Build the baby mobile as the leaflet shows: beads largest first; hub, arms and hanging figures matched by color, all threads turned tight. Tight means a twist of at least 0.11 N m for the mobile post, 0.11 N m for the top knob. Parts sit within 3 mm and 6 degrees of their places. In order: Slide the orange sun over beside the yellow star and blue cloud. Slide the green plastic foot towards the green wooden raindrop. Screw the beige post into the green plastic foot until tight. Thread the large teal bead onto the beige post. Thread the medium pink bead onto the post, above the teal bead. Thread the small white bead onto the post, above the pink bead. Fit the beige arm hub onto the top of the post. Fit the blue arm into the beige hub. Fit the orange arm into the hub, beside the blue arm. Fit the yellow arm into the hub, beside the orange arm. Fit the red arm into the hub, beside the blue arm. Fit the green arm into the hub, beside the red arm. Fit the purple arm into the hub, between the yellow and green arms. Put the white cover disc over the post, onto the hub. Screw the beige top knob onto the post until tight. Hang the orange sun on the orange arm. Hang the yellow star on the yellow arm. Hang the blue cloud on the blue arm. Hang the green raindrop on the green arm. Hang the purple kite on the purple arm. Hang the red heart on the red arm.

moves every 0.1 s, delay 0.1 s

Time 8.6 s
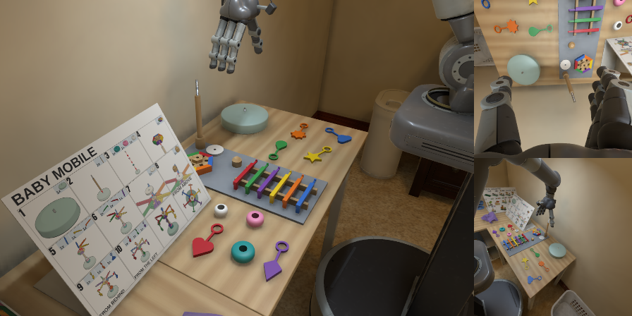C535 R502587503500600500440500420153t500408676i530590678m500590678r470590678e591489474

hold
Ri500503499r500503499
Ri500513494r500513494
Ri500520490r500520490
Ri500527483r500527483
Ri500521485r500521485
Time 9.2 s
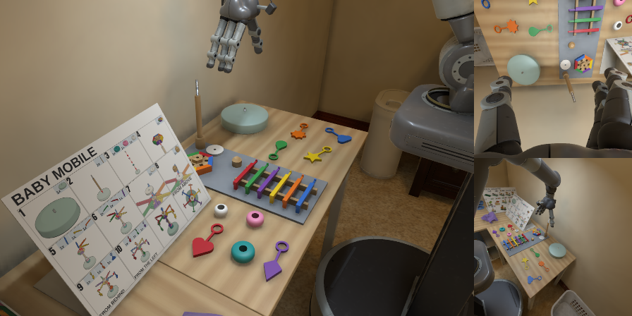C535 R502587503500600500440500420153t500408676i530606671m500590678r470606671e591489474

Ri500514489r500514489
Ri500507494r500507494
hold
hold
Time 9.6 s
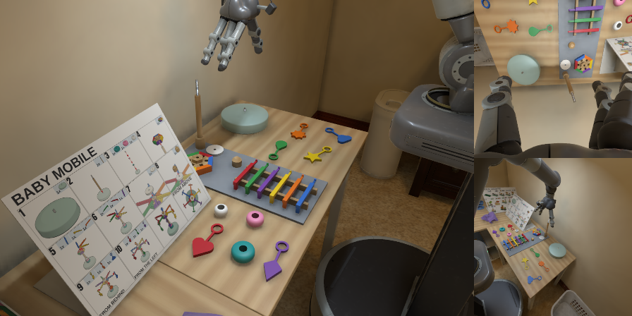C535 R502587503500600500440500420153t500407676i530624658m500590678r470624658e591489474

B499500506
B497500520
B495500538
R500499497 B493500552
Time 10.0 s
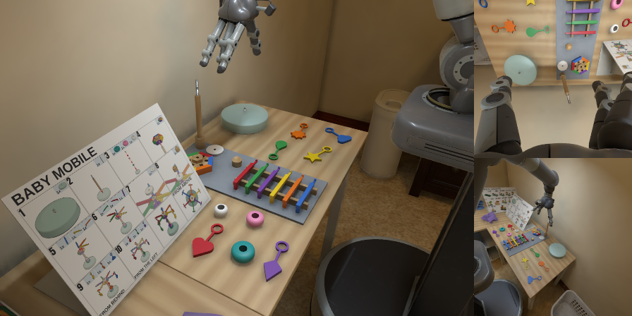C535 R500587498500600500443500418153t500407676i530624657m500590678r470624657e591489472

B492500559
R500500499 B492500557
B493500549
B495500534
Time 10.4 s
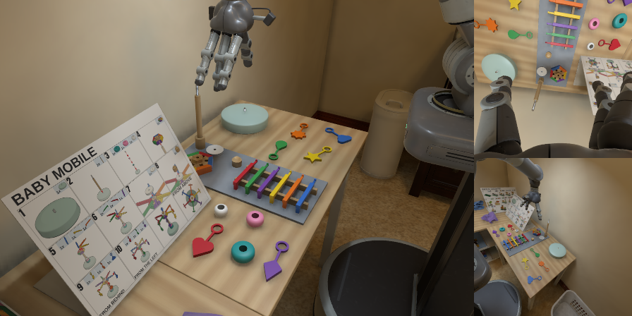C535 R496587469500600500458500409153t500407676i530625657m500590678r470625657e590489460

R500500502 B498500516
R500500503
hold
hold
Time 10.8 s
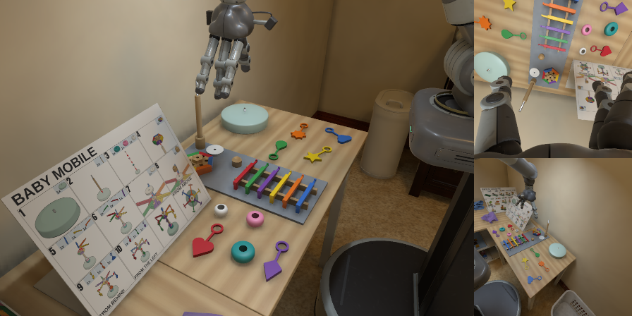C535 R496587462500600500463500407153t500407676i530625657m500590678r470625657e590489456

hold
hold
R500501506500506500500t500503500m500497500
R499503513500514500500t500512500m500489500
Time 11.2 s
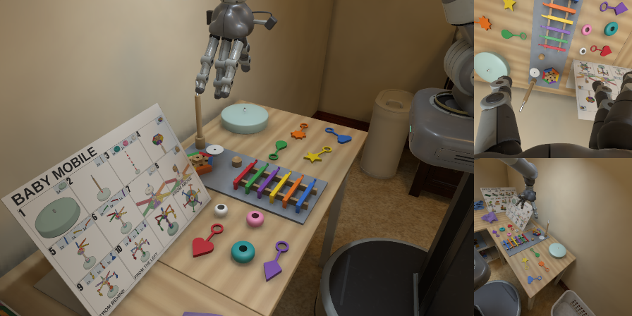C535 R496587462500600500461500408153t500408676i530625657m500590678r470625657e590489456

R498506522499523499500m500488500
R498508530499530499500t500510499m500489499
R498510535499535499500t500508499m500490499
R498511537499538499500t500507500m500489500
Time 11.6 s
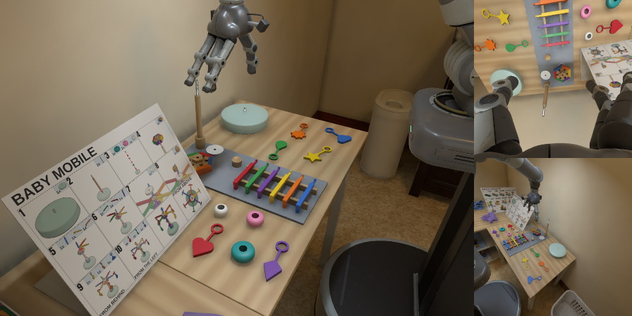C535 R495590473501600499429500429132t500421676i530625657m500575678r470625657e588491458

R498513538499539500500t500507500m500488500
R498514539500539500500t500507500m500488500
R498515539499539500500t500507500m500488500
R498516539499539500500t500508499m500488500
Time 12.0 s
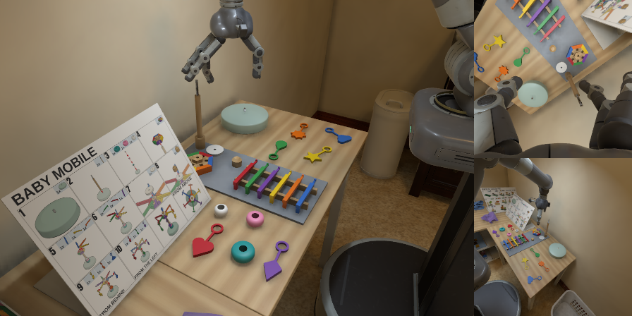C535 R495596490501600497402500482109t500429676i530625657m500561678r470625657e584494462

R499517539499539500500t500508499m500495500
R498517538499539501500t500509500m500495500
R499518539499539501500t500509500
R499519540499539501500t500510500
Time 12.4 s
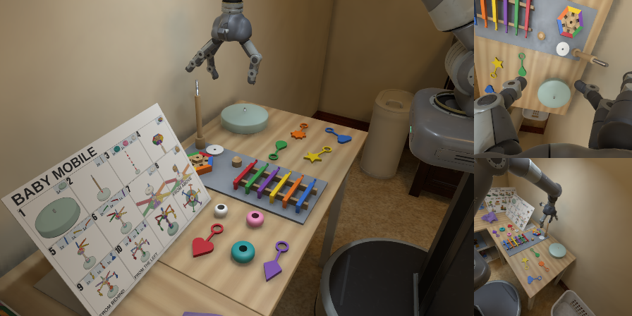C535 R495603507498600495409501542092t500438676i530625657m500552678r470625657e578499467

R498520539500538501500t500501500i500499501m500494500r500499501
R498520539500538501500t500510500i500495505m500478497r500495505
R498520539500538502500t500502500i500501500m500501500r500501500
R499521538500537502500t500504500i500501499r500501499
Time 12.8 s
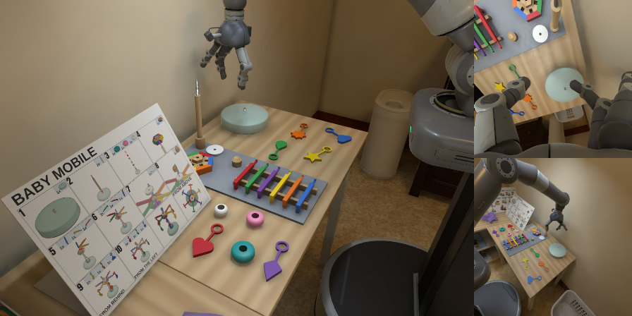C535 R494612525495600496448501586070t500446676i530623659m500539677r470623659e572506472

R499522537500536502500
R498523536500536502500i500502498r500502498
R498523536501536502500
R498523535501534502500
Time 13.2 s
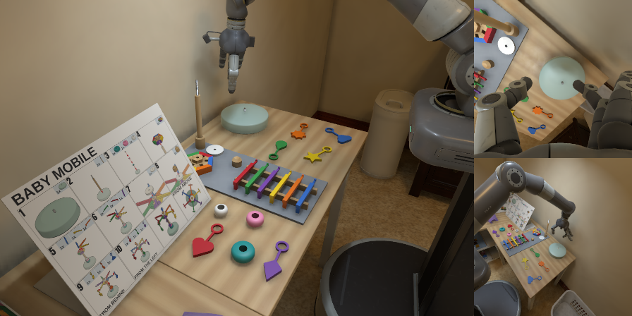C535 R494622541492600499502501600080t500447676i530622659m500550678r470622659e566515477

R498521531501529501500
R498518526501524501500
R498516522501522501500
R498516521501521501500
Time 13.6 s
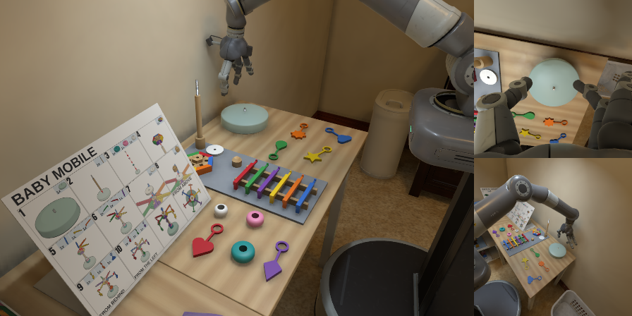C535 R494631554490599505544500590080t500447676i530623659m500551678r470623659e561525482

R497520525500520500500
R496523526497520498500
R496525526494520495500
R497504503499500499500 B500500500
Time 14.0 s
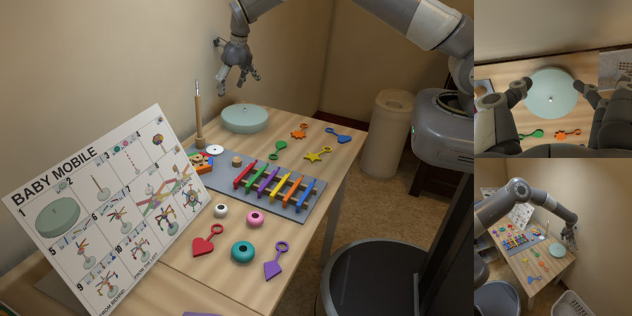C535 R494636561485598513565500576080t500447676i530623659m500551678r470623659e558529481

B500500501
R499503506500498495500 B499500501
hold
hold
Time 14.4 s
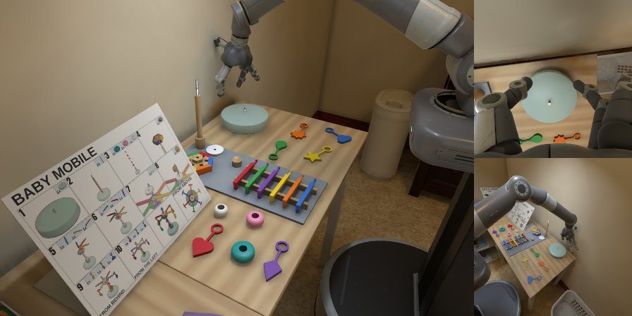C535 R493637562484597516565499576080t500448676i530623659m500551678r470623659e559527480

R507498494
R513498492
R519494489
R522492487
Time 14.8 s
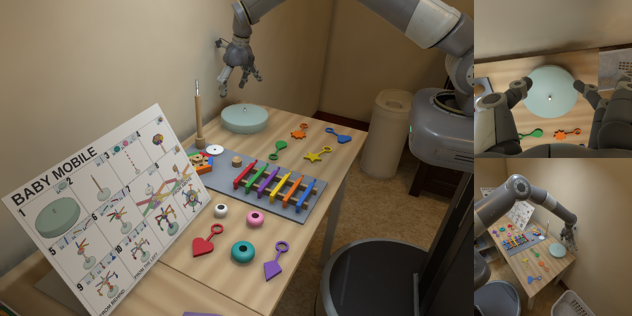C535 R497636559486598513565499576080t500448676i530623659m500551678r470623659e560526479

R524493487
R523494488
R519494490
R514496493
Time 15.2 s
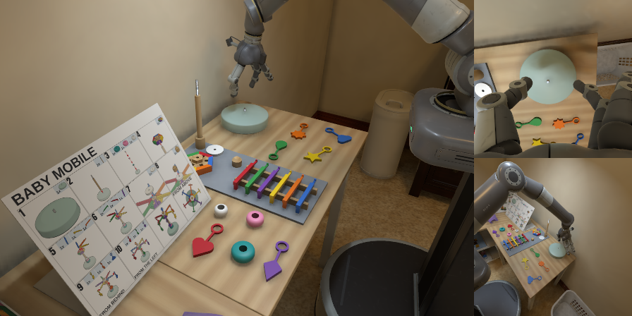C535 R507633554486598513565499576080t500448676i530623659m500551678r470623659e564516475

R508498496
hold
R500500500
hold
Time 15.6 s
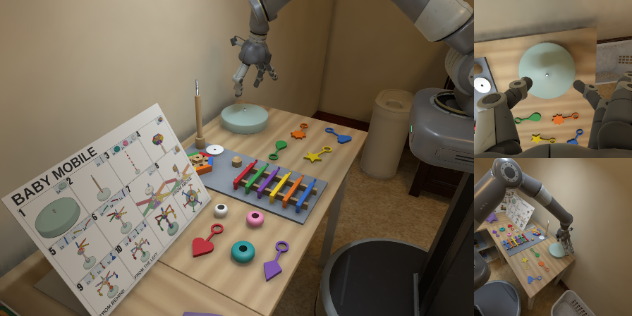C535 R510632552487598513565499576080t500448676i530623659m500551678r470623659e566513473

Rt500499500
Rt500494502m500506502
Rt500481504m500518503
Rt500468502m500531502
Rt500470499m500531498
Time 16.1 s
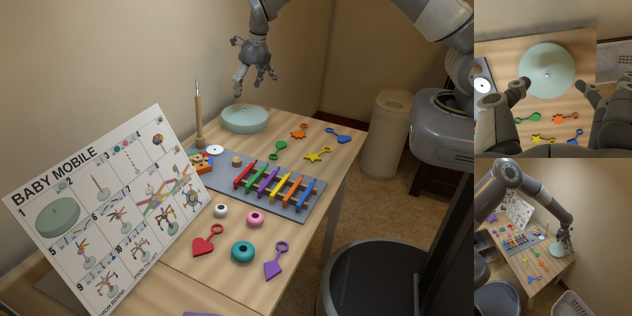C535 R510632552487598513565499576095t500441678i530623659m500558680r470623659e566513473

Rt500476496m500521497
Rt500488497
Rt500494498
hold
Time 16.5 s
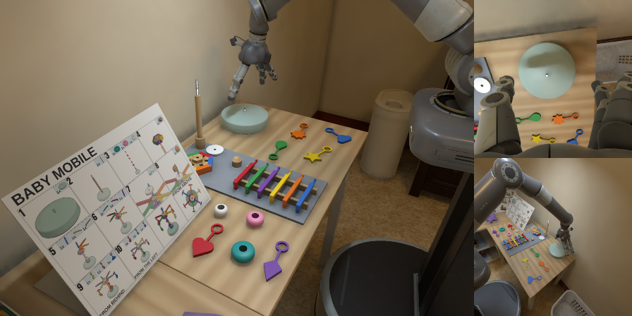C535 R510632552487598513565499576153t500409677i530623659m500590679r470623659e566513473

Rt500503500i500502498m500496500r500502498
R501500500500501500500t500511500m500488500
R502500500500502500500t500511499
R503501499500502500500t500510499m500490499
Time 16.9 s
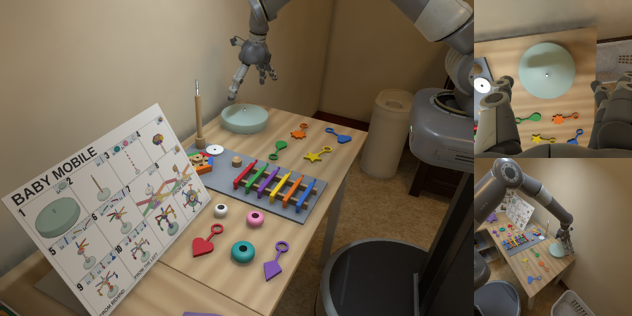C535 R510632552487598513566499575149t500412677i530622659m500585679r470622659e566513473

R504501498500503499500t500508499m500490499
R505501498500504499500t500507500m500489500
R506502498500504499500t500506500m500488500
R507502498500505499500t500507500m500488500
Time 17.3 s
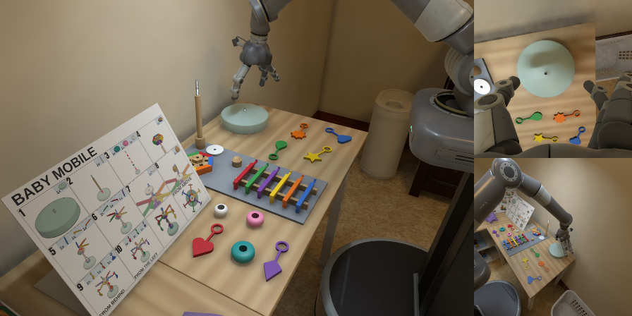C535 R511632551488598513569499572123t500424676i530622659m500570678r470622659e566513472

R508502498500506499500t500507500m500488500
R508502497500506499500t500508500m500488500
R509502497499507499500t500508499m500488500
R510503497499508499500t500509500m500488496
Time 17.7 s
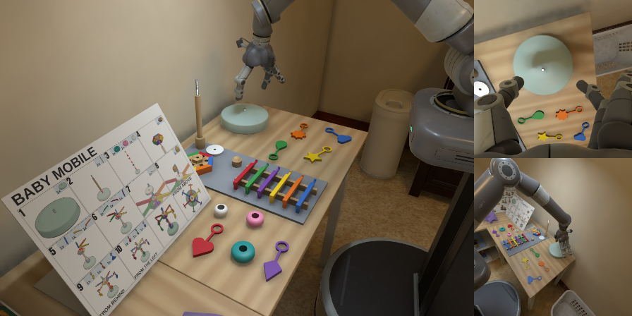C535 R515633550491599514575498566101t500432676i530622659m500556678r470622659e565513470

R511503497500508499500t500509500m500488490
R511503495500509498500t500510500m500487484
R513504495499510498500t500510500m500489487
R514504496499510498500t500510500m500490492
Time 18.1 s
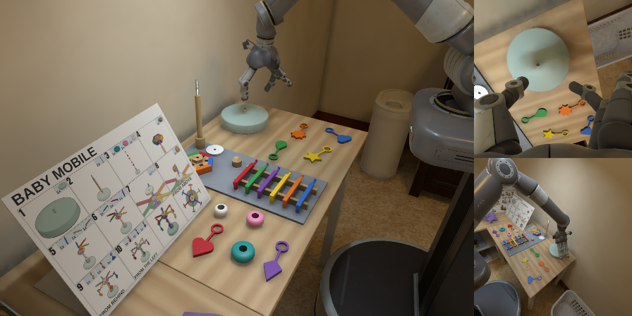C535 R520635548494599514583497556074t500442676i530622659m500538668r470622659e565513467

R514504496499510498500t500511493m500490497
R514504496499511498500t500512489m500490499
R514505495499511498500t500511484m500494499
R515505495499511498500t500512487m500495500
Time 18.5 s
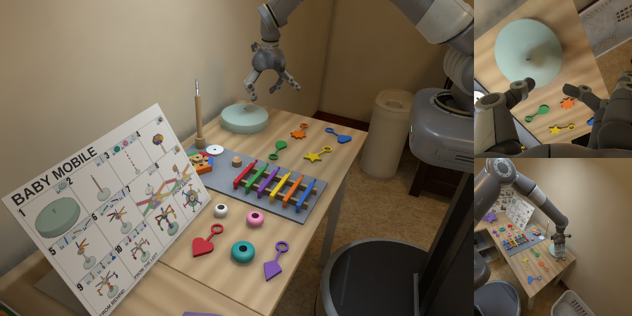C535 R526637546499599513591496542047t500456671i530622659m500526660r470622659e564513464

R515505495499511498500t500509492
R515505495499511499500t500507497
R515505496499511499500t500506500
R515504496499511498500t500505501
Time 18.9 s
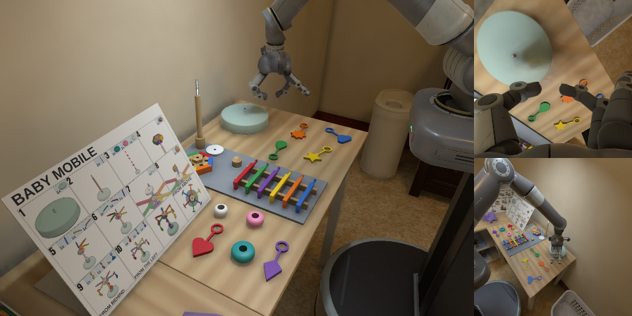C535 R532639544503599511597494526030t500468657i530622659m500521660r470622659e563514462

R515505495498511498500t500507501
R514505495498511499500
R515505496498511499500t500501499m500498499
R515505496499511498500t500502498i500500499m500493497r500500499
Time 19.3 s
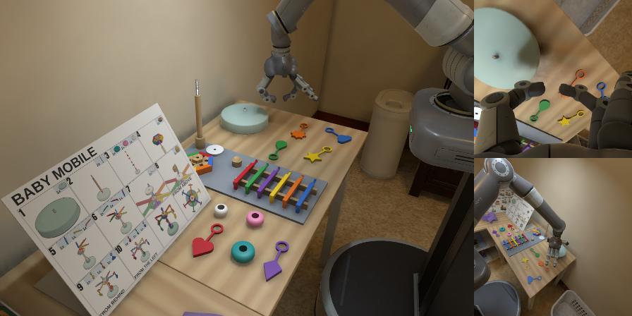C535 R539641542506599508599493509023t500475658i530622659m500521660r470622659e562515461

R515506495499511498500t500500499i500502498m500498499r500502498
R515507494498511499500t500503499i500501499m500496498r500501499
R515506496498511499500t500501501i500505496m500504502r500505496
R515506497498511499500t500501501
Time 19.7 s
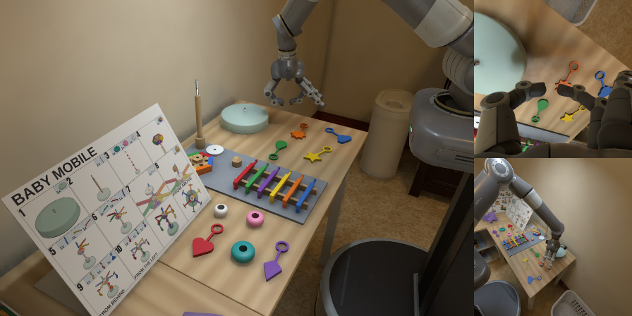C535 R545644539509599504599491492018t500476657i530620661m500517658r470620661e561516460

R514507496498510499500i500505496
R513507496499510499500i500502498r500502498
R512507496499509499500
R511507496498508500500i500501499
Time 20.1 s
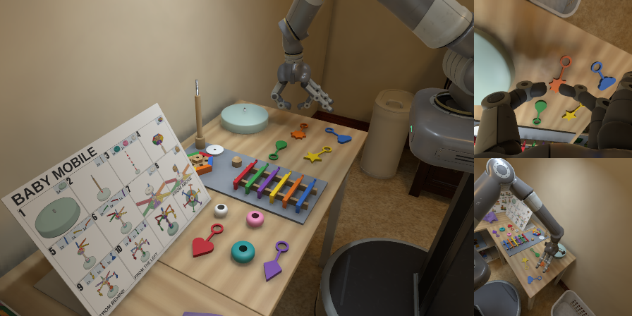C535 R552647537511599500596490476020t500477658i530624658m500520660r470624658e560517460

R510507498499507500500i500503497
R509507498499506500500i500503497
R507507497499505500500
R506507498499505499500
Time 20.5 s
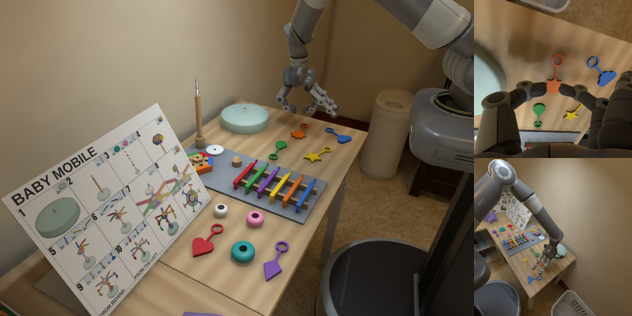C535 R556650536511599497593489465021t500477658i530623659m500520660r470625657e559518462

R506507499499504499500
R504507499499503500500
R503507499
R502506500500501500500
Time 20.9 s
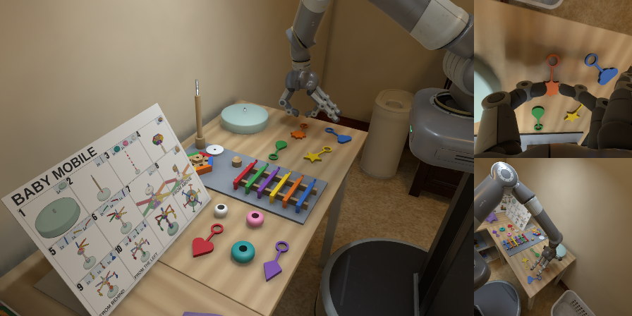C535 R558653535511599495591488460021t500477658i530622659m500520660r470625657e558520463

R502505500500501500500
R501504499
R500503499
hold
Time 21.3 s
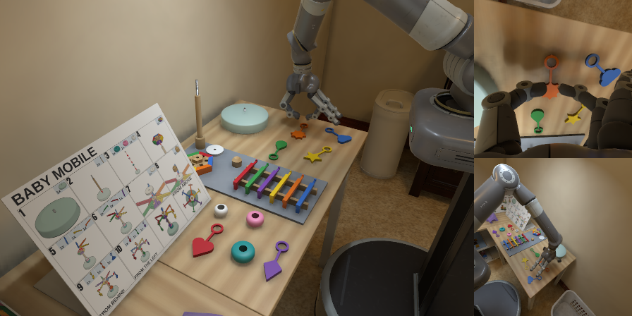C535 R559655535511599495590488459021t500477658i530622659m500520660r470625657e558522464

hold
hold
R500500500
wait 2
R501508500
R501516499500501500500
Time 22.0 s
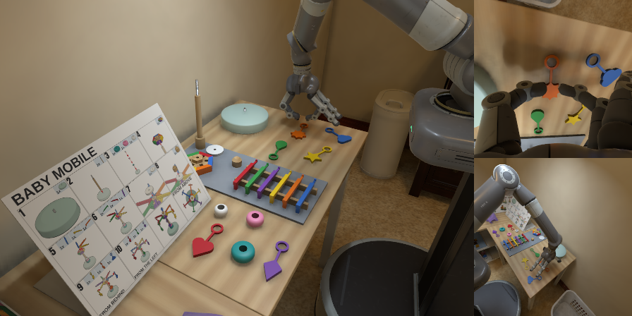C535 R559656534511599495590488459021t500477658i530622659m500520660r470625657e557522464

R501519499
R501518499
R500515499
R500511500
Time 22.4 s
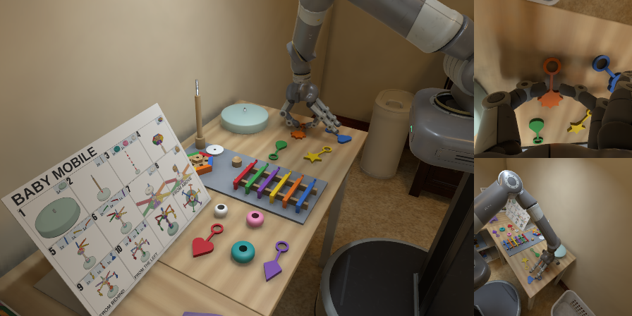C535 R559664534511599494590488458021t500477658i530622659m500520660r470625657e555526466

R500505500
R500501500
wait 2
Rt500505500i500503498m500495500
hold
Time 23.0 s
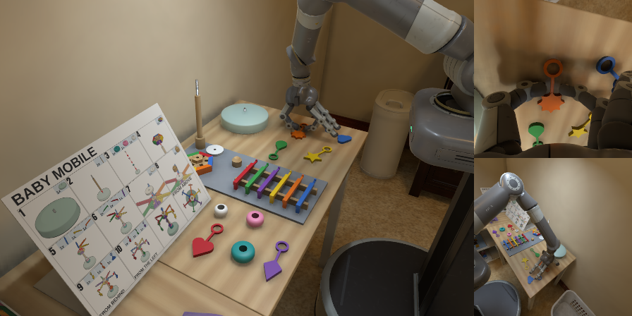C535 R559666534511599495590488458021t500477658i530622659m500520660r470625657e554528467

Rt500505500m500495500
Rt500504500m500495500
Rt500503500m500495500
Rt500503500m500495500
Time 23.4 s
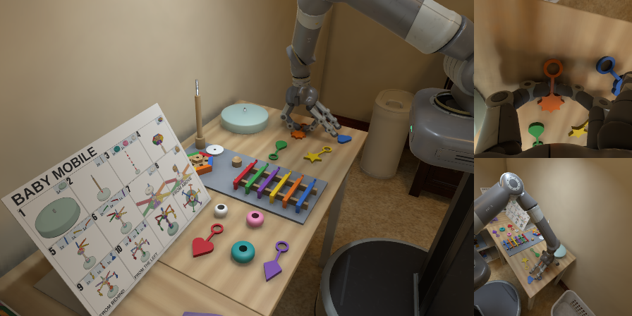C535 R559666534511599495590488458010t500482658i530624657m500515660r470625657e554528467

Rt500504500m500495500
Rt500504500m500495500
Rt500505500
Rt500500499m500499499
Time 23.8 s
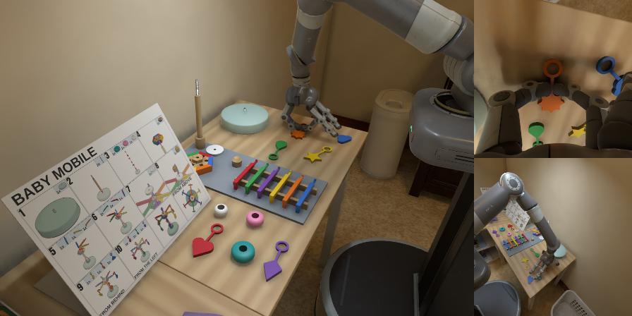C535 R559666534511599495590488458000t500486658i530625657m500509661r470625657e554528467

Rt500501498i500496503m500496497r500496503
Ri500493506r500493506
Rt500502498i500493506m500496498r500493506
Ri500493505r500492506
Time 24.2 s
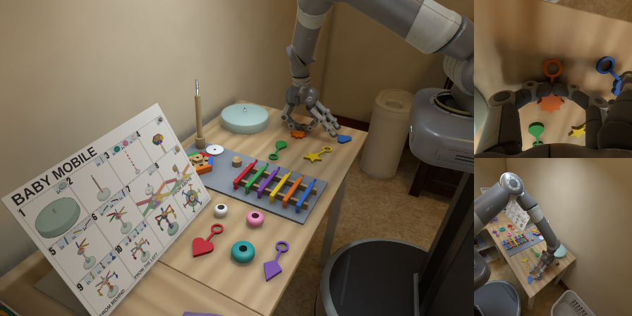C535 R559666534511599495590488458000t500486658i530621660m500508660r470621660e554528467

Ri500492506r500493505
Ri500493505r500494504
Ri500494504r500494504
R501496499500501500500
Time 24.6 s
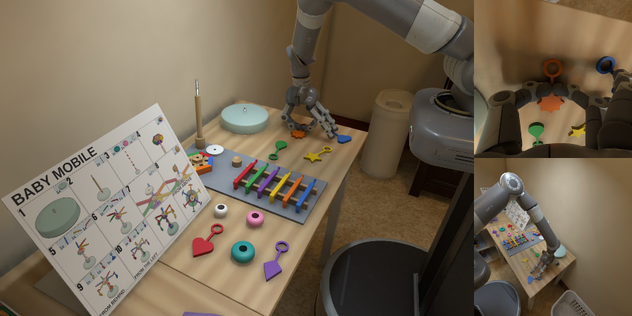C535 R559666534511599495590488458000t500486658i530612667m500508660r470613666e554528467

R502490498500503500500
R506489492500507500500
R512494483500514500500
R517498477500520500500
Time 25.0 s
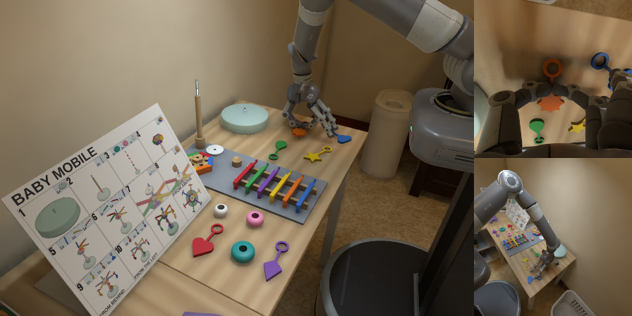C535 R561663532511599494587488453000t500486658i530609669m500508660r470609669e555526465

R520499475500523500500
R518501477500521500500
R513504483500516500500
R507507491500509499500
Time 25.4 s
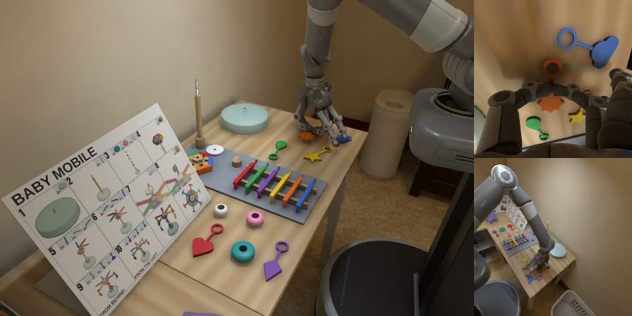C535 R568663522508599492568489428000t500486658i530609669m500508660r470608669e556523459

R503509496499503499500
R501507499
hold
hold
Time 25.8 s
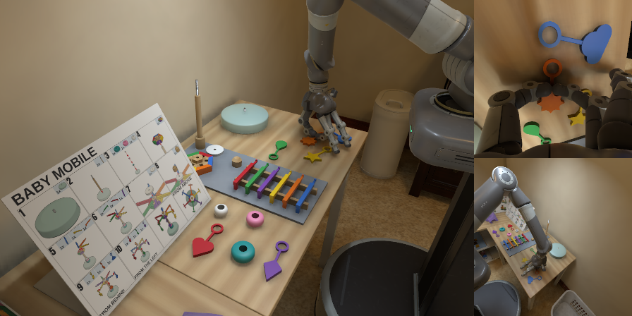C535 R570666519508599490562488422000t500486658i530609669m500508660r470608669e555525459

hold
Rt500501499m500498499
Rt500499500m500499500
Rt500498500m500502500
Rt500497500m500503500
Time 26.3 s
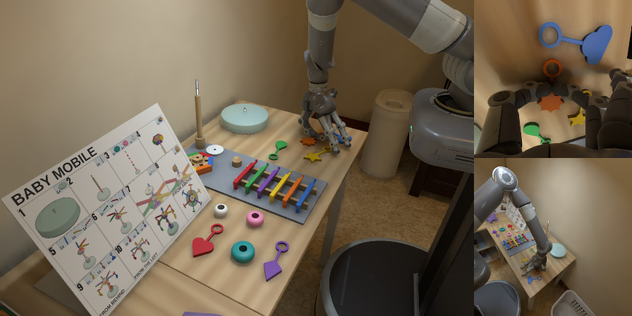C535 R570666519508599490562488423000t500486658i530609669m500508660r470608669e555525459

Rt500491500i500507496m500512500r500507496
Rt500493500i500511492r500511492
Ri500511491r500511491
Ri500509493r500505496
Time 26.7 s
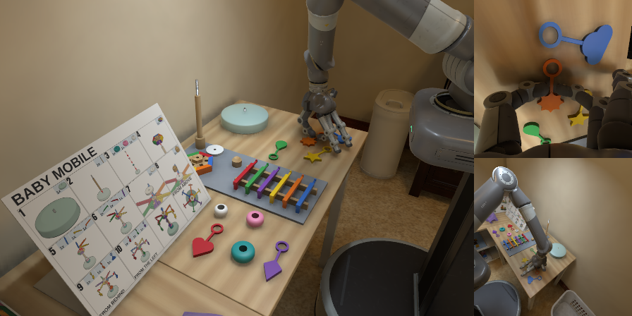C535 R570666519508599490562488423015t500479658i530615665m500517660r470616665e555525459

Ri500506495r500510491
Rr500509493
Rr500505496
Ri500505496r500503497
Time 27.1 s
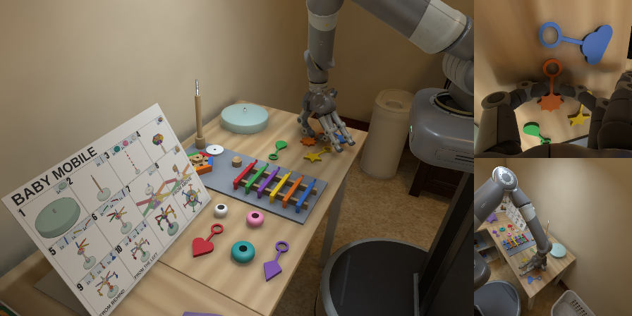C535 R570666519508599490562488423020t500477658i530622660m500520660r470622659e555525459

Ri500505496r500501499
hold
hold
R500493500i500501499
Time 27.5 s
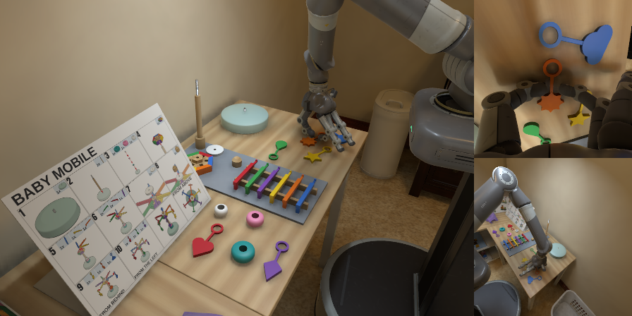C535 R570666519508599490562488423020t500477658i530624658m500520660r470624657e555525459

R500485500
R500478500
R500476500
R500479500
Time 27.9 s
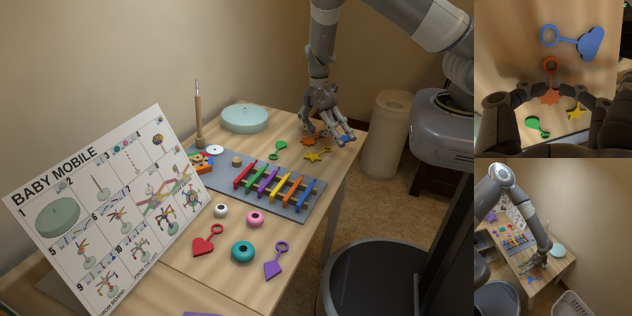C535 R570660519508599491562488423020t500477658i530625657m500520660r470624657e557521457

R500485500
R500492500
hold
R500500500
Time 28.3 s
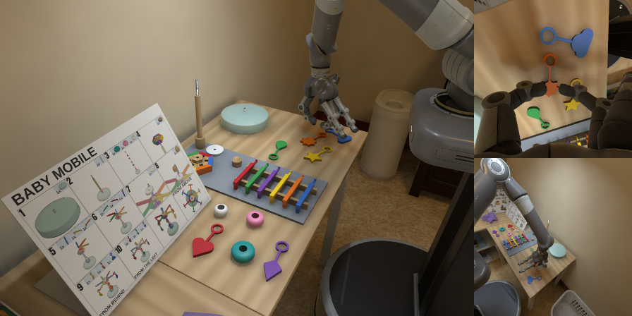C535 R570653519508599490562488423020t500477658i530625657m500520660r470624657e560516454

hold
Rm500501500
Rt500492508m500509507
Rt500473518m500530518
Rt500447520m500547519
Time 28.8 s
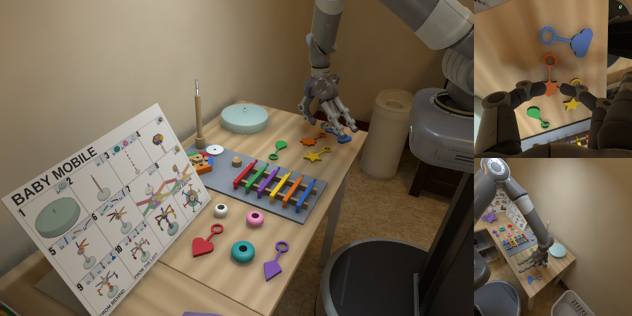C535 R570653519508599490562488423030t500473662i530625657m500526665r470624657e560517454

Rt500442511m500553510
hold
Rt500478496m500523497
Rt500490497
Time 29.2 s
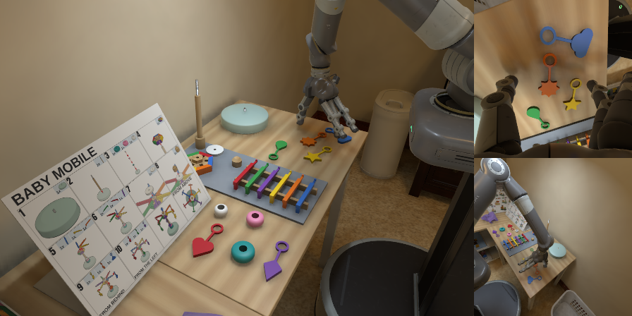C535 R570653519508599490562488423145t500414679i530625657m500582680r470624657e560517454

hold
R499499500500499500500t500501499m500497500
R496498502500493501500t500511500m500489500
R491497503500484501500t500510499m500489499
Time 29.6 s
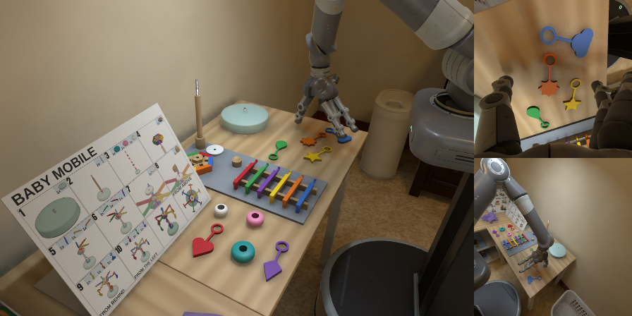C535 R569653519508599491564488424153t500411677i530625657m500587679r470624657e560516454

R486496505500473501500t500510499m500490499
R481495506500465501500t500508499m500489499
R479494507499460501500t500507500m500488500
R478494508499459501500t500506500m500487500
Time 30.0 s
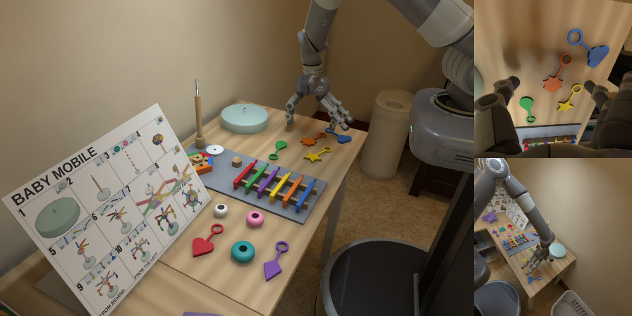C535 R563651522510599494591489459125t500424676i530625657m500571678r470624657e562514455

R478495508498459501500t500507499m500487500
R478495508498459501500t500507499m500487500
R478494508498459501500t500508499m500494500
R478494508498459501500t500509500m500494500
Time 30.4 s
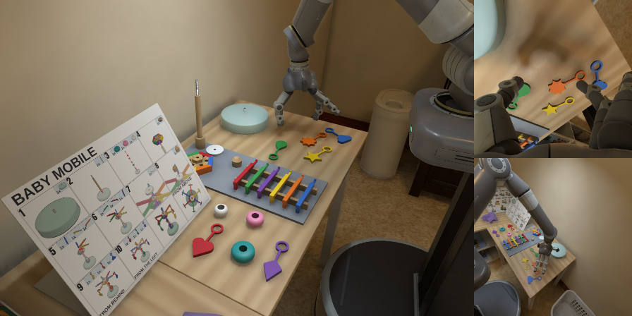C535 R553649526511599498597490522101t500431676i530625657m500555678r470624657e565511459

R477495508498459501500t500509500m500496500
R478495508498459500500t500510500
R478495508499459500500t500510500
R478495508499459500500t500500501i500498502m500494500r500498502
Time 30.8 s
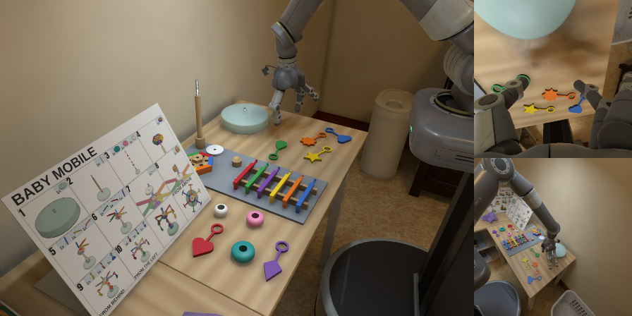C535 R543646530511599502564491576087t500441676i530625657m500551678r470624657e568509465

R478495508498459499500t500499500i500500499m500499500r500501500
R477495508498459499500t500501500
R477496508499459499500t500505500i500499501m500496500r500499501
R477496508499459499500t500503500i500503497m500501500r500500499
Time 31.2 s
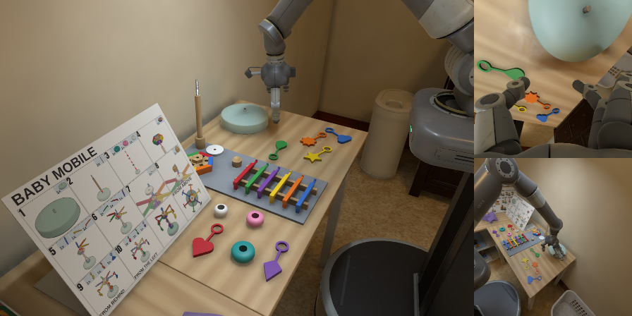C535 R533644534510599506506493600083t500443676i530621660m500549678r470624658e569509470

R478496508500459499500m500499500r500500499
R477497509500459499500t500502500i500504496m500503500r500502498
R477497509500459498500i500503497r500503497
R477497509500459498500r500503497
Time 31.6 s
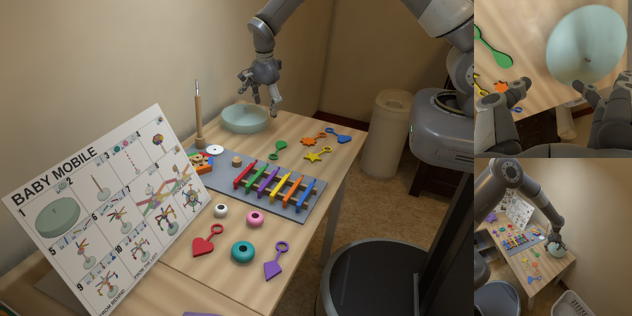C535 R523643538507599511445495583080t500446676i530621660m500549678r470621661e571510476

R477497509501459499500r500505496
R477497509501458499500i500503497r500503497
R477498509501458499500
R477499509501459499500r500505496
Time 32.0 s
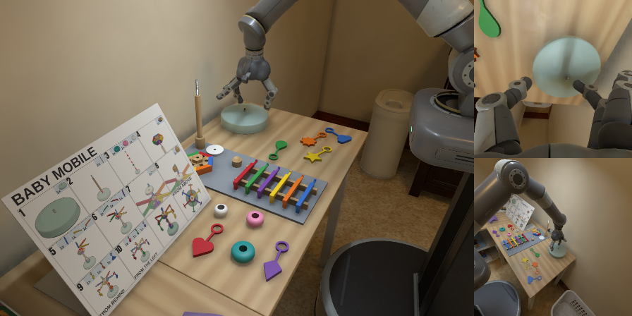C535 R513641542501599514406496533080t500447676i530620662m500550678r470620661e572512482

R476498510502459499500i500503497r500505496
R476499510502459500500
R476500510502458500500i500503497
R476501510502458500500i500507494
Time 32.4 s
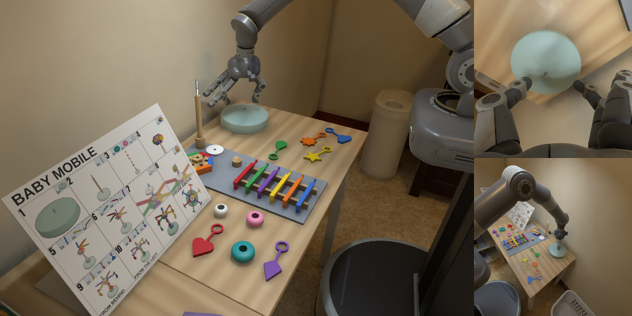C535 R502641547493599515405498470080t500447676i530618663m500550678r470624658e573515491

R476502510501459501500
R475503511501459501500i500508493
R476505512502461501500i500503497
R478508510502465502500
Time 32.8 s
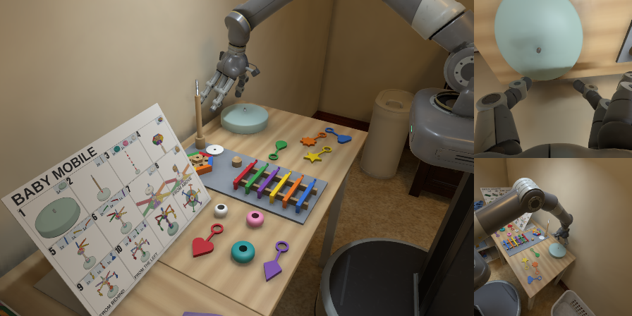C535 R491642552485598510441500419080t500447676i530625657m500550678r470624657e575523502

R484510507501474502500
R491510504500484501500
R495506501500492501500
hold
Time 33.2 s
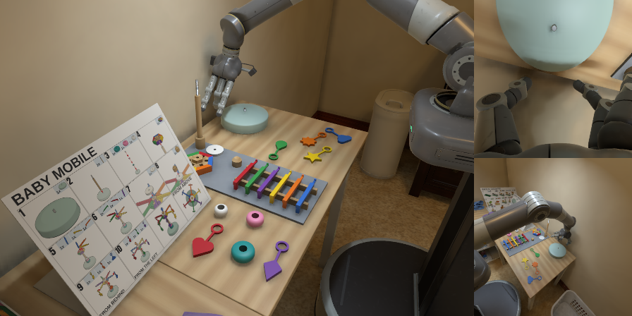C535 R485646555481598505472500404080t500447676i530625657m500550678r470624657e575532509

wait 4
R500500500
hold
hold
hold
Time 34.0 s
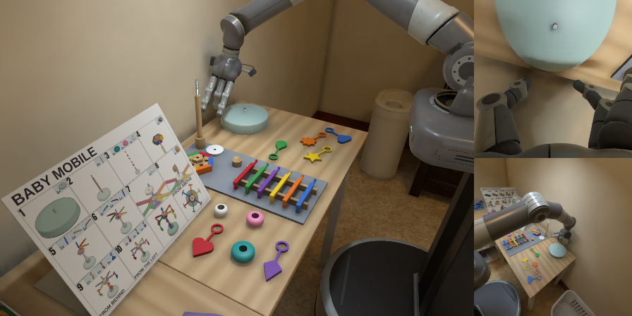C535 R485646555481598505473500404080t500447676i530625657m500550678r470624657e575533510

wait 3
R499509500
R499520500
R499527501500501500500
R499526502
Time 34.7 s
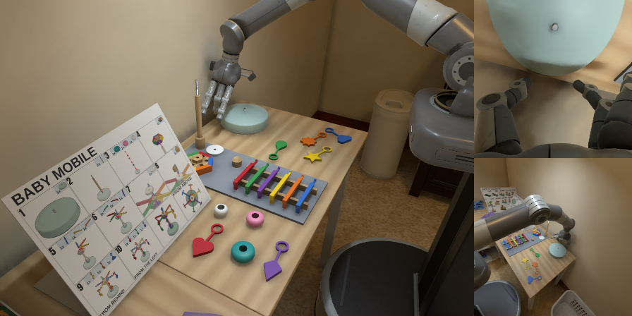C535 R485652555481598505472500404080t500447676i530625657m500550678r470624657e574535510

R501520500
R504513499
R508506498
R511501497
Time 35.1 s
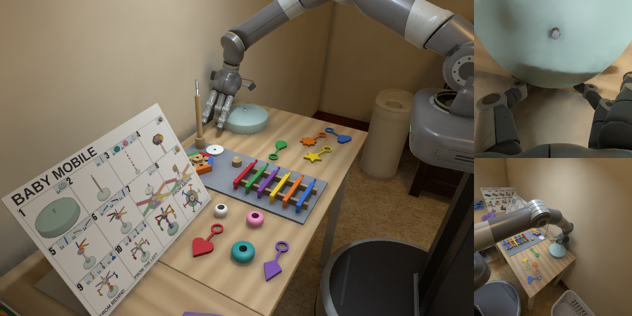C535 R486660555481598505472500404080t500447676i530625657m500550678r470624657e573540512

R515499496
R521500495500501499500
R525500493
R527501491i500499501m500496500
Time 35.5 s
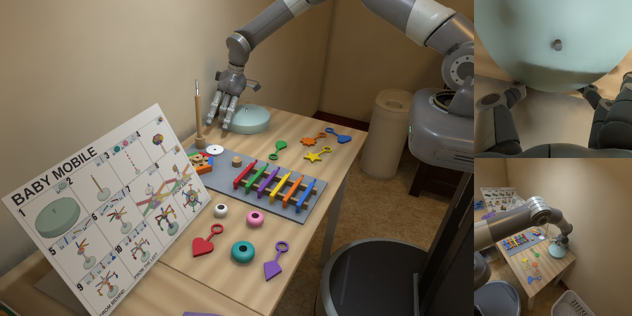C535 R490660554480598506473500404083t500444676i530625657m500550678r470624657e576536512

R528501492t500504500i500493506m500494500r500496503
R529501492r500494505
R529501492i500492506r500493506
R529501492i500492506r500492506
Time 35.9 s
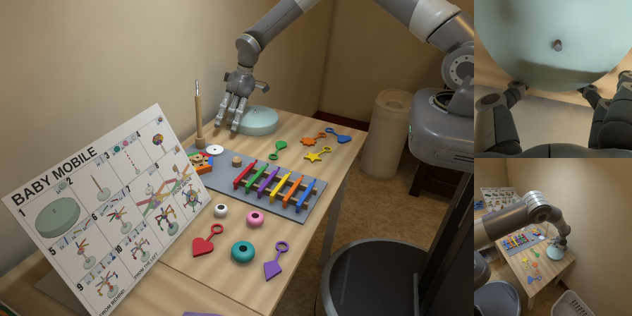C535 R498660551480598506472500404083t500444676i530619662m500550678r470620661e580530512

R529501493i500492506r500493505
R529501493i500493505
R529501492r500495503
R530501493
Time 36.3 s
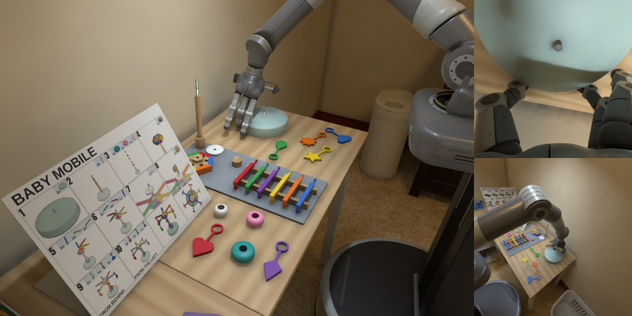C535 R506660549480598506472500404084t500444676i530610668m500550679r470613666e584524512

R529501493
R527501493
R517501496
R506501499
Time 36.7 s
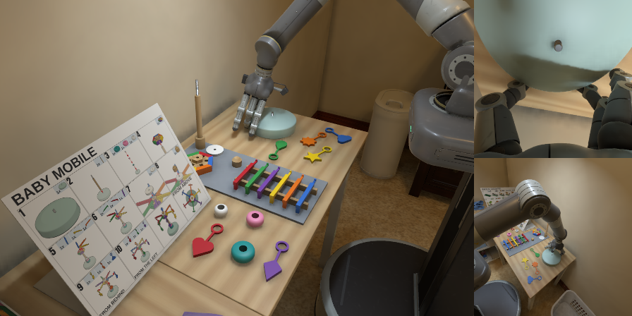C535 R513660546480598506472500404084t500444676i530609669m500551679r470609668e588520511

R500501501
R496501502i500499500r500499501
R496501501
R498500500t500504499
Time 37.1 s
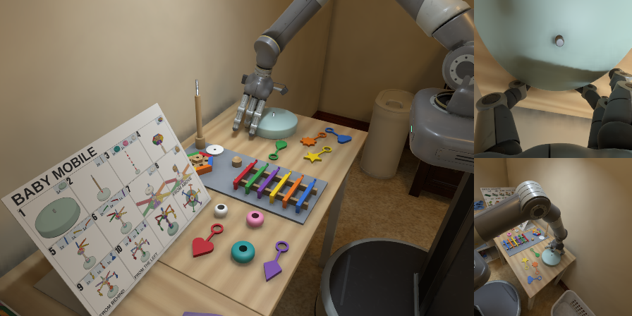C535 R513660547481598506471500404077t500447676i530608669m500547678r470609669e587521512

Rt500500499i500514490m500505500r500515488
Rt500499500m500505500r500515488
Ri500512491r500513490
Ri500507494r500505496
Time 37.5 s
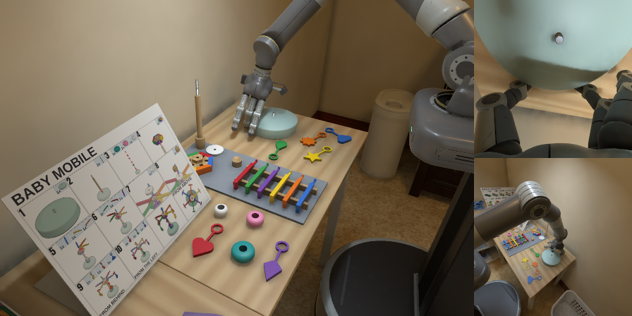C535 R512660547481598506471500404079t500448676i530619661m500549678r470621660e587521512

Rr500502498
hold
hold
Rr500501500
R500495501t500508500m500492500
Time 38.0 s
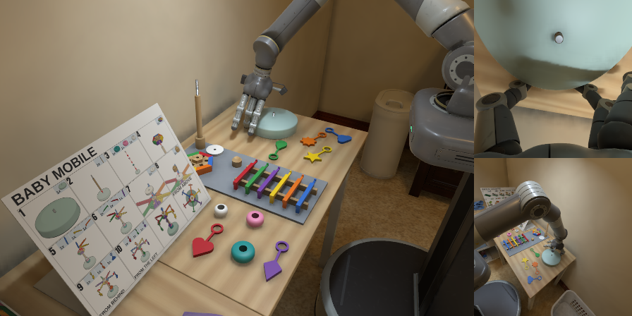C535 R512660547481598506471500404080t500447676i530624657m500550678r470624657e587521512

R500486501t500512500m500488500
R499478500t500512500m500488500
R498473500t500512500m500488500
R496467496500499499500t500512500m500488500
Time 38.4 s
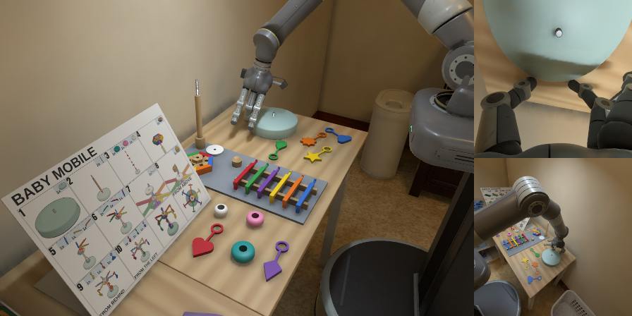C535 R512653547481598506471500404058t500457676i530624657m500539678r470625657e589518510

R492463489499496498500t500504500m500499500
R485462477499493497500t500504499i500497503m500494499r500498502
R480465465499490495500t500504500i500501500m500496500r500499500
R476469457499487494500t500503499i500500501m500497499
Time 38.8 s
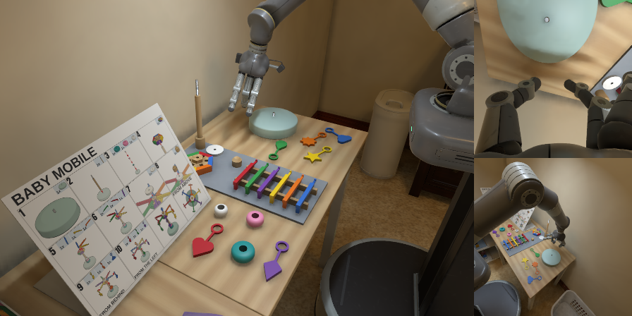C535 R507637540484599504479500402043t500465676i530624658m500531678r470624658e591511505

R474473454499486493500t500504499i500495504m500496499r500498502
R473477454500486493500t500501500i500499500m500499500r500504497
R471480453500487493500t500503500i500499500m500496500r500503497
R470482456500488494500i500507494m500500501r500504496
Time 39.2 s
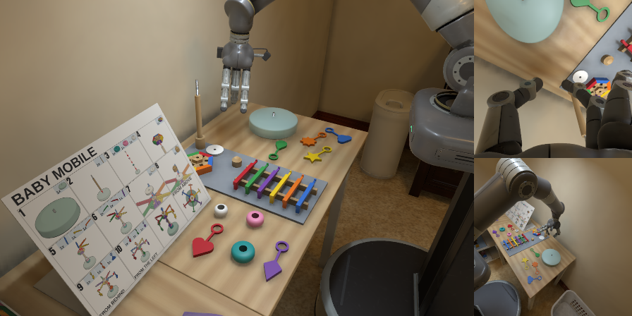C535 R495625520493600500500500400036t500468675i530618663m500527677r470621660e584509496

R469485463500490495500t500502500i500506495m500497500r500503498
R473491474500493497500i500505496m500502500r500503497
R478496485500496498500i500503497r500504496
R487498493
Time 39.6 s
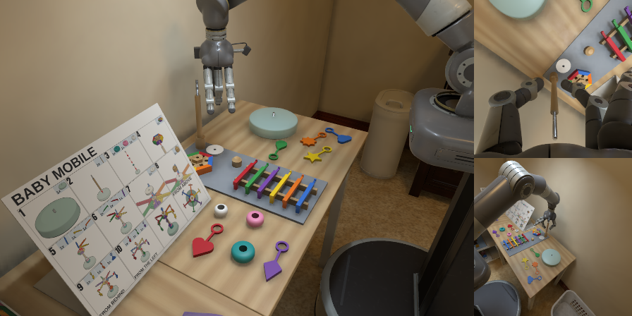C535 R482620506500600500513500401033t500470675i530623659m500526678r470622659e574514489

R494499498
hold
hold
hold
hold
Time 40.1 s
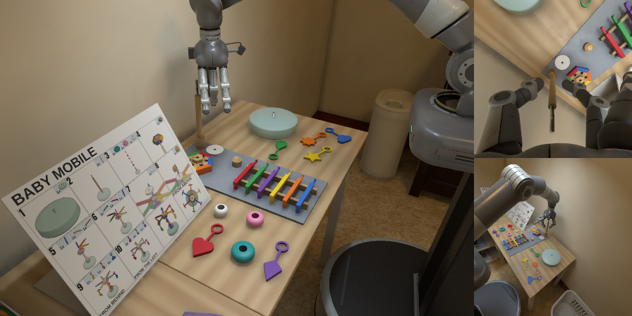C535 R480620505500600500514500401034t500470675i530625657m500528678r470625657e571516488

R492500498
R483500496
R479501494
R479501495
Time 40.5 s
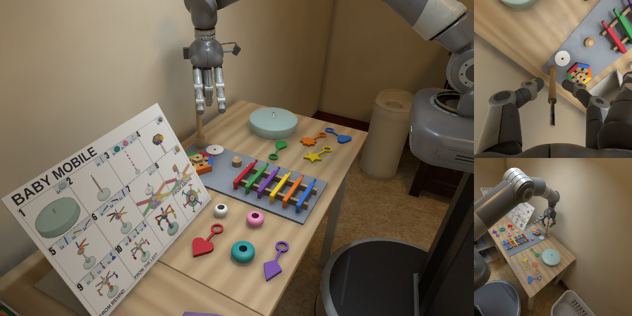C535 R475620504500600500514500401034t500470675i530625657m500528678r470625657e568519487

R483500497
R488500498
R494500499
hold
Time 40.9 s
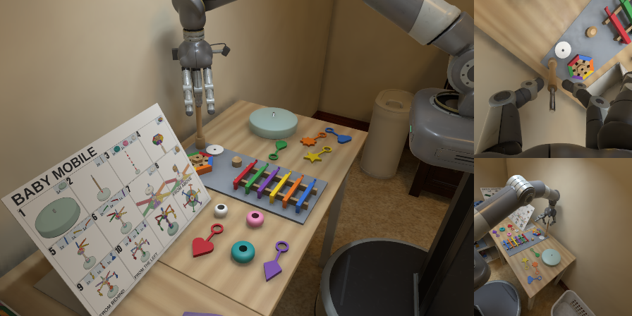C535 R468620503500600500514500401034t500470675i530625657m500528678r470625657e562526486

hold
hold
Rt500504500m500496500
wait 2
Rt500504500m500496500
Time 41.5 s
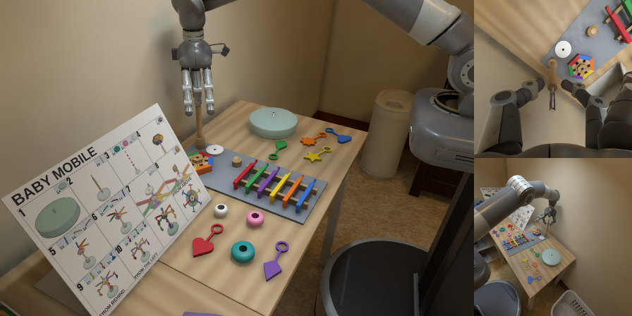C535 R468620503500600500514500401030t500473675i530625657m500525678r470625657e562526485

Rm500496501
Rt500504501m500496501
Rt500504500m500495500
Rt500504501m500494500
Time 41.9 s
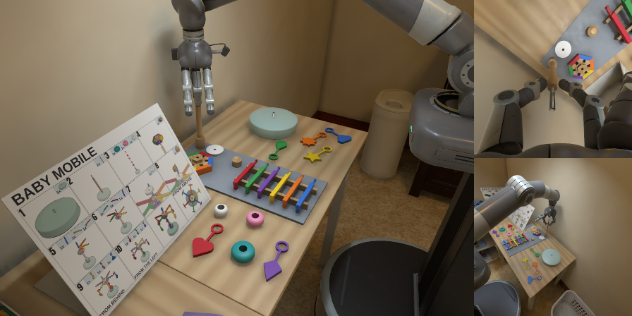C535 R468620503500600500514500401021t500477676i530625657m500520678r470625657e562526485

Rt500505500m500494500
Rt500501500m500499500
Rt500503498i500498502m500495497r500498502
R500500500t500505497i500493506m500490495r500494505
Rt500507497i500493506m500488495r500493506
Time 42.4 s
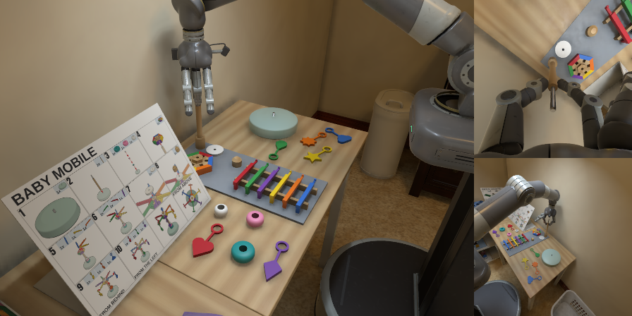C535 R468620503500600500514500401015t500479676i530624657m500518679r470624657e562526485

Ri500492506r500492506
Rt500507498i500492506r500492506
Ri500492506r500492506
Ri500492505r500492505
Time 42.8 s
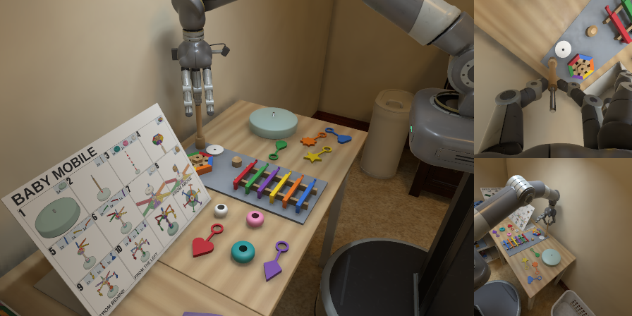C535 R468620503500600500514500401014t500480675i530615665m500516678r470615664e562526485

Ri500492505r500492505
Ri500492505r500492505
R500494500i500492505r500492505
R500484500i500493504r500492504
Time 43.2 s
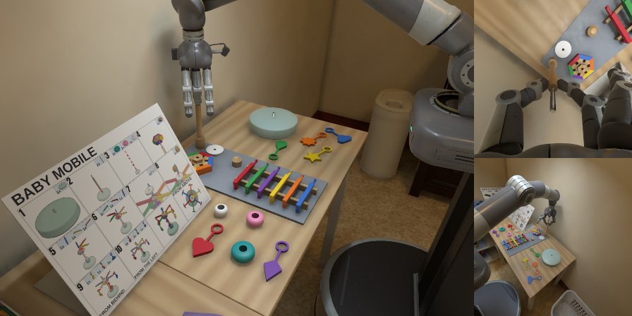C535 R468620503500600500514500401013t500480675i530605671m500516678r470606671e562526485

R501473500r500493503
R501466500
R506466506i500498501r500497502
R516473515500501500500
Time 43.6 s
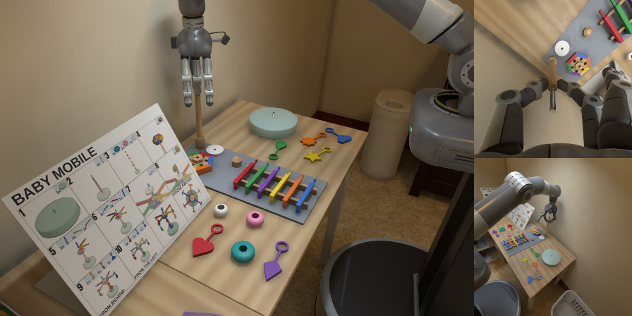C535 R468609503500600500514500401013t500480675i530599675m500516678r470597675e564523484

R528482527500503500500
R538492536500504500500
R544500542500504500500
R546505544500504500500
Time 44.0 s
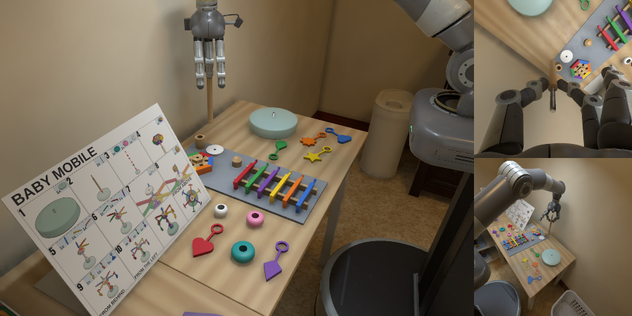C535 R480601514499600500510500401013t500480675i530598676m500516678r470595676e574513488

R544507542499504500500
R541507538499504499500
R534506533500503499500
R524505523500502500500
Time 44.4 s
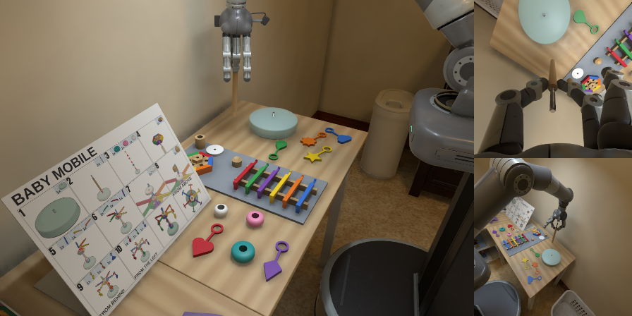C535 R500604531499600500504500400013t500480675i530598676m500516678r470595677e587505494

R514503513500502500500
hold
hold
hold
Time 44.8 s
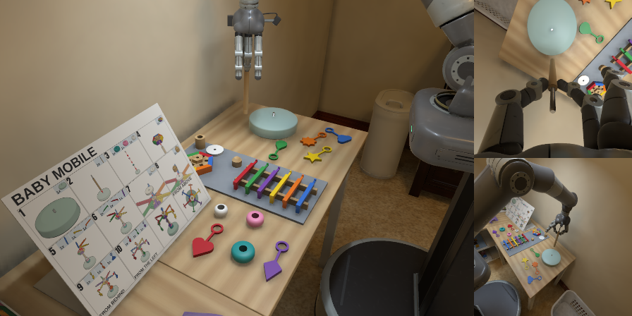C535 R507605538499600499502499400013t500480675i530598676m500516678r470595677e591504496

hold
B499500505
B495500519
B490500537
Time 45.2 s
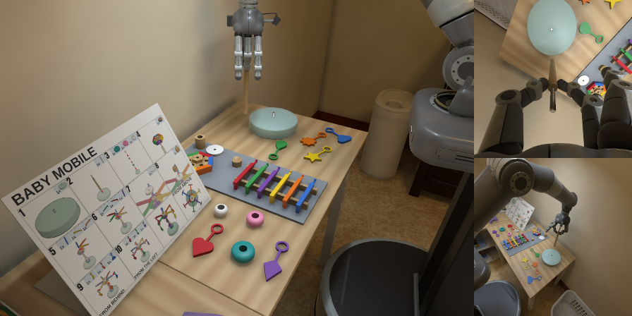C535 R507605537499600499502499400013t500480675i530598676m500516678r470595677e591504496

R500499497 B485499552
B484499559
R500499499 B484499557
B487499548
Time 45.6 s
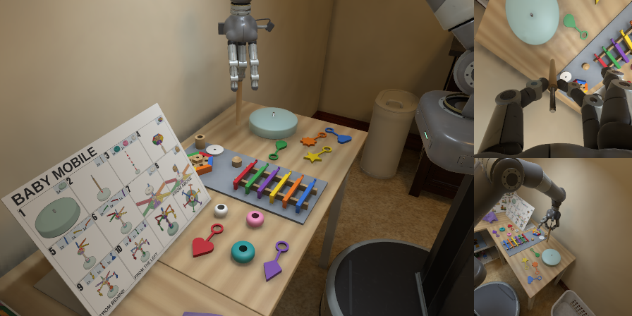C535 R500605513499600499517499401013t500480675i530597676m500516678r470595677e589504485

B490500534
R500500501 B496500515
R500500503
hold
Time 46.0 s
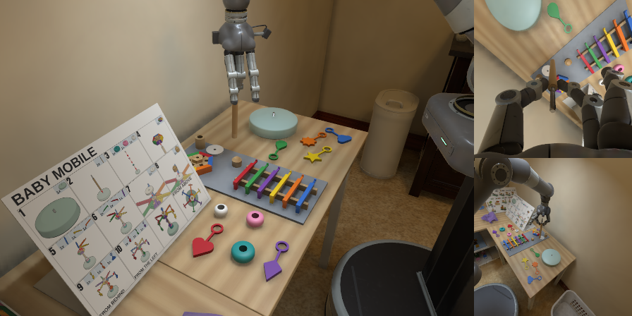C535 R498605495499600500527500404013t500480675i530598676m500516678r470595677e589504476

hold
hold
hold
hold
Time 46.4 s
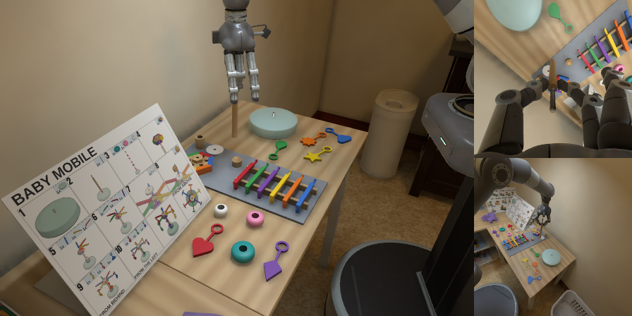C535 R497605496499600499527500404013t500480675i530597676m500516678r470595677e589504477

R506498509500501500500
R512496519
R519494530500502500500
R524493538500503500500
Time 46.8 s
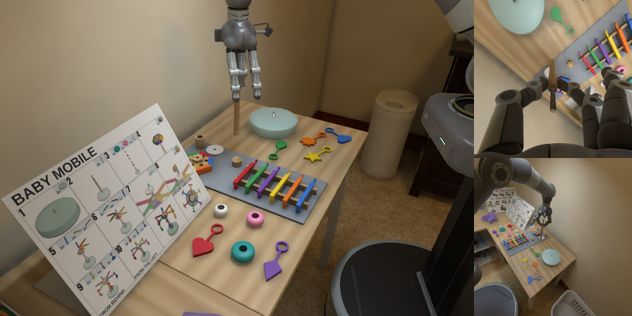C535 R500605500499600499526500403013t500480675i530597676m500516678r470595677e591503478

R527492542500504500500
R528492544499504499500
R527493544499504499500
R527495543500504500500
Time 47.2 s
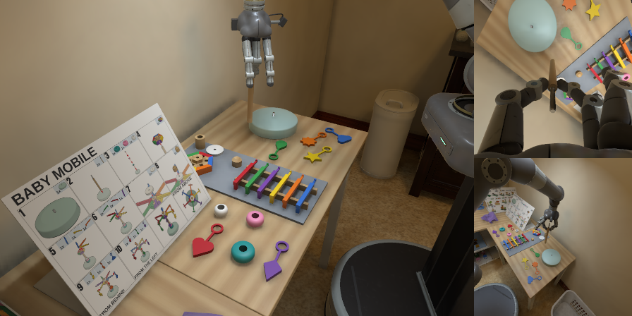C535 R512601517500600499521499402013t500480675i530597676m500516678r470595677e598500483

R527498542500503500500
R525501539500503499500
R518506528
R510510516501502500500
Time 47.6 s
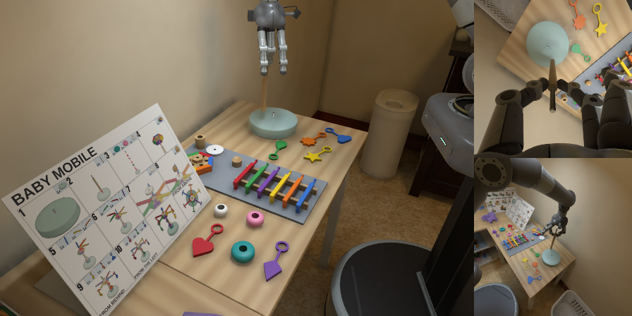C535 R524600535500600498516498401013t500480675i530597676m500516678r470595677e604500488

R504507506501501500500
hold
R500500500
hold
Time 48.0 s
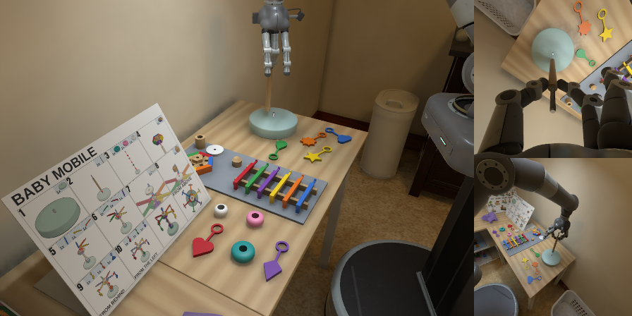C535 R527603540500600499514499401013t500480675i530597676m500516678r470595677e605500490

hold
hold
hold
R506500501
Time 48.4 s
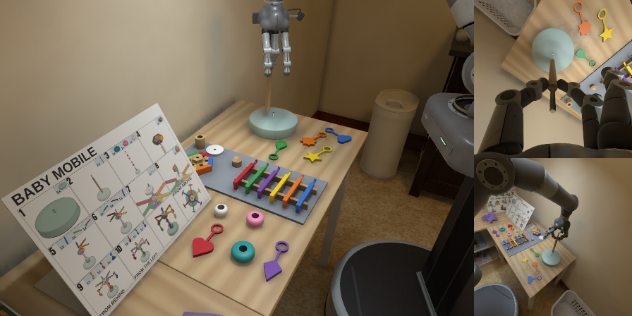C535 R527603540500600499514499401013t500480675i530597676m500516678r470595677e605500490

R512501502
R514501502
R512502501
R507503501
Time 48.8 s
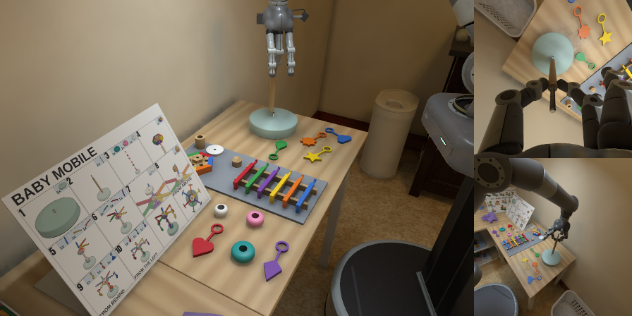C535 R531604540500600499514499401013t500480675i530597676m500516678r470595677e607499489

R503505501
R500507500
R500507500t500507497i500499500m500490497
R500506499
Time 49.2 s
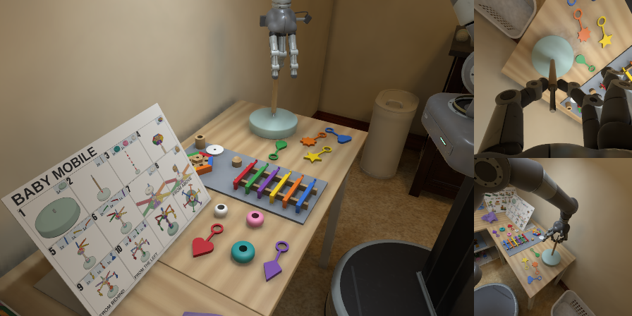C535 R533606540500600499514499401013t500480675i530597676m500516678r470595677e608498490

R500504499
R499502499i500498500
hold
R500500500
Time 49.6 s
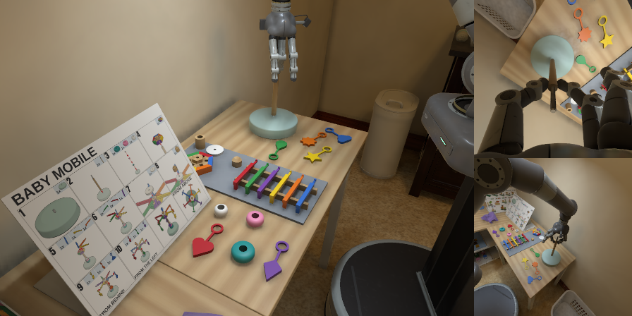C535 R533608540500600499514499401013t500480675i530594676m500517678r470595677e608499490

hold
R499500500500502500500
R499500500500512500500
R500500500500525500500
R500500500500539500500
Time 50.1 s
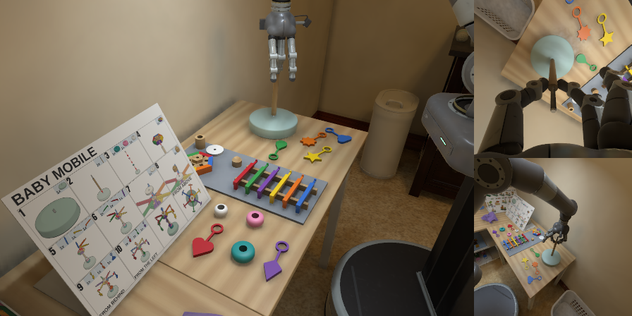C535 R533608540500600499507499400013t500480675i530594676m500517678r470595677e607499490

R500500500500548500500
R500500500500551500500
R500500500500552500500
R500500500500552500500
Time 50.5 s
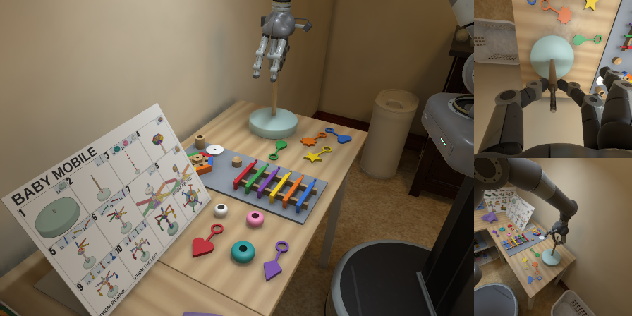C535 R533608540499600499442499418013t500480675i530594676m500516678r470595677e605498486

R500500499500552500500
R500500499500553500500
R499500499500553500500
R499500499500552499500
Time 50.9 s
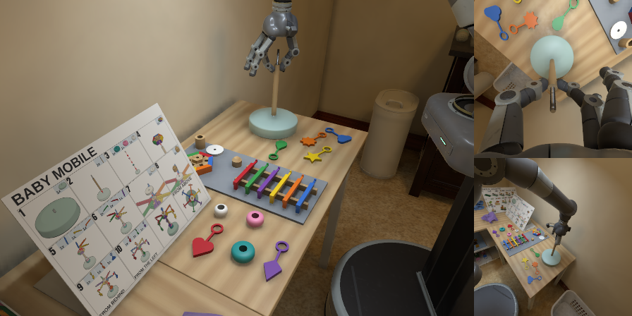C535 R533608540499600500401498485013t500480675i530594676m500516678r470595677e601497481

R500500499500552499500
R500500499500552500500
R499500499500552500500
R499500499500552500500
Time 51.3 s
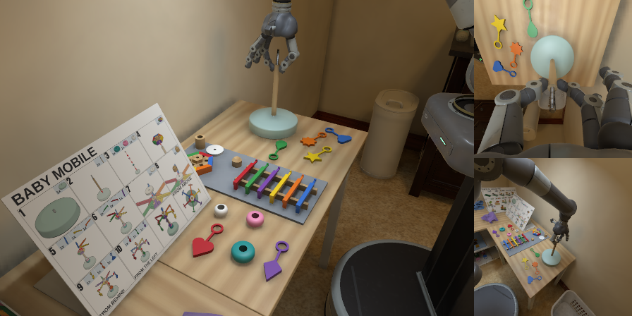C535 R533608540499600500421499561013t500480675i530594676m500516678r470595677e597498477

R499500499500552500500
R499500499500553500500
R499500499500553500500
R499500499500552500500
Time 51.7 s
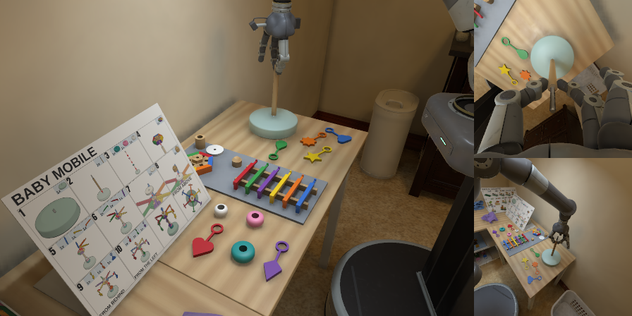C535 R533608540500600501489499599013t500480675i530594676m500516678r470595677e593499472

R498500499500552500500
R498500499500552500500
R498500499500552500500
R498500499500552500500
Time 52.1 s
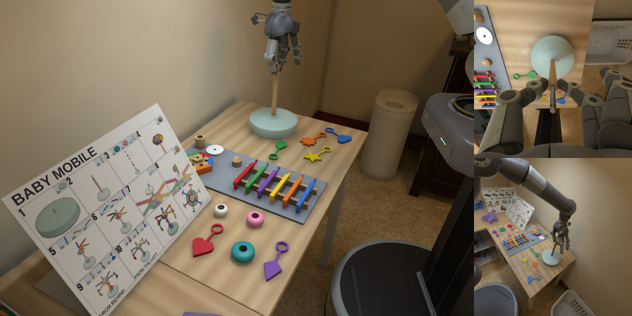C535 R533608540501600501564499577014t500480675i530594676m500517678r470595677e587501467

R499500500500552500500
R499500500500552500500
R499500500500553500500
R499501500500553500500
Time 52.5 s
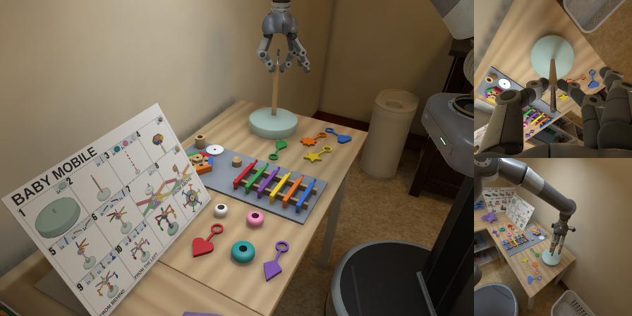C535 R533608540501600500600499507014t500480675i530594676m500517678r470595677e581504462

R499500500500552500500
R499500500500552500500
R499501500500551500500
R499500500500542500500
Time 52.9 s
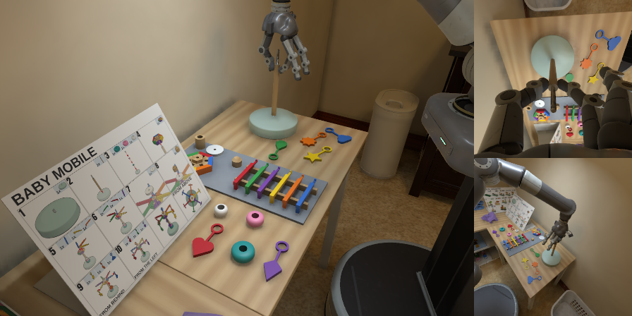C535 R533608540500600499574499432014t500481675i530594676m500517678r470595677e575510456

R499500500500531500500e493508495
R500500500500517500500t500506498m500488495
hold
hold
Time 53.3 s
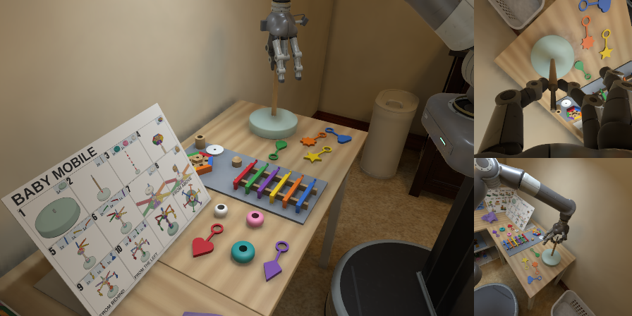C535 R533608540500600499533499406013t500480675i530594676m500517678r470595677e571514453

R499500500500500500500t500505499m500492497
Rt500502499m500497499
Rt500499500m500501500
Rt500498500m500502500
Rt500496500m500503500
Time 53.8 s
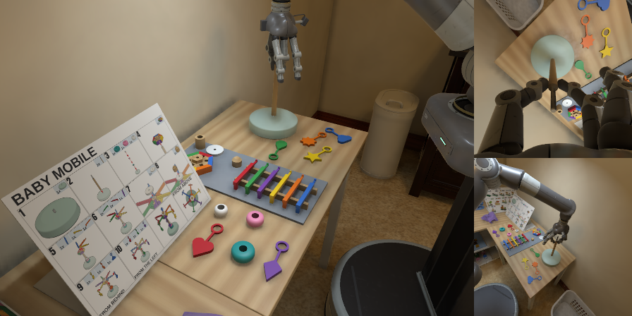C535 R533608540500600499533499406015t500480675i530594676m500518678r470595677e571514453

Rt500496500m500503500
Ri500507497m500504500r500507496
Ri500518490r500517491
R501500500500498500500i500518490r500518489
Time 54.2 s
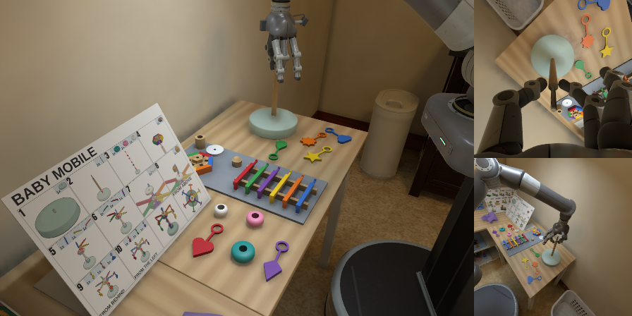C535 R533608540500600499533499406023t500476675i530596675m500521678r470596676e571514453

R501500500500487500500i500516490r500515490
R501500500500475500500t500499501i500512492r500507494
R500500500500462500500i500510492r500508494
R500500501500452500500i500507494
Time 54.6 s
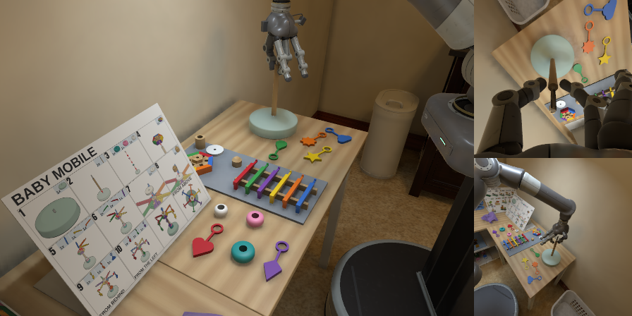C535 R533608540500600499551499414025t500475676i530617663m500523678r470612667e573512455

R500500501500448500500
R501500500500447500500r500505496
R500500500500447500500r500505495
R500499500500447500500i500501499r500505495
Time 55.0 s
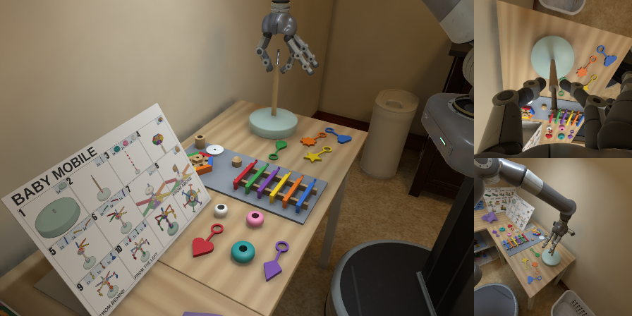C535 R533609540501600500597499474026t500474676i530624658m500523678r470619662e579506460

R500499500500448501500r500505496
R500500500500448501500
R500500500500448500500
R500500500500447500500
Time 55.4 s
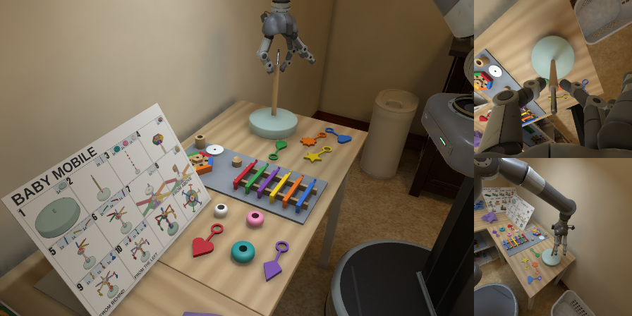C535 R533609540500600500585499552026t500474676i530624657m500523678r470623658e585502465

R500499501499447500500
R500499501499448500500
R499500500500448500500
R500500499500447500500
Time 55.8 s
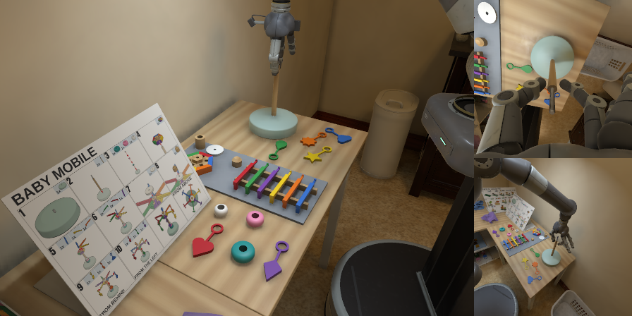C535 R533608541500600500521500598026t500474676i530624657m500523678r470625657e590500471

R500500499500448500500
R500500501500448500500
R500500500499447500500
R500500499499448500500
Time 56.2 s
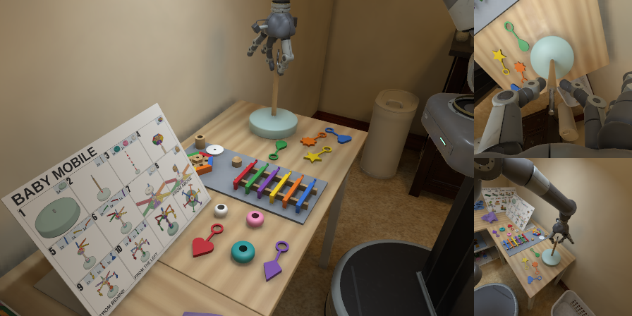C535 R533609540500600501452499588026t500474676i530624657m500523678r470625657e595499475

R500500500500448500500
R500500500500447500500
R500500499500447500500
R500500500500448500500
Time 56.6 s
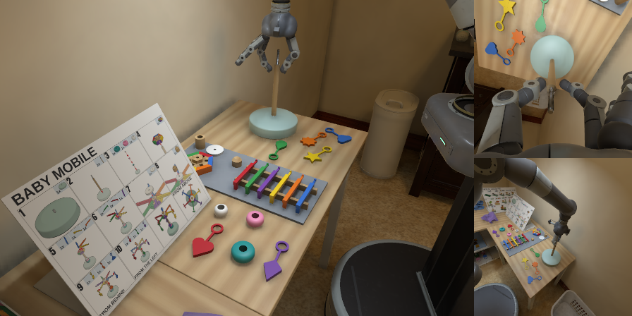C535 R532608540500600500401500515026t500474676i530624657m500523678r470625657e599498480

R500500500500448500500
R500500500500449500500
R501500500500458500500
R500500499500469500500
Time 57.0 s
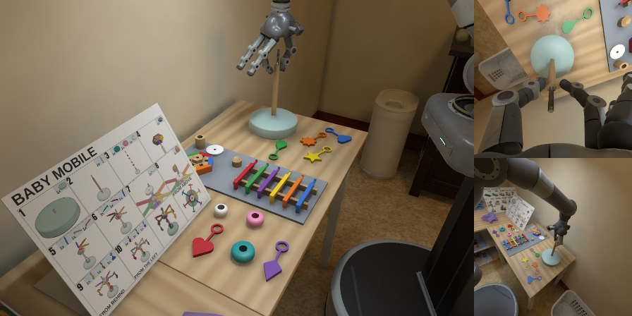C535 R532608540500600500420500440026t500474676i530624657m500523678r470625657e603498484

R500500499500483500500
R500500500
hold
hold
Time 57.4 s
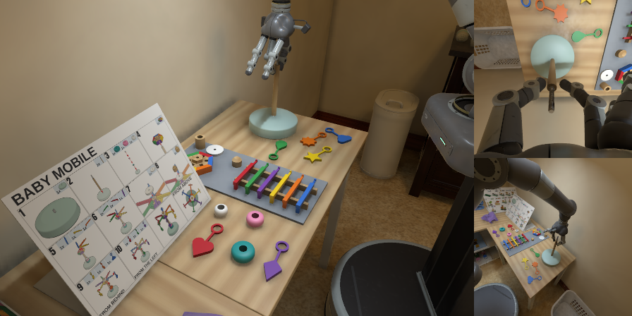C535 R533608540500600500442500419026t500474676i530624657m500523678r470625657e604498486

R501500500t500505500m500495500
Rt500506500m500494500
Rt500506500m500494500
Rt500506500m500494500
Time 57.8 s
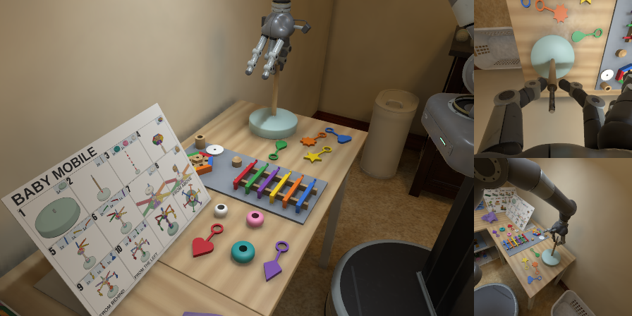C535 R533608540500600500441500419020t500477676i530624657m500520678r470625657e604498486

Rt500501500m500494500
R500500499500501500500t500504498i500499501m500495498r500499501
R500500499500511500500t500509496i500496504m500488494r500494505
R500500500500524500500t500514494i500493506m500482491r500493506
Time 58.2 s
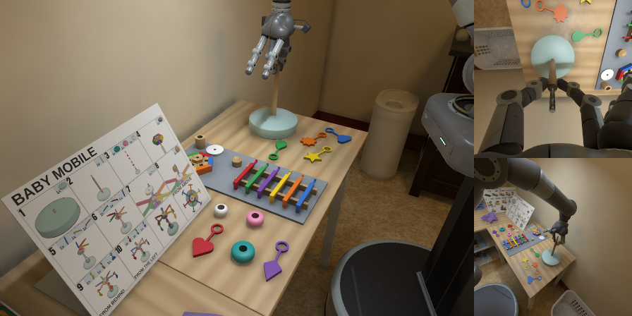C535 R533608540500600500441500420015t500479677i530624657m500517679r470625657e604498486

R500500500500537500500i500492506m500482492r500493506
R500499500500546500500t500514495i500492506m500482492r500492506
R500499500500550500500i500492506r500492506
R500499500500551500500i500492505r500492506
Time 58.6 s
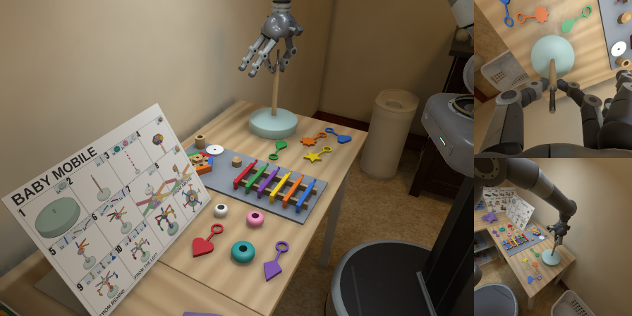C535 R533609540500600500408500460013t500480676i530616664m500516678r470617664e602498483

R500499500500550500500i500492505r500492505
R500499500500550500500i500492505r500492505
R500499500500550500500i500492505r500494504
R499499500500550500500i500492505r500493504
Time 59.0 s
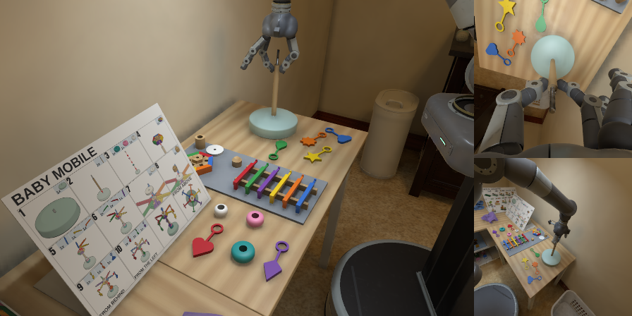C535 R533609541500600500407500536012t500480676i530606670m500516678r470606671e598498479

R499499500500550500500i500492504r500496502
R500499500500550500500
R499499500500550500500i500496502r500498501
R499499500500551500500
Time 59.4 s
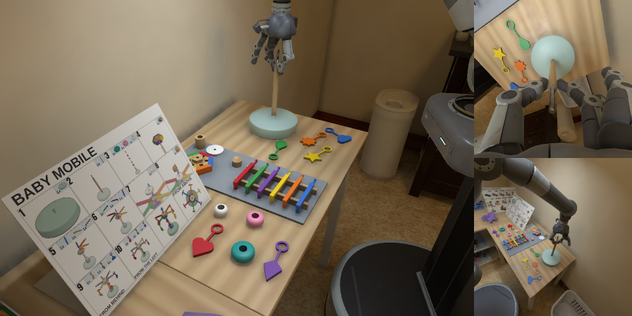C535 R533609541500600500458500591012t500480676i530597675m500516678r470601674e594499475

R499499500500551500500
R499499500500550500500
R500499500501550500500
R500499500501550500500
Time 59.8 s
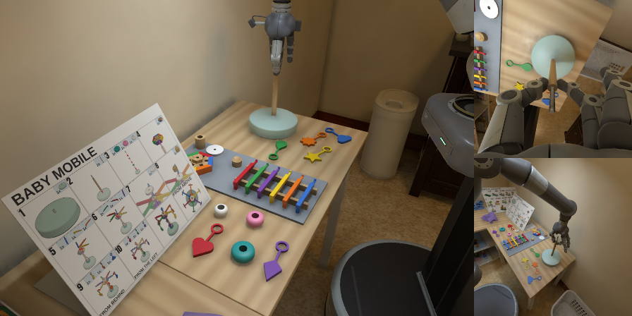C535 R533609540500600499534501594012t500481676i530595676m500516678r470599675e590500470

R499499501500550500500
R500500501500550500500
R500499501500550500500
R500499501500550500500
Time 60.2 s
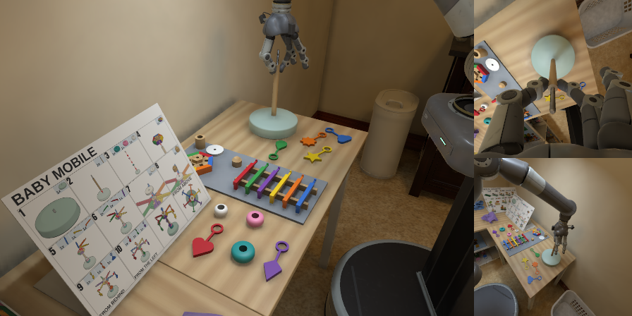C535 R533609540500600499590500544012t500481676i530595676m500516678r470599675e585503465

R500500501501550500500
R500499500501551500500
R500499500500551499500
R501500501500549500500e488510490
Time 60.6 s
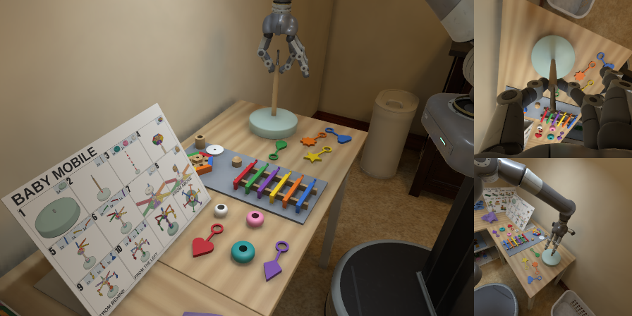C535 R533609540500600500595500468012t500481676i530595676m500516678r470599675e579506459

R501499501500540500500
R501499500500530500500
R500499500500516500500
R501499500500505500500
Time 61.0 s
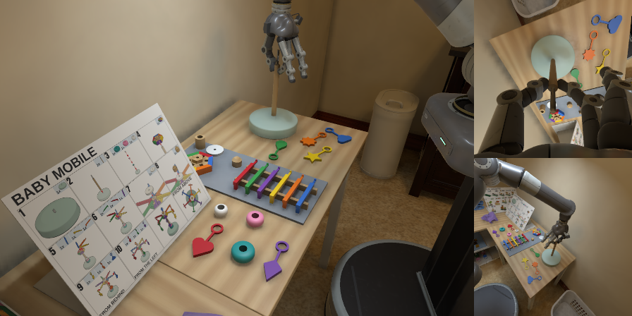C535 R533609540500600500558500419012t500481676i530595676m500516678r470599675e574510455

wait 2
Rt500510496m500485494r500499500
Rt500503499m500495498
Rt500499500m500501500r500501500
Rt500498500m500502500r500501500
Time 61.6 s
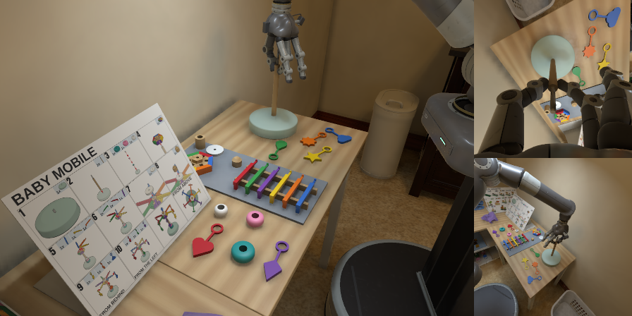C535 R533609540500600500555500416015t500480676i530595676m500518678r470598675e574511455

Rt500497500m500503500
Rt500496500m500504500
Rt500495500i500514492m500504500r500512492
Rt500497500i500522487r500514491
Ri500523485m500502500r500516490
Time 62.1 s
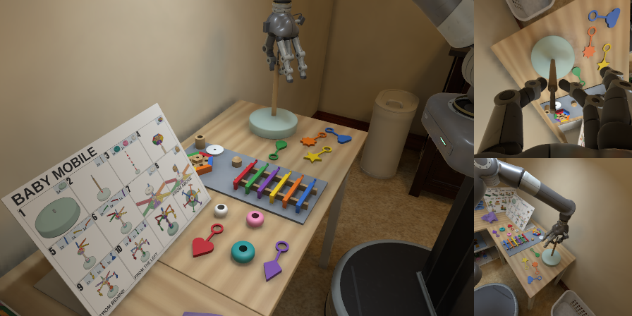C535 R533609540500600500555500416023t500476676i530598675m500522678r470601674e574511455

Ri500515489r500515489
R500500500500498500500i500509493r500511491
R500500500500488500500i500505496r500505495
R500500500500476500500i500503498r500505496
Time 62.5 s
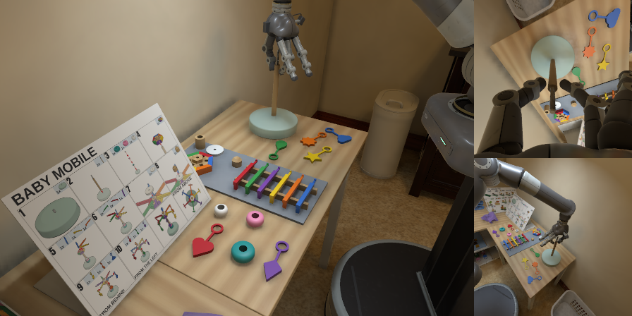C535 R533609540500600500556500417026t500474676i530622660m500523678r470619662e574511455

R500500500500463500500r500503497
R500500500500454500500i500501499
R500500500500450500500r500505496
R500499501500449500500r500505496
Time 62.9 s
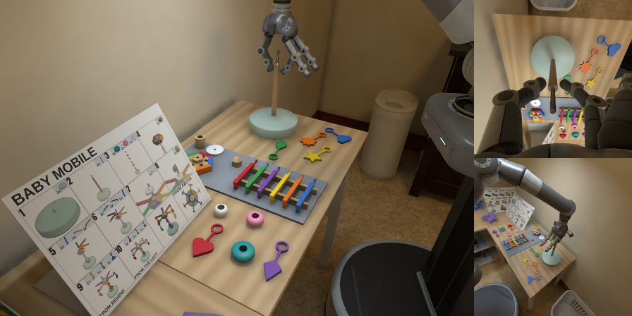C535 R533609540500600500590500456026t500474676i530624658m500523678r470619662e578507459

R500499501500450500500
R500500501500450500500r500504497
R500500500500449501500
R500500500500449501500
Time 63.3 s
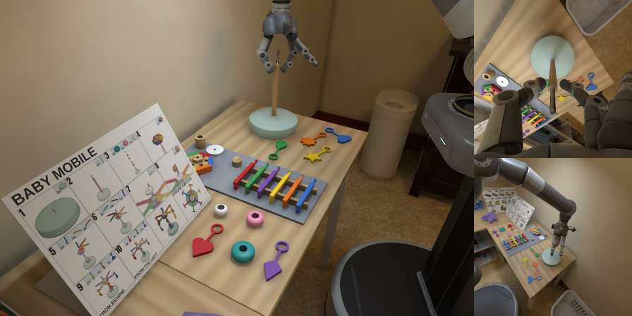C535 R533609540500600500595500532026t500474676i530624657m500524678r470624658e584503464

R500499500500450500500
R500500500500450500500
R500500500500450500500
R500499500500450500500
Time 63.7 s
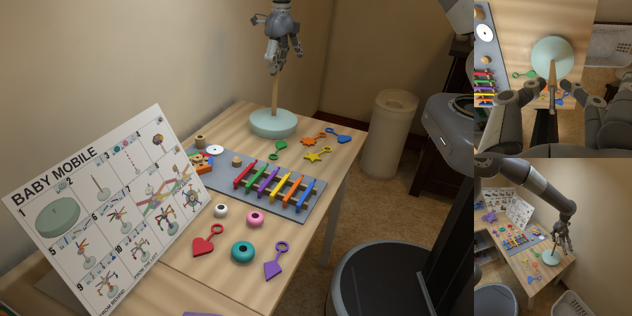C535 R533609541500600500544500590026t500474676i530625657m500524678r470624658e589500469

R500500500500450500500
R499500500499450500500
R500500500499450500500
R500500500500449500500
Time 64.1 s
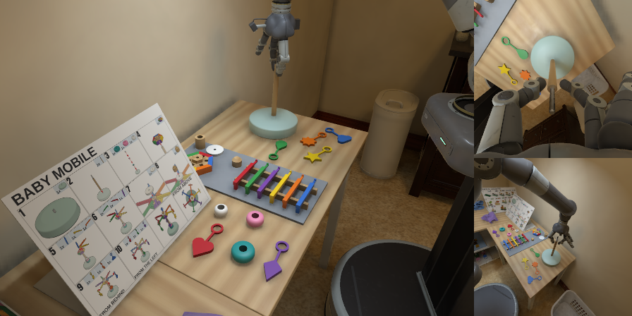C535 R533609540500600500469500595026t500474676i530625657m500524678r470624658e594499474

R500500499500449500500
R500500499500450500500
R500500500500450500500
R500500500500450500500
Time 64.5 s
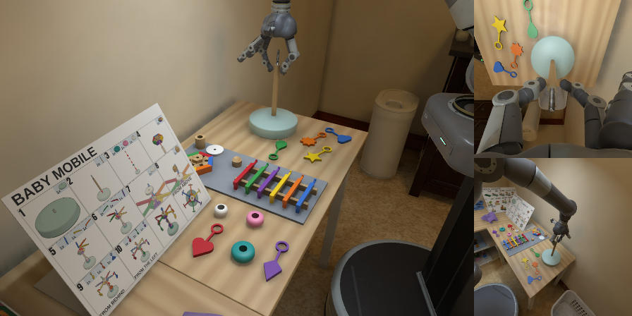C535 R533609540500600500411500545026t500474676i530625657m500524678r470624658e598498479

R500500500500450500500
R500500499500449500500
R500500499500449500500
R500500500500451500500
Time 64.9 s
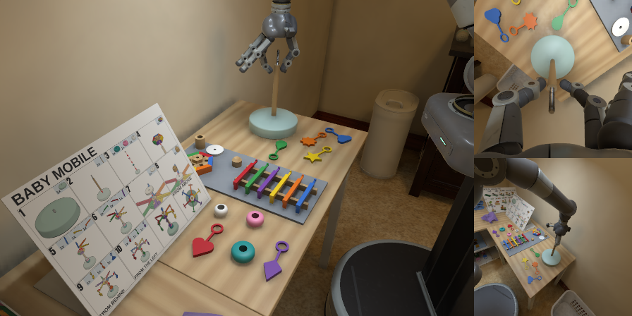C535 R533609540500600500405500469026t500474676i530625657m500524678r470624658e602498483

R500500500500459500500
R501500500500470500500
R501500500500484500500
hold
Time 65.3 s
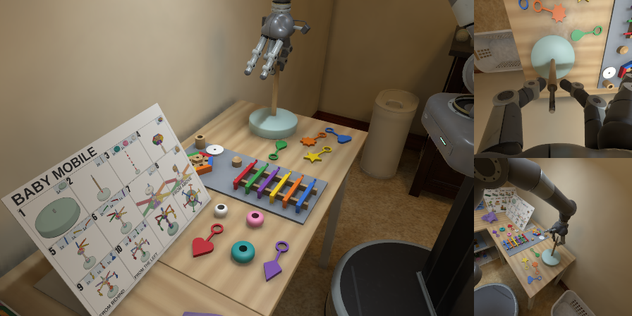C535 R533609540500600500441500419026t500474676i530625657m500524678r470624658e604498486

R500500500
hold
Rt500506500m500495500
Rm500494500
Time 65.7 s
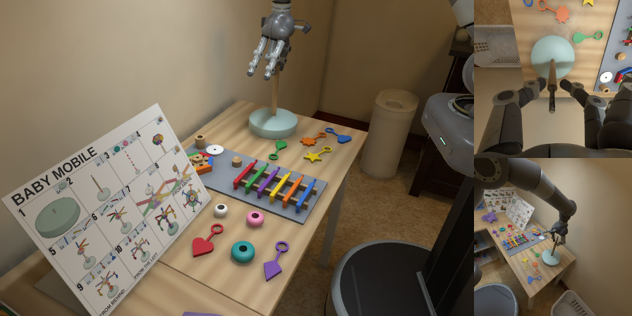C535 R533609540500600500444500417026t500474676i530625657m500524678r470624658e605498486

Rt500506500
Rm500494500
Rt500501499m500494500
Rt500504498m500496498
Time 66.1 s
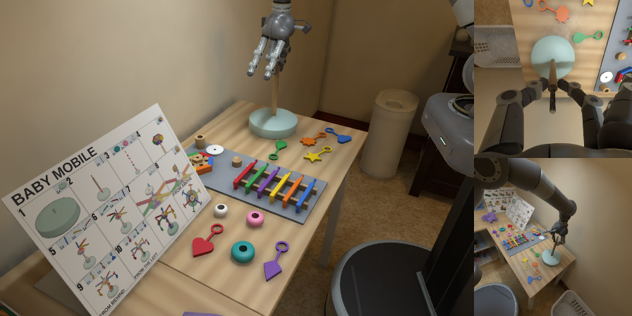C535 R533609540500600500444500417015t500479677i530625657m500518679r470624658e605498486

Rt500510496i500496503m500490495r500498502
Rt500514495i500493506m500483492r500494505
R500499500500502500500t500515495i500493506m500482492r500490508
R500499500500512500500i500492506r500491507
R499499499500524500500t500513495i500492506r500492506
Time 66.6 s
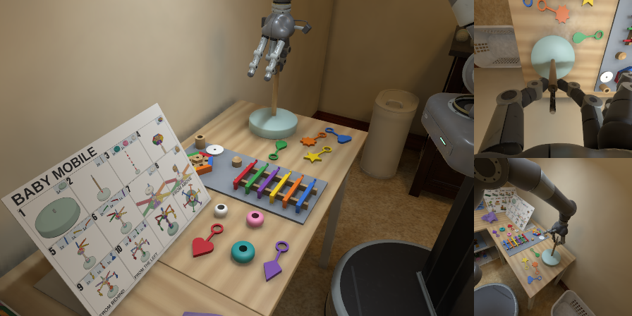C535 R533609540500600500443500418013t500481676i530619662m500516678r470618663e605498486

R499499499500536500500i500492506m500481492r500492505
R499499500500546500500i500492505r500492505
R499499500500550500500i500492505r500493504
R499499500500550500500i500494504r500493504
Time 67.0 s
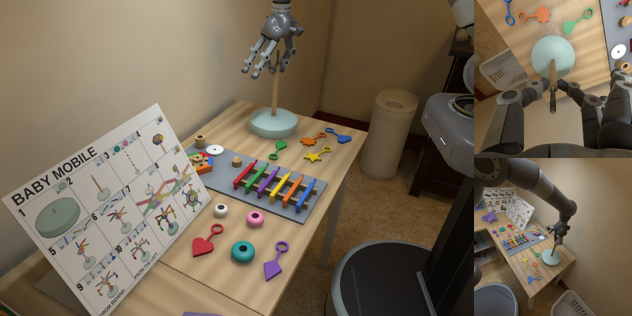C535 R533609540500600500410500457013t500481676i530609669m500516678r470608670e602498483

R499499500500550500500i500493504r500494503
R499499500500550500500i500496502r500495503
R499499500500550500500m500482492r500495502
R499499500500551500500i500498501
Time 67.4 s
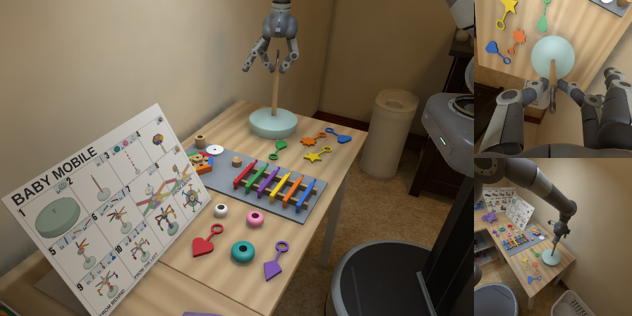C535 R533609540500600500405500532013t500481676i530601674m500516678r470600674e598498479

R500499500500551500500
R500499500500550500500i500497501r500497501
R499499500500550500500
R500499500501550500500
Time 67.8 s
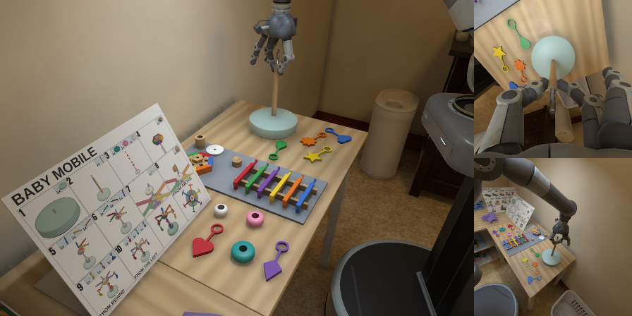C535 R533609540500600499455501589013t500481676i530599675m500516678r470596676e594499475

R500499500501550500500i500497501
R500499500500550500500
R500499501500550500500
R500499500500550500500
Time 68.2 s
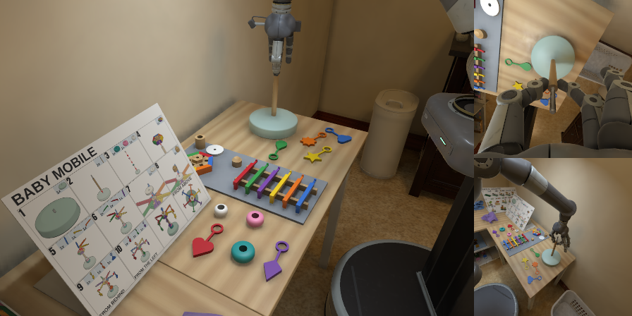C535 R533609540500600500531500595013t500481676i530595676m500516678r470594676e590500470

R500499500500551500500
R500500500500551500500
R500499500500550500500
R500499500500550500500
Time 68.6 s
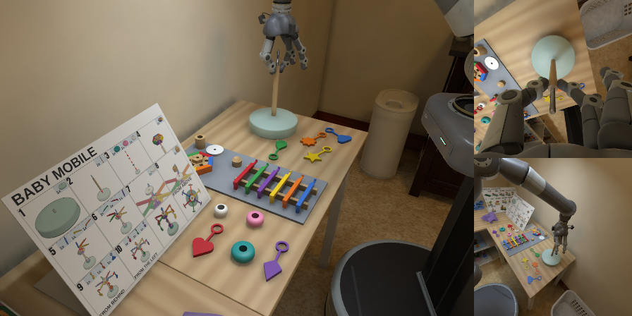C535 R533609540500600500589501546013t500481676i530595676m500517678r470594676e585502465

R500500500500550499500
R500499500500550499500
R500499500500550500500e489508488
R500499500500549500500
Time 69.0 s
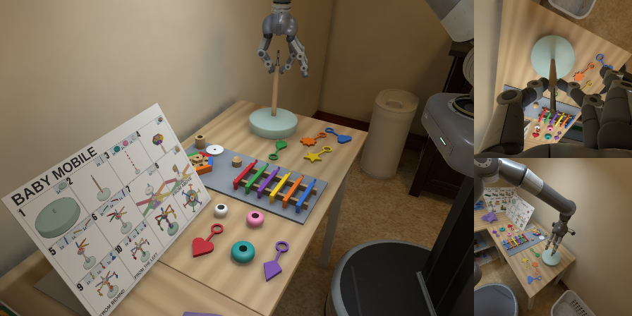C535 R533609540500600499596500471013t500481676i530595676m500517678r470594676e579506460

R500499500500540500500
R500499499501530500500
R501499499500516500500
R501499500500505500500
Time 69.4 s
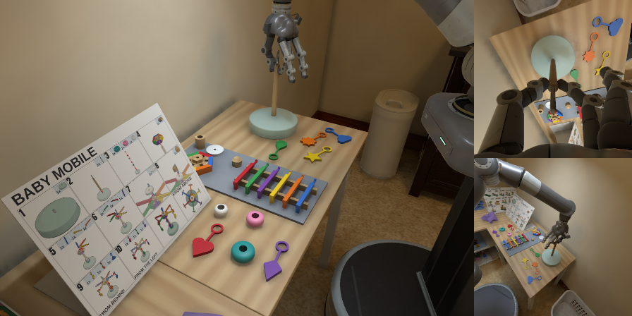C535 R533609540500600500561500421013t500481676i530595676m500517678r470594676e574510455

hold
hold
hold
hold
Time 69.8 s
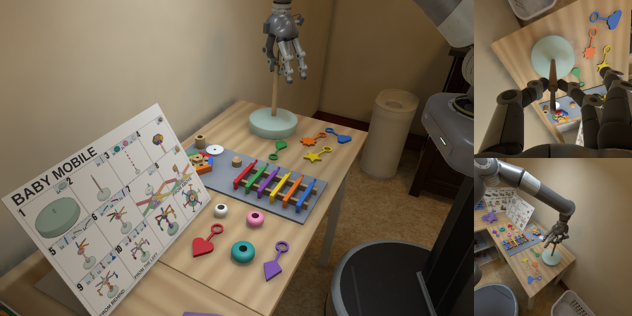C535 R533609540500600500557500418013t500481676i530595676m500517678r470594676e574511455

hold
R501498500
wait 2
Rt500507498m500490497
Rt500501500m500499500
Rt500498500m500501500
Rt500497499m500503499
Rt500497499m500503499
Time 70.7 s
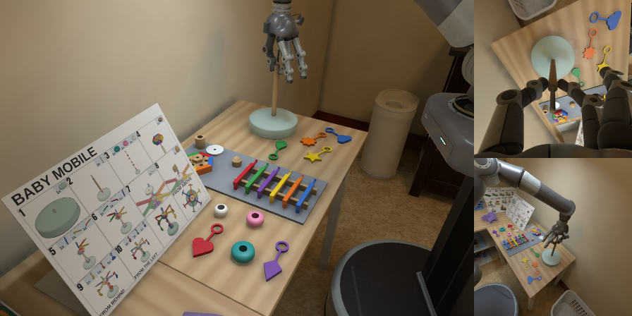C535 R533609540500600500558500418016t500479677i530595676m500518679r470594676e574510455

Rt500495500i500508496m500505500r500509496
Rt500496500i500517491r500519490
Rt500498500i500517490r500520488
Ri500516489r500516489
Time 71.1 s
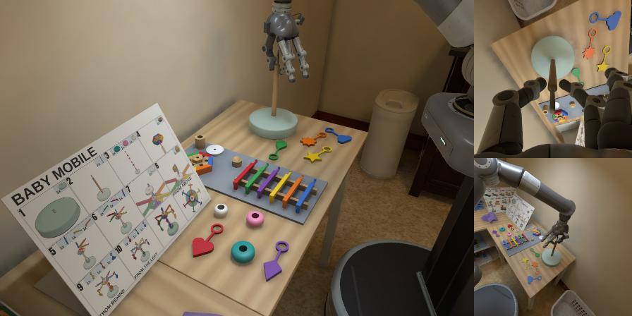C535 R533609540500600500557500418025t500475676i530606670m500523678r470607670e574510455

Ri500514490r500513490
R500500500500493500500r500509493
R500500500500482500500i500506495
R500500501500470500500r500502498
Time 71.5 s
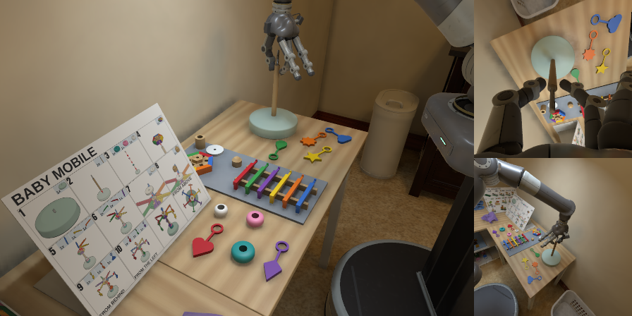C535 R533609540500600500564500423026t500475676i530623659m500523678r470623659e574510455

R501500501500458500500i500502498r500501499
R501500501500451500500i500504496r500501499
R500499500500450500500
R500499500500450500500
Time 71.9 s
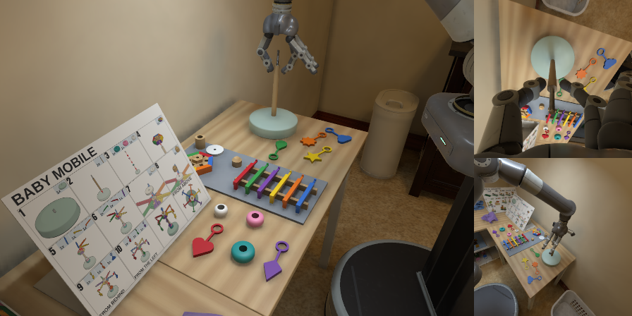C535 R534609540500600500598500478026t500475676i530622660m500523678r470624657e579506460

R500499501500450500500i500503497
R500500501500450500500
R499500500500450500500
R500500500500450500500
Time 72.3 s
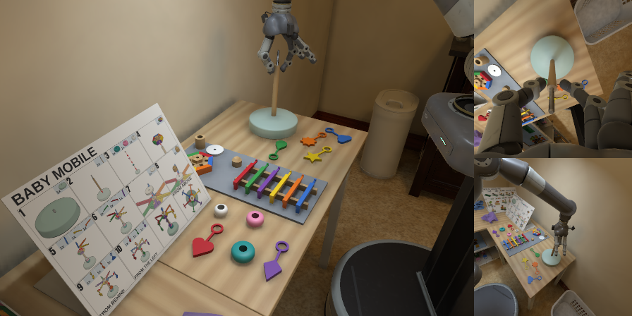C535 R533609541500600500585500552026t500475676i530621660m500523678r470624657e585502465

R500499500500450500500i500503497
R500500500499450500500
R499500500499450500500
R500500500500450501500i500503497
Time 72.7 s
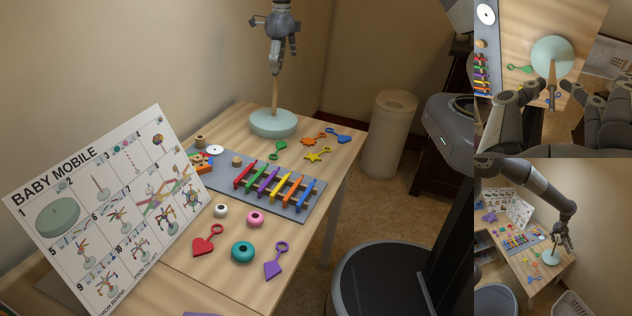C535 R533609541500600500524500597026t500475676i530620661m500523678r470624657e590500470

R500500500500450501500
R500500500500450500500i500503497
R499499500500450500500i500503497
R499499499500450500500i500503497
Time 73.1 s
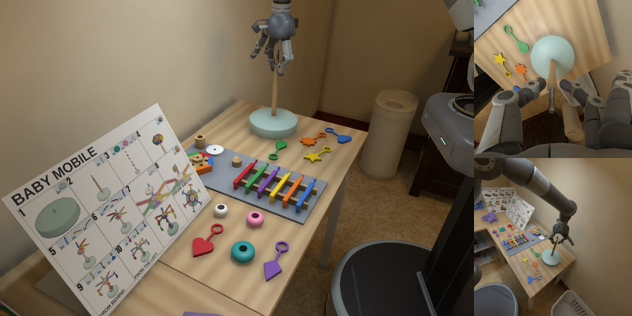C535 R533609541500600500449500586026t500475676i530618663m500523678r470624657e594499475

R500500499500450500500i500503497
R500500500500450500500
R500500500500450500500
R500500499500450500500
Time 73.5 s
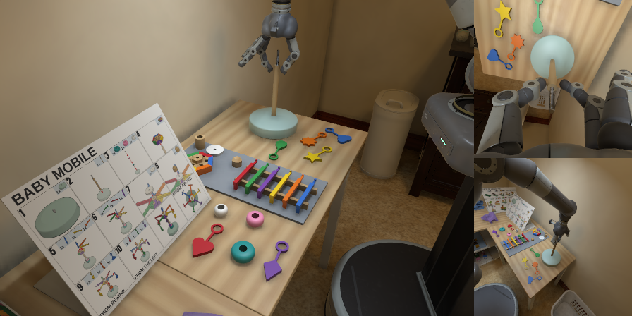C535 R533609541500600500404500526026t500475676i530616664m500523678r470624657e598498479

R500500499500450500500
R500500500500449500500
R501500500500450500500
R501500500500455500500i500506495
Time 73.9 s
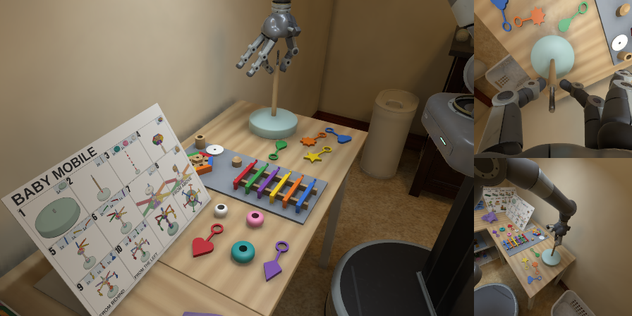C535 R533609540500600500413500451026t500475676i530616665m500523678r470624657e602498483

R500500500500464500500
R500500500500477500500
R500500500500490500500i500505496
Ri500505496
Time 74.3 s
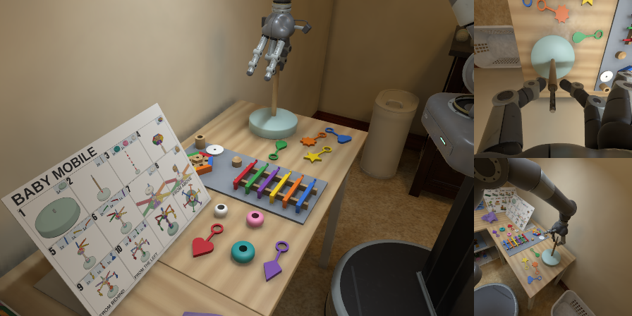C535 R533609540500600500445500417026t500475676i530618663m500523678r470624657e605498486

Ri500505496
Ri500504496
hold
Ri500503497
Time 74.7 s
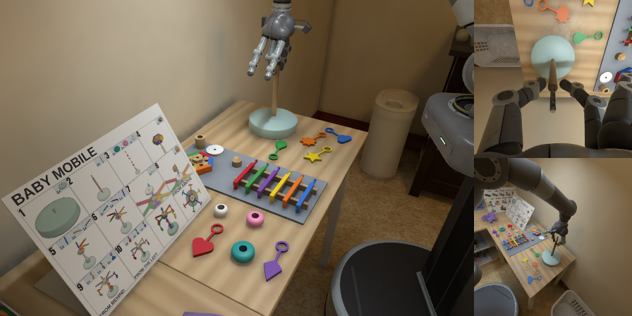C535 R533609540500600500445500417026t500475676i530622659m500523678r470624657e605498486

R500501500
Ri500505496
hold
Ri500502498
hold
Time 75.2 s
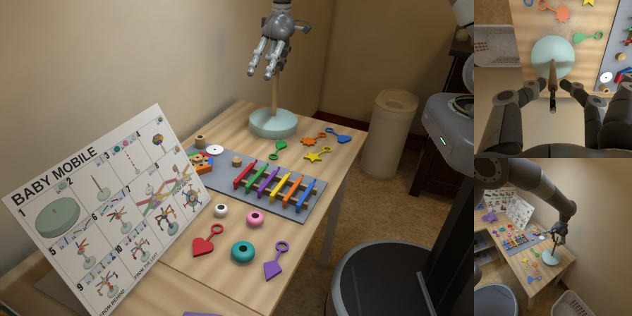C535 R533609540500600500445500417026t500475676i530625657m500523678r470624657e605498486

Rt500505500m500496500
R499500499m500495500
Rt500505500m500495500
Rt500505500m500495500
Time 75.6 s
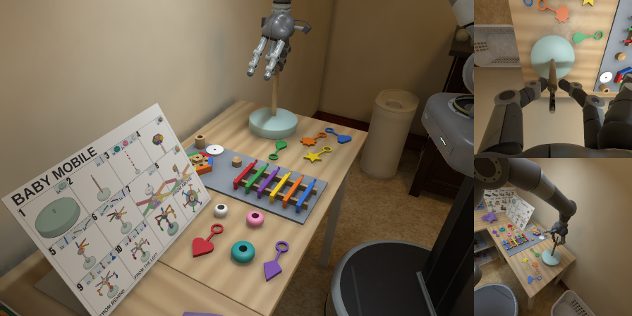C535 R533609540500600500445500417019t500478676i530625657m500520678r470624657e605498486

Rt500500499m500495500
Rm500495500
Rt500506498i500498501m500494497r500499501
Rt500512496i500493505m500488494r500493506
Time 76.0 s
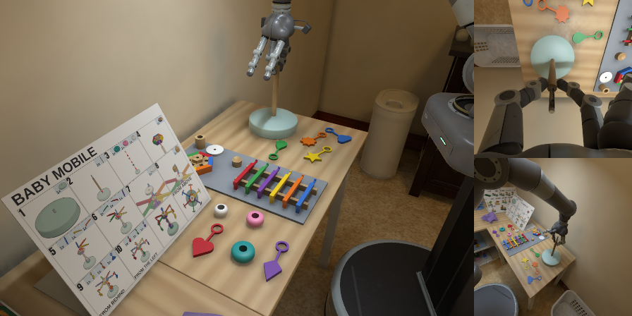C535 R533609540500600500445500417015t500478676i530625657m500516679r470624657e605498486

Rt500516495i500493506m500483492
Rt500514495i500492506r500492506
Ri500492506r500492506
Ri500492506m500482492r500492506
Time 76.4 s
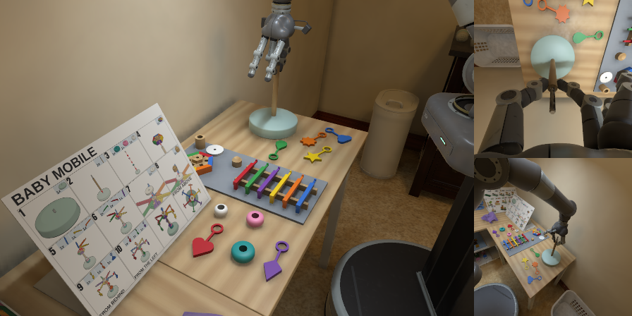C535 R533609540500600500445500417012t500480676i530616664m500516678r470616664e605498486

R500499499500502500500i500492505r500492505
R500499499500512500500i500492505r500492505
R500499500500524500500i500492505r500492505
R499499500500537500500i500492505r500492505
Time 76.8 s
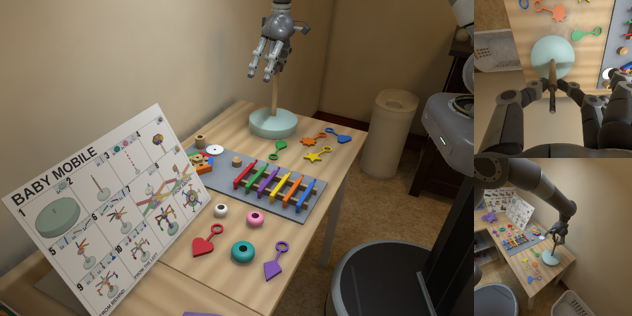C535 R533609540500600500434500425012t500480676i530606670m500516678r470606671e604498486

R499499500500546500500i500491504r500493504
R500499499500549500500
R500499499500550500500i500495502
R499500500500551500500
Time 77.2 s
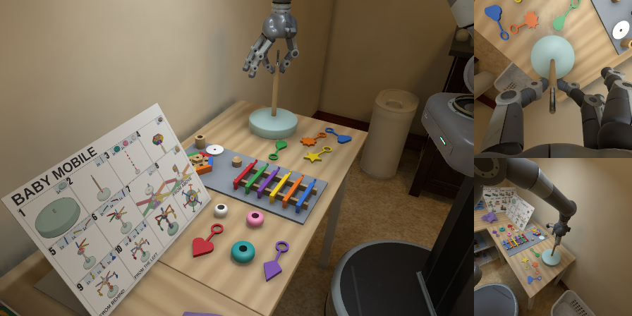C535 R533609540500600500401500484012t500480676i530596675m500516678r470599675e601498482

R499500500500551500500
R499499500500550500500
R499499500500550500500
R499500500500550500500
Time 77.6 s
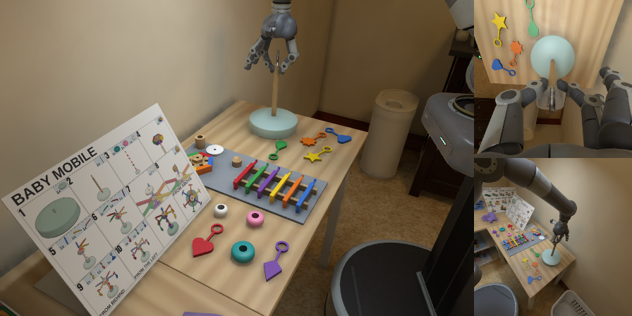C535 R533609541500600500419500558012t500480676i530595676m500516678r470599675e597498478

R499500499500550500500
R499499499500551500500
R499499500500551500500
R499500500500550500500
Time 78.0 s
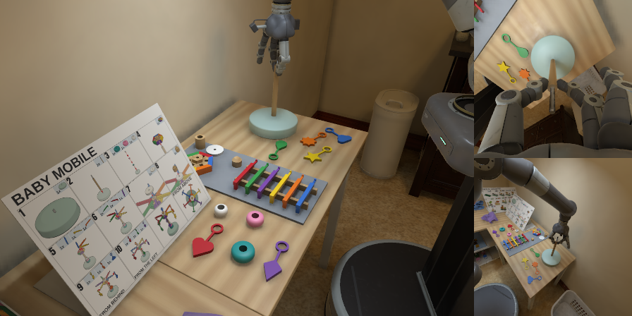C535 R533609540500600500483500599012t500480676i530595676m500516678r470599675e593499474

R499500500500550500500
R499499500500550500500
R499499500500550500500
R499500500501550500500
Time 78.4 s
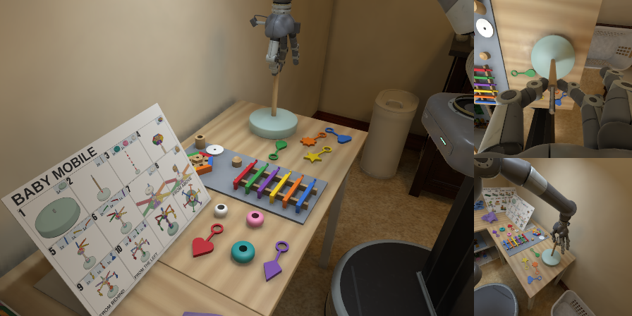C535 R533609540500600499556501583012t500481676i530595676m500516678r470599675e589501469

R499500500501550500500
R500499500500550500500e491505490
R500500500500551500500
R500500500500551500500
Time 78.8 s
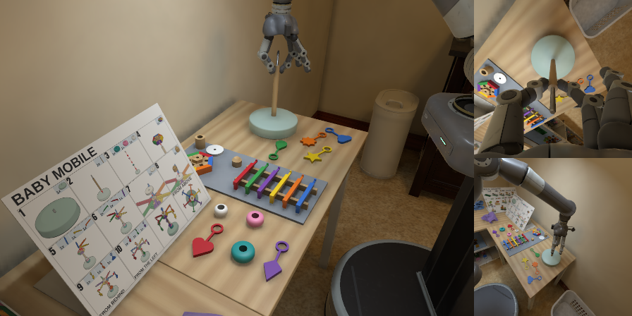C535 R533609540500600500598500520012t500481675i530595676m500516678r470599675e584503464

R500499500500550500500
R500500500500550500500
R500500500500549500500
R500499500500541500500
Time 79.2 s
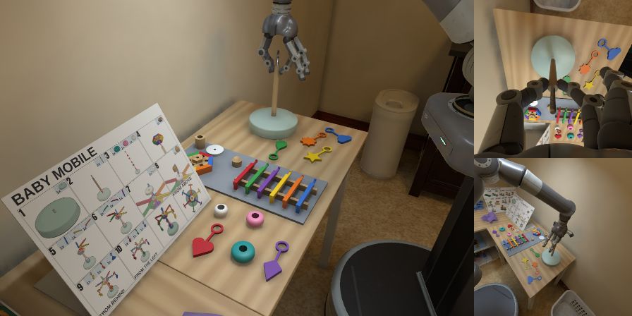C535 R533610540500600500584500445012t500481675i530595676m500516678r470599675e578507459

R500499500500530500500
R500499500500516500500
hold
hold
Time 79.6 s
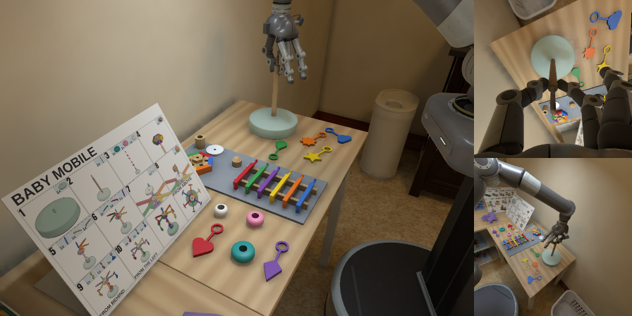C535 R533610540500600500557500418012t500481676i530595676m500516678r470599675e574511455

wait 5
Rt500506498m500490496
Rt500501500m500499500
Rt500498500m500501500
Rt500497500m500502500
Rt500496499m500503499
Rt500496500i500509496m500505500r500507496
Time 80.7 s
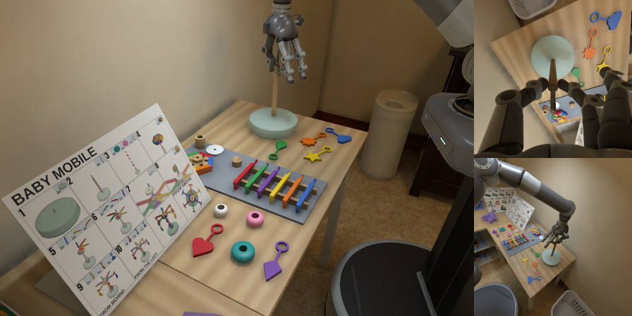C535 R533609540500600500558500419017t500479676i530595676m500519678r470599675e574511455

Ri500519490r500515491
Ri500520488r500520487
R500500500500494500500i500516489
R500500500500483500500i500512491r500511491
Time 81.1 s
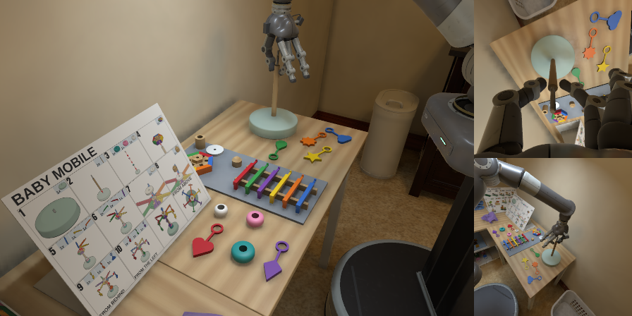C535 R533609540500600500558500419025t500475676i530611668m500523678r470612667e574511455

R501499500500470500500t500499500i500509493r500507494
R501499501500458500500
R501500501500451500500i500502498
R500500501500450500500r500501499
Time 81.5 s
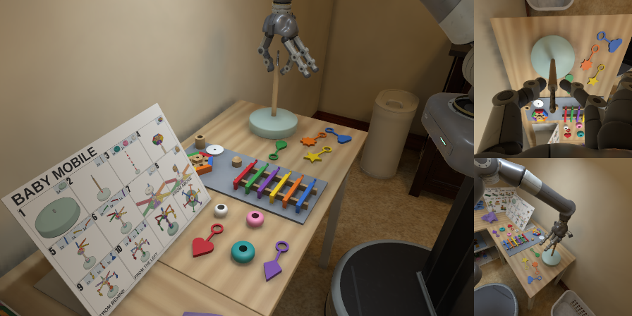C535 R533609540500600500587500451026t500475676i530624658m500523678r470624658e578507458

R500500500500450500500
R500499500500450500500i500503497
R500500500500450500500
R499499501500450501500
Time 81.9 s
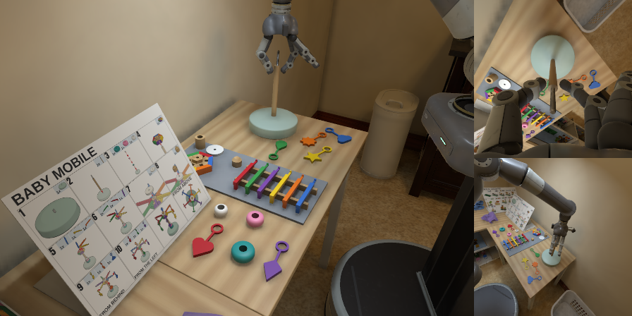C535 R533609540500600500597500526026t500474676i530622659m500523678r470624657e583503464

R500500500500450501500
R500499500500450500500
R500500500500450500500
R499500500500450500500
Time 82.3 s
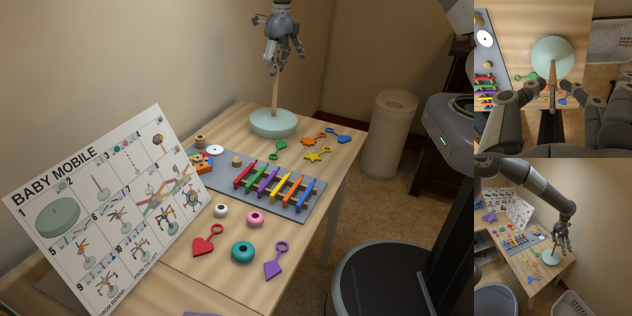C535 R533609540500600500551500586026t500474676i530622659m500523678r470625657e589500469

R500500500500450500500
R500500500500450500500
R500500500500449500500
R500499500500449500500
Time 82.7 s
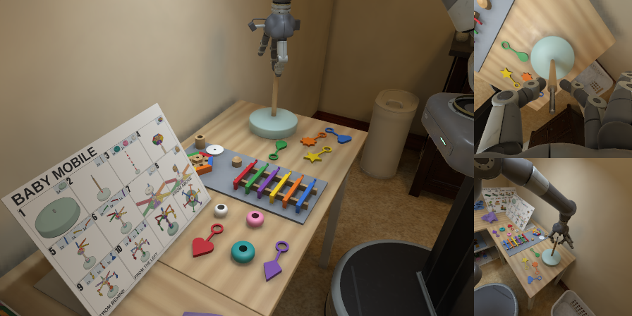C535 R533609540500600500476500597026t500474676i530622659m500523678r470625657e593499474

R500499499499450500500
R499500499499450500500
R499501500500450500500
R500500500500450500500
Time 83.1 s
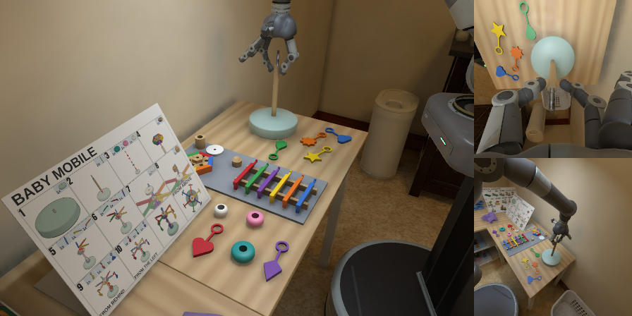C535 R533609540500600500415500552026t500474676i530622659m500523678r470625657e597498478

R501500499500450500500
R501500499500450500500
R500500499500450500500
R500500500500450500500
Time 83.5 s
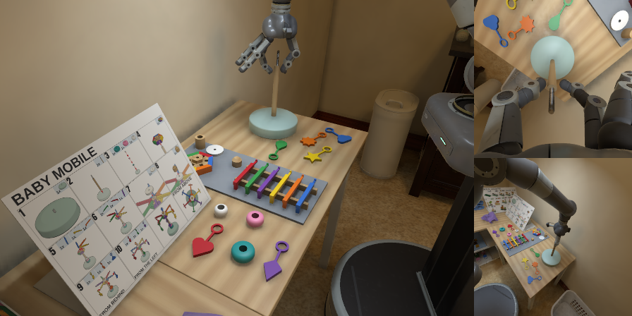C535 R533609540500600500403500478026t500474676i530622659m500523678r470625657e601498482

R500500500500455500500
R500500500500464500500
R500500500500477500500
R500500500500491500500
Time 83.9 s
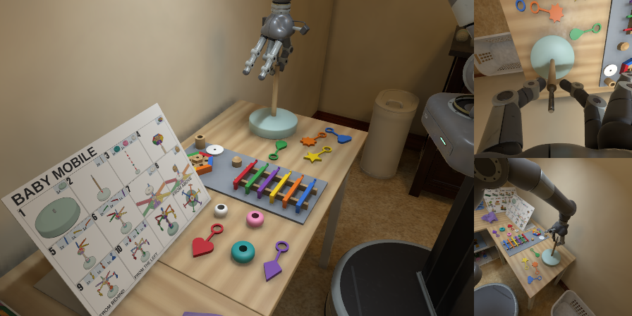C535 R533609540500600500438500421026t500474676i530622659m500523678r470625657e604498486

hold
hold
Rt500504500i500502498m500496500
R501500500500500500500t500505500m500495500
Rt500505500m500495500
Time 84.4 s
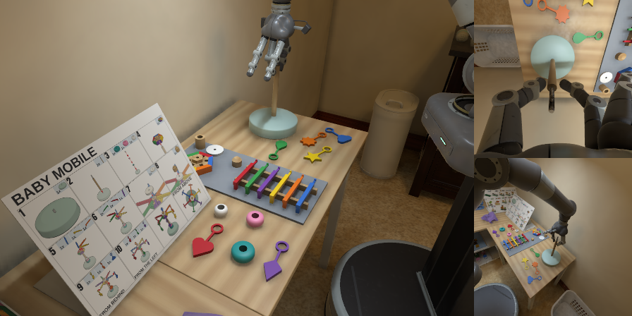C535 R533609540500600500445500417025t500475676i530622659m500523678r470625657e604498486

Rt500505500i500503497m500495500
Rt500501500m500495500
Rm500498500
Rt500507497i500502498m500491496r500498502
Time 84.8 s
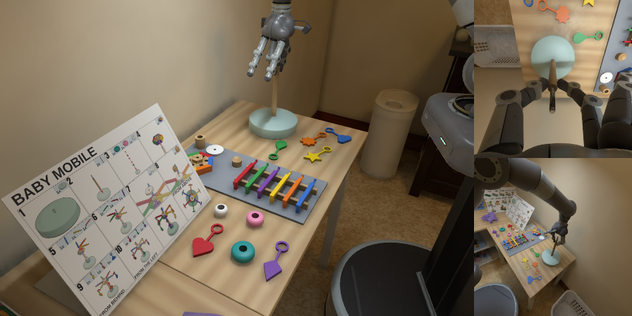C535 R533609540500600500445500417016t500479676i530621660m500517679r470625657e605498486

Rt500514495i500499501m500482492r500494505
Rt500519493i500495504m500475488r500493506
Rt500517493i500493506r500492506
Rt500517493i500492506m500475488r500492506
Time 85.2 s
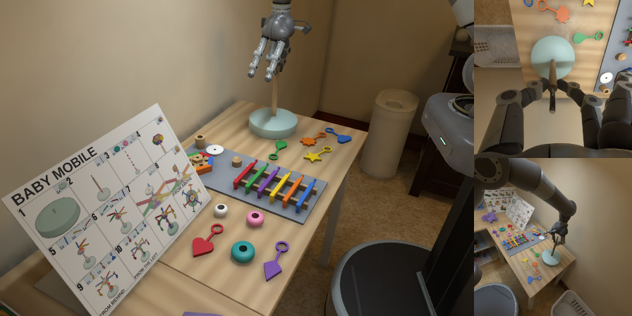C535 R533609540500600500445500417012t500481676i530617663m500516678r470619662e605498486

Ri500493505r500492506
R500499500500502500500r500492505
R500499500500512500500i500499501r500492505
R500499500500524500500r500492505
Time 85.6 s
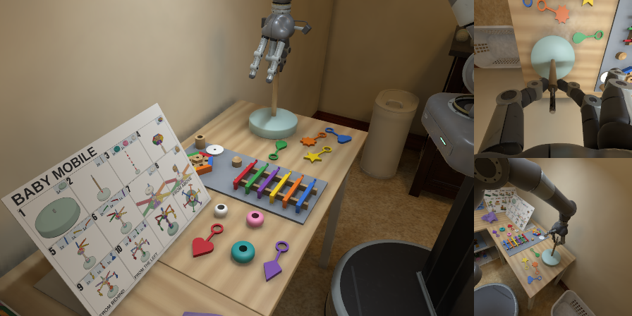C535 R533609540500600500442500419012t500481676i530607671m500516678r470609669e605498486

R499499500500536500500r500492505
R499499500500546500500
R500499500500550500500
R500499500500550500500
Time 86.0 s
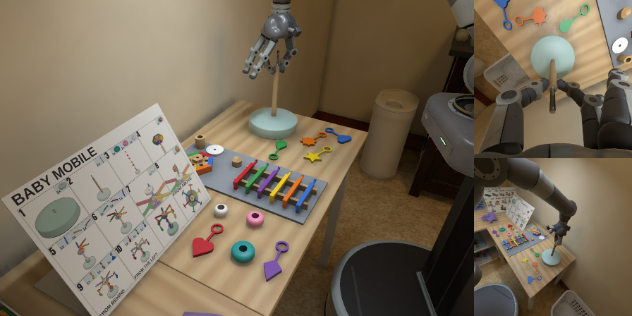C535 R533609540500600500406500465012t500481676i530608670m500516678r470600674e602498484

R500499500500550500500
R500499500500551500500
R500499500500551500500
R500499500500550500500
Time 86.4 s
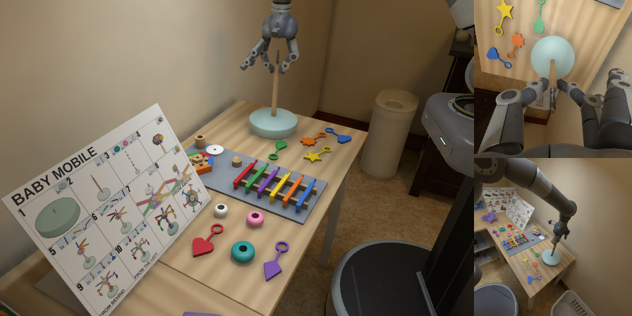C535 R533609540500600500409500541012t500481676i530608670m500516678r470600675e598498479

R500499500500550500500
R500499500500550500500
R500499500500550500500
R500499500500550499500
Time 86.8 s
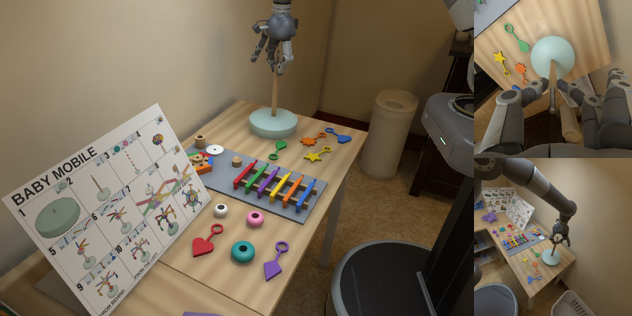C535 R533609540500600500463500593012t500481676i530608670m500516678r470600675e595499475

R500499500500551499500
R500500500500550500500
R500500500500550500500
R500499500500550500500
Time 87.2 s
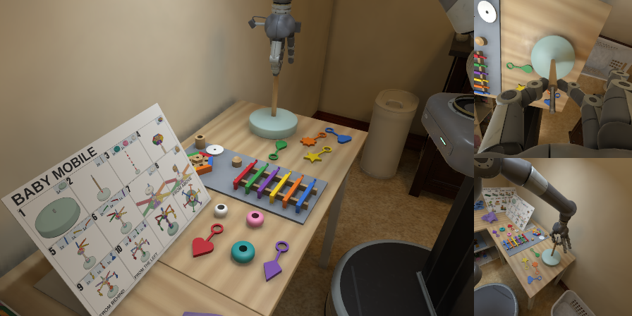C535 R533610540500600500539500592012t500481676i530608670m500516678r470600675e590500470

R500499500500550500500e492503490
R500500500500550500500
R500500500500550500500
R500499500500550500500
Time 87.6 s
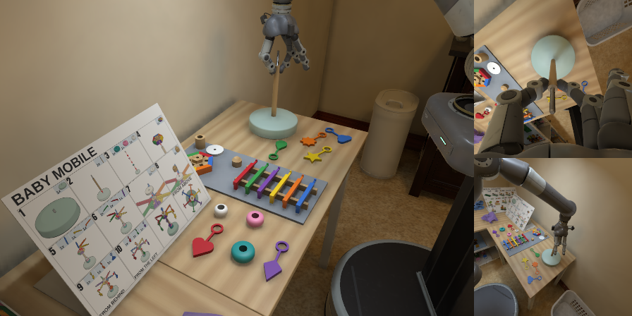C535 R533610540500600499592501539012t500481676i530608670m500516678r470600675e585502466

R500500500500551499500
R500500499500551499500
R500500498500551500500
R500500497500549500500
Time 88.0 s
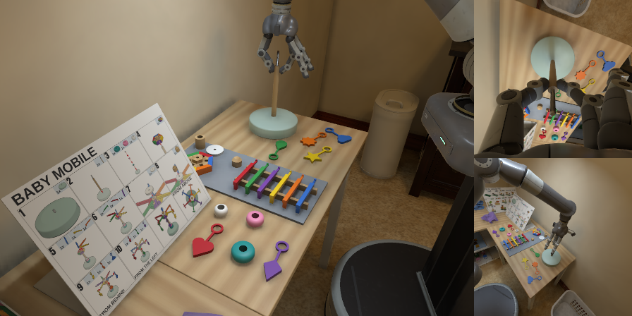C535 R534609541500600500593500463011t500481675i530608670m500516678r470600675e579506460

R499500496500541500500
R497500495500530500500
R496500495499516500500
R497500496499505500500
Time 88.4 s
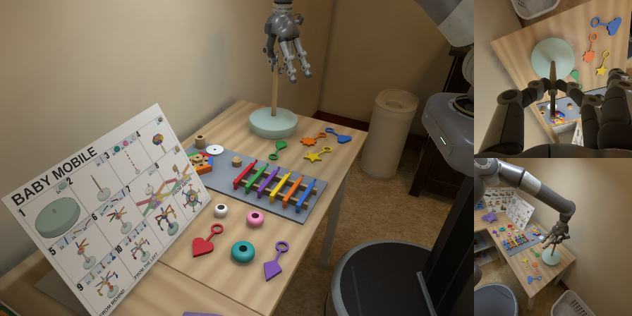C535 R534609541500600500559500420007t500483675i530608670m500514677r470600675e574510456

hold
R497500497
R500500499500500500500
hold
hold
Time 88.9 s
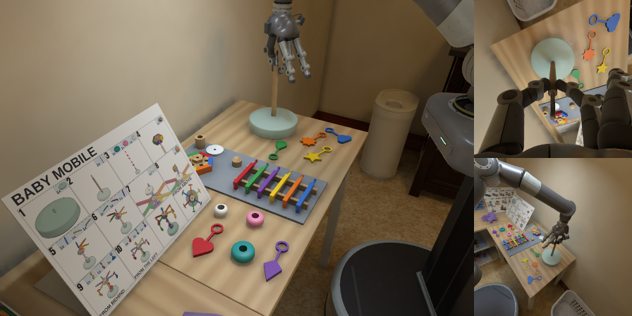C535 R535609541501600500557500418007t500484675i530608670m500513677r470600675e574511455

hold
Rt500512495m500481491
Rt500505498m500492497
Rt500499500m500501500
Rt500498500m500502500
Rt500497500m500502500
Rt500496499m500502499
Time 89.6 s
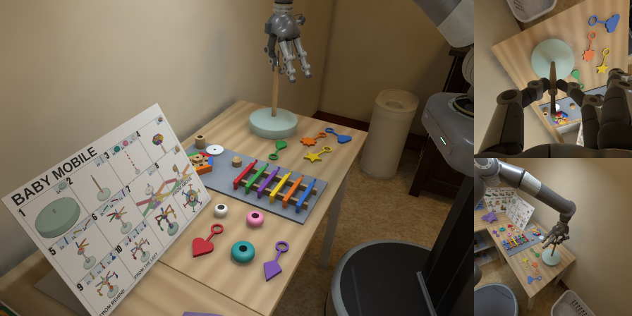C535 R535609541500600500557500418012t500482675i530608670m500517678r470600675e574511455

Rt500492500i500507495m500507500r500510494
Rt500491500i500508494m500509500r500515491
R500500500t500494501i500508494m500507501r500515490
R501500501i500507494m500503501r500511492
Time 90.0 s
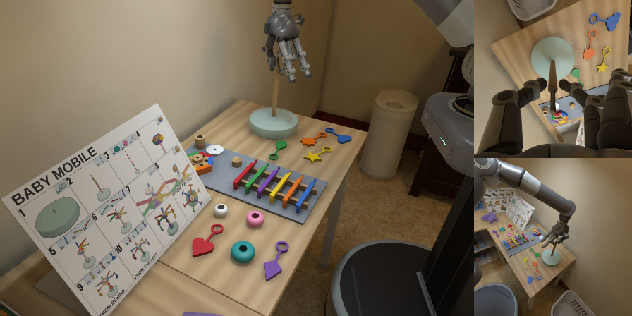C535 R534609540500600500557500418025t500475675i530613667m500523678r470608670e574511455

Ri500508493
Ri500507494r500507495
R499500499m500499500
Ri500503498r500505495
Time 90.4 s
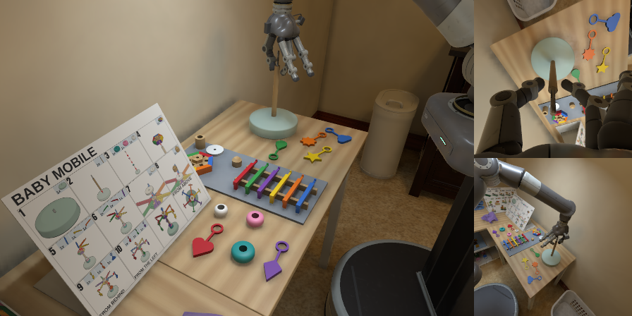C535 R534609541500600500558500418032t500472676i530622659m500526678r470618663e574511455

R500500500r500506495
hold
Ri500501499
hold
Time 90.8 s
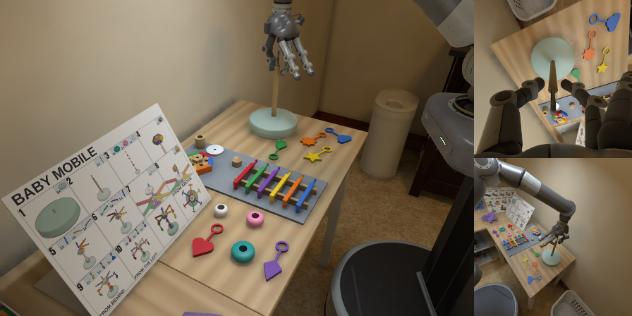C535 R534609541500600500558500418031t500472676i530623659m500526678r470625657e574511455

R501500500500499500500
hold
hold
hold
R490498493t500494500m500507500
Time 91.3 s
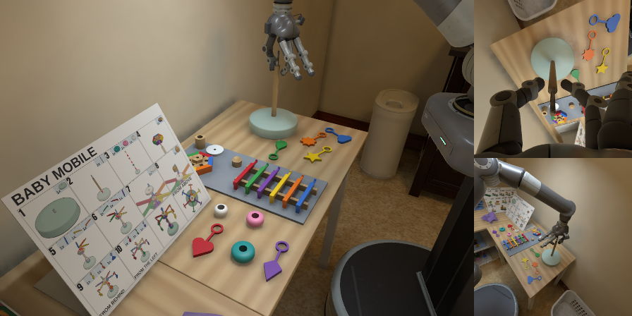C535 R534609541500600500558500419031t500472676i530623659m500525678r470625657e574510455

R481496485t500485500m500515500
R476495478500499500500t500484500m500517500
R477495472500497500500t500488500
R479499460500493500500
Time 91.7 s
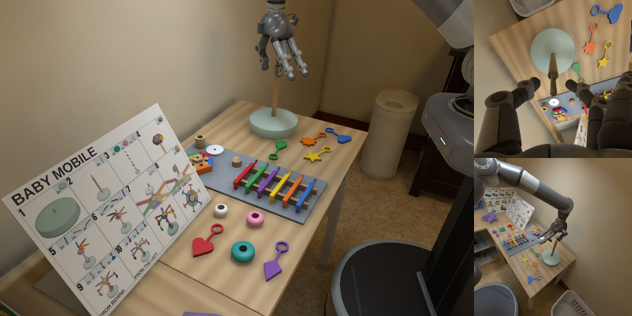C535 R527608535500600500559500419054t500461676i530623659m500538679r470625657e573511452

R481505448500489501500
R484509442500487500500
R487511441500485500500
R489513440500485500500
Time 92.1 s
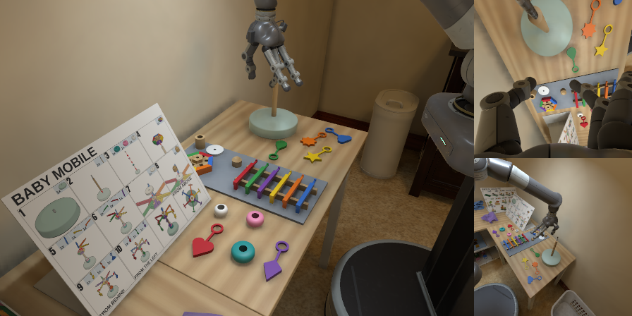C535 R518610514500600500570500429065t500455676i530623659m500543678r470625657e574509440

R492513439500485500500
R492514439499484500500
R493515440499484500500
R493515441500484500500
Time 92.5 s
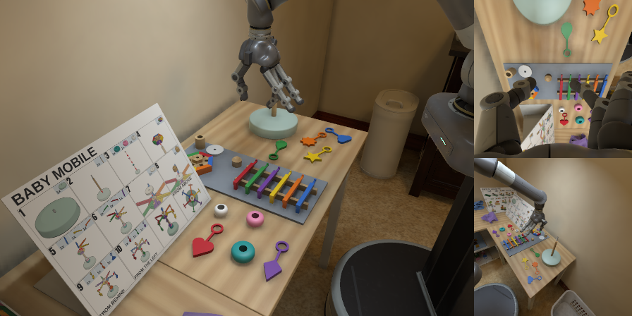C535 R513616488500600500585501448065t500455676i530623659m500543678r470625657e579506426

R494515440500483500500
R494515440500484499500
R494516440499484500500e506502482
R494517441499484500500e506502483
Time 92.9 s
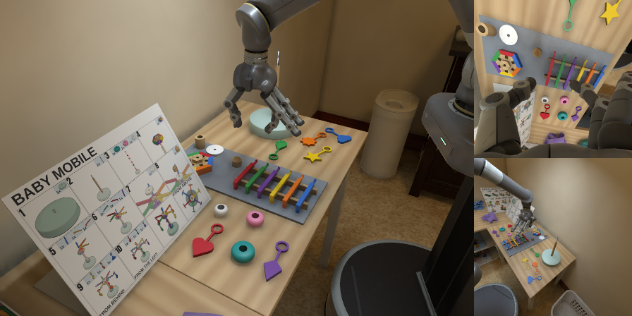C535 R509622461500600501596500470065t500455676i530623659m500543678r470625657e582506415

R495517441500484500500
R495517441500483500500
R495518440499483500500
R495518441499484500500
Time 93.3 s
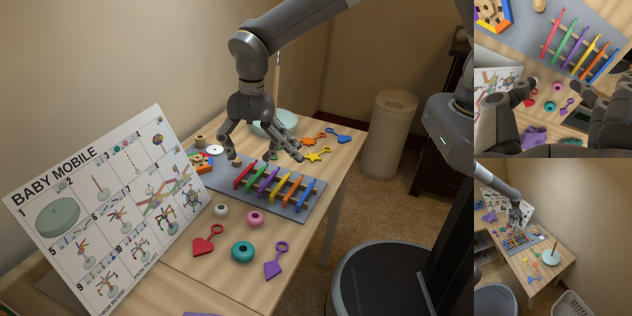C535 R506629438500600500600500492065t500455676i530623659m500543678r470625657e584508406

R495519441500484500500
R496521442500484501500
R496522444499484501500
R496523449499486500500
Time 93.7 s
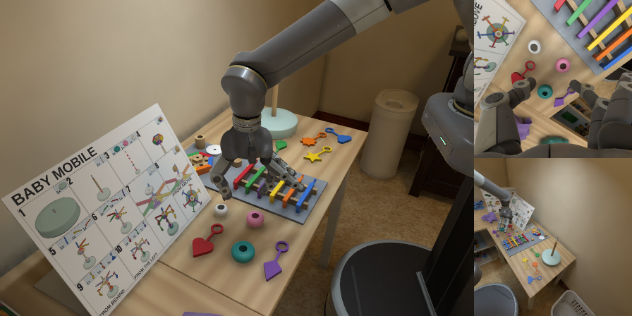C535 R503639409500600501598500521065t500455676i530623659m500543678r470625657e584514397

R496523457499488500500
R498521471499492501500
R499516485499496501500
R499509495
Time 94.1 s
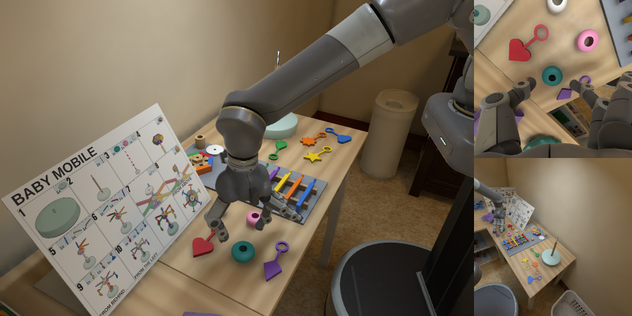C535 R501649390500600500593500538065t500455676i530623659m500543678r470625657e581523390

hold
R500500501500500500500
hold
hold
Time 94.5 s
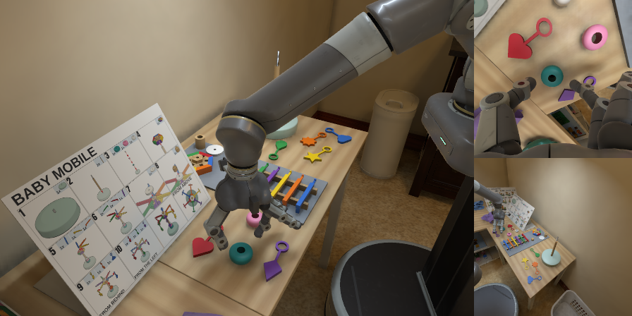C535 R500651389500600500592500539065t500455676i530623659m500543678r470625657e581525389

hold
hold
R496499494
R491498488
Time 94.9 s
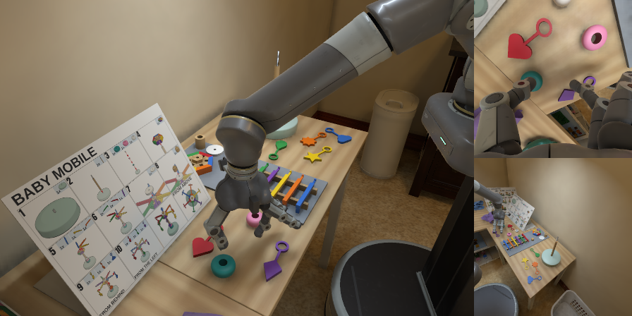C535 R500651389500600500592500539065t500455676i530623659m500543678r470625657e581525389

R489500487
R491501489
R495501494
hold
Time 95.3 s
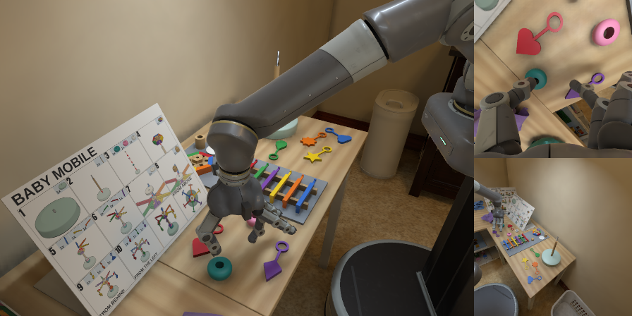C535 R496651384500600500592500539065t500455676i530623659m500543678r470625657e579529388

hold
hold
hold
R493498492
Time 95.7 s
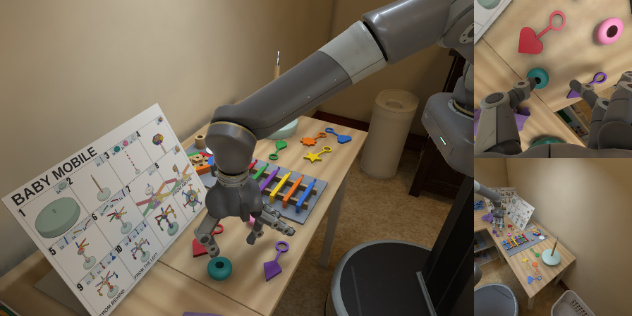C535 R496651383500600500592500539065t500455676i530623659m500543678r470625657e579529388

R485497485
R484500485
R486503488
R492502493
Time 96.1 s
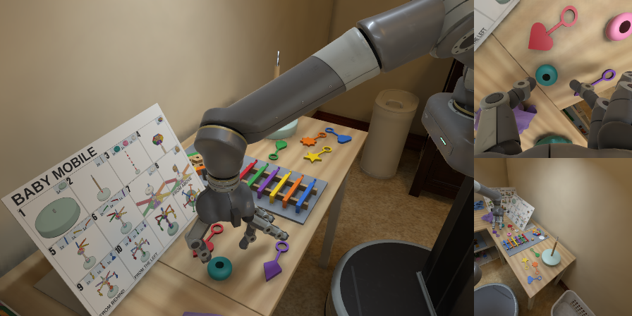C535 R491651379500600500592500539066t500455676i530623658m500543678r470625657e577534387

hold
hold
hold
hold
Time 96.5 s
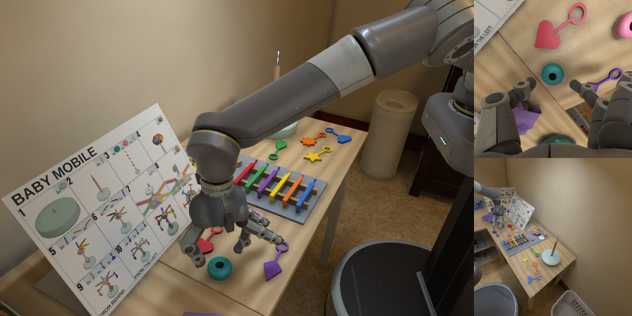C535 R489651377500600500592500539066t500455676i530623658m500543678r470625657e575536387

R500507500
R500515500
R500520500
R501519499
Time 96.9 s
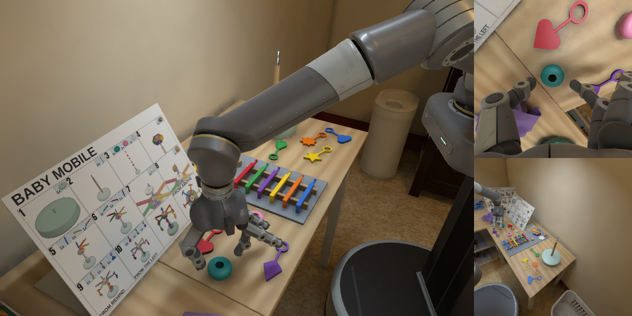C535 R489654377500600500592500539066t500455676i530623658m500543678r470625657e575538387

R501515500
R500510500
R500505500
hold
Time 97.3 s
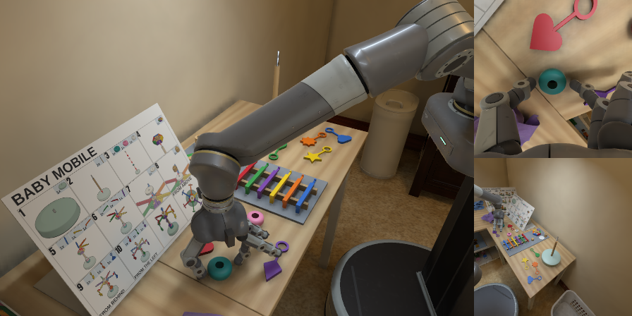C535 R489661377500600500592500539066t500455676i530623658m500543678r470625657e573542386

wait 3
Rt500505500m500495500
hold
Rt500505500m500495500
Rt500505500m500494500
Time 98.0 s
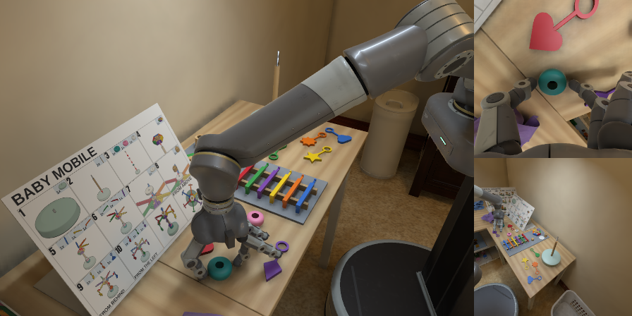C535 R489662376500600500592500539060t500458676i530623658m500540678r470625657e573542386

Rt500505500m500494500
Rt500505500m500494500
Rt500502500i500501499m500497499
Rt500503499i500498501m500493498r500496503
Ri500495504r500493506
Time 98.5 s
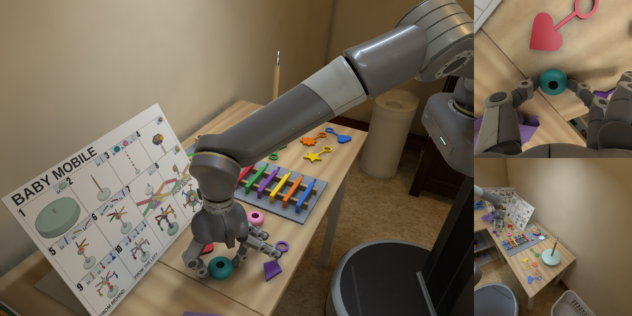C535 R489662376500600500592500539052t500461676i530623659m500536679r470625657e573542386

Rt500505499i500495504m500492499r500493506
Ri500498502m500493499r500492506
hold
Ri500500499r500495504
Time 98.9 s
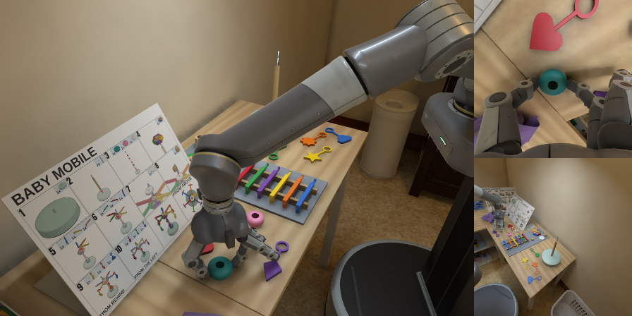C535 R489662376500600500592500539051t500461676i530614666m500535678r470617664e573542386

R500494501i500499500r500494504
R500485501i500497502r500495503
R502474509i500493504r500499500
R506466523500502500500r500498501
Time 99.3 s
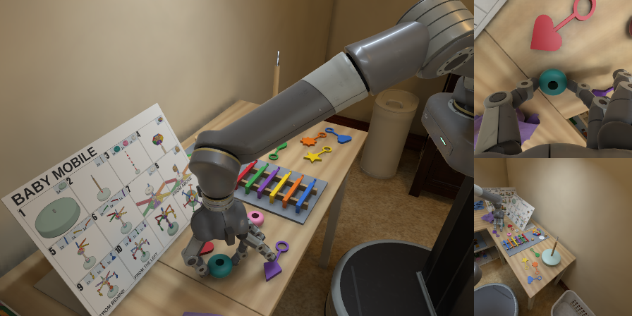C535 R489659377500600500592500539051t500462676i530613666m500535678r470609669e574540386

R509463537500504500500i500495503r500496502
R511464546500505500500
R512466552500506500500
R513468555501506499500
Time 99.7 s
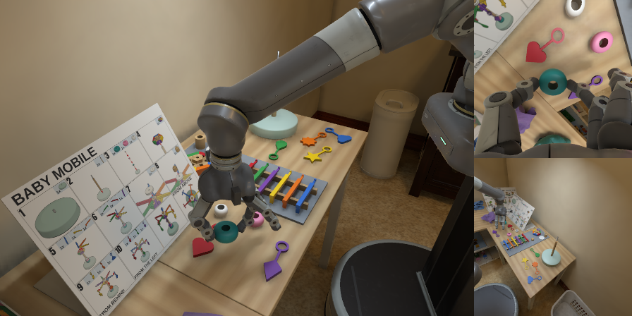C535 R493643391499600499594501534051t500462676i530606670m500535678r470606671e579525391

R513469557501506499500
R513471556500506499500
R513472557500507499500
R513473558501507499500
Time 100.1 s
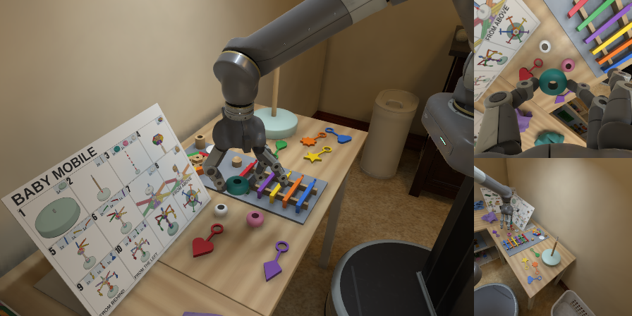C535 R499630415499600499597501526051t500462676i530606670m500535678r470605671e584511401

R513473558501506499500
R513473558500506499500e507481528
R513474558500506499500
R513475558500507500500
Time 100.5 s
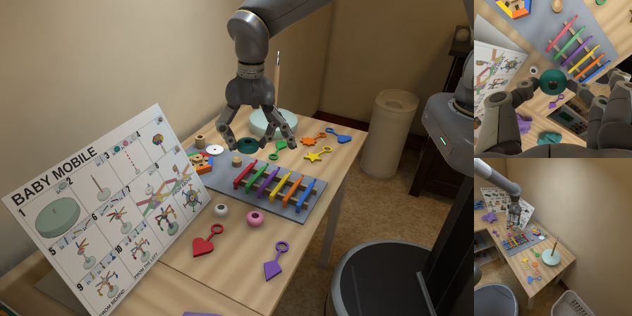C535 R506618440499600499599501516051t500462676i530606671m500535678r470605671e588501413

R514475557500507500500
R513475558501506499500
R513476558501506499500
R513476557500507500500
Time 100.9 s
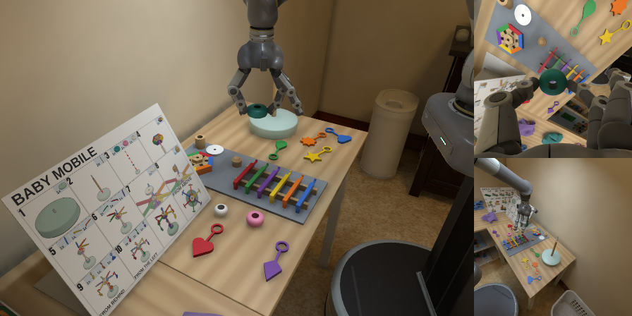C535 R513607466499600499600501506051t500462676i530606671m500535678r470605671e592495423

R514476558500507500500
R514477559500506500500
R513479559500506499500
R513479559500507499500
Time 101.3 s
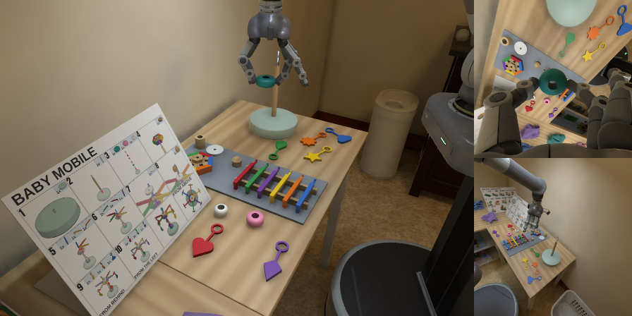C535 R520596491499600499600501496051t500462676i530606671m500535678r470605671e592493433

R513480559500507500500
R514481559500506500500
R514484559501506500500
R513489559501507500500
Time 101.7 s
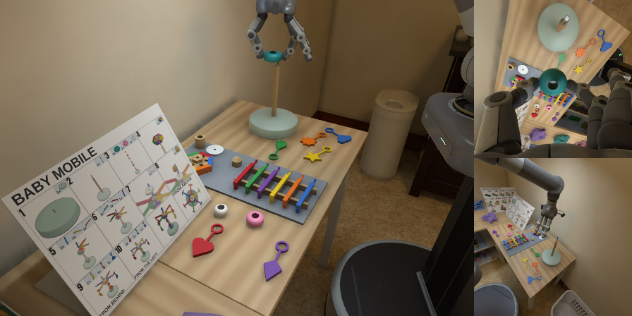C535 R527587517500600498599500486051t500462676i530606671m500535678r470605671e589495445

R512498550500506500500
R508509535500504501500
R504516518
R501519505
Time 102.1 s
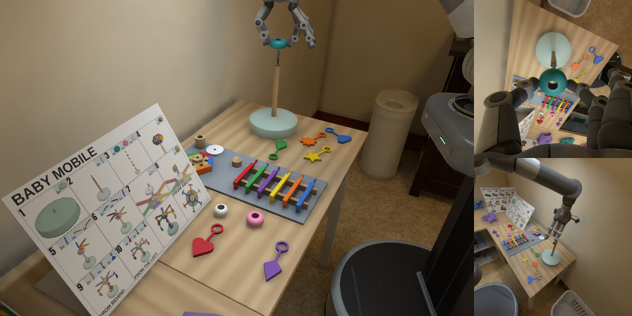C535 R533586539499600498597500478051t500462676i530606671m500535678r470605671e585500457

R500520500501500500500
R500520500
R500519500
R500517499
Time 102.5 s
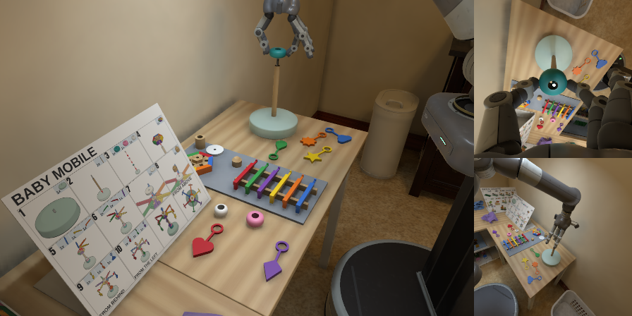C535 R533595540499600499597500477051t500462676i530606671m500535678r470605671e582503458

R500512499
R500506500
R500501500
hold
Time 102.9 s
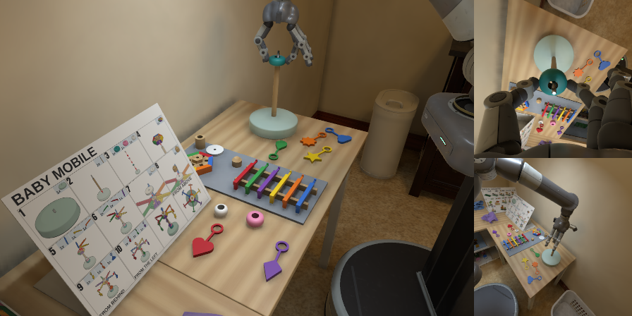C535 R533600540499600499597501477051t500462676i530606671m500535678r470605671e581504458

hold
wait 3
R501500500
R502500499
R501504499
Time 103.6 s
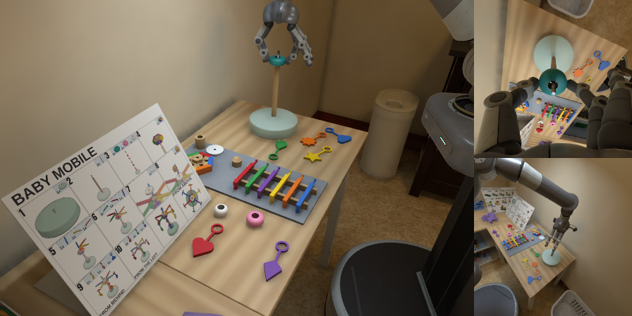C535 R533600540499600499597501477051t500462676i530606671m500535678r470605671e581504458

R500507500
R500510500
R501512500
R500513500497500501500
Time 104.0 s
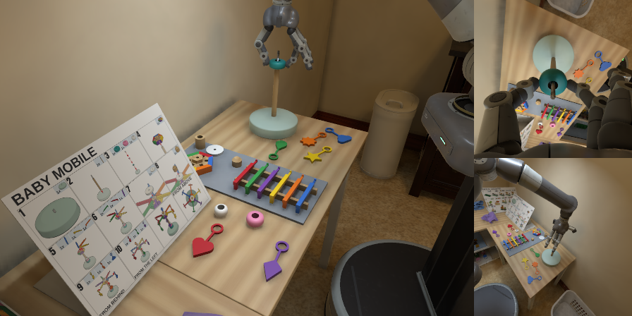C535 R533604540499600499597501477051t500462676i530606671m500535678r470605671e580505458

R500514501494500501500
R501512503488500502500
R501510503482500504500
R501508504479500505500
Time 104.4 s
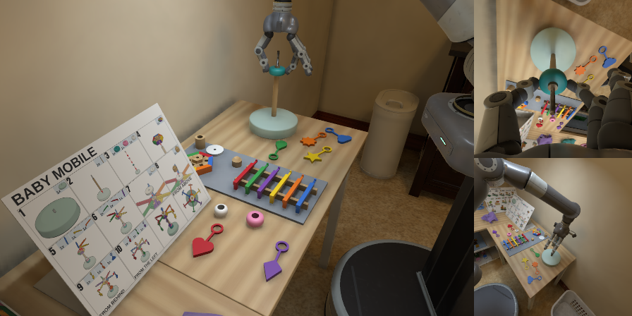C535 R533609540497599486597500477051t500462676i530606671m500535678r470605671e579508465

R501510504478500505500
R500512504478500505500
R500515504479500505500
R501519503483500504500
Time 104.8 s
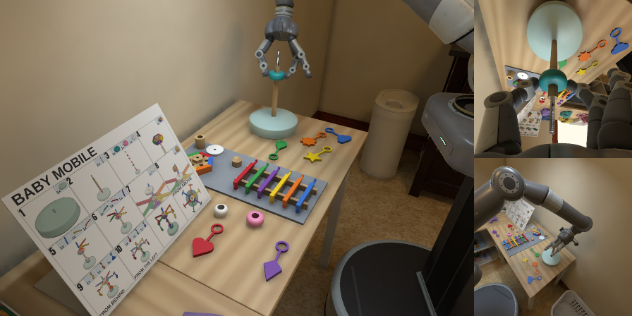C535 R533614541489589456597500477050t500462676i530606671m500535678r470605671e580518485

R501525501489500502500
R500534500495500501500
R500541500
R500545500
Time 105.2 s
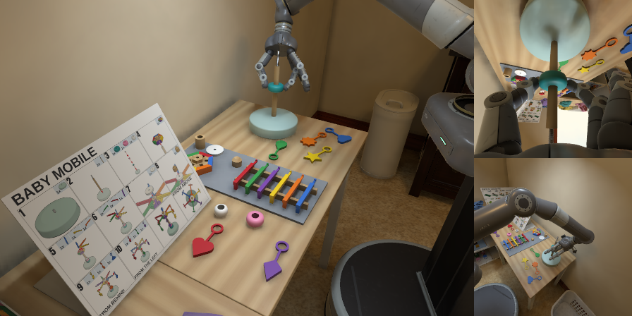C535 R533627541487581443597500478050t500462676i530606671m500535678r470605671e580530497

R500544500
R500536500500501500500
R500527500
R500519500
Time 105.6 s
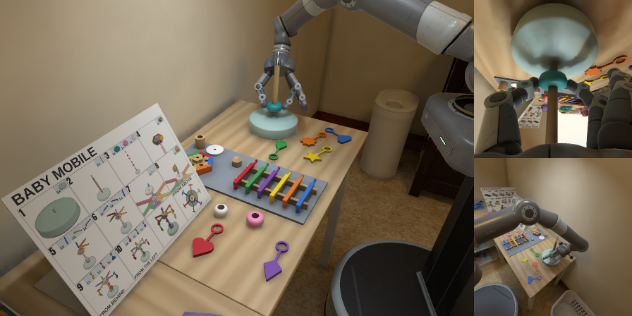C535 R533644541487581443597500477050t500462676i530606671m500535678r470605671e577540501

R500513499
R500506500
hold
hold
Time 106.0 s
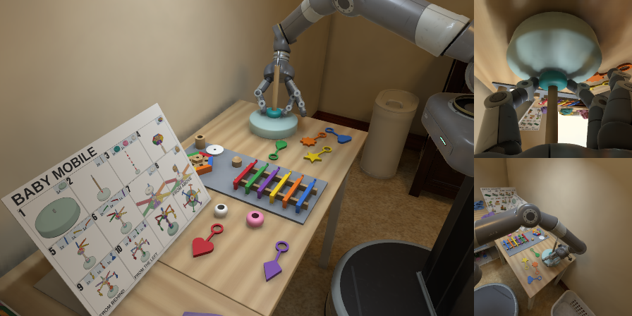C535 R533649541486581443597500477050t500462676i530606671m500535678r470605671e576544502

hold
Rt500502499m500497499
Rt500501500m500499500
Rt500498500m500502500
Rt500497500m500503500
Rt500496500m500504500
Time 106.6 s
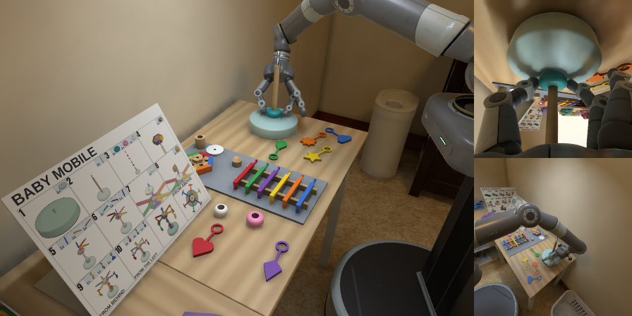C535 R533649541486581443597500477053t500461676i530606671m500537678r470605671e576544501

Rt500495500i500505497m500505500r500506497
Ri500512492r500512492
Ri500514490r500514490
Ri500512491r500512491
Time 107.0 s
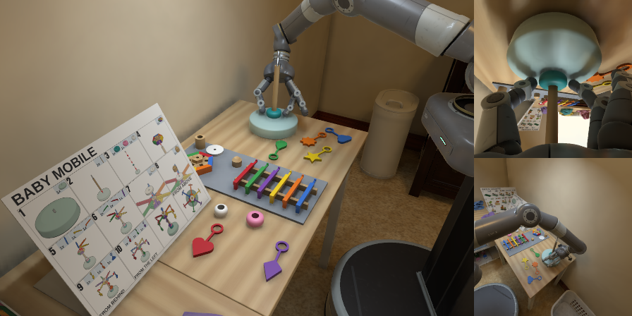C535 R533649541486581443597500477062t500457676i530614666m500541678r470613666e576544501

Ri500507494r500508494
Ri500504496r500505496
hold
hold
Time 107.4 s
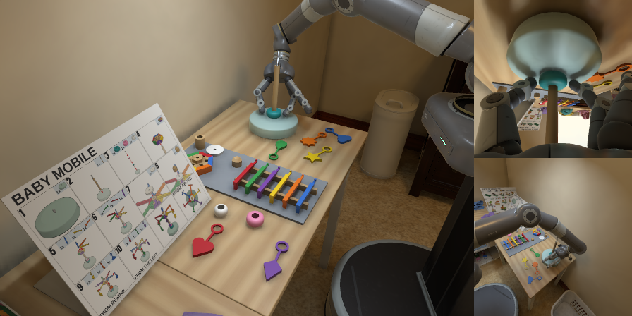C535 R533649541486581443597500477063t500456676i530623658m500542678r470624658e576544501

R501492505i500501499
R502483511
R504476516
R504472516
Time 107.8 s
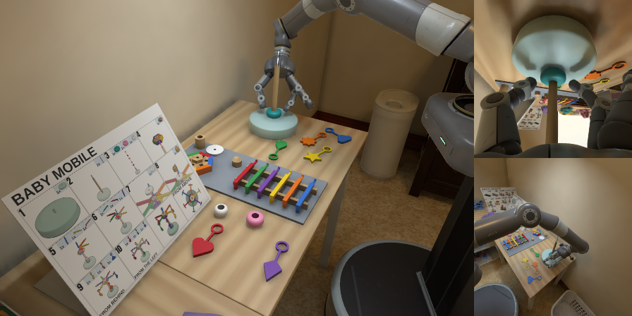C535 R534644544486581444597500477063t500456676i530624657m500542678r470624657e577543502

R502463507501503500500
R499455495502506500500
R496450479502508500500
R496452466503509499500
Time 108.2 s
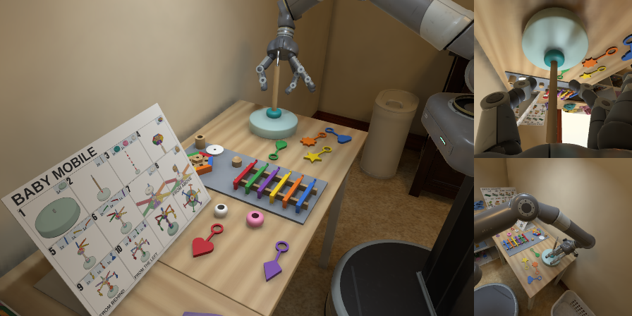C535 R535627546483583446596501471063t500456676i530624657m500542678r470624657e580533500

R495458456504509498500
R493465448504508498500
R492474443503507497500
R492482440503506497500
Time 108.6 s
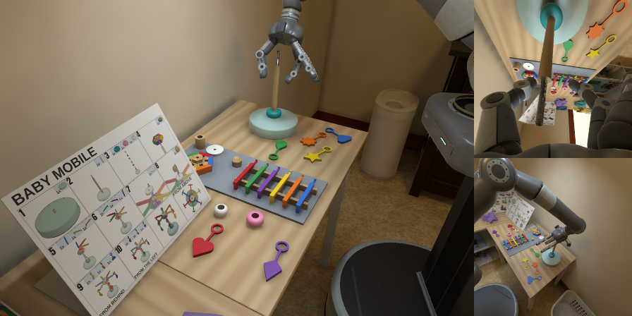C535 R531610526477586454591502458063t500456676i530624657m500542678r470624657e582511478

R492491439503505498500
R492497438503504498500
R492503438503502497500
R491508439504501497500
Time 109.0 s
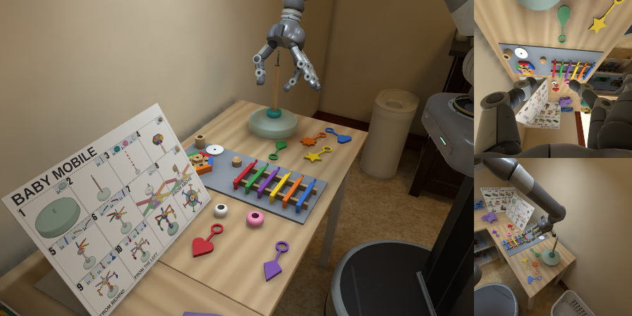C535 R527607499477589460587501451063t500456676i530624657m500542678r470624657e587498456

R491513439504501498500
R491516440503500498500
R491520442503499498500
R491523443503498498500
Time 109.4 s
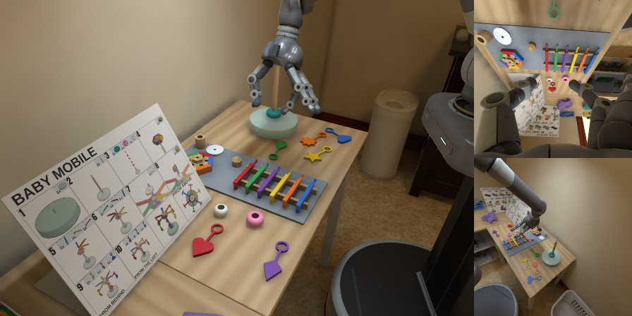C535 R522613472479592465587501450063t500456676i530624657m500542678r470624657e592493439

R491525444503498498500
R491527445502497499500
R491530446502497499500
R491532447503496499500
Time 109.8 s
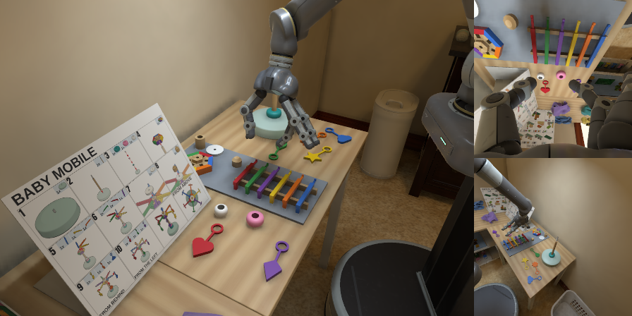C535 R517625448483593468588500453063t500456676i530624657m500542678r470624657e590496426

R490534449503496499500
R490535451502496499500
R491536457502495499500
R492534464502496500500
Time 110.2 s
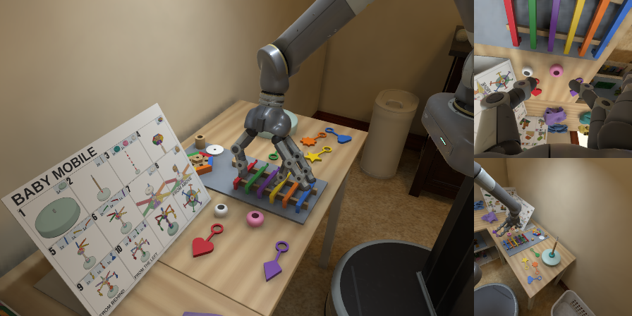C535 R512640426488595471591500459063t500456676i530624657m500542678r470624657e584504414

R495527476501497500500
R497519488
R498509496500499501500
R500503500
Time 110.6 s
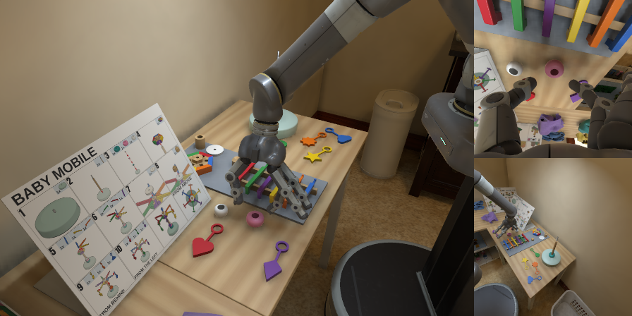C535 R510651416489596473593500463063t500456676i530624657m500542678r470624657e579513407

hold
hold
hold
hold
R501507500t500503500m500497500
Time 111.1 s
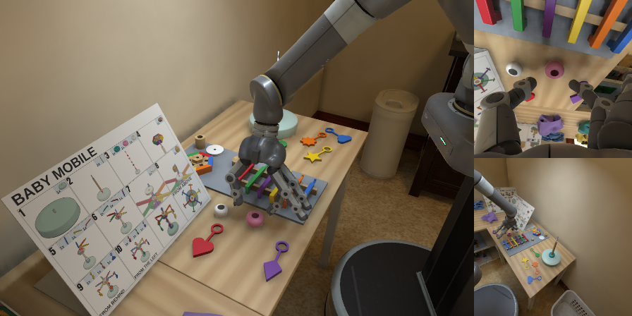C535 R510651417489596473593500463063t500456676i530624657m500542678r470624657e579513407

R502514499i500499502m500495499r500499501
R502519499t500503500i500501500m500497500r500500499
R502519500t500503499i500499501m500496499r500499500
R501515500t500501500i500500499m500501500r500502498
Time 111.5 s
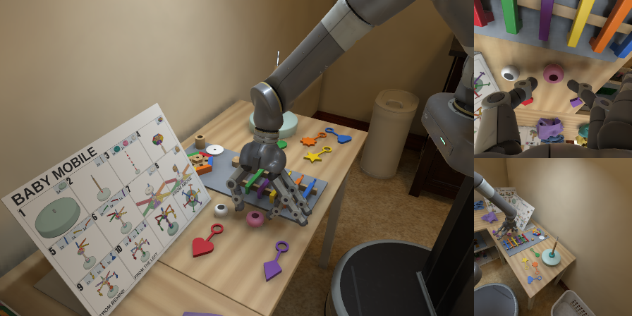C535 R510657416489596473593500463057t500458676i530625657m500538678r470624658e576516407

R500511500i500501499m500501500r500503497
R500505500i500505496r500503497
Rr500505496
Ri500502498r500503497
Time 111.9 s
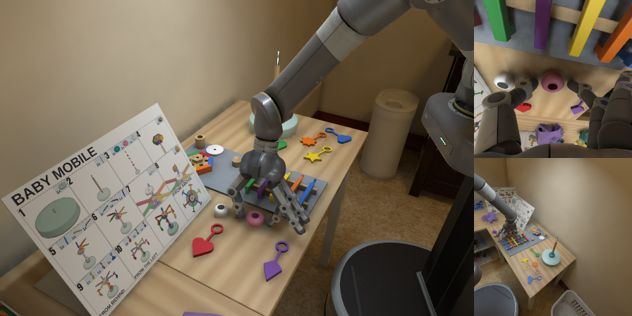C535 R510662416489596473593500463056t500459676i530623659m500538678r470620661e574519407

hold
Rt500504500m500496500r500504497
Rt500505500m500495500
Rt500505500
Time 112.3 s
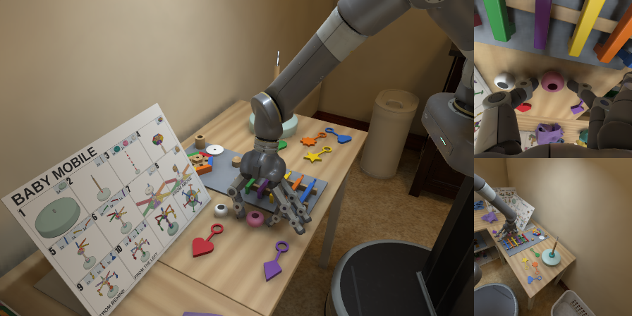C535 R510662416489596473593500463053t500460676i530625657m500537678r470622660e574519407

Rt500505500m500495500
Rt500505500m500495500
Rt500505500m500495500
Rt500501500m500499500
Rt500503499i500495504m500494499r500496504
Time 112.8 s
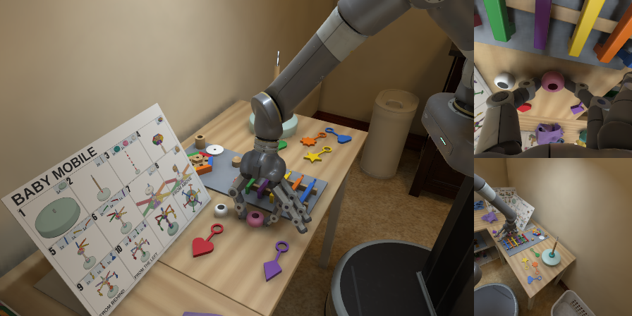C535 R510662416489596473593500463043t500466676i530625657m500532678r470625657e574519407

Ri500493506m500494498r500493506
Rt500505499i500493506m500493498r500493506
Ri500492506r500493505
Ri500492506r500493505
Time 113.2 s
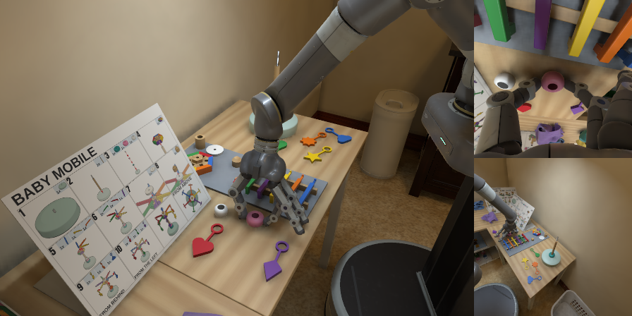C535 R510662416489596473593500463042t500466676i530618663m500531678r470618663e574519407

Ri500492505r500493505
R500498500i500493505r500493505
R500490500
R500481503i500495503
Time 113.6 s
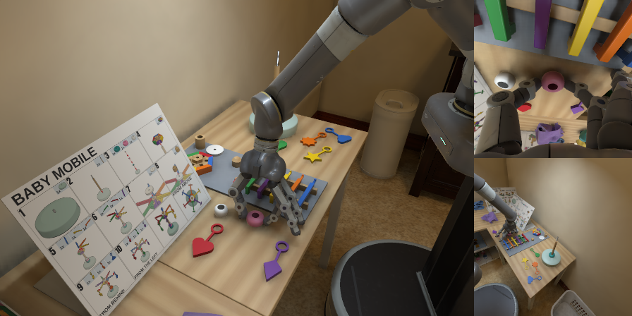C535 R510661416489596473593500463042t500466676i530609669m500531678r470609669e574519407

R502470512500501500500
R504463523
R505459535500501500500
R507460543500501499500
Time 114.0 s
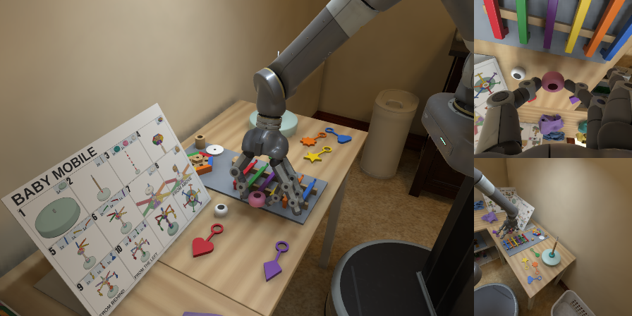C535 R512647423488596473592501462042t500466676i530605671m500531678r470608670e580511409

R507462548500501499500
R508464550500502499500
R508465552
R507466552500501500500
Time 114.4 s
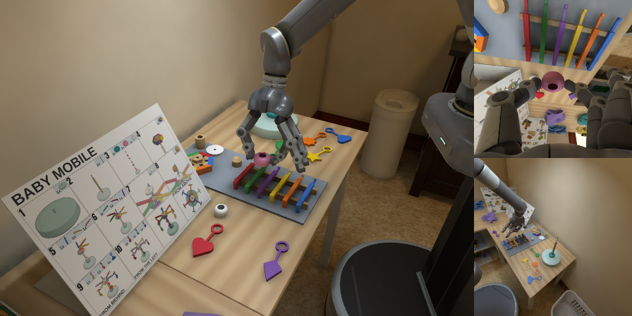C535 R516630444488596473591500460042t500466676i530605671m500531678r470608670e586501419

R507467553500501500500
R508468553500501500500
R508469553500502500500
R508469553
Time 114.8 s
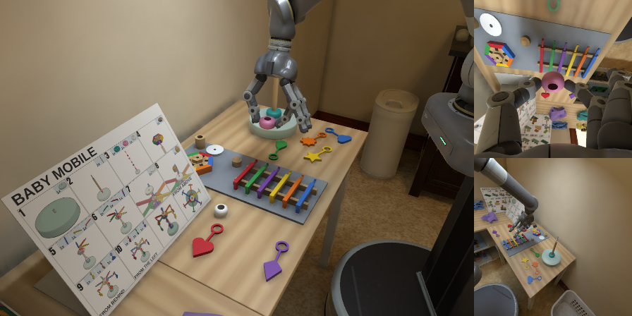C535 R520616467487595473591501458042t500466676i530605671m500531678r470608670e590495430

R508471554500501499500
R507471554500501499500
R508471554500501500500
R508472554500501500500
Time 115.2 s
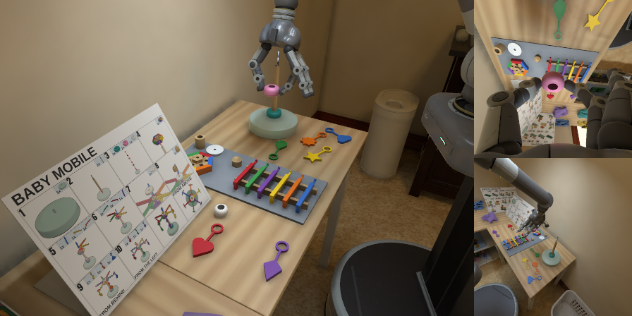C535 R524602491487595473590500456042t500466676i530605671m500531678r470608670e591493440

R508473555500502500500
R508475556
R508476556500501500500
R508478556500501500500
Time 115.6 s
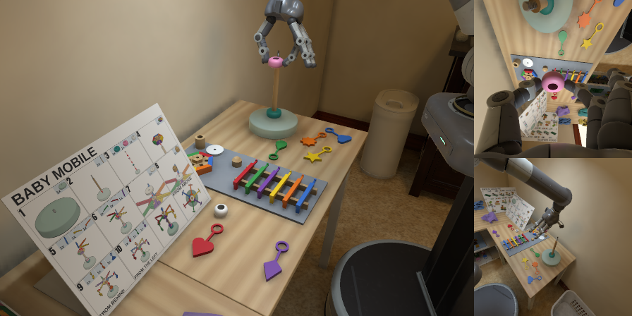C535 R529590515486595473589500455042t500466676i530605671m500531678r470608670e590495452

R508484553
R508491548501501500500
R505504534
R502515518500501501500
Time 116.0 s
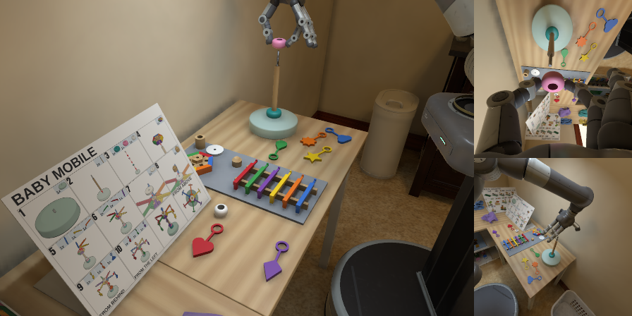C535 R533585538487596474588500453042t500466676i530605671m500531678r470608670e587501467

R500520507
R501519501
R501519499
R500519499
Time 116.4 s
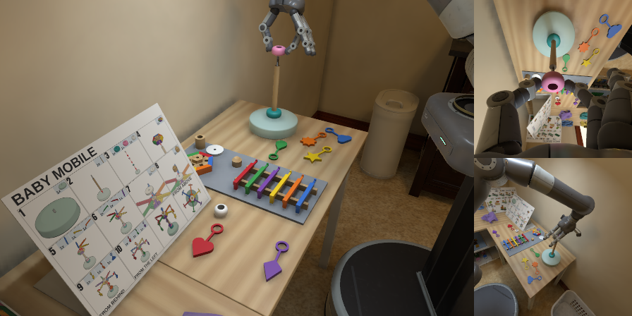C535 R534593540486595474588500453042t500466676i530605671m500531678r470608670e584505471

R500518500
R500515500
R500508500
R500503500
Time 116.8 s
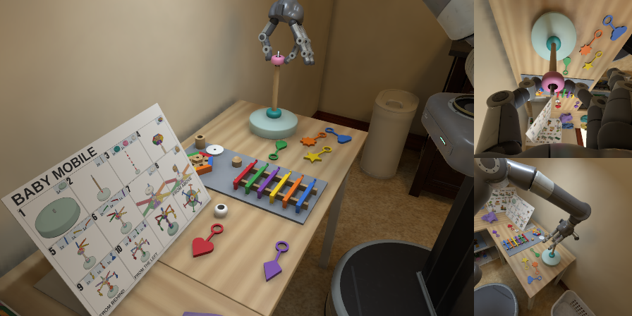C535 R534600540486595474588500453042t500466676i530605671m500531678r470608670e582507472

hold
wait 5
R499500500
R499504500
R500508500
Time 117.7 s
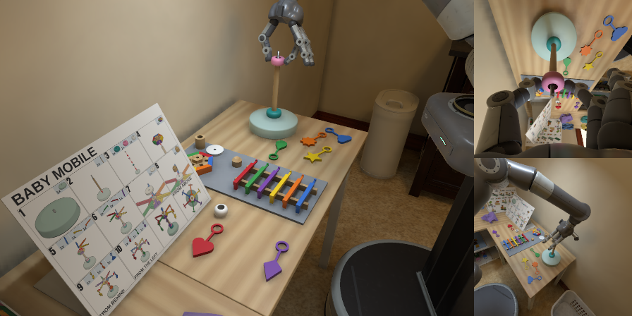C535 R534600541486595474588500453042t500466676i530605671m500531678r470608670e582507472

R500510500
R500511500
R500515500
R500518500499500501500
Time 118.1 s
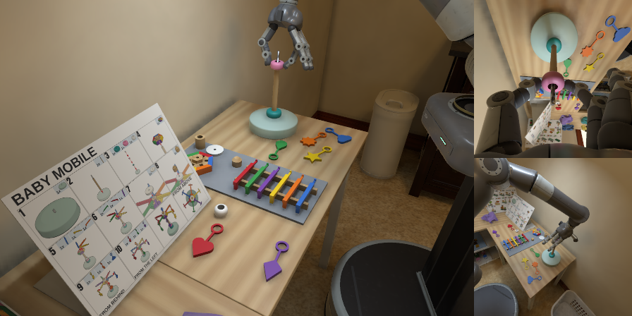C535 R534605541486595474588500453042t500466676i530605671m500531678r470608670e581509472

R501518501493500504500
R502517503487500506500
R502517504483500508500
R501518503483500509500
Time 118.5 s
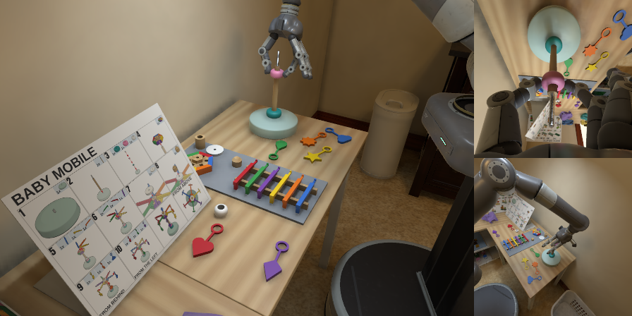C535 R534612541481592464588500453042t500466676i530605671m500531678r470608670e580514480

R501524502488501506500
R501532501494500503500
R500540499
R500543499
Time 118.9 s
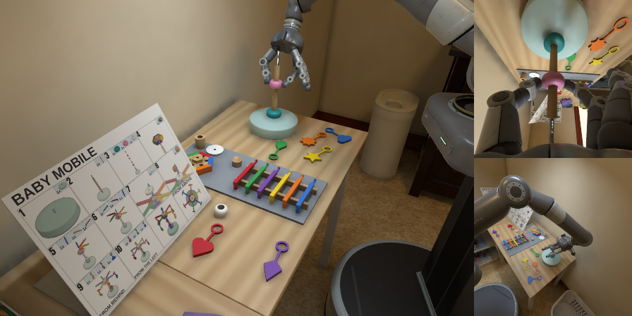C535 R534623541473582449588500453041t500467676i530605671m500531678r470608670e581523493

R501537500
R500528500
R500519500
R500513500
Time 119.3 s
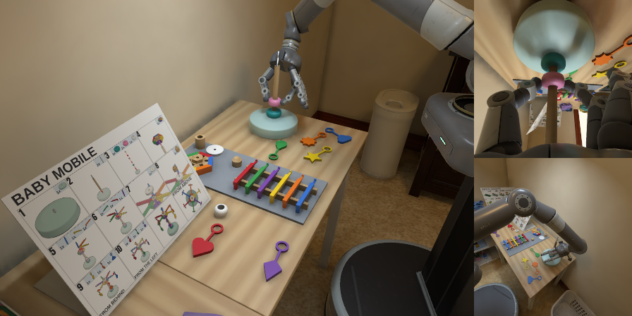C535 R534639541473581448588500453041t500467676i530605671m500531678r470608670e578532496

R500507500
hold
hold
hold
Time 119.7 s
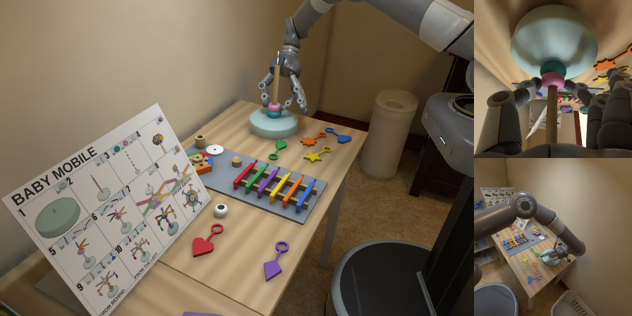C535 R534643541473581449588500453041t500467676i530605671m500530678r470608670e577534497

hold
Rt500502500m500497500
Rt500501500m500499500
Rt500498500m500501500
Rt500497500m500503500
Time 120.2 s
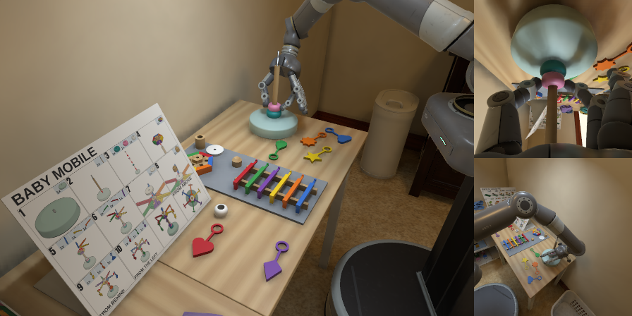C535 R534643541473581449588500453042t500466676i530605671m500531678r470608670e577534497

Rt500496500m500504500
Rt500496500m500504500
Ri500509494r500508494
Ri500514491m500502500r500512491
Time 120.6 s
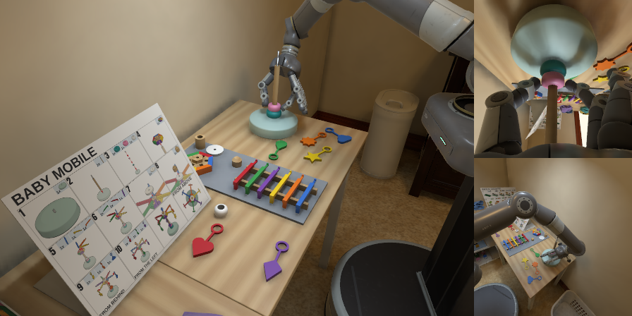C535 R534643541473581449588500453049t500463676i530605671m500535678r470608670e577534497

Ri500514490r500513490
Ri500510492r500509493
Ri500505495r500506495
Ri500505496
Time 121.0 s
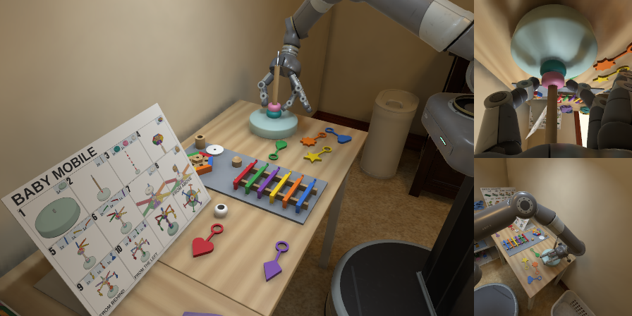C535 R534643541473581449588500453052t500461676i530619662m500536678r470621660e577534497

Rr500502498
Ri500505496
Ri500504496
R502495503
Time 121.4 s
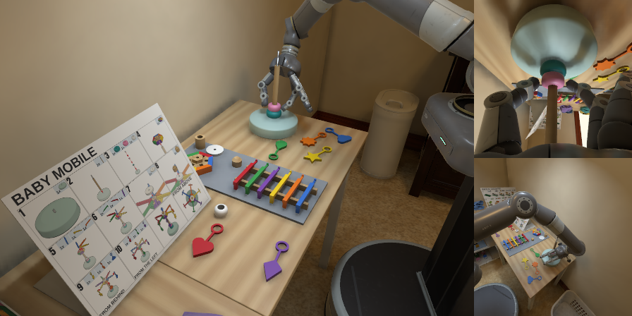C535 R534643541473581449588500453052t500461676i530622659m500537678r470624657e577534497

R504487508
R506478513
R508474515
R505468508501499500500
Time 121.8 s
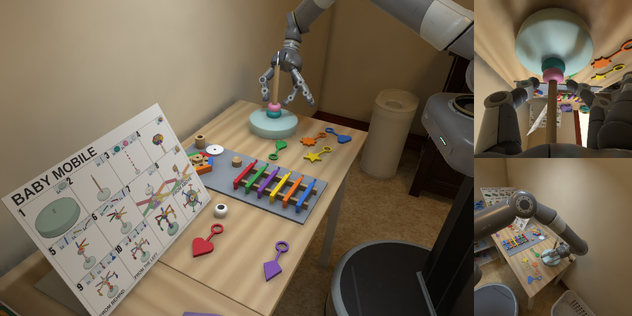C535 R536638544473582449588500453052t500461676i530624657m500537678r470624657e579532498

R497460495503497499500
R490456477505493498500
R484458461506488497500
R480465451507483497500
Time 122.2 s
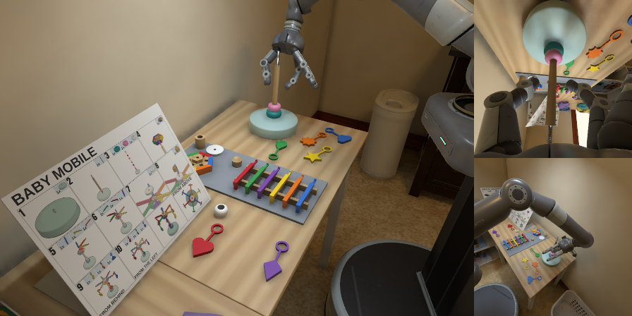C535 R535621542476584451590501457052t500461676i530625657m500537678r470624657e581522491

R479474444508479497500
R479482440508476498500
R479489437508474499500
R479497437508473499500
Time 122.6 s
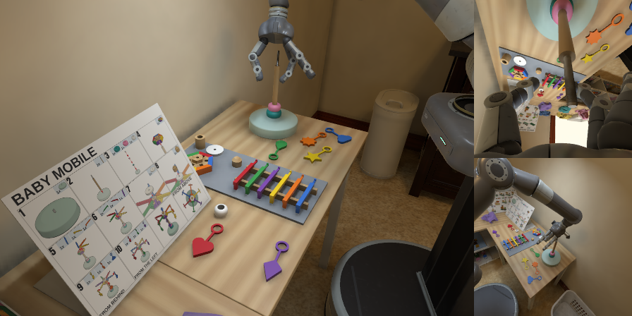C535 R526609519493590457599501486052t500461676i530625657m500537678r470624657e580510472

R479503436508471500500
R479509437508469501500
R480513438508469503500
R481517439507469504500
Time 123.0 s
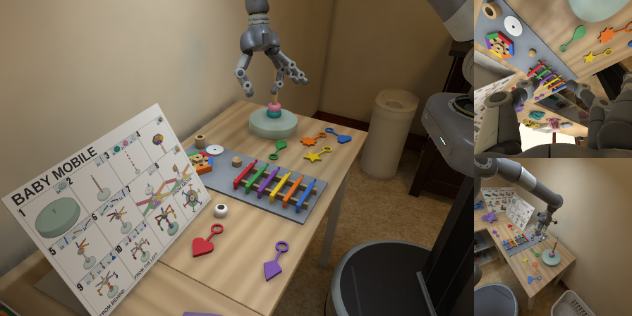C535 R516610492509595470595500530052t500461676i530625657m500537678r470624657e578505453

R480520440506468504500
R480524441506468505500
R480527443505468506500
R481528444504469506500
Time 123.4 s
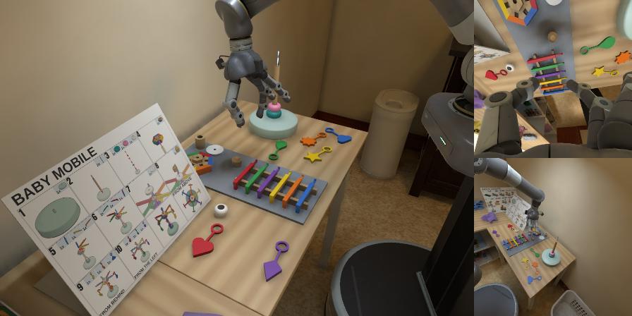C535 R506619466514598486570500572052t500461676i530625657m500537678r470624657e576506439

R480530447503469507500
R479533448502469507500
R479535450502469507500
R480535455501472507500
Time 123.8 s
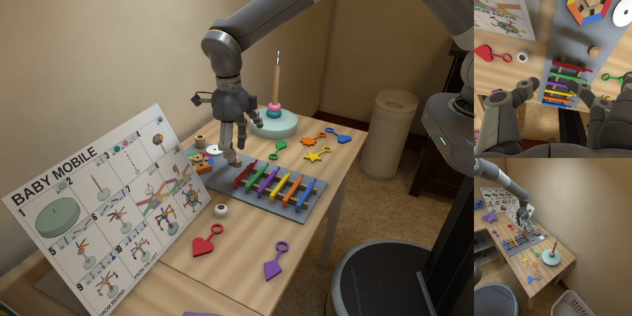C535 R497633443509600497527500596052t500461676i530625657m500537678r470624657e573512428

R482534462499476506500
R485529474499482505500
R491523485499490503500
R496514493499496502500
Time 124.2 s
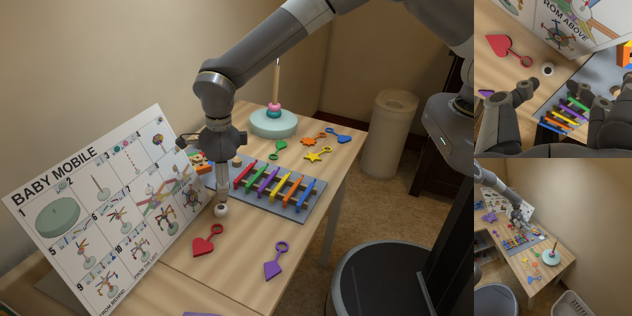C535 R488647426502600501490500599052t500461676i530625657m500537678r470624657e567521422

R498506499
hold
hold
hold
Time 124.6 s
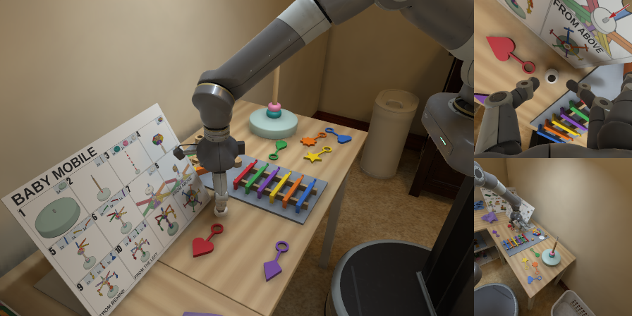C535 R487651424500600500486500599052t500461676i530625657m500537678r470624657e566523422

hold
R502507500t500502500m500498500
R504514500t500505499i500495505m500494499r500495504
R504519500t500502500i500500501m500498500r500500501
R502519500t500505499i500496503m500494499r500497503
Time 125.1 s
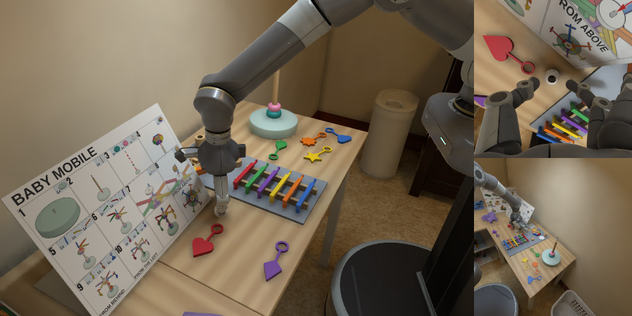C535 R488654424500600500486500599049t500463676i530624657m500535678r470623658e565524422

R501515500t500501500i500502498m500500501r500503498
R500511500i500504497
Rt500499500i500505496r500502498
Ri500503497m500501500
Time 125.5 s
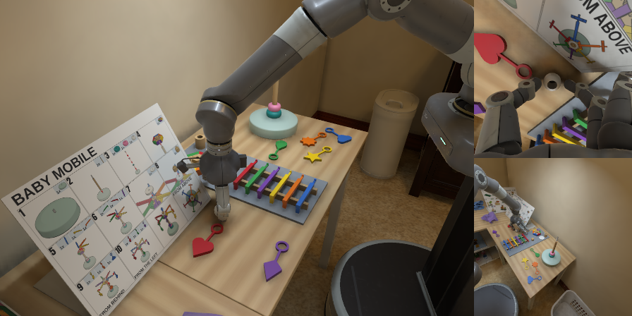C535 R488661424500600500486500599044t500465676i530622660m500532678r470625657e563528422

R500500500
hold
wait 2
Rt500505500m500495500
hold
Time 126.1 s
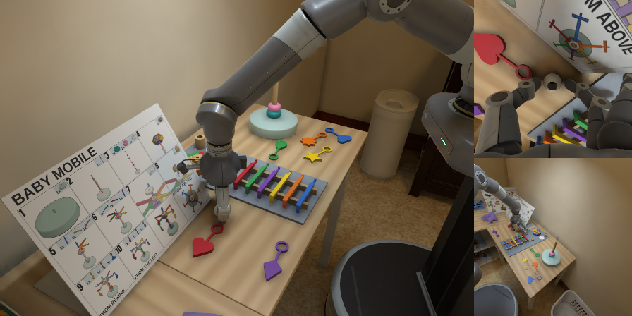C535 R488661424500600500486500599046t500465676i530625657m500533678r470625657e563528421

Rm500495500
Rt500504500m500495500
Rt500504500m500495500
Rt500504500m500495500
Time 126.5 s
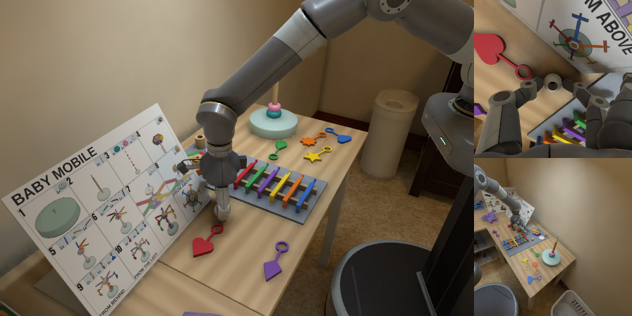C535 R488661424500600500486500599035t500470676i530625657m500528678r470625657e563528422

Rt500501500i500499501m500497499r500499501
Rt500503499i500494505m500494498r500494505
Ri500493506r500493506
Rt500505499i500492506m500493498r500492506
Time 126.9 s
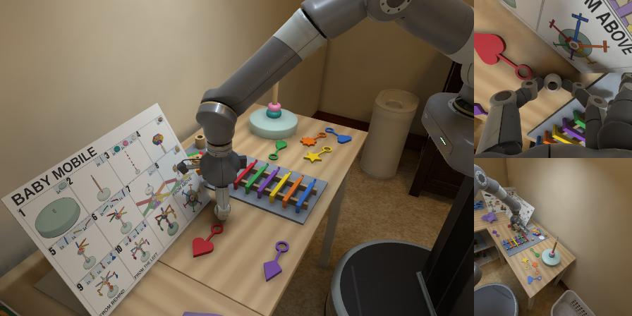C535 R488661424500600500486500599032t500471676i530621660m500526678r470621660e563528422

Ri500492506r500492506
Ri500492506r500492506
Ri500492505r500492505
R500494501i500493504r500493505
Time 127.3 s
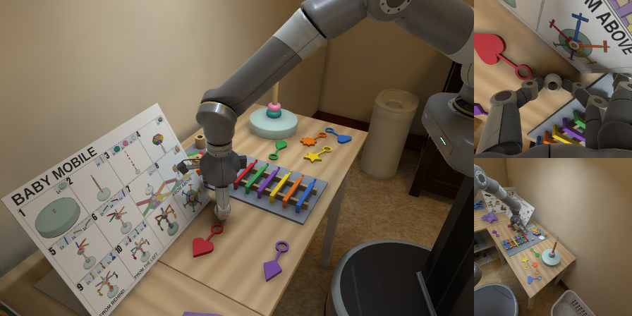C535 R488661424500600500486500599032t500471676i530612667m500526678r470612667e563528422

R500484501500499500500
R503472508
R507463519500498500500
R511458532500497500500
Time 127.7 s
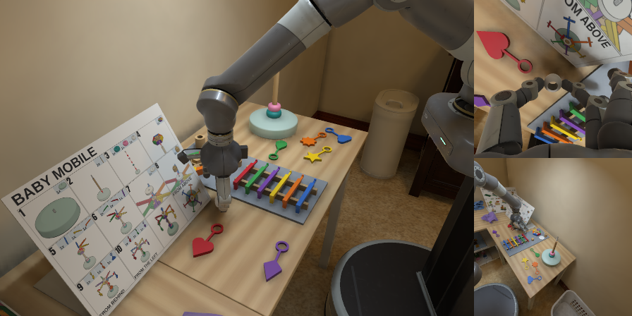C535 R489653427500600500485500599032t500471676i530606670m500526678r470606671e565524422

R515457542500496500500
R517459547500495499500
R518461550500495499500
R518463552500495499500
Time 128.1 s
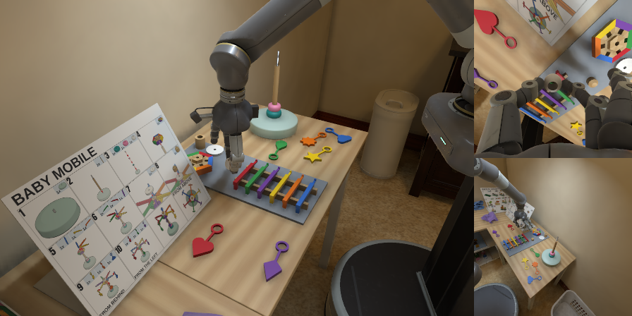C535 R496634445499600500479500598032t500471676i530606670m500526678r470606671e575509431

R518464553500494499500
R518465553500494499500
R518466553500495499500
R519467553501495499500
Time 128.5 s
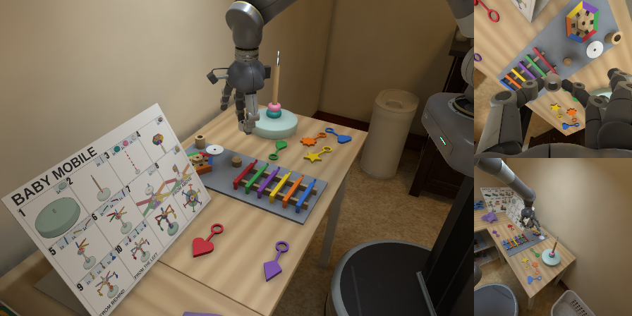C535 R505619468499600500470500595032t500471676i530606670m500526678r470606671e585499442

R519468554501495499500
R519468554500495499500
R518468554500494499500
R518469554500494499500
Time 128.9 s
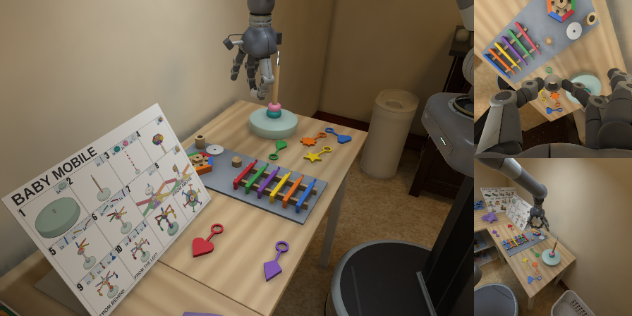C535 R514604491500600500463500593032t500471676i530606670m500526678r470606671e593493451

R519470555500495499500
R519471556500495499500
R520473556500494500500
R519477555501494500500
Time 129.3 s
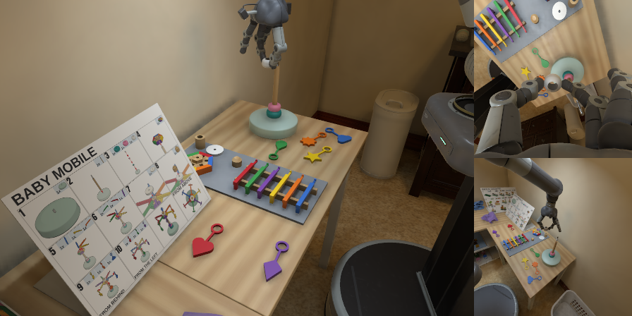C535 R524591515500600499455501589032t500471676i530606670m500526678r470606671e598491459

R519481555501495499500
R516491546500496499500
R511506533500497500500
R506516518
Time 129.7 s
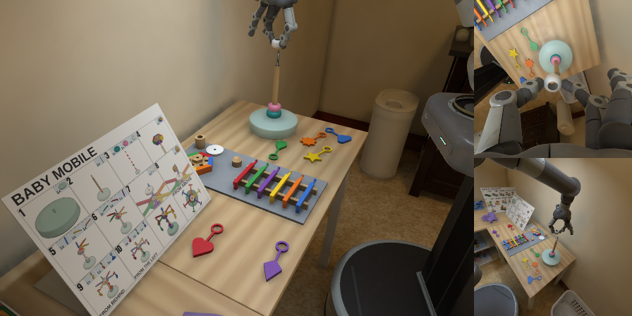C535 R532585537501600499448501585032t500471676i530606670m500526678r470606671e599493468

R502519507
R500520500
R500520499
R501519500
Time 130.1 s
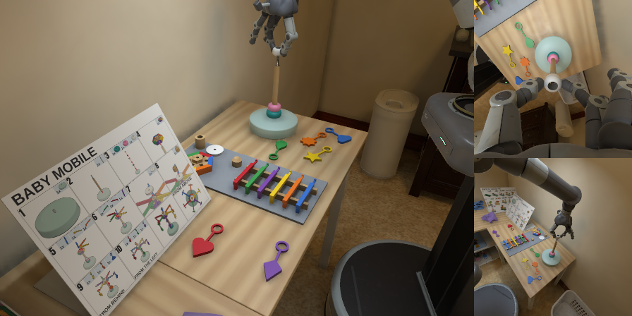C535 R533593540501600500447501585032t500471676i530606670m500526678r470606671e597495471

R500518500
R500513500
R500506499
R500501500
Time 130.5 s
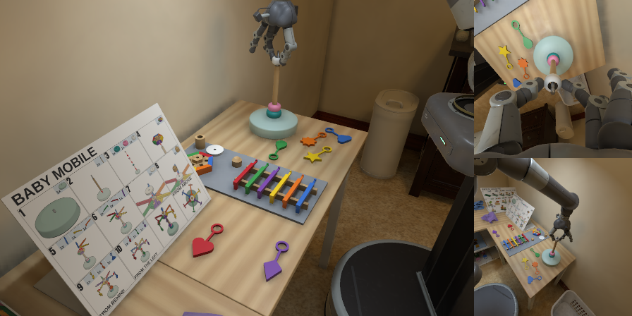C535 R533600540501600500448501585032t500471676i530606670m500526678r470606671e596497472

R500499500500499500500
hold
R500500500
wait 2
R501500501
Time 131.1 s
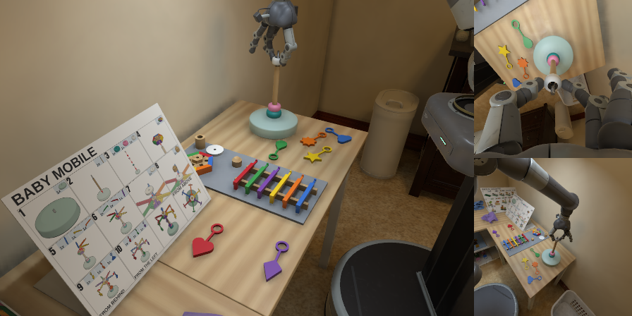C535 R533600540501600500447501585032t500471676i530606670m500526678r470606671e596497472

hold
R501503501
R501507500
R500510500
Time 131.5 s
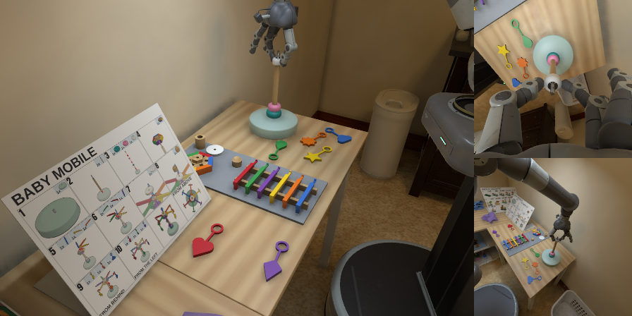C535 R533601540501600500447500585032t500471676i530606670m500526678r470606671e596497473

R500511500
R500513500501500499500
R500515499502500497500
R498514498506500492500
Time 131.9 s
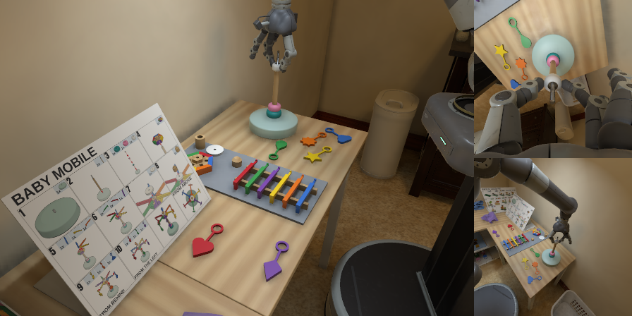C535 R534607540502600501447501585032t500471676i530606670m500526678r470606671e594498473

R497510498510500486500
R497508498512500482500
R497509498513500482500
R497511498513500482500
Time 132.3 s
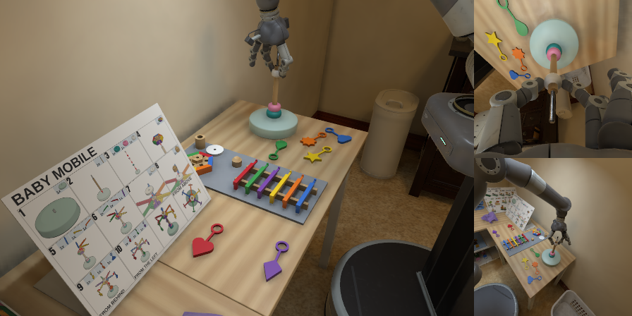C535 R533611540523596514447501585031t500472676i530606670m500526678r470606671e584504469

R497513498512500482500
R497517498510500484500
R498522499508500487500
R499531499505500493500
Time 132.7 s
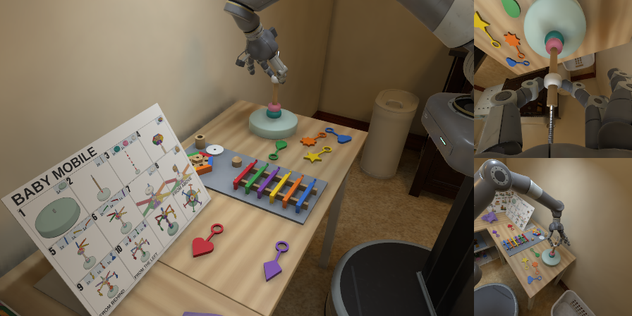C535 R532618540546584528448501585031t500472676i530606670m500525678r470606671e570517463

R500538499
R500535500
R500528500
R500519500
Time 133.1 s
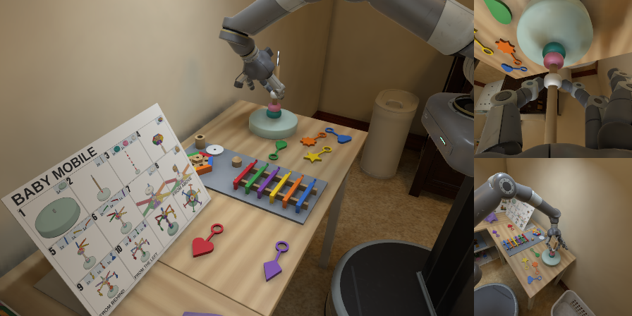C535 R532632540550581530448500585031t500472676i530606670m500525678r470606671e564527463

R500513500
R500506500
hold
hold
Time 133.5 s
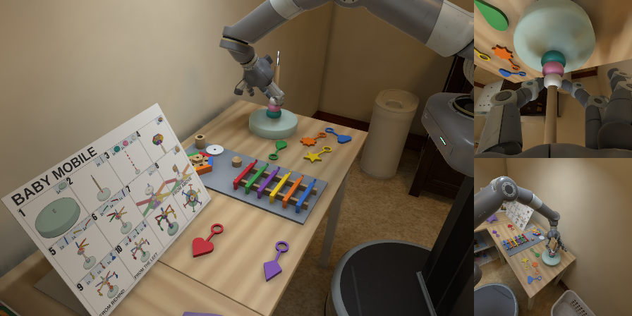C535 R532637540550581530448500585031t500472676i530606670m500525678r470606671e562531463

hold
Rt500503499i500499501m500496499
Rt500501500i500499500m500499500
Rt500499500i500500499m500501500
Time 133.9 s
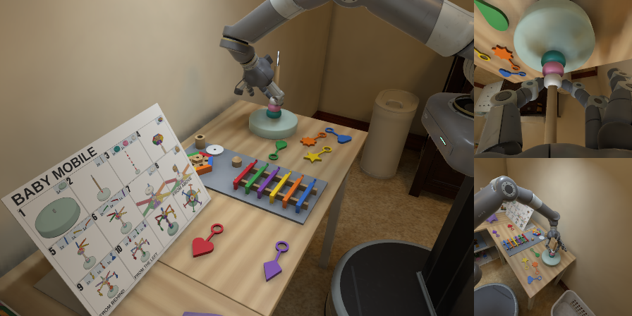C535 R532637540550581530448500585031t500472676i530606670m500526678r470606671e562530463

Rt500498500i500501500m500502500
Rt500496500i500501500m500503500
Rt500495500m500504500
Ri500508495m500504500r500509494
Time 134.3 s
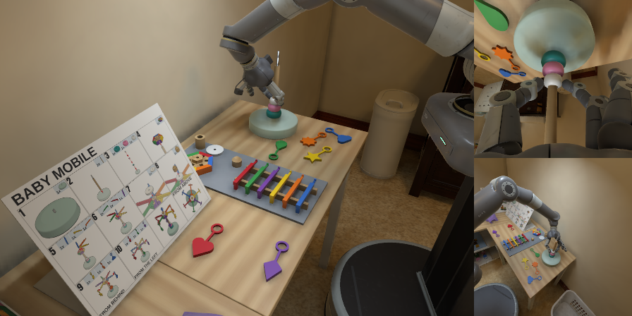C535 R532637540549581530448500585037t500469676i530607670m500528678r470606671e562530463

Ri500513491r500513490
Ri500513490r500513491
Ri500510492r500510492
Rr500507495
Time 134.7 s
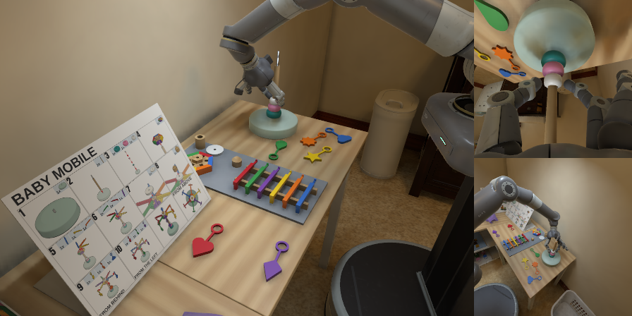C535 R532637540549581530448500585043t500466676i530619661m500532678r470619662e562530463

Ri500504497
Rr500502498
hold
Rr500502498
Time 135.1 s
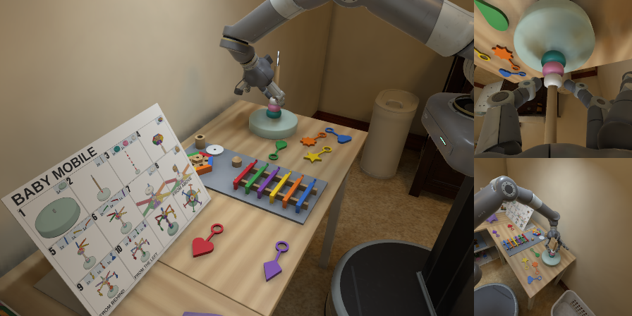C535 R532637540550581530448500585043t500466676i530624657m500532678r470623659e562530463

R500499499t500497500m500504500
R496493497t500488500m500512500r500504496
R491484494t500480500m500520500
R486477491t500475500m500525500
R482474488500499500500t500479500m500520500
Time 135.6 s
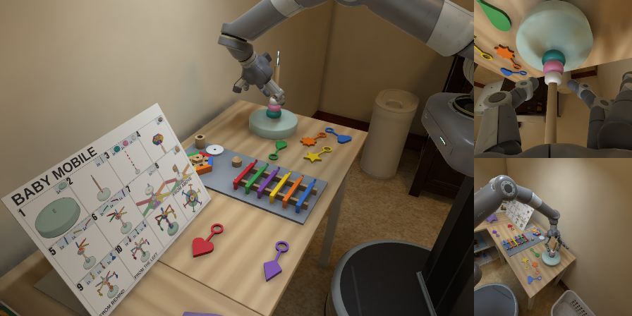C535 R530634538549582530448500585063t500456676i530624657m500542679r470622659e563529462

R477477480498495502500m500512499
R471482471497491504500
R465490463495486506500
R461499458492482508500
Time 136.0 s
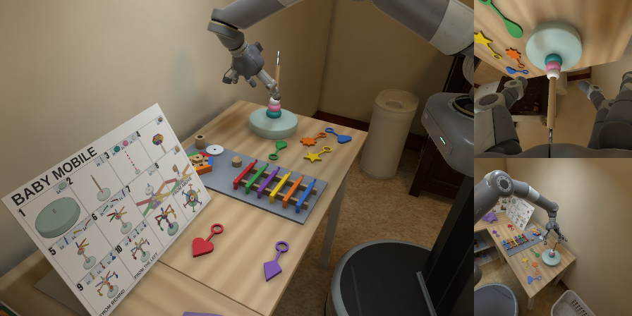C535 R520624530544584532441500581102t500437676i530624657m500562678r470622659e564525458

R461506457491481509500
R462509457490480509500
R462512456489479508500
R462514457488479507500
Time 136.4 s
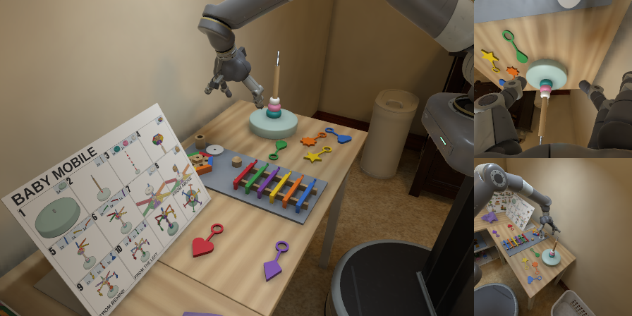C535 R501626512524592531421500561104t500436676i530624657m500562678r470622659e566520453

R462517458487479506500
R463519459487479506500
R464521460487480505500
R464522461487480503500
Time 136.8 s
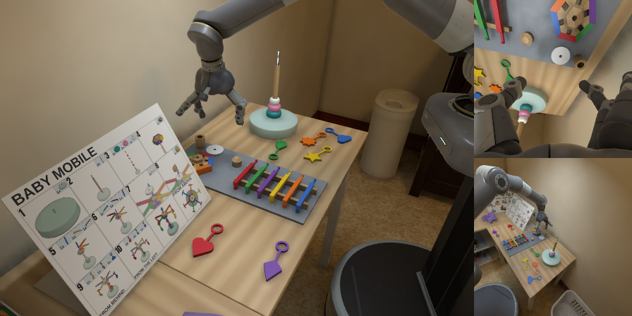C535 R484633493507598519405501532104t500436676i530624657m500563678r470622659e564523455

R468525467489483502500
R475526473490486502500
R485523483493491502500
R493518493497496501500
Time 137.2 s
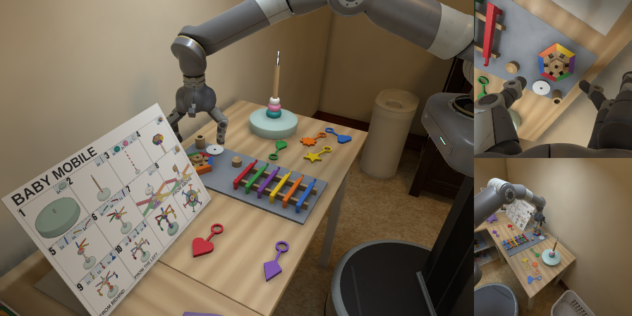C535 R469643478501600503400501506104t500436676i530624657m500563678r470622659e558536458

R497511498
hold
R500500501499500501500
hold
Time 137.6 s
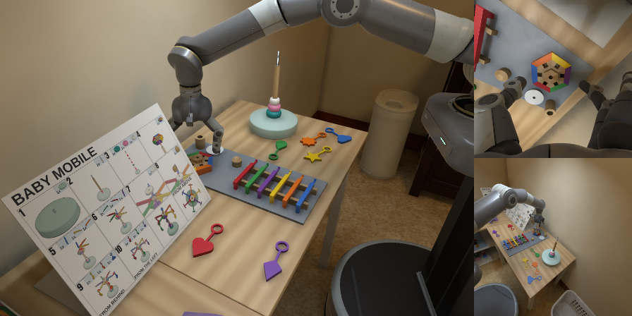C535 R467648476500600501400500502104t500436676i530624657m500563678r470622659e557541459

hold
hold
R502508500
R503517500
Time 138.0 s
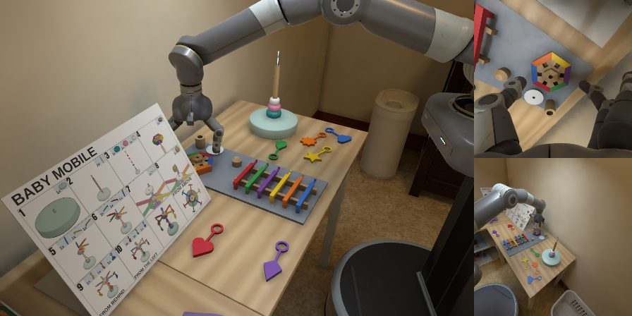C535 R467648476500600500400500502104t500436676i530624657m500563678r470622659e557541459

R503522500
R501521501
R501517501
R500511500
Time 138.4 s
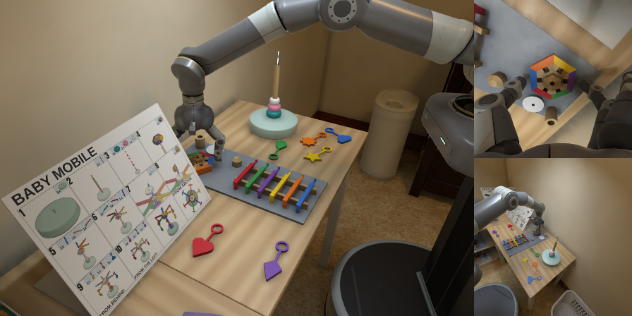C535 R468656476500600500400500502104t500436676i530624657m500563678r470622659e556544460

R500506499
hold
hold
hold
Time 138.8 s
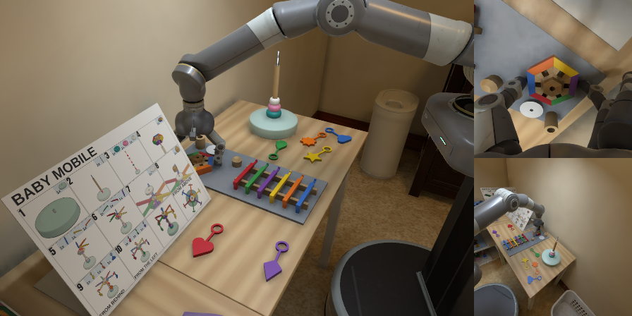C535 R468660476500600500400500502104t500436676i530624657m500563678r470622659e555546460

Rt500506499m500495500r500503498
hold
Rt500505500m500495500
Rt500502500m500495500
Rm500495500
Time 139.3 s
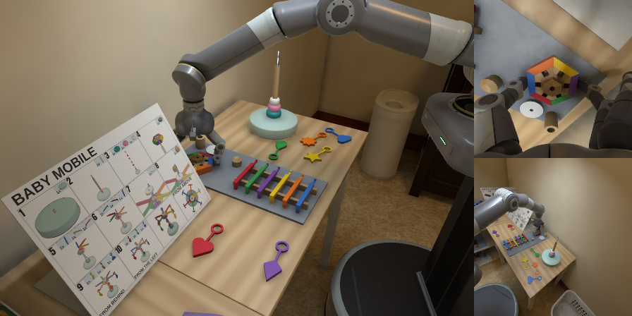C535 R468660476500600500400500502094t500441676i530624657m500558678r470624657e555546460

Rt500496500m500495500
Rm500495500
Rt500501500m500497500
Rt500508500i500496504m500491500r500496504
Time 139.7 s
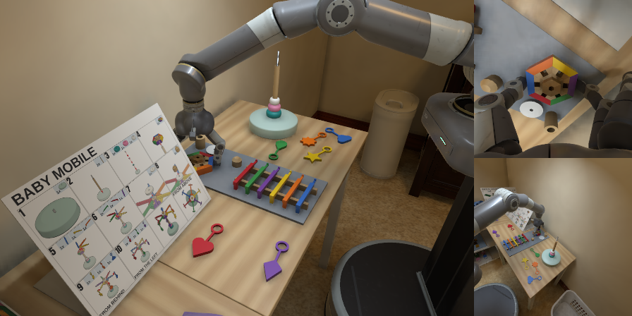C535 R468660476500600500400500502092t500438676i530624657m500552678r470625657e555546460

Rt500513500i500493506m500484499r500493506
Rt500513500i500493506m500482498r500493506
Rt500515500i500492506m500480498r500492506
Ri500492506r500492506
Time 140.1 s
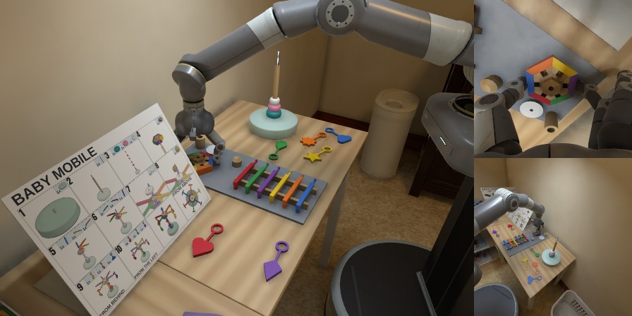C535 R468660476500600500400500502087t500441676i530618663m500551678r470618663e555546460

Rt500514499i500492506r500492506
Ri500492505r500492505
R500494500i500492505r500492505
R500485501r500492505
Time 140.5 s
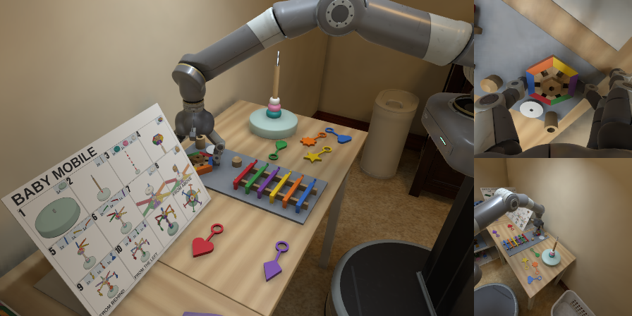C535 R468660476500600500400500502087t500442676i530608670m500551678r470608670e555546460

R503474503500502500500i500494503r500492504
R508464507500504499500
R515456513500507499500i500496502
R522452520500511500500i500495502r500496502
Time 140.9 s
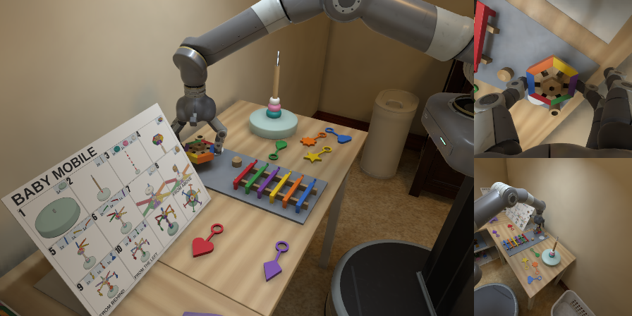C535 R470647478500600500400500506087t500442676i530601674m500551678r470599674e558539460

R528450525500514500500
R531451528500515499500
R533454529500516499500i500497501r500498501
R534455530500516499500
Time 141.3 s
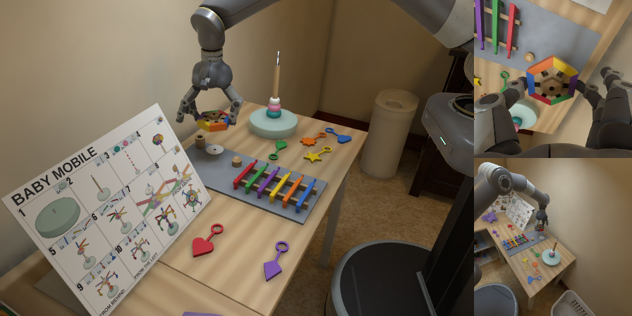C535 R483626488499600500404499527087t500442676i530596676m500551678r470596676e569519462

R535456532500517499500
R536458532499517499500
R537461534499517499500
R538462535500518499500
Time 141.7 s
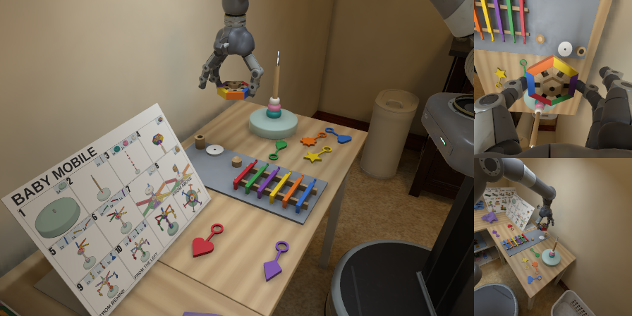C535 R499607501499600500414499550087t500442676i530594676m500552678r470595676e582504463

R539465536500519499500
R540467537500519499500
R541470539500519499500
R542473540500519499500
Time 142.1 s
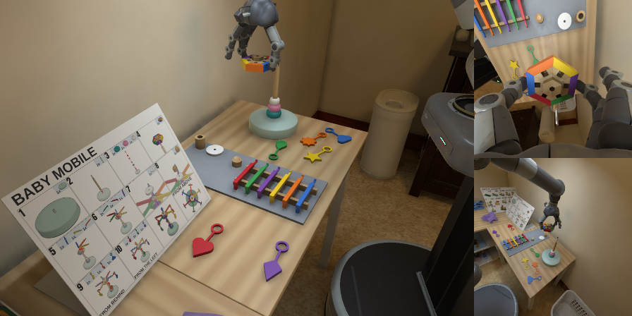C535 R517592517499600500431499573087t500442676i530594676m500552678r470595676e594495464

R543478541500519500500
R544483542500519500500
R542490541500518499500
R537498537500516499500
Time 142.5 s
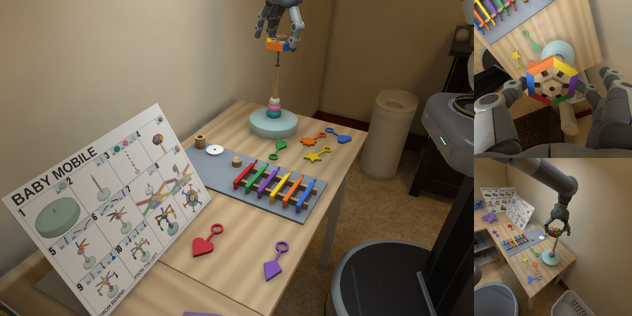C535 R536583534499600500455499590087t500442676i530594676m500552678r470595676e604490466

R529505529500513499500
R518510519500508499500
R509510509501504500500
R502505503501501500500
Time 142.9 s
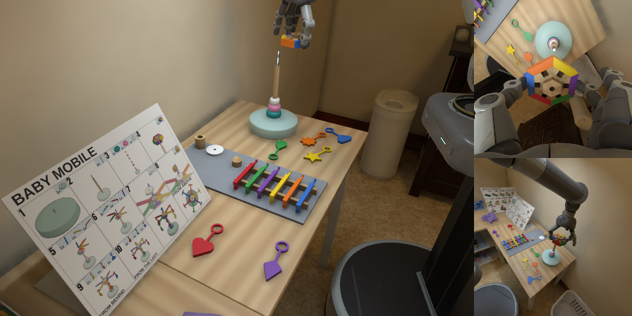C535 R548586545500600500471500596087t500442676i530594676m500552678r470595676e606490470

R501499500
hold
hold
hold
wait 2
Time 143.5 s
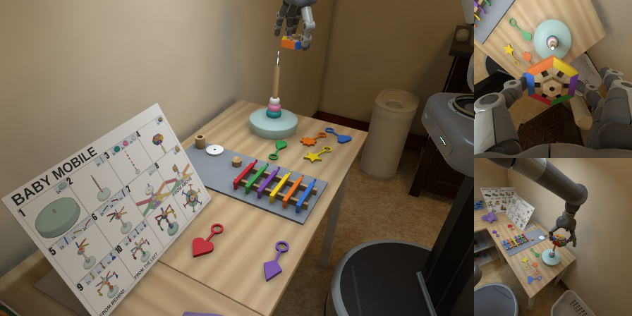C535 R548586546500600501471499596087t500442676i530594676m500552678r470595676e607490470

R491501496
R482501493
R476501491
R475501491
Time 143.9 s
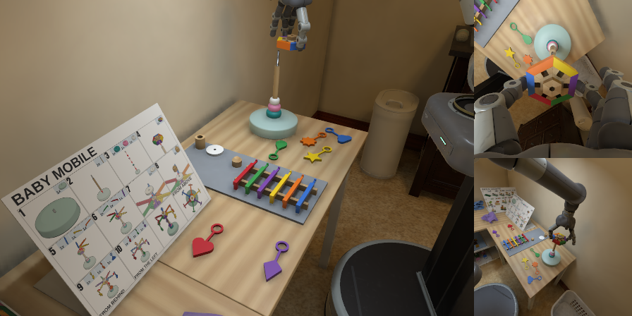C535 R543586544500600501471499596087t500442676i530594676m500552678r470595676e605491470

R477502492
R481502493
R489504496
R497506499
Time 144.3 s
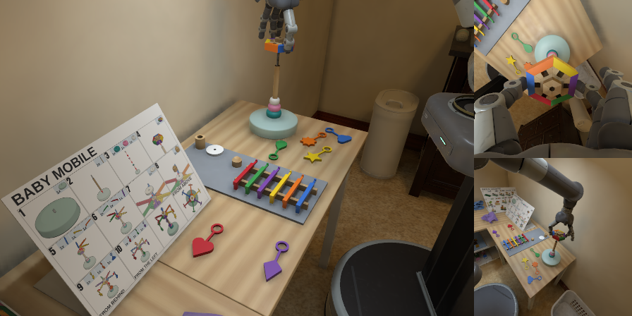C535 R534587541500600501471499596087t500442676i530594676m500552678r470595676e599494470

R500507500
R500506500
R500504500
hold
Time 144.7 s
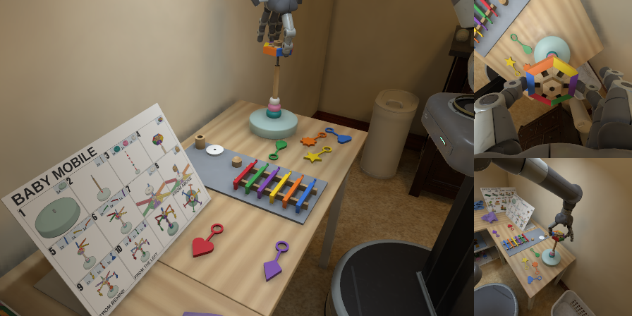C535 R533590541500600501471499596087t500442676i530594676m500552678r470595676e598494471

hold
hold
R500508500
R500516500
R500520500
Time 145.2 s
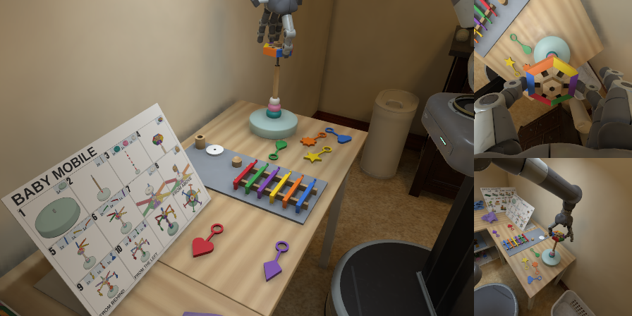C535 R533592541500600501471499596087t500442676i530594676m500552678r470595676e598495471

R500519500
R501515500e499503505
R500511500
R500505500
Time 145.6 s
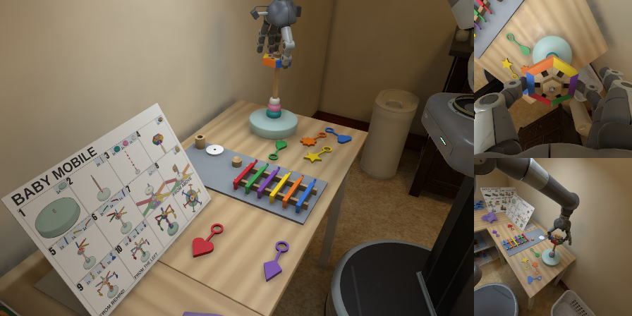C535 R533600541500600500471500596087t500442676i530594676m500552678r470595676e596496473

hold
hold
hold
R501500500t500510500m500484498
Rt500503500m500495500
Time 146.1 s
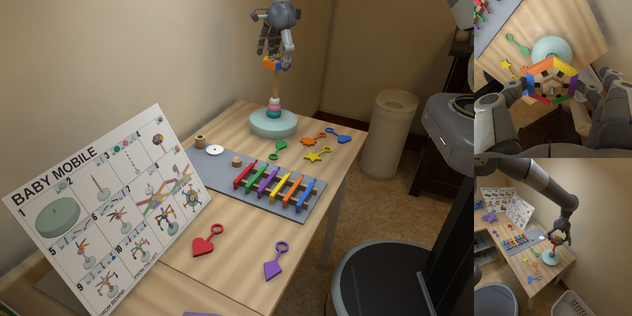C535 R533602541500600501471499596087t500442676i530594676m500552678r470595676e596497473

Rt500499500m500501500
Rt500498500m500502500
Rt500497501m500503500
hold
Rt500498500m500502500
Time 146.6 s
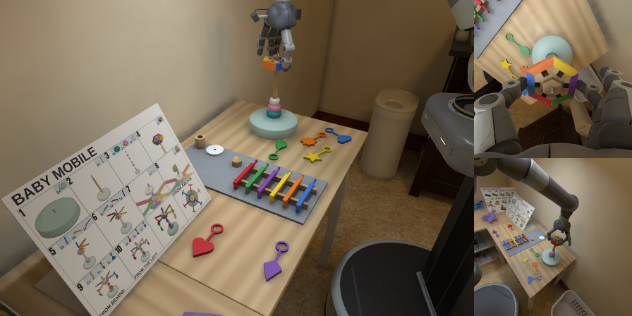C535 R534602541500600501471499596092t500439676i530594676m500554678r470595676e596497473

Rt500495500i500514493m500510500r500514492
Rt500495500i500517491m500509500r500520488
Ri500520488r500520487
Rt500499500i500517488r500515490
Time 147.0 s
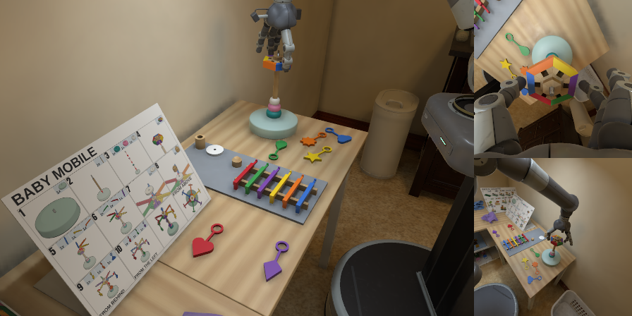C535 R534602541500600501471499596105t500435676i530608669m500563679r470610668e596496473

Ri500513490r500510492
Rr500507494
Rt500500499i500504496
R500498500r500503497
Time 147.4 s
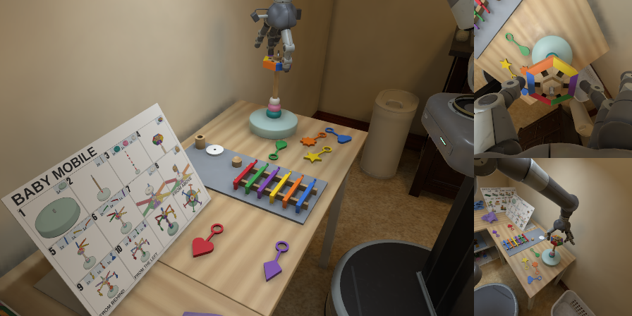C535 R534602541500600501471499596107t500434677i530623658m500564678r470620662e596497473

R500488500i500502499r500503497
R500477500r500503497
R500473500r500503497
R500476500r500503497
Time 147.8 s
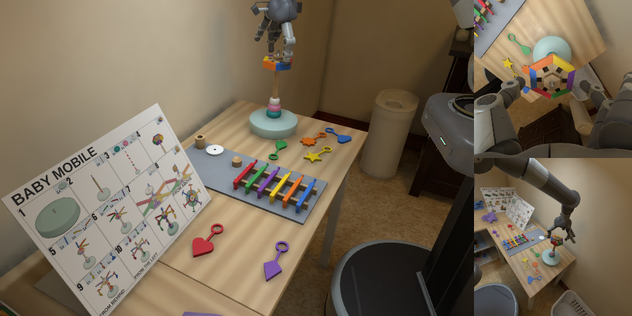C535 R534595541499600501472499596107t500434676i530625656m500564678r470617663e598495472

R499487500
R500496500r500505496
hold
Rr500506495
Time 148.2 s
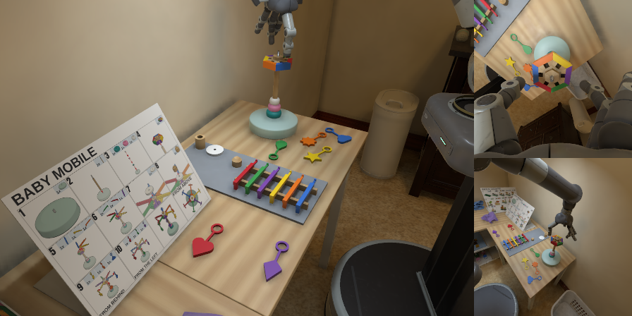C535 R533590541499600501471499596108t500434676i530625657m500564678r470617663e599494471

R500500499t500504500m500497500r500506495
R498500494500498500500t500512500m500489500
R496500487500496500500m500489500
R495500477501494500500t500509500m500489500
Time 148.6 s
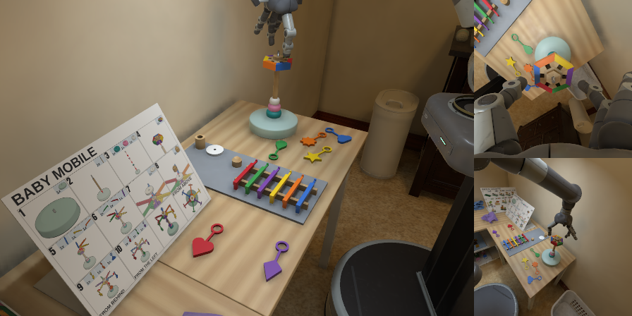C535 R533590539499600500469499595095t500440676i530625657m500558678r470624658e599494471

R495501470501492500500t500505500m500488500
R496504461501490500500t500504500m500488500
R497507456501489501500t500506500m500488500
R499510453501489501500t500511500m500488500
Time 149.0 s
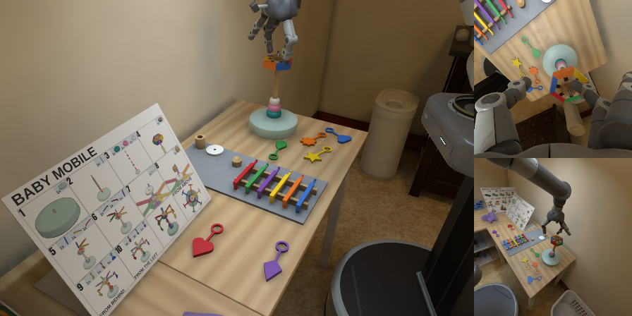C535 R530592524499600502457498590074t500446676i530625657m500544678r470625657e602490465

R501512453501489500500t500512500m500488500
R502514454500490500500t500512500m500487500
R503516454500491500500t500512500m500487500
R505517455500491501500t500512500m500489500
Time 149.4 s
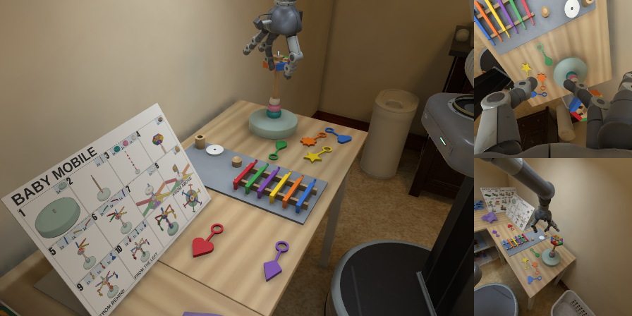C535 R530597504498600503443496582047t500459676i530625657m500529679r470625657e608486457

R506518456501491501500t500512500m500494500
R508520457501492501500t500512500m500496500
R508521457500492500500t500501500m500497499
R508522458500492500500t500503499i500498502m500491497r500499501
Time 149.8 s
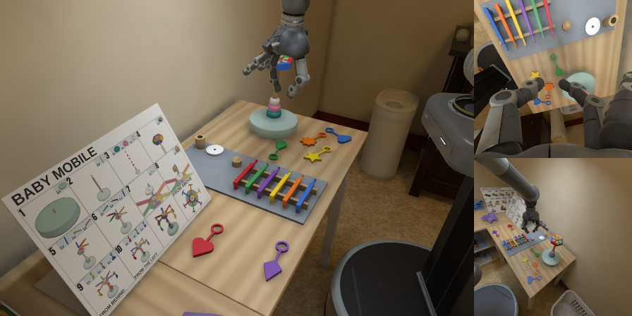C535 R532606484496600504433494574025t500472676i530625657m500520679r470625657e612483451

R509523458500493501500t500505500i500499500m500499500r500500499
R510523459500494501500t500505500m500502501
R511524460500494501500t500504500i500501499m500504501
R511525460500493501500t500502499i500503497m500497499r500502498
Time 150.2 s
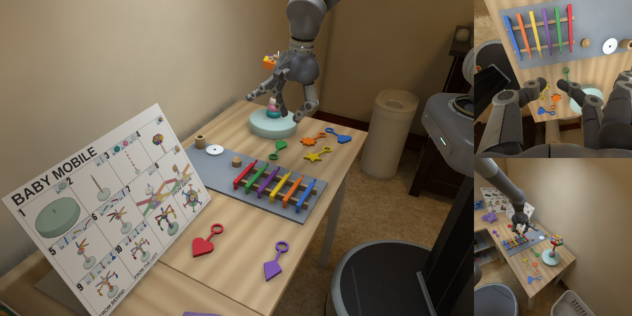C535 R536616466495600505426493566020t500476676i530620661m500518678r470621660e613483446

R511525460501493501500t500502500i500505496m500501500r500505496
R511526461501494501500i500505496
R510528462500494501500
R510528464500494500500i500502498
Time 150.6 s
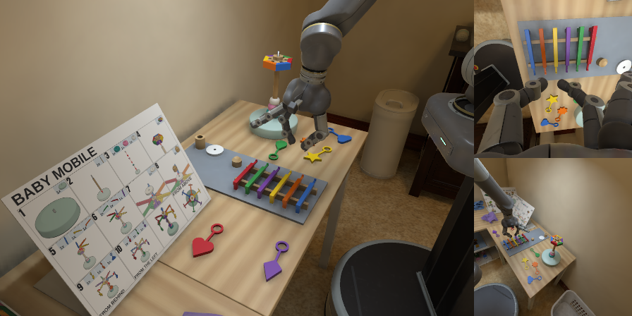C535 R540628448493600506419491558018t500478676i530623658m500519678r470622659e610484442

R510528466500495500500
R509526471500496501500
R507524478500497501500
R504519487499498501500
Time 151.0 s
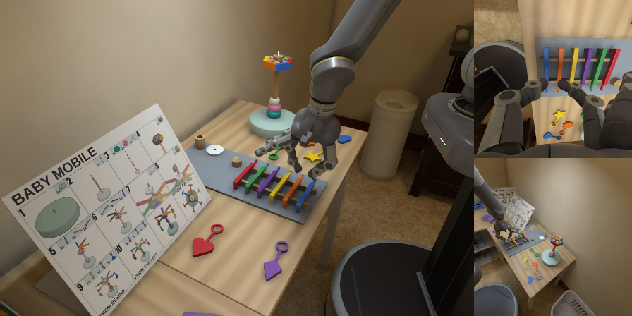C535 R543640434492600506415490552018t500478676i530624657m500519678r470623658e603487435

R502513494
R501506498500499500500
hold
hold
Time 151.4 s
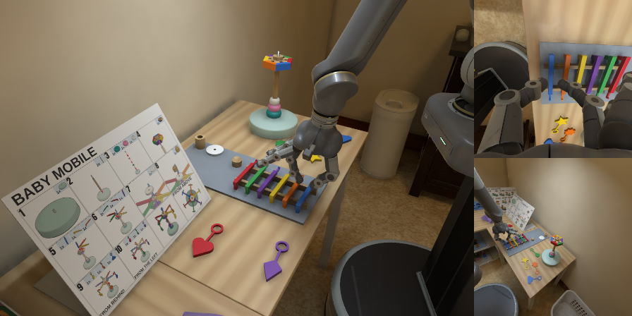C535 R544645431492600505414490551018t500478676i530624657m500519678r470623658e598490433

hold
hold
hold
R501509500
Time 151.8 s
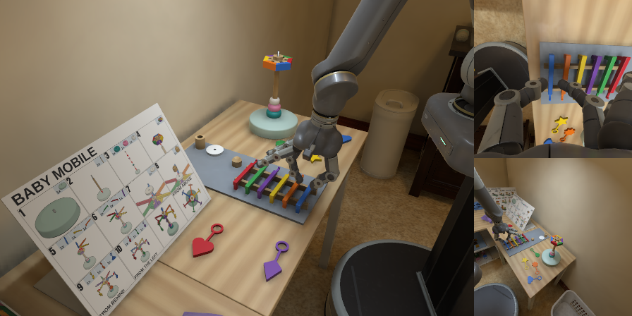C535 R544645431492600505414490551018t500478676i530624657m500519678r470623658e598490433

R502517501
R502519501
R501516500
R501514500
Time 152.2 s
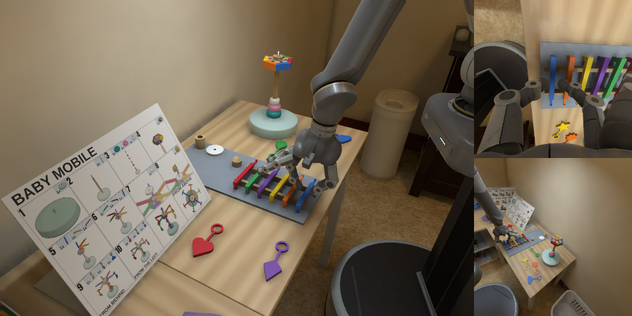C535 R545651431492600505414490551018t500478676i530624657m500519678r470623658e593493431

R501513500
R501510499
R502505499
hold
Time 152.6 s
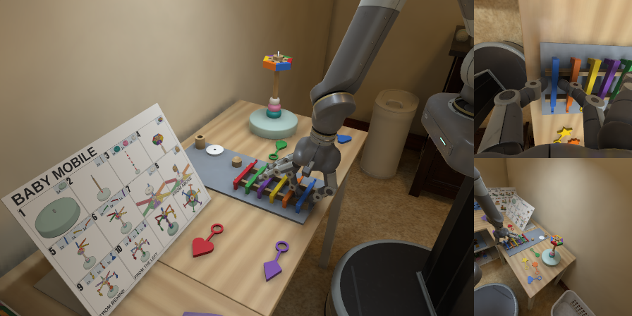C535 R545656431492600505414490551018t500478676i530624657m500519678r470623658e589496430

R501501500
hold
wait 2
Rt500504500m500496500
Rt500505500m500495500
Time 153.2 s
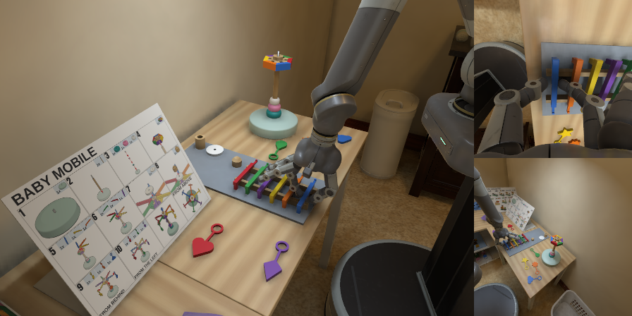C535 R545657431492600505414490551018t500478676i530624657m500520678r470623658e589497430

Rm500495500
Rt500505500m500495500
Rt500501500m500499500
Rt500502499i500498502m500495498r500500499
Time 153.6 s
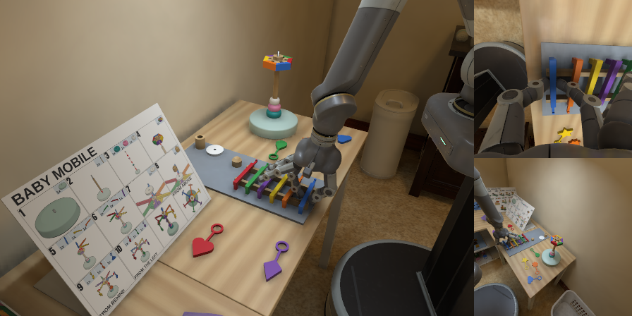C535 R545657431492600505414490551010t500483676i530624657m500515679r470623658e589497430

Rt500504498i500493506m500492497r500496503
Rr500493506
Rt500505498i500492506r500494504
Ri500492506r500496503
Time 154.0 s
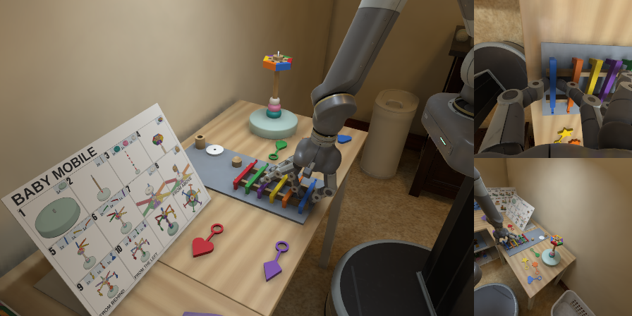C535 R545657431492600505414490551008t500483676i530618662m500514678r470615665e589497430

Ri500492506
R500498500i500492505r500494504
R500490500i500494504r500496503
R500480501i500495503r500497502
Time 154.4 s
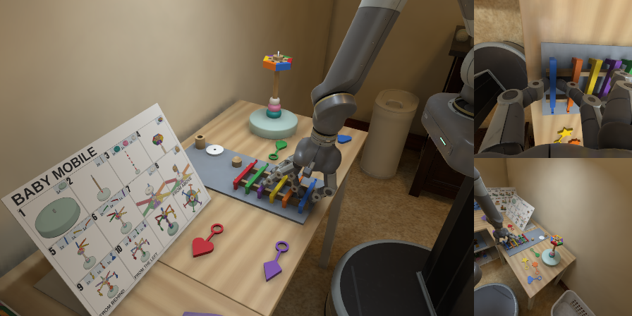C535 R545656431492600505414490551008t500483676i530608669m500514678r470610669e589496430

R499472504499503500500i500495503r500498501
R499467510499507500500r500500499
R497461522500515500500r500499500
R496457532500524500500i500498501r500496502
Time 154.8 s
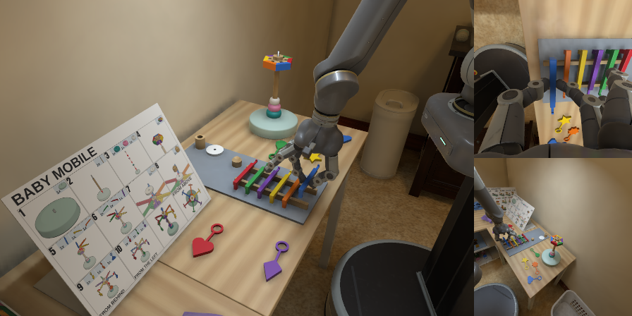C535 R545643434492600505419490558008t500483676i530603672m500514678r470608670e598490433

R495458539500529499500r500494503
R495461544500532499500
R494463546500534499500i500498501r500496502
R494465545500534499500
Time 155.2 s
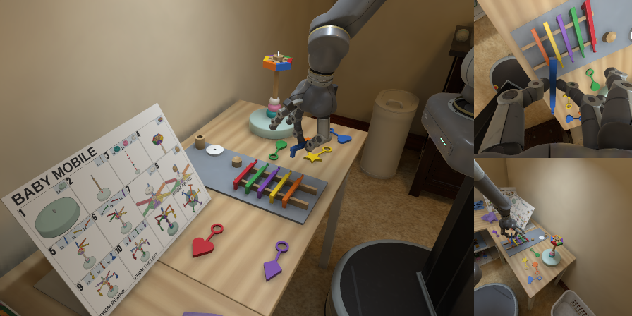C535 R544625452495600508452491587008t500483676i530602673m500514678r470602673e612483438

R494467545500533499500
R495468546501533499500
R495469546501533499500
R494470545500533500500
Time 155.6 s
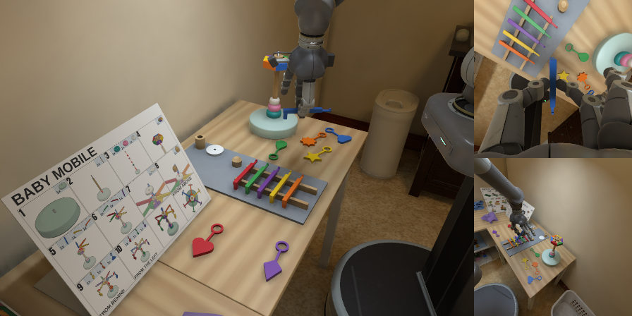C535 R542610472500600508501492600008t500483676i530601674m500514678r470601673e617481442

R494471545500533500500
R495472545500533499500
R495474545501533499500
R494475545501533499500
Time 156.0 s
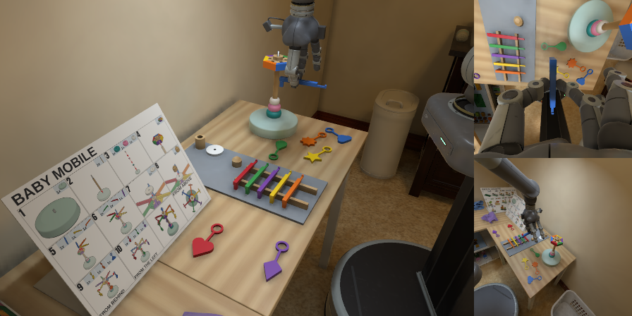C535 R541597492504600507550492586008t500483676i530601674m500514678r470601673e615482445

R494476545500532500500
R495479545500532500500
R496484543500531500500
R496491540500529500500
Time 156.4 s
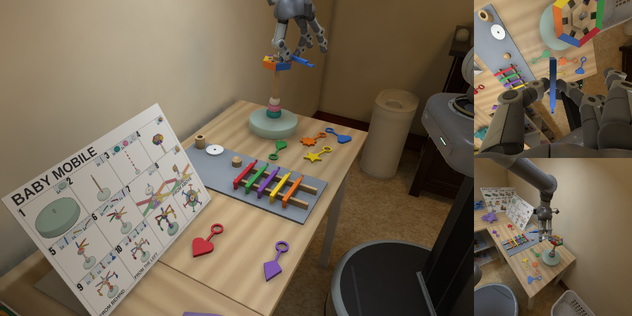C535 R540587512508600503586492551008t500483676i530601674m500514678r470601673e607485449

R497503530500522500500
R498514519501513500500
R498517508501506500500
R500516502
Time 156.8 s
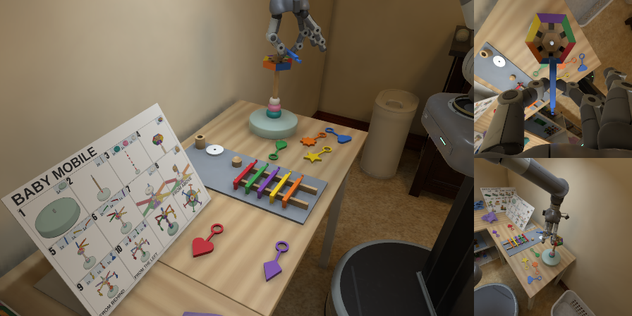C535 R539589523509600501597491524008t500483676i530601674m500514678r470601673e598490454

R500510499
hold
hold
hold
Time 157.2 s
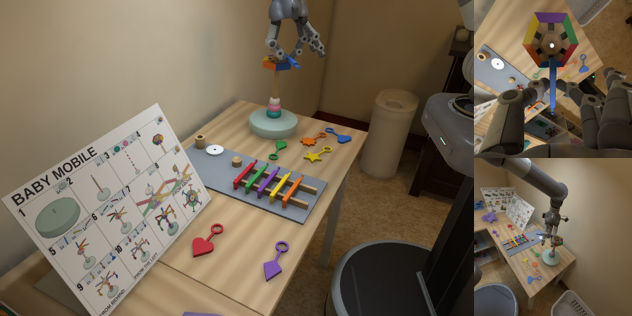C535 R538593523508600501597491524008t500483676i530601674m500514678r470601673e596492454

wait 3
R500501500
R500503499
R500504500
R500504500
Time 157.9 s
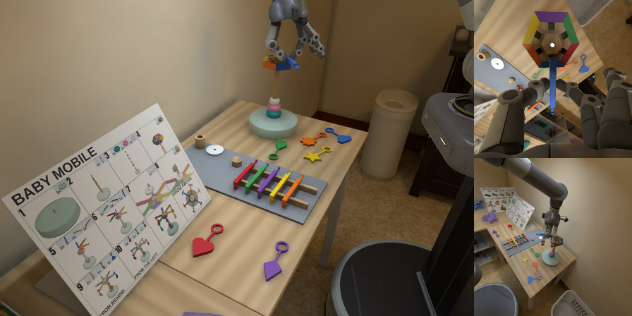C535 R538594523508600501597492524008t500483676i530601674m500514678r470601673e596492454

R500504501
R500504501
hold
hold
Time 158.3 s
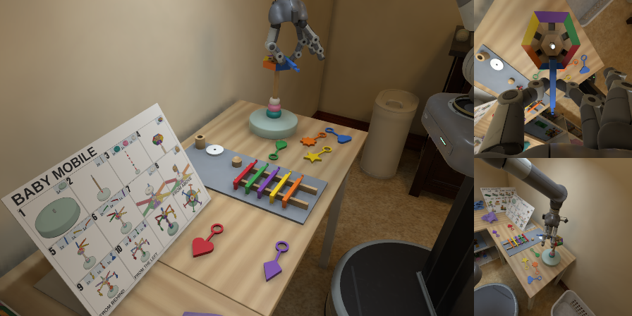C535 R538596523508600501597492524008t500483676i530601674m500514678r470601673e595492454

hold
R500505500
R500510500
R500508500
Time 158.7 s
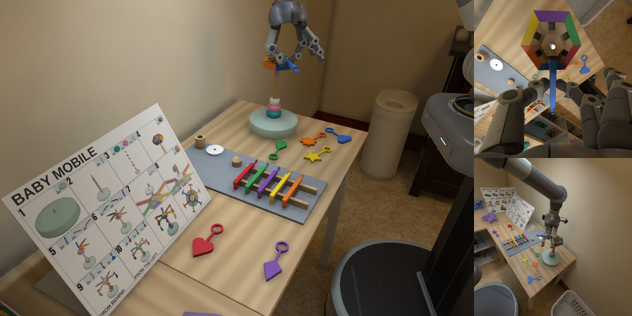C535 R538597523508600501597491524008t500483676i530601674m500514678r470601673e595492454

hold
hold
Rt500504499m500494498
Rt500501500m500498500
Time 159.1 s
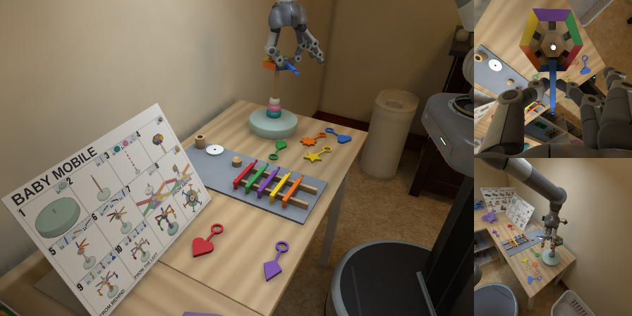C535 R538598523508600501597491524008t500483676i530601674m500514678r470601673e594493455

Rt500499500m500501500
Rt500498500m500502500
Rt500497500m500503500
Rt500495500m500504500
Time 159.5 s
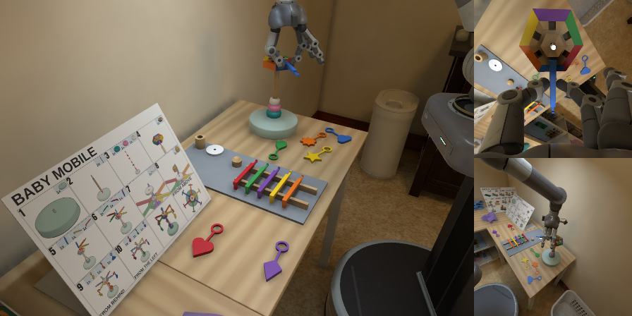C535 R538598523508600501597492524012t500481676i530601674m500516678r470601673e594493454

Ri500512493m500505500r500512493
Ri500516490r500518489
Ri500516489r500518488
Ri500512491r500512491
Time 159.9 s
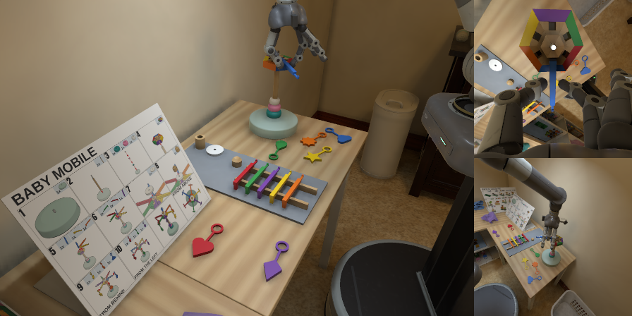C535 R538598523508600501597492524021t500477676i530613667m500521678r470614665e594493454

Ri500509493r500507494
Ri500506495r500504496
hold
Rr500504496
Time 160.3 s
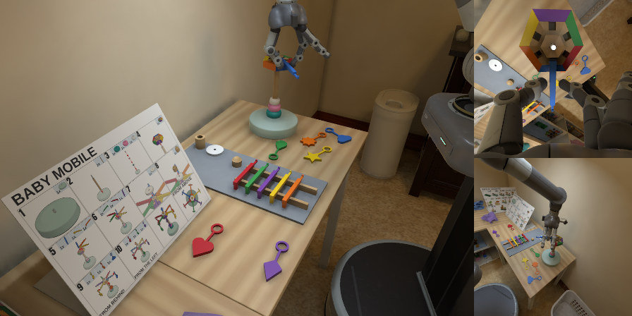C535 R538598523508600501597492524022t500477676i530623658m500521678r470621660e594493454

Ri500501499r500505496
R500498500
R500489500
R500480499500499500500r500501499
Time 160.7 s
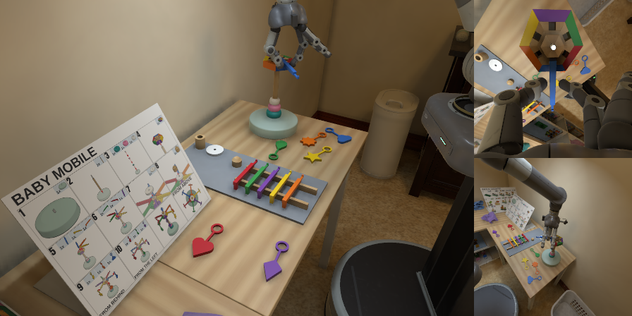C535 R538598523508600501597491524022t500477676i530623658m500521678r470624658e594493454

R501474493500496500500
R502475485500492500500i500502498
R503482469500483499500
R505492454501474499500
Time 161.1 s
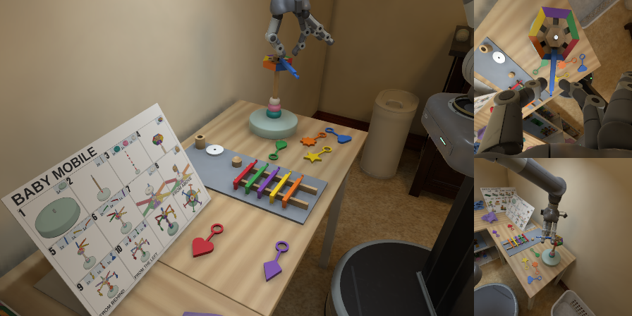C535 R539587519508600502594492533022t500477676i530623658m500521678r470625657e600489452

R505503443501467499500
R505512439501463498500
R504519439501462498500
R504524440501461499500
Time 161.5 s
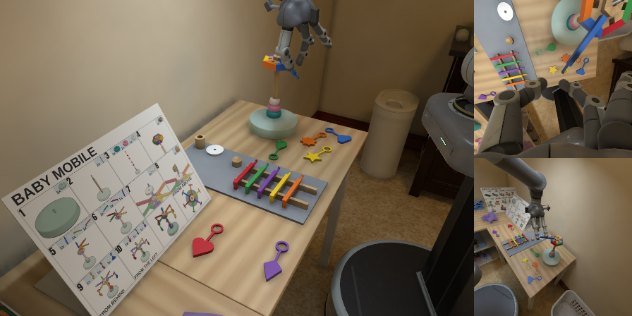C535 R540590494507599508565489575022t500477676i530623659m500521678r470625657e613482445

R503528443501460499500
R502532445501459500500
R501536448501460500500
R501538451501460500500
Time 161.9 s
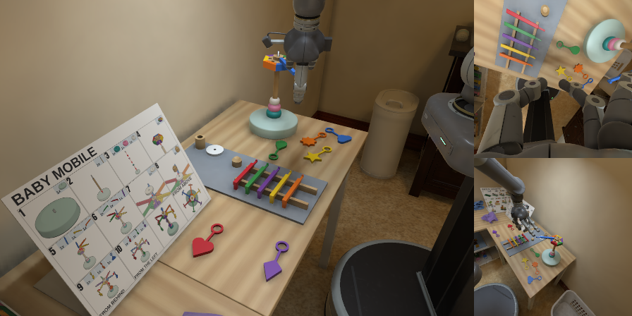C535 R540603469501599514508486599022t500477676i530623659m500521678r470625657e619480440

R500541454501460501500
R498544457501460501500
R498548460501461501500
R497549465500463502500
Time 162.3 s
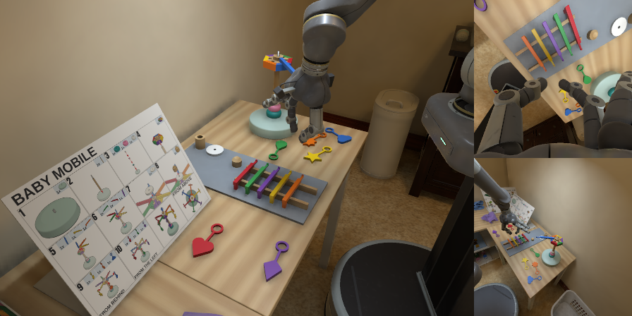C535 R539622449492599514449484585022t500477676i530623659m500521678r470625657e614482436

R497547472500468502500
R497541480499475501500
R497532488499485501500
R498522495499493501500
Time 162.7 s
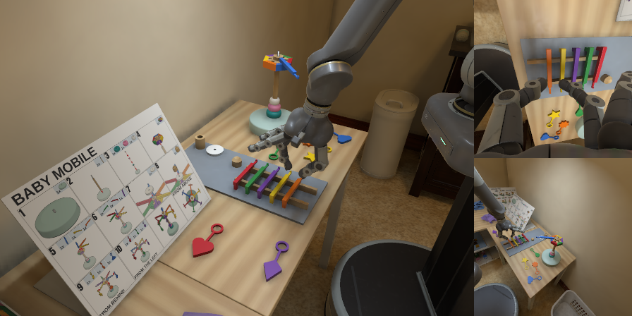C535 R537641437486599510417483554022t500477676i530623659m500521678r470625657e601488432

R500512499499497501500
hold
hold
hold
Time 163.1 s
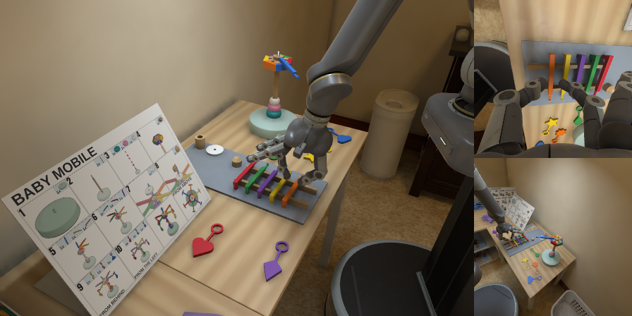C535 R537645436484598509415482550022t500477676i530623659m500521678r470625657e596491431

hold
hold
hold
R499500500
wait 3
R499508501t500501500m500498500
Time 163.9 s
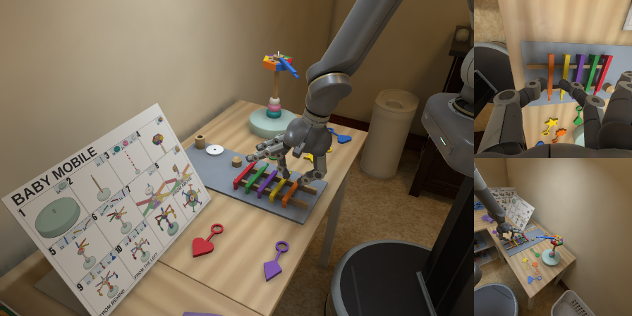C535 R537645436484598509415482550022t500477676i530623659m500521678r470625657e596491432

R499515500
R499517500501501500500
R500515500t500501500
R500514500500500500500
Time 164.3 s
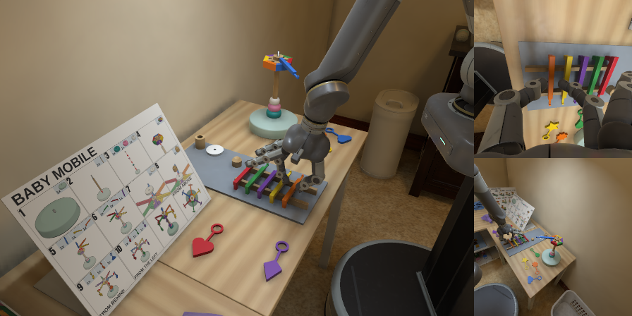C535 R536651436485598509416482551019t500477676i530623659m500520678r470625657e592494430

R500513500
R500510500
R501506499
R501503500
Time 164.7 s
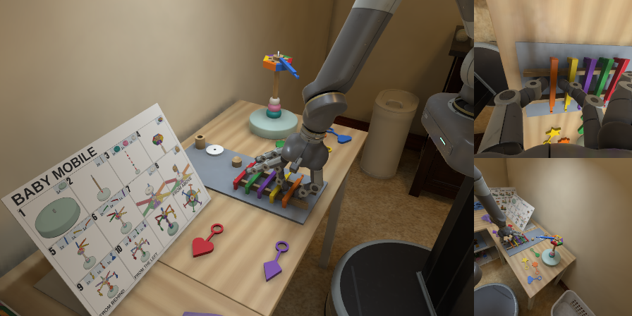C535 R536656436485598509416482551018t500478676i530623659m500519678r470625657e587498428

hold
hold
hold
Rt500505500i500502498m500494500
hold
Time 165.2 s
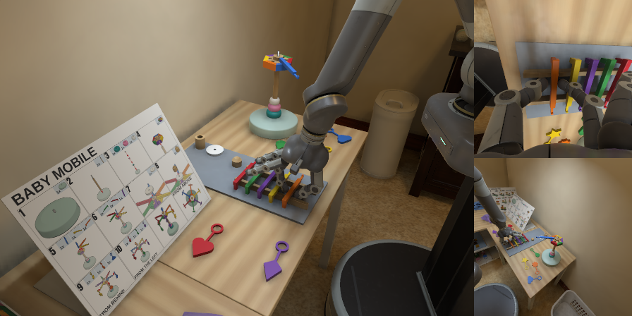C535 R537657436485598509416482551018t500478676i530623659m500519678r470625657e587498428

Rt500505500m500494500
Rt500505500m500494500
Rt500502499i500502498m500495498r500499501
Rt500504498i500499501m500491496r500495504
Ri500495504r500493506
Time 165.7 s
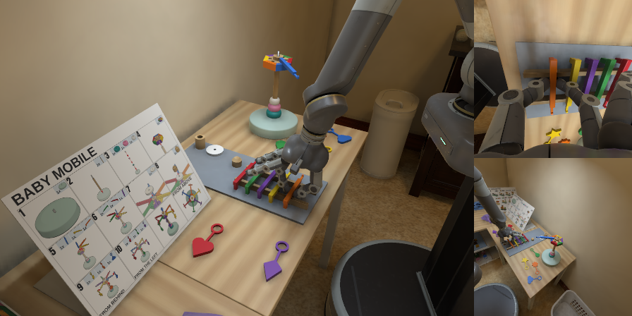C535 R537657436485598509416482551009t500482676i530622660m500514679r470624657e587498428

Rt500507498i500493505m500491497r500493506
Ri500493505m500492497r500492506
Ri500492505r500492506
Rt500506498i500492505r500493505
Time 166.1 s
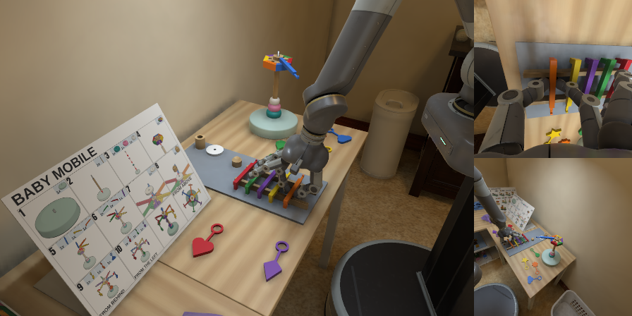C535 R537657436485598509416482551008t500483676i530614665m500513678r470616664e587498428

R500495500i500492505r500493504
R500486500i500492505r500495503
R500476501500502500500i500493504r500496503
R499469504500505500500r500495503
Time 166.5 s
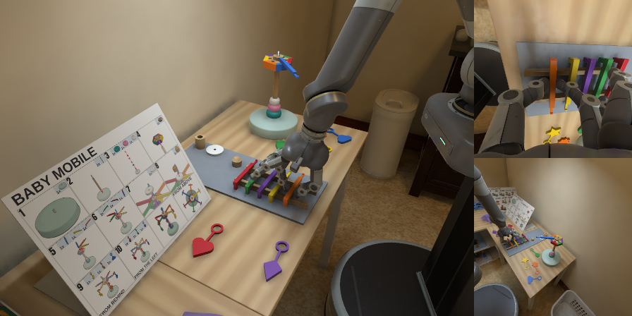C535 R536654436485598509416482551008t500483676i530605671m500513678r470607670e589497429

R497464509500512500500r500497502e525482511
R495459516500521499500r500500499
R493457522499528499500r500500499
R491459524499531499500
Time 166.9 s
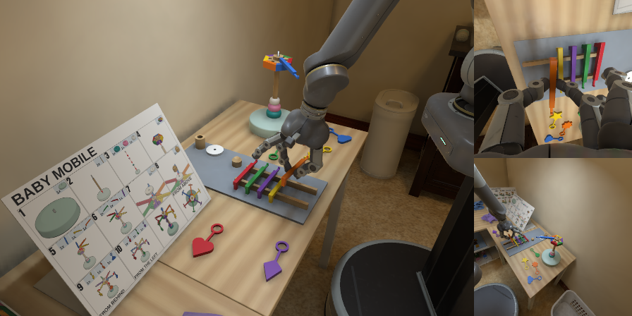C535 R536639440487598512427482566008t500483676i530601674m500513678r470604672e600489432

R491463526500532499500r500496502
R491466527500533499500
R492468527500533499500
R492470528500533500500
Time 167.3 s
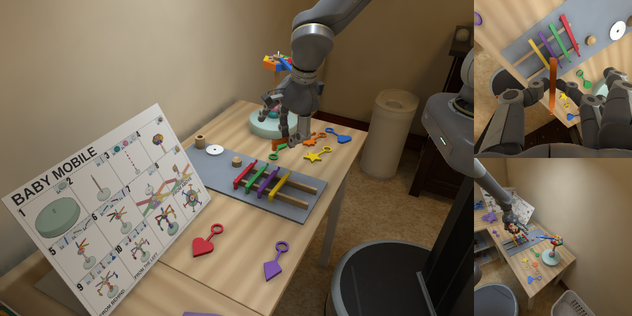C535 R532621452494599515466484593008t500483676i530601674m500513678r470601673e608485434

R492472528500532500500
R492473528499532500500
R492475529499532500500
R492476530500532500500
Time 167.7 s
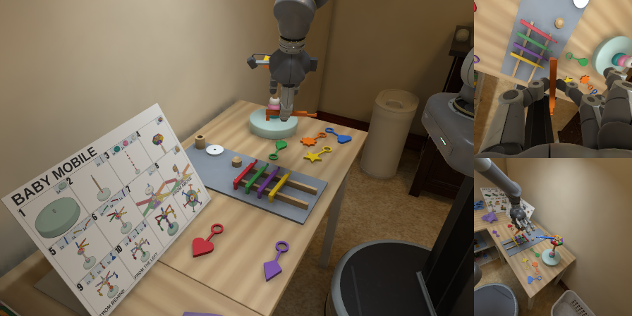C535 R530609464501599515515485598008t500483676i530601674m500513678r470600674e608484436

R493477530500532500500
R493479530500532500500
R493480531499532500500
R494481531499532500500
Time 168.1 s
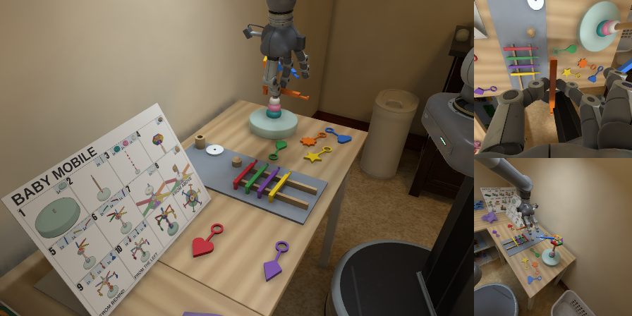C535 R527598477508599511561486578008t500483676i530601674m500513678r470600674e604486437

R494482531500532501500
R494483531500532501500
R494484532500532501500
R494487533500532500500
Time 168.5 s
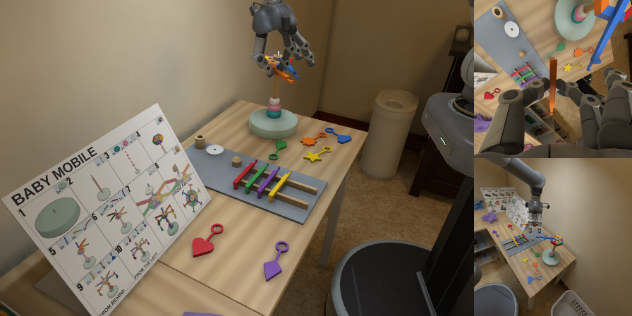C535 R525590491511599505591488539008t500483676i530601674m500513678r470600674e598489440

R495488534500532500500
R495489534500532501500
R496491534501532501500
R496494534501532501500
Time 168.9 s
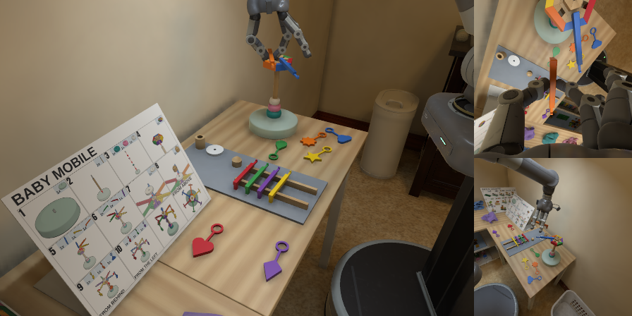C535 R523584506512599499599488491008t500483676i530601674m500513678r470600674e590495445

R496499535500532501500
R496504535500531501500
R497510530501526501500
R498517520501518501500
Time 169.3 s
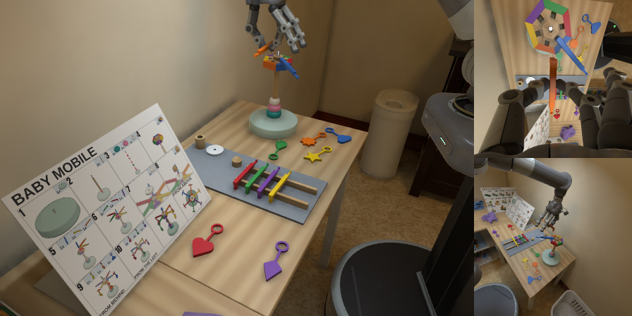C535 R522584521510599494583489445008t500483676i530601674m500513678r470600674e582502453

R499520511501510501500
R500519505
R501513501
R500505499500500500500
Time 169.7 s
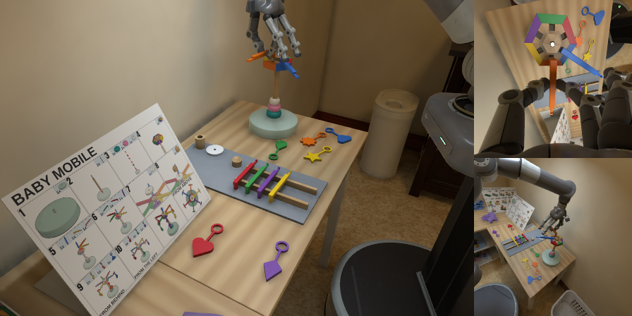C535 R521592527508599494571490430008t500483676i530601674m500513678r470600674e577507456

hold
hold
R501500500
hold
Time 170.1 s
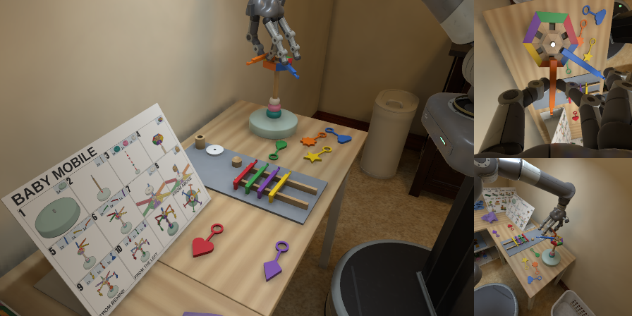C535 R521593527508599494571490430008t500483676i530601674m500513678r470600674e577507456

hold
hold
R500502500
R499504500
R500505500
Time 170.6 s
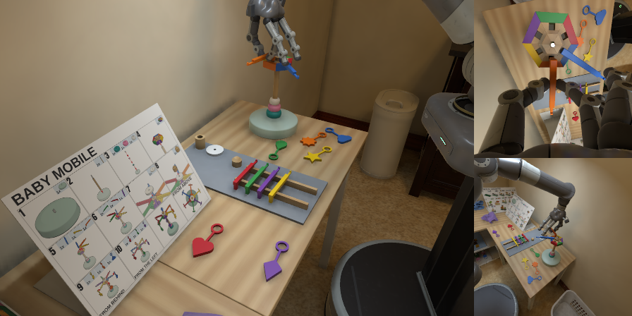C535 R521594527508599494571490430008t500483676i530601674m500513678r470600674e577507456

R500504501
R501504501
R501504501
hold
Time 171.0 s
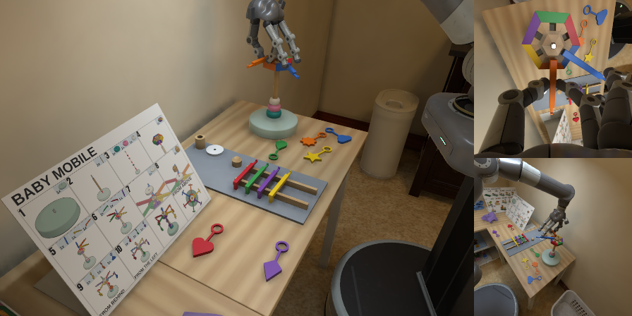C535 R522596527508599494571490430008t500483676i530601674m500513678r470600674e576508456

hold
hold
R500504500
R500509500
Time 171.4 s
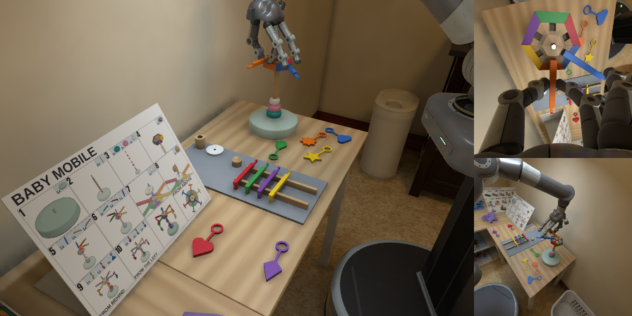C535 R522596527508599494571490430008t500483676i530601674m500513678r470600674e576508456

R500507500
hold
hold
R500500500
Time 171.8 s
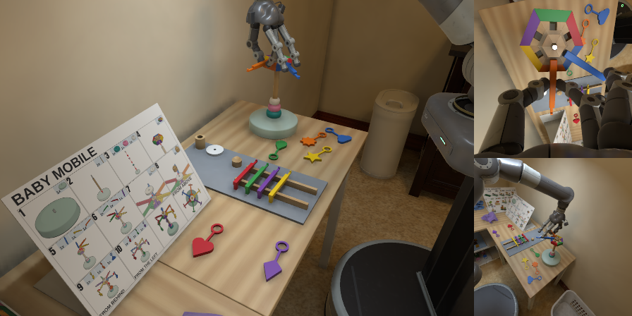C535 R522598527508599494571490430008t500483676i530601674m500513678r470600674e576509456

hold
Rt500503499m500496499
Rt500501500m500499500
Rt500498500m500501500
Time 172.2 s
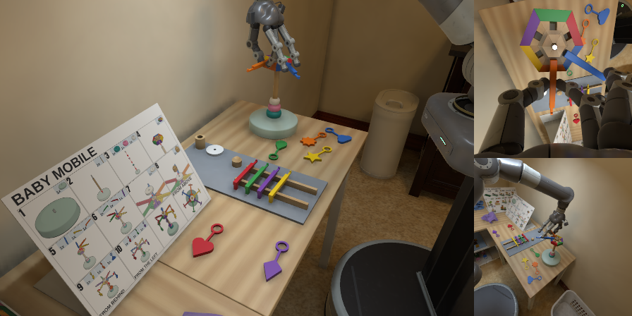C535 R522598527508599494571490430008t500483676i530601674m500514679r470600674e576509456

Rt500497500m500502500
Rt500496499m500504499
Rt500494499i500507496m500507499r500507496
Rt500496500i500515491r500515491
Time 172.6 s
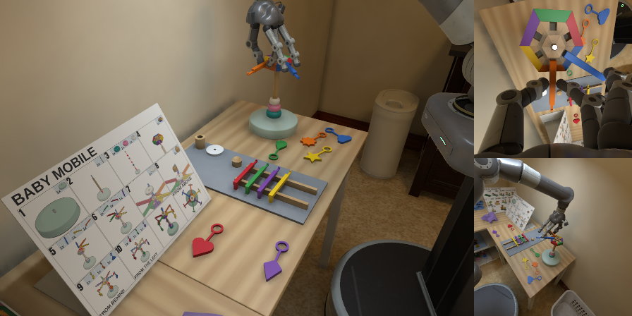C535 R522598527508599494571490430015t500479676i530601674m500517678r470600674e576509456

Rt500498500i500516490m500503500r500516490
Ri500515489r500514490
Ri500510492r500510492
Ri500507494r500508494
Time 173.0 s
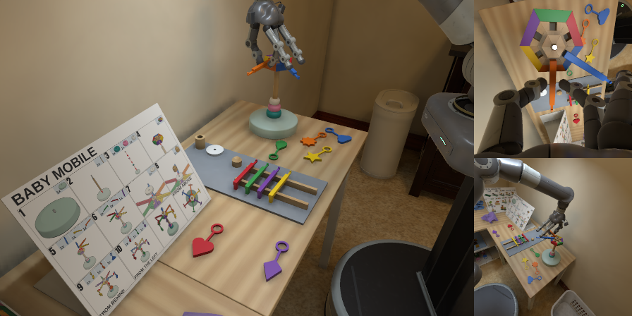C535 R522598527508599494571490430022t500476676i530619662m500521678r470618662e576509456

hold
hold
R500490500i500501499
R500479499500499500500
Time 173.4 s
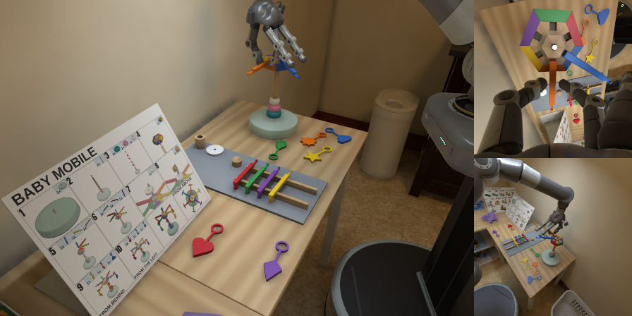C535 R522598527508599494571490430022t500476676i530624658m500521678r470624657e576509456

R500474494500495500500
R498475486500489500500
R497484473500479500500
R497493462500470500500
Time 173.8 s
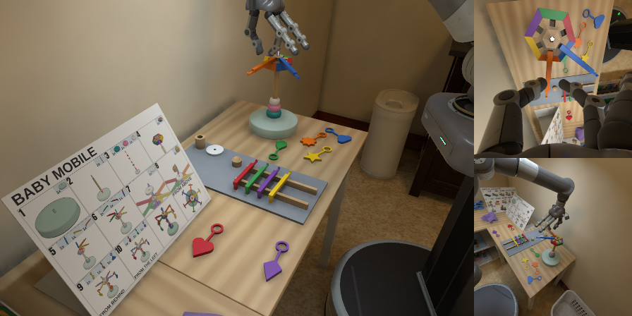C535 R521589524508600494577490437022t500476676i530624657m500521678r470624657e579505454

R498501456500464500500
R498506454500461500500
R499511455500461499500
R501513457500461499500
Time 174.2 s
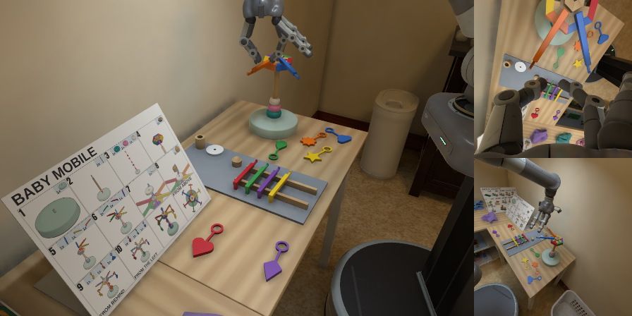C535 R519589504509600500599491492022t500476676i530625657m500521678r470624657e587497445

R502516459500461500500
R503518460500461500500
R503519461500460499500
R503520463499460499500
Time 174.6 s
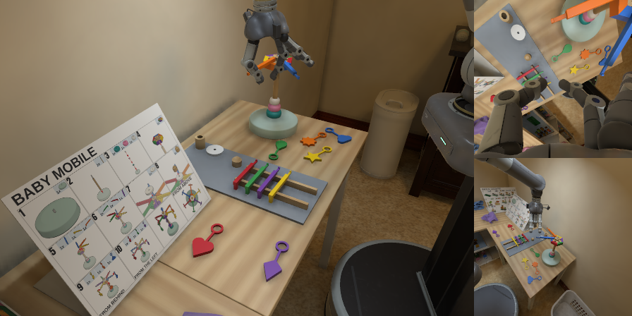C535 R520596486508599506586490550022t500476676i530625657m500521678r470624657e594492439

R505522464499461500500
R506523466500461500500
R506524467500461500500
R506526468499461500500
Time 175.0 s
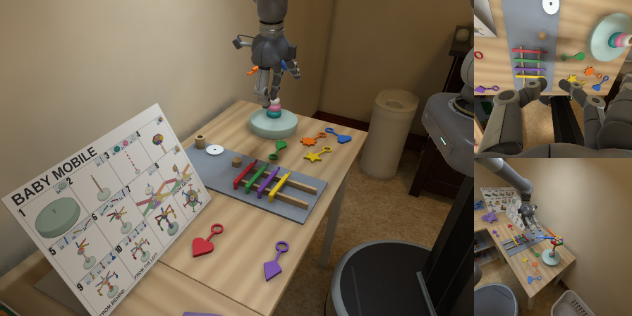C535 R521606470504599510541489591022t500476676i530625657m500521678r470624657e599489436

R507527469499461500500
R508528471500461500500
R508530472500461500500
R509531473500461500500
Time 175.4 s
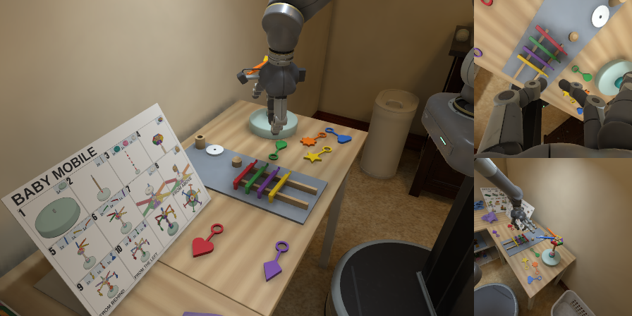C535 R523619456498599510481490598022t500476676i530625657m500521678r470624657e601488435

R509533475499461500500
R509536476499462500500
R508536480499466500500
R507533484500472501500
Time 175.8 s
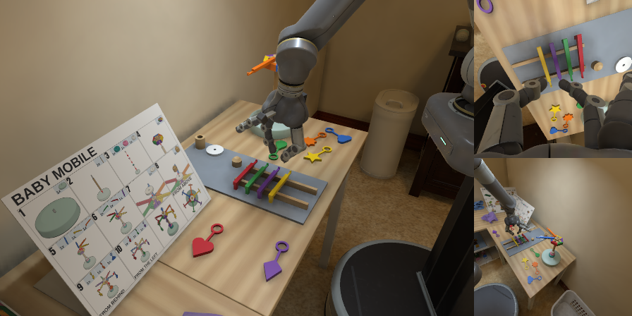C535 R527634445493600507430490570022t500476676i530625657m500521678r470624657e597490436

R505527490500482501500
R503519495499490500500
R501510498
R500503501
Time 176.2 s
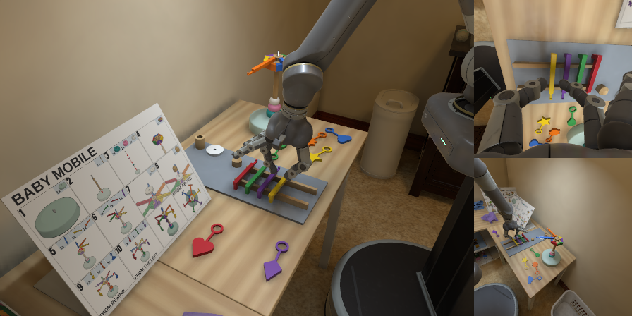C535 R528645441492600505414490550022t500476676i530625657m500521678r470624657e591494437

hold
hold
hold
R499508500500501500500t500502499i500499501m500497499
R499516500t500505498i500494505m500492497r500496503
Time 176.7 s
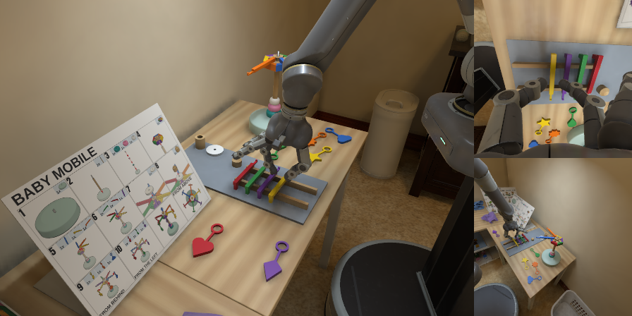C535 R528645441491600505414490551022t500476676i530625657m500521678r470624657e590495437

R499519501500501500500t500502499i500499500m500497499r500499500
R500516501t500503499i500497503m500495499r500497503
R501514500t500503499i500492506m500497499r500493506
R501513500t500498501i500503498m500503501r500502498
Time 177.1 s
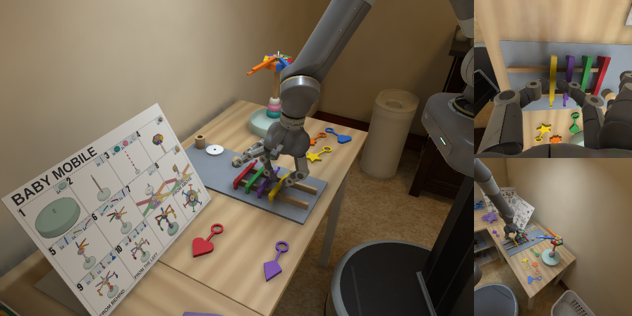C535 R528652441492600505415490552014t500479675i530622659m500516677r470622659e585499437

R501509499t500498502m500505502
R502505499i500506495r500505496
Rt500499501i500505496r500505496
Rr500505496
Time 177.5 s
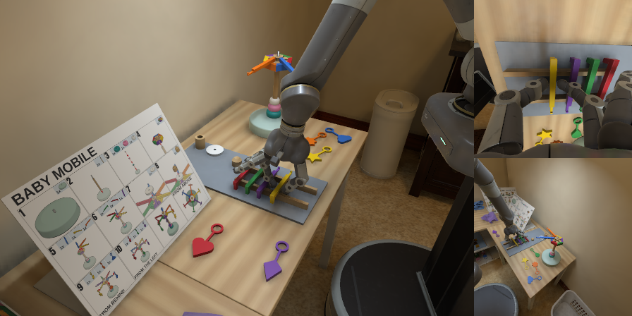C535 R528656441492600505415490552017t500478676i530622660m500519678r470619662e582501436

Rr500504496
R500500500r500503497
Rt500505500m500496500
Rt500506500m500495500
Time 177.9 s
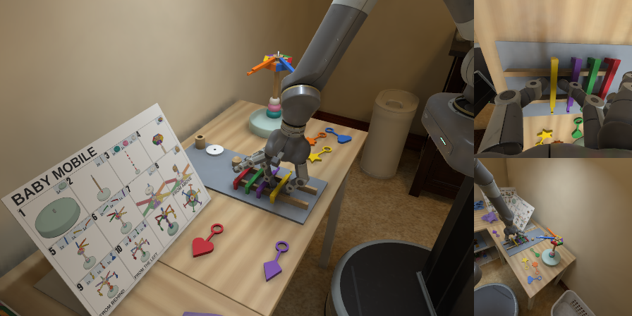C535 R529657441491600505415490552018t500478676i530624657m500519678r470621660e582501436

Rt500506500m500495500
Rt500506500m500495500
Rt500502499m500497499
Rt500504498i500497503m500493497r500501499
Rt500504497i500493506m500492496r500497503
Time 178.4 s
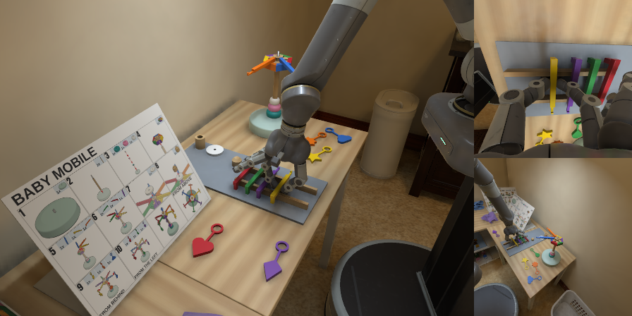C535 R529657441491600505415490552009t500483677i530625657m500515679r470621660e582501436

Rt500506498i500493506m500491497r500494505
Ri500492506r500494505
Ri500492506r500494504
Ri500492506r500496503
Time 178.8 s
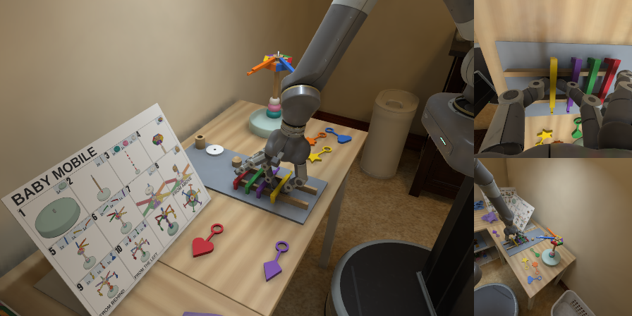C535 R529657441491600505415490552008t500484676i530617663m500514678r470616664e582501436

R500499500i500492505r500498501
R500491500
R500481501e513488505
R501471503500499500500i500495502r500503498e519483508
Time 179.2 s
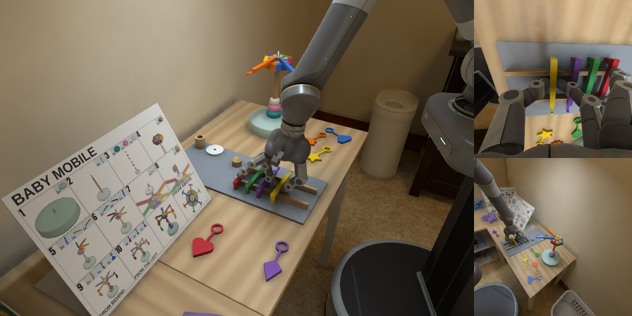C535 R528655441491600505415490552008t500484676i530607670m500515678r470608670e583500436

R501465507500496500500i500495503e525481511
R500458516500490500500i500495503
R500451527500485499500
R500449535500481498500
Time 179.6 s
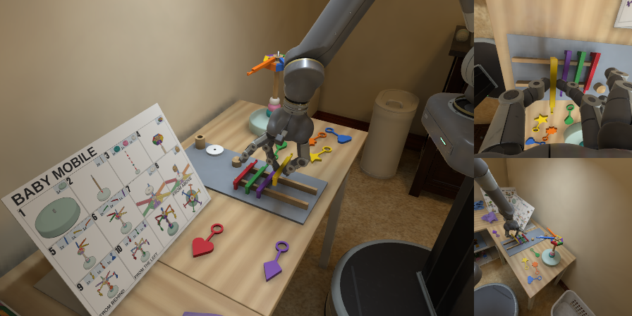C535 R529640445490599505412489545008t500484676i530602673m500515678r470608670e594492441

R500451539500478499500
R498453541500476499500
R497454544500475498500
R496457547500474498500
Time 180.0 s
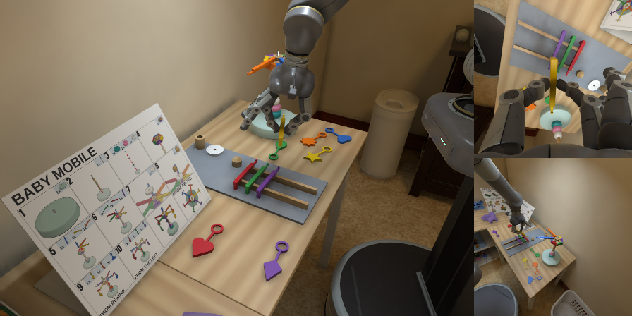C535 R529618461490600502402490515008t500484676i530600674m500515678r470608670e610484450

R495460549500473498500
R494463551500473499500
R492465553500472499500
R491469554500471498500
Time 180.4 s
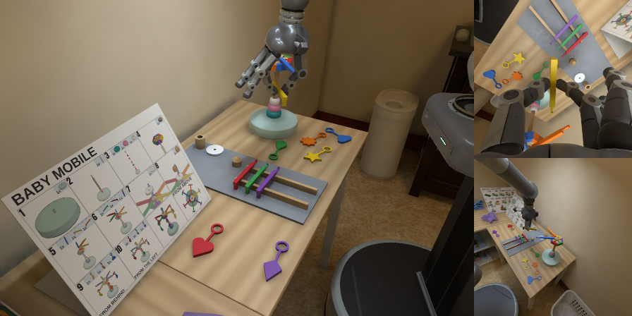C535 R528600482492600498404492474008t500484676i530600674m500515678r470608670e615483456

R489472555501471498500
R488475557501471499500
R487479558501470500500
R485485560501470500500
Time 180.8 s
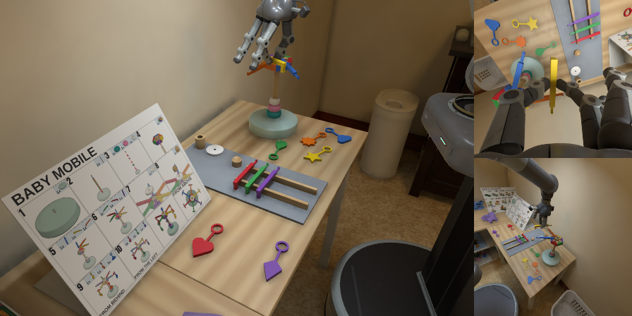C535 R525586507495600495424494435008t500484676i530600674m500515678r470608670e611487467

R484491560501470499500
R483500557501472499500
R484508550501476500500
R488517535502483500500
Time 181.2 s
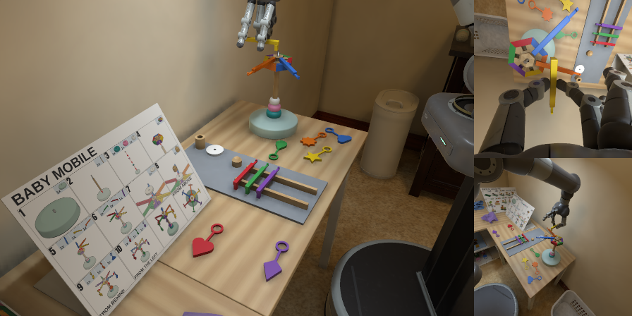C535 R519582533499600494460494409008t500484676i530600674m500515678r470608670e601498482

R493522520502490500500
R496521508501495501500
R498517502
R500510500
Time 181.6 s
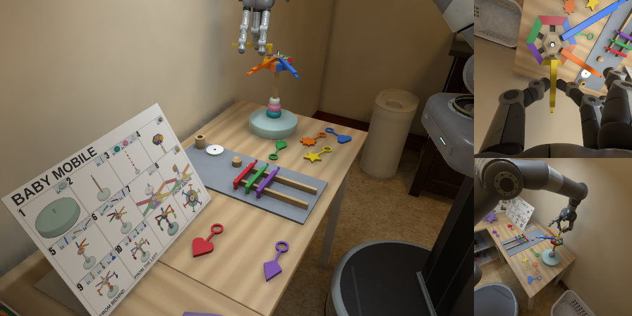C535 R516590544500600495477495403008t500484676i530600674m500515678r470608670e596507490

hold
hold
hold
hold
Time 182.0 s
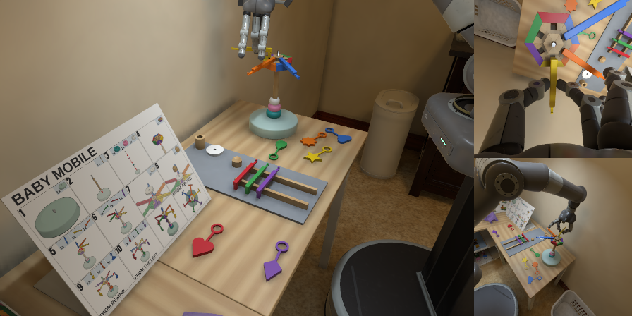C535 R516592544499600495477495403008t500484676i530600674m500515678r470608670e596507491

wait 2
R500502499
R500504499
R500505500
R500505500
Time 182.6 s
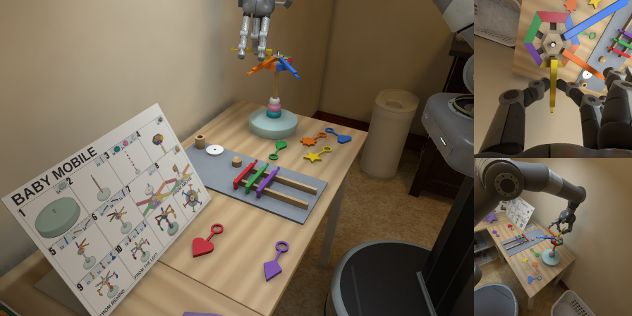C535 R516594543499600495477495403008t500484676i530600674m500515678r470608670e596507491

R501504500
R501503500
R501502500
hold
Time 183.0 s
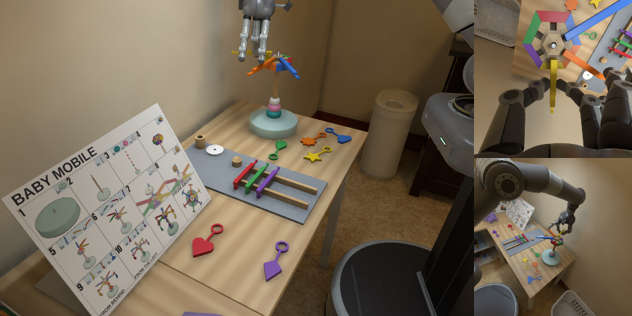C535 R516595543499600495477495403008t500484676i530600674m500515678r470608670e596507491

hold
hold
hold
hold
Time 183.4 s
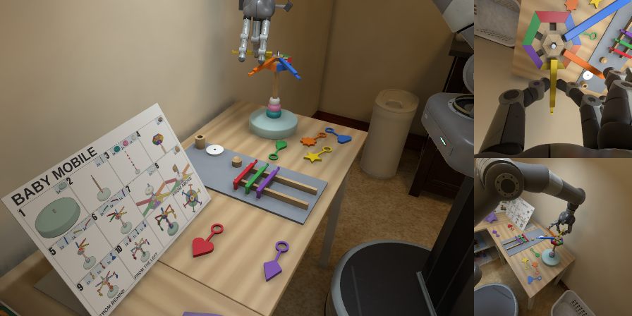C535 R516596543499600495477495403008t500484676i530600674m500515678r470608670e596507491

R500505500
R501509500
R501507501
hold
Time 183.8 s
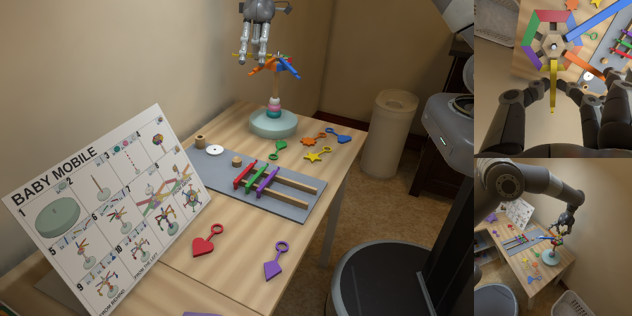C535 R516598543499600495477495403008t500484676i530600674m500515678r470608670e596507491

hold
hold
Rt500504499m500494498
Rt500501499m500498499r500501500
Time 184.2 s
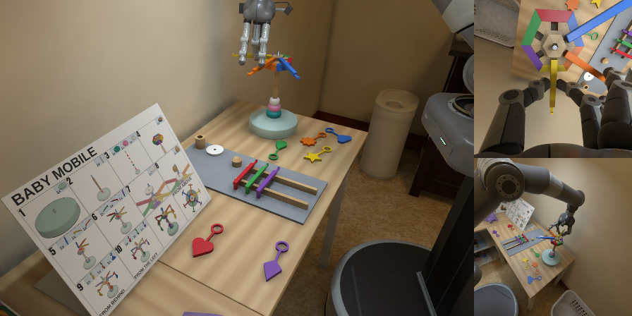C535 R516598544499600495477495403008t500484676i530600674m500515678r470608670e596507491

Rt500499500m500501500
Rt500498500m500502500
Rt500497500m500503500r500500501
Rt500496500m500504500r500498502
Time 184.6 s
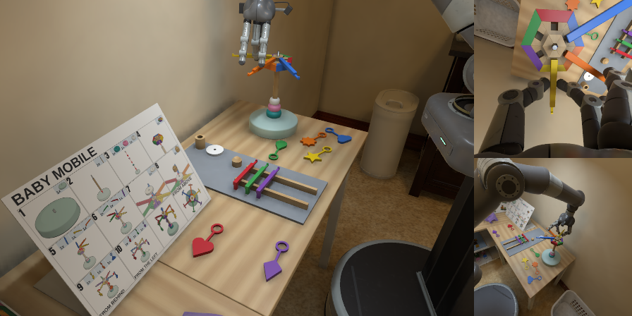C535 R516598544499600495477495403012t500482676i530600674m500517679r470609670e596507491

Rt500495500i500512493m500505500r500507495
Ri500516490r500509493
Ri500516489r500513490
Ri500513490r500509492
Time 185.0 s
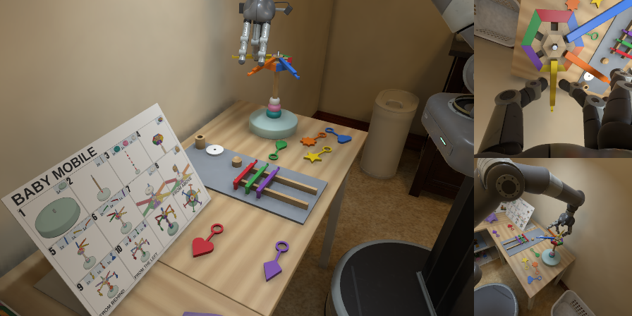C535 R516598544499600495477495403021t500477676i530612667m500521679r470615665e596507491

Ri500509492r500507494
Ri500506495m500500499r500504497
hold
hold
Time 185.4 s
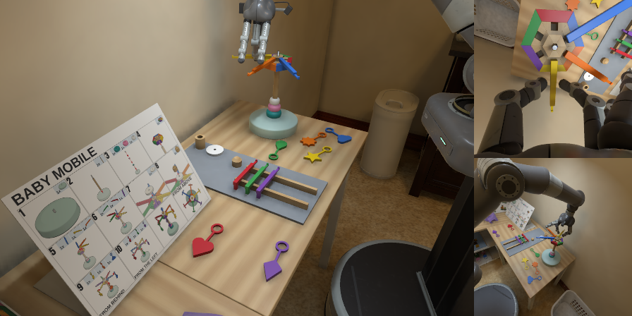C535 R516598544499600495477495403022t500477676i530624658m500522678r470622659e596507491

hold
R500490499
R500479498500501500500
R500473494500503500500
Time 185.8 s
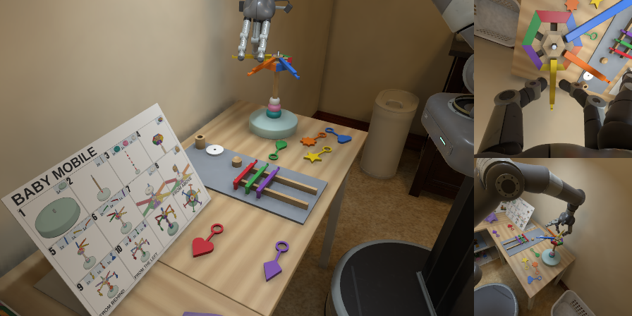C535 R516595544499600495477495403022t500477676i530624657m500522678r470624657e596507491

R501474486500507500500
R501481471500516500500
R501490456499525500500i500501499
R500502446499531500500
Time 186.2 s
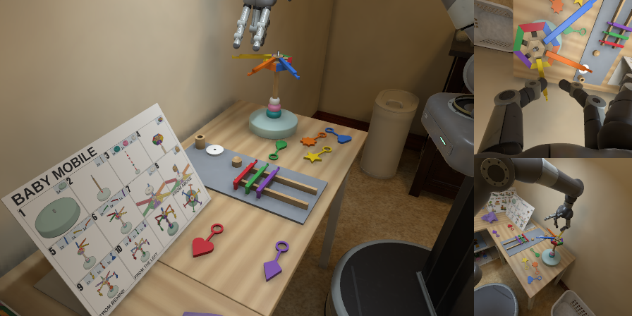C535 R516586534498600496459495409022t500477676i530624657m500522678r470624657e599501485

R499512443499533500500
R497520443499534500500
R496525444499534501500
R495530445499533501500
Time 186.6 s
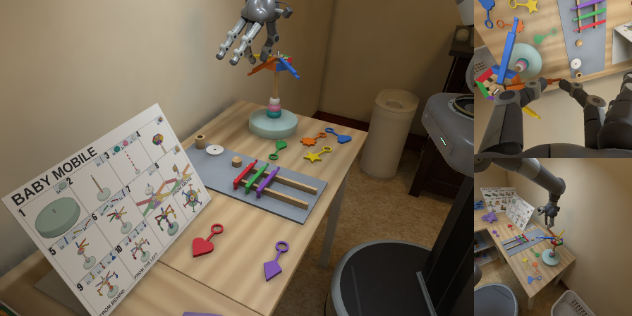C535 R514592510495600496420494440022t500477676i530625656m500522678r470624657e602493472

R494533447499532501500
R493536449499532501500
R492539451500531501500
R491541453500530501500
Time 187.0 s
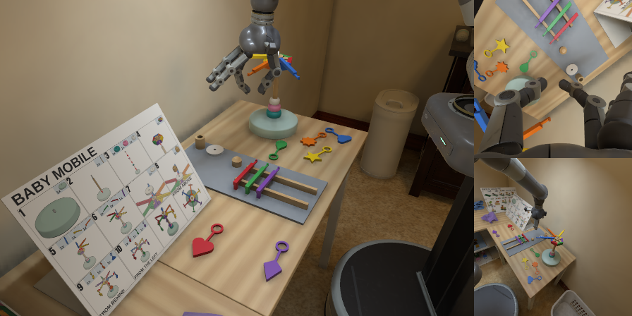C535 R511607487493600499401493485022t500477676i530625656m500522678r470624657e599491462

R491542455500529502500
R491544457500527502500
R491546459500526501500
R491544465500523501500
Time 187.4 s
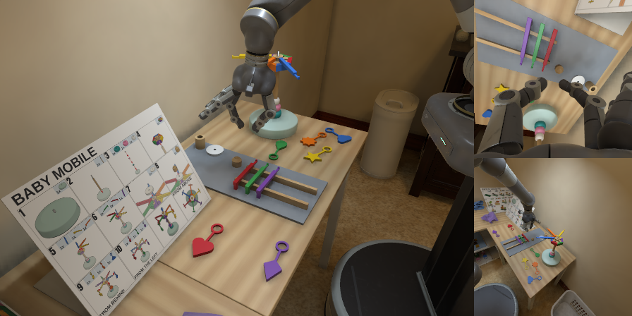C535 R506626467492600503404491528022t500477676i530625656m500522678r470624657e590495452

R492540473501518501500
R495531483500511501500
R497523491500506501500
R499512497
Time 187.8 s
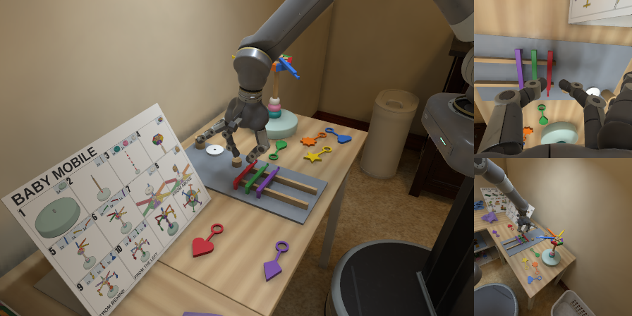C535 R503643457492600505414491550022t500477676i530625656m500522678r470624657e579504443

hold
hold
hold
hold
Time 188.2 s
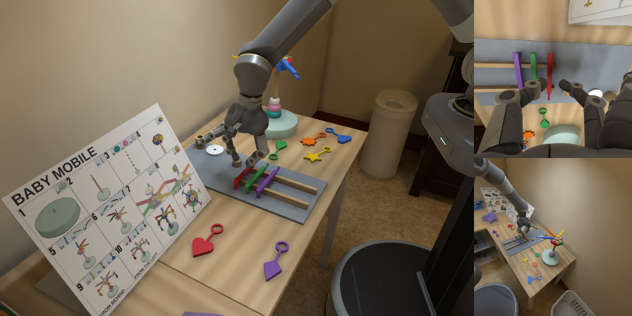C535 R503645456492599505414490551022t500477676i530625656m500522678r470624657e577506442

R501508500t500502499m500498500
R501516501t500504498i500498502m500497499r500499501
R500518501t500501500i500500501m500498501r500501500
R500515500t500503499i500499501m500498499r500499501
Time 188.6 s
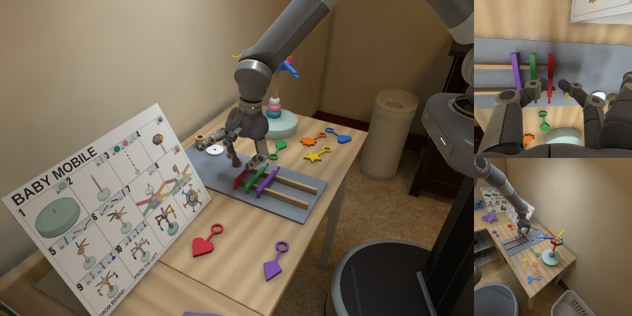C535 R503649456492600505414490551018t500479675i530625657m500520677r470624657e576507443

R499511500t500504499i500495504m500495498r500495505
R498509501t500499500i500500499m500500501r500500499
R496505502i500505496r500503497
R496503503i500503497m500503501
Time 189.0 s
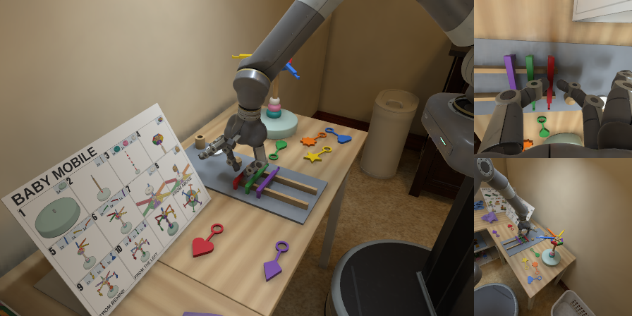C535 R502654457492600505414490551015t500480675i530619662m500518678r470622659e573511443

R498504502i500503497m500501500
R500505500i500505496
R500503500i500505496
R500501500
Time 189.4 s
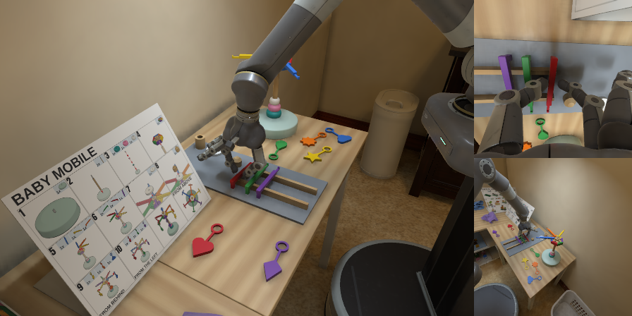C535 R501656457492600505414490551018t500478675i530620661m500520678r470625656e571512443

Ri500503497
Ri500502498
Rt500503500m500496500
Rt500504500m500495500
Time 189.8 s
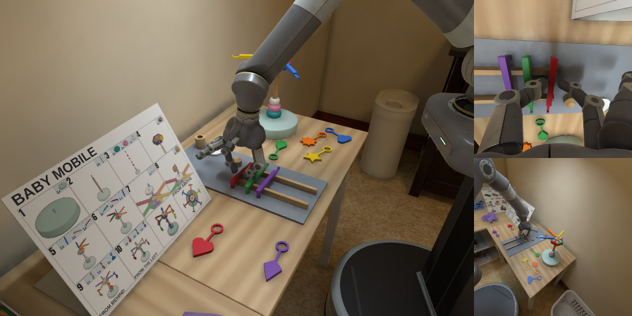C535 R501656457492600505414490551018t500478675i530624658m500519678r470625656e571512443

Rm500495500
Rt500504500m500495500
Rt500504501m500495500
Rt500501500i500499501m500497499r500499501
Rt500503498i500494505m500493496r500493506
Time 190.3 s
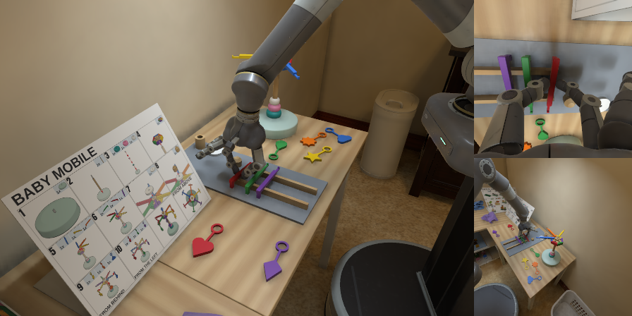C535 R501656457492599505414490551009t500482676i530624657m500515679r470625656e571512443

Ri500493506
Rt500506498i500492506m500491497r500492506
Ri500492506m500492498r500492506
Ri500492506r500492506
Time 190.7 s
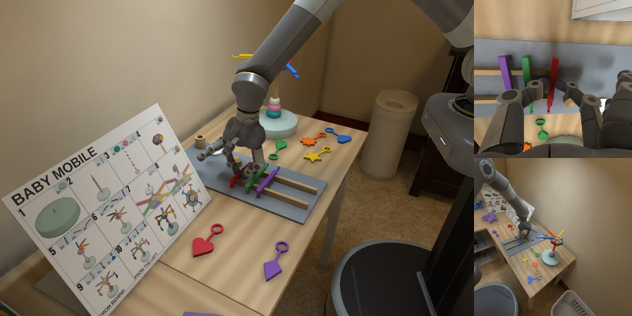C535 R501656457492600505414490551008t500482675i530618663m500513677r470618662e571512443

Ri500492505r500492505
Ri500492505r500492505
R500498500i500493504r500492505
R500490500i500493504r500492504
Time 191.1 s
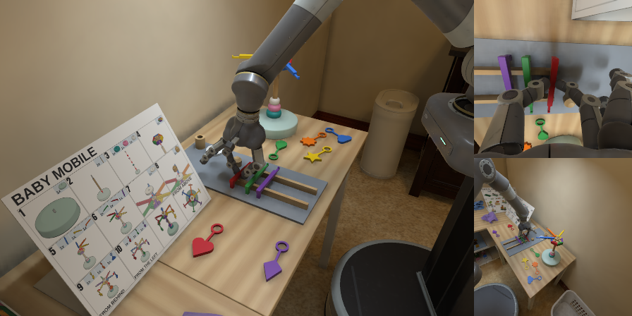C535 R501656457492600505414490551008t500483676i530608670m500514678r470608669e571512443

R500480500
R503470502500501500500
R508463505500503500500
R517455510500507500500
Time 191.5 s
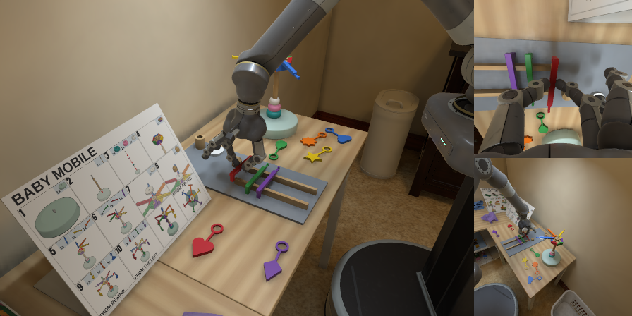C535 R502648458491599506415490551008t500483676i530601673m500514678r470600673e575507443

R524450516500511500500
R529448523500514500500
R531450528500516499500
R531452532500517499500
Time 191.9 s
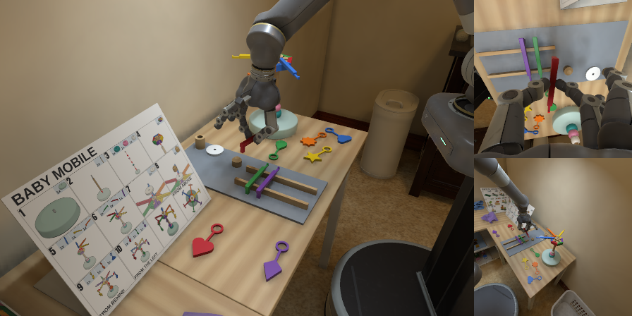C535 R512626464491599507424489563008t500483676i530601673m500514678r470600673e591494443

R531454535501518499500
R531457539501519498500
R530460542501519498500
R528463545500519498500
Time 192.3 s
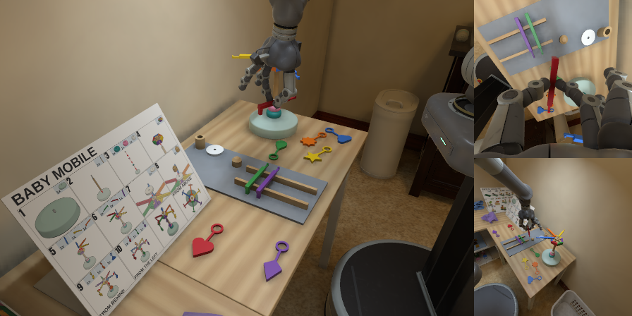C535 R526606479493599509443488582008t500483676i530601673m500514678r470600673e609484444

R527464548500520499500
R525467552501521499500
R523471555501521499500
R521477558501521498500
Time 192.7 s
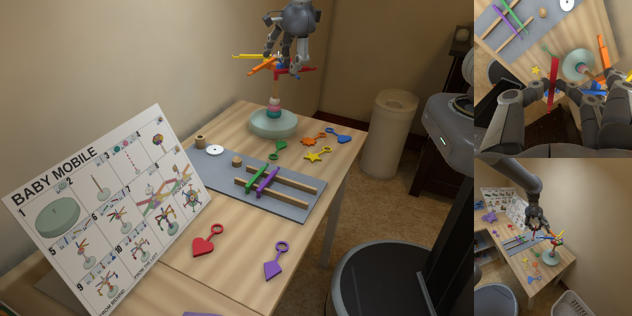C535 R538590499497599511470489595008t500483676i530601673m500514678r470600673e619481447

R519482560501521498500
R516491559501520499500
R512499554501518499500
R508510540501513499500
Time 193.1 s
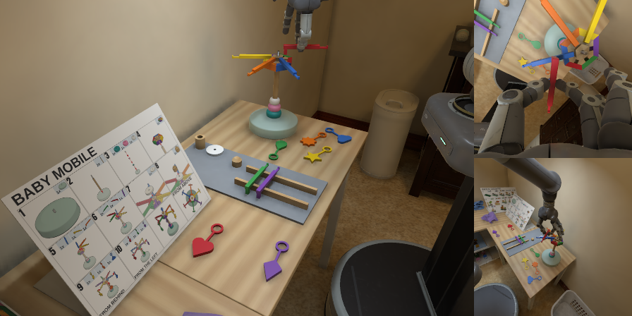C535 R548582524502599511501489599008t500483676i530601673m500514678r470600673e615482453

R504519524501507500500
R502520510501503500500
R500517502
R499510499
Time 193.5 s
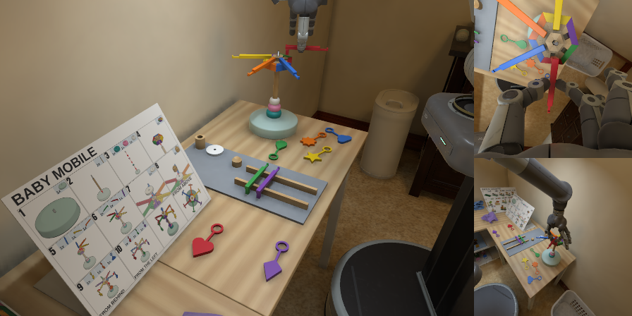C535 R551589536504599511514488598008t500483676i530601673m500514678r470600673e608486458

hold
hold
hold
hold
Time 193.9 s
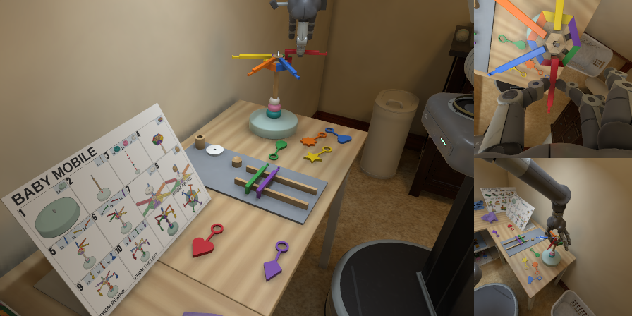C535 R551591536504599512514488598008t500483676i530601673m500514678r470600673e607486458

hold
R501500500
hold
R500500500
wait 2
R500502500
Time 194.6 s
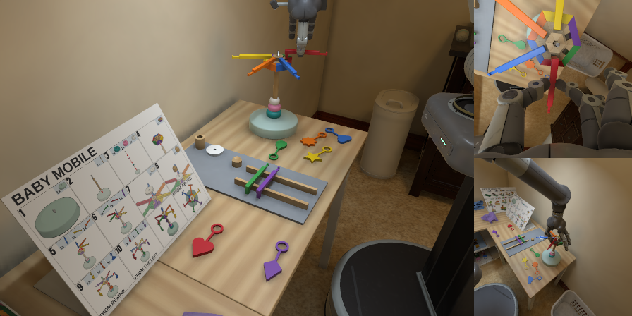C535 R551591536504599512514488598008t500483676i530601673m500514678r470600673e607486458

R501504500
R500505500
R499504500
R499504501
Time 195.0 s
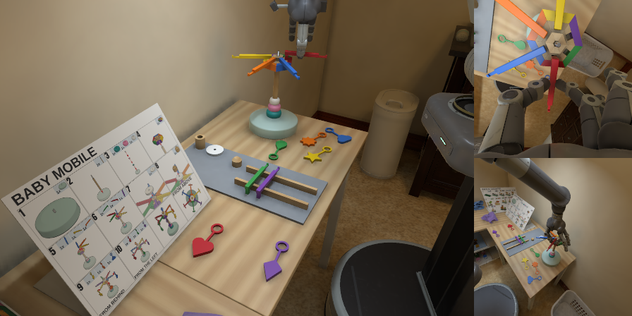C535 R551593536504599512514488598008t500483676i530601673m500514678r470600673e606487458

R499504501
hold
hold
hold
hold
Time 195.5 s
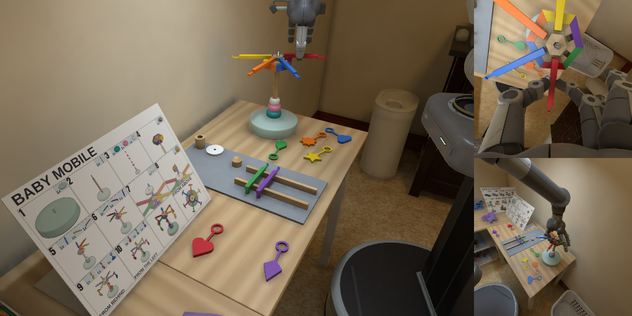C535 R550594536504599512514488598008t500483676i530601673m500514678r470600673e605487458

R501505500
R502509500
R501507500
hold
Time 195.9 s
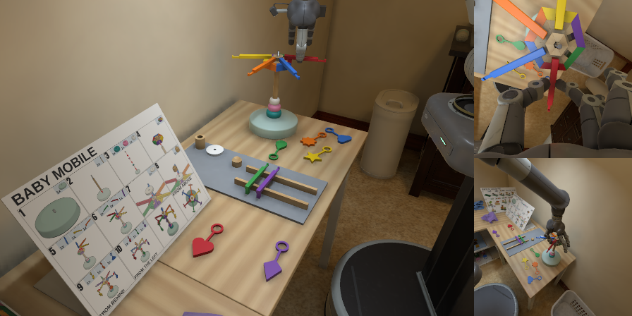C535 R551597536504599512514488598008t500483676i530601673m500514678r470600673e605487459

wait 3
Rt500504499i500499500m500494498
Rt500501499m500498499
Rt500499500i500501500m500501500
Rt500498500i500501500m500502500
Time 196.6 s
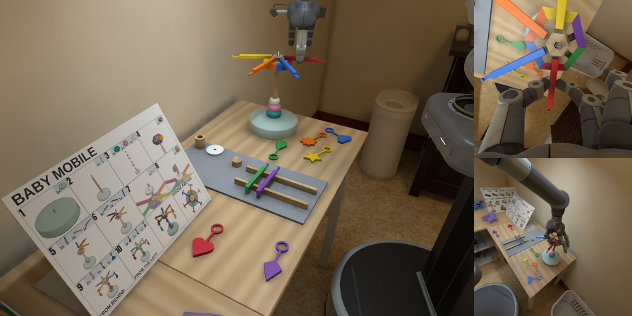C535 R551597536504599512514488598009t500482676i530600674m500514678r470600673e605487459

Rt500497500m500503500
Rt500496500m500504500
Rt500496500i500511493m500506500r500511494
Ri500516490r500518489
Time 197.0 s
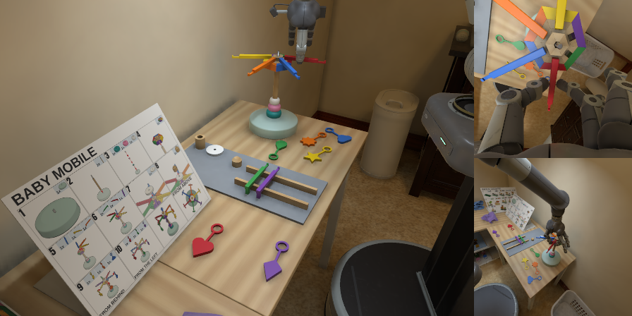C535 R551597536504599512514488598015t500479676i530601673m500517679r470600673e605487459

Ri500516489m500502500r500518489
Ri500513490r500513490
Rr500507494
Ri500506495r500503497
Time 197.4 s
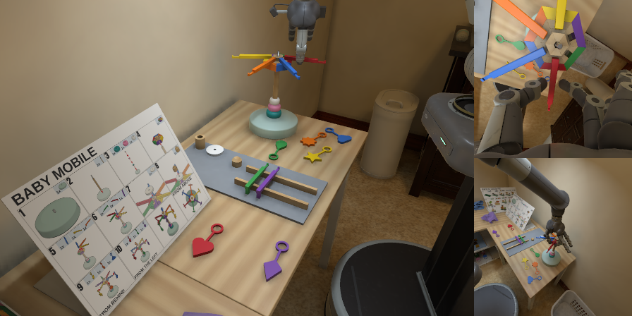C535 R551597536504599512514488598021t500477676i530619662m500521679r470621660e605487459

Rr500505496
hold
Rr500505496
R500498500r500502498
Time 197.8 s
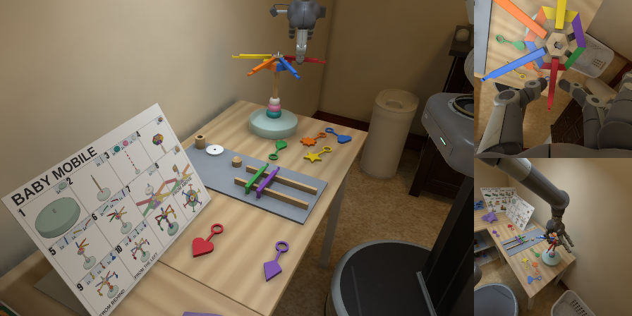C535 R551597536504599512514488598021t500477676i530624657m500521679r470623659e605487459

R500490500
R500480499
R499473493500498500500r500503497
R496472484500494500500
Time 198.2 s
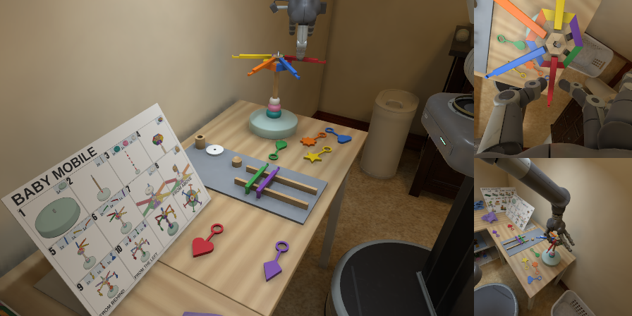C535 R551593536504599512514488598021t500477676i530624657m500521679r470622659e607487458

R491481467500488500500
R487492451499483500500
R484503443499480500500
R482512441499479500500
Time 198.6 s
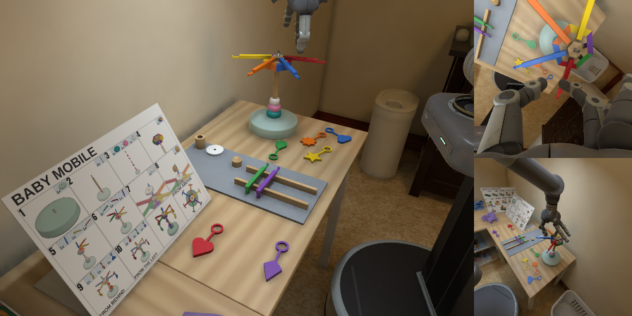C535 R547584523502599512498488599021t500477676i530624657m500521679r470622659e615482452

R480520442499479500500
R479525444499479501500
R479529446499480501500
R479532449499480500500
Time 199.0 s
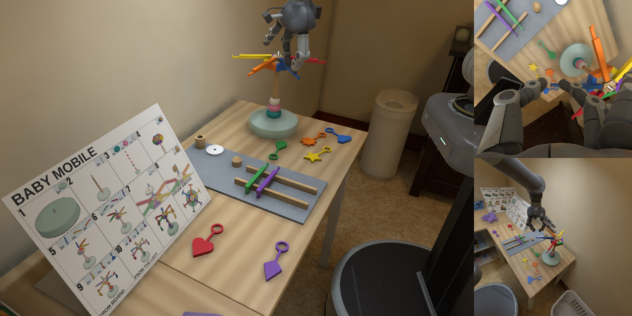C535 R537592497498599511466488593021t500477676i530624657m500521679r470622659e617481447

R478535452499481500500
R478539453499481501500
R478541456499482501500
R478543459499483501500
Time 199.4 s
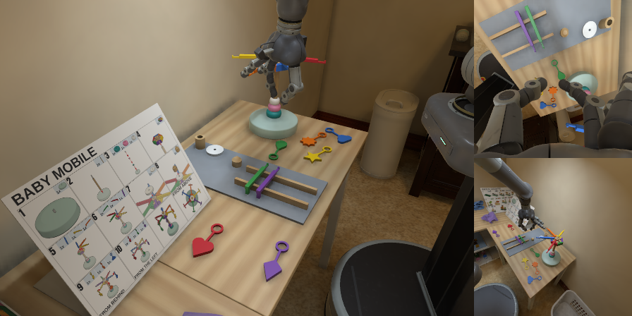C535 R527608476495599509440489579021t500477676i530624657m500521679r470622659e609484444

R477547462499483501500
R478549465499484501500
R480548470499487501500
R483544477499489501500
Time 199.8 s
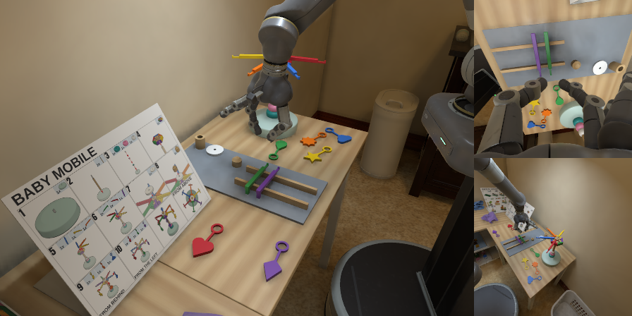C535 R516628459493599507421490561021t500477676i530624657m500521679r470623659e593492441

R489535486499493501500
R494524494499497501500
R498511499499499501500
hold
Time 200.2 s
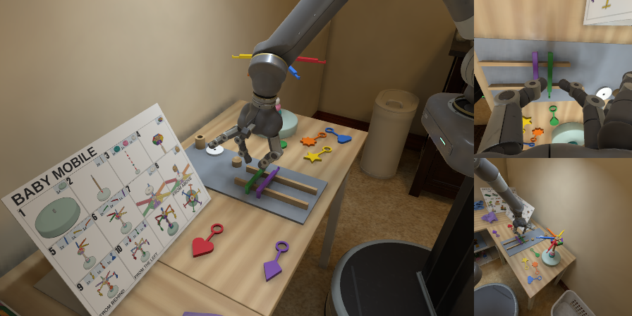C535 R511644451492600505415490551021t500477676i530624657m500521679r470622659e582501440

R500500501
hold
hold
R500508501t500501500m500498500
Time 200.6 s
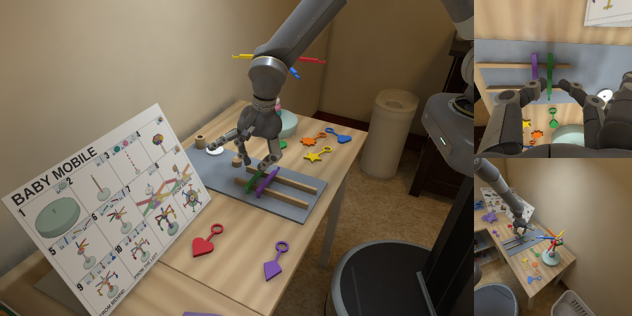C535 R511645451491600505415490551021t500477676i530624657m500521679r470622659e581501440

R500516501
R500518500
R500515500t500501500
R500512501
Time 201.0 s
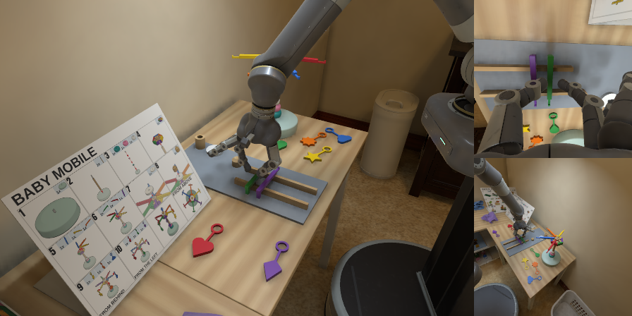C535 R511651451491600505415490551019t500478676i530624657m500519679r470623659e578504440

R498509502
R496505502
R496503502
R497504501
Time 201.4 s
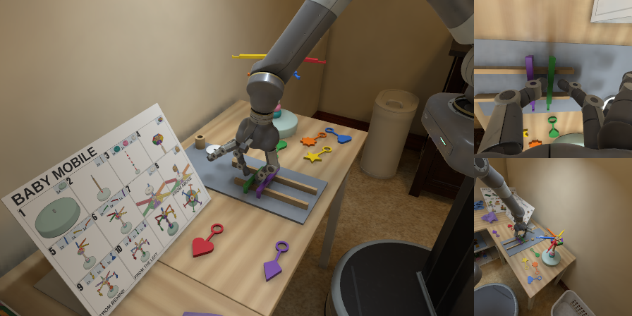C535 R510654452491600505415490551018t500478676i530624657m500519679r470622659e576507441

R499505500
R500503500
R501501500
hold
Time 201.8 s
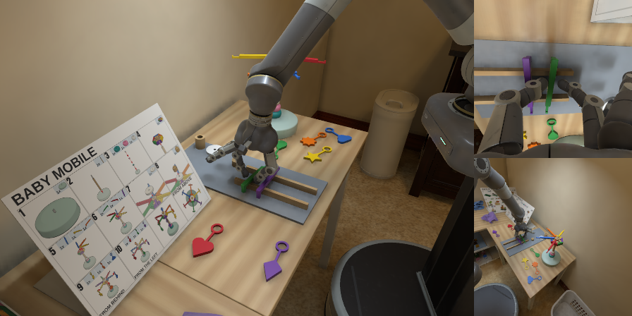C535 R509656452491600505415490551018t500478676i530624657m500519679r470622659e575508441

hold
Rt500504500m500495500r500502498
Rt500505500m500494500
Rt500505500m500494500
Rt500505500m500494499
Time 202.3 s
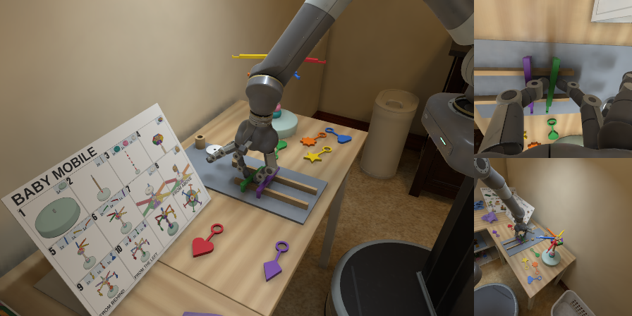C535 R509656452491600505415490551011t500481676i530624657m500515679r470622660e575508441

Rt500502499m500496498
Rt500504498i500495504m500492496r500500499
Ri500493506m500491496r500496503
Rt500505498i500493506r500494505
Ri500492506r500496503
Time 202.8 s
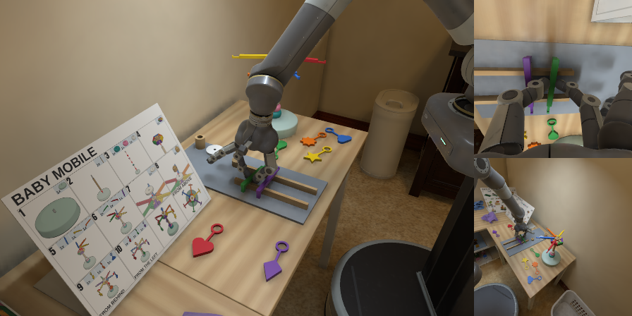C535 R509656452491600505415490551008t500482676i530621660m500513678r470617663e575508441

Ri500492506r500498502
Ri500492506r500498501
R500498500i500492505r500498501
R500490500
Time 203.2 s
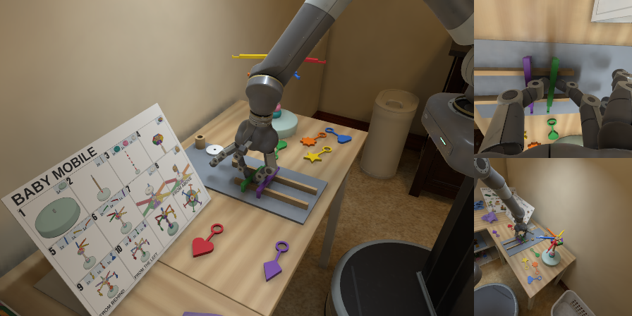C535 R509656452491600505415490551008t500482676i530612668m500513678r470612667e575508441

R500481501501500500500
R500471504i500496502r500504497
R500464508500499500500i500495503
R501456518
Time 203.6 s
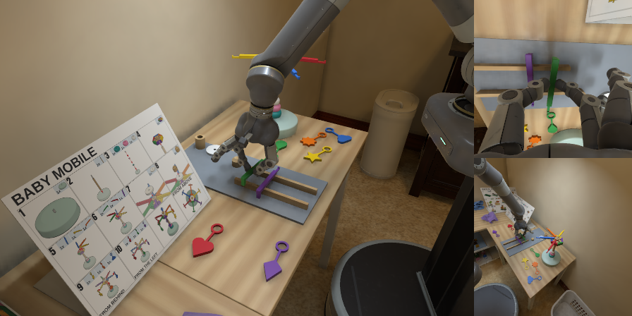C535 R509648453491599506415490551008t500482676i530605671m500513678r470606672e579504440

R503450528500498499500
R505449536
R505450540501499499500
R507453543501499499500
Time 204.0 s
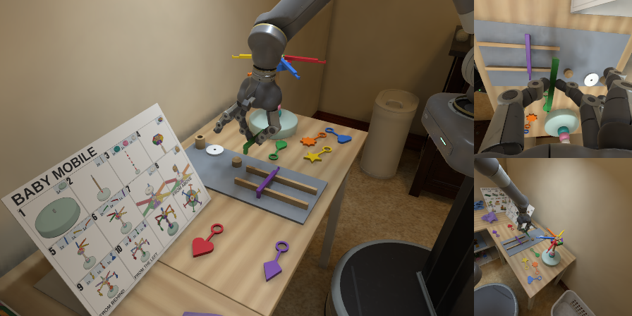C535 R511627464491599505414490549008t500482676i530601674m500513678r470606672e591494446

R509456544
R511458547
R511459549501500498500
R513462550
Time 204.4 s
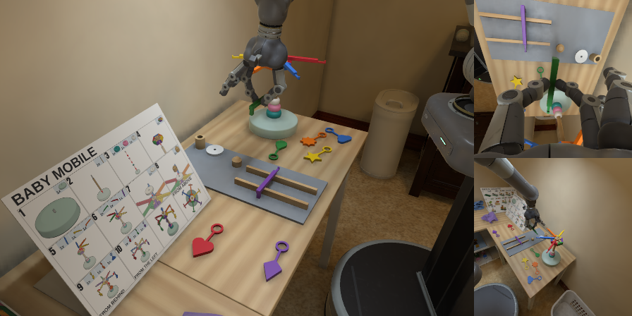C535 R516607484491599506413490548008t500482676i530601674m500513678r470606672e602488451

R515465551501501499500
R517468553501502499500
R518470553500502499500
R519474553500503499500
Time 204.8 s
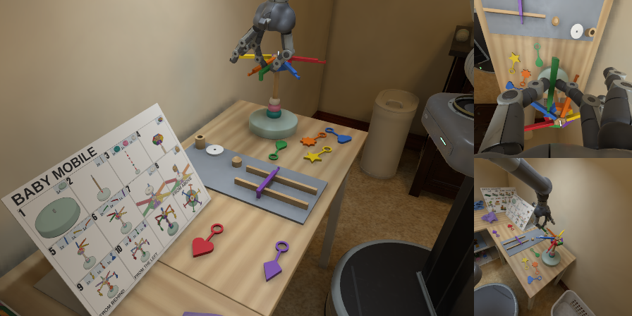C535 R523591506493599507413490549008t500482676i530601674m500513678r470606672e608486456

R521478555501504499500
R523483557501504499500
R525488558501504499500
R525497556501505499500
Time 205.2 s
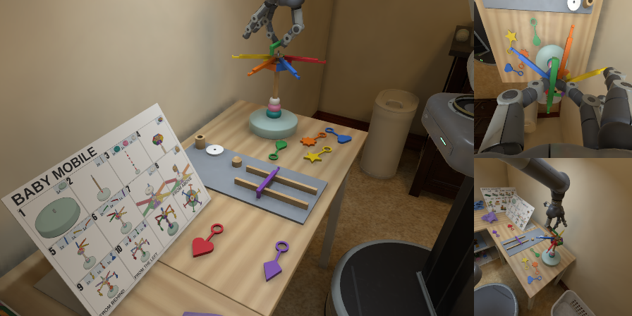C535 R533581530494600508416491553008t500482676i530601674m500513678r470606672e609486462

R524507551501506499500
R517517536
R510522520501502500500
R505521508
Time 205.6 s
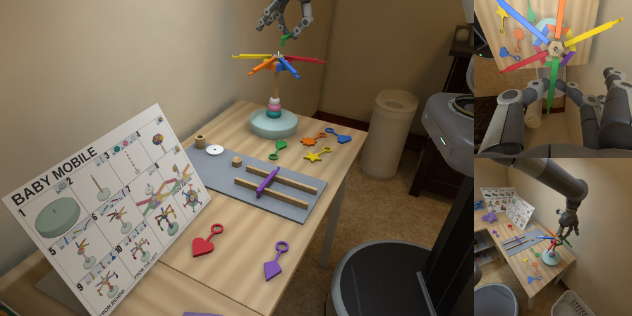C535 R544583551496600508420492559008t500482676i530601674m500513678r470606672e607490471

R502517501
R500510499t500506498m500493498
hold
hold
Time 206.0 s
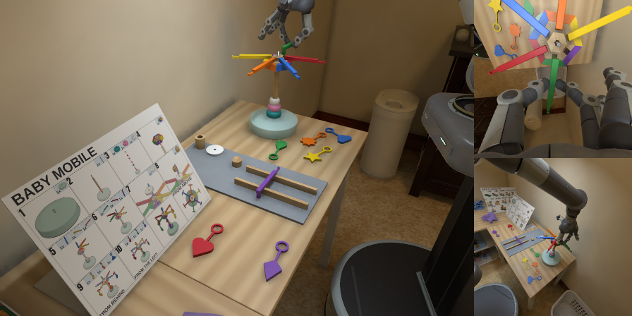C535 R545591553496600509420492560008t500482676i530601674m500513678r470606672e606491473

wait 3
R500500500
hold
hold
R499500500
hold
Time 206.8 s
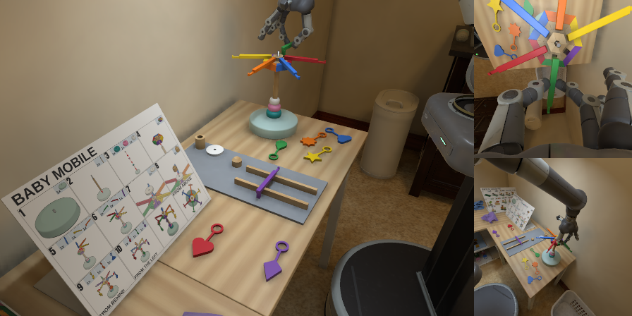C535 R545591553496600509420491560008t500483676i530601674m500514679r470606672e606491473

R499502500
R500504500
R500504500
R499504500
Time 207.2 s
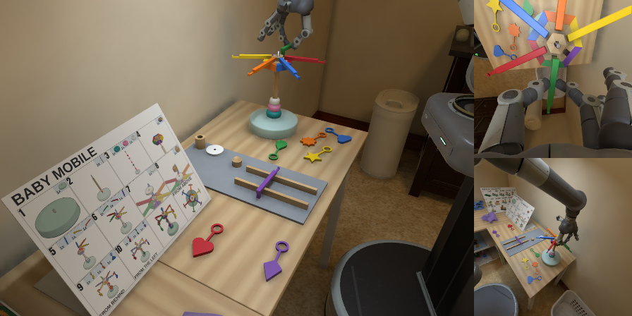C535 R545592553496600509420492560008t500483676i530601674m500514679r470606672e605491473

R499504499
R499504499
hold
hold
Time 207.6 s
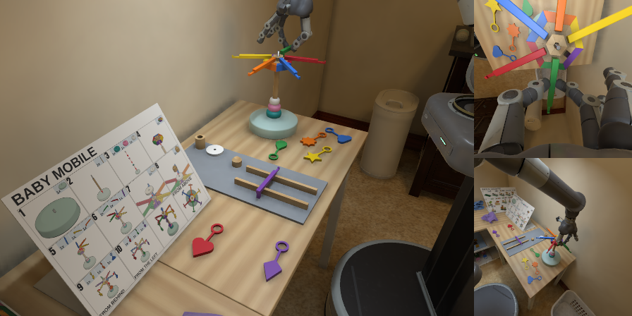C535 R544594553496600509420492560008t500483676i530601674m500514679r470606672e605492473

hold
R501505500
R501509501
R500507501
hold
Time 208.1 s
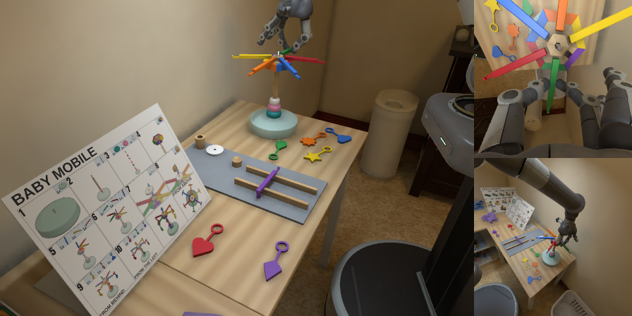C535 R545596553496600509420492560008t500483676i530601674m500514679r470606672e604492474

hold
hold
hold
Rt500502499m500496499r500503498
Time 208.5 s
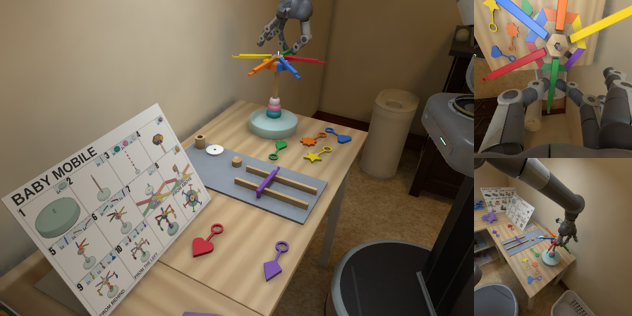C535 R545596553496600509420491560008t500483676i530601674m500514679r470606672e604492474

Rt500501500m500499500r500501500
Rt500498500m500501500
Rt500497500m500503500
Rt500496500m500504500r500499500
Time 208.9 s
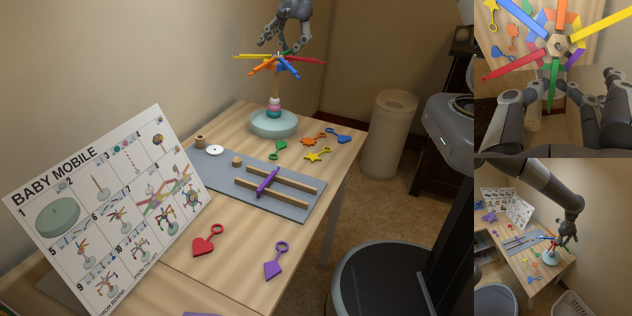C535 R545596553496600509420491560010t500482676i530601674m500515679r470606672e604492474

Rt500494500i500507496m500507500r500505497
Rt500497500i500515490m500505499r500512491
Rt500498500i500516490r500513490
Ri500515489r500506495
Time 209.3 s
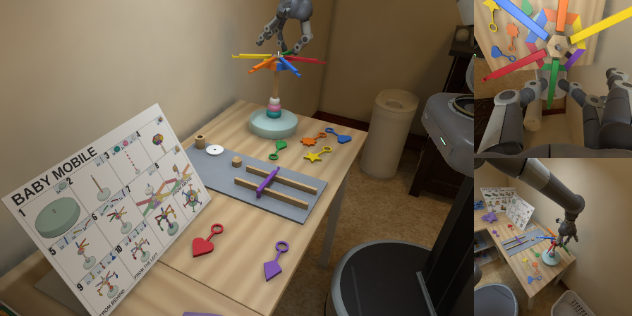C535 R545596553496600509420491560021t500477676i530607670m500521679r470612668e604492474

Ri500510492r500506495
Ri500506494
Ri500504497r500513489
Rm500499500
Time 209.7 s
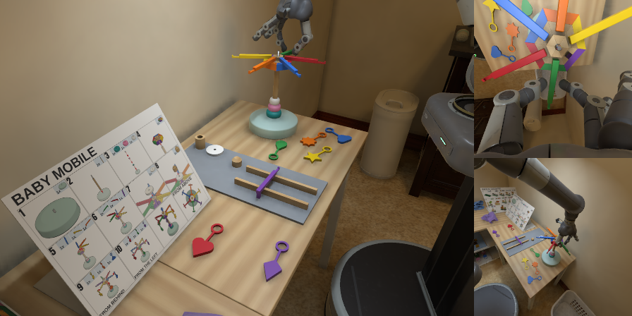C535 R545596553496600509420491560022t500477676i530622659m500522678r470614666e604492474

Rr500510492
Rr500504496
R500495500r500501499
R500485500
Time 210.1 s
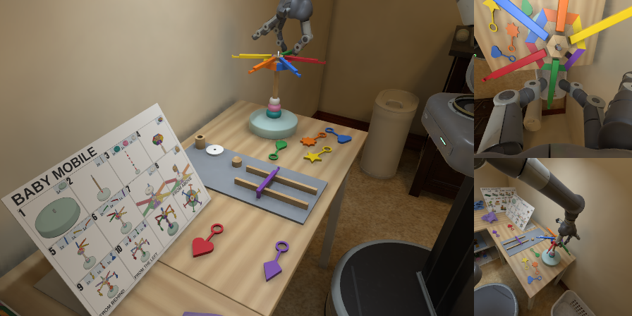C535 R545596553496600509420491560021t500477676i530625657m500521678r470624657e604492474

R499476496
R496473490500499500500
R491479477500498500500
R485489460499496500500
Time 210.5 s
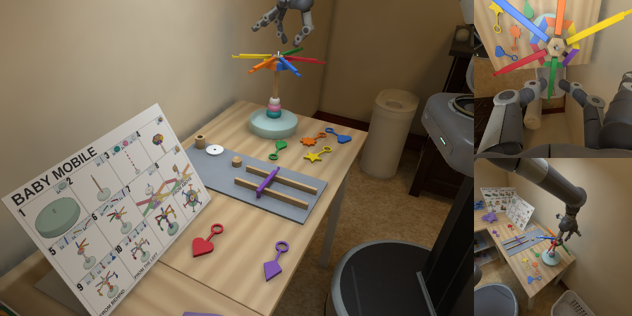C535 R544587551496599509420491559021t500477676i530624657m500521678r470625657e606490471

R482499448499494500500
R480507442500494500500
R481514441499495500500
R482518441499496500500
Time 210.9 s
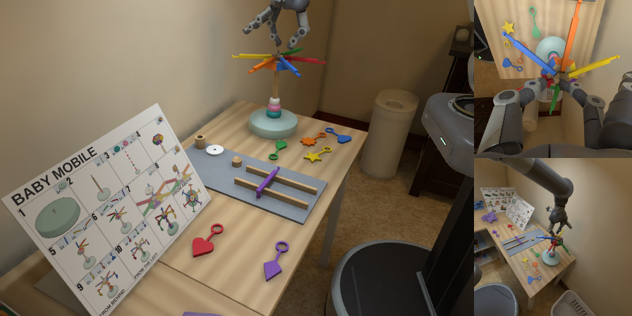C535 R536586530495599509416491553021t500477676i530624657m500521678r470625657e609486463

R484520442499496501500
R485523443499496501500
R487526443499497501500
R488528444499498501500
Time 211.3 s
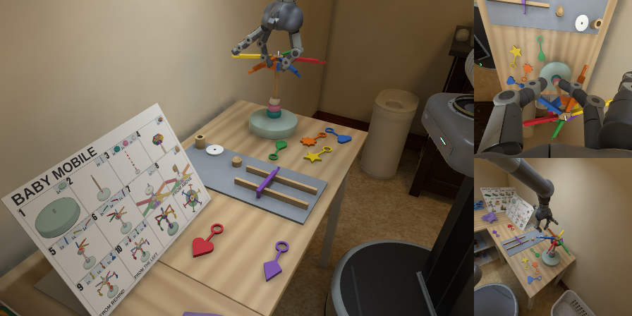C535 R527595505494600507413491548021t500477676i530624657m500521678r470625657e609485455

R490530445
R492533447
R493536448499500501500
R494537449
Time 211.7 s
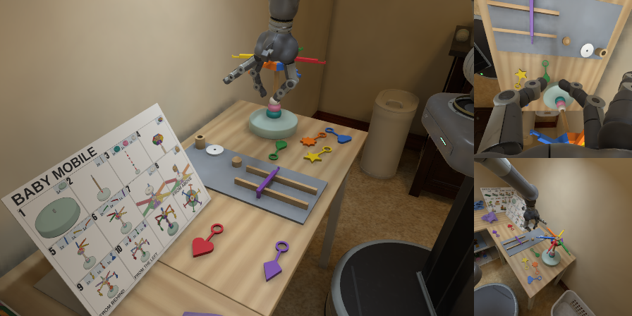C535 R522609481493600507412491546021t500477676i530624657m500521678r470625657e605486450

R497540451499501501500
R498543453499502501500
R499544458499503501500
R501543464499503501500
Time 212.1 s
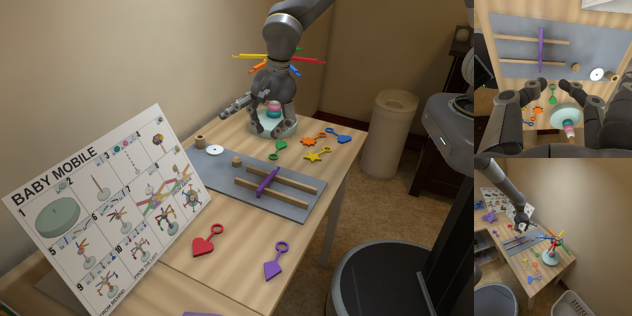C535 R519627459492600506413490548021t500477676i530624657m500521678r470625657e596491443

R502537474499502501500
R501528485
R500516494
R501507499
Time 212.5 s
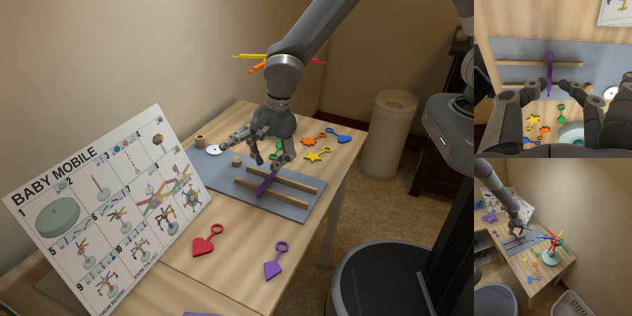C535 R519643447492600506414490551021t500477676i530624657m500521678r470625657e587497438

R501501500
hold
R500499500500501500500
hold
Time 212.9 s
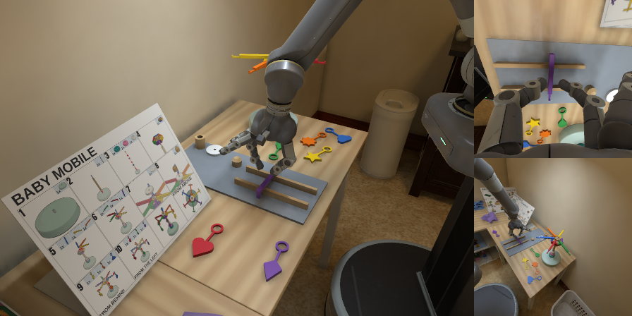C535 R519645446491599505414490551021t500477676i530624657m500521678r470625657e586498438

R500500500
hold
hold
R499508500t500503499m500497499r500499501
R499517501t500505498i500496503m500493498r500495504
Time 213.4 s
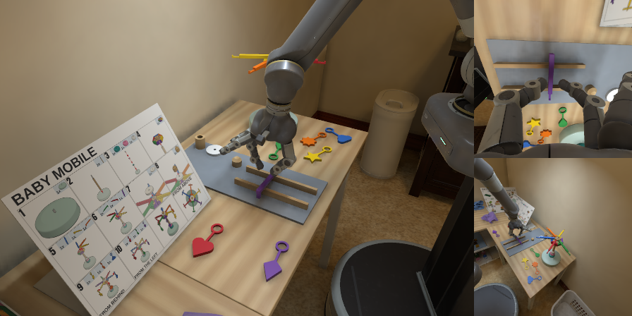C535 R519645446491599505415490551021t500477676i530624657m500521678r470625657e586498438

R499522501t500502499i500499500m500498499r500499501
R500521500500501500500t500504499i500497503m500495499r500497502
R500516500t500499501i500503497m500503501r500503498
R500511500
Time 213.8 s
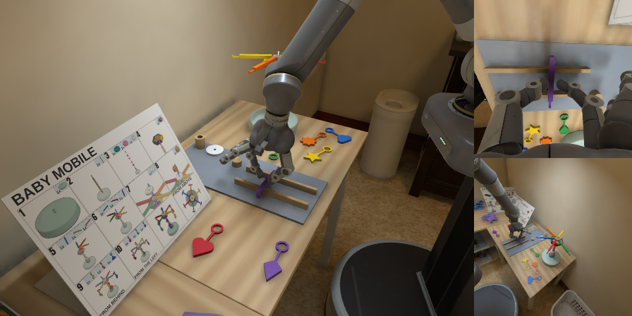C535 R519653446492600505415490552014t500480675i530622659m500517677r470623659e580503437

R500505501t500498501
R501502501i500503497m500502501
Ri500503497
Ri500503497
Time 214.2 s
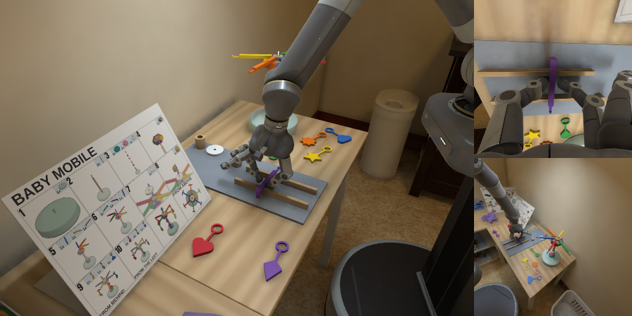C535 R519656447492600505415490552017t500479676i530620661m500519678r470624657e578505437

Rt500504500i500505495m500496500
Rm500495500
Rt500505500m500495500
Rt500505500m500495500
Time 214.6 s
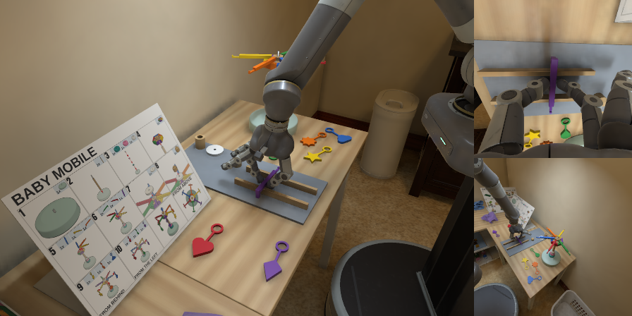C535 R519656447492600505415490552012t500482676i530619662m500516678r470624657e578505438

Rt500501500m500499500
Rt500502499i500504496m500495498r500498502
Rt500504498i500500499m500492496r500493506
Ri500497502
Rt500505498i500497503m500492497r500492506
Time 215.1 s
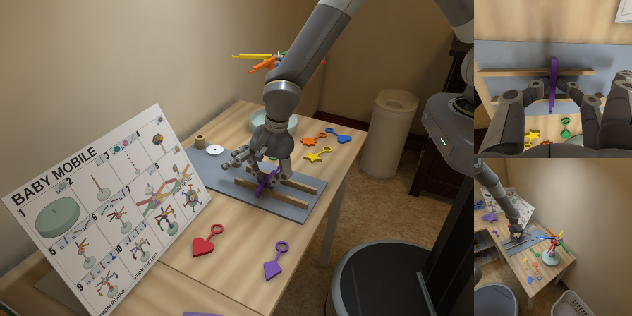C535 R519656447492600505415490552009t500483676i530617663m500515678r470622659e578505437

Ri500498501r500492506
Rr500492506
R500498500i500497502r500492505
R500490500i500494504r500493505
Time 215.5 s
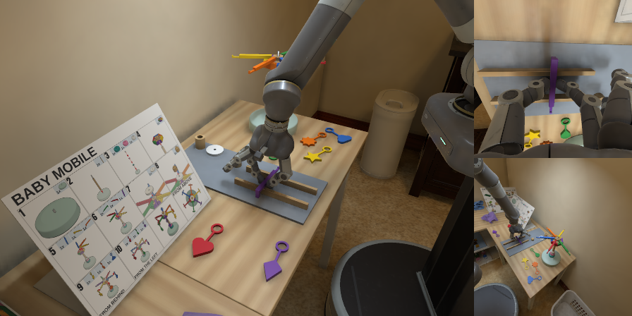C535 R519656447492600505415490552008t500483676i530612667m500514678r470612667e578505438

R500480500
R501471504500499500500r500495503
R501464509500498500500i500498501r500499500
R503456520500496500500
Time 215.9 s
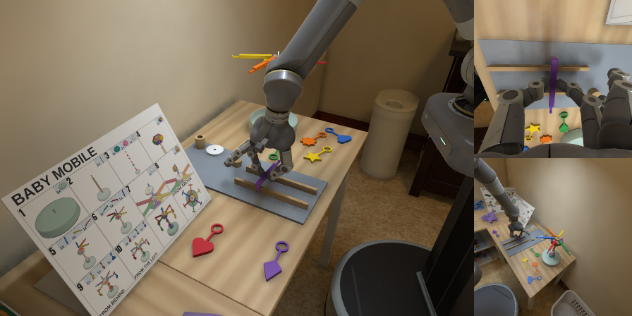C535 R519648447491599505415490551008t500483676i530606671m500514678r470605672e583500438

R504450531499494499500i500498501m500493498r500499500
R505450540499492499500i500498501r500496502
R505453544500491499500
R505455545500490499500i500497501r500497502
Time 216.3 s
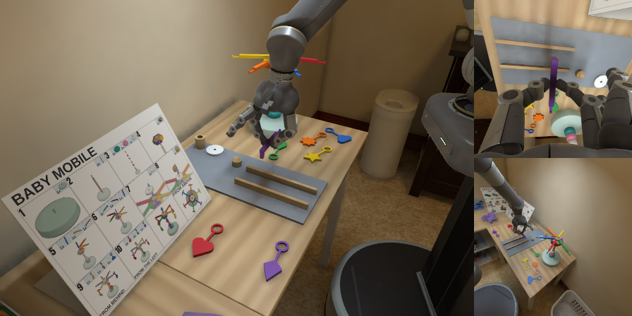C535 R521628460491599504411490544008t500483676i530604672m500514678r470603672e597490445

R504456547500490499500
R503458550500490499500i500497501
R503461552500489499500
R503464554501488499500
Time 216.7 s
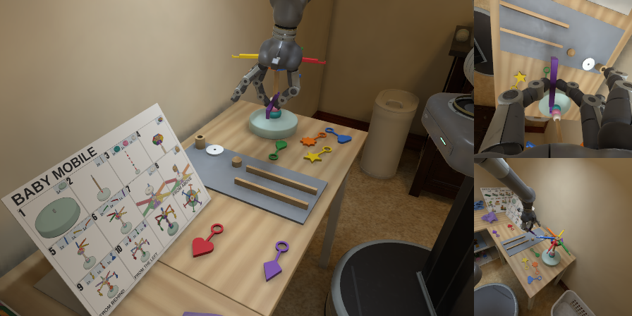C535 R524608480491600502405490529008t500483676i530601673m500514678r470600674e608485452

R502466555501488499500
R502468556500487499500
R502471558500487499500
R501475560500486499500
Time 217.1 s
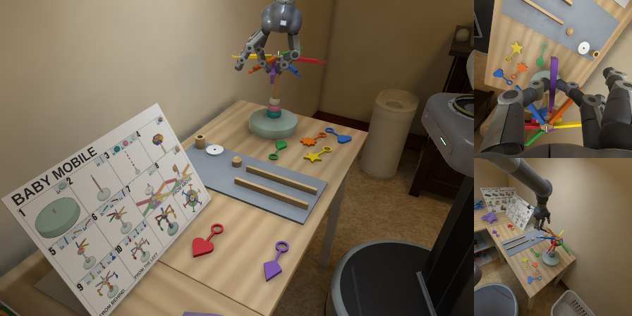C535 R526592504491600501401491511008t500483676i530600674m500514678r470600674e611485459

R500478561501485499500
R500483562501485499500
R500488563501485499500
R499498562501484500500
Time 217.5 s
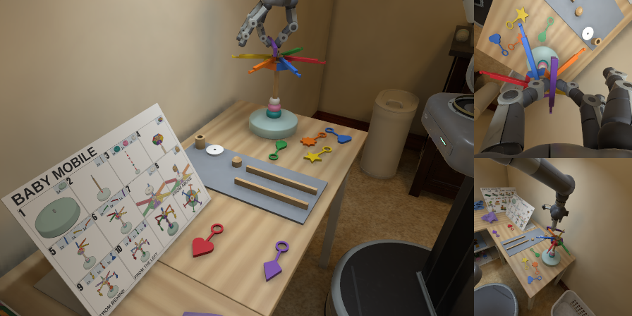C535 R527582531493600499401493489008t500483676i530600674m500514678r470600674e606490471

R498507557501485500500
R498517541501490500500
R499523523501494500500
R499522509501497500500
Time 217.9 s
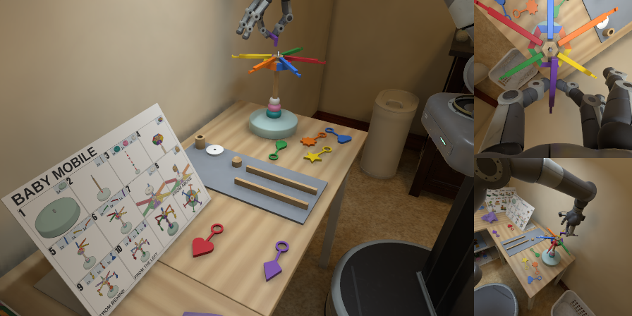C535 R528585555494600498405494469008t500483676i530600674m500514678r470600674e600501486

R499517502
R500509499
hold
hold
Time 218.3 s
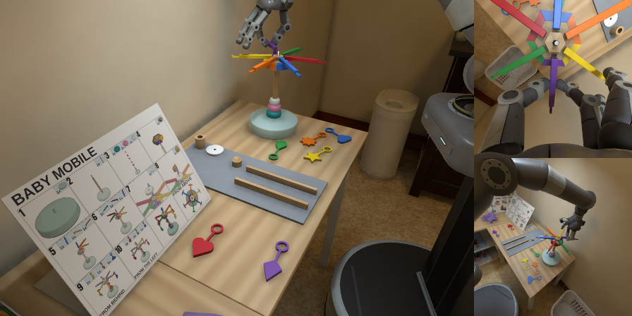C535 R528592558494600498406494466008t500483676i530600674m500514678r470600674e599503489

hold
hold
R500500500
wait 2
R499500500
hold
R499502500
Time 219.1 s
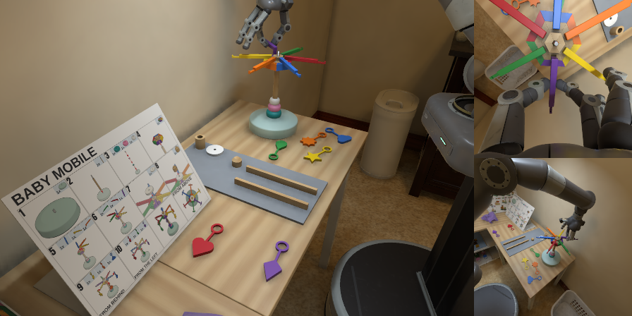C535 R528592557494600499406494466008t500483676i530600674m500514678r470600674e599503488

R500504500
R500505499
R500504499
R500504499
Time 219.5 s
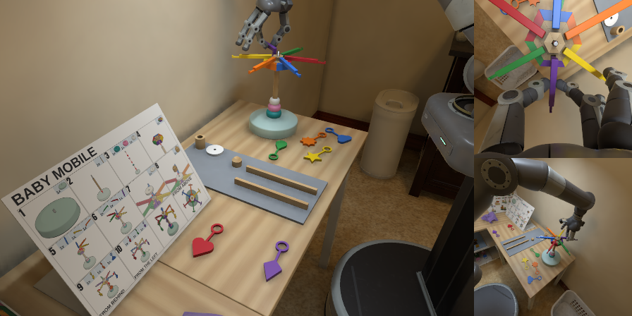C535 R527594557494600499406494466008t500483676i530600674m500514678r470600674e598504489

R501504499
hold
hold
R500500500
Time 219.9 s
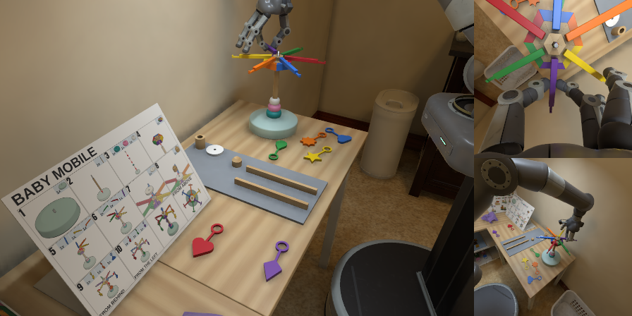C535 R527595557494600499406494466008t500483676i530600674m500514678r470600674e598504489

hold
hold
hold
R500504500
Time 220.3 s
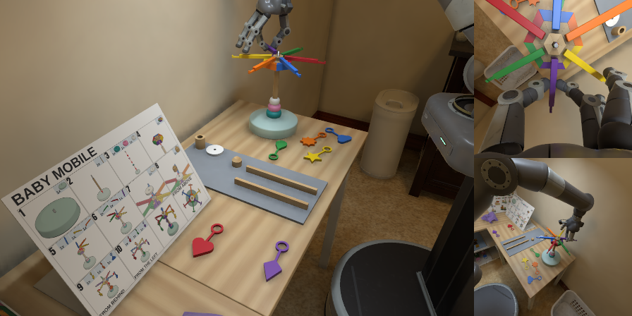C535 R527595557494600499406494466008t500483676i530600674m500514678r470600674e598504489

R500508499
R500507499
hold
hold
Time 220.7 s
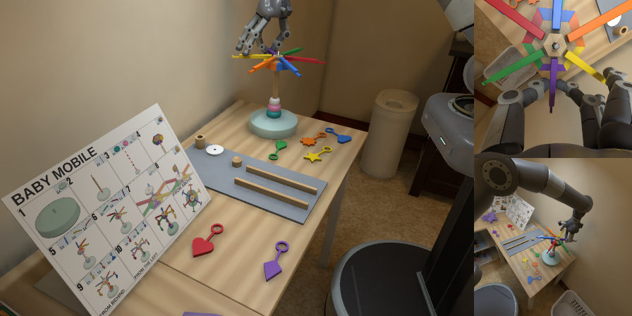C535 R527598557494600499406494466008t500483676i530600674m500514678r470600674e598504489

hold
hold
Rt500503499m500496499
Rt500501500m500499500
Rt500498500m500501500
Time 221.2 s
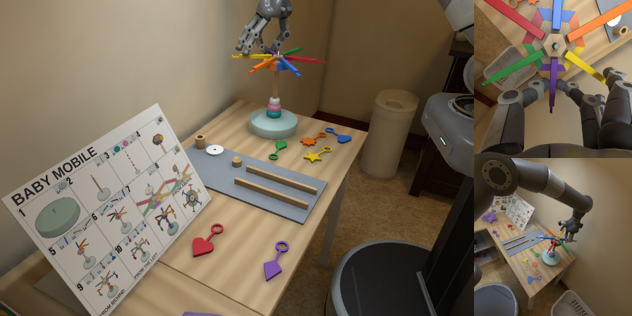C535 R527598557494600499406494466009t500483676i530600674m500515678r470600674e598504489

Rt500497500m500503500
Rt500496500m500504500
Rt500495500i500507496m500505500r500507496
Ri500514492r500515490
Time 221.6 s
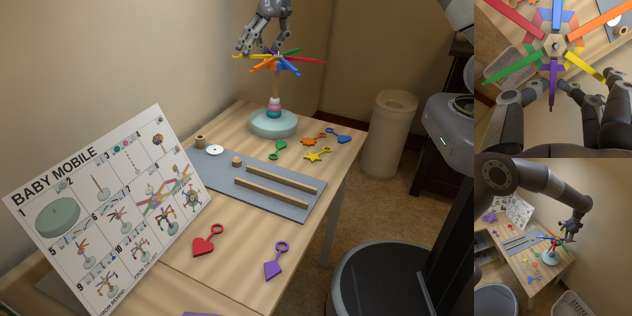C535 R527598557494600499406494466015t500480676i530600674m500518679r470600674e598504489

Ri500516490r500516490
Ri500514490r500515489
Ri500511491r500510492
Ri500508494r500505495
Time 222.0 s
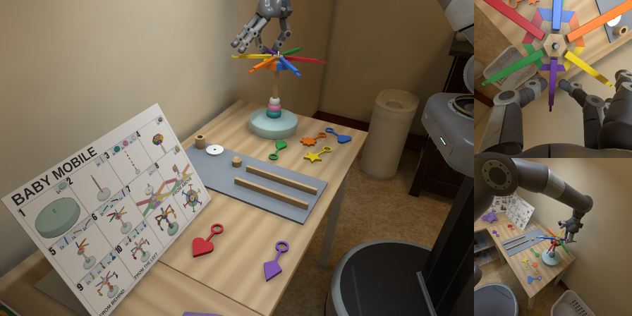C535 R527598557494600499406494466021t500477676i530618662m500521679r470619662e598504489

Ri500505496r500503497
hold
Rr500503497
Ri500501499r500504497
R500495500
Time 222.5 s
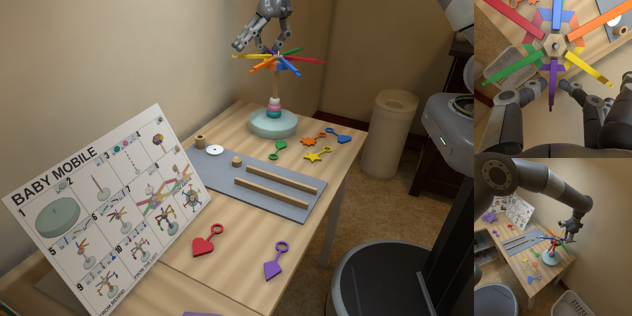C535 R527598557494600499406494466021t500477676i530624657m500521679r470616664e598504489

R500487500
R499482499r500505496
R498481497r500505496
R495484494500499500500r500504496
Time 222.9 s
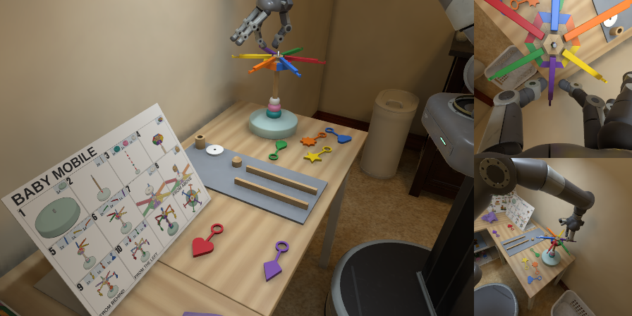C535 R527592556494600499406494466021t500477676i530624657m500521679r470622660e599503488

R492488492
R493493493r500503497
R497497496r500503497
hold
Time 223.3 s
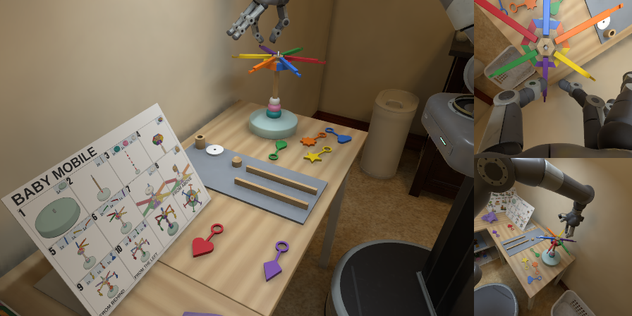C535 R524587554494600499406494465021t500477676i530624657m500521679r470622660e598502486

Rr500505496
hold
Rr500503497
hold
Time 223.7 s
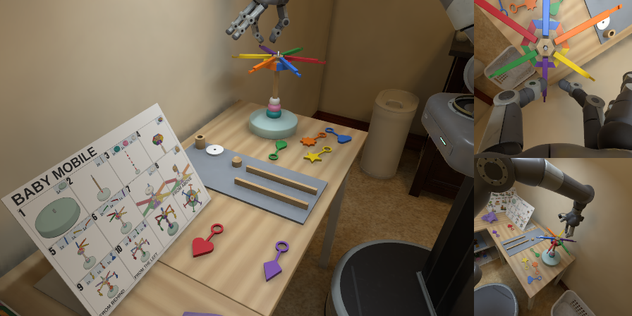C535 R524587554494600499406494465021t500477676i530624657m500521679r470625657e598502486

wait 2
Rt500496502m500504501
Rt500480506m500520505
Rt500460507m500544505
Rt500445501m500557500
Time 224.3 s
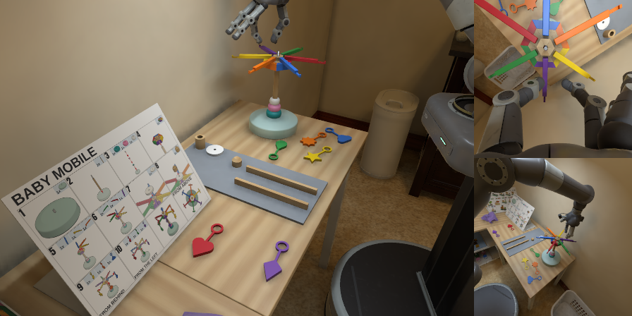C535 R524587554494600499406494465044t500466680i530624657m500533682r470625657e598502486

Rt500450495m500549494
hold
Rt500481494
Rt500490496
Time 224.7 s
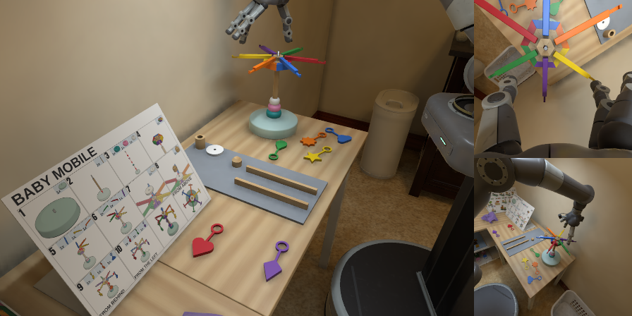C535 R524587554494600499406494465152t500414678i530624657m500588679r470625657e598502486

hold
R499500498t500506499m500492500
R496498495t500511500m500488500
R492496490t500511500m500489500
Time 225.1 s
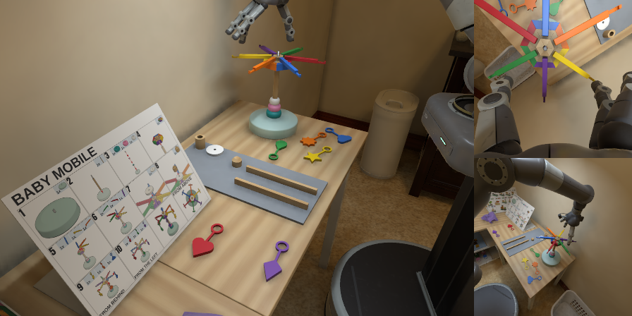C535 R524587553494600499406494465150t500412676i530624657m500585679r470625657e598502486

R488495487500500499500t500510499m500489499
R484496483t500508500m500489500
R480497479t500507500m500489500
R477499475500499500500t500506500m500488500
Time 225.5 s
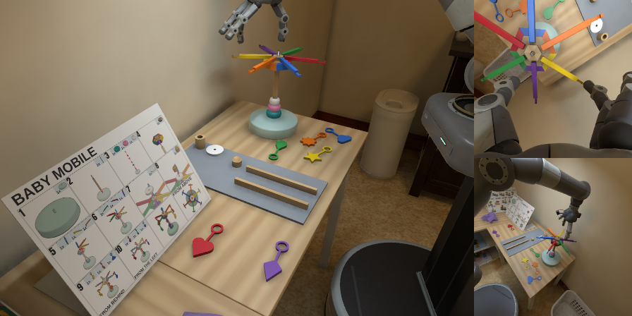C535 R518586547495600499406494465123t500424676i530624657m500570678r470625657e596502484

R475502474500498499500t500507500m500488500
R475506474t500507500m500488500
R475510474500499499500t500508499m500488500
R476513474t500509499m500488498
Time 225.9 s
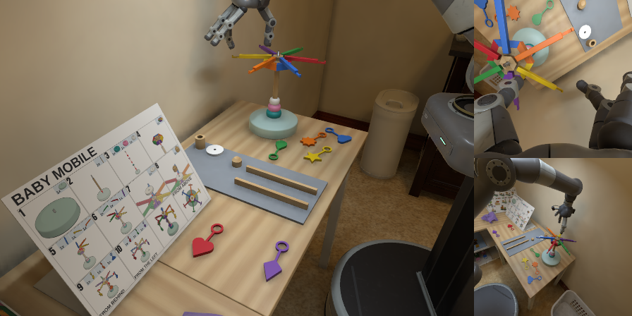C535 R507587536496600499407496464101t500431676i530624657m500555678r470625657e590505481

R478516474500499500500t500509500m500488493
R479520476500498500500t500509500m500491492
R480522477501498500500t500510500m500495493
R482524478t500510500m500498496
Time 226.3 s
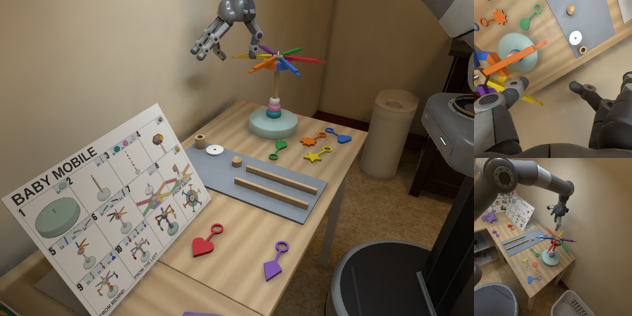C535 R497595525497600499408497462076t500441676i530624657m500541671r470625657e584509478

R483525478500499500500t500510498
R485527480t500512491m500500499
R486529481500499500500t500504498i500499501m500497499r500499501
R488530481t500502502i500494505m500494498r500494506
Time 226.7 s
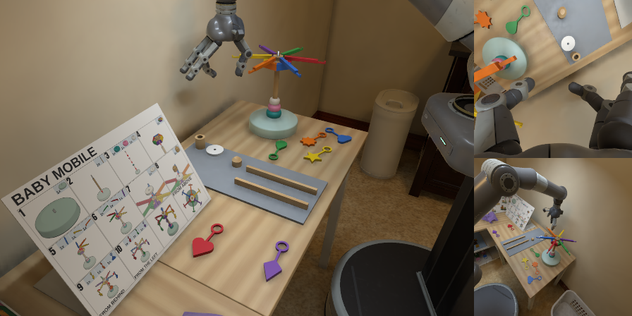C535 R489607516498600499408498461062t500455672i530624657m500539668r470625657e578514475

R489530482501499500500t500502496i500501500m500501500r500501500
R490531483t500503498i500501499m500499500r500500499
R491532483500499500500t500504497i500496503m500497499r500498501
R493533484t500501496i500501499m500502500r500501499
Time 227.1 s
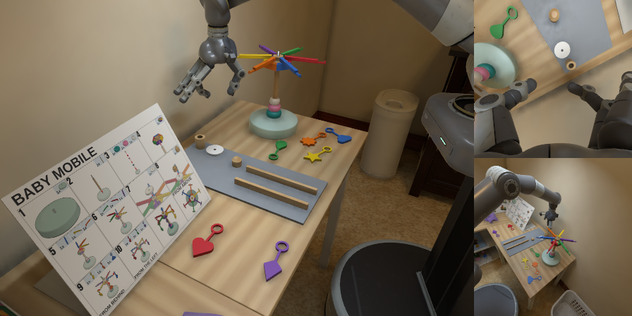C535 R484621508499600500409499460057t500457670i530623658m500537667r470622659e572520473

R494533485500500500500t500500496
R495533485i500504497r500508493
R496534486t500499498r500505496
R496533487500501500500t500500499
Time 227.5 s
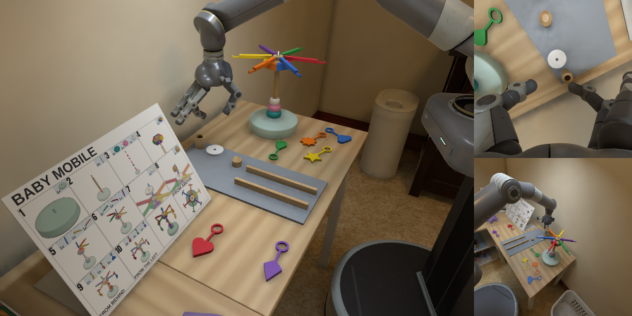C535 R481635502499600500409499459057t500458666i530625657m500539667r470623658e567526471

R497531488
R498527491
R500522494500500500500
R500517496
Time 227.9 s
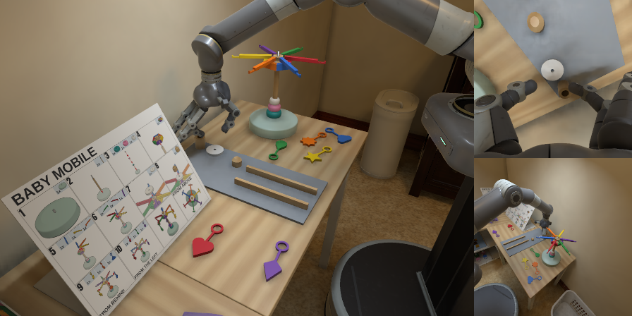C535 R480649497500600500408500460058t500459665i530625657m500539667r470625657e563533470

R500512497
R500507499
R500503500
hold
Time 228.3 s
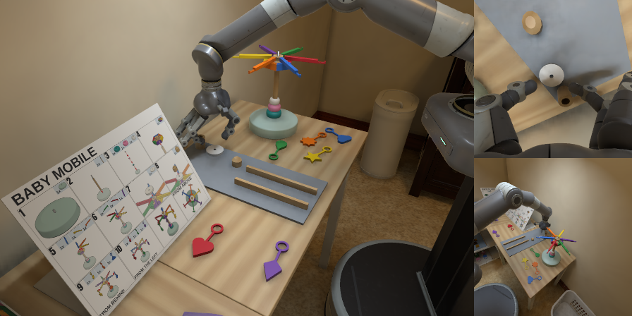C535 R480653496500600500408500460058t500459665i530625657m500539667r470625657e562536470

hold
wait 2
R501507500
R501515500
R502519500
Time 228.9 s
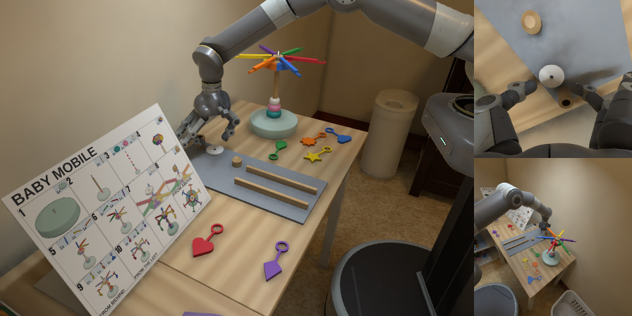C535 R480655496500600500408500460058t500459665i530625657m500539667r470625657e562536470

R502519499
R501515499
R500510500
R500505500
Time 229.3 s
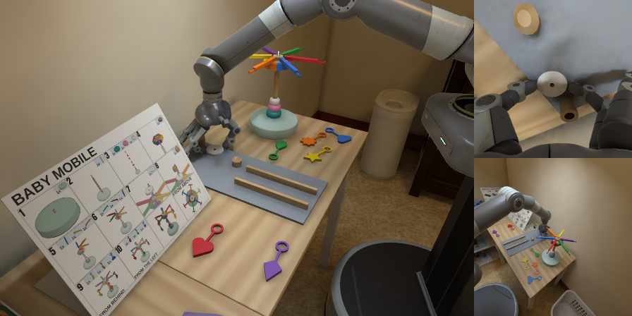C535 R480663496500600500408500460058t500459665i530625657m500539667r470625657e560540471

hold
R500503500500500500500
hold
Rt500502498m500496494
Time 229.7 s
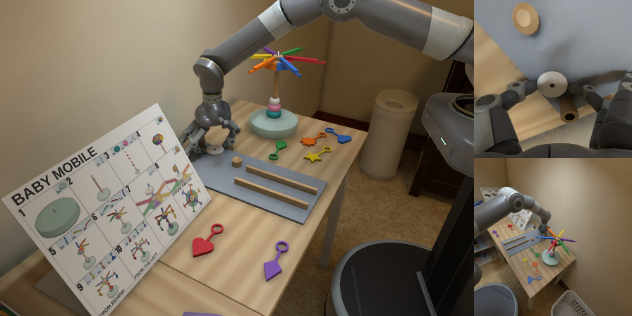C535 R480663496500600500408500461057t500459665i530625657m500539667r470625657e560541470

Rt500505493m500495493
Rm500496494
Rm500496497
Rt500498504i500499501m500499500r500499501
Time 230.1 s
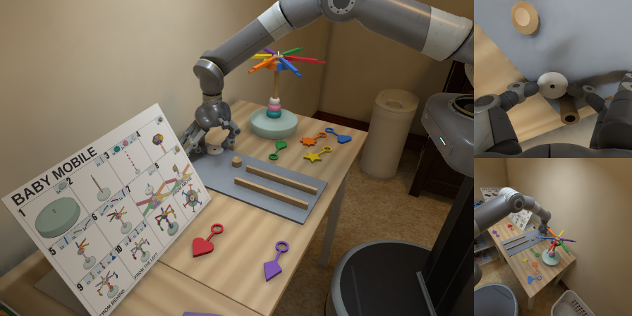C535 R480664496500600500408500461049t500463659i530625657m500534661r470625657e560542471

Rt500499505i500496503m500497500r500495504
Rt500501502i500493506m500496499r500493506
Rt500504498i500493506r500493506
Rt500504497i500492506m500496499r500492506
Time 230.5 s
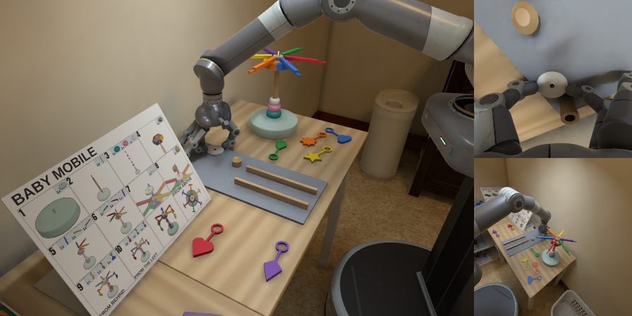C535 R480663496500600500408500461048t500462661i530620661m500533660r470620661e560541471

Rt500503497r500493505
Ri500495503r500495504
R500499500i500494504r500494504
R500491500i500494504r500497502
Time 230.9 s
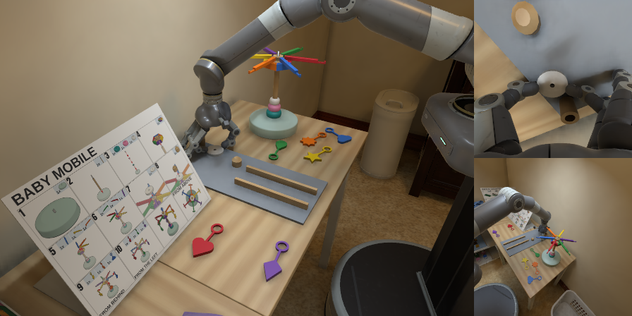C535 R480663496500600500408500461046t500463659i530612667m500532660r470613667e560541471

R500479501i500494504m500496499r500499500
R501465506500499500500t500502499m500496499r500499500
R503455512500497500500r500498501
R506448518500496500500r500496502
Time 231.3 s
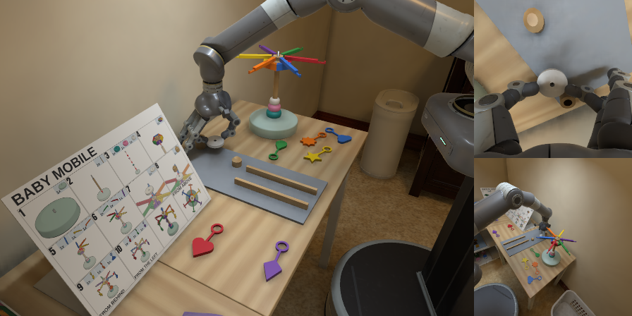C535 R481652498500600500409500459045t500464659i530606671m500531660r470609669e562536471

R509445523500496499500
R512444527500496499500
R514446528500496499500
R518447529500496499500
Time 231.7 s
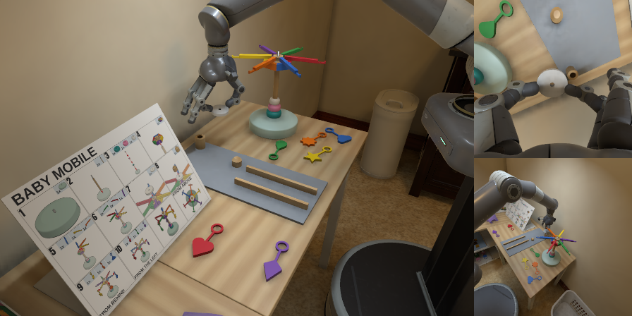C535 R485628508499600500412500453045t500464659i530606671m500531660r470605671e570523473

R521449531499497499500
R525452533499497499500
R528455534500498499500
R532458534500499499500
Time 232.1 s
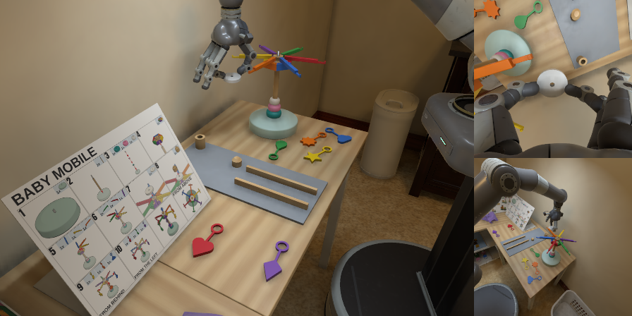C535 R496606521500600499414499449045t500464659i530606671m500531660r470605671e579513477

R535462535500499499500
R538468538
R540474539
R540483537
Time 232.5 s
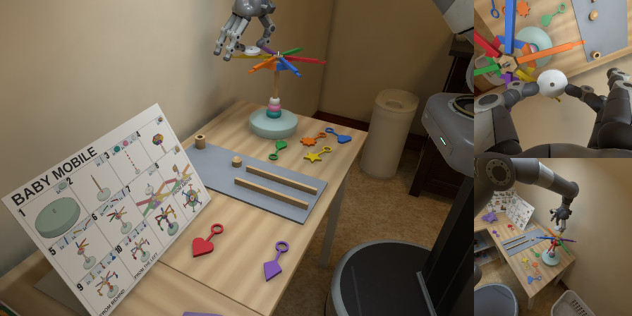C535 R512590537500600500415500448045t500464659i530606671m500531660r470605671e590505480

R537493534500499500500
R526503524
R515509514
R506508505
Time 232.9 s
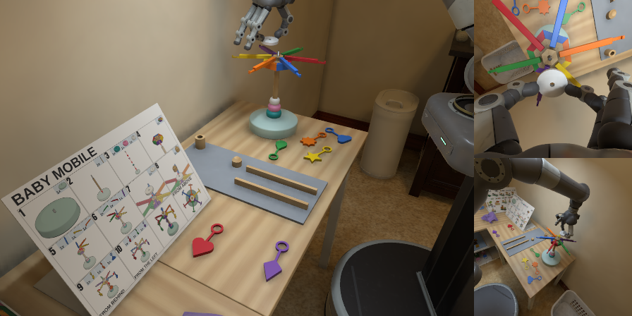C535 R526588549499600499415499447045t500464659i530606671m500531660r470605671e598501484

hold
hold
hold
hold
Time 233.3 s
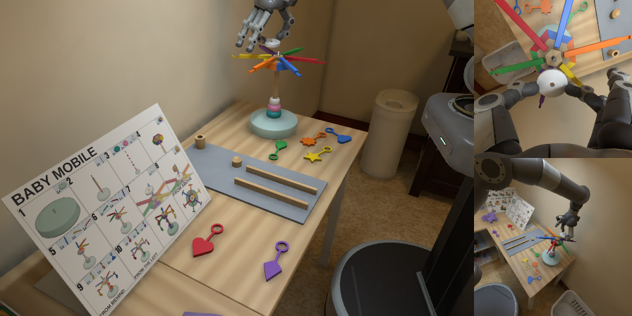C535 R527590550500600500415500447045t500464659i530606671m500531660r470605671e599501485

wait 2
R506500491498500499500
R511501483496500499500
R513501480496500499500
R511501482496500499500
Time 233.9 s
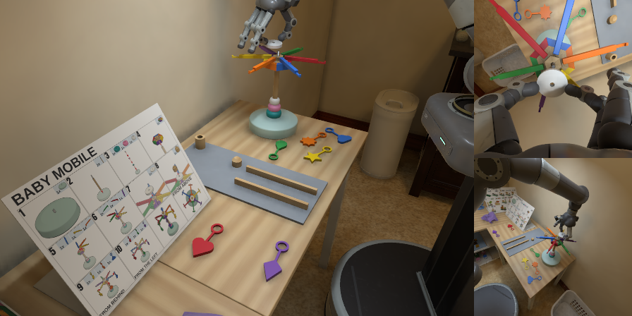C535 R530590546501600497415499447045t500464659i530606671m500531660r470605671e600499483

R506504489
R502506496
R500507500
R500506500
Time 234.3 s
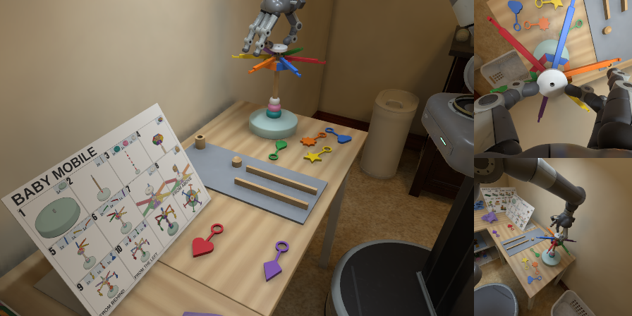C535 R532592541501600493415498447045t500464659i530606671m500531660r470605671e603497482

hold
R500501500
hold
hold
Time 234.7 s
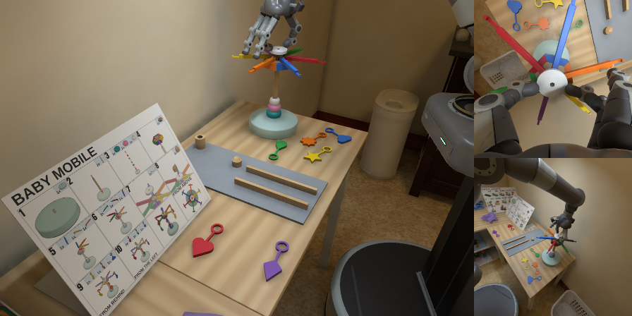C535 R532593541501600493415498447045t500463659i530606671m500531660r470605671e602497482

R500503500
R500506500
R500507500m500495498
R501506500
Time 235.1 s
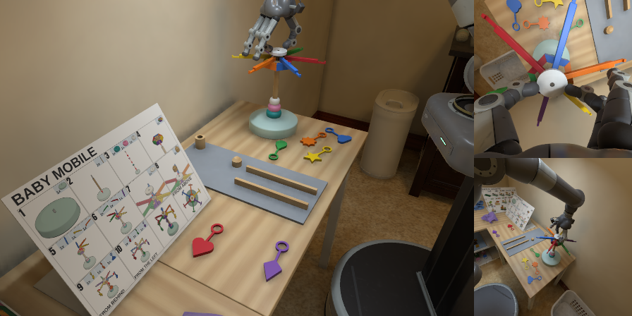C535 R532595541501600493415498447045t500464659i530606671m500531660r470605671e602498482

hold
hold
hold
hold
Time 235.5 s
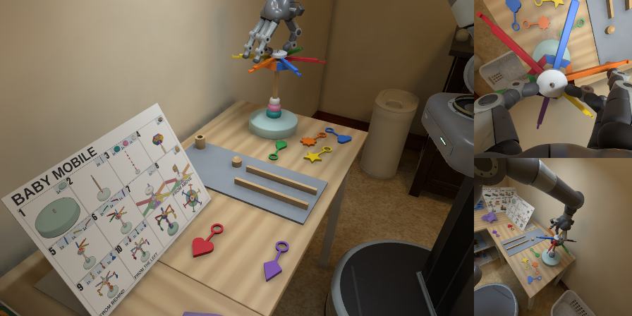C535 R533596541501600493415498447045t500463659i530606671m500531660r470605671e602498483

Rt500501500m500498499
Rt500501500m500499500
Rt500498502m500502500
Rt500497504m500503500
Rt500495507m500505502
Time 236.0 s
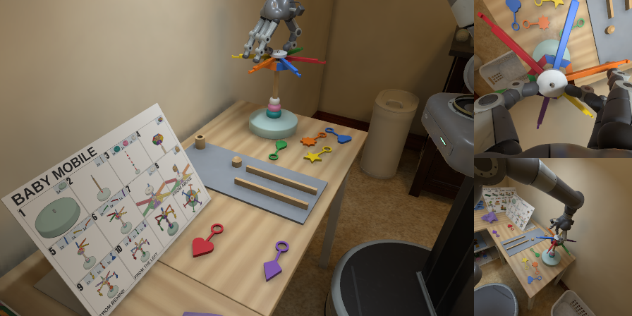C535 R533596541501600493415498447046t500462660i530606671m500532660r470605671e602498482

Rt500497506m500504503
Rt500500501i500509494m500505506r500509494
Rt500499499i500511493r500511493
hold
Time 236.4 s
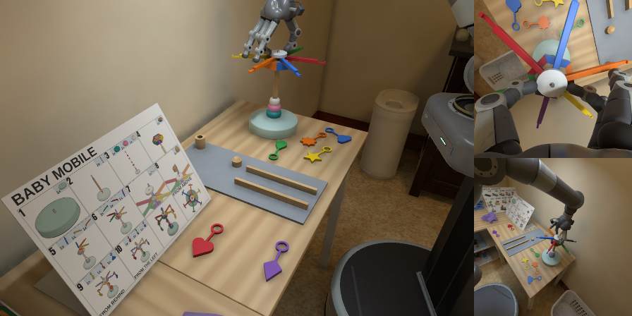C535 R533596541501600493415498447055t500460665i530610668m500538665r470610668e602498482

Rt500500497
Rt500501497
Ri500501499
Rt500501500i500502498r500502499
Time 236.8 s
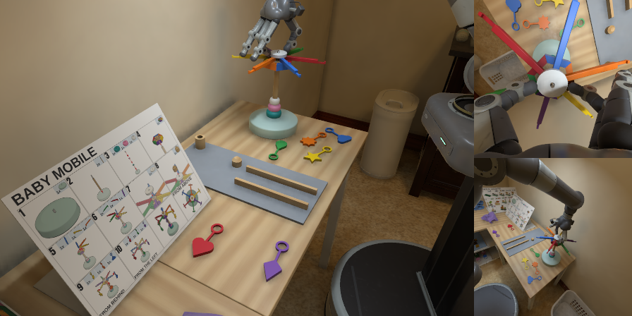C535 R533596541501600493415498447056t500460662i530617664m500539666r470616664e602498482

Rt500499502i500505496r500505496
Ri500509492r500506495
R500495500r500505495
R500487500i500505496
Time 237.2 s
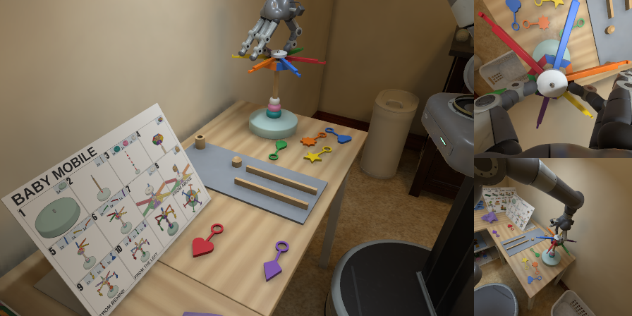C535 R533596541501600493415498447056t500459663i530620661m500539666r470621660e602498482

R499481499i500505496r500502498
R499479497r500502499
R498482494
R496487490
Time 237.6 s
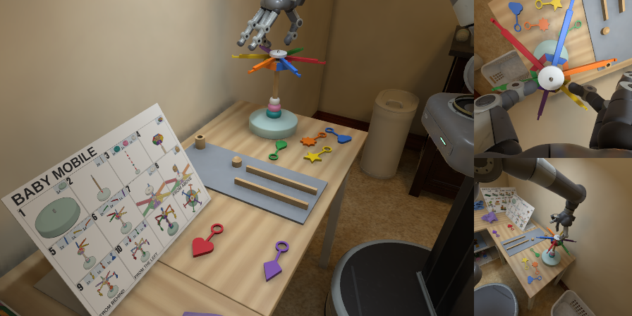C535 R532588540501600493415498447057t500459664i530623658m500539666r470625657e603496481

R496493490
R498497495
hold
hold
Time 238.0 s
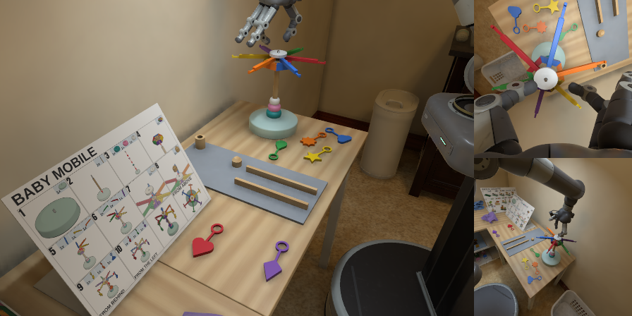C535 R531585537501600493415498447057t500459664i530623658m500539666r470625657e603495479

hold
hold
Rt500493506m500507505
Rt500476513m500523512
Rt500464514m500538512
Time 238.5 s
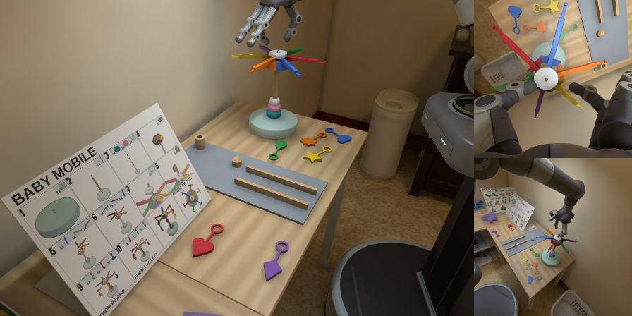C535 R531585537501600493415498447065t500455667i530623658m500544670r470624657e603495479

Rt500457506m500536507
Rt500470500m500528500
hold
Rt500494498
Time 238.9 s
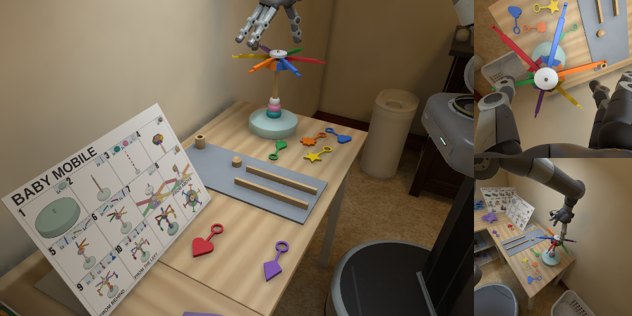C535 R531585537501600493415498447153t500411677i530623658m500587679r470624657e603495479

hold
R500500499t500503500m500496500
R498499497t500511500m500488500
R496499494t500511500m500489500
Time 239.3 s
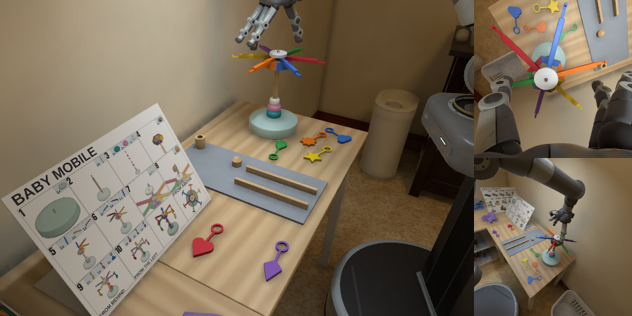C535 R531585537501600493415498447153t500411676i530623658m500587679r470624657e603495479

R494499491t500510499m500490499
R493499488t500508499m500490499
R491499485501501500500t500507499m500489499
R489500483t500506500m500488500
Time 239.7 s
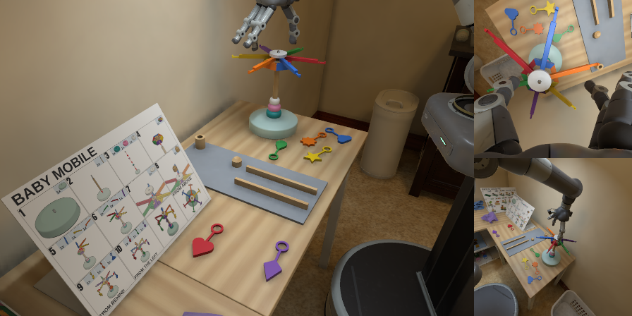C535 R528585532501600493415498447125t500423676i530623658m500572678r470624657e603495478

R488502480501501500500t500507500m500487500
R486505478t500507500m500487500
R486506476500502500500t500508500m500488500
R486508476t500509500m500487500
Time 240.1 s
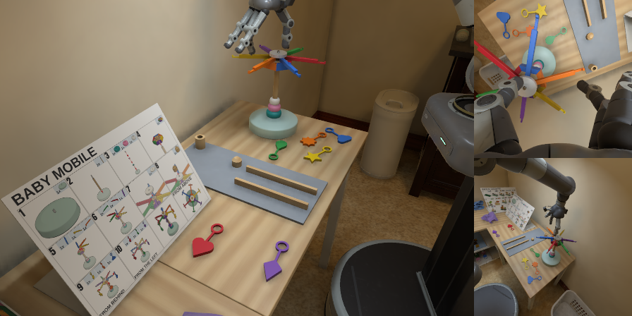C535 R522586524501600495414498449103t500431676i530623658m500556678r470624657e601494474

R486510476501501500500t500509500m500488501
R487512477t500509500m500488500
R487514477t500510500m500488500
R488515478500501501500t500510500m500495500
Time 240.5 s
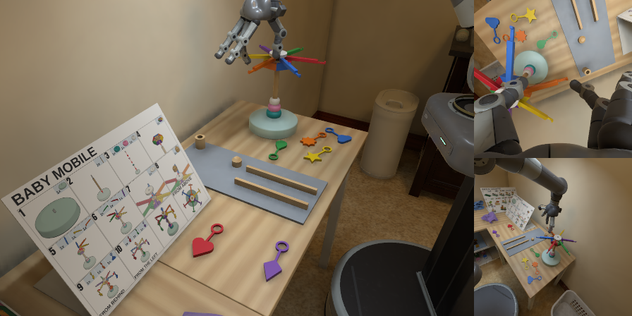C535 R516591513502600496413499450078t500440676i530623658m500542678r470624657e598495471

R488516479501501501500t500510500m500495500
R489517479t500511500m500496500
R490519480t500511500
R491520481t500512500
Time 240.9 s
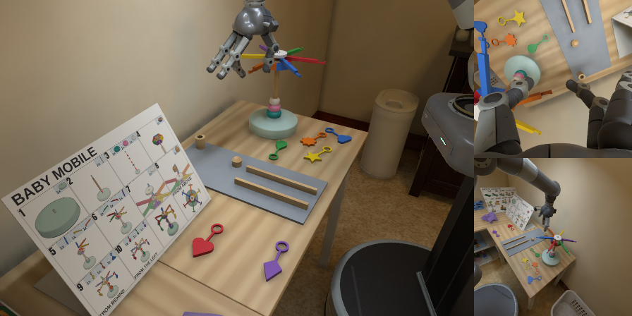C535 R510599504501600496413499451060t500452676i530623658m500535678r470624657e594496468

R491521482501500501500t500501500m500497500
R492521482t500503499i500499501m500493499r500498502
R493522482i500501498m500499500r500500499
R493523484t500505499i500500499m500497499r500499500
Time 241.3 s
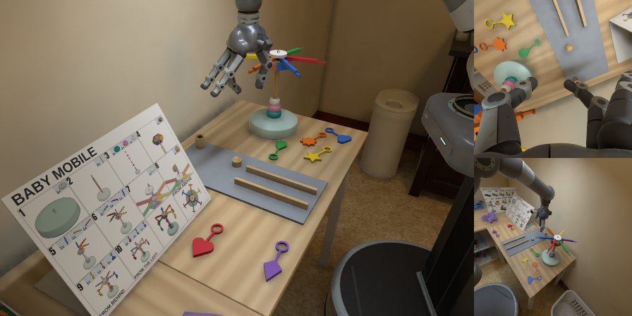C535 R506608496501600497413499451049t500458676i530623659m500530678r470624658e590498466

R493523485501500500500t500503500i500502498m500503500r500502498
R494524485t500501500i500504496
R494525485t500502500i500504497m500498500r500504497
R494525486t500502500i500499500m500495499r500499501
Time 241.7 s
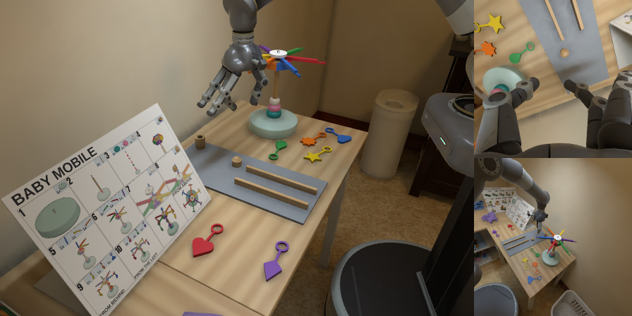C535 R503619489501600498413500451048t500461675i530620661m500532678r470621660e585502465

R495525487501500501500i500497502r500495504
R495525487t500502501i500504496m500504501r500503498
R496525487
R496526488t500501500
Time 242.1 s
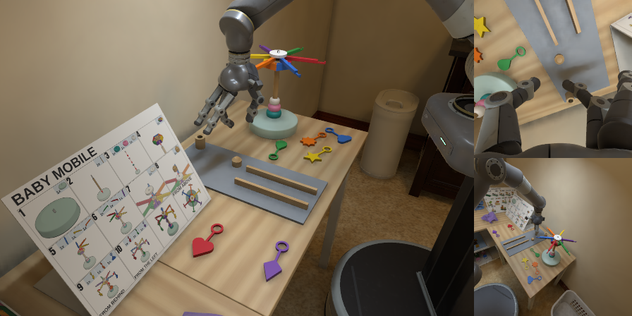C535 R500630484501600499413500451044t500463676i530621660m500530678r470621660e580506464

R497526489
R497524491
R498521493
R498519494501499501500
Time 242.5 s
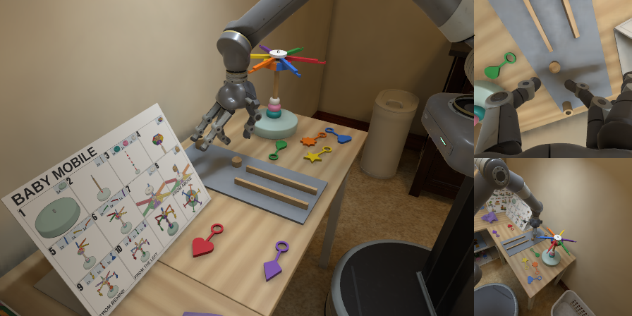C535 R498641479501600499413500451046t500464676i530624657m500533678r470624657e575511463

R499516496
R500513497500500500500
R500509499
R500506500
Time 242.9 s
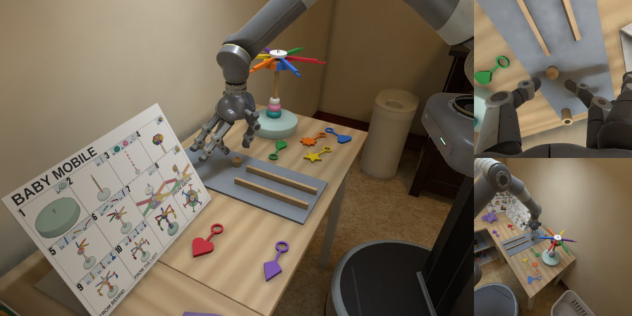C535 R498648478501600500413500451046t500464676i530624657m500533678r470625657e572515462

R500503500
R500501500
hold
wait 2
R501508500500499500500
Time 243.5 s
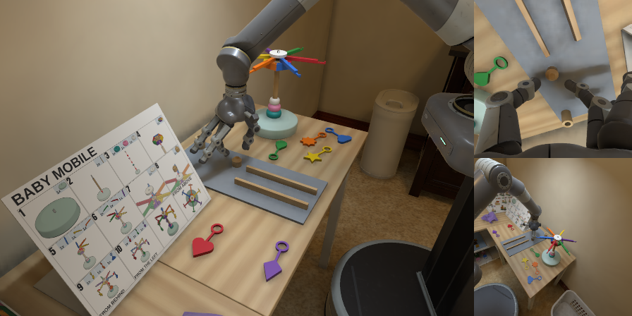C535 R498649477500600500413500451046t500464676i530624657m500533678r470625657e571516463

R501515500500497500500
R501519499500496500500
R501518499500497500500
R501516499
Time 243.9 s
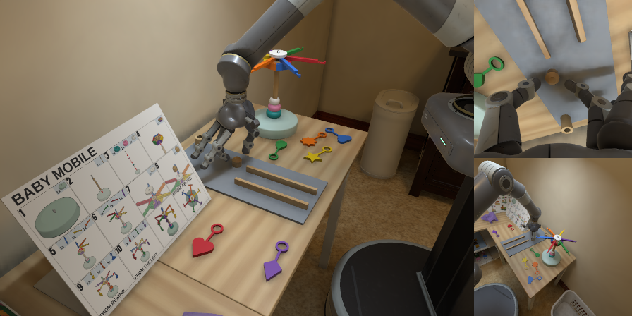C535 R498655477501600500415500448046t500464676i530624657m500533678r470625657e569519463

R500511500
hold
hold
hold
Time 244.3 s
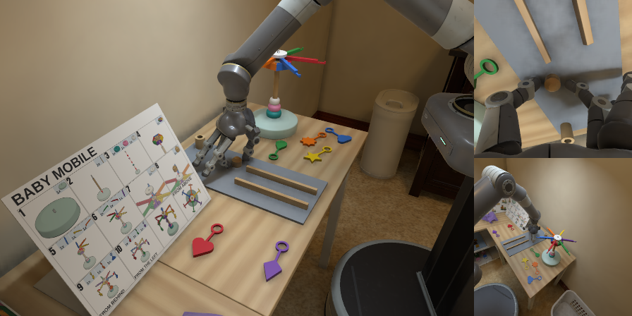C535 R498660477501600500415501447046t500464676i530624657m500533678r470625657e568522464

R500500500
Rt500504500m500495500
Rt500505500
Rm500495500
Rt500505500m500495500
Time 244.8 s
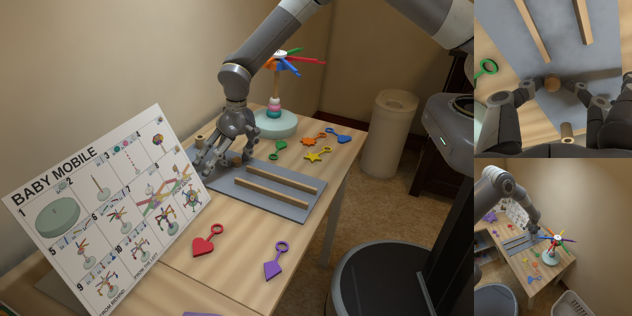C535 R498660477501600500415500447040t500467676i530624657m500530678r470625657e568522464

Rt500505500m500495500
Rm500495500
Rt500505500m500495500
Rt500501500m500497499
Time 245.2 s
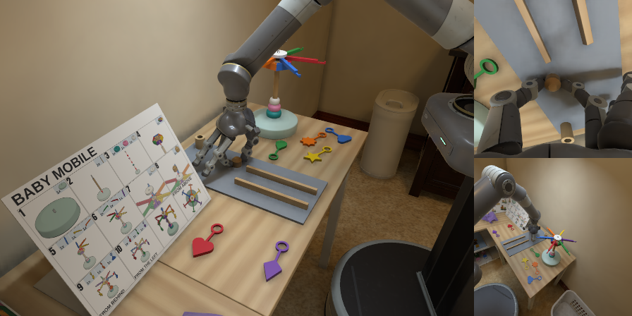C535 R498660477501600500415500447029t500472676i530624657m500524679r470625657e568522464

Rt500503499i500497503m500493498r500497503
Rt500506498i500494505m500489496r500493506
Rt500507498i500493506m500488496r500493506
Rt500508498i500492506m500488496r500492506
Ri500492506r500492506
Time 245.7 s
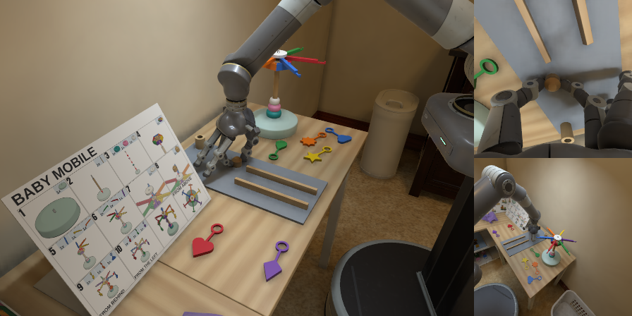C535 R498660477501600500415500447028t500472676i530619661m500523678r470619662e568522464

Ri500492506r500492506
Ri500492505r500492505
R500498500i500492505r500492505
R500490500i500492505r500492505
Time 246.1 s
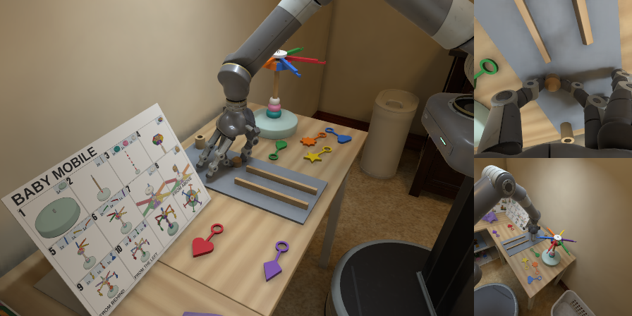C535 R498660477501600500415500447027t500473676i530610668m500523678r470610669e568522464

R501480501500499501500i500492505r500492505
R506467504500497501500i500491504r500493504
R511457509500495500500
R516450515500493499500i500495502
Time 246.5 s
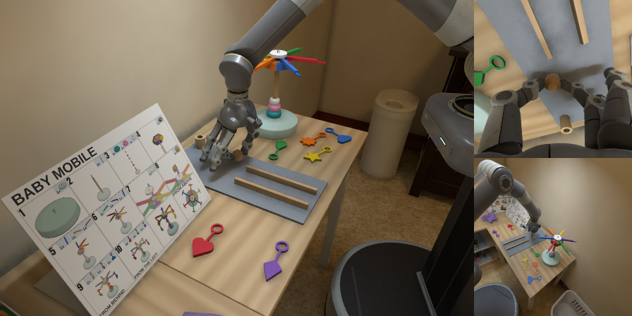C535 R499651478499600500416500445027t500473676i530600674m500523678r470600674e572516464

R521447520500491499500
R523447524500489499500
R524449527500487499500
R523451530500486499500
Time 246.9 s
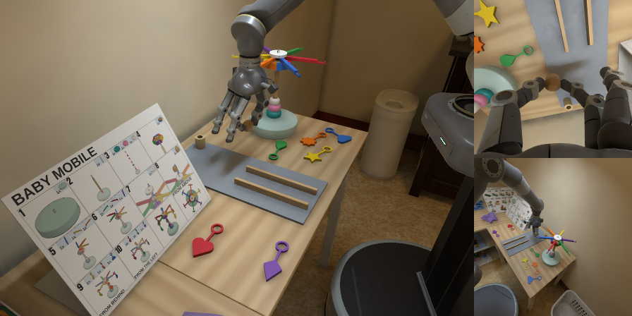C535 R508629486499600500425500434027t500473676i530595676m500523678r470598675e586501466

R522452533500486499500
R520453537500486499500
R518455540500485498500
R516458544500483498500
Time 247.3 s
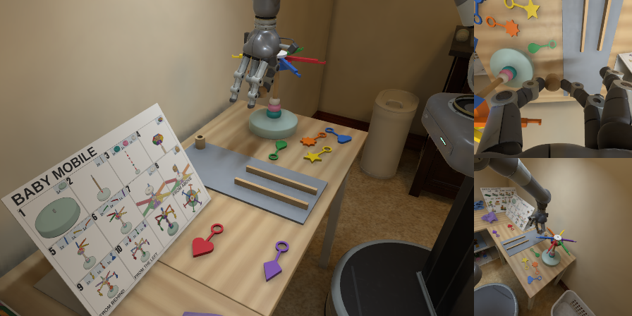C535 R518607500499600501441500420027t500473676i530595676m500523678r470598675e600492468

R513461547500483499500
R509466551500483499500
R506471554500482499500
R501481552500483499500
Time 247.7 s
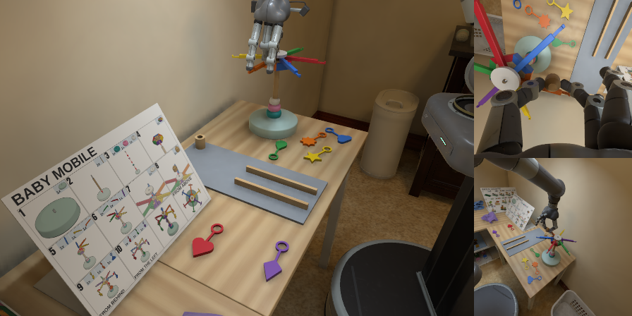C535 R525590520500600501464501407027t500473676i530595676m500523678r470598675e607491473

R498490546501486500500
R497501533501490500500
R498507519501494500500
R498507508
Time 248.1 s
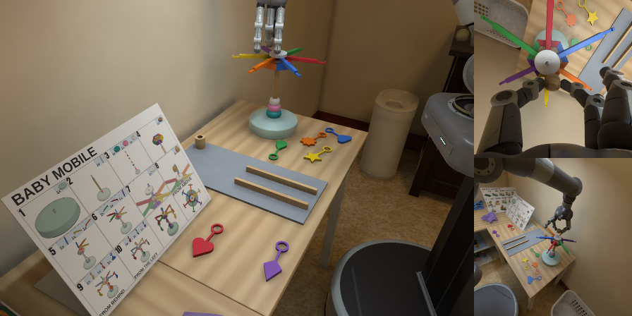C535 R525585539500600500485501401027t500473676i530595676m500523678r470598675e604496482

R499502502
hold
hold
hold
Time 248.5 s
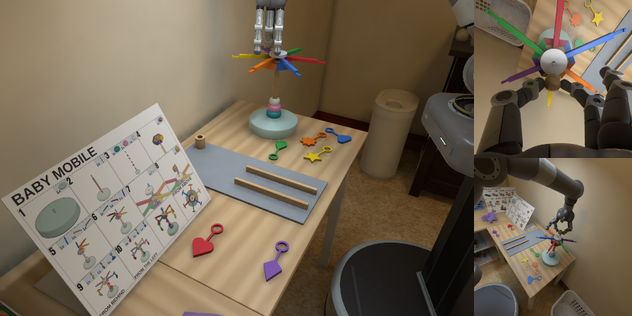C535 R525586541500600501487501401027t500473676i530595676m500523678r470598675e603497484

hold
hold
R508500499
R516501498
R520501498
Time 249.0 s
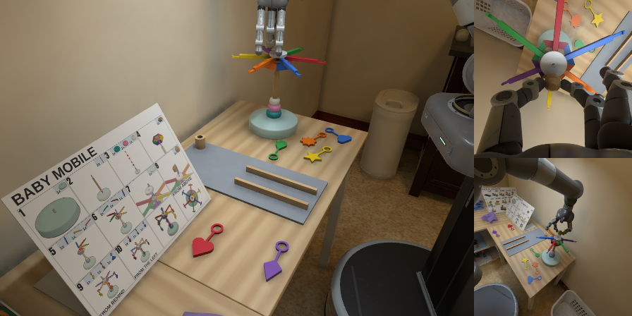C535 R527587541501600501487501401027t500473676i530595676m500523678r470598675e604497483

R517501498
R509503498
R503506499
R500507500
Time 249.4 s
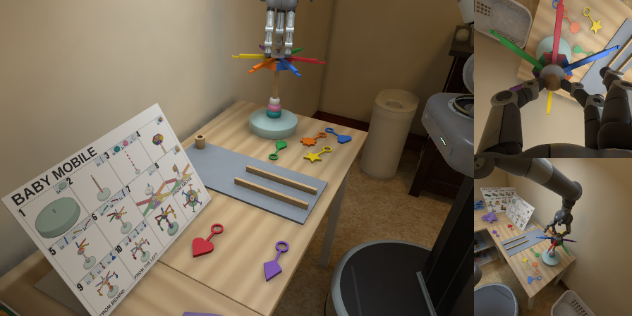C535 R533588540500600502487502401027t500473676i530595676m500523678r470598675e609493481

R500506500
R500503500
R500501500
hold
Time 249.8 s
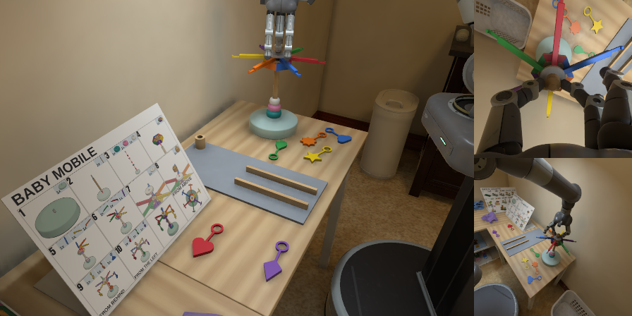C535 R533590540500600502487502401027t500473676i530595676m500523678r470598675e608494481

hold
R500501500500512500500
R500501500500525500500
R500501500499537500500
R500501500499547500500
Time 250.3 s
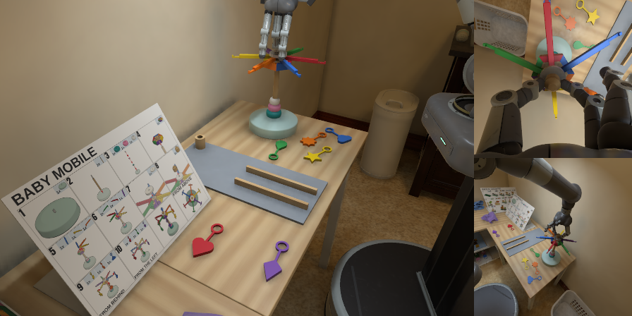C535 R533590540501600501462501407027t500473676i530595676m500523678r470598675e608494481

R499501500500551500500
R499501500500551499500
R500501500500551500500
R500501500500551500500
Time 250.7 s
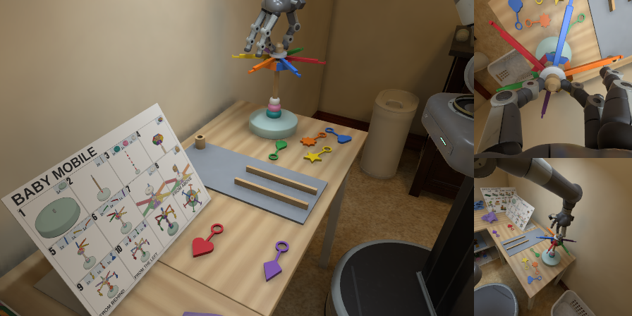C535 R533590540502600500408501460027t500473676i530595676m500523678r470598675e604494478

R500501500500551500500
R499501500500551500500
R500501500500551500500
R500501500500551500500
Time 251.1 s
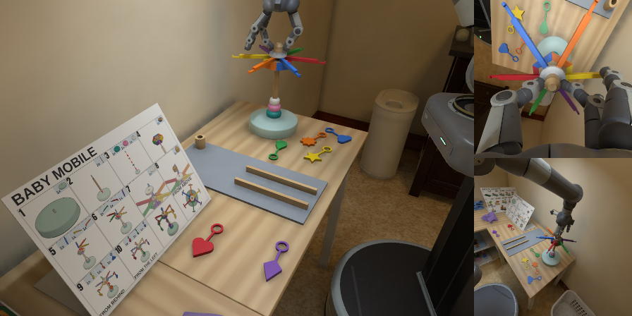C535 R533590540501600499407501537027t500473676i530595676m500523678r470598675e601495475

R500501499500551500500
R500501499500551500500
R500501500500550500500
R500501500500550500500
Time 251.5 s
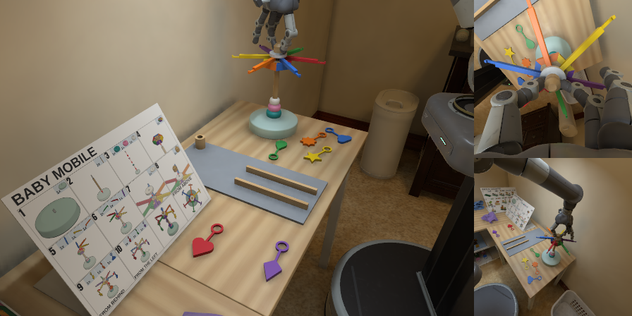C535 R533590540500600498460501592027t500473676i530595676m500523678r470598675e598495472

R500501499500551500500t500508497m500489497r500499500
R500501499501551500500
R499501500501551500500
R499501500500551500500r500498501
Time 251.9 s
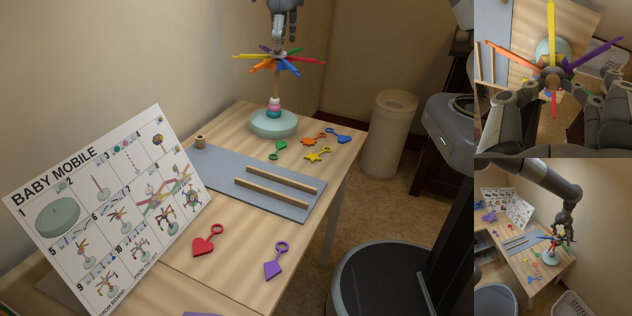C535 R533590540499600499536501593027t500473675i530595676m500523678r470597675e595495468

R500501500500550500500
R500501500500550500500
R499501499500551500500
R499501500500551500500
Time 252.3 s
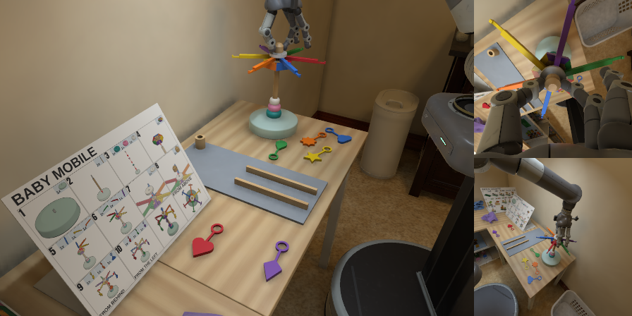C535 R533590540499600500591501541027t500473675i530595676m500523678r470595676e591497464

R500501500500551500500
R500501500500550500500
R499501500500551500500
R499501500501551500500
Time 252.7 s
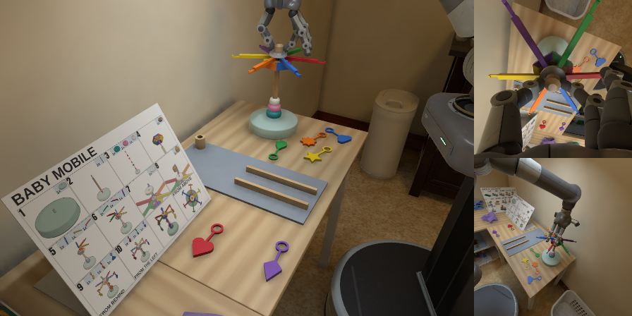C535 R533590540499600500594501465027t500473675i530595676m500523678r470595676e586500459

R500501500501551500500
R500501500500549500500
R500501500500541500500
R500500500500530500500
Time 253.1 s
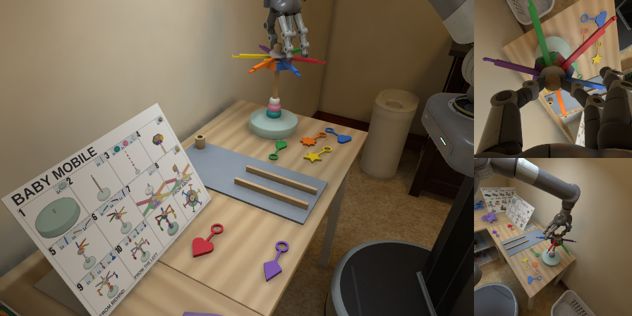C535 R533590540500600501544501410027t500473675i530595676m500523678r470595676e579505453

R500500500500516500500
hold
hold
Rt500506498m500491497
R500501500t500502499m500497499
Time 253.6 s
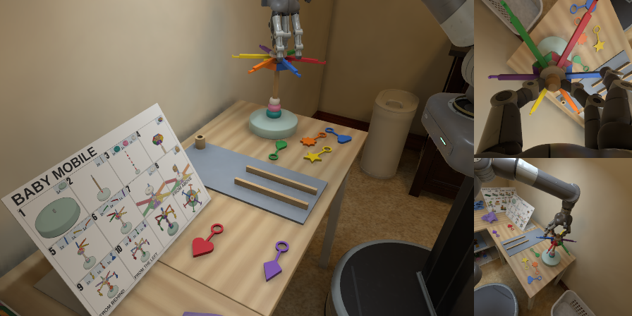C535 R533590540500600501524501403027t500473675i530595676m500523678r470595676e576507451

Rt500499500m500501500
Rt500498500m500502500
Rt500497500m500503500
Rt500496500m500504500
Rt500495500i500514493m500505500r500514492
Rt500498500i500520489r500520488
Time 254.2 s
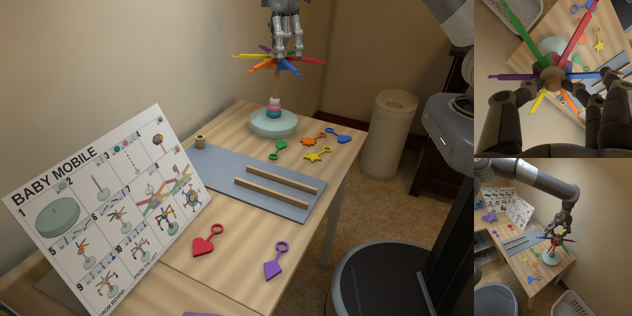C535 R533590540500600501524501403036t500469675i530595676m500528678r470596676e576507451

R500499500500498500500i500522486r500520487
R500499500500489500500i500515489r500515489
R500500500500477500500i500510492r500511492
R501500500500463500500i500506495r500507494
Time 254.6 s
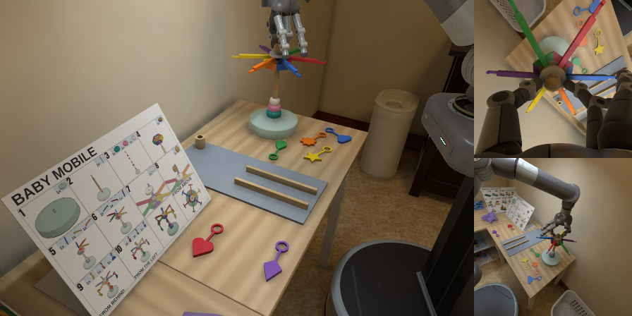C535 R533590540500600501536501407040t500467675i530619661m500531678r470619662e577507452

R501500501500454500500i500504497
R501500501500451500500
R500500501500450500500i500501499
R500499500500450500500r500503497
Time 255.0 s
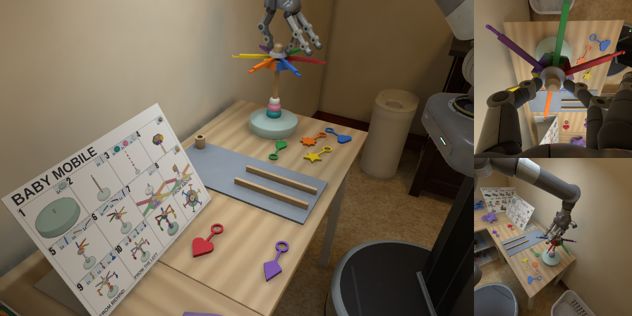C535 R533591540499600501588501452040t500467675i530625657m500531678r470619662e583502456

R500499500500450500500r500506495
R500500501500450500500i500503497
R500500501499450500500r500505496
R500500500499450500500r500503497
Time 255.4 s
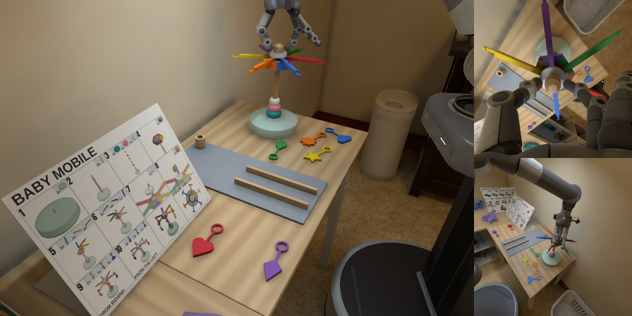C535 R533590540499600500596501527040t500467675i530622659m500531678r470623659e589498461

R500499500500451500500
R500500500500450500500r500501499
R500500500500450500500
R500500500500450500500
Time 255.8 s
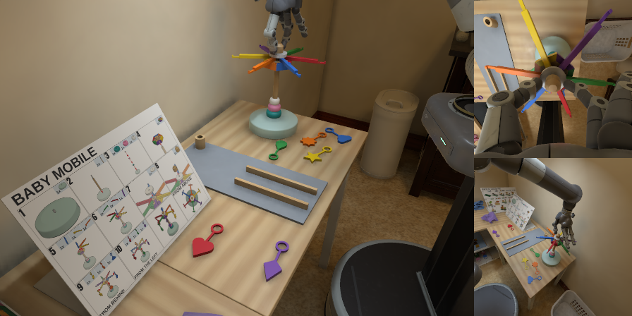C535 R533590540500600500550501587040t500467675i530622659m500531678r470625657e593496466

R499500500500450500500
R499500500500450500500
R500500500500450500500
R500499500500450500500
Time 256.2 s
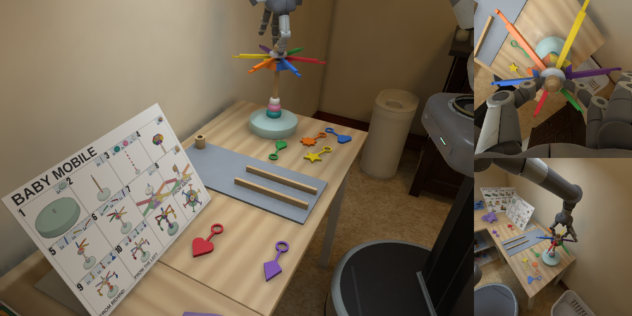C535 R533591540500600500475500597040t500467675i530622659m500531678r470625657e597495470

R500499500500450500500
R499500500500451500500
R500500499500451500500
R500500499500450500500
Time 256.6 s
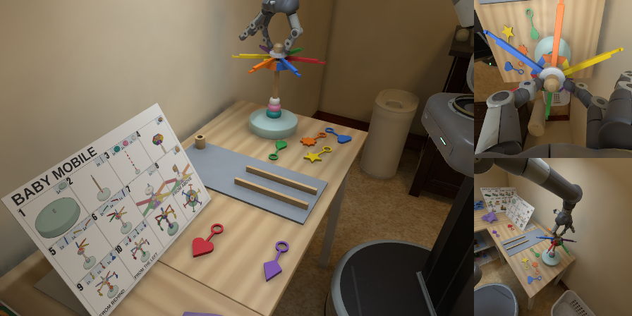C535 R533590540500600500415500553040t500467675i530622659m500531678r470625657e600494473

R500500499500450500500
R500500500500450500500
R500500500500450500500
R501500500500450500500
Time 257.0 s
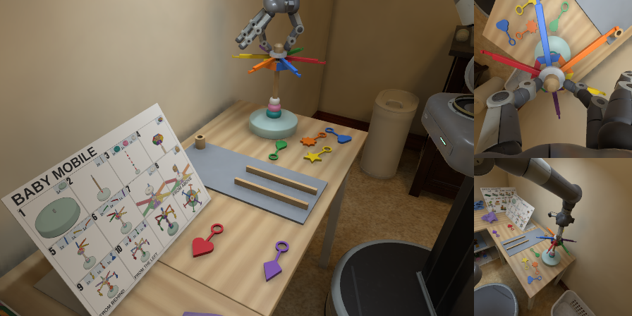C535 R533590540500600500402500478040t500467675i530622659m500531678r470625657e603494477

R501500499500452500500
R500500499500460500500
R500500500500470500500
R500500500500484500500
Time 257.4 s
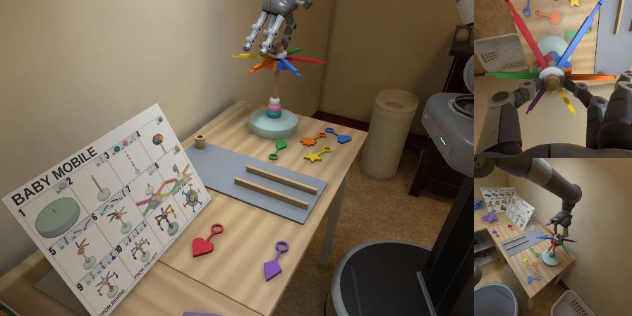C535 R533590540500600500437500422040t500467675i530622659m500531678r470625657e606494479

hold
hold
R500499500t500503501i500502498m500495500
R500499501t500504501
Rt500504500m500495500
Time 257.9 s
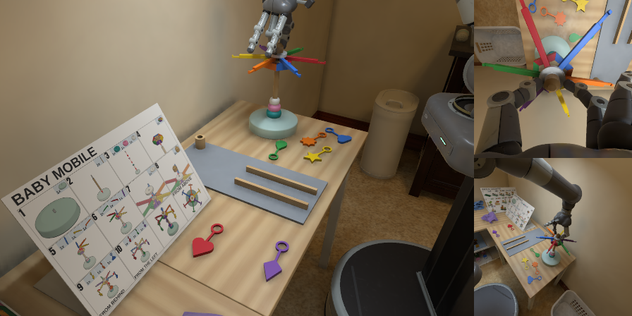C535 R533590540500600500444500417039t500468676i530622659m500530678r470625657e607494480

Rt500506500m500495500
Rt500506500m500495500
R500499500500501500500t500501500m500499500
R500499500500511500500t500504498i500502498m500493497r500498502
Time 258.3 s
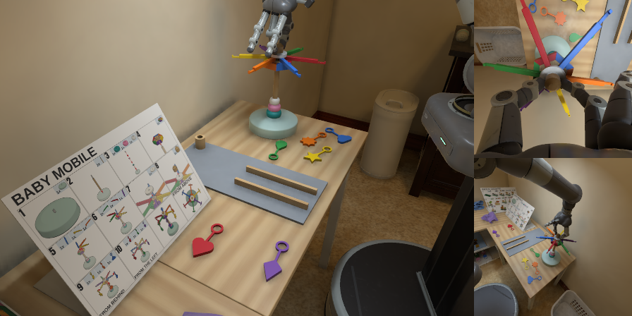C535 R533590540500600500444500417029t500473676i530621660m500525679r470625657e607494480

R500500499500524500500t500507497i500499501m500487495r500493506
R500500500500537500500t500511496i500494504m500483494
R500499500500546500500i500492506r500492506
R500499500500550500500i500492506r500492506
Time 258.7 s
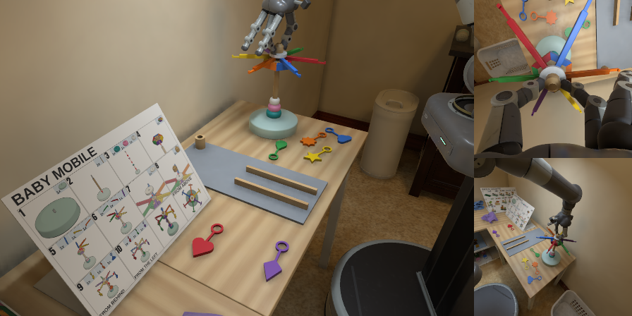C535 R533590540500600500419500441027t500473676i530619662m500523678r470619662e605494479

R500499500500551500500i500492505r500492506
R500499500500551500500i500492505r500492505
R500499500500551500500i500492505r500492505
R500499500500550500500i500492505r500492505
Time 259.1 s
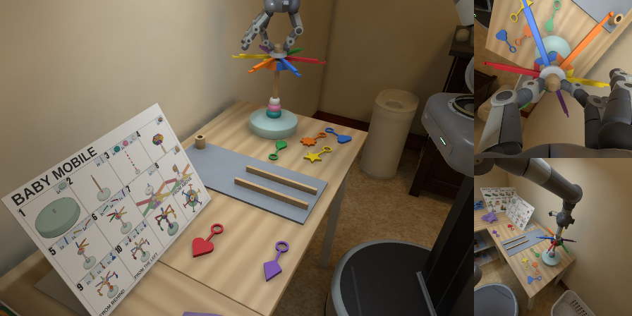C535 R533590541500600500401500515027t500473676i530608670m500523678r470610668e602494475

R500499500500550500500i500493504r500492505
R500499500500551500500
R499499500500550500500
R499499500500550500500
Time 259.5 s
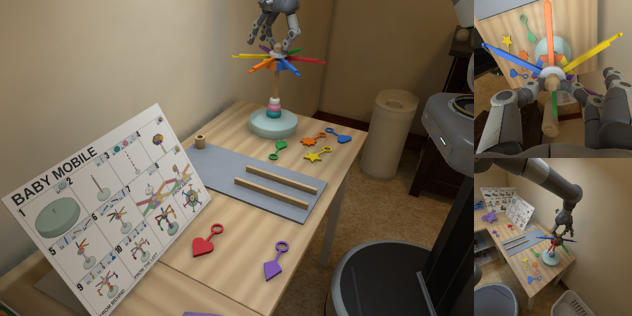C535 R533590541500600500440500580027t500473676i530600674m500523678r470601674e599495472

R499499500501550500500i500498501
R499499500501550500500
R499499500500550500500
R499500500500551501500
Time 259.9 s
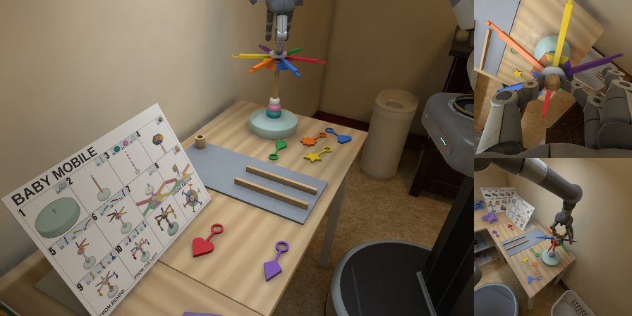C535 R534590540501600500513500599027t500473676i530598675m500523678r470600675e596495468

R499499500500551500500
R500499500500550500500
R499500501501550500500
R500499501501551500500
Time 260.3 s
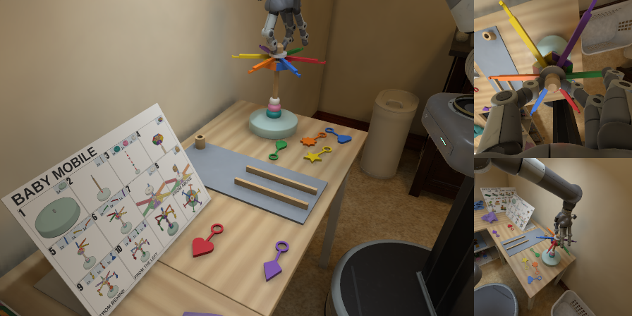C535 R534590540500600499579500561027t500473676i530598675m500523678r470600675e592497464

R500500501500551500500
R500500501500551500500
R500499501500550500500
R500499501500550500500
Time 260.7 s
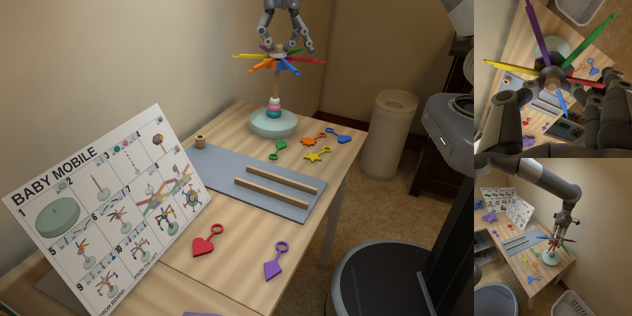C535 R533590540500600500599500488027t500473676i530598675m500523678r470600675e586499460

R500500501500549500500
R500499501501541500500
R500499501501531499500
R501499501500516500500
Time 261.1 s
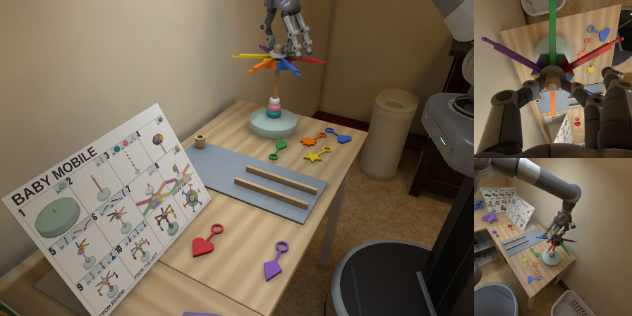C535 R533590540500600500567500426027t500473676i530598675m500523678r470600675e581503455

R501499501500505500500
hold
hold
Rt500508497i500499500m500488496
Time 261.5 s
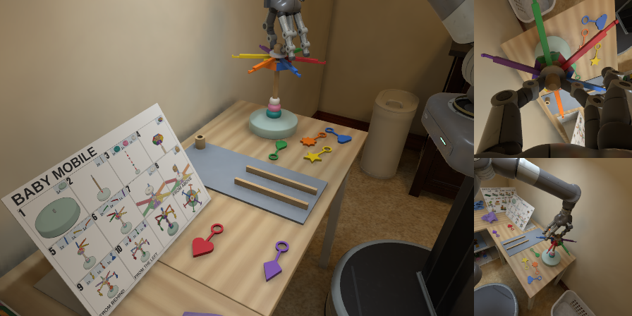C535 R533590540500600500555500417027t500473676i530598675m500523678r470600675e579505454

Rt500503499m500496499
Rt500499500i500501500m500501500
Rt500498500i500501500m500502500
Rt500496500m500503500
Rt500495500m500503500
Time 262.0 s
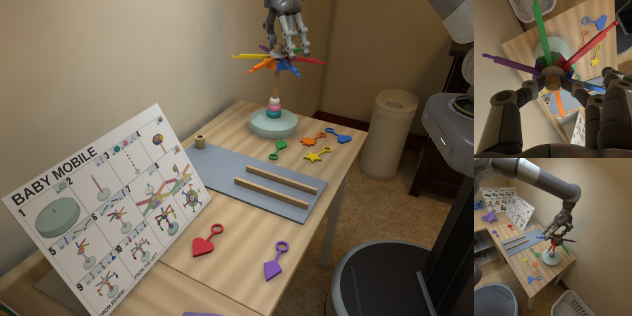C535 R533590540500600500555500417031t500472676i530598675m500526678r470600675e579505454

Ri500513492m500504500r500512493
Rt500498500i500519488r500515491
Ri500520487r500513491
Ri500514490m500501500r500509493
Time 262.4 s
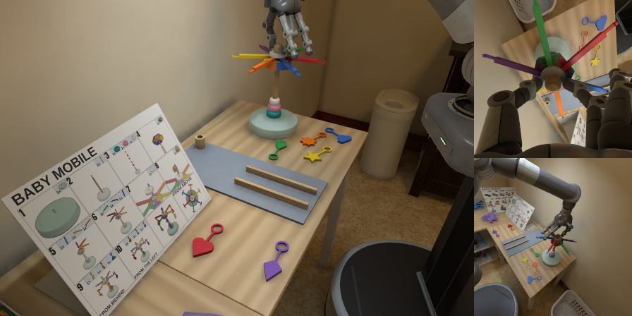C535 R533590540500600500555500417039t500468676i530612667m500530678r470612668e579505454

R500500500500498500500i500508493r500506495
R500500500500488500500i500505496
R500500500500476500500i500504496r500507495
R500500500500463500500
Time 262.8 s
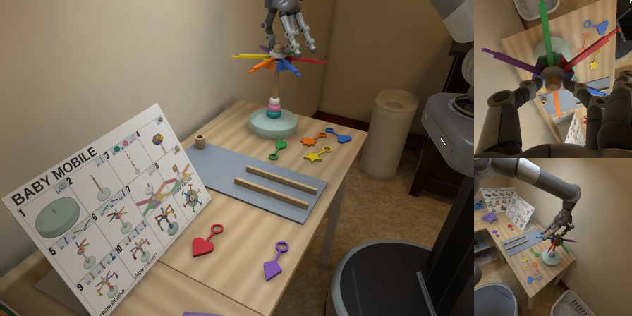C535 R533590540500600500566500425040t500468676i530621661m500530678r470615665e580504455

R501500500500454500500i500505496r500505496
R501500500499450500500r500506494
R500500501499449500500i500503497
R499500501500449500500r500503497
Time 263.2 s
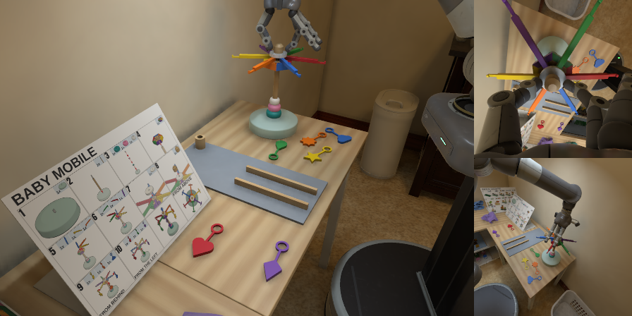C535 R534590540500600500599500486040t500468676i530624657m500530678r470621660e585500459

R500499500500449500500r500503497
R500499500500450500500r500503497
R500500500500450501500
R500500500500450501500r500503497
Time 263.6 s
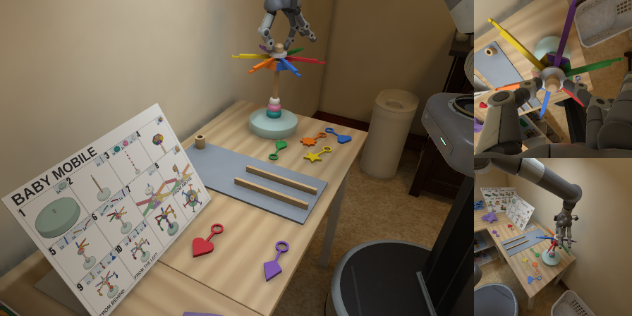C535 R533590540500600500580500559040t500468676i530625657m500530678r470619662e591497464

R500500500500450500500r500503497
R500500500500449500500r500506494
R499500500499449500500
R500499500500450500500
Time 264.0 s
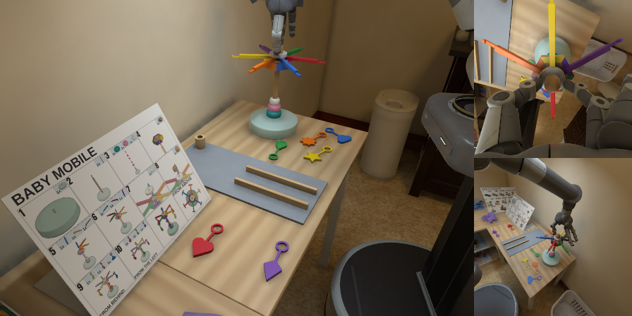C535 R533590540500600500515500599040t500468676i530625657m500530678r470618663e595495468

R500499500500450500500
R500500500500449500500
R499500500500449500500
R500500500500450500500
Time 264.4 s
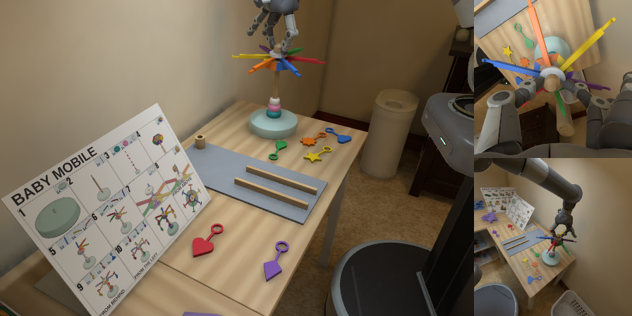C535 R533590541500600500441500581040t500468676i530625657m500530678r470619662e599494472

R500500499500450500500
R500500499500450500500
R500500500500449499500
R500500500500449499500
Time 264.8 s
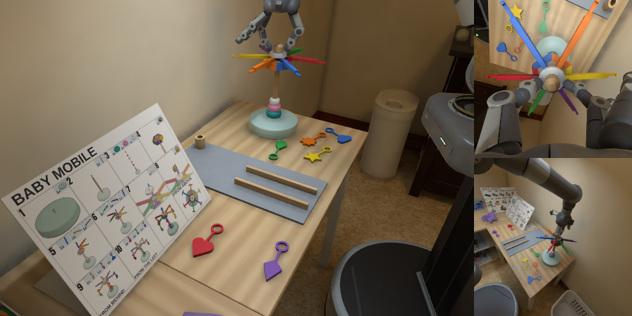C535 R533590540500600500401500516040t500468676i530625657m500530678r470619662e602494475

R500500499500450500500
R500500499500450500500
R501500500500451500500
R500500500499459500500
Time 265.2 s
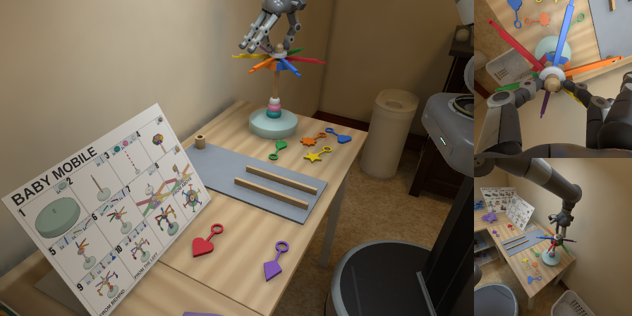C535 R533590540500600500418500442040t500468676i530625657m500530678r470619662e605494478

R500500500500470500500
R500500499500484500500
R501500500500495500500
R500500500
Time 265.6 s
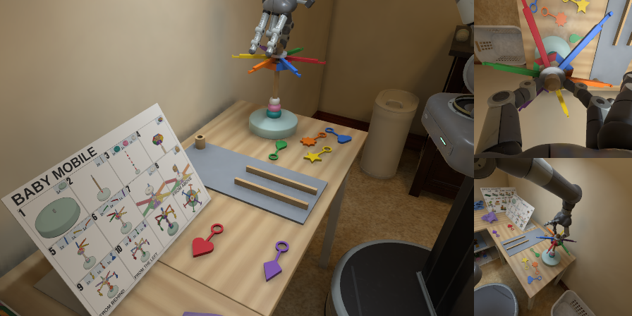C535 R533590540500600500446500416040t500468676i530625657m500530678r470619662e607494480

hold
hold
hold
R500499500t500505500m500495500
hold
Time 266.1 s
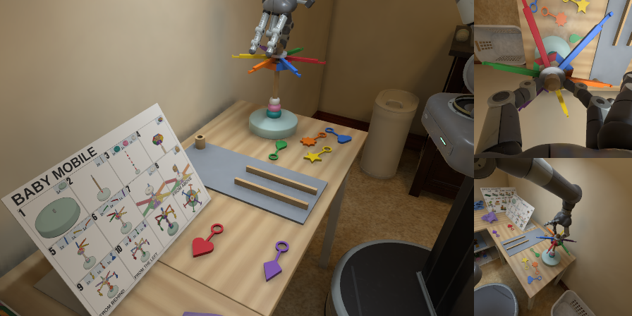C535 R533590540500600500446500416040t500468676i530625657m500530678r470619662e607494480

Rt500505500m500495500
Rt500505500m500494500
Rt500499500m500495500
R499500499500502500500t500502499m500497499
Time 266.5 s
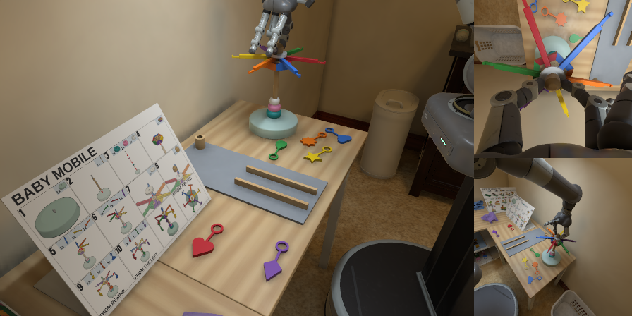C535 R533590540500600500446500416030t500472676i530625657m500525678r470619662e607494480

R499500500500512500500t500506498i500496503m500492497r500504497
R500500500500524500500t500511497i500493506m500487495r500499500
R500500500500537500500t500512496i500493506m500485494r500495504
R499499500500546500500i500492506m500484494r500492506
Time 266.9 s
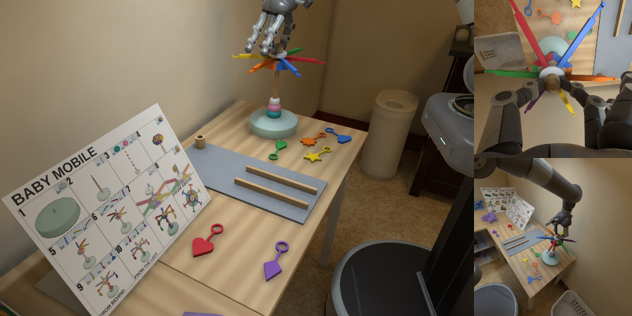C535 R533590540500600500431500428027t500472676i530621660m500523678r470620661e606494479

R499499500500550500500t500512497i500492506r500492506
R500499500500550500500i500492506m500485495r500492505
R500499500500550500500t500511497i500492505r500492505
R499500500500551500500i500492505r500492505
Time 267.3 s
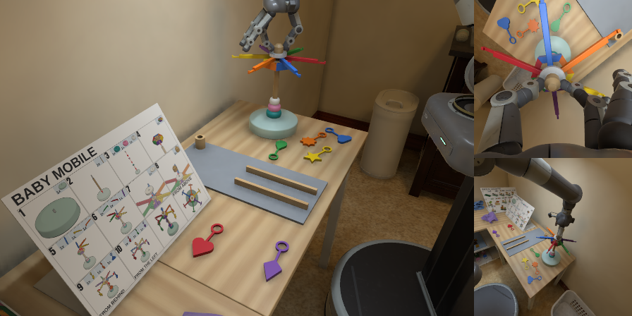C535 R533590540500600500400500493027t500473676i530612667m500523678r470610668e603494476

R499500500500551500500i500492505r500492505
R500500500500550500500i500492505
R499500500500550500500i500493504
R499500500501551500500
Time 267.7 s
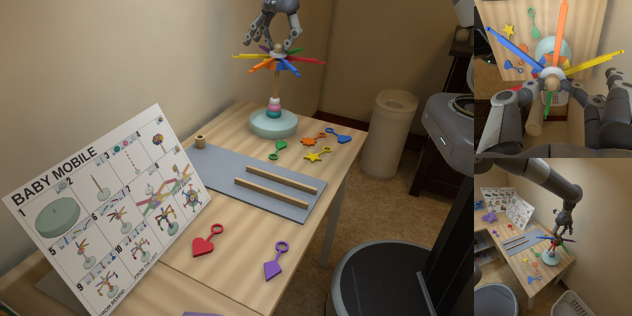C535 R533590540500600500424501565027t500473676i530602673m500523678r470601674e600495473

R499500500501550500500
R499500499500550500500
R499500500500551500500
R499500500501551500500
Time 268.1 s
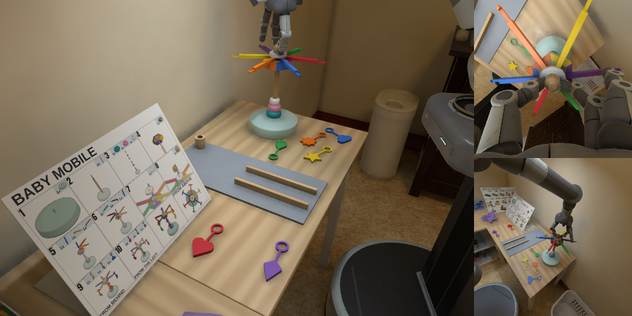C535 R533590540500600500492500600027t500473676i530598675m500523678r470600675e596495470

R499500499501550500500
R499500500500550501500
R499500500500551501500
R499500500500550500500
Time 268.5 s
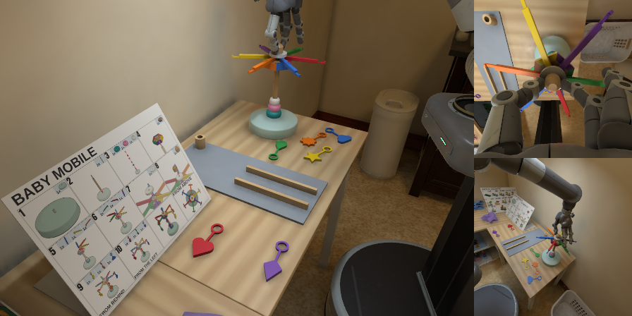C535 R533590540500600500564500577027t500473676i530598675m500523678r470600675e593496466

R499500500500550499500
R500500500500551500500
R500500500501551500500
R500500500500550500500
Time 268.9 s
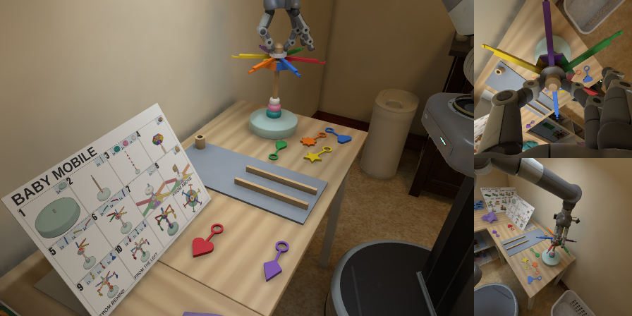C535 R533590540500600500600500509027t500474676i530598675m500523678r470600675e588499461

R499500500500550500500
R500500500500549500500
R500500500500541500500
R500500500500530500500
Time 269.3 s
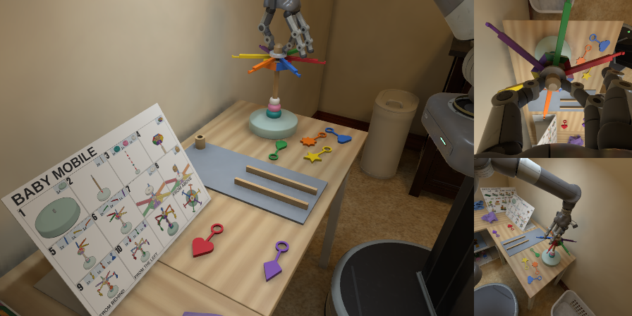C535 R533590540500600500578500438027t500474676i530598675m500523678r470600675e582502456

R500500500500516500500
hold
hold
Rt500508498i500499500m500487496
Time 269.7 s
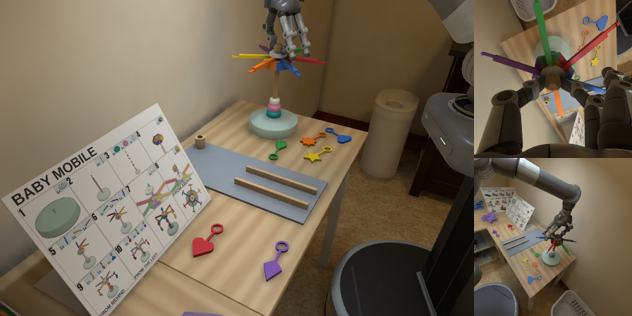C535 R533590540500600500557500418027t500474676i530598675m500523678r470600675e579505454

Rt500503499m500496499
Rt500499500i500501500m500501500
Rt500498500i500501500m500502500
Rt500497500m500503500
Rt500496500m500504500
Rt500495500i500513492m500505500r500512493
Rt500497500i500519488r500518488
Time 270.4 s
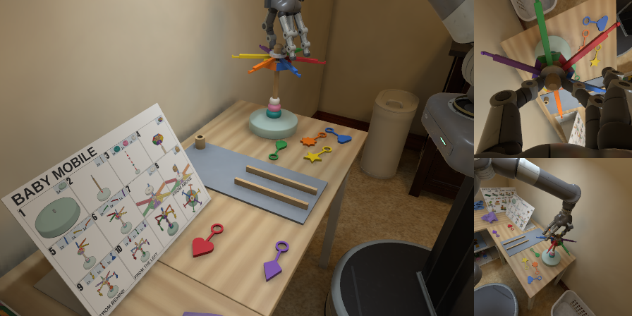C535 R533590540500600500558500418034t500470676i530598675m500527678r470600675e579504454

Ri500519487r500516489
Ri500513490r500509492
R500499500500499500500i500509493r500509493
R500499500500489500500r500509492
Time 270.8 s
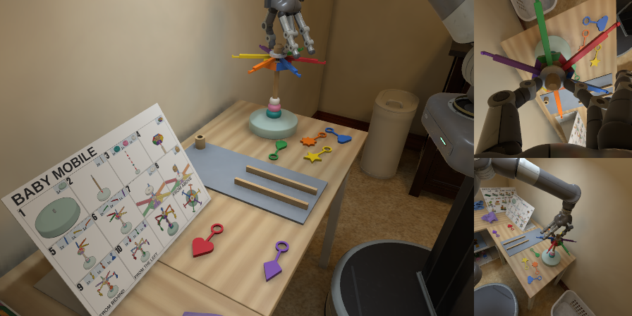C535 R533590540500600500558500418040t500468676i530618662m500531678r470616664e579504454

R500500500500476500500i500503497r500508493
R501500501500463500500i500501499r500505496
R501500501500454500500r500505496
R500500501500450500500r500503497
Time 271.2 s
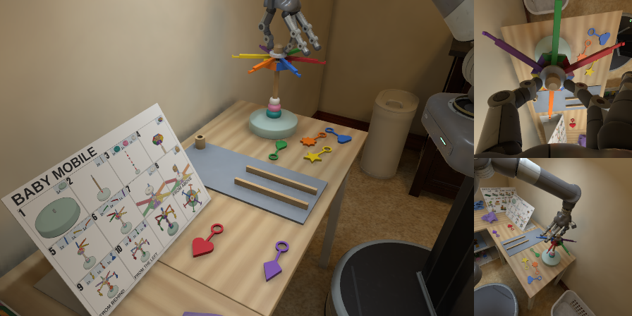C535 R533591540500600500582500443040t500468676i530624658m500531678r470622660e582502457

R500500500500449500500
R500499500500449500500r500502498
R500499500500450500500
R500500501500450500500r500504496
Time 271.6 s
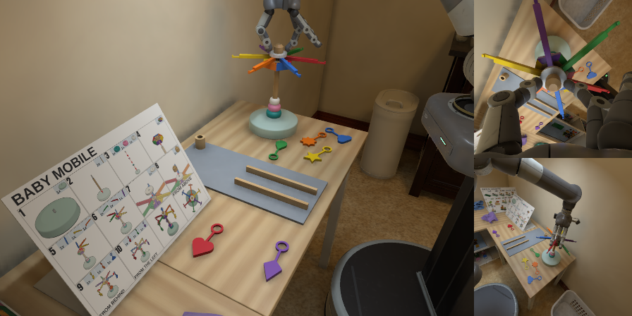C535 R533590540500600500599500517040t500468676i530625657m500531678r470622660e588499462

R500500500500450500500
R500500500500450501500
R500500500500450501500
R500500500500449500500r500503497
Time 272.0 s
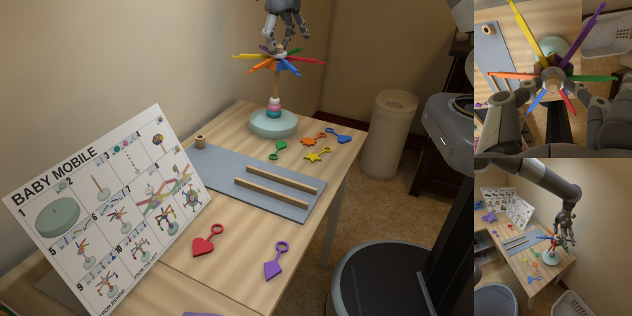C535 R533590540500600500559500581040t500467676i530624657m500531678r470622659e593496466

R499500500500449499500
R499500500499450500500r500503497
R500500500499450500500
R500499500500450500500
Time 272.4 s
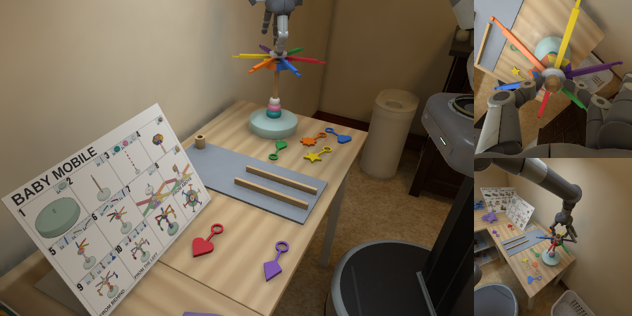C535 R533591540500600500485500599041t500467676i530624657m500531678r470621660e597495470

R499499499500450500500
R500500500500450500500r500503497
R500500501500450500500
R500500500500450500500
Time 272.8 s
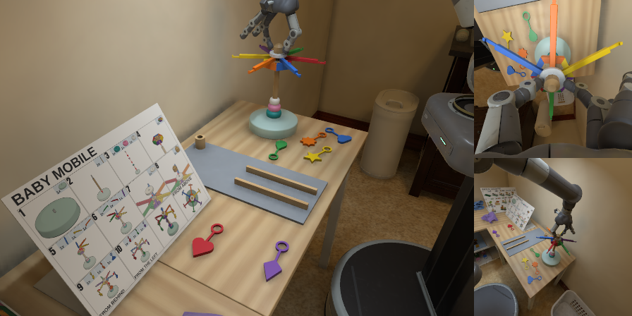C535 R533590540500600500420500560041t500467676i530624657m500531678r470621661e600494473

R500500499500449500500r500503497
R500500499500449500500
R500500499500450500500r500503497
R501500499500450500500r500503497
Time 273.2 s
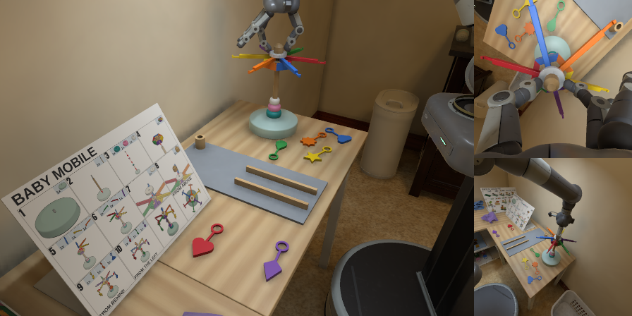C535 R533590540500600500401500486041t500467676i530624657m500531678r470619662e603494477

R501500500500451500500r500503497
R500500500500459500500r500507494
R500500500500470499500
R500500499500484499500r500508493
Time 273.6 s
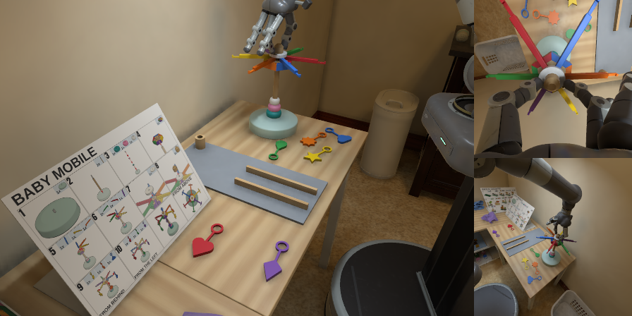C535 R533590540500600500434500425041t500467676i530624657m500531678r470618663e606494479

R500500500500495500500r500503497
hold
hold
Rt500505500m500495500
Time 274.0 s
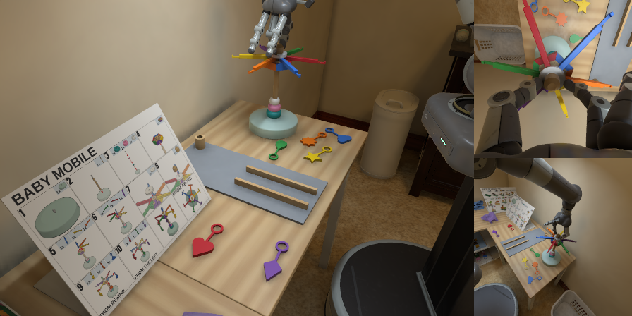C535 R533590540500600500447500415041t500467676i530624657m500531678r470625657e607494480

Rt500506500m500494500
Rm500494500
Rt500501500m500494500
Rm500494500
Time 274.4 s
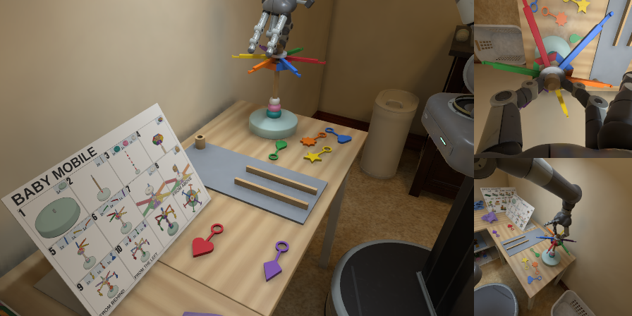C535 R533590540500600500446500416031t500471676i530624657m500526678r470625657e607494480

Rt500502499m500498499
Rt500506498i500498501m500494497r500498502
Rt500511497i500493506m500488496r500493506
R500500500500502500500t500513496i500493506m500484494r500493506
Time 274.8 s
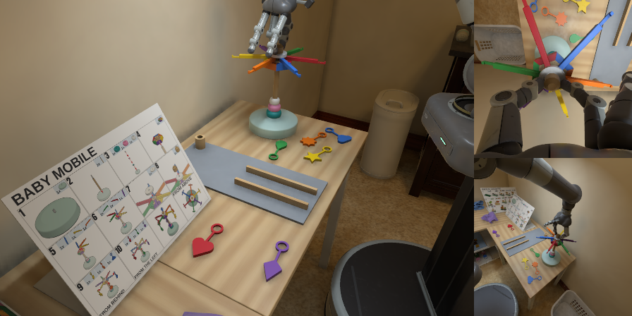C535 R533591540500600500446500416028t500472676i530623658m500523678r470624658e607494480

R500499500500512500500i500492506r500492506
R500499500500524500500i500492506r500492506
R500499500500537500500i500492506r500492506
R500499499500546500500i500492505r500492505
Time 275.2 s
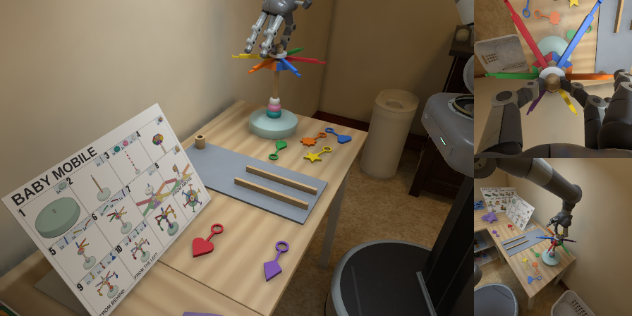C535 R533591540500600500426500433027t500473676i530613666m500522678r470614665e606494479

R500499500500550500500i500492505r500492505
R499499500500551500500i500492505r500492505
R499499499500551500500i500492505r500492505
R500499499500551500500i500493504r500492504
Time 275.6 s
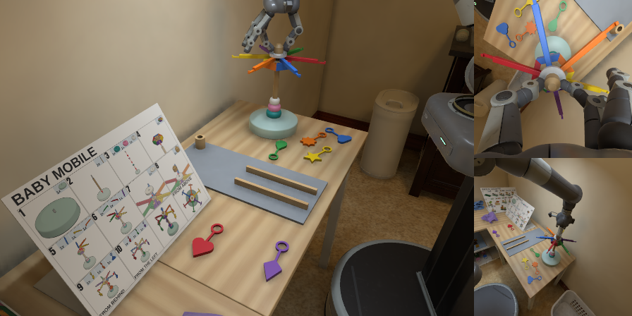C535 R533591540500600500400500503027t500473676i530604672m500522678r470604672e603494477

R500499499500550500500
R499499499500550500500
R499499499500551500500r500496501
R499499499501550500500
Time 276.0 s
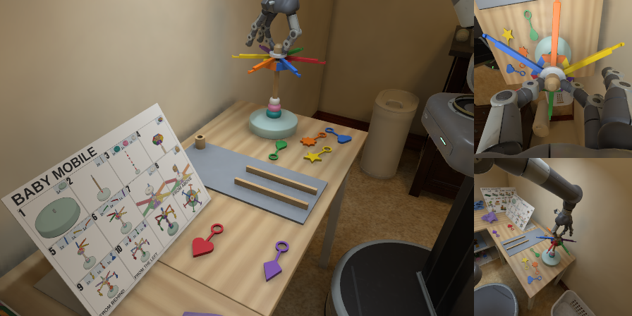C535 R533591540500600500431501572027t500473676i530598675m500522678r470597675e600495473

R499499499501550500500
R499499499500550501500
R499499499500550501500
R499499500500551500500
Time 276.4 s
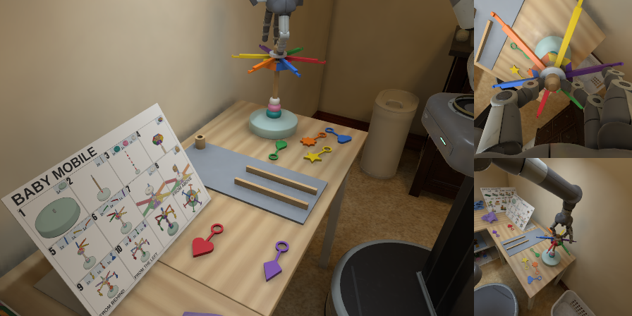C535 R533591540500600500501500600027t500473676i530598675m500522678r470594676e597495470

R499499500500551500500
R499499500500550500500
R499499500500550500500
R499499500500551500500
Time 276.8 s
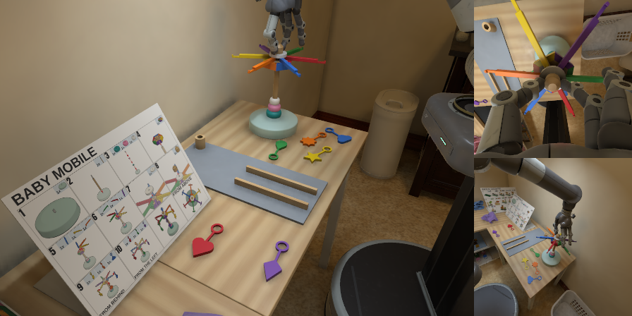C535 R534591540500600500571500570027t500473676i530598675m500523678r470594676e593496466

R499499500501551500500
R499500500501550500500
R499499500500550500500
R500499500500550500500
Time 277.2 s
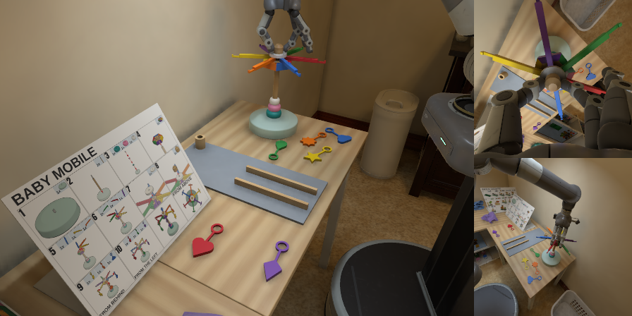C535 R533591540500600500600500500027t500474676i530598675m500523678r470594676e588499461

R500500500500550500500
R500499500500549500500
R500499500500541500500e490507492
R500499500500530500500
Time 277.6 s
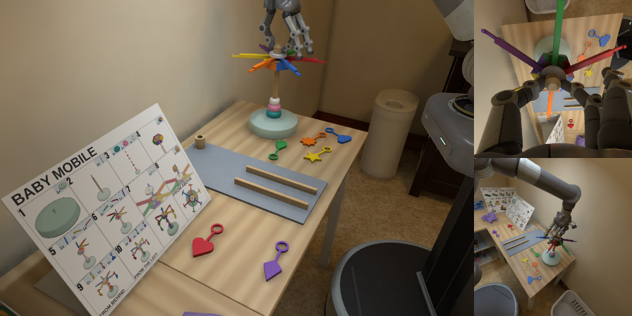C535 R533591540500600500573500432027t500474676i530598675m500523678r470594676e582503456

R500499500500516500500
R500499500500505500500
hold
hold
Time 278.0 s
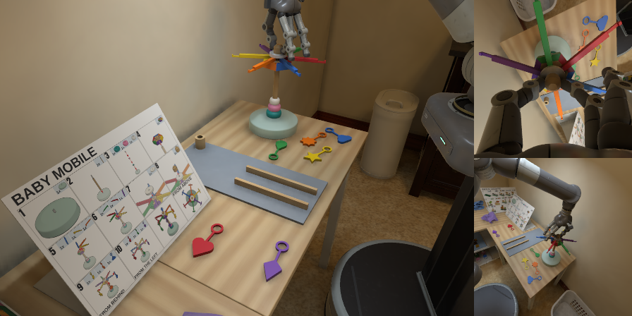C535 R533591540500600500557500418027t500474676i530598675m500523678r470594676e580504455

hold
hold
R500498500
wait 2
Rt500505499m500491498
Rt500499500m500499500
Rt500498500m500501500
Rt500497500m500502500
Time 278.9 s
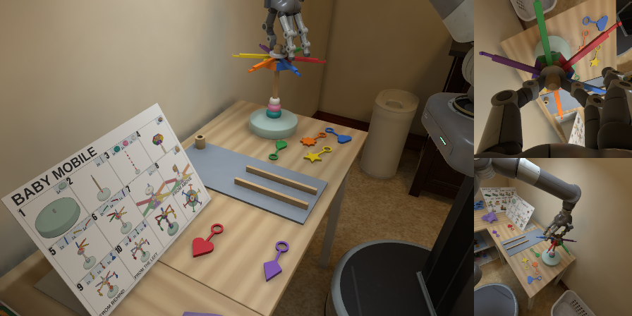C535 R533591540500600500558500418029t500472676i530598675m500524679r470594676e580504455

Rt500497499m500503499
Rt500496500i500508496m500505500r500509496
Ri500515491r500519490
Ri500515490m500503500r500518490
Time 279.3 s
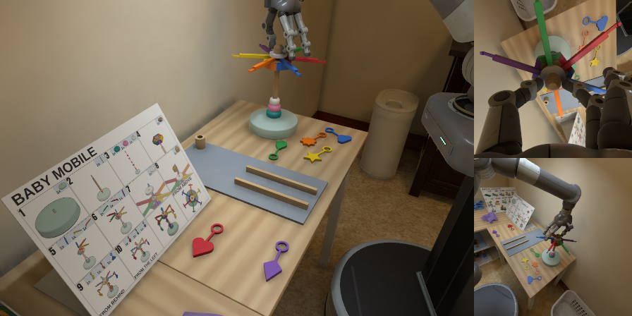C535 R533590540500600500558500418037t500469676i530603673m500528678r470599674e580504455

Ri500512491r500516490
Ri500513490r500512491
R500500500500494500500i500510492r500510492
R501500500500482500500
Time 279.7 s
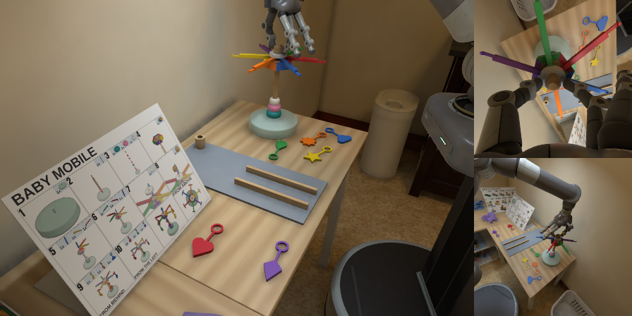C535 R533590540500600500559500419040t500468676i530620661m500530678r470619661e580504455

R501500500500469500500i500503497r500504497
R501500501500458500500
R500499501500451500500i500501499
R500500500500450500500
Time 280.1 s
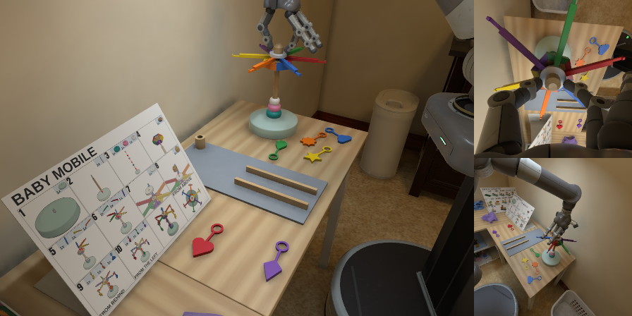C535 R533590540500600499591500459040t500468676i530624657m500530678r470625657e584501458

R500500500500450500500
R500500500500449500500
R500499501500449501500
R500499500500450501500
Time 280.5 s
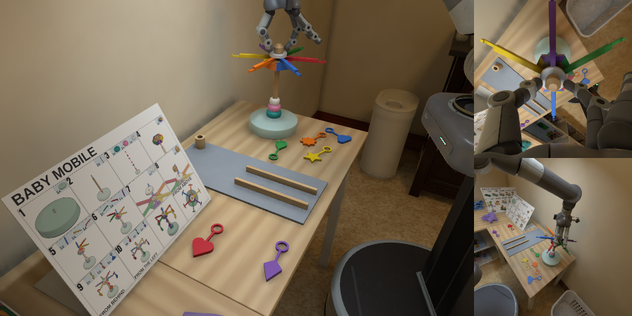C535 R533591540500600500593500536040t500468676i530624657m500530678r470625657e589498462

R500500500500450500500
R499500500500450500500
R499500500500450500500
R500500500500449500500
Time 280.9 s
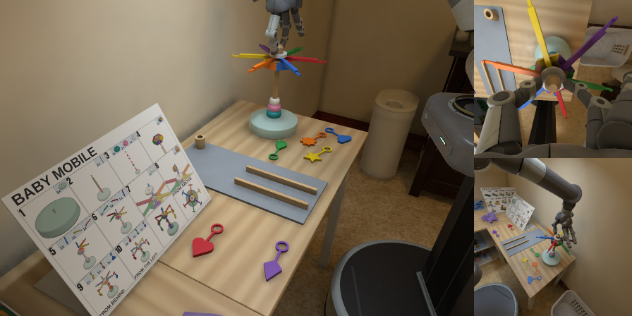C535 R533590540500600500542500591040t500468676i530624657m500530678r470625657e594496467

R500500500500449500500
R500500500500450500500
R500499500500450500500
R500499500499450500500
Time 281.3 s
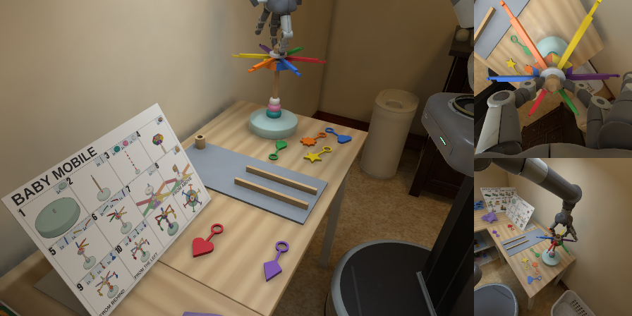C535 R533590540500600500465500594040t500468676i530624657m500530678r470625657e598495470

R500500500500450500500
R500501500500450500500
R500500499500449500500
R500500499500449500500
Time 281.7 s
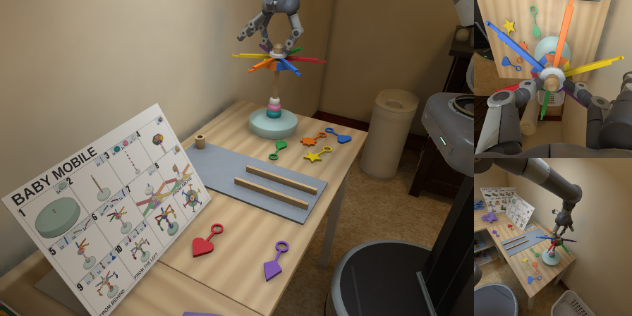C535 R533590540500600500409500542040t500468676i530624657m500530678r470625657e601494474

R500500499500450500500
R500500500500450500500
R500500500500449500500
R500500500500450500500
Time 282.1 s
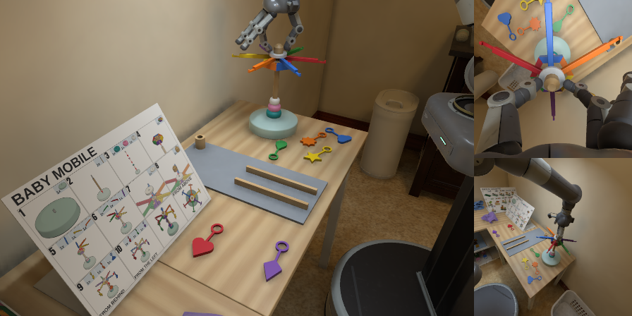C535 R533590540500600500406500467040t500468676i530624657m500530678r470625657e604494477

R500499500500455499500
R500499500500464499500
R500500499500477500500
R501500500500490500500
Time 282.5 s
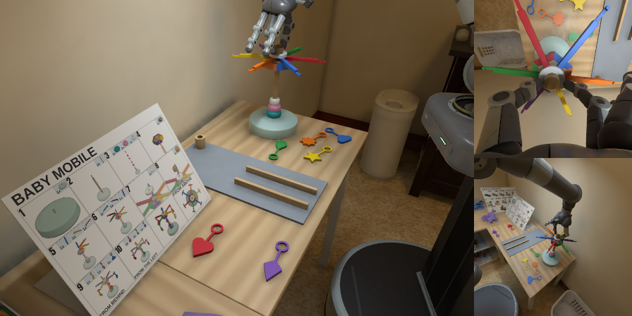C535 R533590540500600500443500418040t500468676i530624657m500530678r470625657e606494480

R500500500
hold
hold
hold
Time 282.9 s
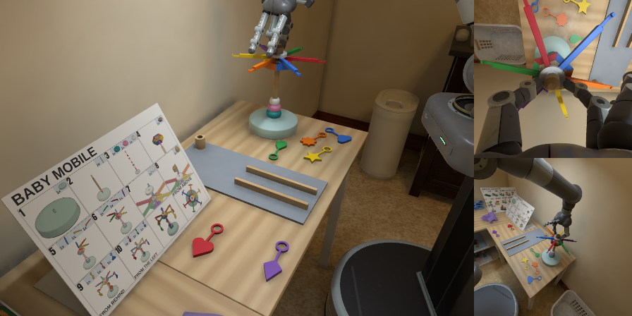C535 R533590540500600500447500415040t500468676i530624657m500530678r470625657e607494481

hold
R500501499
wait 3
Rt500505500m500495500
hold
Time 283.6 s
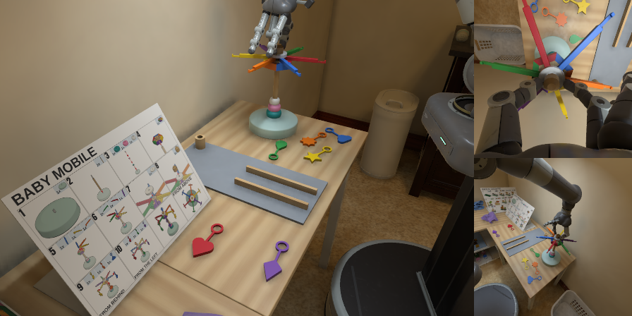C535 R533591540500600500447500415040t500468676i530624657m500530678r470625657e607494480

R500501500t500505500m500495500
Rt500499500m500495500
R500500500t500499500m500495500
R500500500500502500500m500495500
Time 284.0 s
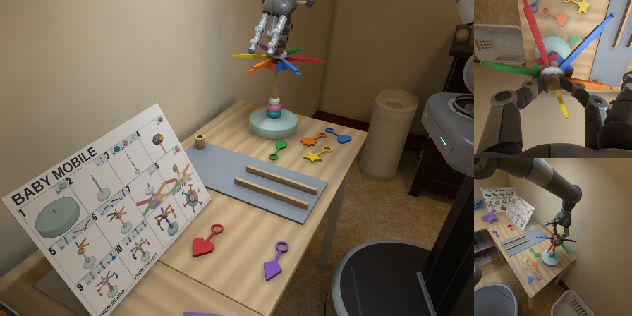C535 R533591540500600500447500415031t500471676i530624657m500525678r470625657e607494481

R500500500500512500500t500504499m500497499
R500500500500524500500t500510497i500495505m500490496r500497503
R500500500500537500500t500515496i500493506m500483493r500493506
R500500501500546500500t500515495i500493506m500481492r500491508
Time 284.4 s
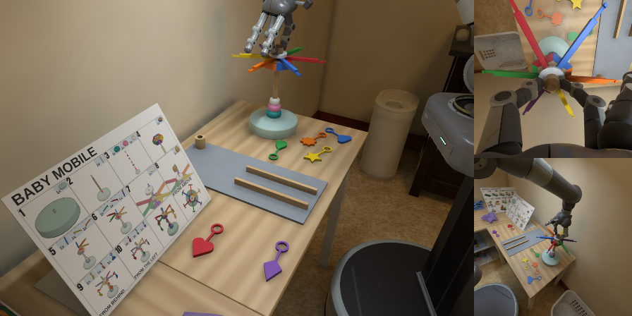C535 R533591540500600500432500427028t500471676i530624658m500522678r470624658e606494480

R500499500500550500500i500492506m500480493r500492506
R500499500500551500500i500492506r500492506
R500499500501550500500i500492506r500494505
R500499500501550500500i500492505m500480492
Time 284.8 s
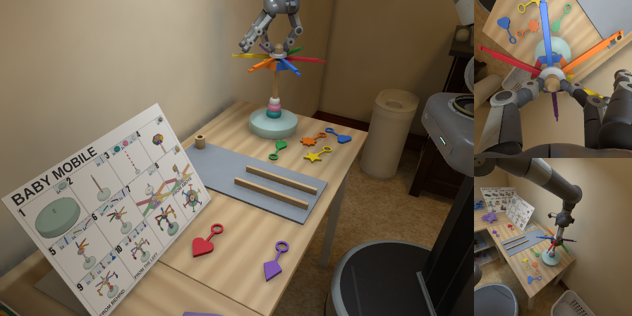C535 R533591540500600500400500492026t500473676i530614666m500522678r470611668e603494477

R500499500500551500500i500492505r500499500
R500500500500551500500i500493504r500498501
R500500500500550500500i500493504r500495503
R500499499500550500500r500494503
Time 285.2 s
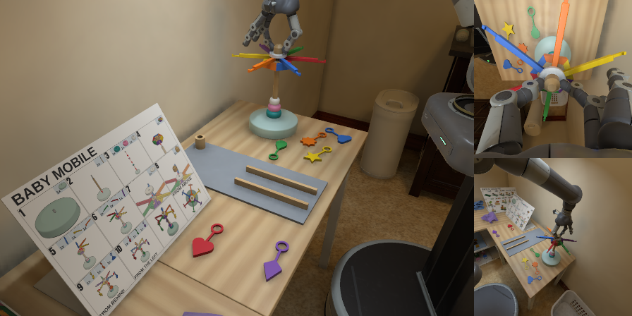C535 R533591540500600500423500564026t500473676i530605672m500522678r470608670e600494473

R500499499500551500500
R500499499500551500500i500497501r500496502
R500499499500550500500r500495502
R500500499500550500500i500497501r500495502
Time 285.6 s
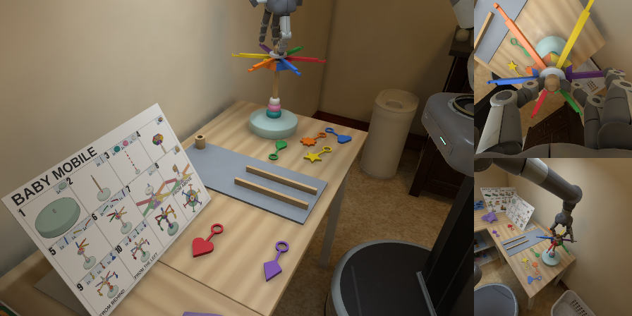C535 R533591540500600500491500600026t500473675i530599675m500522678r470601673e597495470

R500500499500551500500i500496501r500496502
R500499499500551500500r500497501
R500499499500550500500
R500499499500550500500
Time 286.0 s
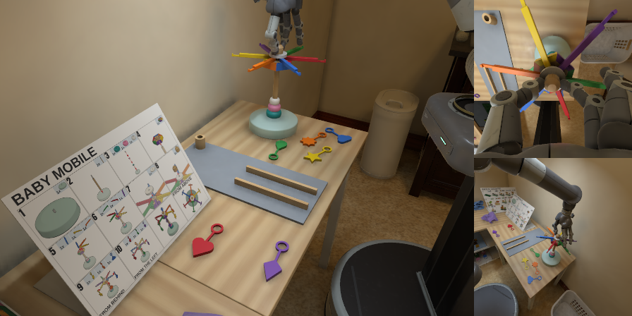C535 R533591540500600500563500577026t500473675i530594676m500522678r470596676e593496466

R499500499500550500500
R499500499500551500500
R499499499500551500500
R499499499500550500500
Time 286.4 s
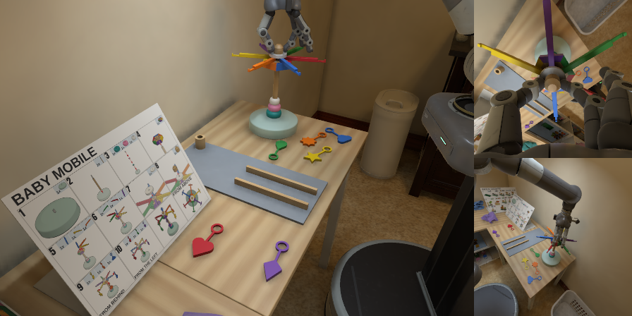C535 R534591540500600500599500511026t500473675i530594676m500522678r470594676e588498461

R499500499500551500500
R499500499500549500500
R499499500500541500500
R500499501501531500500e493505494
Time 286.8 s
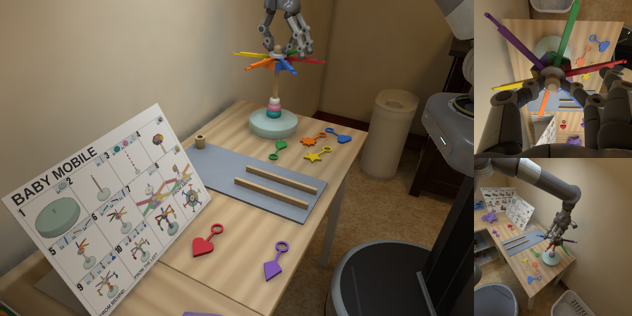C535 R533591539500600499579500439026t500473675i530594676m500522678r470594676e582502456

R502499502501517500500
hold
R503499503500501499500
hold
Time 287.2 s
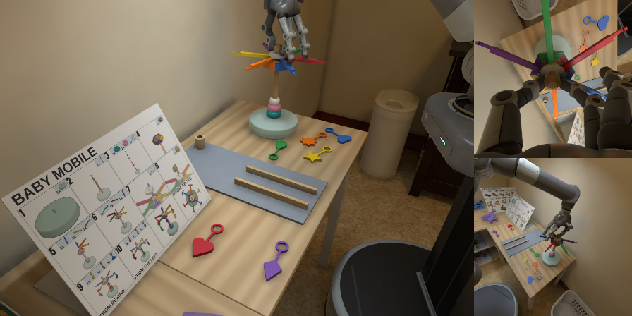C535 R532591539500600500559500419025t500473675i530594676m500521677r470594676e580504454

hold
R504499503500507500500
R503499503500514500500
R503499502501517500500
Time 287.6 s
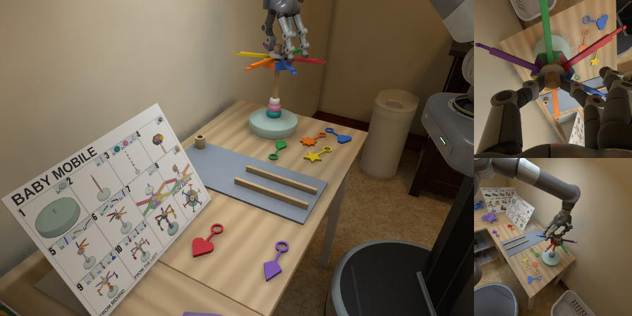C535 R532591539500600499555500417025t500474675i530594676m500522677r470594676e580504455

R503500502501516500500
R504500503500510500500
R504500503500504499500
hold
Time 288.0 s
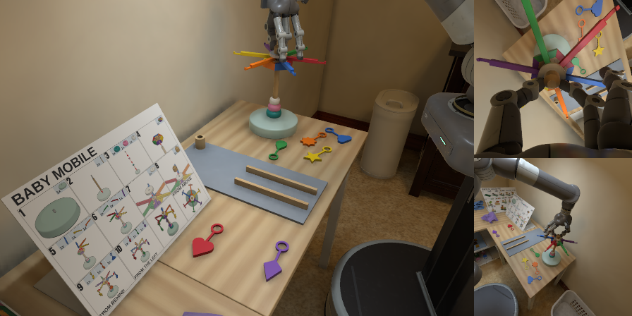C535 R532591539499600500537500407024t500473675i530594676m500520677r470594676e578506453

hold
hold
R501499500500500500500
hold
hold
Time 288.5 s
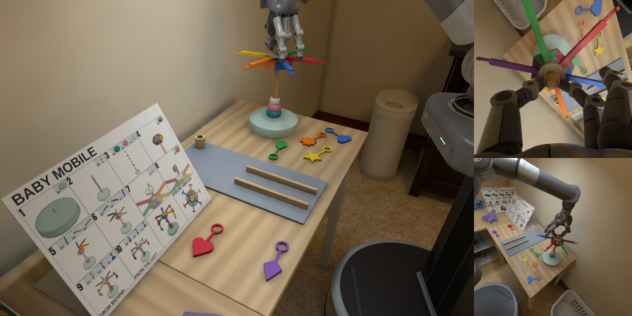C535 R532591540500600500536500407024t500473675i530594676m500519677r470594676e577506453

hold
R500500500
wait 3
Rt500513496m500484494
Rt500506498m500492497
Rt500499500m500500501
Rt500498500m500501500
Rt500497500m500503500
Rt500497500m500504500
Rt500494500i500510495m500508500r500510495
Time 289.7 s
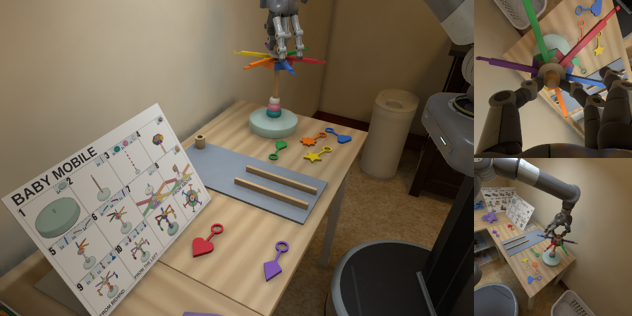C535 R532591540500600500536500407029t500470675i530594676m500522677r470594676e577506453

Ri500516491m500508500r500517491
Rt500498500i500521488r500517490
Ri500516490r500516490
Ri500511493r500513491
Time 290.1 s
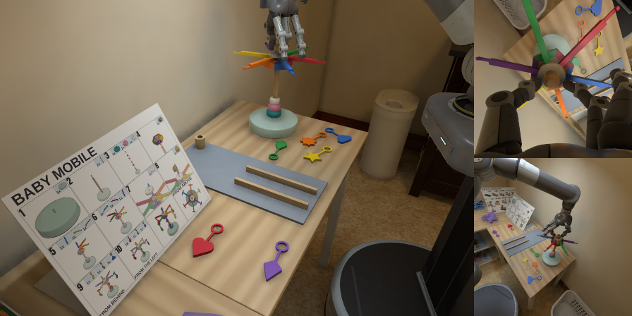C535 R532591540500600500536500407041t500466675i530612666m500530677r470611667e577506453

Ri500509493r500510492
Rr500505495
Ri500504496r500503497
hold
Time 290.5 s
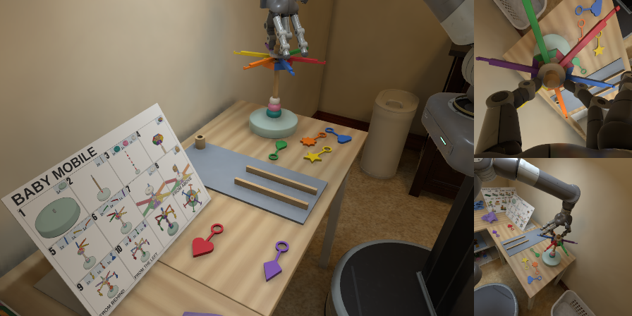C535 R532591540500600500536500407042t500466675i530623658m500531677r470623658e577506453

hold
R502495500r500501499
R504487500i500501500
R504482500
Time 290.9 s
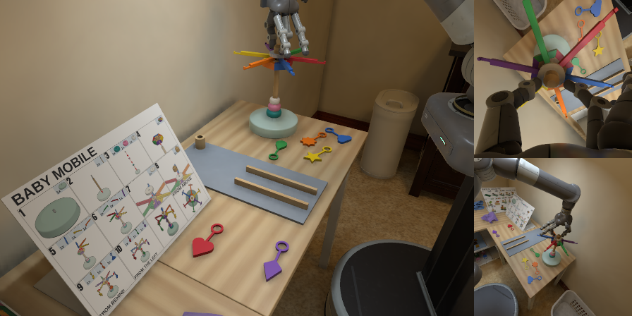C535 R532590540500600500536500407042t500466675i530624657m500531677r470624657e577506453

R502483501
R500489501
R500496500
hold
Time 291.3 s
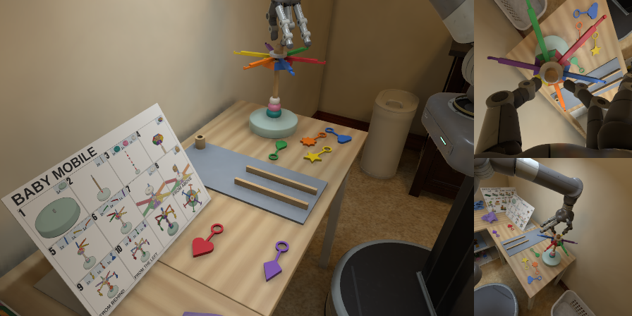C535 R533584540500600500536500407042t500466675i530625657m500531677r470625657e580504453

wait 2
Rt500496502m500505502
Rt500481506m500520505
Rt500465506m500540505
Rt500453500m500548499
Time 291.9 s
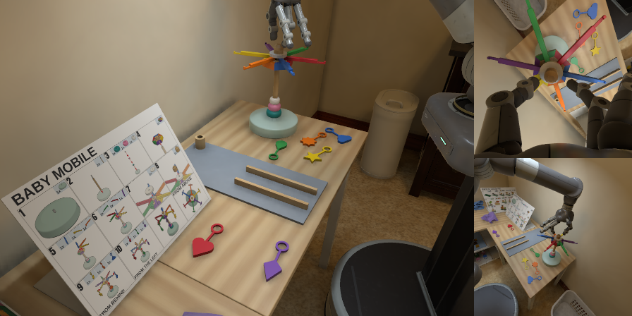C535 R533584540500600500536500407065t500456680i530625657m500544682r470625657e580504453

Rt500459495m500539495
hold
Rt500486496
Rt500493498
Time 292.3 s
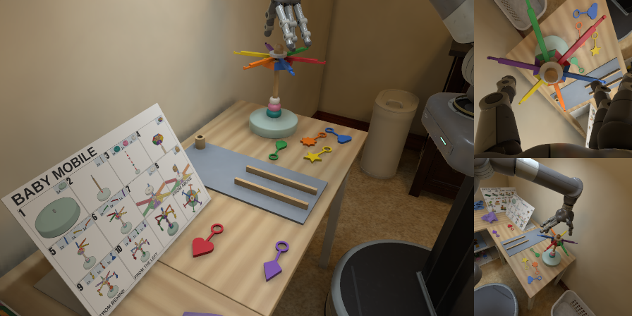C535 R533584540500600500536500407153t500412677i530625657m500589679r470625657e580504453

hold
B505500500
B518500500
B532500500
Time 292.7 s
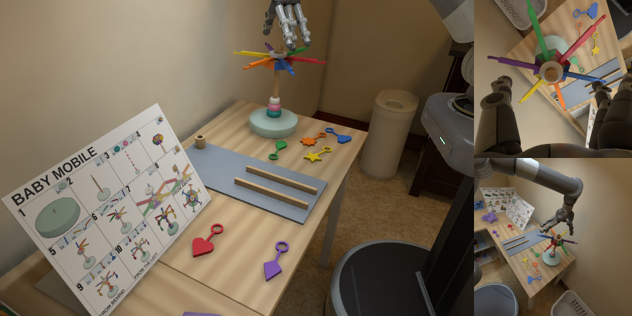C535 R532583540500600500536500407153t500407676i530625657m500590678r470625657e579504453

B536500499
B529500499
R503498500
hold
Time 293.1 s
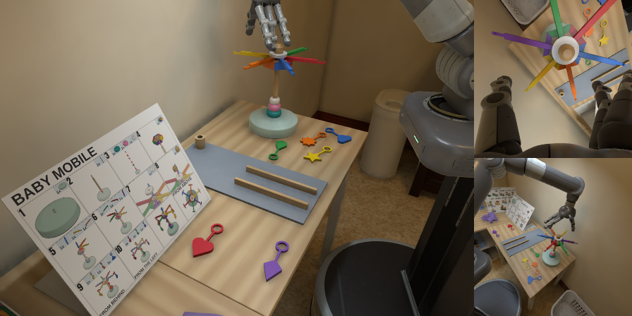C535 R518584542500600500536500407153t500407676i530625657m500590678r470625657e565504455

hold
hold
hold
hold
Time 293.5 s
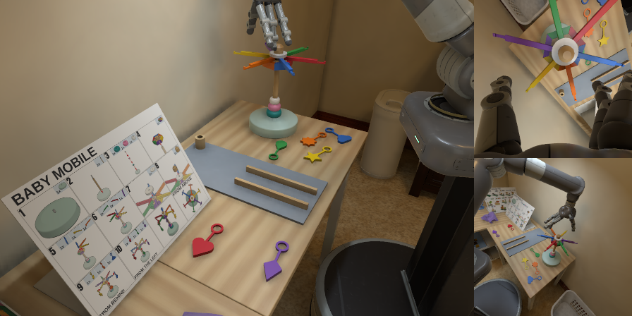C535 R519584542500600500536500407153t500407676i530625657m500590678r470625657e565504455

hold
hold
hold
R503499499t500509500m500492500
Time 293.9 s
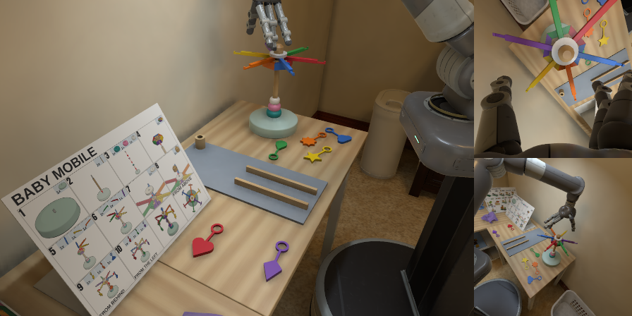C535 R519584542500600500536500407153t500407676i530625657m500590678r470625657e565504455

R506497497t500512500m500488500
R509496496500501501500t500511499m500489499
R512496495t500509499m500490499
R516497495499502501500t500508500m500489500
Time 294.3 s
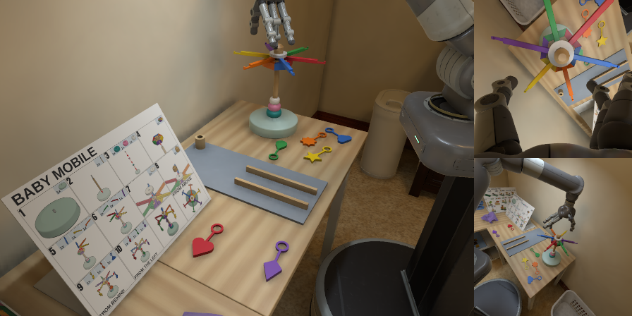C535 R522583540499600500535500406135t500419676i530625657m500577678r470625657e567502454

R518498494499502501500t500507500m500488500
R522499493499502501500t500507500m500487500
R525501492499502501500t500507499m500488500
R526503492499502502500t500507499m500488500
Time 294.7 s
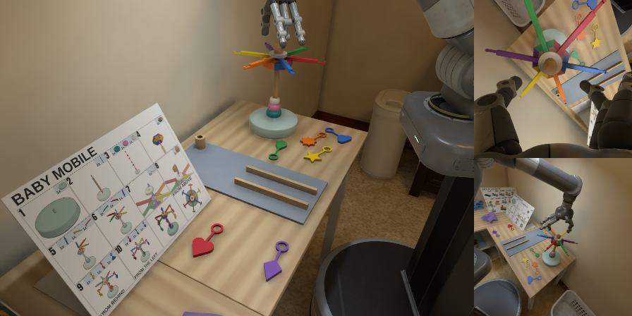C535 R530582537497600499532500405111t500428676i530625657m500562678r470625657e572497450

R527506492499502502500t500508499m500488500
R527508493499502501500t500509500m500488497
R526509493499502501500t500509500m500488491
R525511494499502501500t500510500m500487485
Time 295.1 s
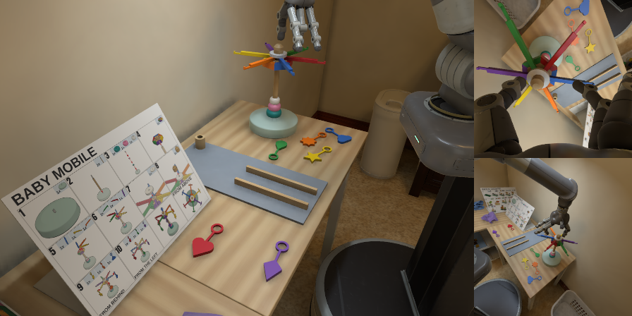C535 R542585533494600498530500404087t500437676i530625657m500547676r470625657e580491446

R526513494500502501500t500510500m500488486
R525514495500502502500t500510500m500489491
R524515495499502502500t500511494m500490496
R524517496499501501500t500512490m500489499
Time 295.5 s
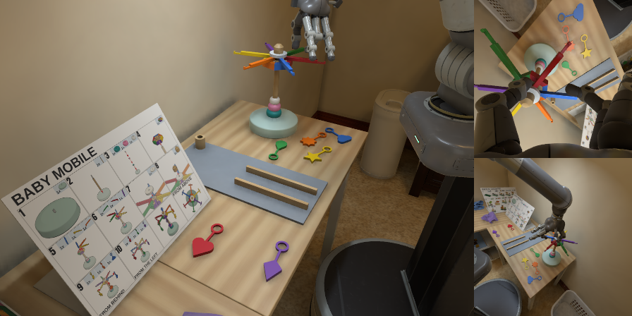C535 R553591530491600498527501404060t500448676i530625657m500531661r470625657e587487444

R522518496499501501500t500512486m500495500e512494504
R521518496499501502500t500513487m500495500
R521519497t500510491m500497500
R520521497500501502500t500508496m500497500
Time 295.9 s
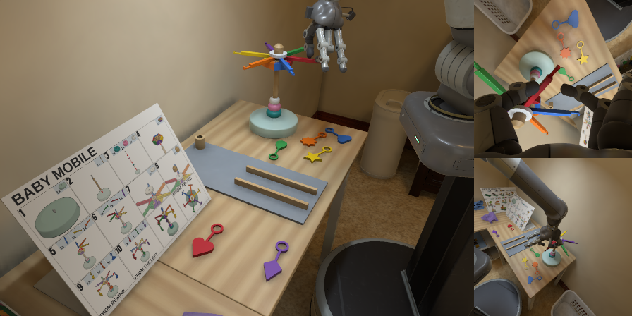C535 R563599528488599497525500403035t500465660i530625657m500523660r470625657e592485446

R519521496500500502500t500505499
R519521497499500502500t500505501
R518522497499500502500t500507501
R517523498500500502500
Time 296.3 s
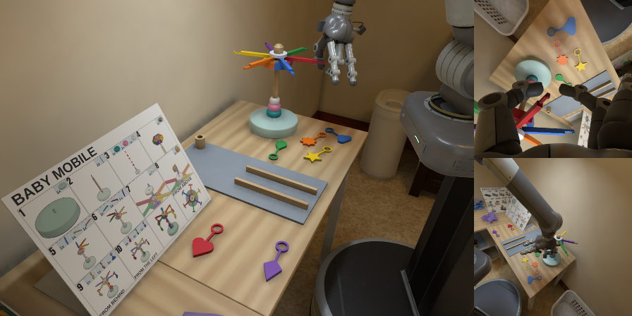C535 R571609527484599496525500403026t500472658i530625657m500521660r470625657e594484449

R516524498500499502500t500500499m500499500
R515524497499498502500t500501498i500498501m500496498r500498502
R514525497499498502500t500502500i500499500m500501500r500500501
R513525498500498502500t500502500i500499500m500498499r500499501
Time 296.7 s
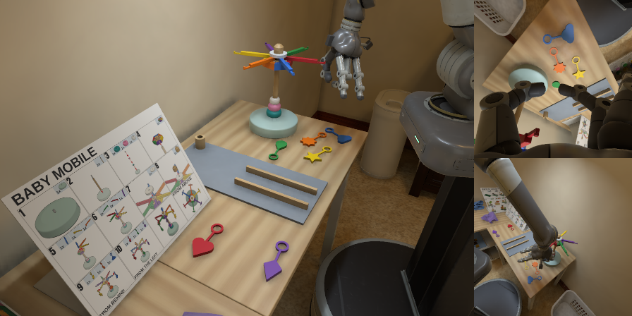C535 R578619525481598495527500404021t500475657i530623658m500519659r470624657e593485455

R512526498499498502500t500502501i500502499m500502501r500501499
R510527498499497502500
R508528498499496503500r500501499
R506527497499495503500
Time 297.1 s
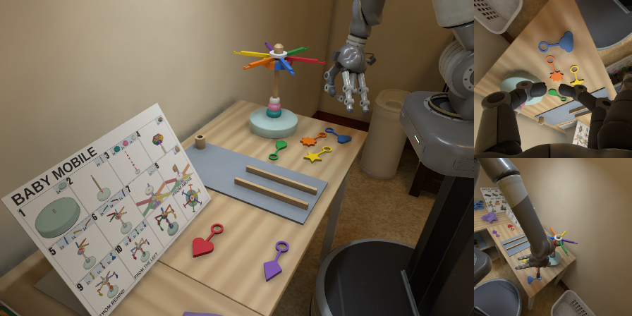C535 R582631524478597493531500405020t500477658i530625657m500520660r470625657e588489464

R503527497499495503500
R499527496499494503500
R496526496499492503500
R492522496499491503500
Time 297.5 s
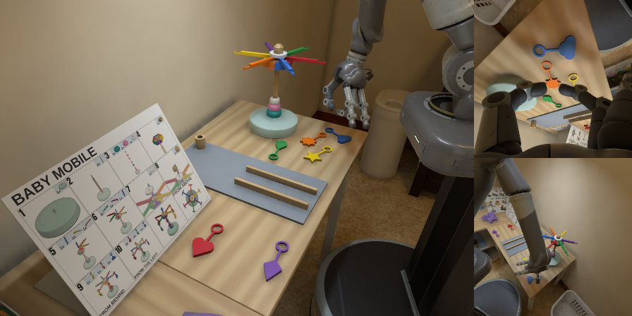C535 R583644522475596489540500408020t500477658i530625657m500520660r470625657e583495475

R489518496499491503500
R485514496499491503500
R483512496499491502500
R484509496499491501500
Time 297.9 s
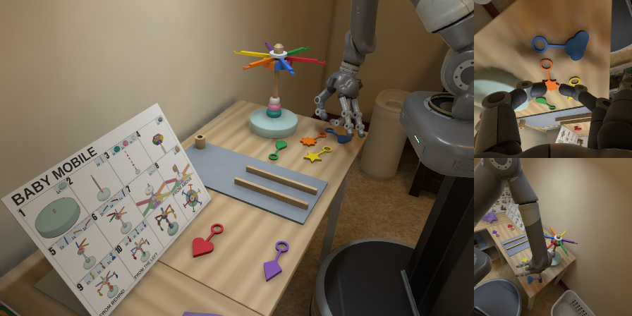C535 R577651521473595483552500415020t500477658i530625657m500520660r470625657e579502482

R485506496499492501500
R487504497499494502500
R490505497499496501500
R495506498500498500500
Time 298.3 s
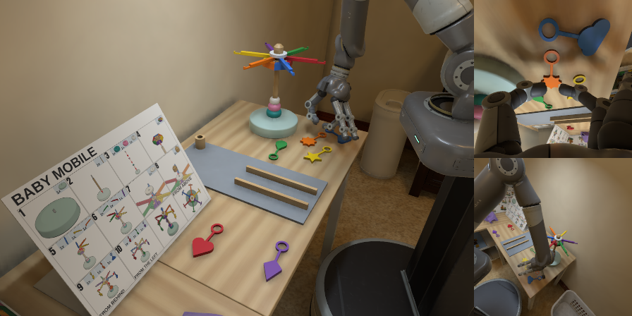C535 R571654519473594479561500421020t500477658i530625657m500520660r470625657e576505484

R497505499
hold
R500500501500500501500
hold
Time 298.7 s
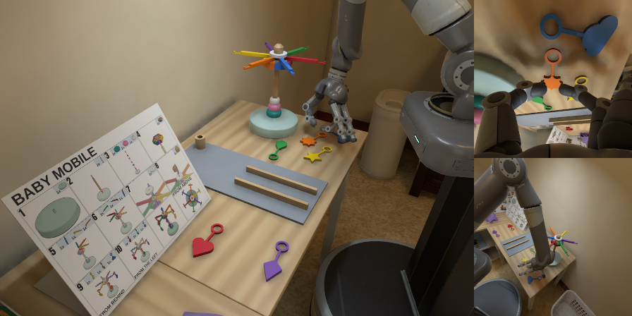C535 R570656519474594479562500422020t500477658i530625657m500520660r470625657e575506484

hold
hold
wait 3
R500508500
R500516500
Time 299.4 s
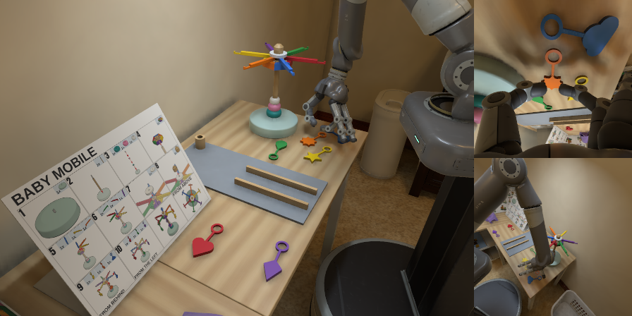C535 R570656519473594479562500422020t500477658i530625657m500520660r470625657e575506485

R501519500
R501518500
R501515499
R500511499
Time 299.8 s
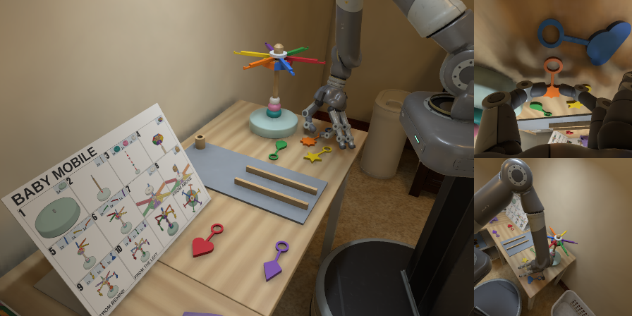C535 R570663519473594478562500422020t500477658i530625657m500520660r470625657e572512489

R500505500
Ri500501499
hold
hold
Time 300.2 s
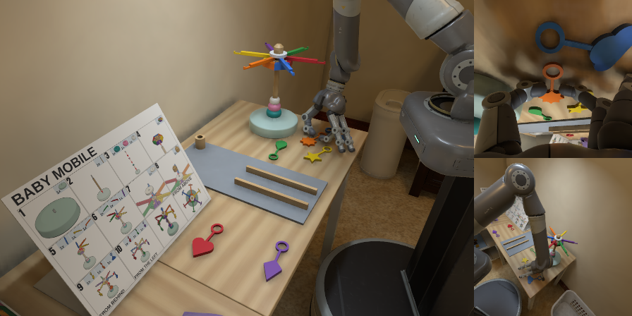C535 R570666519474594478562499422020t500477658i530627655m500520660r470625657e571514490

Rt500505500i500498502m500495500
hold
Rt500505500m500495500
Rt500504500m500495500
Rt500503500m500495500
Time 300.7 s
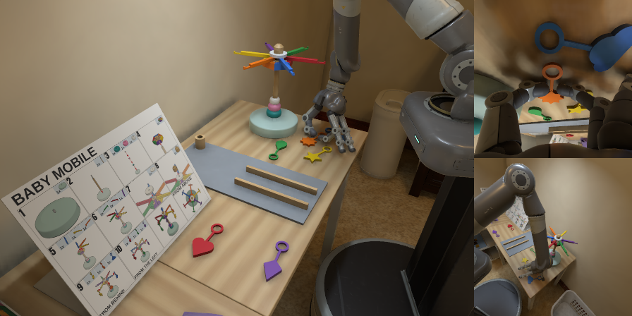C535 R570666519474594478562499422011t500482658i530627655m500516660r470625657e571514490

Rt500504500m500495500
Rt500504500m500495500
Rt500504499m500495500
Rt500505499
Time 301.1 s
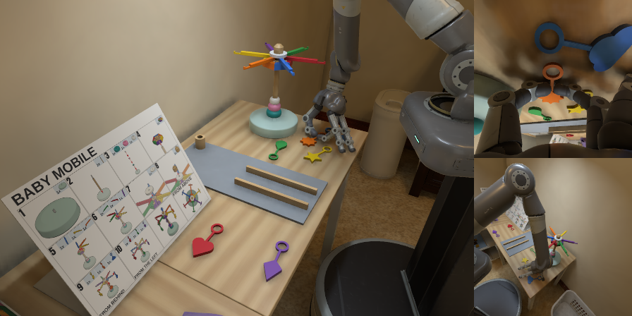C535 R570666519474594478562499422002t500485658i530627655m500510660r470625657e571514490

Rt500500499i500498502m500499499r500500501
Rt500501498i500495504m500497497r500495505
Ri500493507r500493506
Rt500502499i500492507m500496499r500493506
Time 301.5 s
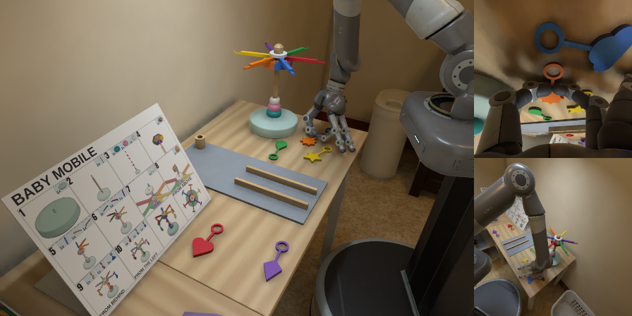C535 R570666519474594478562499422000t500486658i530626655m500509660r470624657e571514490

Rr500495504
Rr500495504
Rt500503499m500497498
hold
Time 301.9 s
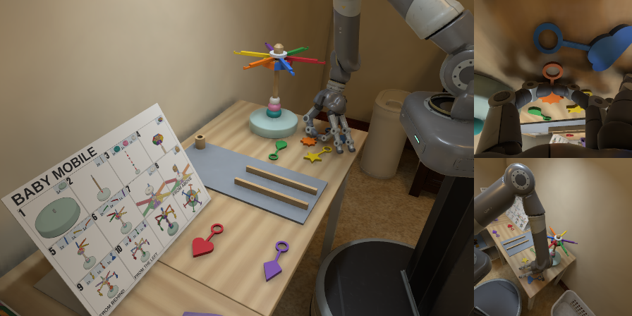C535 R570666519474594478562499422000t500486658i530625657m500508660r470616664e571514490

R499496500
R499487500
R497478492501500500500i500492506
R495472480t500502499i500493505
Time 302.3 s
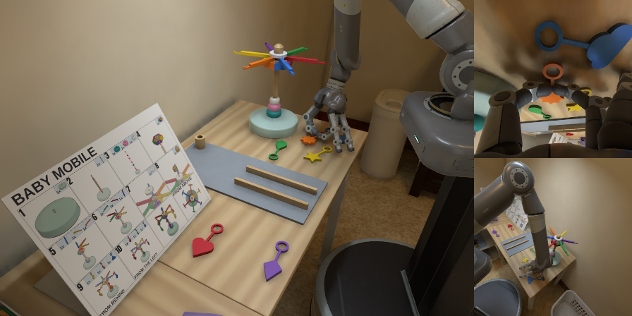C535 R570664519474594478562499422000t500487658i530620661m500509660r470614666e572512489

R492471469502501499500i500494504r500501499e515468464
R489472462502501498500i500494504
R486472460502500498500i500496503
R483472459502500497500r500498501
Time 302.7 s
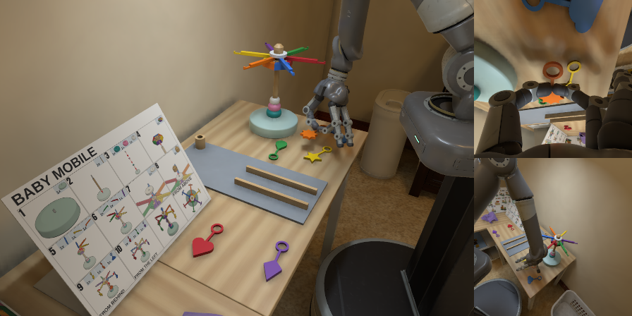C535 R566651507475595481561500421000t500486658i530612667m500509660r470614666e577499473

R481472462502500497500e528474459
R478472467502500497500r500497502e530478464
R476471472502500496500m500496498r500497502e528483467
R473470475502500496500i500499501r500497502e525487470
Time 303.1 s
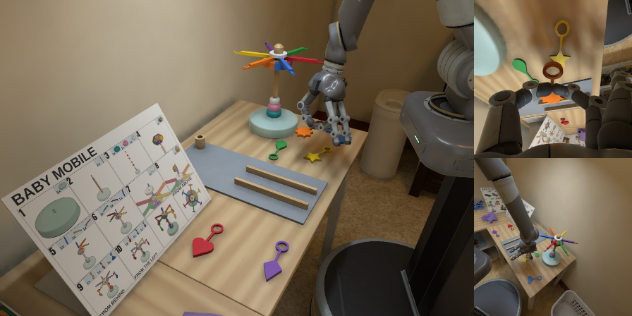C535 R558639491479597485561501421000t500486658i530610668m500509660r470612667e589487454

R469467481503499496500i500498501r500497502
R465465487503499496500
R459463496503499495500
R453461505504499495500
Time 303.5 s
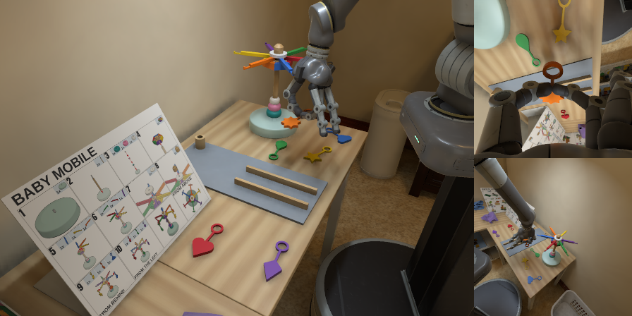C535 R544624483485598489562500422000t500486658i530608670m500509660r470609669e598482442

R450461515504498495500
R451464522503498495500
R451469530503499496500
R451474534503499497500
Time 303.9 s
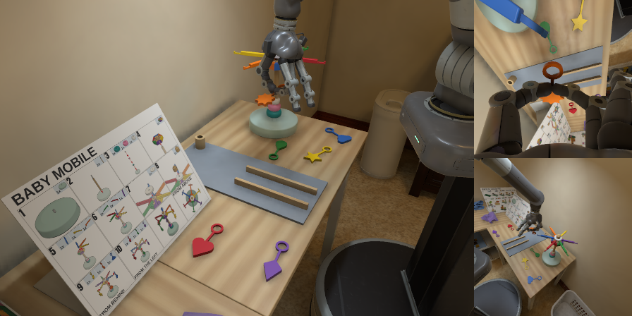C535 R524607489493600494564500423000t500486658i530608669m500509660r470608669e590486436

R454480536503498497500
R458487536503499497500
R468497529502500498500
R480506519501500499500
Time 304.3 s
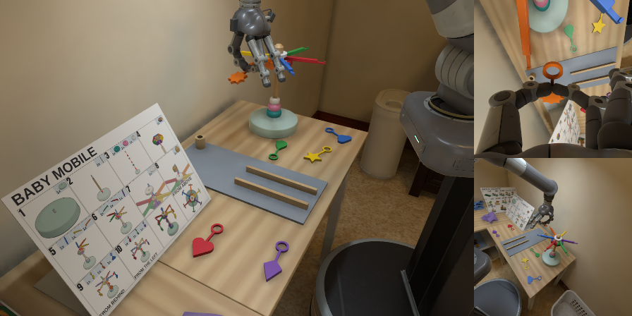C535 R504597504499600499566499425000t500486658i530608669m500509660r470608669e572497440

R491507510
hold
R500501501
Ri500502499m500497498r500501499
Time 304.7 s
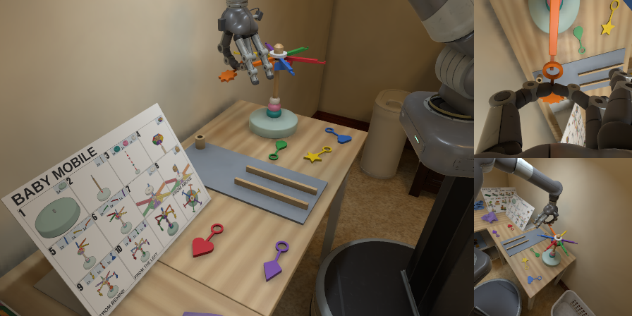C535 R499599510501600500566499425000t500486658i530608669m500509660r470608669e566502443

hold
hold
hold
R499505499501500501500
R497511499
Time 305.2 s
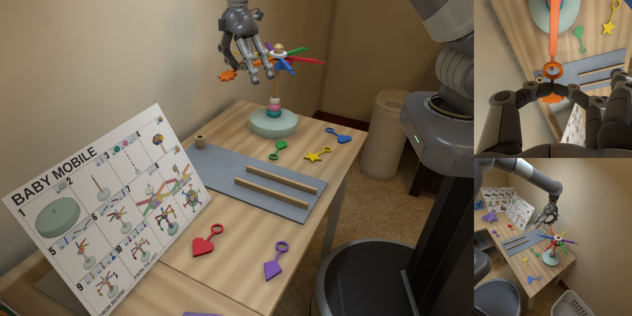C535 R499599510500600500566500425000t500486658i530610668m500509660r470609668e566502443

R499511500
R502509503
R504509504
R505511504
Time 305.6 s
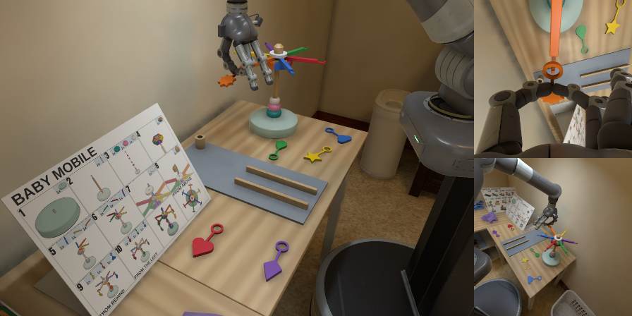C535 R499603510500600501566501425000t500486658i530610668m500509660r470609668e565503443

R505512505
R505510505
R506509506
R506508506
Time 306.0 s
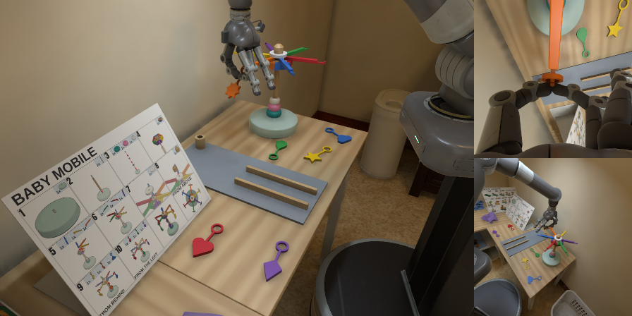C535 R501608512500600501566501425000t500486658i530610668m500509660r470609668e564504444

R504503503
R501499501
hold
hold
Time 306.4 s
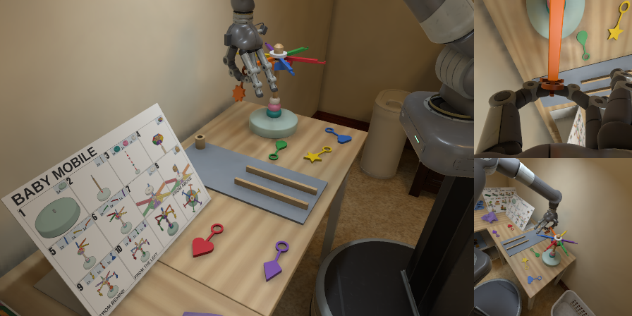C535 R503610514500600501566501425000t500486658i530610668m500509660r470609668e564504445

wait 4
R500501500
hold
hold
hold
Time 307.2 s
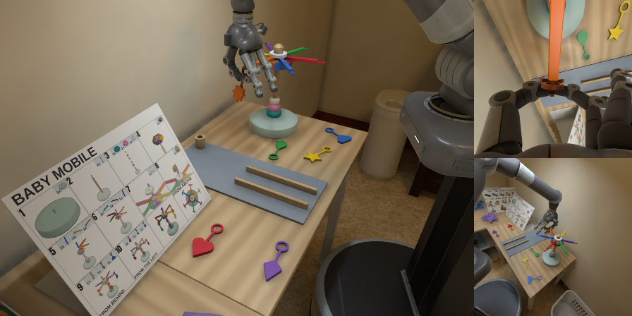C535 R503610514500600501566501425000t500486658i530610668m500509660r470609668e564504445

Rt500501499m500498499
Rt500500499m500499500
Rt500498500m500502500
Rt500497500m500503500
Rt500493500i500504497m500509500r500504497
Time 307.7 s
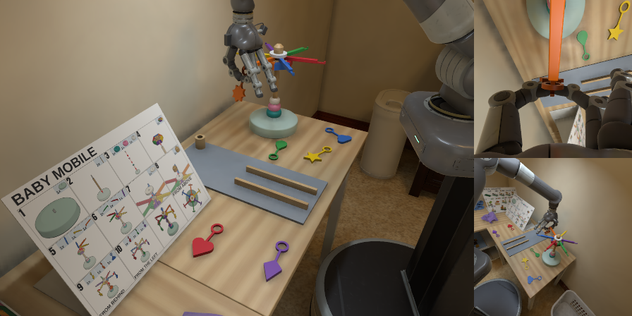C535 R503610514500600501566501425000t500486658i530610668m500509660r470609668e564504445

Rt500492500i500509493m500511500r500510493
Ri500511492r500511492
Ri500509493r500510493
Ri500506495r500506495
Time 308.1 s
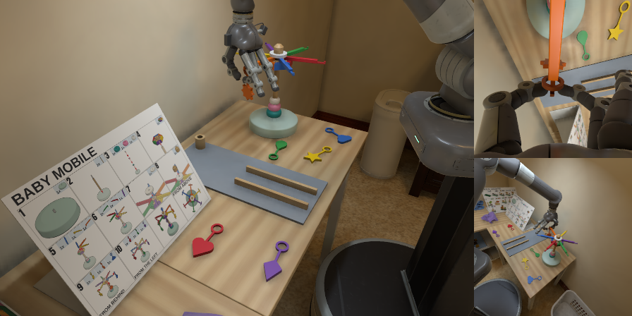C535 R503610514500600501566501425017t500479658i530618662m500519660r470618663e564504445

hold
Ri500505496r500502498
hold
Ri500503497
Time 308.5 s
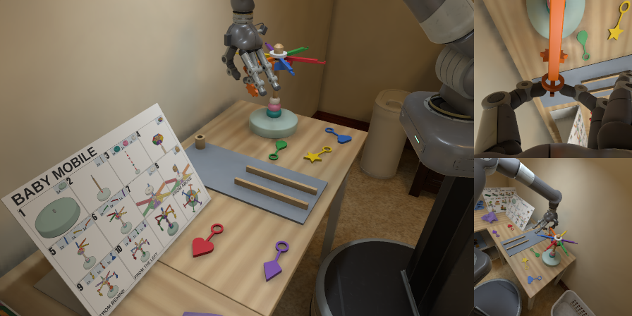C535 R503610514500600501566501425021t500477658i530622660m500521660r470624658e564504445

hold
hold
hold
hold
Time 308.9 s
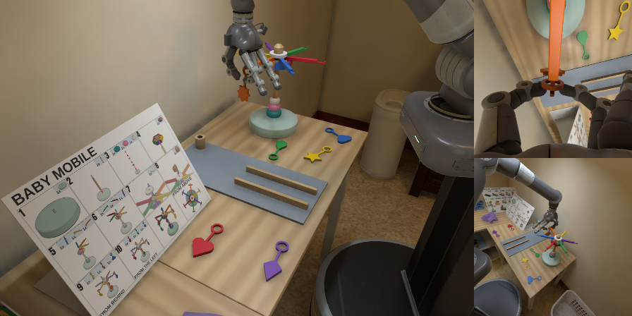C535 R503610514500600501566501425021t500477658i530625657m500521660r470624657e564504445

hold
hold
hold
hold
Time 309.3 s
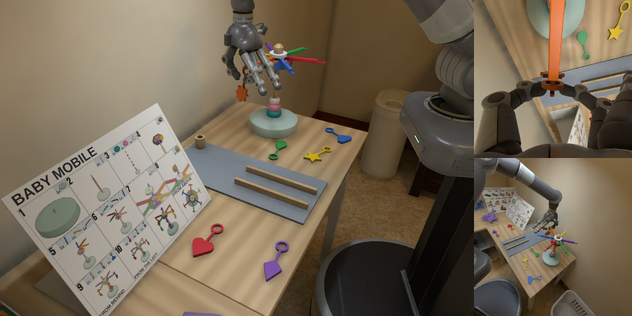C535 R503610514500600501566501425021t500477658i530625657m500521660r470624657e564504445

hold
hold
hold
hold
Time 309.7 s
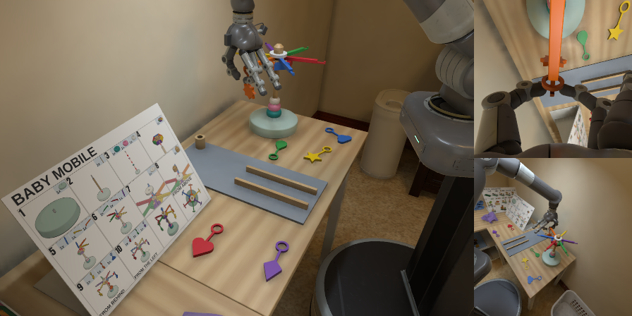C535 R503610514500600501566501425021t500477658i530625657m500521660r470624657e564504445

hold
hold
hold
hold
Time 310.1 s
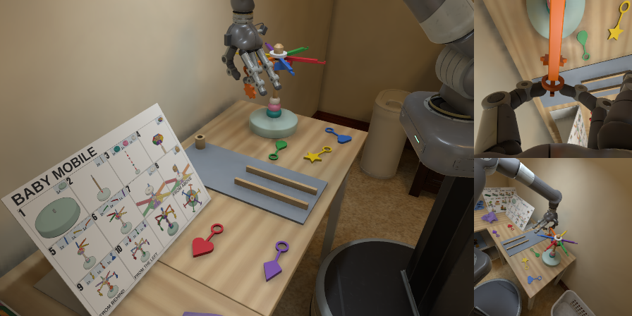C535 R503610514500600501566501425021t500477658i530625657m500521660r470624657e564504445

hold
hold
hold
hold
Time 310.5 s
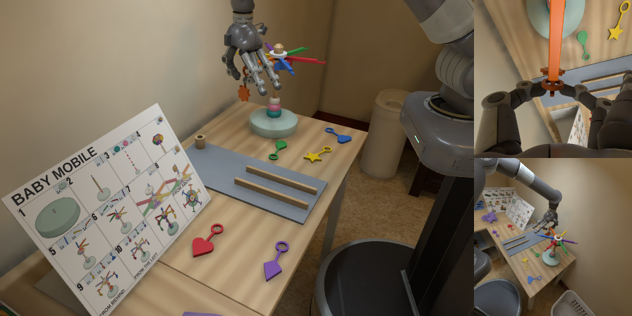C535 R503610514500600501566501425021t500477658i530625657m500521660r470624657e564504445

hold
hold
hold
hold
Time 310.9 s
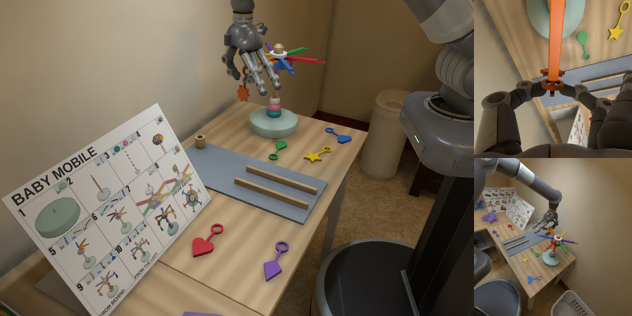C535 R503610514500600501566501425021t500477658i530625657m500521660r470624657e564504445

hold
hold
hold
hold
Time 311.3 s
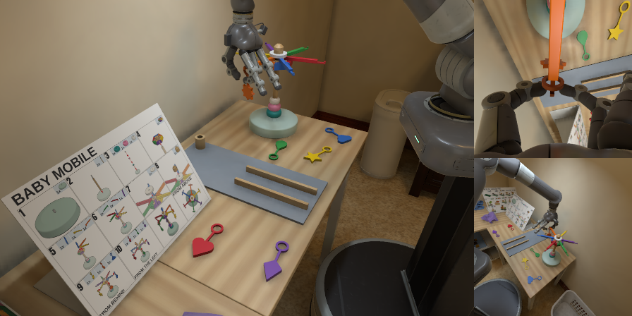C535 R503610514500600501566501425021t500477658i530625657m500521660r470624657e564504445

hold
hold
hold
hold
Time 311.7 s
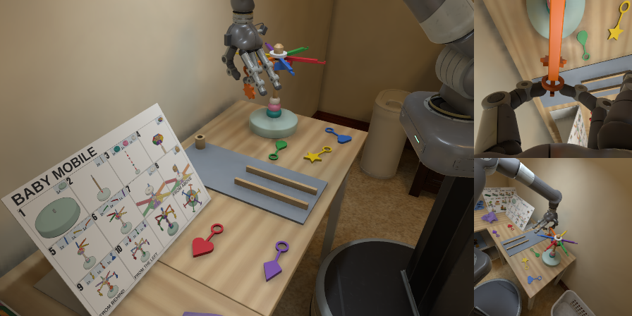C535 R503610514500600501566501425021t500477658i530625657m500521660r470624657e564504445

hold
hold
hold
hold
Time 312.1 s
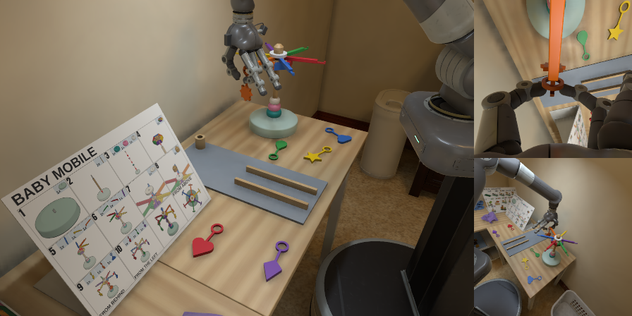C535 R503610514500600501566501425021t500477658i530625657m500521660r470624657e564504445

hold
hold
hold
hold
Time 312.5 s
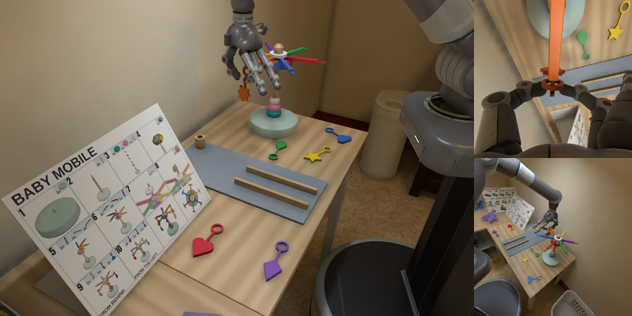C535 R503610514500600501566501425021t500477658i530625657m500521660r470624657e564504445

R493499494
R487497487
R486497479
R492498474
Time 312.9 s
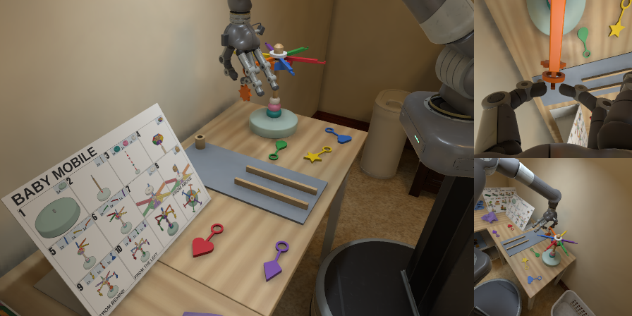C535 R500610511500600501566501425021t500477658i530625657m500521660r470624657e563505443

R508502467
R526507463499501500500e516489465
R539511465499502500500e520489461
R545514469e526485470
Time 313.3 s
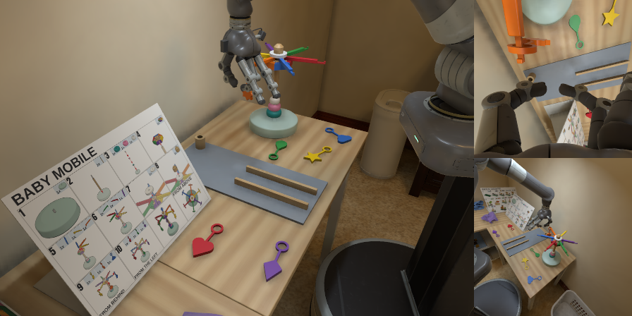C535 R502611497499600500565500424021t500477658i530625657m500521660r470624657e567502433

R551518476500501499500e524489472
R555521481500501499500e518496469
R556525486500501499500e516495479
R557528493
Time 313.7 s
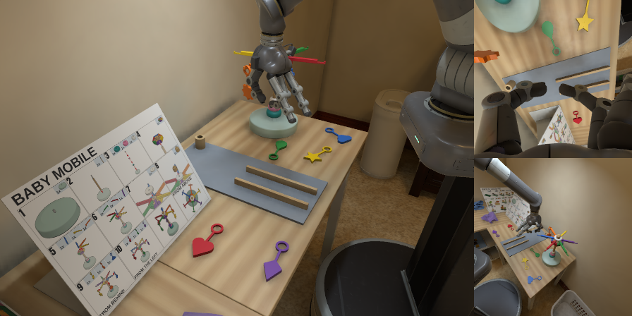C535 R524619485499600500564501423021t500477658i530625657m500521660r470624657e577498419

R556530502
R553533507
R548535512
R545536518
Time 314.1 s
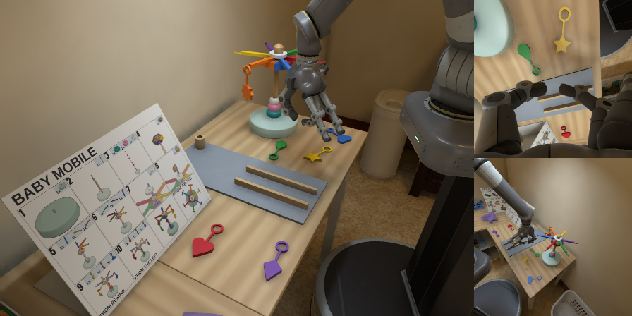C535 R548632484499600500563501423021t500477658i530625657m500521660r470624657e581494420

R538537522e469517525
R531537523500499499500e462525525
R521532518e470521528
R512524512e480515524
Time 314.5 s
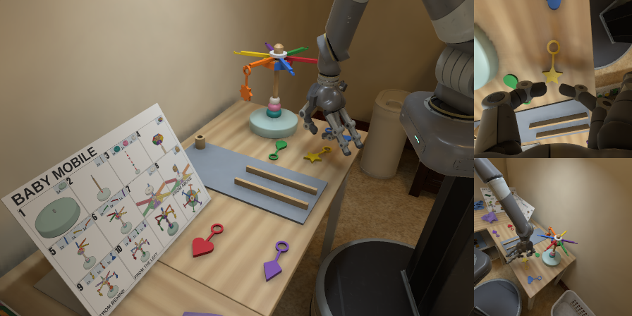C535 R566649492500600500564500423021t500477658i530625657m500521660r470624657e569500433

R505514506e489510513
R501505501e496504504
hold
hold
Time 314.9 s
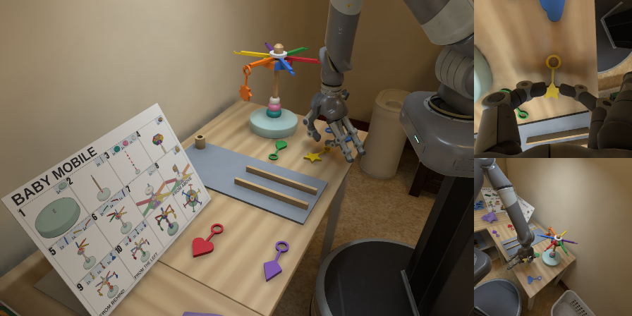C535 R569656495500600500564500423021t500477658i530625657m500521660r470624657e563505440

hold
hold
hold
hold
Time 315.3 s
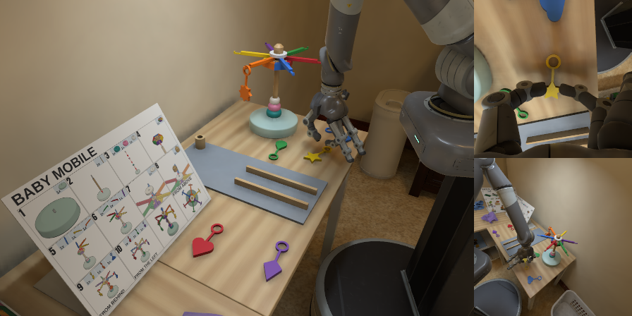C535 R569656495500600500564500423021t500477658i530625657m500521660r470624657e563505440

hold
hold
hold
hold
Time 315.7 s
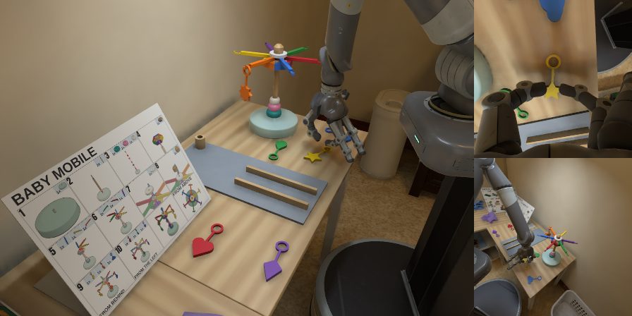C535 R569656495500600500564500423021t500477658i530625657m500521660r470624657e563505440

hold
hold
hold
hold
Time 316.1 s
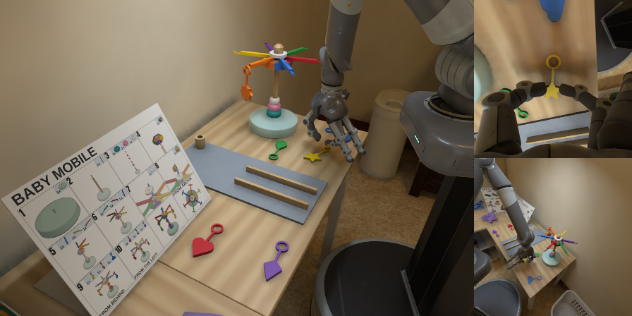C535 R569656495500600500564500423021t500477658i530625657m500521660r470624657e563505440

R500508500
R500516500
R500519499
R501519499
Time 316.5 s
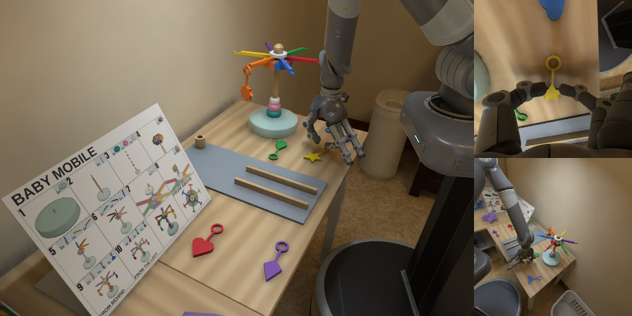C535 R569659495500600500564500423021t500477658i530625657m500521660r470624657e561507442

R501515499
R500510500
R500505500
hold
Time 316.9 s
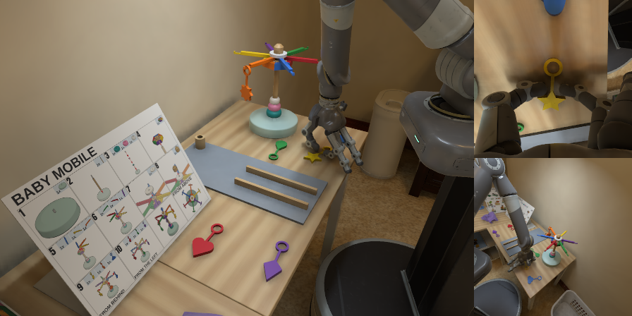C535 R569666495500600500564500423021t500477658i530625657m500521660r470624657e556512445

hold
Rt500504500m500496500
Rt500505500m500495500
Rt500505500m500495500
Rt500504500m500495500
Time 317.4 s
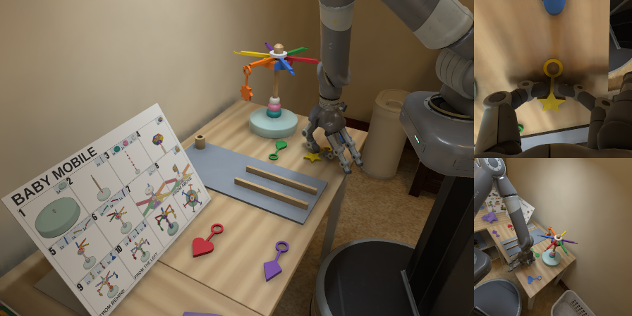C535 R569666495500600500564500423016t500479658i530625657m500518660r470624657e556513445

Rt500503500m500495500
Rt500503500m500495500
Rt500504500m500495500
Rt500504500m500495500
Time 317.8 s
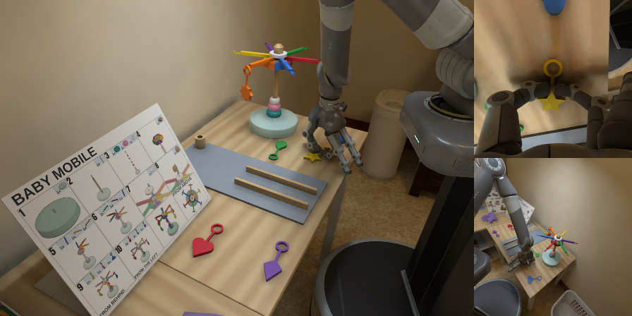C535 R569666495500600500564500423006t500483658i530625657m500512660r470624657e556513445

Rt500505499m500496500
Rt500502500m500499500
Rt500501498i500498502m500497498r500498502
Rt500501498i500493506m500496497r500494505
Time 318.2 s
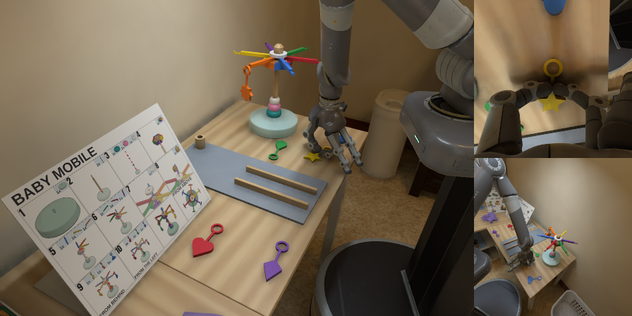C535 R569666495500600500564500423000t500487659i530625657m500509661r470624657e556513445

Rt500502498i500493506m500495497r500493506
Ri500492506m500496498r500492506
Ri500493506r500492506
Ri500493505r500492506
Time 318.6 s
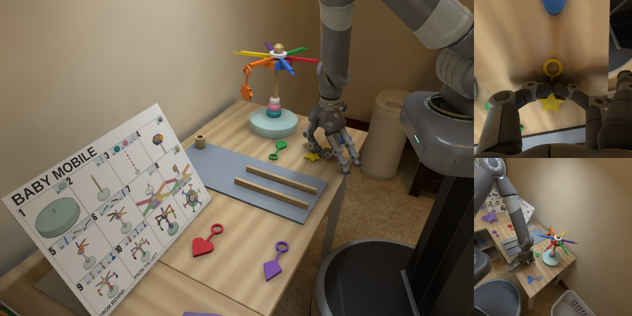C535 R569666495500600500564500423000t500486658i530618663m500508660r470618663e556513445

hold
Ri500501499r500494504
Rr500496503
R500495500500500501500
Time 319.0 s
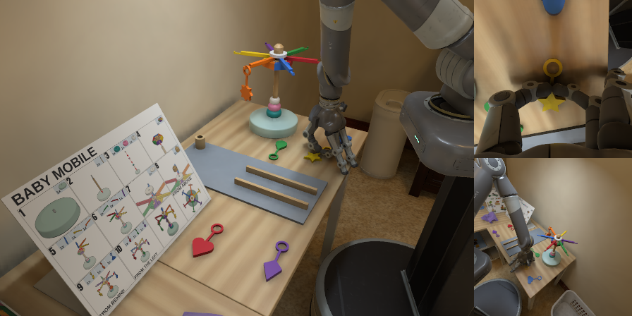C535 R569666495501600500564499423000t500486658i530608670m500508660r470613666e556513445

R500485500
R501471502501498500500
R501457505501495500500
R500448509500490500500
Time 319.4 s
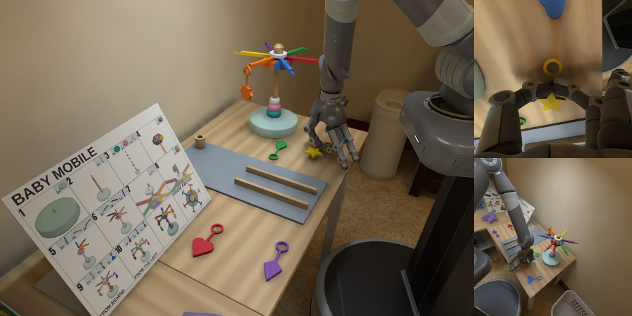C535 R569659495500600500565500424000t500486658i530612668m500508660r470610668e561507443

R500442513500485500500
R498441515500479499500
R495442516500472499500
R492447517500468499500
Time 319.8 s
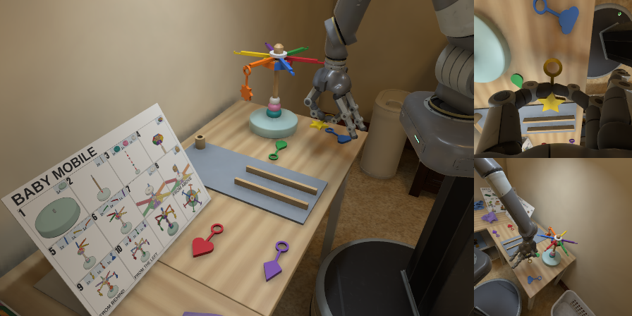C535 R569635500499600500580501440000t500486658i530612667m500508660r470610669e581491436

R490453517501466499500
R488460516501466499500
R486465514500466499500
R485469513500466500500
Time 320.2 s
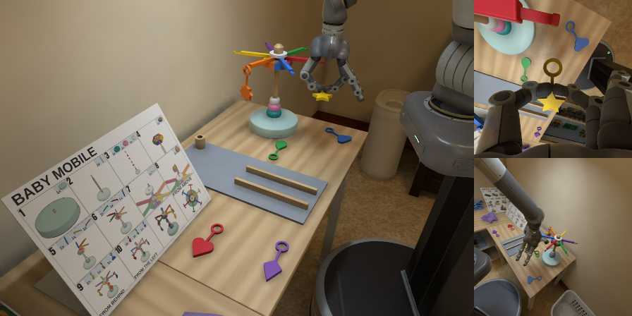C535 R565614507500600501599501486000t500486658i530612667m500508660r470610669e598482438

R483472513500466500500
R482475512500466500500
R481478511500467500500
R481479511500467500500
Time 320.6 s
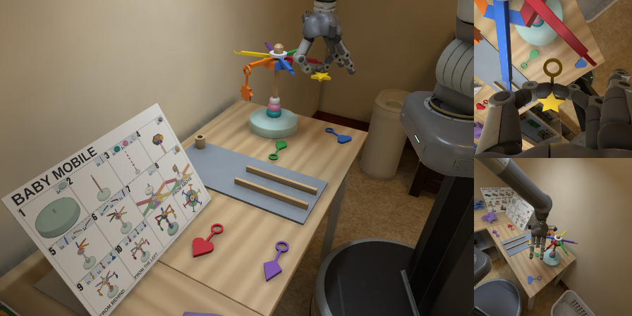C535 R558601513499600501592500538000t500486658i530612667m500508660r470610669e605480443

R479480510500466501500
R478482510500466501500
R477483510500467500500
R476484509500467500500
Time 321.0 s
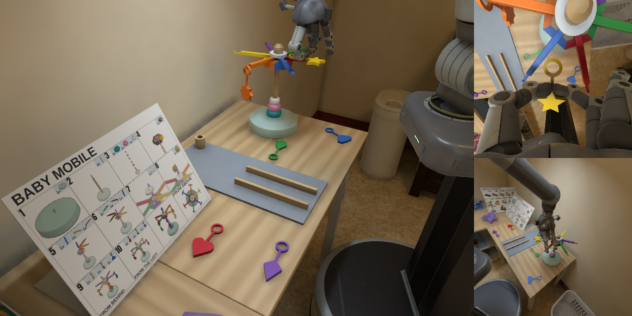C535 R549592518499600501561500579000t500486658i530612667m500508660r470610669e603480446

R474485509500466501500
R473486509500467501500
R473487509500468501500
R475489507500472500500
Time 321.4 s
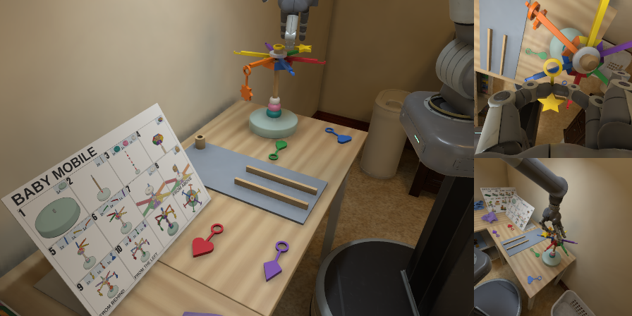C535 R538585522498600500515500599000t500486658i530612667m500508660r470610669e597483449

R481492505500480500500
R488495503500488501500
hold
hold
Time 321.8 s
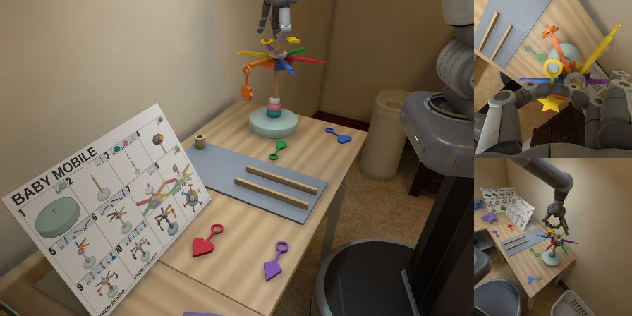C535 R530582525498600499482500598000t500486658i530612667m500508660r470610669e591486452

hold
R500500500500500500500
hold
R500499500
R500494499e499495498
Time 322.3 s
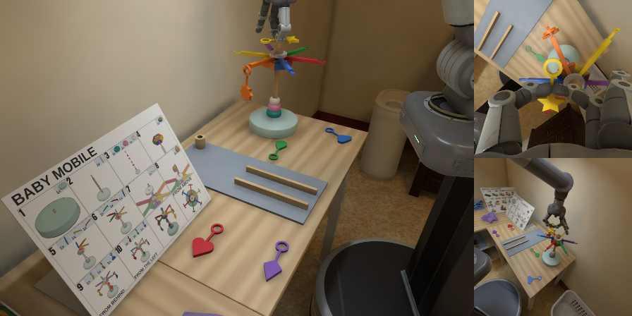C535 R530582525498600499482500598000t500486658i530612667m500508660r470610669e591485452

R500487500e499488498
R500482500e500482499
R500477500e501479500
R500474500e502478500
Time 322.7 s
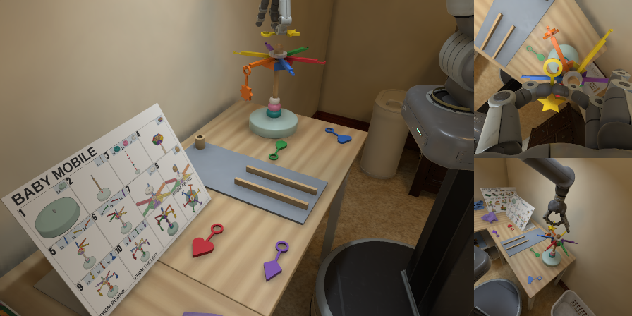C535 R530575525498600499482500598000t500486658i530612667m500508660r470610669e591481452

R500476500e501479500
R500480500e500480500
R500481500e500480499
R500480500e500480500
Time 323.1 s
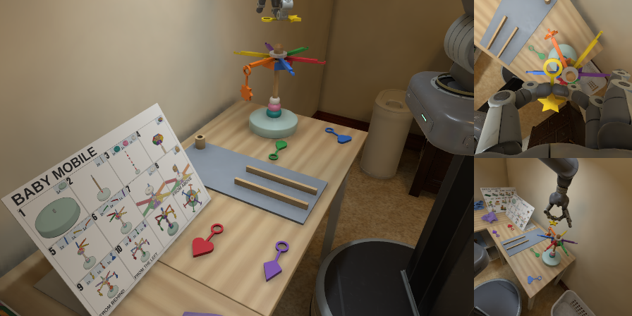C535 R530565525498600499482500598000t500486658i530612667m500508660r470610669e592471452

R500480500e500480500
R500481500e499480500
R500481500e499480499
R500480500e500480500
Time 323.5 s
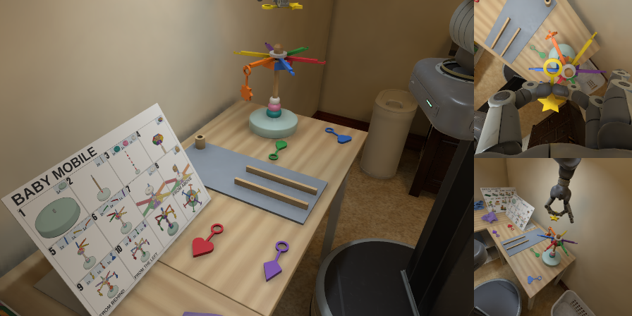C535 R530556525498600499482500598000t500486658i530612667m500508660r470610669e592463452

R500480500e501480500
R500481500e500480500
R500486500e498481500
R500493500e498488500
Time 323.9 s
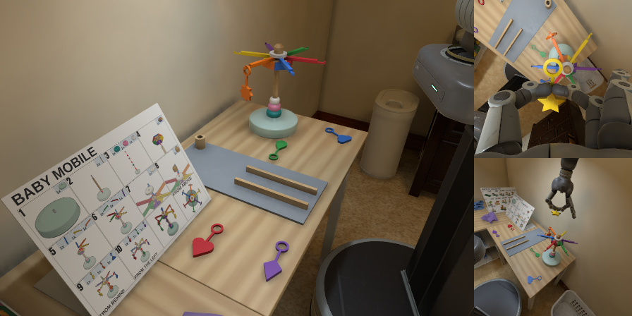C535 R529548525498600499482500598000t500486658i530612667m500508660r470610669e592454452

hold
hold
hold
hold
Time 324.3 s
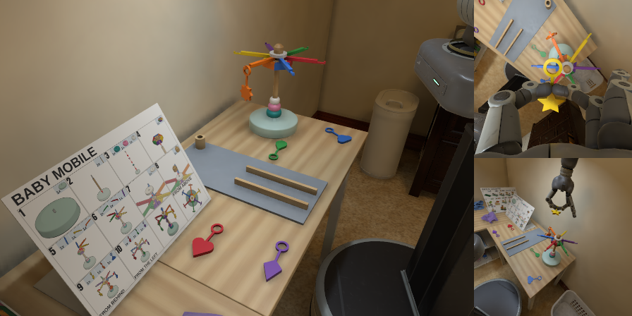C535 R530547525498600499482500598000t500486658i530612667m500508660r470610669e591451452

R500500500500499500500
R497503503500493500500
R493507506500486500500
R487512509500478500500
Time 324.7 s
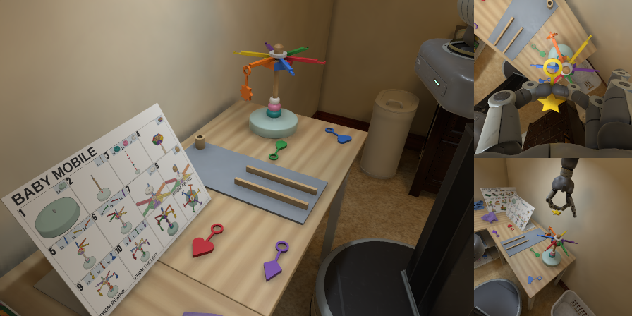C535 R529547526498600499477500597000t500486658i530612667m500508660r470610669e590451453

R484515511500472500500
R483517512500469501500
R483517512500468501500
R483517513500468501500
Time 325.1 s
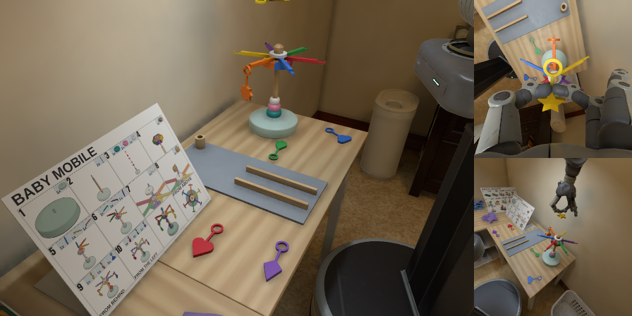C535 R522555531498600498436501577000t500486658i530612667m500508660r470610669e584455459

R483517513500468501500
R483517513500468501500
R483517513500468501500
R482517512501468501500
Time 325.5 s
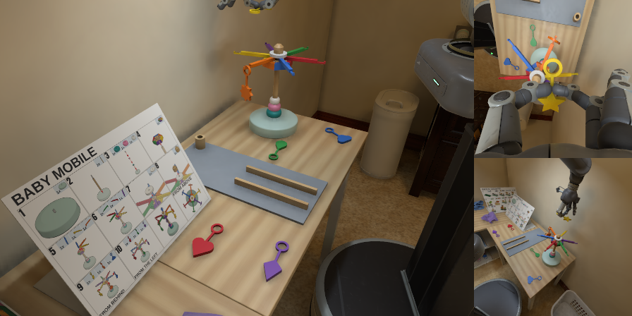C535 R514562537499600497407500537000t500486658i530612667m500508660r470610669e577462467

R482518512501468501500
R483518512500468500500
R483518513500468500500
R482518513500468501500
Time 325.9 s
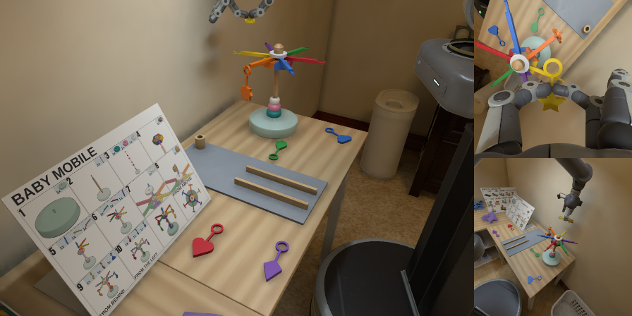C535 R507571543501600496401501488000t500486658i530612667m500508660r470610669e572470476

R483519512500468501500
R483519512500468500500
R482520512500468500500
R482521512500468501500e488525514
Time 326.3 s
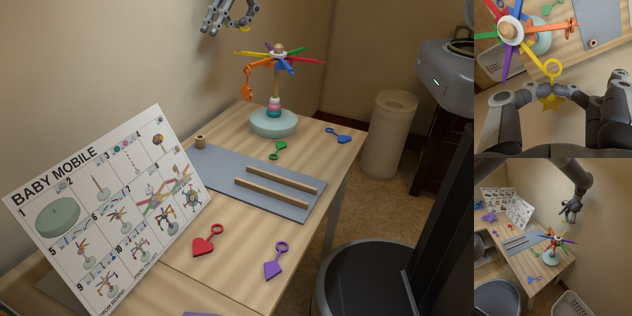C535 R499579548503600497419500442000t500486658i530612667m500508660r470610669e567480485

R483522512500468501500
R484524511501469501500
R485526511501473500500
R489523508500481500500
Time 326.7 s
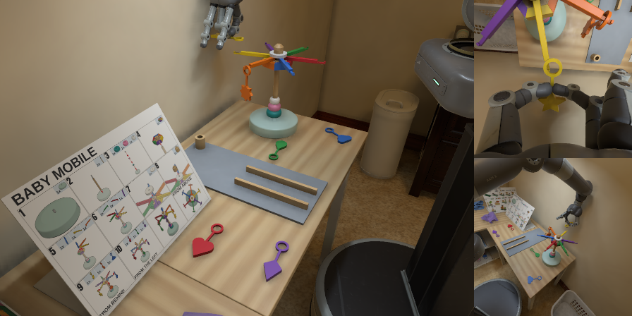C535 R492589554504600498455500411000t500486658i530612667m500508660r470610669e562492492

R494517504500489501500
R498508501
R500502499
hold
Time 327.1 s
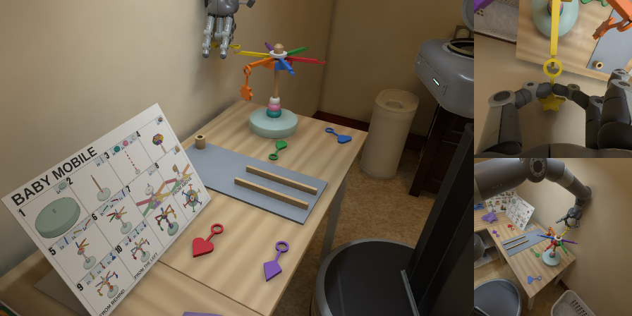C535 R490596555504600498468500405000t500486658i530612667m500508660r470610669e560499496

hold
hold
hold
R500500500
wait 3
R498505501
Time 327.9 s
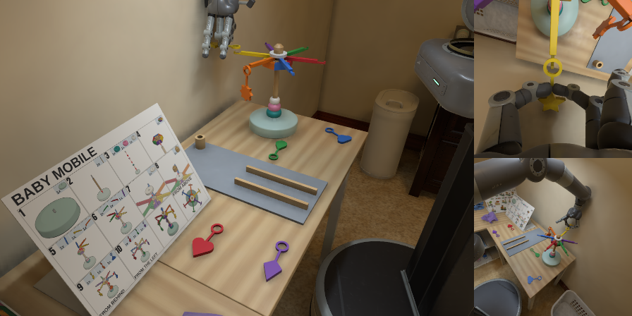C535 R490596555503600499468500405000t500486658i530612667m500508660r470610669e560499495

R497510502
R499512501
R502510500
R503511499t500502500m500495497
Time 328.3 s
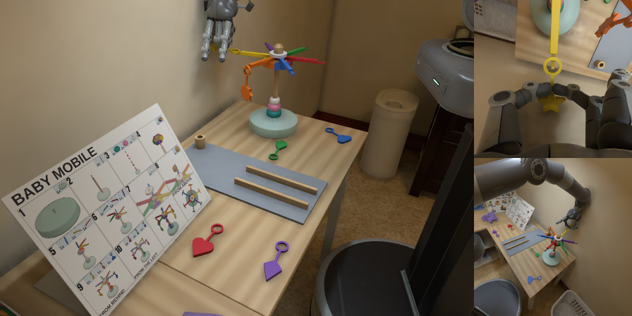C535 R489599556504600499468500405000t500486658i530612667m500509660r470610669e559502496

R502513499
R502513499501499501500
R504512499501500502500
R507510498
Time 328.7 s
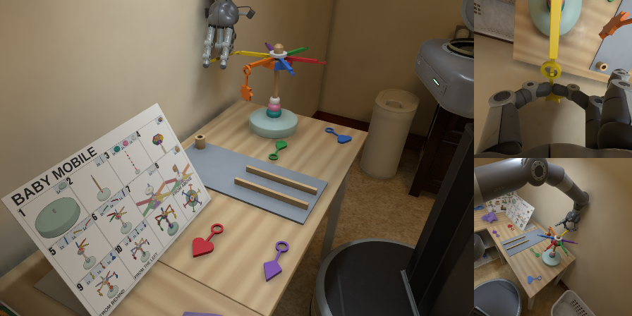C535 R490605556503600499468500405000t500486659i530612667m500508659r470610669e559502496

R508511498500500501500
R508510498
R508507498501500502500
hold
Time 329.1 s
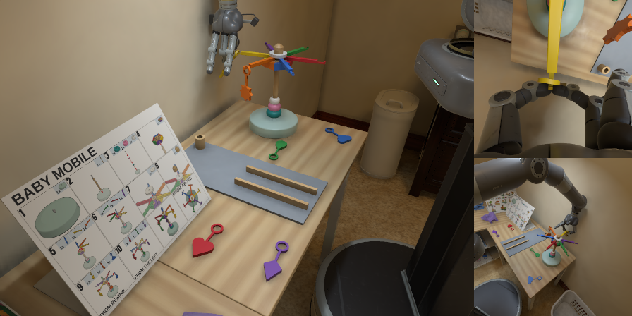C535 R493610555501600499468500405000t500486659i530612667m500508659r470610669e561500497

R502500499m500497499r500501499
R500499500
Ri500504497
Rt500503498r500499500
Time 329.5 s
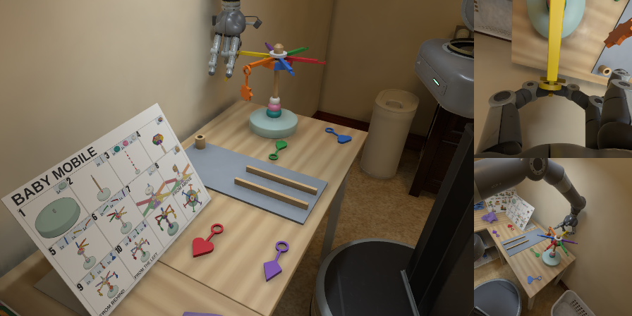C535 R494610554500600500468500405000t500486659i530612667m500508660r470610668e562497496

hold
hold
R499500498500498499500
R499500497500496500500
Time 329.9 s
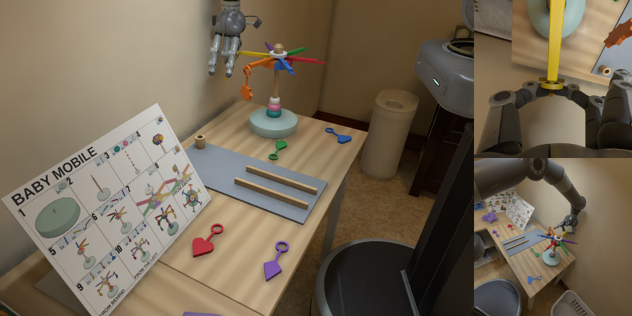C535 R494610554500600500468500405000t500486659i530614666m500508660r470609668e562497496

hold
R500500500
hold
hold
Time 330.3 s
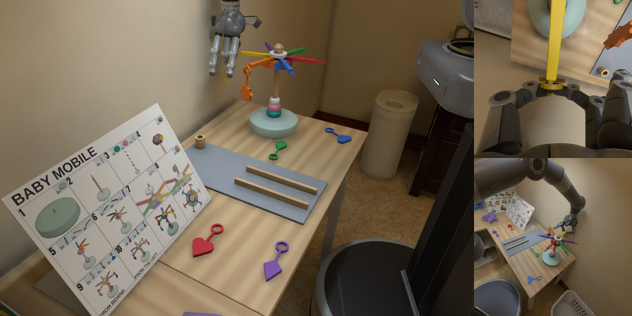C535 R494610554500600500471500404000t500486659i530614666m500508660r470609668e562497496

hold
Rt500501499i500501499m500498499
Rt500500499i500501500m500499500
Rt500498500m500502500
Rt500497500i500501499m500503500
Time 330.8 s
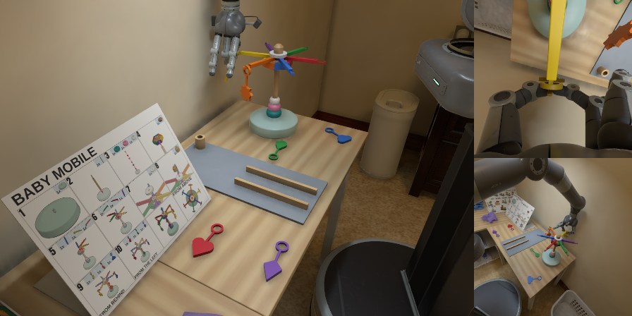C535 R494610554500600500471500404000t500486659i530613667m500508660r470609668e562497496

Rt500491500i500505496m500511500r500506496
Ri500508494m500511500r500511493
Rt500495499i500508493m500509500r500511492
Ri500506495r500508493
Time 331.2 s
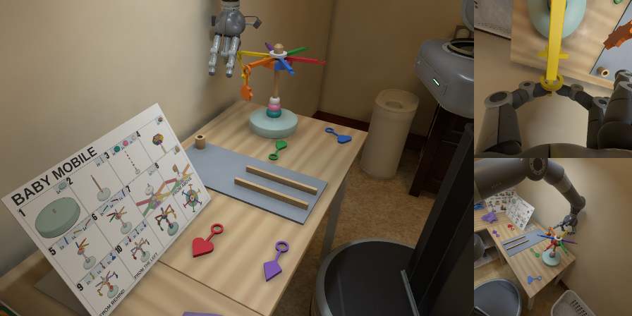C535 R494610554500600500471500404014t500479659i530618663m500516660r470615665e562497496

Rr500504496
Ri500502498r500503497
Ri500501499r500503497
hold
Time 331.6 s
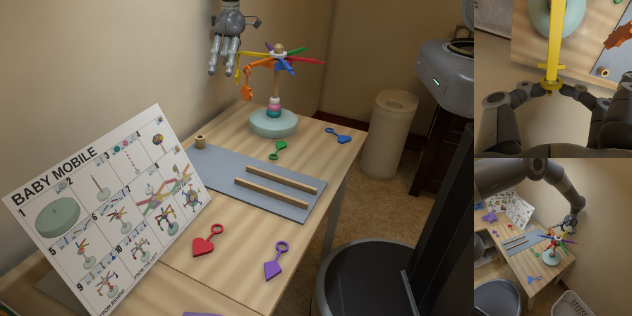C535 R494610554500600500471500404020t500478658i530624658m500521660r470619662e562497496

Rr500503497
Rr500504496
Rr500505496
Rr500506495
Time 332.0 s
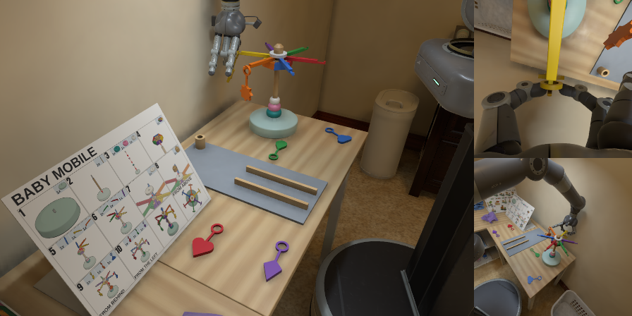C535 R494610554500600500471500404020t500477658i530625657m500521660r470615665e562497496

Rr500505496
Rr500505496
Rr500505496
Rr500505496
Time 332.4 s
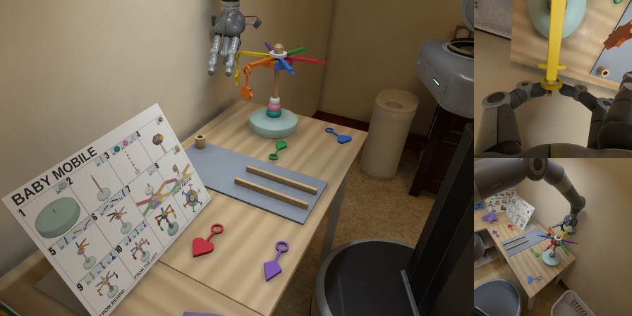C535 R494610554500600500471500404020t500477658i530625657m500521660r470620661e562497496

hold
hold
Rr500502498
hold
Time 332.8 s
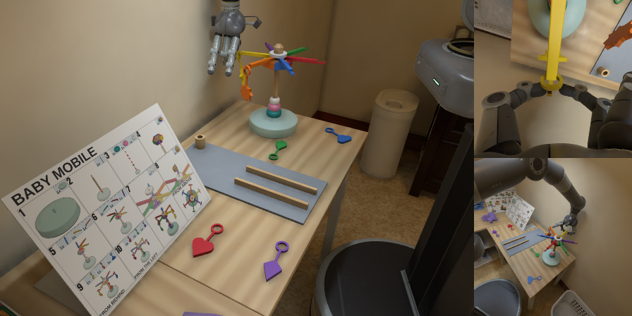C535 R494610554500600500471500404020t500477658i530625657m500521660r470623659e562497496

hold
hold
hold
hold
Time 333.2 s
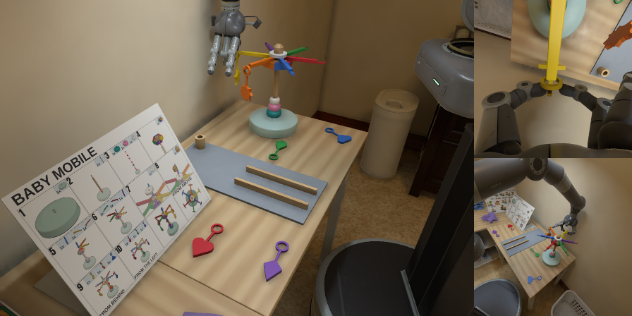C535 R494610554500600500471500404020t500477658i530625657m500521660r470623659e562497496

hold
hold
hold
hold
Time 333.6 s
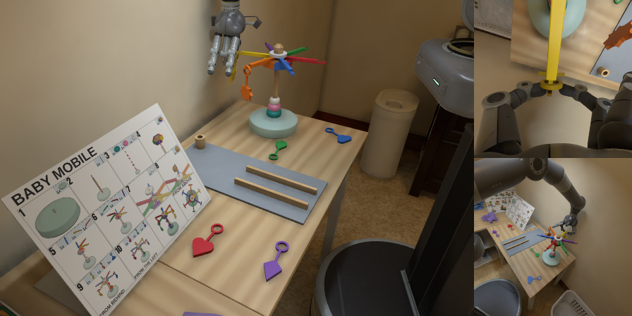C535 R494610554500600500471500404020t500477658i530625657m500521660r470623659e562497496

hold
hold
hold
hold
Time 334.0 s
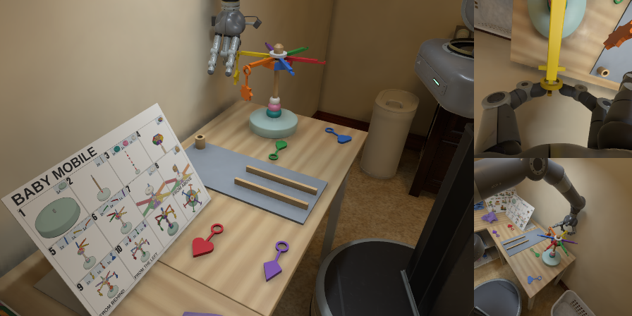C535 R494610554500600500471500404020t500477658i530625657m500521660r470623659e562497496

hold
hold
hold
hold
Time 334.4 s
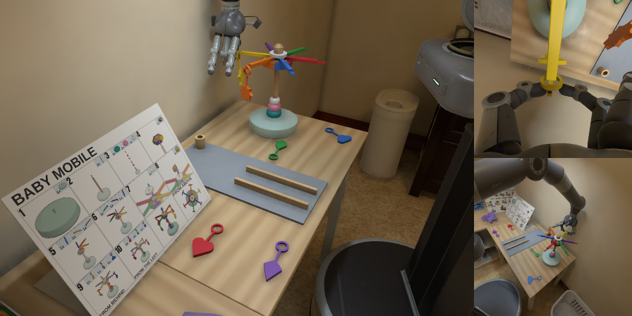C535 R494610554500600500471500404020t500477658i530625657m500521660r470623659e562497496

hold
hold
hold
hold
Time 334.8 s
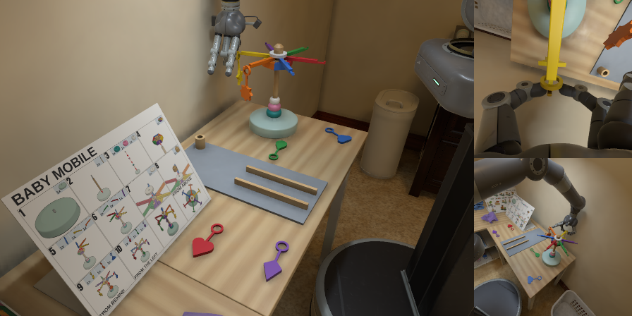C535 R494610554500600500471500404020t500477658i530625657m500521660r470623659e562497496

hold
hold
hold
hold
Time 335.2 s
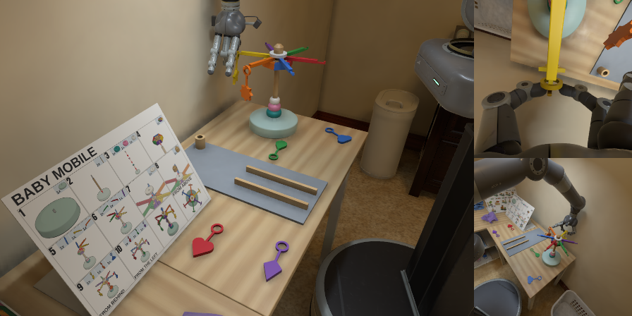C535 R494610554500600500471500404020t500477658i530625657m500521660r470623659e562497496

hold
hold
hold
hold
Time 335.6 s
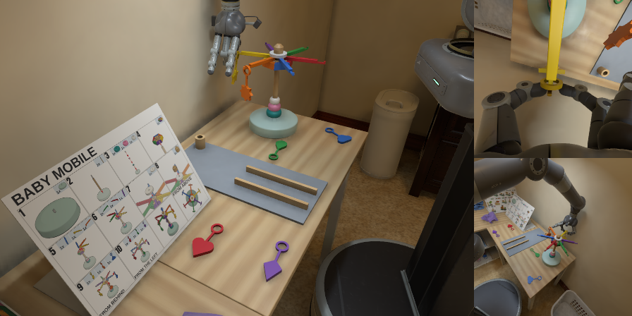C535 R494610554500600500471500404020t500477658i530625657m500521660r470623659e562497496

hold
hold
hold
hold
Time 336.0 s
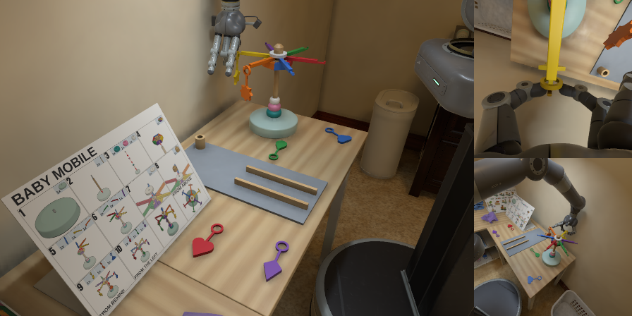C535 R494610554500600500471500404020t500477658i530625657m500521660r470623659e562497496

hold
R499500500
R492499502
R485497504
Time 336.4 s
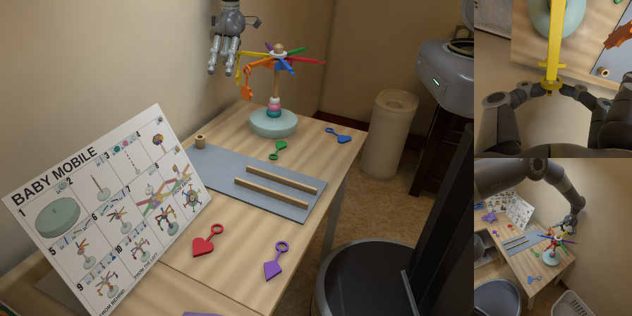C535 R494610554500600500471500404020t500477658i530625657m500521660r470623659e562497496

R483493505500500499500
R488487504
R503477499499500499500
R520469495499500499500
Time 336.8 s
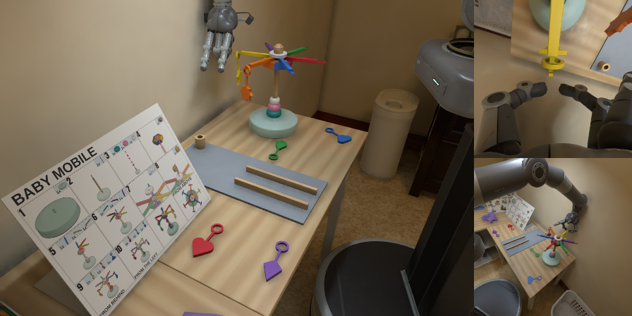C535 R488607556501600500471500404020t500477658i530625657m500521660r470623659e559503497

R534466492500501498500
R543468489499502497500
R550473487499503497500
R555477487499504496500
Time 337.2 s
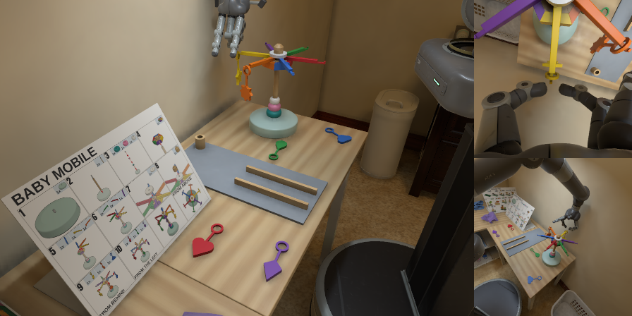C535 R500593552503600499470500405020t500477658i530625657m500521660r470623659e567486493

R559482486498505496500e528462483
R560487486498506496500
R560493486498506496500
R561497487498506496500
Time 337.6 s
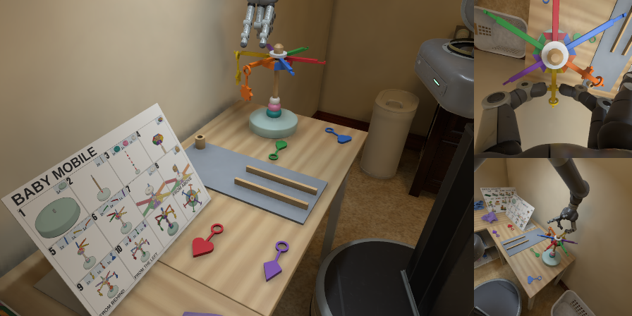C535 R525585545507600497463500407020t500477658i530625657m500521660r470623659e580468485

R561502487498507496500
R561507486498508495500
R560512487498509495500
R559516488498509496500
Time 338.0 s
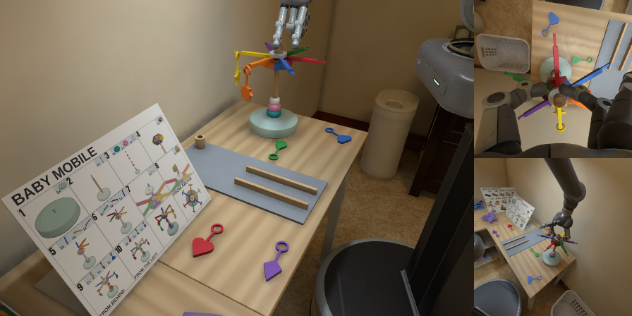C535 R552586538511599494454500411020t500477658i530625657m500521660r470623659e592458479

R557521488498510496500
R555526488497510496500
R551532489497511496500
R548538490497511496500
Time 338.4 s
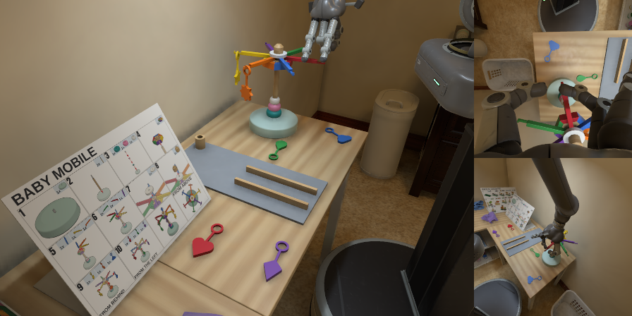C535 R577595532515598489441500419020t500477658i530625657m500521660r470623659e598455480

R541543491497511496500
R535548492497512496500e484524530
R525554494497512497500
R514558496497512497500
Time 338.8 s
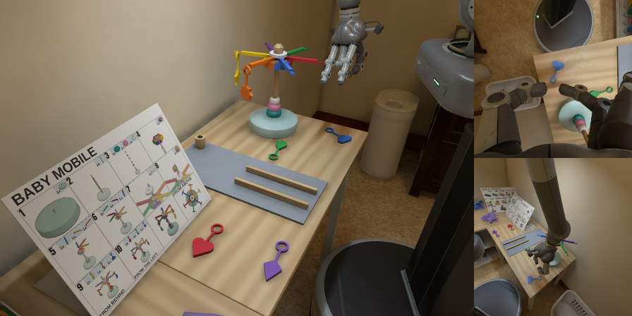C535 R595614527518597481428500431020t500477658i530625657m500521660r470623659e595462491

R501559498497511497500
R490558499498510498500
R480552500499507499500
R477544501499505499500
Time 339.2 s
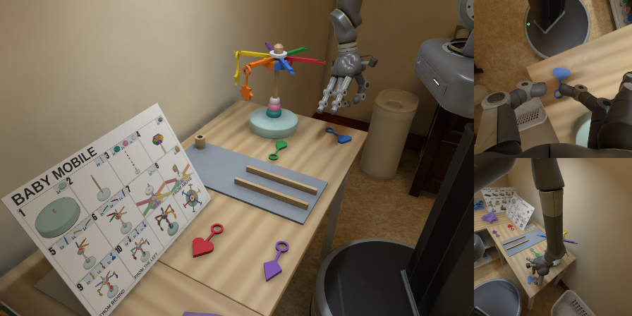C535 R597640526518595473417500445020t500477658i530625657m500521660r470623659e586482508

R481532501499503500500e483531509
R488521501e490520505
R495509501e497509503
R499502500e501501501
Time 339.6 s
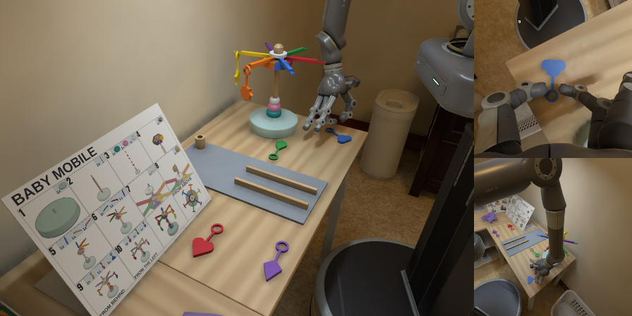C535 R589655526518594470414500449020t500477658i530625657m500521660r470623659e579497514

Re501499500
R500499500500500500500
hold
hold
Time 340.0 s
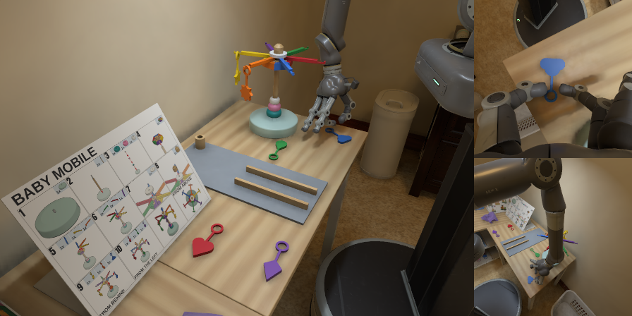C535 R589656526517594470414500449020t500477658i530625657m500521660r470623659e579498514

R500508500
R500516500
R501520500
R501519500
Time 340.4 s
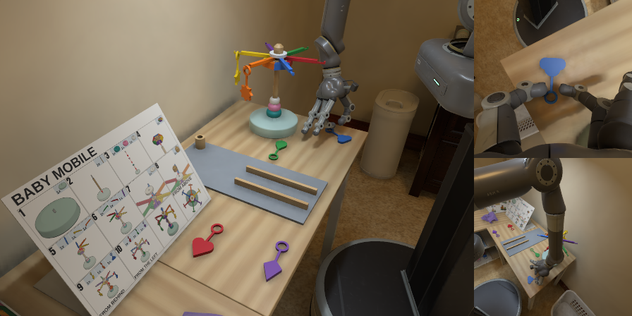C535 R589659526518594470414500449020t500477658i530625657m500521660r470623659e579501515

R500515499
R499510500
R500505500r500502498
Rr500502498
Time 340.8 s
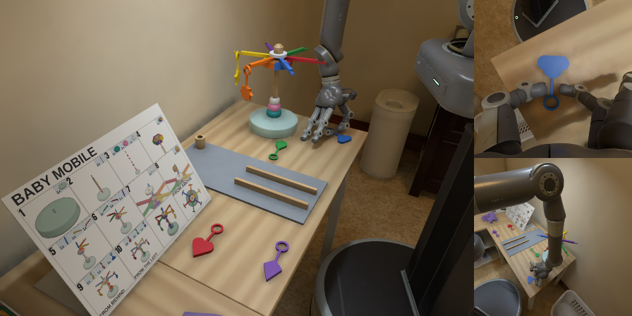C535 R589666526517594470414500449020t500477658i530625657m500521660r470624658e578506518

R500502499501501499500r500502498
hold
Rr500505495
Rt500504500m500496500r500501499
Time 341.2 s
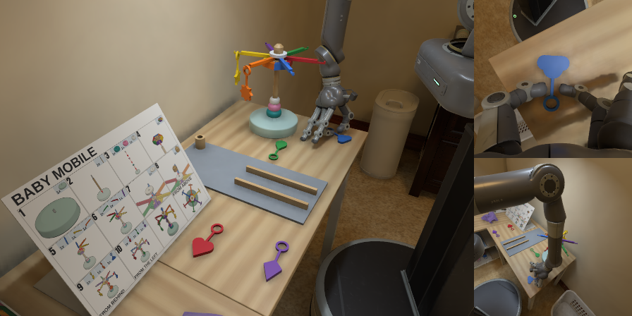C535 R589666526516594470414499449020t500477658i530625657m500521660r470624657e579506518

Rt500505500m500495500
R500500500m500495500r500499501
Rt500504500m500495500
Rt500503500m500495500
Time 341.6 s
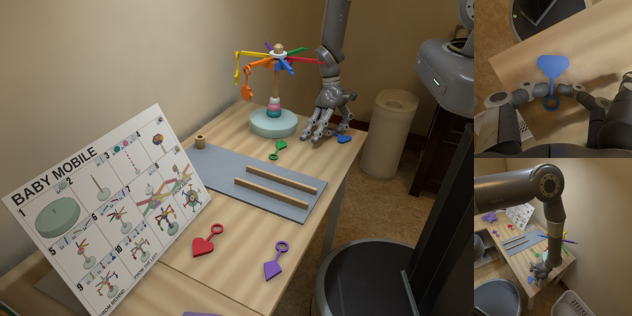C535 R589666526516594470414499449012t500481658i530625657m500516660r470625657e579506518

Rt500503500m500495500
Rt500504500m500495500
Rt500504500m500495500
Rt500504500m500496500
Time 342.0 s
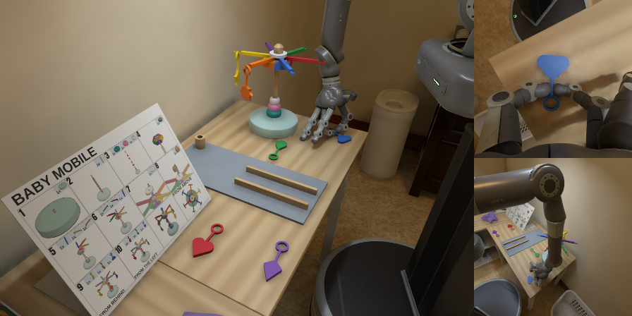C535 R589666526516594470414499449003t500485658i530625657m500511660r470625656e579507518

Rt500504500
Rt500500499m500498499
Rt500501498i500496504m500496497r500496504
Ri500493506r500493506
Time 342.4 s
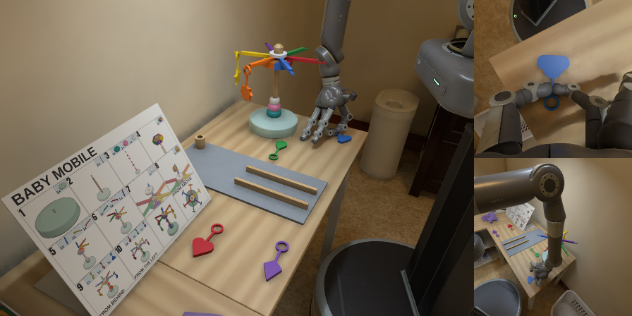C535 R589666526517594470414499449000t500487658i530625657m500509661r470625656e579506518

Rt500503499i500493506m500496498r500492507
Rt500503499i500494505r500492507
Ri500495504
Rr500491507
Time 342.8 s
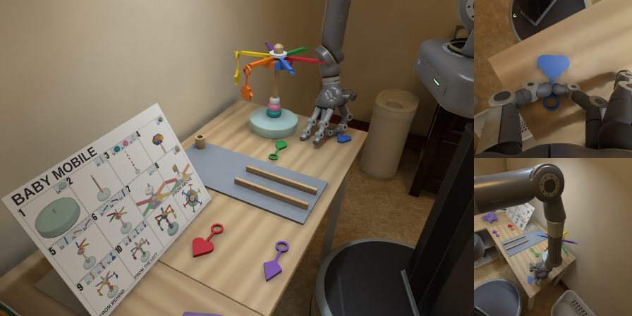C535 R588666526516594470414499449000t500486658i530617664m500508660r470624658e579506518

R501499500
R501492500
R503483499
R507475492501502499500r500492506
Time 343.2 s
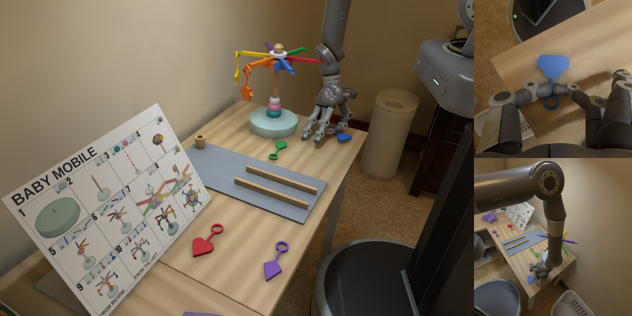C535 R589664526516594470414499449000t500486658i530614666m500508660r470617663e579505518

R510469483502504500500r500492505
R511466474503505501500r500494504
R509464467504506502500r500498501
R503462464505506502500i500500499
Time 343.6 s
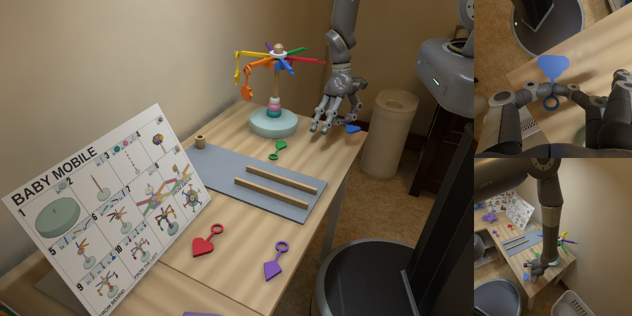C535 R592650517513595473411500455000t500486658i530614666m500508660r470609668e583491512

R494460464505506502500
R483459465505506503500i500499500
R474458468506505503500i500497502
R468458474506504502500e501463440
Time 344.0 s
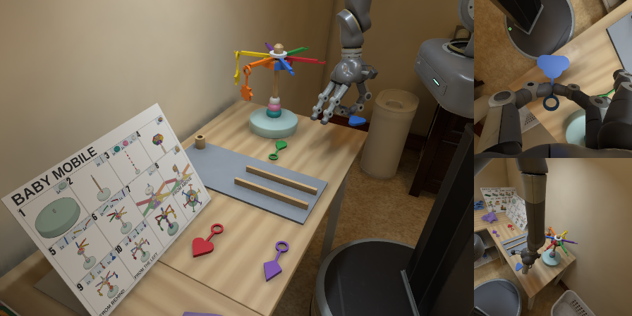C535 R587632502507598481407500463000t500486658i530613666m500508660r470610668e588470497

R462459478505504502500
R458461483505504502500
R456463488505504502500i500499501
R452464491505505501500i500498501r500499501
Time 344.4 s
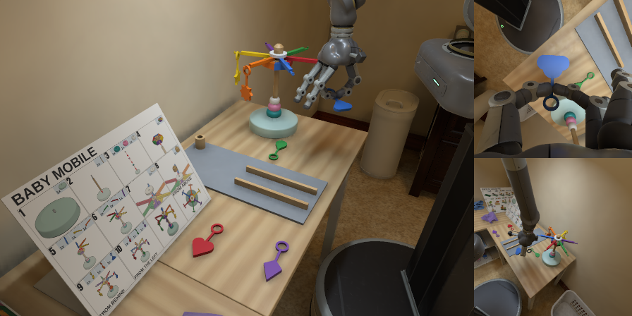C535 R570614494503600491405500469000t500486658i530611668m500508660r470610668e589456471

R451467494505505501500
R453472497504505501500i500498501r500498501
R459479500504505501500
R470491501503504501500
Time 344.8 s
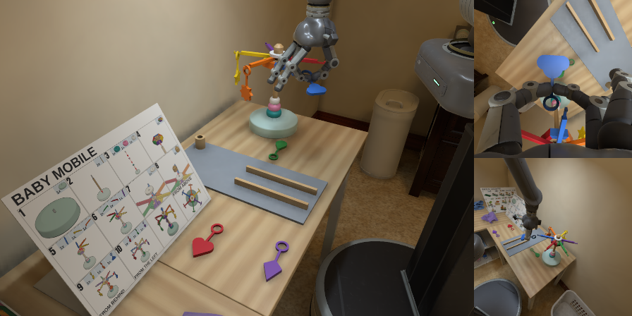C535 R550600492501600498403501477000t500486658i530608669m500508660r470608669e592451456

R481501501502502501500
R491504501
hold
R501500500i500501499r500502499
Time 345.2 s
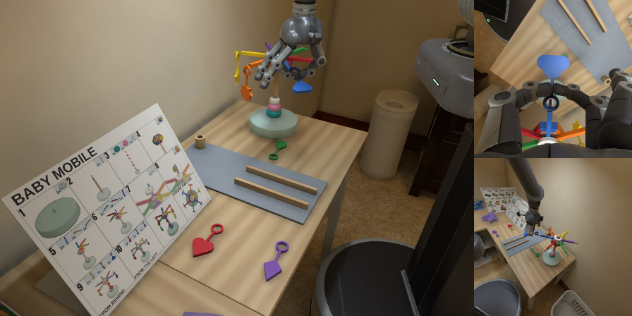C535 R542600493501600500402501480000t500486658i530608669m500508660r470608669e588452454

hold
hold
hold
hold
R500504504500501500500
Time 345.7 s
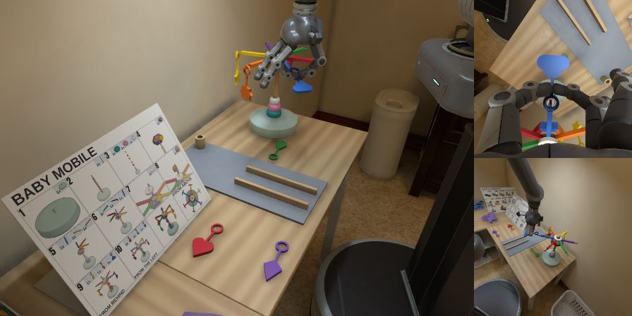C535 R542600493500600500402500480000t500486658i530609668m500508660r470610668e588452454

R499508508
R498510509
R498509507501500501500
R499510505504500502500
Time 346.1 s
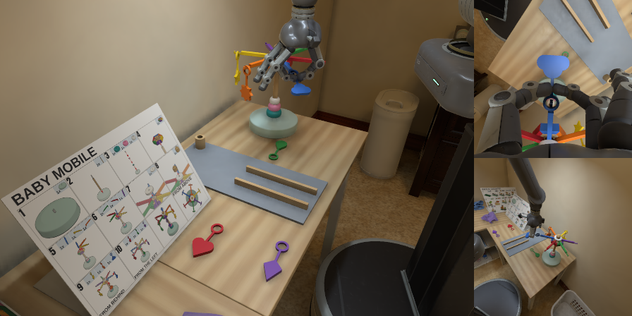C535 R542603496500600500402500481000t500486658i530609668m500508660r470610668e585454456

R499511504508500502500
R498511505510500502500
R498510506510500502500
R498509508510500503500
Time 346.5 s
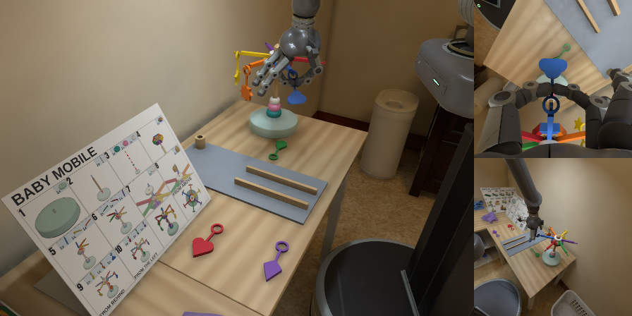C535 R541608499498599512402500481000t500486658i530609668m500508660r470610668e581456454

R499508509510500503500
R499507509510500502500
R498505508508500501500
R499502504505500501500
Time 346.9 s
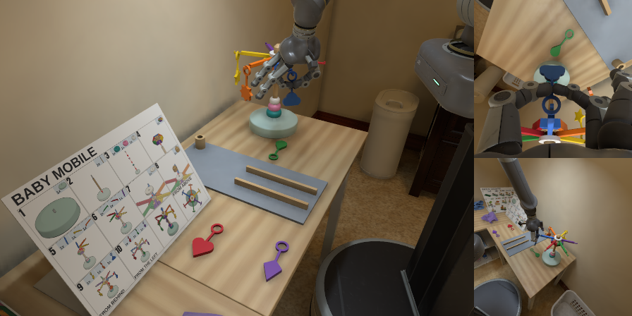C535 R541611503495596526402500481000t500486658i530609668m500508660r470610668e576459447

R500499502
hold
hold
hold
hold
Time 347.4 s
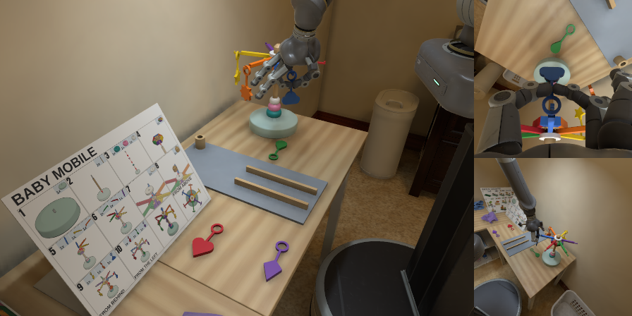C535 R540611504494596529402500481000t500487658i530609668m500509660r470610668e575460444

hold
R500500499
R500500498
hold
hold
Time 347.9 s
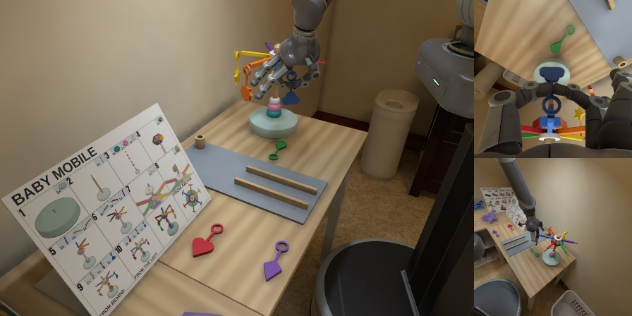C535 R540611503494596529402500481000t500487658i530609668m500509660r470610668e575460444

R500501500
hold
R500500500
hold
hold
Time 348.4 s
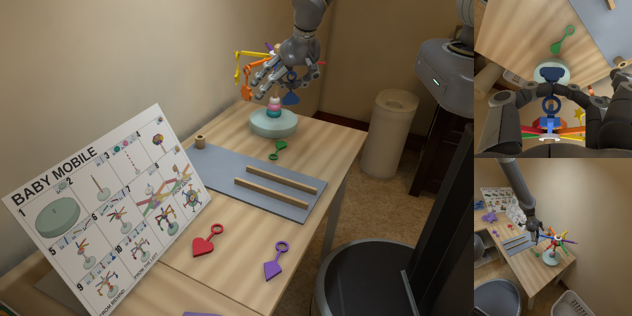C535 R540612503494596529402500481000t500487658i530609668m500509660r470610668e574460443

Rt500502499i500501500m500497499
Rt500501500m500499500
Rt500499500i500499500m500501500
Rt500498500i500499500m500502500
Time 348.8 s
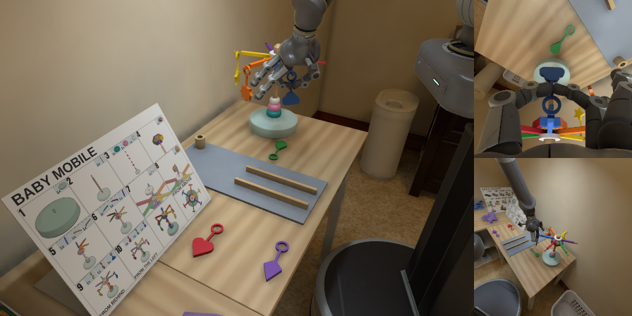C535 R540612503494596529402500481000t500487658i530610668m500509661r470610668e574460443

Rt500495500i500502498m500507500r500503498
Rt500491500i500509494m500511500r500509494
Ri500512492r500511492
Ri500511493r500510492
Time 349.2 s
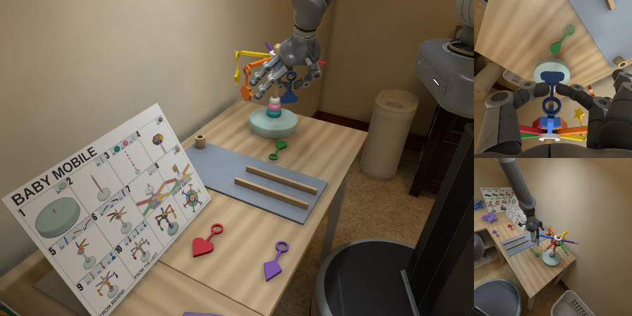C535 R540612503494596529402500481013t500481658i530614665m500517661r470615664e574460444

Ri500507495r500507495
Ri500503497
Ri500501499r500502498
Ri500501499r500501499
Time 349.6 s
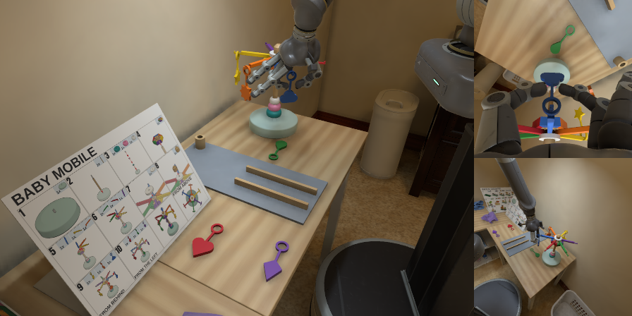C535 R540612503494596529402500481020t500477658i530622659m500520661r470624658e574460444

hold
Ri500504496
hold
hold
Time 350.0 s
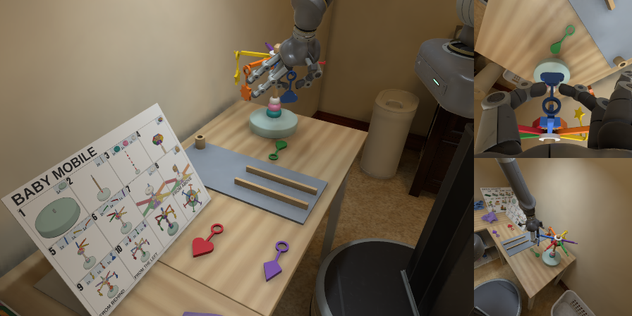C535 R540612503494596529402500481020t500477658i530622659m500520661r470624657e574460444

Ri500504496
hold
hold
hold
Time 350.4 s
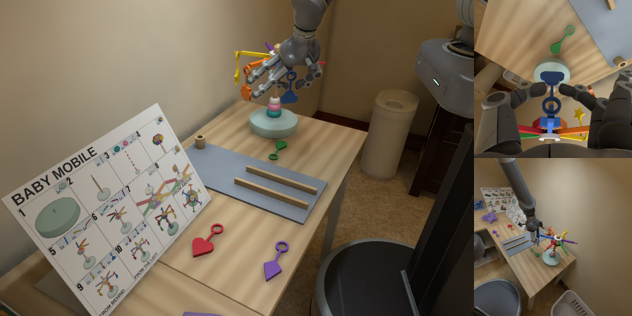C535 R540612503494596529402500481020t500477658i530621660m500520661r470625657e574460444

hold
hold
hold
hold
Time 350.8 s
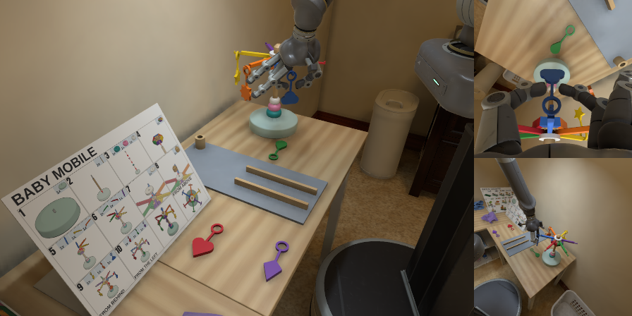C535 R540612503494596529402500481020t500477658i530621660m500520661r470625657e574460444

hold
hold
hold
hold
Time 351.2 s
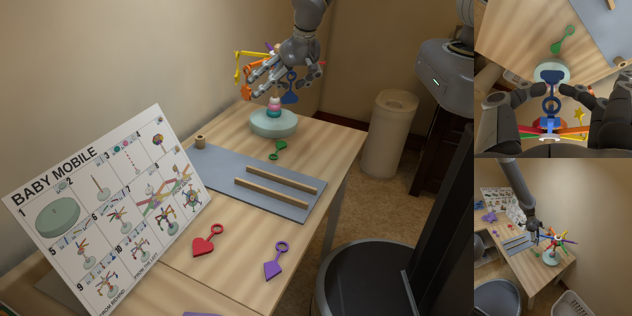C535 R540612503494596529402500481020t500477658i530621660m500520661r470625657e574460444

hold
R502499492
R504498483
R505498477500501500500
R503503476500504500500
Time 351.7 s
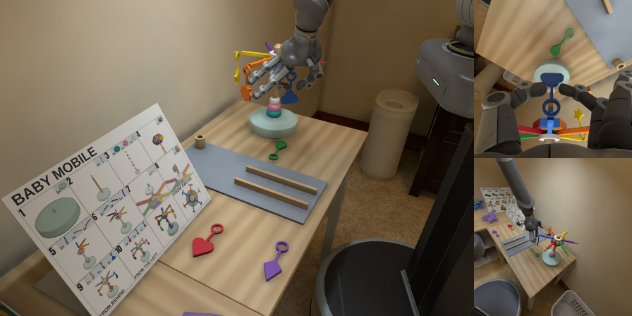C535 R541611500494596529402500481020t500477658i530621660m500520661r470625657e575459441

R498517478501509500500
R494533481501515500500
R490546488502518499500
R488553496502520499500
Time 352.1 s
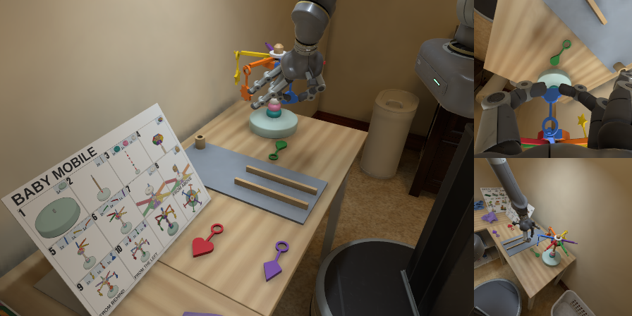C535 R541618490498595530400500495020t500477658i530621660m500520661r470625657e569466431

R487556504501521500500
R486554511501520501500e461558498
R487546517501518501500e469553501
R489537518501515500500e477544507
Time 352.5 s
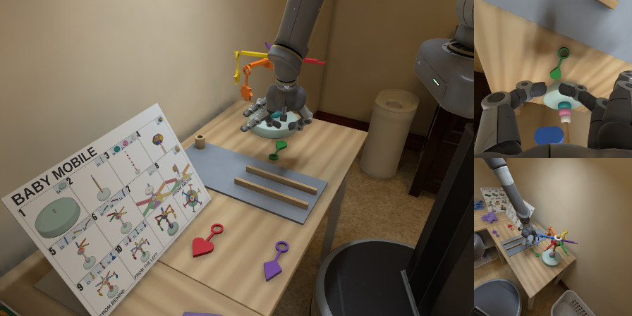C535 R535642492509594532404501526020t500477658i530621660m500520661r470625657e549491426

R493526515501510500500e485530510
R496517510501505501500
R498508503500502501500
hold
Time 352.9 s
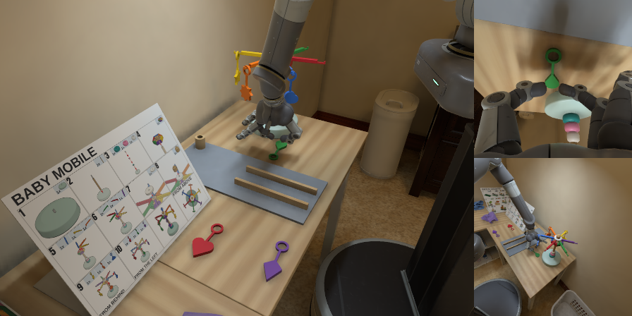C535 R532655498515594531409501542020t500477658i530621660m500520661r470625657e542506429

R500500500
hold
hold
hold
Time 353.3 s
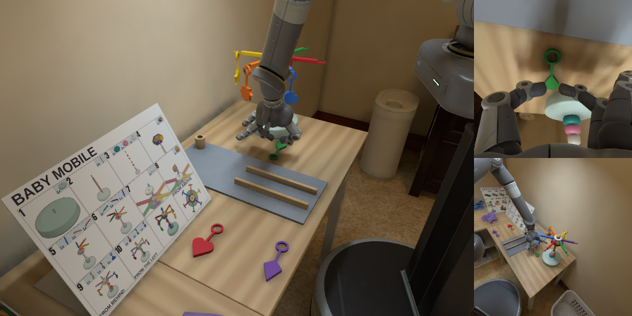C535 R532656498515594531410500543020t500477658i530621660m500520661r470625657e541507429

R500507500
R501515500
R501519500500499500500
R501519500
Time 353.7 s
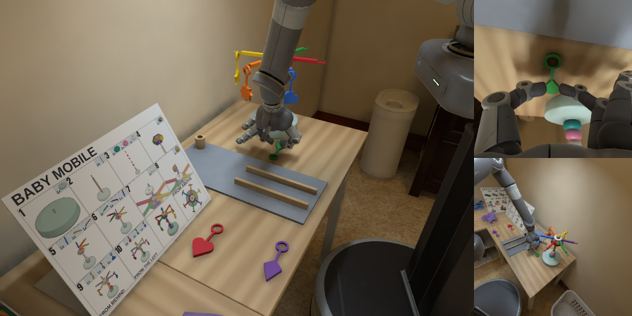C535 R532660498515594531409501542020t500477658i530621660m500520661r470625657e540509430

R501515500
R500510500
R500505500i500506495
Ri500506495
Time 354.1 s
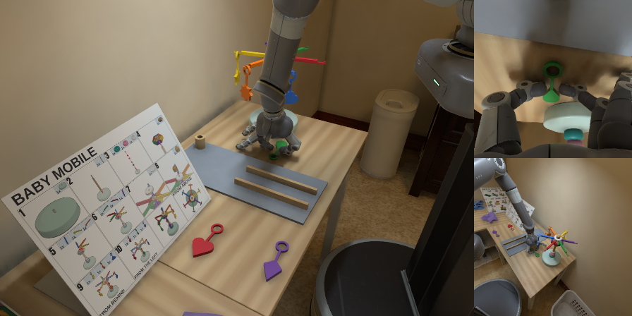C535 R532666498514594531409499542020t500477658i530623659m500520661r470625657e539514432

Ri500503498
Ri500501499
Rt500505500i500497502m500495500
Rm500494500
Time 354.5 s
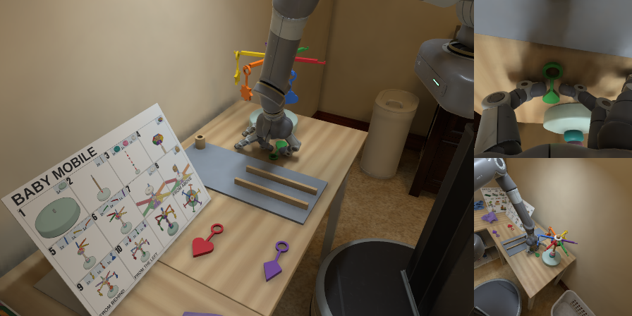C535 R532666498514594531409500542020t500477658i530628654m500520661r470625657e539514432

Rt500505499i500497503m500494499
Rt500504499m500494499
Rt500504500m500494500
Rm500495500
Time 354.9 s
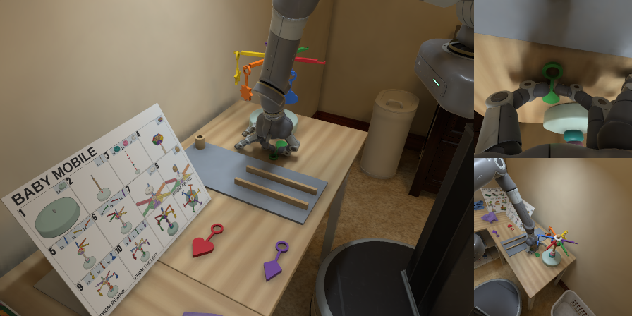C535 R532666498514594531409500542007t500482658i530627655m500512660r470625657e539514432

Rt500504500m500495500
Rt500504500
Rt500505500
Rt500500499
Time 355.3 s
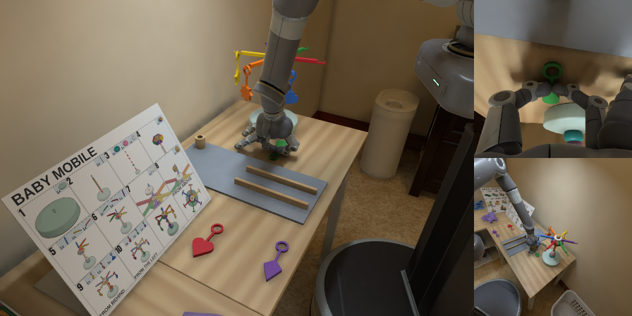C535 R532666498514594531409500542000t500486659i530627655m500508661r470625657e539514432

R500501500t500501498i500496504m500496497r500497503
Ri500493506r500493506
Rt500502499i500492507m500495498r500493506
R501499500i500492507m500496498r500492506
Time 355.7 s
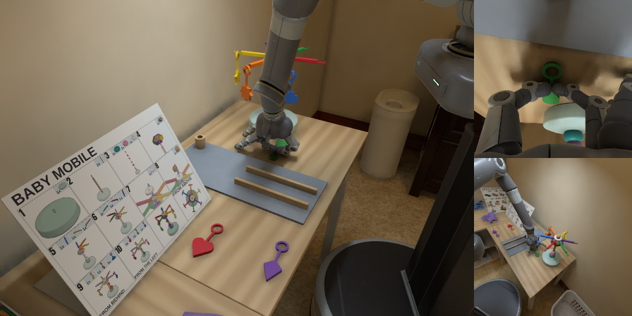C535 R532666498514594531409499542000t500486658i530625656m500508660r470620661e539514432

R502492499t500503499r500493505
R502482498i500493506r500493505
R503472492i500493505r500494504
R506463484499500500500i500495504
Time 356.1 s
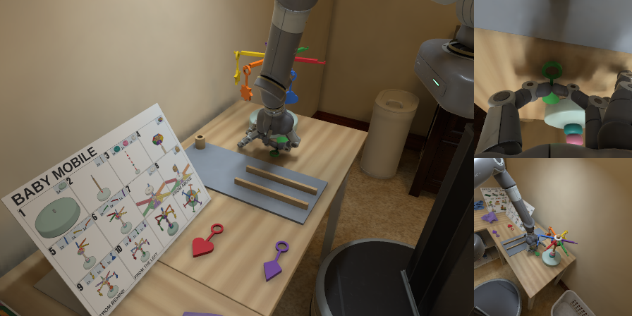C535 R533660497514594531409500542000t500486658i530618663m500508660r470612667e540511431

R510455478498501501500i500496503r500498501
R513448476497501501500i500496503
R515445478497502500500i500499501
R516443483497503500500i500499501e537453483
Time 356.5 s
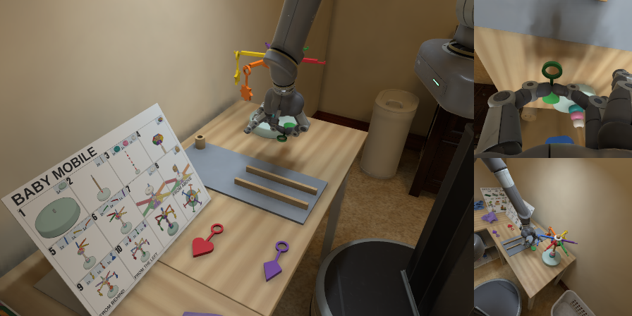C535 R537640487512595528409499542000t500486658i530613667m500508660r470609669e549491425

R516442490496503501500e540453490
R517442498496503501500i500502498r500499501e543454500
R518443509496504501500e543458509
R517444519496505501500
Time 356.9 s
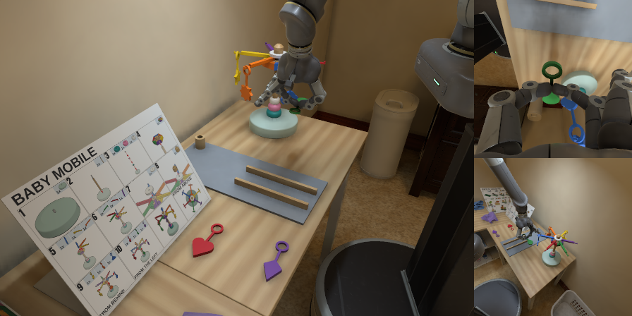C535 R544614484510597522411499546000t500486658i530613667m500508660r470609669e567469421

R516448530496505501500i500497502
R516454539495505501500
R515461547495506501500i500495503
R513468553496506501500
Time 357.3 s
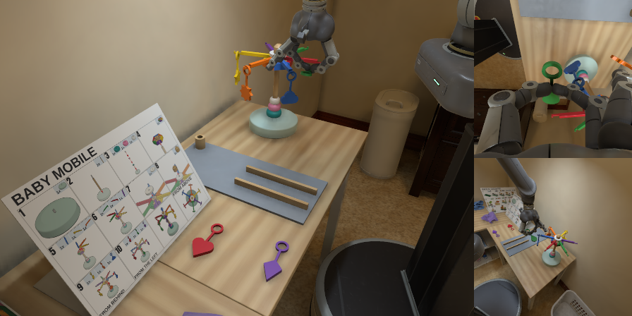C535 R552593497508599514415500552000t500486658i530612667m500508660r470608670e585454430

R512475557497506501500i500497502
R512482559497507502500e490504528
R511490559497507502500i500500499r500501499e480511527
R510495557498506502500e478514531
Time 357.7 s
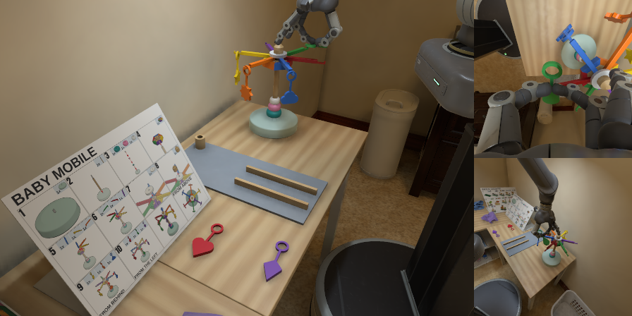C535 R558583521506600508420500561000t500486658i530608669m500508660r470608670e587452444

R509501557498506502500
R509506557498506502500
R509512558498507502500i500502500r500501499
R508518558498507503500
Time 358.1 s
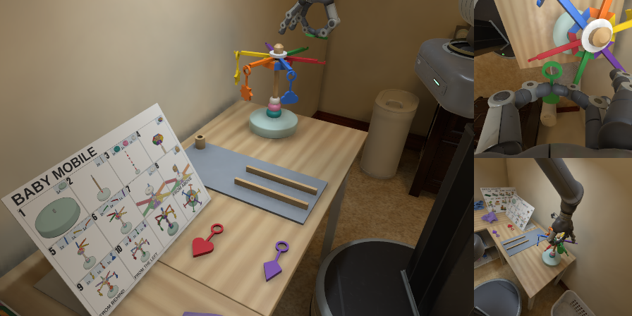C535 R563584547504600503426501568000t500486658i530609668m500508660r470609669e578459461

R507523553499506503500
R507526545500505502500e488530541
R504524531500504502500e491525530
R502520518500503502500
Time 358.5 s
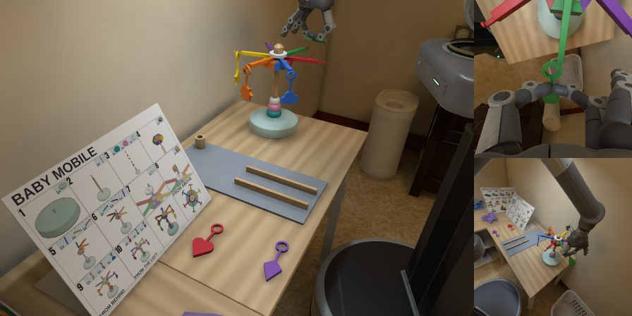C535 R567594568502600499433502574000t500486658i530611668m500508660r470610668e572473482

R501512508i500499500r500499501
hold
hold
R499499499501500500500
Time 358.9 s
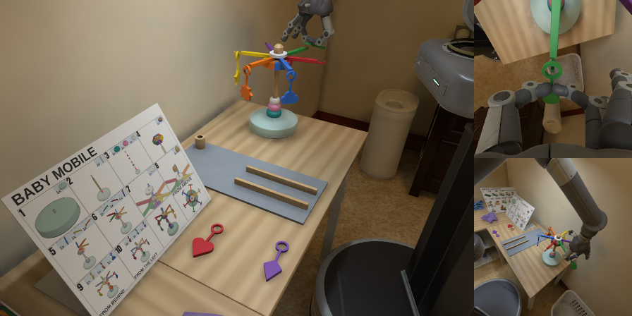C535 R567599571500600499434501575000t500486658i530609668m500508660r470609669e571477488

Rr500501499
R500500500
hold
hold
R503505502
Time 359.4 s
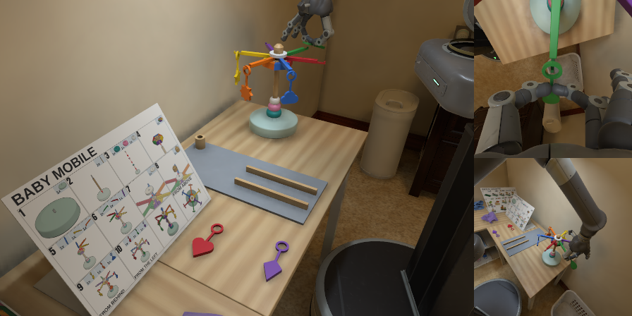C535 R567599571500600500434500575000t500486658i530610668m500508660r470610668e571477488

R505509504
R503510503
R500510501
R498510498499500502500
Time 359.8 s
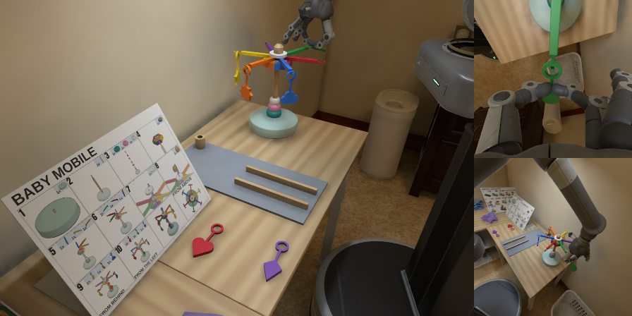C535 R569602573500600500434500575000t500486658i530610668m500508660r470610668e571479490

R497509497497501504500
R497509497496501505500
R496510496495500506500
R496510496494499506500
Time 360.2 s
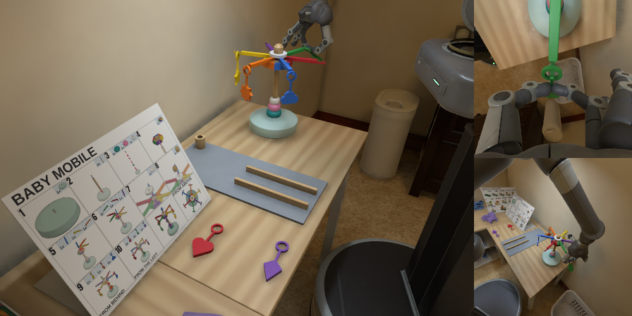C535 R567607571494600495435500576000t500486658i530610668m500508660r470610668e572480493

R496509496494500507500
R495508495494500507500
R494507494494500507500
R493506494494500506500
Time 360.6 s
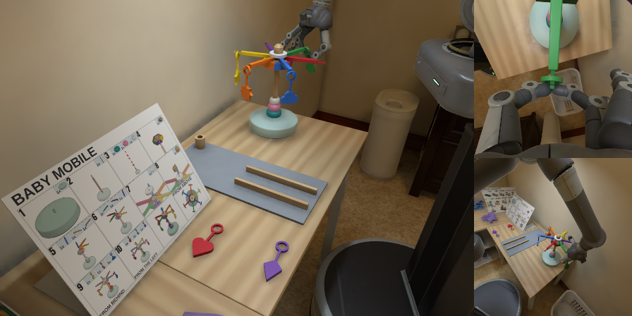C535 R564610569484598486434500575000t500486658i530610668m500508660r470610668e576482500

R494504494495500505500
R497501496497501503500
R499499498
R500498500
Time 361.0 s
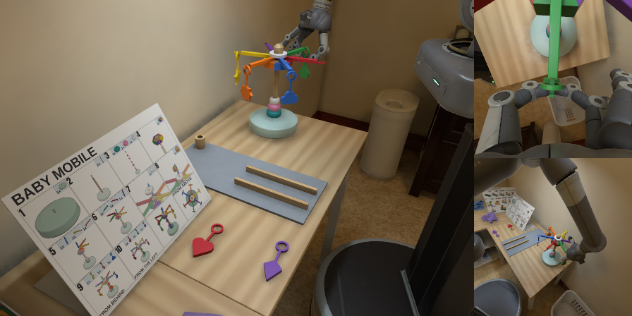C535 R562612567478596481435500576000t500486658i530610668m500508660r470610668e579484503

hold
hold
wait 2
R500501500
hold
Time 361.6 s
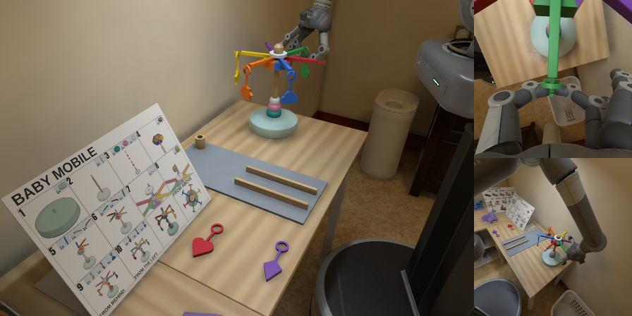C535 R562611567478596481435500576000t500486658i530610668m500508660r470610668e579483503

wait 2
R501500500
Rt500502499m500497499
Rt500501500m500499500
Rt500499500m500501500
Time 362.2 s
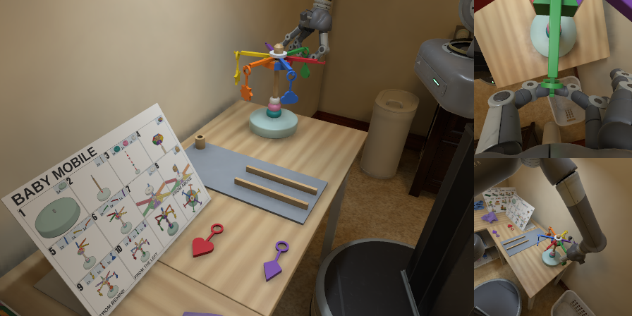C535 R562612567478596481435500576000t500486658i530610668m500508660r470610668e579484504

Rt500497500m500502500
Rt500495500i500503498m500507500r500503498
Rt500491500i500509494m500512500r500509494
Rt500494500i500511492r500510493
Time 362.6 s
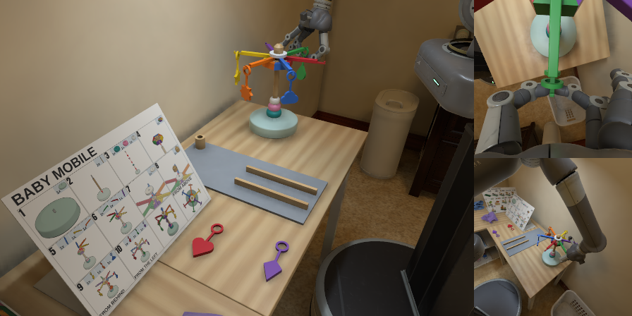C535 R563612567478596481435500576004t500483659i530610668m500510661r470610667e579484504

Rt500496499i500510493r500509493
Ri500507495r500507495
hold
Rr500503498
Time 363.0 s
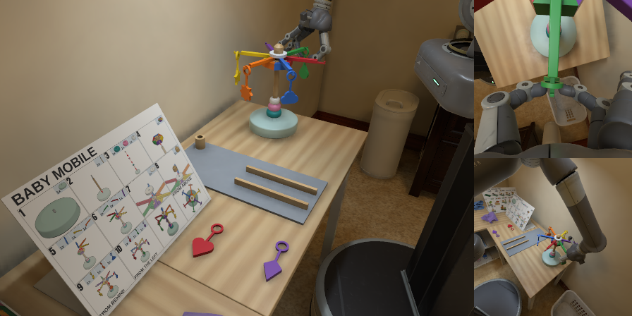C535 R563612567478596481435500576019t500478658i530623659m500520661r470622659e579484504

Ri500501499
Ri500502498
hold
Ri500503497
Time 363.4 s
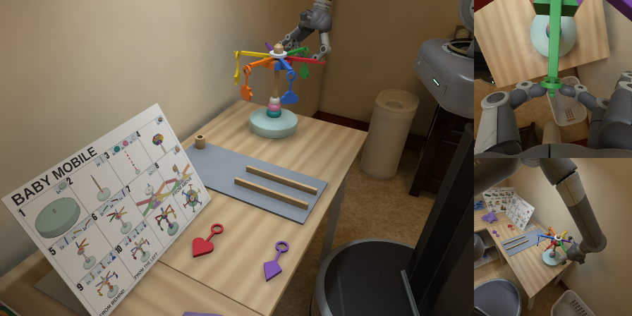C535 R563612567478596481435500576020t500477657i530623659m500520661r470624658e579484504

hold
hold
hold
hold
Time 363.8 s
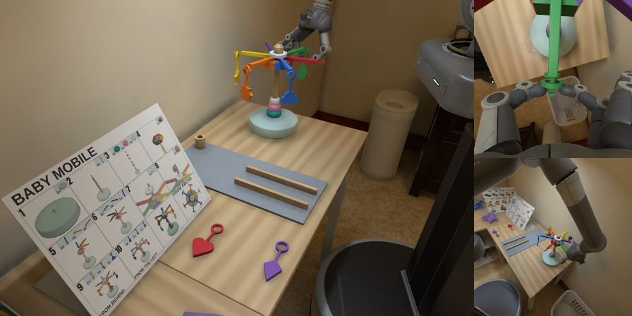C535 R563612567478596481435500576020t500477657i530622659m500520661r470624658e579484504

hold
hold
hold
hold
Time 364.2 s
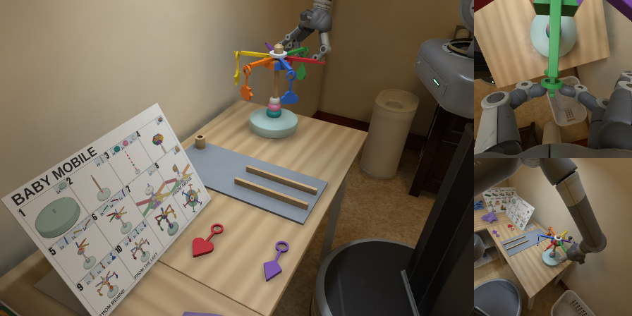C535 R563612567478596481435500576020t500477657i530622659m500520661r470624658e579484504

hold
hold
hold
R501499501
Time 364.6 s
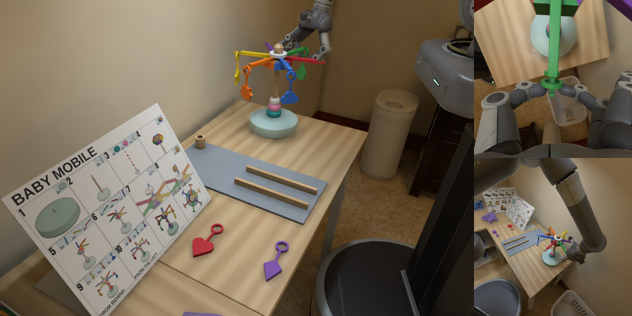C535 R563612567478596481435500576020t500477657i530622659m500520661r470624658e579484504

R507498506
R514496511
R519490509500499500500
R521482502
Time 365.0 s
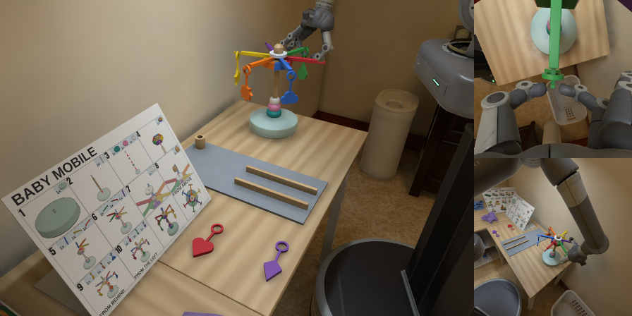C535 R566611570478596481435500576020t500477657i530622659m500520661r470624658e581484505

R518472482501498499500
R514466462502497498500e506461462
R507466448502496497500
R501472441502495497500
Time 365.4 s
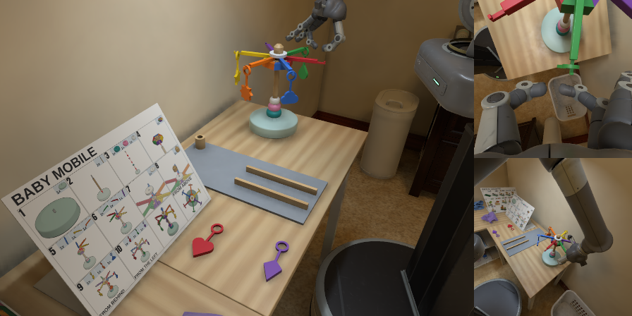C535 R573600563479596482433499574020t500477657i530622659m500520661r470624658e585472497

R496479438502495497500
R492485436501494497500
R489490435501494497500
R487495435501494497500
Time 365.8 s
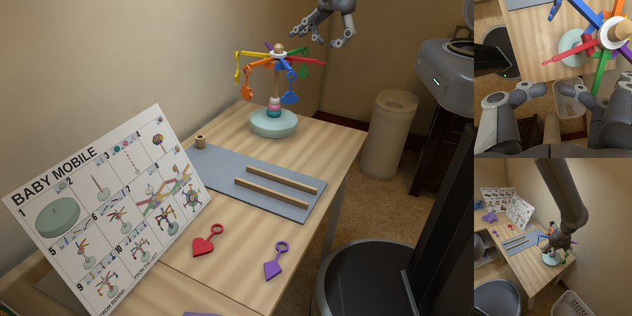C535 R571590536484597485427499569020t500477657i530622659m500520661r470624658e591456474

R485500435501494498500
R484503436501495498500
R483506437502495498500
R482509438502495498500e508495474
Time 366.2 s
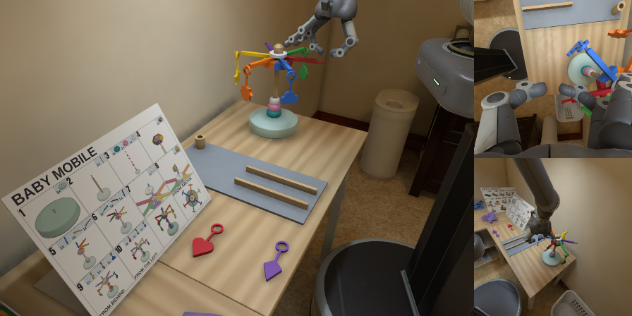C535 R564589508488598486422499563020t500477657i530622659m500520661r470624658e600448458

R481513439501495498500
R480515439501495498500
R481517440502495499500
R482519441502495499500
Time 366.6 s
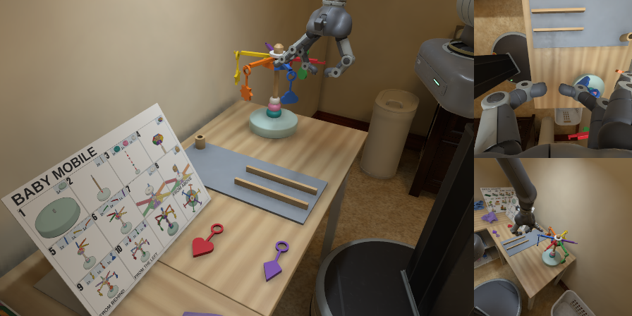C535 R555595481493599489418500557020t500477657i530622659m500520661r470624658e601446447

R481521442501496499500
R480523442501496500500
R480525444501496500500
R481527445501496500500
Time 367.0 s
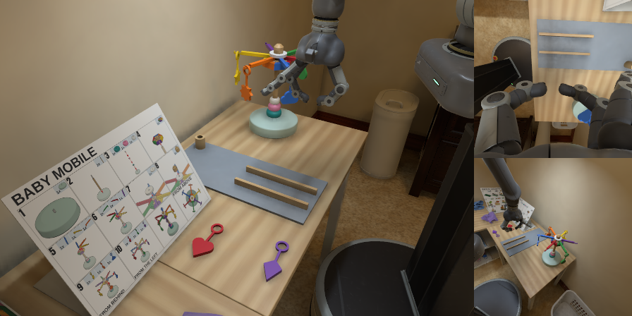C535 R546604456495600492414500551020t500477657i530622659m500520661r470624658e592450437

R480529445501497500500
R480530445502497500500
R481531446502497500500e477528459
R482533447501497500500e479531459
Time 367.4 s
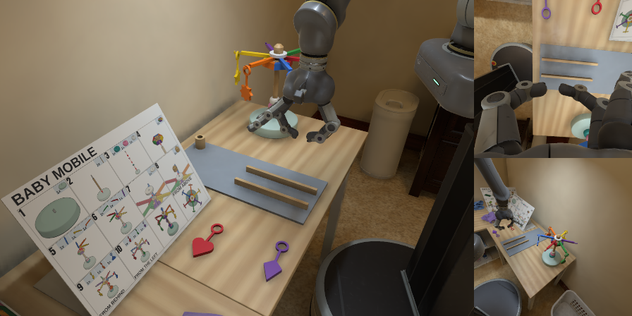C535 R537617432497600495411500546020t500477657i530622659m500520661r470624658e580459422

R481535448501498500500
R481536450501498500500
R483538451501498500500
R485540452501499500500
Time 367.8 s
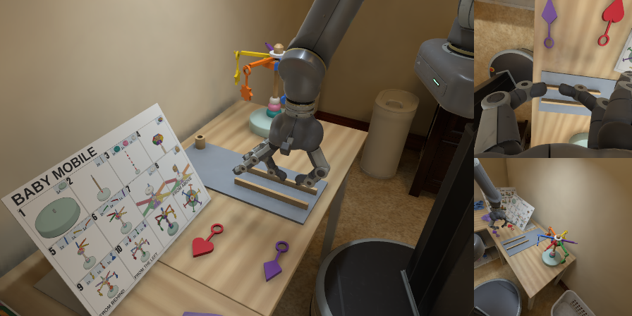C535 R528632409499600498410500543020t500477657i530622659m500520661r470624658e571474403

R486540456501499500500
R488538463
R492531476500500500500
R495521487
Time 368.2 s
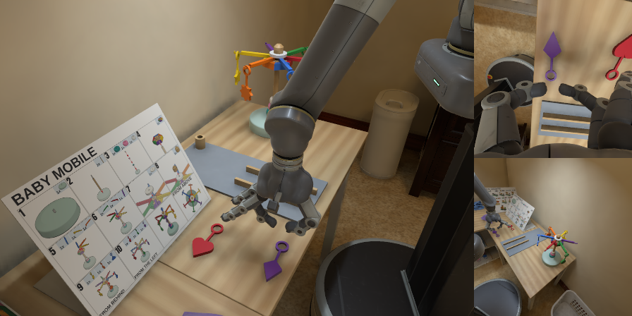C535 R522650390501600500409501542020t500477657i530622659m500520661r470624658e567493387

R496510496
R498503500
R499500501
hold
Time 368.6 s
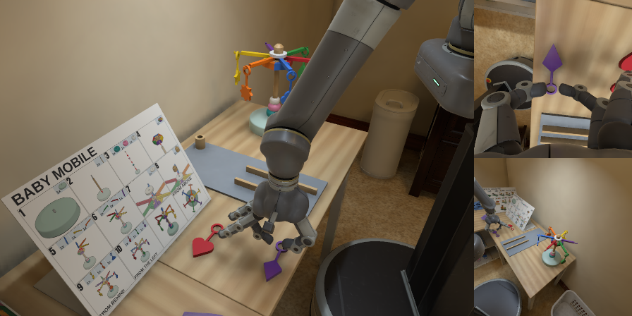C535 R521656386501600500409501542020t500477657i530622659m500520661r470624658e566499385

hold
hold
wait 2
R501508500
R501516501
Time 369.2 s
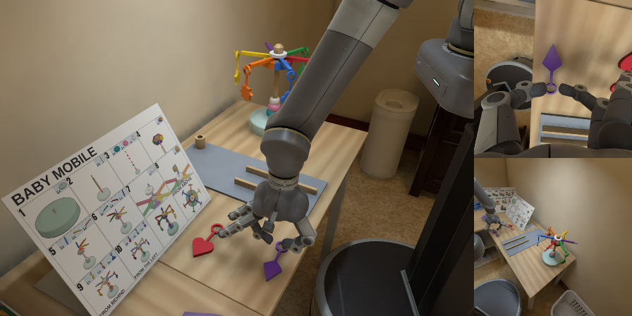C535 R521656386500600500409500542020t500477657i530622659m500520661r470624658e565499385

R501519501500501500500
R501518500500501501500
R501515500
R501511501
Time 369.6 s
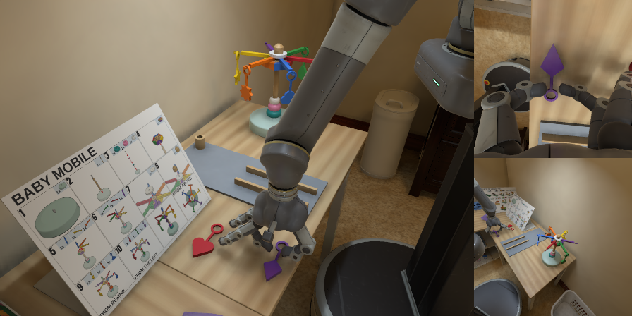C535 R521663386500600500409500543020t500477657i530622659m500520661r470624658e562505385

R500505501
R500501500
hold
hold
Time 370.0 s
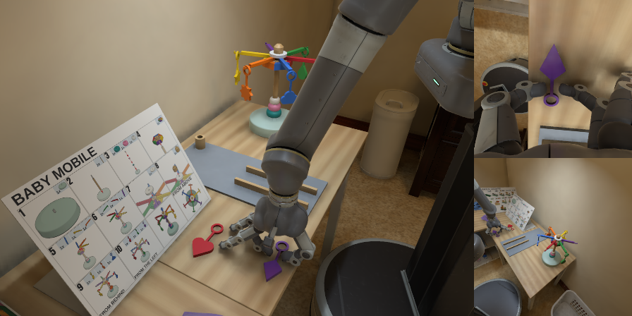C535 R521666387500600500410500543020t500477657i530622659m500520661r470624658e561507385

Rt500504500i500502498m500495499
Rt500505500m500494499
hold
Rt500504500i500503497m500495500
Rm500496500
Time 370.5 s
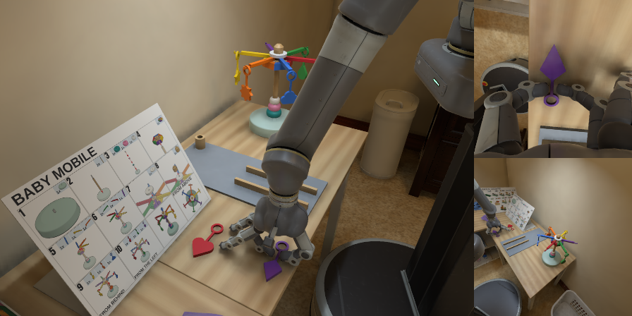C535 R521666387500600500409500543011t500481657i530621660m500515660r470624658e561507385

Rt500503500m500495500
Rt500504500m500495500
Rt500504500m500495500
Rt500504500
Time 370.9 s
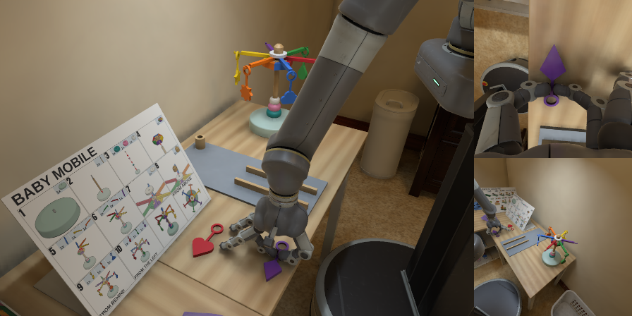C535 R521666387500600500409500543003t500484658i530621661m500510660r470624658e561507385

Rt500501500m500499500
Rt500501499i500503497m500497498r500499500
Ri500499500r500497503
Rt500502499i500498502m500496498r500495504
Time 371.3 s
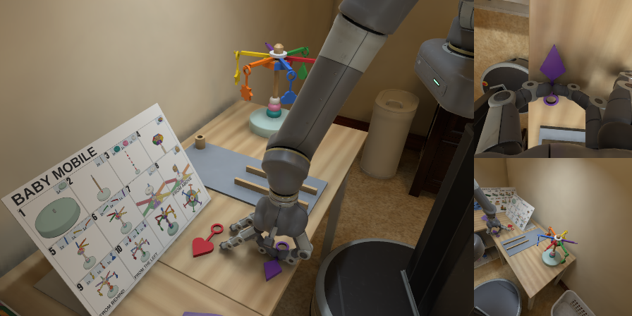C535 R521666387500600500409500543000t500486658i530621661m500508660r470623659e561507385

Ri500498502r500497503
Rt500502499r500497502
Ri500499501r500497503
hold
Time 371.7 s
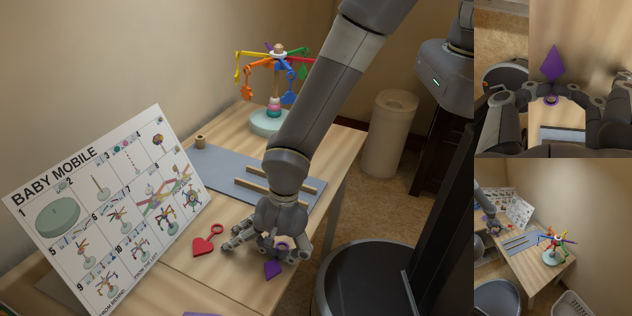C535 R521666387500600500409500543000t500486658i530617664m500508660r470617663e561507385

R500498500
R500490501
R500479504500501500500r500498501
R500467514500505500500
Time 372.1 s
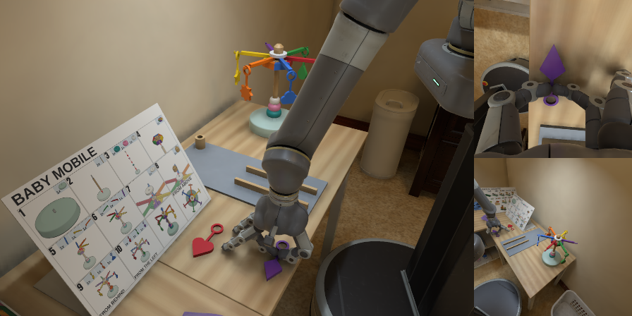C535 R521665387500600500409500542000t500486658i530615665m500508660r470615665e562505385

R500460526500510499500r500497502e511467510
R499456538500514499500r500496503
R500455545500516499500
R500456549500517499500
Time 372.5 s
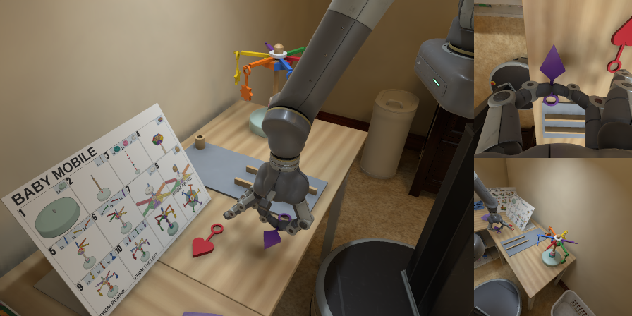C535 R521648397500600500416500554000t500486658i530615665m500508660r470612667e566491390

R499458551501518500500
R499460552501518499500
R499461553501518499500
R498463555501519499500
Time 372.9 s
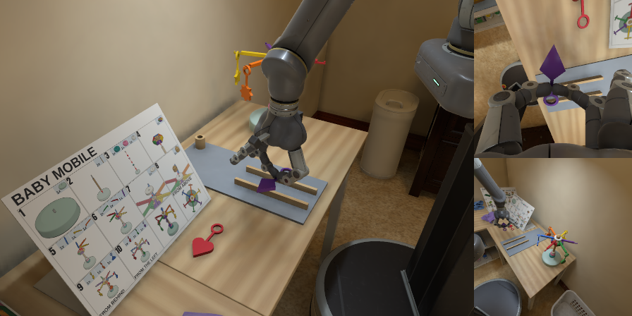C535 R522629419500600500434500575000t500486658i530615665m500508660r470609669e571476401

R498465557500519499500
R498467557500519499500e505486518
R498468558501519499500e503490515
R498469558501520499500e500492516
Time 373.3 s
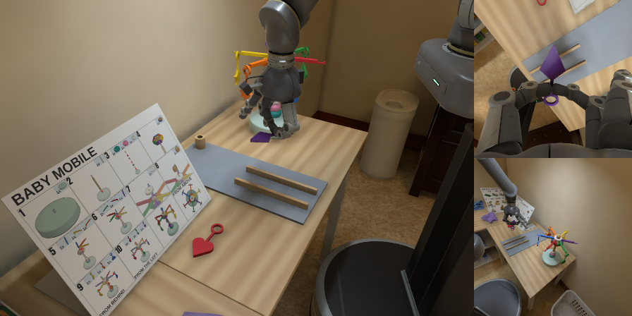C535 R522613444500600499458501591000t500486658i530615665m500508660r470609669e575467411

R497470558501520500500
R497473560501520500500
R497474561501520499500
R497476561500520499500
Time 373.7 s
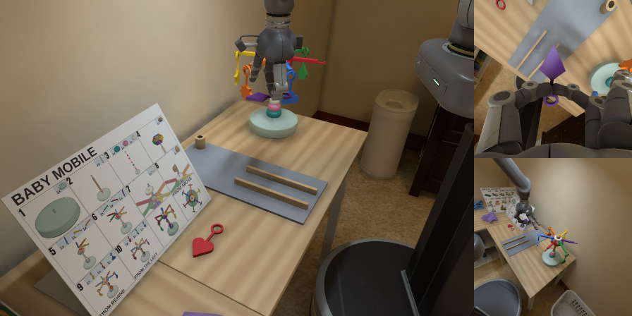C535 R522600470500600500488500599000t500486658i530615665m500508660r470609669e574464419

R497479562500521500500
R498481563501521500500
R498482563501521500500e479514523
R498485561500521500500
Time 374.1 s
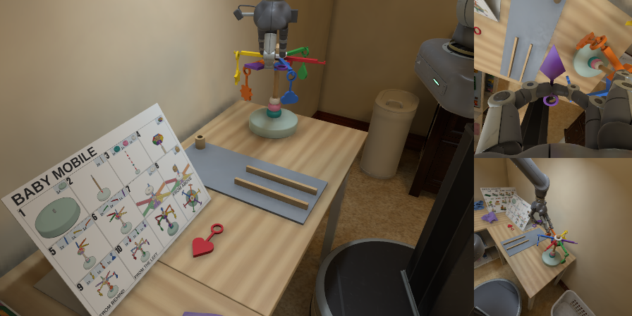C535 R522590497501600500520500598000t500486658i530615665m500508660r470609669e568466430

R497488561500521500500
R498490563501521500500
R498492565501522500500
R498495565500523500500
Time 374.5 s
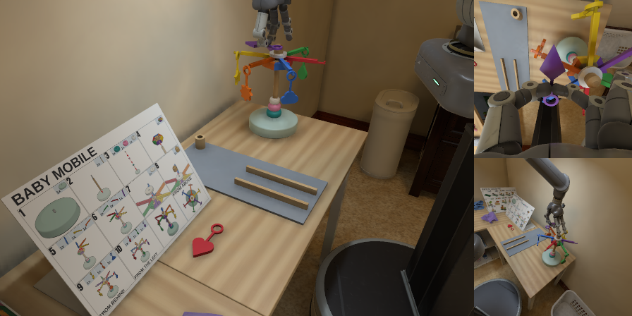C535 R522584525501600499550500586000t500486658i530615665m500508660r470609669e559474444

R499498566500523500500
R499502566501523501500
R499505565501524501500
R499510564501524501500e494540553
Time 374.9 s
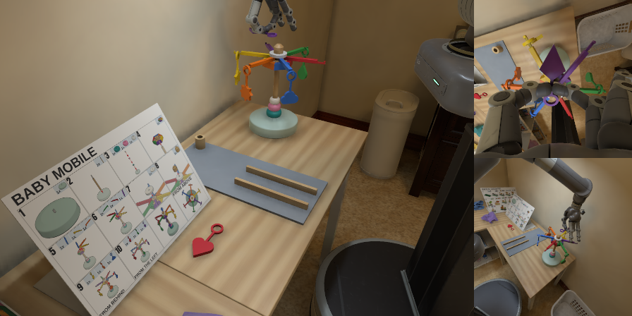C535 R522583554502600498577500563000t500486658i530615665m500508660r470609669e552487465

R500514563501523501500e499543554
R500518557501521501500
R500519548501518501500
R500518533501513501500
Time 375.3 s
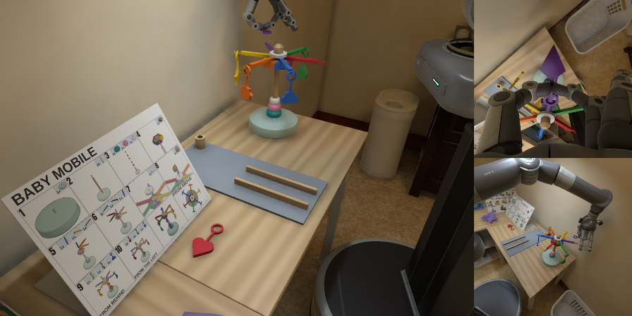C535 R523589581502600498595499532000t500486658i530615665m500508660r470609669e553506490

R500516519501507502500
R499509507501503502500
hold
hold
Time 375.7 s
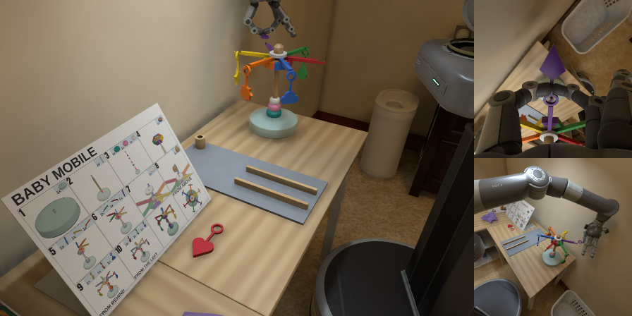C535 R524596591501600497598500519000t500486658i530615665m500508660r470609669e557515500

hold
hold
hold
hold
R501502496501500500500
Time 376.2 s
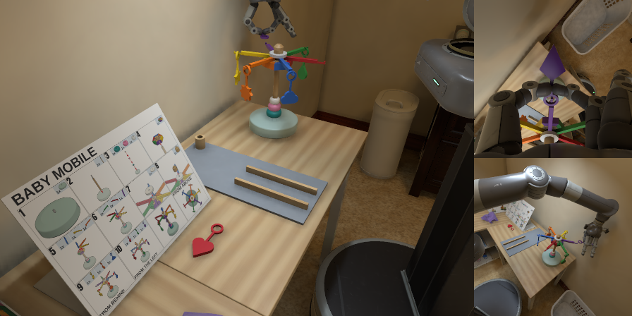C535 R524596591500600498598500519000t500486658i530615665m500508660r470609669e557515500

R503505491
R504508490501500500500
R503509494501501499500
R502509496500501499500
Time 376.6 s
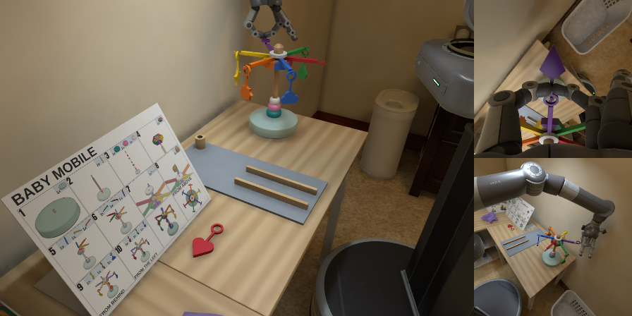C535 R525598588500600499598500519000t500486658i530615665m500508660r470609669e554513496

R501509496498500499500
R501510497497500499500
R501511498496500499500
R501512498495500499500
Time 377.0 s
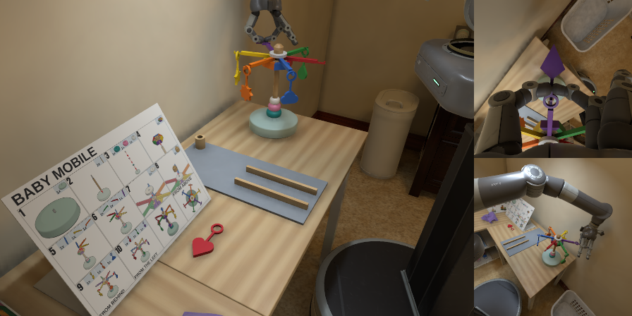C535 R526603586502600496598499518000t500486658i530615665m500508660r470609669e554515496

R501511497495500499500
R501510495496500500500
R501510494495500500500
R501509492495500499500
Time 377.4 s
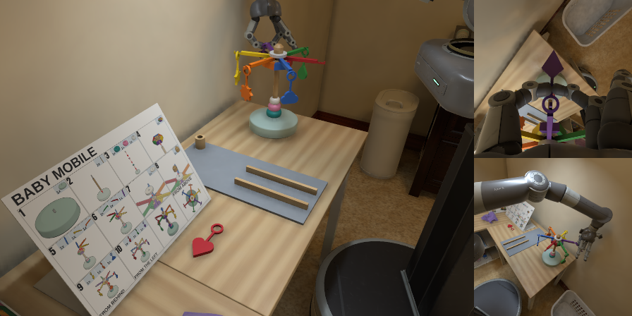C535 R526607584502599489598500519000t500486658i530615665m500508660r470609669e556519500

R502508492495500499500
R502507492496500499500
R502506492496500499500
R501503495m500497499r500501499
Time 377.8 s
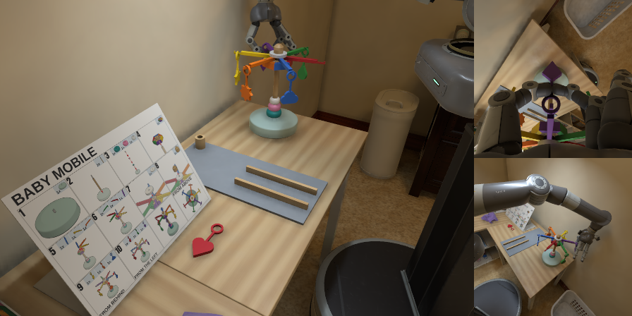C535 R526611581504598483598500519000t500486658i530615665m500508660r470609669e557521502

R501499498
Ri500501499
R500499500
hold
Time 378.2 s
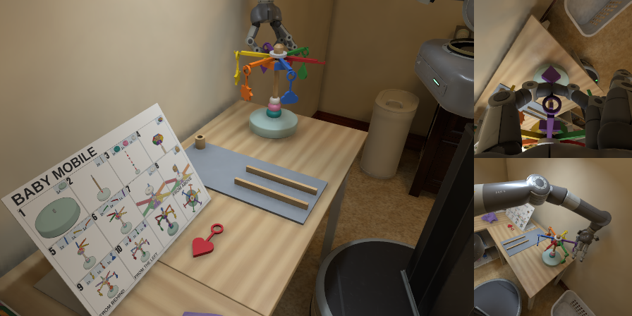C535 R527611580504598481598500519000t500486658i530614666m500508660r470610668e557522502

hold
hold
R500500499
R499500499
R499500499
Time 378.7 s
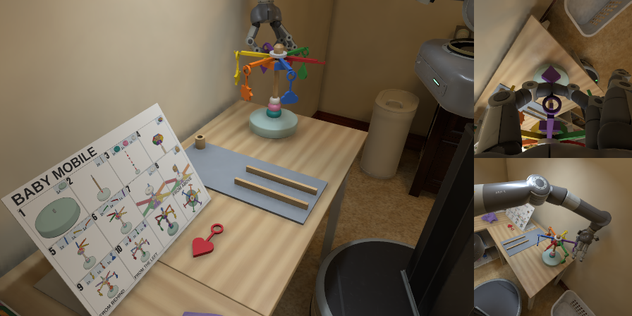C535 R527611580504598481598500519000t500486658i530613667m500508660r470610668e557522502

R500501499
hold
hold
hold
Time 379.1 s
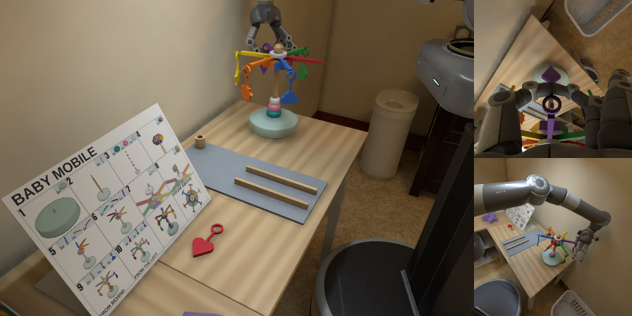C535 R527611579504598481598500519000t500486658i530613667m500508660r470610668e557522502

Rt500501499i500502498m500498499
Rt500500499i500501500m500499500
Rt500498500m500502500
Rt500497500m500503500
Rt500492500i500505496m500511500r500505496
Rt500492500i500508494m500512500r500510493
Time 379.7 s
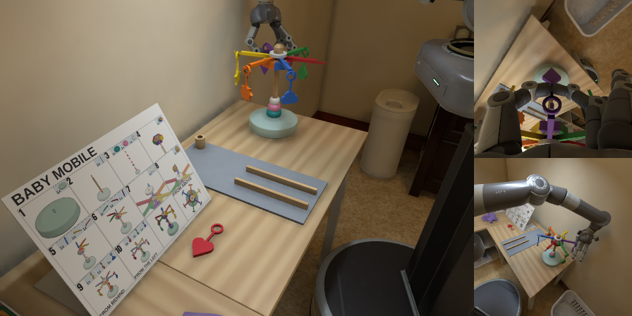C535 R527611580504598481598500519002t500484658i530612667m500509660r470610668e557522502

Rt500495500i500509493m500509500r500511492
Ri500507494r500508493
Rt500499500i500505496r500504496
Rr500503497
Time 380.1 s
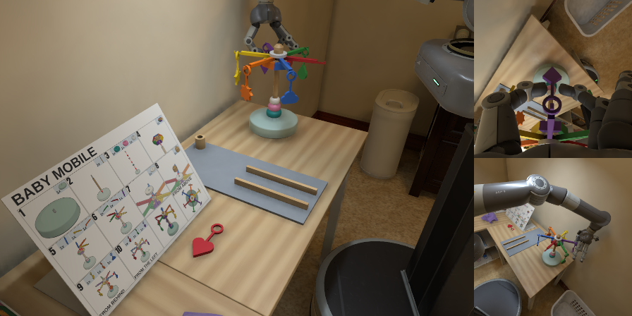C535 R527611580504598481598500519019t500478658i530621660m500520660r470622660e557522502

hold
Ri500501499
hold
Rr500505496
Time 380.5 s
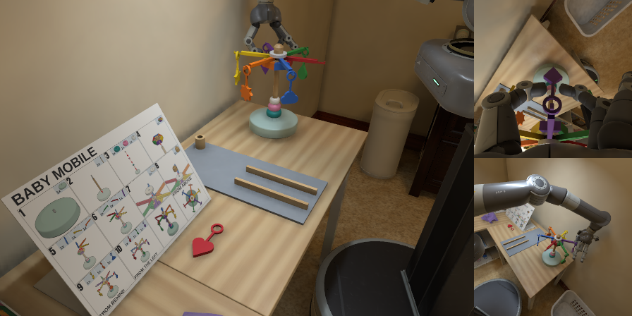C535 R527611580504598481598500519021t500477658i530624658m500521660r470621661e557522502

hold
hold
Rr500501499
hold
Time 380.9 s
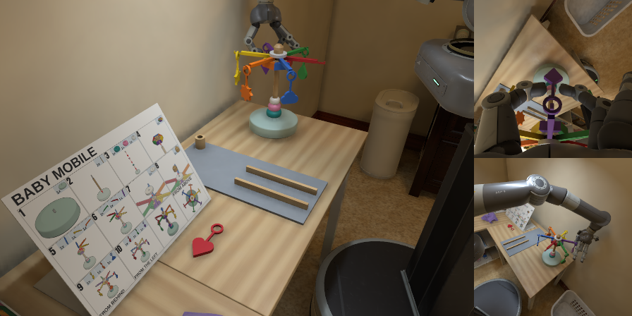C535 R527611580504598481598500519021t500477658i530625657m500521660r470625657e557522502

hold
hold
hold
hold
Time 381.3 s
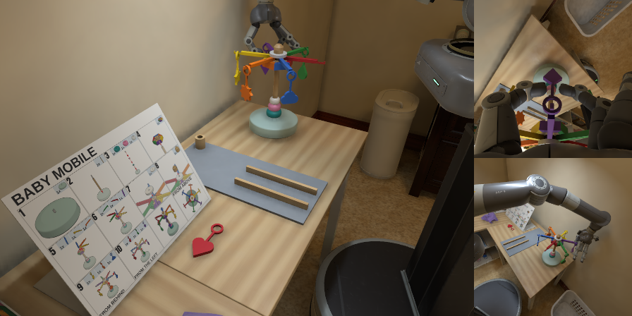C535 R527611580504598481598500519021t500477658i530625657m500521660r470625657e557522502

hold
hold
hold
hold
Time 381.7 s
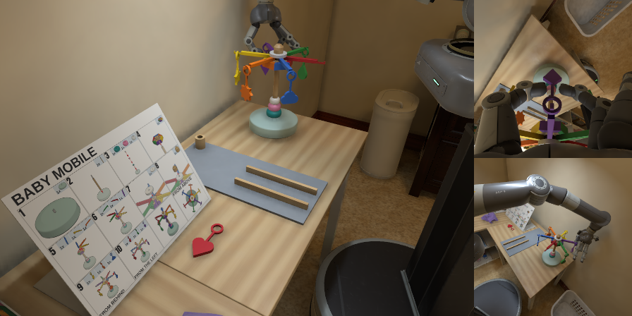C535 R527611580504598481598500519021t500477658i530625657m500521660r470625657e557522502

hold
R498498510
R496495518
R496488519499501500500
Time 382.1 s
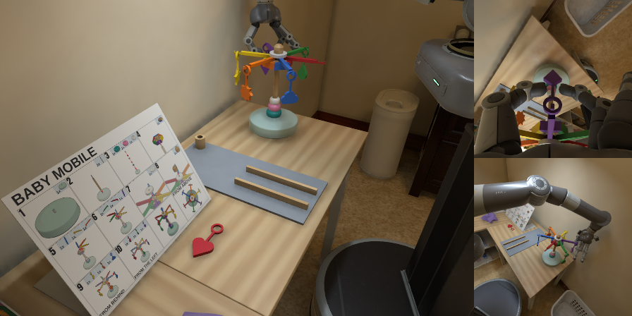C535 R526611581504598481598499519021t500477658i530625657m500521660r470625657e558523504

R496479512499503500500
R497467494499506500500
R498460475499509500500
R496462460499509500500e476458455
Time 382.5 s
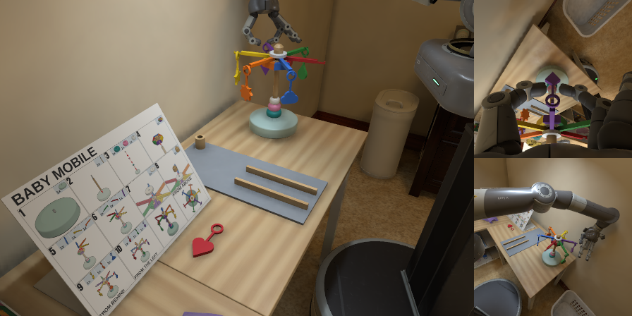C535 R525602585504598480599499514021t500477658i530625657m500521660r470625657e563523510

R495469452498509500500e478462450
R494477447498509500500e481466447
R493483440498510499500e483470443
R491490435498509499500
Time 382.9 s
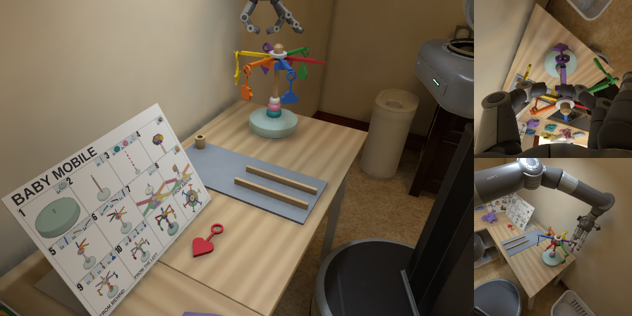C535 R522588566499598478600501499021t500477658i530625657m500521660r470625657e553506488

R489496434498508499500
R489502435497508499500
R488506435497508499500
R488510435498507499500e495497445
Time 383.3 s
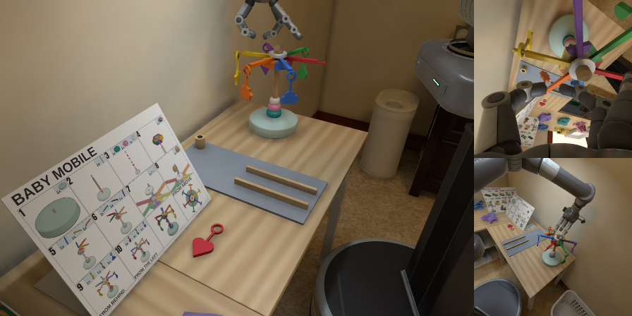C535 R516586538496597476599501486021t500477658i530625657m500521660r470625657e547496463

R488512436498507500500e497501445
R487516437498506500500
R487518438498506500500
R487521440498506500500
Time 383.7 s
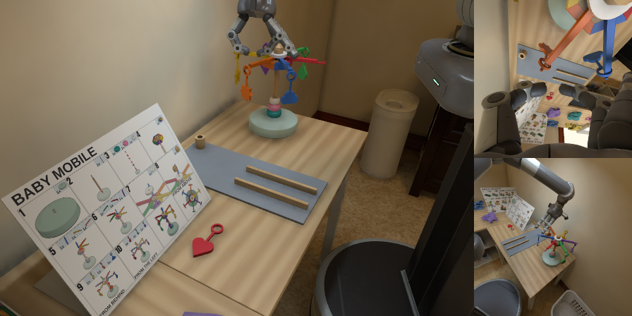C535 R510591510493596474597500475021t500477658i530625657m500521660r470625657e545495439

R487523440499505500500
R487524441499505500500
R487525442498505500500e507519455
R487526443498505500500
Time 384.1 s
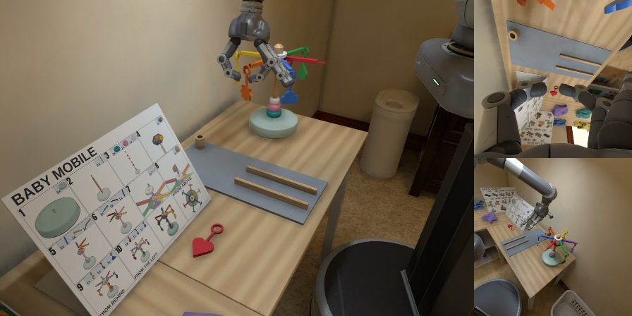C535 R503601483490596473594500466021t500477658i530625657m500521660r470625657e547500417

R487528443499504500500
R487529443499504501500
R488530444499504501500
R488532445499504501500e514529465
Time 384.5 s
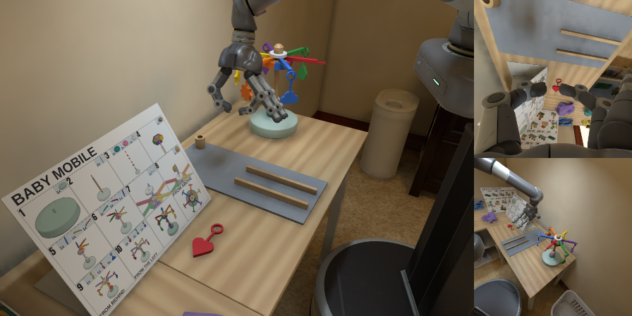C535 R496613458488595472592500460021t500477658i530625657m500521660r470625657e551510399

R487533446498503501500e515531467
R487534446499503501500e515528472
R488535447499503501500e516528474
R489536448499503501500e516532476
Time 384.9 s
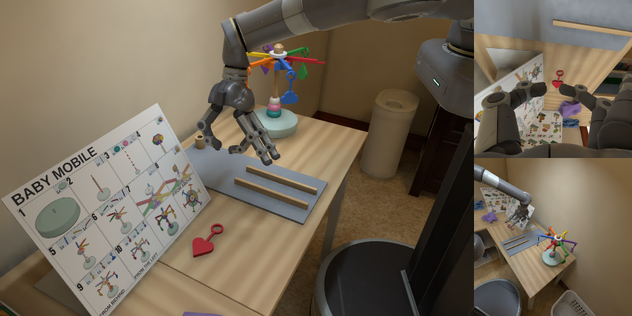C535 R490628434486595472589499455021t500477658i530625657m500521660r470625657e557522384

R489537449499503501500
R489538451499503501500
R490537457499502502500
R493532468e509526492
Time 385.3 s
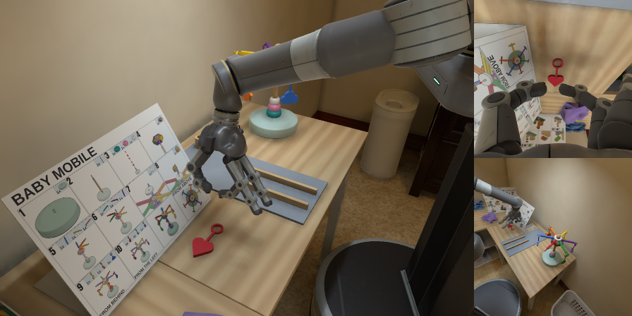C535 R484644412485595471587499451021t500477658i530625657m500521660r470625657e563536375

R496524481499501501500e504521497
R498514491
R499505497
hold
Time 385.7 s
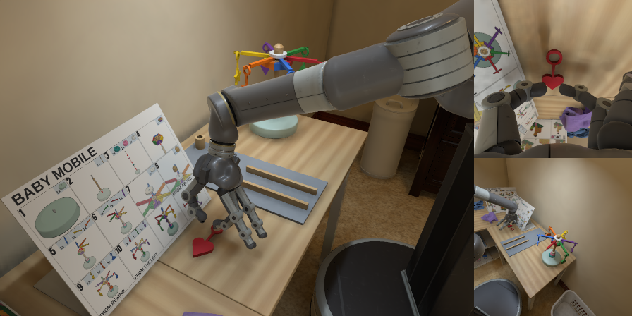C535 R481655402483594471586499449021t500477658i530625657m500521660r470625657e565544373

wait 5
R500500501
hold
hold
R500501500
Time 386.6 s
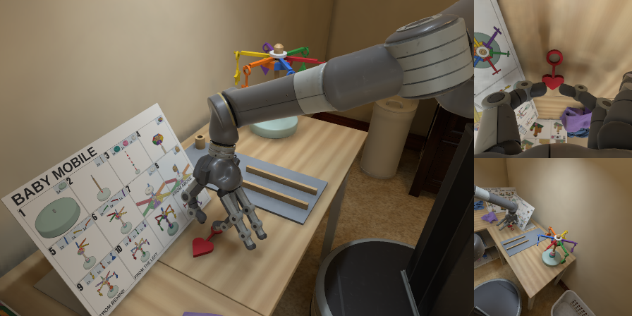C535 R481656402483594470586500449021t500477658i530625657m500521660r470625657e565544373

R501507499
R501514499
R501518499
R500519499
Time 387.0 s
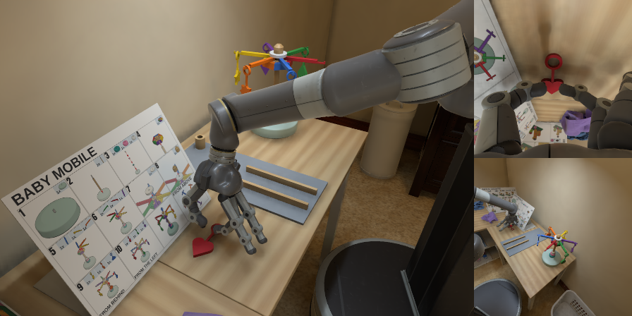C535 R482660401483594470586500449021t500477658i530625657m500521660r470625657e565546373

R501516500e500513502
R501511500
R500505500
hold
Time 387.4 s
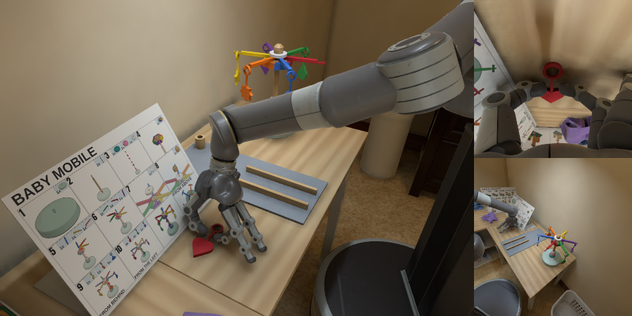C535 R482666401483594470586499449021t500477658i530625656m500521660r470625657e565551374

hold
hold
Rt500504500m500495500
Rt500505500
Rt500505500m500495500
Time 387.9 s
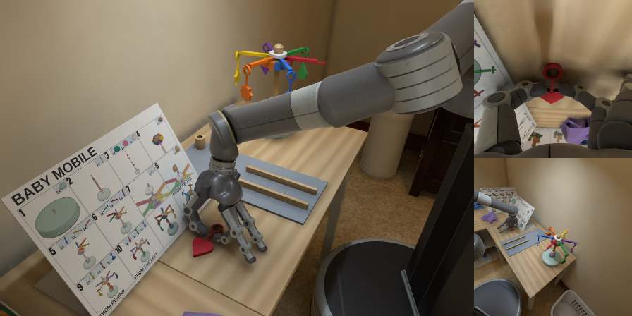C535 R482666401484594470586499449017t500479658i530626656m500519660r470625657e564551375

Rt500504500m500495500
Rt500503500m500495500
Rt500503500m500495500
Rt500504500m500494500
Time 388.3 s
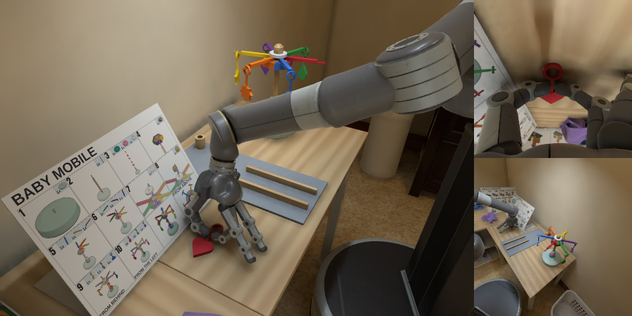C535 R482666401484594470586499449007t500483658i530626656m500512660r470625657e564551375

Rt500504500m500495500
Rt500505500
Rt500502499m500499499
Ri500497503m500496497r500498502
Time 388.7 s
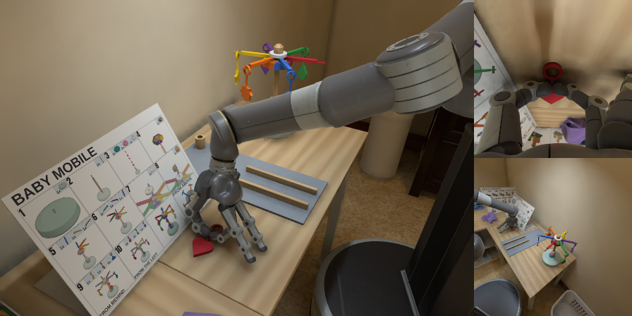C535 R482666401484594470586499449000t500486659i530626656m500509661r470625657e564551375

Rt500501498i500493506m500495497r500495505
Rr500493506
R500499500i500492506r500494505
R500491501i500493506m500496498r500495504
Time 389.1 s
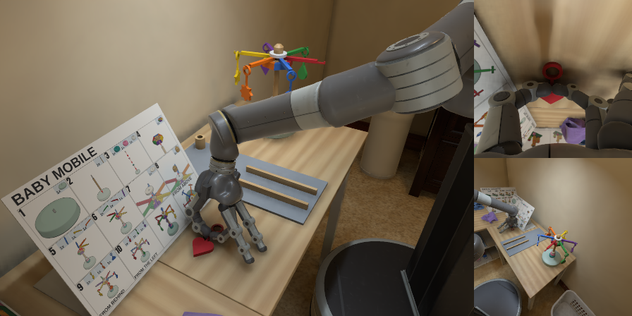C535 R482666401484594470586499449000t500486658i530624658m500508660r470619662e564551375

R501482502501499502500i500492506r500495503
R507474509501497501500i500492506e504482494
R515468517501494500500i500493505r500497502e502478496
R524466527502491499500i500495504r500496503
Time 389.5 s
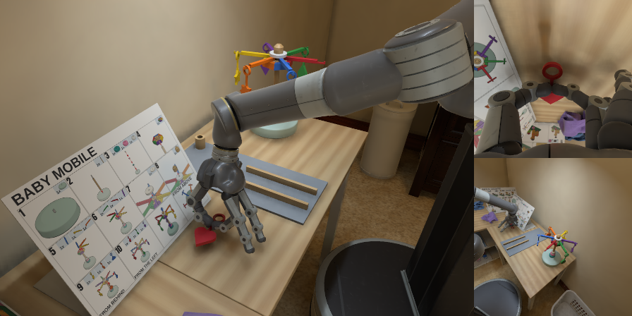C535 R484657404484594471588500452000t500486658i530614665m500508660r470613666e565546373

R531466535503489498500r500497502
R536468540503488498500
R537470542503487498500e495469507
R537471542503486498500e494470510
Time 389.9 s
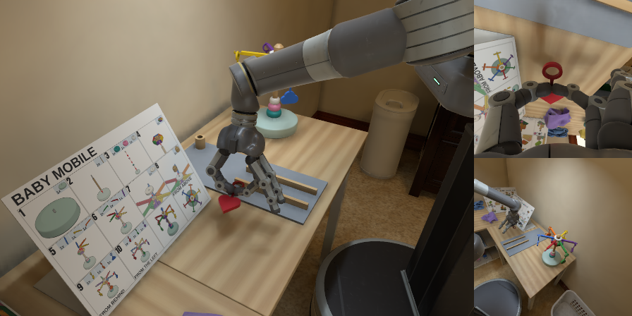C535 R499643419489596473595501467000t500486658i530611668m500508660r470610668e565532373

R537472542503486498500r500499501e494470511
R537473543503486498500
R537475544504485498500i500499500r500498501
R536475545504484499500
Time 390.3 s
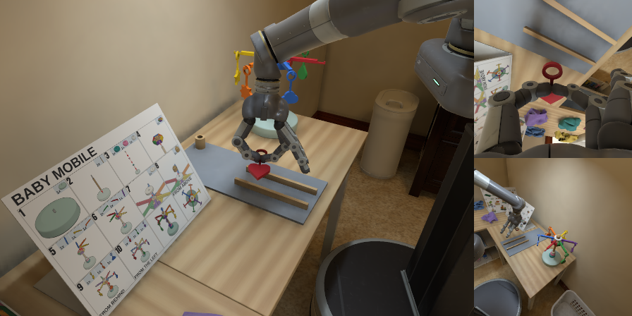C535 R516631437496597476599501488000t500486658i530610668m500508660r470610669e563519378

R536475545504484499500i500498501
R537476546504484499500e493474520
R536477547504483499500e492477522
R535477548504483499500e492476524
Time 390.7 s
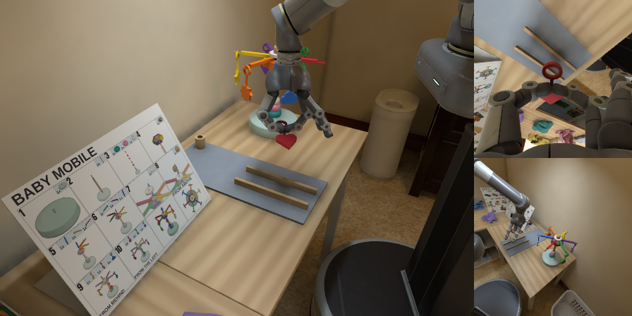C535 R533621456501598481599501513000t500486658i530608669m500508660r470608669e560506386

R534477548504482500500e493475527
R534478549504481501500e493476530
R534478549504480501500
R533479550504479501500
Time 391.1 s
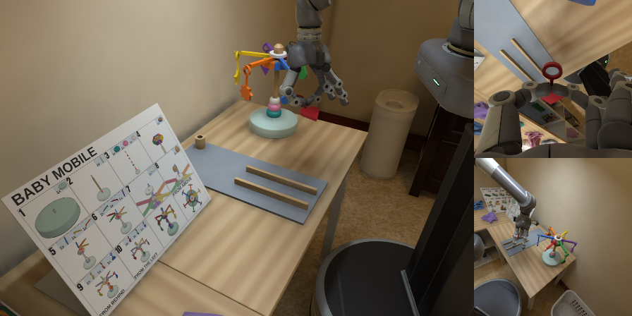C535 R548611477504599488592501540000t500486658i530608669m500508660r470608669e558495398

R531480552504479501500
R530481553504478501500
R529481553504476502500
R528483554503475502500
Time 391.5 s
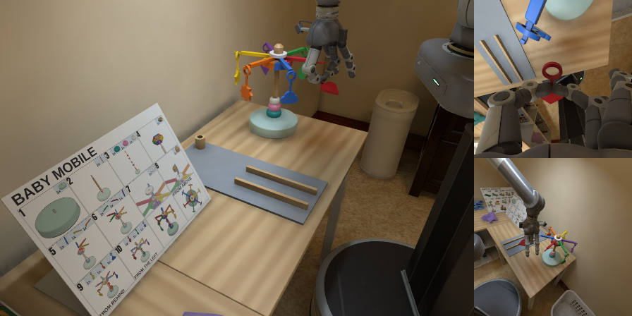C535 R563602498504600494573501568000t500486658i530608669m500508660r470608669e557483416

R526485555503475502500e505478551
R521490550503476503500e506483548
R516495542502479502500e507487543
R511501530502485501500e505494532
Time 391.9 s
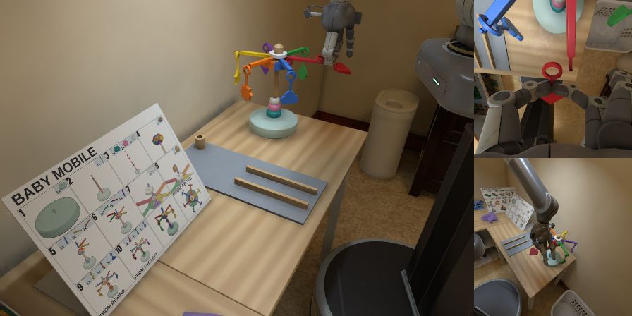C535 R574597520501600499544501590000t500486658i530608669m500508660r470608669e560473438

R506505519501491501500e501499520
R502504507501495501500
R500501502
R500500500
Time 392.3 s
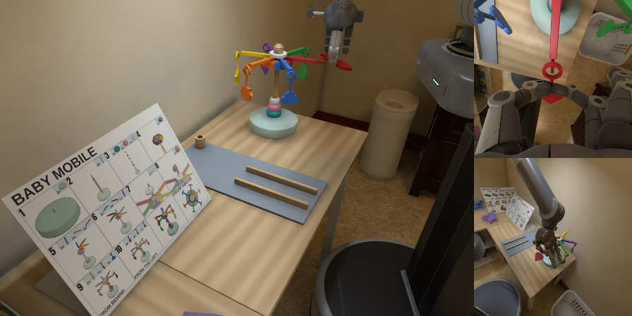C535 R576598527500600500531500595000t500486658i530608669m500508660r470608669e562471449

Ri500501499m500497499r500501500
hold
hold
Ri500502499r500501499
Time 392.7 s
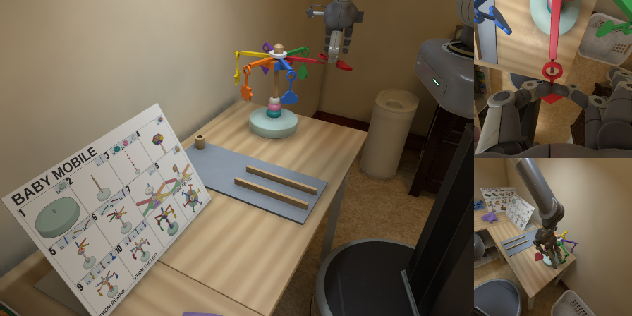C535 R576598527500600500532500595000t500486658i530609669m500508660r470609669e562471448

hold
hold
R503504498500501499500
R506509497
R505511498500501500500
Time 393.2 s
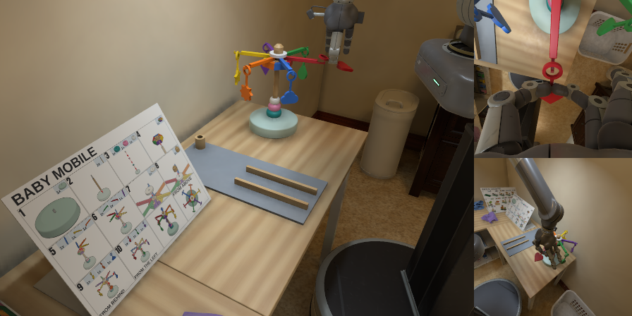C535 R577600527501600500532500595000t500486658i530610668m500508660r470610668e562472448

R501511500
R498510501500500502500
R495509501501500504500
R495509501502500507500
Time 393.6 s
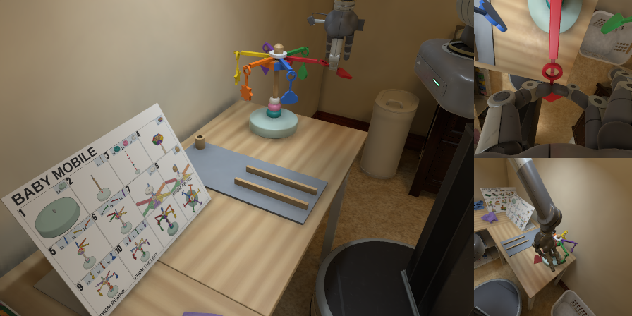C535 R577604527499600500533500594000t500486658i530610668m500508661r470610668e560473451

R496509502503500508500
R495509502503500508500
R494509502503500509500
R492508501502500509500
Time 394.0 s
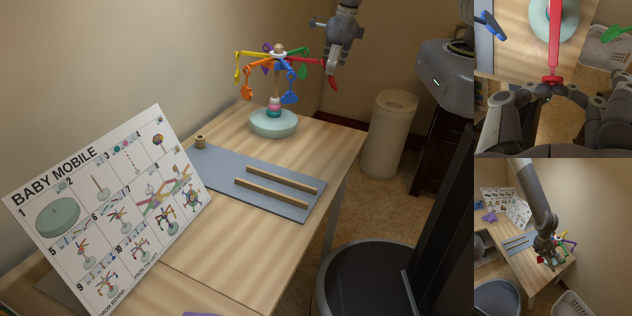C535 R574609528487599504533500595000t500486658i530610668m500508661r470610668e563471456

R492507502502500509500
R492505503503500508500
R493504502503501507500
R496501501
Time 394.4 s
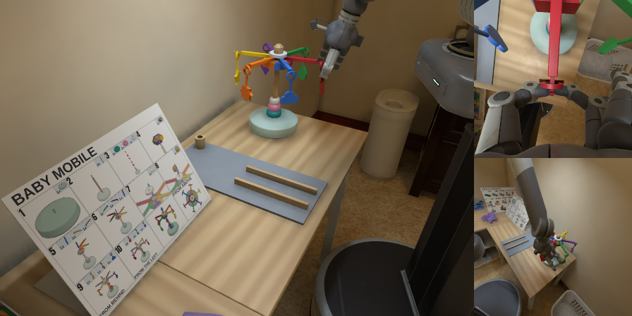C535 R571611529475596509533500594000t500486658i530610668m500508661r470610668e566470462

hold
hold
R500499500
hold
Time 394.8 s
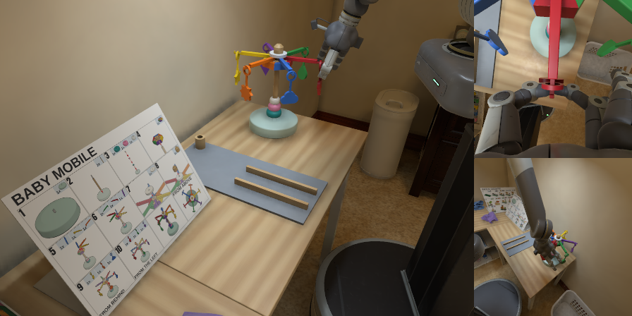C535 R570612529473596510533500594000t500486658i530610668m500508661r470610668e567469463

hold
hold
hold
R500501500
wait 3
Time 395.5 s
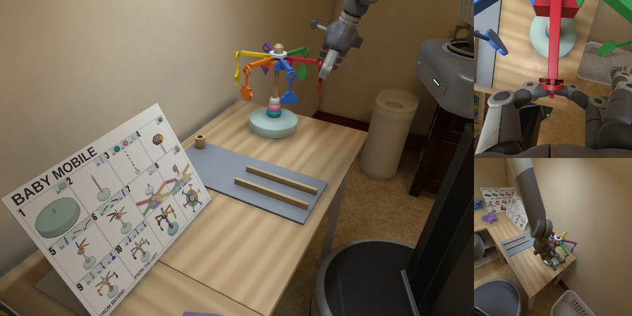C535 R570612529473596510533500594000t500486658i530610668m500508661r470610668e567469463

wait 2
Rt500501500m500498499
Rt500501500m500499500
Rt500499500m500501500
Rt500497500m500503500
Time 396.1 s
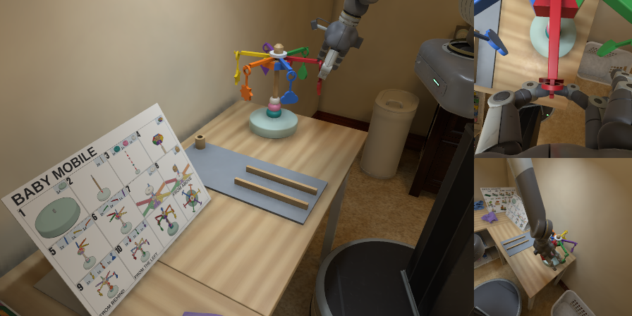C535 R570612529473596510533500594000t500486658i530610668m500508661r470610668e567469463

Rt500492500i500504497m500510499r500504497
Rt500491500i500509494m500512500r500509494
Rt500494500i500511492r500511492
Ri500508493m500505500r500509493
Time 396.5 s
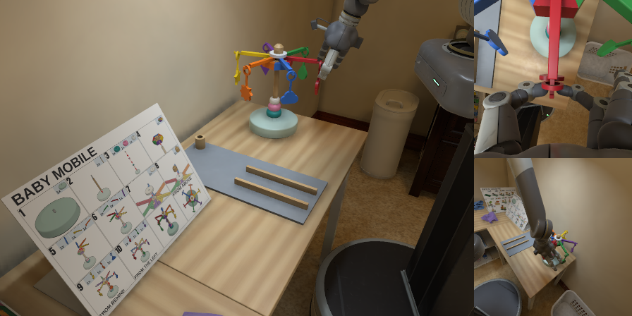C535 R570612529473596510533500594016t500479658i530617663m500518660r470617663e567469463

Ri500504496
Ri500505496r500503497
Ri500505496r500502498
hold
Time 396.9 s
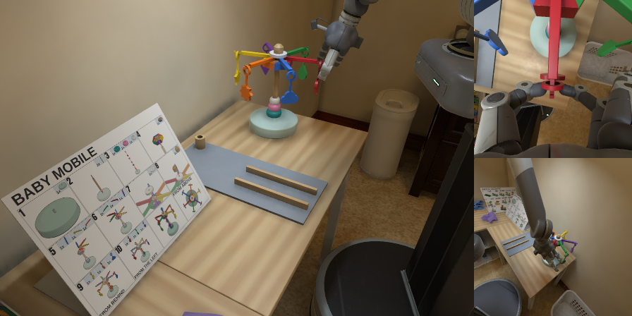C535 R570612529473596510533500594021t500477658i530620661m500521660r470623658e567469463

Ri500503497
hold
hold
hold
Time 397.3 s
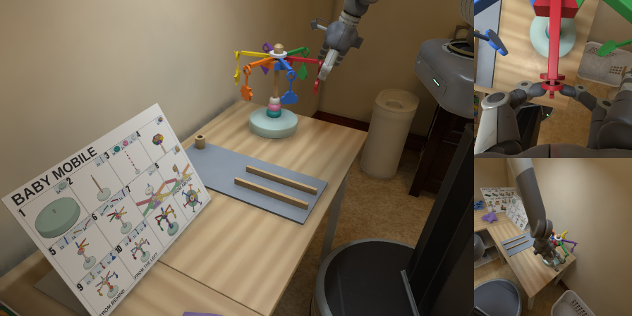C535 R570612529473596510533500594021t500477658i530624658m500521660r470624657e567469463

hold
hold
hold
hold
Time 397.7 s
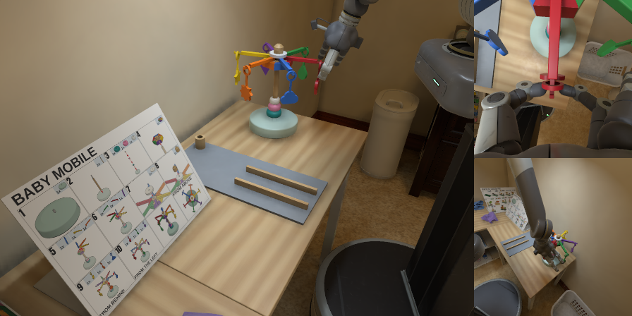C535 R570612529473596510533500594021t500477658i530624657m500521660r470624657e567469463

hold
R508498497t500499500m500502500
R517497495t500490500m500510500
R524495496500499500500t500484504m500518507
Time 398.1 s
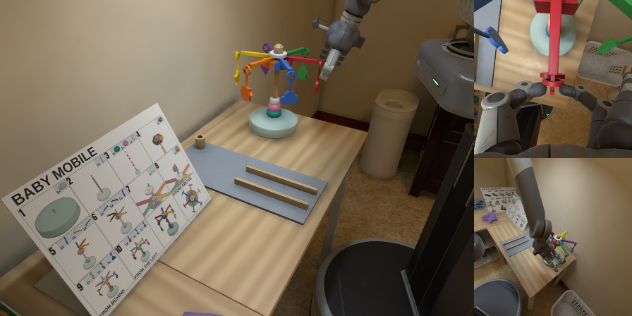C535 R572611528473596510533500594023t500476658i530624657m500522660r470624657e567469463

R526492501500498500500t500483508m500517509
R524486514499495499500
R522480530499491497500
R516476543499489495500
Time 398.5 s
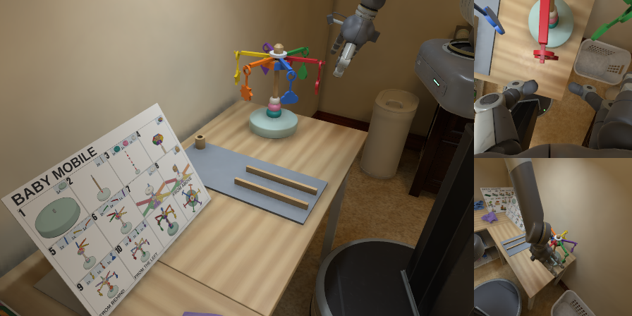C535 R583606531473596508528500596058t500459665i530624657m500540669r470624657e574465467

R512475551499488495500e500508522
R508474554499487495500
R506475554499487495500
R505477549500488495500t500499500
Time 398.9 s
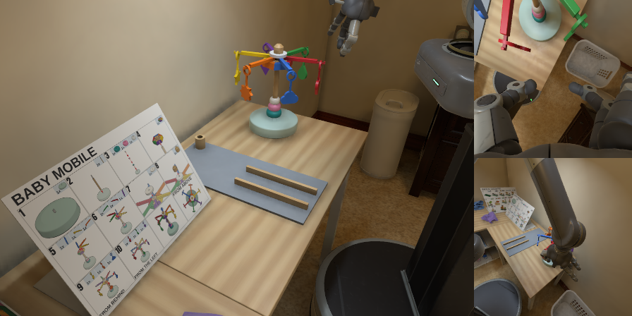C535 R589595553479598502509500600060t500458667i530624657m500540669r470624657e576467477

R504481542501490496500t500500501
R502486530501493497500
R502491519500495498500
R501495509
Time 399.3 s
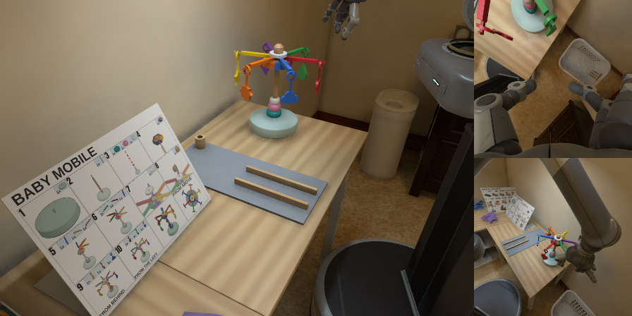C535 R591587570485599499495501600060t500457667i530624657m500540669r470624657e577471487

R500498503
hold
hold
hold
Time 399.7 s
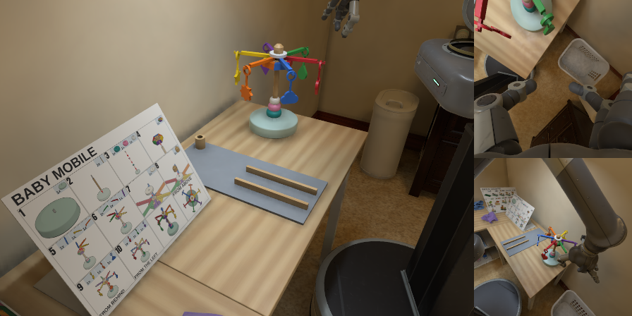C535 R591587571486599498494501600060t500458667i530624657m500540669r470624657e578472488

hold
hold
hold
hold
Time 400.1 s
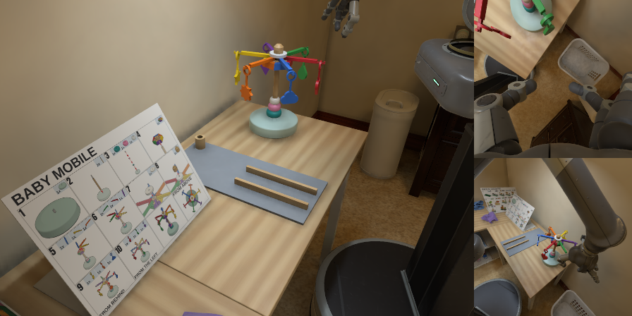C535 R591587571485599499494501600060t500458667i530624657m500540669r470624657e578472488

hold
hold
hold
hold
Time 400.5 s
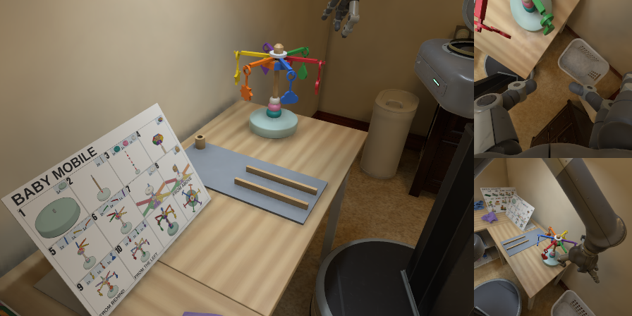C535 R591587571485599499494501600060t500458667i530624657m500540669r470624657e578472488

done
